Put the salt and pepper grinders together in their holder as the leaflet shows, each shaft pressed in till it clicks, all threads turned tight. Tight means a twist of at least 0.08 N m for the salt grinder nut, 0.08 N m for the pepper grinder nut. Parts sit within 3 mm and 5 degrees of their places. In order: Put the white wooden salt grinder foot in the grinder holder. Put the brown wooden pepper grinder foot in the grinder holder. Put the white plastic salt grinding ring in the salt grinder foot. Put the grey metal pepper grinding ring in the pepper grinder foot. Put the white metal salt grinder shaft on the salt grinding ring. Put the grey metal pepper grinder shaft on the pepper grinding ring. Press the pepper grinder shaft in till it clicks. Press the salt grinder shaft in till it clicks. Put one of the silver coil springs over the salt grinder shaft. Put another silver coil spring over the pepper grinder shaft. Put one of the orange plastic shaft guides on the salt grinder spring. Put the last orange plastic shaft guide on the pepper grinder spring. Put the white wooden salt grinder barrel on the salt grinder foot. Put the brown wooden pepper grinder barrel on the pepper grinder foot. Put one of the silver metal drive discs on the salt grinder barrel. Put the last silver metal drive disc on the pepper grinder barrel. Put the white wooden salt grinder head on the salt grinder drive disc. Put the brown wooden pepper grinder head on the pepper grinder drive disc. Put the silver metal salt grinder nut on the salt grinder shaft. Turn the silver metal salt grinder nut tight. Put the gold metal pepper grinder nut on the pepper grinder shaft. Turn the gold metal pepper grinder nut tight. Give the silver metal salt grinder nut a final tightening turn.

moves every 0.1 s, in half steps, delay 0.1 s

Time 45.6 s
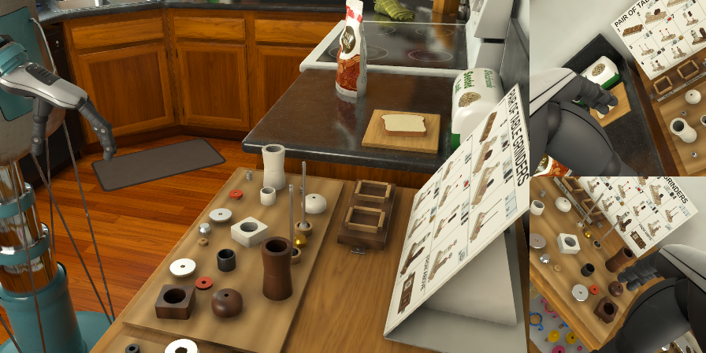C528 R422578432500600500599500490096t515488623i521606624m504606625e353578404 L465534513500600500401500511096t515512623i521394624m504394625e428505586

hold
B504502502
B513508507
B524516515
B535523521
B544528526
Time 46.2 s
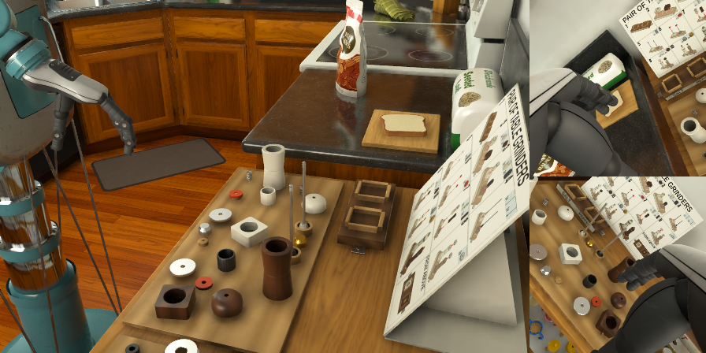C528 R432578438500600500600500493096t515488623i521606624m504606625e361578407 L472533520500600500400500508096t515512623i521394624m504394625e432505590

B549531529
B550532530
B548531528
B543528525
B535522521
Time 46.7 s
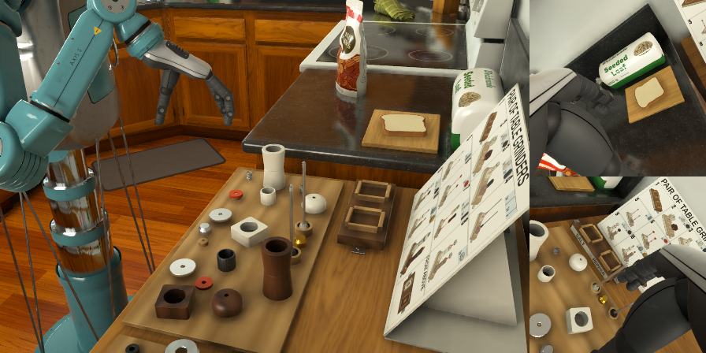C528 R468578464500600500600500503096t515488623i521606624m504606625e399578425 L499534550500600500400500497096t515512623i521394624m504394625e451505614

B524515515
B512508508
hold
hold
hold
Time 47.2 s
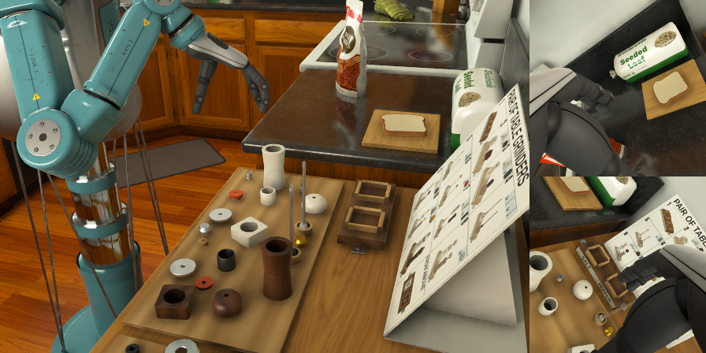C528 R479578474500600500600500507096t515488623i521606624m504606625e416578434 L507534561500600500400500493096t515512623i521394624m504394625e458505626

hold
hold
hold
hold
hold
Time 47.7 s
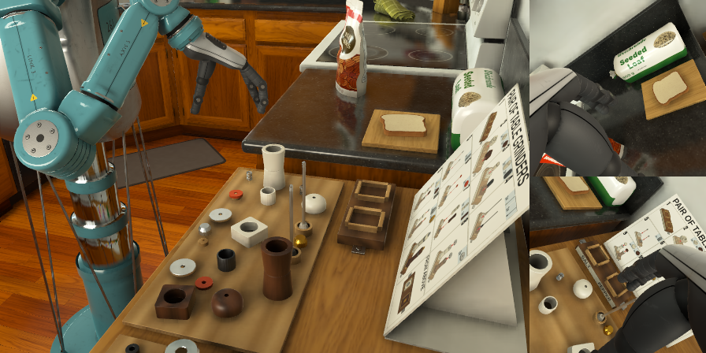C528 R479578474500600500600500507096t515488623i521606624m504606625e415578434 L507534561500600500400500493096t515512623i521394624m504394625e458505626

hold
Ri501500500m501500500
Ri502500500m502500500
Ri502500500
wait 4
R501516488t500503501i500494501m500497500e478492483
R505534474t500508501i500488501m500491500e455486470
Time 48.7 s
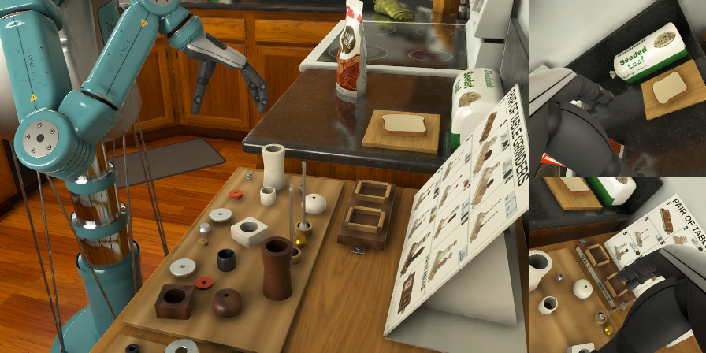C528 R479578474500600500600500507096t515488623i523606624m506606625e416578434 L507534561500600500400500493096t515512623i521394624m504394625e458505626

R508558456t500511501i501486501m500488500e434492475
R512574444t500512500i501489500m500488500
R515584438t500511500i500496500m500489500
R513582440t500505500i500497500m501495500
R510566450t500502500i500499500m501500500
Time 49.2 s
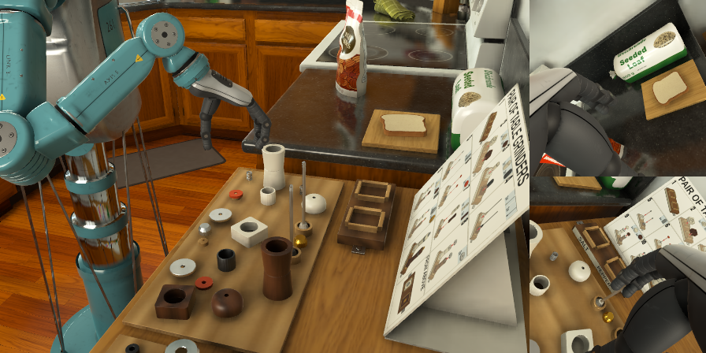C528 R481594462500600500600500507072t515503624i524589626m506591625e400577429 L507534561500600500400500493096t515512623i521394624m504394625e458505626

R507546465t500509500i500495500m500497500
R503524482t500502500i500499500m500498500
R501508496t500508500i500496500m500495500
Rt500497500i500501500m500499500
Rm500501500
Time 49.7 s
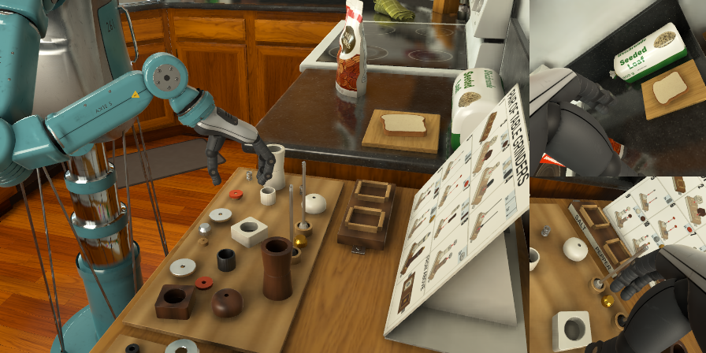C528 R483604454500600500600500507060t515511624i524585626m507586625e393578430 L507534561500600500400500493096t515512623i521394624m504394625e458505626

hold
R502502501500496500500i500501500m500501500
R504506501500490500500
R506514499500480500500
R507522500500470500500
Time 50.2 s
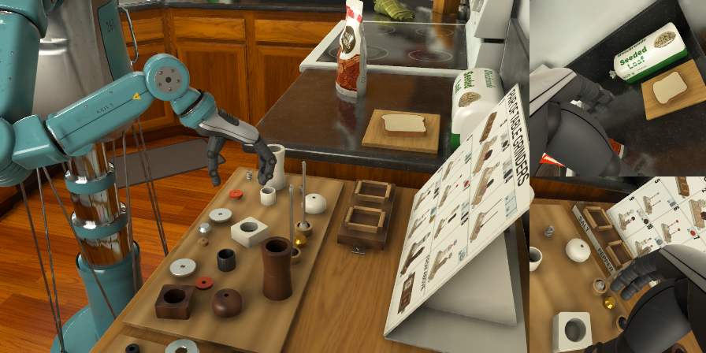C528 R484605455500600500599500512065t515507624i524587626m507587625e394577430 L507534561500600500400500493096t515512623i521394624m504394625e458505626

R510526500500464500500
R512526501500462500500
R512526501500460500500
R512528501500460500500
R510528500501462498500
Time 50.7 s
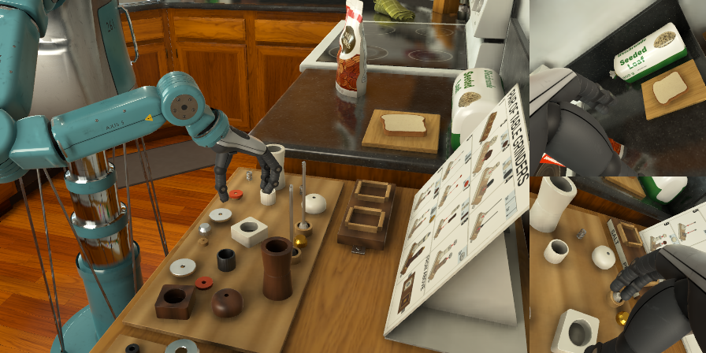C528 R486612455500600500590500544066t515507624i524587626m507587625e396573426 L507534561500600500400500493096t515512623i521394624m504394625e458505626

R510528500501462498500
R507524500500466500500
R504522501500476500500
R500516500500486500500
R500508500
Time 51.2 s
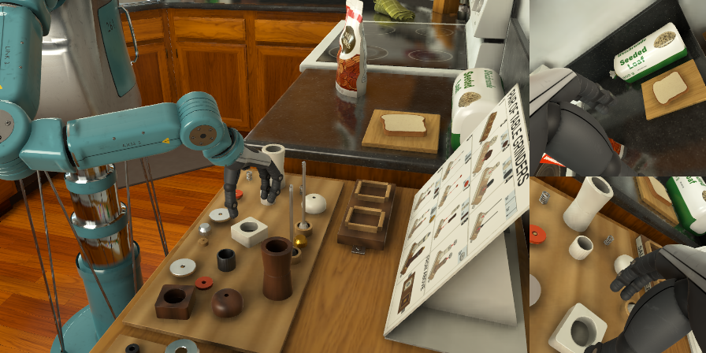C528 R488618455500600500574500568066t515507624i524587626m507587625e402571424 L507534561500600500400500493096t515512623i521394624m504394625e458505626

hold
hold
hold
R496510499
R491522496
R491538496
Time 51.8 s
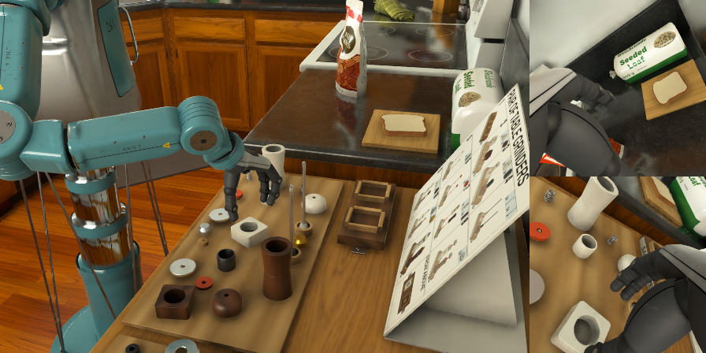C528 R487620455500600500573500568066t515507624i524587626m507587625e402571424 L507534561500600500400500493096t515512623i521394624m504394625e458505626

R497546498
R498544499
R500530500
R500516500
hold
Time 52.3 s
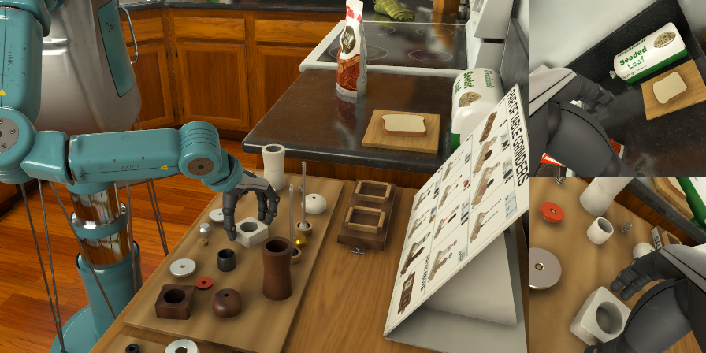C528 R487630454500600500573500568066t515507624i524587626m507587625e401574427 L507534561500600500400500493096t515512623i521394624m504394625e458505626

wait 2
Rt500505500i500496500m500495500
R500500500
Ri500496500m500495500
Rt500504500i500496500m500495500
Rt500504500i500495500m500495500
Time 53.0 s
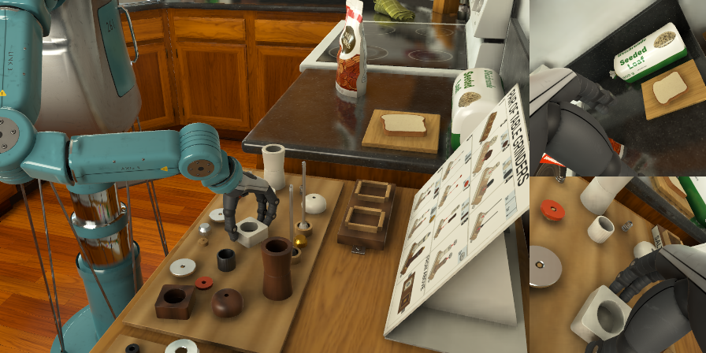C528 R487630454500600500573500568057t515511624i524583626m507583625e401575427 L507534561500600500400500493096t515512623i521394624m504394625e458505626

Rt500504500i500495500m500495500
Rt500504500i500495500m500495500
Rt500499500i500495500m500500499
Rt500507499i500497499m500497499
Rt501515498i499495499m500494498
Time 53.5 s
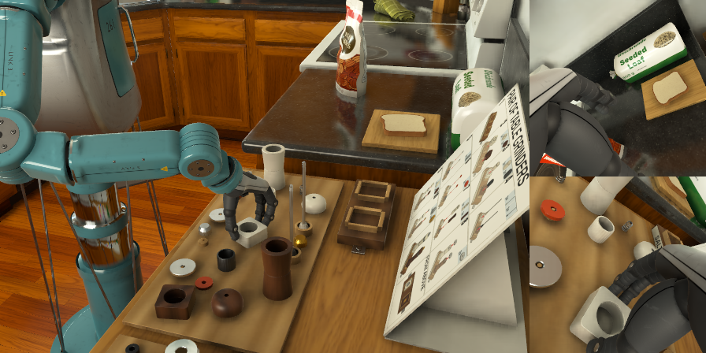C528 R487630454500600500573500568050t515512625i524577626m506578625e401575427 L507534561500600500400500493096t515512623i521394624m504394625e458505626

Rt501522496i499492498m500491498
Ri499491499
Rt501520497i499489499m499489498
hold
hold
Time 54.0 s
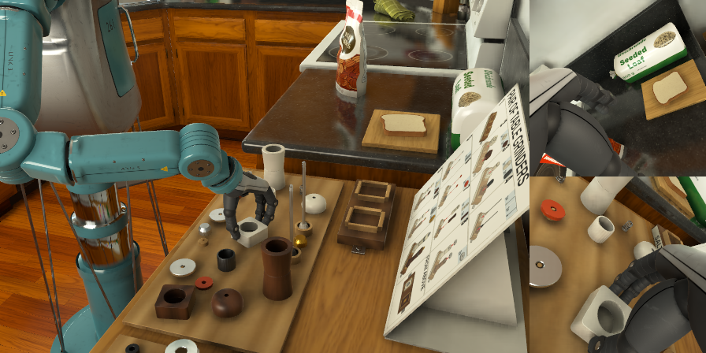C528 R487630454500600500573500568047t515515624i524577626m506577625e401575427 L507534561500600500400500493096t515512623i521394624m504394625e458505626

hold
R502480501499504502500
R503456502499510502500e498492493
R512430511500520500500e502492494
R525420527500530500500
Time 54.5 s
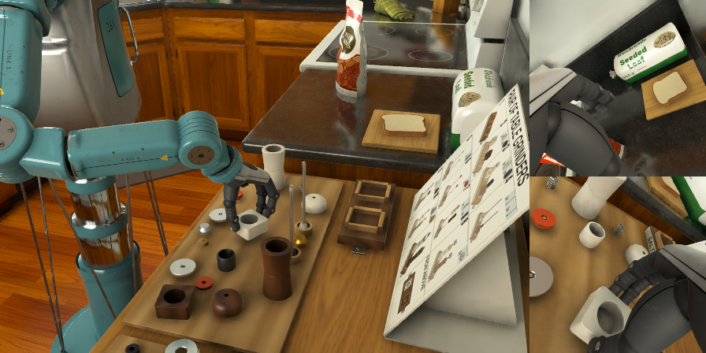C528 R487624454500600500576501565047t515515624i524576626m506576625e401574426 L507534561500600500400500493096t515512623i521394624m504394625e458505626

R546432545500536500500
R564454561500540500500
R575480570502540501500
R581498572501540498500
R586508568501540498500
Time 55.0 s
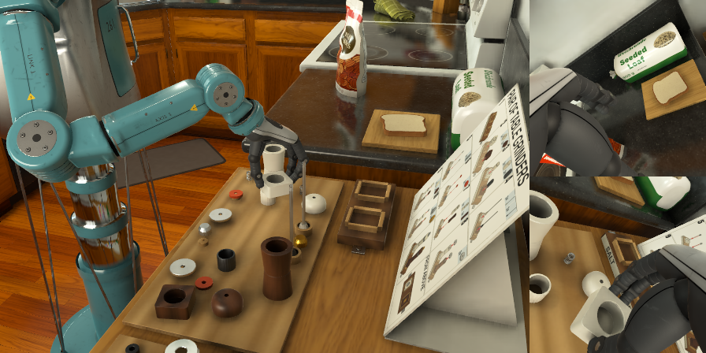C528 R502612468499600500593501536047t515515624i524576626m506576625e412578433 L507534561500600500400500493096t515512623i521394624m504394625e458505626

R591510562500540500500
R597510551500540500500
R601510542498538499500
R605510530498538499500
R606512523500540497500
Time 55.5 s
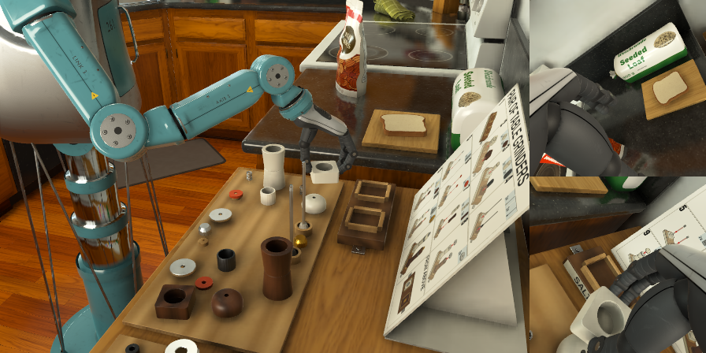C528 R527614482499600500600501501047t515515624i524576626m506576625e435582455 L507534561500600500400500493096t515512623i521394624m504394625e458505626

R602520518501540498500
R593526516500536500500
R566532510498526499500
R532534504498516499500
R508526499
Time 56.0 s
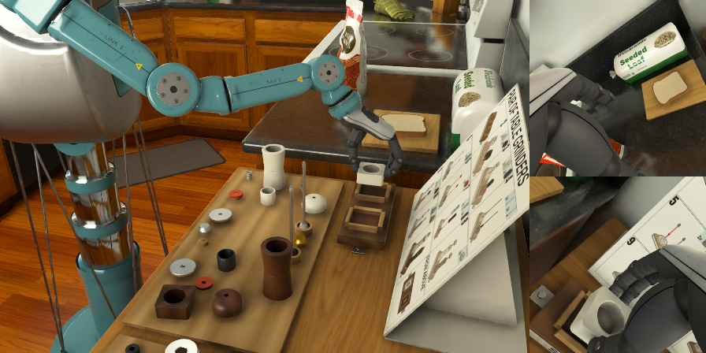C528 R550619486499600500596501471047t515515624i524576626m506576625e455571475 L507534561500600500400500493096t515512623i521394624m504394625e458505626

R501512498501504498500
hold
R498502499500500500500
hold
hold
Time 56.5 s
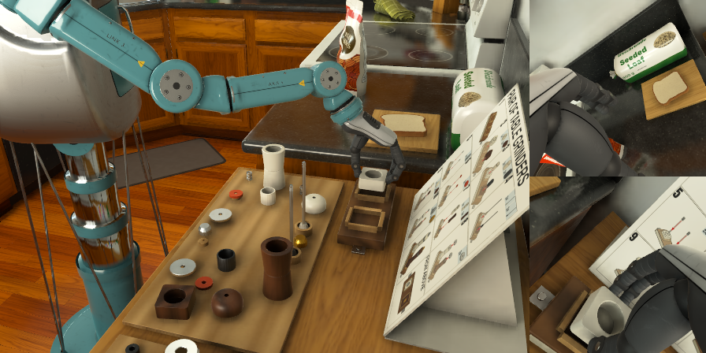C528 R550621486500600500595500469047t515515624i524576626m506576625e456570477 L507534561500600500400500493096t515512623i521394624m504394625e458505626

hold
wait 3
R502508497
R502512497
R503514500
R503516500
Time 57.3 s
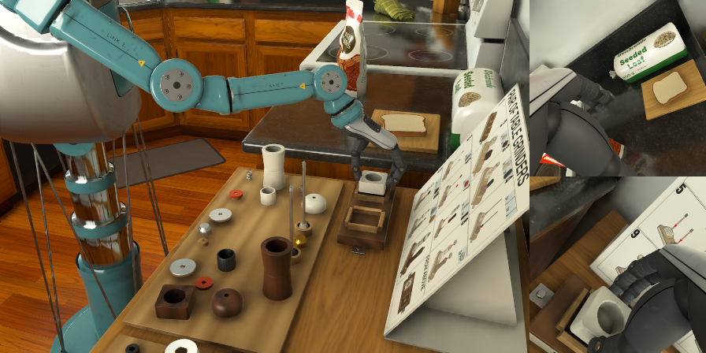C528 R550623485500600500595500469047t515515624i524576626m506576625e456570477 L507534561500600500400500493096t515512623i521394624m504394625e458505626

R500518500
R500516500
R498514499
hold
hold
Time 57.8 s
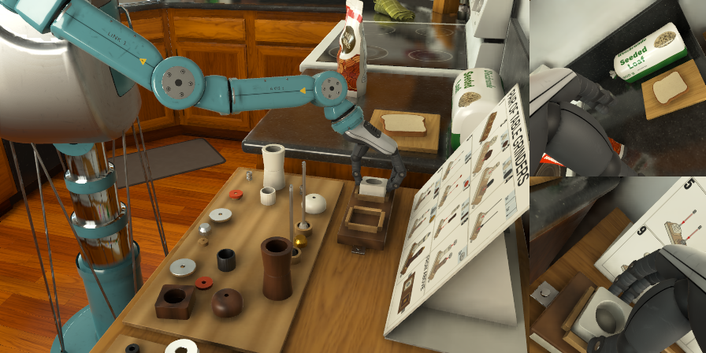C528 R551626486500600500595500469047t515515624i524576626m506576625e457569478 L507534561500600500400500493096t515512623i521394624m504394625e458505626

R500500500500500500500
hold
hold
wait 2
R501502498t501514498i499494499m500493498
R500504497t500503500i500499500m500498500
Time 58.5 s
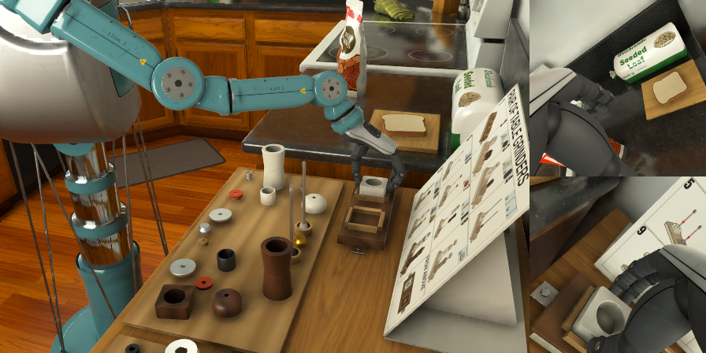C528 R551626486500600500595500469047t515515624i524576626m506576625e456569478 L507534561500600500400500493096t515512623i521394624m504394625e458505626

R498504496t500499500i500501500m500501500
Rt500499500i500502500m500502500
Rt500499500i500502500m500502500
Rt500498500i500503500m500503500
Rt500494500i500507500m500508500
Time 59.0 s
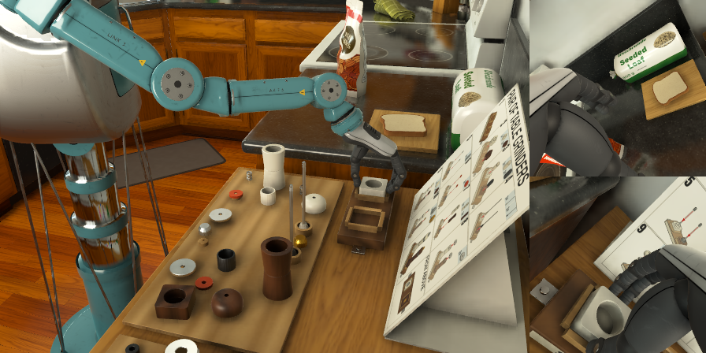C528 R551627485500600500595500469052t515512625i524579626m506578625e456569478 L507534561500600500400500493096t515512623i521394624m504394625e458505626

Rt500493500i500509500m500511500
Rt500496500i500506500
Rm500503500
hold
Rm500499500
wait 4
R499500502
R500500503
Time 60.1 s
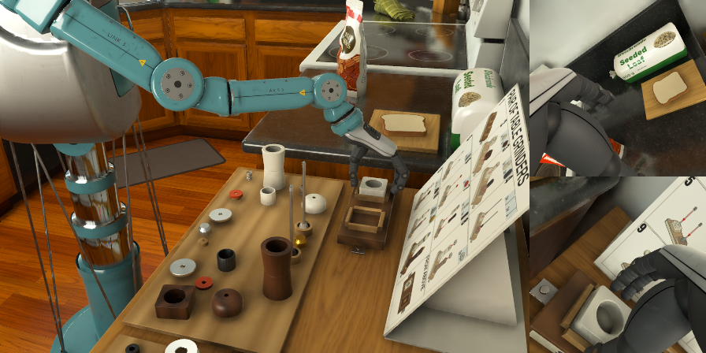C528 R551627485500600500595500469067t515506625i524587626m506588625e456569478 L507534561500600500400500493096t515512623i521394624m504394625e458505626

hold
hold
hold
R498480499500502500500
R498454499500504500500
R497424498500512500500
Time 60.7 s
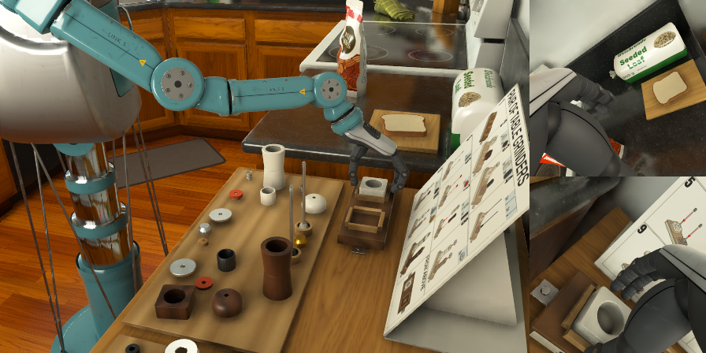C528 R551625486500600500595500469067t515506625i524587626m506588625e456570478 L507534561500600500400500493096t515512623i521394624m504394625e458505626

R492404494500522500500
R484394485500528500500
R472396474499528502500e504490478
R456406459499528502500e497498465
R443422449500528503500
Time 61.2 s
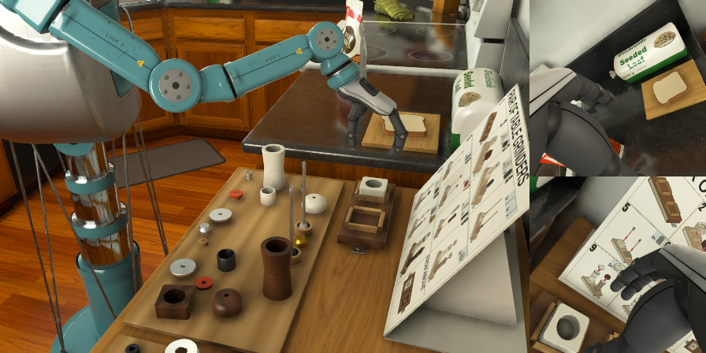C528 R547602483500600500588500452067t515506625i524587626m506588625e456569475 L507534561500600500400500493096t515512623i521394624m504394625e458505626

R429444438500528503500
R421462432500528500500
R416480429499528502500
R414492424500528503500
R414502424500528503500
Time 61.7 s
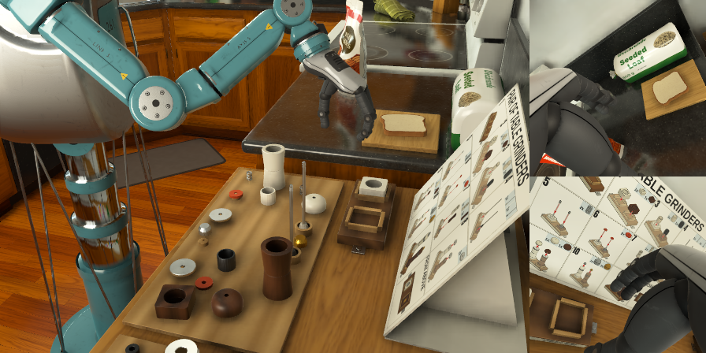C528 R529588467501600500573500432067t515506625i524587626m506588625e449574464 L507534561500600500400500493096t515512623i521394624m504394625e458505626

R414506424499528502500
R413506426499528502500
R414504424499528502500e448540508
R414504424499528502500e456550554
R411508425500528503500e461544561
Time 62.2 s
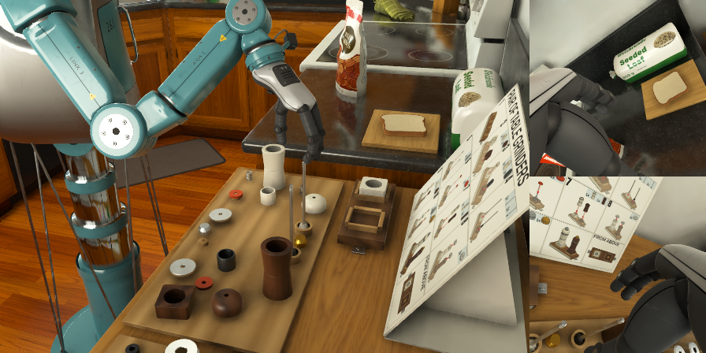C528 R506588448501600500554500416067t515506625i524587626m506588625e435583457 L507534561500600500400500493096t515512623i521394624m504394625e458505626

R411510425500528503500e462532539
R413510423498528503500e464524521
R413512423498528503500e462520506
R414514424499528502500
R416524429499528502500
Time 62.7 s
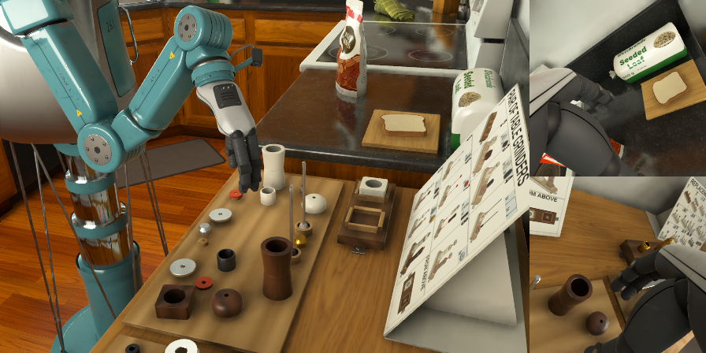C528 R483589428500600501531501405067t515506625i524587626m506588625e425591466 L507534561500600500400500493096t515512623i521394624m504394625e458505626

R419536431499528502500
R426554436499528502500e438516498
R437570444499528502500e434516500
R453588459499528502500e443514515
R469596474499526502500e458514528
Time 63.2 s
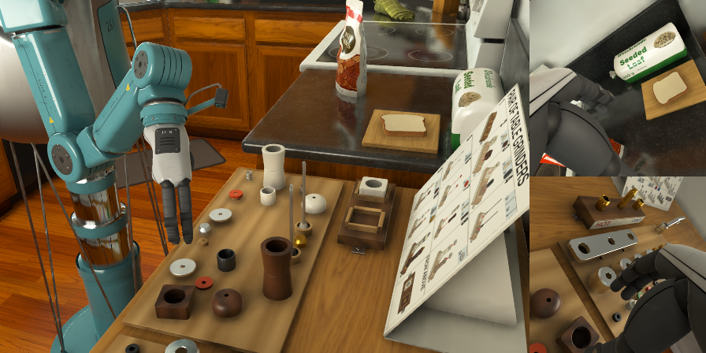C528 R463601411500600501506501400067t515506625i524587626m506588625e411595464 L507534561500600500400500493096t515512623i521394624m504394625e458505626

R484582488497520500500
R495560496498514499500
R500532500
R500510500500502500500
R500500500
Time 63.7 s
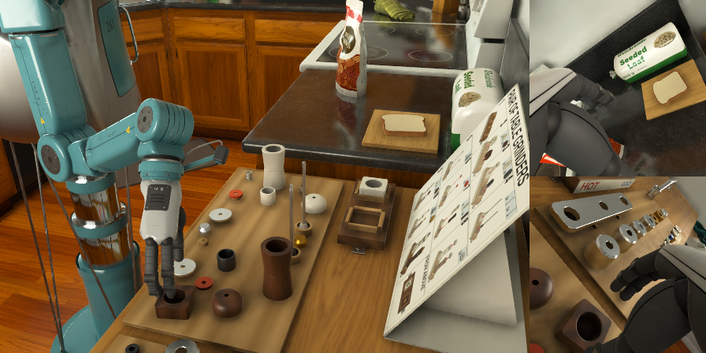C528 R459619408500600500490500400067t515506625i524587626m506588625e405598470 L507534561500600500400500493096t515512623i521394624m504394625e458505626

hold
hold
R500510500
R500522500
R500536500500502500500
R500546500e482502497
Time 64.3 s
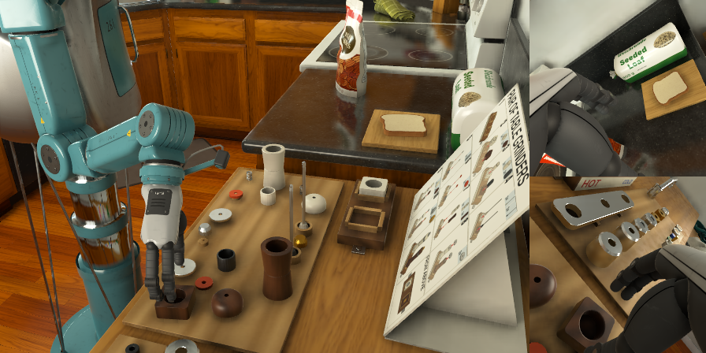C528 R459621408500600500490500400067t515506625i524587626m506588625e404598471 L507534561500600500400500493096t515512623i521394624m504394625e458505626

R500542500e477500487
R498530499e480498487
R498516499e490498493
hold
hold
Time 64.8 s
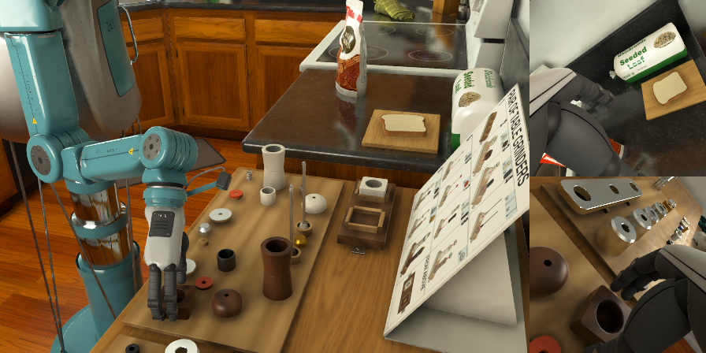C528 R459630408500600500489500401067t515506625i524587626m506588625e400598469 L507534561500600500400500493096t515512623i521394624m504394625e458505626

hold
Rt500502500i500499500m500497500
Rt500505500i500497500m500495500
Rm500495500
Rt500504500i500497500m500495500
Rt500504500i500496500m500495500
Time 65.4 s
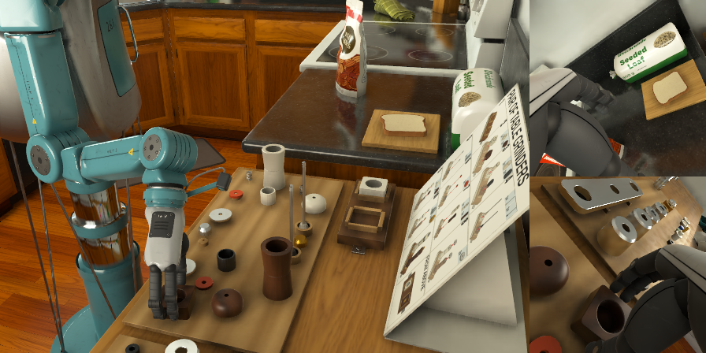C528 R459630408500600500489500401059t515510625i524584626m506583625e400598469 L507534561500600500400500493096t515512623i521394624m504394625e458505626

Rt500504500m500495500
Rt500504500i500496500m500495500
Rt500504500i500495500m500495500
Rt500499500i500495500m501500500
Ri500495500
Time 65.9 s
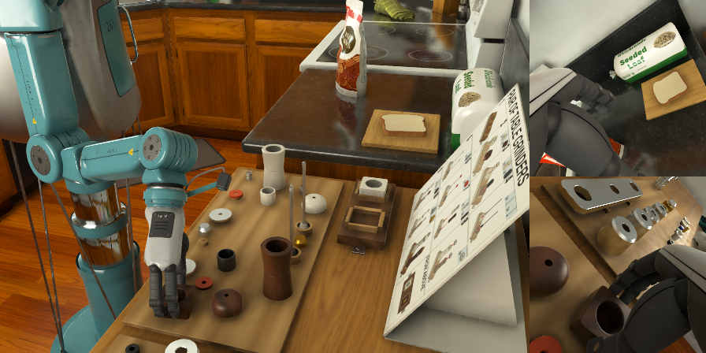C528 R459630408500600500489500401050t516513625i524578626m506578626e400598469 L507534561500600500400500493096t515512623i521394624m504394625e458505626

Rt500504499i500498499m500497499
Rt500513498i500496499m500493498
Rt501521497i499492499m499490498
Rt501521497i499491499
Rt501521497i499489499m500489498
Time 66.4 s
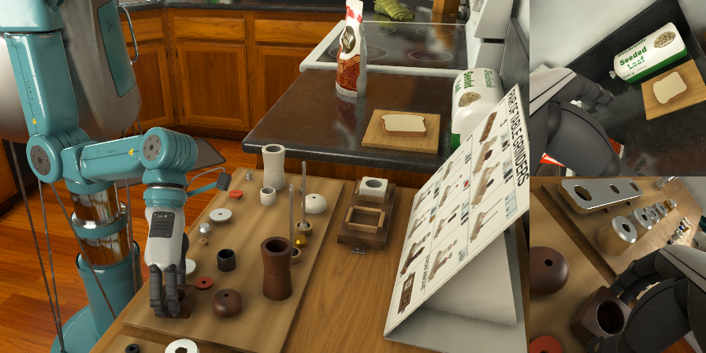C528 R459630408500600500489500401047t515515624i524577626m506577625e400598469 L507534561500600500400500493096t515512623i521394624m504394625e458505626

Ri499489498m500489497
hold
hold
R500478500500498500500e493498482
R503454500500492500500e489494464
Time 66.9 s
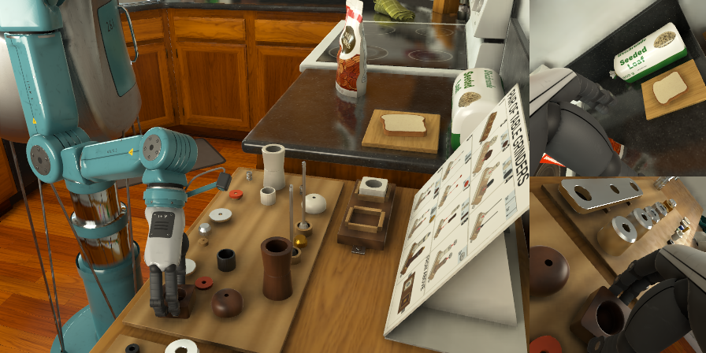C528 R459630408500600500489500401047t515515624i524576625m506576625e400598469 L507534561500600500400500493096t515512623i521394624m504394625e458505626

R512426501500482500500e498490460
R522406504500474500500e520490467
R542402507500470500500
R562412507502468501500
R583430510502468501500
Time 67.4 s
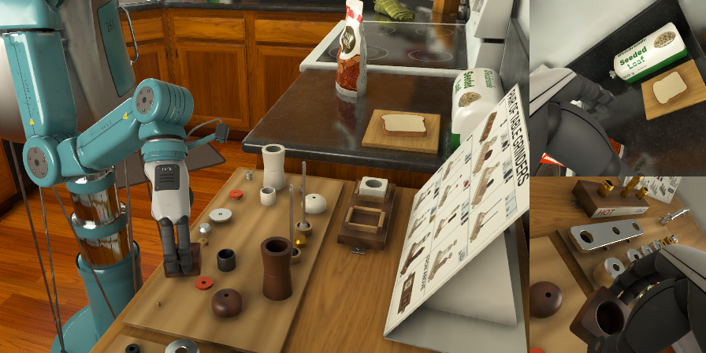C528 R466609409500600500509500400047t515515624i524576625m506576625e403596461 L507534561500600500400500493096t515512623i521394624m504394625e458505626

R597450511500468500500
R606470516500468500500
R609482518501468498500
R609490525501468498500
R607492534501468498500
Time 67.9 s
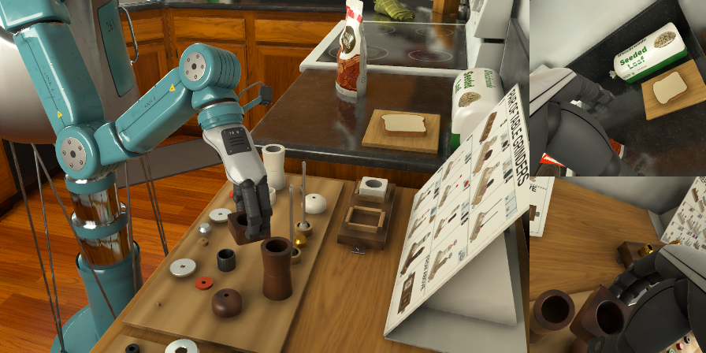C528 R492599412499600500538501407047t515515624i524576625m506576625e421589454 L507534561500600500400500493096t515512623i521394624m504394625e458505626

R604492544500468497500
R599492555500468497500
R592492568501466498500
R583492576500466500500
R574492584498468499500t502521496
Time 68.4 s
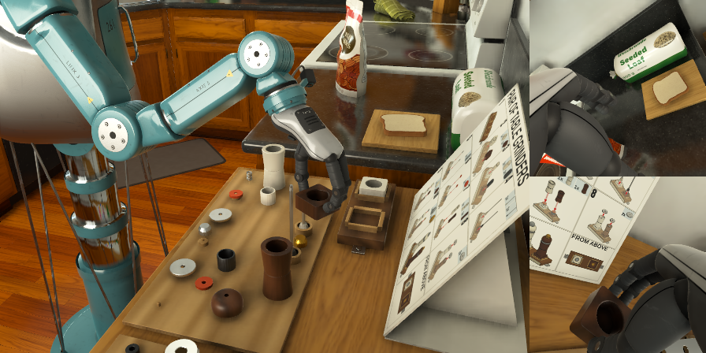C528 R518596426499600500563501422047t515515624i524576625m506576625e437581456 L507534561500600500400500493096t515512623i521394624m504394625e458505626

R569496591500468497500
R564504594501468498500
R561516592501468498500
R554540584501468498500
R545564572501468498500
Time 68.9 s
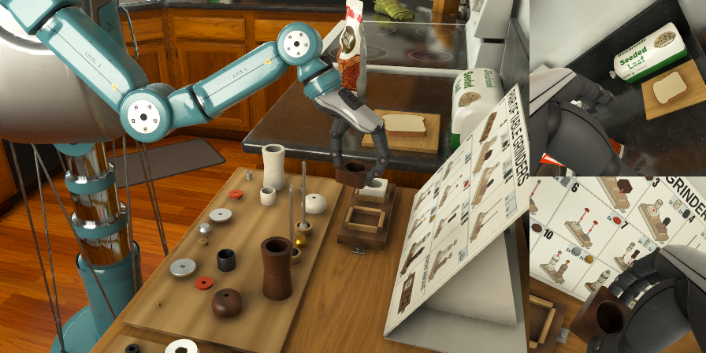C528 R535598449500600500583500444047t515515624i524576625m506576625e447577465 L507534561500600500400500493096t515512623i521394624m504394625e458505626

R531586551501468498500
R519598532501470498500
R509586514500476500500
R502562504500484500500
R500532497
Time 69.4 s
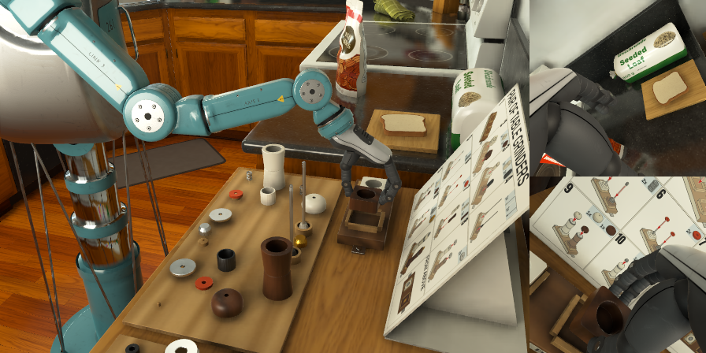C528 R542619460499600500594500467047t515515624i524576625m506576625e447578469 L507534561500600500400500493096t515512623i521394624m504394625e458505626

hold
hold
hold
R501506498500498500500
R503512500500496500500
R503516500
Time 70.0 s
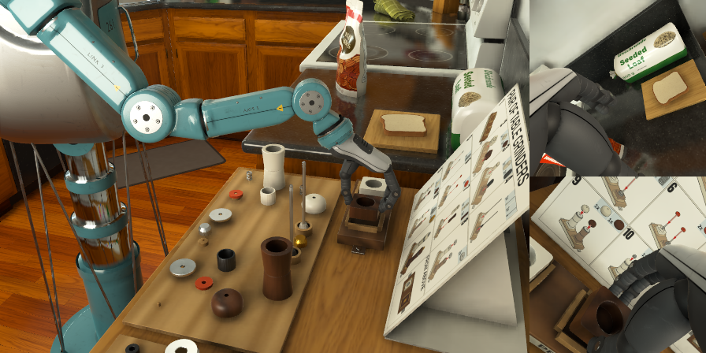C528 R542622459500600500595500469047t515515624i524576625m506576625e446578468 L507534561500600500400500493096t515512623i521394624m504394625e458505626

R502516501500498500500
R500516500
R500516500
hold
hold
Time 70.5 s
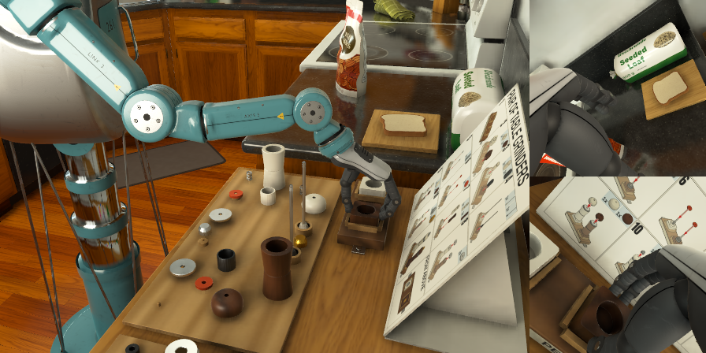C528 R542626459500600500596500470047t516515624i524576625m506576625e446578468 L507534561500600500400500493096t515512623i521394624m504394625e458505626

hold
Rt501516498i499493499m500492498
Rt500505500i500497500m500497500
Rt500499500i500501500m500501500
Rt500499500i500501500
Rt500499500i500502500m500502500
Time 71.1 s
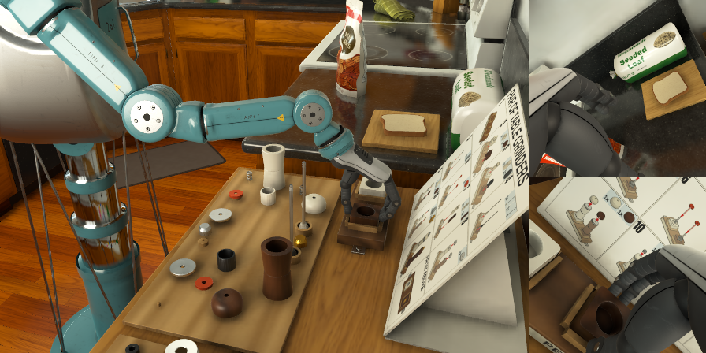C528 R542627459500600500596500470050t516512625i524578626m507578625e446578468 L507534561500600500400500493096t515512623i521394624m504394625e458505626

Rt500498500i500502500m500502500
Rt500495500i500506500m500506500
Rt500493500i500509500m500509500
Rt500495500i500507500
Rt500498500
hold
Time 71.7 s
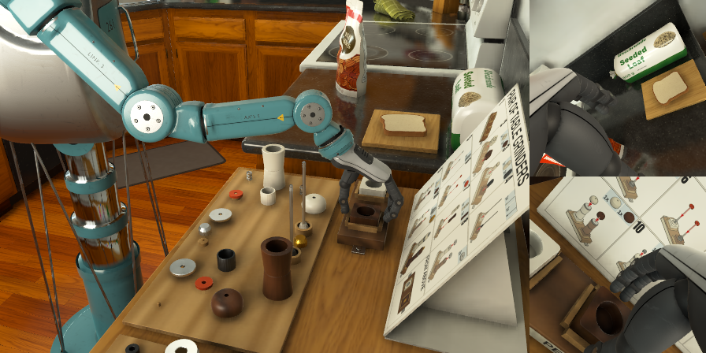C528 R542626459500600500596500470065t515506625i524586626m507586625e446578468 L507534561500600500400500493096t515512623i521394624m504394625e458505626

hold
R500484500t500503500i500498500m500497500
R496466502t500508500i500492500m500495500
R475460513500502500500t500510500i500490500m500495500
R450464530500506500500t500504500i500496500m500495500e457534497
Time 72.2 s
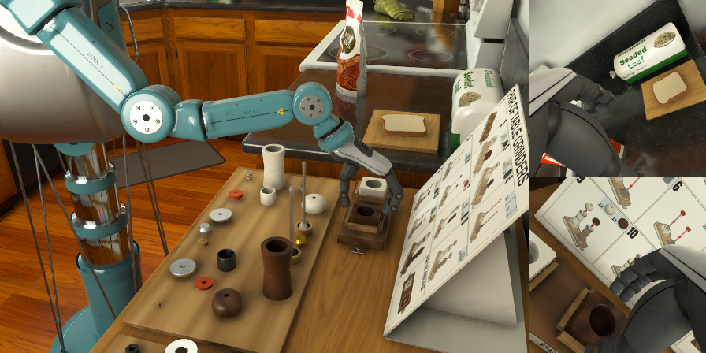C528 R541622460500600500595500470058t515511625i524582626m507584625e446578468 L507534561500600500400500493096t515512623i521394624m504394625e458505626

R424470543500508500500t500503500i500497500m500495500
R411476550500508500500t500501500m500499500
R406482554502508501500t500507499i500495499m500497499e431542505
R403486554502508501500t499500500i500499500m500499500e434534495
R403490554500508503500t500507499i500497499m500495499e435530503
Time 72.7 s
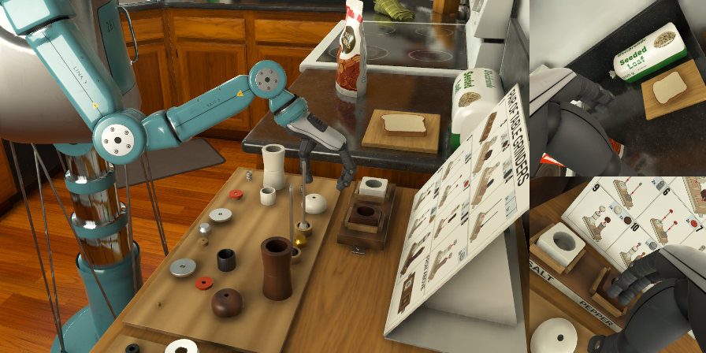C528 R521615472501600500593499464045t515517624i524576625m507579625e431589469 L507534561500600500400500493096t515512623i521394624m504394625e458505626

R403492554500508503500t500499500i500502500m500499500e439524501
R409498554499508502500e442518494
R416508547499508502500e444516500
R444520530502506501500e457512507
R473526515502504501500t500499500
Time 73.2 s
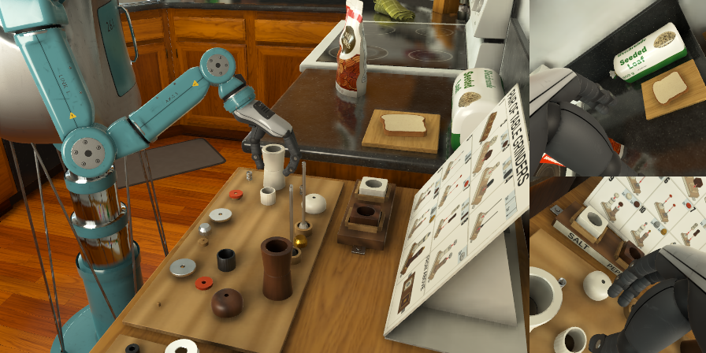C528 R497615485500600500590500457045t515517624i524577625m507577625e415595469 L507534561500600500400500493096t515512623i521394624m504394625e458505626

R492518507
R499508502
hold
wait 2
R500510500
R500524500
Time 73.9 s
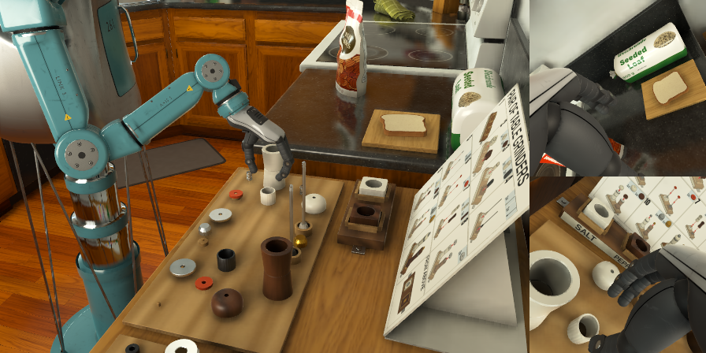C528 R495618486500600500590500456046t515517624i524577625m507577625e411596469 L507534561500600500400500493096t515512623i521394624m504394625e458505626

R500540500
R500548500
R500542500
R500530500
R500516500
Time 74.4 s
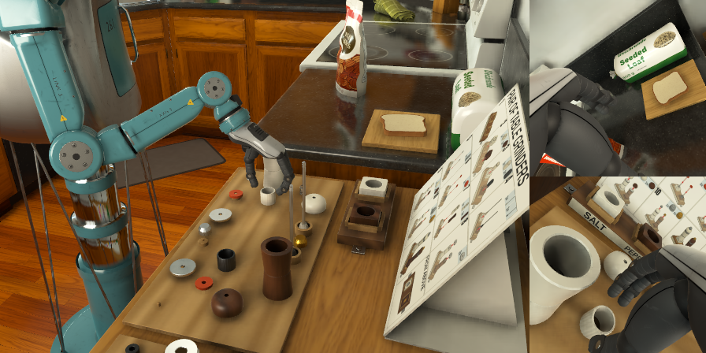C528 R496627486500600500590500456046t515517624i524577625m507577625e408597470 L507534561500600500400500493096t515512623i521394624m504394625e458505626

R500506500
hold
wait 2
Rt500505500i500496500m500496500
hold
Ri500496500m500496500
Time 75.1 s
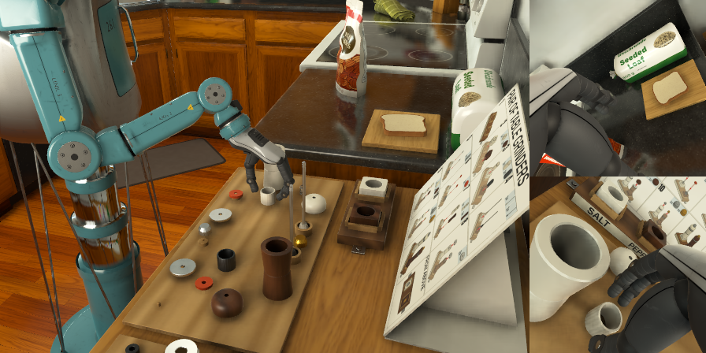C528 R496629486500600500590500456044t515517624i524577625m507576625e407597470 L507534561500600500400500493096t515512623i521394624m504394625e458505626

Rt500504500i500496500m500496500
Ri500496500m500496500
Rt500503500i500496500m500496500
Rt500504500i500496500m500496500
Ri500496500m500496500
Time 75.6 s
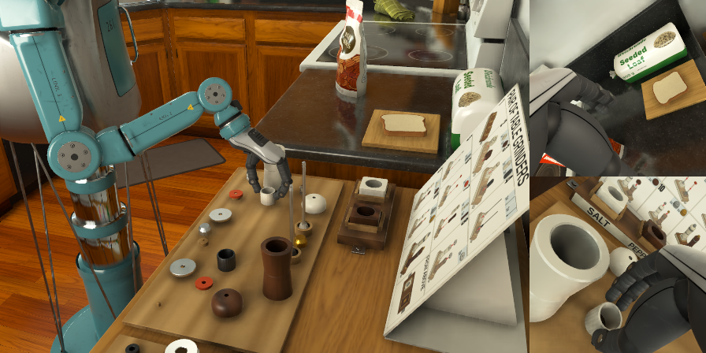C528 R496629486500600500590500456031t515523624i524570625m507570625e407597470 L507534561500600500400500493096t515512623i521394624m504394625e458505626

Rt500504500i500496500m500496500
Rt500499500i500496500m500501500
Rt500504499i500499500m500499500
Rt501510498i499498499m500496499
Rt501513497i499497499m500495498
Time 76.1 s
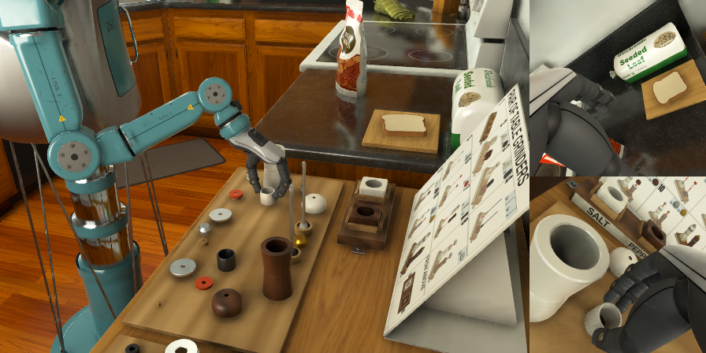C528 R496629486500600500590500456028t515524624i524566625m507568625e407597470 L507534561500600500400500493096t515512623i521394624m504394625e458505626

Rt501509498m500496498
Rt500509498i500495499m500495498
hold
hold
R500482500t501510498i499495499
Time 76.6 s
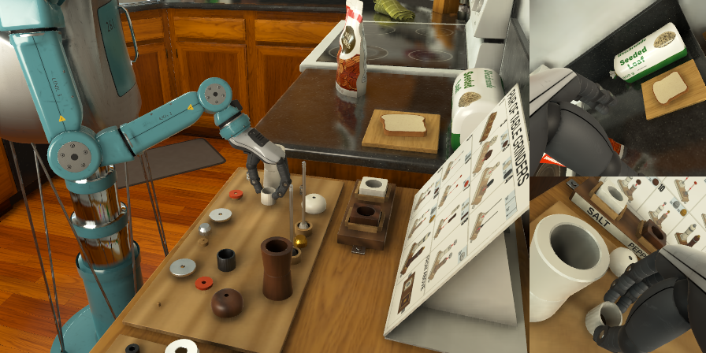C528 R496629486500600500590500456025t515527624i524567625m507567625e407597470 L507534561500600500400500493096t515512623i521394624m504394625e458505626

R507462500
R532446501
R558444499m499494499e573484503
R583454500t501511497e595472494
R600466501i499494498e600462494
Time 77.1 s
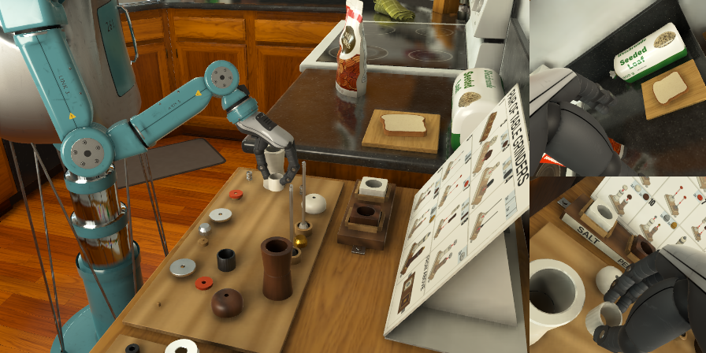C528 R502619486500600500590500456025t515527624i524566625m507567625e416596470 L507534561500600500400500493096t515512623i521394624m504394625e458505626

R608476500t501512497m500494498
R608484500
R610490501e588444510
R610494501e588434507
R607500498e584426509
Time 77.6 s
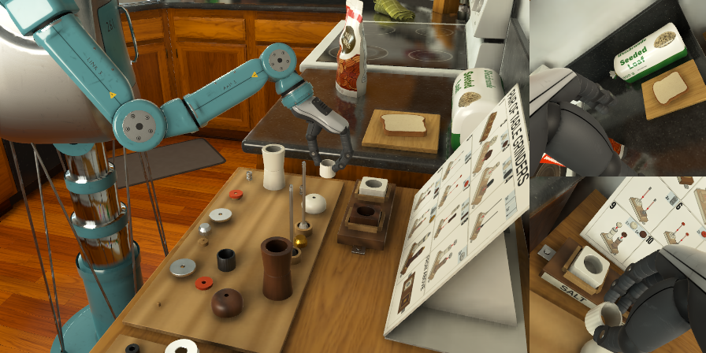C528 R529614486499600500590501456025t515527624i524566625m506566626e441584472 L507534561500600500400500493096t515512623i521394624m504394625e458505626

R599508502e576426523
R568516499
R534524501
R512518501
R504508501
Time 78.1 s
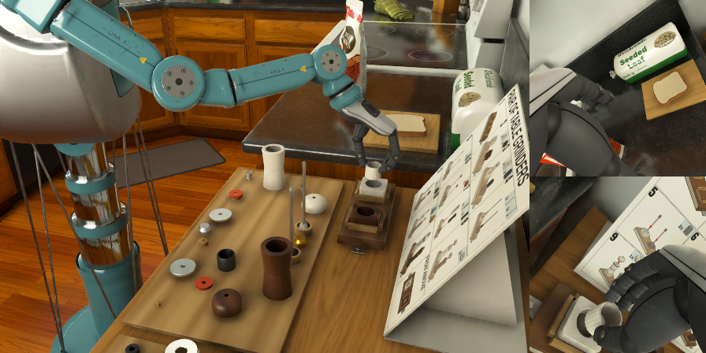C528 R550616485499600500590501456024t515527624i524566625m506566625e457568477 L507534561500600500400500493096t515512623i521394624m504394625e458505626

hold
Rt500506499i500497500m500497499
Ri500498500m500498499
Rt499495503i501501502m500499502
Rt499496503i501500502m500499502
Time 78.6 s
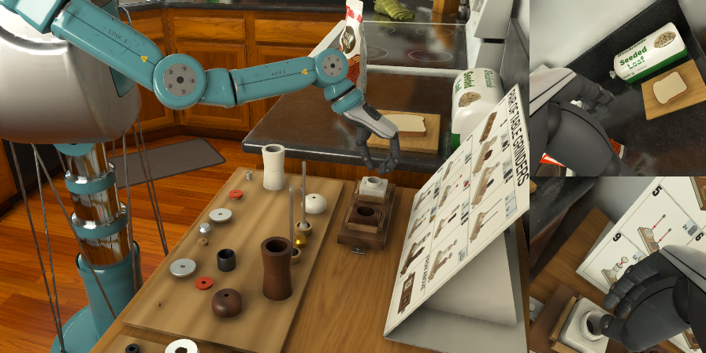C528 R550617486500600500590500456006t516539622i523560624m506560623e457568477 L507534561500600500400500493096t515512623i521394624m504394625e458505626

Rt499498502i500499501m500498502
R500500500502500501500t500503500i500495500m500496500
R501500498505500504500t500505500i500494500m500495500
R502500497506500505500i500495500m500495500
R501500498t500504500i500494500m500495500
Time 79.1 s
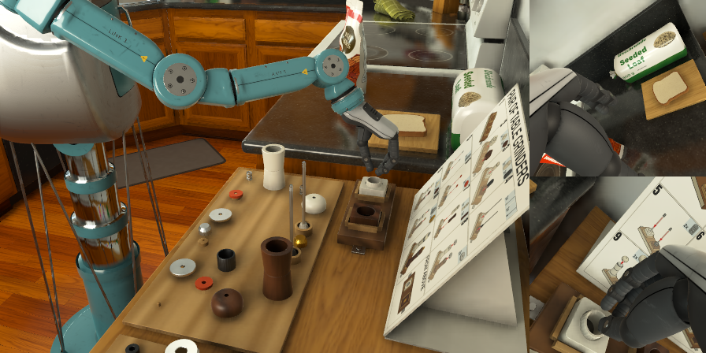C528 R550617486499600502590502456004t515538624i524557626m506556625e458567477 L507534561500600500400500493096t515512623i521394624m504394625e458505626

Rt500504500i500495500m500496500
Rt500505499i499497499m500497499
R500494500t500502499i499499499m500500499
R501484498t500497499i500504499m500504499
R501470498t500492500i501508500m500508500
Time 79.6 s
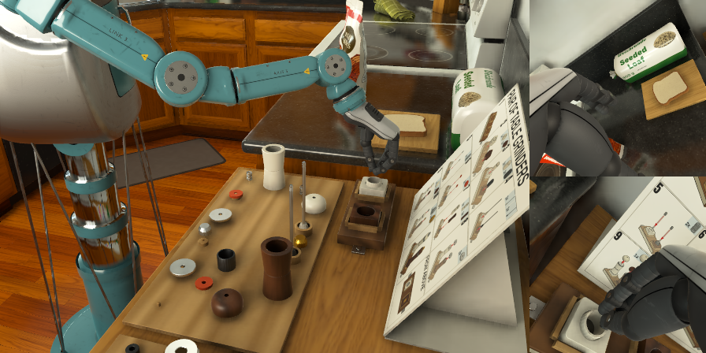C528 R550617485497600503590504457000t515542624i524552625m506552625e458567477 L507534561500600500400500493096t515512623i521394624m504394625e458505626

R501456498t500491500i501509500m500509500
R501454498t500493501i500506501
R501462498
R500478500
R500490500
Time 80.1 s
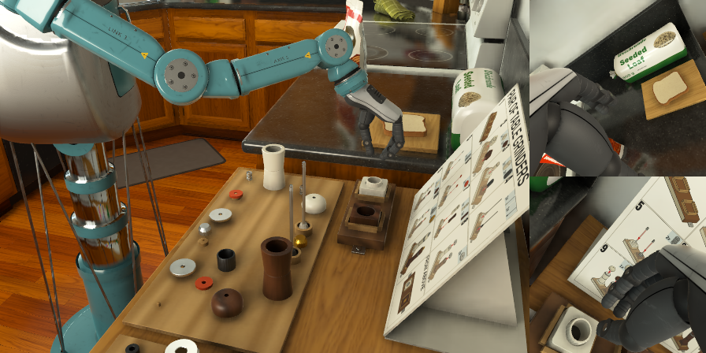C528 R551607485498600503590503456014t515533624i524561626m506561625e459565476 L507534561500600500400500493096t515512623i521394624m504394625e458505626

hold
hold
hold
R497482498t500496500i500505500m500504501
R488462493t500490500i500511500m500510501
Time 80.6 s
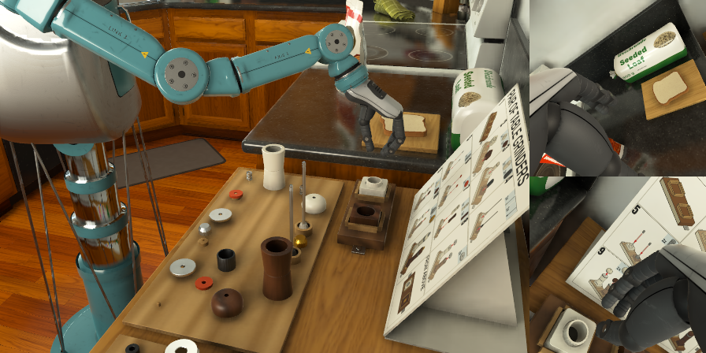C528 R551606485497600503590504456014t515532625i524561626m506562625e459565476 L507534561500600500400500493096t515512623i521394624m504394625e458505626

R467448477t500485499i500515499m500515500
R444448458t500488500
R427456444498500499500
R416468439t500497500
R412480438
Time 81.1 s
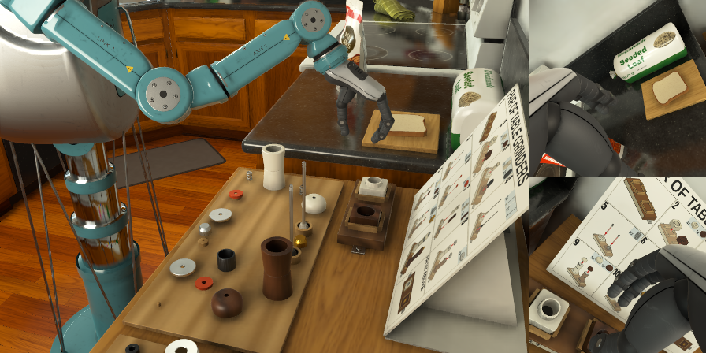C528 R538594476499600503590502457045t515517625i524577625m506577625e453570466 L507534561500600500400500493096t515512623i521394624m504394625e458505626

R410488436
R410494434499500502500e432524431
R410496434
R410496434
R410498434
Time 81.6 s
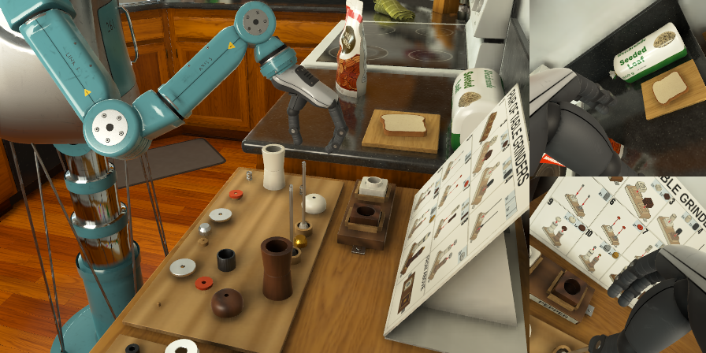C528 R515591459499600502590502457046t515516624i524577625m506577625e436578449 L507534561500600500400500493096t515512623i521394624m504394625e458505626

R410502434499500502500
R411506435
R413516436498500499500
R415530437
R421550445
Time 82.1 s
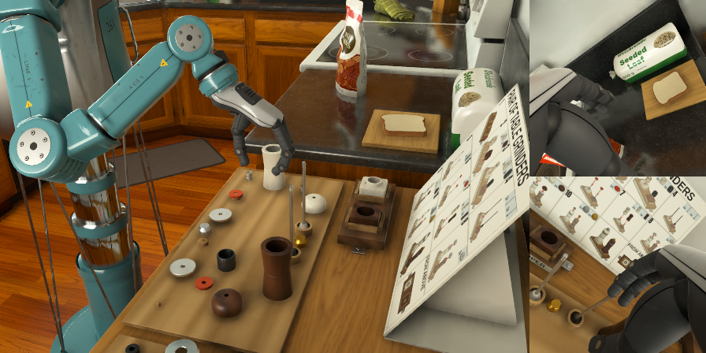C528 R491593442500600501590500457046t515516624i524577625m506577625e412581436 L507534561500600500400500493096t515512623i521394624m504394625e458505626

R434566452
R451584465
R468594476497502500500
R484580488
R494558498
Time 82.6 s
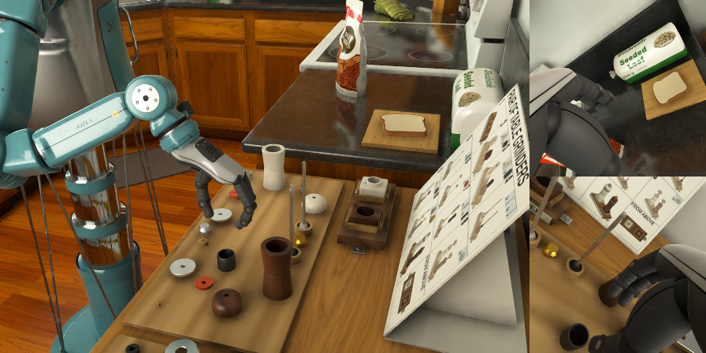C528 R478613433500600500590500456046t515516624i524577625m506577625e387584439 L507534561500600500400500493096t515512623i521394624m504394625e458505626

R499530502
hold
R500500500
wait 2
R501510498
R501524498
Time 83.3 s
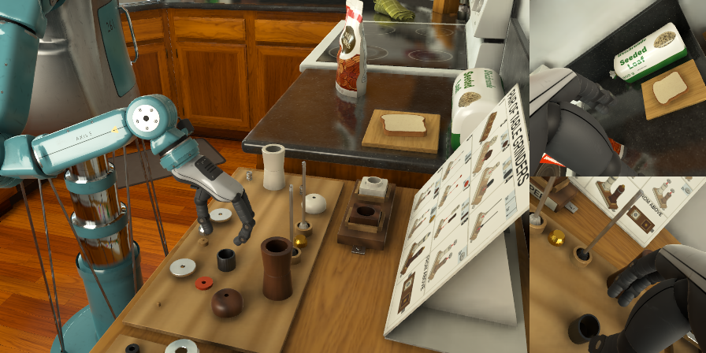C528 R477618432500600500590500456046t515516624i524577625m506577625e384586441 L507534561500600500400500493096t515512623i521394624m504394625e458505626

R500538500
R500546500
R500542500
R500530500
R500516500
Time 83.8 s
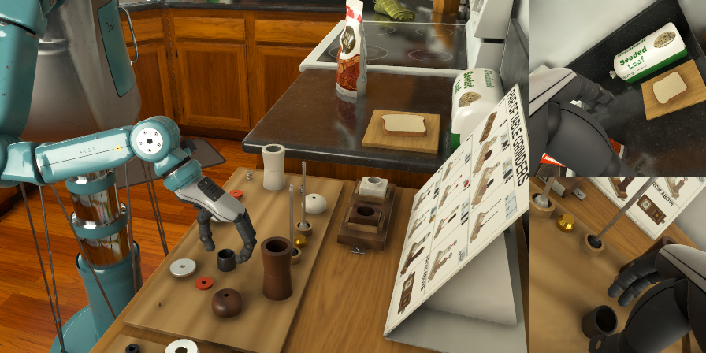C528 R477628432500600500590500456046t515516624i524577625m506577625e383587444 L507534561500600500400500493096t515512623i521394624m504394625e458505626

hold
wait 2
Rt500506500i500496500m500495500
hold
Ri500496500m500495500
Rt500504500i500496500m500495500
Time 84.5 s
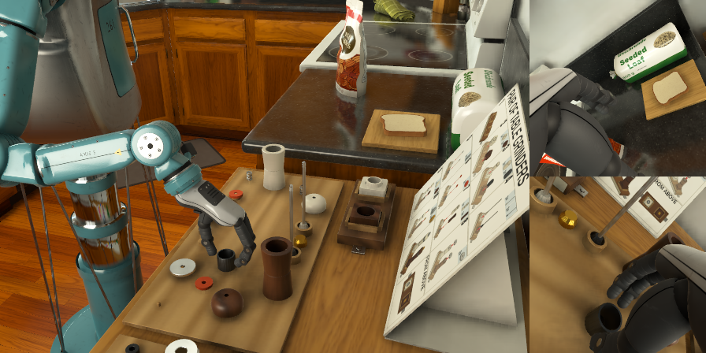C528 R477629432500600500590500456039t515520624i524574625m506574625e383588445 L507534561500600500400500493096t515512623i521394624m504394625e458505626

Rt500504500i500496500m500496500
Ri500496500m500495500
Rt500504500i500496500m500496500
Rt500504500i500496500m500495500
Rt500499500i500496500m500501500
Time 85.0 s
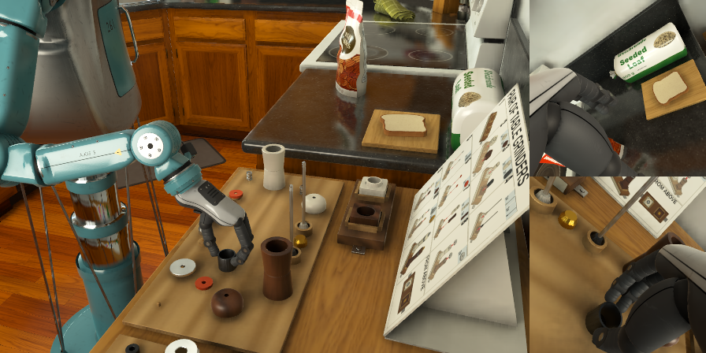C528 R477629432500600500590500456028t515525624i524568625m506568625e383588445 L507534561500600500400500493096t515512623i521394624m504394625e458505626

Rt500502499i500501500m500499499
Rt501508498i499499500m500497499
Rt501514497i499497499m500494498
Rt501510498m500495499
hold
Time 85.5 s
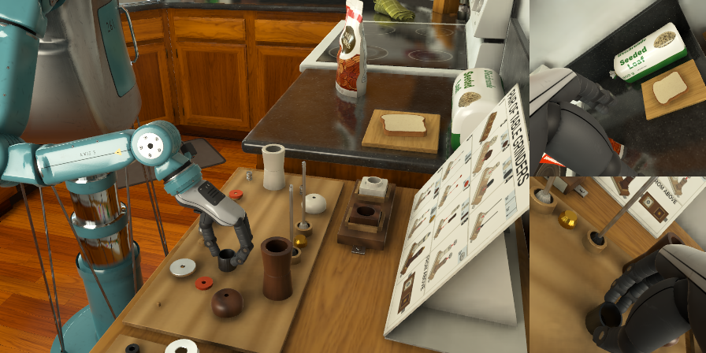C528 R477629432500600500590500456026t515526624i524567625m506567625e383588445 L507534561500600500400500493096t515512623i521394624m504394625e458505626

Rm500494498
hold
Rt500509498
R500496500
R500478500
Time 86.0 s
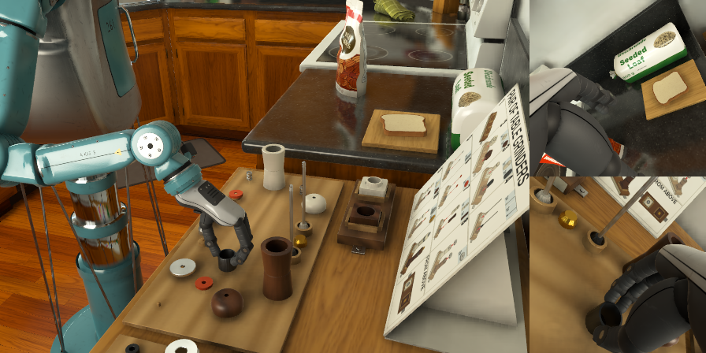C528 R477629432500600500590500456026t516527624i524567625m506567625e383588445 L507534561500600500400500493096t515512623i521394624m504394625e458505626

R500454500500504500500
R506422502500512500500
R514398505500518500500t500510498i500496499
R527390511500518500500t500512497i499495499m500493498
R541392516500520500500
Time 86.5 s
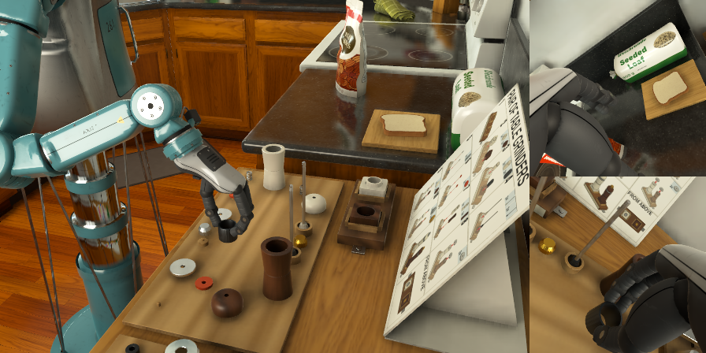C528 R479611433500600500586500448025t515527624i524567625m506567625e388587443 L507534561500600500400500493096t515512623i521394624m504394625e458505626

R556402522500520500500i499495499
R570416531500520500500
R583432536502520501500
R594444539500520500500
R600460544500518500500
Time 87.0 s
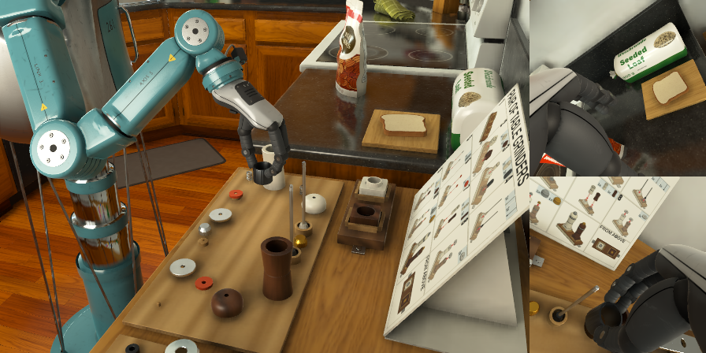C528 R497589440500600500575501434025t515527624i524567625m507567625e417583441 L507534561500600500400500493096t515512623i521394624m504394625e458505626

R603472546500518500500
R608486547500520500500
R608498547500520497500
R603520546500520497500
R596540543500518497500
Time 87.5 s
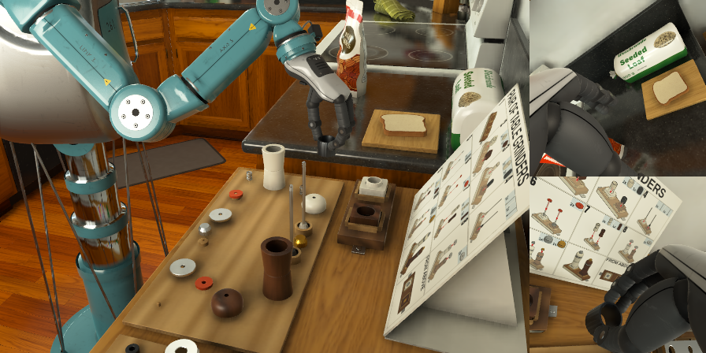C528 R524585452499600500561501421025t515527624i524567625m507567625e445574455 L507534561500600500400500493096t515512623i521394624m504394625e458505626

R582568535500518497500
R564590529500518497500
R541606519501520498500
R524610511501518498500
R511594506500514497500
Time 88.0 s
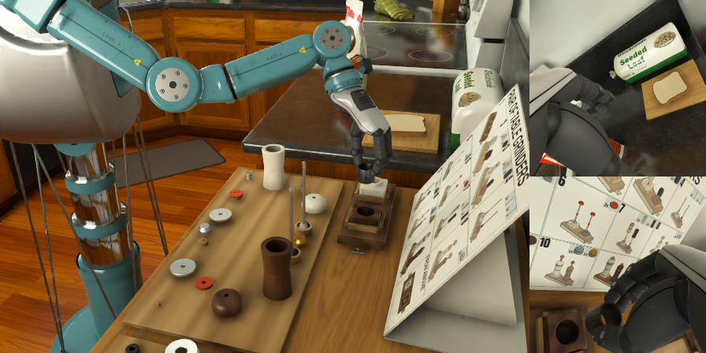C528 R541605459499600500546501411025t515527624i524567625m507567625e457567471 L507534561500600500400500493096t515512623i521394624m504394625e458505626

R503568502500510497500
R499536502
R499514502
hold
hold
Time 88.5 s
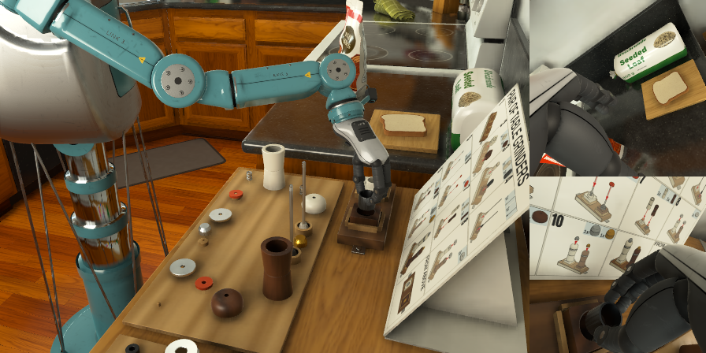C528 R542617460500600500541500409025t515527624i524567625m507567625e458567475 L507534561500600500400500493096t515512623i521394624m504394625e458505626

R500500500
R500502500499500502500
R499508502498500503500
R500514503496500502500
R500516503
R502518501499500502500
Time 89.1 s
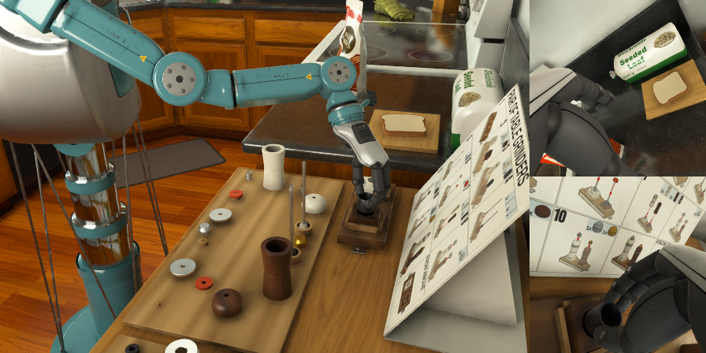C528 R542619460498600498541499409025t515527624i524567625m507567625e459566476 L507534561500600500400500493096t515512623i521394624m504394625e458505626

R500522500
R500518500
hold
R500502500
hold
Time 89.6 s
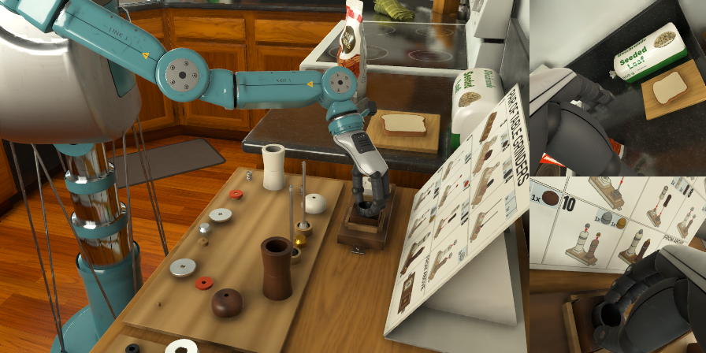C528 R542623460498600498541499409025t515527624i524567625m507567625e460565478 L507534561500600500400500493096t515512623i521394624m504394625e458505626

hold
Rt501509498i500496499m499494498
Rt500503500i500499500m500498500
Rt500499500i500501500m500501500
Rt500499500i500502500
Rt500498500i500502500m500502500
Rt500498500i500502500m500502500
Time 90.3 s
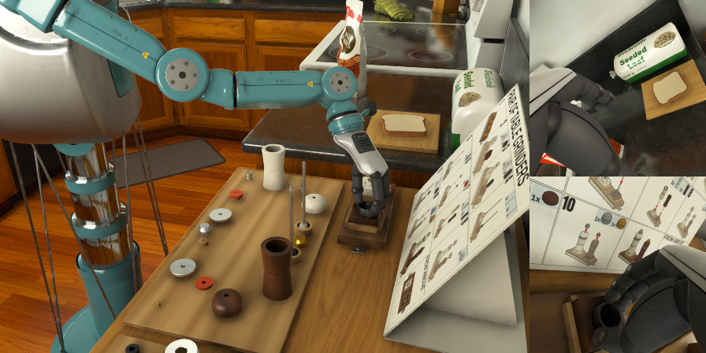C528 R542623460498600498541499409029t515525624i524568625m507569626e460565478 L507534561500600500400500493096t515512623i521394624m504394625e458505626

Rt500494500i500505500m500506500
Rt500492500i500508500m500508500
hold
hold
Rm500501499
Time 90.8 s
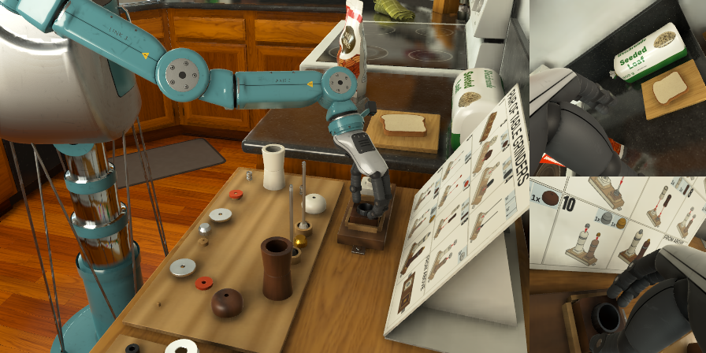C528 R542623460498600498541499409045t515517624i524577625m507577626e460565477 L507534561500600500400500493096t515512623i521394624m504394625e458505626

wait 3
R500482500
R502466501501500498500
R500474500
hold
R500498500
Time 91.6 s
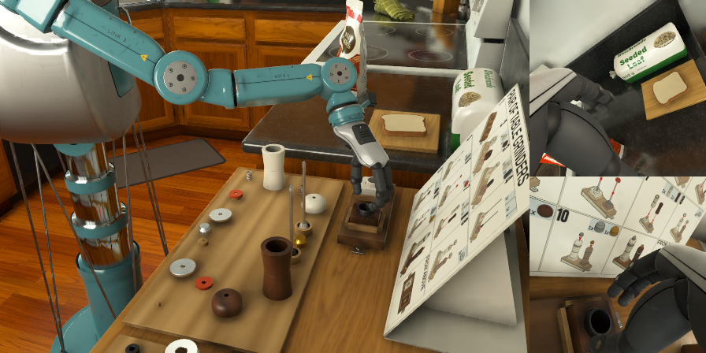C528 R542619460499600498541499409046t515516624i524577625m507577625e459566476 L507534561500600500400500493096t515512623i521394624m504394625e458505626

hold
hold
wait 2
Rt500497501i499504501m499496499
Rt500488501i496514501m499480488
Rt501479500i495523500m499468468
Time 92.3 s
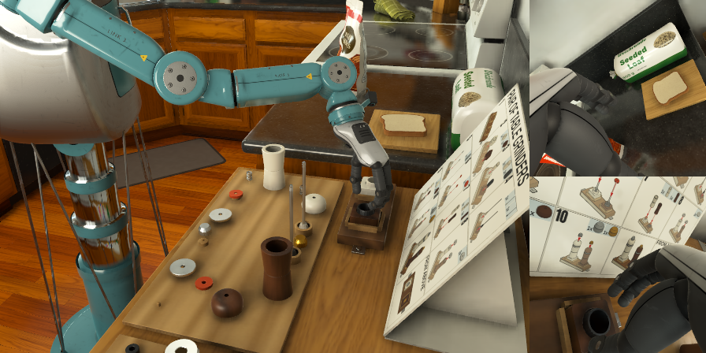C528 R542619460498600498541499409048t515514625i523580626m506575624e459566476 L507534561500600500400500493096t515512623i521394624m504394625e458505626

Rt501476498i494523498m500474458
Ri495514497m501487467
Rt500491498m501497484
Ri498502499m500498493
Rm500500495
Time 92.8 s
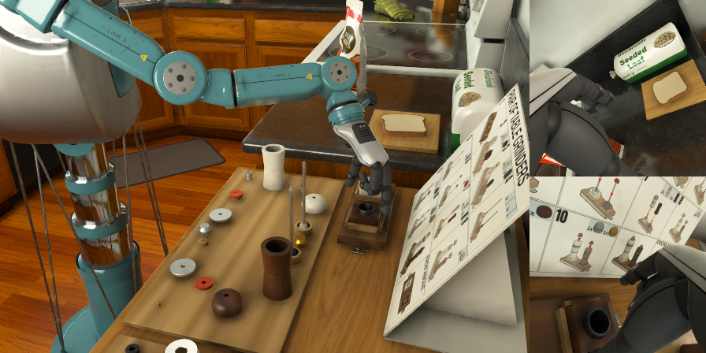C528 R542619460498600498541499409071t515488623i516605624m506543578e459566476 L507534561500600500400500493096t515512623i521394624m504394625e458505626

R498498499500502500500t500502501i500497501
R494486498501504496500t500508501i500493501
R487468497502506491500t500512501i500488501e480524477
R464450495503510487500t500513501i500490500
R442438494505512484500i500494499
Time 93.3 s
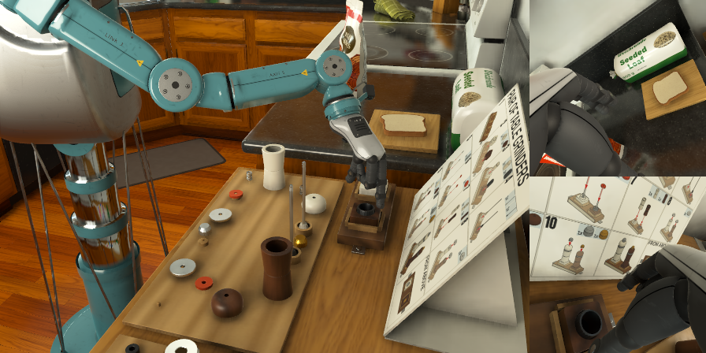C528 R540614460503600499538498407057t515496624i515593627m506544574e457568474 L507534561500600500400500493096t515512623i521394624m504394625e458505626

R426434491506514482500i500493499
R419434491506514479500t500503498i500490500
R413440492506516479500t500507499i500489500
R410448489507516480500t500510500i500488500
R414464490506514482500t500511500i500488500e440534477
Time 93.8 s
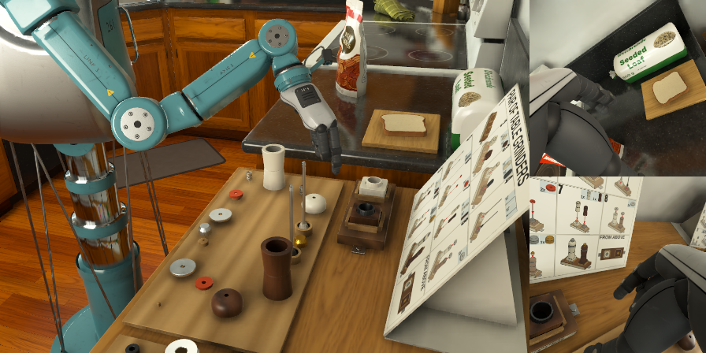C528 R520597458522598503525497403039t515508624i516580626m506544574e441582465 L507534561500600500400500493096t515512623i521394624m504394625e458505626

R422486491505514484500t500511500i500488500e437530480
R445522493504512485500t500509500i500494500
R465556496505512486500t500510500i500495500
R484580498505514484500t500503500
R494588501505514484500t500502499i500493498m500500499
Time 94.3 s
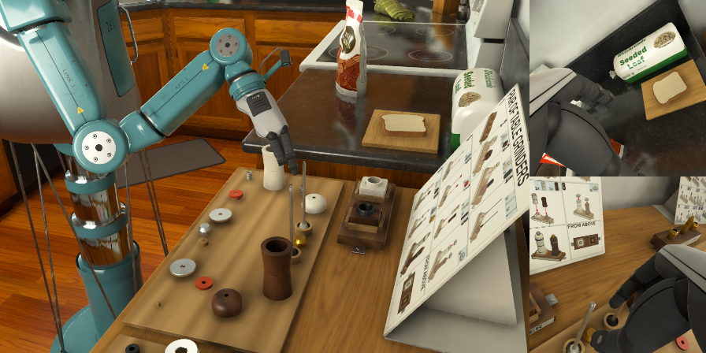C528 R506601456537593504514499401017t515523625i516567626m506543574e424591462 L507534561500600500400500493096t515512623i521394624m504394625e458505626

R500574500503510487500t500501500i500499500m500500501
R504548501502506491500t500501500i500499500m500500501
R504524501t500506499i500496499m500500499
R502510501501500498500t499502500i499501500m500501500
Rt500501500i500501500
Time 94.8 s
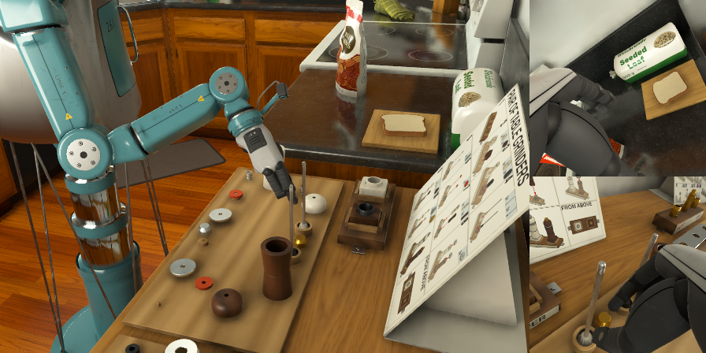C528 R507615456545589503507500400011t516527624i516562625m506543574e415595466 L507534561500600500400500493096t515512623i521394624m504394625e458505626

Rt500505499i500497499m500500499
Rt500502500i500502500m500499500
R503504500
R506512499m500500501e504498495
R512524501e505498496
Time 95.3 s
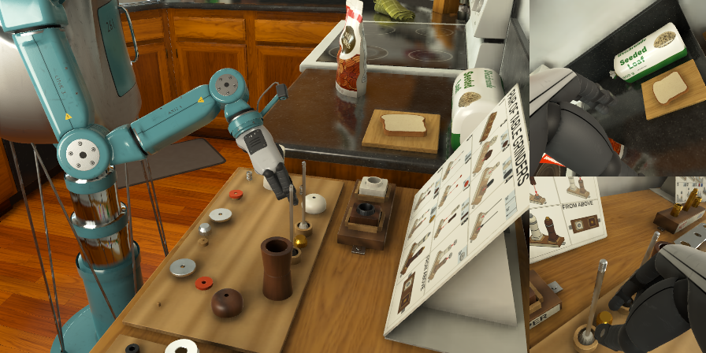C528 R507615456545589504508500400010t515529624i516564625m506543574e414595466 L507534561500600500400500493096t515512623i521394624m504394625e458505626

R519538502
R522540501
R517532501
R512522501
hold
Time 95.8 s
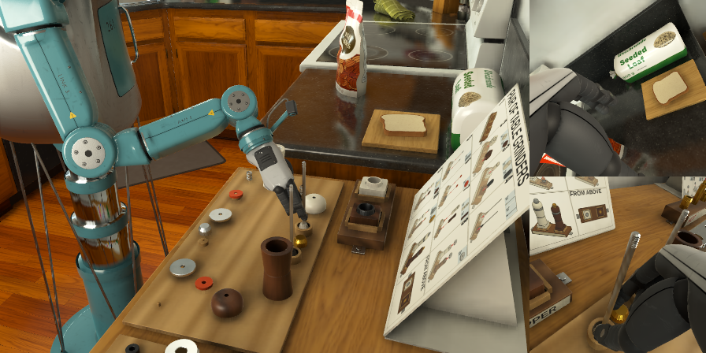C528 R511624457545589503507500400011t515528624i516565625m506544574e416595467 L507534561500600500400500493096t515512623i521394624m504394625e458505626

hold
hold
Rt500505500i500496500
hold
Ri500496500
Rt500504500i500496500
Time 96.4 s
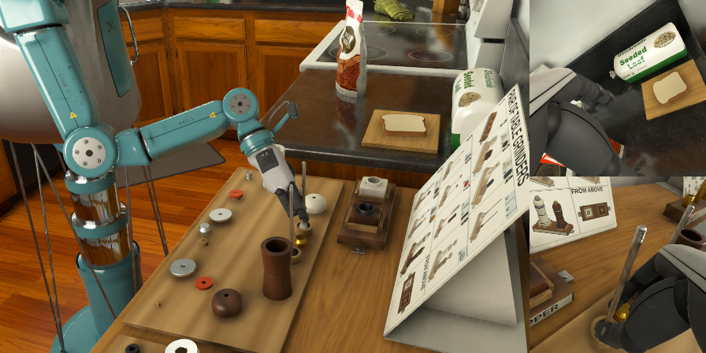C528 R512625457545589504508500400007t515532624i516563625m506544574e417595467 L507534561500600500400500493096t515512623i521394624m504394625e458505626

Ri500496500
Rt500504500i501496500
Rt500504500i501496500
Rt500504500i501496500
Rt500504500i500496500
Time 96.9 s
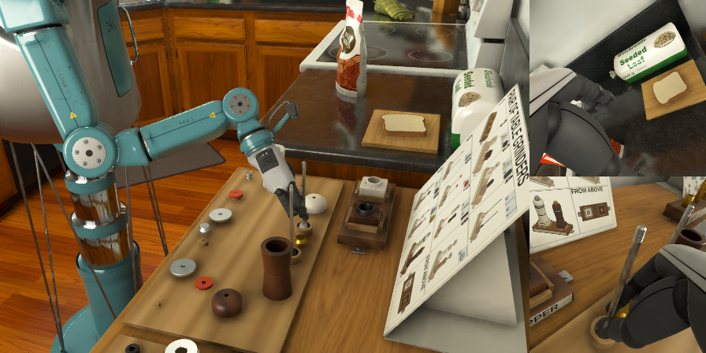C528 R511625457545589504508500400000t515537624i516557625m506544574e417595467 L507534561500600500400500493096t515512623i521394624m504394625e458505626

Rt500501499i500498499
Rt500506498i500494498m500500498
Rt501510496i502490496m500500497
Rt501511496i502490496m500500497
Rt501511496i502489496m500500497
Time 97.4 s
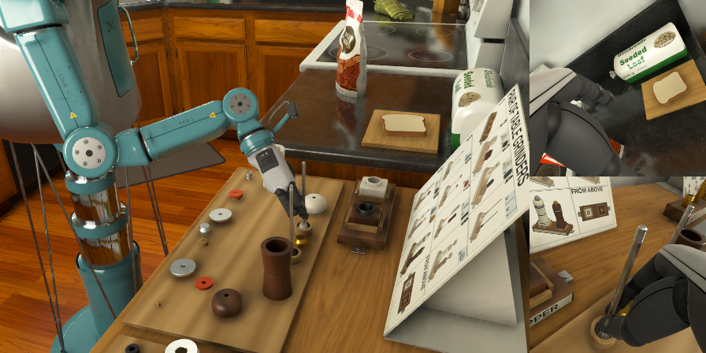C528 R512625457545589504508500400000t515538624i516555625m506544573e417595467 L507534561500600500400500493096t515512623i521394624m504394625e458505626

Rm500500497
Rm500500497
Rm500500497
R500498500
R500484500m500500497
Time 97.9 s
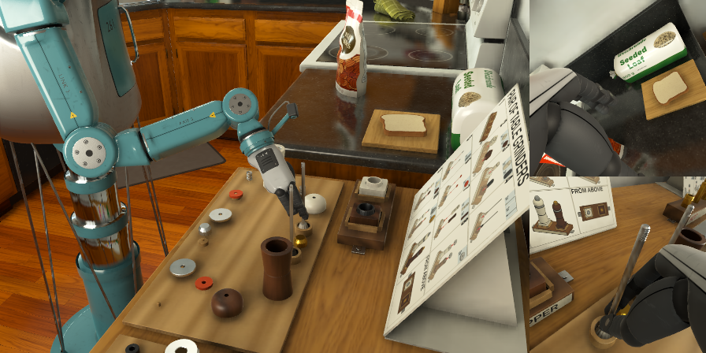C528 R511625457545589504508500400000t515539624i517555625m506544568e417595467 L507534561500600500400500493096t515512623i521394624m504394625e458505626

R502466501
R512456507500496500500t502510497m500500497
R525456517500488500500
R547460534500480500500
R568464549500474500500m500501498e556480505
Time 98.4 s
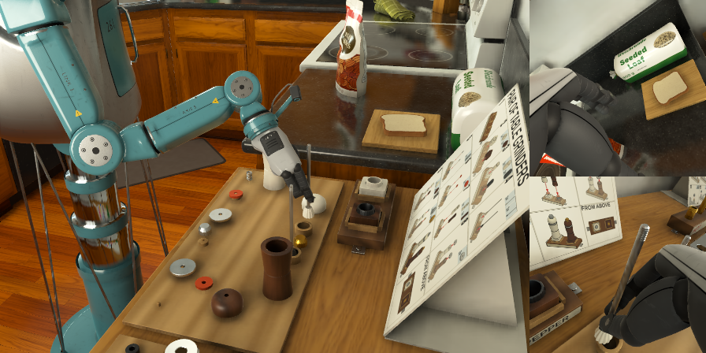C528 R515616459545589506513500401000t515539624i517555625m506544564e420594467 L507534561500600500400500493096t515512623i521394624m504394625e458505626

R581470559500470500500e564474509
R584476559500468500500
R582480560500468500500
R582482560501468498500
R582488560501470498500e562458512
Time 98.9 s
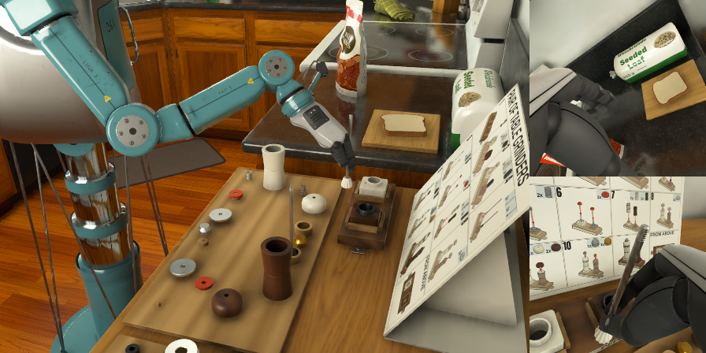C528 R536609475541589518539500408000t515539624i517555625m506545562e436587470 L507534561500600500400500493096t515512623i521394624m504394625e458505626

R576496555501472498500e559454505
R553508536500480500500e539468502
R527520518500486500500e516486502
R508518506
R503506502501498498500
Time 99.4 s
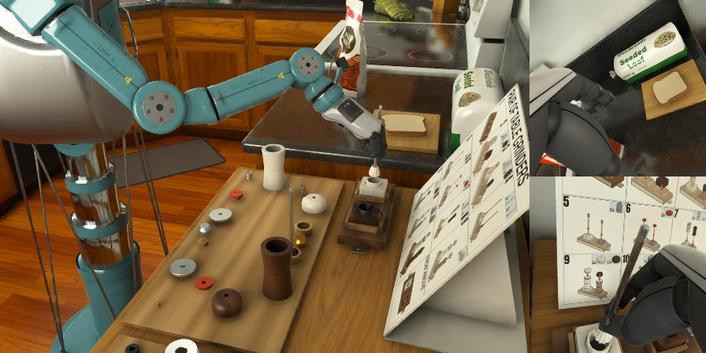C528 R550610485537590525556500417000t515539624i517555625m506545562e448578473 L507534561500600500400500493096t515512623i521394624m504394625e458505626

hold
R500500500
hold
R498502499
R500506500
R501510498
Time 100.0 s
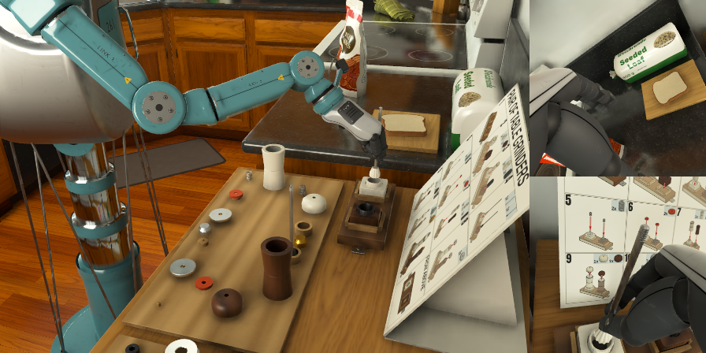C528 R550611485537589526556500417000t515539624i517555625m506545562e448578473 L507534561500600500400500493096t515512623i521394624m504394625e458505626

R501510498
R500512500
R500512500
R500510500
R500510500
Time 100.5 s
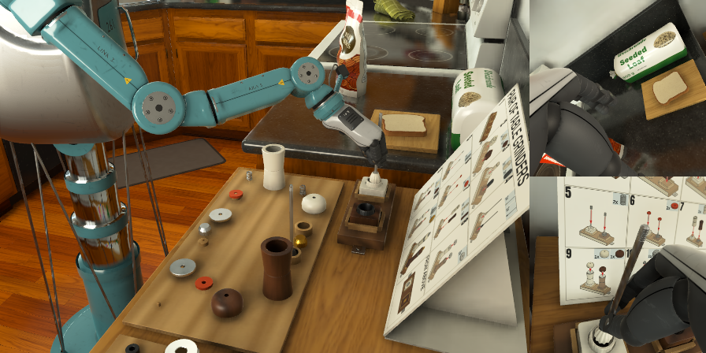C528 R550614485537589526556500417000t515539624i517555625m506545562e448578473 L507534561500600500400500493096t515512623i521394624m504394625e458505626

R499512502
R499512502
R500510500
R500510500
R500510500t503511496
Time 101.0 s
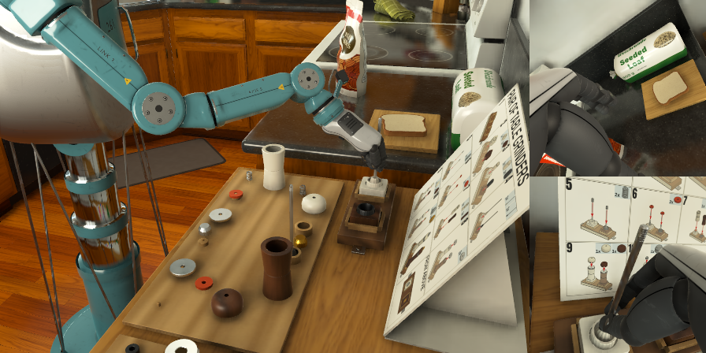C528 R550617485537589526556500417000t515539624i517555625m506545562e447579474 L507534561500600500400500493096t515512623i521394624m504394625e458505626

R500510500
R500510500
R499510502
R499508502
R500506500
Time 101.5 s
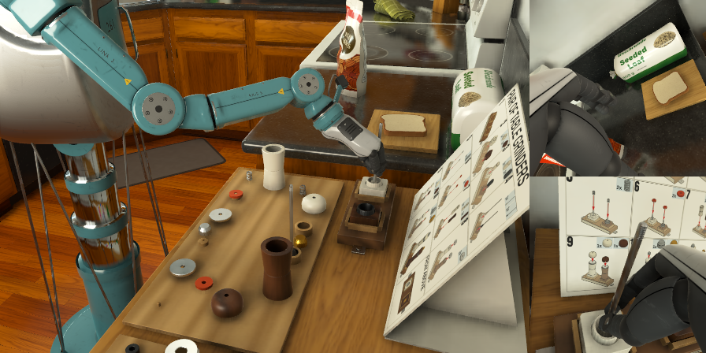C528 R550619485537589526556500417000t516539624i517555625m506545562e447579474 L507534561500600500400500493096t515512623i521394624m504394625e458505626

hold
hold
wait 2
Rt501506498i501494498
Rt500501500i500499500
R500500500t500499500i500501500
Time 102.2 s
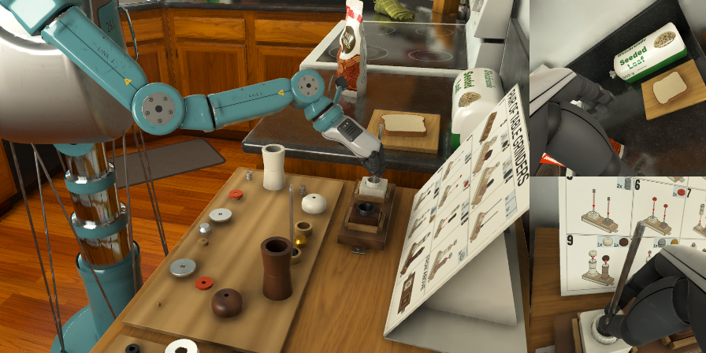C528 R550620485537589526556500417000t516539624i517555625m506545562e447579474 L507534561500600500400500493096t515512623i521394624m504394625e458505626

Rt500499500i500502500
Rt500498500i500502500
Rt500498500i499503500
Rt500492500i499508500m500500502
Rm500499507
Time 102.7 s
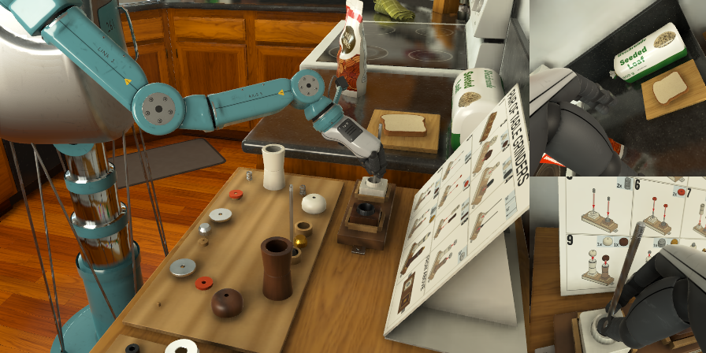C528 R550620485537589526556500417001t516536624i516558626m506545562e447579474 L507534561500600500400500493096t515512623i521394624m504394625e458505626

Rm500499505
Ri499502500m500497505
Rm500498504
Rt500499500m500499504
hold
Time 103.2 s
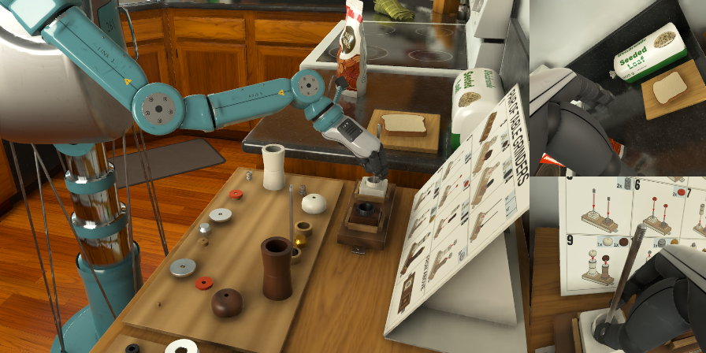C528 R550620485537589526556500417009t516529624i515565626m507542570e447579474 L507534561500600500400500493096t515512623i521394624m504394625e458505626

Rm500501502
hold
Rm500501502
hold
R498498499
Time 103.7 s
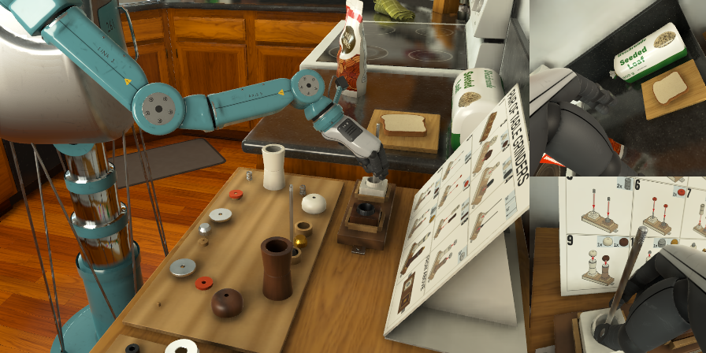C528 R550620485537589526556500417010t516529624i515565626m507543573e447579474 L507534561500600500400500493096t515512623i521394624m504394625e458505626

R492482494
R484464488
R480452480500494500500
R479450471500488500500
R475456443500482500500
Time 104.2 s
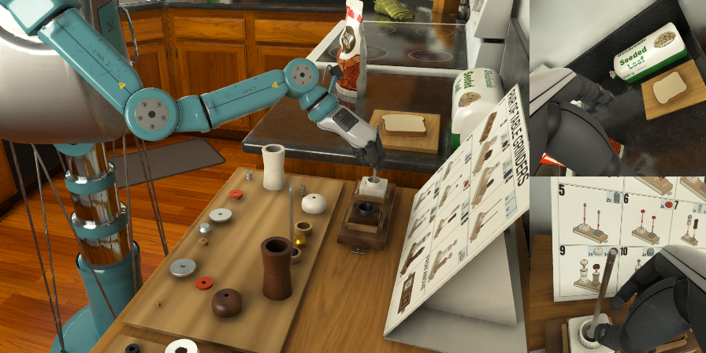C528 R547612482537589526558500419011t516529624i515565626m507543574e445580471 L507534561500600500400500493096t515512623i521394624m504394625e458505626

R472460418500474500500e468494410
R468466397500470500500
R467466392502468501500
R460466394502466501500
R455466398500466500500
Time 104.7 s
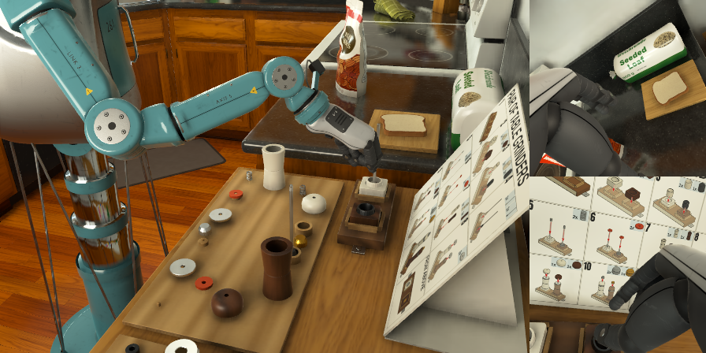C528 R538602459529589535576500435011t516529624i515565626m507543574e436578449 L507534561500600500400500493096t515512623i521394624m504394625e458505626

R447466402500468500500
R439466405500468500500
R429466415502468501500
R422468421502468501500
R418476430502468501500
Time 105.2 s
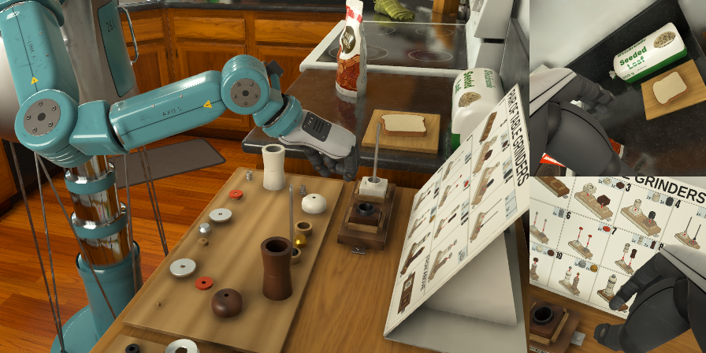C528 R522593435518589541592500460011t516529624i515565626m507543574e421568427 L507534561500600500400500493096t515512623i521394624m504394625e458505626

R419490438500468500500
R436520461500472500500
R457552487502476501500
R480582513502480501500
R495598529500484500500
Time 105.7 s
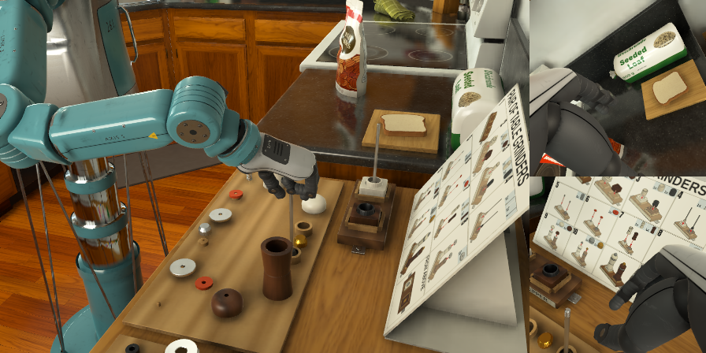C528 R505598425507589545599500484011t516529624i515565626m507543574e408564420 L507534561500600500400500493096t515512623i521394624m504394625e458505626

R501588531500490500500
R502564524
R502534514
hold
hold
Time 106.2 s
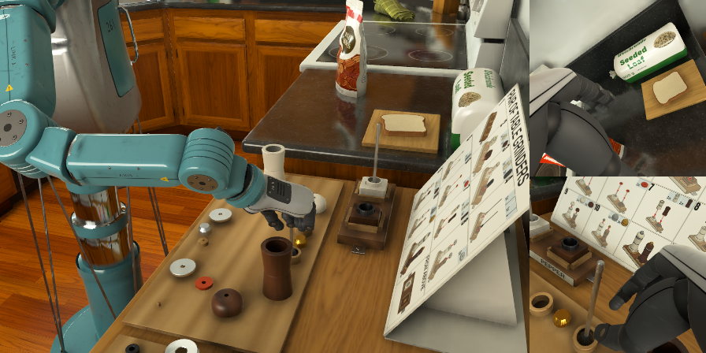C528 R505615431505589545600500490011t516529624i515565626m507543574e409571426 L507534561500600500400500493096t515512623i521394624m504394625e458505626

hold
R500508503
R501520508
R502534517
R501542521
R501538518
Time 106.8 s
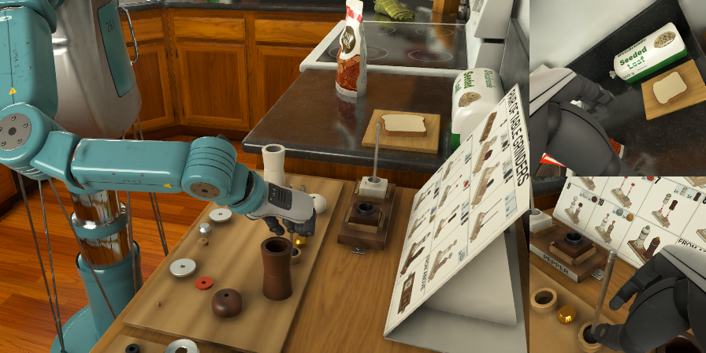C528 R505620433505589545600500490011t516529624i515565626m507543574e409573427 L507534561500600500400500493096t515512623i521394624m504394625e458505626

R501528516
R501514508
hold
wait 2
Rt500504500i501495500
hold
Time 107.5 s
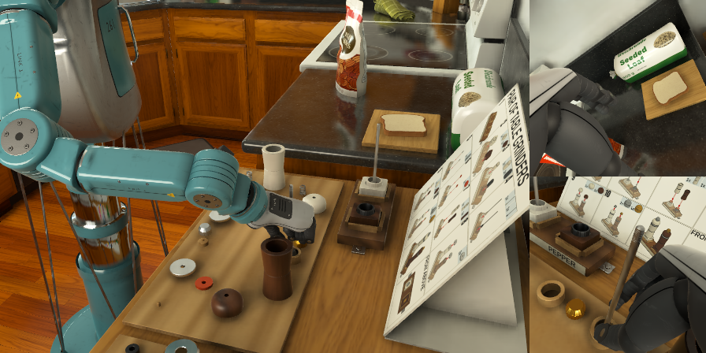C528 R506625436505589545599500490011t516529624i515565626m507543574e409576430 L507534561500600500400500493096t515512623i521394624m504394625e458505626

Ri500494500
Rt499503500i500494500
Rt499503500i500494500
Rt500503500i501494500
Rt500504500i501494499
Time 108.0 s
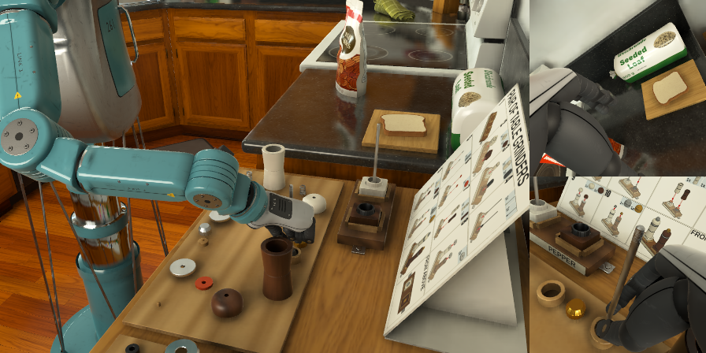C528 R506625436505589545599500490001t515534624i516557626m507543574e409576430 L507534561500600500400500493096t515512623i521394624m504394625e458505626

Rt500504500
Rt500501500i500498499
Rt501505498i501494498m500500499
Rt501509497i502489497m500500497
Rt501511496i502487495
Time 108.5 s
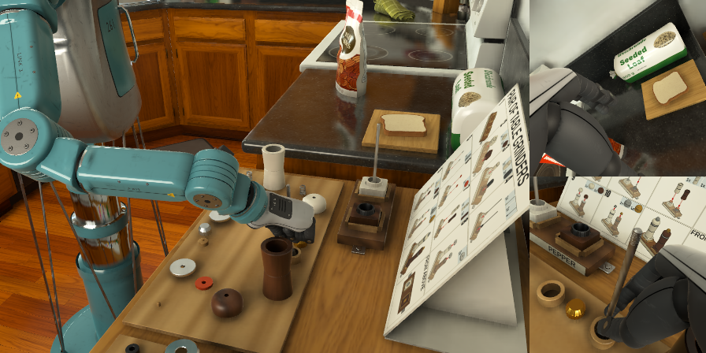C528 R506625436505589545599500490000t515536624i516553626m507543574e409576430 L507534561500600500400500493096t515512623i521394624m504394625e458505626

Rm500500497
Rt501512496i502487495m500500497
Ri502488496m500500497
Rm500500497
hold
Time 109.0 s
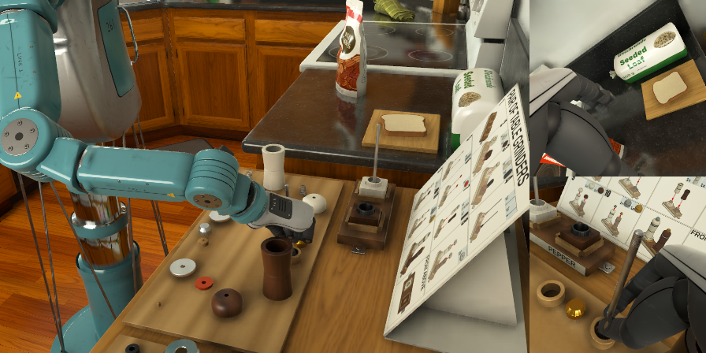C528 R506625436505589545599500490000t515536624i516552626m507543569e409576430 L507534561500600500400500493096t515512623i521394624m504394625e458505626

R500498500t502512496m500500497
R500480500
R503462500t503512496m500500497
R517450511500504500500
R539450525500506500500
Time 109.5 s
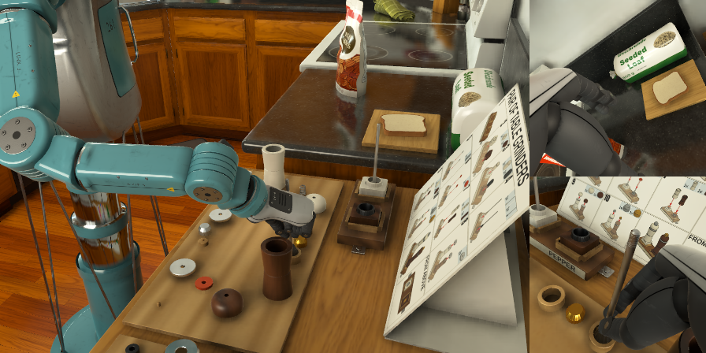C528 R506621436505589545599500490000t514536624i517552626m507543565e409575429 L507534561500600500400500493096t515512623i521394624m504394625e458505626

R564456541500510500500m500501499
R584462554500512500500
R593470563500512500500
R593474563500512500500
R591482562500512500500
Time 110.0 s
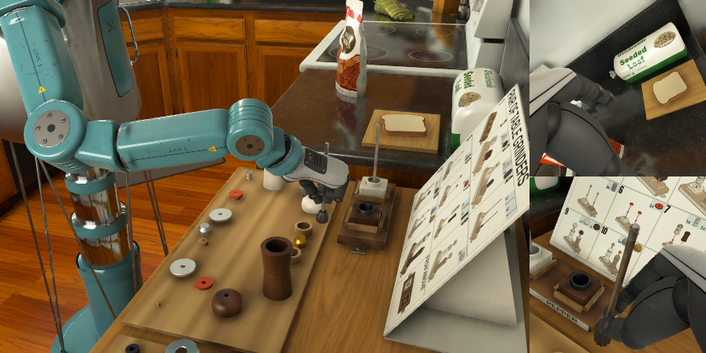C528 R523610447508589545598500482000t515536624i516552626m507544563e423574433 L507534561500600500400500493096t515512623i521394624m504394625e458505626

R585490557498512499500
R558506539498510499500
R530518520
R511518506
hold
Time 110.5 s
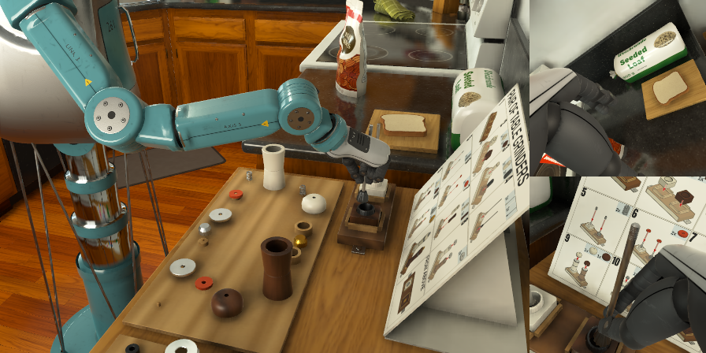C528 R541610459512589544596501473000t515536624i516552626m507544563e439573445 L507534561500600500400500493096t515512623i521394624m504394625e458505626

hold
hold
R500500500
R504502501
R507506500
R507508500
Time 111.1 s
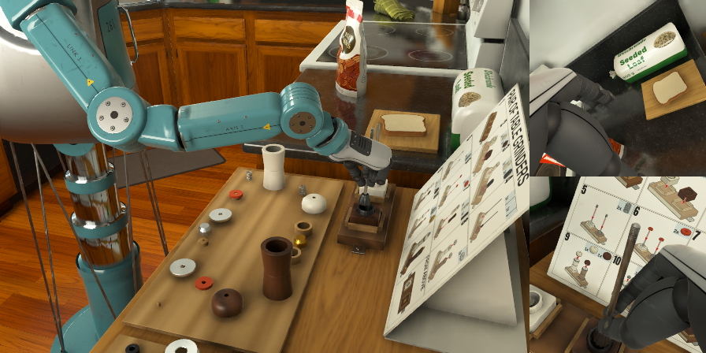C528 R542611459512589543596500473000t515536624i516552626m507544563e440573446 L507534561500600500400500493096t515512623i521394624m504394625e458505626

R504510501
R502510501
R500512500
R498512499
R498512499
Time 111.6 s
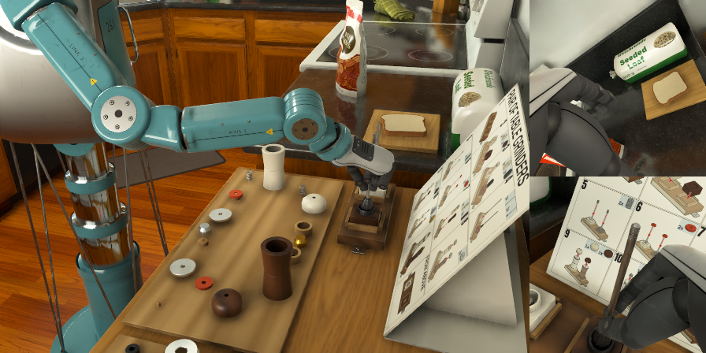C528 R543614459512589543596500473000t515536624i516552626m507544563e441573447 L507534561500600500400500493096t515512623i521394624m504394625e458505626

R498510499
R500510500
R500510500
R497512500
R497512500
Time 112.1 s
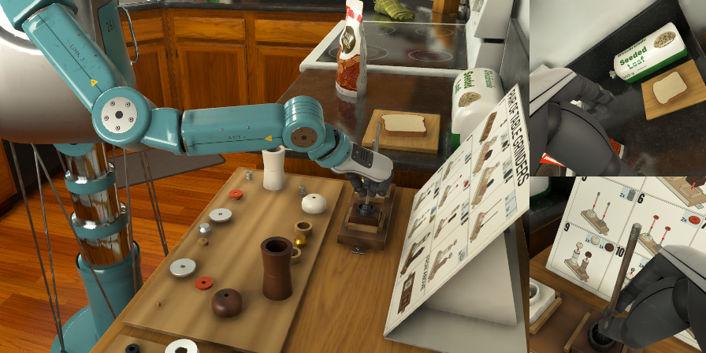C528 R542617459512589543596500473000t515536624i516552626m507544563e441573447 L507534561500600500400500493096t515512623i521394624m504394625e458505626

R498512499
R498510499
R498508499
hold
hold
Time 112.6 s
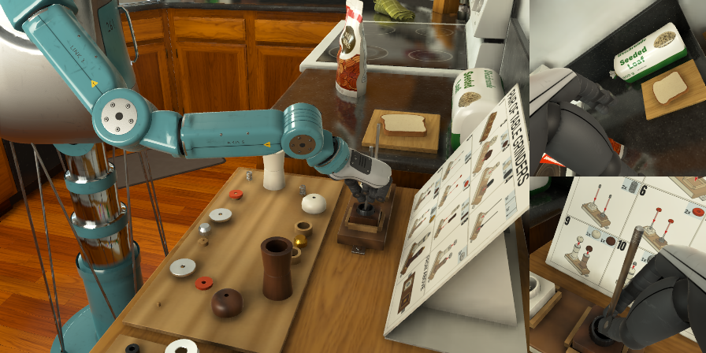C528 R542619459512589543596500473000t515536624i516552626m507544563e440574448 L507534561500600500400500493096t515512623i521394624m504394625e458505626

hold
Rt502506498i501494498
Rt500501500i500499500
Rt500499500i500501500
Rt500498500i500501500
Rt500498500i500502500
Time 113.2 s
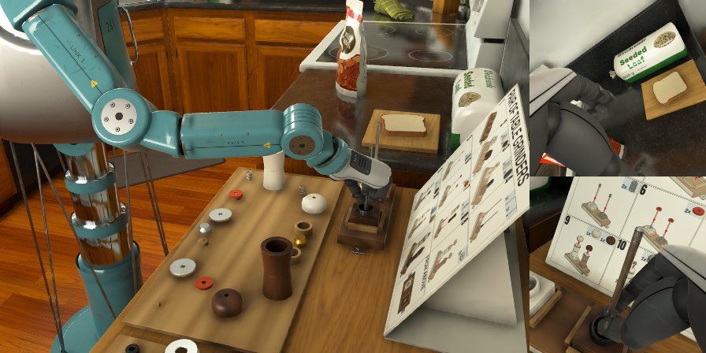C528 R542620459512589543596500473000t515535624i516553626m507544563e440574448 L507534561500600500400500493096t515512623i521394624m504394625e458505626

Rt500498500i499503500
Rt500492500i498512499m500500503
Rm500499504
Rt500496500i499508500m500498505
Rt501500500m500500506
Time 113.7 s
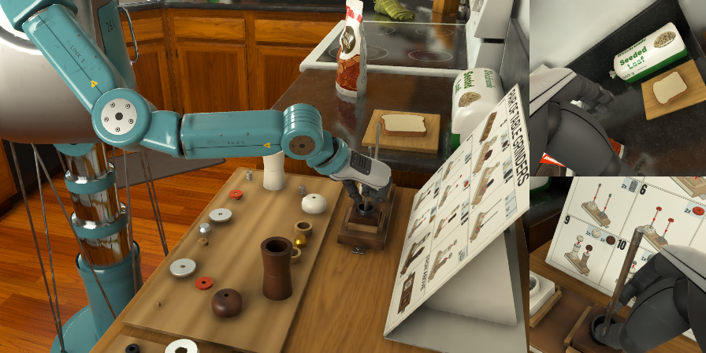C528 R542620459512589543596500473010t515528624i515562625m507544566e440574448 L507534561500600500400500493096t515512623i521394624m504394625e458505626

hold
Rt500501500m499501504
hold
Rm500500502
Rm500500502
R501498498
R499484492
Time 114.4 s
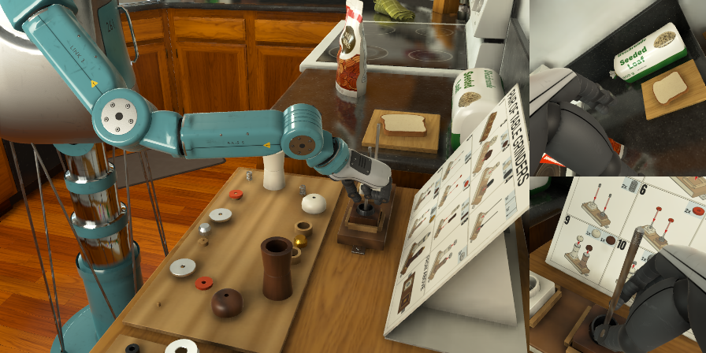C528 R542620459512589543596500473012t515528624i515566626m506543573e440574448 L507534561500600500400500493096t515512623i521394624m504394625e458505626

R495468484
R493458482
R494460485
R494474491
hold
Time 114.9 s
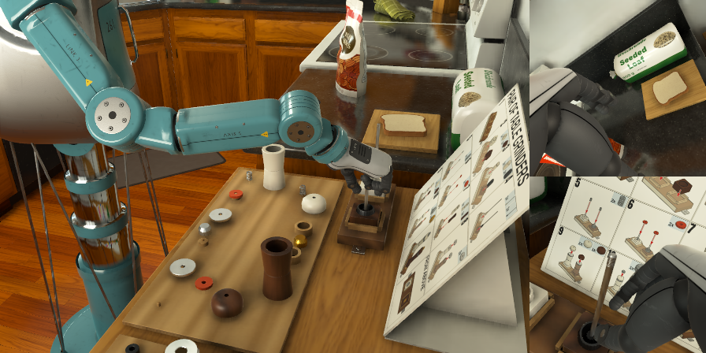C528 R541612455512589543596500473011t515528624i515565626m506543574e439572444 L507534561500600500400500493096t515512623i521394624m504394625e458505626

R500500500
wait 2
Rt500499500i500502500m500500501
Rt500491502i500512502m499501512
Rt500476502i504526502m499511532
Rt500466500i506530500m499540547
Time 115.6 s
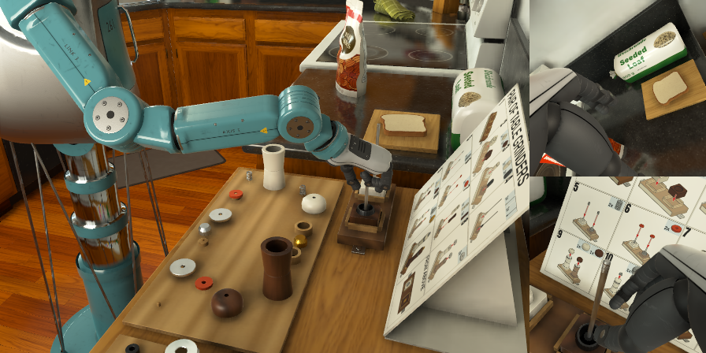C528 R541611455512589543596500473015t515526625i515569626m506543577e439572444 L507534561500600500400500493096t515512623i521394624m504394625e458505626

Rt500469497i505526497m500561537
Ri506516496m501546516
Rm501527502
Rm501510499
hold
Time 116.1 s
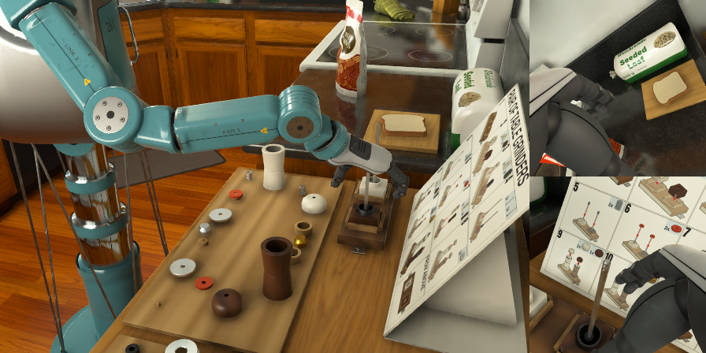C528 R541611455512589543596500473096t515489623i523603625m506601625e439572444 L507534561500600500400500493096t515512623i521394624m504394625e458505626

R500496500498502499500t500505501i500496500m500492500
R500488500492506497500t500509501i500491500m500488500
R500474503483508492500t500508501m500495500
R504462508474510488500t500506501i500501499m500496500
R507456510469514484500t500502500i500503499m500499500
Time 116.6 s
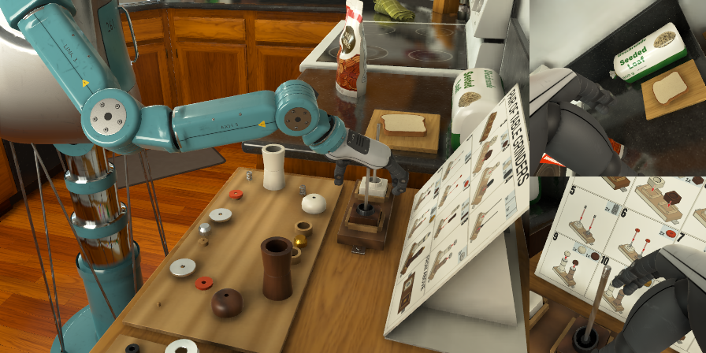C528 R541608455516591538595496470085t515496624i524594626m506596625e438573443 L507534561500600500400500493096t515512623i521394624m504394625e458505626

R512454514468516483500t500505501i500501500m500497500
R516454515467516485500t500501500
R518456516468514486500t500501500
R519460515468514486500t500505500i500498500m500497500
R519466515471514485500t500499500i500501500m500499500
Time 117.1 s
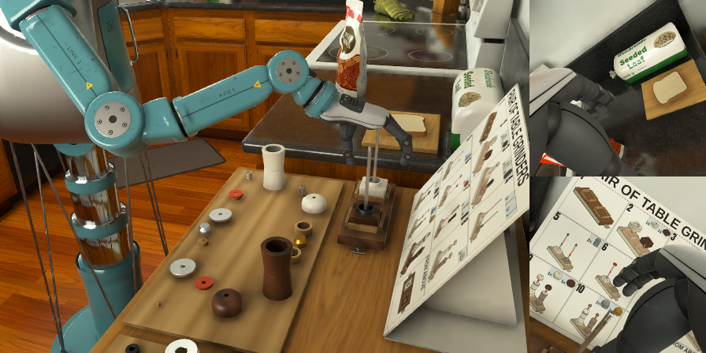C528 R545597457532595507589473462081t515500625i524596626m506594625e438575447 L507534561500600500400500493096t515512623i521394624m504394625e458505626

R516484512474512488500t500504500i500498500m500498500
R508512509474512488500t500497500i500499500m500502500
R501534506480510490500
R498546503489504494500
R499550502494502498500
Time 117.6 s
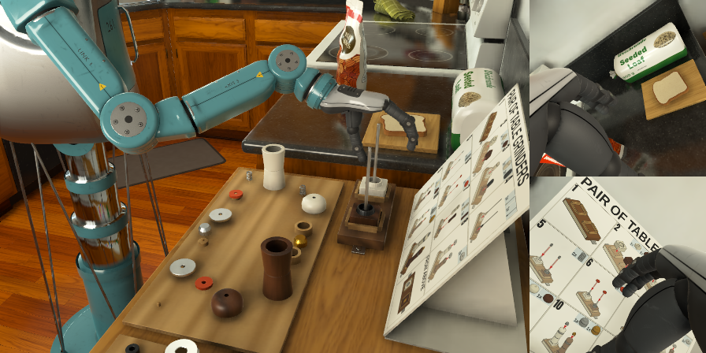C528 R548595459541589482580455461079t515500625i524594626m506594625e440578454 L507534561500600500400500493096t515512623i521394624m504394625e458505626

R500554500
R500550500500500500500
R500540500
R500528497
R500520500
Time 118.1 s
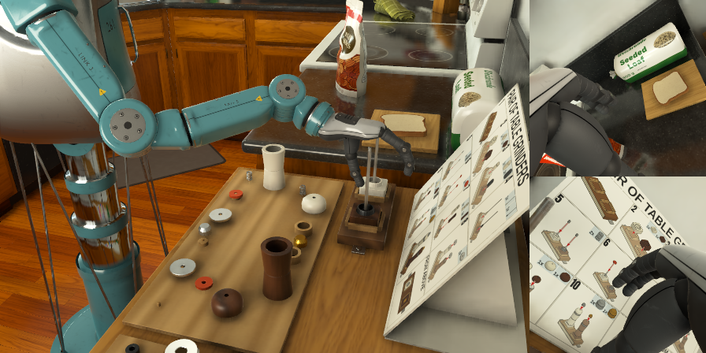C528 R548608459542588479580453462081t515499625i524594626m506595625e438582457 L507534561500600500400500493096t515512623i521394624m504394625e458505626

R500514500
R500514500
R500514500
R500514500
R500518500
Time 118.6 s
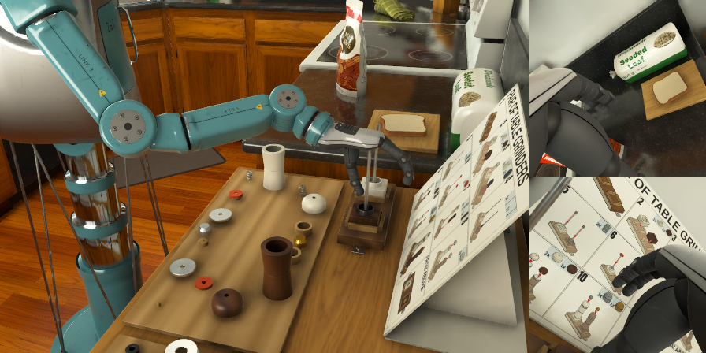C528 R548612459542588479579453462081t515499625i524594626m506595625e437582458 L507534561500600500400500493096t515512623i521394624m504394625e458505626

R498520499e500500497
R498524499
hold
R498526499
hold
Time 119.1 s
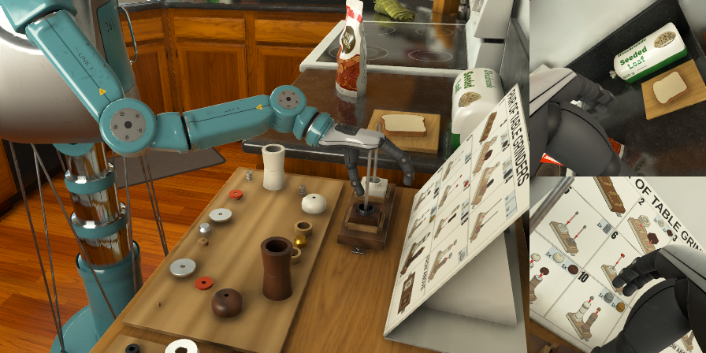C528 R548612459543588480579453462081t515499625i524594626m506595625e438582458 L506534561500600500400500493096t515512623i521394624m504394625e458505626

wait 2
R497530498
R497534498
R497536498
R498538496
hold
R497536498
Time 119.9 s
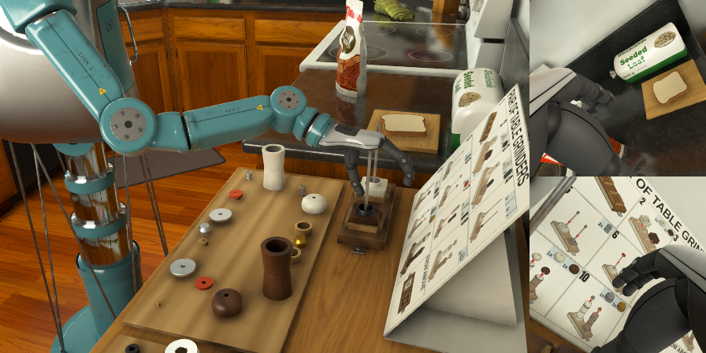C528 R548612459543588480579453462081t515499625i524594626m506595625e438582458 L506534561500600500400500493096t515512623i521394624m504394625e458505626

hold
hold
R497516498
R497494498
R498460499
R499428504500502497500
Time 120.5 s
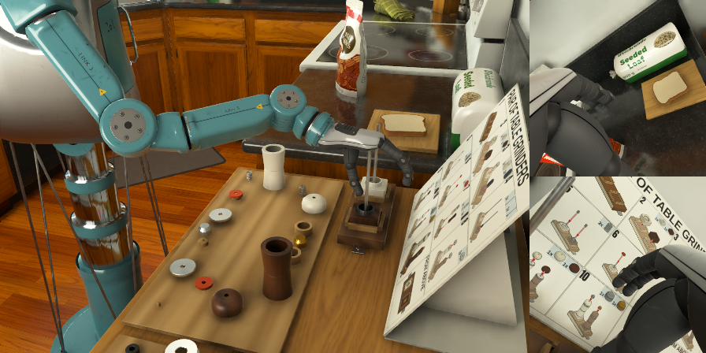C528 R548612459541589480580454461081t515499625i524594626m506595625e438582458 L507534561500600500400500493096t515512623i521394624m504394625e458505626

R491426521500504497500
R483444542498506499500
R479460567500510500500e510504533
R485462582500512500500
R511462581500512500500
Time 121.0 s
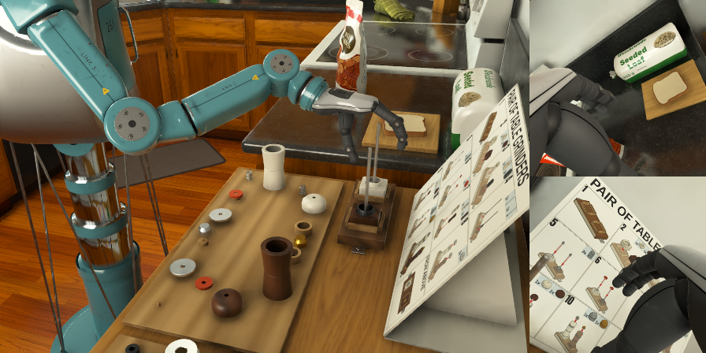C528 R545597467541588478578453458081t515499625i524594626m506595625e439581460 L507534561500600500400500493096t515512623i521394624m504394625e458505626

R538466572500510500500
R556476555499510502500e562456560
R558490539499508502500e557448541
R539516515500508500500e535466524
R517542501501506498500
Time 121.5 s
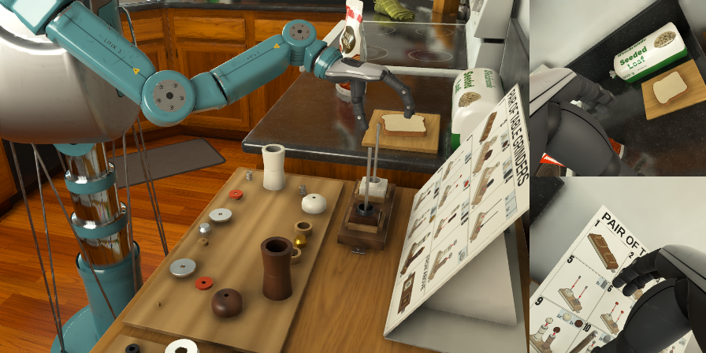C528 R554589484538588474573453451081t515499625i524594626m506595625e453573476 L507534561500600500400500493096t515512623i521394624m504394625e458505626

R505554496
R501552498500502500500
R500552500
R499554502
R498546499
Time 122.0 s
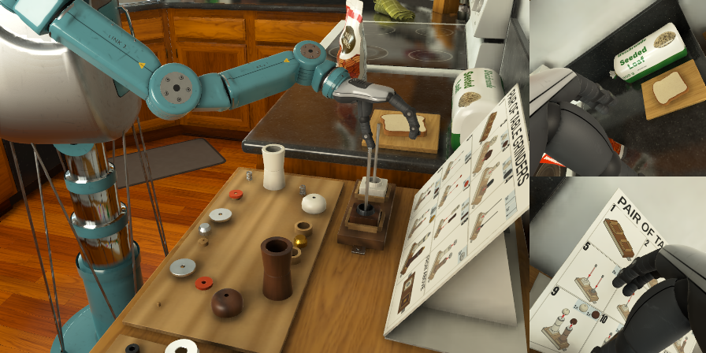C528 R557602484538588472572453448081t515499625i524594626m506595625e453573479 L507534561500600500400500493096t515512623i521394624m504394625e458505626

R498536499
R500524500
R500518500
R500514500
R500514500
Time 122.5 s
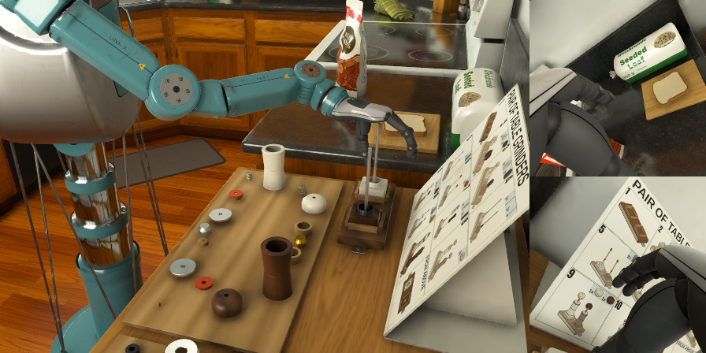C528 R556610484538588472572453448081t515499625i524594626m506595625e453574481 L507534561500600500400500493096t515512623i521394624m504394625e458505626

R500514500
R500516500
R500520500
R498522499
R497524498
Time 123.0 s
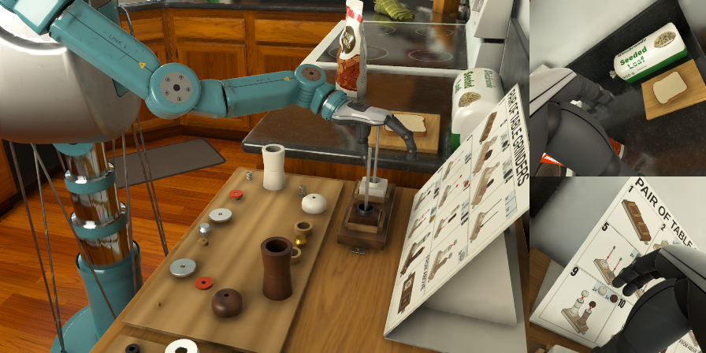C528 R557612484538588472571453448081t515499625i524594626m506595625e453574482 L507534561500600500400500493096t515512623i521394624m504394625e458505626

R497526498
hold
hold
hold
R496530495
R496534495
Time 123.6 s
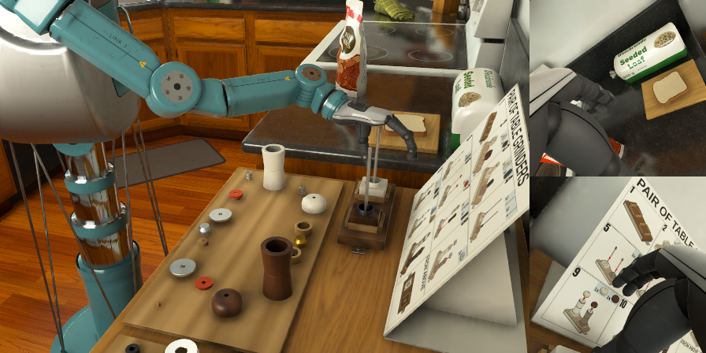C528 R557612484538588473572453448081t515499625i524594626m506595625e453573482 L506534561500600500400500493096t515512623i521394624m504394625e458505626

R496536495
R496536495
hold
hold
R495516494
R495494494
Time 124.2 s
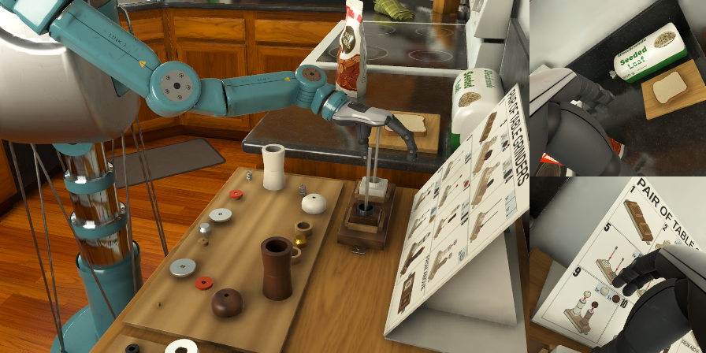C528 R557612484538588473572453448081t515499625i524594626m506595625e453573482 L506534561500600500400500493096t515512623i521394624m504394625e458505626

R498464496
R496434499500500497500
R472436501507502498500e486512469
R447460497511504498500
R441484498512504501500
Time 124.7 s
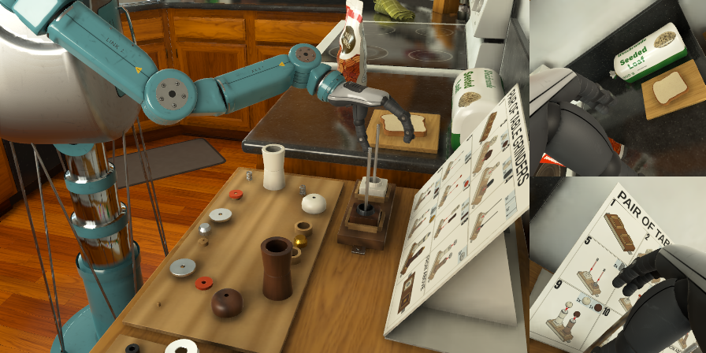C528 R553601484538589475571455446081t515499625i524594626m506595625e451575478 L507534561500600500400500493096t515512623i521394624m504394625e458505626

R450492500509504502500
R470498500
R489500502503502500500
R498502499
R500502500
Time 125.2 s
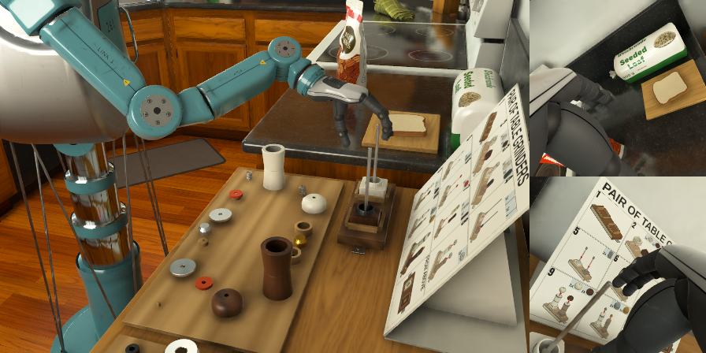C528 R544599484537591480570458442081t515499625i524594626m506595625e445581473 L507534561500600500400500493096t515512623i521394624m504394625e458505626

hold
Ri500501500m500499500
Rt500498500i498504500m499486497
Rt500494499i495505500m499461482
Rt500491499i494505500m500455463
Rt501492498i494507498m501469458
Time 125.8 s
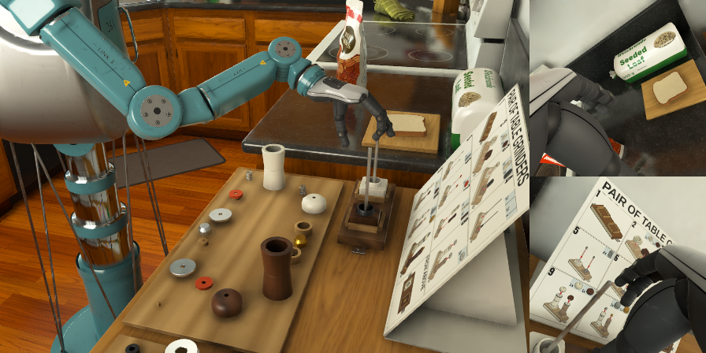C528 R544600484537591480570458442073t515495624i520599626m505566615e445581473 L507534561500600500400500493096t515512623i521394624m504394625e458505626

Rt500495499m501487472
hold
Rm500498493
hold
hold
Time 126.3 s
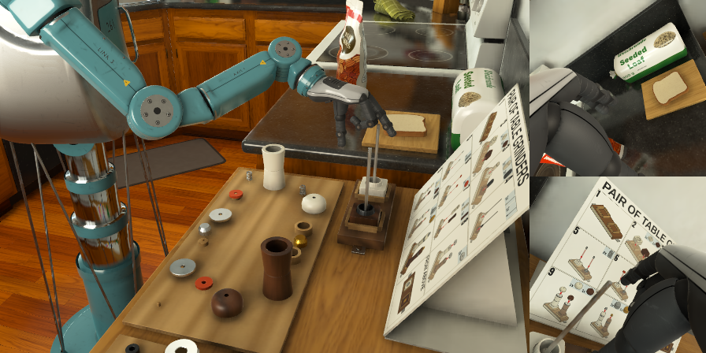C528 R544600484537591480570458442072t515488623i516605624m506544576e445581473 L507534561500600500400500493096t515512623i521394624m504394625e458505626

R484500505503500500500t501502501i500492502
R462502514507502500500t501507501i500487501
R433502522514504501500t500511501i499484501
R413502529519506502500t500513501i500488500
R403504532520508500500i500488500e442536496
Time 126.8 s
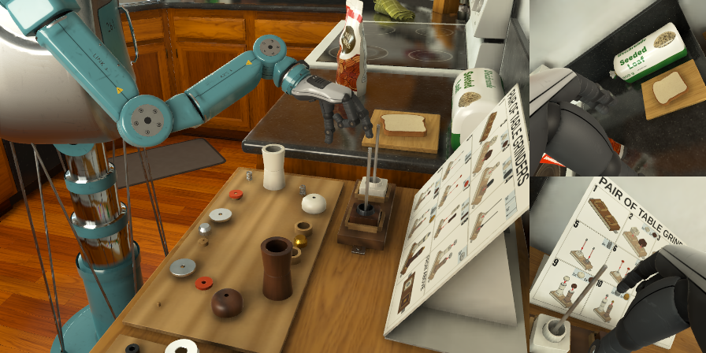C528 R534600487537592486569463438056t515496624i515590625m506543575e440585473 L507534561500600500400500493096t515512623i521394624m504394625e458505626

R400504532522508501500i500488500
R399504534522508501500t500503498i500488500
R399504534522508501500t500507499i500488500
R399508534522508501500t500510500i500493500
R399510534522508501500t500511500i500495500e428524508
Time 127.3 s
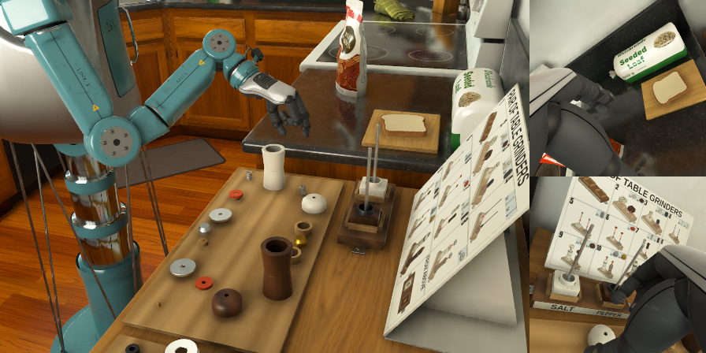C528 R508601497536593501564476427035t515508624i515572625m506543574e423594474 L507534561500600500400500493096t515512623i521394624m504394625e458505626

R399514534522508501500t500511500i500496500e425520506
R402520533522508501500t500511500e420516507
R413534529520508500500t500503500i500499500e416512504
R429546524517506501500t500503499i500495499m500500499e420506497
R457562513517506501500t500502500i500499500m500501500e441500482
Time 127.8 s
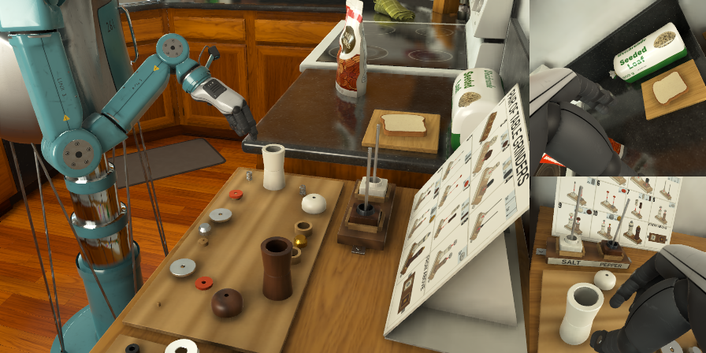C528 R483607506537591517559491420020t515521625i516568625m506543574e403599475 L507534561500600500400500493096t515512623i521394624m504394625e458505626

R485570503517506501500t500505500e471494465
R500564500512504501500m500500501e491496468
R506546502507502500500t500503499i500497499m500499500e497498485
R503524502504500501500t499501500i499501500
hold
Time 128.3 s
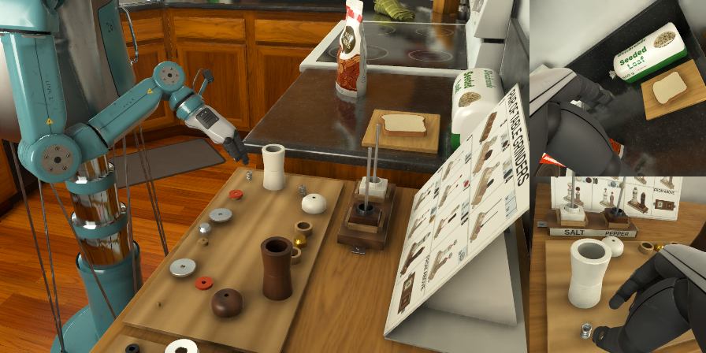C528 R480621507538589525556500417013t516526624i516565625m506543574e394598470 L507534561500600500400500493096t515512623i521394624m504394625e458505626

R500500500
Rm500501500
hold
R503504502
R505514506
R510526510
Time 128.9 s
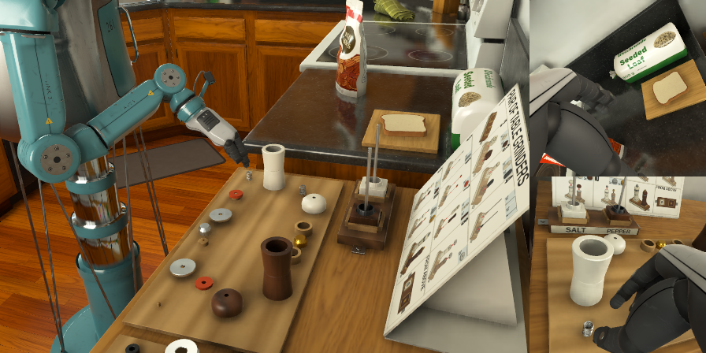C528 R481622508537589526556500417015t515526624i515567625m506544574e394598470 L507534561500600500400500493096t515512623i521394624m504394625e458505626

R514538511
R516540512e511500506
R513532510e517500498
R509520504e515498494
hold
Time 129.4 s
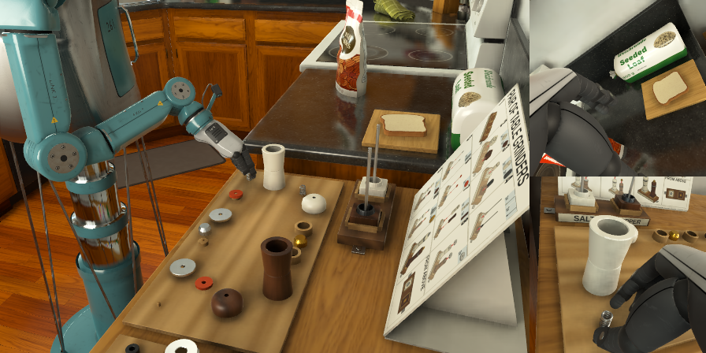C528 R484631510537589525556500417015t515526624i515568625m506544574e397598471 L507534561500600500400500493096t515512623i521394624m504394625e458505626

hold
hold
Rt500505500i500495500
hold
Rt500505500i500494500
Rt500504500i501494500
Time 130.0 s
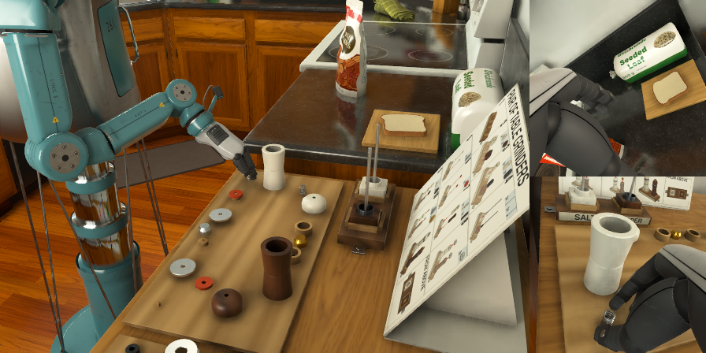C528 R484631510537589526556500417010t515529624i515564626m506544574e397598471 L507534561500600500400500493096t515512623i521394624m504394625e458505626

Rt500504500i501494500
Rt500504500i501494500
Rt500505500i500497500
Rt500502499i500496499
Rt501505498i501493497m500500498
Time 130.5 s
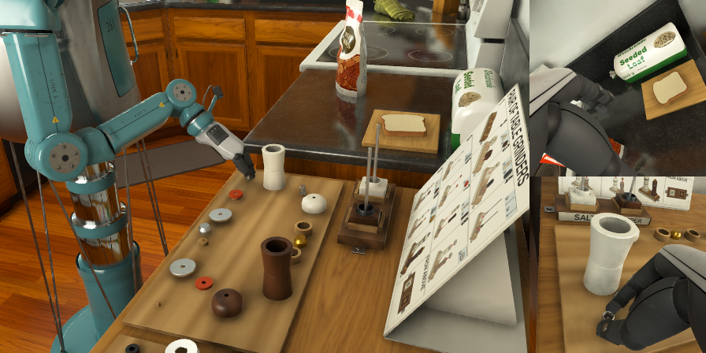C528 R484631510537589526556500417003t515534625i516558626m506544574e397598471 L507534561500600500400500493096t515512623i521394624m504394625e458505626

Rm500500497
Rt500507498i501492498m500500497
Rm500500497
Rm500500497
Rm500500497
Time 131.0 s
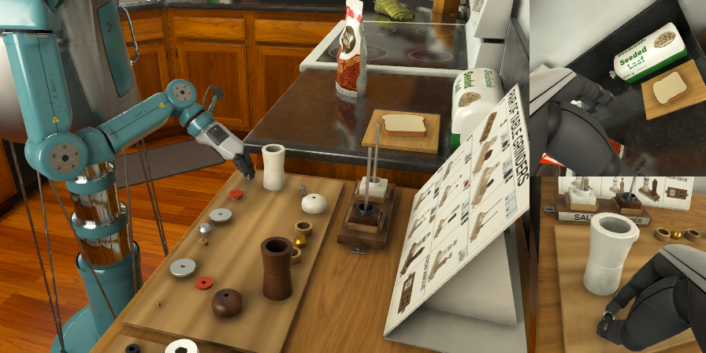C528 R484631510537589526556500417002t515534624i516557626m506544571e397598471 L507534561500600500400500493096t515512623i521394624m504394625e458505626

hold
R499498502t501507498m500500497
R499482502
R496460499
R486430495
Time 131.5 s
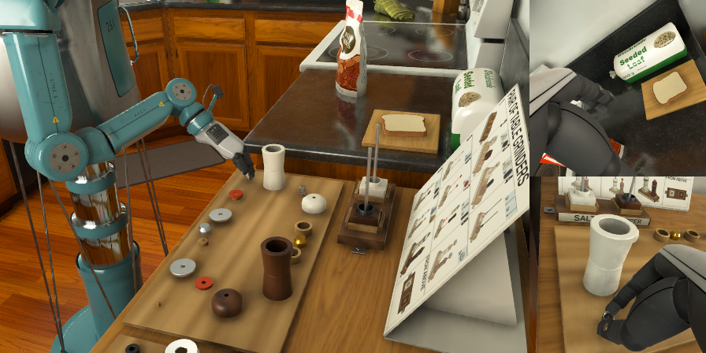C528 R484630510537589526556500417002t515534624i516557626m506544566e397598471 L507534561500600500400500493096t515512623i521394624m504394625e458505626

R477410487e505500496
R483404482e517500498
R500408477e533498503
R535414471e560496508
R564424466e581490509
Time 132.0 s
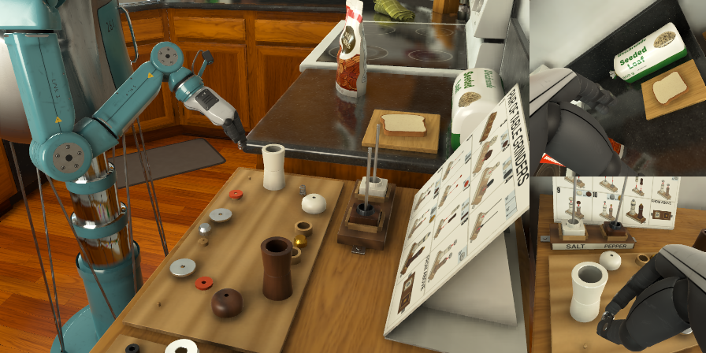C528 R481608507537589526556500417002t515534624i516557626m506544566e401598471 L507534561500600500400500493096t515512623i521394624m504394625e458505626

R588436464e591484506
R596448463e590478504
R602458462e587474501
R604462463e583468500
R606464463e578462499
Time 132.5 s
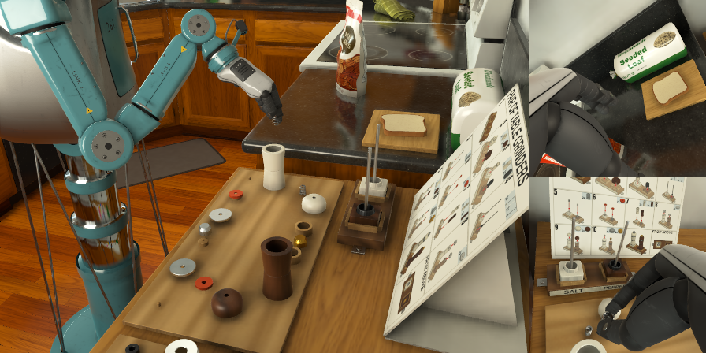C528 R503592498537589526557500418002t515534624i516557626m506544566e423594472 L507534561500600500400500493096t515512623i521394624m504394625e458505626

R606466463e574458499
R606470463e571454499
R606472463e568450499
R605476464e566448500
R598484467e557450501
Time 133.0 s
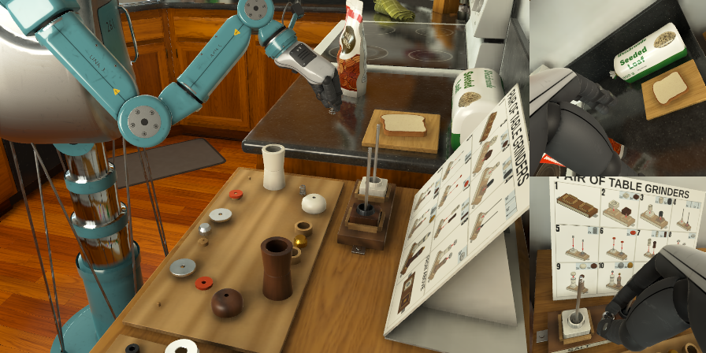C528 R530583488537589526557501418002t515534624i516557626m506544566e443582472 L507534561500600500400500493096t515512623i521394624m504394625e458505626

R571502476
R539516485
R515516494
hold
hold
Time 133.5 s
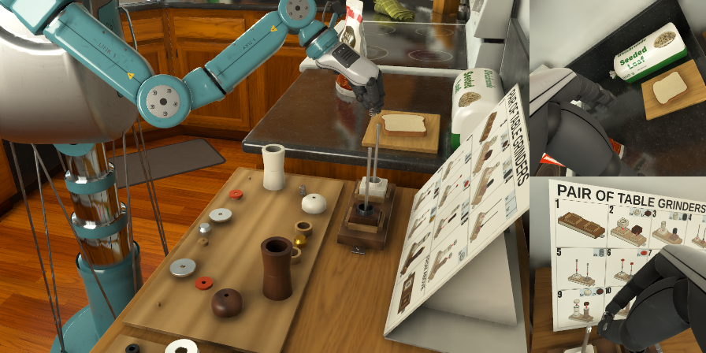C528 R546583482537589526557500418002t515534624i516557626m506544566e451574472 L507534561500600500400500493096t515512623i521394624m504394625e458505626

hold
R510508507
R519514512e509490502
R517518511e508490493
R511520506e503494490
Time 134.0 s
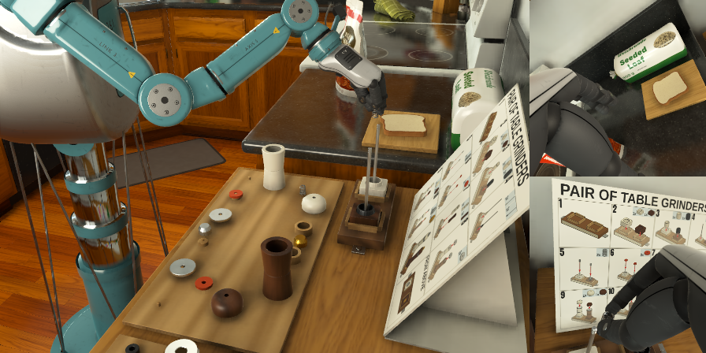C528 R548585484537589526556500417002t515534624i516557626m506544566e452574473 L507534561500600500400500493096t515512623i521394624m504394625e458505626

R505520504e499500494
R503518502
R502524501
R502534501
R500554500
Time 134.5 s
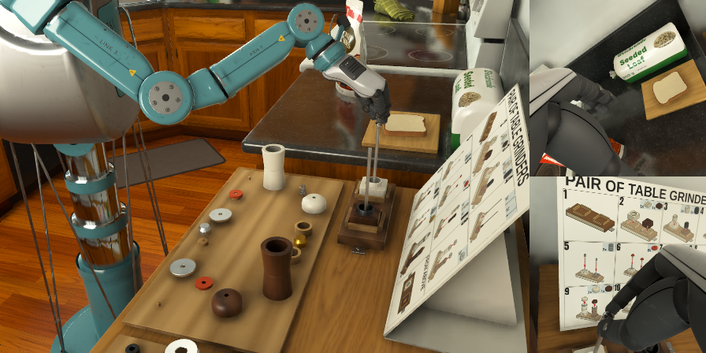C528 R550590485537589526556500417002t515534624i516557626m506544566e452574472 L507534561500600500400500493096t515512623i521394624m504394625e458505626

R500574500
R500584500
R500588500
R500584500
R498576499
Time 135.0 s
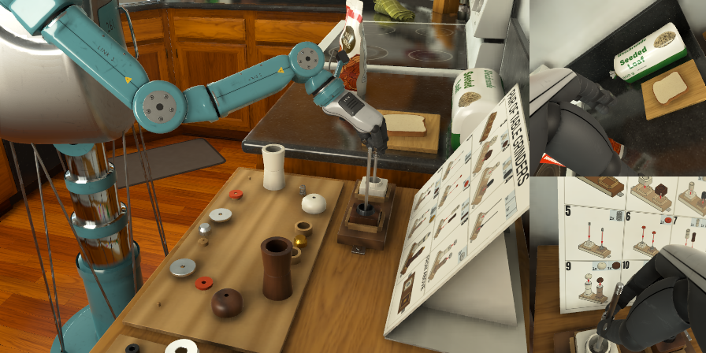C528 R550609485537589526556500417002t515534624i516557626m506544566e448578473 L507534561500600500400500493096t515512623i521394624m504394625e458505626

R498554499
R499534502
R500514500
R500504500
Rt500506499i501492497m500500499
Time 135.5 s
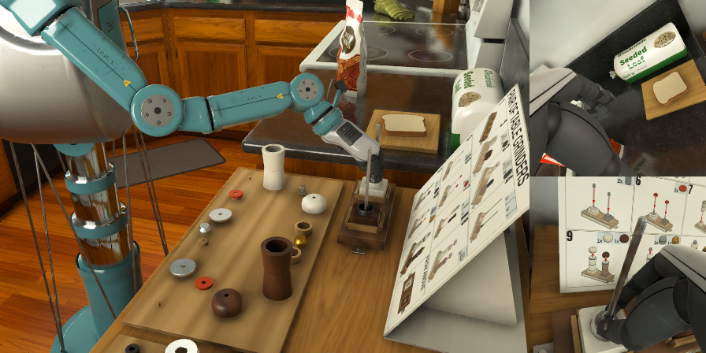C528 R550621485537589526557500417002t515534624i516557626m506544566e446580475 L507534561500600500400500493096t515512623i521394624m504394625e458505626

hold
hold
hold
Rt500505498i501495498
Rt500502499i500498499
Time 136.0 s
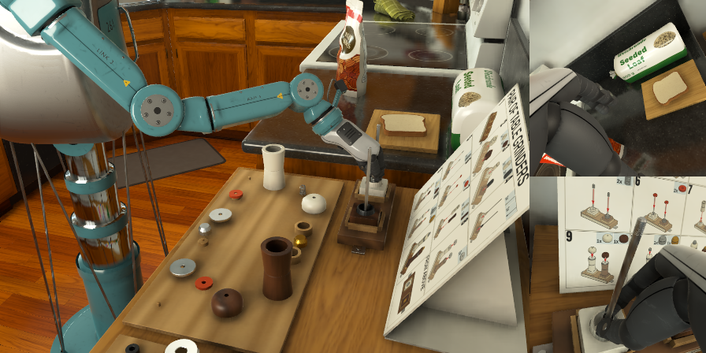C528 R550621485537589526556500417002t515533625i516556626m506544565e446580475 L507534561500600500400500493096t515512623i521394624m504394625e458505626

Rt500499500i500501500
Rt500499500i500501500
Rt500498500i500502500
Rt500497500i500502500
Rt500495500i499506500m500500501
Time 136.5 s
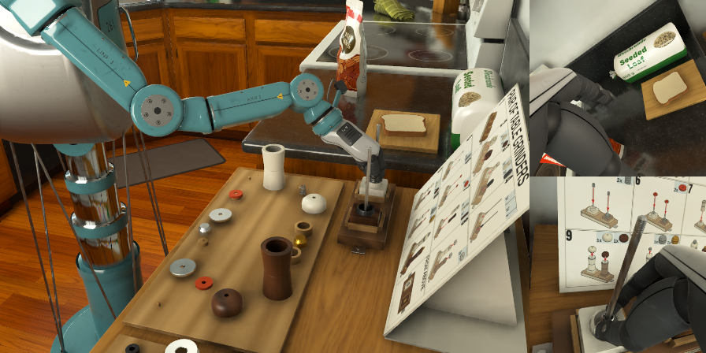C528 R550622485537589526556500417005t515532625i516558626m506544565e446580475 L507534561500600500400500493096t515512623i521394624m504394625e458505626

Rt500493500i499511500m500499505
Rt500496500i499512500
Rt500499500i499510500m500501504
Ri500501500m500501503
Ri500497500m500500502
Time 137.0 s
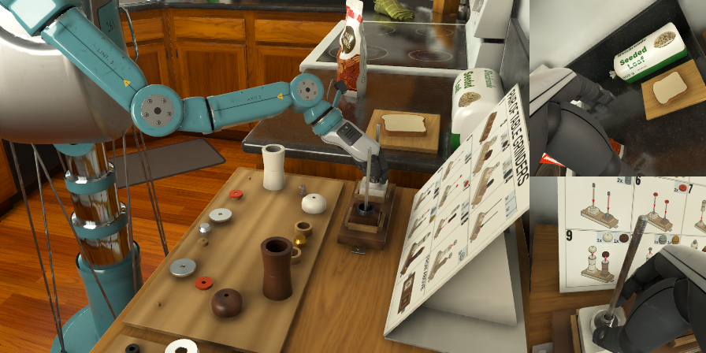C528 R550622485537589526556500417016t515526625i515570625m506544570e446580475 L507534561500600500400500493096t515512623i521394624m504394625e458505626

Rm500500502
Rm500500502
hold
hold
R494484495m500500501
R484466491e490504477
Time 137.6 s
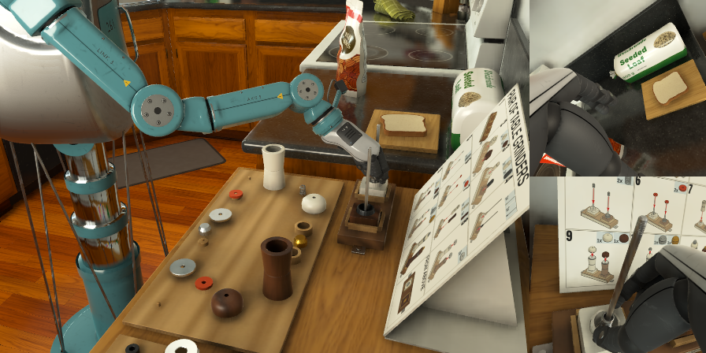C528 R550622485537589526556500417015t515526625i515568625m507544573e446580475 L507534561500600500400500493096t515512623i521394624m504394625e458505626

R481456488500490500500
R478458489500478500500
R473472492500470500500
R467488497502466501500
R463498502502462501500
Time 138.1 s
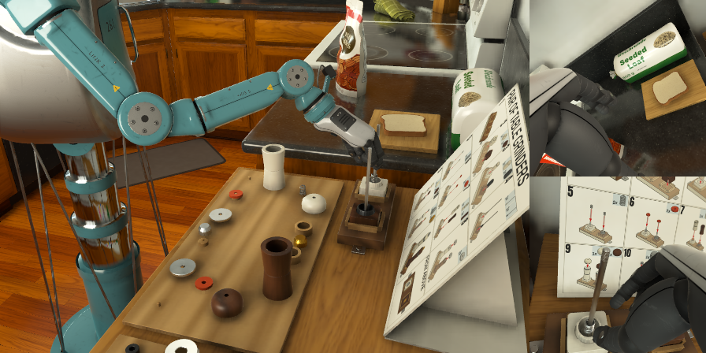C528 R545612483534589530567500425015t515526625i515567625m507544574e442582466 L507534561500600500400500493096t515512623i521394624m504394625e458505626

R462502504500462500500
R464504505500462500500
R464506505500462500500
R465506503502462501500
R465506503502464501500
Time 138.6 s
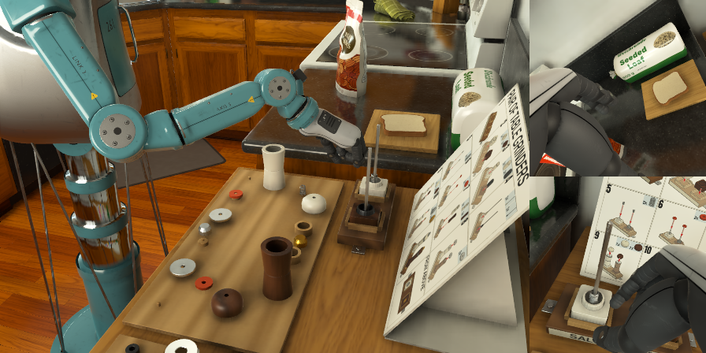C528 R534613484522589539588500452015t515526625i515567625m507544574e433583454 L507534561500600500400500493096t515512623i521394624m504394625e458505626

R465506503500464500500
R464506505500462500500
R463508502502462501500
R465508503502464501500
R466508505500464500500
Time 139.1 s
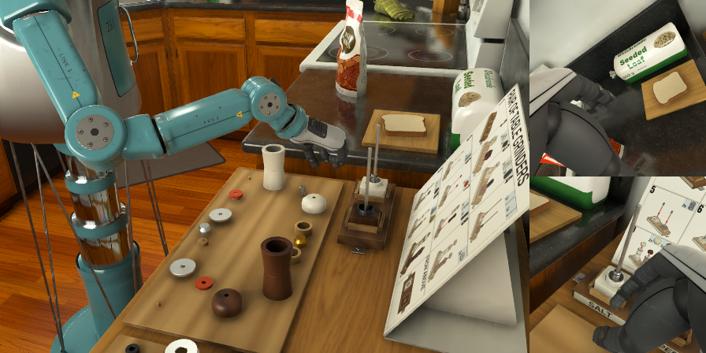C528 R524614485507589544599500484015t515526625i515567625m507544574e428580443 L507534561500600500400500493096t515512623i521394624m504394625e458505626

R466512505500462500500
R474520505502462501500
R482524504502466501500
R491524506500474500500
R498520506500484500500
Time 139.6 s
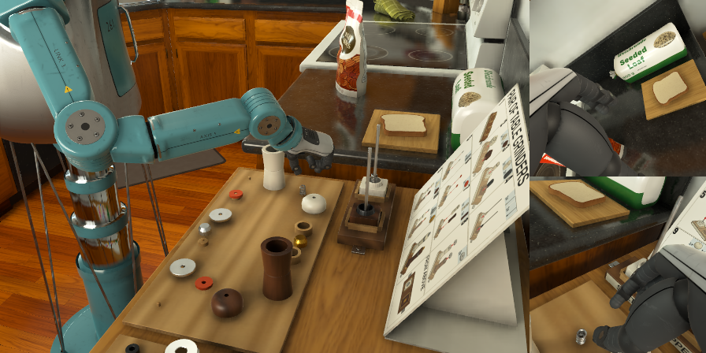C528 R516619487492589545599500517015t515526625i515567625m507544574e427576439 L507534561500600500400500493096t515512623i521394624m504394625e458505626

R499512504500492500500
hold
hold
R499510504
R497522510
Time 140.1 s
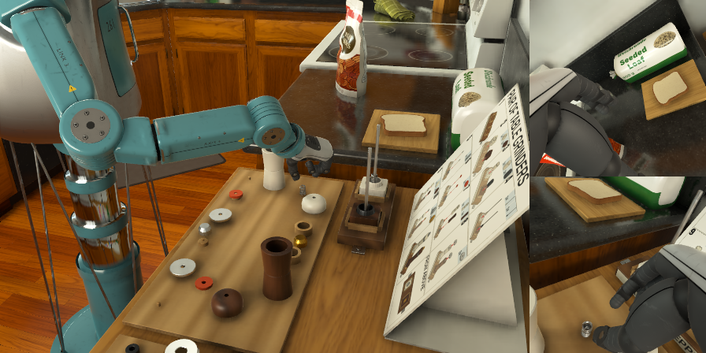C528 R516621487489589544597500524015t515526625i515567625m507544574e429576440 L507534561500600500400500493096t515512623i521394624m504394625e458505626

R495536516
R493542520
R494538518
R497526513
R500514507
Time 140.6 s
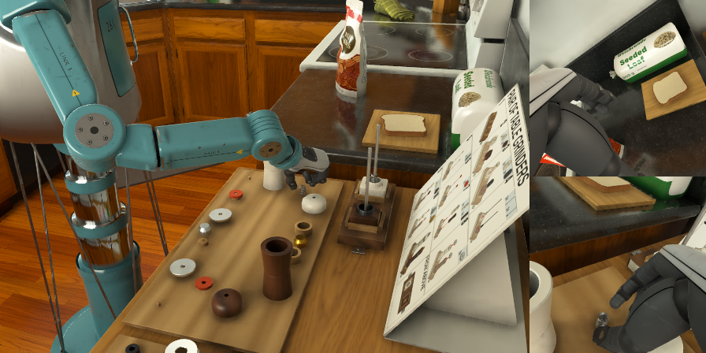C528 R514630491489589544597500524015t515526625i515567625m507544574e428580443 L507534561500600500400500493096t515512623i521394624m504394625e458505626

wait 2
R500500500
hold
Rt500506500i500495500
hold
Rt500505500i500495500
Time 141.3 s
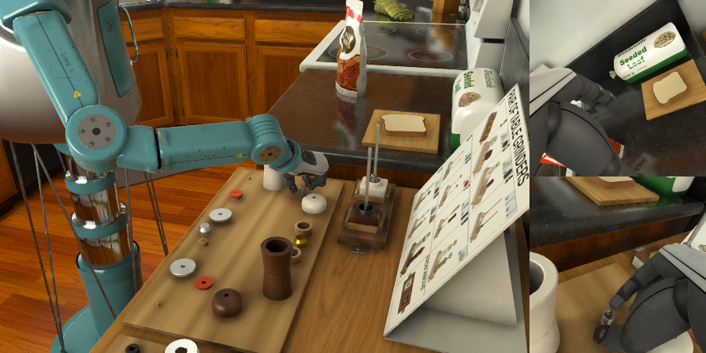C528 R514631492489589544597500524011t515529625i515565625m507544574e428580444 L507534561500600500400500493096t515512623i521394624m504394625e458505626

Rt500505500i501495500
Rt500505500i501495500
Rt500505500i501495500
Rt500501500i500499500
Rt500504498i500495498m500500499
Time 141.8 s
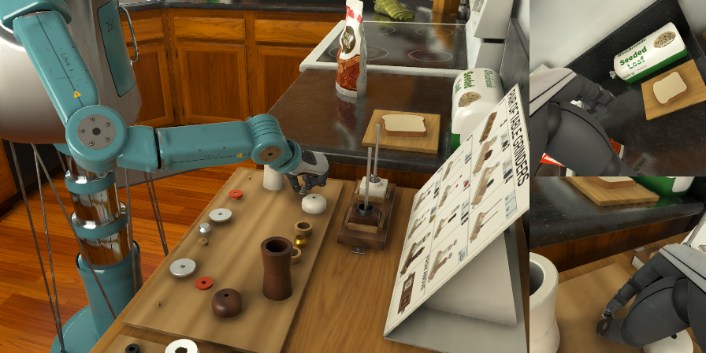C528 R514631492489589544597500524002t515535625i516560626m507544574e428580444 L507534561500600500400500493096t515512623i521394624m504394625e458505626

Rt500506498i500494498m500500497
Rt501508498i501493498
Rt501507498m500500497
Rm500500497
Rm500500497
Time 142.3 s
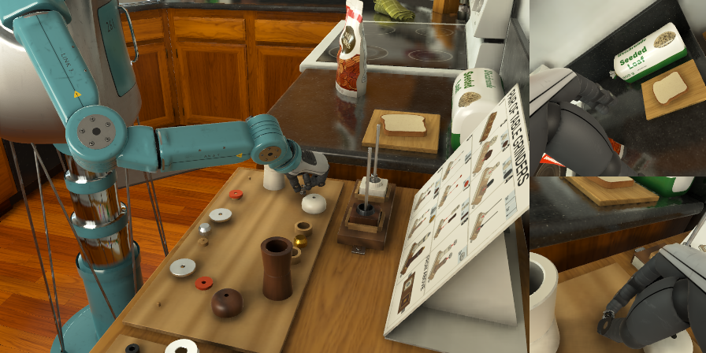C528 R514631492489589544597500524001t515536624i516559626m507544571e428580444 L507534561500600500400500493096t515512623i521394624m504394625e458505626

hold
Rm500500497
R500498500
R500482500
R501460498e503486480
R506430492500506500500
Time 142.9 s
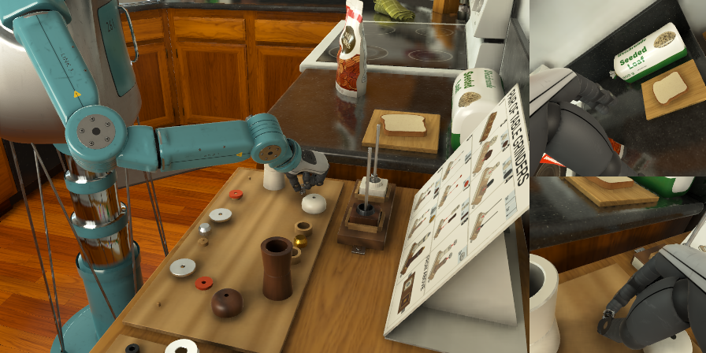C528 R514630492489589544597500524001t515536624i516559626m507544566e428580444 L507534561500600500400500493096t515512623i521394624m504394625e458505626

R511410483500512500500
R520402470500516500500
R529408459502516501500
R538416446500514500500
R543424440500514500500
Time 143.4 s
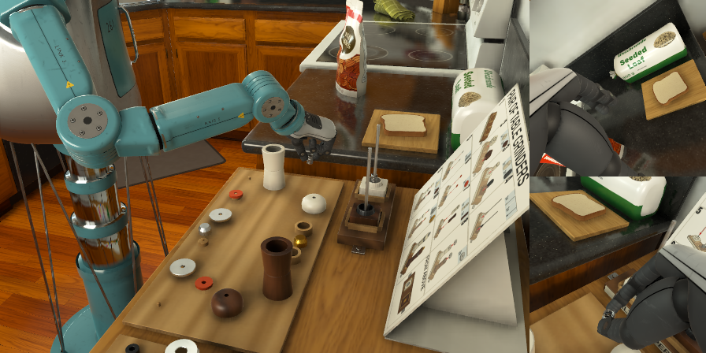C528 R518608486494589545599500514001t515536624i516559626m507544566e430573436 L507534561500600500400500493096t515512623i521394624m504394625e458505626

R548430434500516500500
R549434429500516500500
R550440428500516500500
R552444429500516500500
R552450429500514500500
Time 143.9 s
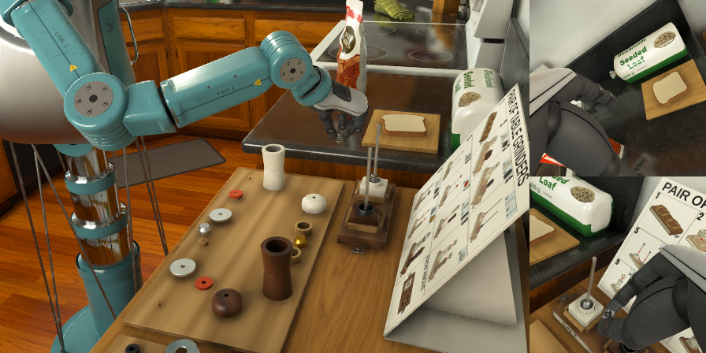C528 R531590469500589545600500500001t515536624i516559626m507544566e437564434 L507534561500600500400500493096t515512623i521394624m504394625e458505626

R548460434500512500500
R532486454498510499500
R517508478498508499500
R506512492
hold
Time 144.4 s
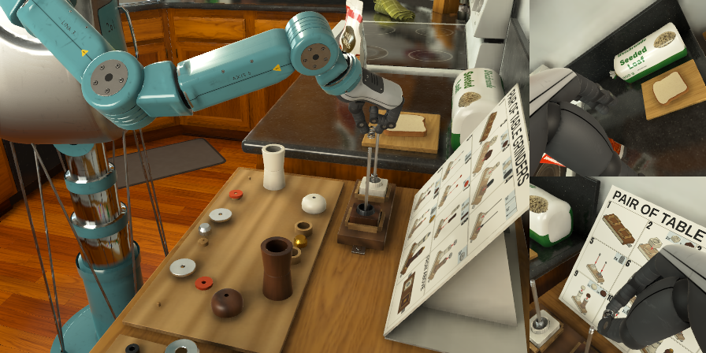C528 R541583455504589545600500490001t515536624i516559626m507544566e444557435 L507534561500600500400500493096t515512623i521394624m504394625e458505626

hold
hold
R500508510
R501516518
R501520521
R502518514
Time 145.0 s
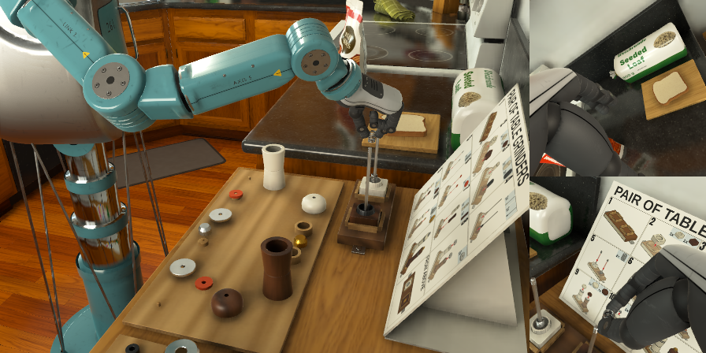C528 R541586457505589545599500489001t515536624i516559626m507544566e444558436 L507534561500600500400500493096t515512623i521394624m504394625e458505626

R500518507
R499518504
R500524503
R502534501
R500554500
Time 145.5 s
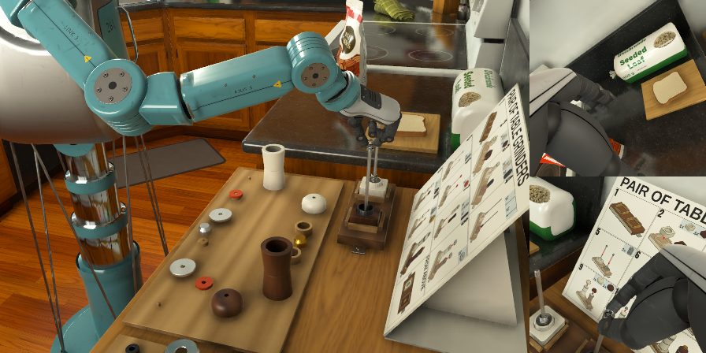C528 R542591459505589545599500489001t515536624i516559626m507544566e444561437 L507534561500600500400500493096t515512623i521394624m504394625e458505626

R500572500
R500586500
R500588500
R500584500
R500574500
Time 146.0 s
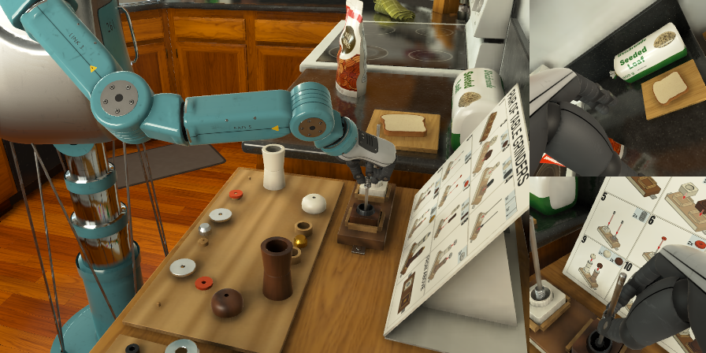C528 R541611459504589545599500490001t515536624i516559626m507544566e443566442 L507534561500600500400500493096t515512623i521394624m504394625e458505626

R500554500
R500534500
R500516500
R500504500
Rt502505499m500500499
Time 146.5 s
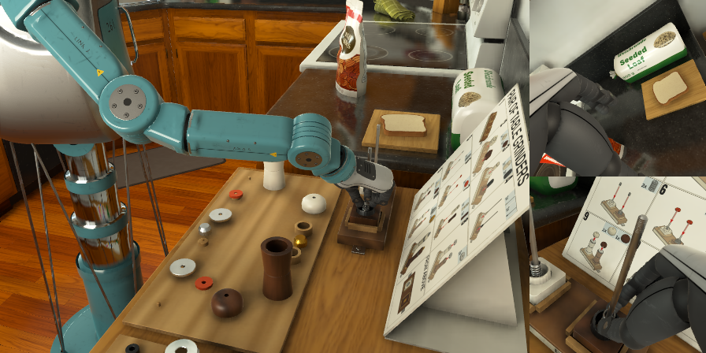C528 R542622459505589545599500489001t515536624i516558626m507544566e445569446 L507534561500600500400500493096t515512623i521394624m504394625e458505626

Rt501504499i500495498m499500500
Rt501504499m500500501
Ri501496499
Rt501503499i501497499
Rt500501500i500499500
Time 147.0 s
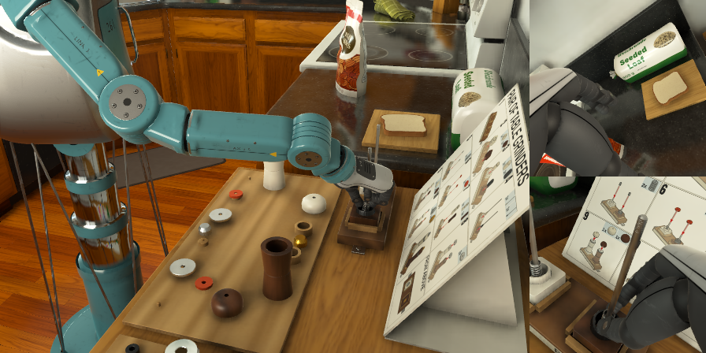C528 R541622459505589545599500489001t516535624i516558625m507544567e444569446 L507534561500600500400500493096t515512623i521394624m504394625e458505626

Rt500499500i499500500m500500499
Rt500498500i500501500
Rt500498500i500502500
Rt500497500i500503500
Rt499493500i499506500m499500501
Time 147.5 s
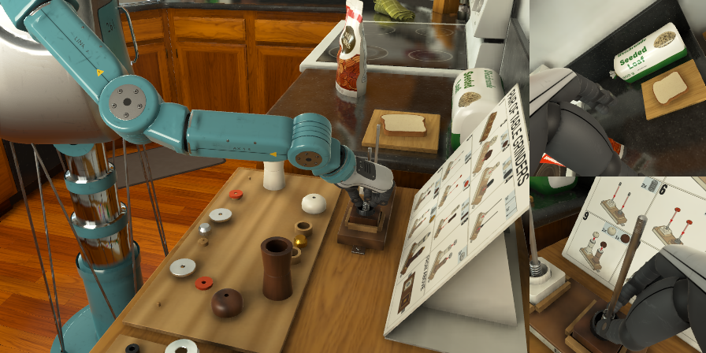C528 R541622459505589545599500489003t516534624i516560625m507544566e444569446 L507534561500600500400500493096t515512623i521394624m504394625e458505626

Rt499485500i499511500m500499503
Rt499479500i500513500m500499505
Rt500485500i500510500m500500505
Rt500495500m500500505
Rt500501500
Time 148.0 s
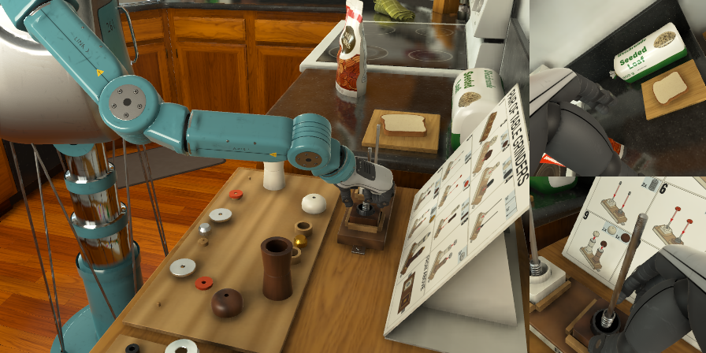C528 R541622459505589545599500489029t515515624i515575626m506544572e444569446 L507534561500600500400500493096t515512623i521394624m504394625e458505626

Rt500503500
hold
hold
R499482492
R498462483
R499438482
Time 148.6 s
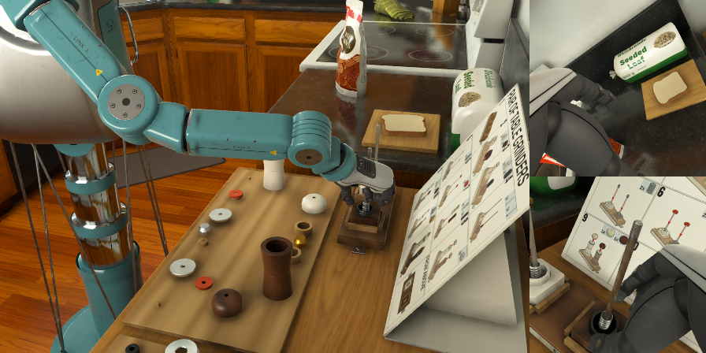C528 R541619458505589545599500489027t515518624i515576626m507543574e444569445 L507534561500600500400500493096t515512623i521394624m504394625e458505626

R500422487
R500404493
R497392498
R487394500e492466464
R473408502
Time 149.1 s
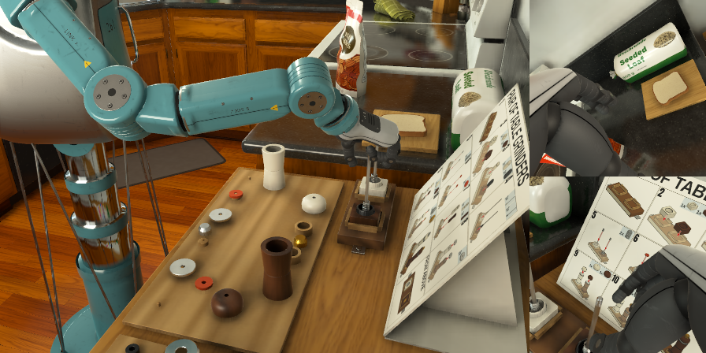C528 R541596455505589545599500489027t515518624i515576626m507543574e443563438 L507534561500600500400500493096t515512623i521394624m504394625e458505626

R451442505
R427478507
R410514509
R400536512
R400550519
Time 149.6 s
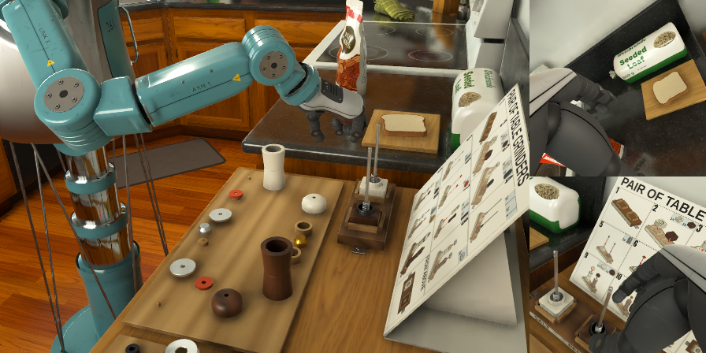C528 R524588457505589545599500489027t515518624i515576626m507543574e430561426 L507534561500600500400500493096t515512623i521394624m504394625e458505626

R402554526
R406556534
R409556544
R414556553
R420556559
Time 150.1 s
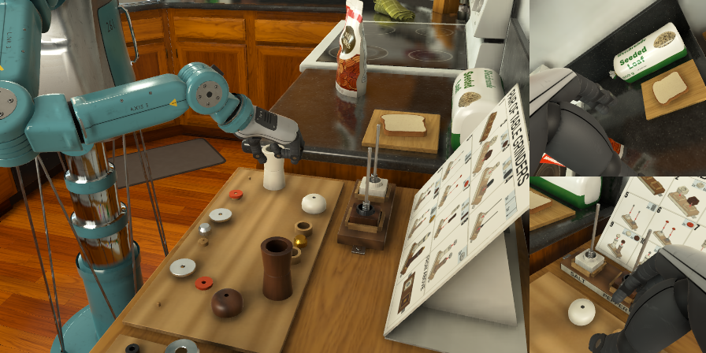C528 R499602466505589545599500489027t515518624i515576626m507543574e406562419 L507534561500600500400500493096t515512623i521394624m504394625e458505626

R423556562
R426556564
R436552557
R449550547
R470546530
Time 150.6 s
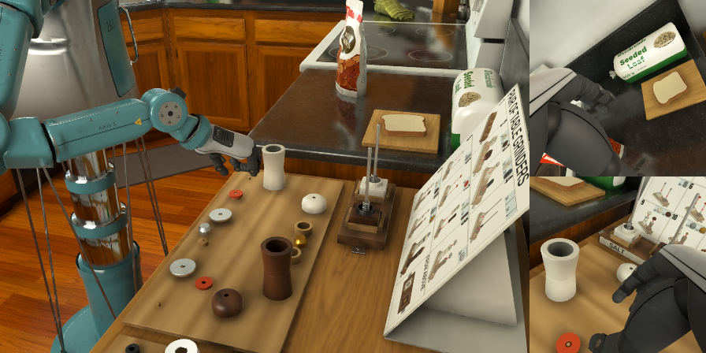C528 R480616481505589545599500489027t515518624i515576626m507543574e391572425 L507534561500600500400500493096t515512623i521394624m504394625e458505626

R489538517
R501522506
hold
hold
hold
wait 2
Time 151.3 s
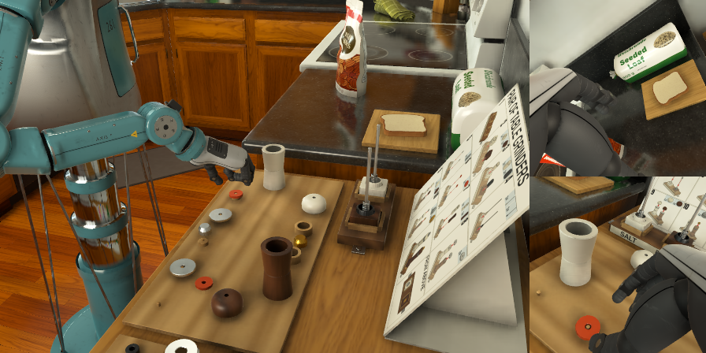C528 R478623485505589545599500489027t515518624i515576626m507543574e388576429 L507534561500600500400500493096t515512623i521394624m504394625e458505626

R500500497
hold
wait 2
R501510506
R502522511
R502534517
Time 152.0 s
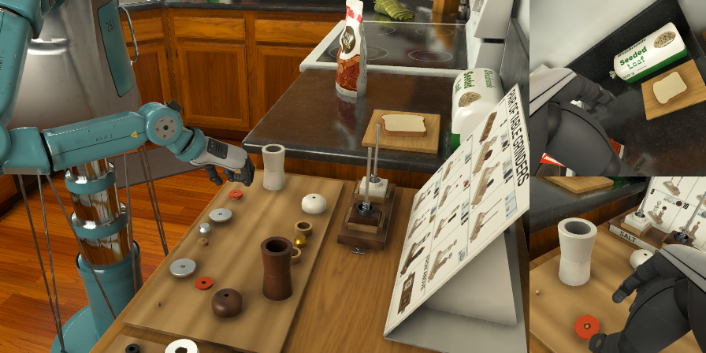C528 R478623485505589545599500489027t515518624i515576626m507543574e388576429 L507534561500600500400500493096t515512623i521394624m504394625e458505626

R503540522
R503536520
R501528516
R500516507
hold
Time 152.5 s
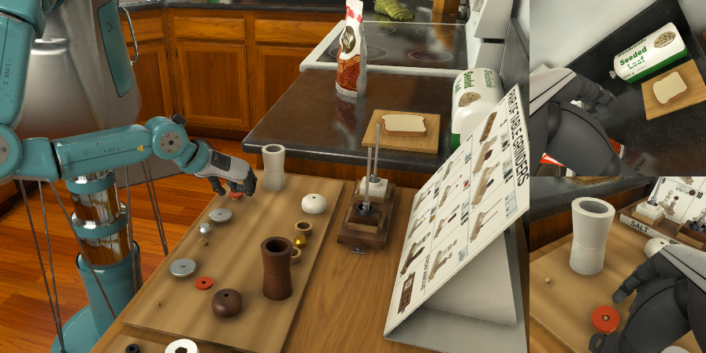C528 R478632489505589545599500490027t515518624i515576626m507543574e388582435 L507534561500600500400500493096t515512623i521394624m504394625e458505626

hold
hold
Rt500504500i500495500
hold
Rt500504500i500495500
Rt500504500i500495500
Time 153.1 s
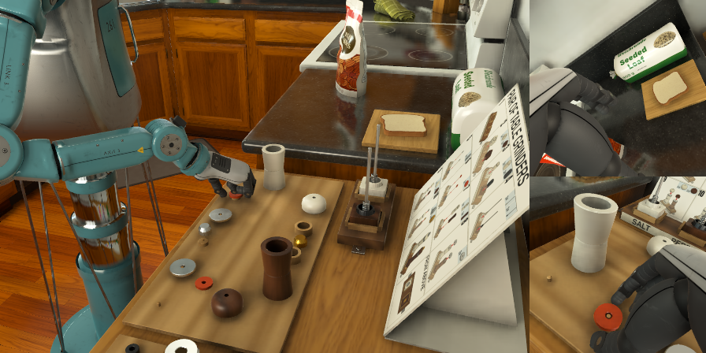C528 R478633489505589545599500489022t516521624i515572626m507543574e388582436 L507534561500600500400500493096t515512623i521394624m504394625e458505626

Ri500495500
Rt500503500i500494500
Rt500503500i500494500
Rt499500500i500498499
Rt500504499i501495498m500500499
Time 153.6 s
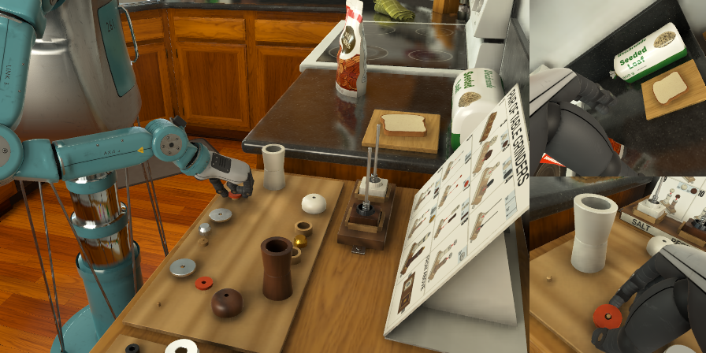C528 R478633489505589545599500489016t516524624i515566626m507543574e388582436 L507534561500600500400500493096t515512623i521394624m504394625e458505626

Rt500508498i501491497m500500497
hold
Rm500500497
Rm500500497
Rm500500497
Rm500500497
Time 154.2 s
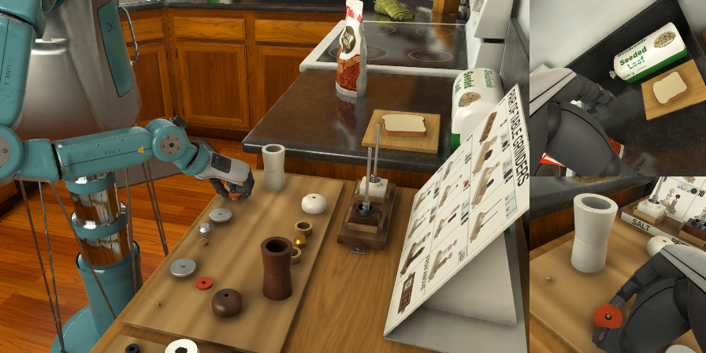C528 R478633489505589545599500489015t515525624i515565625m507544569e388582436 L507534561500600500400500493096t515512623i521394624m504394625e458505626

R500496500
R500480500m500500497
R506460499500504500500
R524438498500516500500m500500497
R546424495500526500500
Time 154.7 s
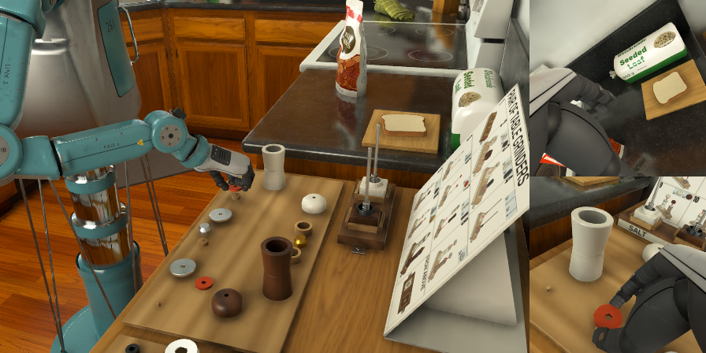C528 R479627489506589545599500487015t515525624i515565625m507544565e388581435 L507534561500600500400500493096t515512623i521394624m504394625e458505626

R566422493500532500500
R579428492500532500500m500501499
R586434493500532500500
R592440492500534500500
R593442493500534500500
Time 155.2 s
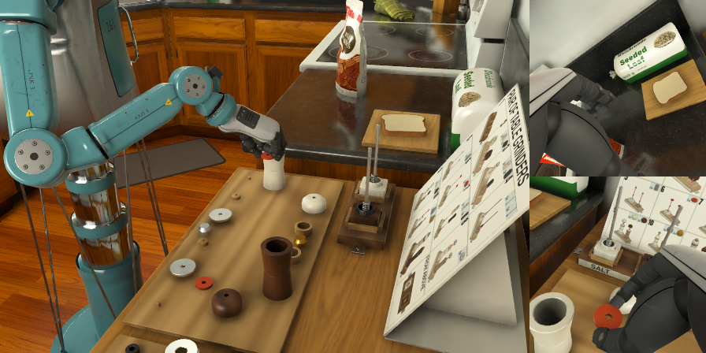C528 R499608487518589542592500460015t515525624i515565625m507545563e403588444 L507534561500600500400500493096t515512623i521394624m504394625e458505626

R593444493498532499500
R594446492498532499500
R594448492500534500500
R596448493500534500500
R596450493498532499500e593458546
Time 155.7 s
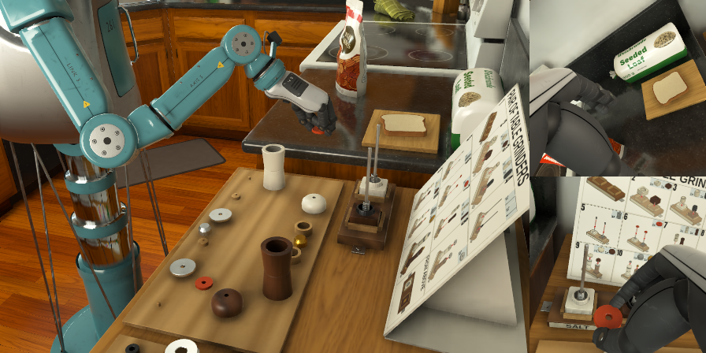C528 R524594485529589535575501434015t515525624i515565625m507545563e429587458 L507534561500600500400500493096t515512623i521394624m504394625e458505626

R594456492498530499500e587450541
R587464491498530499500
R561486496498522499500
R534508498498514499500
hold
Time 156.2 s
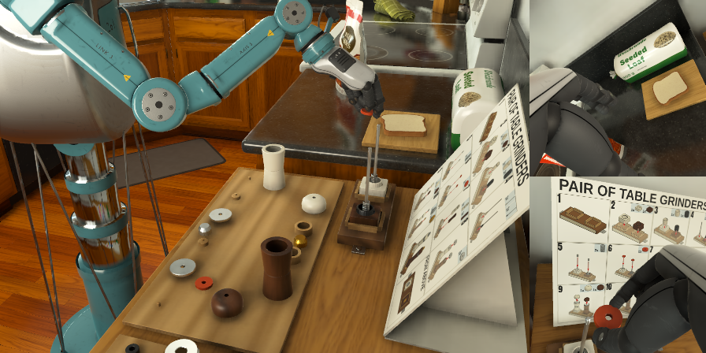C528 R545586483536589526557500418015t515525624i515565625m507545563e450575469 L507534561500600500400500493096t515512623i521394624m504394625e458505626

hold
hold
R500502500
hold
R505506504501500498500
R516512509
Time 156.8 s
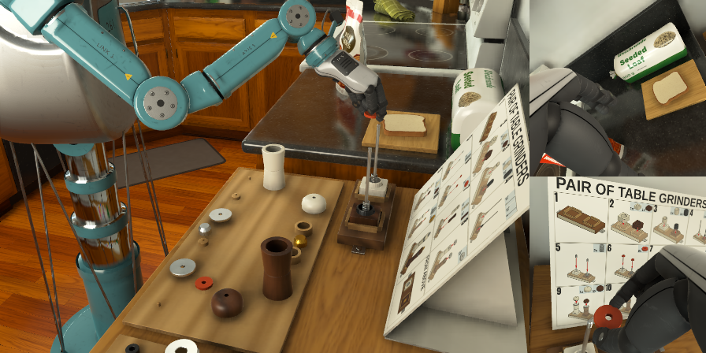C528 R546587482537589525556500417015t515525624i515565625m507545563e450575470 L507534561500600500400500493096t515512623i521394624m504394625e458505626

R520518513500500497500
R516520509500500497500
R509520504
R503518502501500498500
R502526501
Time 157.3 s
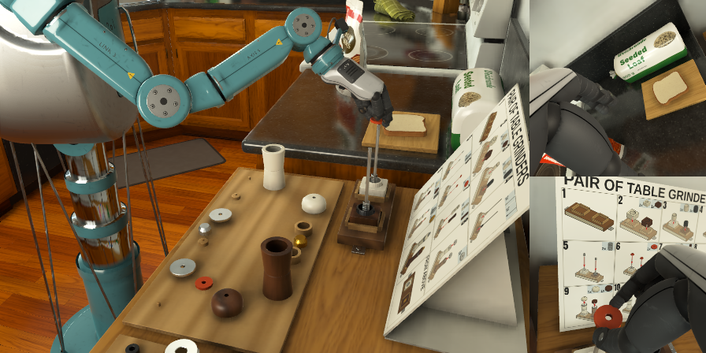C528 R550591485539589525556499417015t515525624i515565625m507545563e451575472 L507534561500600500400500493096t515512623i521394624m504394625e458505626

R502538501
R500556500
R500576500
R500588500
R500590500e486512499
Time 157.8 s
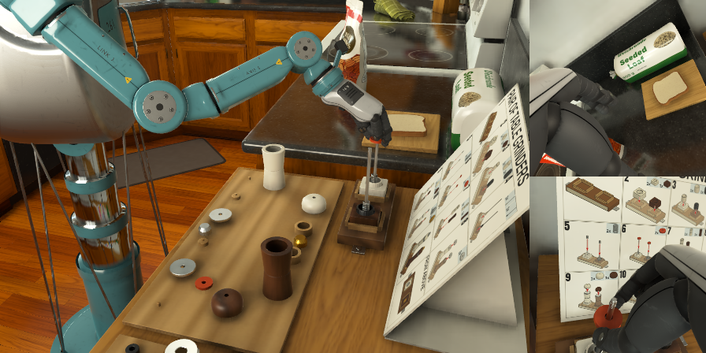C528 R550603485539588526556499417015t515525624i515565625m507545563e448578473 L507534561500600500400500493096t515512623i521394624m504394625e458505626

R498574499e492504491
R498550499e498500489
R500526500e500498493
hold
hold
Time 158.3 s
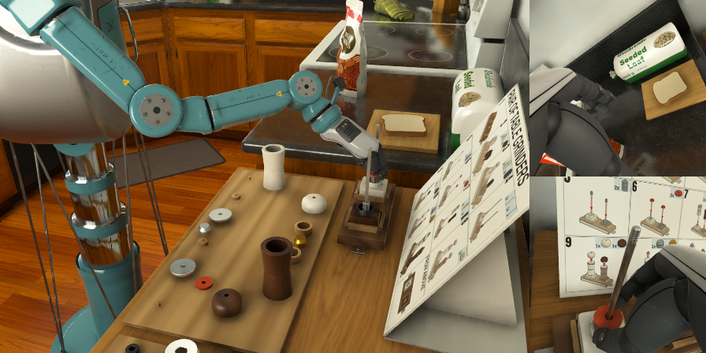C528 R550620485539588526556499417015t515525624i515565625m507545563e446579472 L507534561500600500400500493096t515512623i521394624m504394625e458505626

hold
hold
Rt500504499i500496499
Rt500501500i500499500
Rt500499500i500501500
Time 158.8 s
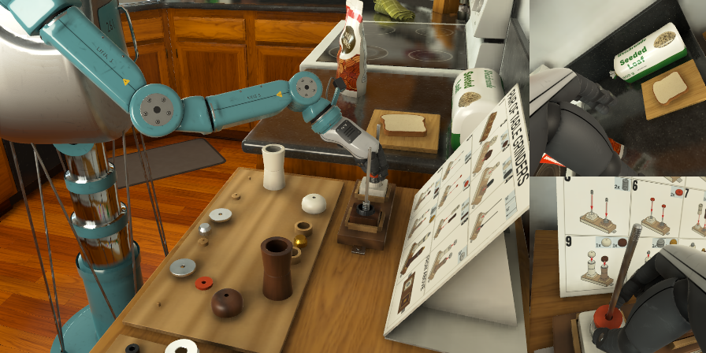C528 R550620485539588526556499417016t515524624i515565625m507545563e446579472 L507534561500600500400500493096t515512623i521394624m504394625e458505626

Rt500498500i500502500
Rt500498500i500502500
Rt500497500i500503500
Rt500495500i500507500m500499504
Rt500496500i500507500m500500506
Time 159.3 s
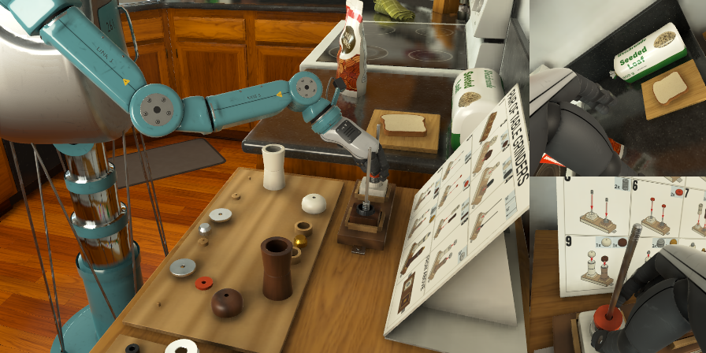C528 R550620485539588526556499417021t515521624i515569625m507545563e446579472 L507534561500600500400500493096t515512623i521394624m504394625e458505626

Rm499500506
Rm499500506
Ri500501500m500499505
hold
Rm500500502
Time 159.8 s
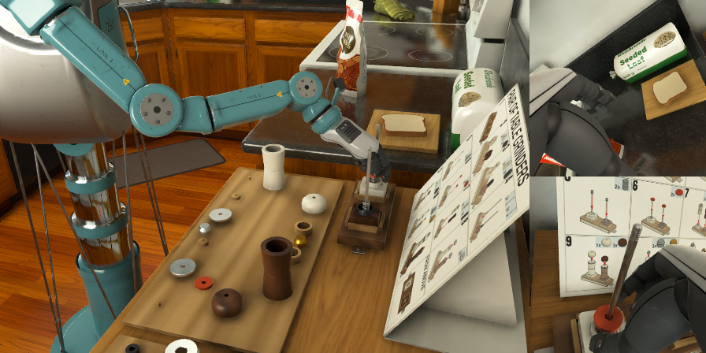C528 R550620485539588526556499417027t515518624i515575625m506543573e446579472 L507534561500600500400500493096t515512623i521394624m504394625e458505626

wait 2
R492482494
R486466489
R484460488500496500500
R488464493500494500500
R494476495
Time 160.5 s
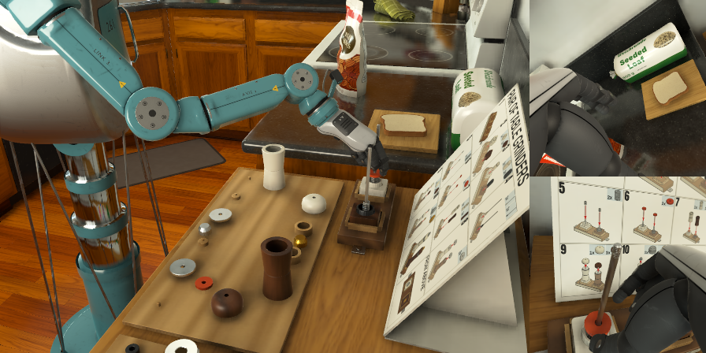C528 R548614483539588526557499418027t515518624i515576625m506543574e445580469 L507534561500600500400500493096t515512623i521394624m504394625e458505626

hold
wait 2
Rt500499501i500502501
Rt500493502i500509502
Rt500483502i500519501
Rt500476499i500524498
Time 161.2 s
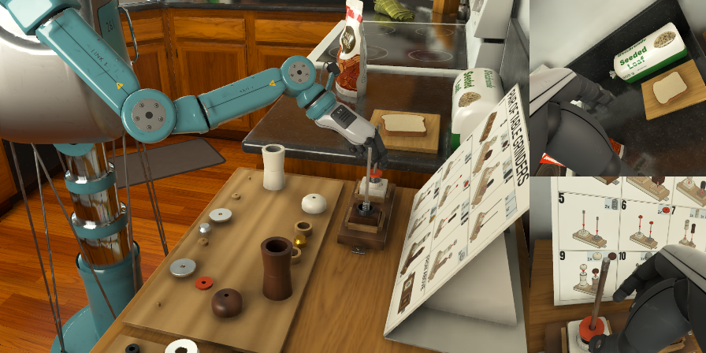C528 R547611483539588527558499419031t515516625i515579626m506544574e444580468 L507534561500600500400500493096t515512623i521394624m504394625e458505626

Rt501478497i501520497
hold
Rt500493498
hold
hold
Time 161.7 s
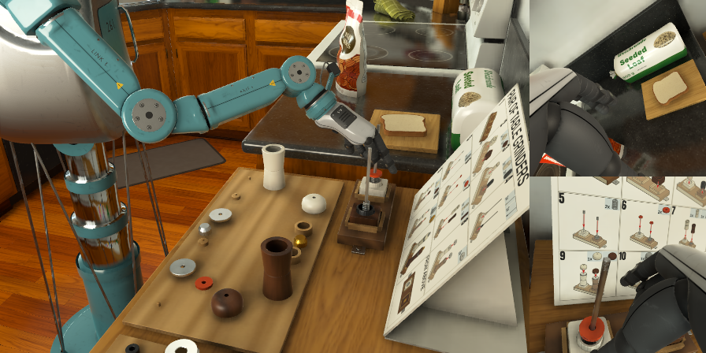C528 R547611483539588527558499419070t516489623i516604624m506544574e444580468 L507534561500600500400500493096t515512623i521394624m504394625e458505626

hold
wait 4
R498478499500492500500t500510502i500494501
R494454498500484500500t500516502i500488501
R477432490500474500500t500515499i499488500
R456426482500466500500t500511494
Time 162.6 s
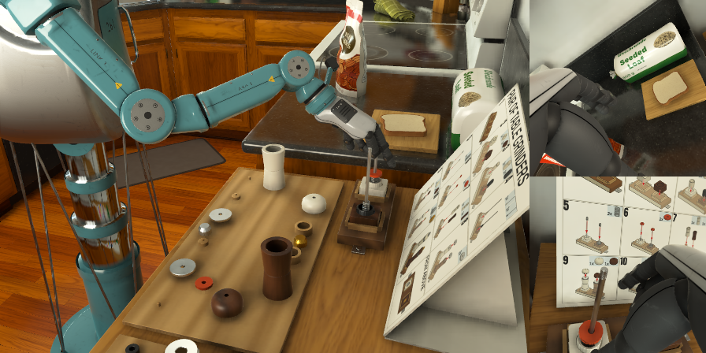C528 R546607483538588529563499422059t515496625i516597626m506544574e444580465 L507534561500600500400500493096t515512623i521394624m504394625e458505626

R429444474500462500500t500510488i500492490e453498414
R407472467499460502500t501511484i501489482
R395500466499458502500t501510488i501490484
R394518464500458503500t500505493i501491491
R396528461500458503500t499503498i500497498
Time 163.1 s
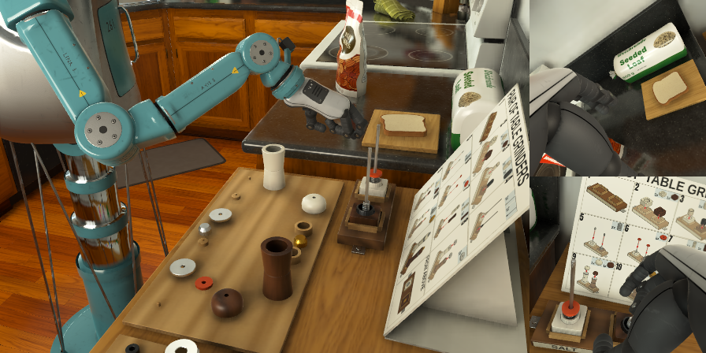C528 R527596476526589538585498447030t517516609i516578610m506544574e429580444 L507534561500600500400500493096t515512623i521394624m504394625e458505626

R400532454500458503500t500504499i500496500
R406536446502458501500i500499499
R410536439502458501500t500501500i500498500
R418536430500458500500
R425534423499458502500t500502499i500496499m500500498
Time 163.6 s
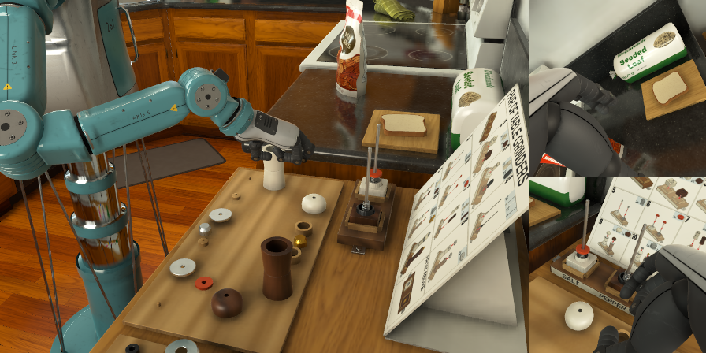C528 R501604464509589545598499482023t516521607i517573607m506544574e403569423 L507534561500600500400500493096t515512623i521394624m504394625e458505626

R434534415500460503500t500499500i500499500m500500501e460450470
R444534409500460503500t500502499i500498499m500500499e474482491
R449534406500458500500t501500500i500502500m500500501
R454532405500456500500
R457532404500458500500i500502501
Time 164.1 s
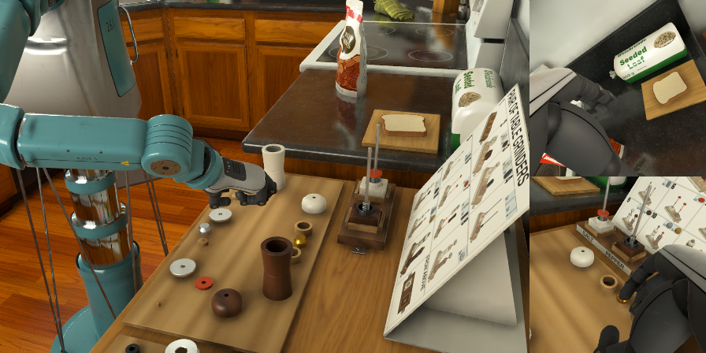C528 R483613441492589545598500518021t516522606i517571607m506544573e393559416 L507534561500600500400500493096t515512623i521394624m504394625e458505626

R459534406499458502500
R461536415499462502500
R469536431499468502500
R479536464497476500500
R490534493497484500500
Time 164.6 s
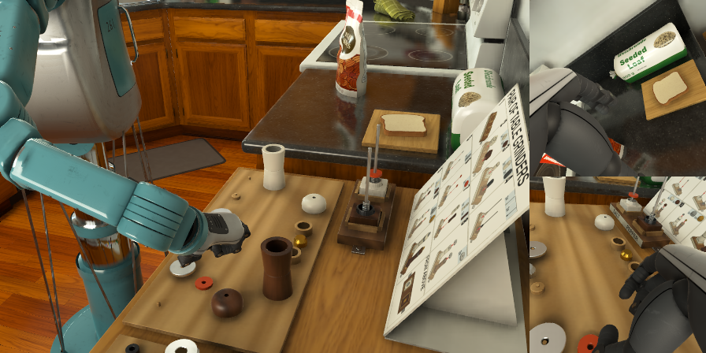C528 R472622418478589540587499550022t517521606i517573608m506544574e405561418 L507534561500600500400500493096t515512623i521394624m504394625e458505626

R496524505499492502500
hold
hold
hold
R498510503
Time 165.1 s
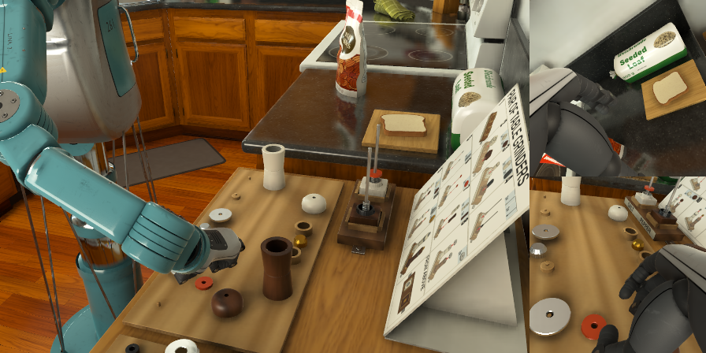C528 R471627418474589538583500556022t517521606i517573608m506544574e409563420 L507534561500600500400500493096t515512623i521394624m504394625e458505626

R494522508
R490534513
R489540517
R491538516
R492528511
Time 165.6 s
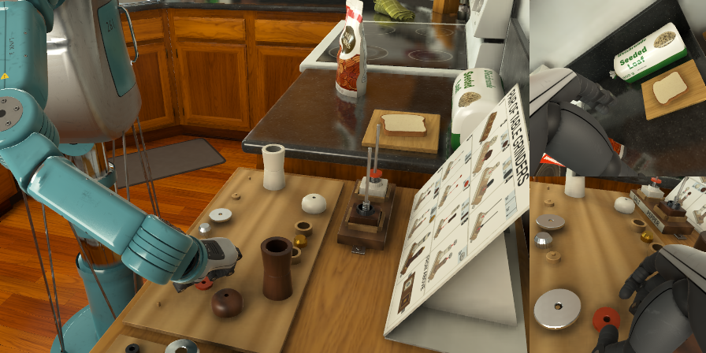C528 R469634421474589538583500556022t517521606i517573608m506544574e408566421 L507534561500600500400500493096t515512623i521394624m504394625e458505626

R496514505
hold
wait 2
Rt500505500i500495500
hold
Ri500495500
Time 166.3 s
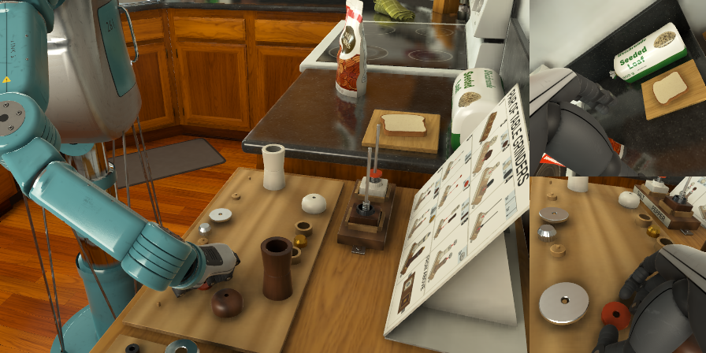C528 R468637422474589538583500556021t517522606i517572608m506544574e408568423 L507534561500600500400500493096t515512623i521394624m504394625e458505626

Ri501495500
Rt500501500i501495500
Rt500497500i500499499
Rt500500499i500498498m500500499
Rt500504499i500497498m500500497
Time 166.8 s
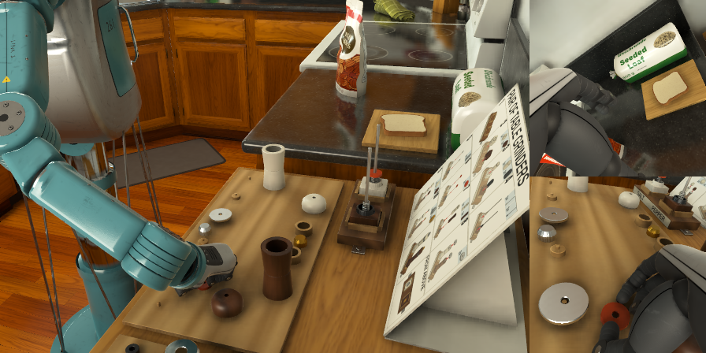C528 R468637422474589538583500556015t517525607i518566608m506544574e408568423 L507534561500600500400500493096t515512623i521394624m504394625e458505626

Rt500506499i501495499
Rm500500497
Ri501494498m500500497
Rm500500497
Ri501493497m500500497
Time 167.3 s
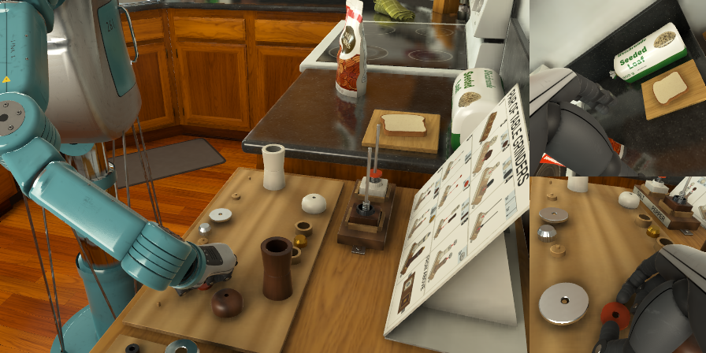C528 R468637422474589538583500556014t517526607i518566608m506544570e408568423 L507534561500600500400500493096t515512623i521394624m504394625e458505626

R500498500
R500482500i501494497m500500497
R502458501500504500500
R515430507500512500500m500500497
R533410515500518500500e465458471
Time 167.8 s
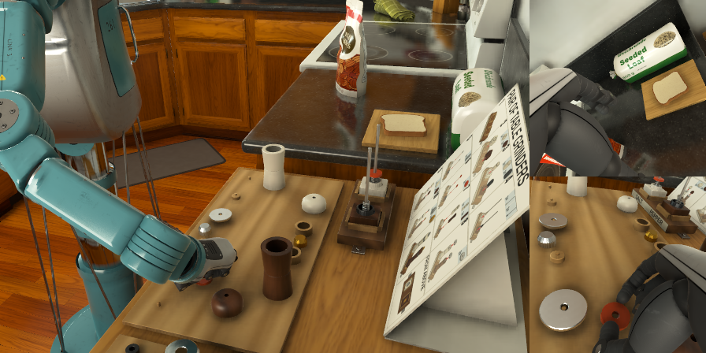C528 R468633422475589538584500555014t517526607i518566608m506544566e405566421 L507534561500600500400500493096t515512623i521394624m504394625e458505626

R553408526500522500500e482460474
R567418534500524500500m500501499e503470482
R578432537501524498500e519482492
R584440539501522498500
R588448542501522498500
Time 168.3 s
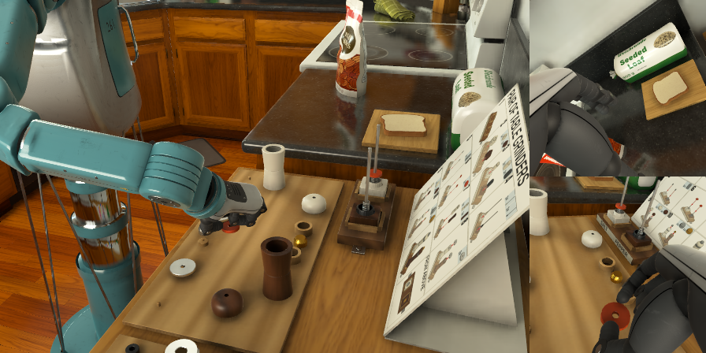C528 R483611428482589541592501538015t517526607i518566608m506544563e403557416 L507534561500600500400500493096t515512623i521394624m504394625e458505626

R593452543501524498500
R593456543500524500500
R593456543500524500500
R593458546501524498500
R593458546501524498500
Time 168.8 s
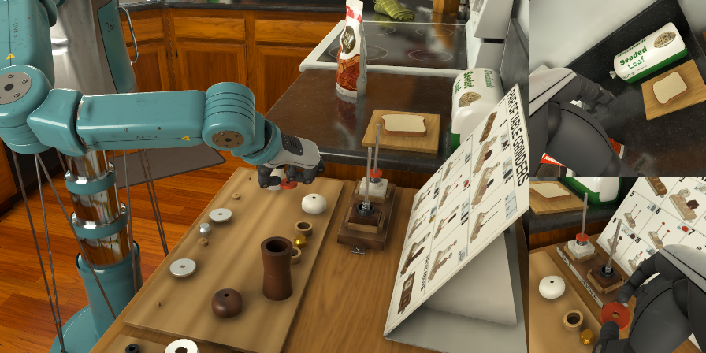C528 R507599440491589544598501518015t517526607i518566608m506545563e417557418 L507534561500600500400500493096t515512623i521394624m504394625e458505626

R594460544500522500500
R594462544498522499500
R593468546498522499500
R587474541501522498500
R561494529501516498500
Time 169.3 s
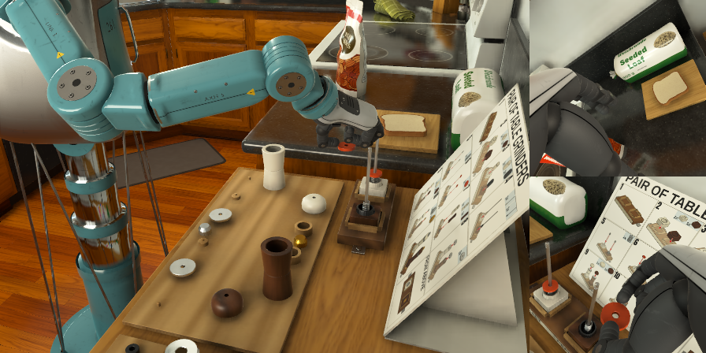C528 R532589452500589545600501498015t517526607i518566608m506545563e437558429 L507534561500600500400500493096t515512623i521394624m504394625e458505626

R533512515498510499500
R511514506498506499500
hold
hold
hold
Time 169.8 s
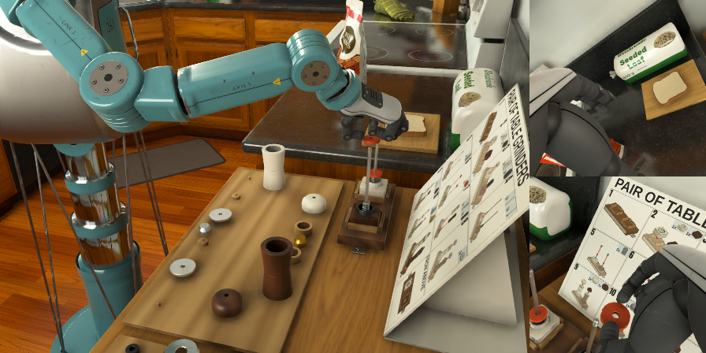C528 R541589456505589545599500489015t517526607i518566608m506545563e443558434 L507534561500600500400500493096t515512623i521394624m504394625e458505626

R503508512
R506516522502500501500
R503522522
R502520514502500501500
R501520506
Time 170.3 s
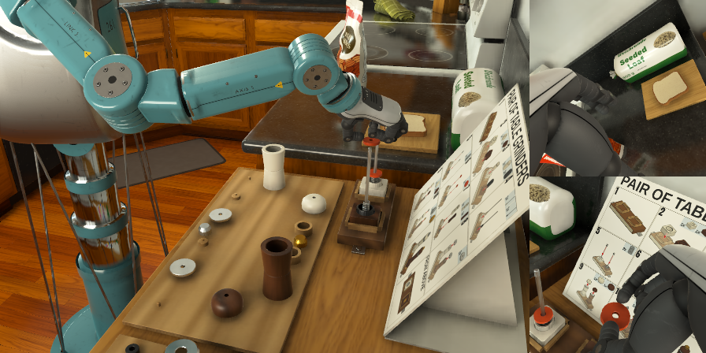C528 R542592459504589546599501489015t517526607i518566608m506545563e444559436 L507534561500600500400500493096t515512623i521394624m504394625e458505626

R500522503
R499532502
R500548500
R500568500
R500584500
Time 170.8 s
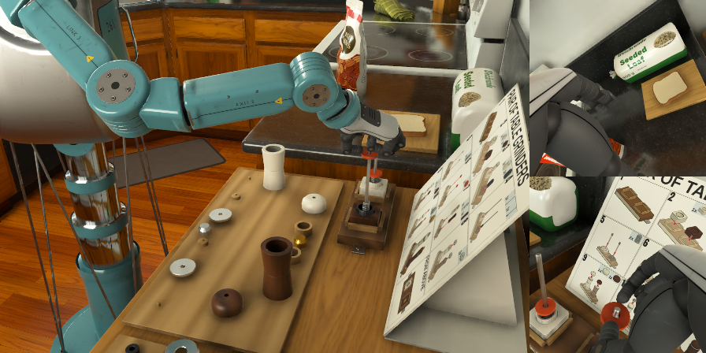C528 R542600460504589546599501489015t517526607i518566608m506545563e444562438 L507534561500600500400500493096t515512623i521394624m504394625e458505626

R500590500
R500582500
R500560500
R500538500
R500516500
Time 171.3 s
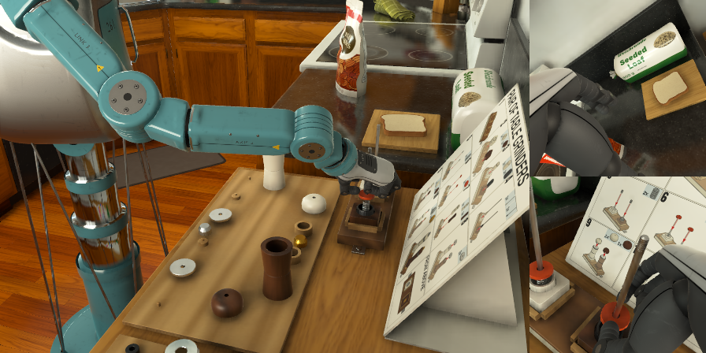C528 R542620460504589546599501490015t517526607i518566608m506545563e445567445 L507534561500600500400500493096t515512623i521394624m504394625e458505626

hold
hold
Rt500502499i500497499
Rt500499500i500499500
Ri500501500
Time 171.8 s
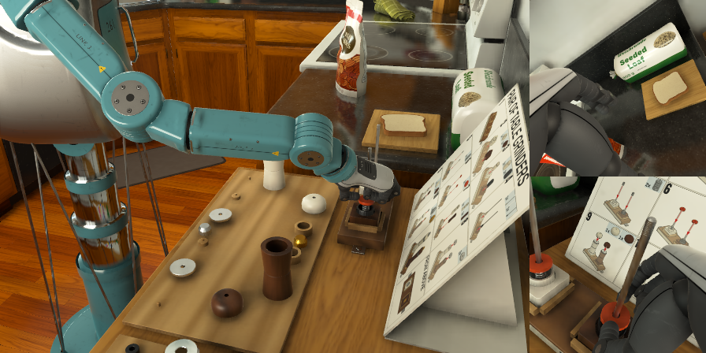C528 R542622460504589546599501489015t517526607i517566608m506545563e445568446 L507534561500600500400500493096t515512623i521394624m504394625e458505626

Rt500498500i500502500
Rt500497500i500504500m500500501
Rt499496500i499506500m500499505
Rt499498499m500498507
Rm500499507
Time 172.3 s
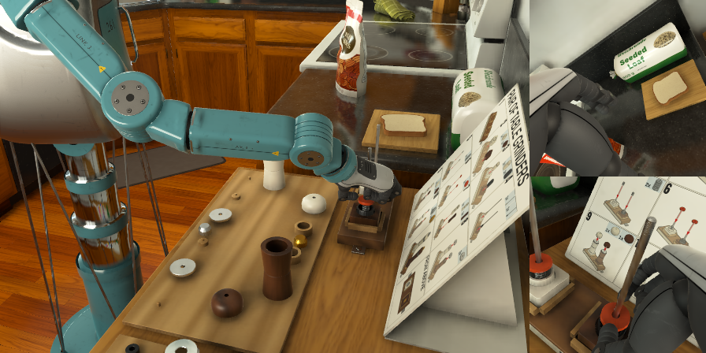C528 R542622460504589546599501489020t517522607i517570608m506544565e445568446 L507534561500600500400500493096t515512623i521394624m504394625e458505626

Rm500500506
hold
hold
hold
R499484492m500500501
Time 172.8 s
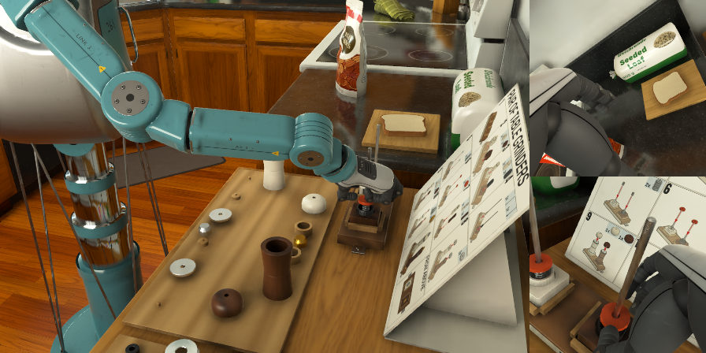C528 R542622460504589546599501489022t516521606i516573608m506543573e445568446 L507534561500600500400500493096t515512623i521394624m504394625e458505626

R498468483
R499460479
R498464483
R500476490
R500490497
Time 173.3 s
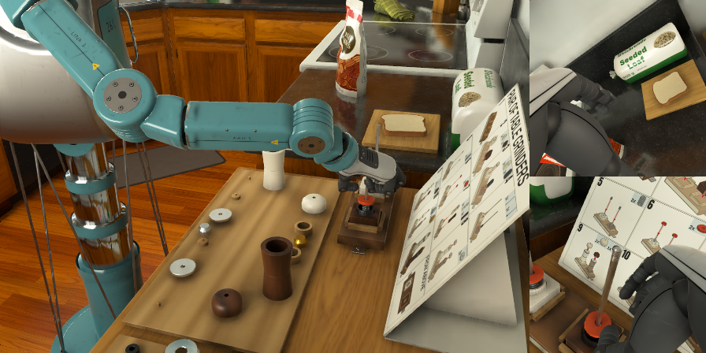C528 R541614456504589546599501489022t516521606i516573608m506543574e444566442 L507534561500600500400500493096t515512623i521394624m504394625e458505626

hold
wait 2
Rt500499501i500501502m500500501
Rt501495508i500508510m499501511
Rt501484516i501520516m499512532
Rt502474515i505527513m499542546
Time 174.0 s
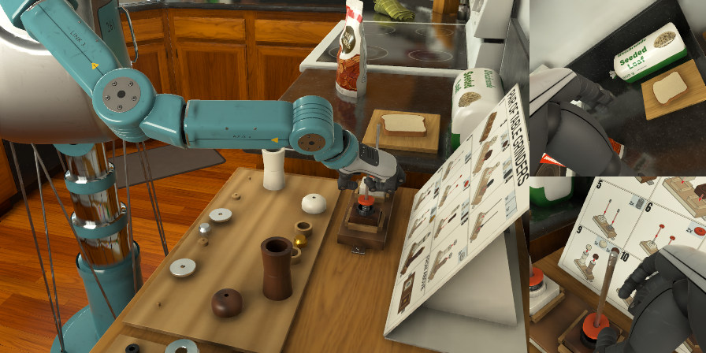C528 R541614456504589546599501489028t517518612i516578616m506543582e444565441 L507534561500600500400500493096t515512623i521394624m504394625e458505626

Rt498473508i507522505m501555538
Rt499483502i505511500m501548517
Rt498493499i503504499m501527502
Rt499497499m501512499
Ri501501500
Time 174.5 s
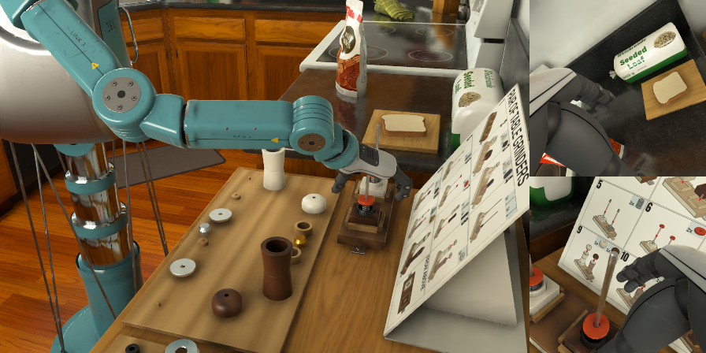C528 R541614456504589546599501489096t516489623i523605624m506604625e444565441 L507534561500600500400500493096t515512623i521394624m504394625e458505626

hold
Rt500506501i500495501m500498500
R499484502497496500500t500512501i500488501m500492500
R499464504494490498500t500516501i500487501m500488500
R488438516488482496500t499512500i500488500m500488500
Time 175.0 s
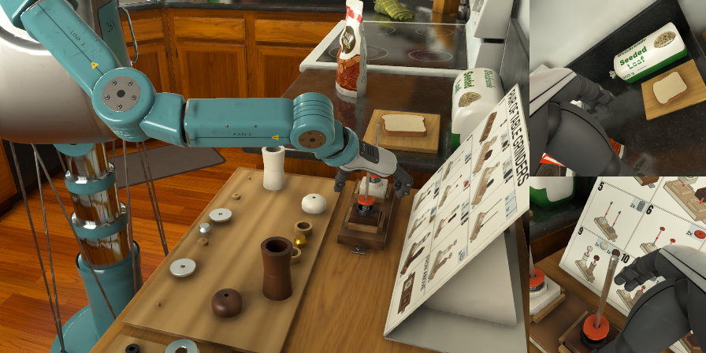C528 R541612456503589545600501491088t516497624i523597625m507601625e444565441 L507534561500600500400500493096t515512623i521394624m504394625e458505626

R475420533484476495500t499506500i500495500m500488500e484478462
R454424553481472495500t500503500i500496500m500495500
R439444570481472495500i501500500m499500500
R431470581482472497500t500501500i500498500m500498500
R427488585482470497500
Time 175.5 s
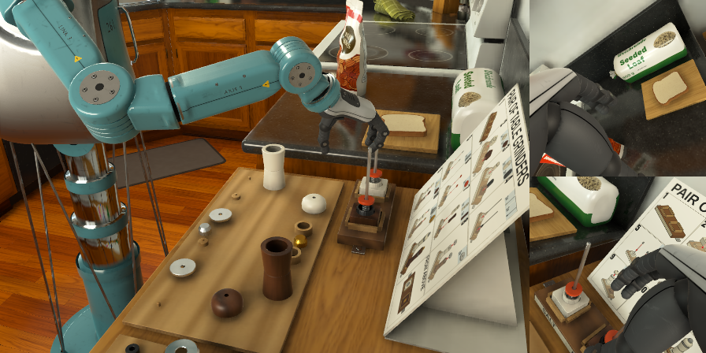C528 R531595468499595530599497514069t515506624i524589625m506590625e439561433 L507534561500600500400500493096t515512623i521394624m504394625e458505626

R424502586481470495500
R424510586481470495500
R426514584482472494500
R427516585482472497500
R429520584482472497500
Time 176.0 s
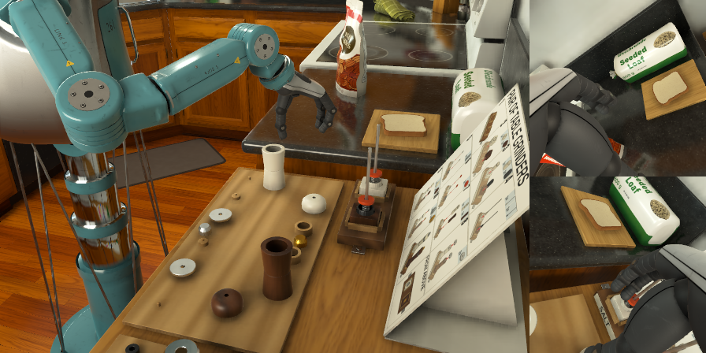C528 R511597490498599512592497539066t515506624i524587625m506587625e434563430 L507534561500600500400500493096t515512623i521394624m504394625e458505626

R433526577482472497500
R452532554487478497500
R477532527491486498500
R492522511
R498510503
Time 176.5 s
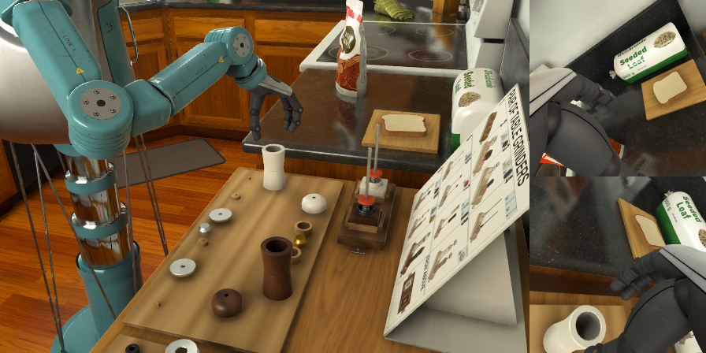C528 R499604504500600500583500556066t515506624i524587625m506587625e434568435 L507534561500600500400500493096t515512623i521394624m504394625e458505626

hold
hold
R501510498
R501524498
R500538500
R500546500
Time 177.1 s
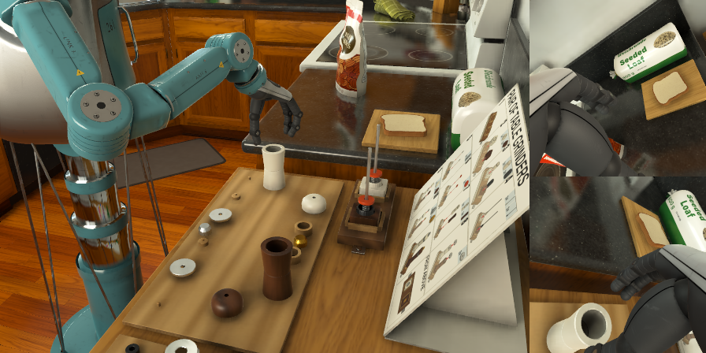C528 R499607504500600500583500556066t515506624i524587625m506587625e433569435 L507534561500600500400500493096t515512623i521394624m504394625e458505626

R500542500
R500532500
R500516500
hold
hold
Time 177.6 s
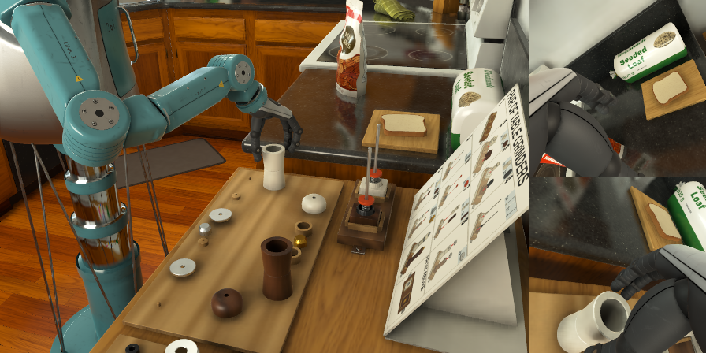C528 R499615504500600500583500556066t515506624i524587625m506587625e431572436 L507534561500600500400500493096t515512623i521394624m504394625e458505626

Rt500503500i500497500m500497500
Rt500506500i500495500m500495500
Ri500495500m500495500
Rt500505500i500495500m500495500
Rt500504500i500495500m500495500
Rt500504500i500495500m500495500
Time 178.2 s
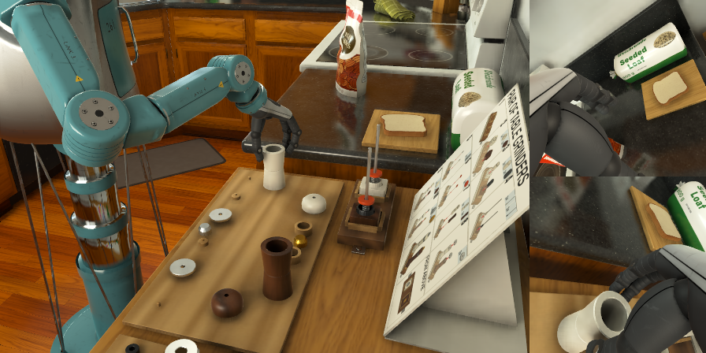C528 R499616504500600500583500556054t515512624i523581625m506581625e431572436 L507534561500600500400500493096t515512623i521394624m504394625e458505626

Rt500504500i500495500m500495500
Rt500504500i500495500m500495500
Rt500504500i500495500m500495500
Rt500499500i501500500m500495500
Rt500503500i500498500m500499500
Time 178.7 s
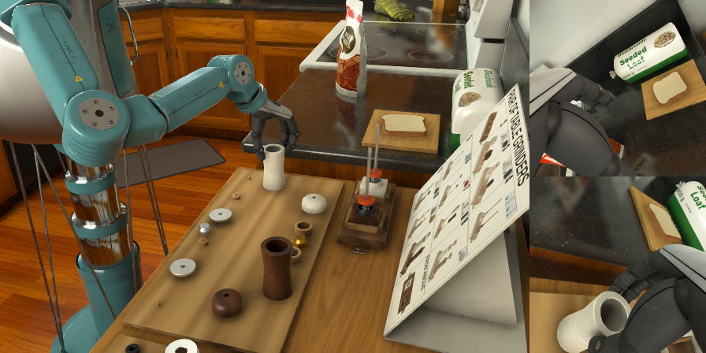C528 R499615504500600500583500556044t515516624i524575626m506574626e431572436 L507534561500600500400500493096t515512623i521394624m504394625e458505626

Rt501511498i499495499m500496498
Rt501519497i499492499m500494498
Rt501519496i499491498m500492497
Rt501519497i499490498m500491498
hold
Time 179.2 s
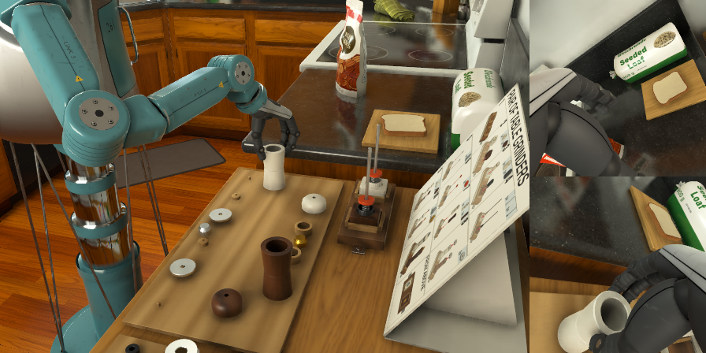C528 R499616504500600500583500556041t515518624i524574625m506574625e431572436 L507534561500600500400500493096t515512623i521394624m504394625e458505626

Ri499490498
hold
hold
R501480498
R507454498
R526428492
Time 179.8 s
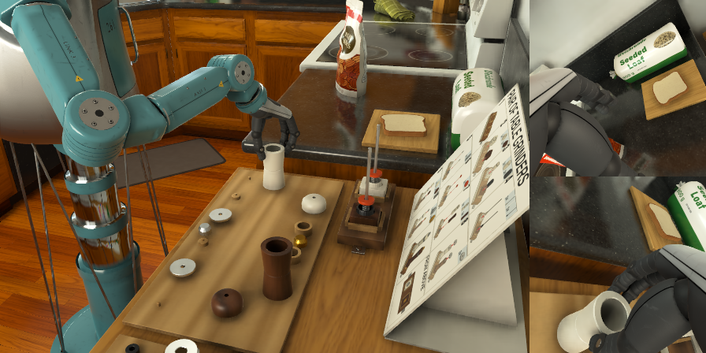C528 R499614503500600500583500556041t515518624i524574625m507573625e431572436 L507534561500600500400500493096t515512623i521394624m504394625e458505626

R547412485
R564410479
R574414476
R578418474
R582420472
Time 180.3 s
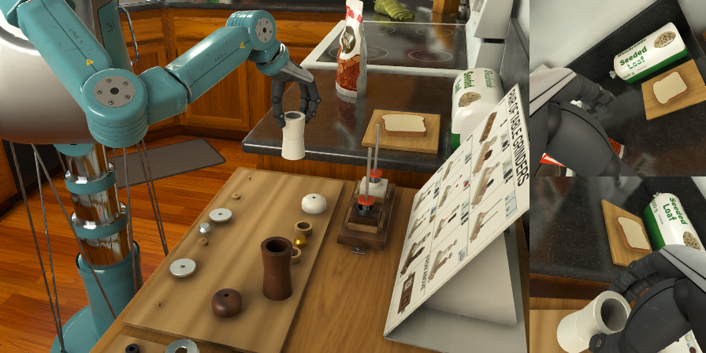C528 R512593499500600500583500556041t515518624i524574625m507573625e442563437 L507534561500600500400500493096t515512623i521394624m504394625e458505626

R585424471
R586428470
R586432470
R587436471
R587452471
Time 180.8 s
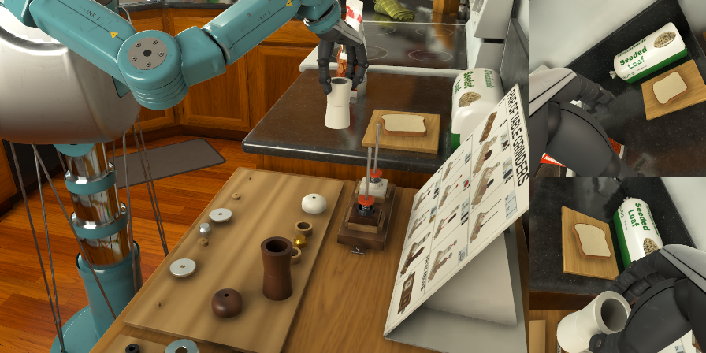C528 R534574491499600500583501556041t515518624i524574625m507573625e456551445 L507534561500600500400500493096t515512623i521394624m504394625e458505626

R579472472
R553504480
R526526489
R509526494
hold
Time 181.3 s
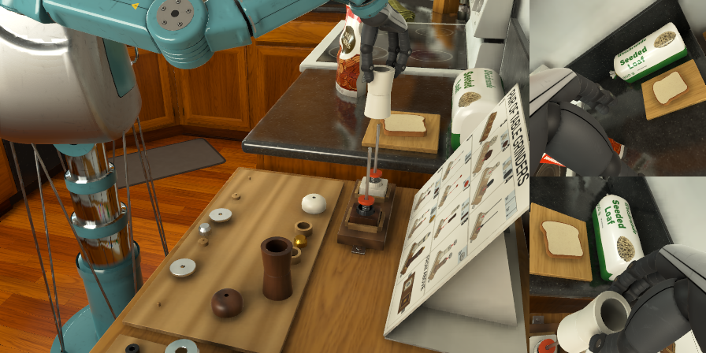C528 R550569486499600500583501556041t515518624i524574625m507573625e465541456 L507534561500600500400500493096t515512623i521394624m504394625e458505626

hold
hold
hold
R501514498
R503530500
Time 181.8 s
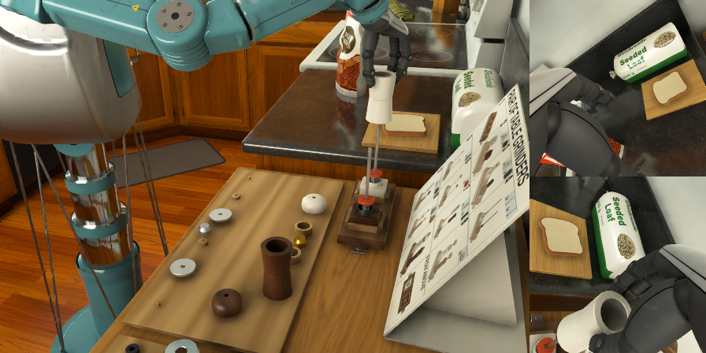C528 R551571485500600500583500556041t515518624i524574625m507573625e465541456 L507534561500600500400500493096t515512623i521394624m504394625e458505626

R503554500
R501572498
R500586500
R500586500
R500576500
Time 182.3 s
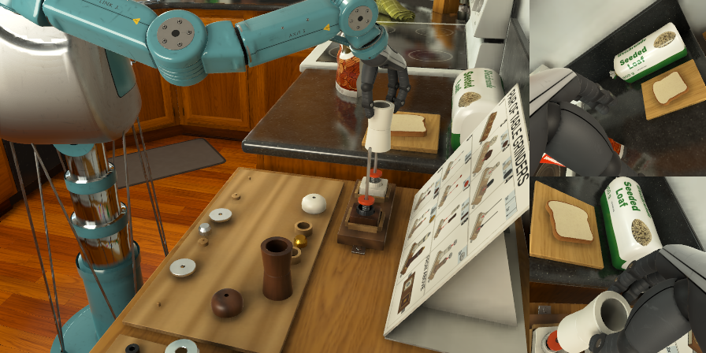C528 R551588485500600500583500556041t515518624i524574625m507573625e463548457 L507534561500600500400500493096t515512623i521394624m504394625e458505626

R500562500
R500546500
R500534500
R499526502
R499526502
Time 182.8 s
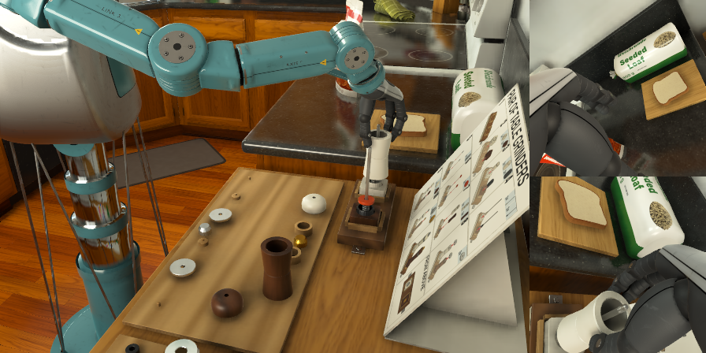C528 R551601485500600500583500556041t515518624i524574625m507573625e462553460 L507534561500600500400500493096t515512623i521394624m504394625e458505626

R500524500
R500520500
hold
R500502500
hold
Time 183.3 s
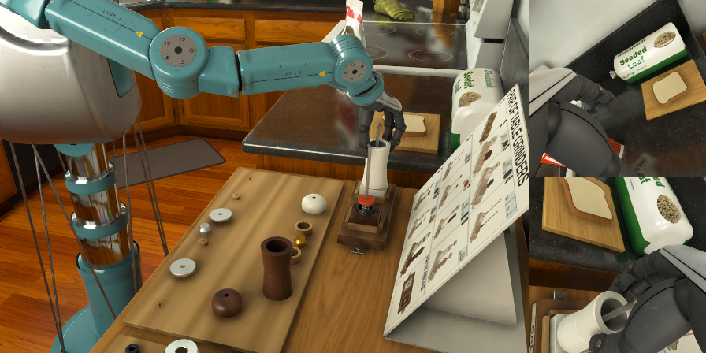C528 R551606485500600500583500556041t515518624i524574625m507573625e462555461 L507534561500600500400500493096t515512623i521394624m504394625e458505626

hold
Rt501510499i499495500m500495499
Rt500501500i500499500m500499500
Rt500499500i500501500m500501500
Rt500499500i500502500m500502500
Rt500499500i500502500m500502500
Rt500498500i500503500m500503500
Rt500492500i500508500m500509500
Rt500491500i500510500m500511500
hold
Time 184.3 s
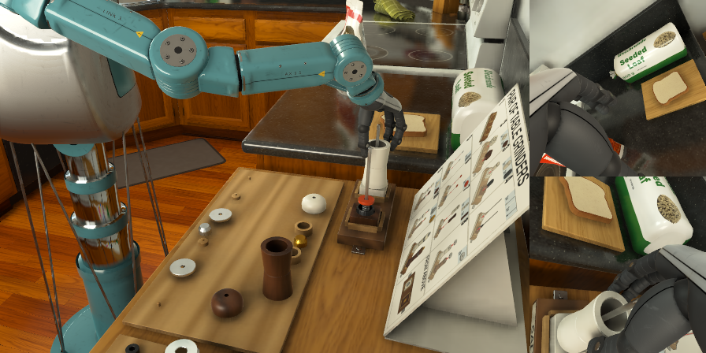C528 R551606485500600500583500556051t515513625i524579626m507579626e462555461 L507534561500600500400500493096t515512623i521394624m504394625e458505626

hold
hold
hold
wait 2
R500482500
R500458500
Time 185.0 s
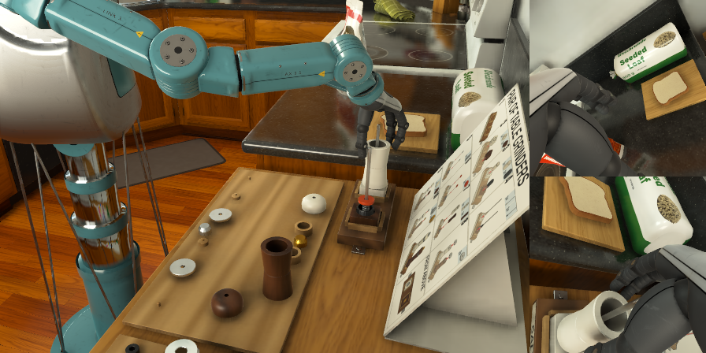C528 R551606485500600500583500556066t515506625i524587626m507587626e462555461 L507534561500600500400500493096t515512623i521394624m504394625e458505626

R496428495e501476473
R490410487
R479408469
R465422451
R449450431
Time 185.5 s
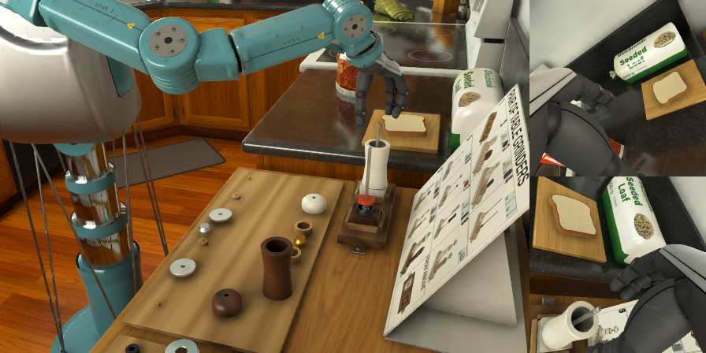C528 R548586481500600500583500556066t515506625i524587626m507587626e461550453 L507534561500600500400500493096t515512623i521394624m504394625e458505626

R439476418
R436498413
R436512413
R437524414
R439528415
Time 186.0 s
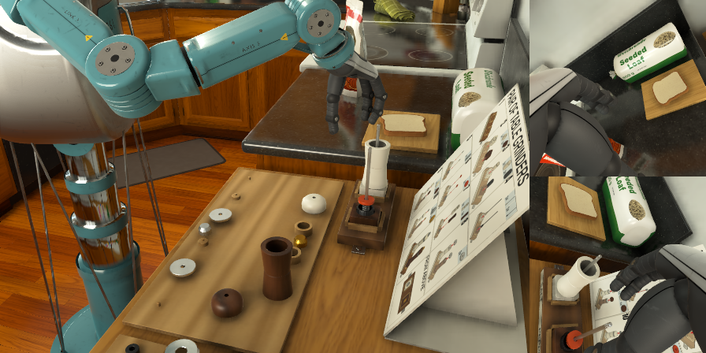C528 R532583460500600500583500556066t515506625i524587626m507587626e447552434 L507534561500600500400500493096t515512623i521394624m504394625e458505626

R439530415
R439530415e428486445
R437530417
R437532417
R437534417
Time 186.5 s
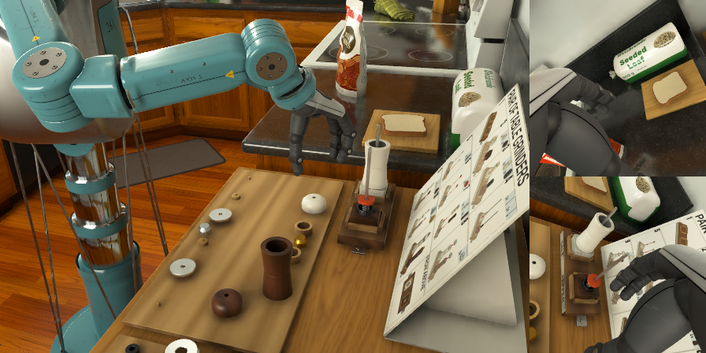C528 R515591438500600500583500556066t515506625i524587626m507587626e428550419 L507534561500600500400500493096t515512623i521394624m504394625e458505626

R439536415
R442538421
R448540430
R464540452
R483536477
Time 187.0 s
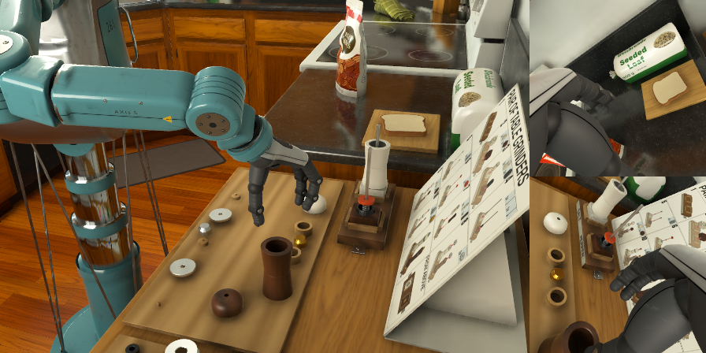C528 R500600418500600500583500556066t515506625i524587626m507587626e413544412 L507534561500600500400500493096t515512623i521394624m504394625e458505626

R496522492
hold
hold
hold
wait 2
R500500503
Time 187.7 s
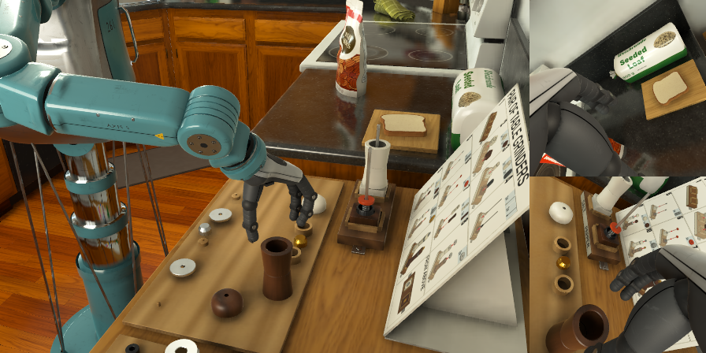C528 R499604416500600500583500556066t515506625i524587626m507587626e412545412 L507534561500600500400500493096t515512623i521394624m504394625e458505626

hold
hold
hold
R500512500
R500524500
R500538500
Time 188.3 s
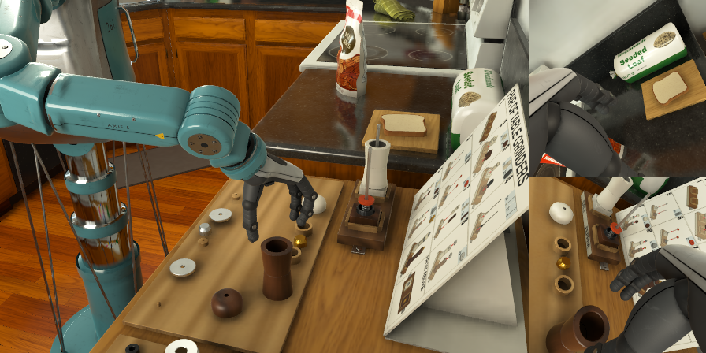C528 R499605416500600500583500556066t515506625i524587626m507587626e412545412 L507534561500600500400500493096t515512623i521394624m504394625e458505626

R500546497
R498544499
R500532500
R500516500
hold
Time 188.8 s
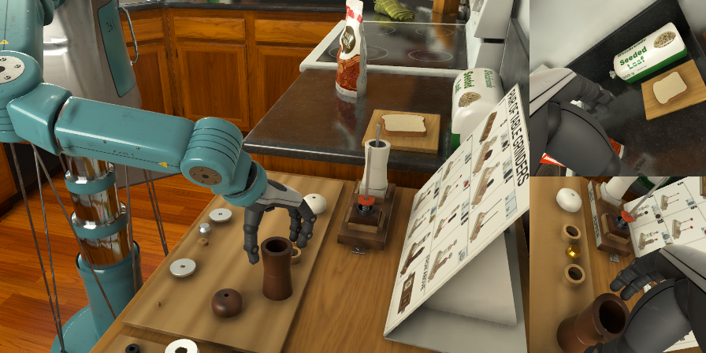C528 R499615416500600500583500556066t515506625i524587626m507587626e413551415 L507534561500600500400500493096t515512623i521394624m504394625e458505626

R500500500
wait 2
Rt500505500i499496500m500495500
hold
Ri500496500m500495500
Rt500504500i500496500m500495500
Rt500504500i500495500m500494500
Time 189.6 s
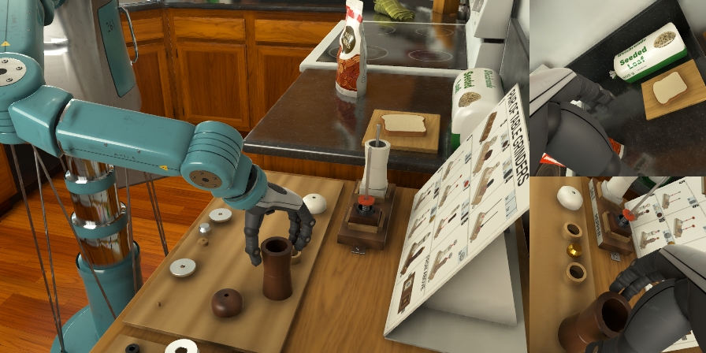C528 R499616416500600500583500556058t515510625i524583626m507582626e413552415 L507534561500600500400500493096t515512623i521394624m504394625e458505626

Rt500504500i500495500m500494500
Rt500504500i500495500m500494500
Rt500504500i500494500m500494500
Rt500504500i500494500m500494500
Rt500499500i500494500m500499500
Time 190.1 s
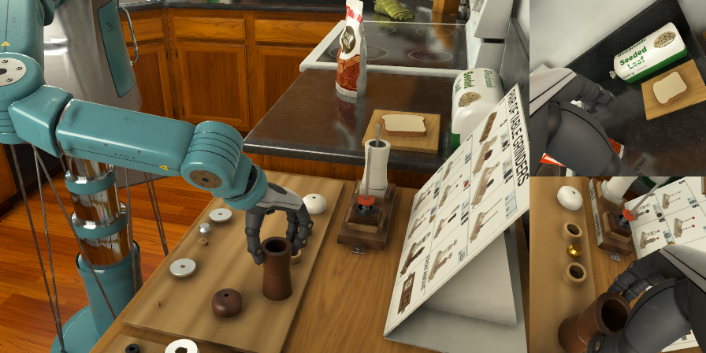C528 R499616416500600500583500556045t515515625i524575626m507574626e413552415 L507534561500600500400500493096t515512623i521394624m504394625e458505626

Rt500504499i500498499m500497498
Rt501512498i499496499m500494498
Rt501520496i499494498m500492497
Rt501520496i499492498m500491497
Rt501520496i499490498m499490497
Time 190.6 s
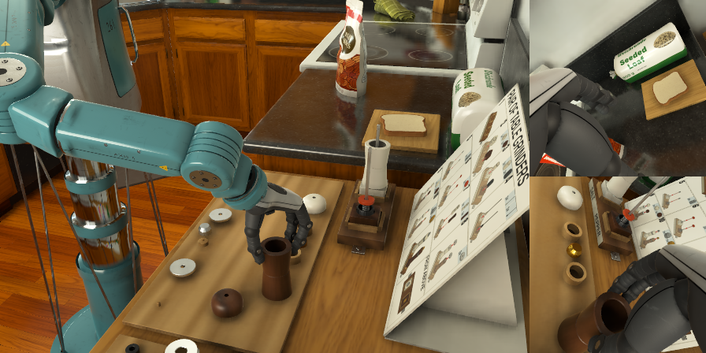C528 R499616416500600500583500556041t516517624i524573625m507572625e413552415 L507534561500600500400500493096t515512623i521394624m504394625e458505626

Rt501519497m499489497
hold
hold
hold
R503484502
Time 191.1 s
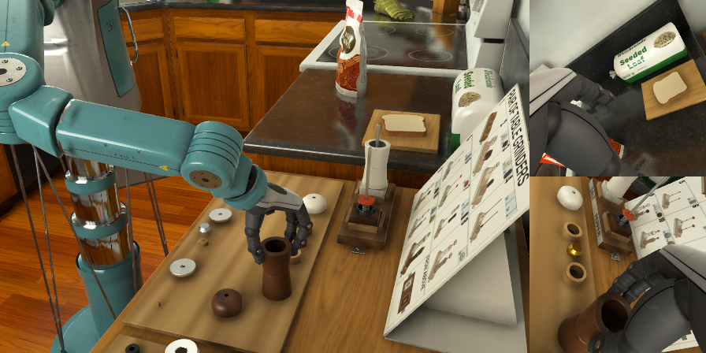C528 R499616416500600500583500556041t516516624i524572625m506572625e413552415 L507534561500600500400500493096t515512623i521394624m504394625e458505626

R507464508500498500500
R521444521500496500500
R538432539500494500500
R550426550500494500500
R555428557500494500500
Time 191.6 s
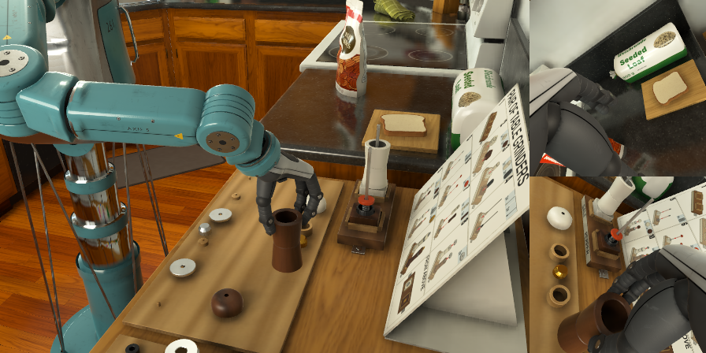C528 R505603422500600500581500559041t516516624i524572625m506572625e416549414 L507534561500600500400500493096t515512623i521394624m504394625e458505626

R556428558500494500500
R558430559500494500500
R557430561501492498500
R557432561501492498500
R558432559500494500500
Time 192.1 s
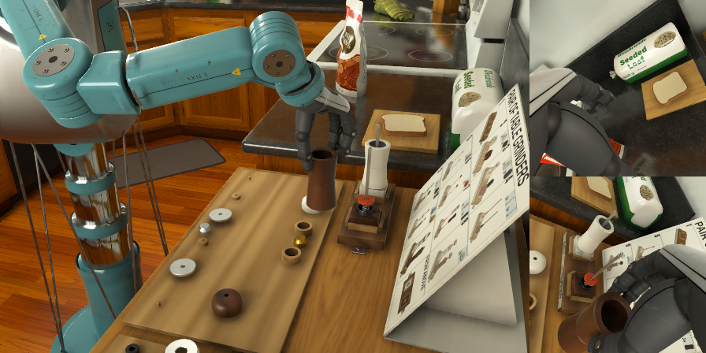C528 R520585437500600500577500563041t516516624i524572625m506572625e431549421 L507534561500600500400500493096t515512623i521394624m504394625e458505626

R560434560500494500500
R560436563500494500500t500520496m500491497
R561442565500494500500
R558458562501494498500
R552478554500494497500
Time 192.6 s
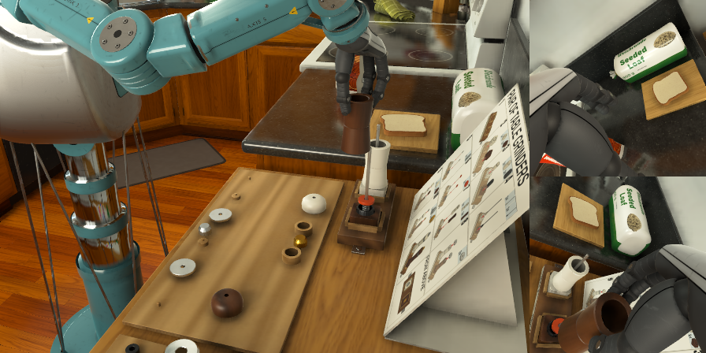C528 R535569453499600500574500568041t515516624i524572625m506572625e451543434 L507534561500600500400500493096t515512623i521394624m504394625e458505626

R533506535
R516524515500498500500
R503524502
hold
hold
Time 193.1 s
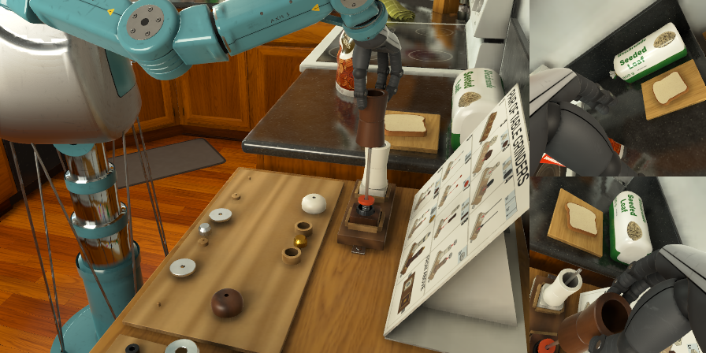C528 R541571460500600500572500570041t515516624i524572625m506572625e458540443 L507534561500600500400500493096t515512623i521394624m504394625e458505626

hold
R502514501
R503530500
R502554501
R500572500
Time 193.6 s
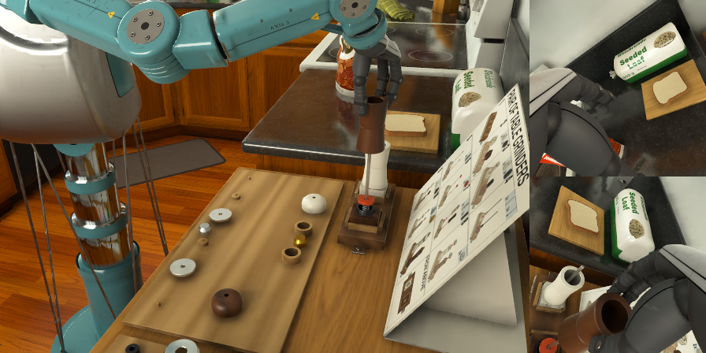C528 R542575460500600500572500570041t515516624i524572625m506572625e458542443 L507534561500600500400500493096t515512623i521394624m504394625e458505626

R500584500
R501586498
R500576500
R499564502
R500546500
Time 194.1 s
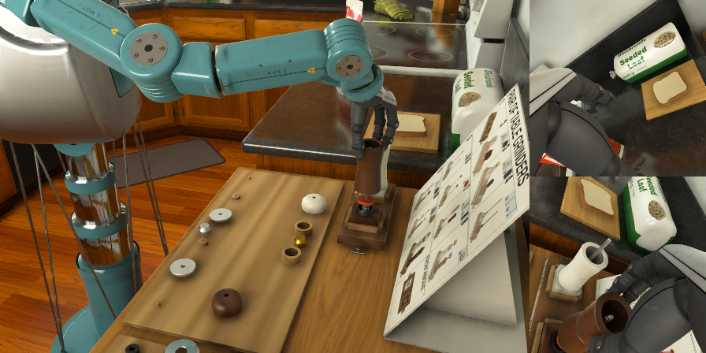C528 R542596460500600501572500570041t515516624i524572625m506572625e456550445 L507534561500600500400500493096t515512623i521394624m504394625e458505626

R500532500
R500526500
R500526500
R500522500
R500520500
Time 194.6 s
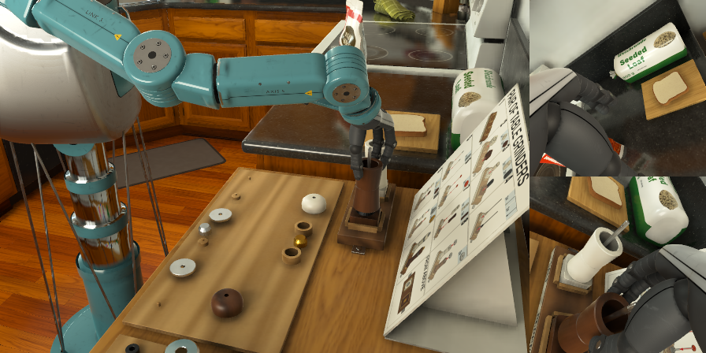C528 R542604460500600500572500570041t515516624i524572625m506572625e456553447 L507534561500600500400500493096t515512623i521394624m504394625e458505626

hold
hold
R500500500
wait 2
Rt500510499i499495499m500495499
Rt501500500i500499500m500499500
Rt500499500i500501500m500501500
Rt500499500i500502500m500502500
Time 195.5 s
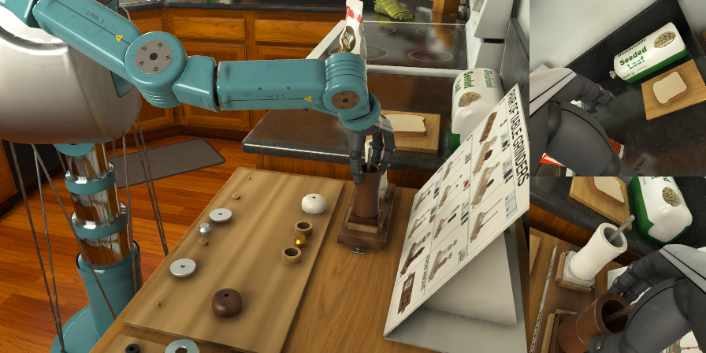C528 R542606460500600500572500570042t515515624i524572625m506572625e456554448 L507534561500600500400500493096t515512623i521394624m504394625e458505626

Rt500499500i500503500m500502500
Rt500498500i500503500m500503500
Rt500493500i500509500m500510500
Rt500491500i500512500m500513500
Rt500494500
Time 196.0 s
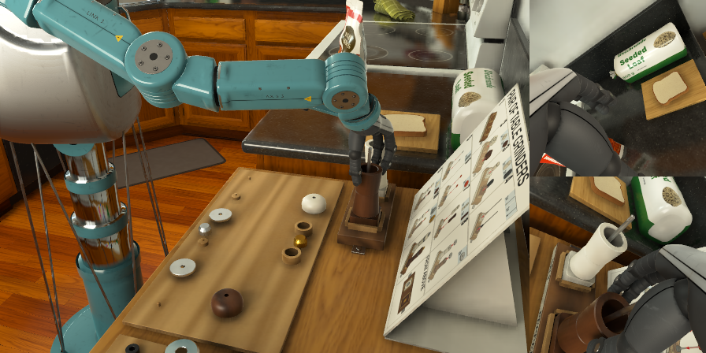C528 R542606460500600500572500570051t515512624i524578625m506578626e456554448 L507534561500600500400500493096t515512623i521394624m504394625e458505626

Rt500498500
hold
hold
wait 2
R500478500t500501500i500499500
R497456500500498500500t501506500i500497500m500497499e496484479
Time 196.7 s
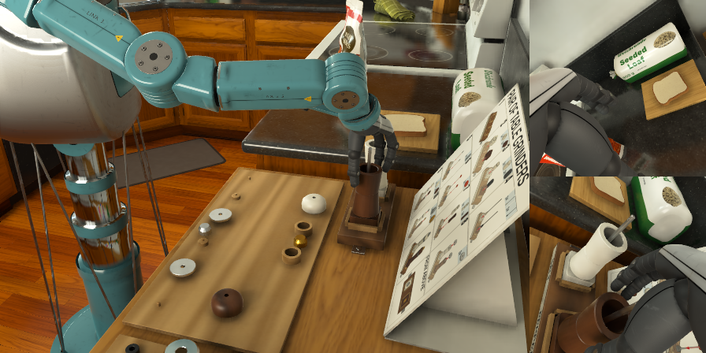C528 R542606460500600500572500570066t515506624i524587625m506588626e456554448 L507534561500600500400500493096t515512623i521394624m504394625e458505626

R480446503500488500500t500503500m500498500
R456454504500476500500t500503500
R427478510500468500500t500510500i500494500m500495500
R405500513500462500500t500502500i500499500m500499500
R396518514502458501500t500498500m500499500
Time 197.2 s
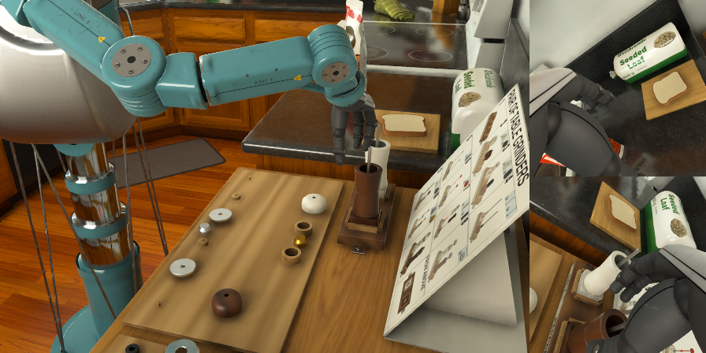C528 R531596462500600500558500581053t515514625i524582625m506583625e451553439 L507534561500600500400500493096t515512623i521394624m504394625e458505626

R395528513502458501500
R396534514500458503500
R398536515500458503500
R399536514502460501500
R399540514502460501500
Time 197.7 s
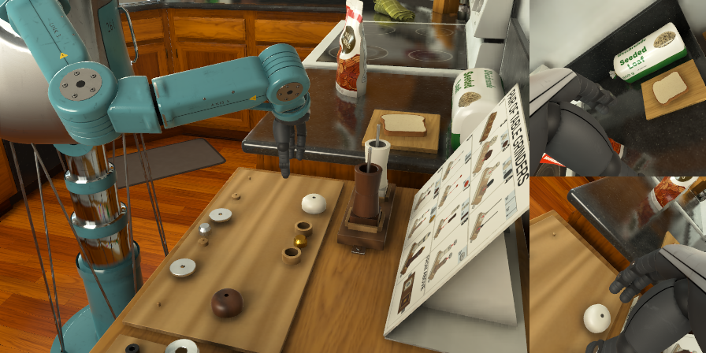C528 R504604465500600500524500597058t515510624i524583625m506584625e434559428 L507534561500600500400500493096t515512623i521394624m504394625e458505626

R399542514500458500500
R401542515500458500500
R405544513502460501500
R413548512500462503500
R438546508500470503500
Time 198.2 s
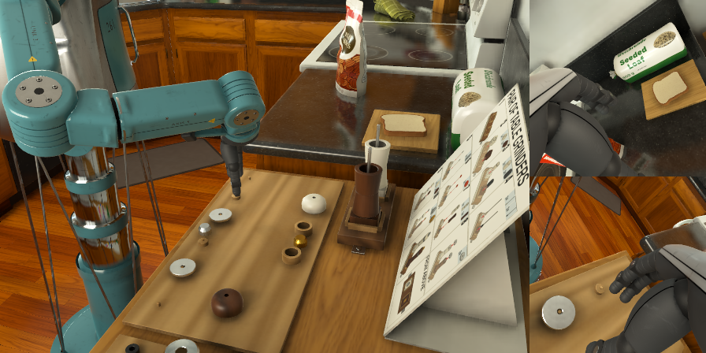C528 R478615469501600500488500599058t515510624i524583625m506584625e420560421 L507534561500600500400500493096t515512623i521394624m504394625e458505626

R468540506502480501500
R490524503
hold
hold
hold
R500512500e504498501
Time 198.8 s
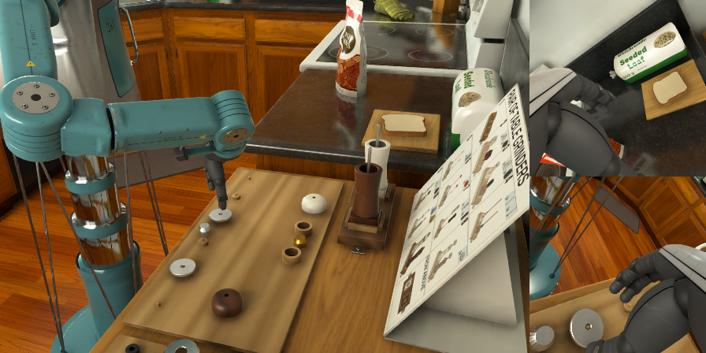C528 R472621470500600501476499597058t515510624i524583625m506584625e417561421 L507534561500600500400500493096t515512623i521394624m504394625e458505626

R500524500
R501538498
R500546500
R500542500
R500530500
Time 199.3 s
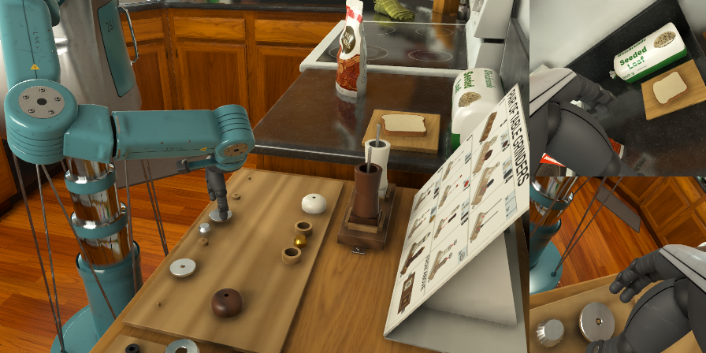C528 R472629470500600501476499597058t515510624i524583625m506584625e418564423 L507534561500600500400500493096t515512623i521394624m504394625e458505626

R499516502
hold
R500500500
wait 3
Rt500503500i500497500m500497500
Rt500505500i500495500m500495500
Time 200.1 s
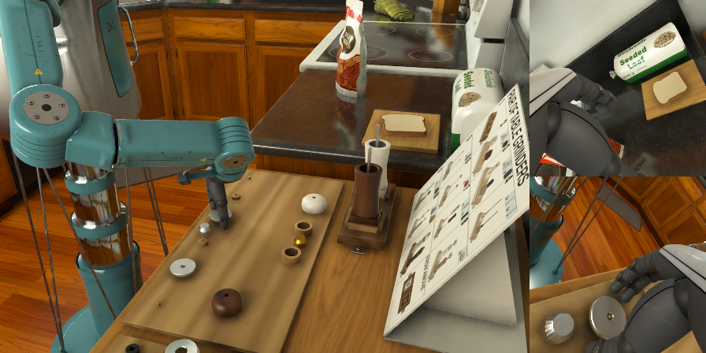C528 R472633470500600501476499597058t515510624i524583625m506584625e418566424 L507534561500600500400500493096t515512623i521394624m504394625e458505626

Ri500495500
Rt500504500i500495500m501495500
Rt500504500i500495500m501495500
Rt500504500i500495500m500495500
Rt500504500i500495500m500495500
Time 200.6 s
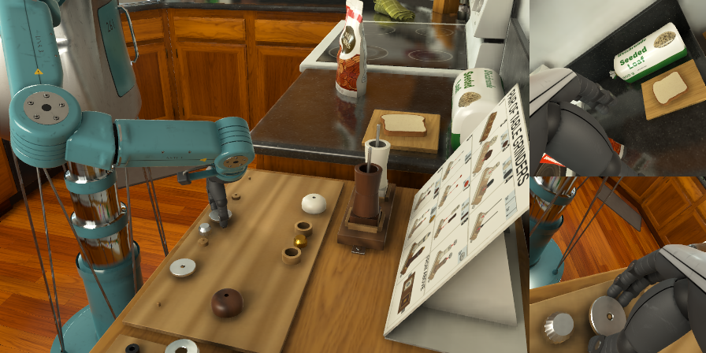C528 R472633470500600501476499597044t515517624i524575625m507576625e418566424 L507534561500600500400500493096t515512623i521394624m504394625e458505626

Rt500504500i500495500m500495500
Rt500499500i500501500m500495500
Rt500504499i500499499m500499499
Rt501510498i499497499m500498498
Rt501514498i499494499m500496498
Rt500509499i499496500m500496499
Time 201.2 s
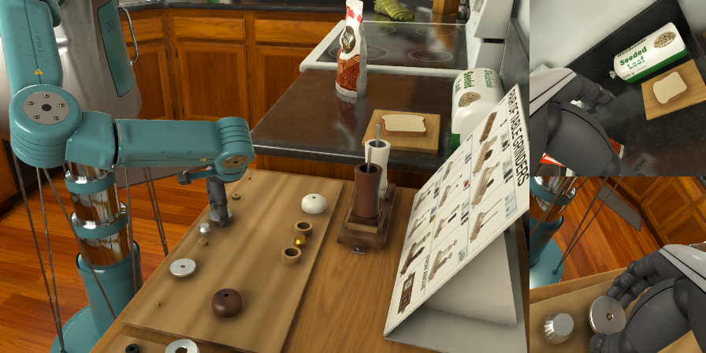C528 R472633470500600501476499597039t515518624i524573625m507573625e418566424 L507534561500600500400500493096t515512623i521394624m504394625e458505626

Rt500509499i500495500
hold
Ri500494499m500495499
hold
Rt501510499
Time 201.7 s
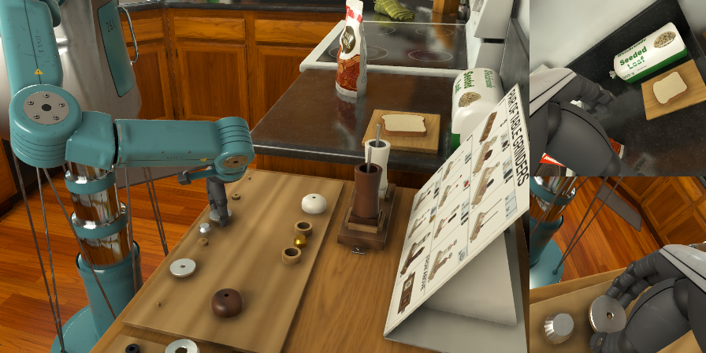C528 R472633470500600501476499597038t515519624i524573626m507573625e418566424 L507534561500600500400500493096t515512623i521394624m504394625e458505626

R500490500t501511498
R503474500500502500500i499495499
R520454503500510500500
R547442508499524502500t501511498i499494499
R571434516500534500500
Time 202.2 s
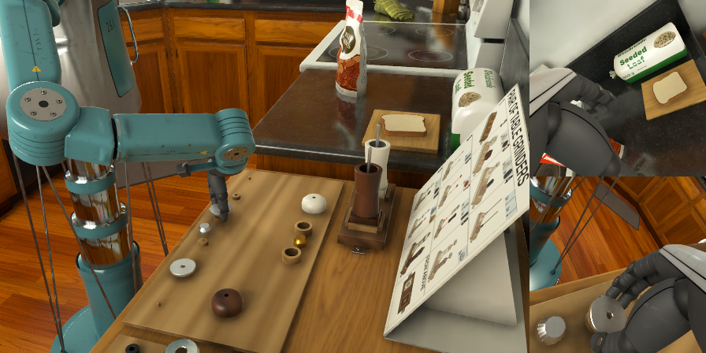C528 R473628470500600500479500598038t515519624i524573625m507572625e418564423 L507534561500600500400500493096t515512623i521394624m504394625e458505626

R584434519500540500500t501512498m499495499
R589438518500540500500
R592440518500540500500
R592440518500540500500
R593440520500542500500
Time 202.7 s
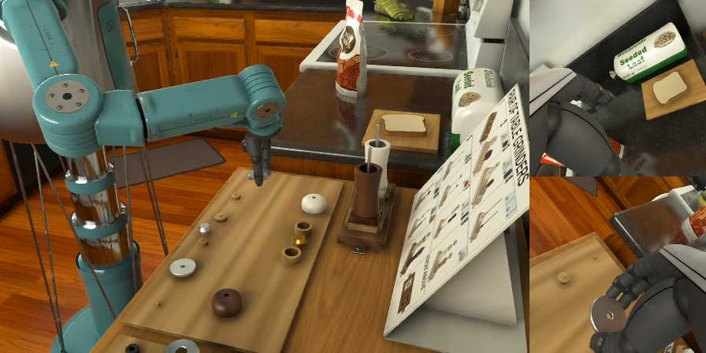C528 R495611474499600500513500599038t515520624i524573625m506572625e429563427 L507534561500600500400500493096t515512623i521394624m504394625e458505626

R593442520500542497500
R593442520500540497500
R592442518498540499500
R592442518500540500500
R594442519501540498500
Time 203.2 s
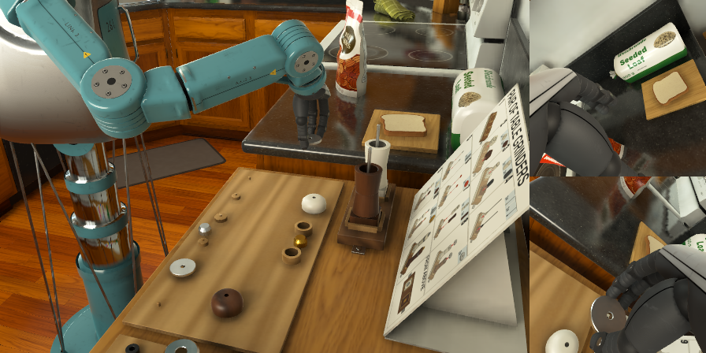C528 R519595479499600500548500588038t515520624i524573625m506572625e444559436 L507534561500600500400500493096t515512623i521394624m504394625e458505626

R593444520500540497500
R593448520498540499500
R594452519498540499500
R578468517498534499500
R550496510498522499500
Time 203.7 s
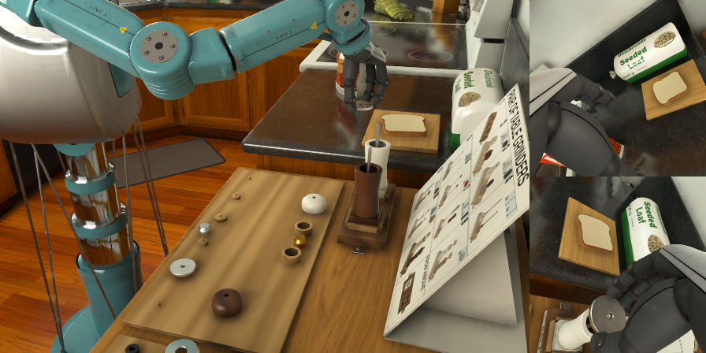C528 R544581484499600500576500565038t515520624i524573625m506572625e460549451 L507534561500600500400500493096t515512623i521394624m504394625e458505626

R523510503500512497500
R508510499
R501504498
hold
hold
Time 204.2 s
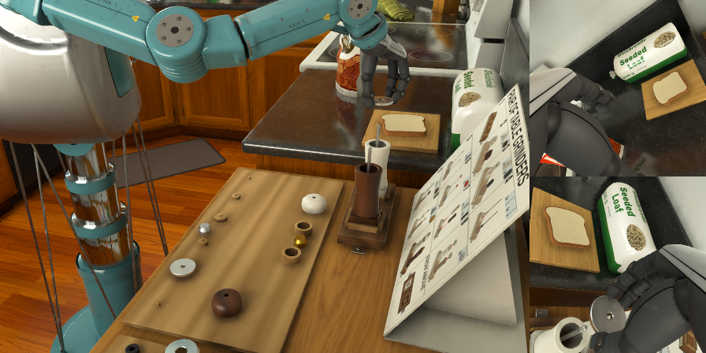C528 R551581486500600500583500556038t515520624i524573625m506572625e464546457 L507534561500600500400500493096t515512623i521394624m504394625e458505626

R498514499
R500530497502500501500
R500544497504500501500
R500546500
R500536500503500500500
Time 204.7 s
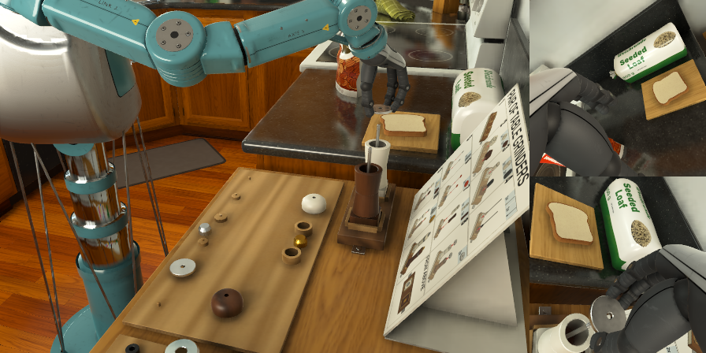C528 R551586485500600501583499556038t515520624i524573625m506572625e463549457 L507534561500600500400500493096t515512623i521394624m504394625e458505626

R500524500
R500518500
R499522502
R500534500
R500544500
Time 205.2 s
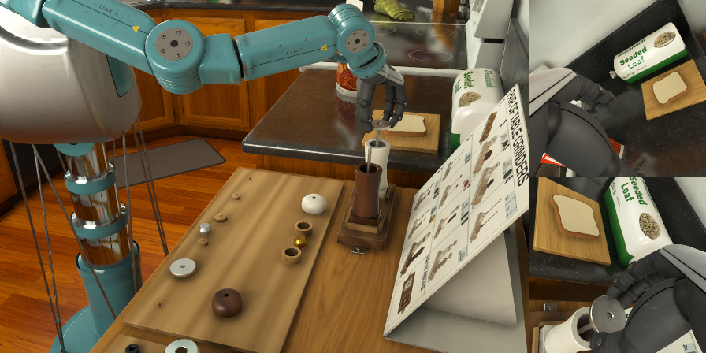C528 R551594485500600503583499556038t515520624i524573625m506572625e462552458 L507534561500600500400500493096t515512623i521394624m504394625e458505626

R500540500
R500528500
R500514500
hold
hold
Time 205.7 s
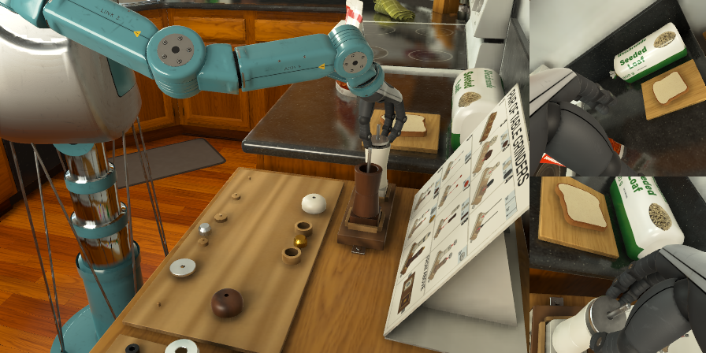C528 R551601485500600503583498556038t515520624i524573625m506572625e461554460 L507534561500600500400500493096t515512623i521394624m504394625e458505626

hold
R500500500500500500500
hold
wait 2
R500502500t500507499i499496499m500497499
R500504500t500501500i500499500m500499500
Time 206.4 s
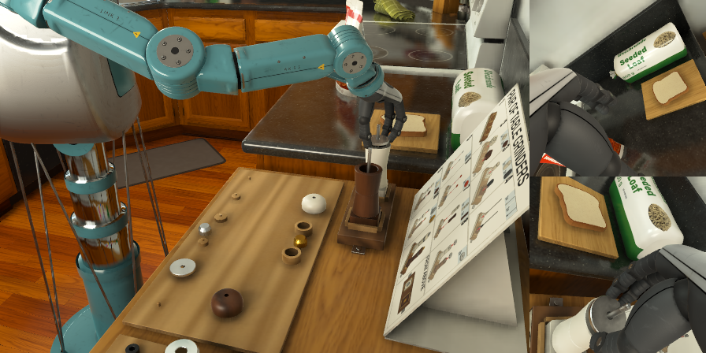C528 R551601485501600503583498556038t515520624i524573625m506572625e461554459 L507534561500600500400500493096t515512623i521394624m504394625e458505626

R500506500500500503500t500499500i500501500m500501500
Rt500499500i500502500m500502500
Rt500499500i500503500m500503501
R498504499t500498500i500503500m500504501
Rt500493500i500507500m500510501
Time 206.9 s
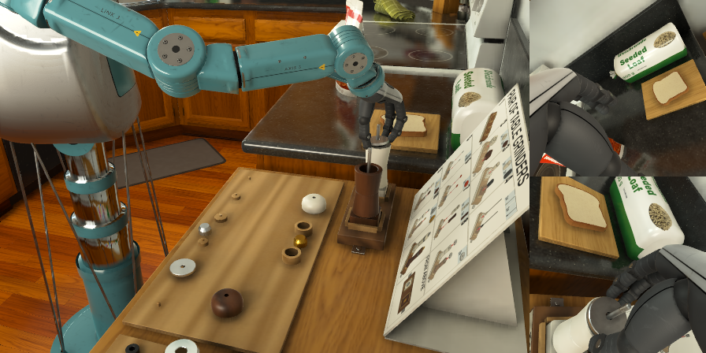C528 R551601486500600503583498556042t515517624i524575625m506573624e462554460 L507534561500600500400500493096t515512623i521394624m504394625e458505626

Ri500508500m500513501
Ri500506500m501512501
Rm501510500
hold
hold
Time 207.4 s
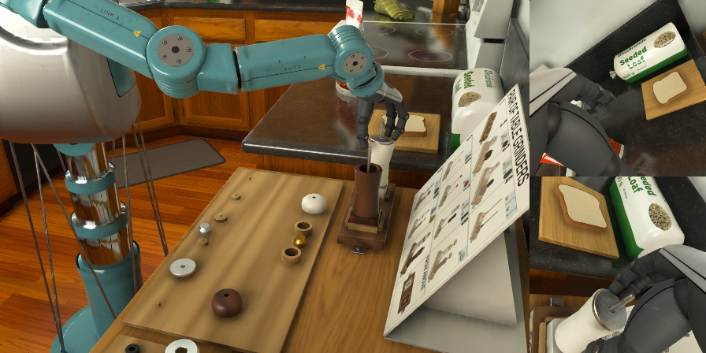C528 R551601485500600503583498556059t515510624i524583625m507586625e461554460 L507534561500600500400500493096t515512623i521394624m504394625e458505626

Rm500497500
Rm500494501
hold
hold
hold
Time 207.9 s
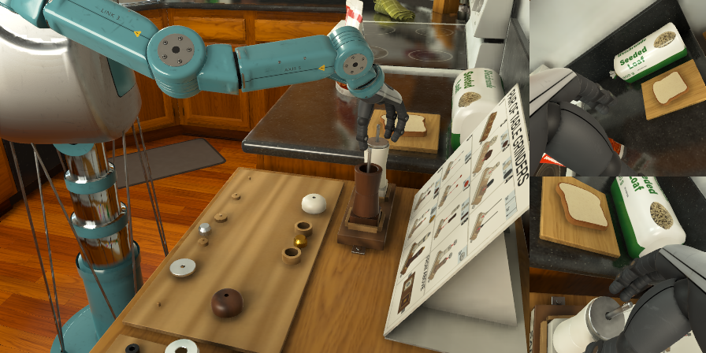C528 R551602485500600503583499556059t515510624i524583625m507584626e462554460 L507534561500600500400500493096t515512623i521394624m504394625e458505626

R500480500
R500458500
R500436497
R494426495
R473440482
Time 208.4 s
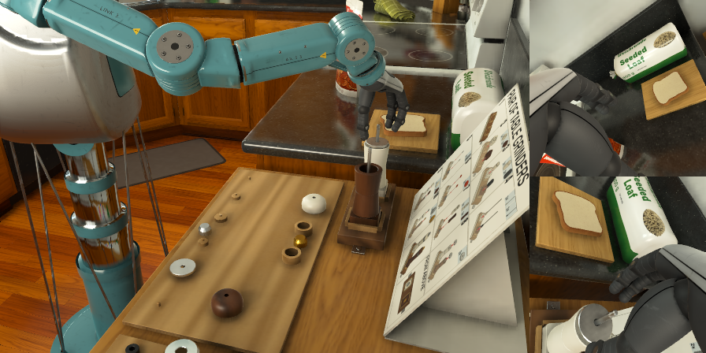C528 R551594485500600503583499556059t515510624i524583625m507583626e462552458 L507534561500600500400500493096t515512623i521394624m504394625e458505626

R449466468
R425494453500500500500
R413510446
R408524442499500502500
R408530445
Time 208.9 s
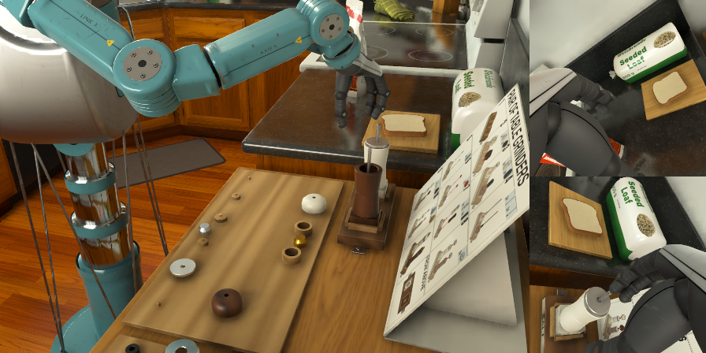C528 R536587476501600502583498556059t515510624i524583625m507583626e451556442 L507534561500600500400500493096t515512623i521394624m504394625e458505626

R410532444
R410534444e407492427
R410536444
R411536445499500502500
R411534445
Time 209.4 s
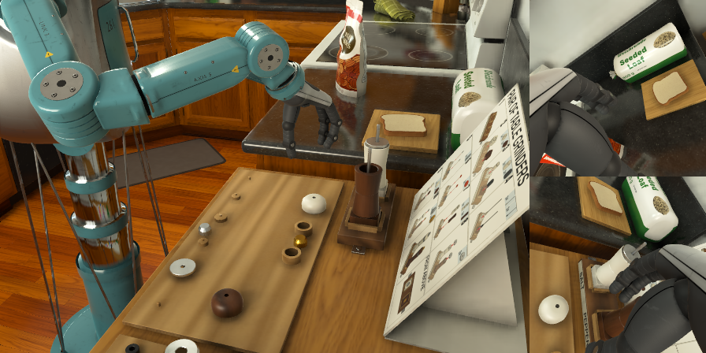C528 R512595462500600502583499556059t515510624i524583625m507583626e427557422 L507534561500600500400500493096t515512623i521394624m504394625e458505626

R411534445
R416532449e430396449
R421530455499498502500e463348459
R422532458e501322483 Le499500502
R418534453e507352500
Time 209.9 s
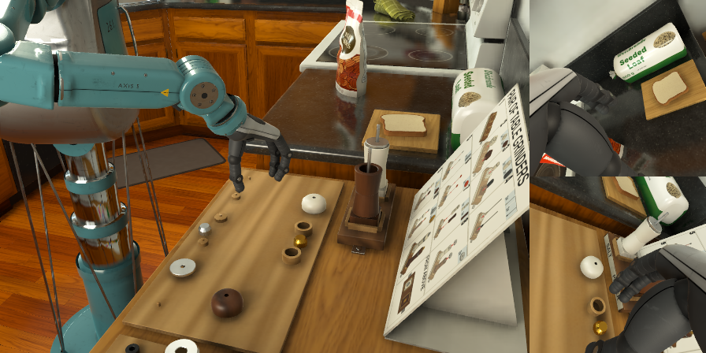C528 R490603448500600501583499556059t515510624i524583625m507583626e407533409 L507534561500600500400500493096t515512623i521394624m504394625e458505626

R418532440
R421534442
R423536449500500500500
R421542452499500502500
R430544457
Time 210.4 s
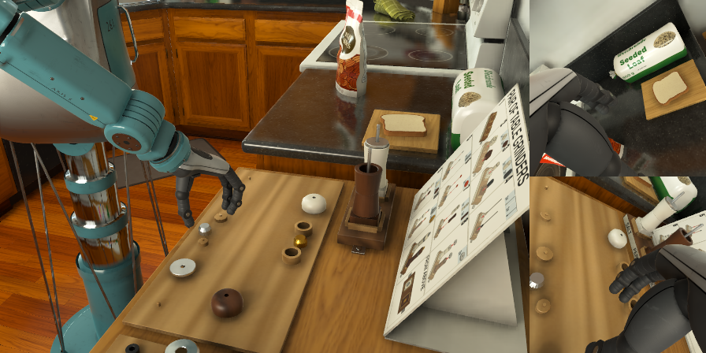C528 R469612435500600501583499556059t515510624i524583625m507583626e402513408 L507534561500600500400500493096t515512623i521394624m504394625e458505626

R453544472
R477536487
R492522497
hold
hold
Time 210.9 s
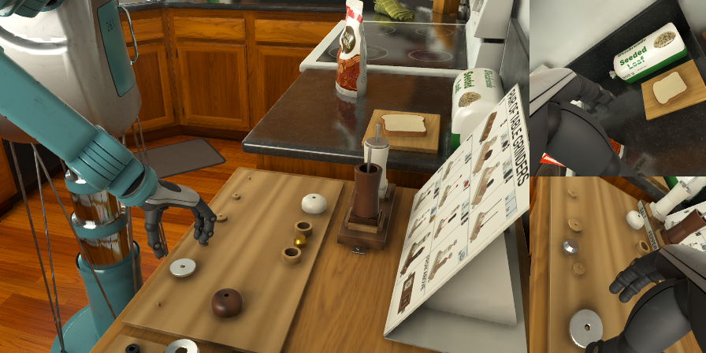C528 R459621429500600501583500556059t515510624i524583625m507583626e396518407 L507534561500600500400500493096t515512623i521394624m504394625e458505626

hold
hold
R500512500
R499524502e497524498
R500538500
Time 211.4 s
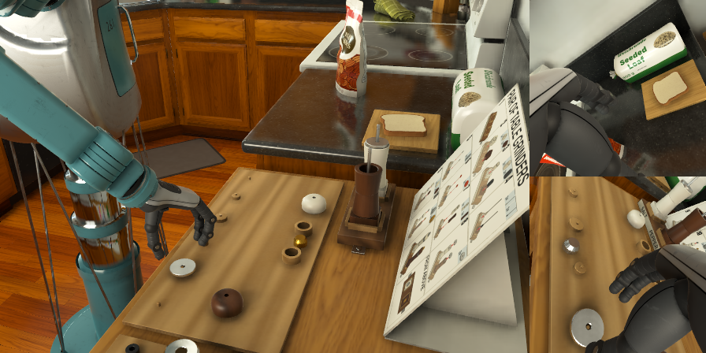C528 R459622429499600500583500556059t515510624i524583625m507583626e397518407 L507534561500600500400500493096t515512623i521394624m504394625e458505626

R500544500
R498542499
R500532500
R500516500
R500506500
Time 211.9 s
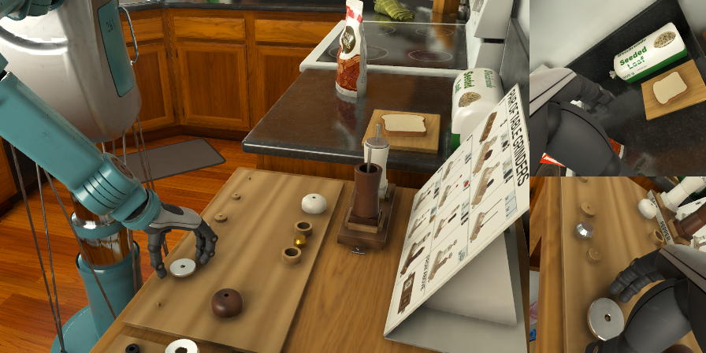C528 R459632429499600500583500556059t515510624i524583625m507583626e399526407 L507534561500600500400500493096t515512623i521394624m504394625e458505626

hold
R500500500
hold
Rt500505500i500495500m500494500
hold
Ri500495500m500494500
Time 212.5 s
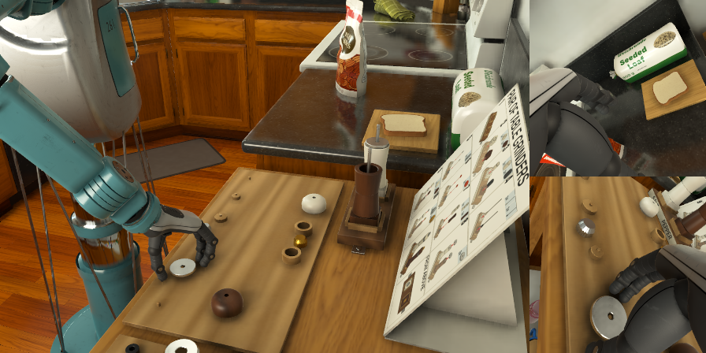C528 R459633429500600500583500556057t515511624i524582625m507582626e399527407 L507534561500600500400500493096t515512623i521394624m504394625e458505626

Rt500504500i500495500m500494500
Rt500504500i500495500m500494500
Rt500504500i500495500m500494500
Rt500504500i500495500m500494499
Rt500499500i500495500m500499499
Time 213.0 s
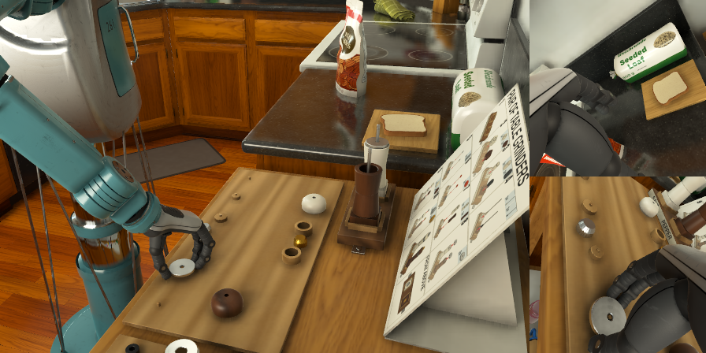C528 R459633429500600500583500556042t515517625i524574625m507573626e399527407 L507534561500600500400500493096t515512623i521394624m504394625e458505626

Ri500494500
Rt500505499i500499499m499497499
Rt500510499i499498499m499494499
Rt501512498i499497499m500494499
hold
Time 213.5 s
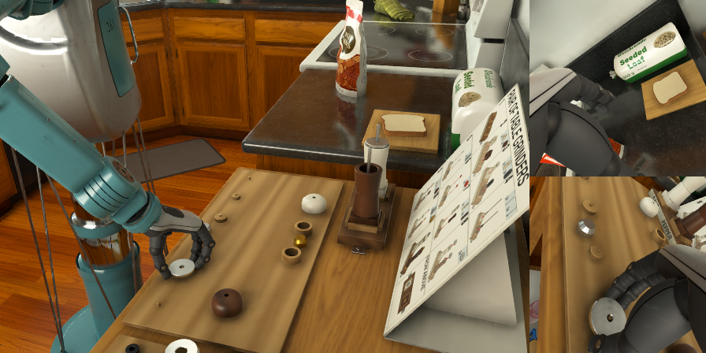C528 R459633429500600500583500556039t515517624i524571625m506571625e399527407 L507534561500600500400500493096t515512623i521394624m504394625e458505626

Ri500496499m500494498
Rt500509499
hold
hold
R500484500
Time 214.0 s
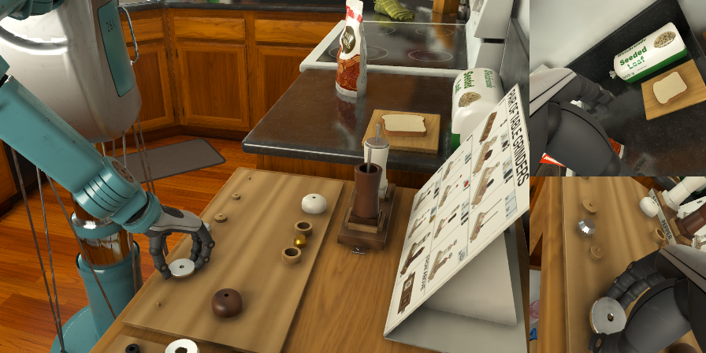C528 R459633429500600500583500556038t516518624i524571625m506571625e399527407 L507534561500600500400500493096t515512623i521394624m504394625e458505626

R506466502
R527450511
R553442520
R572440527
R583442530
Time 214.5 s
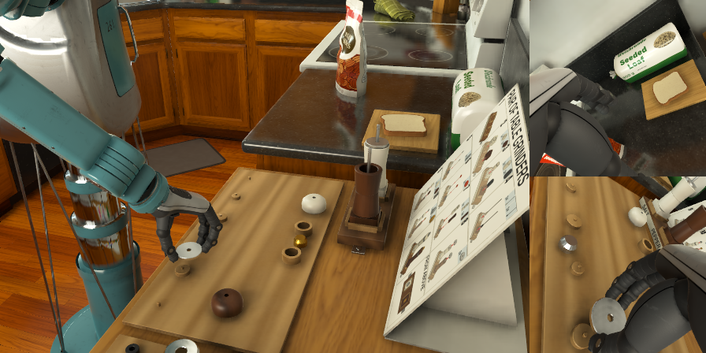C528 R464623431500600500583500556038t515518624i524571625m506571625e399523407 L507534561500600500400500493096t515512623i521394624m504394625e458505626

R589442532
R589442532
R590444534
R590446534
R590446534
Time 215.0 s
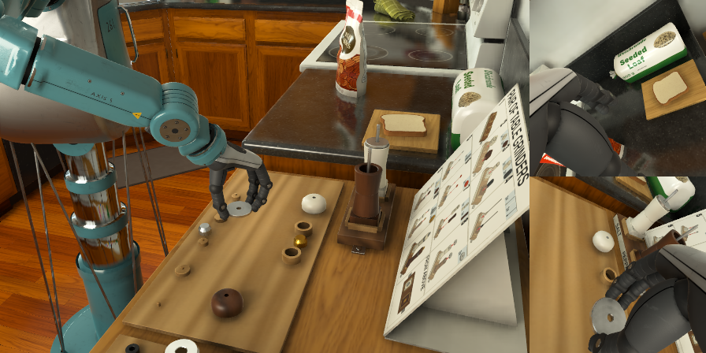C528 R486609439499600500583501556038t515518624i524571625m506571625e407526408 L507534561500600500400500493096t515512623i521394624m504394625e458505626

R589446532500500497500
R589448532
R589448532e572518527
R590446534t500511499i499496500
R590446534
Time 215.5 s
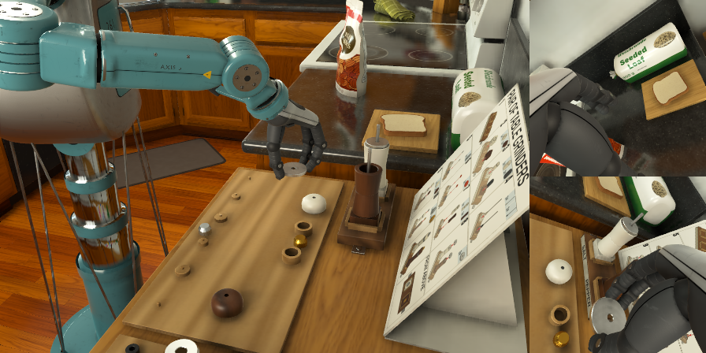C528 R510595448500600500583500556038t515518624i524571625m506571625e424534413 L507534561500600500400500493096t515512623i521394624m504394625e458505626

R589450535t500512498
R589452535t500513498i499495499m500493499
R587456534t500514497i499494498m500493498
R581464532m500492498
R557488521
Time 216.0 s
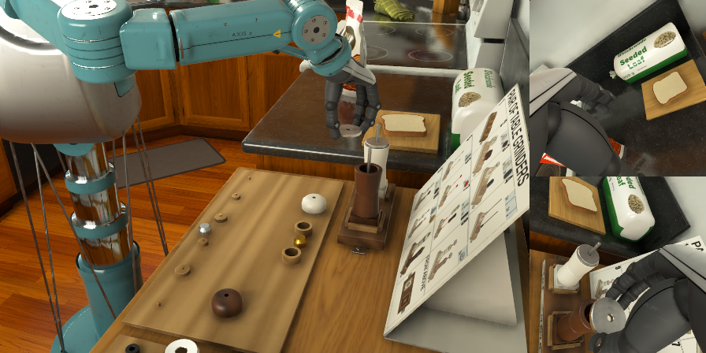C528 R533582457500600500583500556038t515518625i524571625m506571626e445536426 L507534561500600500400500493096t515512623i521394624m504394625e458505626

R530508510
R512512501t500511498i500495499m500493498
Rt500509499i500496500m500494499
hold
Rm500494498
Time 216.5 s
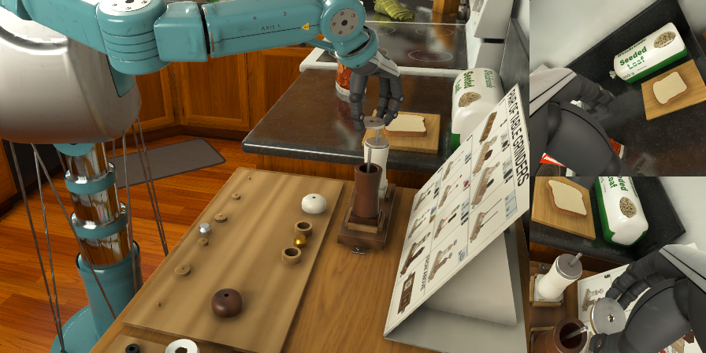C528 R542581460500600500583500556038t515518624i524571625m507571626e453536434 L507534561500600500400500493096t515512623i521394624m504394625e458505626

hold
R500508500
R499520502498500499500
R500534503497500498500
R499544502497500498500
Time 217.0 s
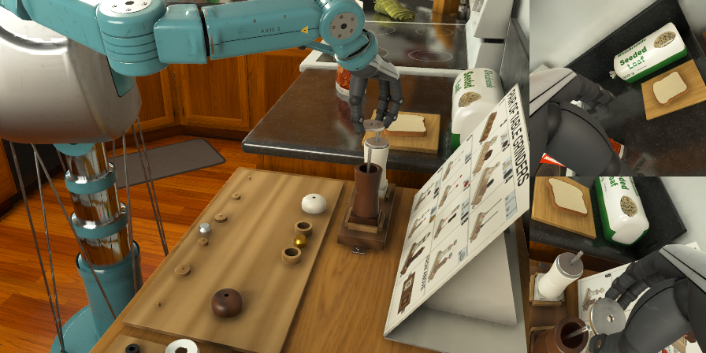C528 R542583460501600500583500556038t515517624i524570625m507571626e452537434 L507534561500600500400500493096t515512623i521394624m504394625e458505626

R499544502497500498500
R500532500497500498500
R500520500
R500518500e500500500
R500526500
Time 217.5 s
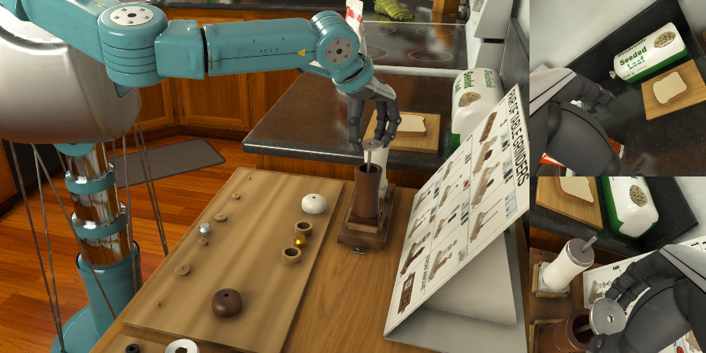C528 R542592460503600497583499556038t515517624i524570625m507571626e452540434 L507534561500600500400500493096t515512623i521394624m504394625e458505626

R500540500
R500544500
R500534500
R500520500
hold
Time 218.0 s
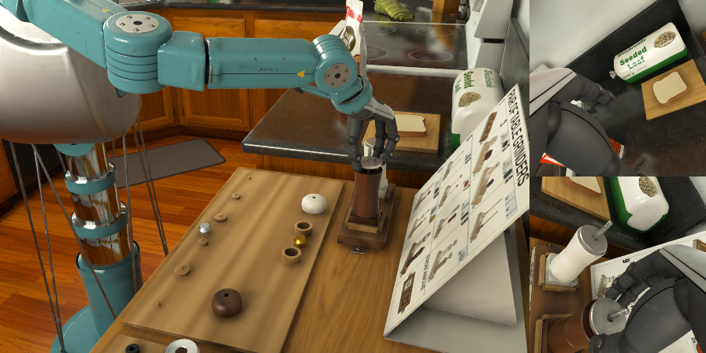C528 R542601460503600497583500556038t515517624i524570625m507571626e452543436 L507534561500600500400500493096t515512623i521394624m504394625e458505626

R500502500
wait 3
Rt501508499i499497499m500496499
Rt500503500i500499500m500499500
Rt500499500i500501500m500501500
Rt500499500i500501500m500501500
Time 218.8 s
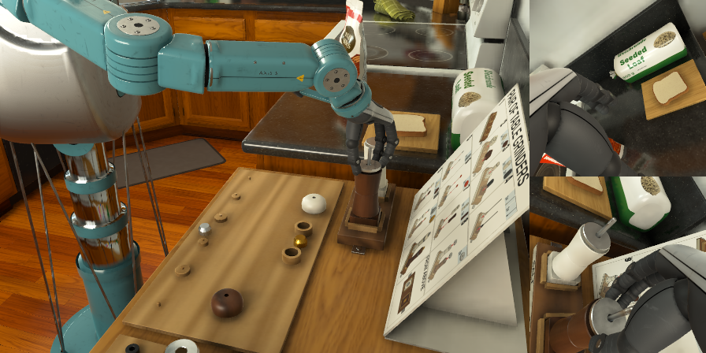C528 R542602460503600497583499556039t515517624i524571625m507571626e452544436 L507534561500600500400500493096t515512623i521394624m504394625e458505626

Rt500498500i500502500m500502500
Rt500498500i500503500m500502500
Rt500494500i500508500m500507500
Rt500492500i500511500m500510500
Rt500495500i500508500
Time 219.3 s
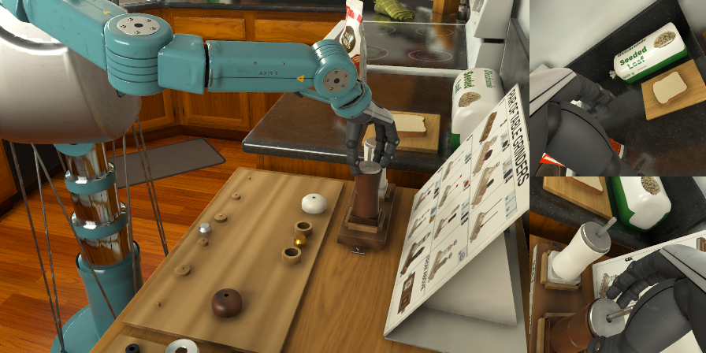C528 R542602460503600497583500556047t515513625i524575626m507575626e452544436 L507534561500600500400500493096t515512623i521394624m504394625e458505626

Rt500499500
Rt500502500
hold
hold
R500482500t500497500i500503500m499503500
R499464502
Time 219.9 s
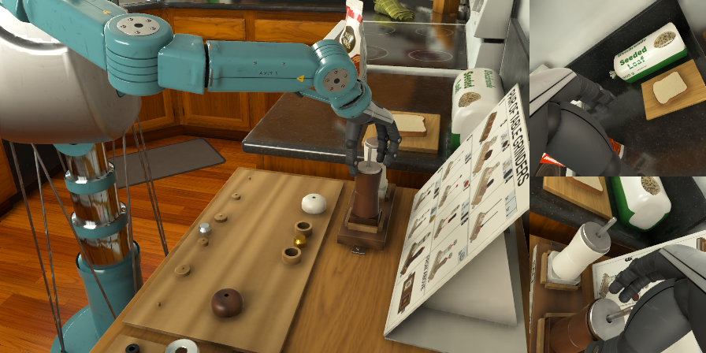C528 R542602460503600497583500556058t515510625i524583626m507583626e452544436 L507534561500600500400500493096t515512623i521394624m504394625e458505626

R498450503
R491452506502500501500
R475476519
R459508531502500501500
R443536542
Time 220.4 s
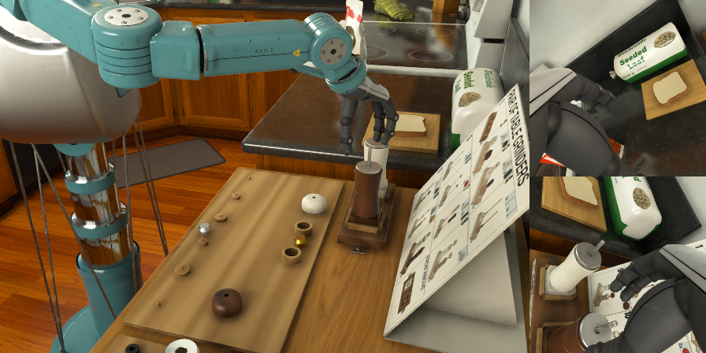C528 R538593463502600498583499556064t515507625i524586626m506586626e450540432 L507534561500600500400500493096t515512623i521394624m504394625e458505626

R436550547503500502500
R436564547e475512481
R442572544
R451578535502500501500
R464580528503500502500
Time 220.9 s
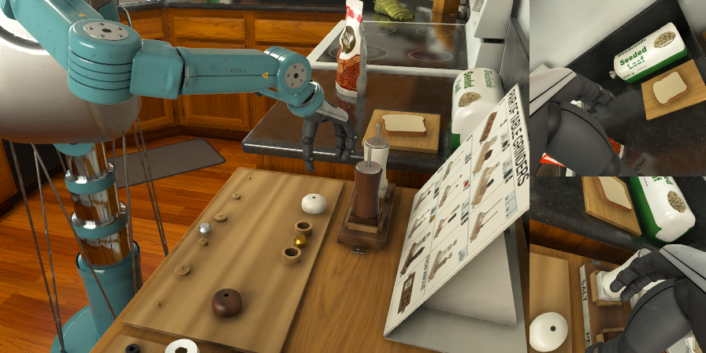C528 R523608474501600499583499556064t515507625i524586626m506586626e442543426 L507534561500600500400500493096t515512623i521394624m504394625e458505626

R479568517
R492550507
R497526500
R500508500
hold
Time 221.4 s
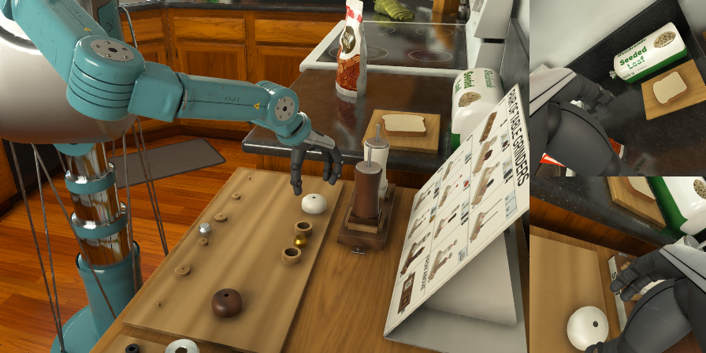C528 R519621477500600500583500556064t515507625i524586626m506586626e441550428 L507534561500600500400500493096t515512623i521394624m504394625e458505626

hold
R500510500
R500524500
R500538500
R500546500
R500542500
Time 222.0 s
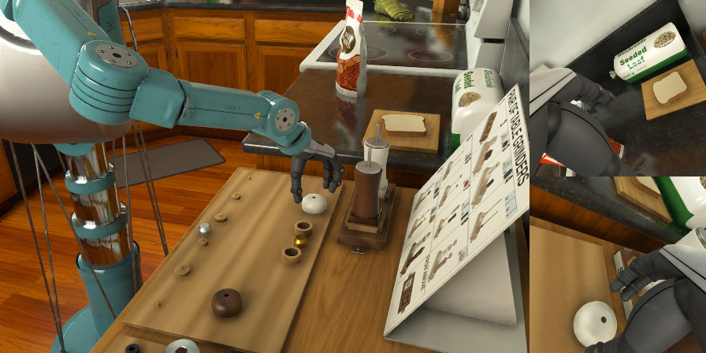C528 R519627477500600500583500556064t515507625i524586626m506586626e441552429 L507534561500600500400500493096t515512623i521394624m504394625e458505626

R498532499
R500516500
hold
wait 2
Rt500505500i500496500m500495500
hold
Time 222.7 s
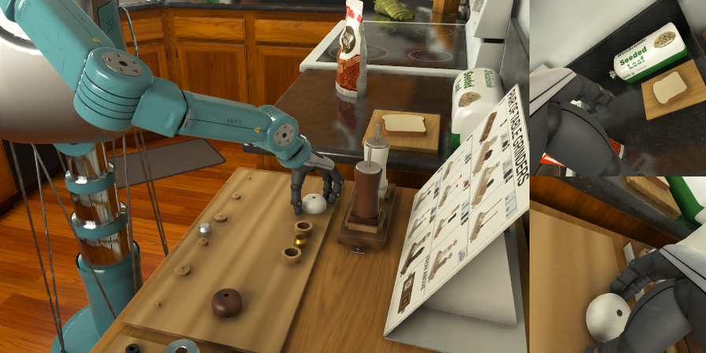C528 R519632478500600500583500556064t515507625i524586626m506586626e442555431 L507534561500600500400500493096t515512623i521394624m504394625e458505626

Ri500495500m500495500
Rt500504500i500495500m500494500
Rt500504500i500495500m500494500
Rt500504500i500495500m500494500
Rt500504500i500494500m500494500
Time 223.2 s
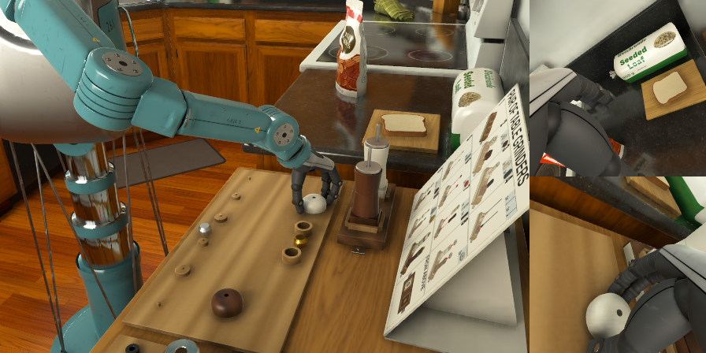C528 R519632477500600500583500556049t515514625i524579626m506577626e442555431 L507534561500600500400500493096t515512623i521394624m504394625e458505626

Rt500499500i500494500m500499499
Ri500494500
Rt500504500i499498500m500497499
Rt501513499i499497499m500494499
Rt502519497i499495498m500491498
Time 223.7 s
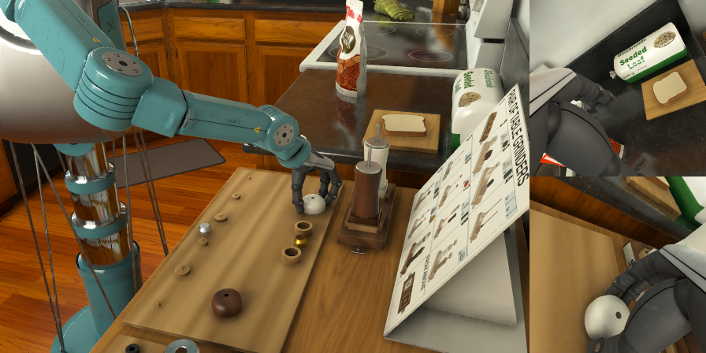C528 R519632477500600500583500556046t515513625i524572626m506574625e442555431 L507534561500600500400500493096t515512623i521394624m504394625e458505626

Ri499493498
Rt501517497i499492499m500490498
hold
hold
Rm500490497
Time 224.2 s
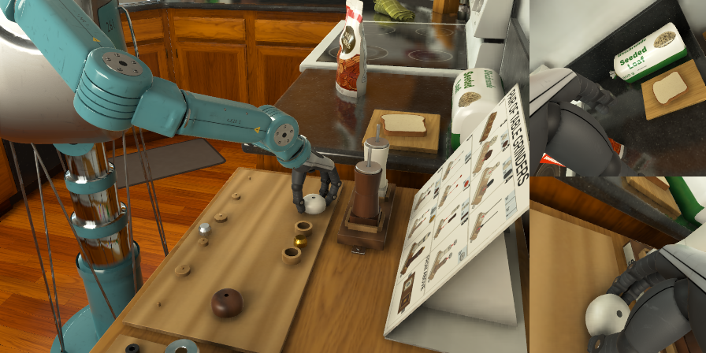C528 R519632477500600500583500556042t516516624i524573626m506573626e442555431 L507534561500600500400500493096t515512623i521394624m504394625e458505626

R500498500
R500484500
R501462498500502500500
R504432501500504500500
R510410503500506500500
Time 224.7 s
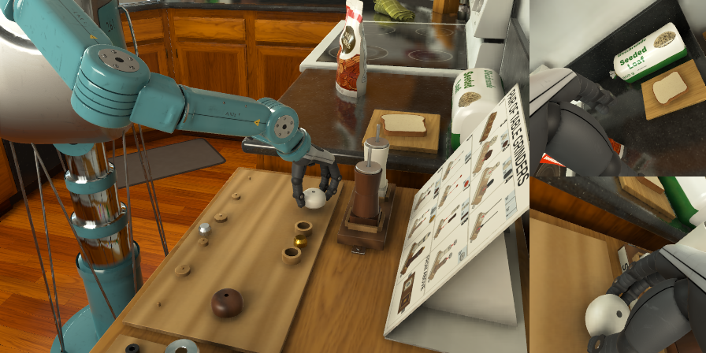C528 R519627477500600500583500555042t516516624i524573626m506573626e441553430 L507534561500600500400500493096t515512623i521394624m504394625e458505626

R516400505499508502500e508458486
R524400505500508503500e515458494
R533402510502506501500
R543406513500506500500
R553412516500508500500
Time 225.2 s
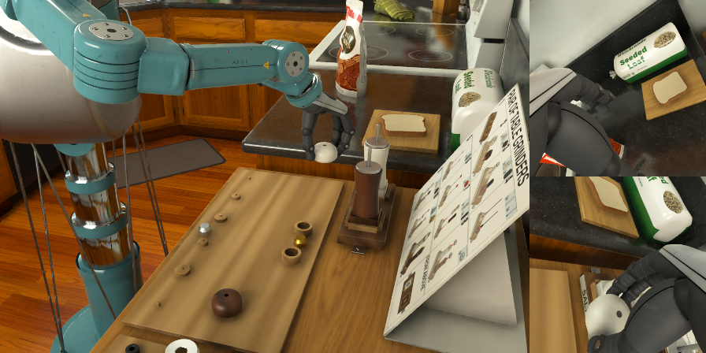C528 R525601479500600500587500550042t516516624i524573626m506573626e444544427 L507534561500600500400500493096t515512623i521394624m504394625e458505626

R562418517500508500500t499517497
R568424519500508500500
R573430520500508500500
R573440520500508500500
R564452519498506499500
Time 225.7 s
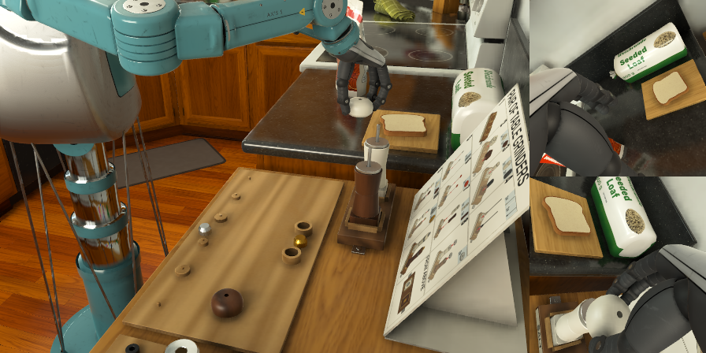C528 R542581483499600500590500543042t514516624i524573626m506573626e456537438 L507534561500600500400500493096t515512623i521394624m504394625e458505626

R543480513498504499500
R524504505
R509512502
hold
R500502500
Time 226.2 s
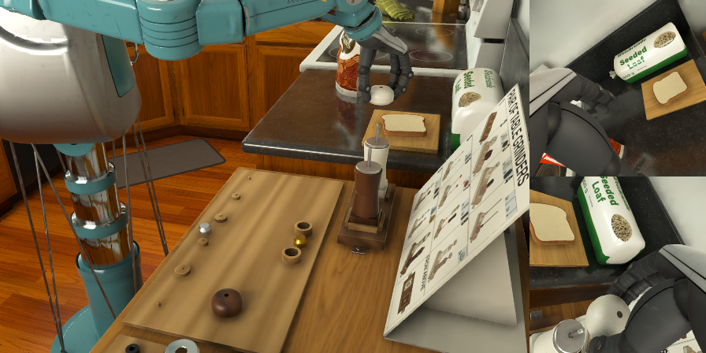C528 R550578486499600500591501541042t514516624i524573626m506573626e463535448 L507534561500600500400500493096t515512623i521394624m504394625e458505626

hold
hold
R500514500
R502528501500502497500
R502542501e497514500
R502548501498500496500e497514500
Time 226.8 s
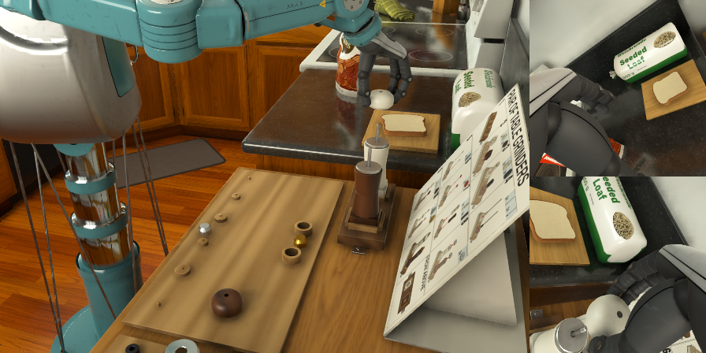C528 R550581486500600500591500541042t514516624i524573626m506573626e462536448 L507534561500600500400500493096t515512623i521394624m504394625e458505626

R500540500
R499526502
R500518500t502517497i500493498
R500520500
R500530500
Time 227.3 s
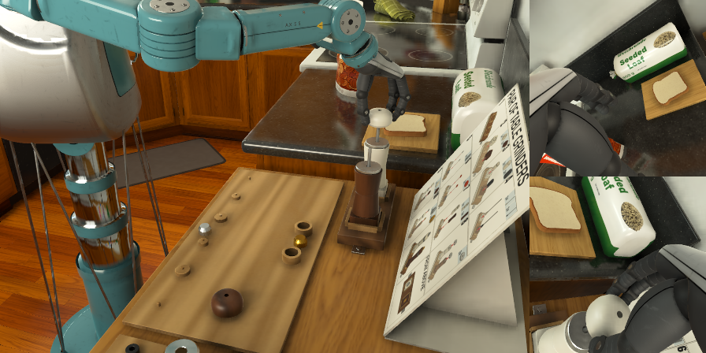C528 R551590486502600499591499541042t514516624i524572626m506573626e462540448 L507534561500600500400500493096t515512623i521394624m504394625e458505626

R500542500
R500540500
R500528500
hold
R500504500
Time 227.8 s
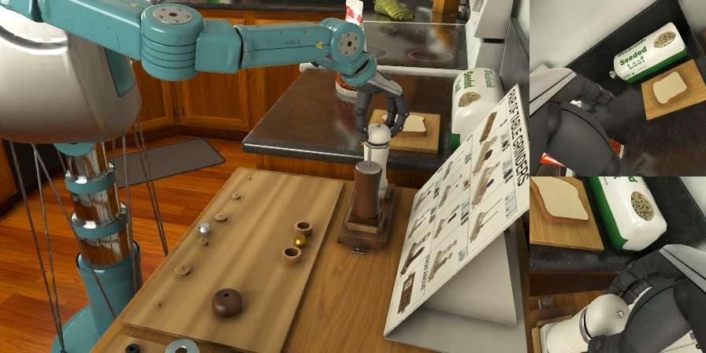C528 R551599486502600499591499541042t515516624i525572625m506573625e461544450 L507534561500600500400500493096t515512623i521394624m504394625e458505626

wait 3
Rt500513498i499495499m500493498
Rt500504500i500498500m500497500
R500500500t500499500i500501500m500501500
Rt500499500i500501500m500501500
Rt500499500i500502500m500502500
Rt500498500i500503500m500502500
Rt500495500i500507500m500507500
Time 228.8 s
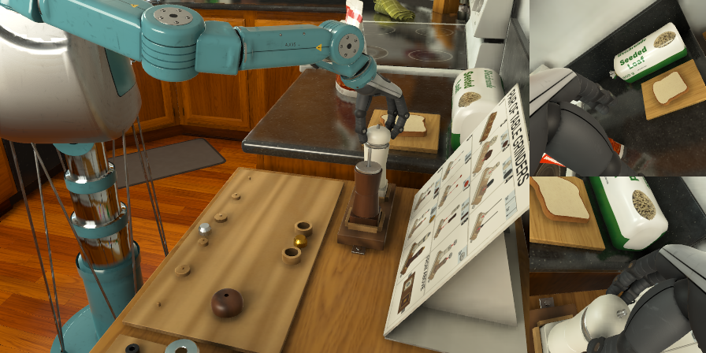C528 R551599486502600499591499541047t515513624i525575625m506575626e461544450 L507534561500600500400500493096t515512623i521394624m504394625e458505626

Rt500492500i500511500m500511500
Rt500495500i499509500
Rt500498500
hold
hold
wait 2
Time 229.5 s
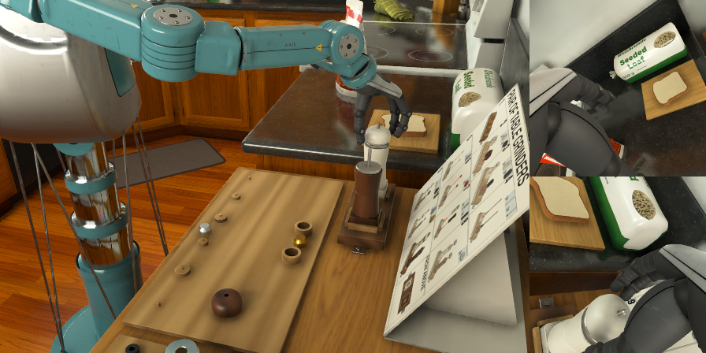C528 R551599486502600499591499541064t515507624i524586625m506586626e461544450 L507534561500600500400500493096t515512623i521394624m504394625e458505626

R500480500
R500458500
R498438499
R492434497
R470450480
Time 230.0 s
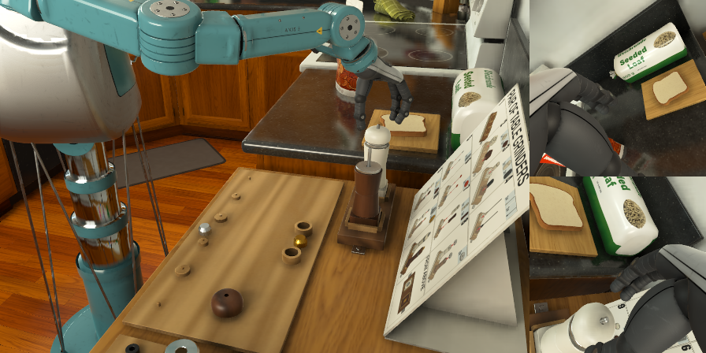C528 R550590486502600499591498541064t515507624i524586625m506586626e461541449 L507534561500600500400500493096t515512623i521394624m504394625e458505626

R446476459
R426500441e441494415
R416514436500500503500
R411524435
R414526434
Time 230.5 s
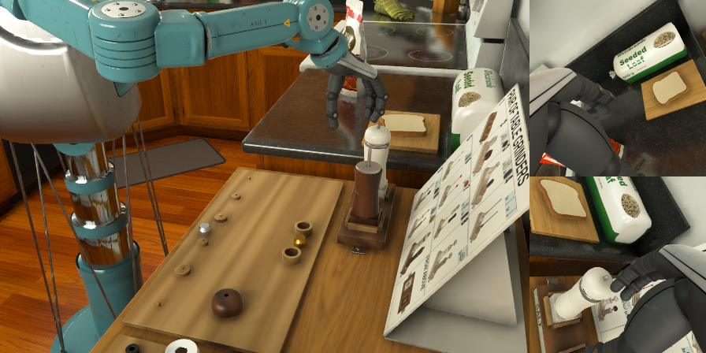C528 R534587474502600498591499541064t515507624i524586625m506586626e450538431 L507534561500600500400500493096t515512623i521394624m504394625e458505626

R415528430
R416528429
R420528427
R425528423
R429528418
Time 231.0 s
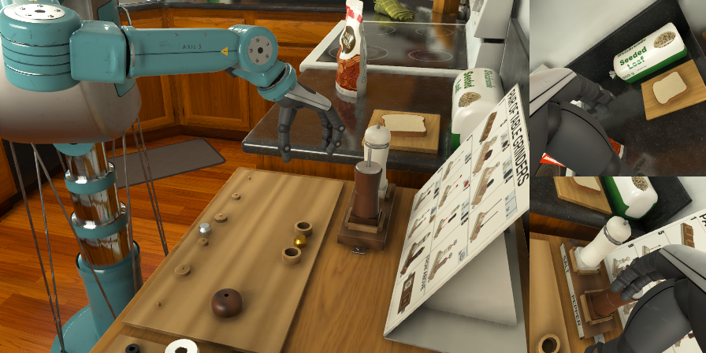C528 R512594455502600499591499541064t515507624i524586625m506586626e428535415 L507534561500600500400500493096t515512623i521394624m504394625e458505626

R433528416502500501500
R436528413
R440528411500500503500
R442528408500500503500
R446528406
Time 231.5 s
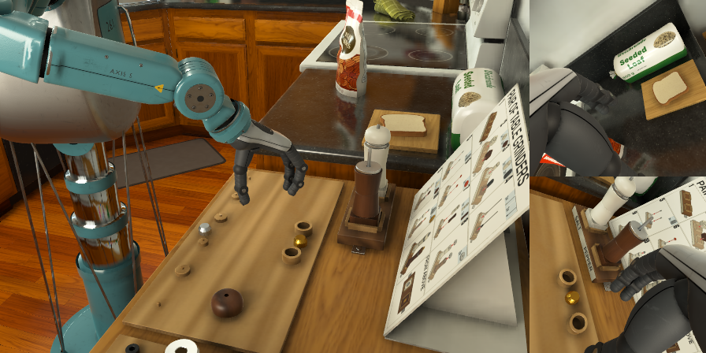C528 R495601433501600499591500541064t515507624i524586625m506586626e409527408 L507534561500600500400500493096t515512623i521394624m504394625e458505626

R448534407
R450542411
R455554420
R464562432
R479560459
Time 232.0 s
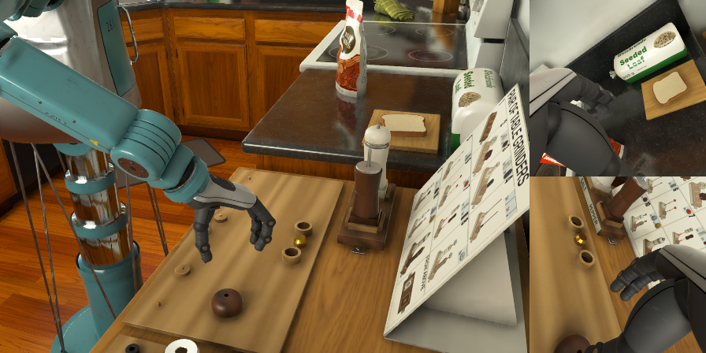C528 R481613410500600500591500540064t515507624i524586625m506586626e403523407 L507534561500600500400500493096t515512623i521394624m504394625e458505626

R491550483
R497530498
hold
R500500500
hold
hold
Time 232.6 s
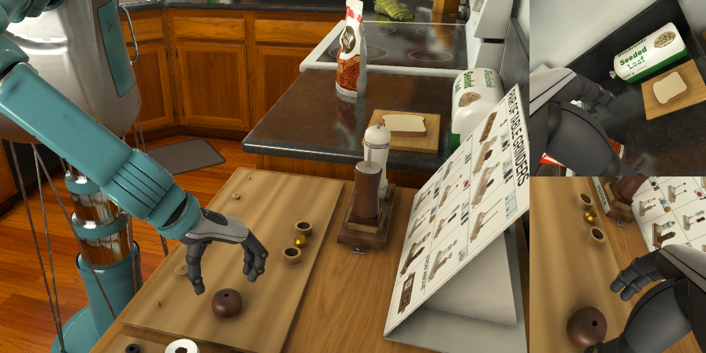C528 R479621406500600500591500541064t515507624i524586625m506586626e406527408 L507534561500600500400500493096t515512623i521394624m504394625e458505626

R500510500
R500524500
R499538502502500501500
R499546502
R500542500
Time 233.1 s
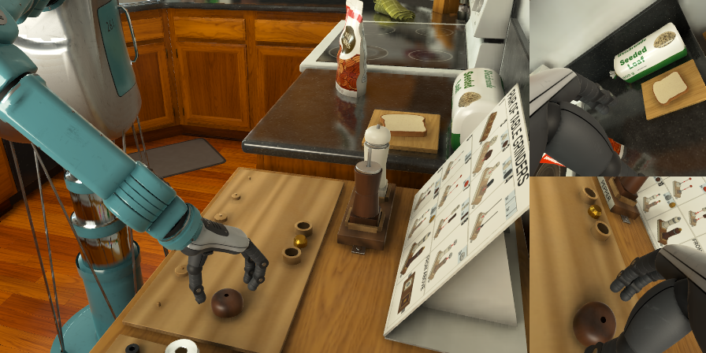C528 R479627406500600500591500541064t515507624i524586625m506586626e408530408 L507534561500600500400500493096t515512623i521394624m504394625e458505626

R500532500
R500516500
hold
R500500500
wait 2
Rt500505500i500495500m500495500
hold
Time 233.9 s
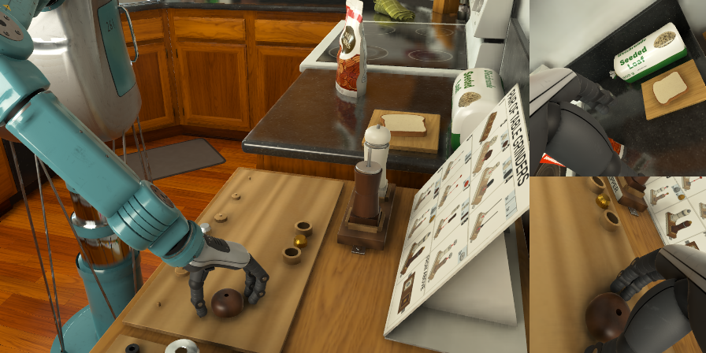C528 R479632406500600500591500541064t515507624i524586625m506586626e411534409 L507534561500600500400500493096t515512623i521394624m504394625e458505626

Rt500505500i500495500m500495500
Rt500504500i500495500m500495500
Rt500504500i500495500m500494500
Rt500504500i500495500m500494500
Rt500504500i500495500m500494500
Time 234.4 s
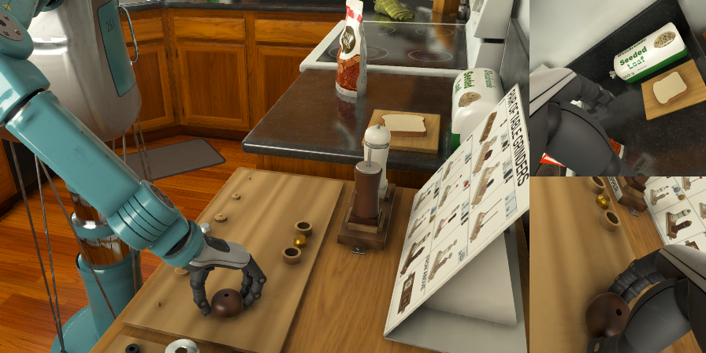C528 R479632406500600500591500541048t515514624i524577625m506577626e411534409 L507534561500600500400500493096t515512623i521394624m504394625e458505626

Rt500504500i500495500m500494500
Rt500502500i500499500m500498499
Rt501509499i500498500m500497499
Rt501516498i499495499m500495498
Rt501517497i499493499m500493498
Rt501517497i499491498m500490497
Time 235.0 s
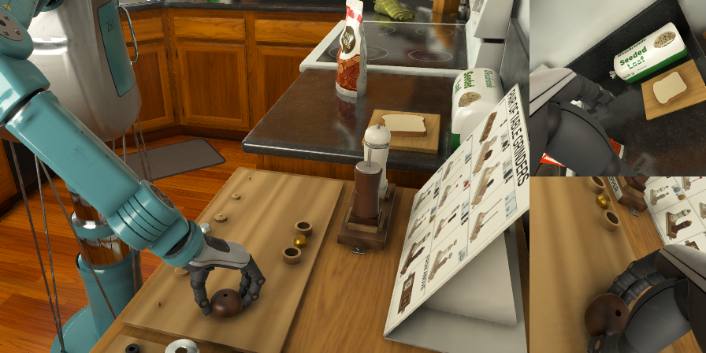C528 R479632406500600500591500541044t515516625i524575626m506574626e411534409 L507534561500600500400500493096t515512623i521394624m504394625e458505626

hold
hold
R503484502
R510464507
R529444525
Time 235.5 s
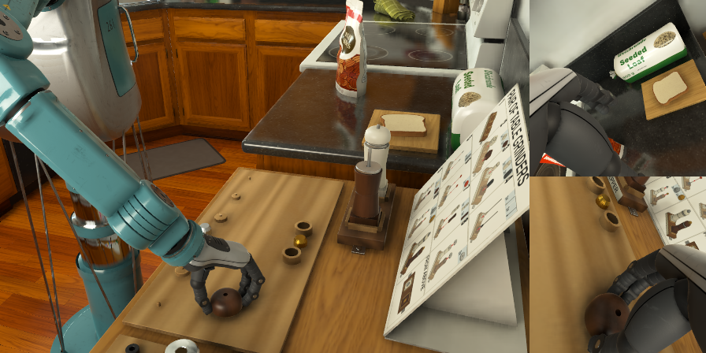C528 R479631406500600500591500541043t516516624i524574625m506574625e411533409 L507534561500600500400500493096t515512623i521394624m504394625e458505626

R549434545
R565432557
R571432559
R571436562
R571436562
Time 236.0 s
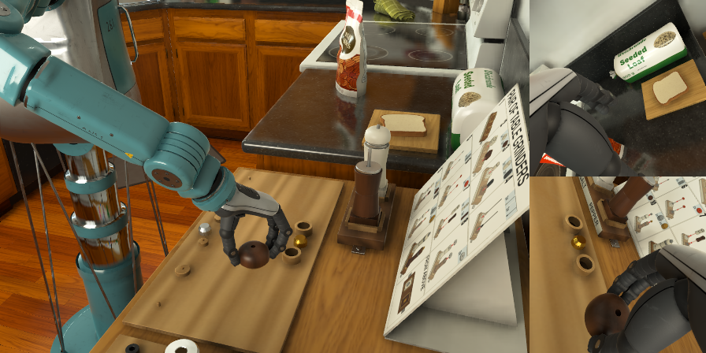C528 R492615417500600500591500541043t516516624i524574625m506574625e411529409 L507534561500600500400500493096t515512623i521394624m504394625e458505626

R573438563
R573438563
R573438563
R573438563
R573438563
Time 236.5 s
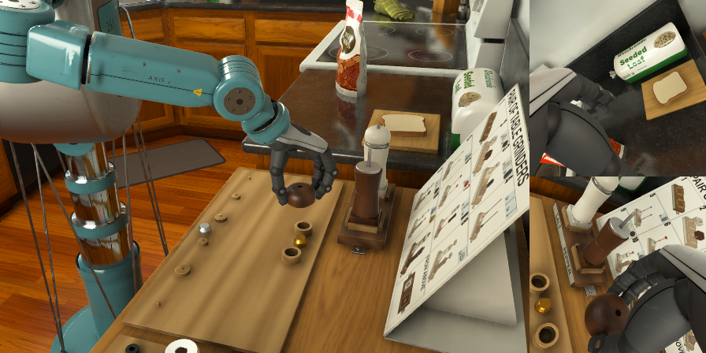C528 R511599434500600500591500541042t516516624i524574625m506574625e422531412 L507534561500600500400500493096t515512623i521394624m504394625e458505626

R573438563
R574440564
R574442564
R573446563e576484553
R568456559
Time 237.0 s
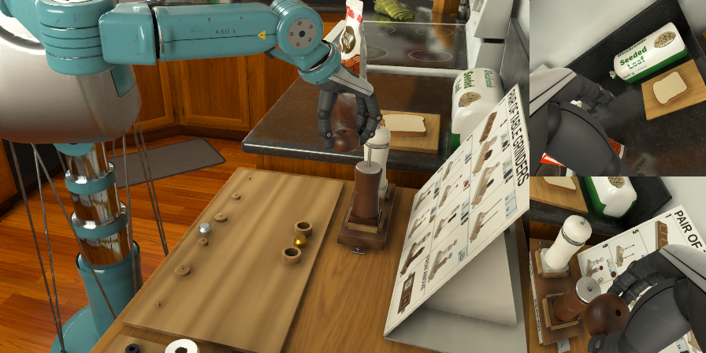C528 R531583450500600500591500541042t516516624i524574625m506574625e440532422 L507534561500600500400500493096t515512623i521394624m504394625e458505626

R547480544
R525504524
R510510507
hold
hold
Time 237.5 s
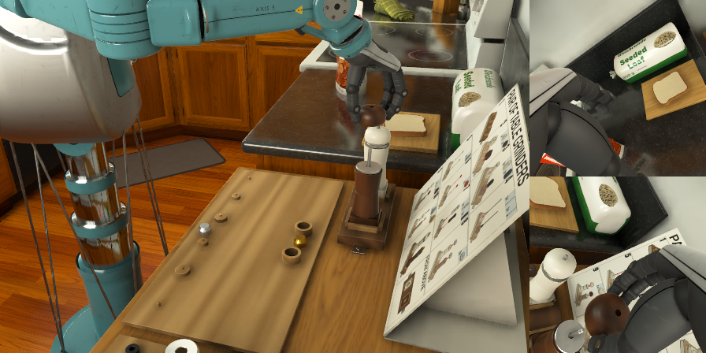C528 R541578460500600500591500541042t516516624i524574625m506573625e451530431 L507534561500600500400500493096t515512623i521394624m504394625e458505626

hold
R501514498t500517497m500492498
R501528498
R501542498
R500548500
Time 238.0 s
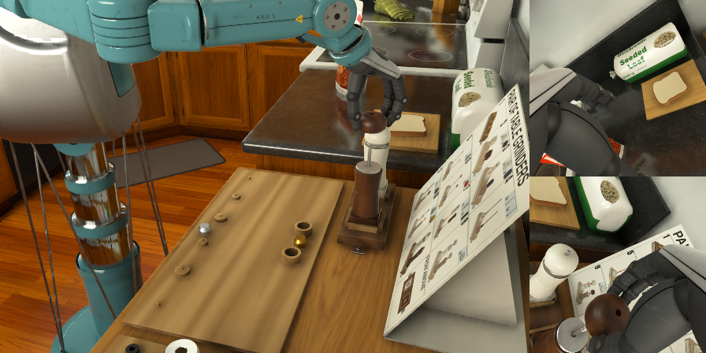C528 R542582459500600500591500541042t515517624i524574625m507574625e451532431 L507534561500600500400500493096t515512623i521394624m504394625e458505626

R500540500
R500526500
R500518500
R500520500
R500530500
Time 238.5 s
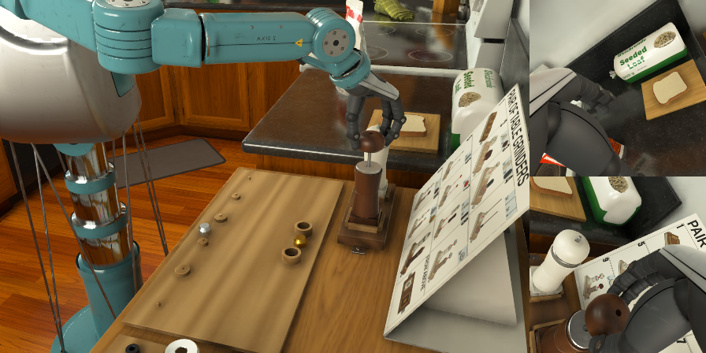C528 R542591459500600500591500541042t515517624i524574625m507574625e451535432 L507534561500600500400500493096t515512623i521394624m504394625e458505626

R500542500
R500538500
R500528500
R500514500
hold
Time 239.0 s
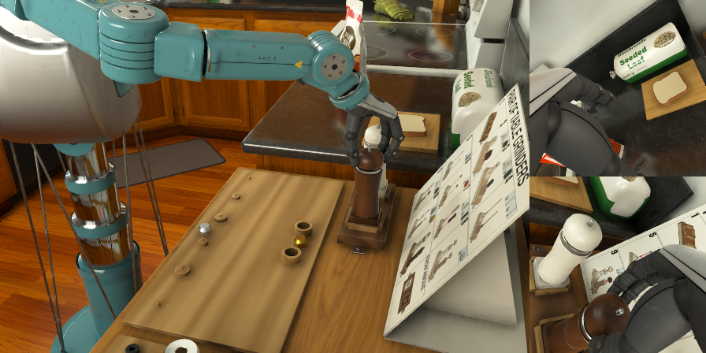C528 R542599459500600500591500541042t515517624i524574625m507574625e451539433 L507534561500600500400500493096t515512623i521394624m504394625e458505626

hold
Rt501513498i500494499m500493498
Rt500504500i500498500m500498500
Rt500499500i500501500m500501500
Rt500499500m500501500
Rt500499500i500502500m500502500
Rt500498500i500503500m500502500
Rt500495500i500506500m500507500
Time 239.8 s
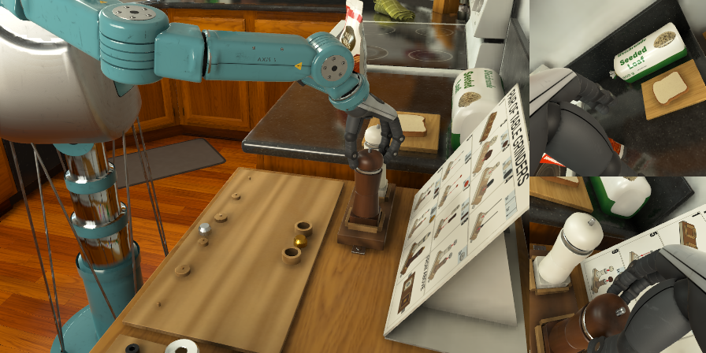C528 R542599459500600500591500541047t515514625i524576625m507576626e451540433 L507534561500600500400500493096t515512623i521394624m504394625e458505626

Rt500492500i500509500m500510500
Rt500495500
Ri500505500
hold
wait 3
R500482500
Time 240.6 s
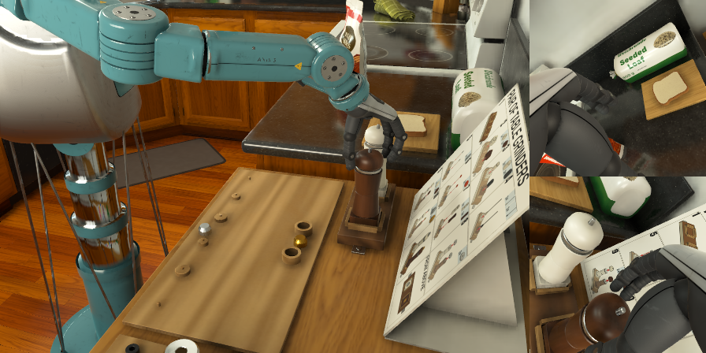C528 R542599459500600500591500541064t515507625i524586625m507586626e451540433 L507534561500600500400500493096t515512623i521394624m504394625e458505626

R500464500
R500454500
R500458500e500476493
R500474500
hold
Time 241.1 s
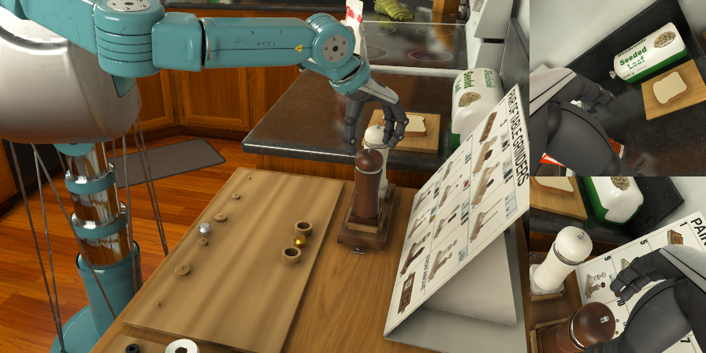C528 R542591459500600500591500541064t515507625i524586625m507586626e451536432 L507534561500600500400500493096t515512623i521394624m504394625e458505626

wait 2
Rt500499500i499501500m500499499
Rt500495501i497506501m499488496
Rt501488500i495513500m498470482
Rt501484499i494516499m499464464
Rt500486498i494512498m501473460
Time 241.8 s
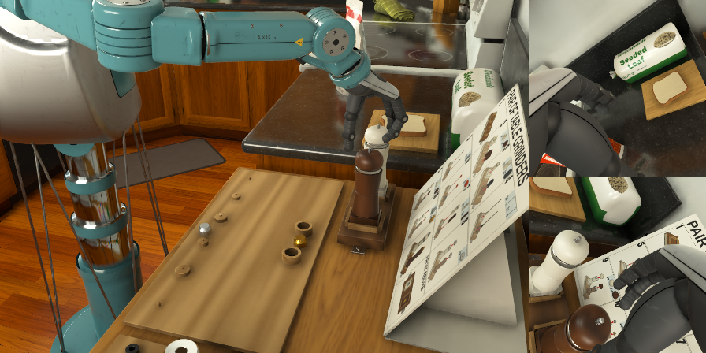C528 R542590459500600500591500541066t515499625i520596626m505563614e451535432 L507534561500600500400500493096t515512623i521394624m504394625e458506626

Rm501487472
Rt500497499m501496488
Rm500498493
Rm500500495
hold
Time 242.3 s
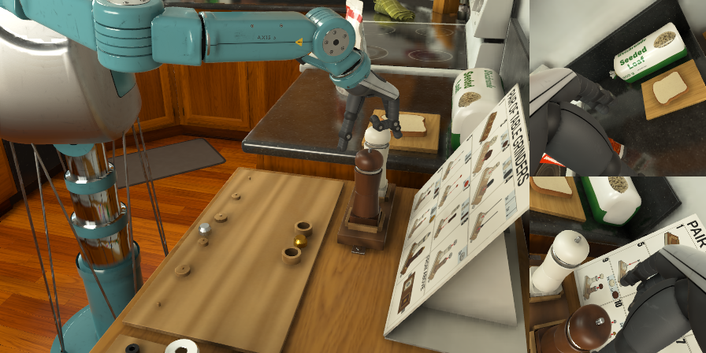C528 R542590459500600500591500541071t515488623i515604624m506543577e451535432 L507534561500600500400500493096t515512623i521394624m504394625e458506626

Rt500506502i500497501
R496486499t500512501i500492501
R486468499t500515501i500487501
R460466500t500511500
R430480499t500510500i500495499
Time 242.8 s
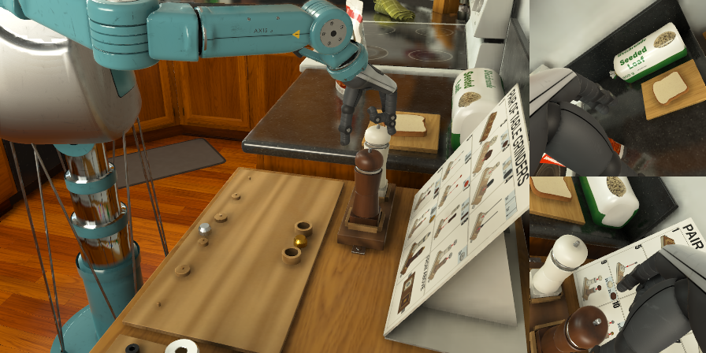C528 R540586460500600500591500541051t515502625i515592627m506544574e450534430 L507534561500600500400500493096t515512623i521394624m504394625e458506626

R407504497t500512500i500494499
R395526496t500512500i500490500
R393542499t500510500i500490500
R394548500t500507500i500489500
R397550500t500501499i500498499
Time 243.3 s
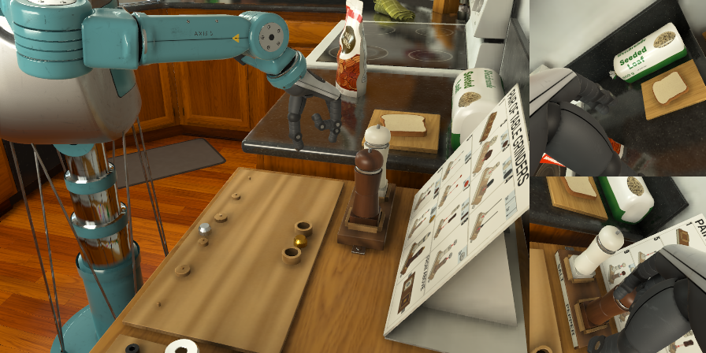C528 R515590459501600500591500541030t515517625i515580626m506544574e431532416 L507534561500600500400500493096t515512623i521394624m504394625e458506626

R397552500t500498500i500498500
R397554500t500502500i500497500
R397554500t500505499i500493499m500500499
R400556499t500501500i500499500m501500500
R401558498t500502500i500498500m501500500
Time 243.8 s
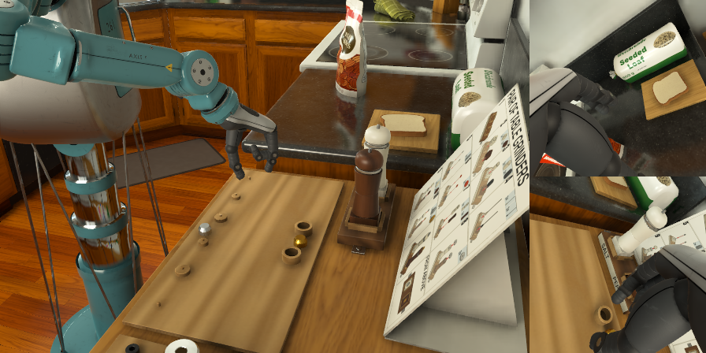C528 R488604459500600500591500541023t515521624i516573625m506544574e413529409 L507534561500600500400500493096t515512623i521394624m504394625e458506626

R403560499t500507499i500493499m500500498
R408560498t500501500i500499500m499500500
R434556500t500498500i500502500
R464548501
R487530500
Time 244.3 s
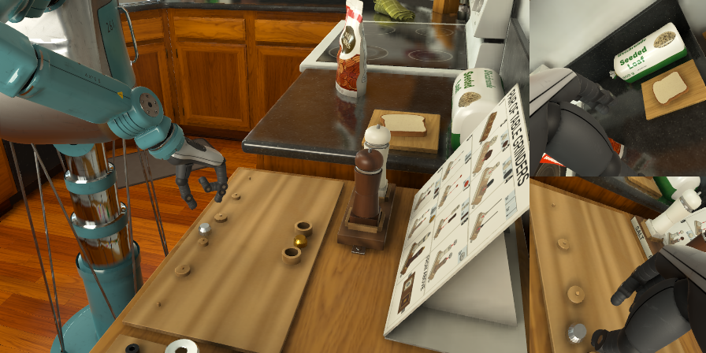C528 R466619459500600500591500541021t515522624i516572625m506543574e404526408 L507534561500600500400500493096t515512623i521394624m504394625e458506626

hold
hold
R502500501
hold
R502504501
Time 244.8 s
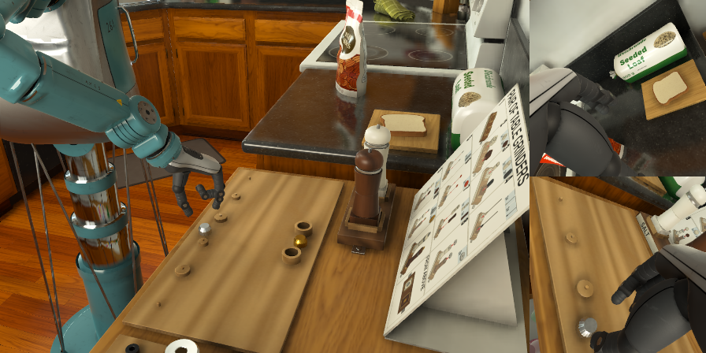C528 R465622459500600500591500541023t515520624i516573625m506544574e405527408 L507534561500600500400500493096t515512623i521394624m504394625e458506626

R500514500
R498526499
R498540499
R500546500
R499540502
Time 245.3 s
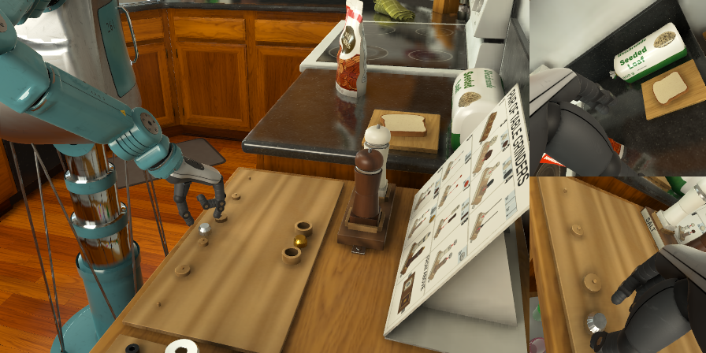C528 R465628459500600500591500541023t515520624i516573625m506544574e407530408 L507534561500600500400500493096t515512623i521394624m504394625e458506626

R499526502
R500512500
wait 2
R500500500
hold
Rt500504500i500497500
Rt500505500i500496500
hold
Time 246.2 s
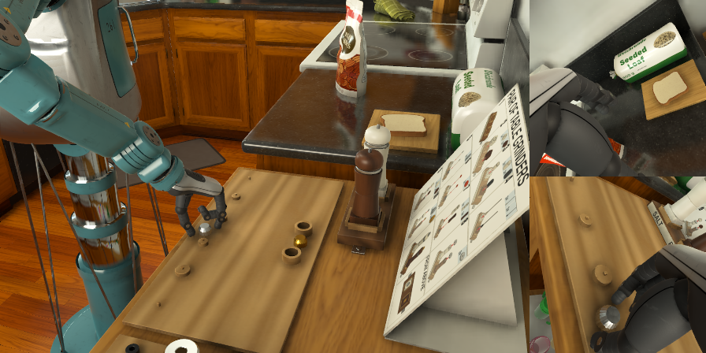C528 R465633459500600500591500541022t515521624i516573625m506544574e410534409 L507534561500600500400500493096t515512623i521394624m504394625e458506626

Rt500504500i500496500
Rt500503500i500496500
Rt500503500
Rt500503500i500496500
Rt500503500i500496500
Rt500504500
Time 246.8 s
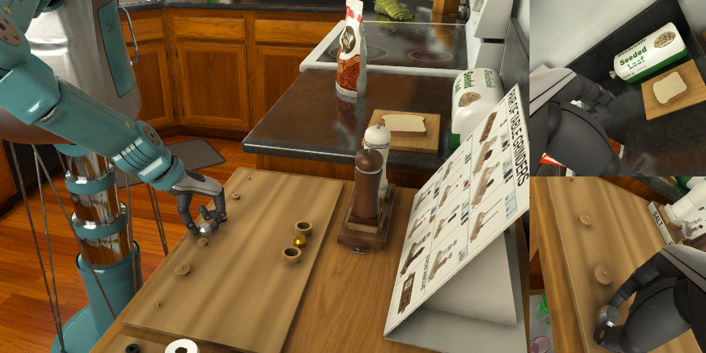C528 R465633459500600500591500541013t515528624i516567625m506544574e410534409 L507534561500600500400500493096t515512623i521394624m504394625e458506626

Rt500501500i500498500
Rt500505499i500495499m500500499
Rt501509497i501491497m500500497
Ri501490497
Rt500510497i501489497m500500497
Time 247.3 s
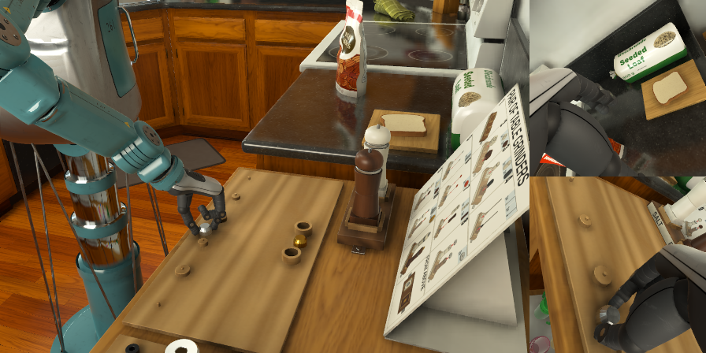C528 R465633459500600500591500541010t516529624i516565625m506544573e410534409 L507534561500600500400500493096t515512623i521394624m504394625e458506626

Rm500500497
Rm500500497
Rm500500497
hold
R504486501m500500497
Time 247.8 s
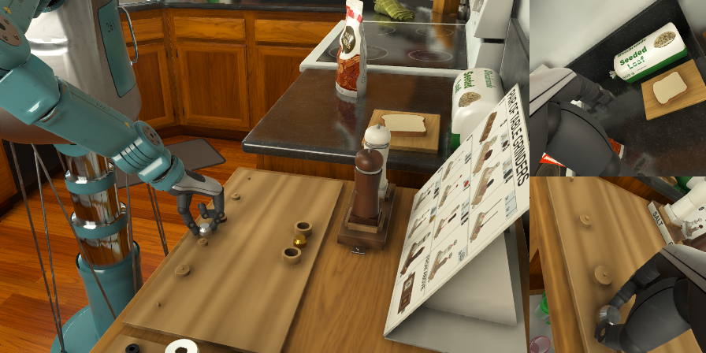C528 R465633459500600500591500541010t515529624i515564625m506544568e410534409 L507534561500600500400500493096t515512623i521394624m504394625e458506626

R510468503
R537450511m500500497
R564440521
R587436528e538496506
R594438532m500501499e550504513
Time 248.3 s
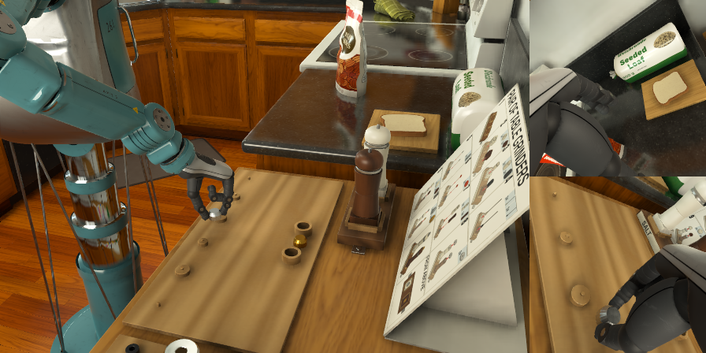C528 R472624461500600500591500541010t515529624i515564625m506544564e410532409 L507534561500600500400500493096t515512623i521394624m504394625e458506626

R600438531e559504518
R596442533
R599442532
R599444532
R600444531
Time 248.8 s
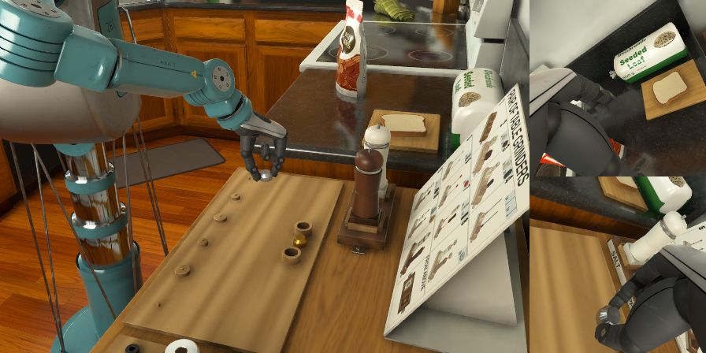C528 R497608469500600500591500541010t515529624i515564625m506545563e426533414 L507534561500600500400500493096t515512623i521394624m504394625e458505626

R600444531
R600444531
R599444532e573484553
R599446532
R601446532
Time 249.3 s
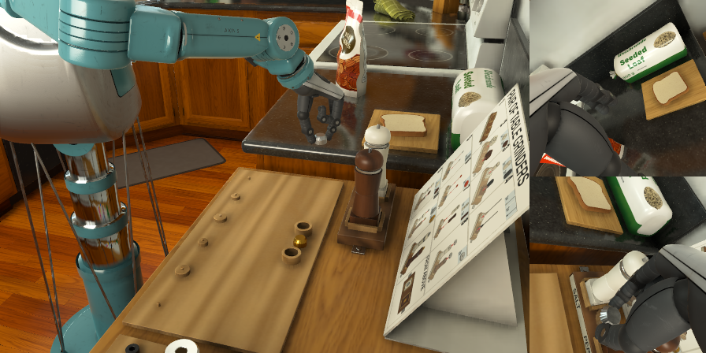C528 R524594477499600500591501541010t515529624i515564625m506545563e445531425 L507534561500600500400500493096t515512623i521394624m504394625e458505626

R600452531
R595458530
R573480523
R543504513
R519512502
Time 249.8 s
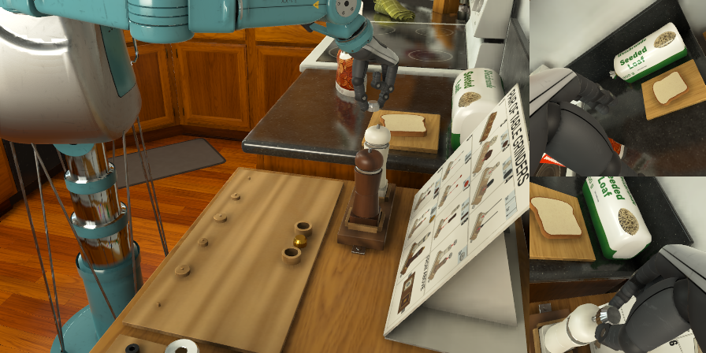C528 R548583485499600501591501541010t515529624i515564625m506545563e461529444 L507534561500600500400500493096t515512623i521394624m504394625e458505626

R507506498
hold
hold
hold
R500504500
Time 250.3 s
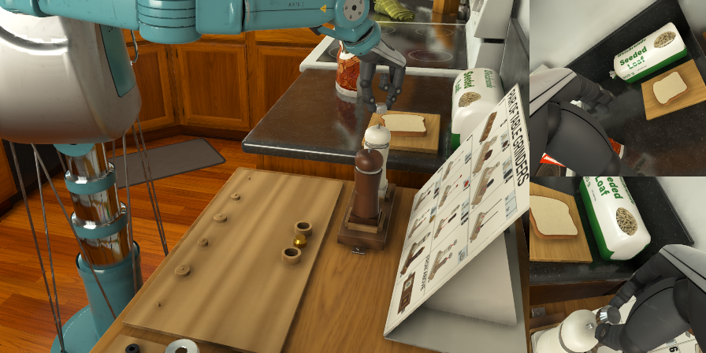C528 R550584486500600500591500541010t515529624i515564625m506545563e463530447 L507534561500600500400500493096t515512623i521394624m504394625e458505626

R500508500
R500510500
R500510500
R499510502
R499510502
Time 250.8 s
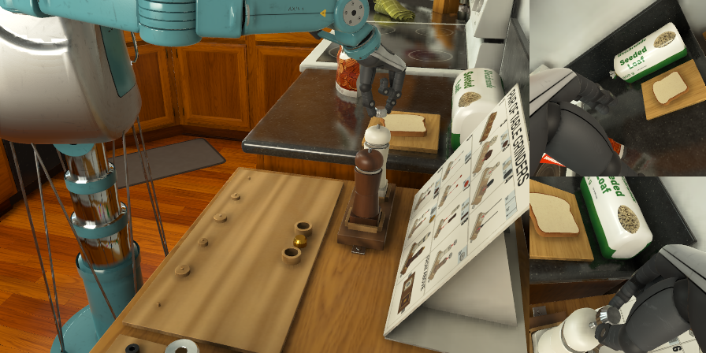C528 R550586486500600500591500541010t515529624i515564625m506545563e463531447 L507534561500600500400500493096t515512623i521394624m504394625e458505626

R500510500
R500510500
R500510500
R500512500
R500512500
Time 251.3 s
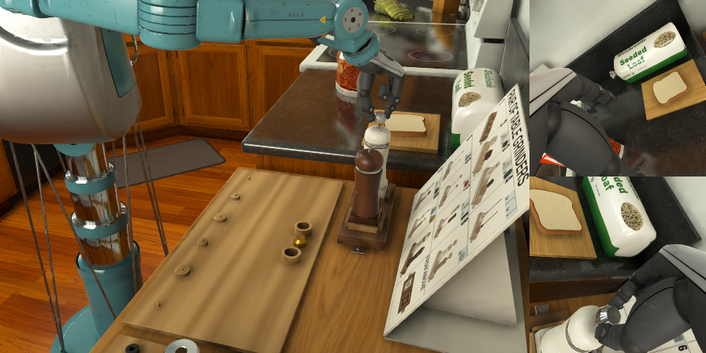C528 R550589486500600500591500541010t515529624i515564625m506545563e463532448 L507534561500600500400500493096t515512623i521394624m504394625e458505626

R500510500
R500510500
R500510500
hold
R500502500
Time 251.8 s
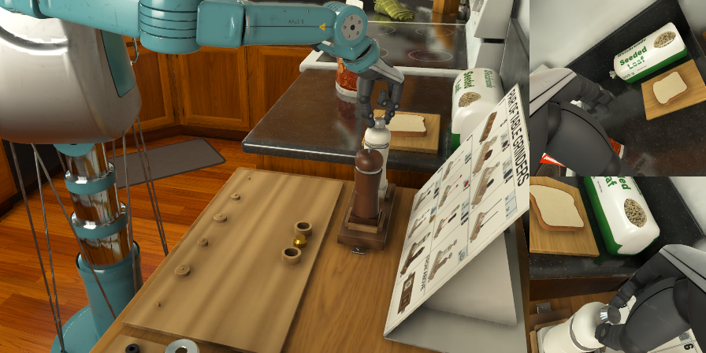C528 R550592486500600500591500541010t515529624i515564625m506545563e463534448 L507534561500600500400500493096t515512623i521394624m504394625e458505626

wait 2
Rt500506499i501494499
Rt500501500i500499500
Rt500499500i500501500
Rt500499500i500501500
Rt500498500i500502500
Rt500498500i500502500
Rt500498500i500502500
Ri500502500m500500502
Rm500499506
Rt501499500i500501500m500498507
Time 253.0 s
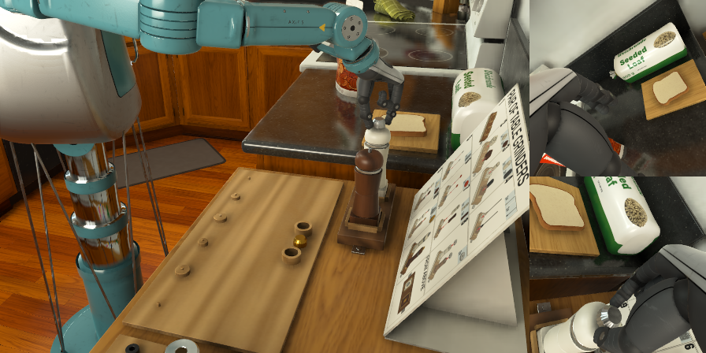C528 R550592486500600500591500541016t515526624i515568625m506545564e463534448 L507534561500600500400500493096t515512623i521394624m504394625e458505626

Ri500501500m500499506
Rm500501504
Rt500499500m500501503
hold
Rm500500502
R501502498m500500502
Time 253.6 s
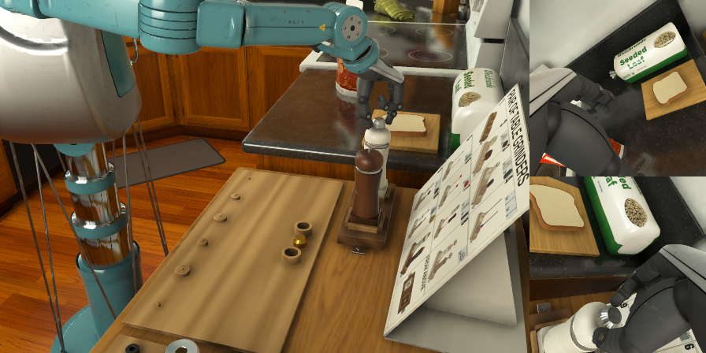C528 R550592486500600500591500541017t515525624i515570626m506544573e463534448 L507534561500600500400500493096t515512623i521394624m504394625e458505626

hold
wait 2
Rt500503500i500495500
Rt500504500
Ri500494500
Rt500504500i500494500
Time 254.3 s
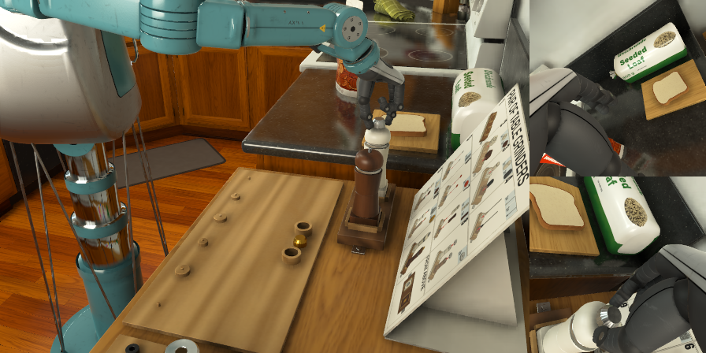C528 R551592486500600500591500541014t515527624i515566626m506544574e463534448 L507534561500600500400500493096t515512623i521394624m504394625e458505626

Rt500499500i500496500
Rt500503499i500496498m500500499
Rt500507498i501493497m500500497
Rt501508498
Rt501508498i501493498m500500497
Rm500500497
Rm500500497
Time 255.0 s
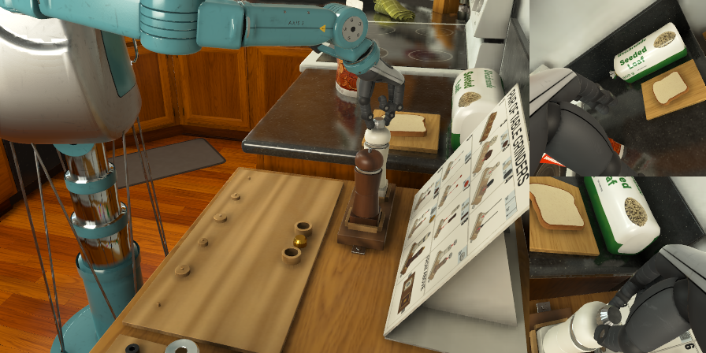C528 R551592486500600500591500541010t515528624i515563625m506544571e463534448 L507534561500600500400500493096t515512623i521394624m504394625e458505626

Rm500500497
hold
Rm500500497
hold
Rm500500497
hold
Rm500501498
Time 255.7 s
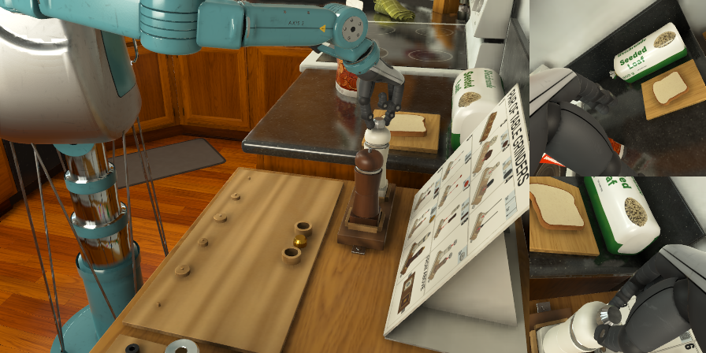C528 R551592486500600500591500541010t515528624i515563625m507544565e463534448 L507534561500600500400500493096t515512623i521394624m504394625e458505626

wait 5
Rt501505499i501495499m500500501
Rt500497500i500503500m500500502
Rt499495500i501505500m500500503
Rt494497500i505503500m500500503
Rt489501500i511499500
Rt486506500i514494500m500500502
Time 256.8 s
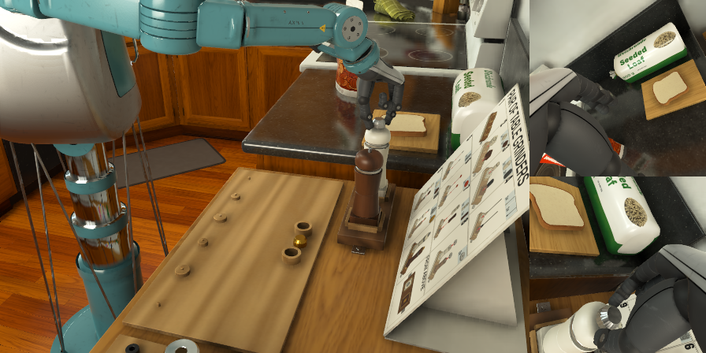C528 R551592486500600500591500541017t512524624i519567625m507545567e463534448 L507534561500600500400500493096t515512623i521394624m504394625e458505626

Rt489508500i510493500
Rt496508500i504493499m500500502
Rt503509499i497491498
Rt507509499i494490498
Rt508506500
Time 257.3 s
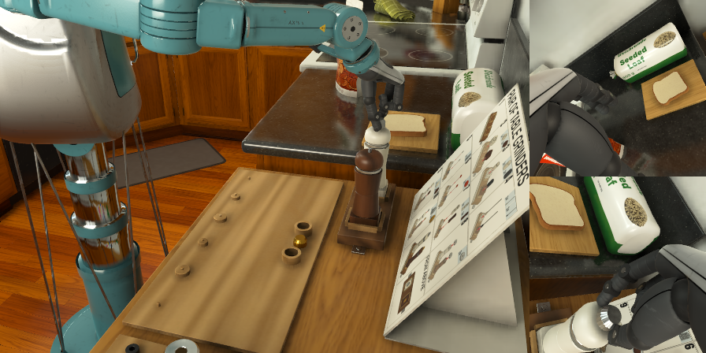C528 R551592486500600500591500541002t501534624i529557625m507545569e463534448 L507534561500600500400500493096t515512623i521394624m504394625e458505626

Rt508505500i496494498
Rt508505499i495495497m500500501
Rt509505498i494495497
Rt510505498i494495497
Rt510506498i494494497
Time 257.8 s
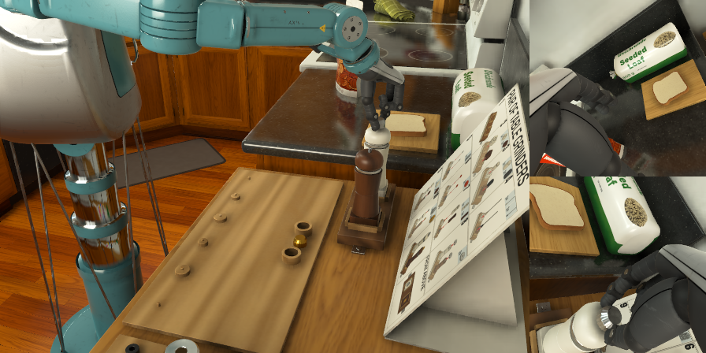C528 R551592486500600500591500541006t505531624i524560625m507545570e463534448 L507534561500600500400500493096t515512623i521394624m504394625e458505626

Rt510507498i495493498
Rt509508498i495493498
hold
Rt503499500i497501500
Rt501496500i499503500
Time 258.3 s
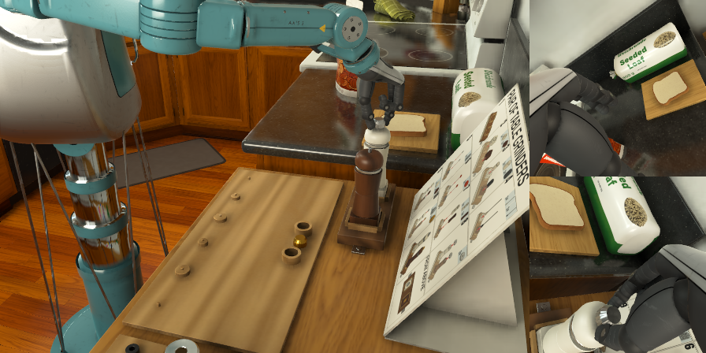C528 R551592486500600500591500541011t515528624i516563625m507545570e463534448 L507534561500600500400500493096t515512623i521394624m504394625e458505626

Rt500495499i499505499
Rt497497499i503503499
Rt491500500i509500500
Rt486505500i513496500
Rt486507500i512493500
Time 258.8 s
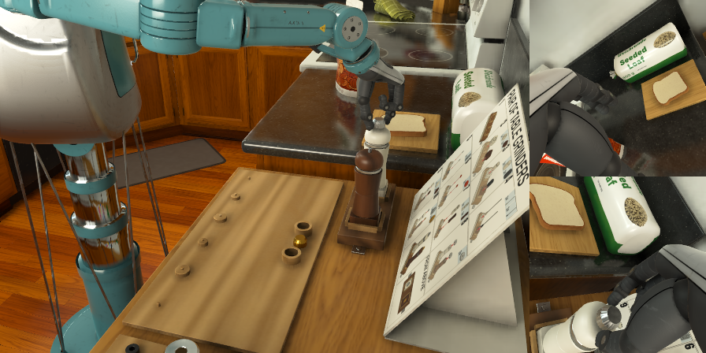C528 R551592486500600500591500541017t509524624i522567625m507545570e463534448 L507534561500600500400500493096t515512623i521394624m504394625e458505626

Rt493508500i506493500
Rt501509500i500492499
Rt507510499i495490498
Rt508509499i495491498
Rt508505499i496494498
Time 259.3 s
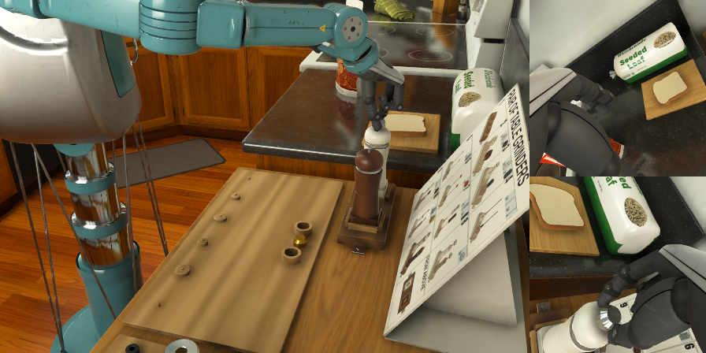C528 R551592486500600500591500541002t501535624i529557625m507545570e463534448 L507534561500600500400500493096t515512623i521394624m504394625e458505626

Ri495494498
Rt509504499i494495497
Rt510505499i494495497
Rt510505498i494494497
Rt510507498i494494498
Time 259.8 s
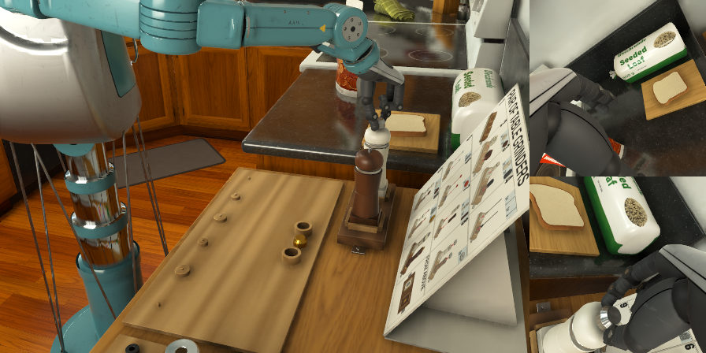C528 R551592486500600500591500541007t506531624i524560625m507545570e463534448 L507534561500600500400500493096t515512623i521394624m504394625e458505626

Rt509508498i494493498
Rt509509497
hold
Rt502498499i499502499
Rt500495500i499505500
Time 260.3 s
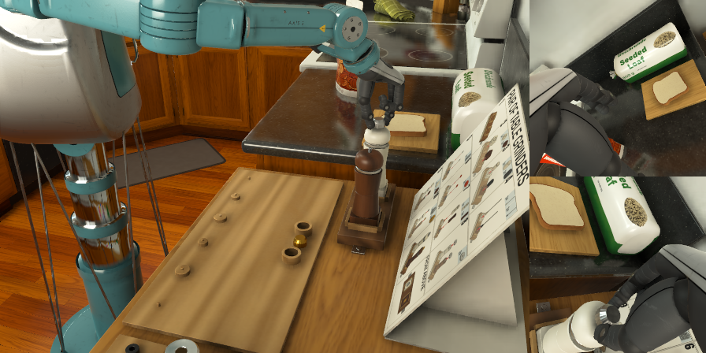C528 R551592486500600500591500541011t516528624i516563625m507545570e463534448 L507534561500600500400500493096t515512623i521394624m504394625e458505626

Rt498496500i501505500
Rt493498500i506502500
Rt487502500i511497500
Rt485506500i513493500
Rt490508500i509493500
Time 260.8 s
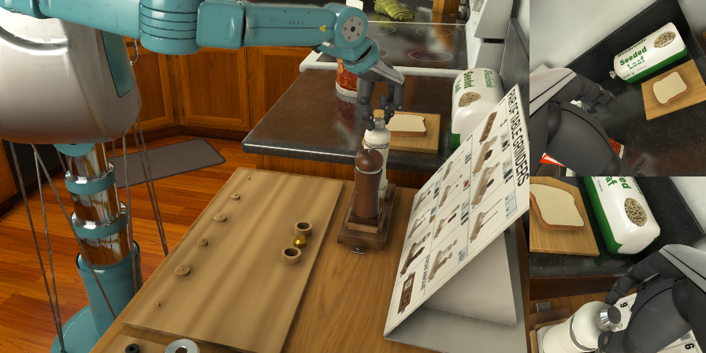C528 R551592486500600500591500541015t506525624i524565625m507545570e463534448 L507534561500600500400500493096t515512623i521394624m504394625e458505626

Rt498509500i503492499
Rt505510499i497491498
Rt508510499i494490497
Rt508505500i495494498
Rt508504500
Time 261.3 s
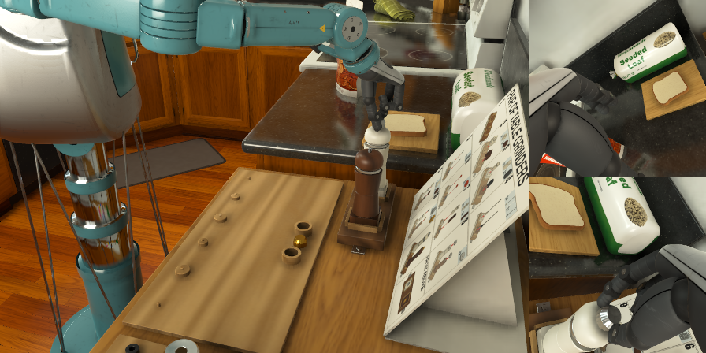C528 R551592486500600500591500541001t502535624i528557625m507545570e463534448 L507534561500600500400500493096t515512623i521394624m504394625e458505626

Rt508504499i495495498
Rt509505499i495495498
Rt510505498i494495497
Rt510506498i494494497
Rt510507497i494493497
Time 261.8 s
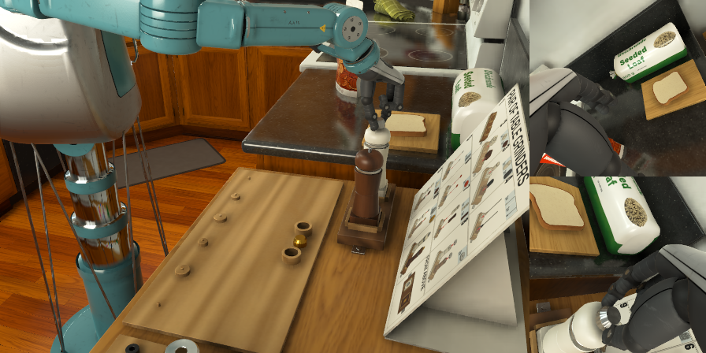C528 R551592486500600500591500541008t508530624i523561625m507545570e463534448 L507534561500600500400500493096t515512623i521394624m504394625e458505626

Rt509508497i495493497
Ri497492498
Rt502499500i497502500
Rt501496500i499504500
Rt500496500i500505500
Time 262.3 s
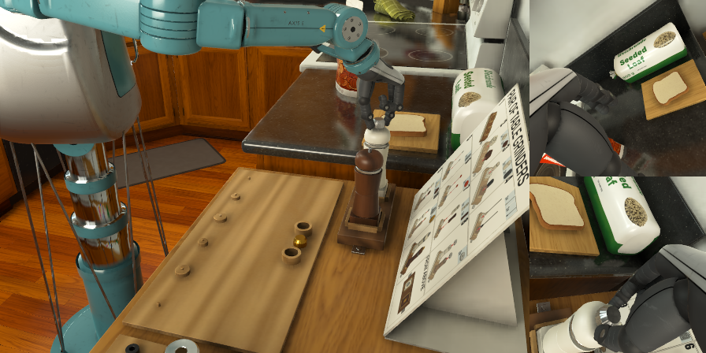C528 R551592486500600500591500541012t515527624i515564625m507545570e463534448 L507534561500600500400500493096t515512623i521394624m504394625e458505626

Rt496497500i505503500
Rt489501500i510499500
Rt485505500i513495500
Rt487507500i511493500
Rt495508500i505493500
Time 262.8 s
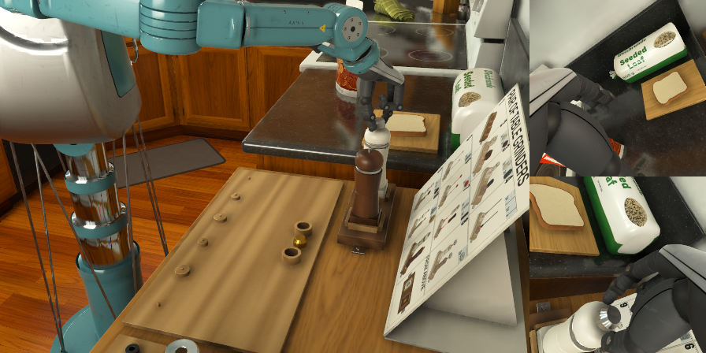C528 R551592486500600500591500541013t503527624i527564625m507545570e463534448 L507534561500600500400500493096t515512623i521394624m504394625e458505626

Rt503509499i499491498
Rt507510499i494490498
Rt509506500
hold
Rt508505499i496494497
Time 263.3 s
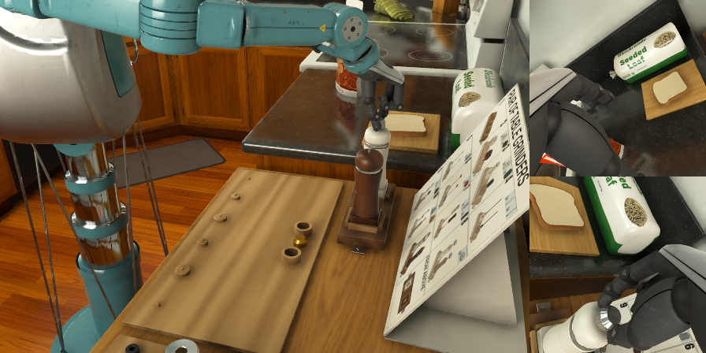C528 R551592486500600500591500541003t503533624i528557626m507545570e463534448 L507534561500600500400500493096t515512623i521394624m504394625e458505626

Rt508505499i495494497
Rt509505498i494495497
Rt510506498i494495497
Rt510507497i494494497
Rt509508497i494493497
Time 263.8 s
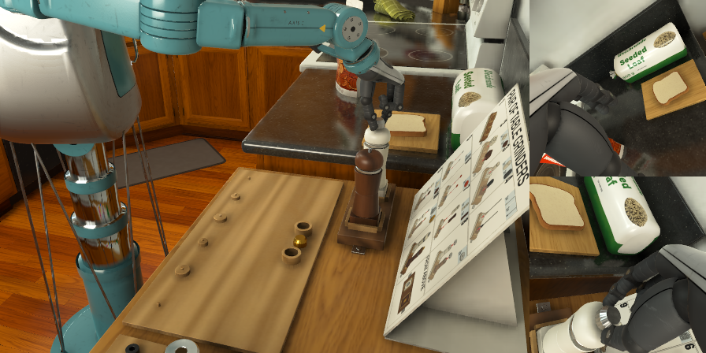C528 R551592486500600500591500541009t509530624i522561625m507545570e463534448 L507534561500600500400500493096t515512623i521394624m504394625e458505626

Rt508508498
Rt503500500i497501500
Rt502497500i499503500
Rt500496500i499505500
Rt498497500i502503500
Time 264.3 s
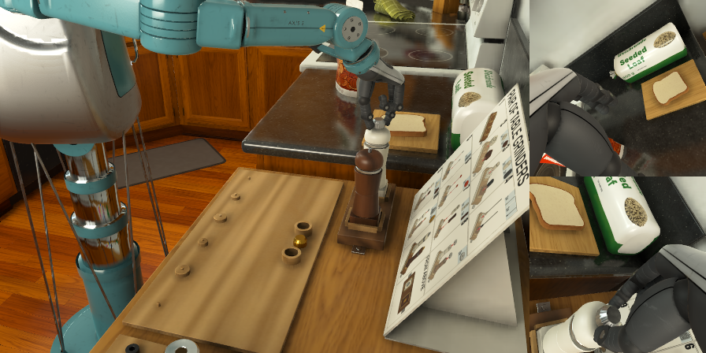C528 R551592486500600500591500541014t515526624i516565625m507545570e463534448 L507534561500600500400500493096t515512623i521394624m504394625e458505626

Rt492499500i508501500
Rt487503500i513497500
Rt486507500i513493500
Rt492508500i508493500
Rt499509499i500492499
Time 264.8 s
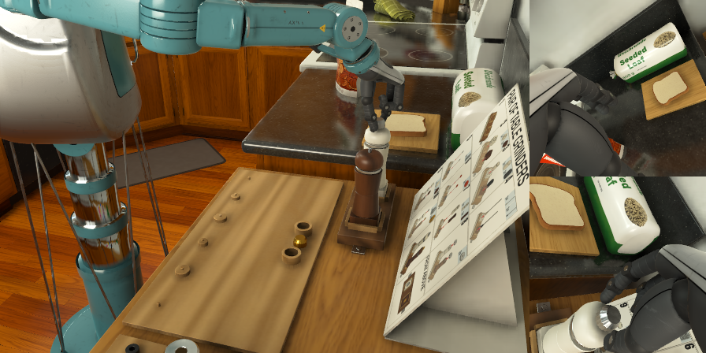C528 R551592486500600500591500541011t501528624i530562625m507545570e463534448 L507534561500600500400500493096t515512623i521394624m504394625e458505626

Rt505510499i495491498
Rt507509499i494490498
Rt508505500i496493498
Ri496494498
Rt509504499i495495497
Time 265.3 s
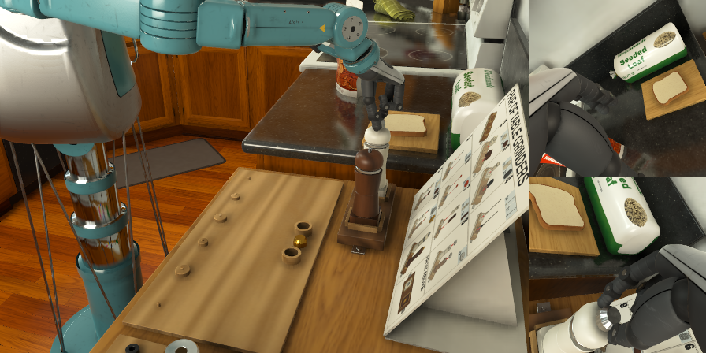C528 R551592486500600500591500541002t502534624i528557625m507545570e463534448 L507534561500600500400500493096t515512623i521394624m504394625e458505626

Rt509505498i494495497
Rt510505498i494495497
Rt510506498i494494497
Rt510507498i495493498
Rt509508498i496492498
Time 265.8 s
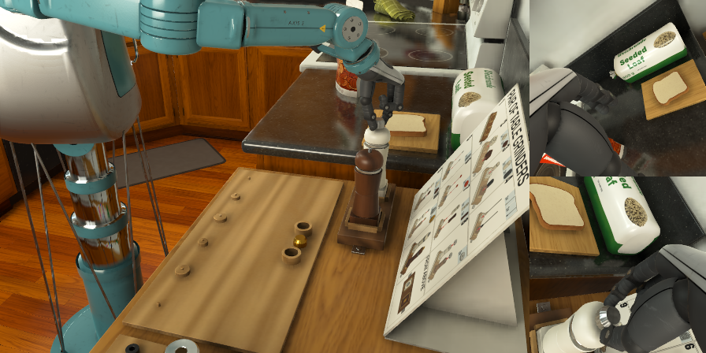C528 R551592486500600500591500541009t510529624i520562625m507545570e463534448 L507534561500600500400500493096t515512623i521394624m504394625e458505626

Ri497492498
Rt502498499i497502499
Rt501495499i499505499
Rt499496500
Rt494498500i505502500
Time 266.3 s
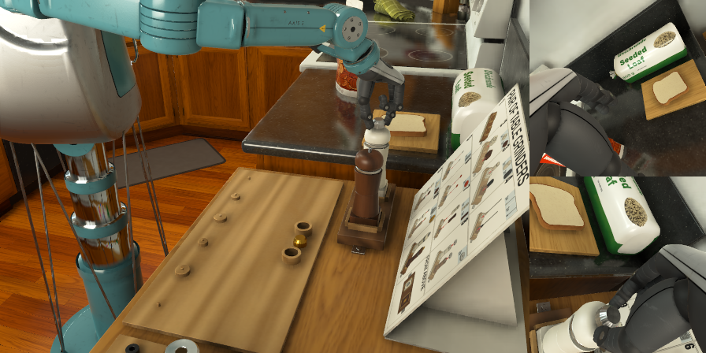C528 R551592486500600500591500541015t515525624i516566625m507545570e463534448 L507534561500600500400500493096t515512623i521394624m504394625e458505626

Rt489502500i511498500
Rt486506500i514494501
Rt489508500i510493500
Rt496508500i504492500
Rt503509499i497491498
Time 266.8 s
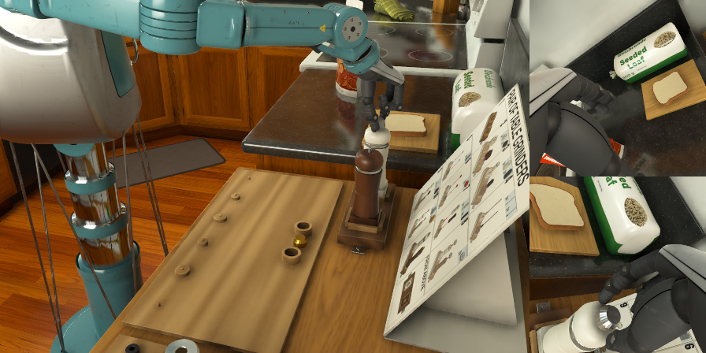C528 R551592486500600500591500541008t500530624i530561625m507545570e463534448 L507534561500600500400500493096t515512623i521394624m504394625e458505626

Rt507510499i494490498
Rt508506500i495493498
Ri496494498
Rt509505499i496495497
Rt509505498i495495497
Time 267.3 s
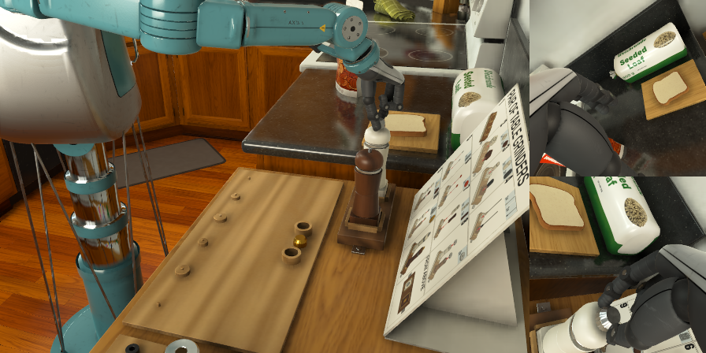C528 R551592486500600500591500541003t503533624i528558625m507545570e463534448 L507534561500600500400500493096t515512623i521394624m504394625e458505626

Rt510505498i494495497
Rt510505498i493494497
Rt510507498i494493497
Rt509508498i495493498
hold
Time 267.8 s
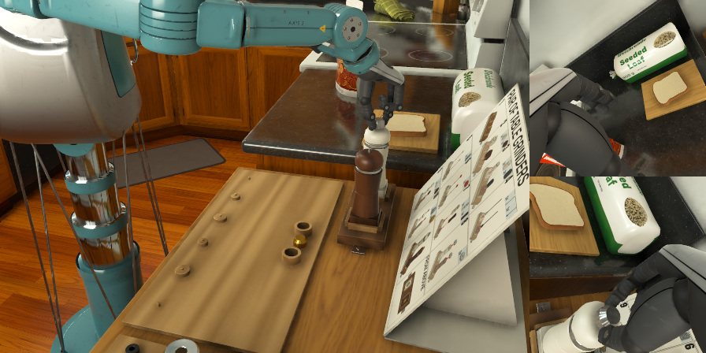C528 R551592486500600500591500541010t512529624i519562625m507545570e463534448 L507534561500600500400500493096t515512623i521394624m504394625e458505626

Rt503499500i497501500
Rt501496500i498503500
Rt501495500i499505500
Rt497497499i503503499
Rt491500500i509500500
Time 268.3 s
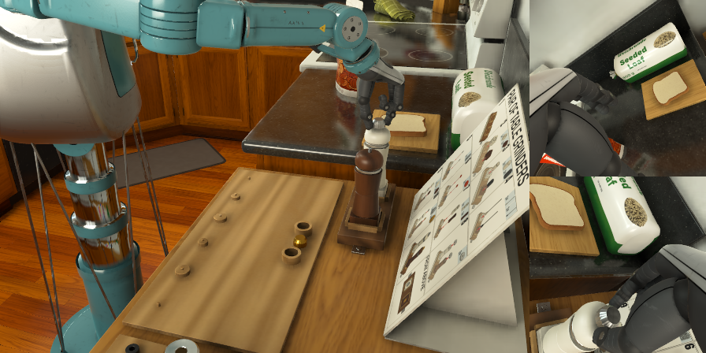C528 R551592486500600500591500541016t515524624i516566625m507545570e463534448 L507534561500600500400500493096t515512623i521394624m504394625e458505626

Rt486505500i513496500
Rt486507500i512493500
Rt493508499i507493499
Rt501509499i500492499
Rt507510499i495490498
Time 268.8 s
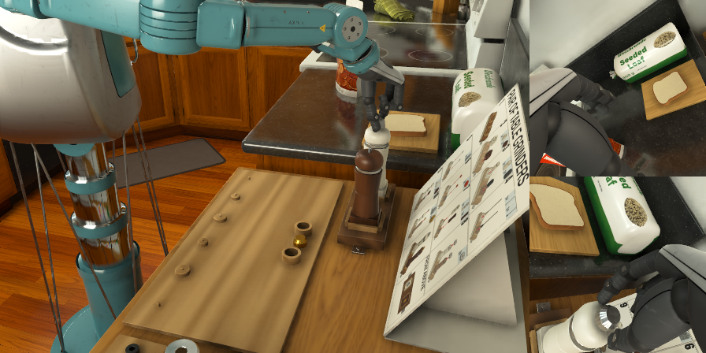C528 R551592486500600500591500541006t499531624i531560625m507545570e463534448 L507534561500600500400500493096t515512623i521394624m504394625e458505626

Rt508509499i494491498
Rt508505500i495494498
hold
Rt509504499i495495497
Rt509505498i494495497
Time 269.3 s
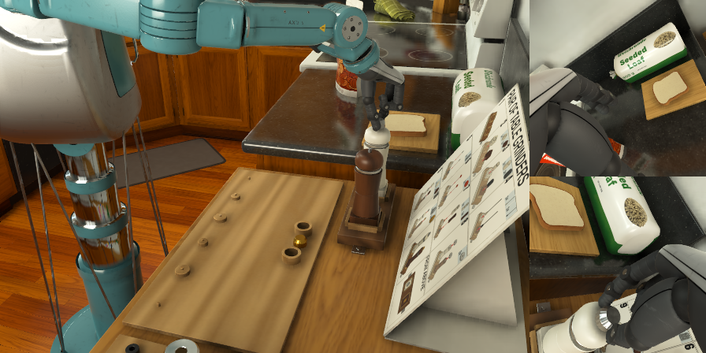C528 R551592486500600500591500541004t503533624i527558625m507545570e463534448 L507534561500600500400500493096t515512623i521394624m504394625e458505626

Rt510505498i493495497
Rt510506498i494494498
Rt510507498i495493498
Ri496492498
Rt506509497
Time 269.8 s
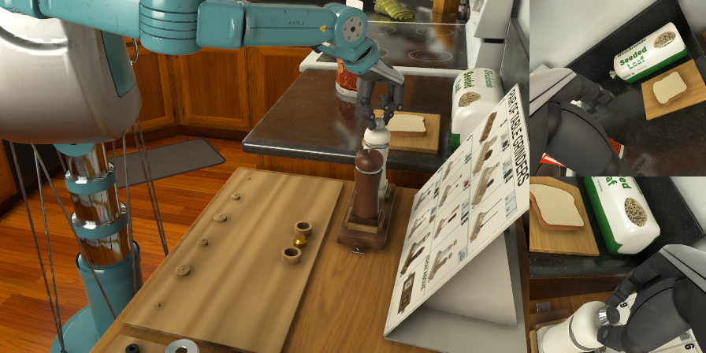C528 R551592486500600500591500541010t513529624i518563625m507545570e463534448 L507534561500600500400500493096t515512623i521394624m504394625e458505626

Rt501498500i498502500
Rt500495500i499505500
Rt498496500i501505500
Rt494498500i507502500
Rt488502500i512497500
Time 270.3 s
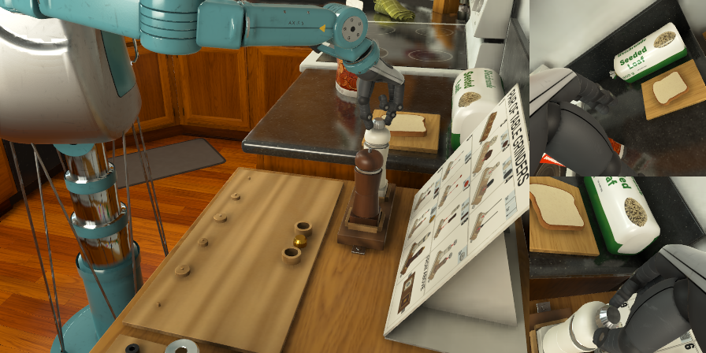C528 R551592486500600500591500541017t514524624i516567625m507545570e463534448 L507534561500600500400500493096t515512623i521394624m504394625e458505626

Rt486506500i514493500
Rt490508499i509493499
Rt498509500i502492499
Rt505510499i496491498
Rt507510499i494490498
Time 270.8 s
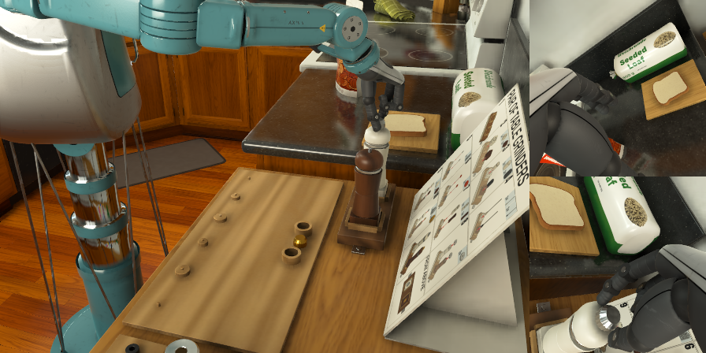C528 R551592486500600500591500541004t500533624i530558625m507545570e463534448 L507534561500600500400500493096t515512623i521394624m504394625e458505626

Rt508505500i495493498
Rt508504500i496494498
Rt509504499i495495497
Rt509505498i494495497
Rt510505498i494495497
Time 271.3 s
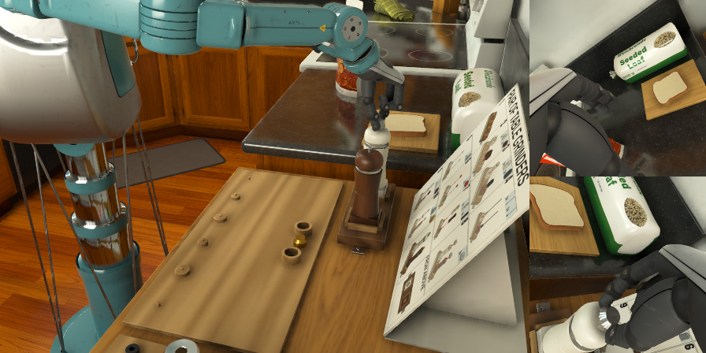C528 R551592486500600500591500541005t504532624i526559625m507545570e463534448 L507534561500600500400500493096t515512623i521394624m504394625e458505626

Rt510506498i494494497
Rt510507498i495493498
Ri495492498
Rt507509498
Rt502499500i497501500
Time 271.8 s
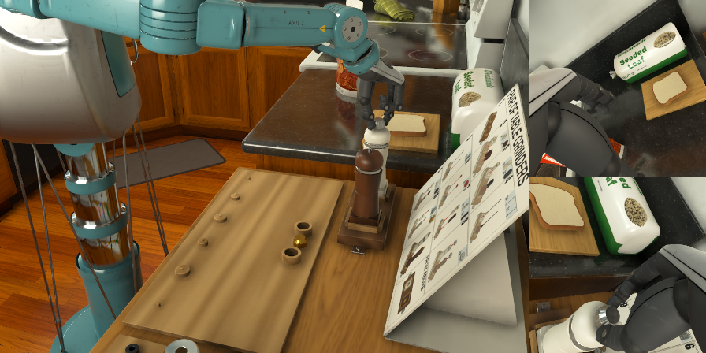C528 R551592486500600500591500541010t514528624i517563625m507545570e463534448 L507534561500600500400500493096t515512623i521394624m504394625e458505626

Rt501496499i499504499
Rt500496499i500505499
Rt496497500i505503500
Rt490501500i510500500
Rt485505500i513495500
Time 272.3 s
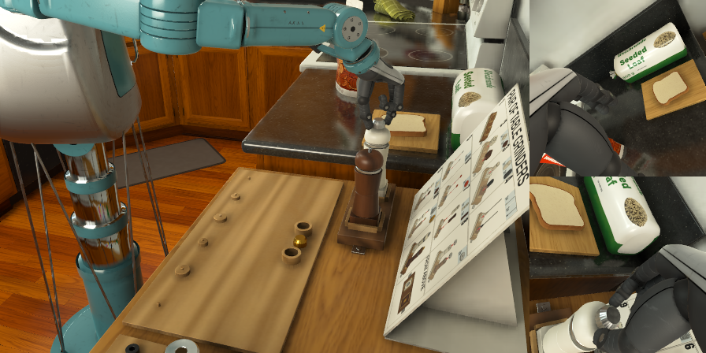C528 R551592486500600500591500541017t513524624i518567625m507545570e463534448 L507534561500600500400500493096t515512623i521394624m504394625e458505626

Rt487507500i512493500
Rt494508500i505492500
Rt502509500i498491499
Rt507510499i494490498
Rt509506500i495493498
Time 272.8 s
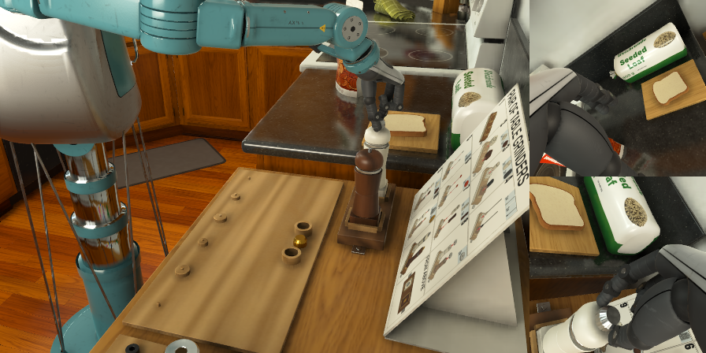C528 R551592486500600500591500541002t501534624i529557625m507545570e463534448 L507534561500600500400500493096t515512623i521394624m504394625e458505626

Ri496494498
Rt508504499i495494497
Rt509505498i495495497
Rt509505498i494495497
Rt510506498i494494497
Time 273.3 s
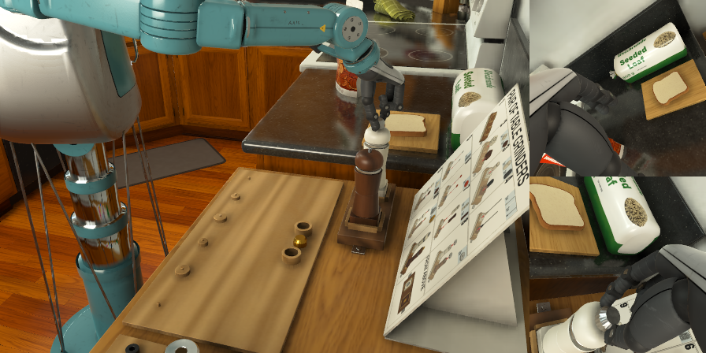C528 R551592486500600500591500541006t505531624i525559625m507545570e463534448 L507534561500600500400500493096t515512623i521394624m504394625e458505626

Rt510507498i494494498
Rt509508498i495493498
Rt508509498i496492498
Rt503499500i497500500
Rt501497499i498503499
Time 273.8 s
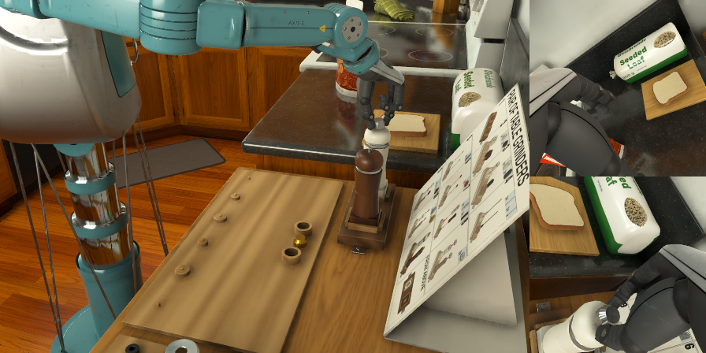C528 R551592486500600500591500541011t515529624i516563626m507545570e463534448 L507534561500600500400500493096t515512623i521394624m504394625e458505626

Rt501495499i500505499
Rt498497500i502504500
Rt492499500i507501500
Rt487504500i513496500
Rt486507500i513493500
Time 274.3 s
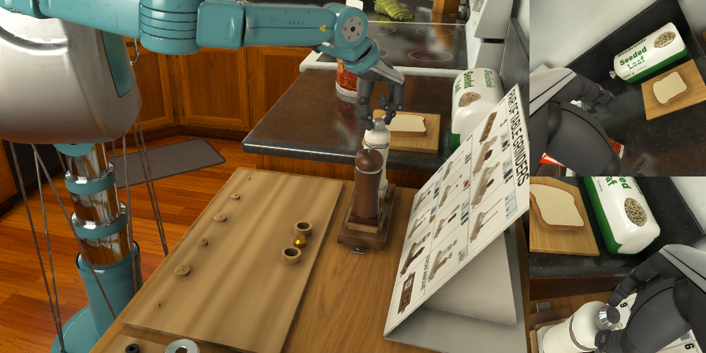C528 R551592486500600500591500541017t510524624i520567625m507545570e463534448 L507534561500600500400500493096t515512623i521394624m504394625e458505626

Rt492508500i508493500
Rt499508500i500492499
Rt506510499i496490498
Rt507509499i494490498
Rt508505499i496494498
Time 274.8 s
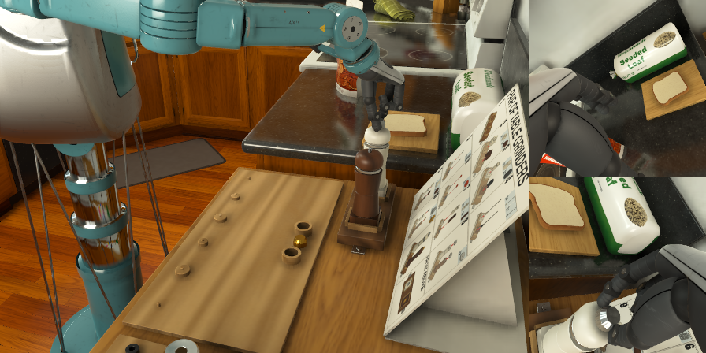C528 R551592486500600500591500541002t501534624i529557625m507545570e463534448 L507534561500600500400500493096t515512623i521394624m504394625e458505626

Ri495494498
Rt509504499i495495497
Rt509505499i494495497
Rt510506498i494495497
Rt510507498i494494497
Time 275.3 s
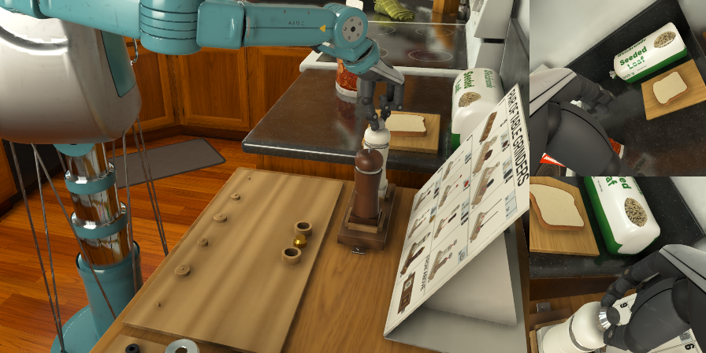C528 R551592486500600500591500541007t506531624i524560625m507545570e463534448 L507534561500600500400500493096t515512623i521394624m504394625e458505626

Rt510507498i495493498
Ri496492498
Rt507509497
Rt502498499i498502499
Rt501495500i499505500
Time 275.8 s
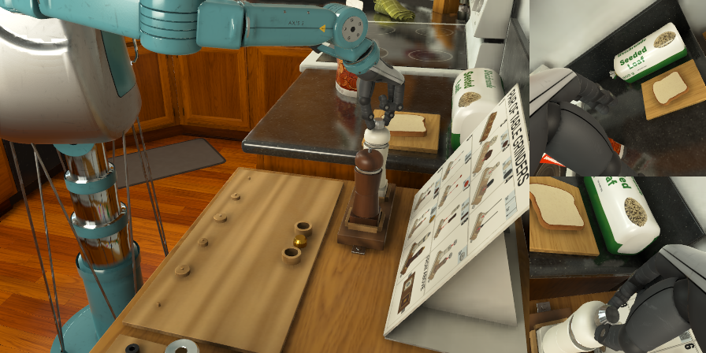C528 R551592486500600500591500541011t515528624i516563625m507545570e463534448 L507534561500600500400500493096t515512623i521394624m504394625e458505626

Rt499496500i500505500
Rt494498500i505502500
Rt488502500i511498500
Rt486506500i514494500
Rt489508500i510493500
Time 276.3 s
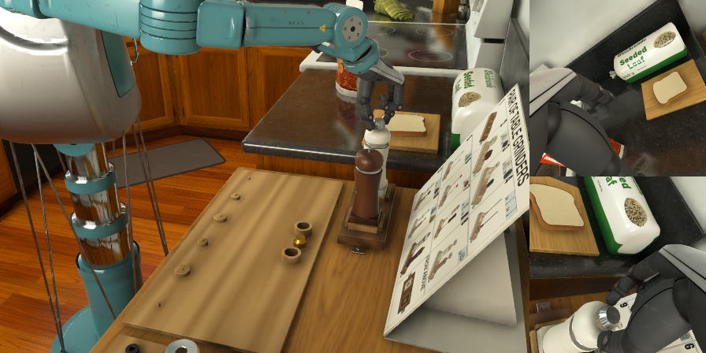C528 R551592486500600500591500541015t507525624i524566625m507545570e463534448 L507534561500600500400500493096t515512623i521394624m504394625e458505626

Rt496508499i503492499
Rt503509499i497491498
Rt507510499i494490498
Rt508506500i495493498
Rt508505500i496494498
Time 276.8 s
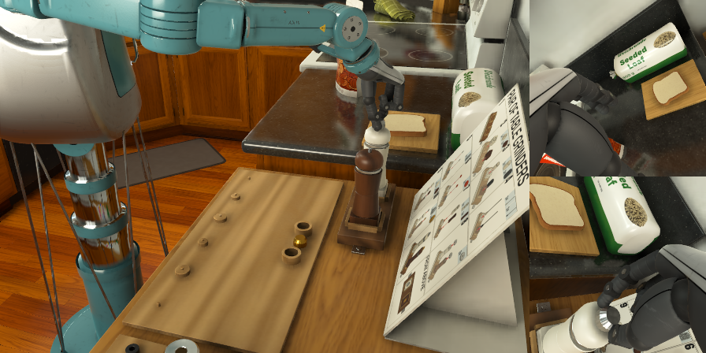C528 R551592486500600500591500541001t501535624i528557625m507545570e463534448 L507534561500600500400500493096t515512623i521394624m504394625e458505626

R498502499t509504499i496495497
Rt509505499i495495498
Rt510505498i494495497
Rt510505498i494494497
Rt510506498i494493497
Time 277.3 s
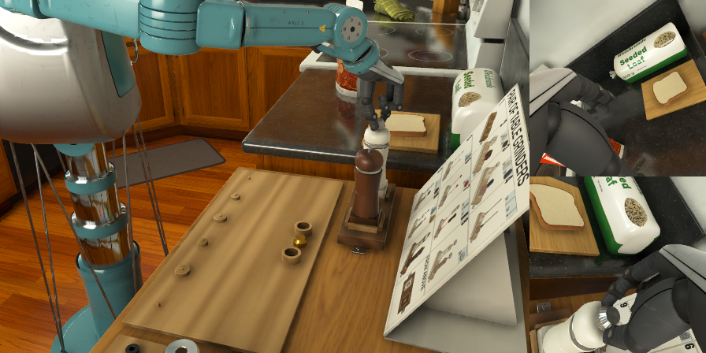C528 R550592486500600500591500541007t507531624i523561625m507545570e463534448 L507534561500600500400500493096t515512623i521394624m504394625e458505626

Rt509508498i495492498
R500500500t508509498i496492498
Rt503499500i497501500
Rt501496500i498504500
Rt500495499i500505499
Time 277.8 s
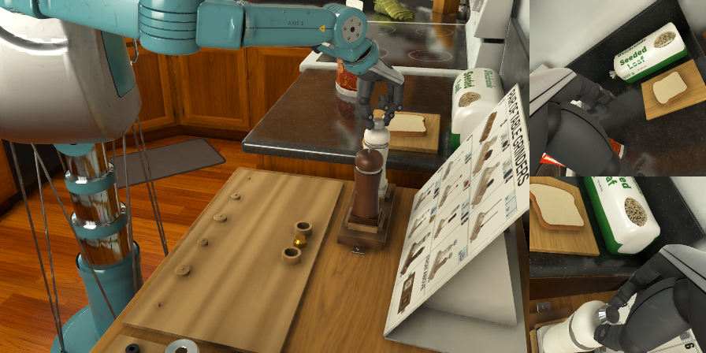C528 R550592486500600500591500541012t515527624i515564625m507545570e463534448 L507534561500600500400500493096t515512623i521394624m504394625e458505626

Rt497497499i503503499
Rt491500500i509500500
Rt486505500i513496500
Rt487507500i513493500
Rt493508500i507492500
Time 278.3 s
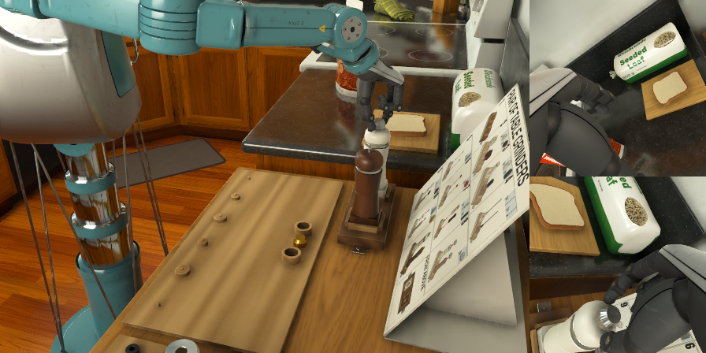C528 R550593486500600500591500541014t504526624i527565625m507545570e463534448 L507534561500600500400500493096t515512623i521394624m504394625e458505626

Rt501509500i500492499
Rt506510499i494490498
Rt508509499i494491498
Rt507505499i495494498
Rt508504500
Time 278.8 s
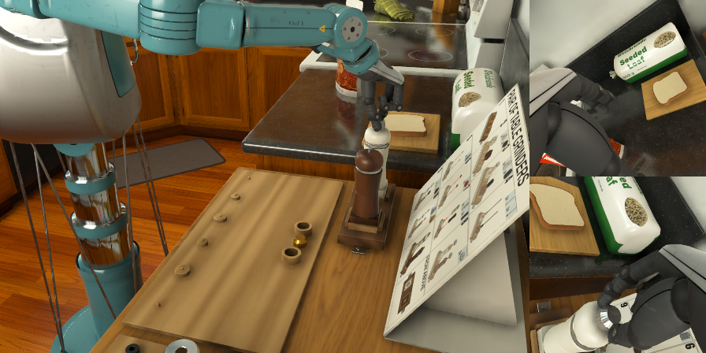C528 R550593486500600500591500541001t502535624i528557625m507545570e463534448 L507534561500600500400500493096t515512623i521394624m504394625e458505626

Rt509504499i495495497
Rt509505498i494495497
Rt510505498i494495497
Rt510506498i494494498
Rt510507498i495493498
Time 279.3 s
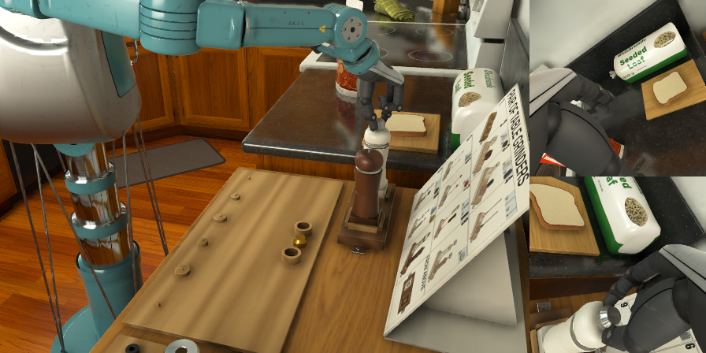C528 R550593486500600500591500541008t508530624i522561625m507545570e463534448 L507534561500600500400500493096t515512623i521394624m504394625e458505626

Ri495492498
Rt506509497
Rt502498500i498502500
Rt500495500i500505500
Rt498496500i502504500
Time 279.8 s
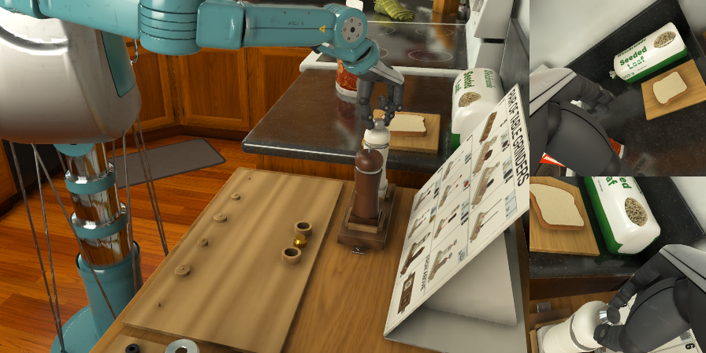C528 R550593486500600500591500541012t516527624i515564626m507545570e463534448 L507534561500600500400500493096t515512623i521394624m504394625e458505626

Rt493498500i507502500
Rt488502500i512497500
Rt486506500i513494500
Rt490508499i509493499
Rt498509500i502492499
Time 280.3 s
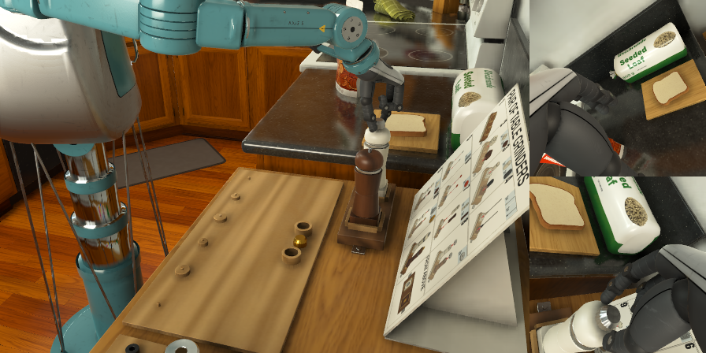C528 R550593486500600500591500541011t502528624i529563626m507545570e463534448 L507534561500600500400500493096t515512623i521394624m504394625e458505626

Rt504510499i496491498
Rt507509499i494490497
Rt508505500i495493498
Rt508504500i496494498
Rt508504499i495495498
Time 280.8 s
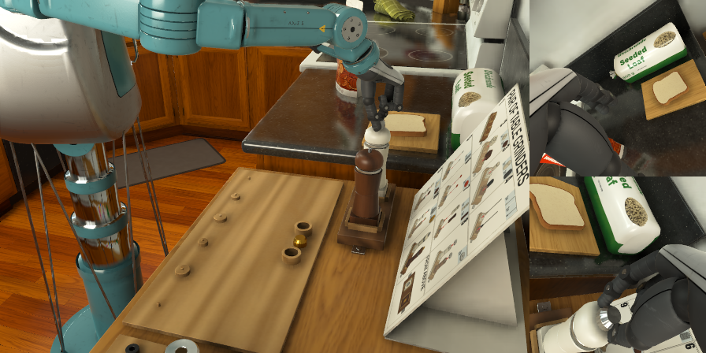C528 R550593486500600500591500541002t502534624i528557625m507545570e463534448 L507534561500600500400500493096t515512623i521394624m504394625e458505626

Rt509504499i494495498
Rt510505498i494495497
Rt510506498i494494497
Rt510507498i495493497
Ri495492497
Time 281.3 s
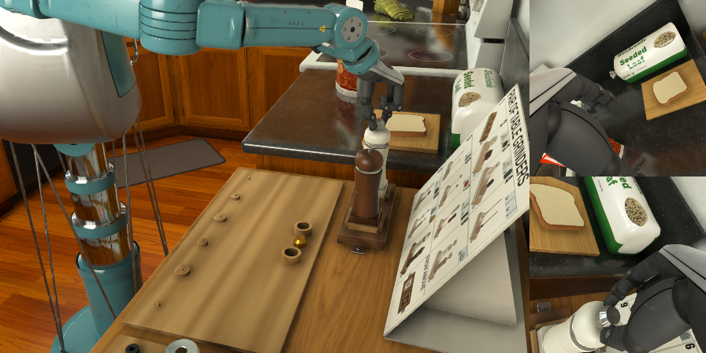C528 R550593486500600500591500541009t510529624i521562625m507545570e463534448 L507534561500600500400500493096t515512623i521394624m504394625e458505626

Rt507509497
Rt502499499i497502500
Rt501496499i499505500
Rt500496500i500505500
Rt496497500i504503500
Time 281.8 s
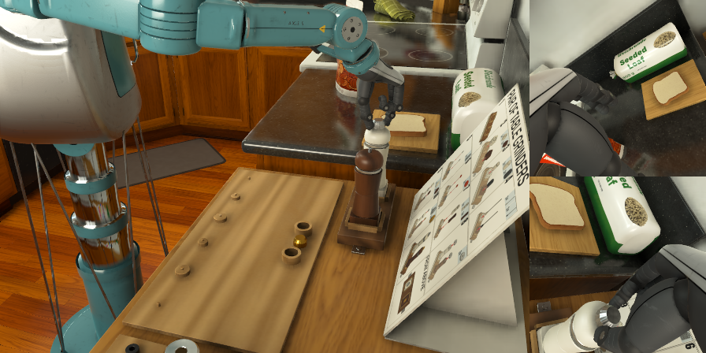C528 R550593486500600500591500541014t515526624i515566625m507545570e463534448 L507534561500600500400500493096t515512623i521394624m504394625e458505626

Rt490501500i510499500
Rt486505500i514495500
Rt487507500i512493500
Rt494508500i505492500
Rt502509500i498491499
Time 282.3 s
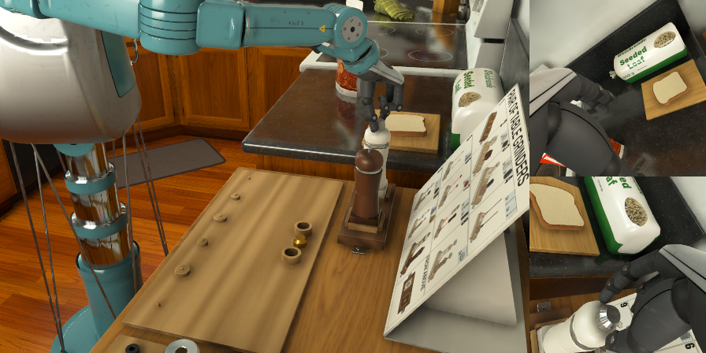C528 R550593486500600500591500541009t500529624i531562625m507545570e463534448 L507534561500600500400500493096t515512623i521394624m504394625e458505626

Rt507510499i494490497
Rt509506500i495493498
Ri496494498
Rt508504499i495495498
Rt508504499
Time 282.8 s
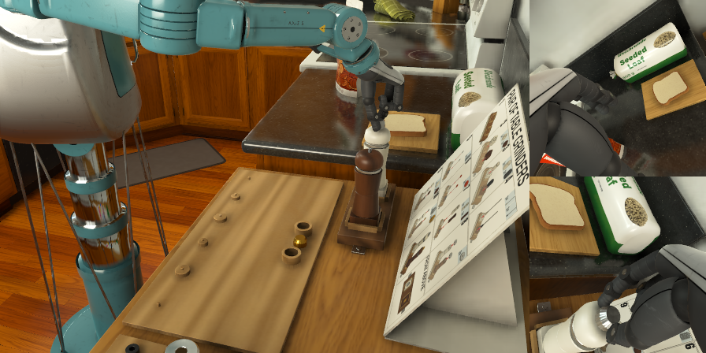C528 R550593486500600500591500541003t503534624i528558625m507545570e463534448 L507534561500600500400500493096t515512623i521394624m504394625e458505626

Rt509505498i494495497
Rt510506498i494494497
Rt510506498i494494497
Rt510507497i495493497
Ri496492497
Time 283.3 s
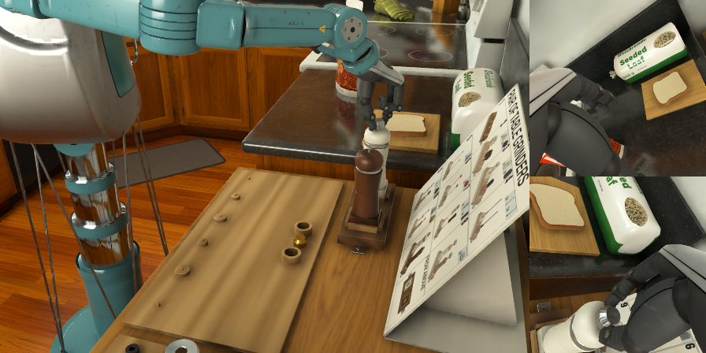C528 R550593486500600500591500541010t511529624i520562625m507545570e463534448 L507534561500600500400500493096t515512623i521394624m504394625e458505626

Rt503500500i496501500
Rt501497500i498503500
Rt500496500i499505500
Rt498497500i502503500
Rt492499500i508501500
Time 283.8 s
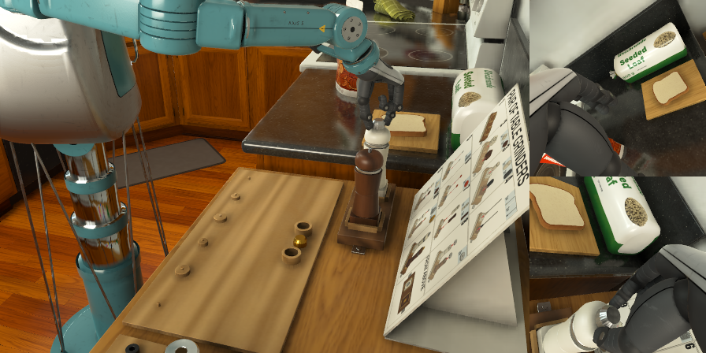C528 R550593486500600500591500541016t515525624i515566625m507545570e463534448 L507534561500600500400500493096t515512623i521394624m504394625e458505626

Rt487503500i513497500
Rt486507500i513493500
Rt492508500i508493500
Rt500509500i501492499
Rt506510499i496491498
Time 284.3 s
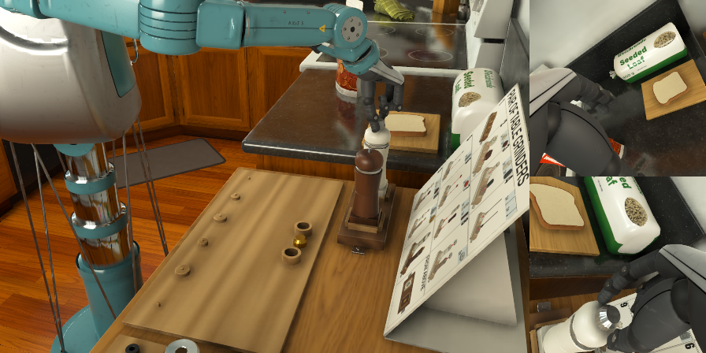C528 R550593486500600500591500541007t499531624i531560625m507545570e463534448 L507534561500600500400500493096t515512623i521394624m504394625e458505626

Rt507509499i494490498
Rt507505499i495493498
Rt508504500i495494498
Rt509504499i495495497
Rt509505498i494495497
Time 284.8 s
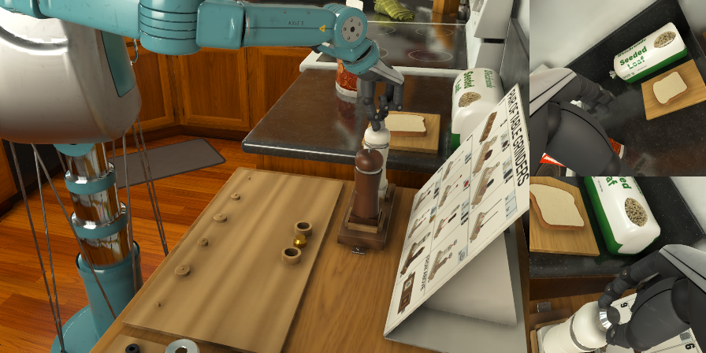C528 R550592486500600500591500541004t503533624i527558625m507545570e463534448 L507534561500600500400500493096t515512623i521394624m504394625e458505626

Rt510505498i494495497
Rt510506498i494494497
Rt510507498i495493498
Ri496492498
Rt506509498
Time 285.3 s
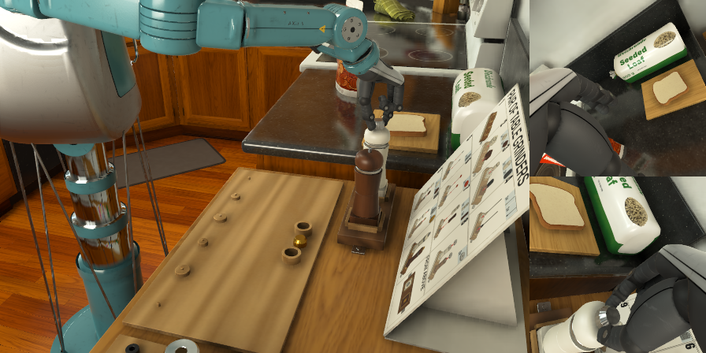C528 R550593486500600500591500541010t513529624i518562625m507545570e463534448 L507534561500600500400500493096t515512623i521394624m504394625e458505626

Rt502498500i498502500
R500500500t501495499i499505499
Rt499496499i500505499
Rt494498500i505502500
Rt488502500i510498500
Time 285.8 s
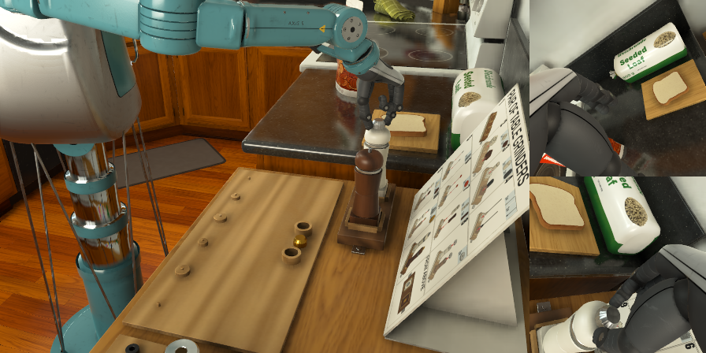C528 R550593486500600500591500541017t515524624i516567625m507545570e463534448 L507534561500600500400500493096t515512623i521394624m504394625e458505626

Rt486506500i514494500
Rt489508500i510493500
Rt496508500i504493500
Rt503509500i497491499
Rt507510499i494490497
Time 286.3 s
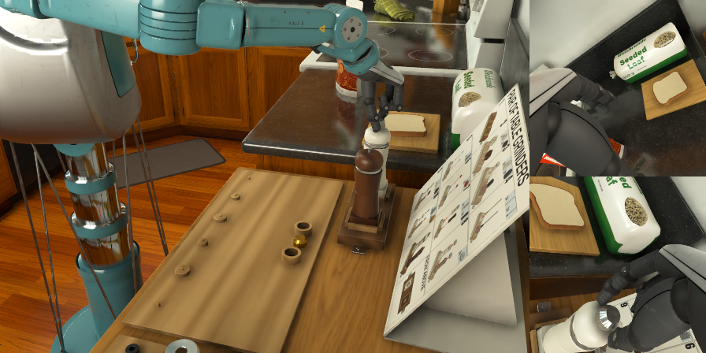C528 R550593486500600500591500541005t500532624i530559625m507545570e463534448 L507534561500600500400500493096t515512623i521394624m504394625e458505626

Rt508506500i495493498
Rt508504500
Rt509504499i496494498
Rt509504498i495494497
Rt510505498i494495497
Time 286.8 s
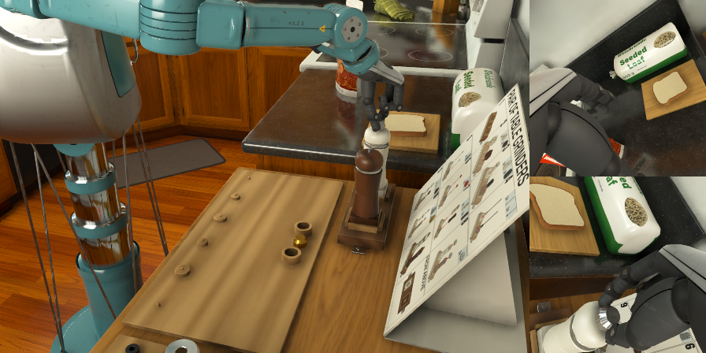C528 R550593486500600500591500541004t504532624i527558625m507545570e463534448 L507534561500600500400500493096t515512623i521394624m504394625e458505626

Rt510506498i493494497
Rt510507498i494494497
Rt509508497i495493497
Ri496492497
Rt503499500i497501500
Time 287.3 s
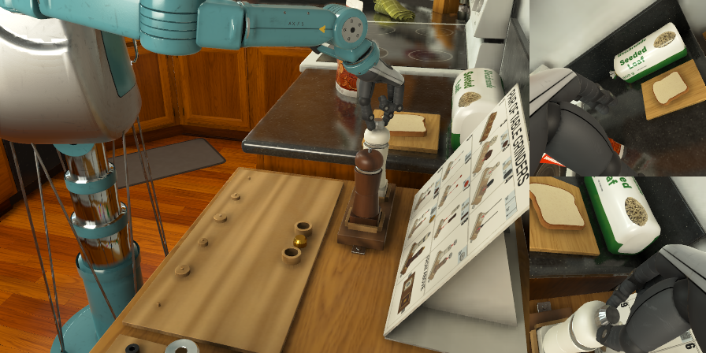C528 R550593486500600500591500541010t514528624i518562625m507545570e463534448 L507534561500600500400500493096t515512623i521394624m504394625e458505626

Rt501497500i499504500
Rt500496500i500505500
Rt497497500i503503500
Rt491500500i509500500
Rt486504500i513496500
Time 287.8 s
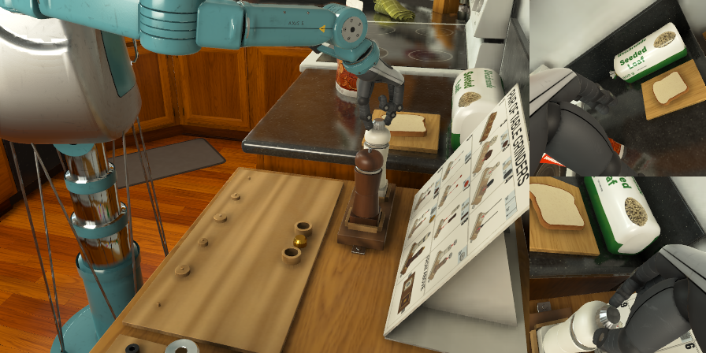C528 R550593486500600500591500541017t514524624i517567625m507545570e463534448 L507534561500600500400500493096t515512623i521394624m504394625e458505626

Rt486507500i512493500
Rt493508500i506493500
Rt501509499i500492499
Rt507510499i495490498
Rt507509499i494491498
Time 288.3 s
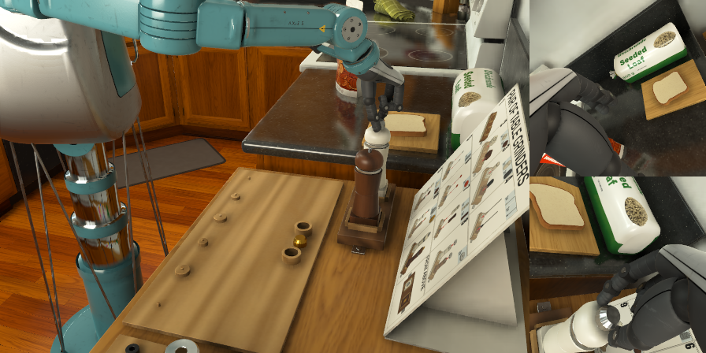C528 R550593486500600500591500541003t501534624i530558625m507545570e463534448 L507534561500600500400500493096t515512623i521394624m504394625e458505626

Rt507504500i495493498
Rt508504500i495494498
Rt509504499i495495497
Rt510505498i495495497
Rt510506498i494494497
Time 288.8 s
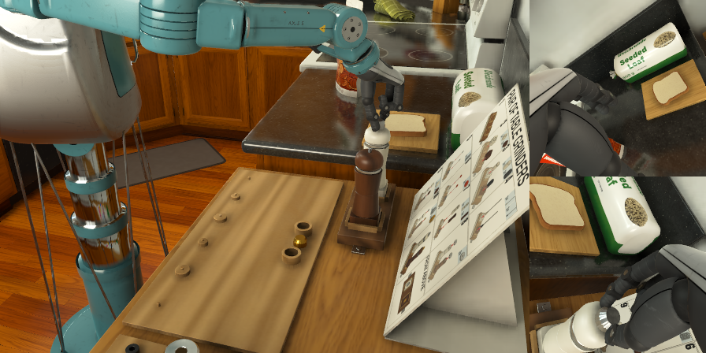C528 R550593486500600500591500541006t505532624i525559625m507545570e463534448 L507534561500600500400500493096t515512623i521394624m504394625e458505626

Rt510506498i494494497
Rt509507497i494493497
Rt508509497
Ri498492498
Rt502498500i499503500
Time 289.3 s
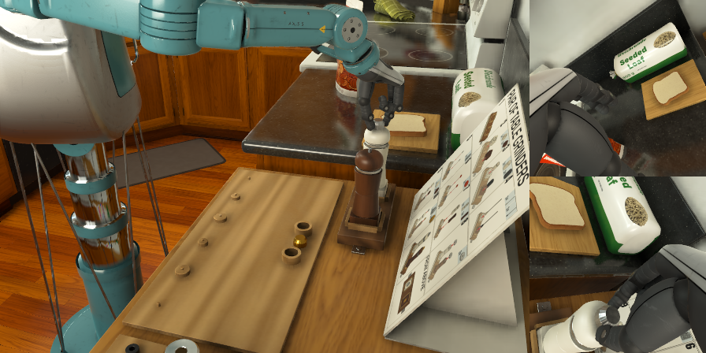C528 R550593486500600500591500541011t514528624i516562625m507545570e463534448 L507534561500600500400500493096t515512623i521394624m504394625e458505626

Rt500495500i499505500
Rt498495500i501504500
Rt493498500i506502500
Rt488503500i512497500
Rt486507500i514494500
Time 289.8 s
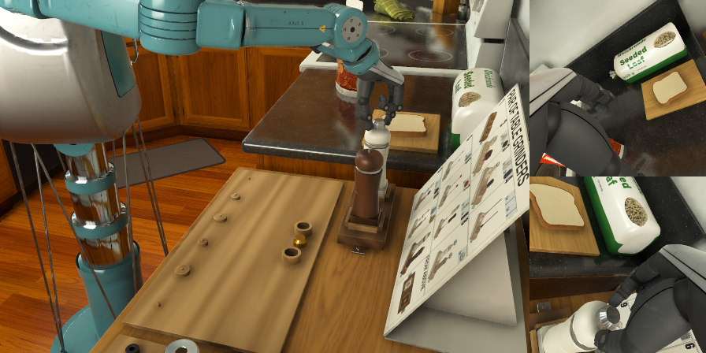C528 R550593486500600500591500541017t511524624i519567625m507545570e463534448 L507534561500600500400500493096t515512623i521394624m504394625e458505626

Rt490508500i509493500
Rt498508500i502492499
Rt505509499i496491498
Rt508510499i494490498
Rt508505500i496493499
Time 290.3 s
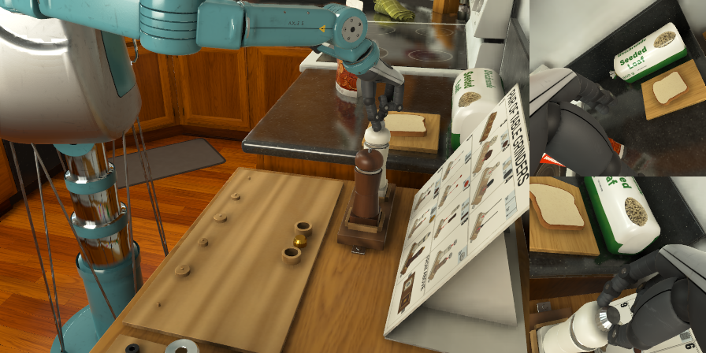C528 R550593486500600500591500541002t501534624i529557625m507545570e463534448 L507534561500600500400500493096t515512623i521394624m504394625e458505626

Rt508504500i496494498
Rt508504499i495494497
Rt508505499i494495497
Rt510505498i494495497
Rt510506498i494494497
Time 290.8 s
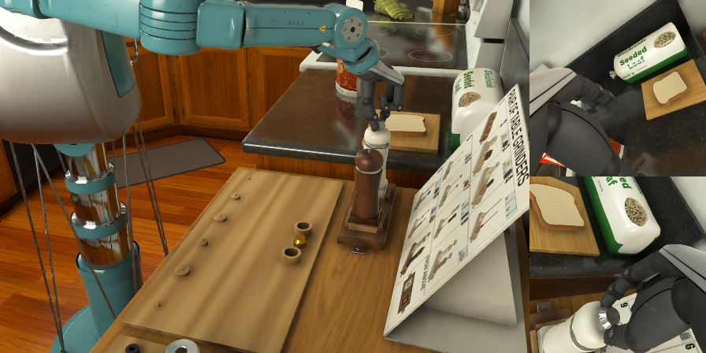C528 R550593486500600500591500541006t505531624i524560625m507545570e463534448 L507534561500600500400500493096t515512623i521394624m504394625e458505626

Rt510507497i494493497
Rt508508497
Rt507509498i497492498
Rt503499500i498502500
Rt501496500i499505500
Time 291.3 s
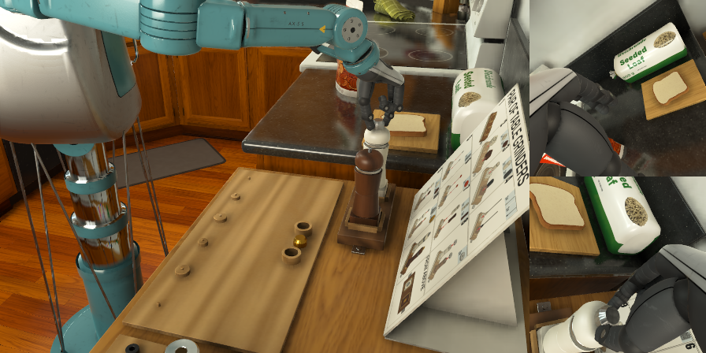C528 R550593486500600500591500541011t515528624i516563625m507545570e463534448 L507534561500600500400500493096t515512623i521394624m504394625e458505626

Ri500505500
R500500500t495497500i504503500
Rt490501500i510499500
Rt486505500i514495500
Rt487507500i512493500
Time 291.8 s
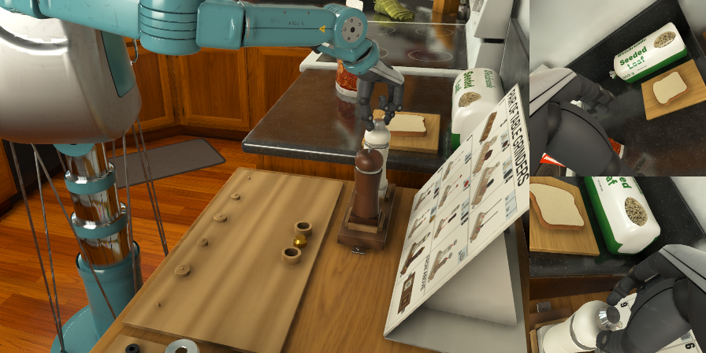C528 R550593486500600500591500541016t508525624i523567625m507545570e463534448 L507534561500600500400500493096t515512623i521394624m504394625e458505626

Rt494508499i505492499
Rt502509499i498491498
Rt507510499i494490498
Rt509506500
hold
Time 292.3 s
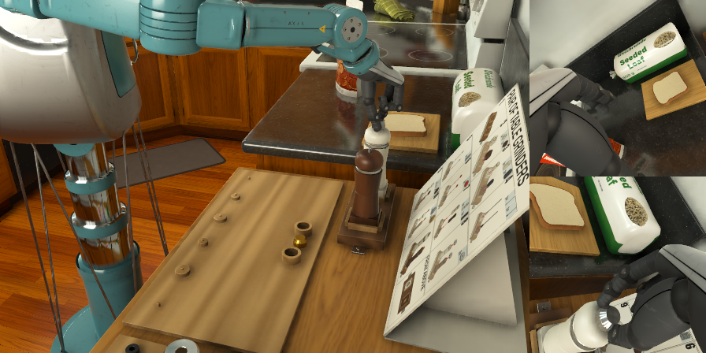C528 R550593486500600500591500541002t501534624i529557625m507545570e463534448 L507534561500600500400500493096t515512623i521394624m504394625e458505626

Rt508504500i495495498
Rt508505499i494495497
Rt510505498i494495497
Rt510506498i494494497
Rt510507497i494493497
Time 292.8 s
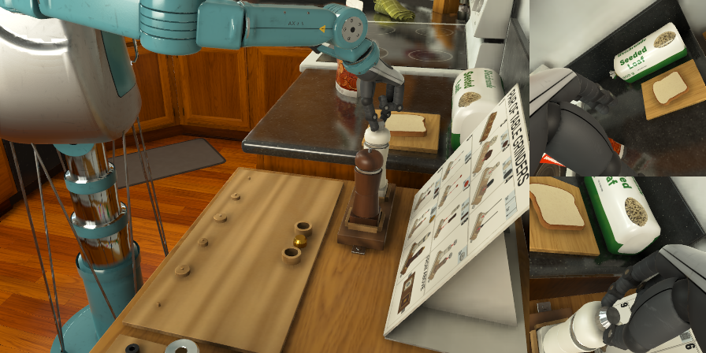C528 R550593486500600500591500541007t507531624i524561625m507545570e463534448 L507534561500600500400500493096t515512623i521394624m504394625e458505626

Rt509508497i495493497
Rt508508497i496492497
Rt503500500i497501500
Rt501497500i498503500
Rt500495500i499505500
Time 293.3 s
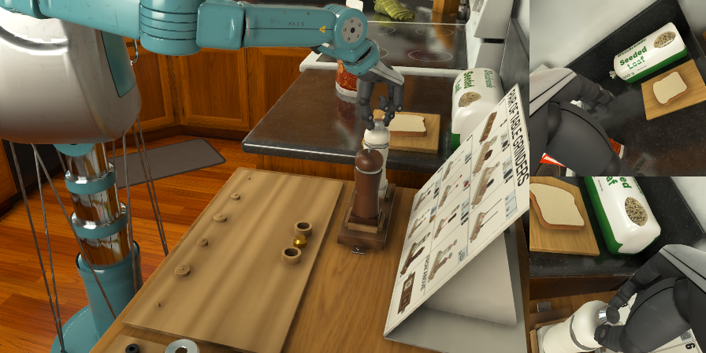C528 R550593486500600500591500541012t515527624i516564625m507545570e463534448 L507534561500600500400500493096t515512623i521394624m504394625e458505626

Rt498496500i502503500
Rt493499500i508501500
Rt487504500i513496500
Rt486507500i513493500
Rt491508500i508493500
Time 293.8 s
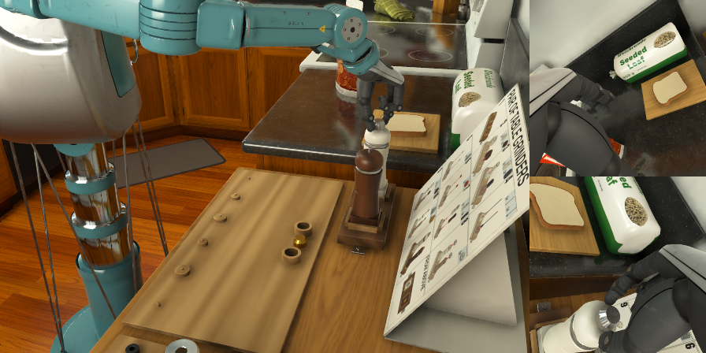C528 R550593486500600500591500541014t505526624i526565625m507545570e463534448 L507534561500600500400500493096t515512623i521394624m504394625e458505626

Rt500509500i501492499
Rt506510499i496491498
Rt508510499i494490498
Rt508505499i495494498
Ri495494498
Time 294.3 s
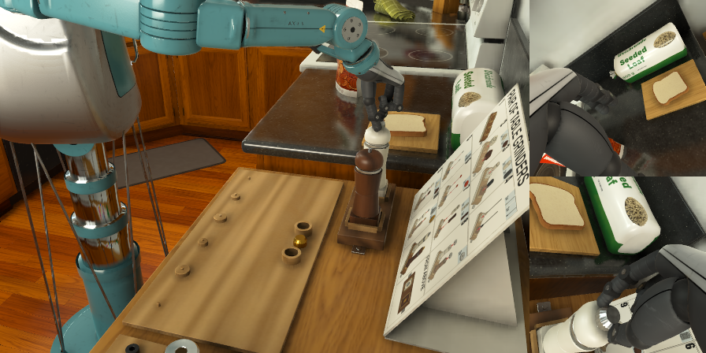C528 R550593486500600500591500541001t502535624i529557625m507545570e463534448 L507534561500600500400500493096t515512623i521394624m504394625e458505626

Rt509504499i495495497
Rt509505499i495495497
Rt510505498i494494497
Rt510506498i494494497
Rt509507497i494493497
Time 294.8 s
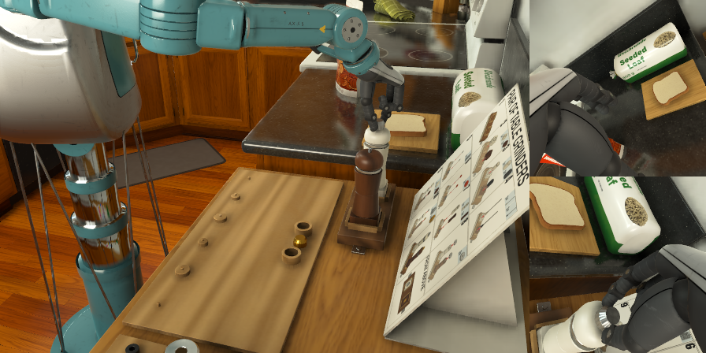C528 R550593486500600500591500541008t508530624i523561625m507545570e463534448 L507534561500600500400500493096t515512623i521394624m504394625e458505626

Rt508509497i495492497
Rt507509498i497492498
Rt502499500i498502500
Rt500496500i499505500
Rt499496500i501505500
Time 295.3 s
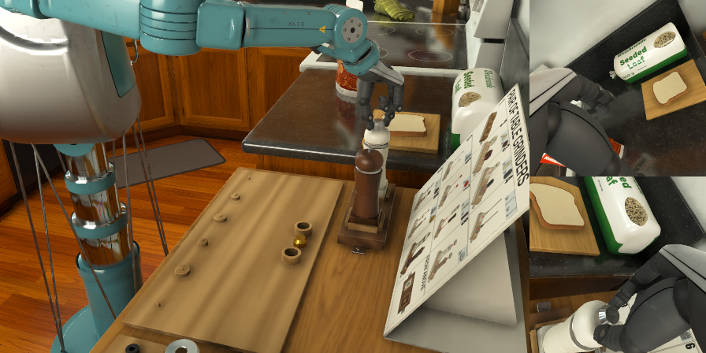C528 R550593486500600500591500541012t515527624i515564625m507545570e463534448 L507534561500600500400500493096t515512623i521394624m504394625e458505626

Rt494498500i505502500
Rt489501500i511498500
Rt486506500i514494500
Rt489508500i510493500
Rt496508499i504492499
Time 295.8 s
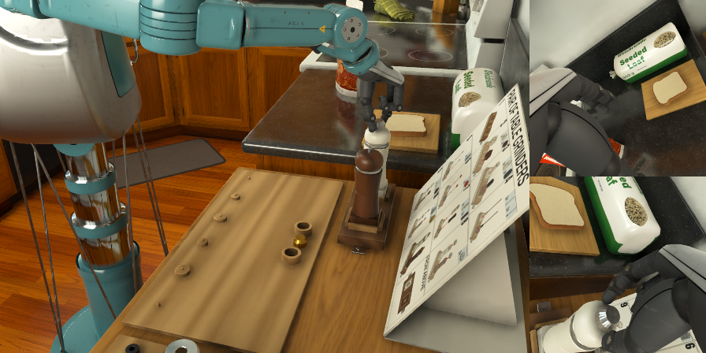C528 R550593486500600500591500541012t502527624i529563625m507545570e463534448 L507534561500600500400500493096t515512623i521394624m504394625e458505626

Rt503509499i497491498
Rt507510499i494490498
Rt508506500i495493498
Rt508504500i496494498
Rt508504499i495495497
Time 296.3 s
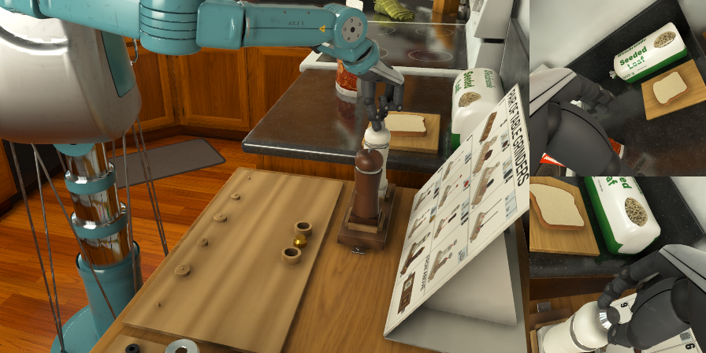C528 R550593486500600500591500541002t502534624i528557625m507545570e463534448 L507534561500600500400500493096t515512623i521394624m504394625e458505626

Rt509504499
Rt510505498i494495497
Rt510506498i494494498
Rt510507498i494494498
Rt509508498i495493498
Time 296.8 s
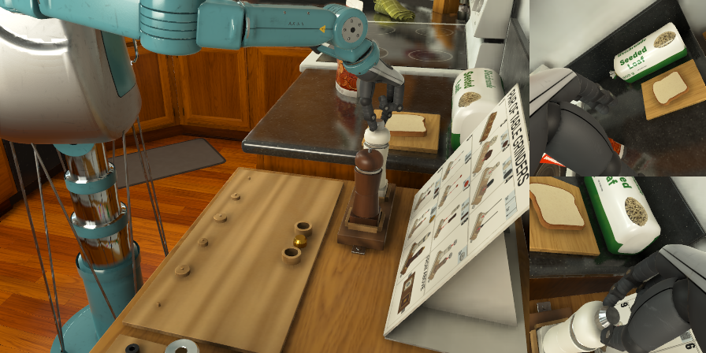C528 R550593486500600500591500541009t509529624i521561625m507545570e463534448 L507534561500600500400500493096t515512623i521394624m504394625e458505626

Ri496492497
Rt503499500i497501500
Rt501496500i498504500
Rt501495500i500505500
Rt497497499i503503499
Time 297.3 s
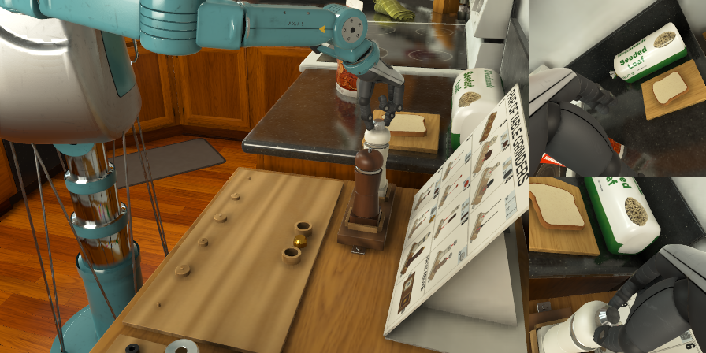C528 R550593486500600500591500541014t515526624i515565625m507545570e463534448 L507534561500600500400500493096t515512623i521394624m504394625e458505626

Rt491500499i509500499
Rt486505500i513496500
Rt486507500i512493500
Rt493508500i506493500
Rt501509499i499492499
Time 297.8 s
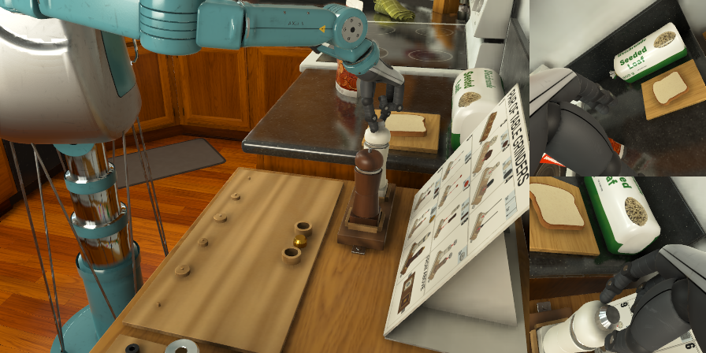C528 R550593486500600500591500541010t500529624i530562625m507545570e463534448 L507534561500600500400500493096t515512623i521394624m504394625e458505626

Rt507510499i495490498
Rt508509499i495491498
Rt508505500i496493498
Ri495494498
Rt509504499
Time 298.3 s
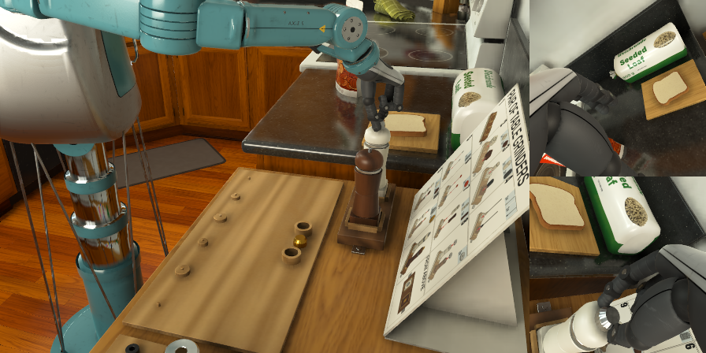C528 R550593486500600500591500541003t503534624i528558625m507545570e463534448 L507534561500600500400500493096t515512623i521394624m504394625e458505626

Rt510505498i494495497
Rt511505498i494494497
Rt510506498i493494497
Rt509508498
Rt508509497i496492497
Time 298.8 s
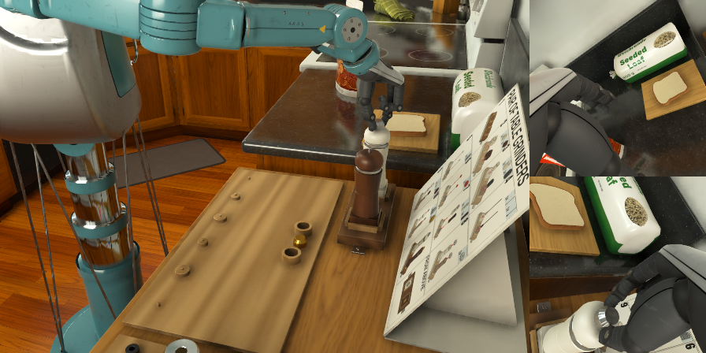C528 R550593486500600500591500541010t511529624i520562625m507545570e463534448 L507534561500600500400500493096t515512623i521394624m504394625e458505626

hold
R500500500t502498500i498503500
Rt500495500i499505500
Rt498496500i501505500
Rt493498500i506502500
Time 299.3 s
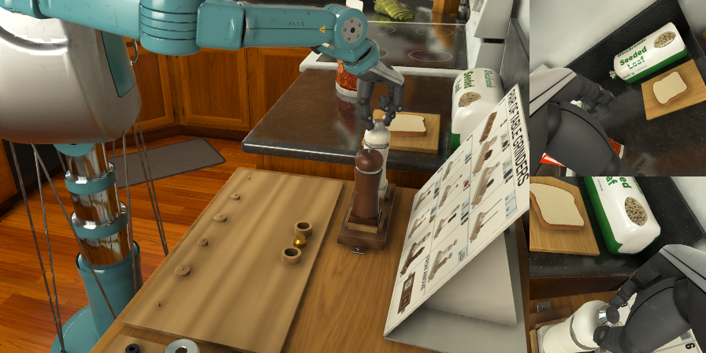C528 R550593486500600500591500541015t515525624i516566625m507545570e463534448 L507534561500600500400500493096t515512623i521394624m504394625e458505626

Rt488503500i512497500
Rt486507500i514494500
Rt490508500i509492500
Rt498508499i502492499
Rt505509499i496491498
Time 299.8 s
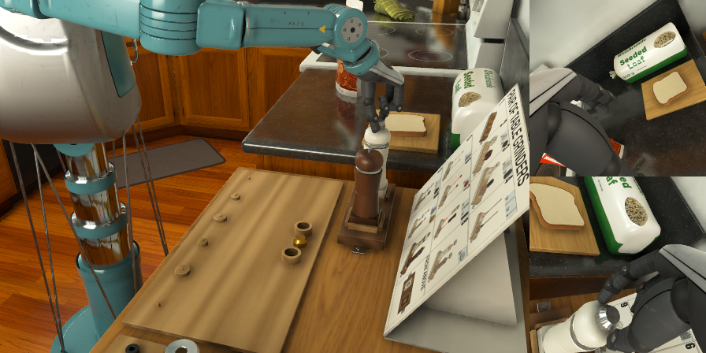C528 R550593486500600500591500541007t499531624i531560625m507545570e463534448 L507534561500600500400500493096t515512623i521394624m504394625e458505626

Rt508510499i494490498
Rt508505500i495493498
Ri496494498
Rt508504499i495494497
Rt508505499i495495497
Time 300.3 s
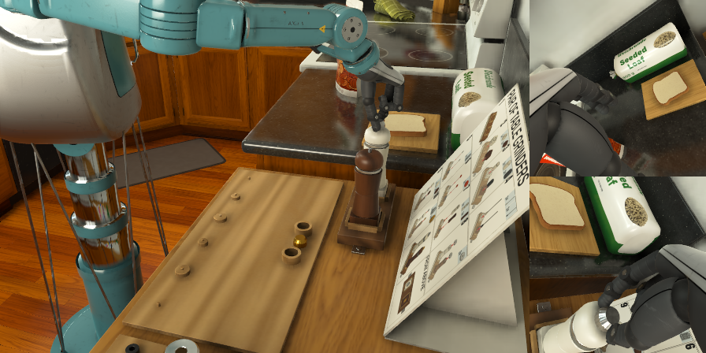C528 R550593486500600500591500541003t503533624i528558625m507545570e463534448 L507534561500600500400500493096t515512623i521394624m504394625e458505626

Rt509505498i495495497
Rt509506498i495494497
Rt509506498i495494498
Rt508507498i495493498
Rt507508498
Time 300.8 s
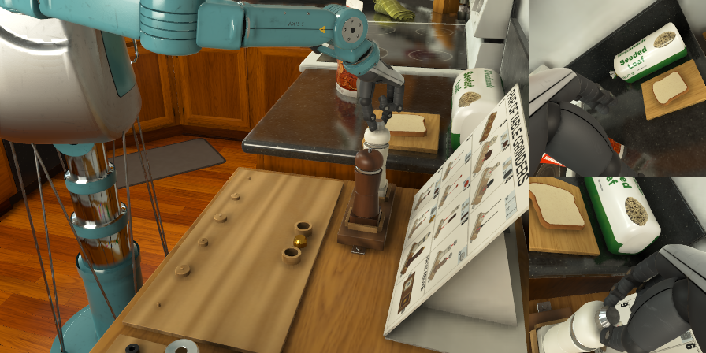C528 R551593486500600500591500541009t510529624i521562625m507545570e463534448 L507534561500600500400500493096t515512623i521394624m504394625e458505626

Rt501499500i498501500
Rt499496500i500504500
Rt499496500i501505500
Rt496498500i504502500
Rt492501500i508499500
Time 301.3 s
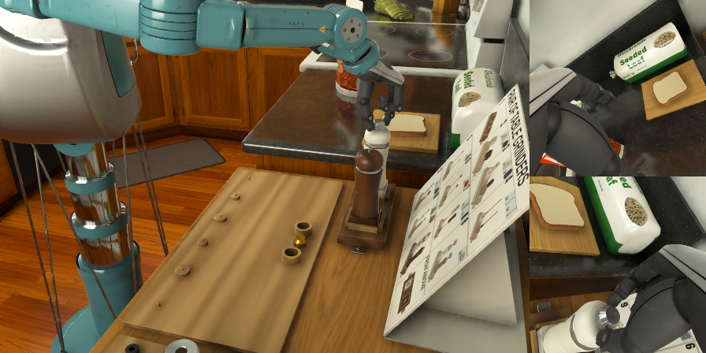C528 R550593486500600500591500541016t511525624i519566625m507545570e463534448 L507534561500600500400500493096t515512623i521394624m504394625e458505626

Rt489505500i511495500
Rt490507499i509494499
Rt496507499i503493499
Rt503508499i497492498
Rt507510500i494490498
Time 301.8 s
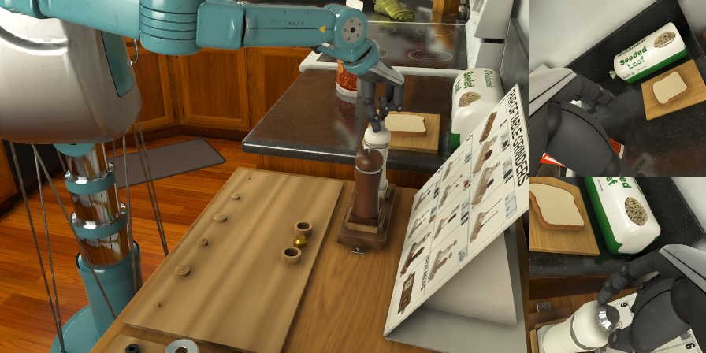C528 R550593486500600500591500541005t499532623i530559625m507545570e463534448 L507534561500600500400500493096t515512623i521394624m504394625e458505626

Rt509506500
hold
Ri497494498
hold
Ri496494498
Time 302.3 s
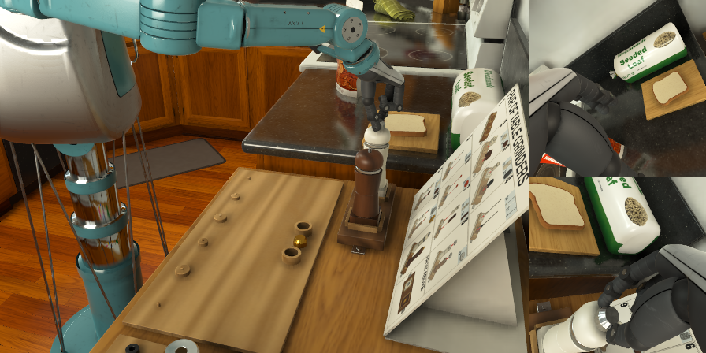C528 R551593486500600500591500541003t503534624i528558625m507545570e463534448 L507534561500600500400500493096t515512623i521394624m504394625e458505626

hold
Rt507505499
hold
hold
Rt505508499
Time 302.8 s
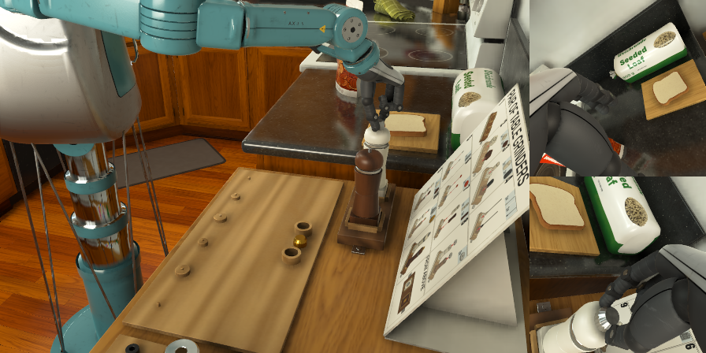C528 R551593486500600500591500541005t504532624i526558625m507545570e463534448 L507534561500600500400500493096t515512623i521394624m504394625e458505626

Rt502505499i499496498
Rt498499500i502502499
Rt497497500i503504500
Rt499495500i500505500
Rt505494500i495506500
Rt511494500i490505500
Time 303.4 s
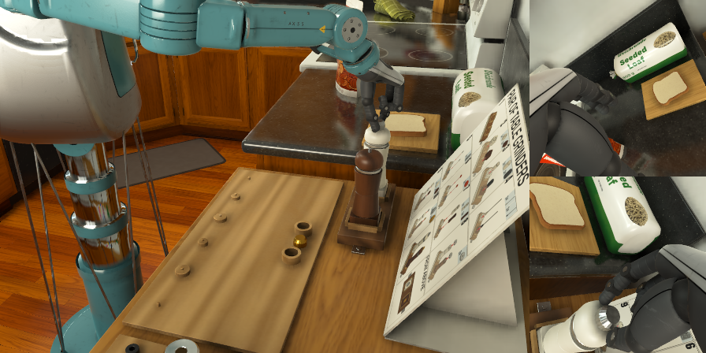C528 R550593486500600500591500541009t501530624i528562625m507545570e463534448 L507534561500600500400500493096t515512623i521394624m504394625e458505626

Rt512495500i489504500
Rt499501500i501500500
Rt502500500i498501500m500499503
Rt503500500i496502500m500499504
Rt505497500i495503500
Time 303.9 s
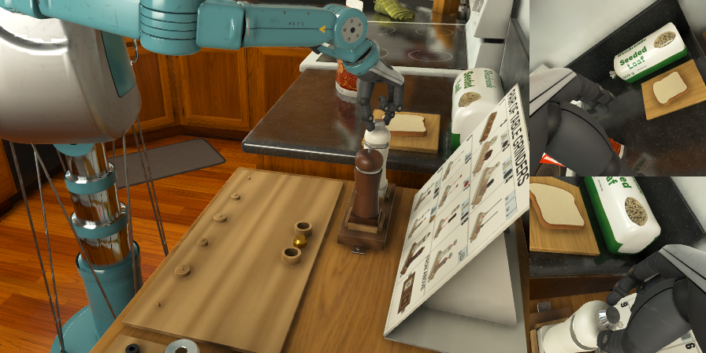C528 R550593486500600500591500541016t510525624i521567625m507545571e463534448 L507534561500600500400500493096t515512623i521394624m504394625e458505626

R500486500t503495500i497505500e501486498
R500468500
R492452491500502500500
R479450481500506500500
R459462461500510500500
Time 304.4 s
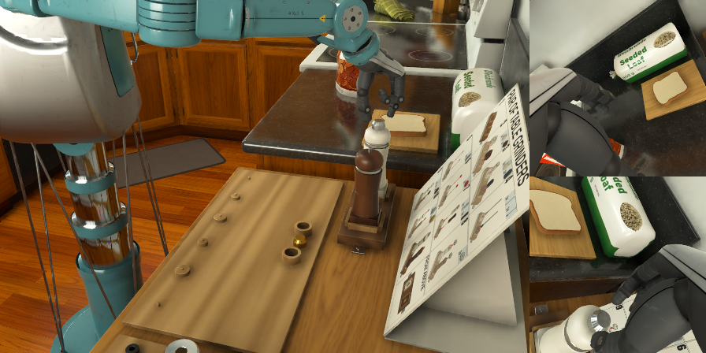C528 R550587485500600500592500540023t515520624i515573625m507544574e462531447 L507534561500600500400500493096t515512623i521394624m504394625e458505626

R438484440500512500500
R426504426500512500500
R423518423500512500500
R423530426500514503500e428496433
R423536429500514503500
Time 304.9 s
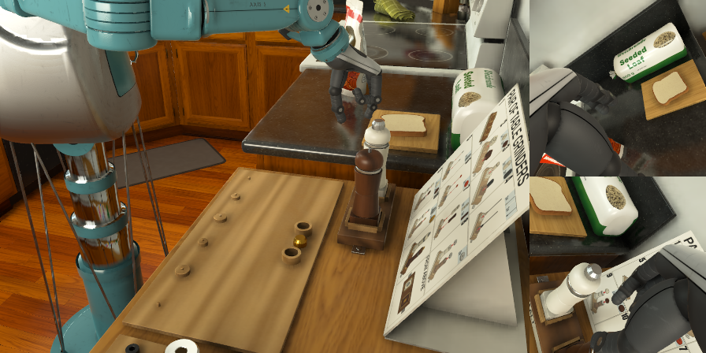C528 R534584470501600500595499531023t515520624i515573625m507544574e448528428 L507534561500600500400500493096t515512623i521394624m504394625e458505626

R428546433500514500500
R431558435500514500500
R442572444502514501500
R454584452499512502500
R464596465499512502500
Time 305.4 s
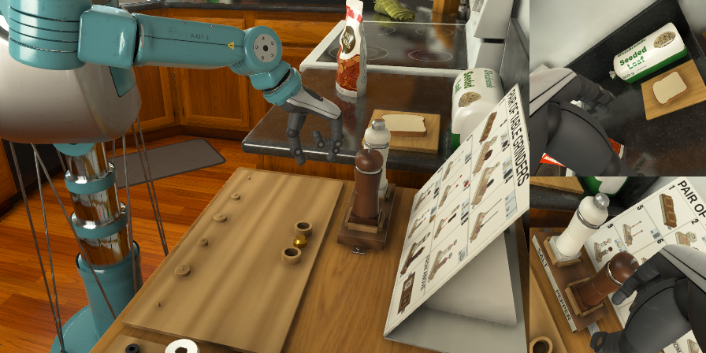C528 R516597453501600500598499518023t515520624i515573625m507544574e430530415 L507534561500600500400500493096t515512623i521394624m504394625e458505626

R475602476500514500500
R487590487500512500500
R495566496500508500500
R500536500
R500514500
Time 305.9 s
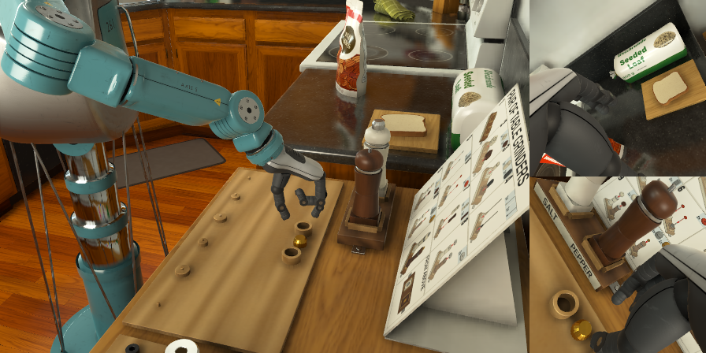C528 R510620447500600500600500508023t515520624i515573625m507544574e429537416 L507534561500600500400500493096t515512623i521394624m504394625e458505626

hold
hold
R500510500
R500522500
R499538502
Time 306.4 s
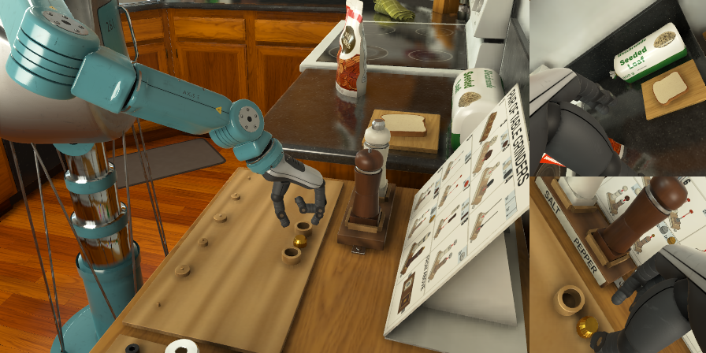C528 R510623447500600500600500507023t515520624i515573625m507544574e430538417 L507534561500600500400500493096t515512623i521394624m504394625e458505626

R500546500
R500540500e514514511
R500530500
hold
R497506500
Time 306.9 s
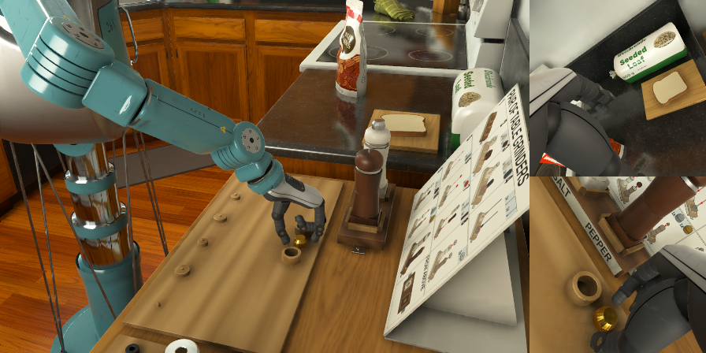C528 R510633447500600500600500507023t515520624i515573625m507544574e433542419 L507534561500600500400500493096t515512623i521394624m504394625e458506626

hold
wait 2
Rt500505500i500496500
hold
Ri500496500
Rt500503500i500495500
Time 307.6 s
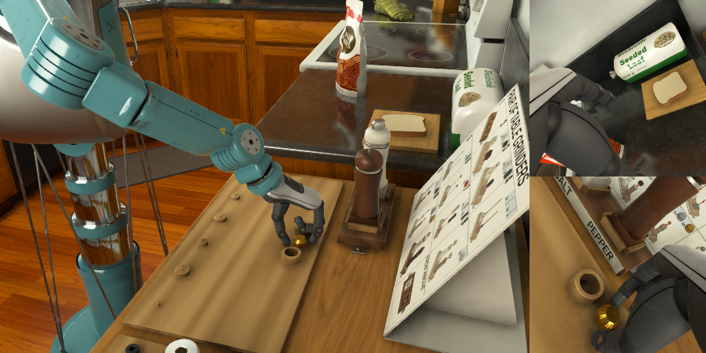C528 R510633447500600500600500507019t515523624i515570625m507544574e433542419 L507534561500600500400500493096t515512623i521394624m504394625e458505626

Rt500503500
Ri500495500
Rt500503500i500495500
Rt500503500i500495500
Rt499500500i500498499
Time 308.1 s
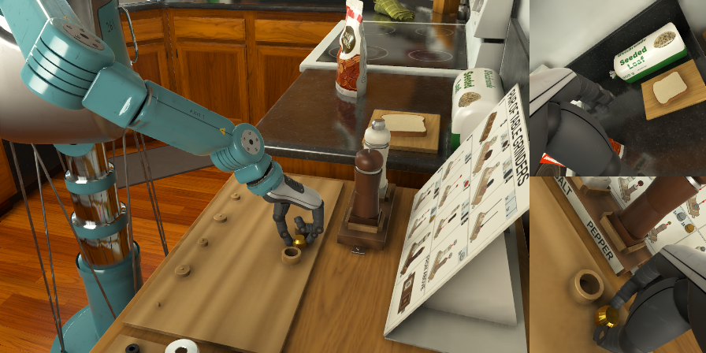C528 R510633447500600500600500507012t515527624i515565626m507544574e433542419 L507534561500600500400500493096t515512623i521394624m504394625e458505626

Rt500504499i501495498m500500499
Rt501508498i502492497m500500497
Rt501510498i501491498
Rt501510498m500500497
Rm500500497
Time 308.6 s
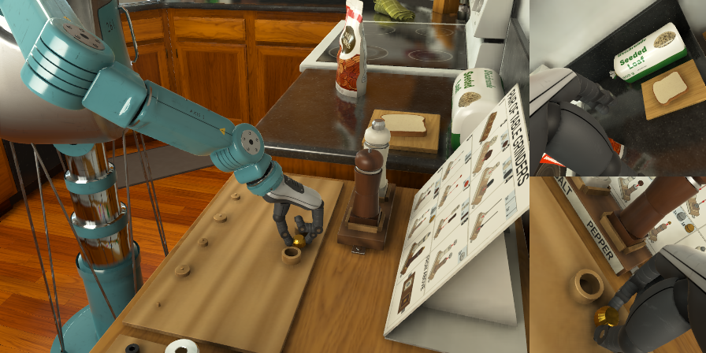C528 R510633447500600500600500507011t515527624i516562625m507544572e433542419 L507534561500600500400500493096t515512623i521394624m504394625e458505626

Rm500500497
Ri501491497m500500497
hold
R500496500m500500497
R502478501
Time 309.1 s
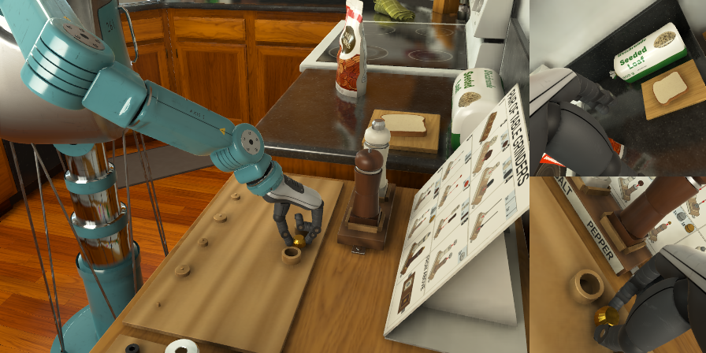C528 R510633447500600500600500507011t515528624i515562625m507544568e433542419 L507534561500600500400500493096t515512623i521394624m504394625e458505626

R503456500t501510498m500500497
R506424502
R512400504m500501498
R523390510
R535392514
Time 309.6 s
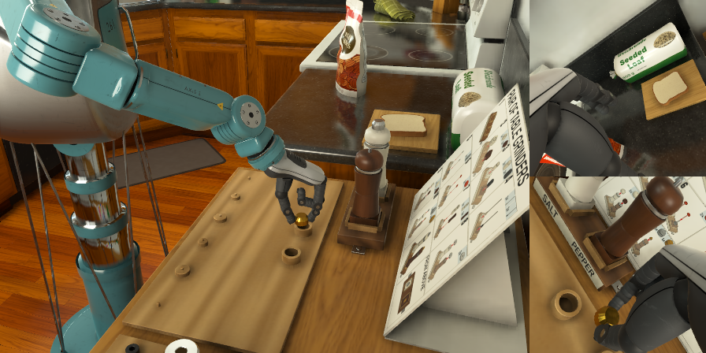C528 R511618447500600500600500507011t515528624i515562625m507545564e430536416 L507534561500600500400500493096t515512623i521394624m504394625e458505626

R548398519
R561406526
R573416530e559474532
R580426533e568478542
R585436534e568484549
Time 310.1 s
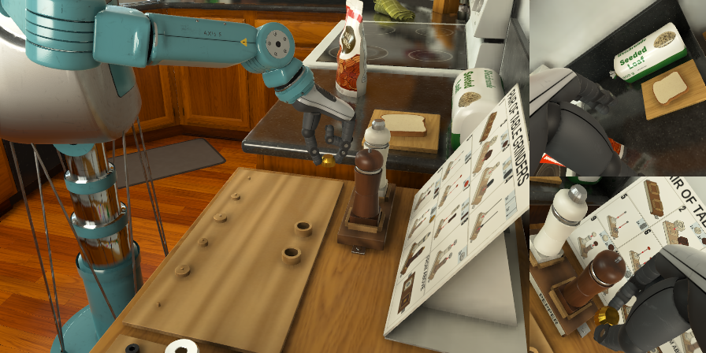C528 R525593453500600500600500507011t515528624i515562625m507545563e437529419 L507534561500600500400500493096t515512623i521394624m504394625e458505626

R579452532e561490552
R556478522
R530504510
R510512503
R503506500
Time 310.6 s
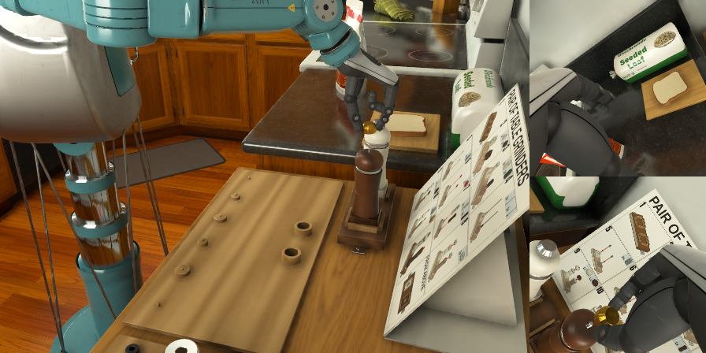C528 R541583459500600500600500507011t515528624i515563625m507545563e450527430 L507534561500600500400500493096t515512623i521394624m504394625e458505626

hold
hold
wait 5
R500502500
R501508498
R501512498499500502500
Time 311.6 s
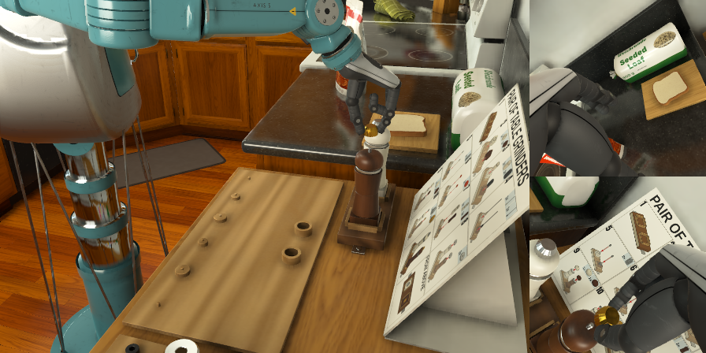C528 R541584459500600500600500507011t515528624i515563625m507545563e450527430 L507534561500600500400500493096t515512623i521394624m504394625e458505626

R500512500
R502510501
R502510501500500503500t502510497i501492498m500500499
R500510500
R500512500
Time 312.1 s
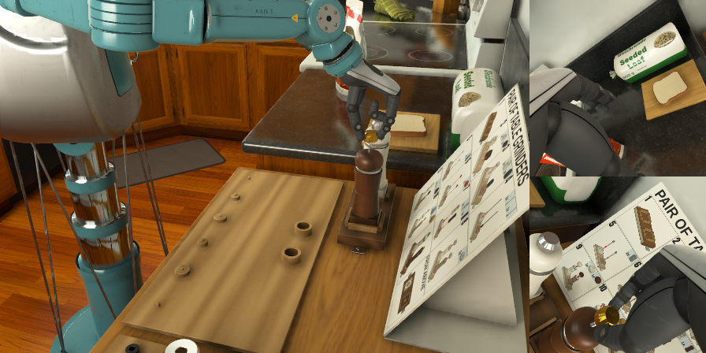C528 R542587459499600499600501507011t515528624i515563625m507545563e451529431 L507534561500600500400500493096t515512623i521394624m504394625e458505626

R501512498
R500512500
R500512500
R500512500
R500510500
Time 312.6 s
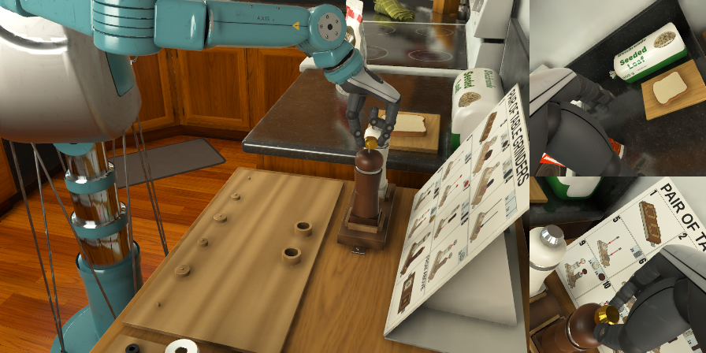C528 R542591459498600500600502507010t516529624i515563625m507545562e451530432 L507534561500600500400500493096t515512623i521394624m504394625e458505626

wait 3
Rt500505499i501495499
Rt500499500i500499500
Ri500501500
Rt500499500i500502500
Rt500498500i500502500
Rt500497500i500503500
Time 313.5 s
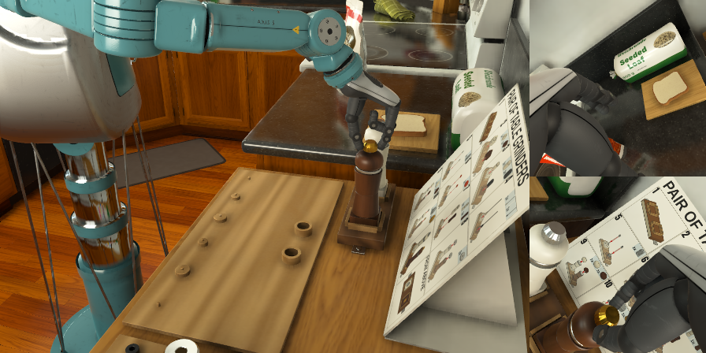C528 R542592459498600500600502507015t516526624i515566626m507545562e452531432 L507534561500600500400500493096t515512623i521394624m504394625e458505626

hold
Rt500499500i500503500m500499505
Rt499500500m500499506
Rm499500506
Rm499500506
Rm500499505
Rm500499504
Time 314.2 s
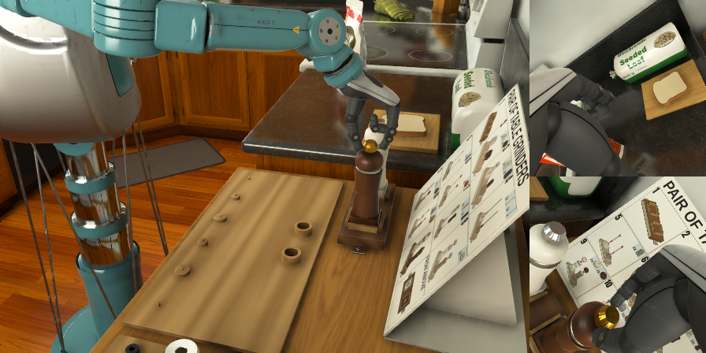C528 R542592459498600500600502507017t515524624i515569626m506544570e452531432 L507534561500600500400500493096t515512623i521394624m504394625e458505626

R500502500m500500502
R499502502m500500502
hold
R497502500
hold
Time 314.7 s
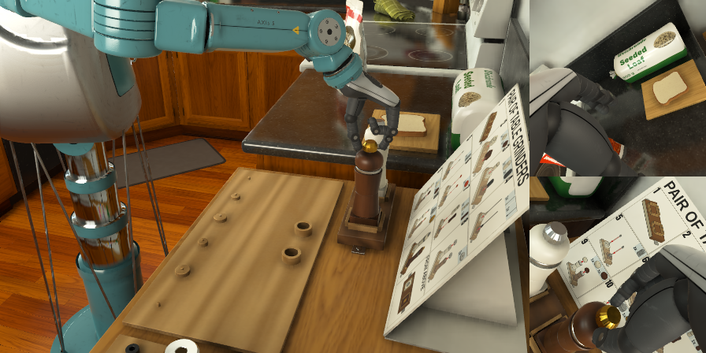C528 R542592459498600500600502507017t515524624i515569626m506543574e452531432 L507534561500600500400500493096t515512623i521394624m504394625e458505626

hold
hold
Rt500504500i500494500
hold
Rt500504500i500494500
Rt500504500i500499499
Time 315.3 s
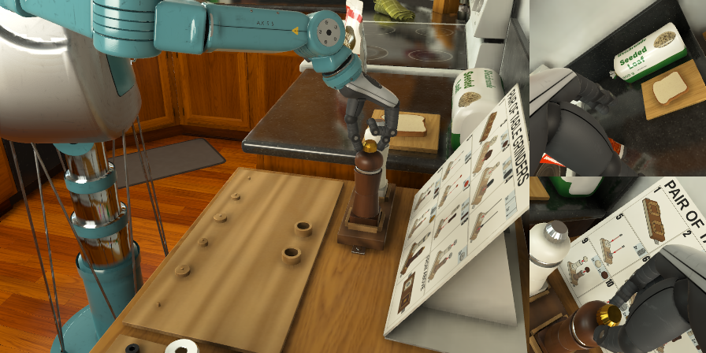C528 R541592459498600500600502507012t515528624i515565626m507543574e451531432 L507534561500600500400500493096t515512623i521394624m504394625e458505626

Rt499500500i500497499
Rt500503499i501493498m500500499
Rt500506498i501490498m500500497
Rt501507498
Rm500500497
Rm500500497
Rm500500497
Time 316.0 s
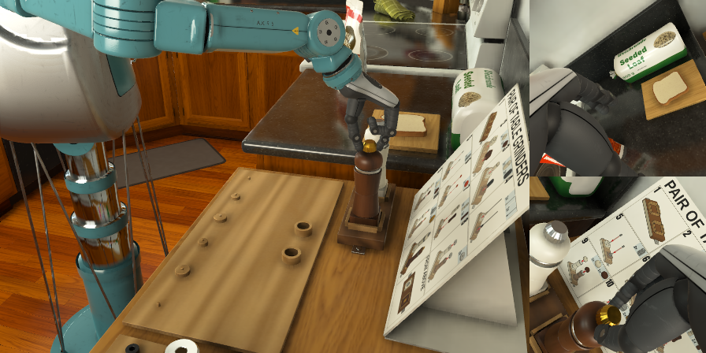C528 R541592459498600500600502507010t515528624i515563625m507543572e451531432 L507534561500600500400500493096t515512623i521394624m504394625e458505626

Rm500500497
hold
Rm500500497
hold
Rm500500497
hold
Rm500501498
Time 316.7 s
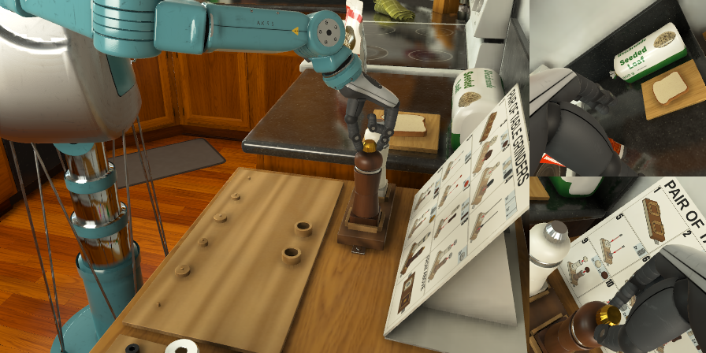C528 R541592459498600500600502507010t516528624i515563625m507544565e451531432 L507534561500600500400500493096t515512623i521394624m504394625e458505626

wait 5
Rt500504499i500497499m500500501
Rt500496500i500504500m500500502
Rt498495500i501505500m500500503
Rt493497500i507502500m500500503
Rt488502500i512498500
Rt486506500i514494500m500500502
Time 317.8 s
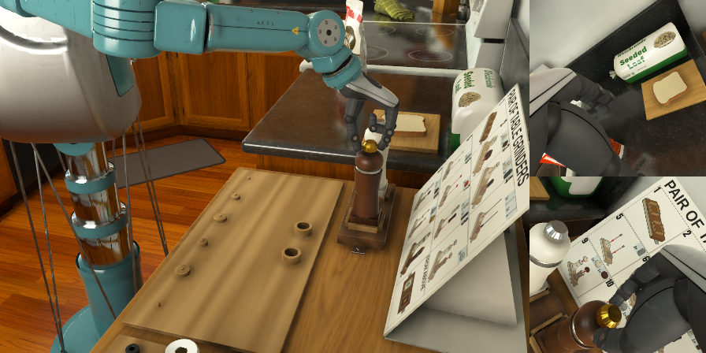C528 R541592459498600500600502507017t513524624i517567625m507545567e451531432 L507534561500600500400500493096t515512623i521394624m504394625e458505626

Rt490508500i509493500
Rt497508500i502492499m500500502
Rt504509499i496491498
Rt508510499i494490498
Rt508505500i495493499
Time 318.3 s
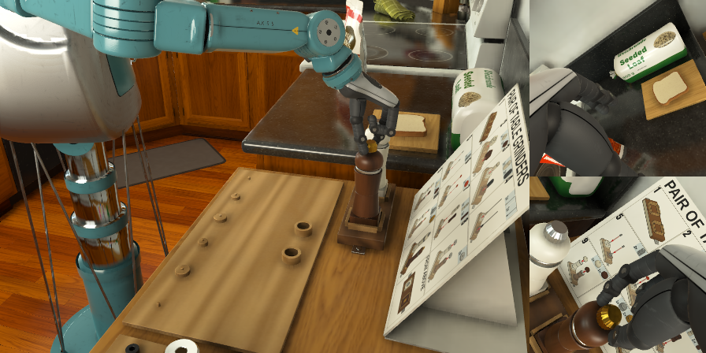C528 R541592459498600500600502507002t501534624i529558625m507544569e451531432 L507534561500600500400500493096t515512623i521394624m504394625e458505626

Rt508504500i496494498m500500501
R501500498499500502500t508504499i495494497
Rt509505499i495494497
R500500500t509505498i494494497
Rt510506498i494494497
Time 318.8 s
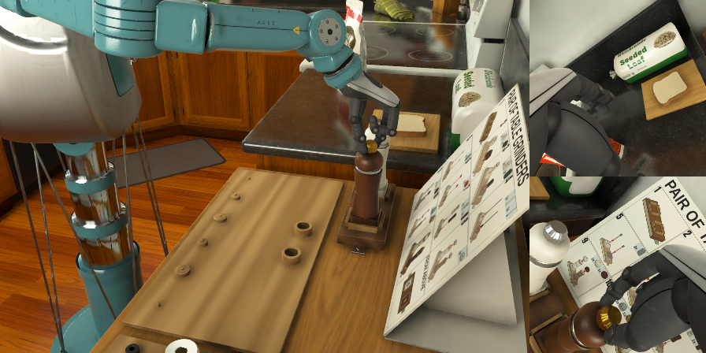C528 R542592459498600499600503507006t505532624i525560626m507544570e452531432 L507534561500600500400500493096t515512623i521394624m504394625e458505626

Rt509507497i494493497
Rt509508497i495492497
Ri497492498
Rt503499500i498501500
Rt501496500i500504500
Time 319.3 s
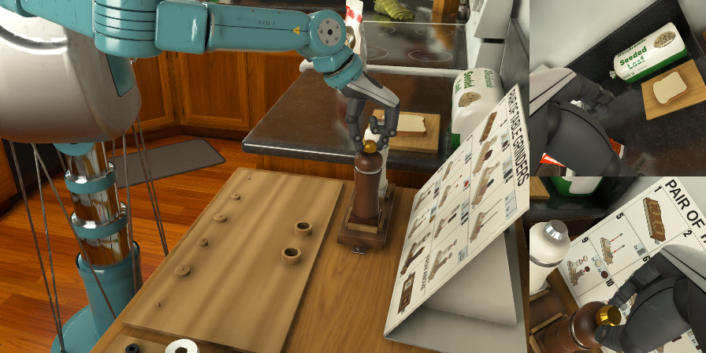C528 R541592459497600499600503507011t515528624i516563625m507544570e452531432 L507534561500600500400500493096t515512623i521394624m504394625e458505626

Rt499495500i500504500
Rt495497500i504503500
Rt490501500i510499500
Rt486505500i514495500
Rt487507500i512493500
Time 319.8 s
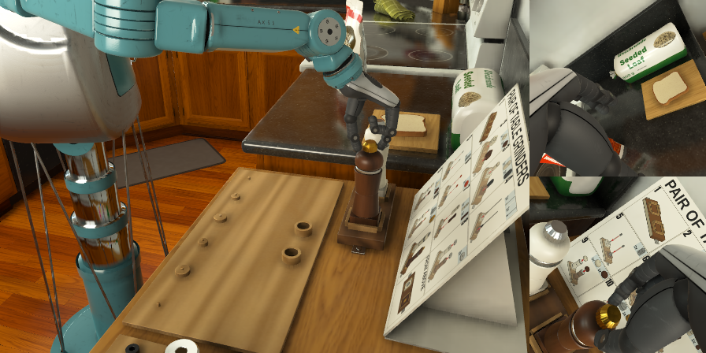C528 R541592459497600499600503507017t511524624i520567626m507545570e452531432 L507534561500600500400500493096t515512623i521394624m504394625e458505626

Rt494508500i505493500
Rt502509499i498491498
Rt507510499i494490497
Rt509507500
Rt508505500
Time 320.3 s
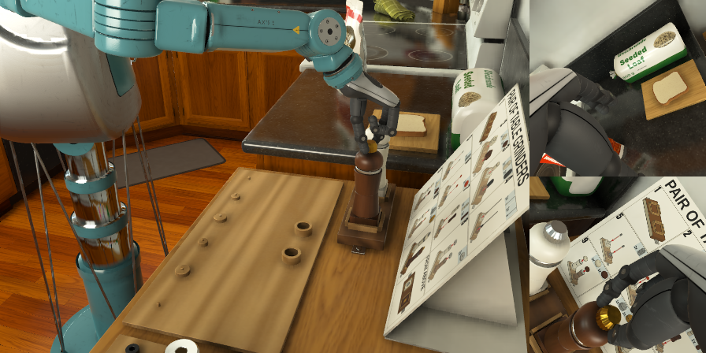C528 R541592459497600499600503507001t502535624i529557625m507545570e452531432 L507534561500600500400500493096t515512623i521394624m504394625e458505626

Rt508504499i495494498
Rt508504499i494495498
Rt509505498i494495497
Rt510506498i494494497
Rt509507498i494493498
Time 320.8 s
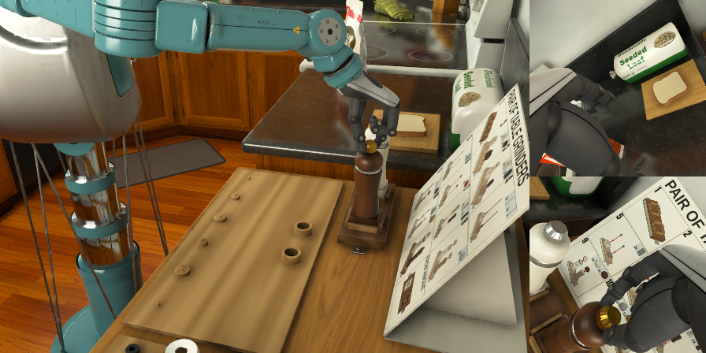C528 R542592459497600499600503507007t506531624i524560626m507545570e452531432 L507534561500600500400500493096t515512623i521394624m504394625e458505626

Rt509508498i495493498
Rt508509497i496492497
Rt503499499i497500499
Rt501497500i498503500
Rt500495500i499504500
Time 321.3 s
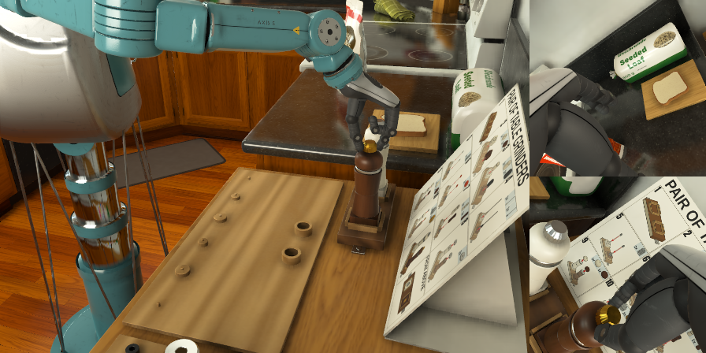C528 R541592459498600499600503507011t515528624i516563625m507545570e452531432 L507534561500600500400500493096t515512623i521394624m504394625e458505626

Rt498496500i502503500
Rt492499500i508501500
Rt487504500i513497500
Rt486507500i513494500
Rt492508500i508493500
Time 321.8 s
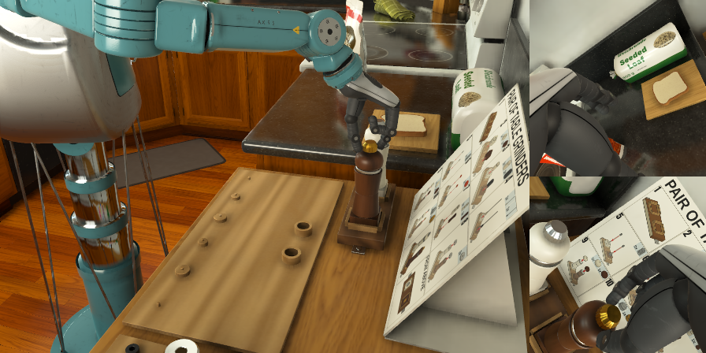C528 R541592459497600499600503507016t508525624i523567626m507545570e452531432 L507534561500600500400500493096t515512623i521394624m504394625e458505626

Rt499508499i501492499
Rt506510499i496490498
Rt507510499i494490498
Rt507505500i495493498
Rt507504500i495494498
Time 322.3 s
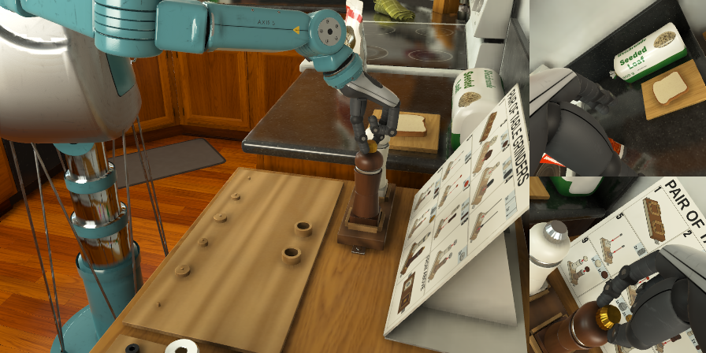C528 R541592459497600499600503507001t502535624i529557626m507545570e452531432 L507534561500600500400500493096t515512623i521394624m504394625e458505626

Rt509504499i495494497
Rt509505498i494494497
Rt510505498i494494497
Rt510506498i494494497
Rt510507498i495493497
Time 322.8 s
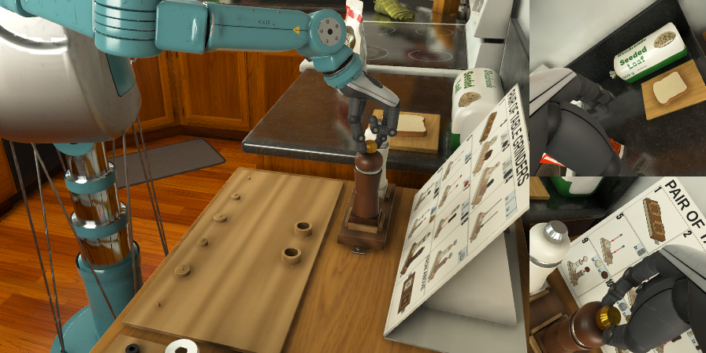C528 R542592459497600499600503507007t507531624i523561626m507545570e452531432 L507534561500600500400500493096t515512623i521394624m504394625e458505626

Ri496492497
Rt506509498
Rt502498500i498502500
Rt501495499i499505500
Rt499495499
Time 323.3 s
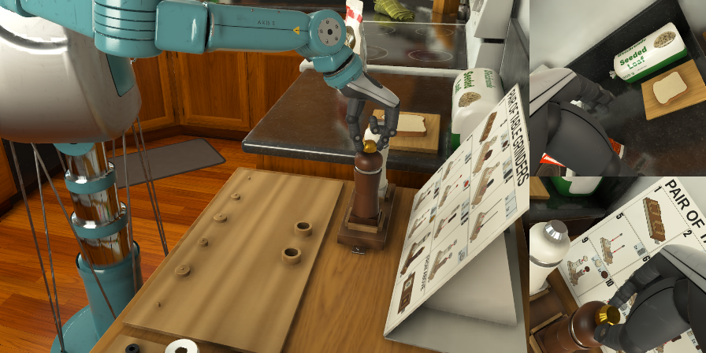C528 R541592459497600499600503507011t515528625i516563625m507545570e452531432 L507534561500600500400500493096t515512623i521394624m504394625e458505626

Rt495497500i505502500
Rt489502500i511498500
Rt486506500i514494500
Rt488508500i510493500
Rt496508500i504493499
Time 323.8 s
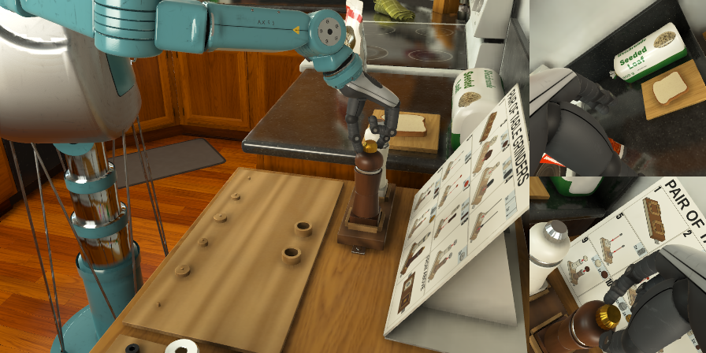C528 R541592459497600499600503507014t505526624i526565626m507545570e452531432 L507534561500600500400500493096t515512623i521394624m504394625e458505626

Rt503509500i497491499
Rt507510499i494490498
Rt508506499i495493498
Ri496494498
Rt508504499i495494497
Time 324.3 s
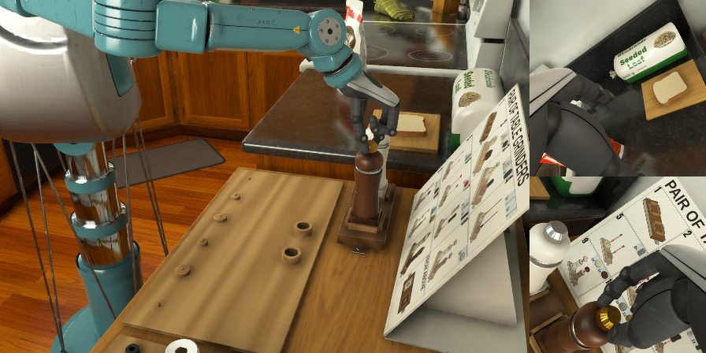C528 R541592459497600499600503507002t502535624i528558626m507545570e452531432 L507534561500600500400500493096t515512623i521394624m504394625e458505626

Rt509505499i495494497
Rt509505498i494494497
Rt510506498i494494497
Rt510507498i494493497
Rt509508498i495492498
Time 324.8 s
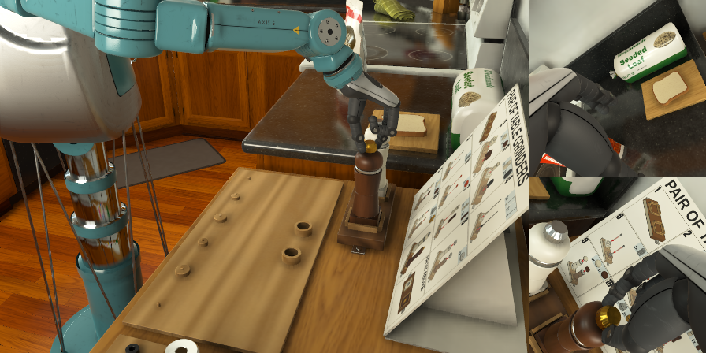C528 R541592459497600499600503507008t508530624i522561626m507545570e452531432 L507534561500600500400500493096t515512623i521394624m504394625e458505626

Rt507509498i496492498
Rt503499500i497501500
Rt501496500i499503500
Rt500495499i500504499
Rt497496499i503503499
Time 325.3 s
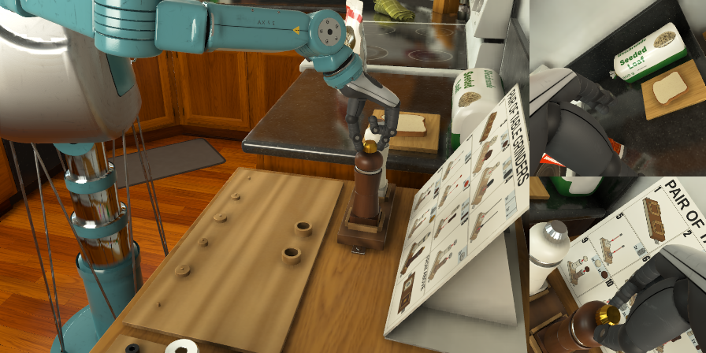C528 R541592459498600499600503507013t515527624i515565626m507545570e452531432 L507534561500600500400500493096t515512623i521394624m504394625e458505626

Rt491500500i509500500
Rt486504500i513496500
Rt486507500i512493500
Rt493508500i507493500
Rt501509500i500492499
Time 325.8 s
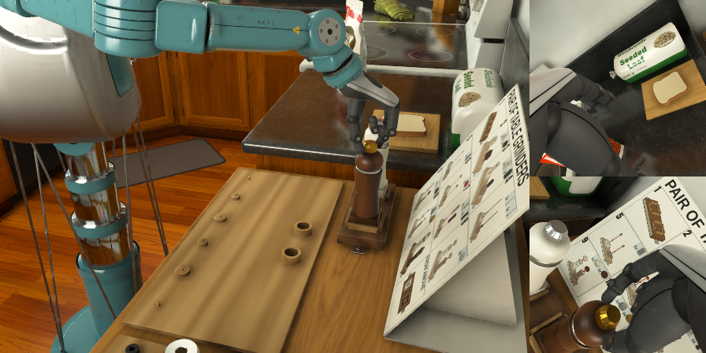C528 R541592459497600499600503507012t502527624i529564625m507545570e452531432 L507534561500600500400500493096t515512623i521394624m504394625e458505626

Rt507510499i495490498
Rt508509499i494490498
Rt507505499i495494498
Rt508504500i495494498
Rt509504499i495494497
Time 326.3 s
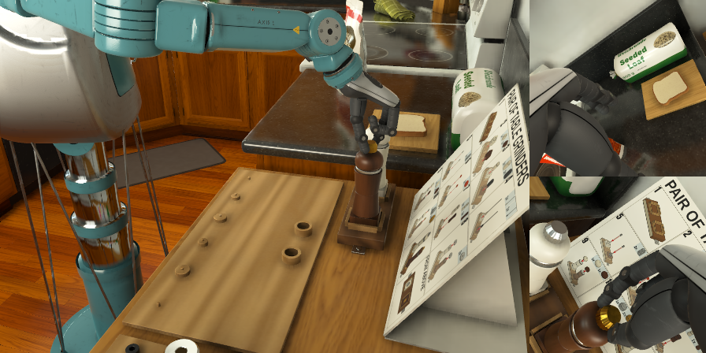C528 R541592459497600499600503507002t502534624i528558626m507545570e452531432 L507534561500600500400500493096t515512623i521394624m504394625e458505626

Rt509505498i494494497
Rt510505498i494494497
Rt510506498i494494497
Rt510508498i495493497
Ri496492498
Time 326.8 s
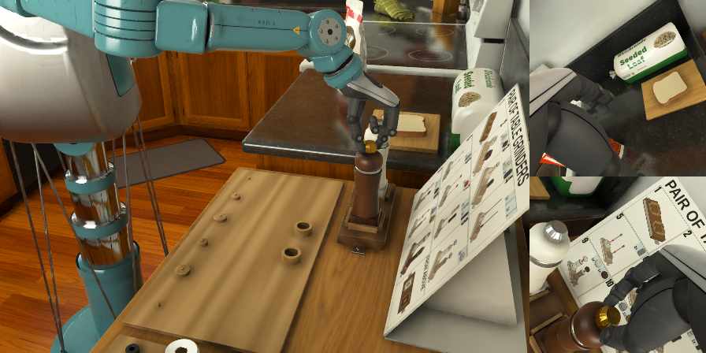C528 R542592459498600499600503507009t510529624i521562626m507545570e452531432 L507534561500600500400500493096t515512623i521394624m504394625e458505626

hold
Rt501498500i498502500
Rt500495500i499505500
Rt499495499i501504499
Rt493498500i506501500
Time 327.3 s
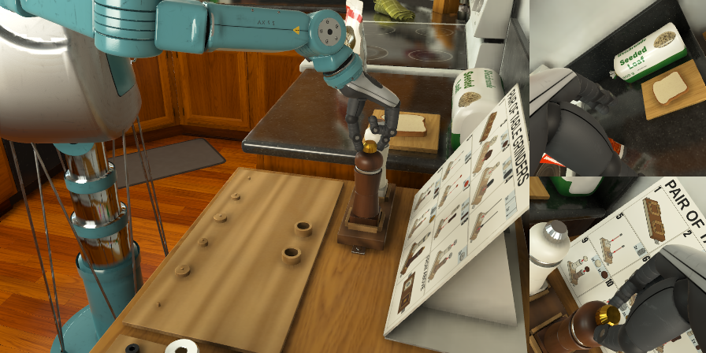C528 R541592459498600499600503507013t515527624i515565626m507545570e452531432 L507534561500600500400500493096t515512623i521394624m504394625e458505626

Rt488502500i512497500
Rt486506500i514494500
Rt490508500i509493500
Rt498508499i502492499
Rt504510499i496491498
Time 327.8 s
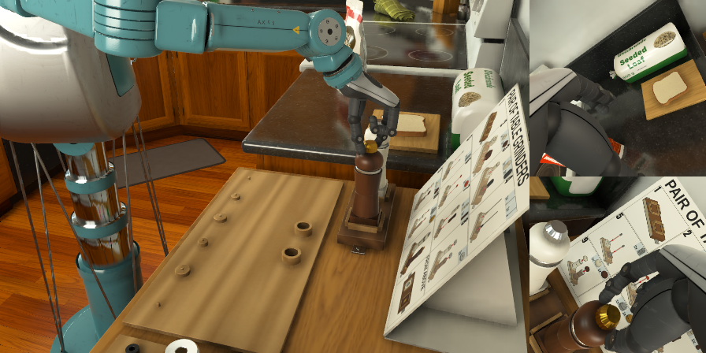C528 R541592459497600499600503507009t500529624i530562626m507545570e452531432 L507534561500600500400500493096t515512623i521394624m504394625e458505626

Rt507510499i494490498
Rt508505500i495493498
Ri496494498
Rt508504499i495494497
Rt509505498i495495497
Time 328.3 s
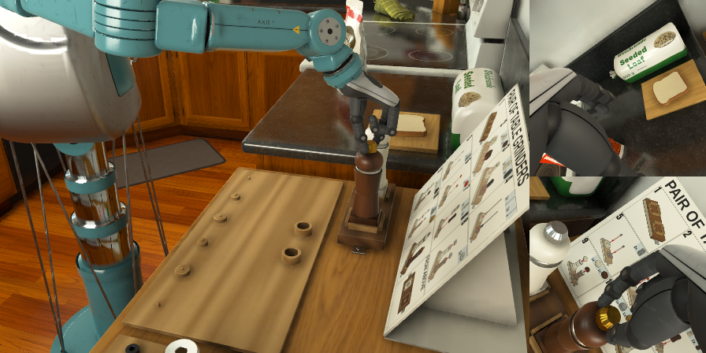C528 R541592459497600499600503507003t503533624i528558626m507545570e452531432 L507534561500600500400500493096t515512623i521394624m504394625e458505626

Rt510505498i494494497
Rt510506498i494494497
Rt510507498i494493498
Ri495492498
Rt507509498
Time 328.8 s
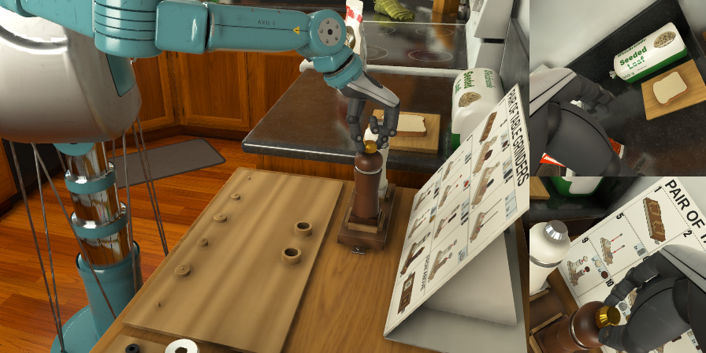C528 R541592459498600499600503507010t511529624i520562626m507545570e452531432 L507534561500600500400500493096t515512623i521394624m504394625e458505626

Rt502499500i497501500
Rt501496499i499504499
Rt500495499i500504499
Rt495497500i504503500
Rt489500500i509499500
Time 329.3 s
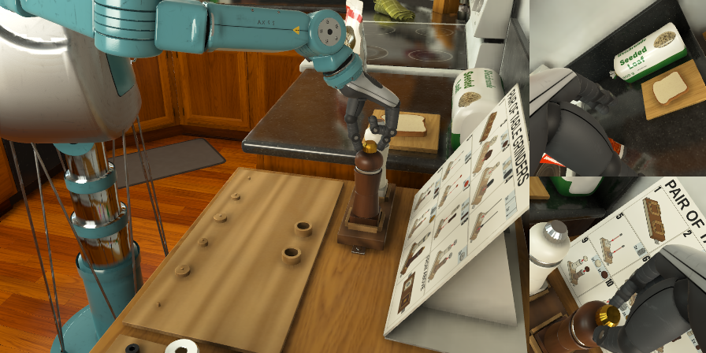C528 R541592459497600499600503507015t516526624i516566625m507545570e452531432 L507534561500600500400500493096t515512623i521394624m504394625e458505626

Rt485505500i513495500
Rt487507500i512493500
Rt495508500i506493500
R500502500t503509500i499491499
Rt507510499i494490498
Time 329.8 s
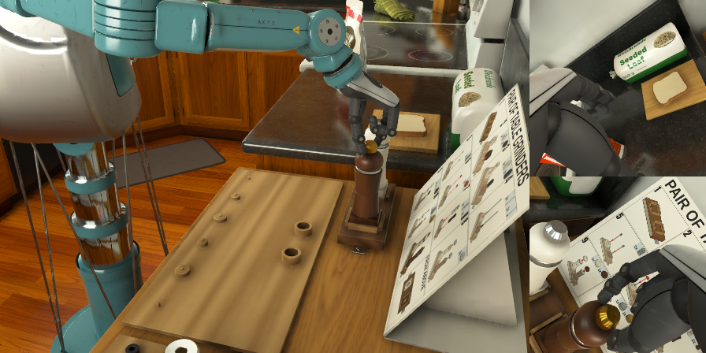C528 R541592459497600499600503507008t499530624i531561626m507545570e452531432 L507534561500600500400500493096t515512623i521394624m504394625e458505626

Rt508507500
Rt507505500i495494498
Rt508504499
Rt509505498i495494497
Rt509505498i494495497
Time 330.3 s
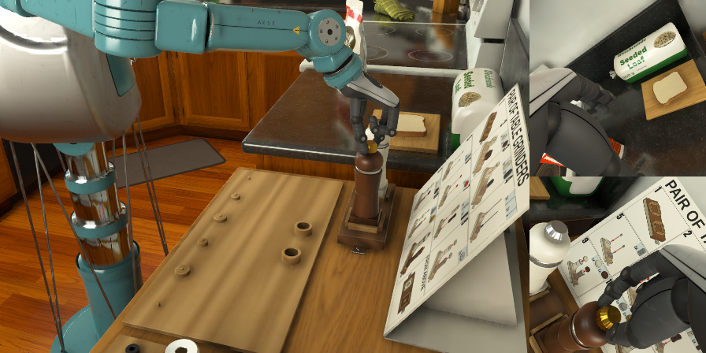C528 R541592459498600499600503507003t503533624i527558626m507545570e452531432 L507534561500600500400500493096t515512623i521394624m504394625e458505626

Rt510505498i493494497
Rt510506498i494493497
Rt509508498i495492498
Rt507509498i496492498
Rt503500500i496501500
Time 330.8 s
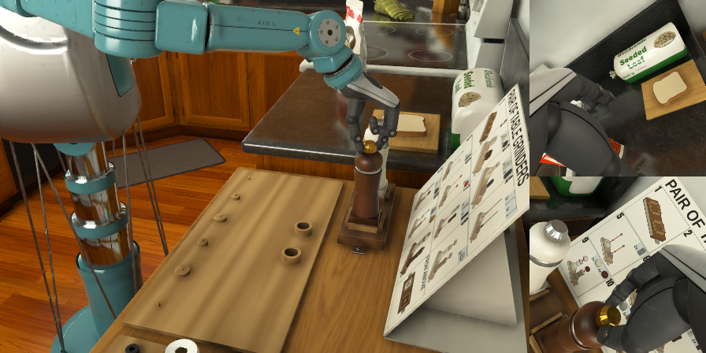C528 R541593459498600499600503507010t513529624i519562626m507545570e452531432 L507534561500600500400500493096t515512623i521394624m504394625e458505626

Rt501497499i498503499
Rt501495499i500504499
Rt498496500i503503500
Rt492499500i508501500
Rt486504500i512497500
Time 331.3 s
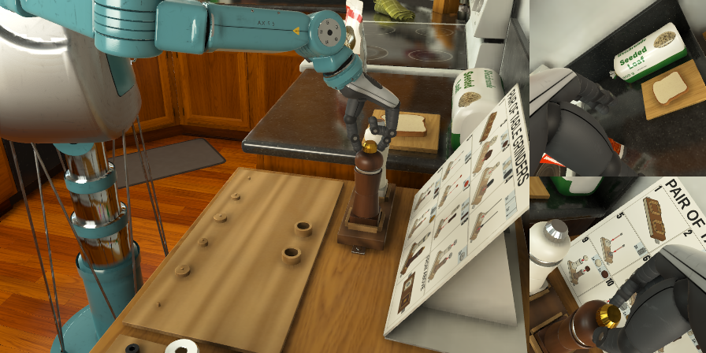C528 R541593459497600499600503507016t515524624i516567625m507545570e452531432 L507534561500600500400500493096t515512623i521394624m504394625e458505626

Rt486507500i513493500
Rt492508500i508493500
Rt500508500i501492499
Rt505510499i495490498
Rt507509499i494490498
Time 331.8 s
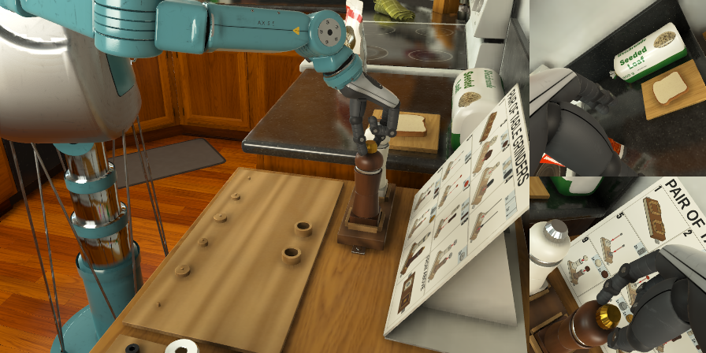C528 R541592459497600499600503507005t500532624i531559625m507545570e452531432 L507534561500600500400500493096t515512623i521394624m504394625e458505626

Rt507505500i495493498
Rt508504500i496494498
Rt509504499i495494497
Rt509505498i494495497
Rt510505498i494494497
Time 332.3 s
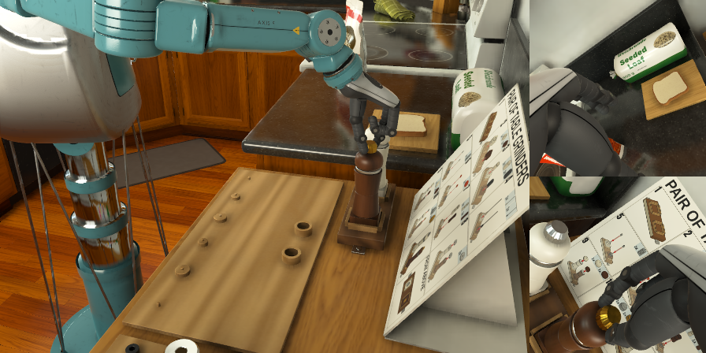C528 R541592459498600499600503507004t504533624i527559626m507545570e452531432 L507534561500600500400500493096t515512623i521394624m504394625e458505626

Rt510506498i494494497
Rt509507498i494493498
Rt508508497
Ri497491497
Rt502498500i498501500
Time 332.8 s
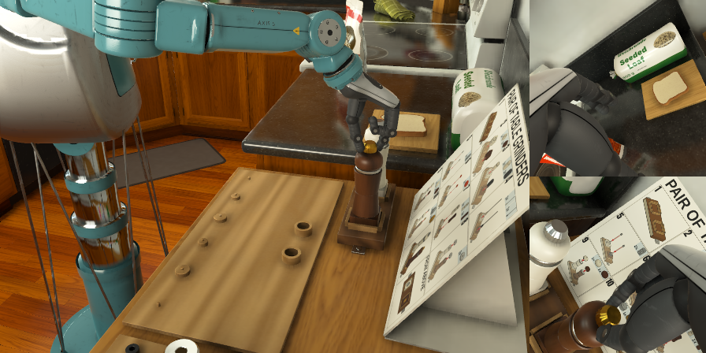C528 R541593459498600499600503507010t514529624i517563626m507545570e452531432 L507534561500600500400500493096t515512623i521394624m504394625e458505626

Rt500495500i499504500
Rt499496500i501505500
Rt494497500i505502500
Rt489502500i511498500
Rt485506500i513494500
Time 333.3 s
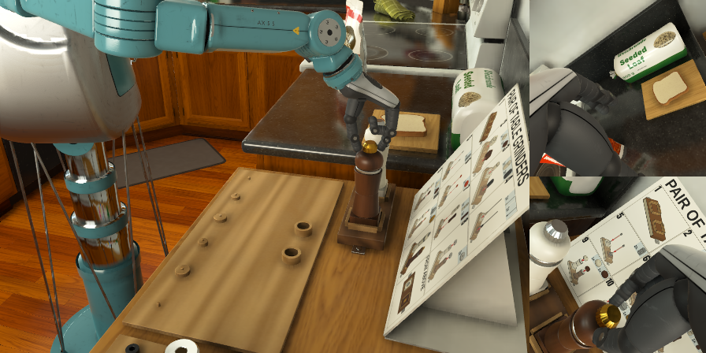C528 R541593459497600499600503507017t514524624i517567626m507545570e452531432 L507534561500600500400500493096t515512623i521394624m504394625e458505626

Rt489508500i511493499
Rt496508500i504493499
Rt504509499i498491498
Rt507510499i494490498
Rt508506500
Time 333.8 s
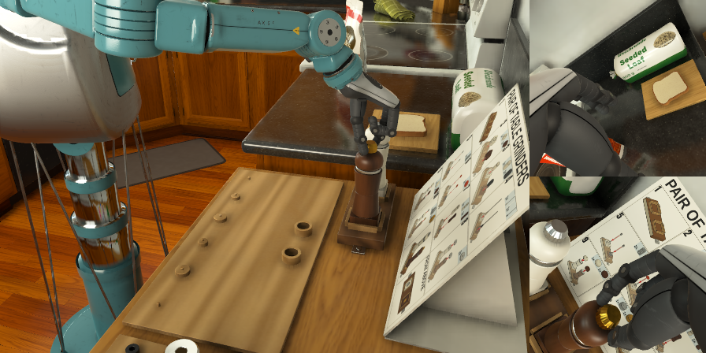C528 R541592459497600499600503507003t501534624i530558625m507545570e452531432 L507534561500600500400500493096t515512623i521394624m504394625e458505626

Ri495494498
Rt508504499i495494497
Rt509505498i494495497
Rt510505498i494495497
Rt510506498i494494498
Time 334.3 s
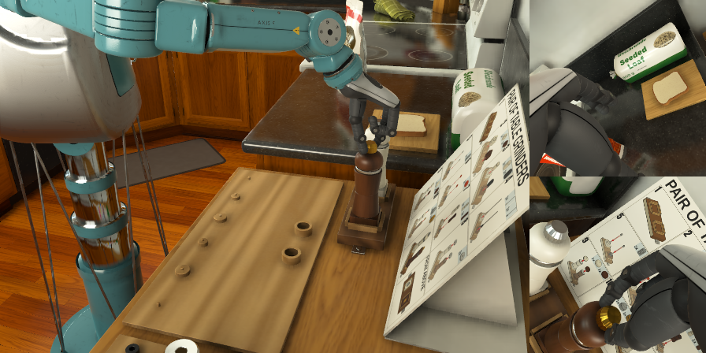C528 R541592459497600499600503507005t505532624i526559625m507545570e452531432 L507534561500600500400500493096t515512623i521394624m504394625e458505626

Rt509507498i494493498
Rt509508498i495492498
Ri496491497
Rt502499499i497500499
Rt501496499i499503499
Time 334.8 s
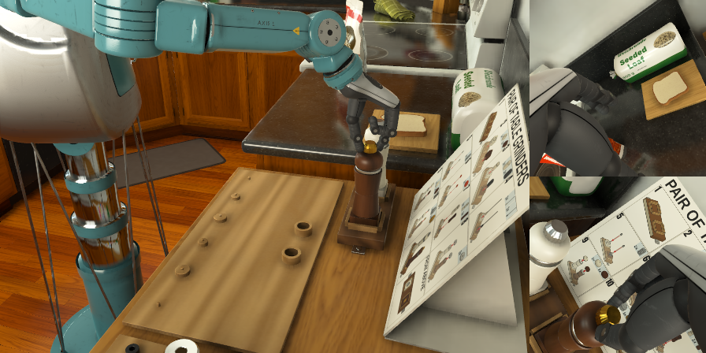C528 R541593459498600499600502507010t515529625i516563626m507545570e452531432 L507534561500600500400500493096t515512623i521394624m504394625e458505626

Rt500495500i500504500
Rt496497500i503503500
Rt491500500i509500500
Rt486504500i513496500
Rt487507500i513493500
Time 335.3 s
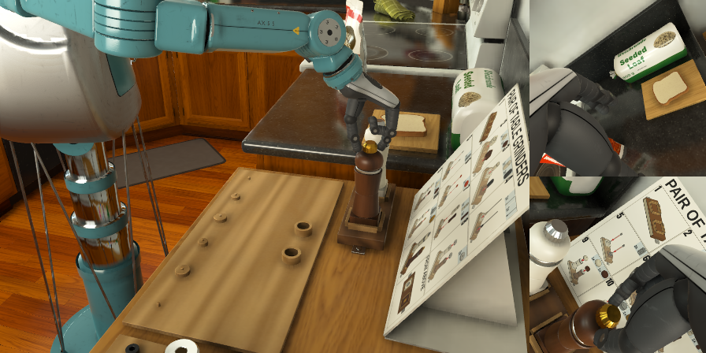C528 R541593459497600499600503507017t512524624i519567625m507545570e452531432 L507534561500600500400500493096t515512623i521394624m504394625e458505626

Rt493508500i507493500
Rt501509500i500492499
Rt506510499i494490498
Rt507509499i494491498
Rt507505499i495494498
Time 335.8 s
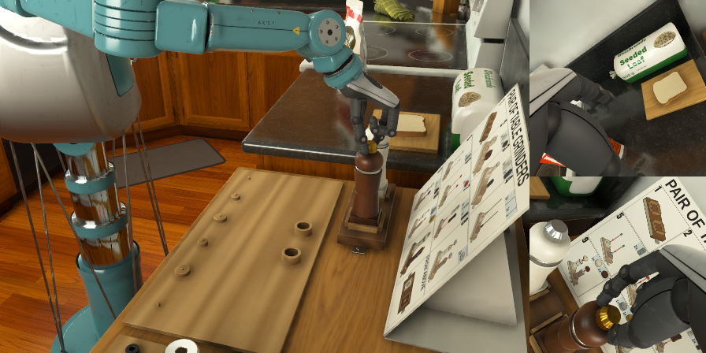C528 R541592459497600499600503507002t502534624i529558625m507545570e452531432 L507534561500600500400500493096t515512623i521394624m504394625e458505626

Rt508504500
Rt509504499i495494497
Rt509505498i494494497
Rt510505498i494494497
Rt510506498i494493497
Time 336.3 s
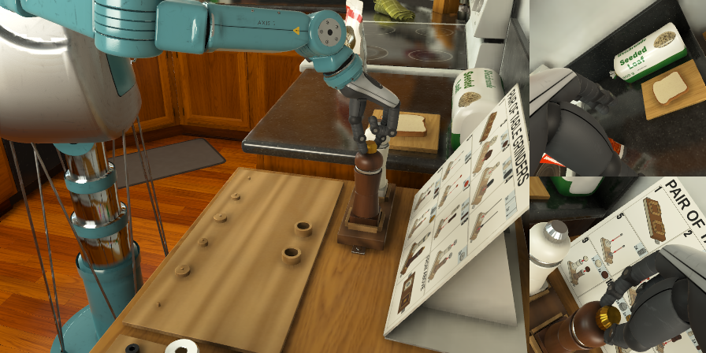C528 R541592459497600499600503507006t506532624i525560626m507545570e452531432 L507534561500600500400500493096t515512623i521394624m504394625e458505626

Rt510507498i495493498
Ri496492498
Rt506509497
Rt501498500i498502500
Rt500495500i499505500
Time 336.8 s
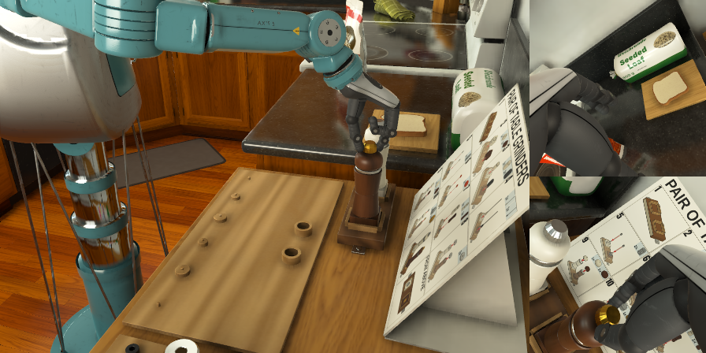C528 R541593459498600499600503507010t515529624i516563626m507545570e452531432 L507534561500600500400500493096t515512623i521394624m504394625e458505626

Rt498496500i501504500
Rt493498500i506502500
Rt488502500i512497500
Rt486506500i514494500
Rt490508499i509493499
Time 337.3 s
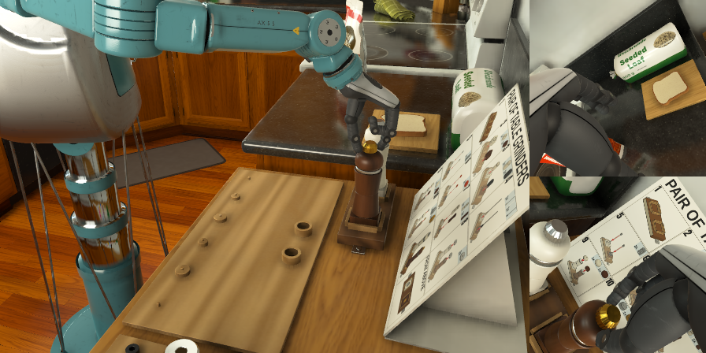C528 R541593459497600499600503507016t509525624i522567626m507545570e452531432 L507534561500600500400500493096t515512623i521394624m504394625e458505626

Rt498508500i502492499
Rt504509499i496491498
Rt507510499i494490497
Rt508505500i495493498
Rt508504500i496494498
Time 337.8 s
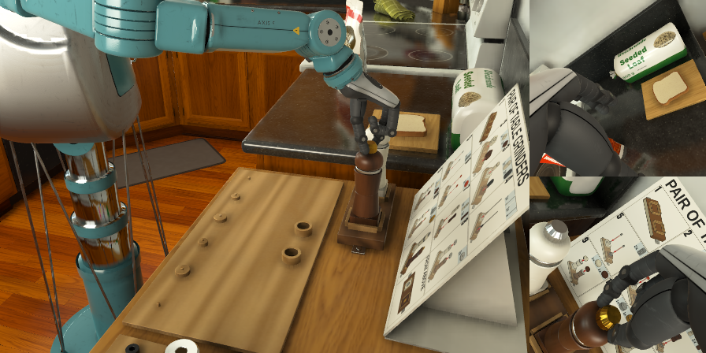C528 R541592459497600499600503507001t502535624i529558625m507545570e452531432 L507534561500600500400500493096t515512623i521394624m504394625e458505626

Rt508504499i495494498
Rt509505498i495494497
Rt510505498i494494497
Rt510506498i494494497
Rt510507498i494493498
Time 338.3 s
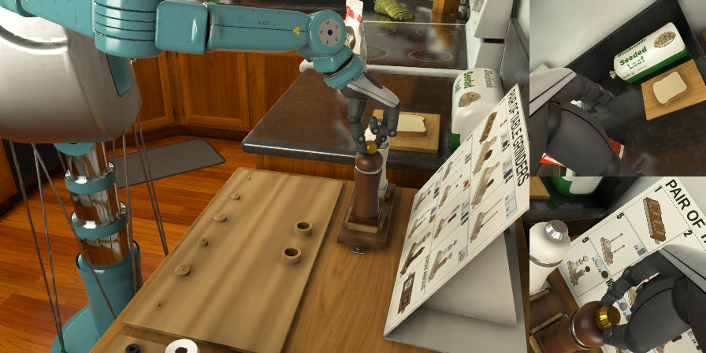C528 R542593459497600499600503507007t507531624i524561626m507545570e452531432 L507534561500600500400500493096t515512623i521394624m504394625e458505626

Ri495492498
Rt507509497
Rt502499499i497501499
Rt501496499i499504499
Rt500495500i500504500
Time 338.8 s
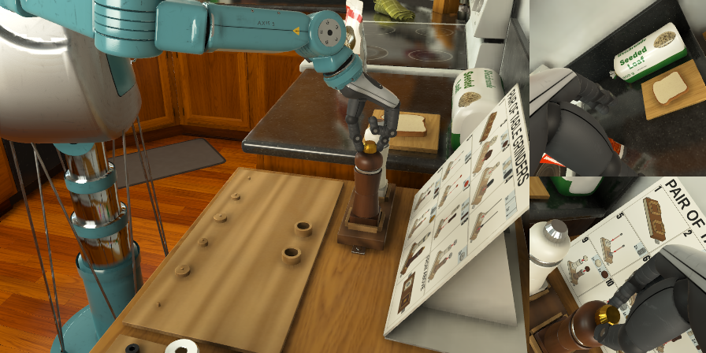C528 R541593459498600499600502507011t516528624i516563626m507545570e452531432 L507534561500600500400500493096t515512623i521394624m504394625e458505626

Rt495497500i504503500
Rt489500500i509499500
Rt485505500i513495500
Rt487507500i512493500
Rt495508500i506493499
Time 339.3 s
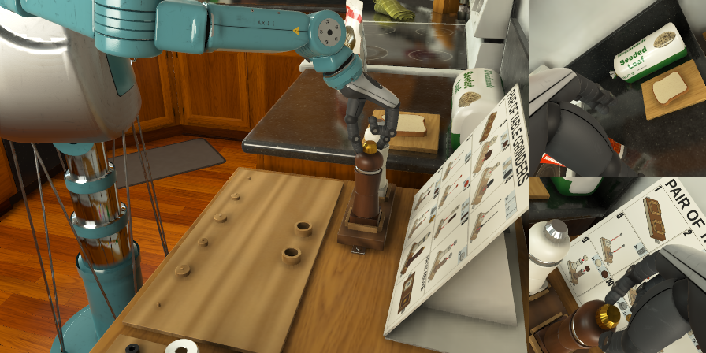C528 R541593459497600499600503507015t505525624i525566626m507545570e452531432 L507534561500600500400500493096t515512623i521394624m504394625e458505626

Rt503509500i499491499
Rt507510499i494490498
Rt508507500
Rt507505500i495494498
Rt508504500i495494498
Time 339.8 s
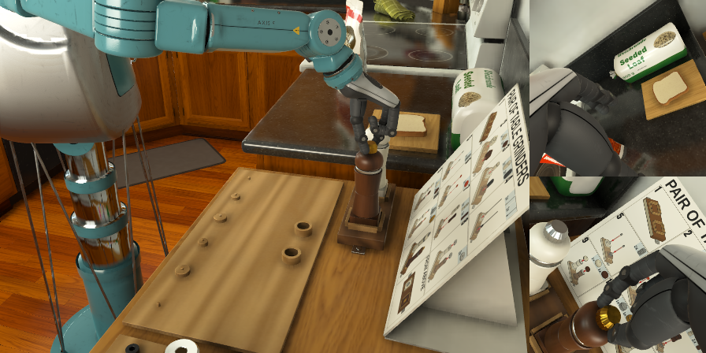C528 R541592459497600499600503507002t502535624i528557626m507545570e452531432 L507534561500600500400500493096t515512623i521394624m504394625e458505626

Rt509505499
Rt509505498i494494497
Rt510506498i494494497
Rt510507498i493494497
Rt510508497i495493497
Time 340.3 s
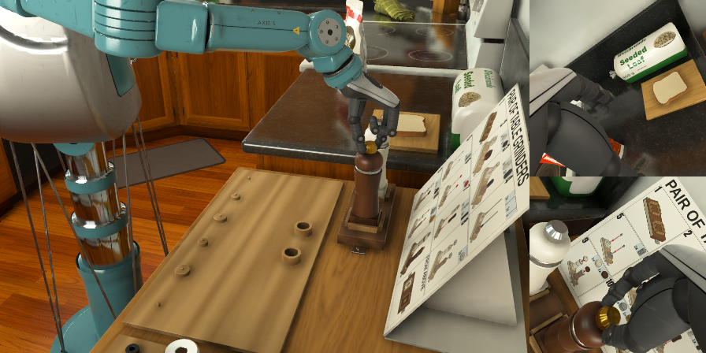C528 R542592459498600499600503507008t508530624i523561626m507545570e452531432 L507534561500600500400500493096t515512623i521394624m504394625e458505626

Ri496492497
Rt503499500i497500500
Rt501497500i498503500
Rt500495500i499505500
Rt498496500i502503500
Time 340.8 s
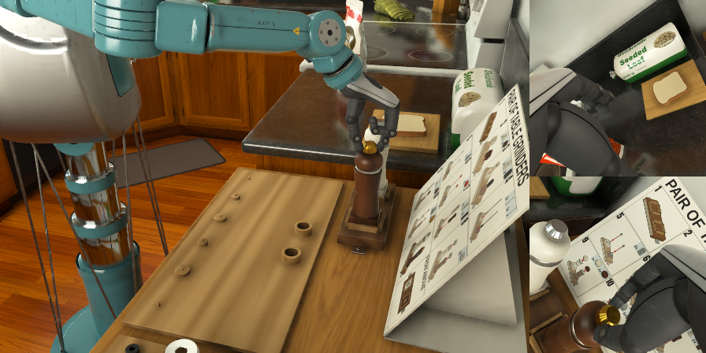C528 R541593459498600499600503507013t515527624i515565626m507545570e452531432 L507534561500600500400500493096t515512623i521394624m504394625e458505626

Rt492499500i508500500
Rt487504500i513496500
Rt486507500i513493500
Rt491508499i508493499
Rt499508500i501492499
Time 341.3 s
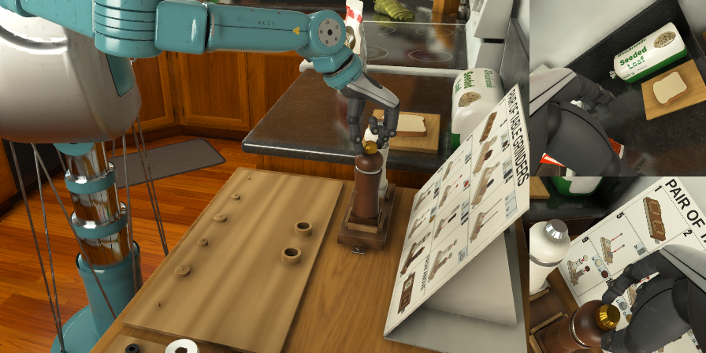C528 R541592459497600499600503507012t503527625i528564626m507545570e452531432 L507534561500600500400500493096t515512623i521394624m504394625e458505626

Rt506510499i496491498
Rt508509499i494490498
Rt508505499i495494498
Ri495494498
Rt509504499i495494497
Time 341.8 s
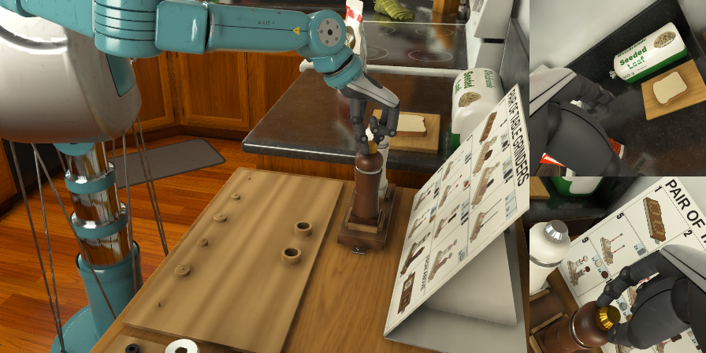C528 R541592459497600499600503507002t502534624i528558626m507545570e452531432 L507534561500600500400500493096t515512623i521394624m504394625e458505626

Rt509505499i495494497
Rt510505498i494494497
Rt510506498i494494497
Rt510507497i494493497
Ri495492498
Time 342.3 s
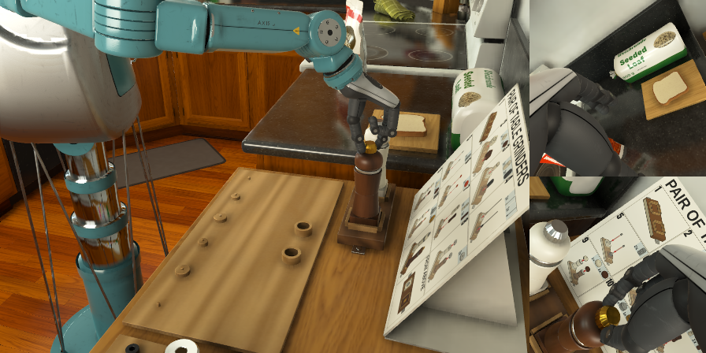C528 R541593459497600499600503507009t510529624i522562626m507545570e452531432 L507534561500600500400500493096t515512623i521394624m504394625e458505626

Rt506509498
Rt502499500i498502500
Rt500495500i499504500
Ri500505500
Rt494497500i505502500
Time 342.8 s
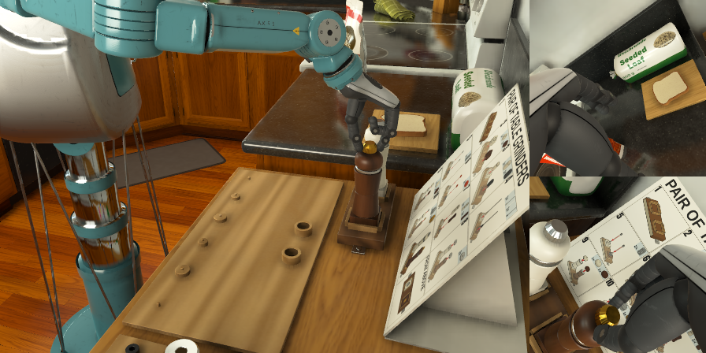C528 R541593459498600499600502507013t516527624i515565626m507545570e452531432 L507534561500600500400500493096t515512623i521394624m504394625e458505626

Rt489502500i511498500
Rt485506500i514494500
Rt489508500i511493500
Rt496508500i504493499
Rt503509499i497491498
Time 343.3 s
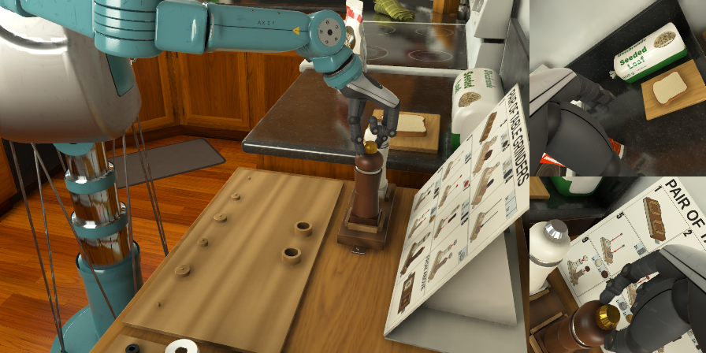C528 R541592459497600499600503507010t501529624i530562626m507545570e452531432 L507534561500600500400500493096t515512623i521394624m504394625e458505626

Rt507510499i494490497
Rt508506500i495493498
Rt508504500
Rt508504499i495494498
Rt508504499i494494498
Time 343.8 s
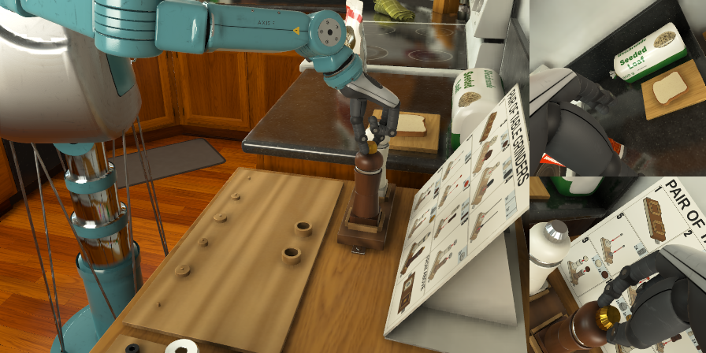C528 R541592459497600499600503507003t503534624i528558626m507545570e452531432 L507534561500600500400500493096t515512623i521394624m504394625e458505626

Rt509505498i494494497
Rt510506498i494494497
Rt510507498i494494497
Rt509508497i494493497
Rt507509497
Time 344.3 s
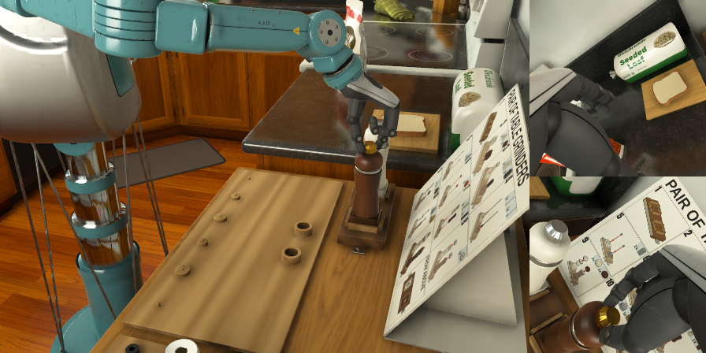C528 R541593459498600499600503507009t511529624i520562626m507545570e452531432 L507534561500600500400500493096t515512623i521394624m504394625e458505626

Rt503499500i498501500
Rt501496500i499504500
Rt500495500i500504500
Rt497497500i503503500
Rt491500500i509500500
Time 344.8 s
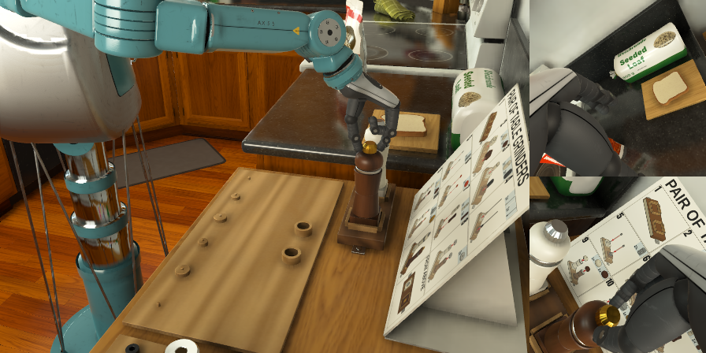C528 R541593459497600499600503507015t515525624i515566625m507545570e452531432 L507534561500600500400500493096t515512623i521394624m504394625e458505626

Rt486504500i513496500
Rt486507500i512493500
Rt493508500i507493500
Rt501509499i500492499
Rt507510499i495490498
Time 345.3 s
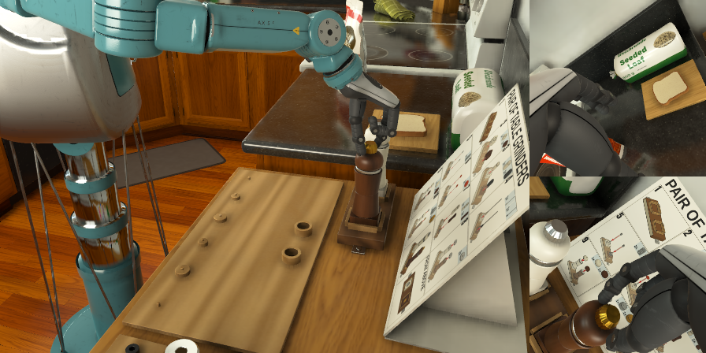C528 R541592459497600499600503507008t499530624i531561626m507545570e452531432 L507534561500600500400500493096t515512623i521394624m504394625e458505626

Rt507509499i494490498
Rt507505500i495493498
Rt508504499i495494497
Rt509504499i495495497
Rt509505498i494494497
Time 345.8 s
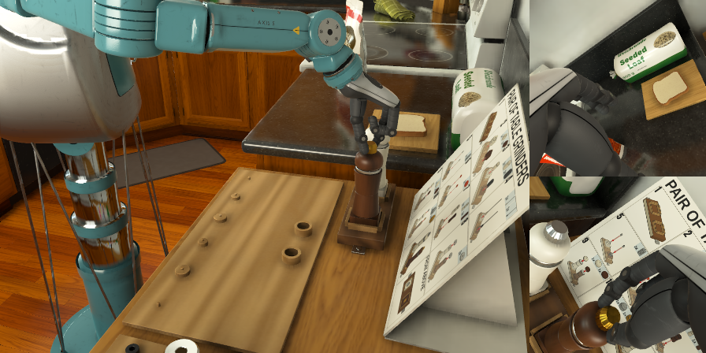C528 R541592459498600499600503507003t503533624i527558626m507545570e452531432 L507534561500600500400500493096t515512623i521394624m504394625e458505626

Rt510506498i494494497
Rt510506498i494493497
Rt510508498i495493498
Ri496492498
Rt506509497
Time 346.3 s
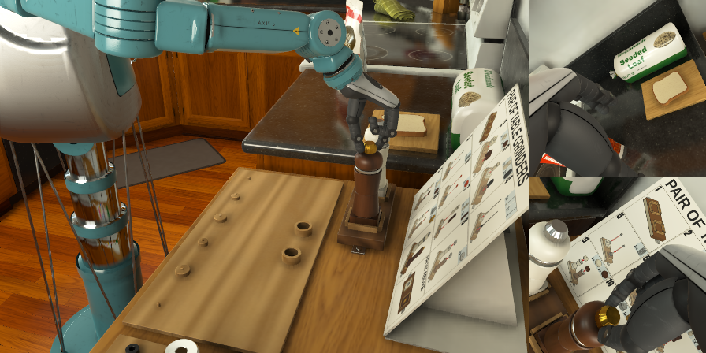C528 R541593459498600499600503507010t512529624i519562626m507545570e452531432 L507534561500600500400500493096t515512623i521394624m504394625e458505626

Rt501497499i498502499
Rt500495500i499504500
Rt498495500i501504500
Rt493498500i506502500
Rt488502500i512498500
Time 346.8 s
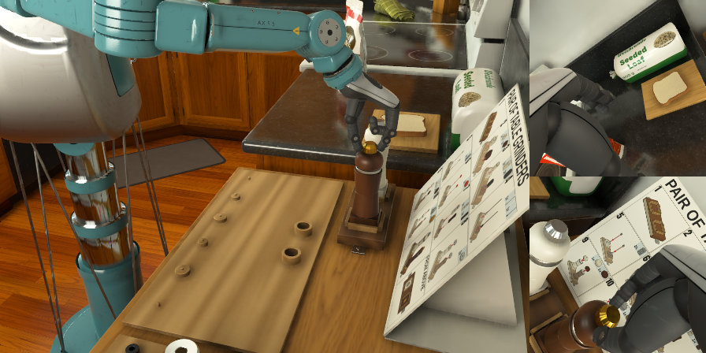C528 R541593459497600499600503507016t515525624i516567626m507545570e452531432 L507534561500600500400500493096t515512623i521394624m504394625e458505626

Rt486506500i514494500
Rt490508500i509493500
Rt497509500i502492499
Rt504510499i496491498
Rt508510499i495490498
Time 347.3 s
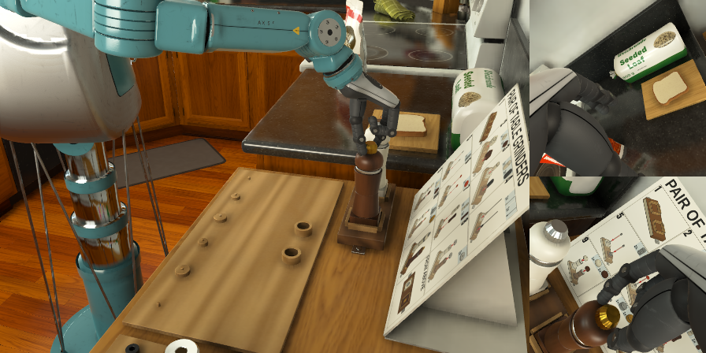C528 R541592459497600499600503507006t500531624i530560626m507545570e452531432 L507534561500600500400500493096t515512623i521394624m504394625e458505626

Rt508505499i495493498
Rt508504500
Rt508504499i495494497
Rt509505499i495494497
Rt510505498i494494497
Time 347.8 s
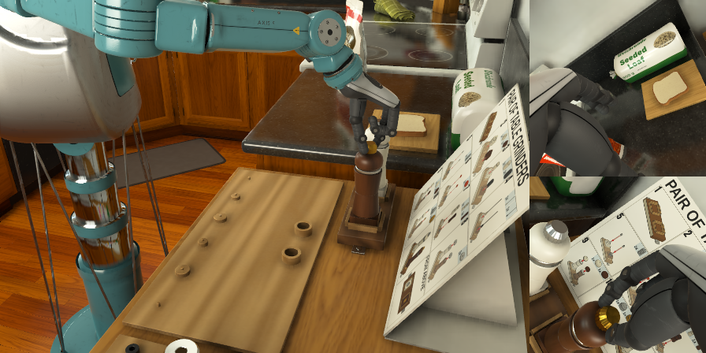C528 R542592459498600499600503507004t504533624i527559626m507545570e452531432 L507534561500600500400500493096t515512623i521394624m504394625e458505626

Rt510506498i493494497
Rt510507497i494493497
Rt509508498i495492498
hold
Rt502499500i497501500
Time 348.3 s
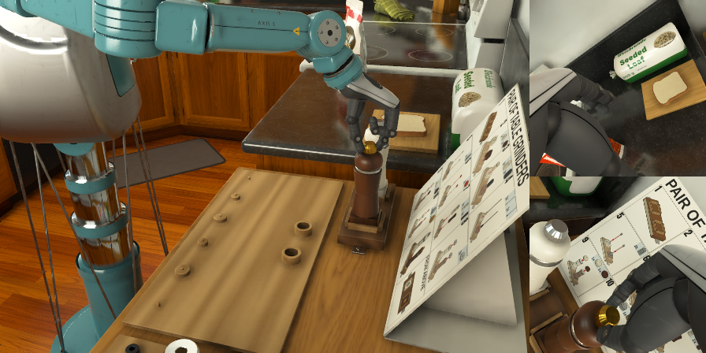C528 R541593459497600499600503507010t513529624i518563626m507545570e452531432 L507534561500600500400500493096t515512623i521394624m504394625e458505626

Rt501496500i499504500
Rt500495499i500505499
Rt495497500i504503500
Rt489501500i510499500
Rt486505500i514495500
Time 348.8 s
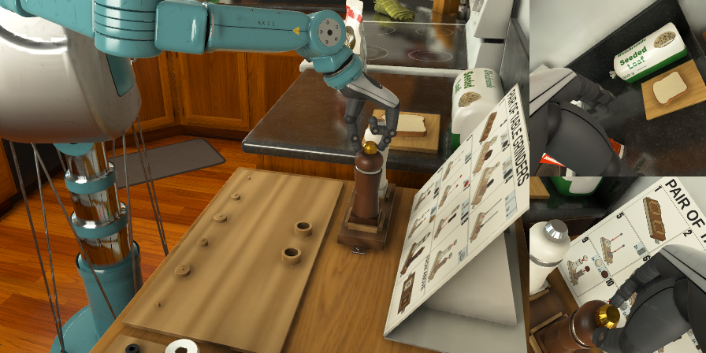C528 R541592459497600499600503507017t515524624i516567625m507545570e452531432 L507534561500600500400500493096t515512623i521394624m504394625e458505626

Rt488507500i512493500
Rt495508499i505493499
Rt502509500i498491499
Rt507510499i494490498
Rt508506500
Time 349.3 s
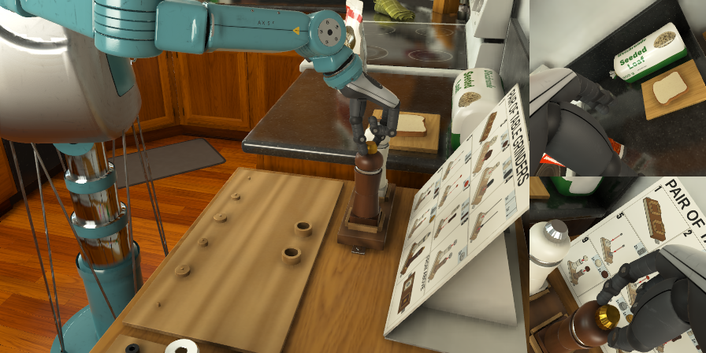C528 R541592459497600499600503507004t501533624i530559625m507545570e452531432 L507534561500600500400500493096t515512623i521394624m504394625e458505626

hold
Rt508504499i496494497
Rt508505499i494494497
Rt509505498i493495497
Rt510506498i494494497
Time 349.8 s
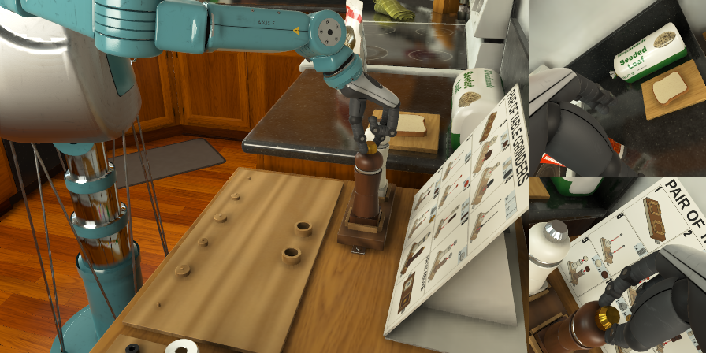C528 R541592459497600499600503507005t505532624i526559626m507545570e452531432 L507534561500600500400500493096t515512623i521394624m504394625e458505626

Rt510507498i494493498
Rt509508498i495492498
Rt508508497i496492497
Rt503499499i497500499
Rt501497500i498503500
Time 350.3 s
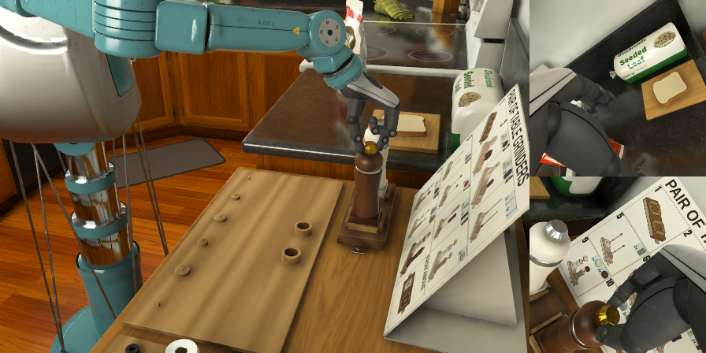C528 R541593459498600499600503507010t514529624i517563626m507545570e452531432 L507534561500600500400500493096t515512623i521394624m504394625e458505626

Rt500495500i499505500
R500500500t498496500i502503500
Rt492499500i508500500
Rt487504500i513496500
Rt486507500i513493500
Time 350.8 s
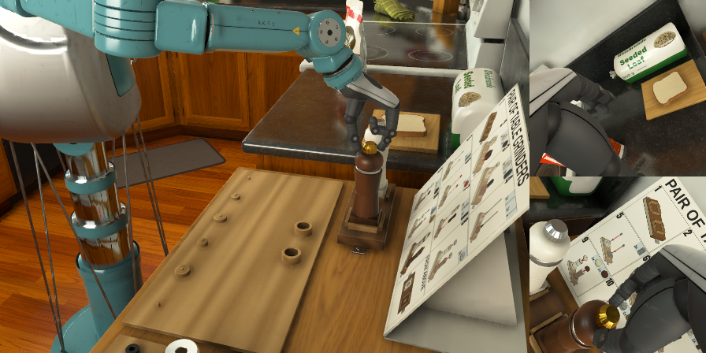C528 R541593459497600499600503507017t512524624i518567626m507545570e452531432 L507534561500600500400500493096t515512623i521394624m504394625e458505626

Rt492508500i508493500
Rt499509500i501492499
Rt506510499i496491498
Rt507509499i494490498
Rt508505499i495493498
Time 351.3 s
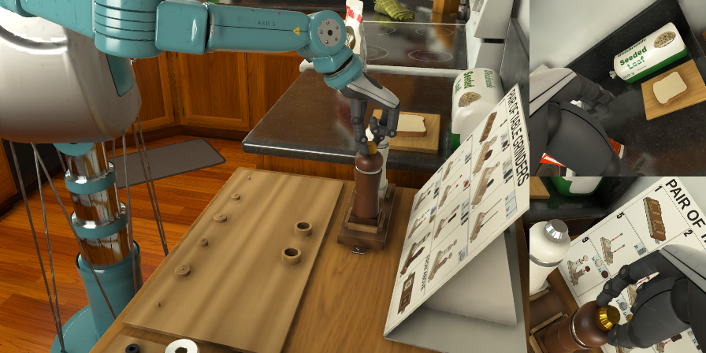C528 R541593459497600499600503507002t501534624i530558625m507545570e452531432 L507534561500600500400500493096t515512623i521394624m504394625e458505626

Ri495494498
Rt509504499i495494497
Rt509505499i494494497
Rt510505498i494494497
Rt510506498i494494497
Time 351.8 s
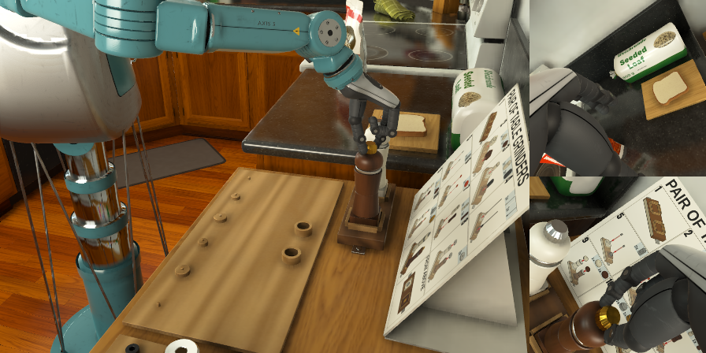C528 R542593459498600499600503507006t505531624i525560626m507545570e452531432 L507534561500600500400500493096t515512623i521394624m504394625e458505626

Rt509508497i494493497
Rt508509497i495492497
hold
Rt502498500i498502500
Rt500496500i499505500
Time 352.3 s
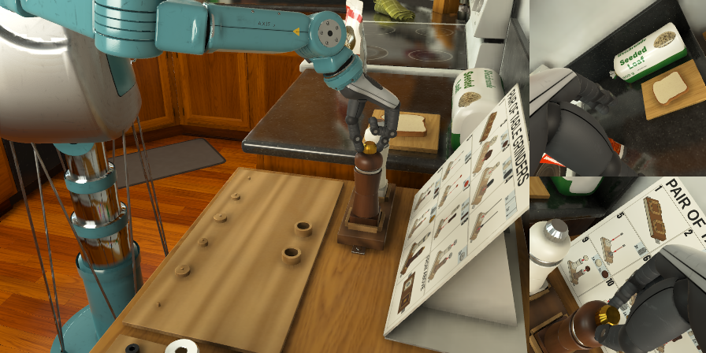C528 R542593459497600499600503507010t515528624i516563625m507545570e452531432 L507534561500600500400500493096t515512623i521394624m504394625e458505626

Rt499496500i501505500
Rt495497500i506502500
Rt489501500i511498500
Rt485505500i513494500
Rt488508500i510493500
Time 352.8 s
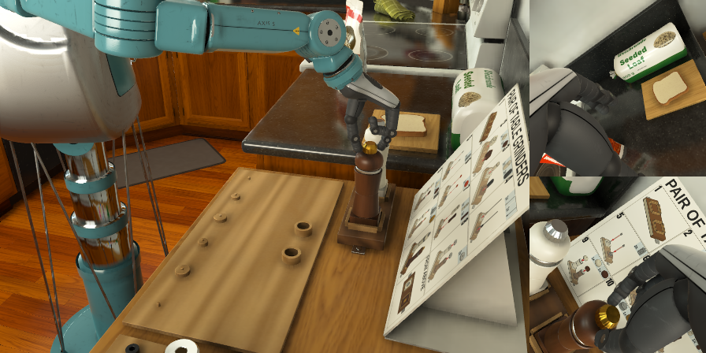C528 R541593459497600499600503507017t510524624i521567626m507545570e452531432 L507534561500600500400500493096t515512623i521394624m504394625e458505626

Rt496508499i504493499
Rt504510499i498491498
Rt508510499i495490498
Rt508506500i495493499
Ri495494498
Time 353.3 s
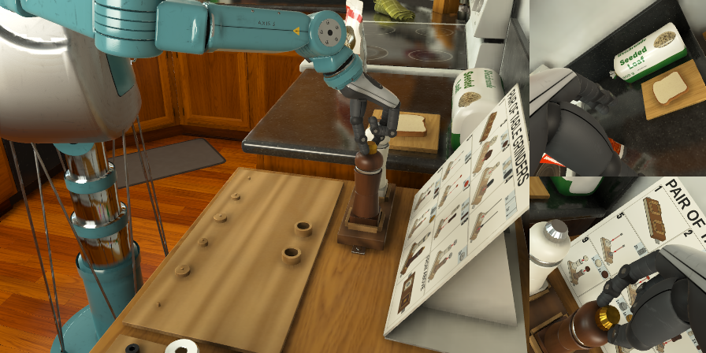C528 R542593459497600499600503507001t502535624i529557625m507545570e452531432 L507534561500600500400500493096t515512623i521394624m504394625e458505626

Rt508504499
Rt509504499i495494497
Rt510505498i494494497
Rt510506498i493494497
Rt510507498i494493498
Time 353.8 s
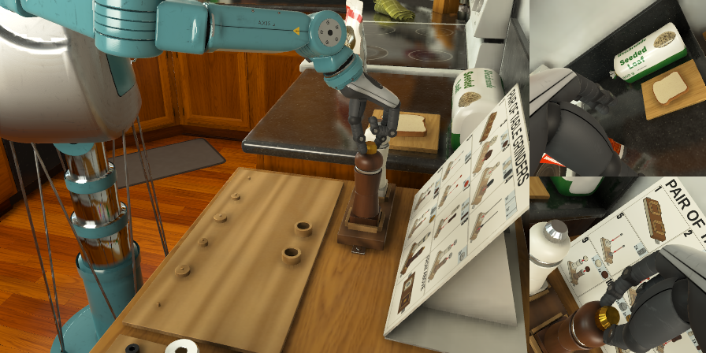C528 R542593459497600499600503507007t506531624i525560626m507545570e452531432 L507534561500600500400500493096t515512623i521394624m504394625e458505626

Rt509508498i495492498
Rt507509497i496492497
Rt503499499i497501499
Rt501496499i499504499
Rt500495500i500505500
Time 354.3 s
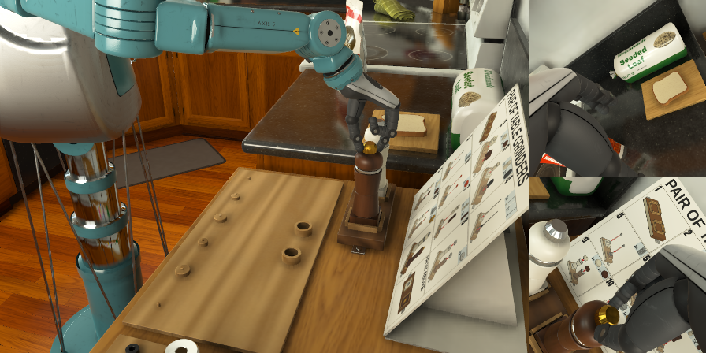C528 R542593459498600499600503507011t515528624i515563625m507545570e452531432 L507534561500600500400500493096t515512623i521394624m504394625e458505626

Rt497497500i503503500
Rt491500500i509500500
Rt486505500i513495500
Rt486507500i512493500
Rt492508500i506493500
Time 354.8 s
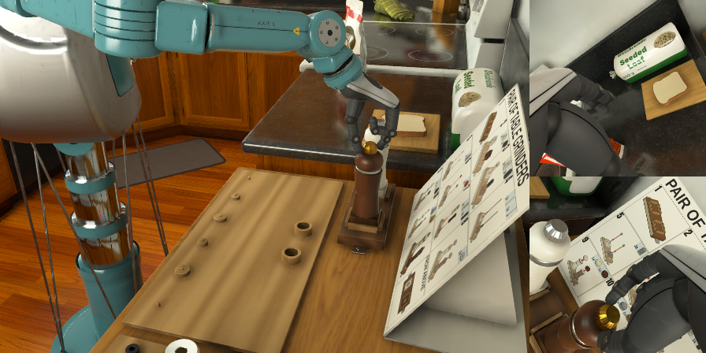C528 R541593459497600499600503507015t507525624i524566625m507545570e452531432 L507534561500600500400500493096t515512623i521394624m504394625e458505626

Rt501509500i500492499
Rt507510499i495490498
Rt508509499i494490498
Rt507504499i495494498
Rt508504500
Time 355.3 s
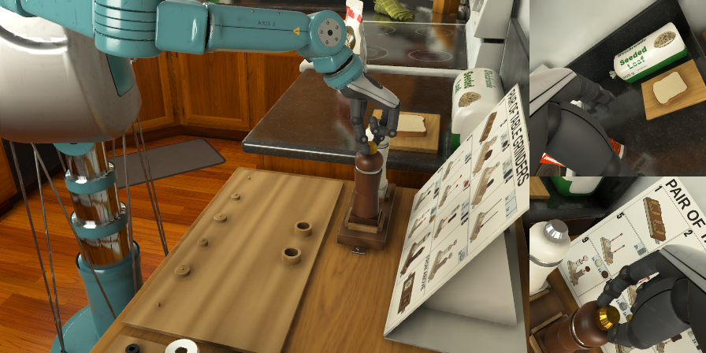C528 R542593459497600499600503507001t502535624i528558626m507545570e452531432 L507534561500600500400500493096t515512623i521394624m504394625e458505626

Rt509504499i495494497
Rt509505499i494494498
Rt510505498i494494497
Rt510506498i494494497
Rt510508497i495493497
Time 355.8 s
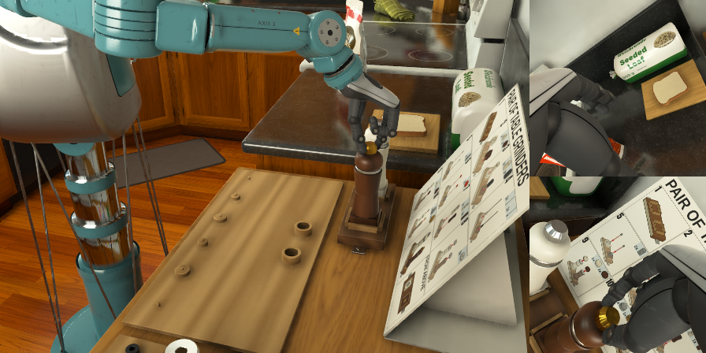C528 R542593459498600499600503507008t507530624i523561626m507545570e452531432 L507534561500600500400500493096t515512623i521394624m504394625e458505626

Ri495492497
Rt506509498
Rt502498500i498502500
Rt501495500i500505500
Rt498496499i501505500
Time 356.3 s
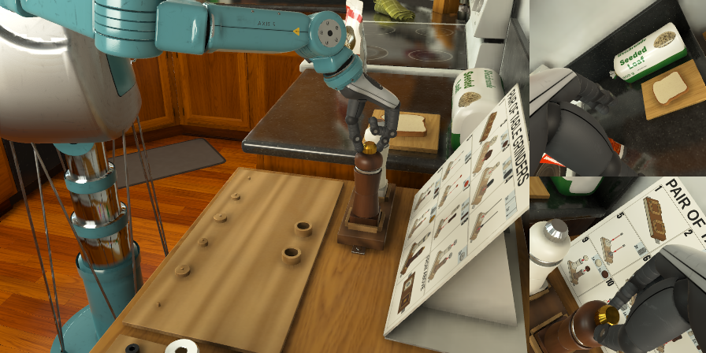C528 R542593459498600499600503507011t516528624i515563625m507545570e452531432 L507534561500600500400500493096t515512623i521394624m504394625e458505626

Rt493498500i507502500
Rt487503500i512498500
Rt486506500i514494500
Rt490508500i509492500
Rt498508500i502492500
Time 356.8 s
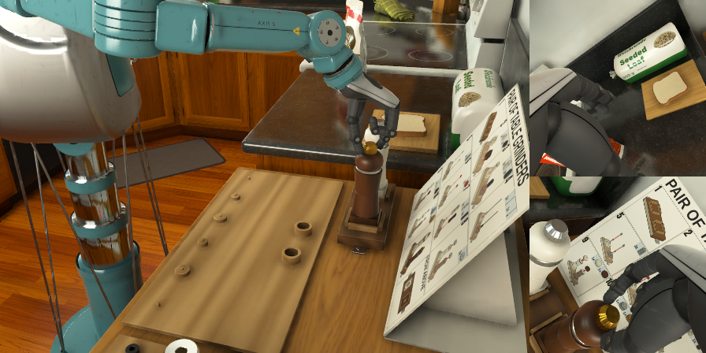C528 R541593459497600499600503507013t504527624i527565625m507545570e452531432 L507534561500600500400500493096t515512623i521394624m504394625e458505626

Rt505510499i496490498
Rt508510499i494490497
Rt508505500i495493498
hold
Rt508504499i495494498
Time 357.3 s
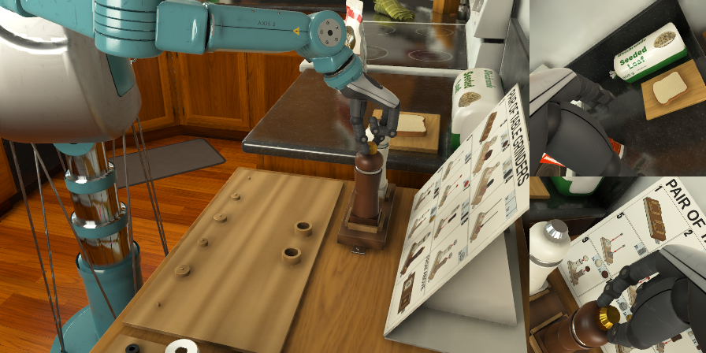C528 R542593459497600499600503507002t502534624i528558625m507545570e452531432 L507534561500600500400500493096t515512623i521394624m504394625e458505626

Rt509505498i495494497
Rt510505498i494494497
Rt510506498i494494497
Rt510507498i494493497
Ri495492497
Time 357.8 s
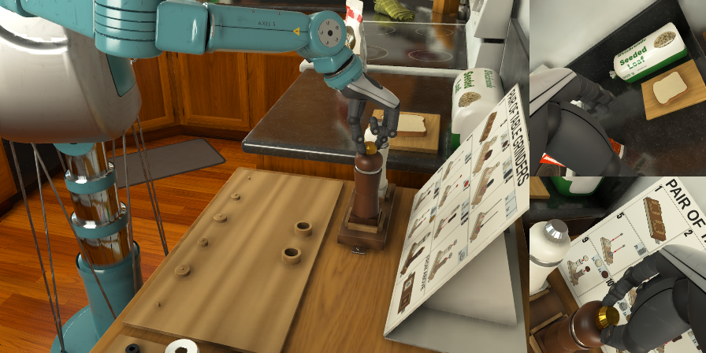C528 R542593459497600499600503507008t509530624i522561626m507545570e452531432 L507534561500600500400500493096t515512623i521394624m504394625e458505626

Rt507509497i496492497
Rt502499500i497501500
Rt501496499i499504500
Rt500495500i500505500
Rt496497500i504503500
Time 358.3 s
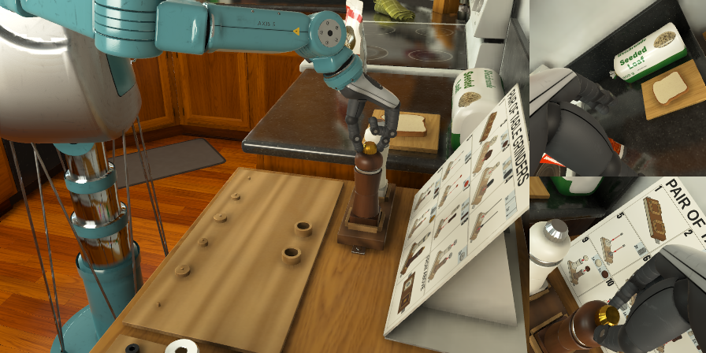C528 R542593459498600499600503507013t515527624i515565626m507545570e452531432 L507534561500600500400500493096t515512623i521394624m504394625e458505626

Rt490501500i510499500
Rt486505500i514495500
Rt487507500i512493500
Rt494508500i505493500
Rt502509500i498491499
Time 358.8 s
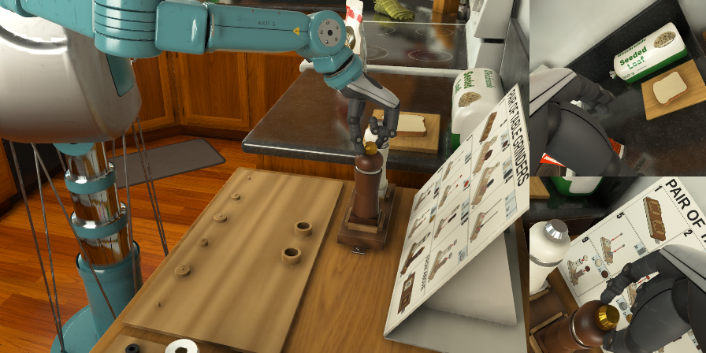C528 R541593459497600499600503507011t501528624i530563626m507545570e452531432 L507534561500600500400500493096t515512623i521394624m504394625e458505626

Rt507510499i494490498
Rt509506500
hold
Rt508504499i495494497
Rt508505498i494494497
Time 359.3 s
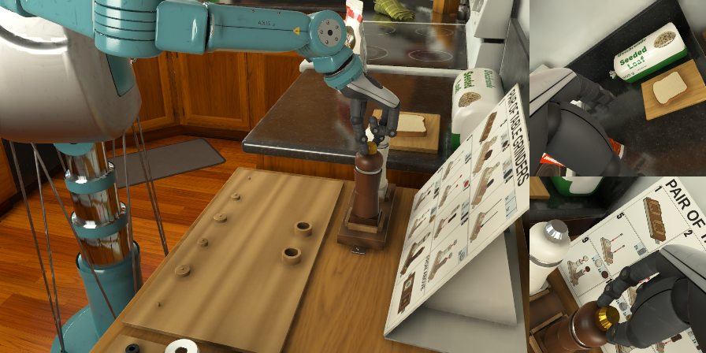C528 R542593459497600499600503507003t503534625i528558626m507545570e452531432 L507534561500600500400500493096t515512623i521394624m504394625e458505626

Rt509505498i494494497
Rt510506498i494494497
Rt510507498i494493497
Rt509508497i494493497
Rt508509497
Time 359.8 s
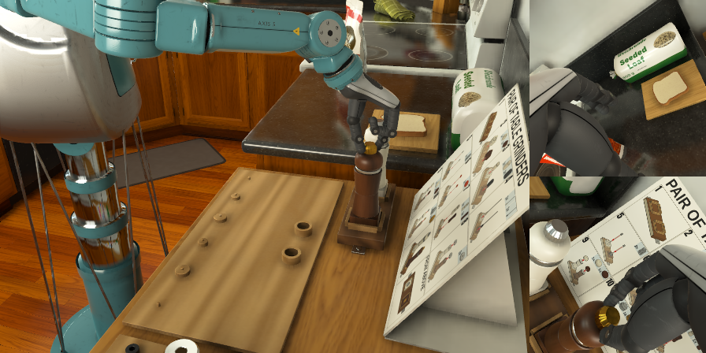C528 R542593459497600499600503507009t510529624i520562626m507545570e452531432 L507534561500600500400500493096t515512623i521394624m504394625e458505626

Rt503500500i497501500
Rt501497500i499503500
Rt500495500i500504500
Rt497496500i502503500
Rt492499500i508501500
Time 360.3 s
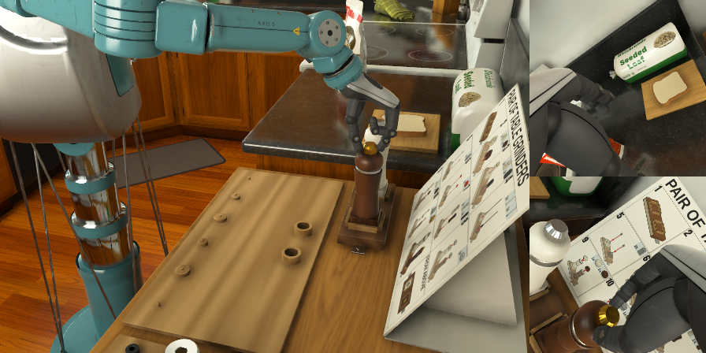C528 R541593459498600499600503507015t515526624i515566625m507545570e452531432 L507534561500600500400500493096t515512623i521394624m504394625e458505626

Rt487504500i513497500
Rt486507500i513493500
Rt492508500i508493500
Rt499509499i500492499
Rt506510499i496490498
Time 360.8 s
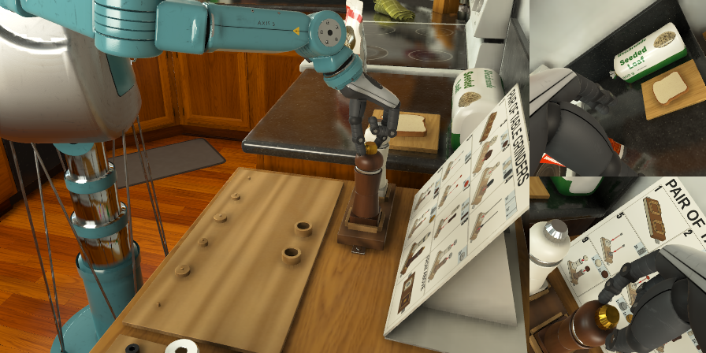C528 R541593459497600499600503507009t500529625i531562626m507545570e452531432 L507534561500600500400500493096t515512623i521394624m504394625e458505626

Rt507509499i494490498
Rt507505500i495493498
Rt507504500i495494498
R498502499t508504499
Rt509505498i496494497
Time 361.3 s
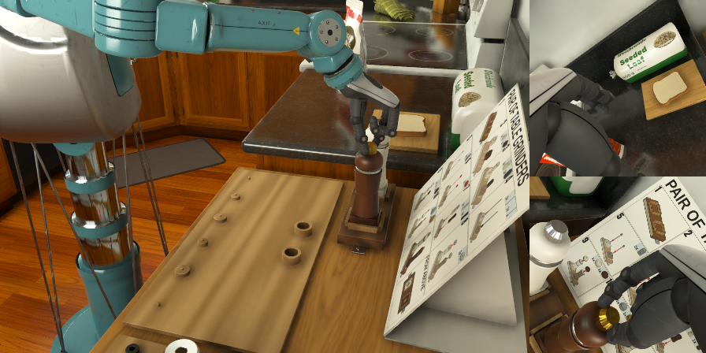C528 R542593459498600499600503507003t503534624i527558626m507545570e452531432 L507534561500600500400500493096t515512623i521394624m504394625e458505626

Rt509505498i495494497
Rt509506498i494494497
R500500500t509506498
Ri496493497
Rt507508498i497492497
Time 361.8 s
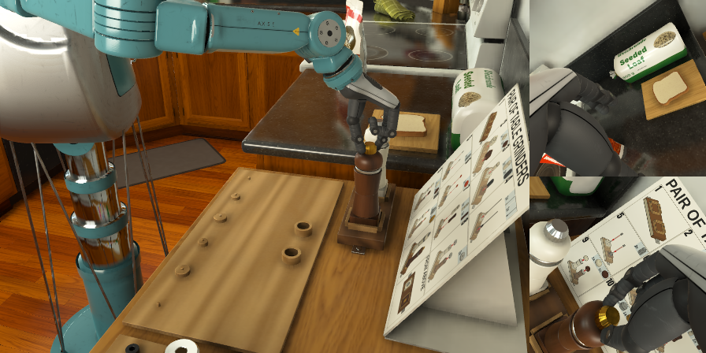C528 R541593459498600499600503507009t509530624i522562626m507545570e452531432 L507534561500600500400500493096t515512623i521394624m504394625e458505626

Rt501498500i499502500
Rt499496500i500505500
Rt498496500i502504500
Rt495498500i505501500
Rt491502500i508498500
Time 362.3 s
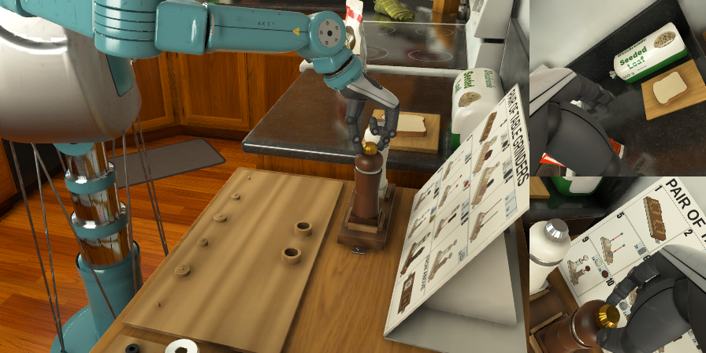C528 R541593459497600499600503507015t511526624i520566626m507545570e452531432 L507534561500600500400500493096t515512623i521394624m504394625e458505626

Rt489505500i509495500
Rt492507500i507494500
Rt498507499i502493499
Rt504509499i497491498
Rt507510499i494490498
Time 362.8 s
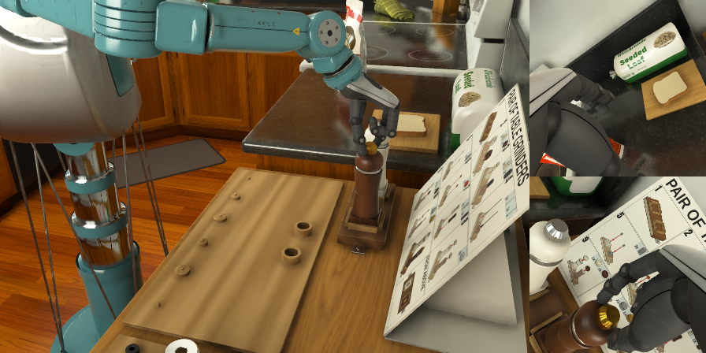C528 R541593459497600499600503507006t499531624i531560626m507545570e452531432 L507534561500600500400500493096t515512623i521394624m504394625e458505626

Rt508506500i495493498
hold
Rt507505500
hold
Ri496493498
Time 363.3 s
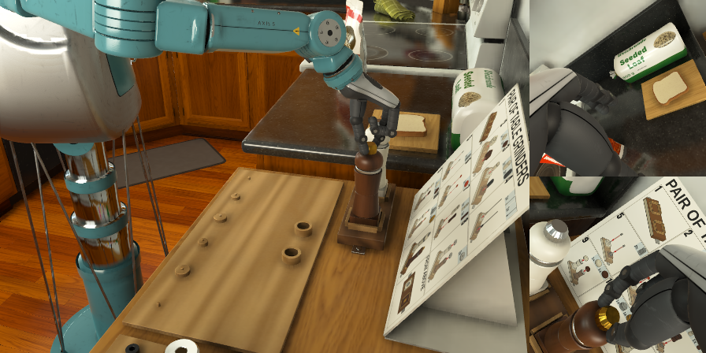C528 R541593459497600499600503507003t503534624i528558626m507545570e452531432 L507534561500600500400500493096t515512623i521394624m504394625e458505626

hold
Rt507505499i496493498
Ri497493497
hold
Rt504507499
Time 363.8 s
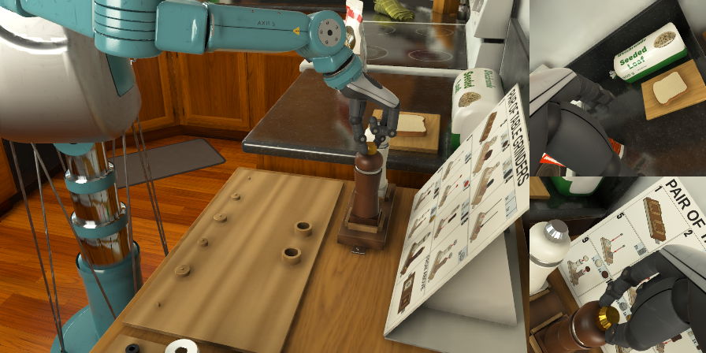C528 R541593459497600499600503507004t504533624i526559626m507545570e452531432 L507534561500600500400500493096t515512623i521394624m504394625e458505626

Rt501503499i500497498
Rt497498500i502502500
Rt497496500i503503500
Rt500494500i499504500
Rt506493500i493505500
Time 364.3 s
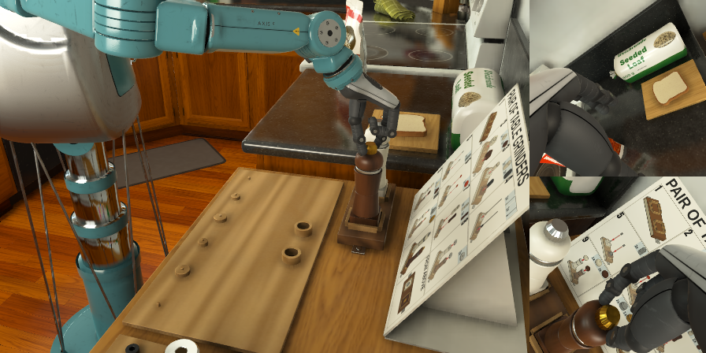C528 R541593459497600499600503507008t502530624i529562625m507545570e452531432 L507534561500600500400500493096t515512623i521394624m504394625e458505626

Rt512494500i489505500
Rt512496500i489504500
Rt499501500i501500500
Rt502501500i498502500m499499503
Rt502501500i497502500m499499504
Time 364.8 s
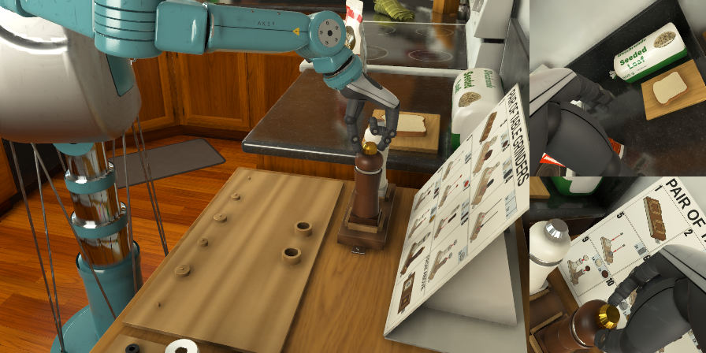C528 R541593459497600499600503507016t511525624i520567625m507544571e452531432 L507534561500600500400500493096t515512623i521394624m504394625e458505626

R500498500i496502500
R500488500i498500500
R500474500i499500500
R499466502501500498500
R499466502
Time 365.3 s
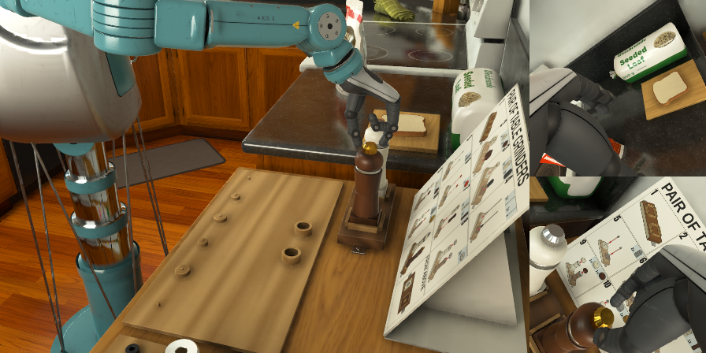C528 R541589459498600499600502507016t515525624i515569625m506543574e451530432 L507534561500600500400500493096t515512623i521394624m504394625e458505626

R500478500501500498500
hold
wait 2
Rt501499500i500501500
Rt500492502i500509502m500499508
Rt500483502i501519502m499511531
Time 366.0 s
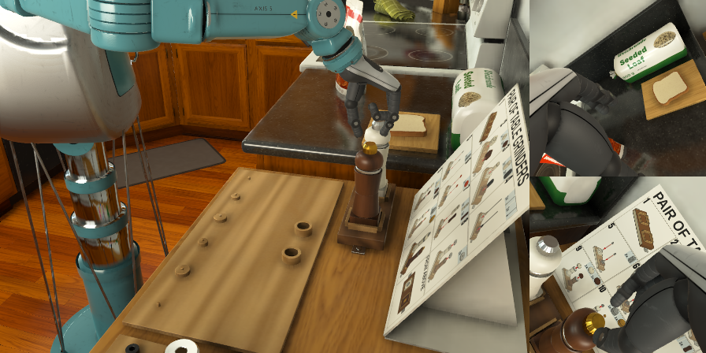C528 R541586459499600500600501507017t515525624i515570626m506543575e451528431 L507534561500600500400500493096t515512623i521394624m504394625e458505626

Rt500472500i504526500m498540547
Rt501472498i507521499m500554540
Rt501480497i506516497m501546518
Rt500489498i505510498m502524503
Rm501514499
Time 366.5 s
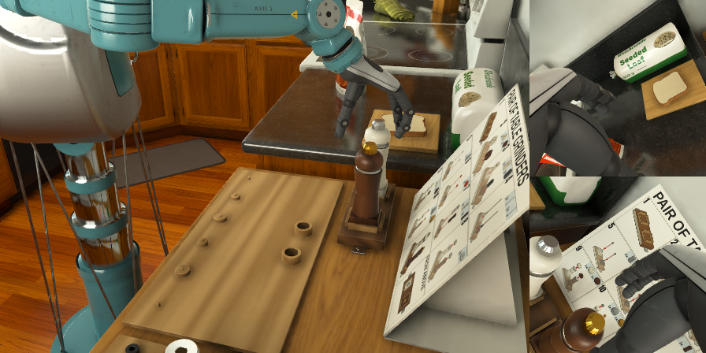C528 R541586459499600500600501507093t516491624i522602625m505596626e451528431 L507534561500600500400500493096t515512623i521394624m504394625e458505626

hold
hold
R499498502501500498500t500509501i500496500m500494500
R499498502500500497500t500515501i500491500m500488500
Rt500516501i500490500m500487500
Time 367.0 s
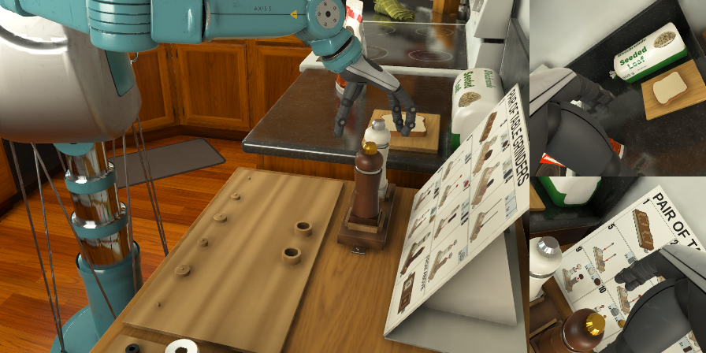C528 R541585460499600500600501508093t515493624i524600626m506602625e451528430 L507534561500600500400500493096t515512623i521394624m504394625e458505626

Rt500514500i500493499m500487500
Rt500514500i500492499m500488500
Rt500514500i500489500m500488500
Rt500512500i500488500m500488500
Rt500508500i500488500m500489500
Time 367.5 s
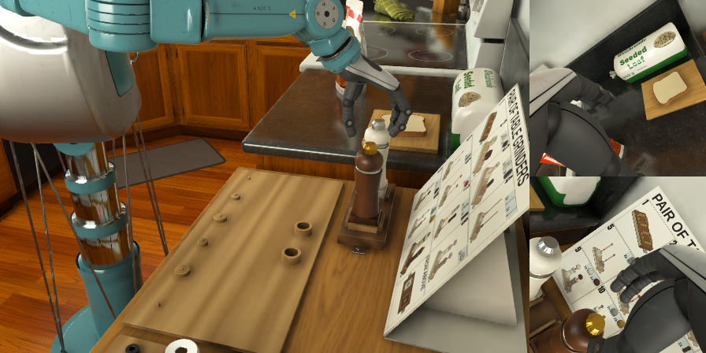C528 R541585460500600500600500507052t515516624i524584625m506582625e450528430 L507534561500600500400500493096t515512623i521394624m504394625e458505626

Rt500502500i500489500m500495500
Rt500501500i500495500m500496500
R500504500t500499500i500500499m500499500
R500516500t500504500i500499500m500497500
R500530500t500501500m500499500
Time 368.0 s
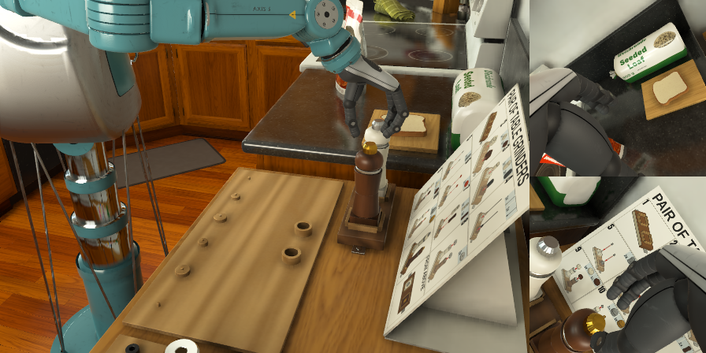C528 R541586460500600500600500507038t515520624i524574625m506573625e450528430 L507534561500600500400500493096t515512623i521394624m504394625e458505626

R500536500t500502500
R501532498t500499500
R500518500e502500501
R500506500
hold
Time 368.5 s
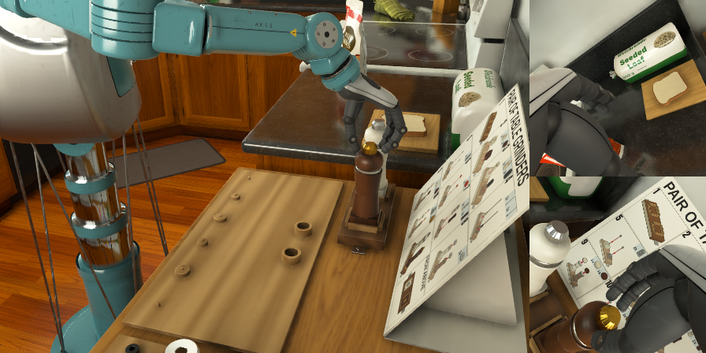C528 R541593460500600500600500508036t515521624i524572625m506572625e451531431 L507534561500600500400500493096t515512623i521394624m504394625e458505626

hold
Rt500501500i500499500m500499500
Rt500505500i500495500m500496500
Ri500495500
Rt500504500i500495500m500496500
Rt500504500i500495500m500496500
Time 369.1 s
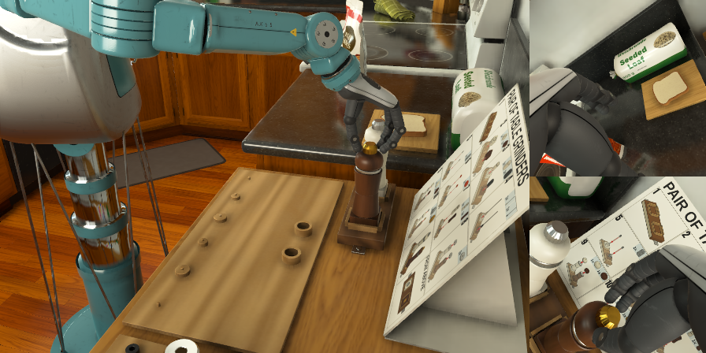C528 R541593460500600500600500507028t515525624i524568626m506568625e451531431 L507534561500600500400500493096t515512623i521394624m504394625e458505626

Rt500504500i500495500m500496500
Rt500504500i500494500m500496500
Rt500501500i500494500m500496500
Rt500499500i500500499m501495500
Rt500501500i500498499m501500500
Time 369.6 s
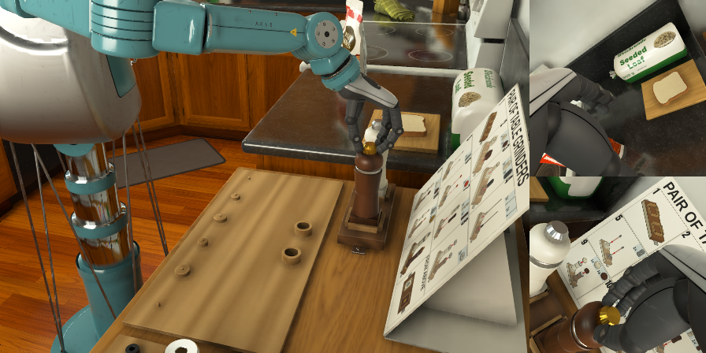C528 R541593460500600500600500507020t515528625i524562626m506563625e451531431 L507534561500600500400500493096t515512623i521394624m504394625e458505626

Rt501511497i499494498m500498498
Rt501518495i499490498m499495497
hold
R500500500501508498500t501514496m500494498
R500500500501516498500i498491497
R500500500500522500500t502514496
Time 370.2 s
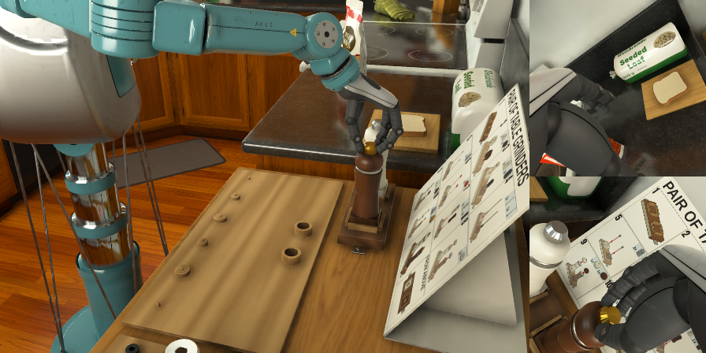C528 R541593460500600500600500505017t515530624i525561626m506562625e451531431 L507534561500600500400500493096t515512623i521394624m504394625e458505626

R500498500499524502500
R500498500500524500500
R500500500500524500500
R500500500500524500500
R500500500500524500500
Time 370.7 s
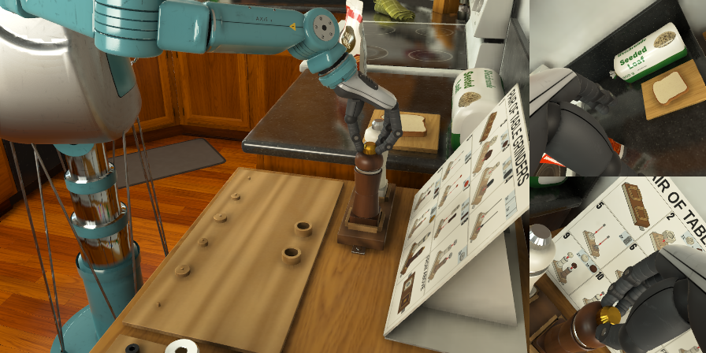C528 R541593460500600500599500485017t514530624i525560626m507562625e452531432 L507534561500600500400500493096t515512623i521394624m504394625e458505626

R500500500500524500500
R500500500500524500500
R499500502499524502500
R500498500499524502500t504515496
R500498500500524500500
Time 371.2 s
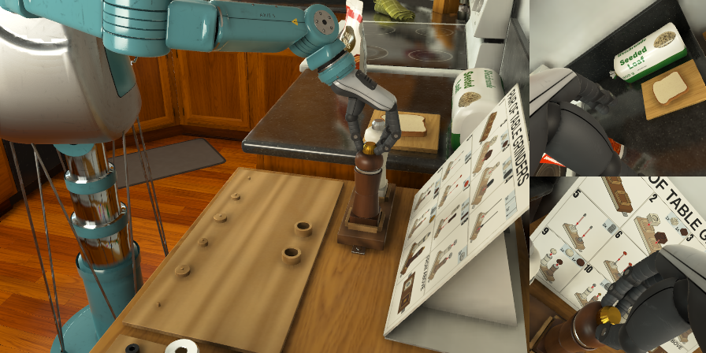C528 R541593460500600500593500463017t514530624i524560626m507562625e454531435 L507534561500600500400500493096t515512623i521394624m504394625e458505626

R500500500500524500500
R500500500500524500500e509494514
R500500500500522500500
R499500502500522500500
R500500500500524500500
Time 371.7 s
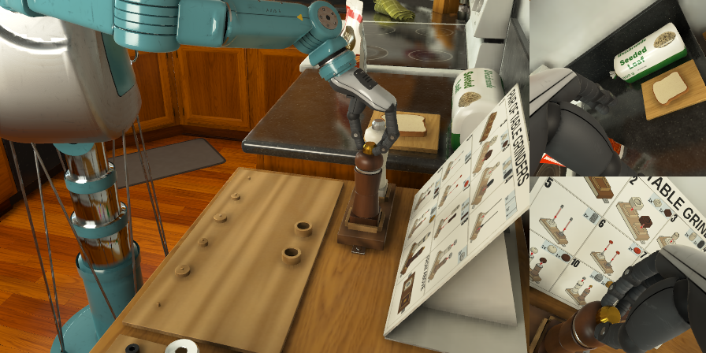C528 R541593460500600500583500444017t516530624i525561626m507562625e457531438 L507534561500600500400500493096t515512623i521394624m504394625e458505626

R500498500500524500500
R500498500500524500500
R499500502499524502500
R499500502499524502500t504516495i498491497m499493497
R500500500500520500500t504518494i498490496
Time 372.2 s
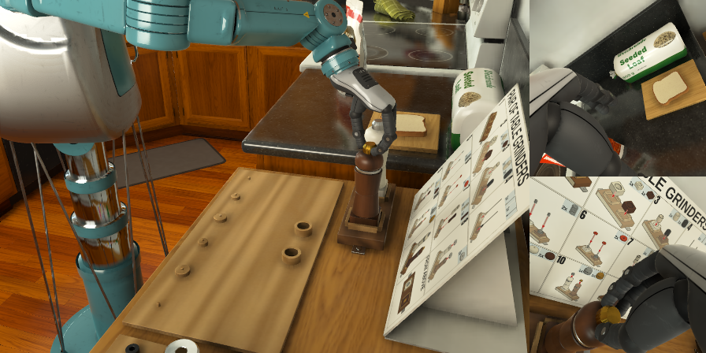C528 R541593460500600500569500428017t515530624i525561626m507562625e460531443 L507534561500600500400500493096t515512623i521394624m504394625e458505626

R500500500500514500500t504520493i497489496m499491496
R500498500500510500500
R500498500500508500500t505520493
R500498500500508500500
R500498500500508500500
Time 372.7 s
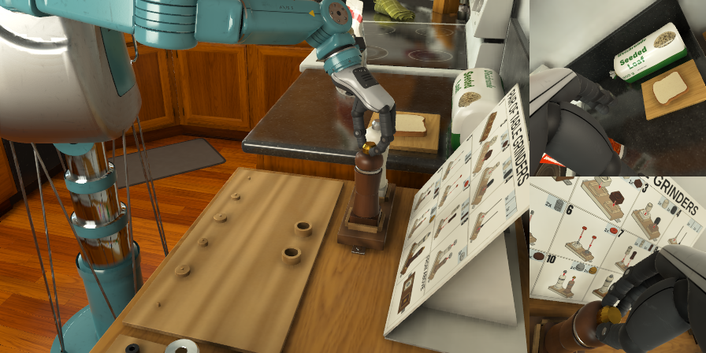C528 R542593460500600500559500420016t514530624i524561626m506562625e462532446 L507534561500600500400500493096t515512623i521394624m504394625e458505626

hold
hold
hold
hold
R500500500
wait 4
Rt503510497i499494498m500495498
Rt500499500i500499500m500499500
Ri500501500m500501500
Rt500499500i500502500m500502500
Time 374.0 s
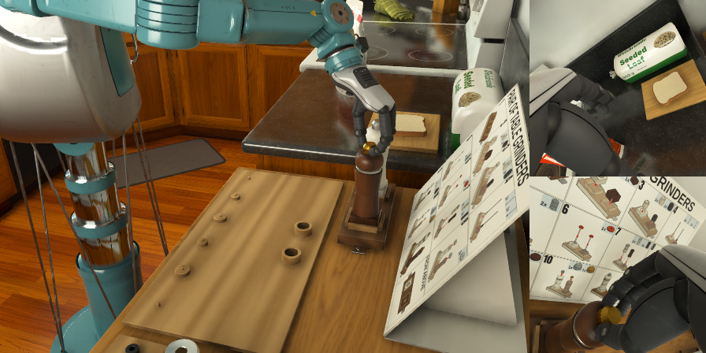C528 R542593460500600500557500418018t514529624i524561626m506562625e462532447 L507534561500600500400500493096t515512623i521394624m504394625e458505626

Rt500499500i500503500m500503500
Rt500498500i500503500m500503500
Rt501493500i500510500m500507500
Rt501494500i500508499
Rt501496500
Ri500501500
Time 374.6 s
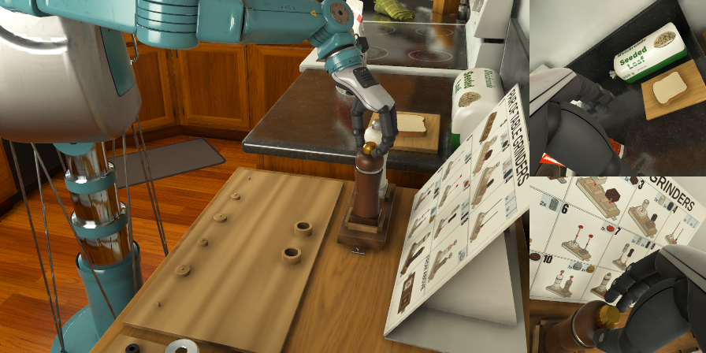C528 R542593460500600500557500418033t515523624i524571626m506570625e462532447 L507534561500600500400500493096t515512623i521394624m504394625e458505626

Rm501501500
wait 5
R500502500
hold
hold
hold
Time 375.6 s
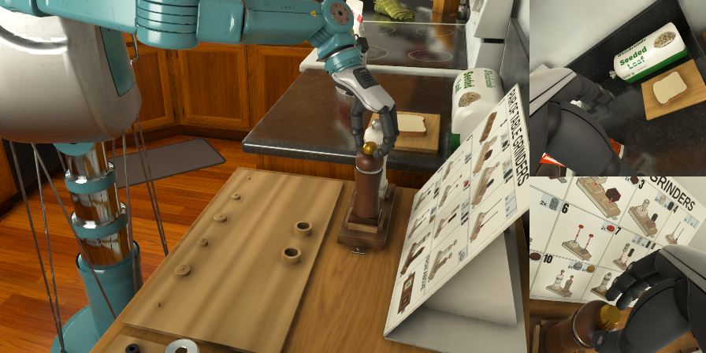C528 R542593460500600500557500418036t515521624i524572626m507572625e462532447 L507534561500600500400500493096t515512623i521394624m504394625e458505626

R500478500
R500458500500496500500
R501456506500484500500
R503470512500470500500
R507480520500462500500
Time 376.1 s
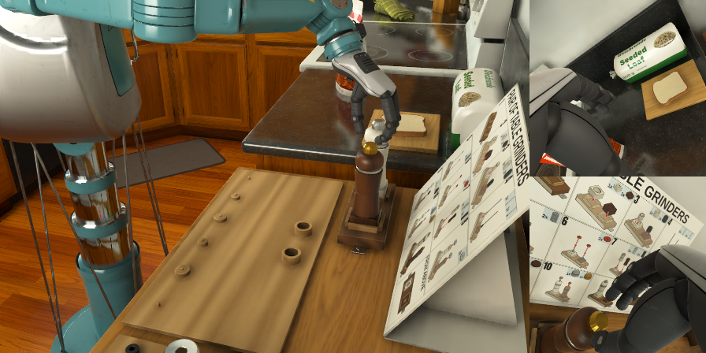C528 R542586460500600500563500422036t515521624i524572626m507572625e462530445 L507534561500600500400500493096t515512623i521394624m504394625e458505626

R509486524500460500500
R509488527500460500500
R511490528500460500500
R511492528500460500500e495492494
R510494530500460500500e496492495
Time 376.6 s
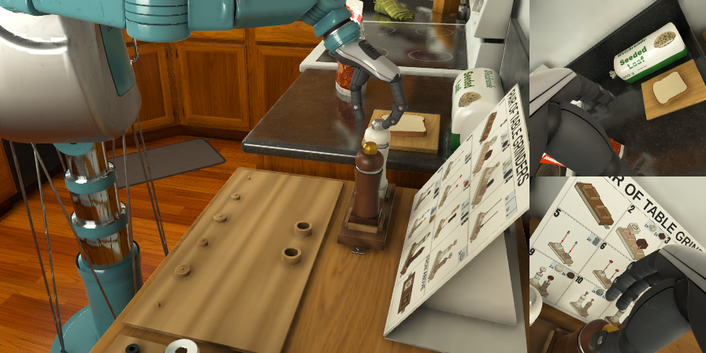C528 R544583467500600500586500450036t515521624i524572626m507572625e460528442 L507534561500600500400500493096t515512623i521394624m504394625e458505626

R510494530500458500500
R510496530500458500500
R511496528500460500500
R510498530502460501500
R510498530502460501500
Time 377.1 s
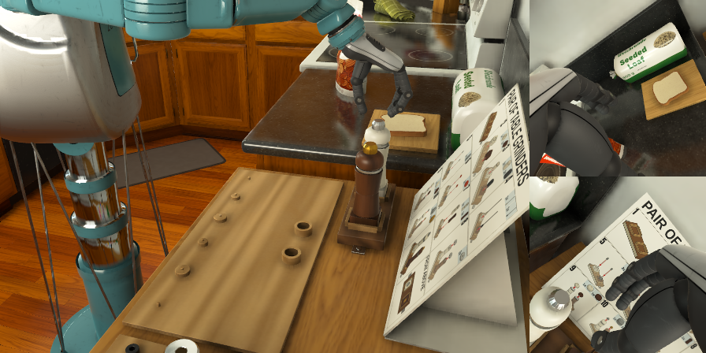C528 R547581475500600500599500485036t515521624i524572626m507572625e459528441 L507534561500600500400500493096t515512623i521394624m504394625e458505626

R510498530501460498500
R510500530501460498500
R510504530500460500500
R509508527500460500500
R507514523500460500500
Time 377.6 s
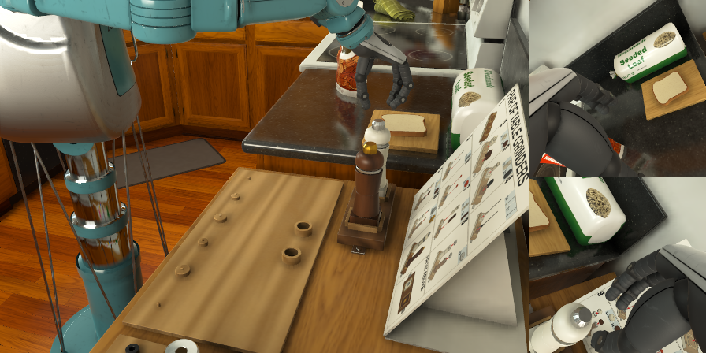C528 R550581483500600500598500521036t515521624i524572626m507572625e461529444 L507534561500600500400500493096t515512623i521394624m504394625e458505626

R505518514500468500500
R502518504498478499500
R500512500
hold
R500500500
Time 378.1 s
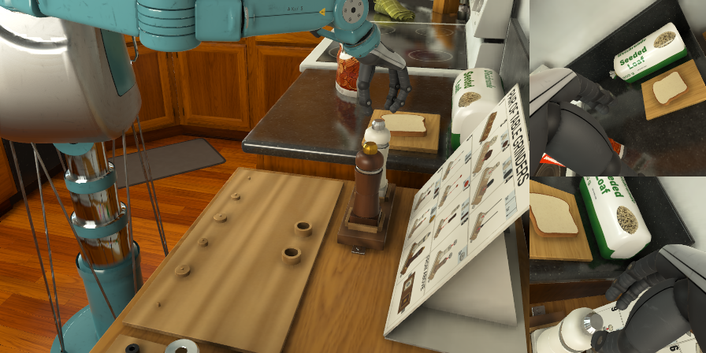C528 R550585485500600500591500541036t515521624i524572626m507572625e462532447 L507534561500600500400500493096t515512623i521394624m504394625e458505626

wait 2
R499514502
R499530502e502506504
R499538502
R500534500
R500522500
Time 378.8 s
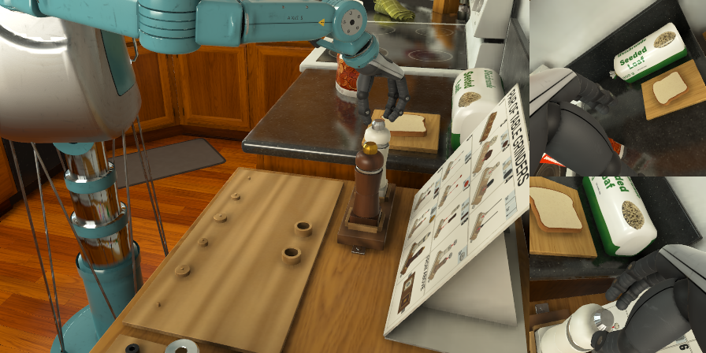C528 R550591486500600500591500541036t515521624i524572626m507572625e462534448 L507534561500600500400500493096t515512623i521394624m504394625e458505626

hold
R500500500
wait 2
Rt500505500i500495500m500495500
hold
Ri500494500m500495500
Rt500504500i500494500m500495500
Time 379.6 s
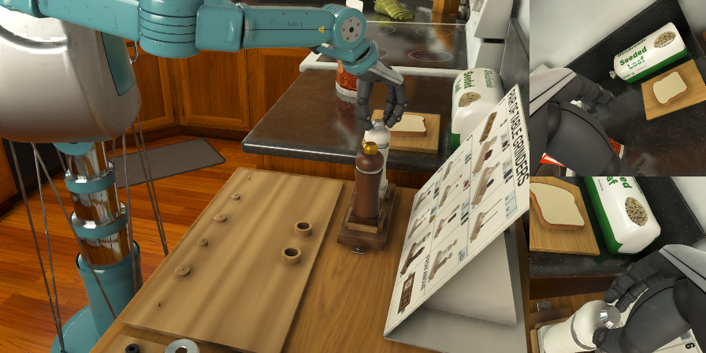C528 R550593486500600500591500541027t515525624i524567626m507568625e462535448 L507534561500600500400500493096t515512623i521394624m504394625e458505626

Ri500494500m500495500
Rt500504500i500494500m500495500
Rt500501500i500498500m500495500
Rt500504499i499497499m500499499
Rt501512497i498494498m499496498
Rt502519495i498491497m499493497
R500500500502504501500t502517495m499493497
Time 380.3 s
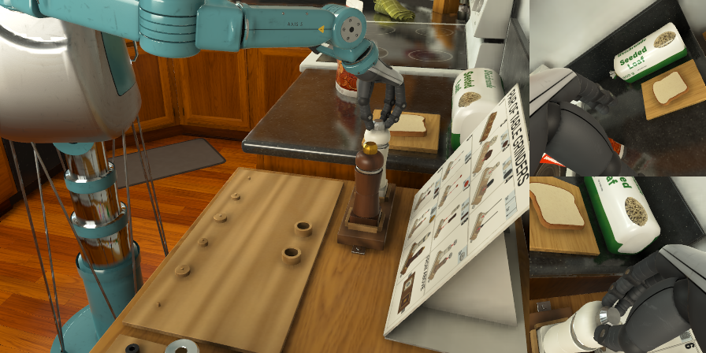C528 R550593486500600500591500541019t515528624i524561626m507562625e462535448 L507534561500600500400500493096t515512623i521394624m504394625e458505626

R500500500502514501500t502518495i499489497m500491497
R500500500500522500500t502518494m500491496
R500498500498524499500i498489496
R500498500500524500500t502519494m499491496
R500498500500524500500
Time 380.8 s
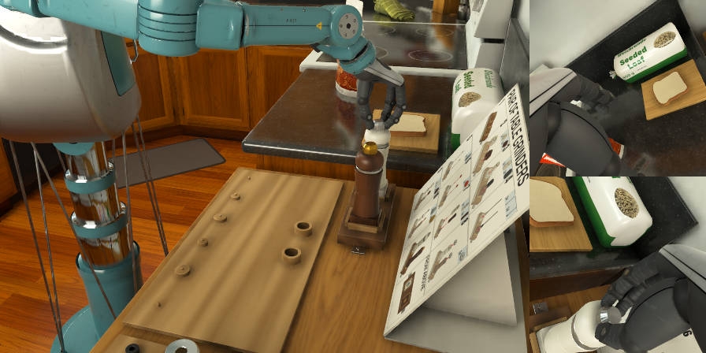C528 R550593486500600500596500528016t515530624i525560626m506562625e462534448 L507534561500600500400500493096t515512623i521394624m504394625e458505626

R500500500500524500500
R500500500500524500500t503520493
R500498500500524500500
R500498500500524500500
R500498500500524500500
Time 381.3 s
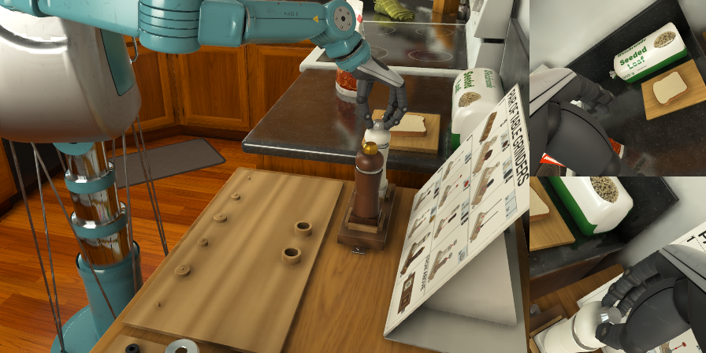C528 R550593486500600500600500507016t515530624i524560625m506562625e463534448 L507534561500600500400500493096t515512623i521394624m504394625e458505626

R499498502500524500500
R499500502500522500500e507492510
R500498500500522500500
R500498500499524502500
R500498500499524502500
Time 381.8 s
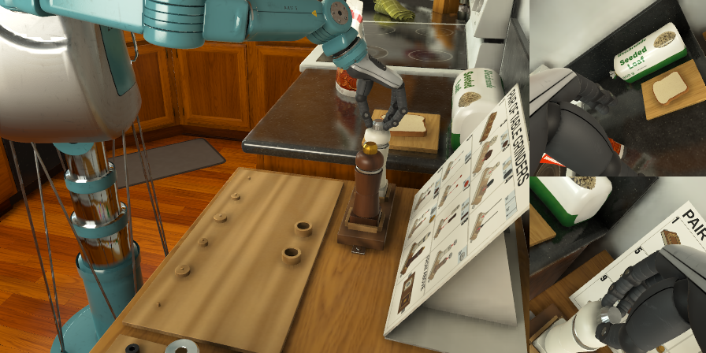C528 R550593486500600500599500486016t515530624i524561625m506562625e464533451 L507534561500600500400500493096t515512623i521394624m504394625e458505626

R500498500500524500500
R500498500500524500500
R499500502500524500500
R499500502500524500500
R500498500500524500500
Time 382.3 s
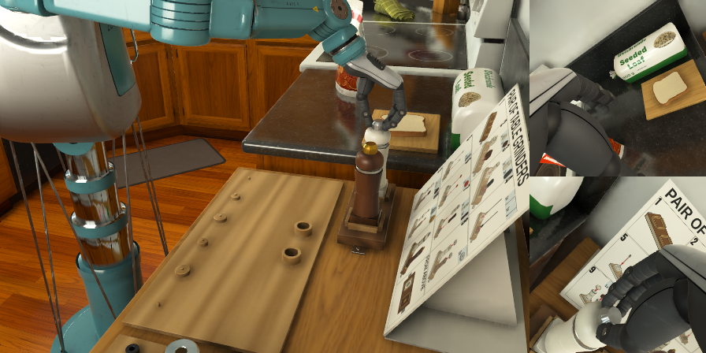C528 R550593486500600500593500464016t514530624i524560625m506562625e466533455 L507534561500600500400500493096t515512623i521394624m504394625e458505626

R500498500499524502500
R500498500499520502500
R500498500500514500500
R498498499500510500500
R498498499500510500500
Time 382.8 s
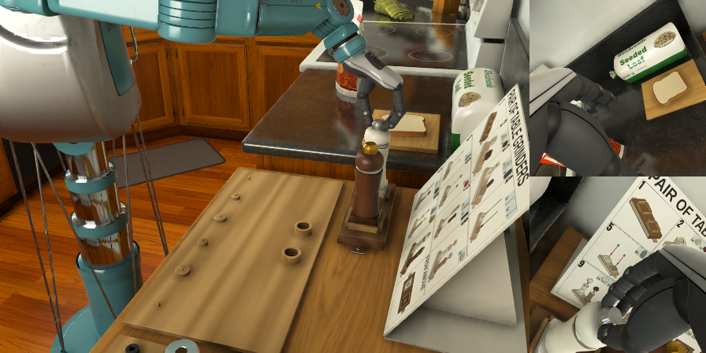C528 R550593486500600500585500448016t512530624i524560625m506562625e467533459 L507534561500600500400500493096t515512623i521394624m504394625e458505626

R500498500500510500500t506520494i498489497m500489496
R499500502500508500500
R499500502500508500500
R500500500500508500500
R500500500500508500500
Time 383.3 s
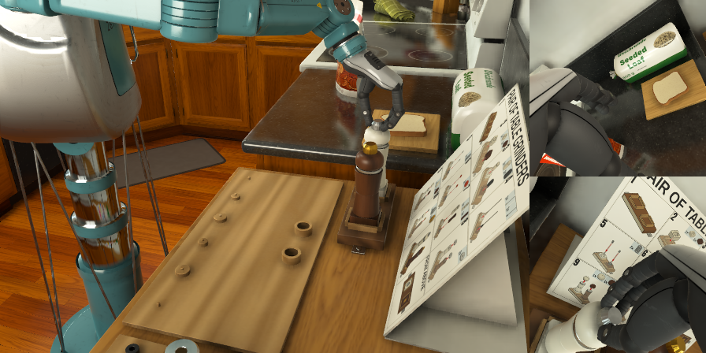C528 R550593486500600500581500442016t512530624i525559626m506562625e468533461 L507534561500600500400500493096t515512623i521394624m504394625e458505626

R500500500500508500500t508521493i497490496
R500500500500508500500
R500500500500510500500
hold
hold
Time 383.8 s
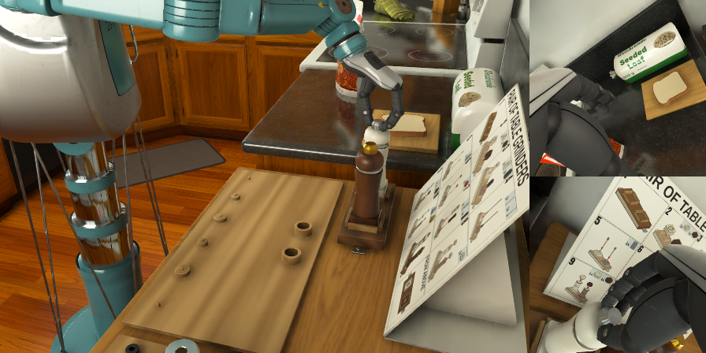C528 R550593486500600500577500436016t512530624i524560626m506562625e469534464 L507534561500600500400500493096t515512623i521394624m504394625e458505626

Rt506516495i498492497m500492496
Rt502505499i499497499m500497499
Rt500499500i500501500m500501500
Rt500499500i500501500m500501500
Rt500499500i500502500m500502500
Rt501498500i500502500m500502500
Rt501495500i500507500m500506500
Rt502493500i500512499m500507500
Rt502496500i500509500
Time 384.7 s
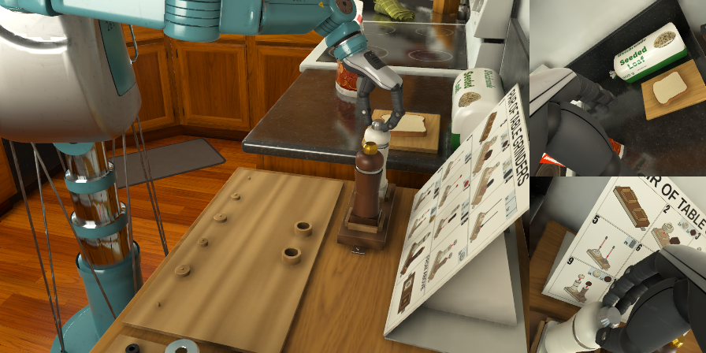C528 R550593486500600500576500435025t513526624i524564626m507566626e469534464 L507534561500600500400500493096t515512623i521394624m504394625e458505626

Ri500504500
Rt501500500
Ri500499500
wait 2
R500482500t501495500i500505500m500506500
R496462499t501489500i500511500m500511500
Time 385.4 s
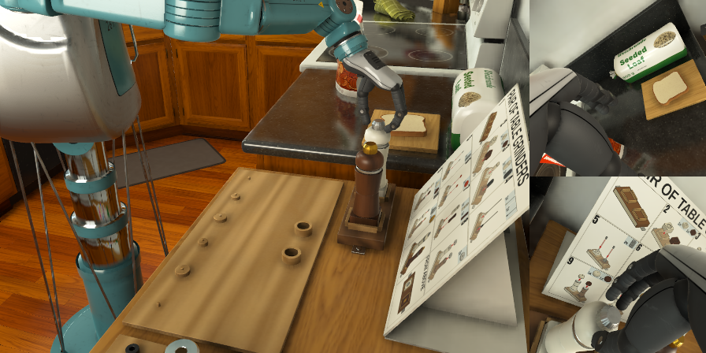C528 R550593486500600500576500435036t515521624i524572626m507572626e469534464 L507534561500600500400500493096t515512623i521394624m504394625e458505626

R478452496t500484500i500515500m500516500e497470470
R455454493i500512500e487468447
R427460490
R407464487
R397466484
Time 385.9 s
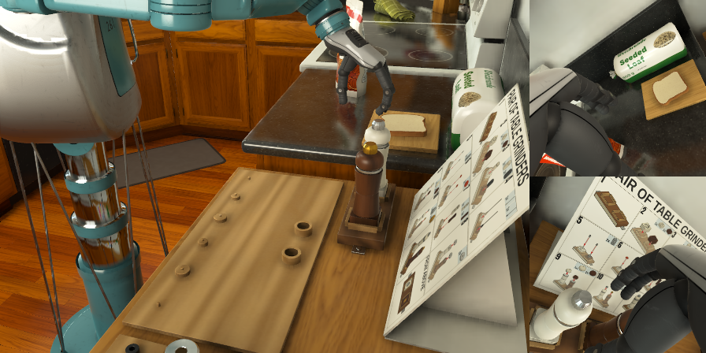C528 R539581484501600500576500435069t515505624i524589626m507589626e466528453 L507534561500600500400500493096t515512623i521394624m504394625e458505626

R399470484
R418478488e469484451
R443486492
R471494495
hold
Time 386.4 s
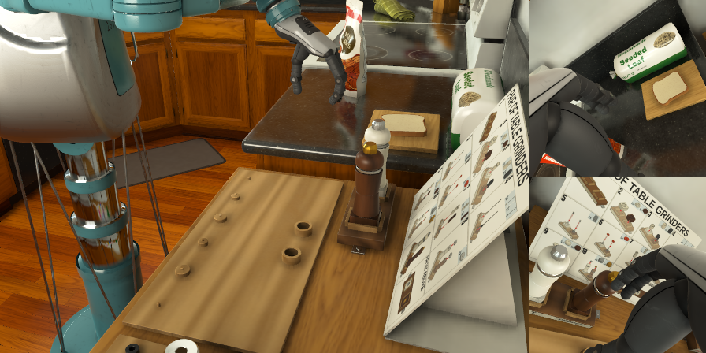C528 R518575481501600500576499435069t515505624i524589626m507589626e457524438 L507534561500600500400500493096t515512623i521394624m504394625e458505626

R499500502
hold
hold
hold
hold
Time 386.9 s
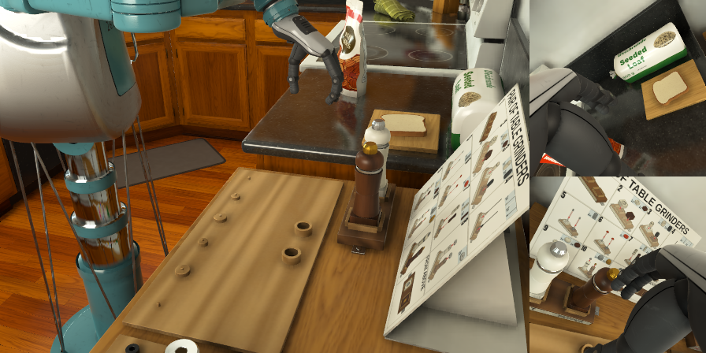C528 R518575481500600500576500435069t515505624i524589626m507589626e457524437 L507534561500600500400500493096t515512623i521394624m504394625e458505626

hold
hold
hold
hold
hold
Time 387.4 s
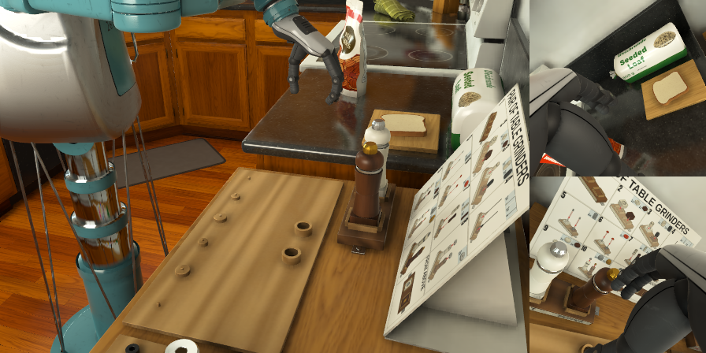C528 R518575481500600500576500435069t515505624i524589626m507589626e457524437 L507534561500600500400500493096t515512623i521394624m504394625e458505626

done
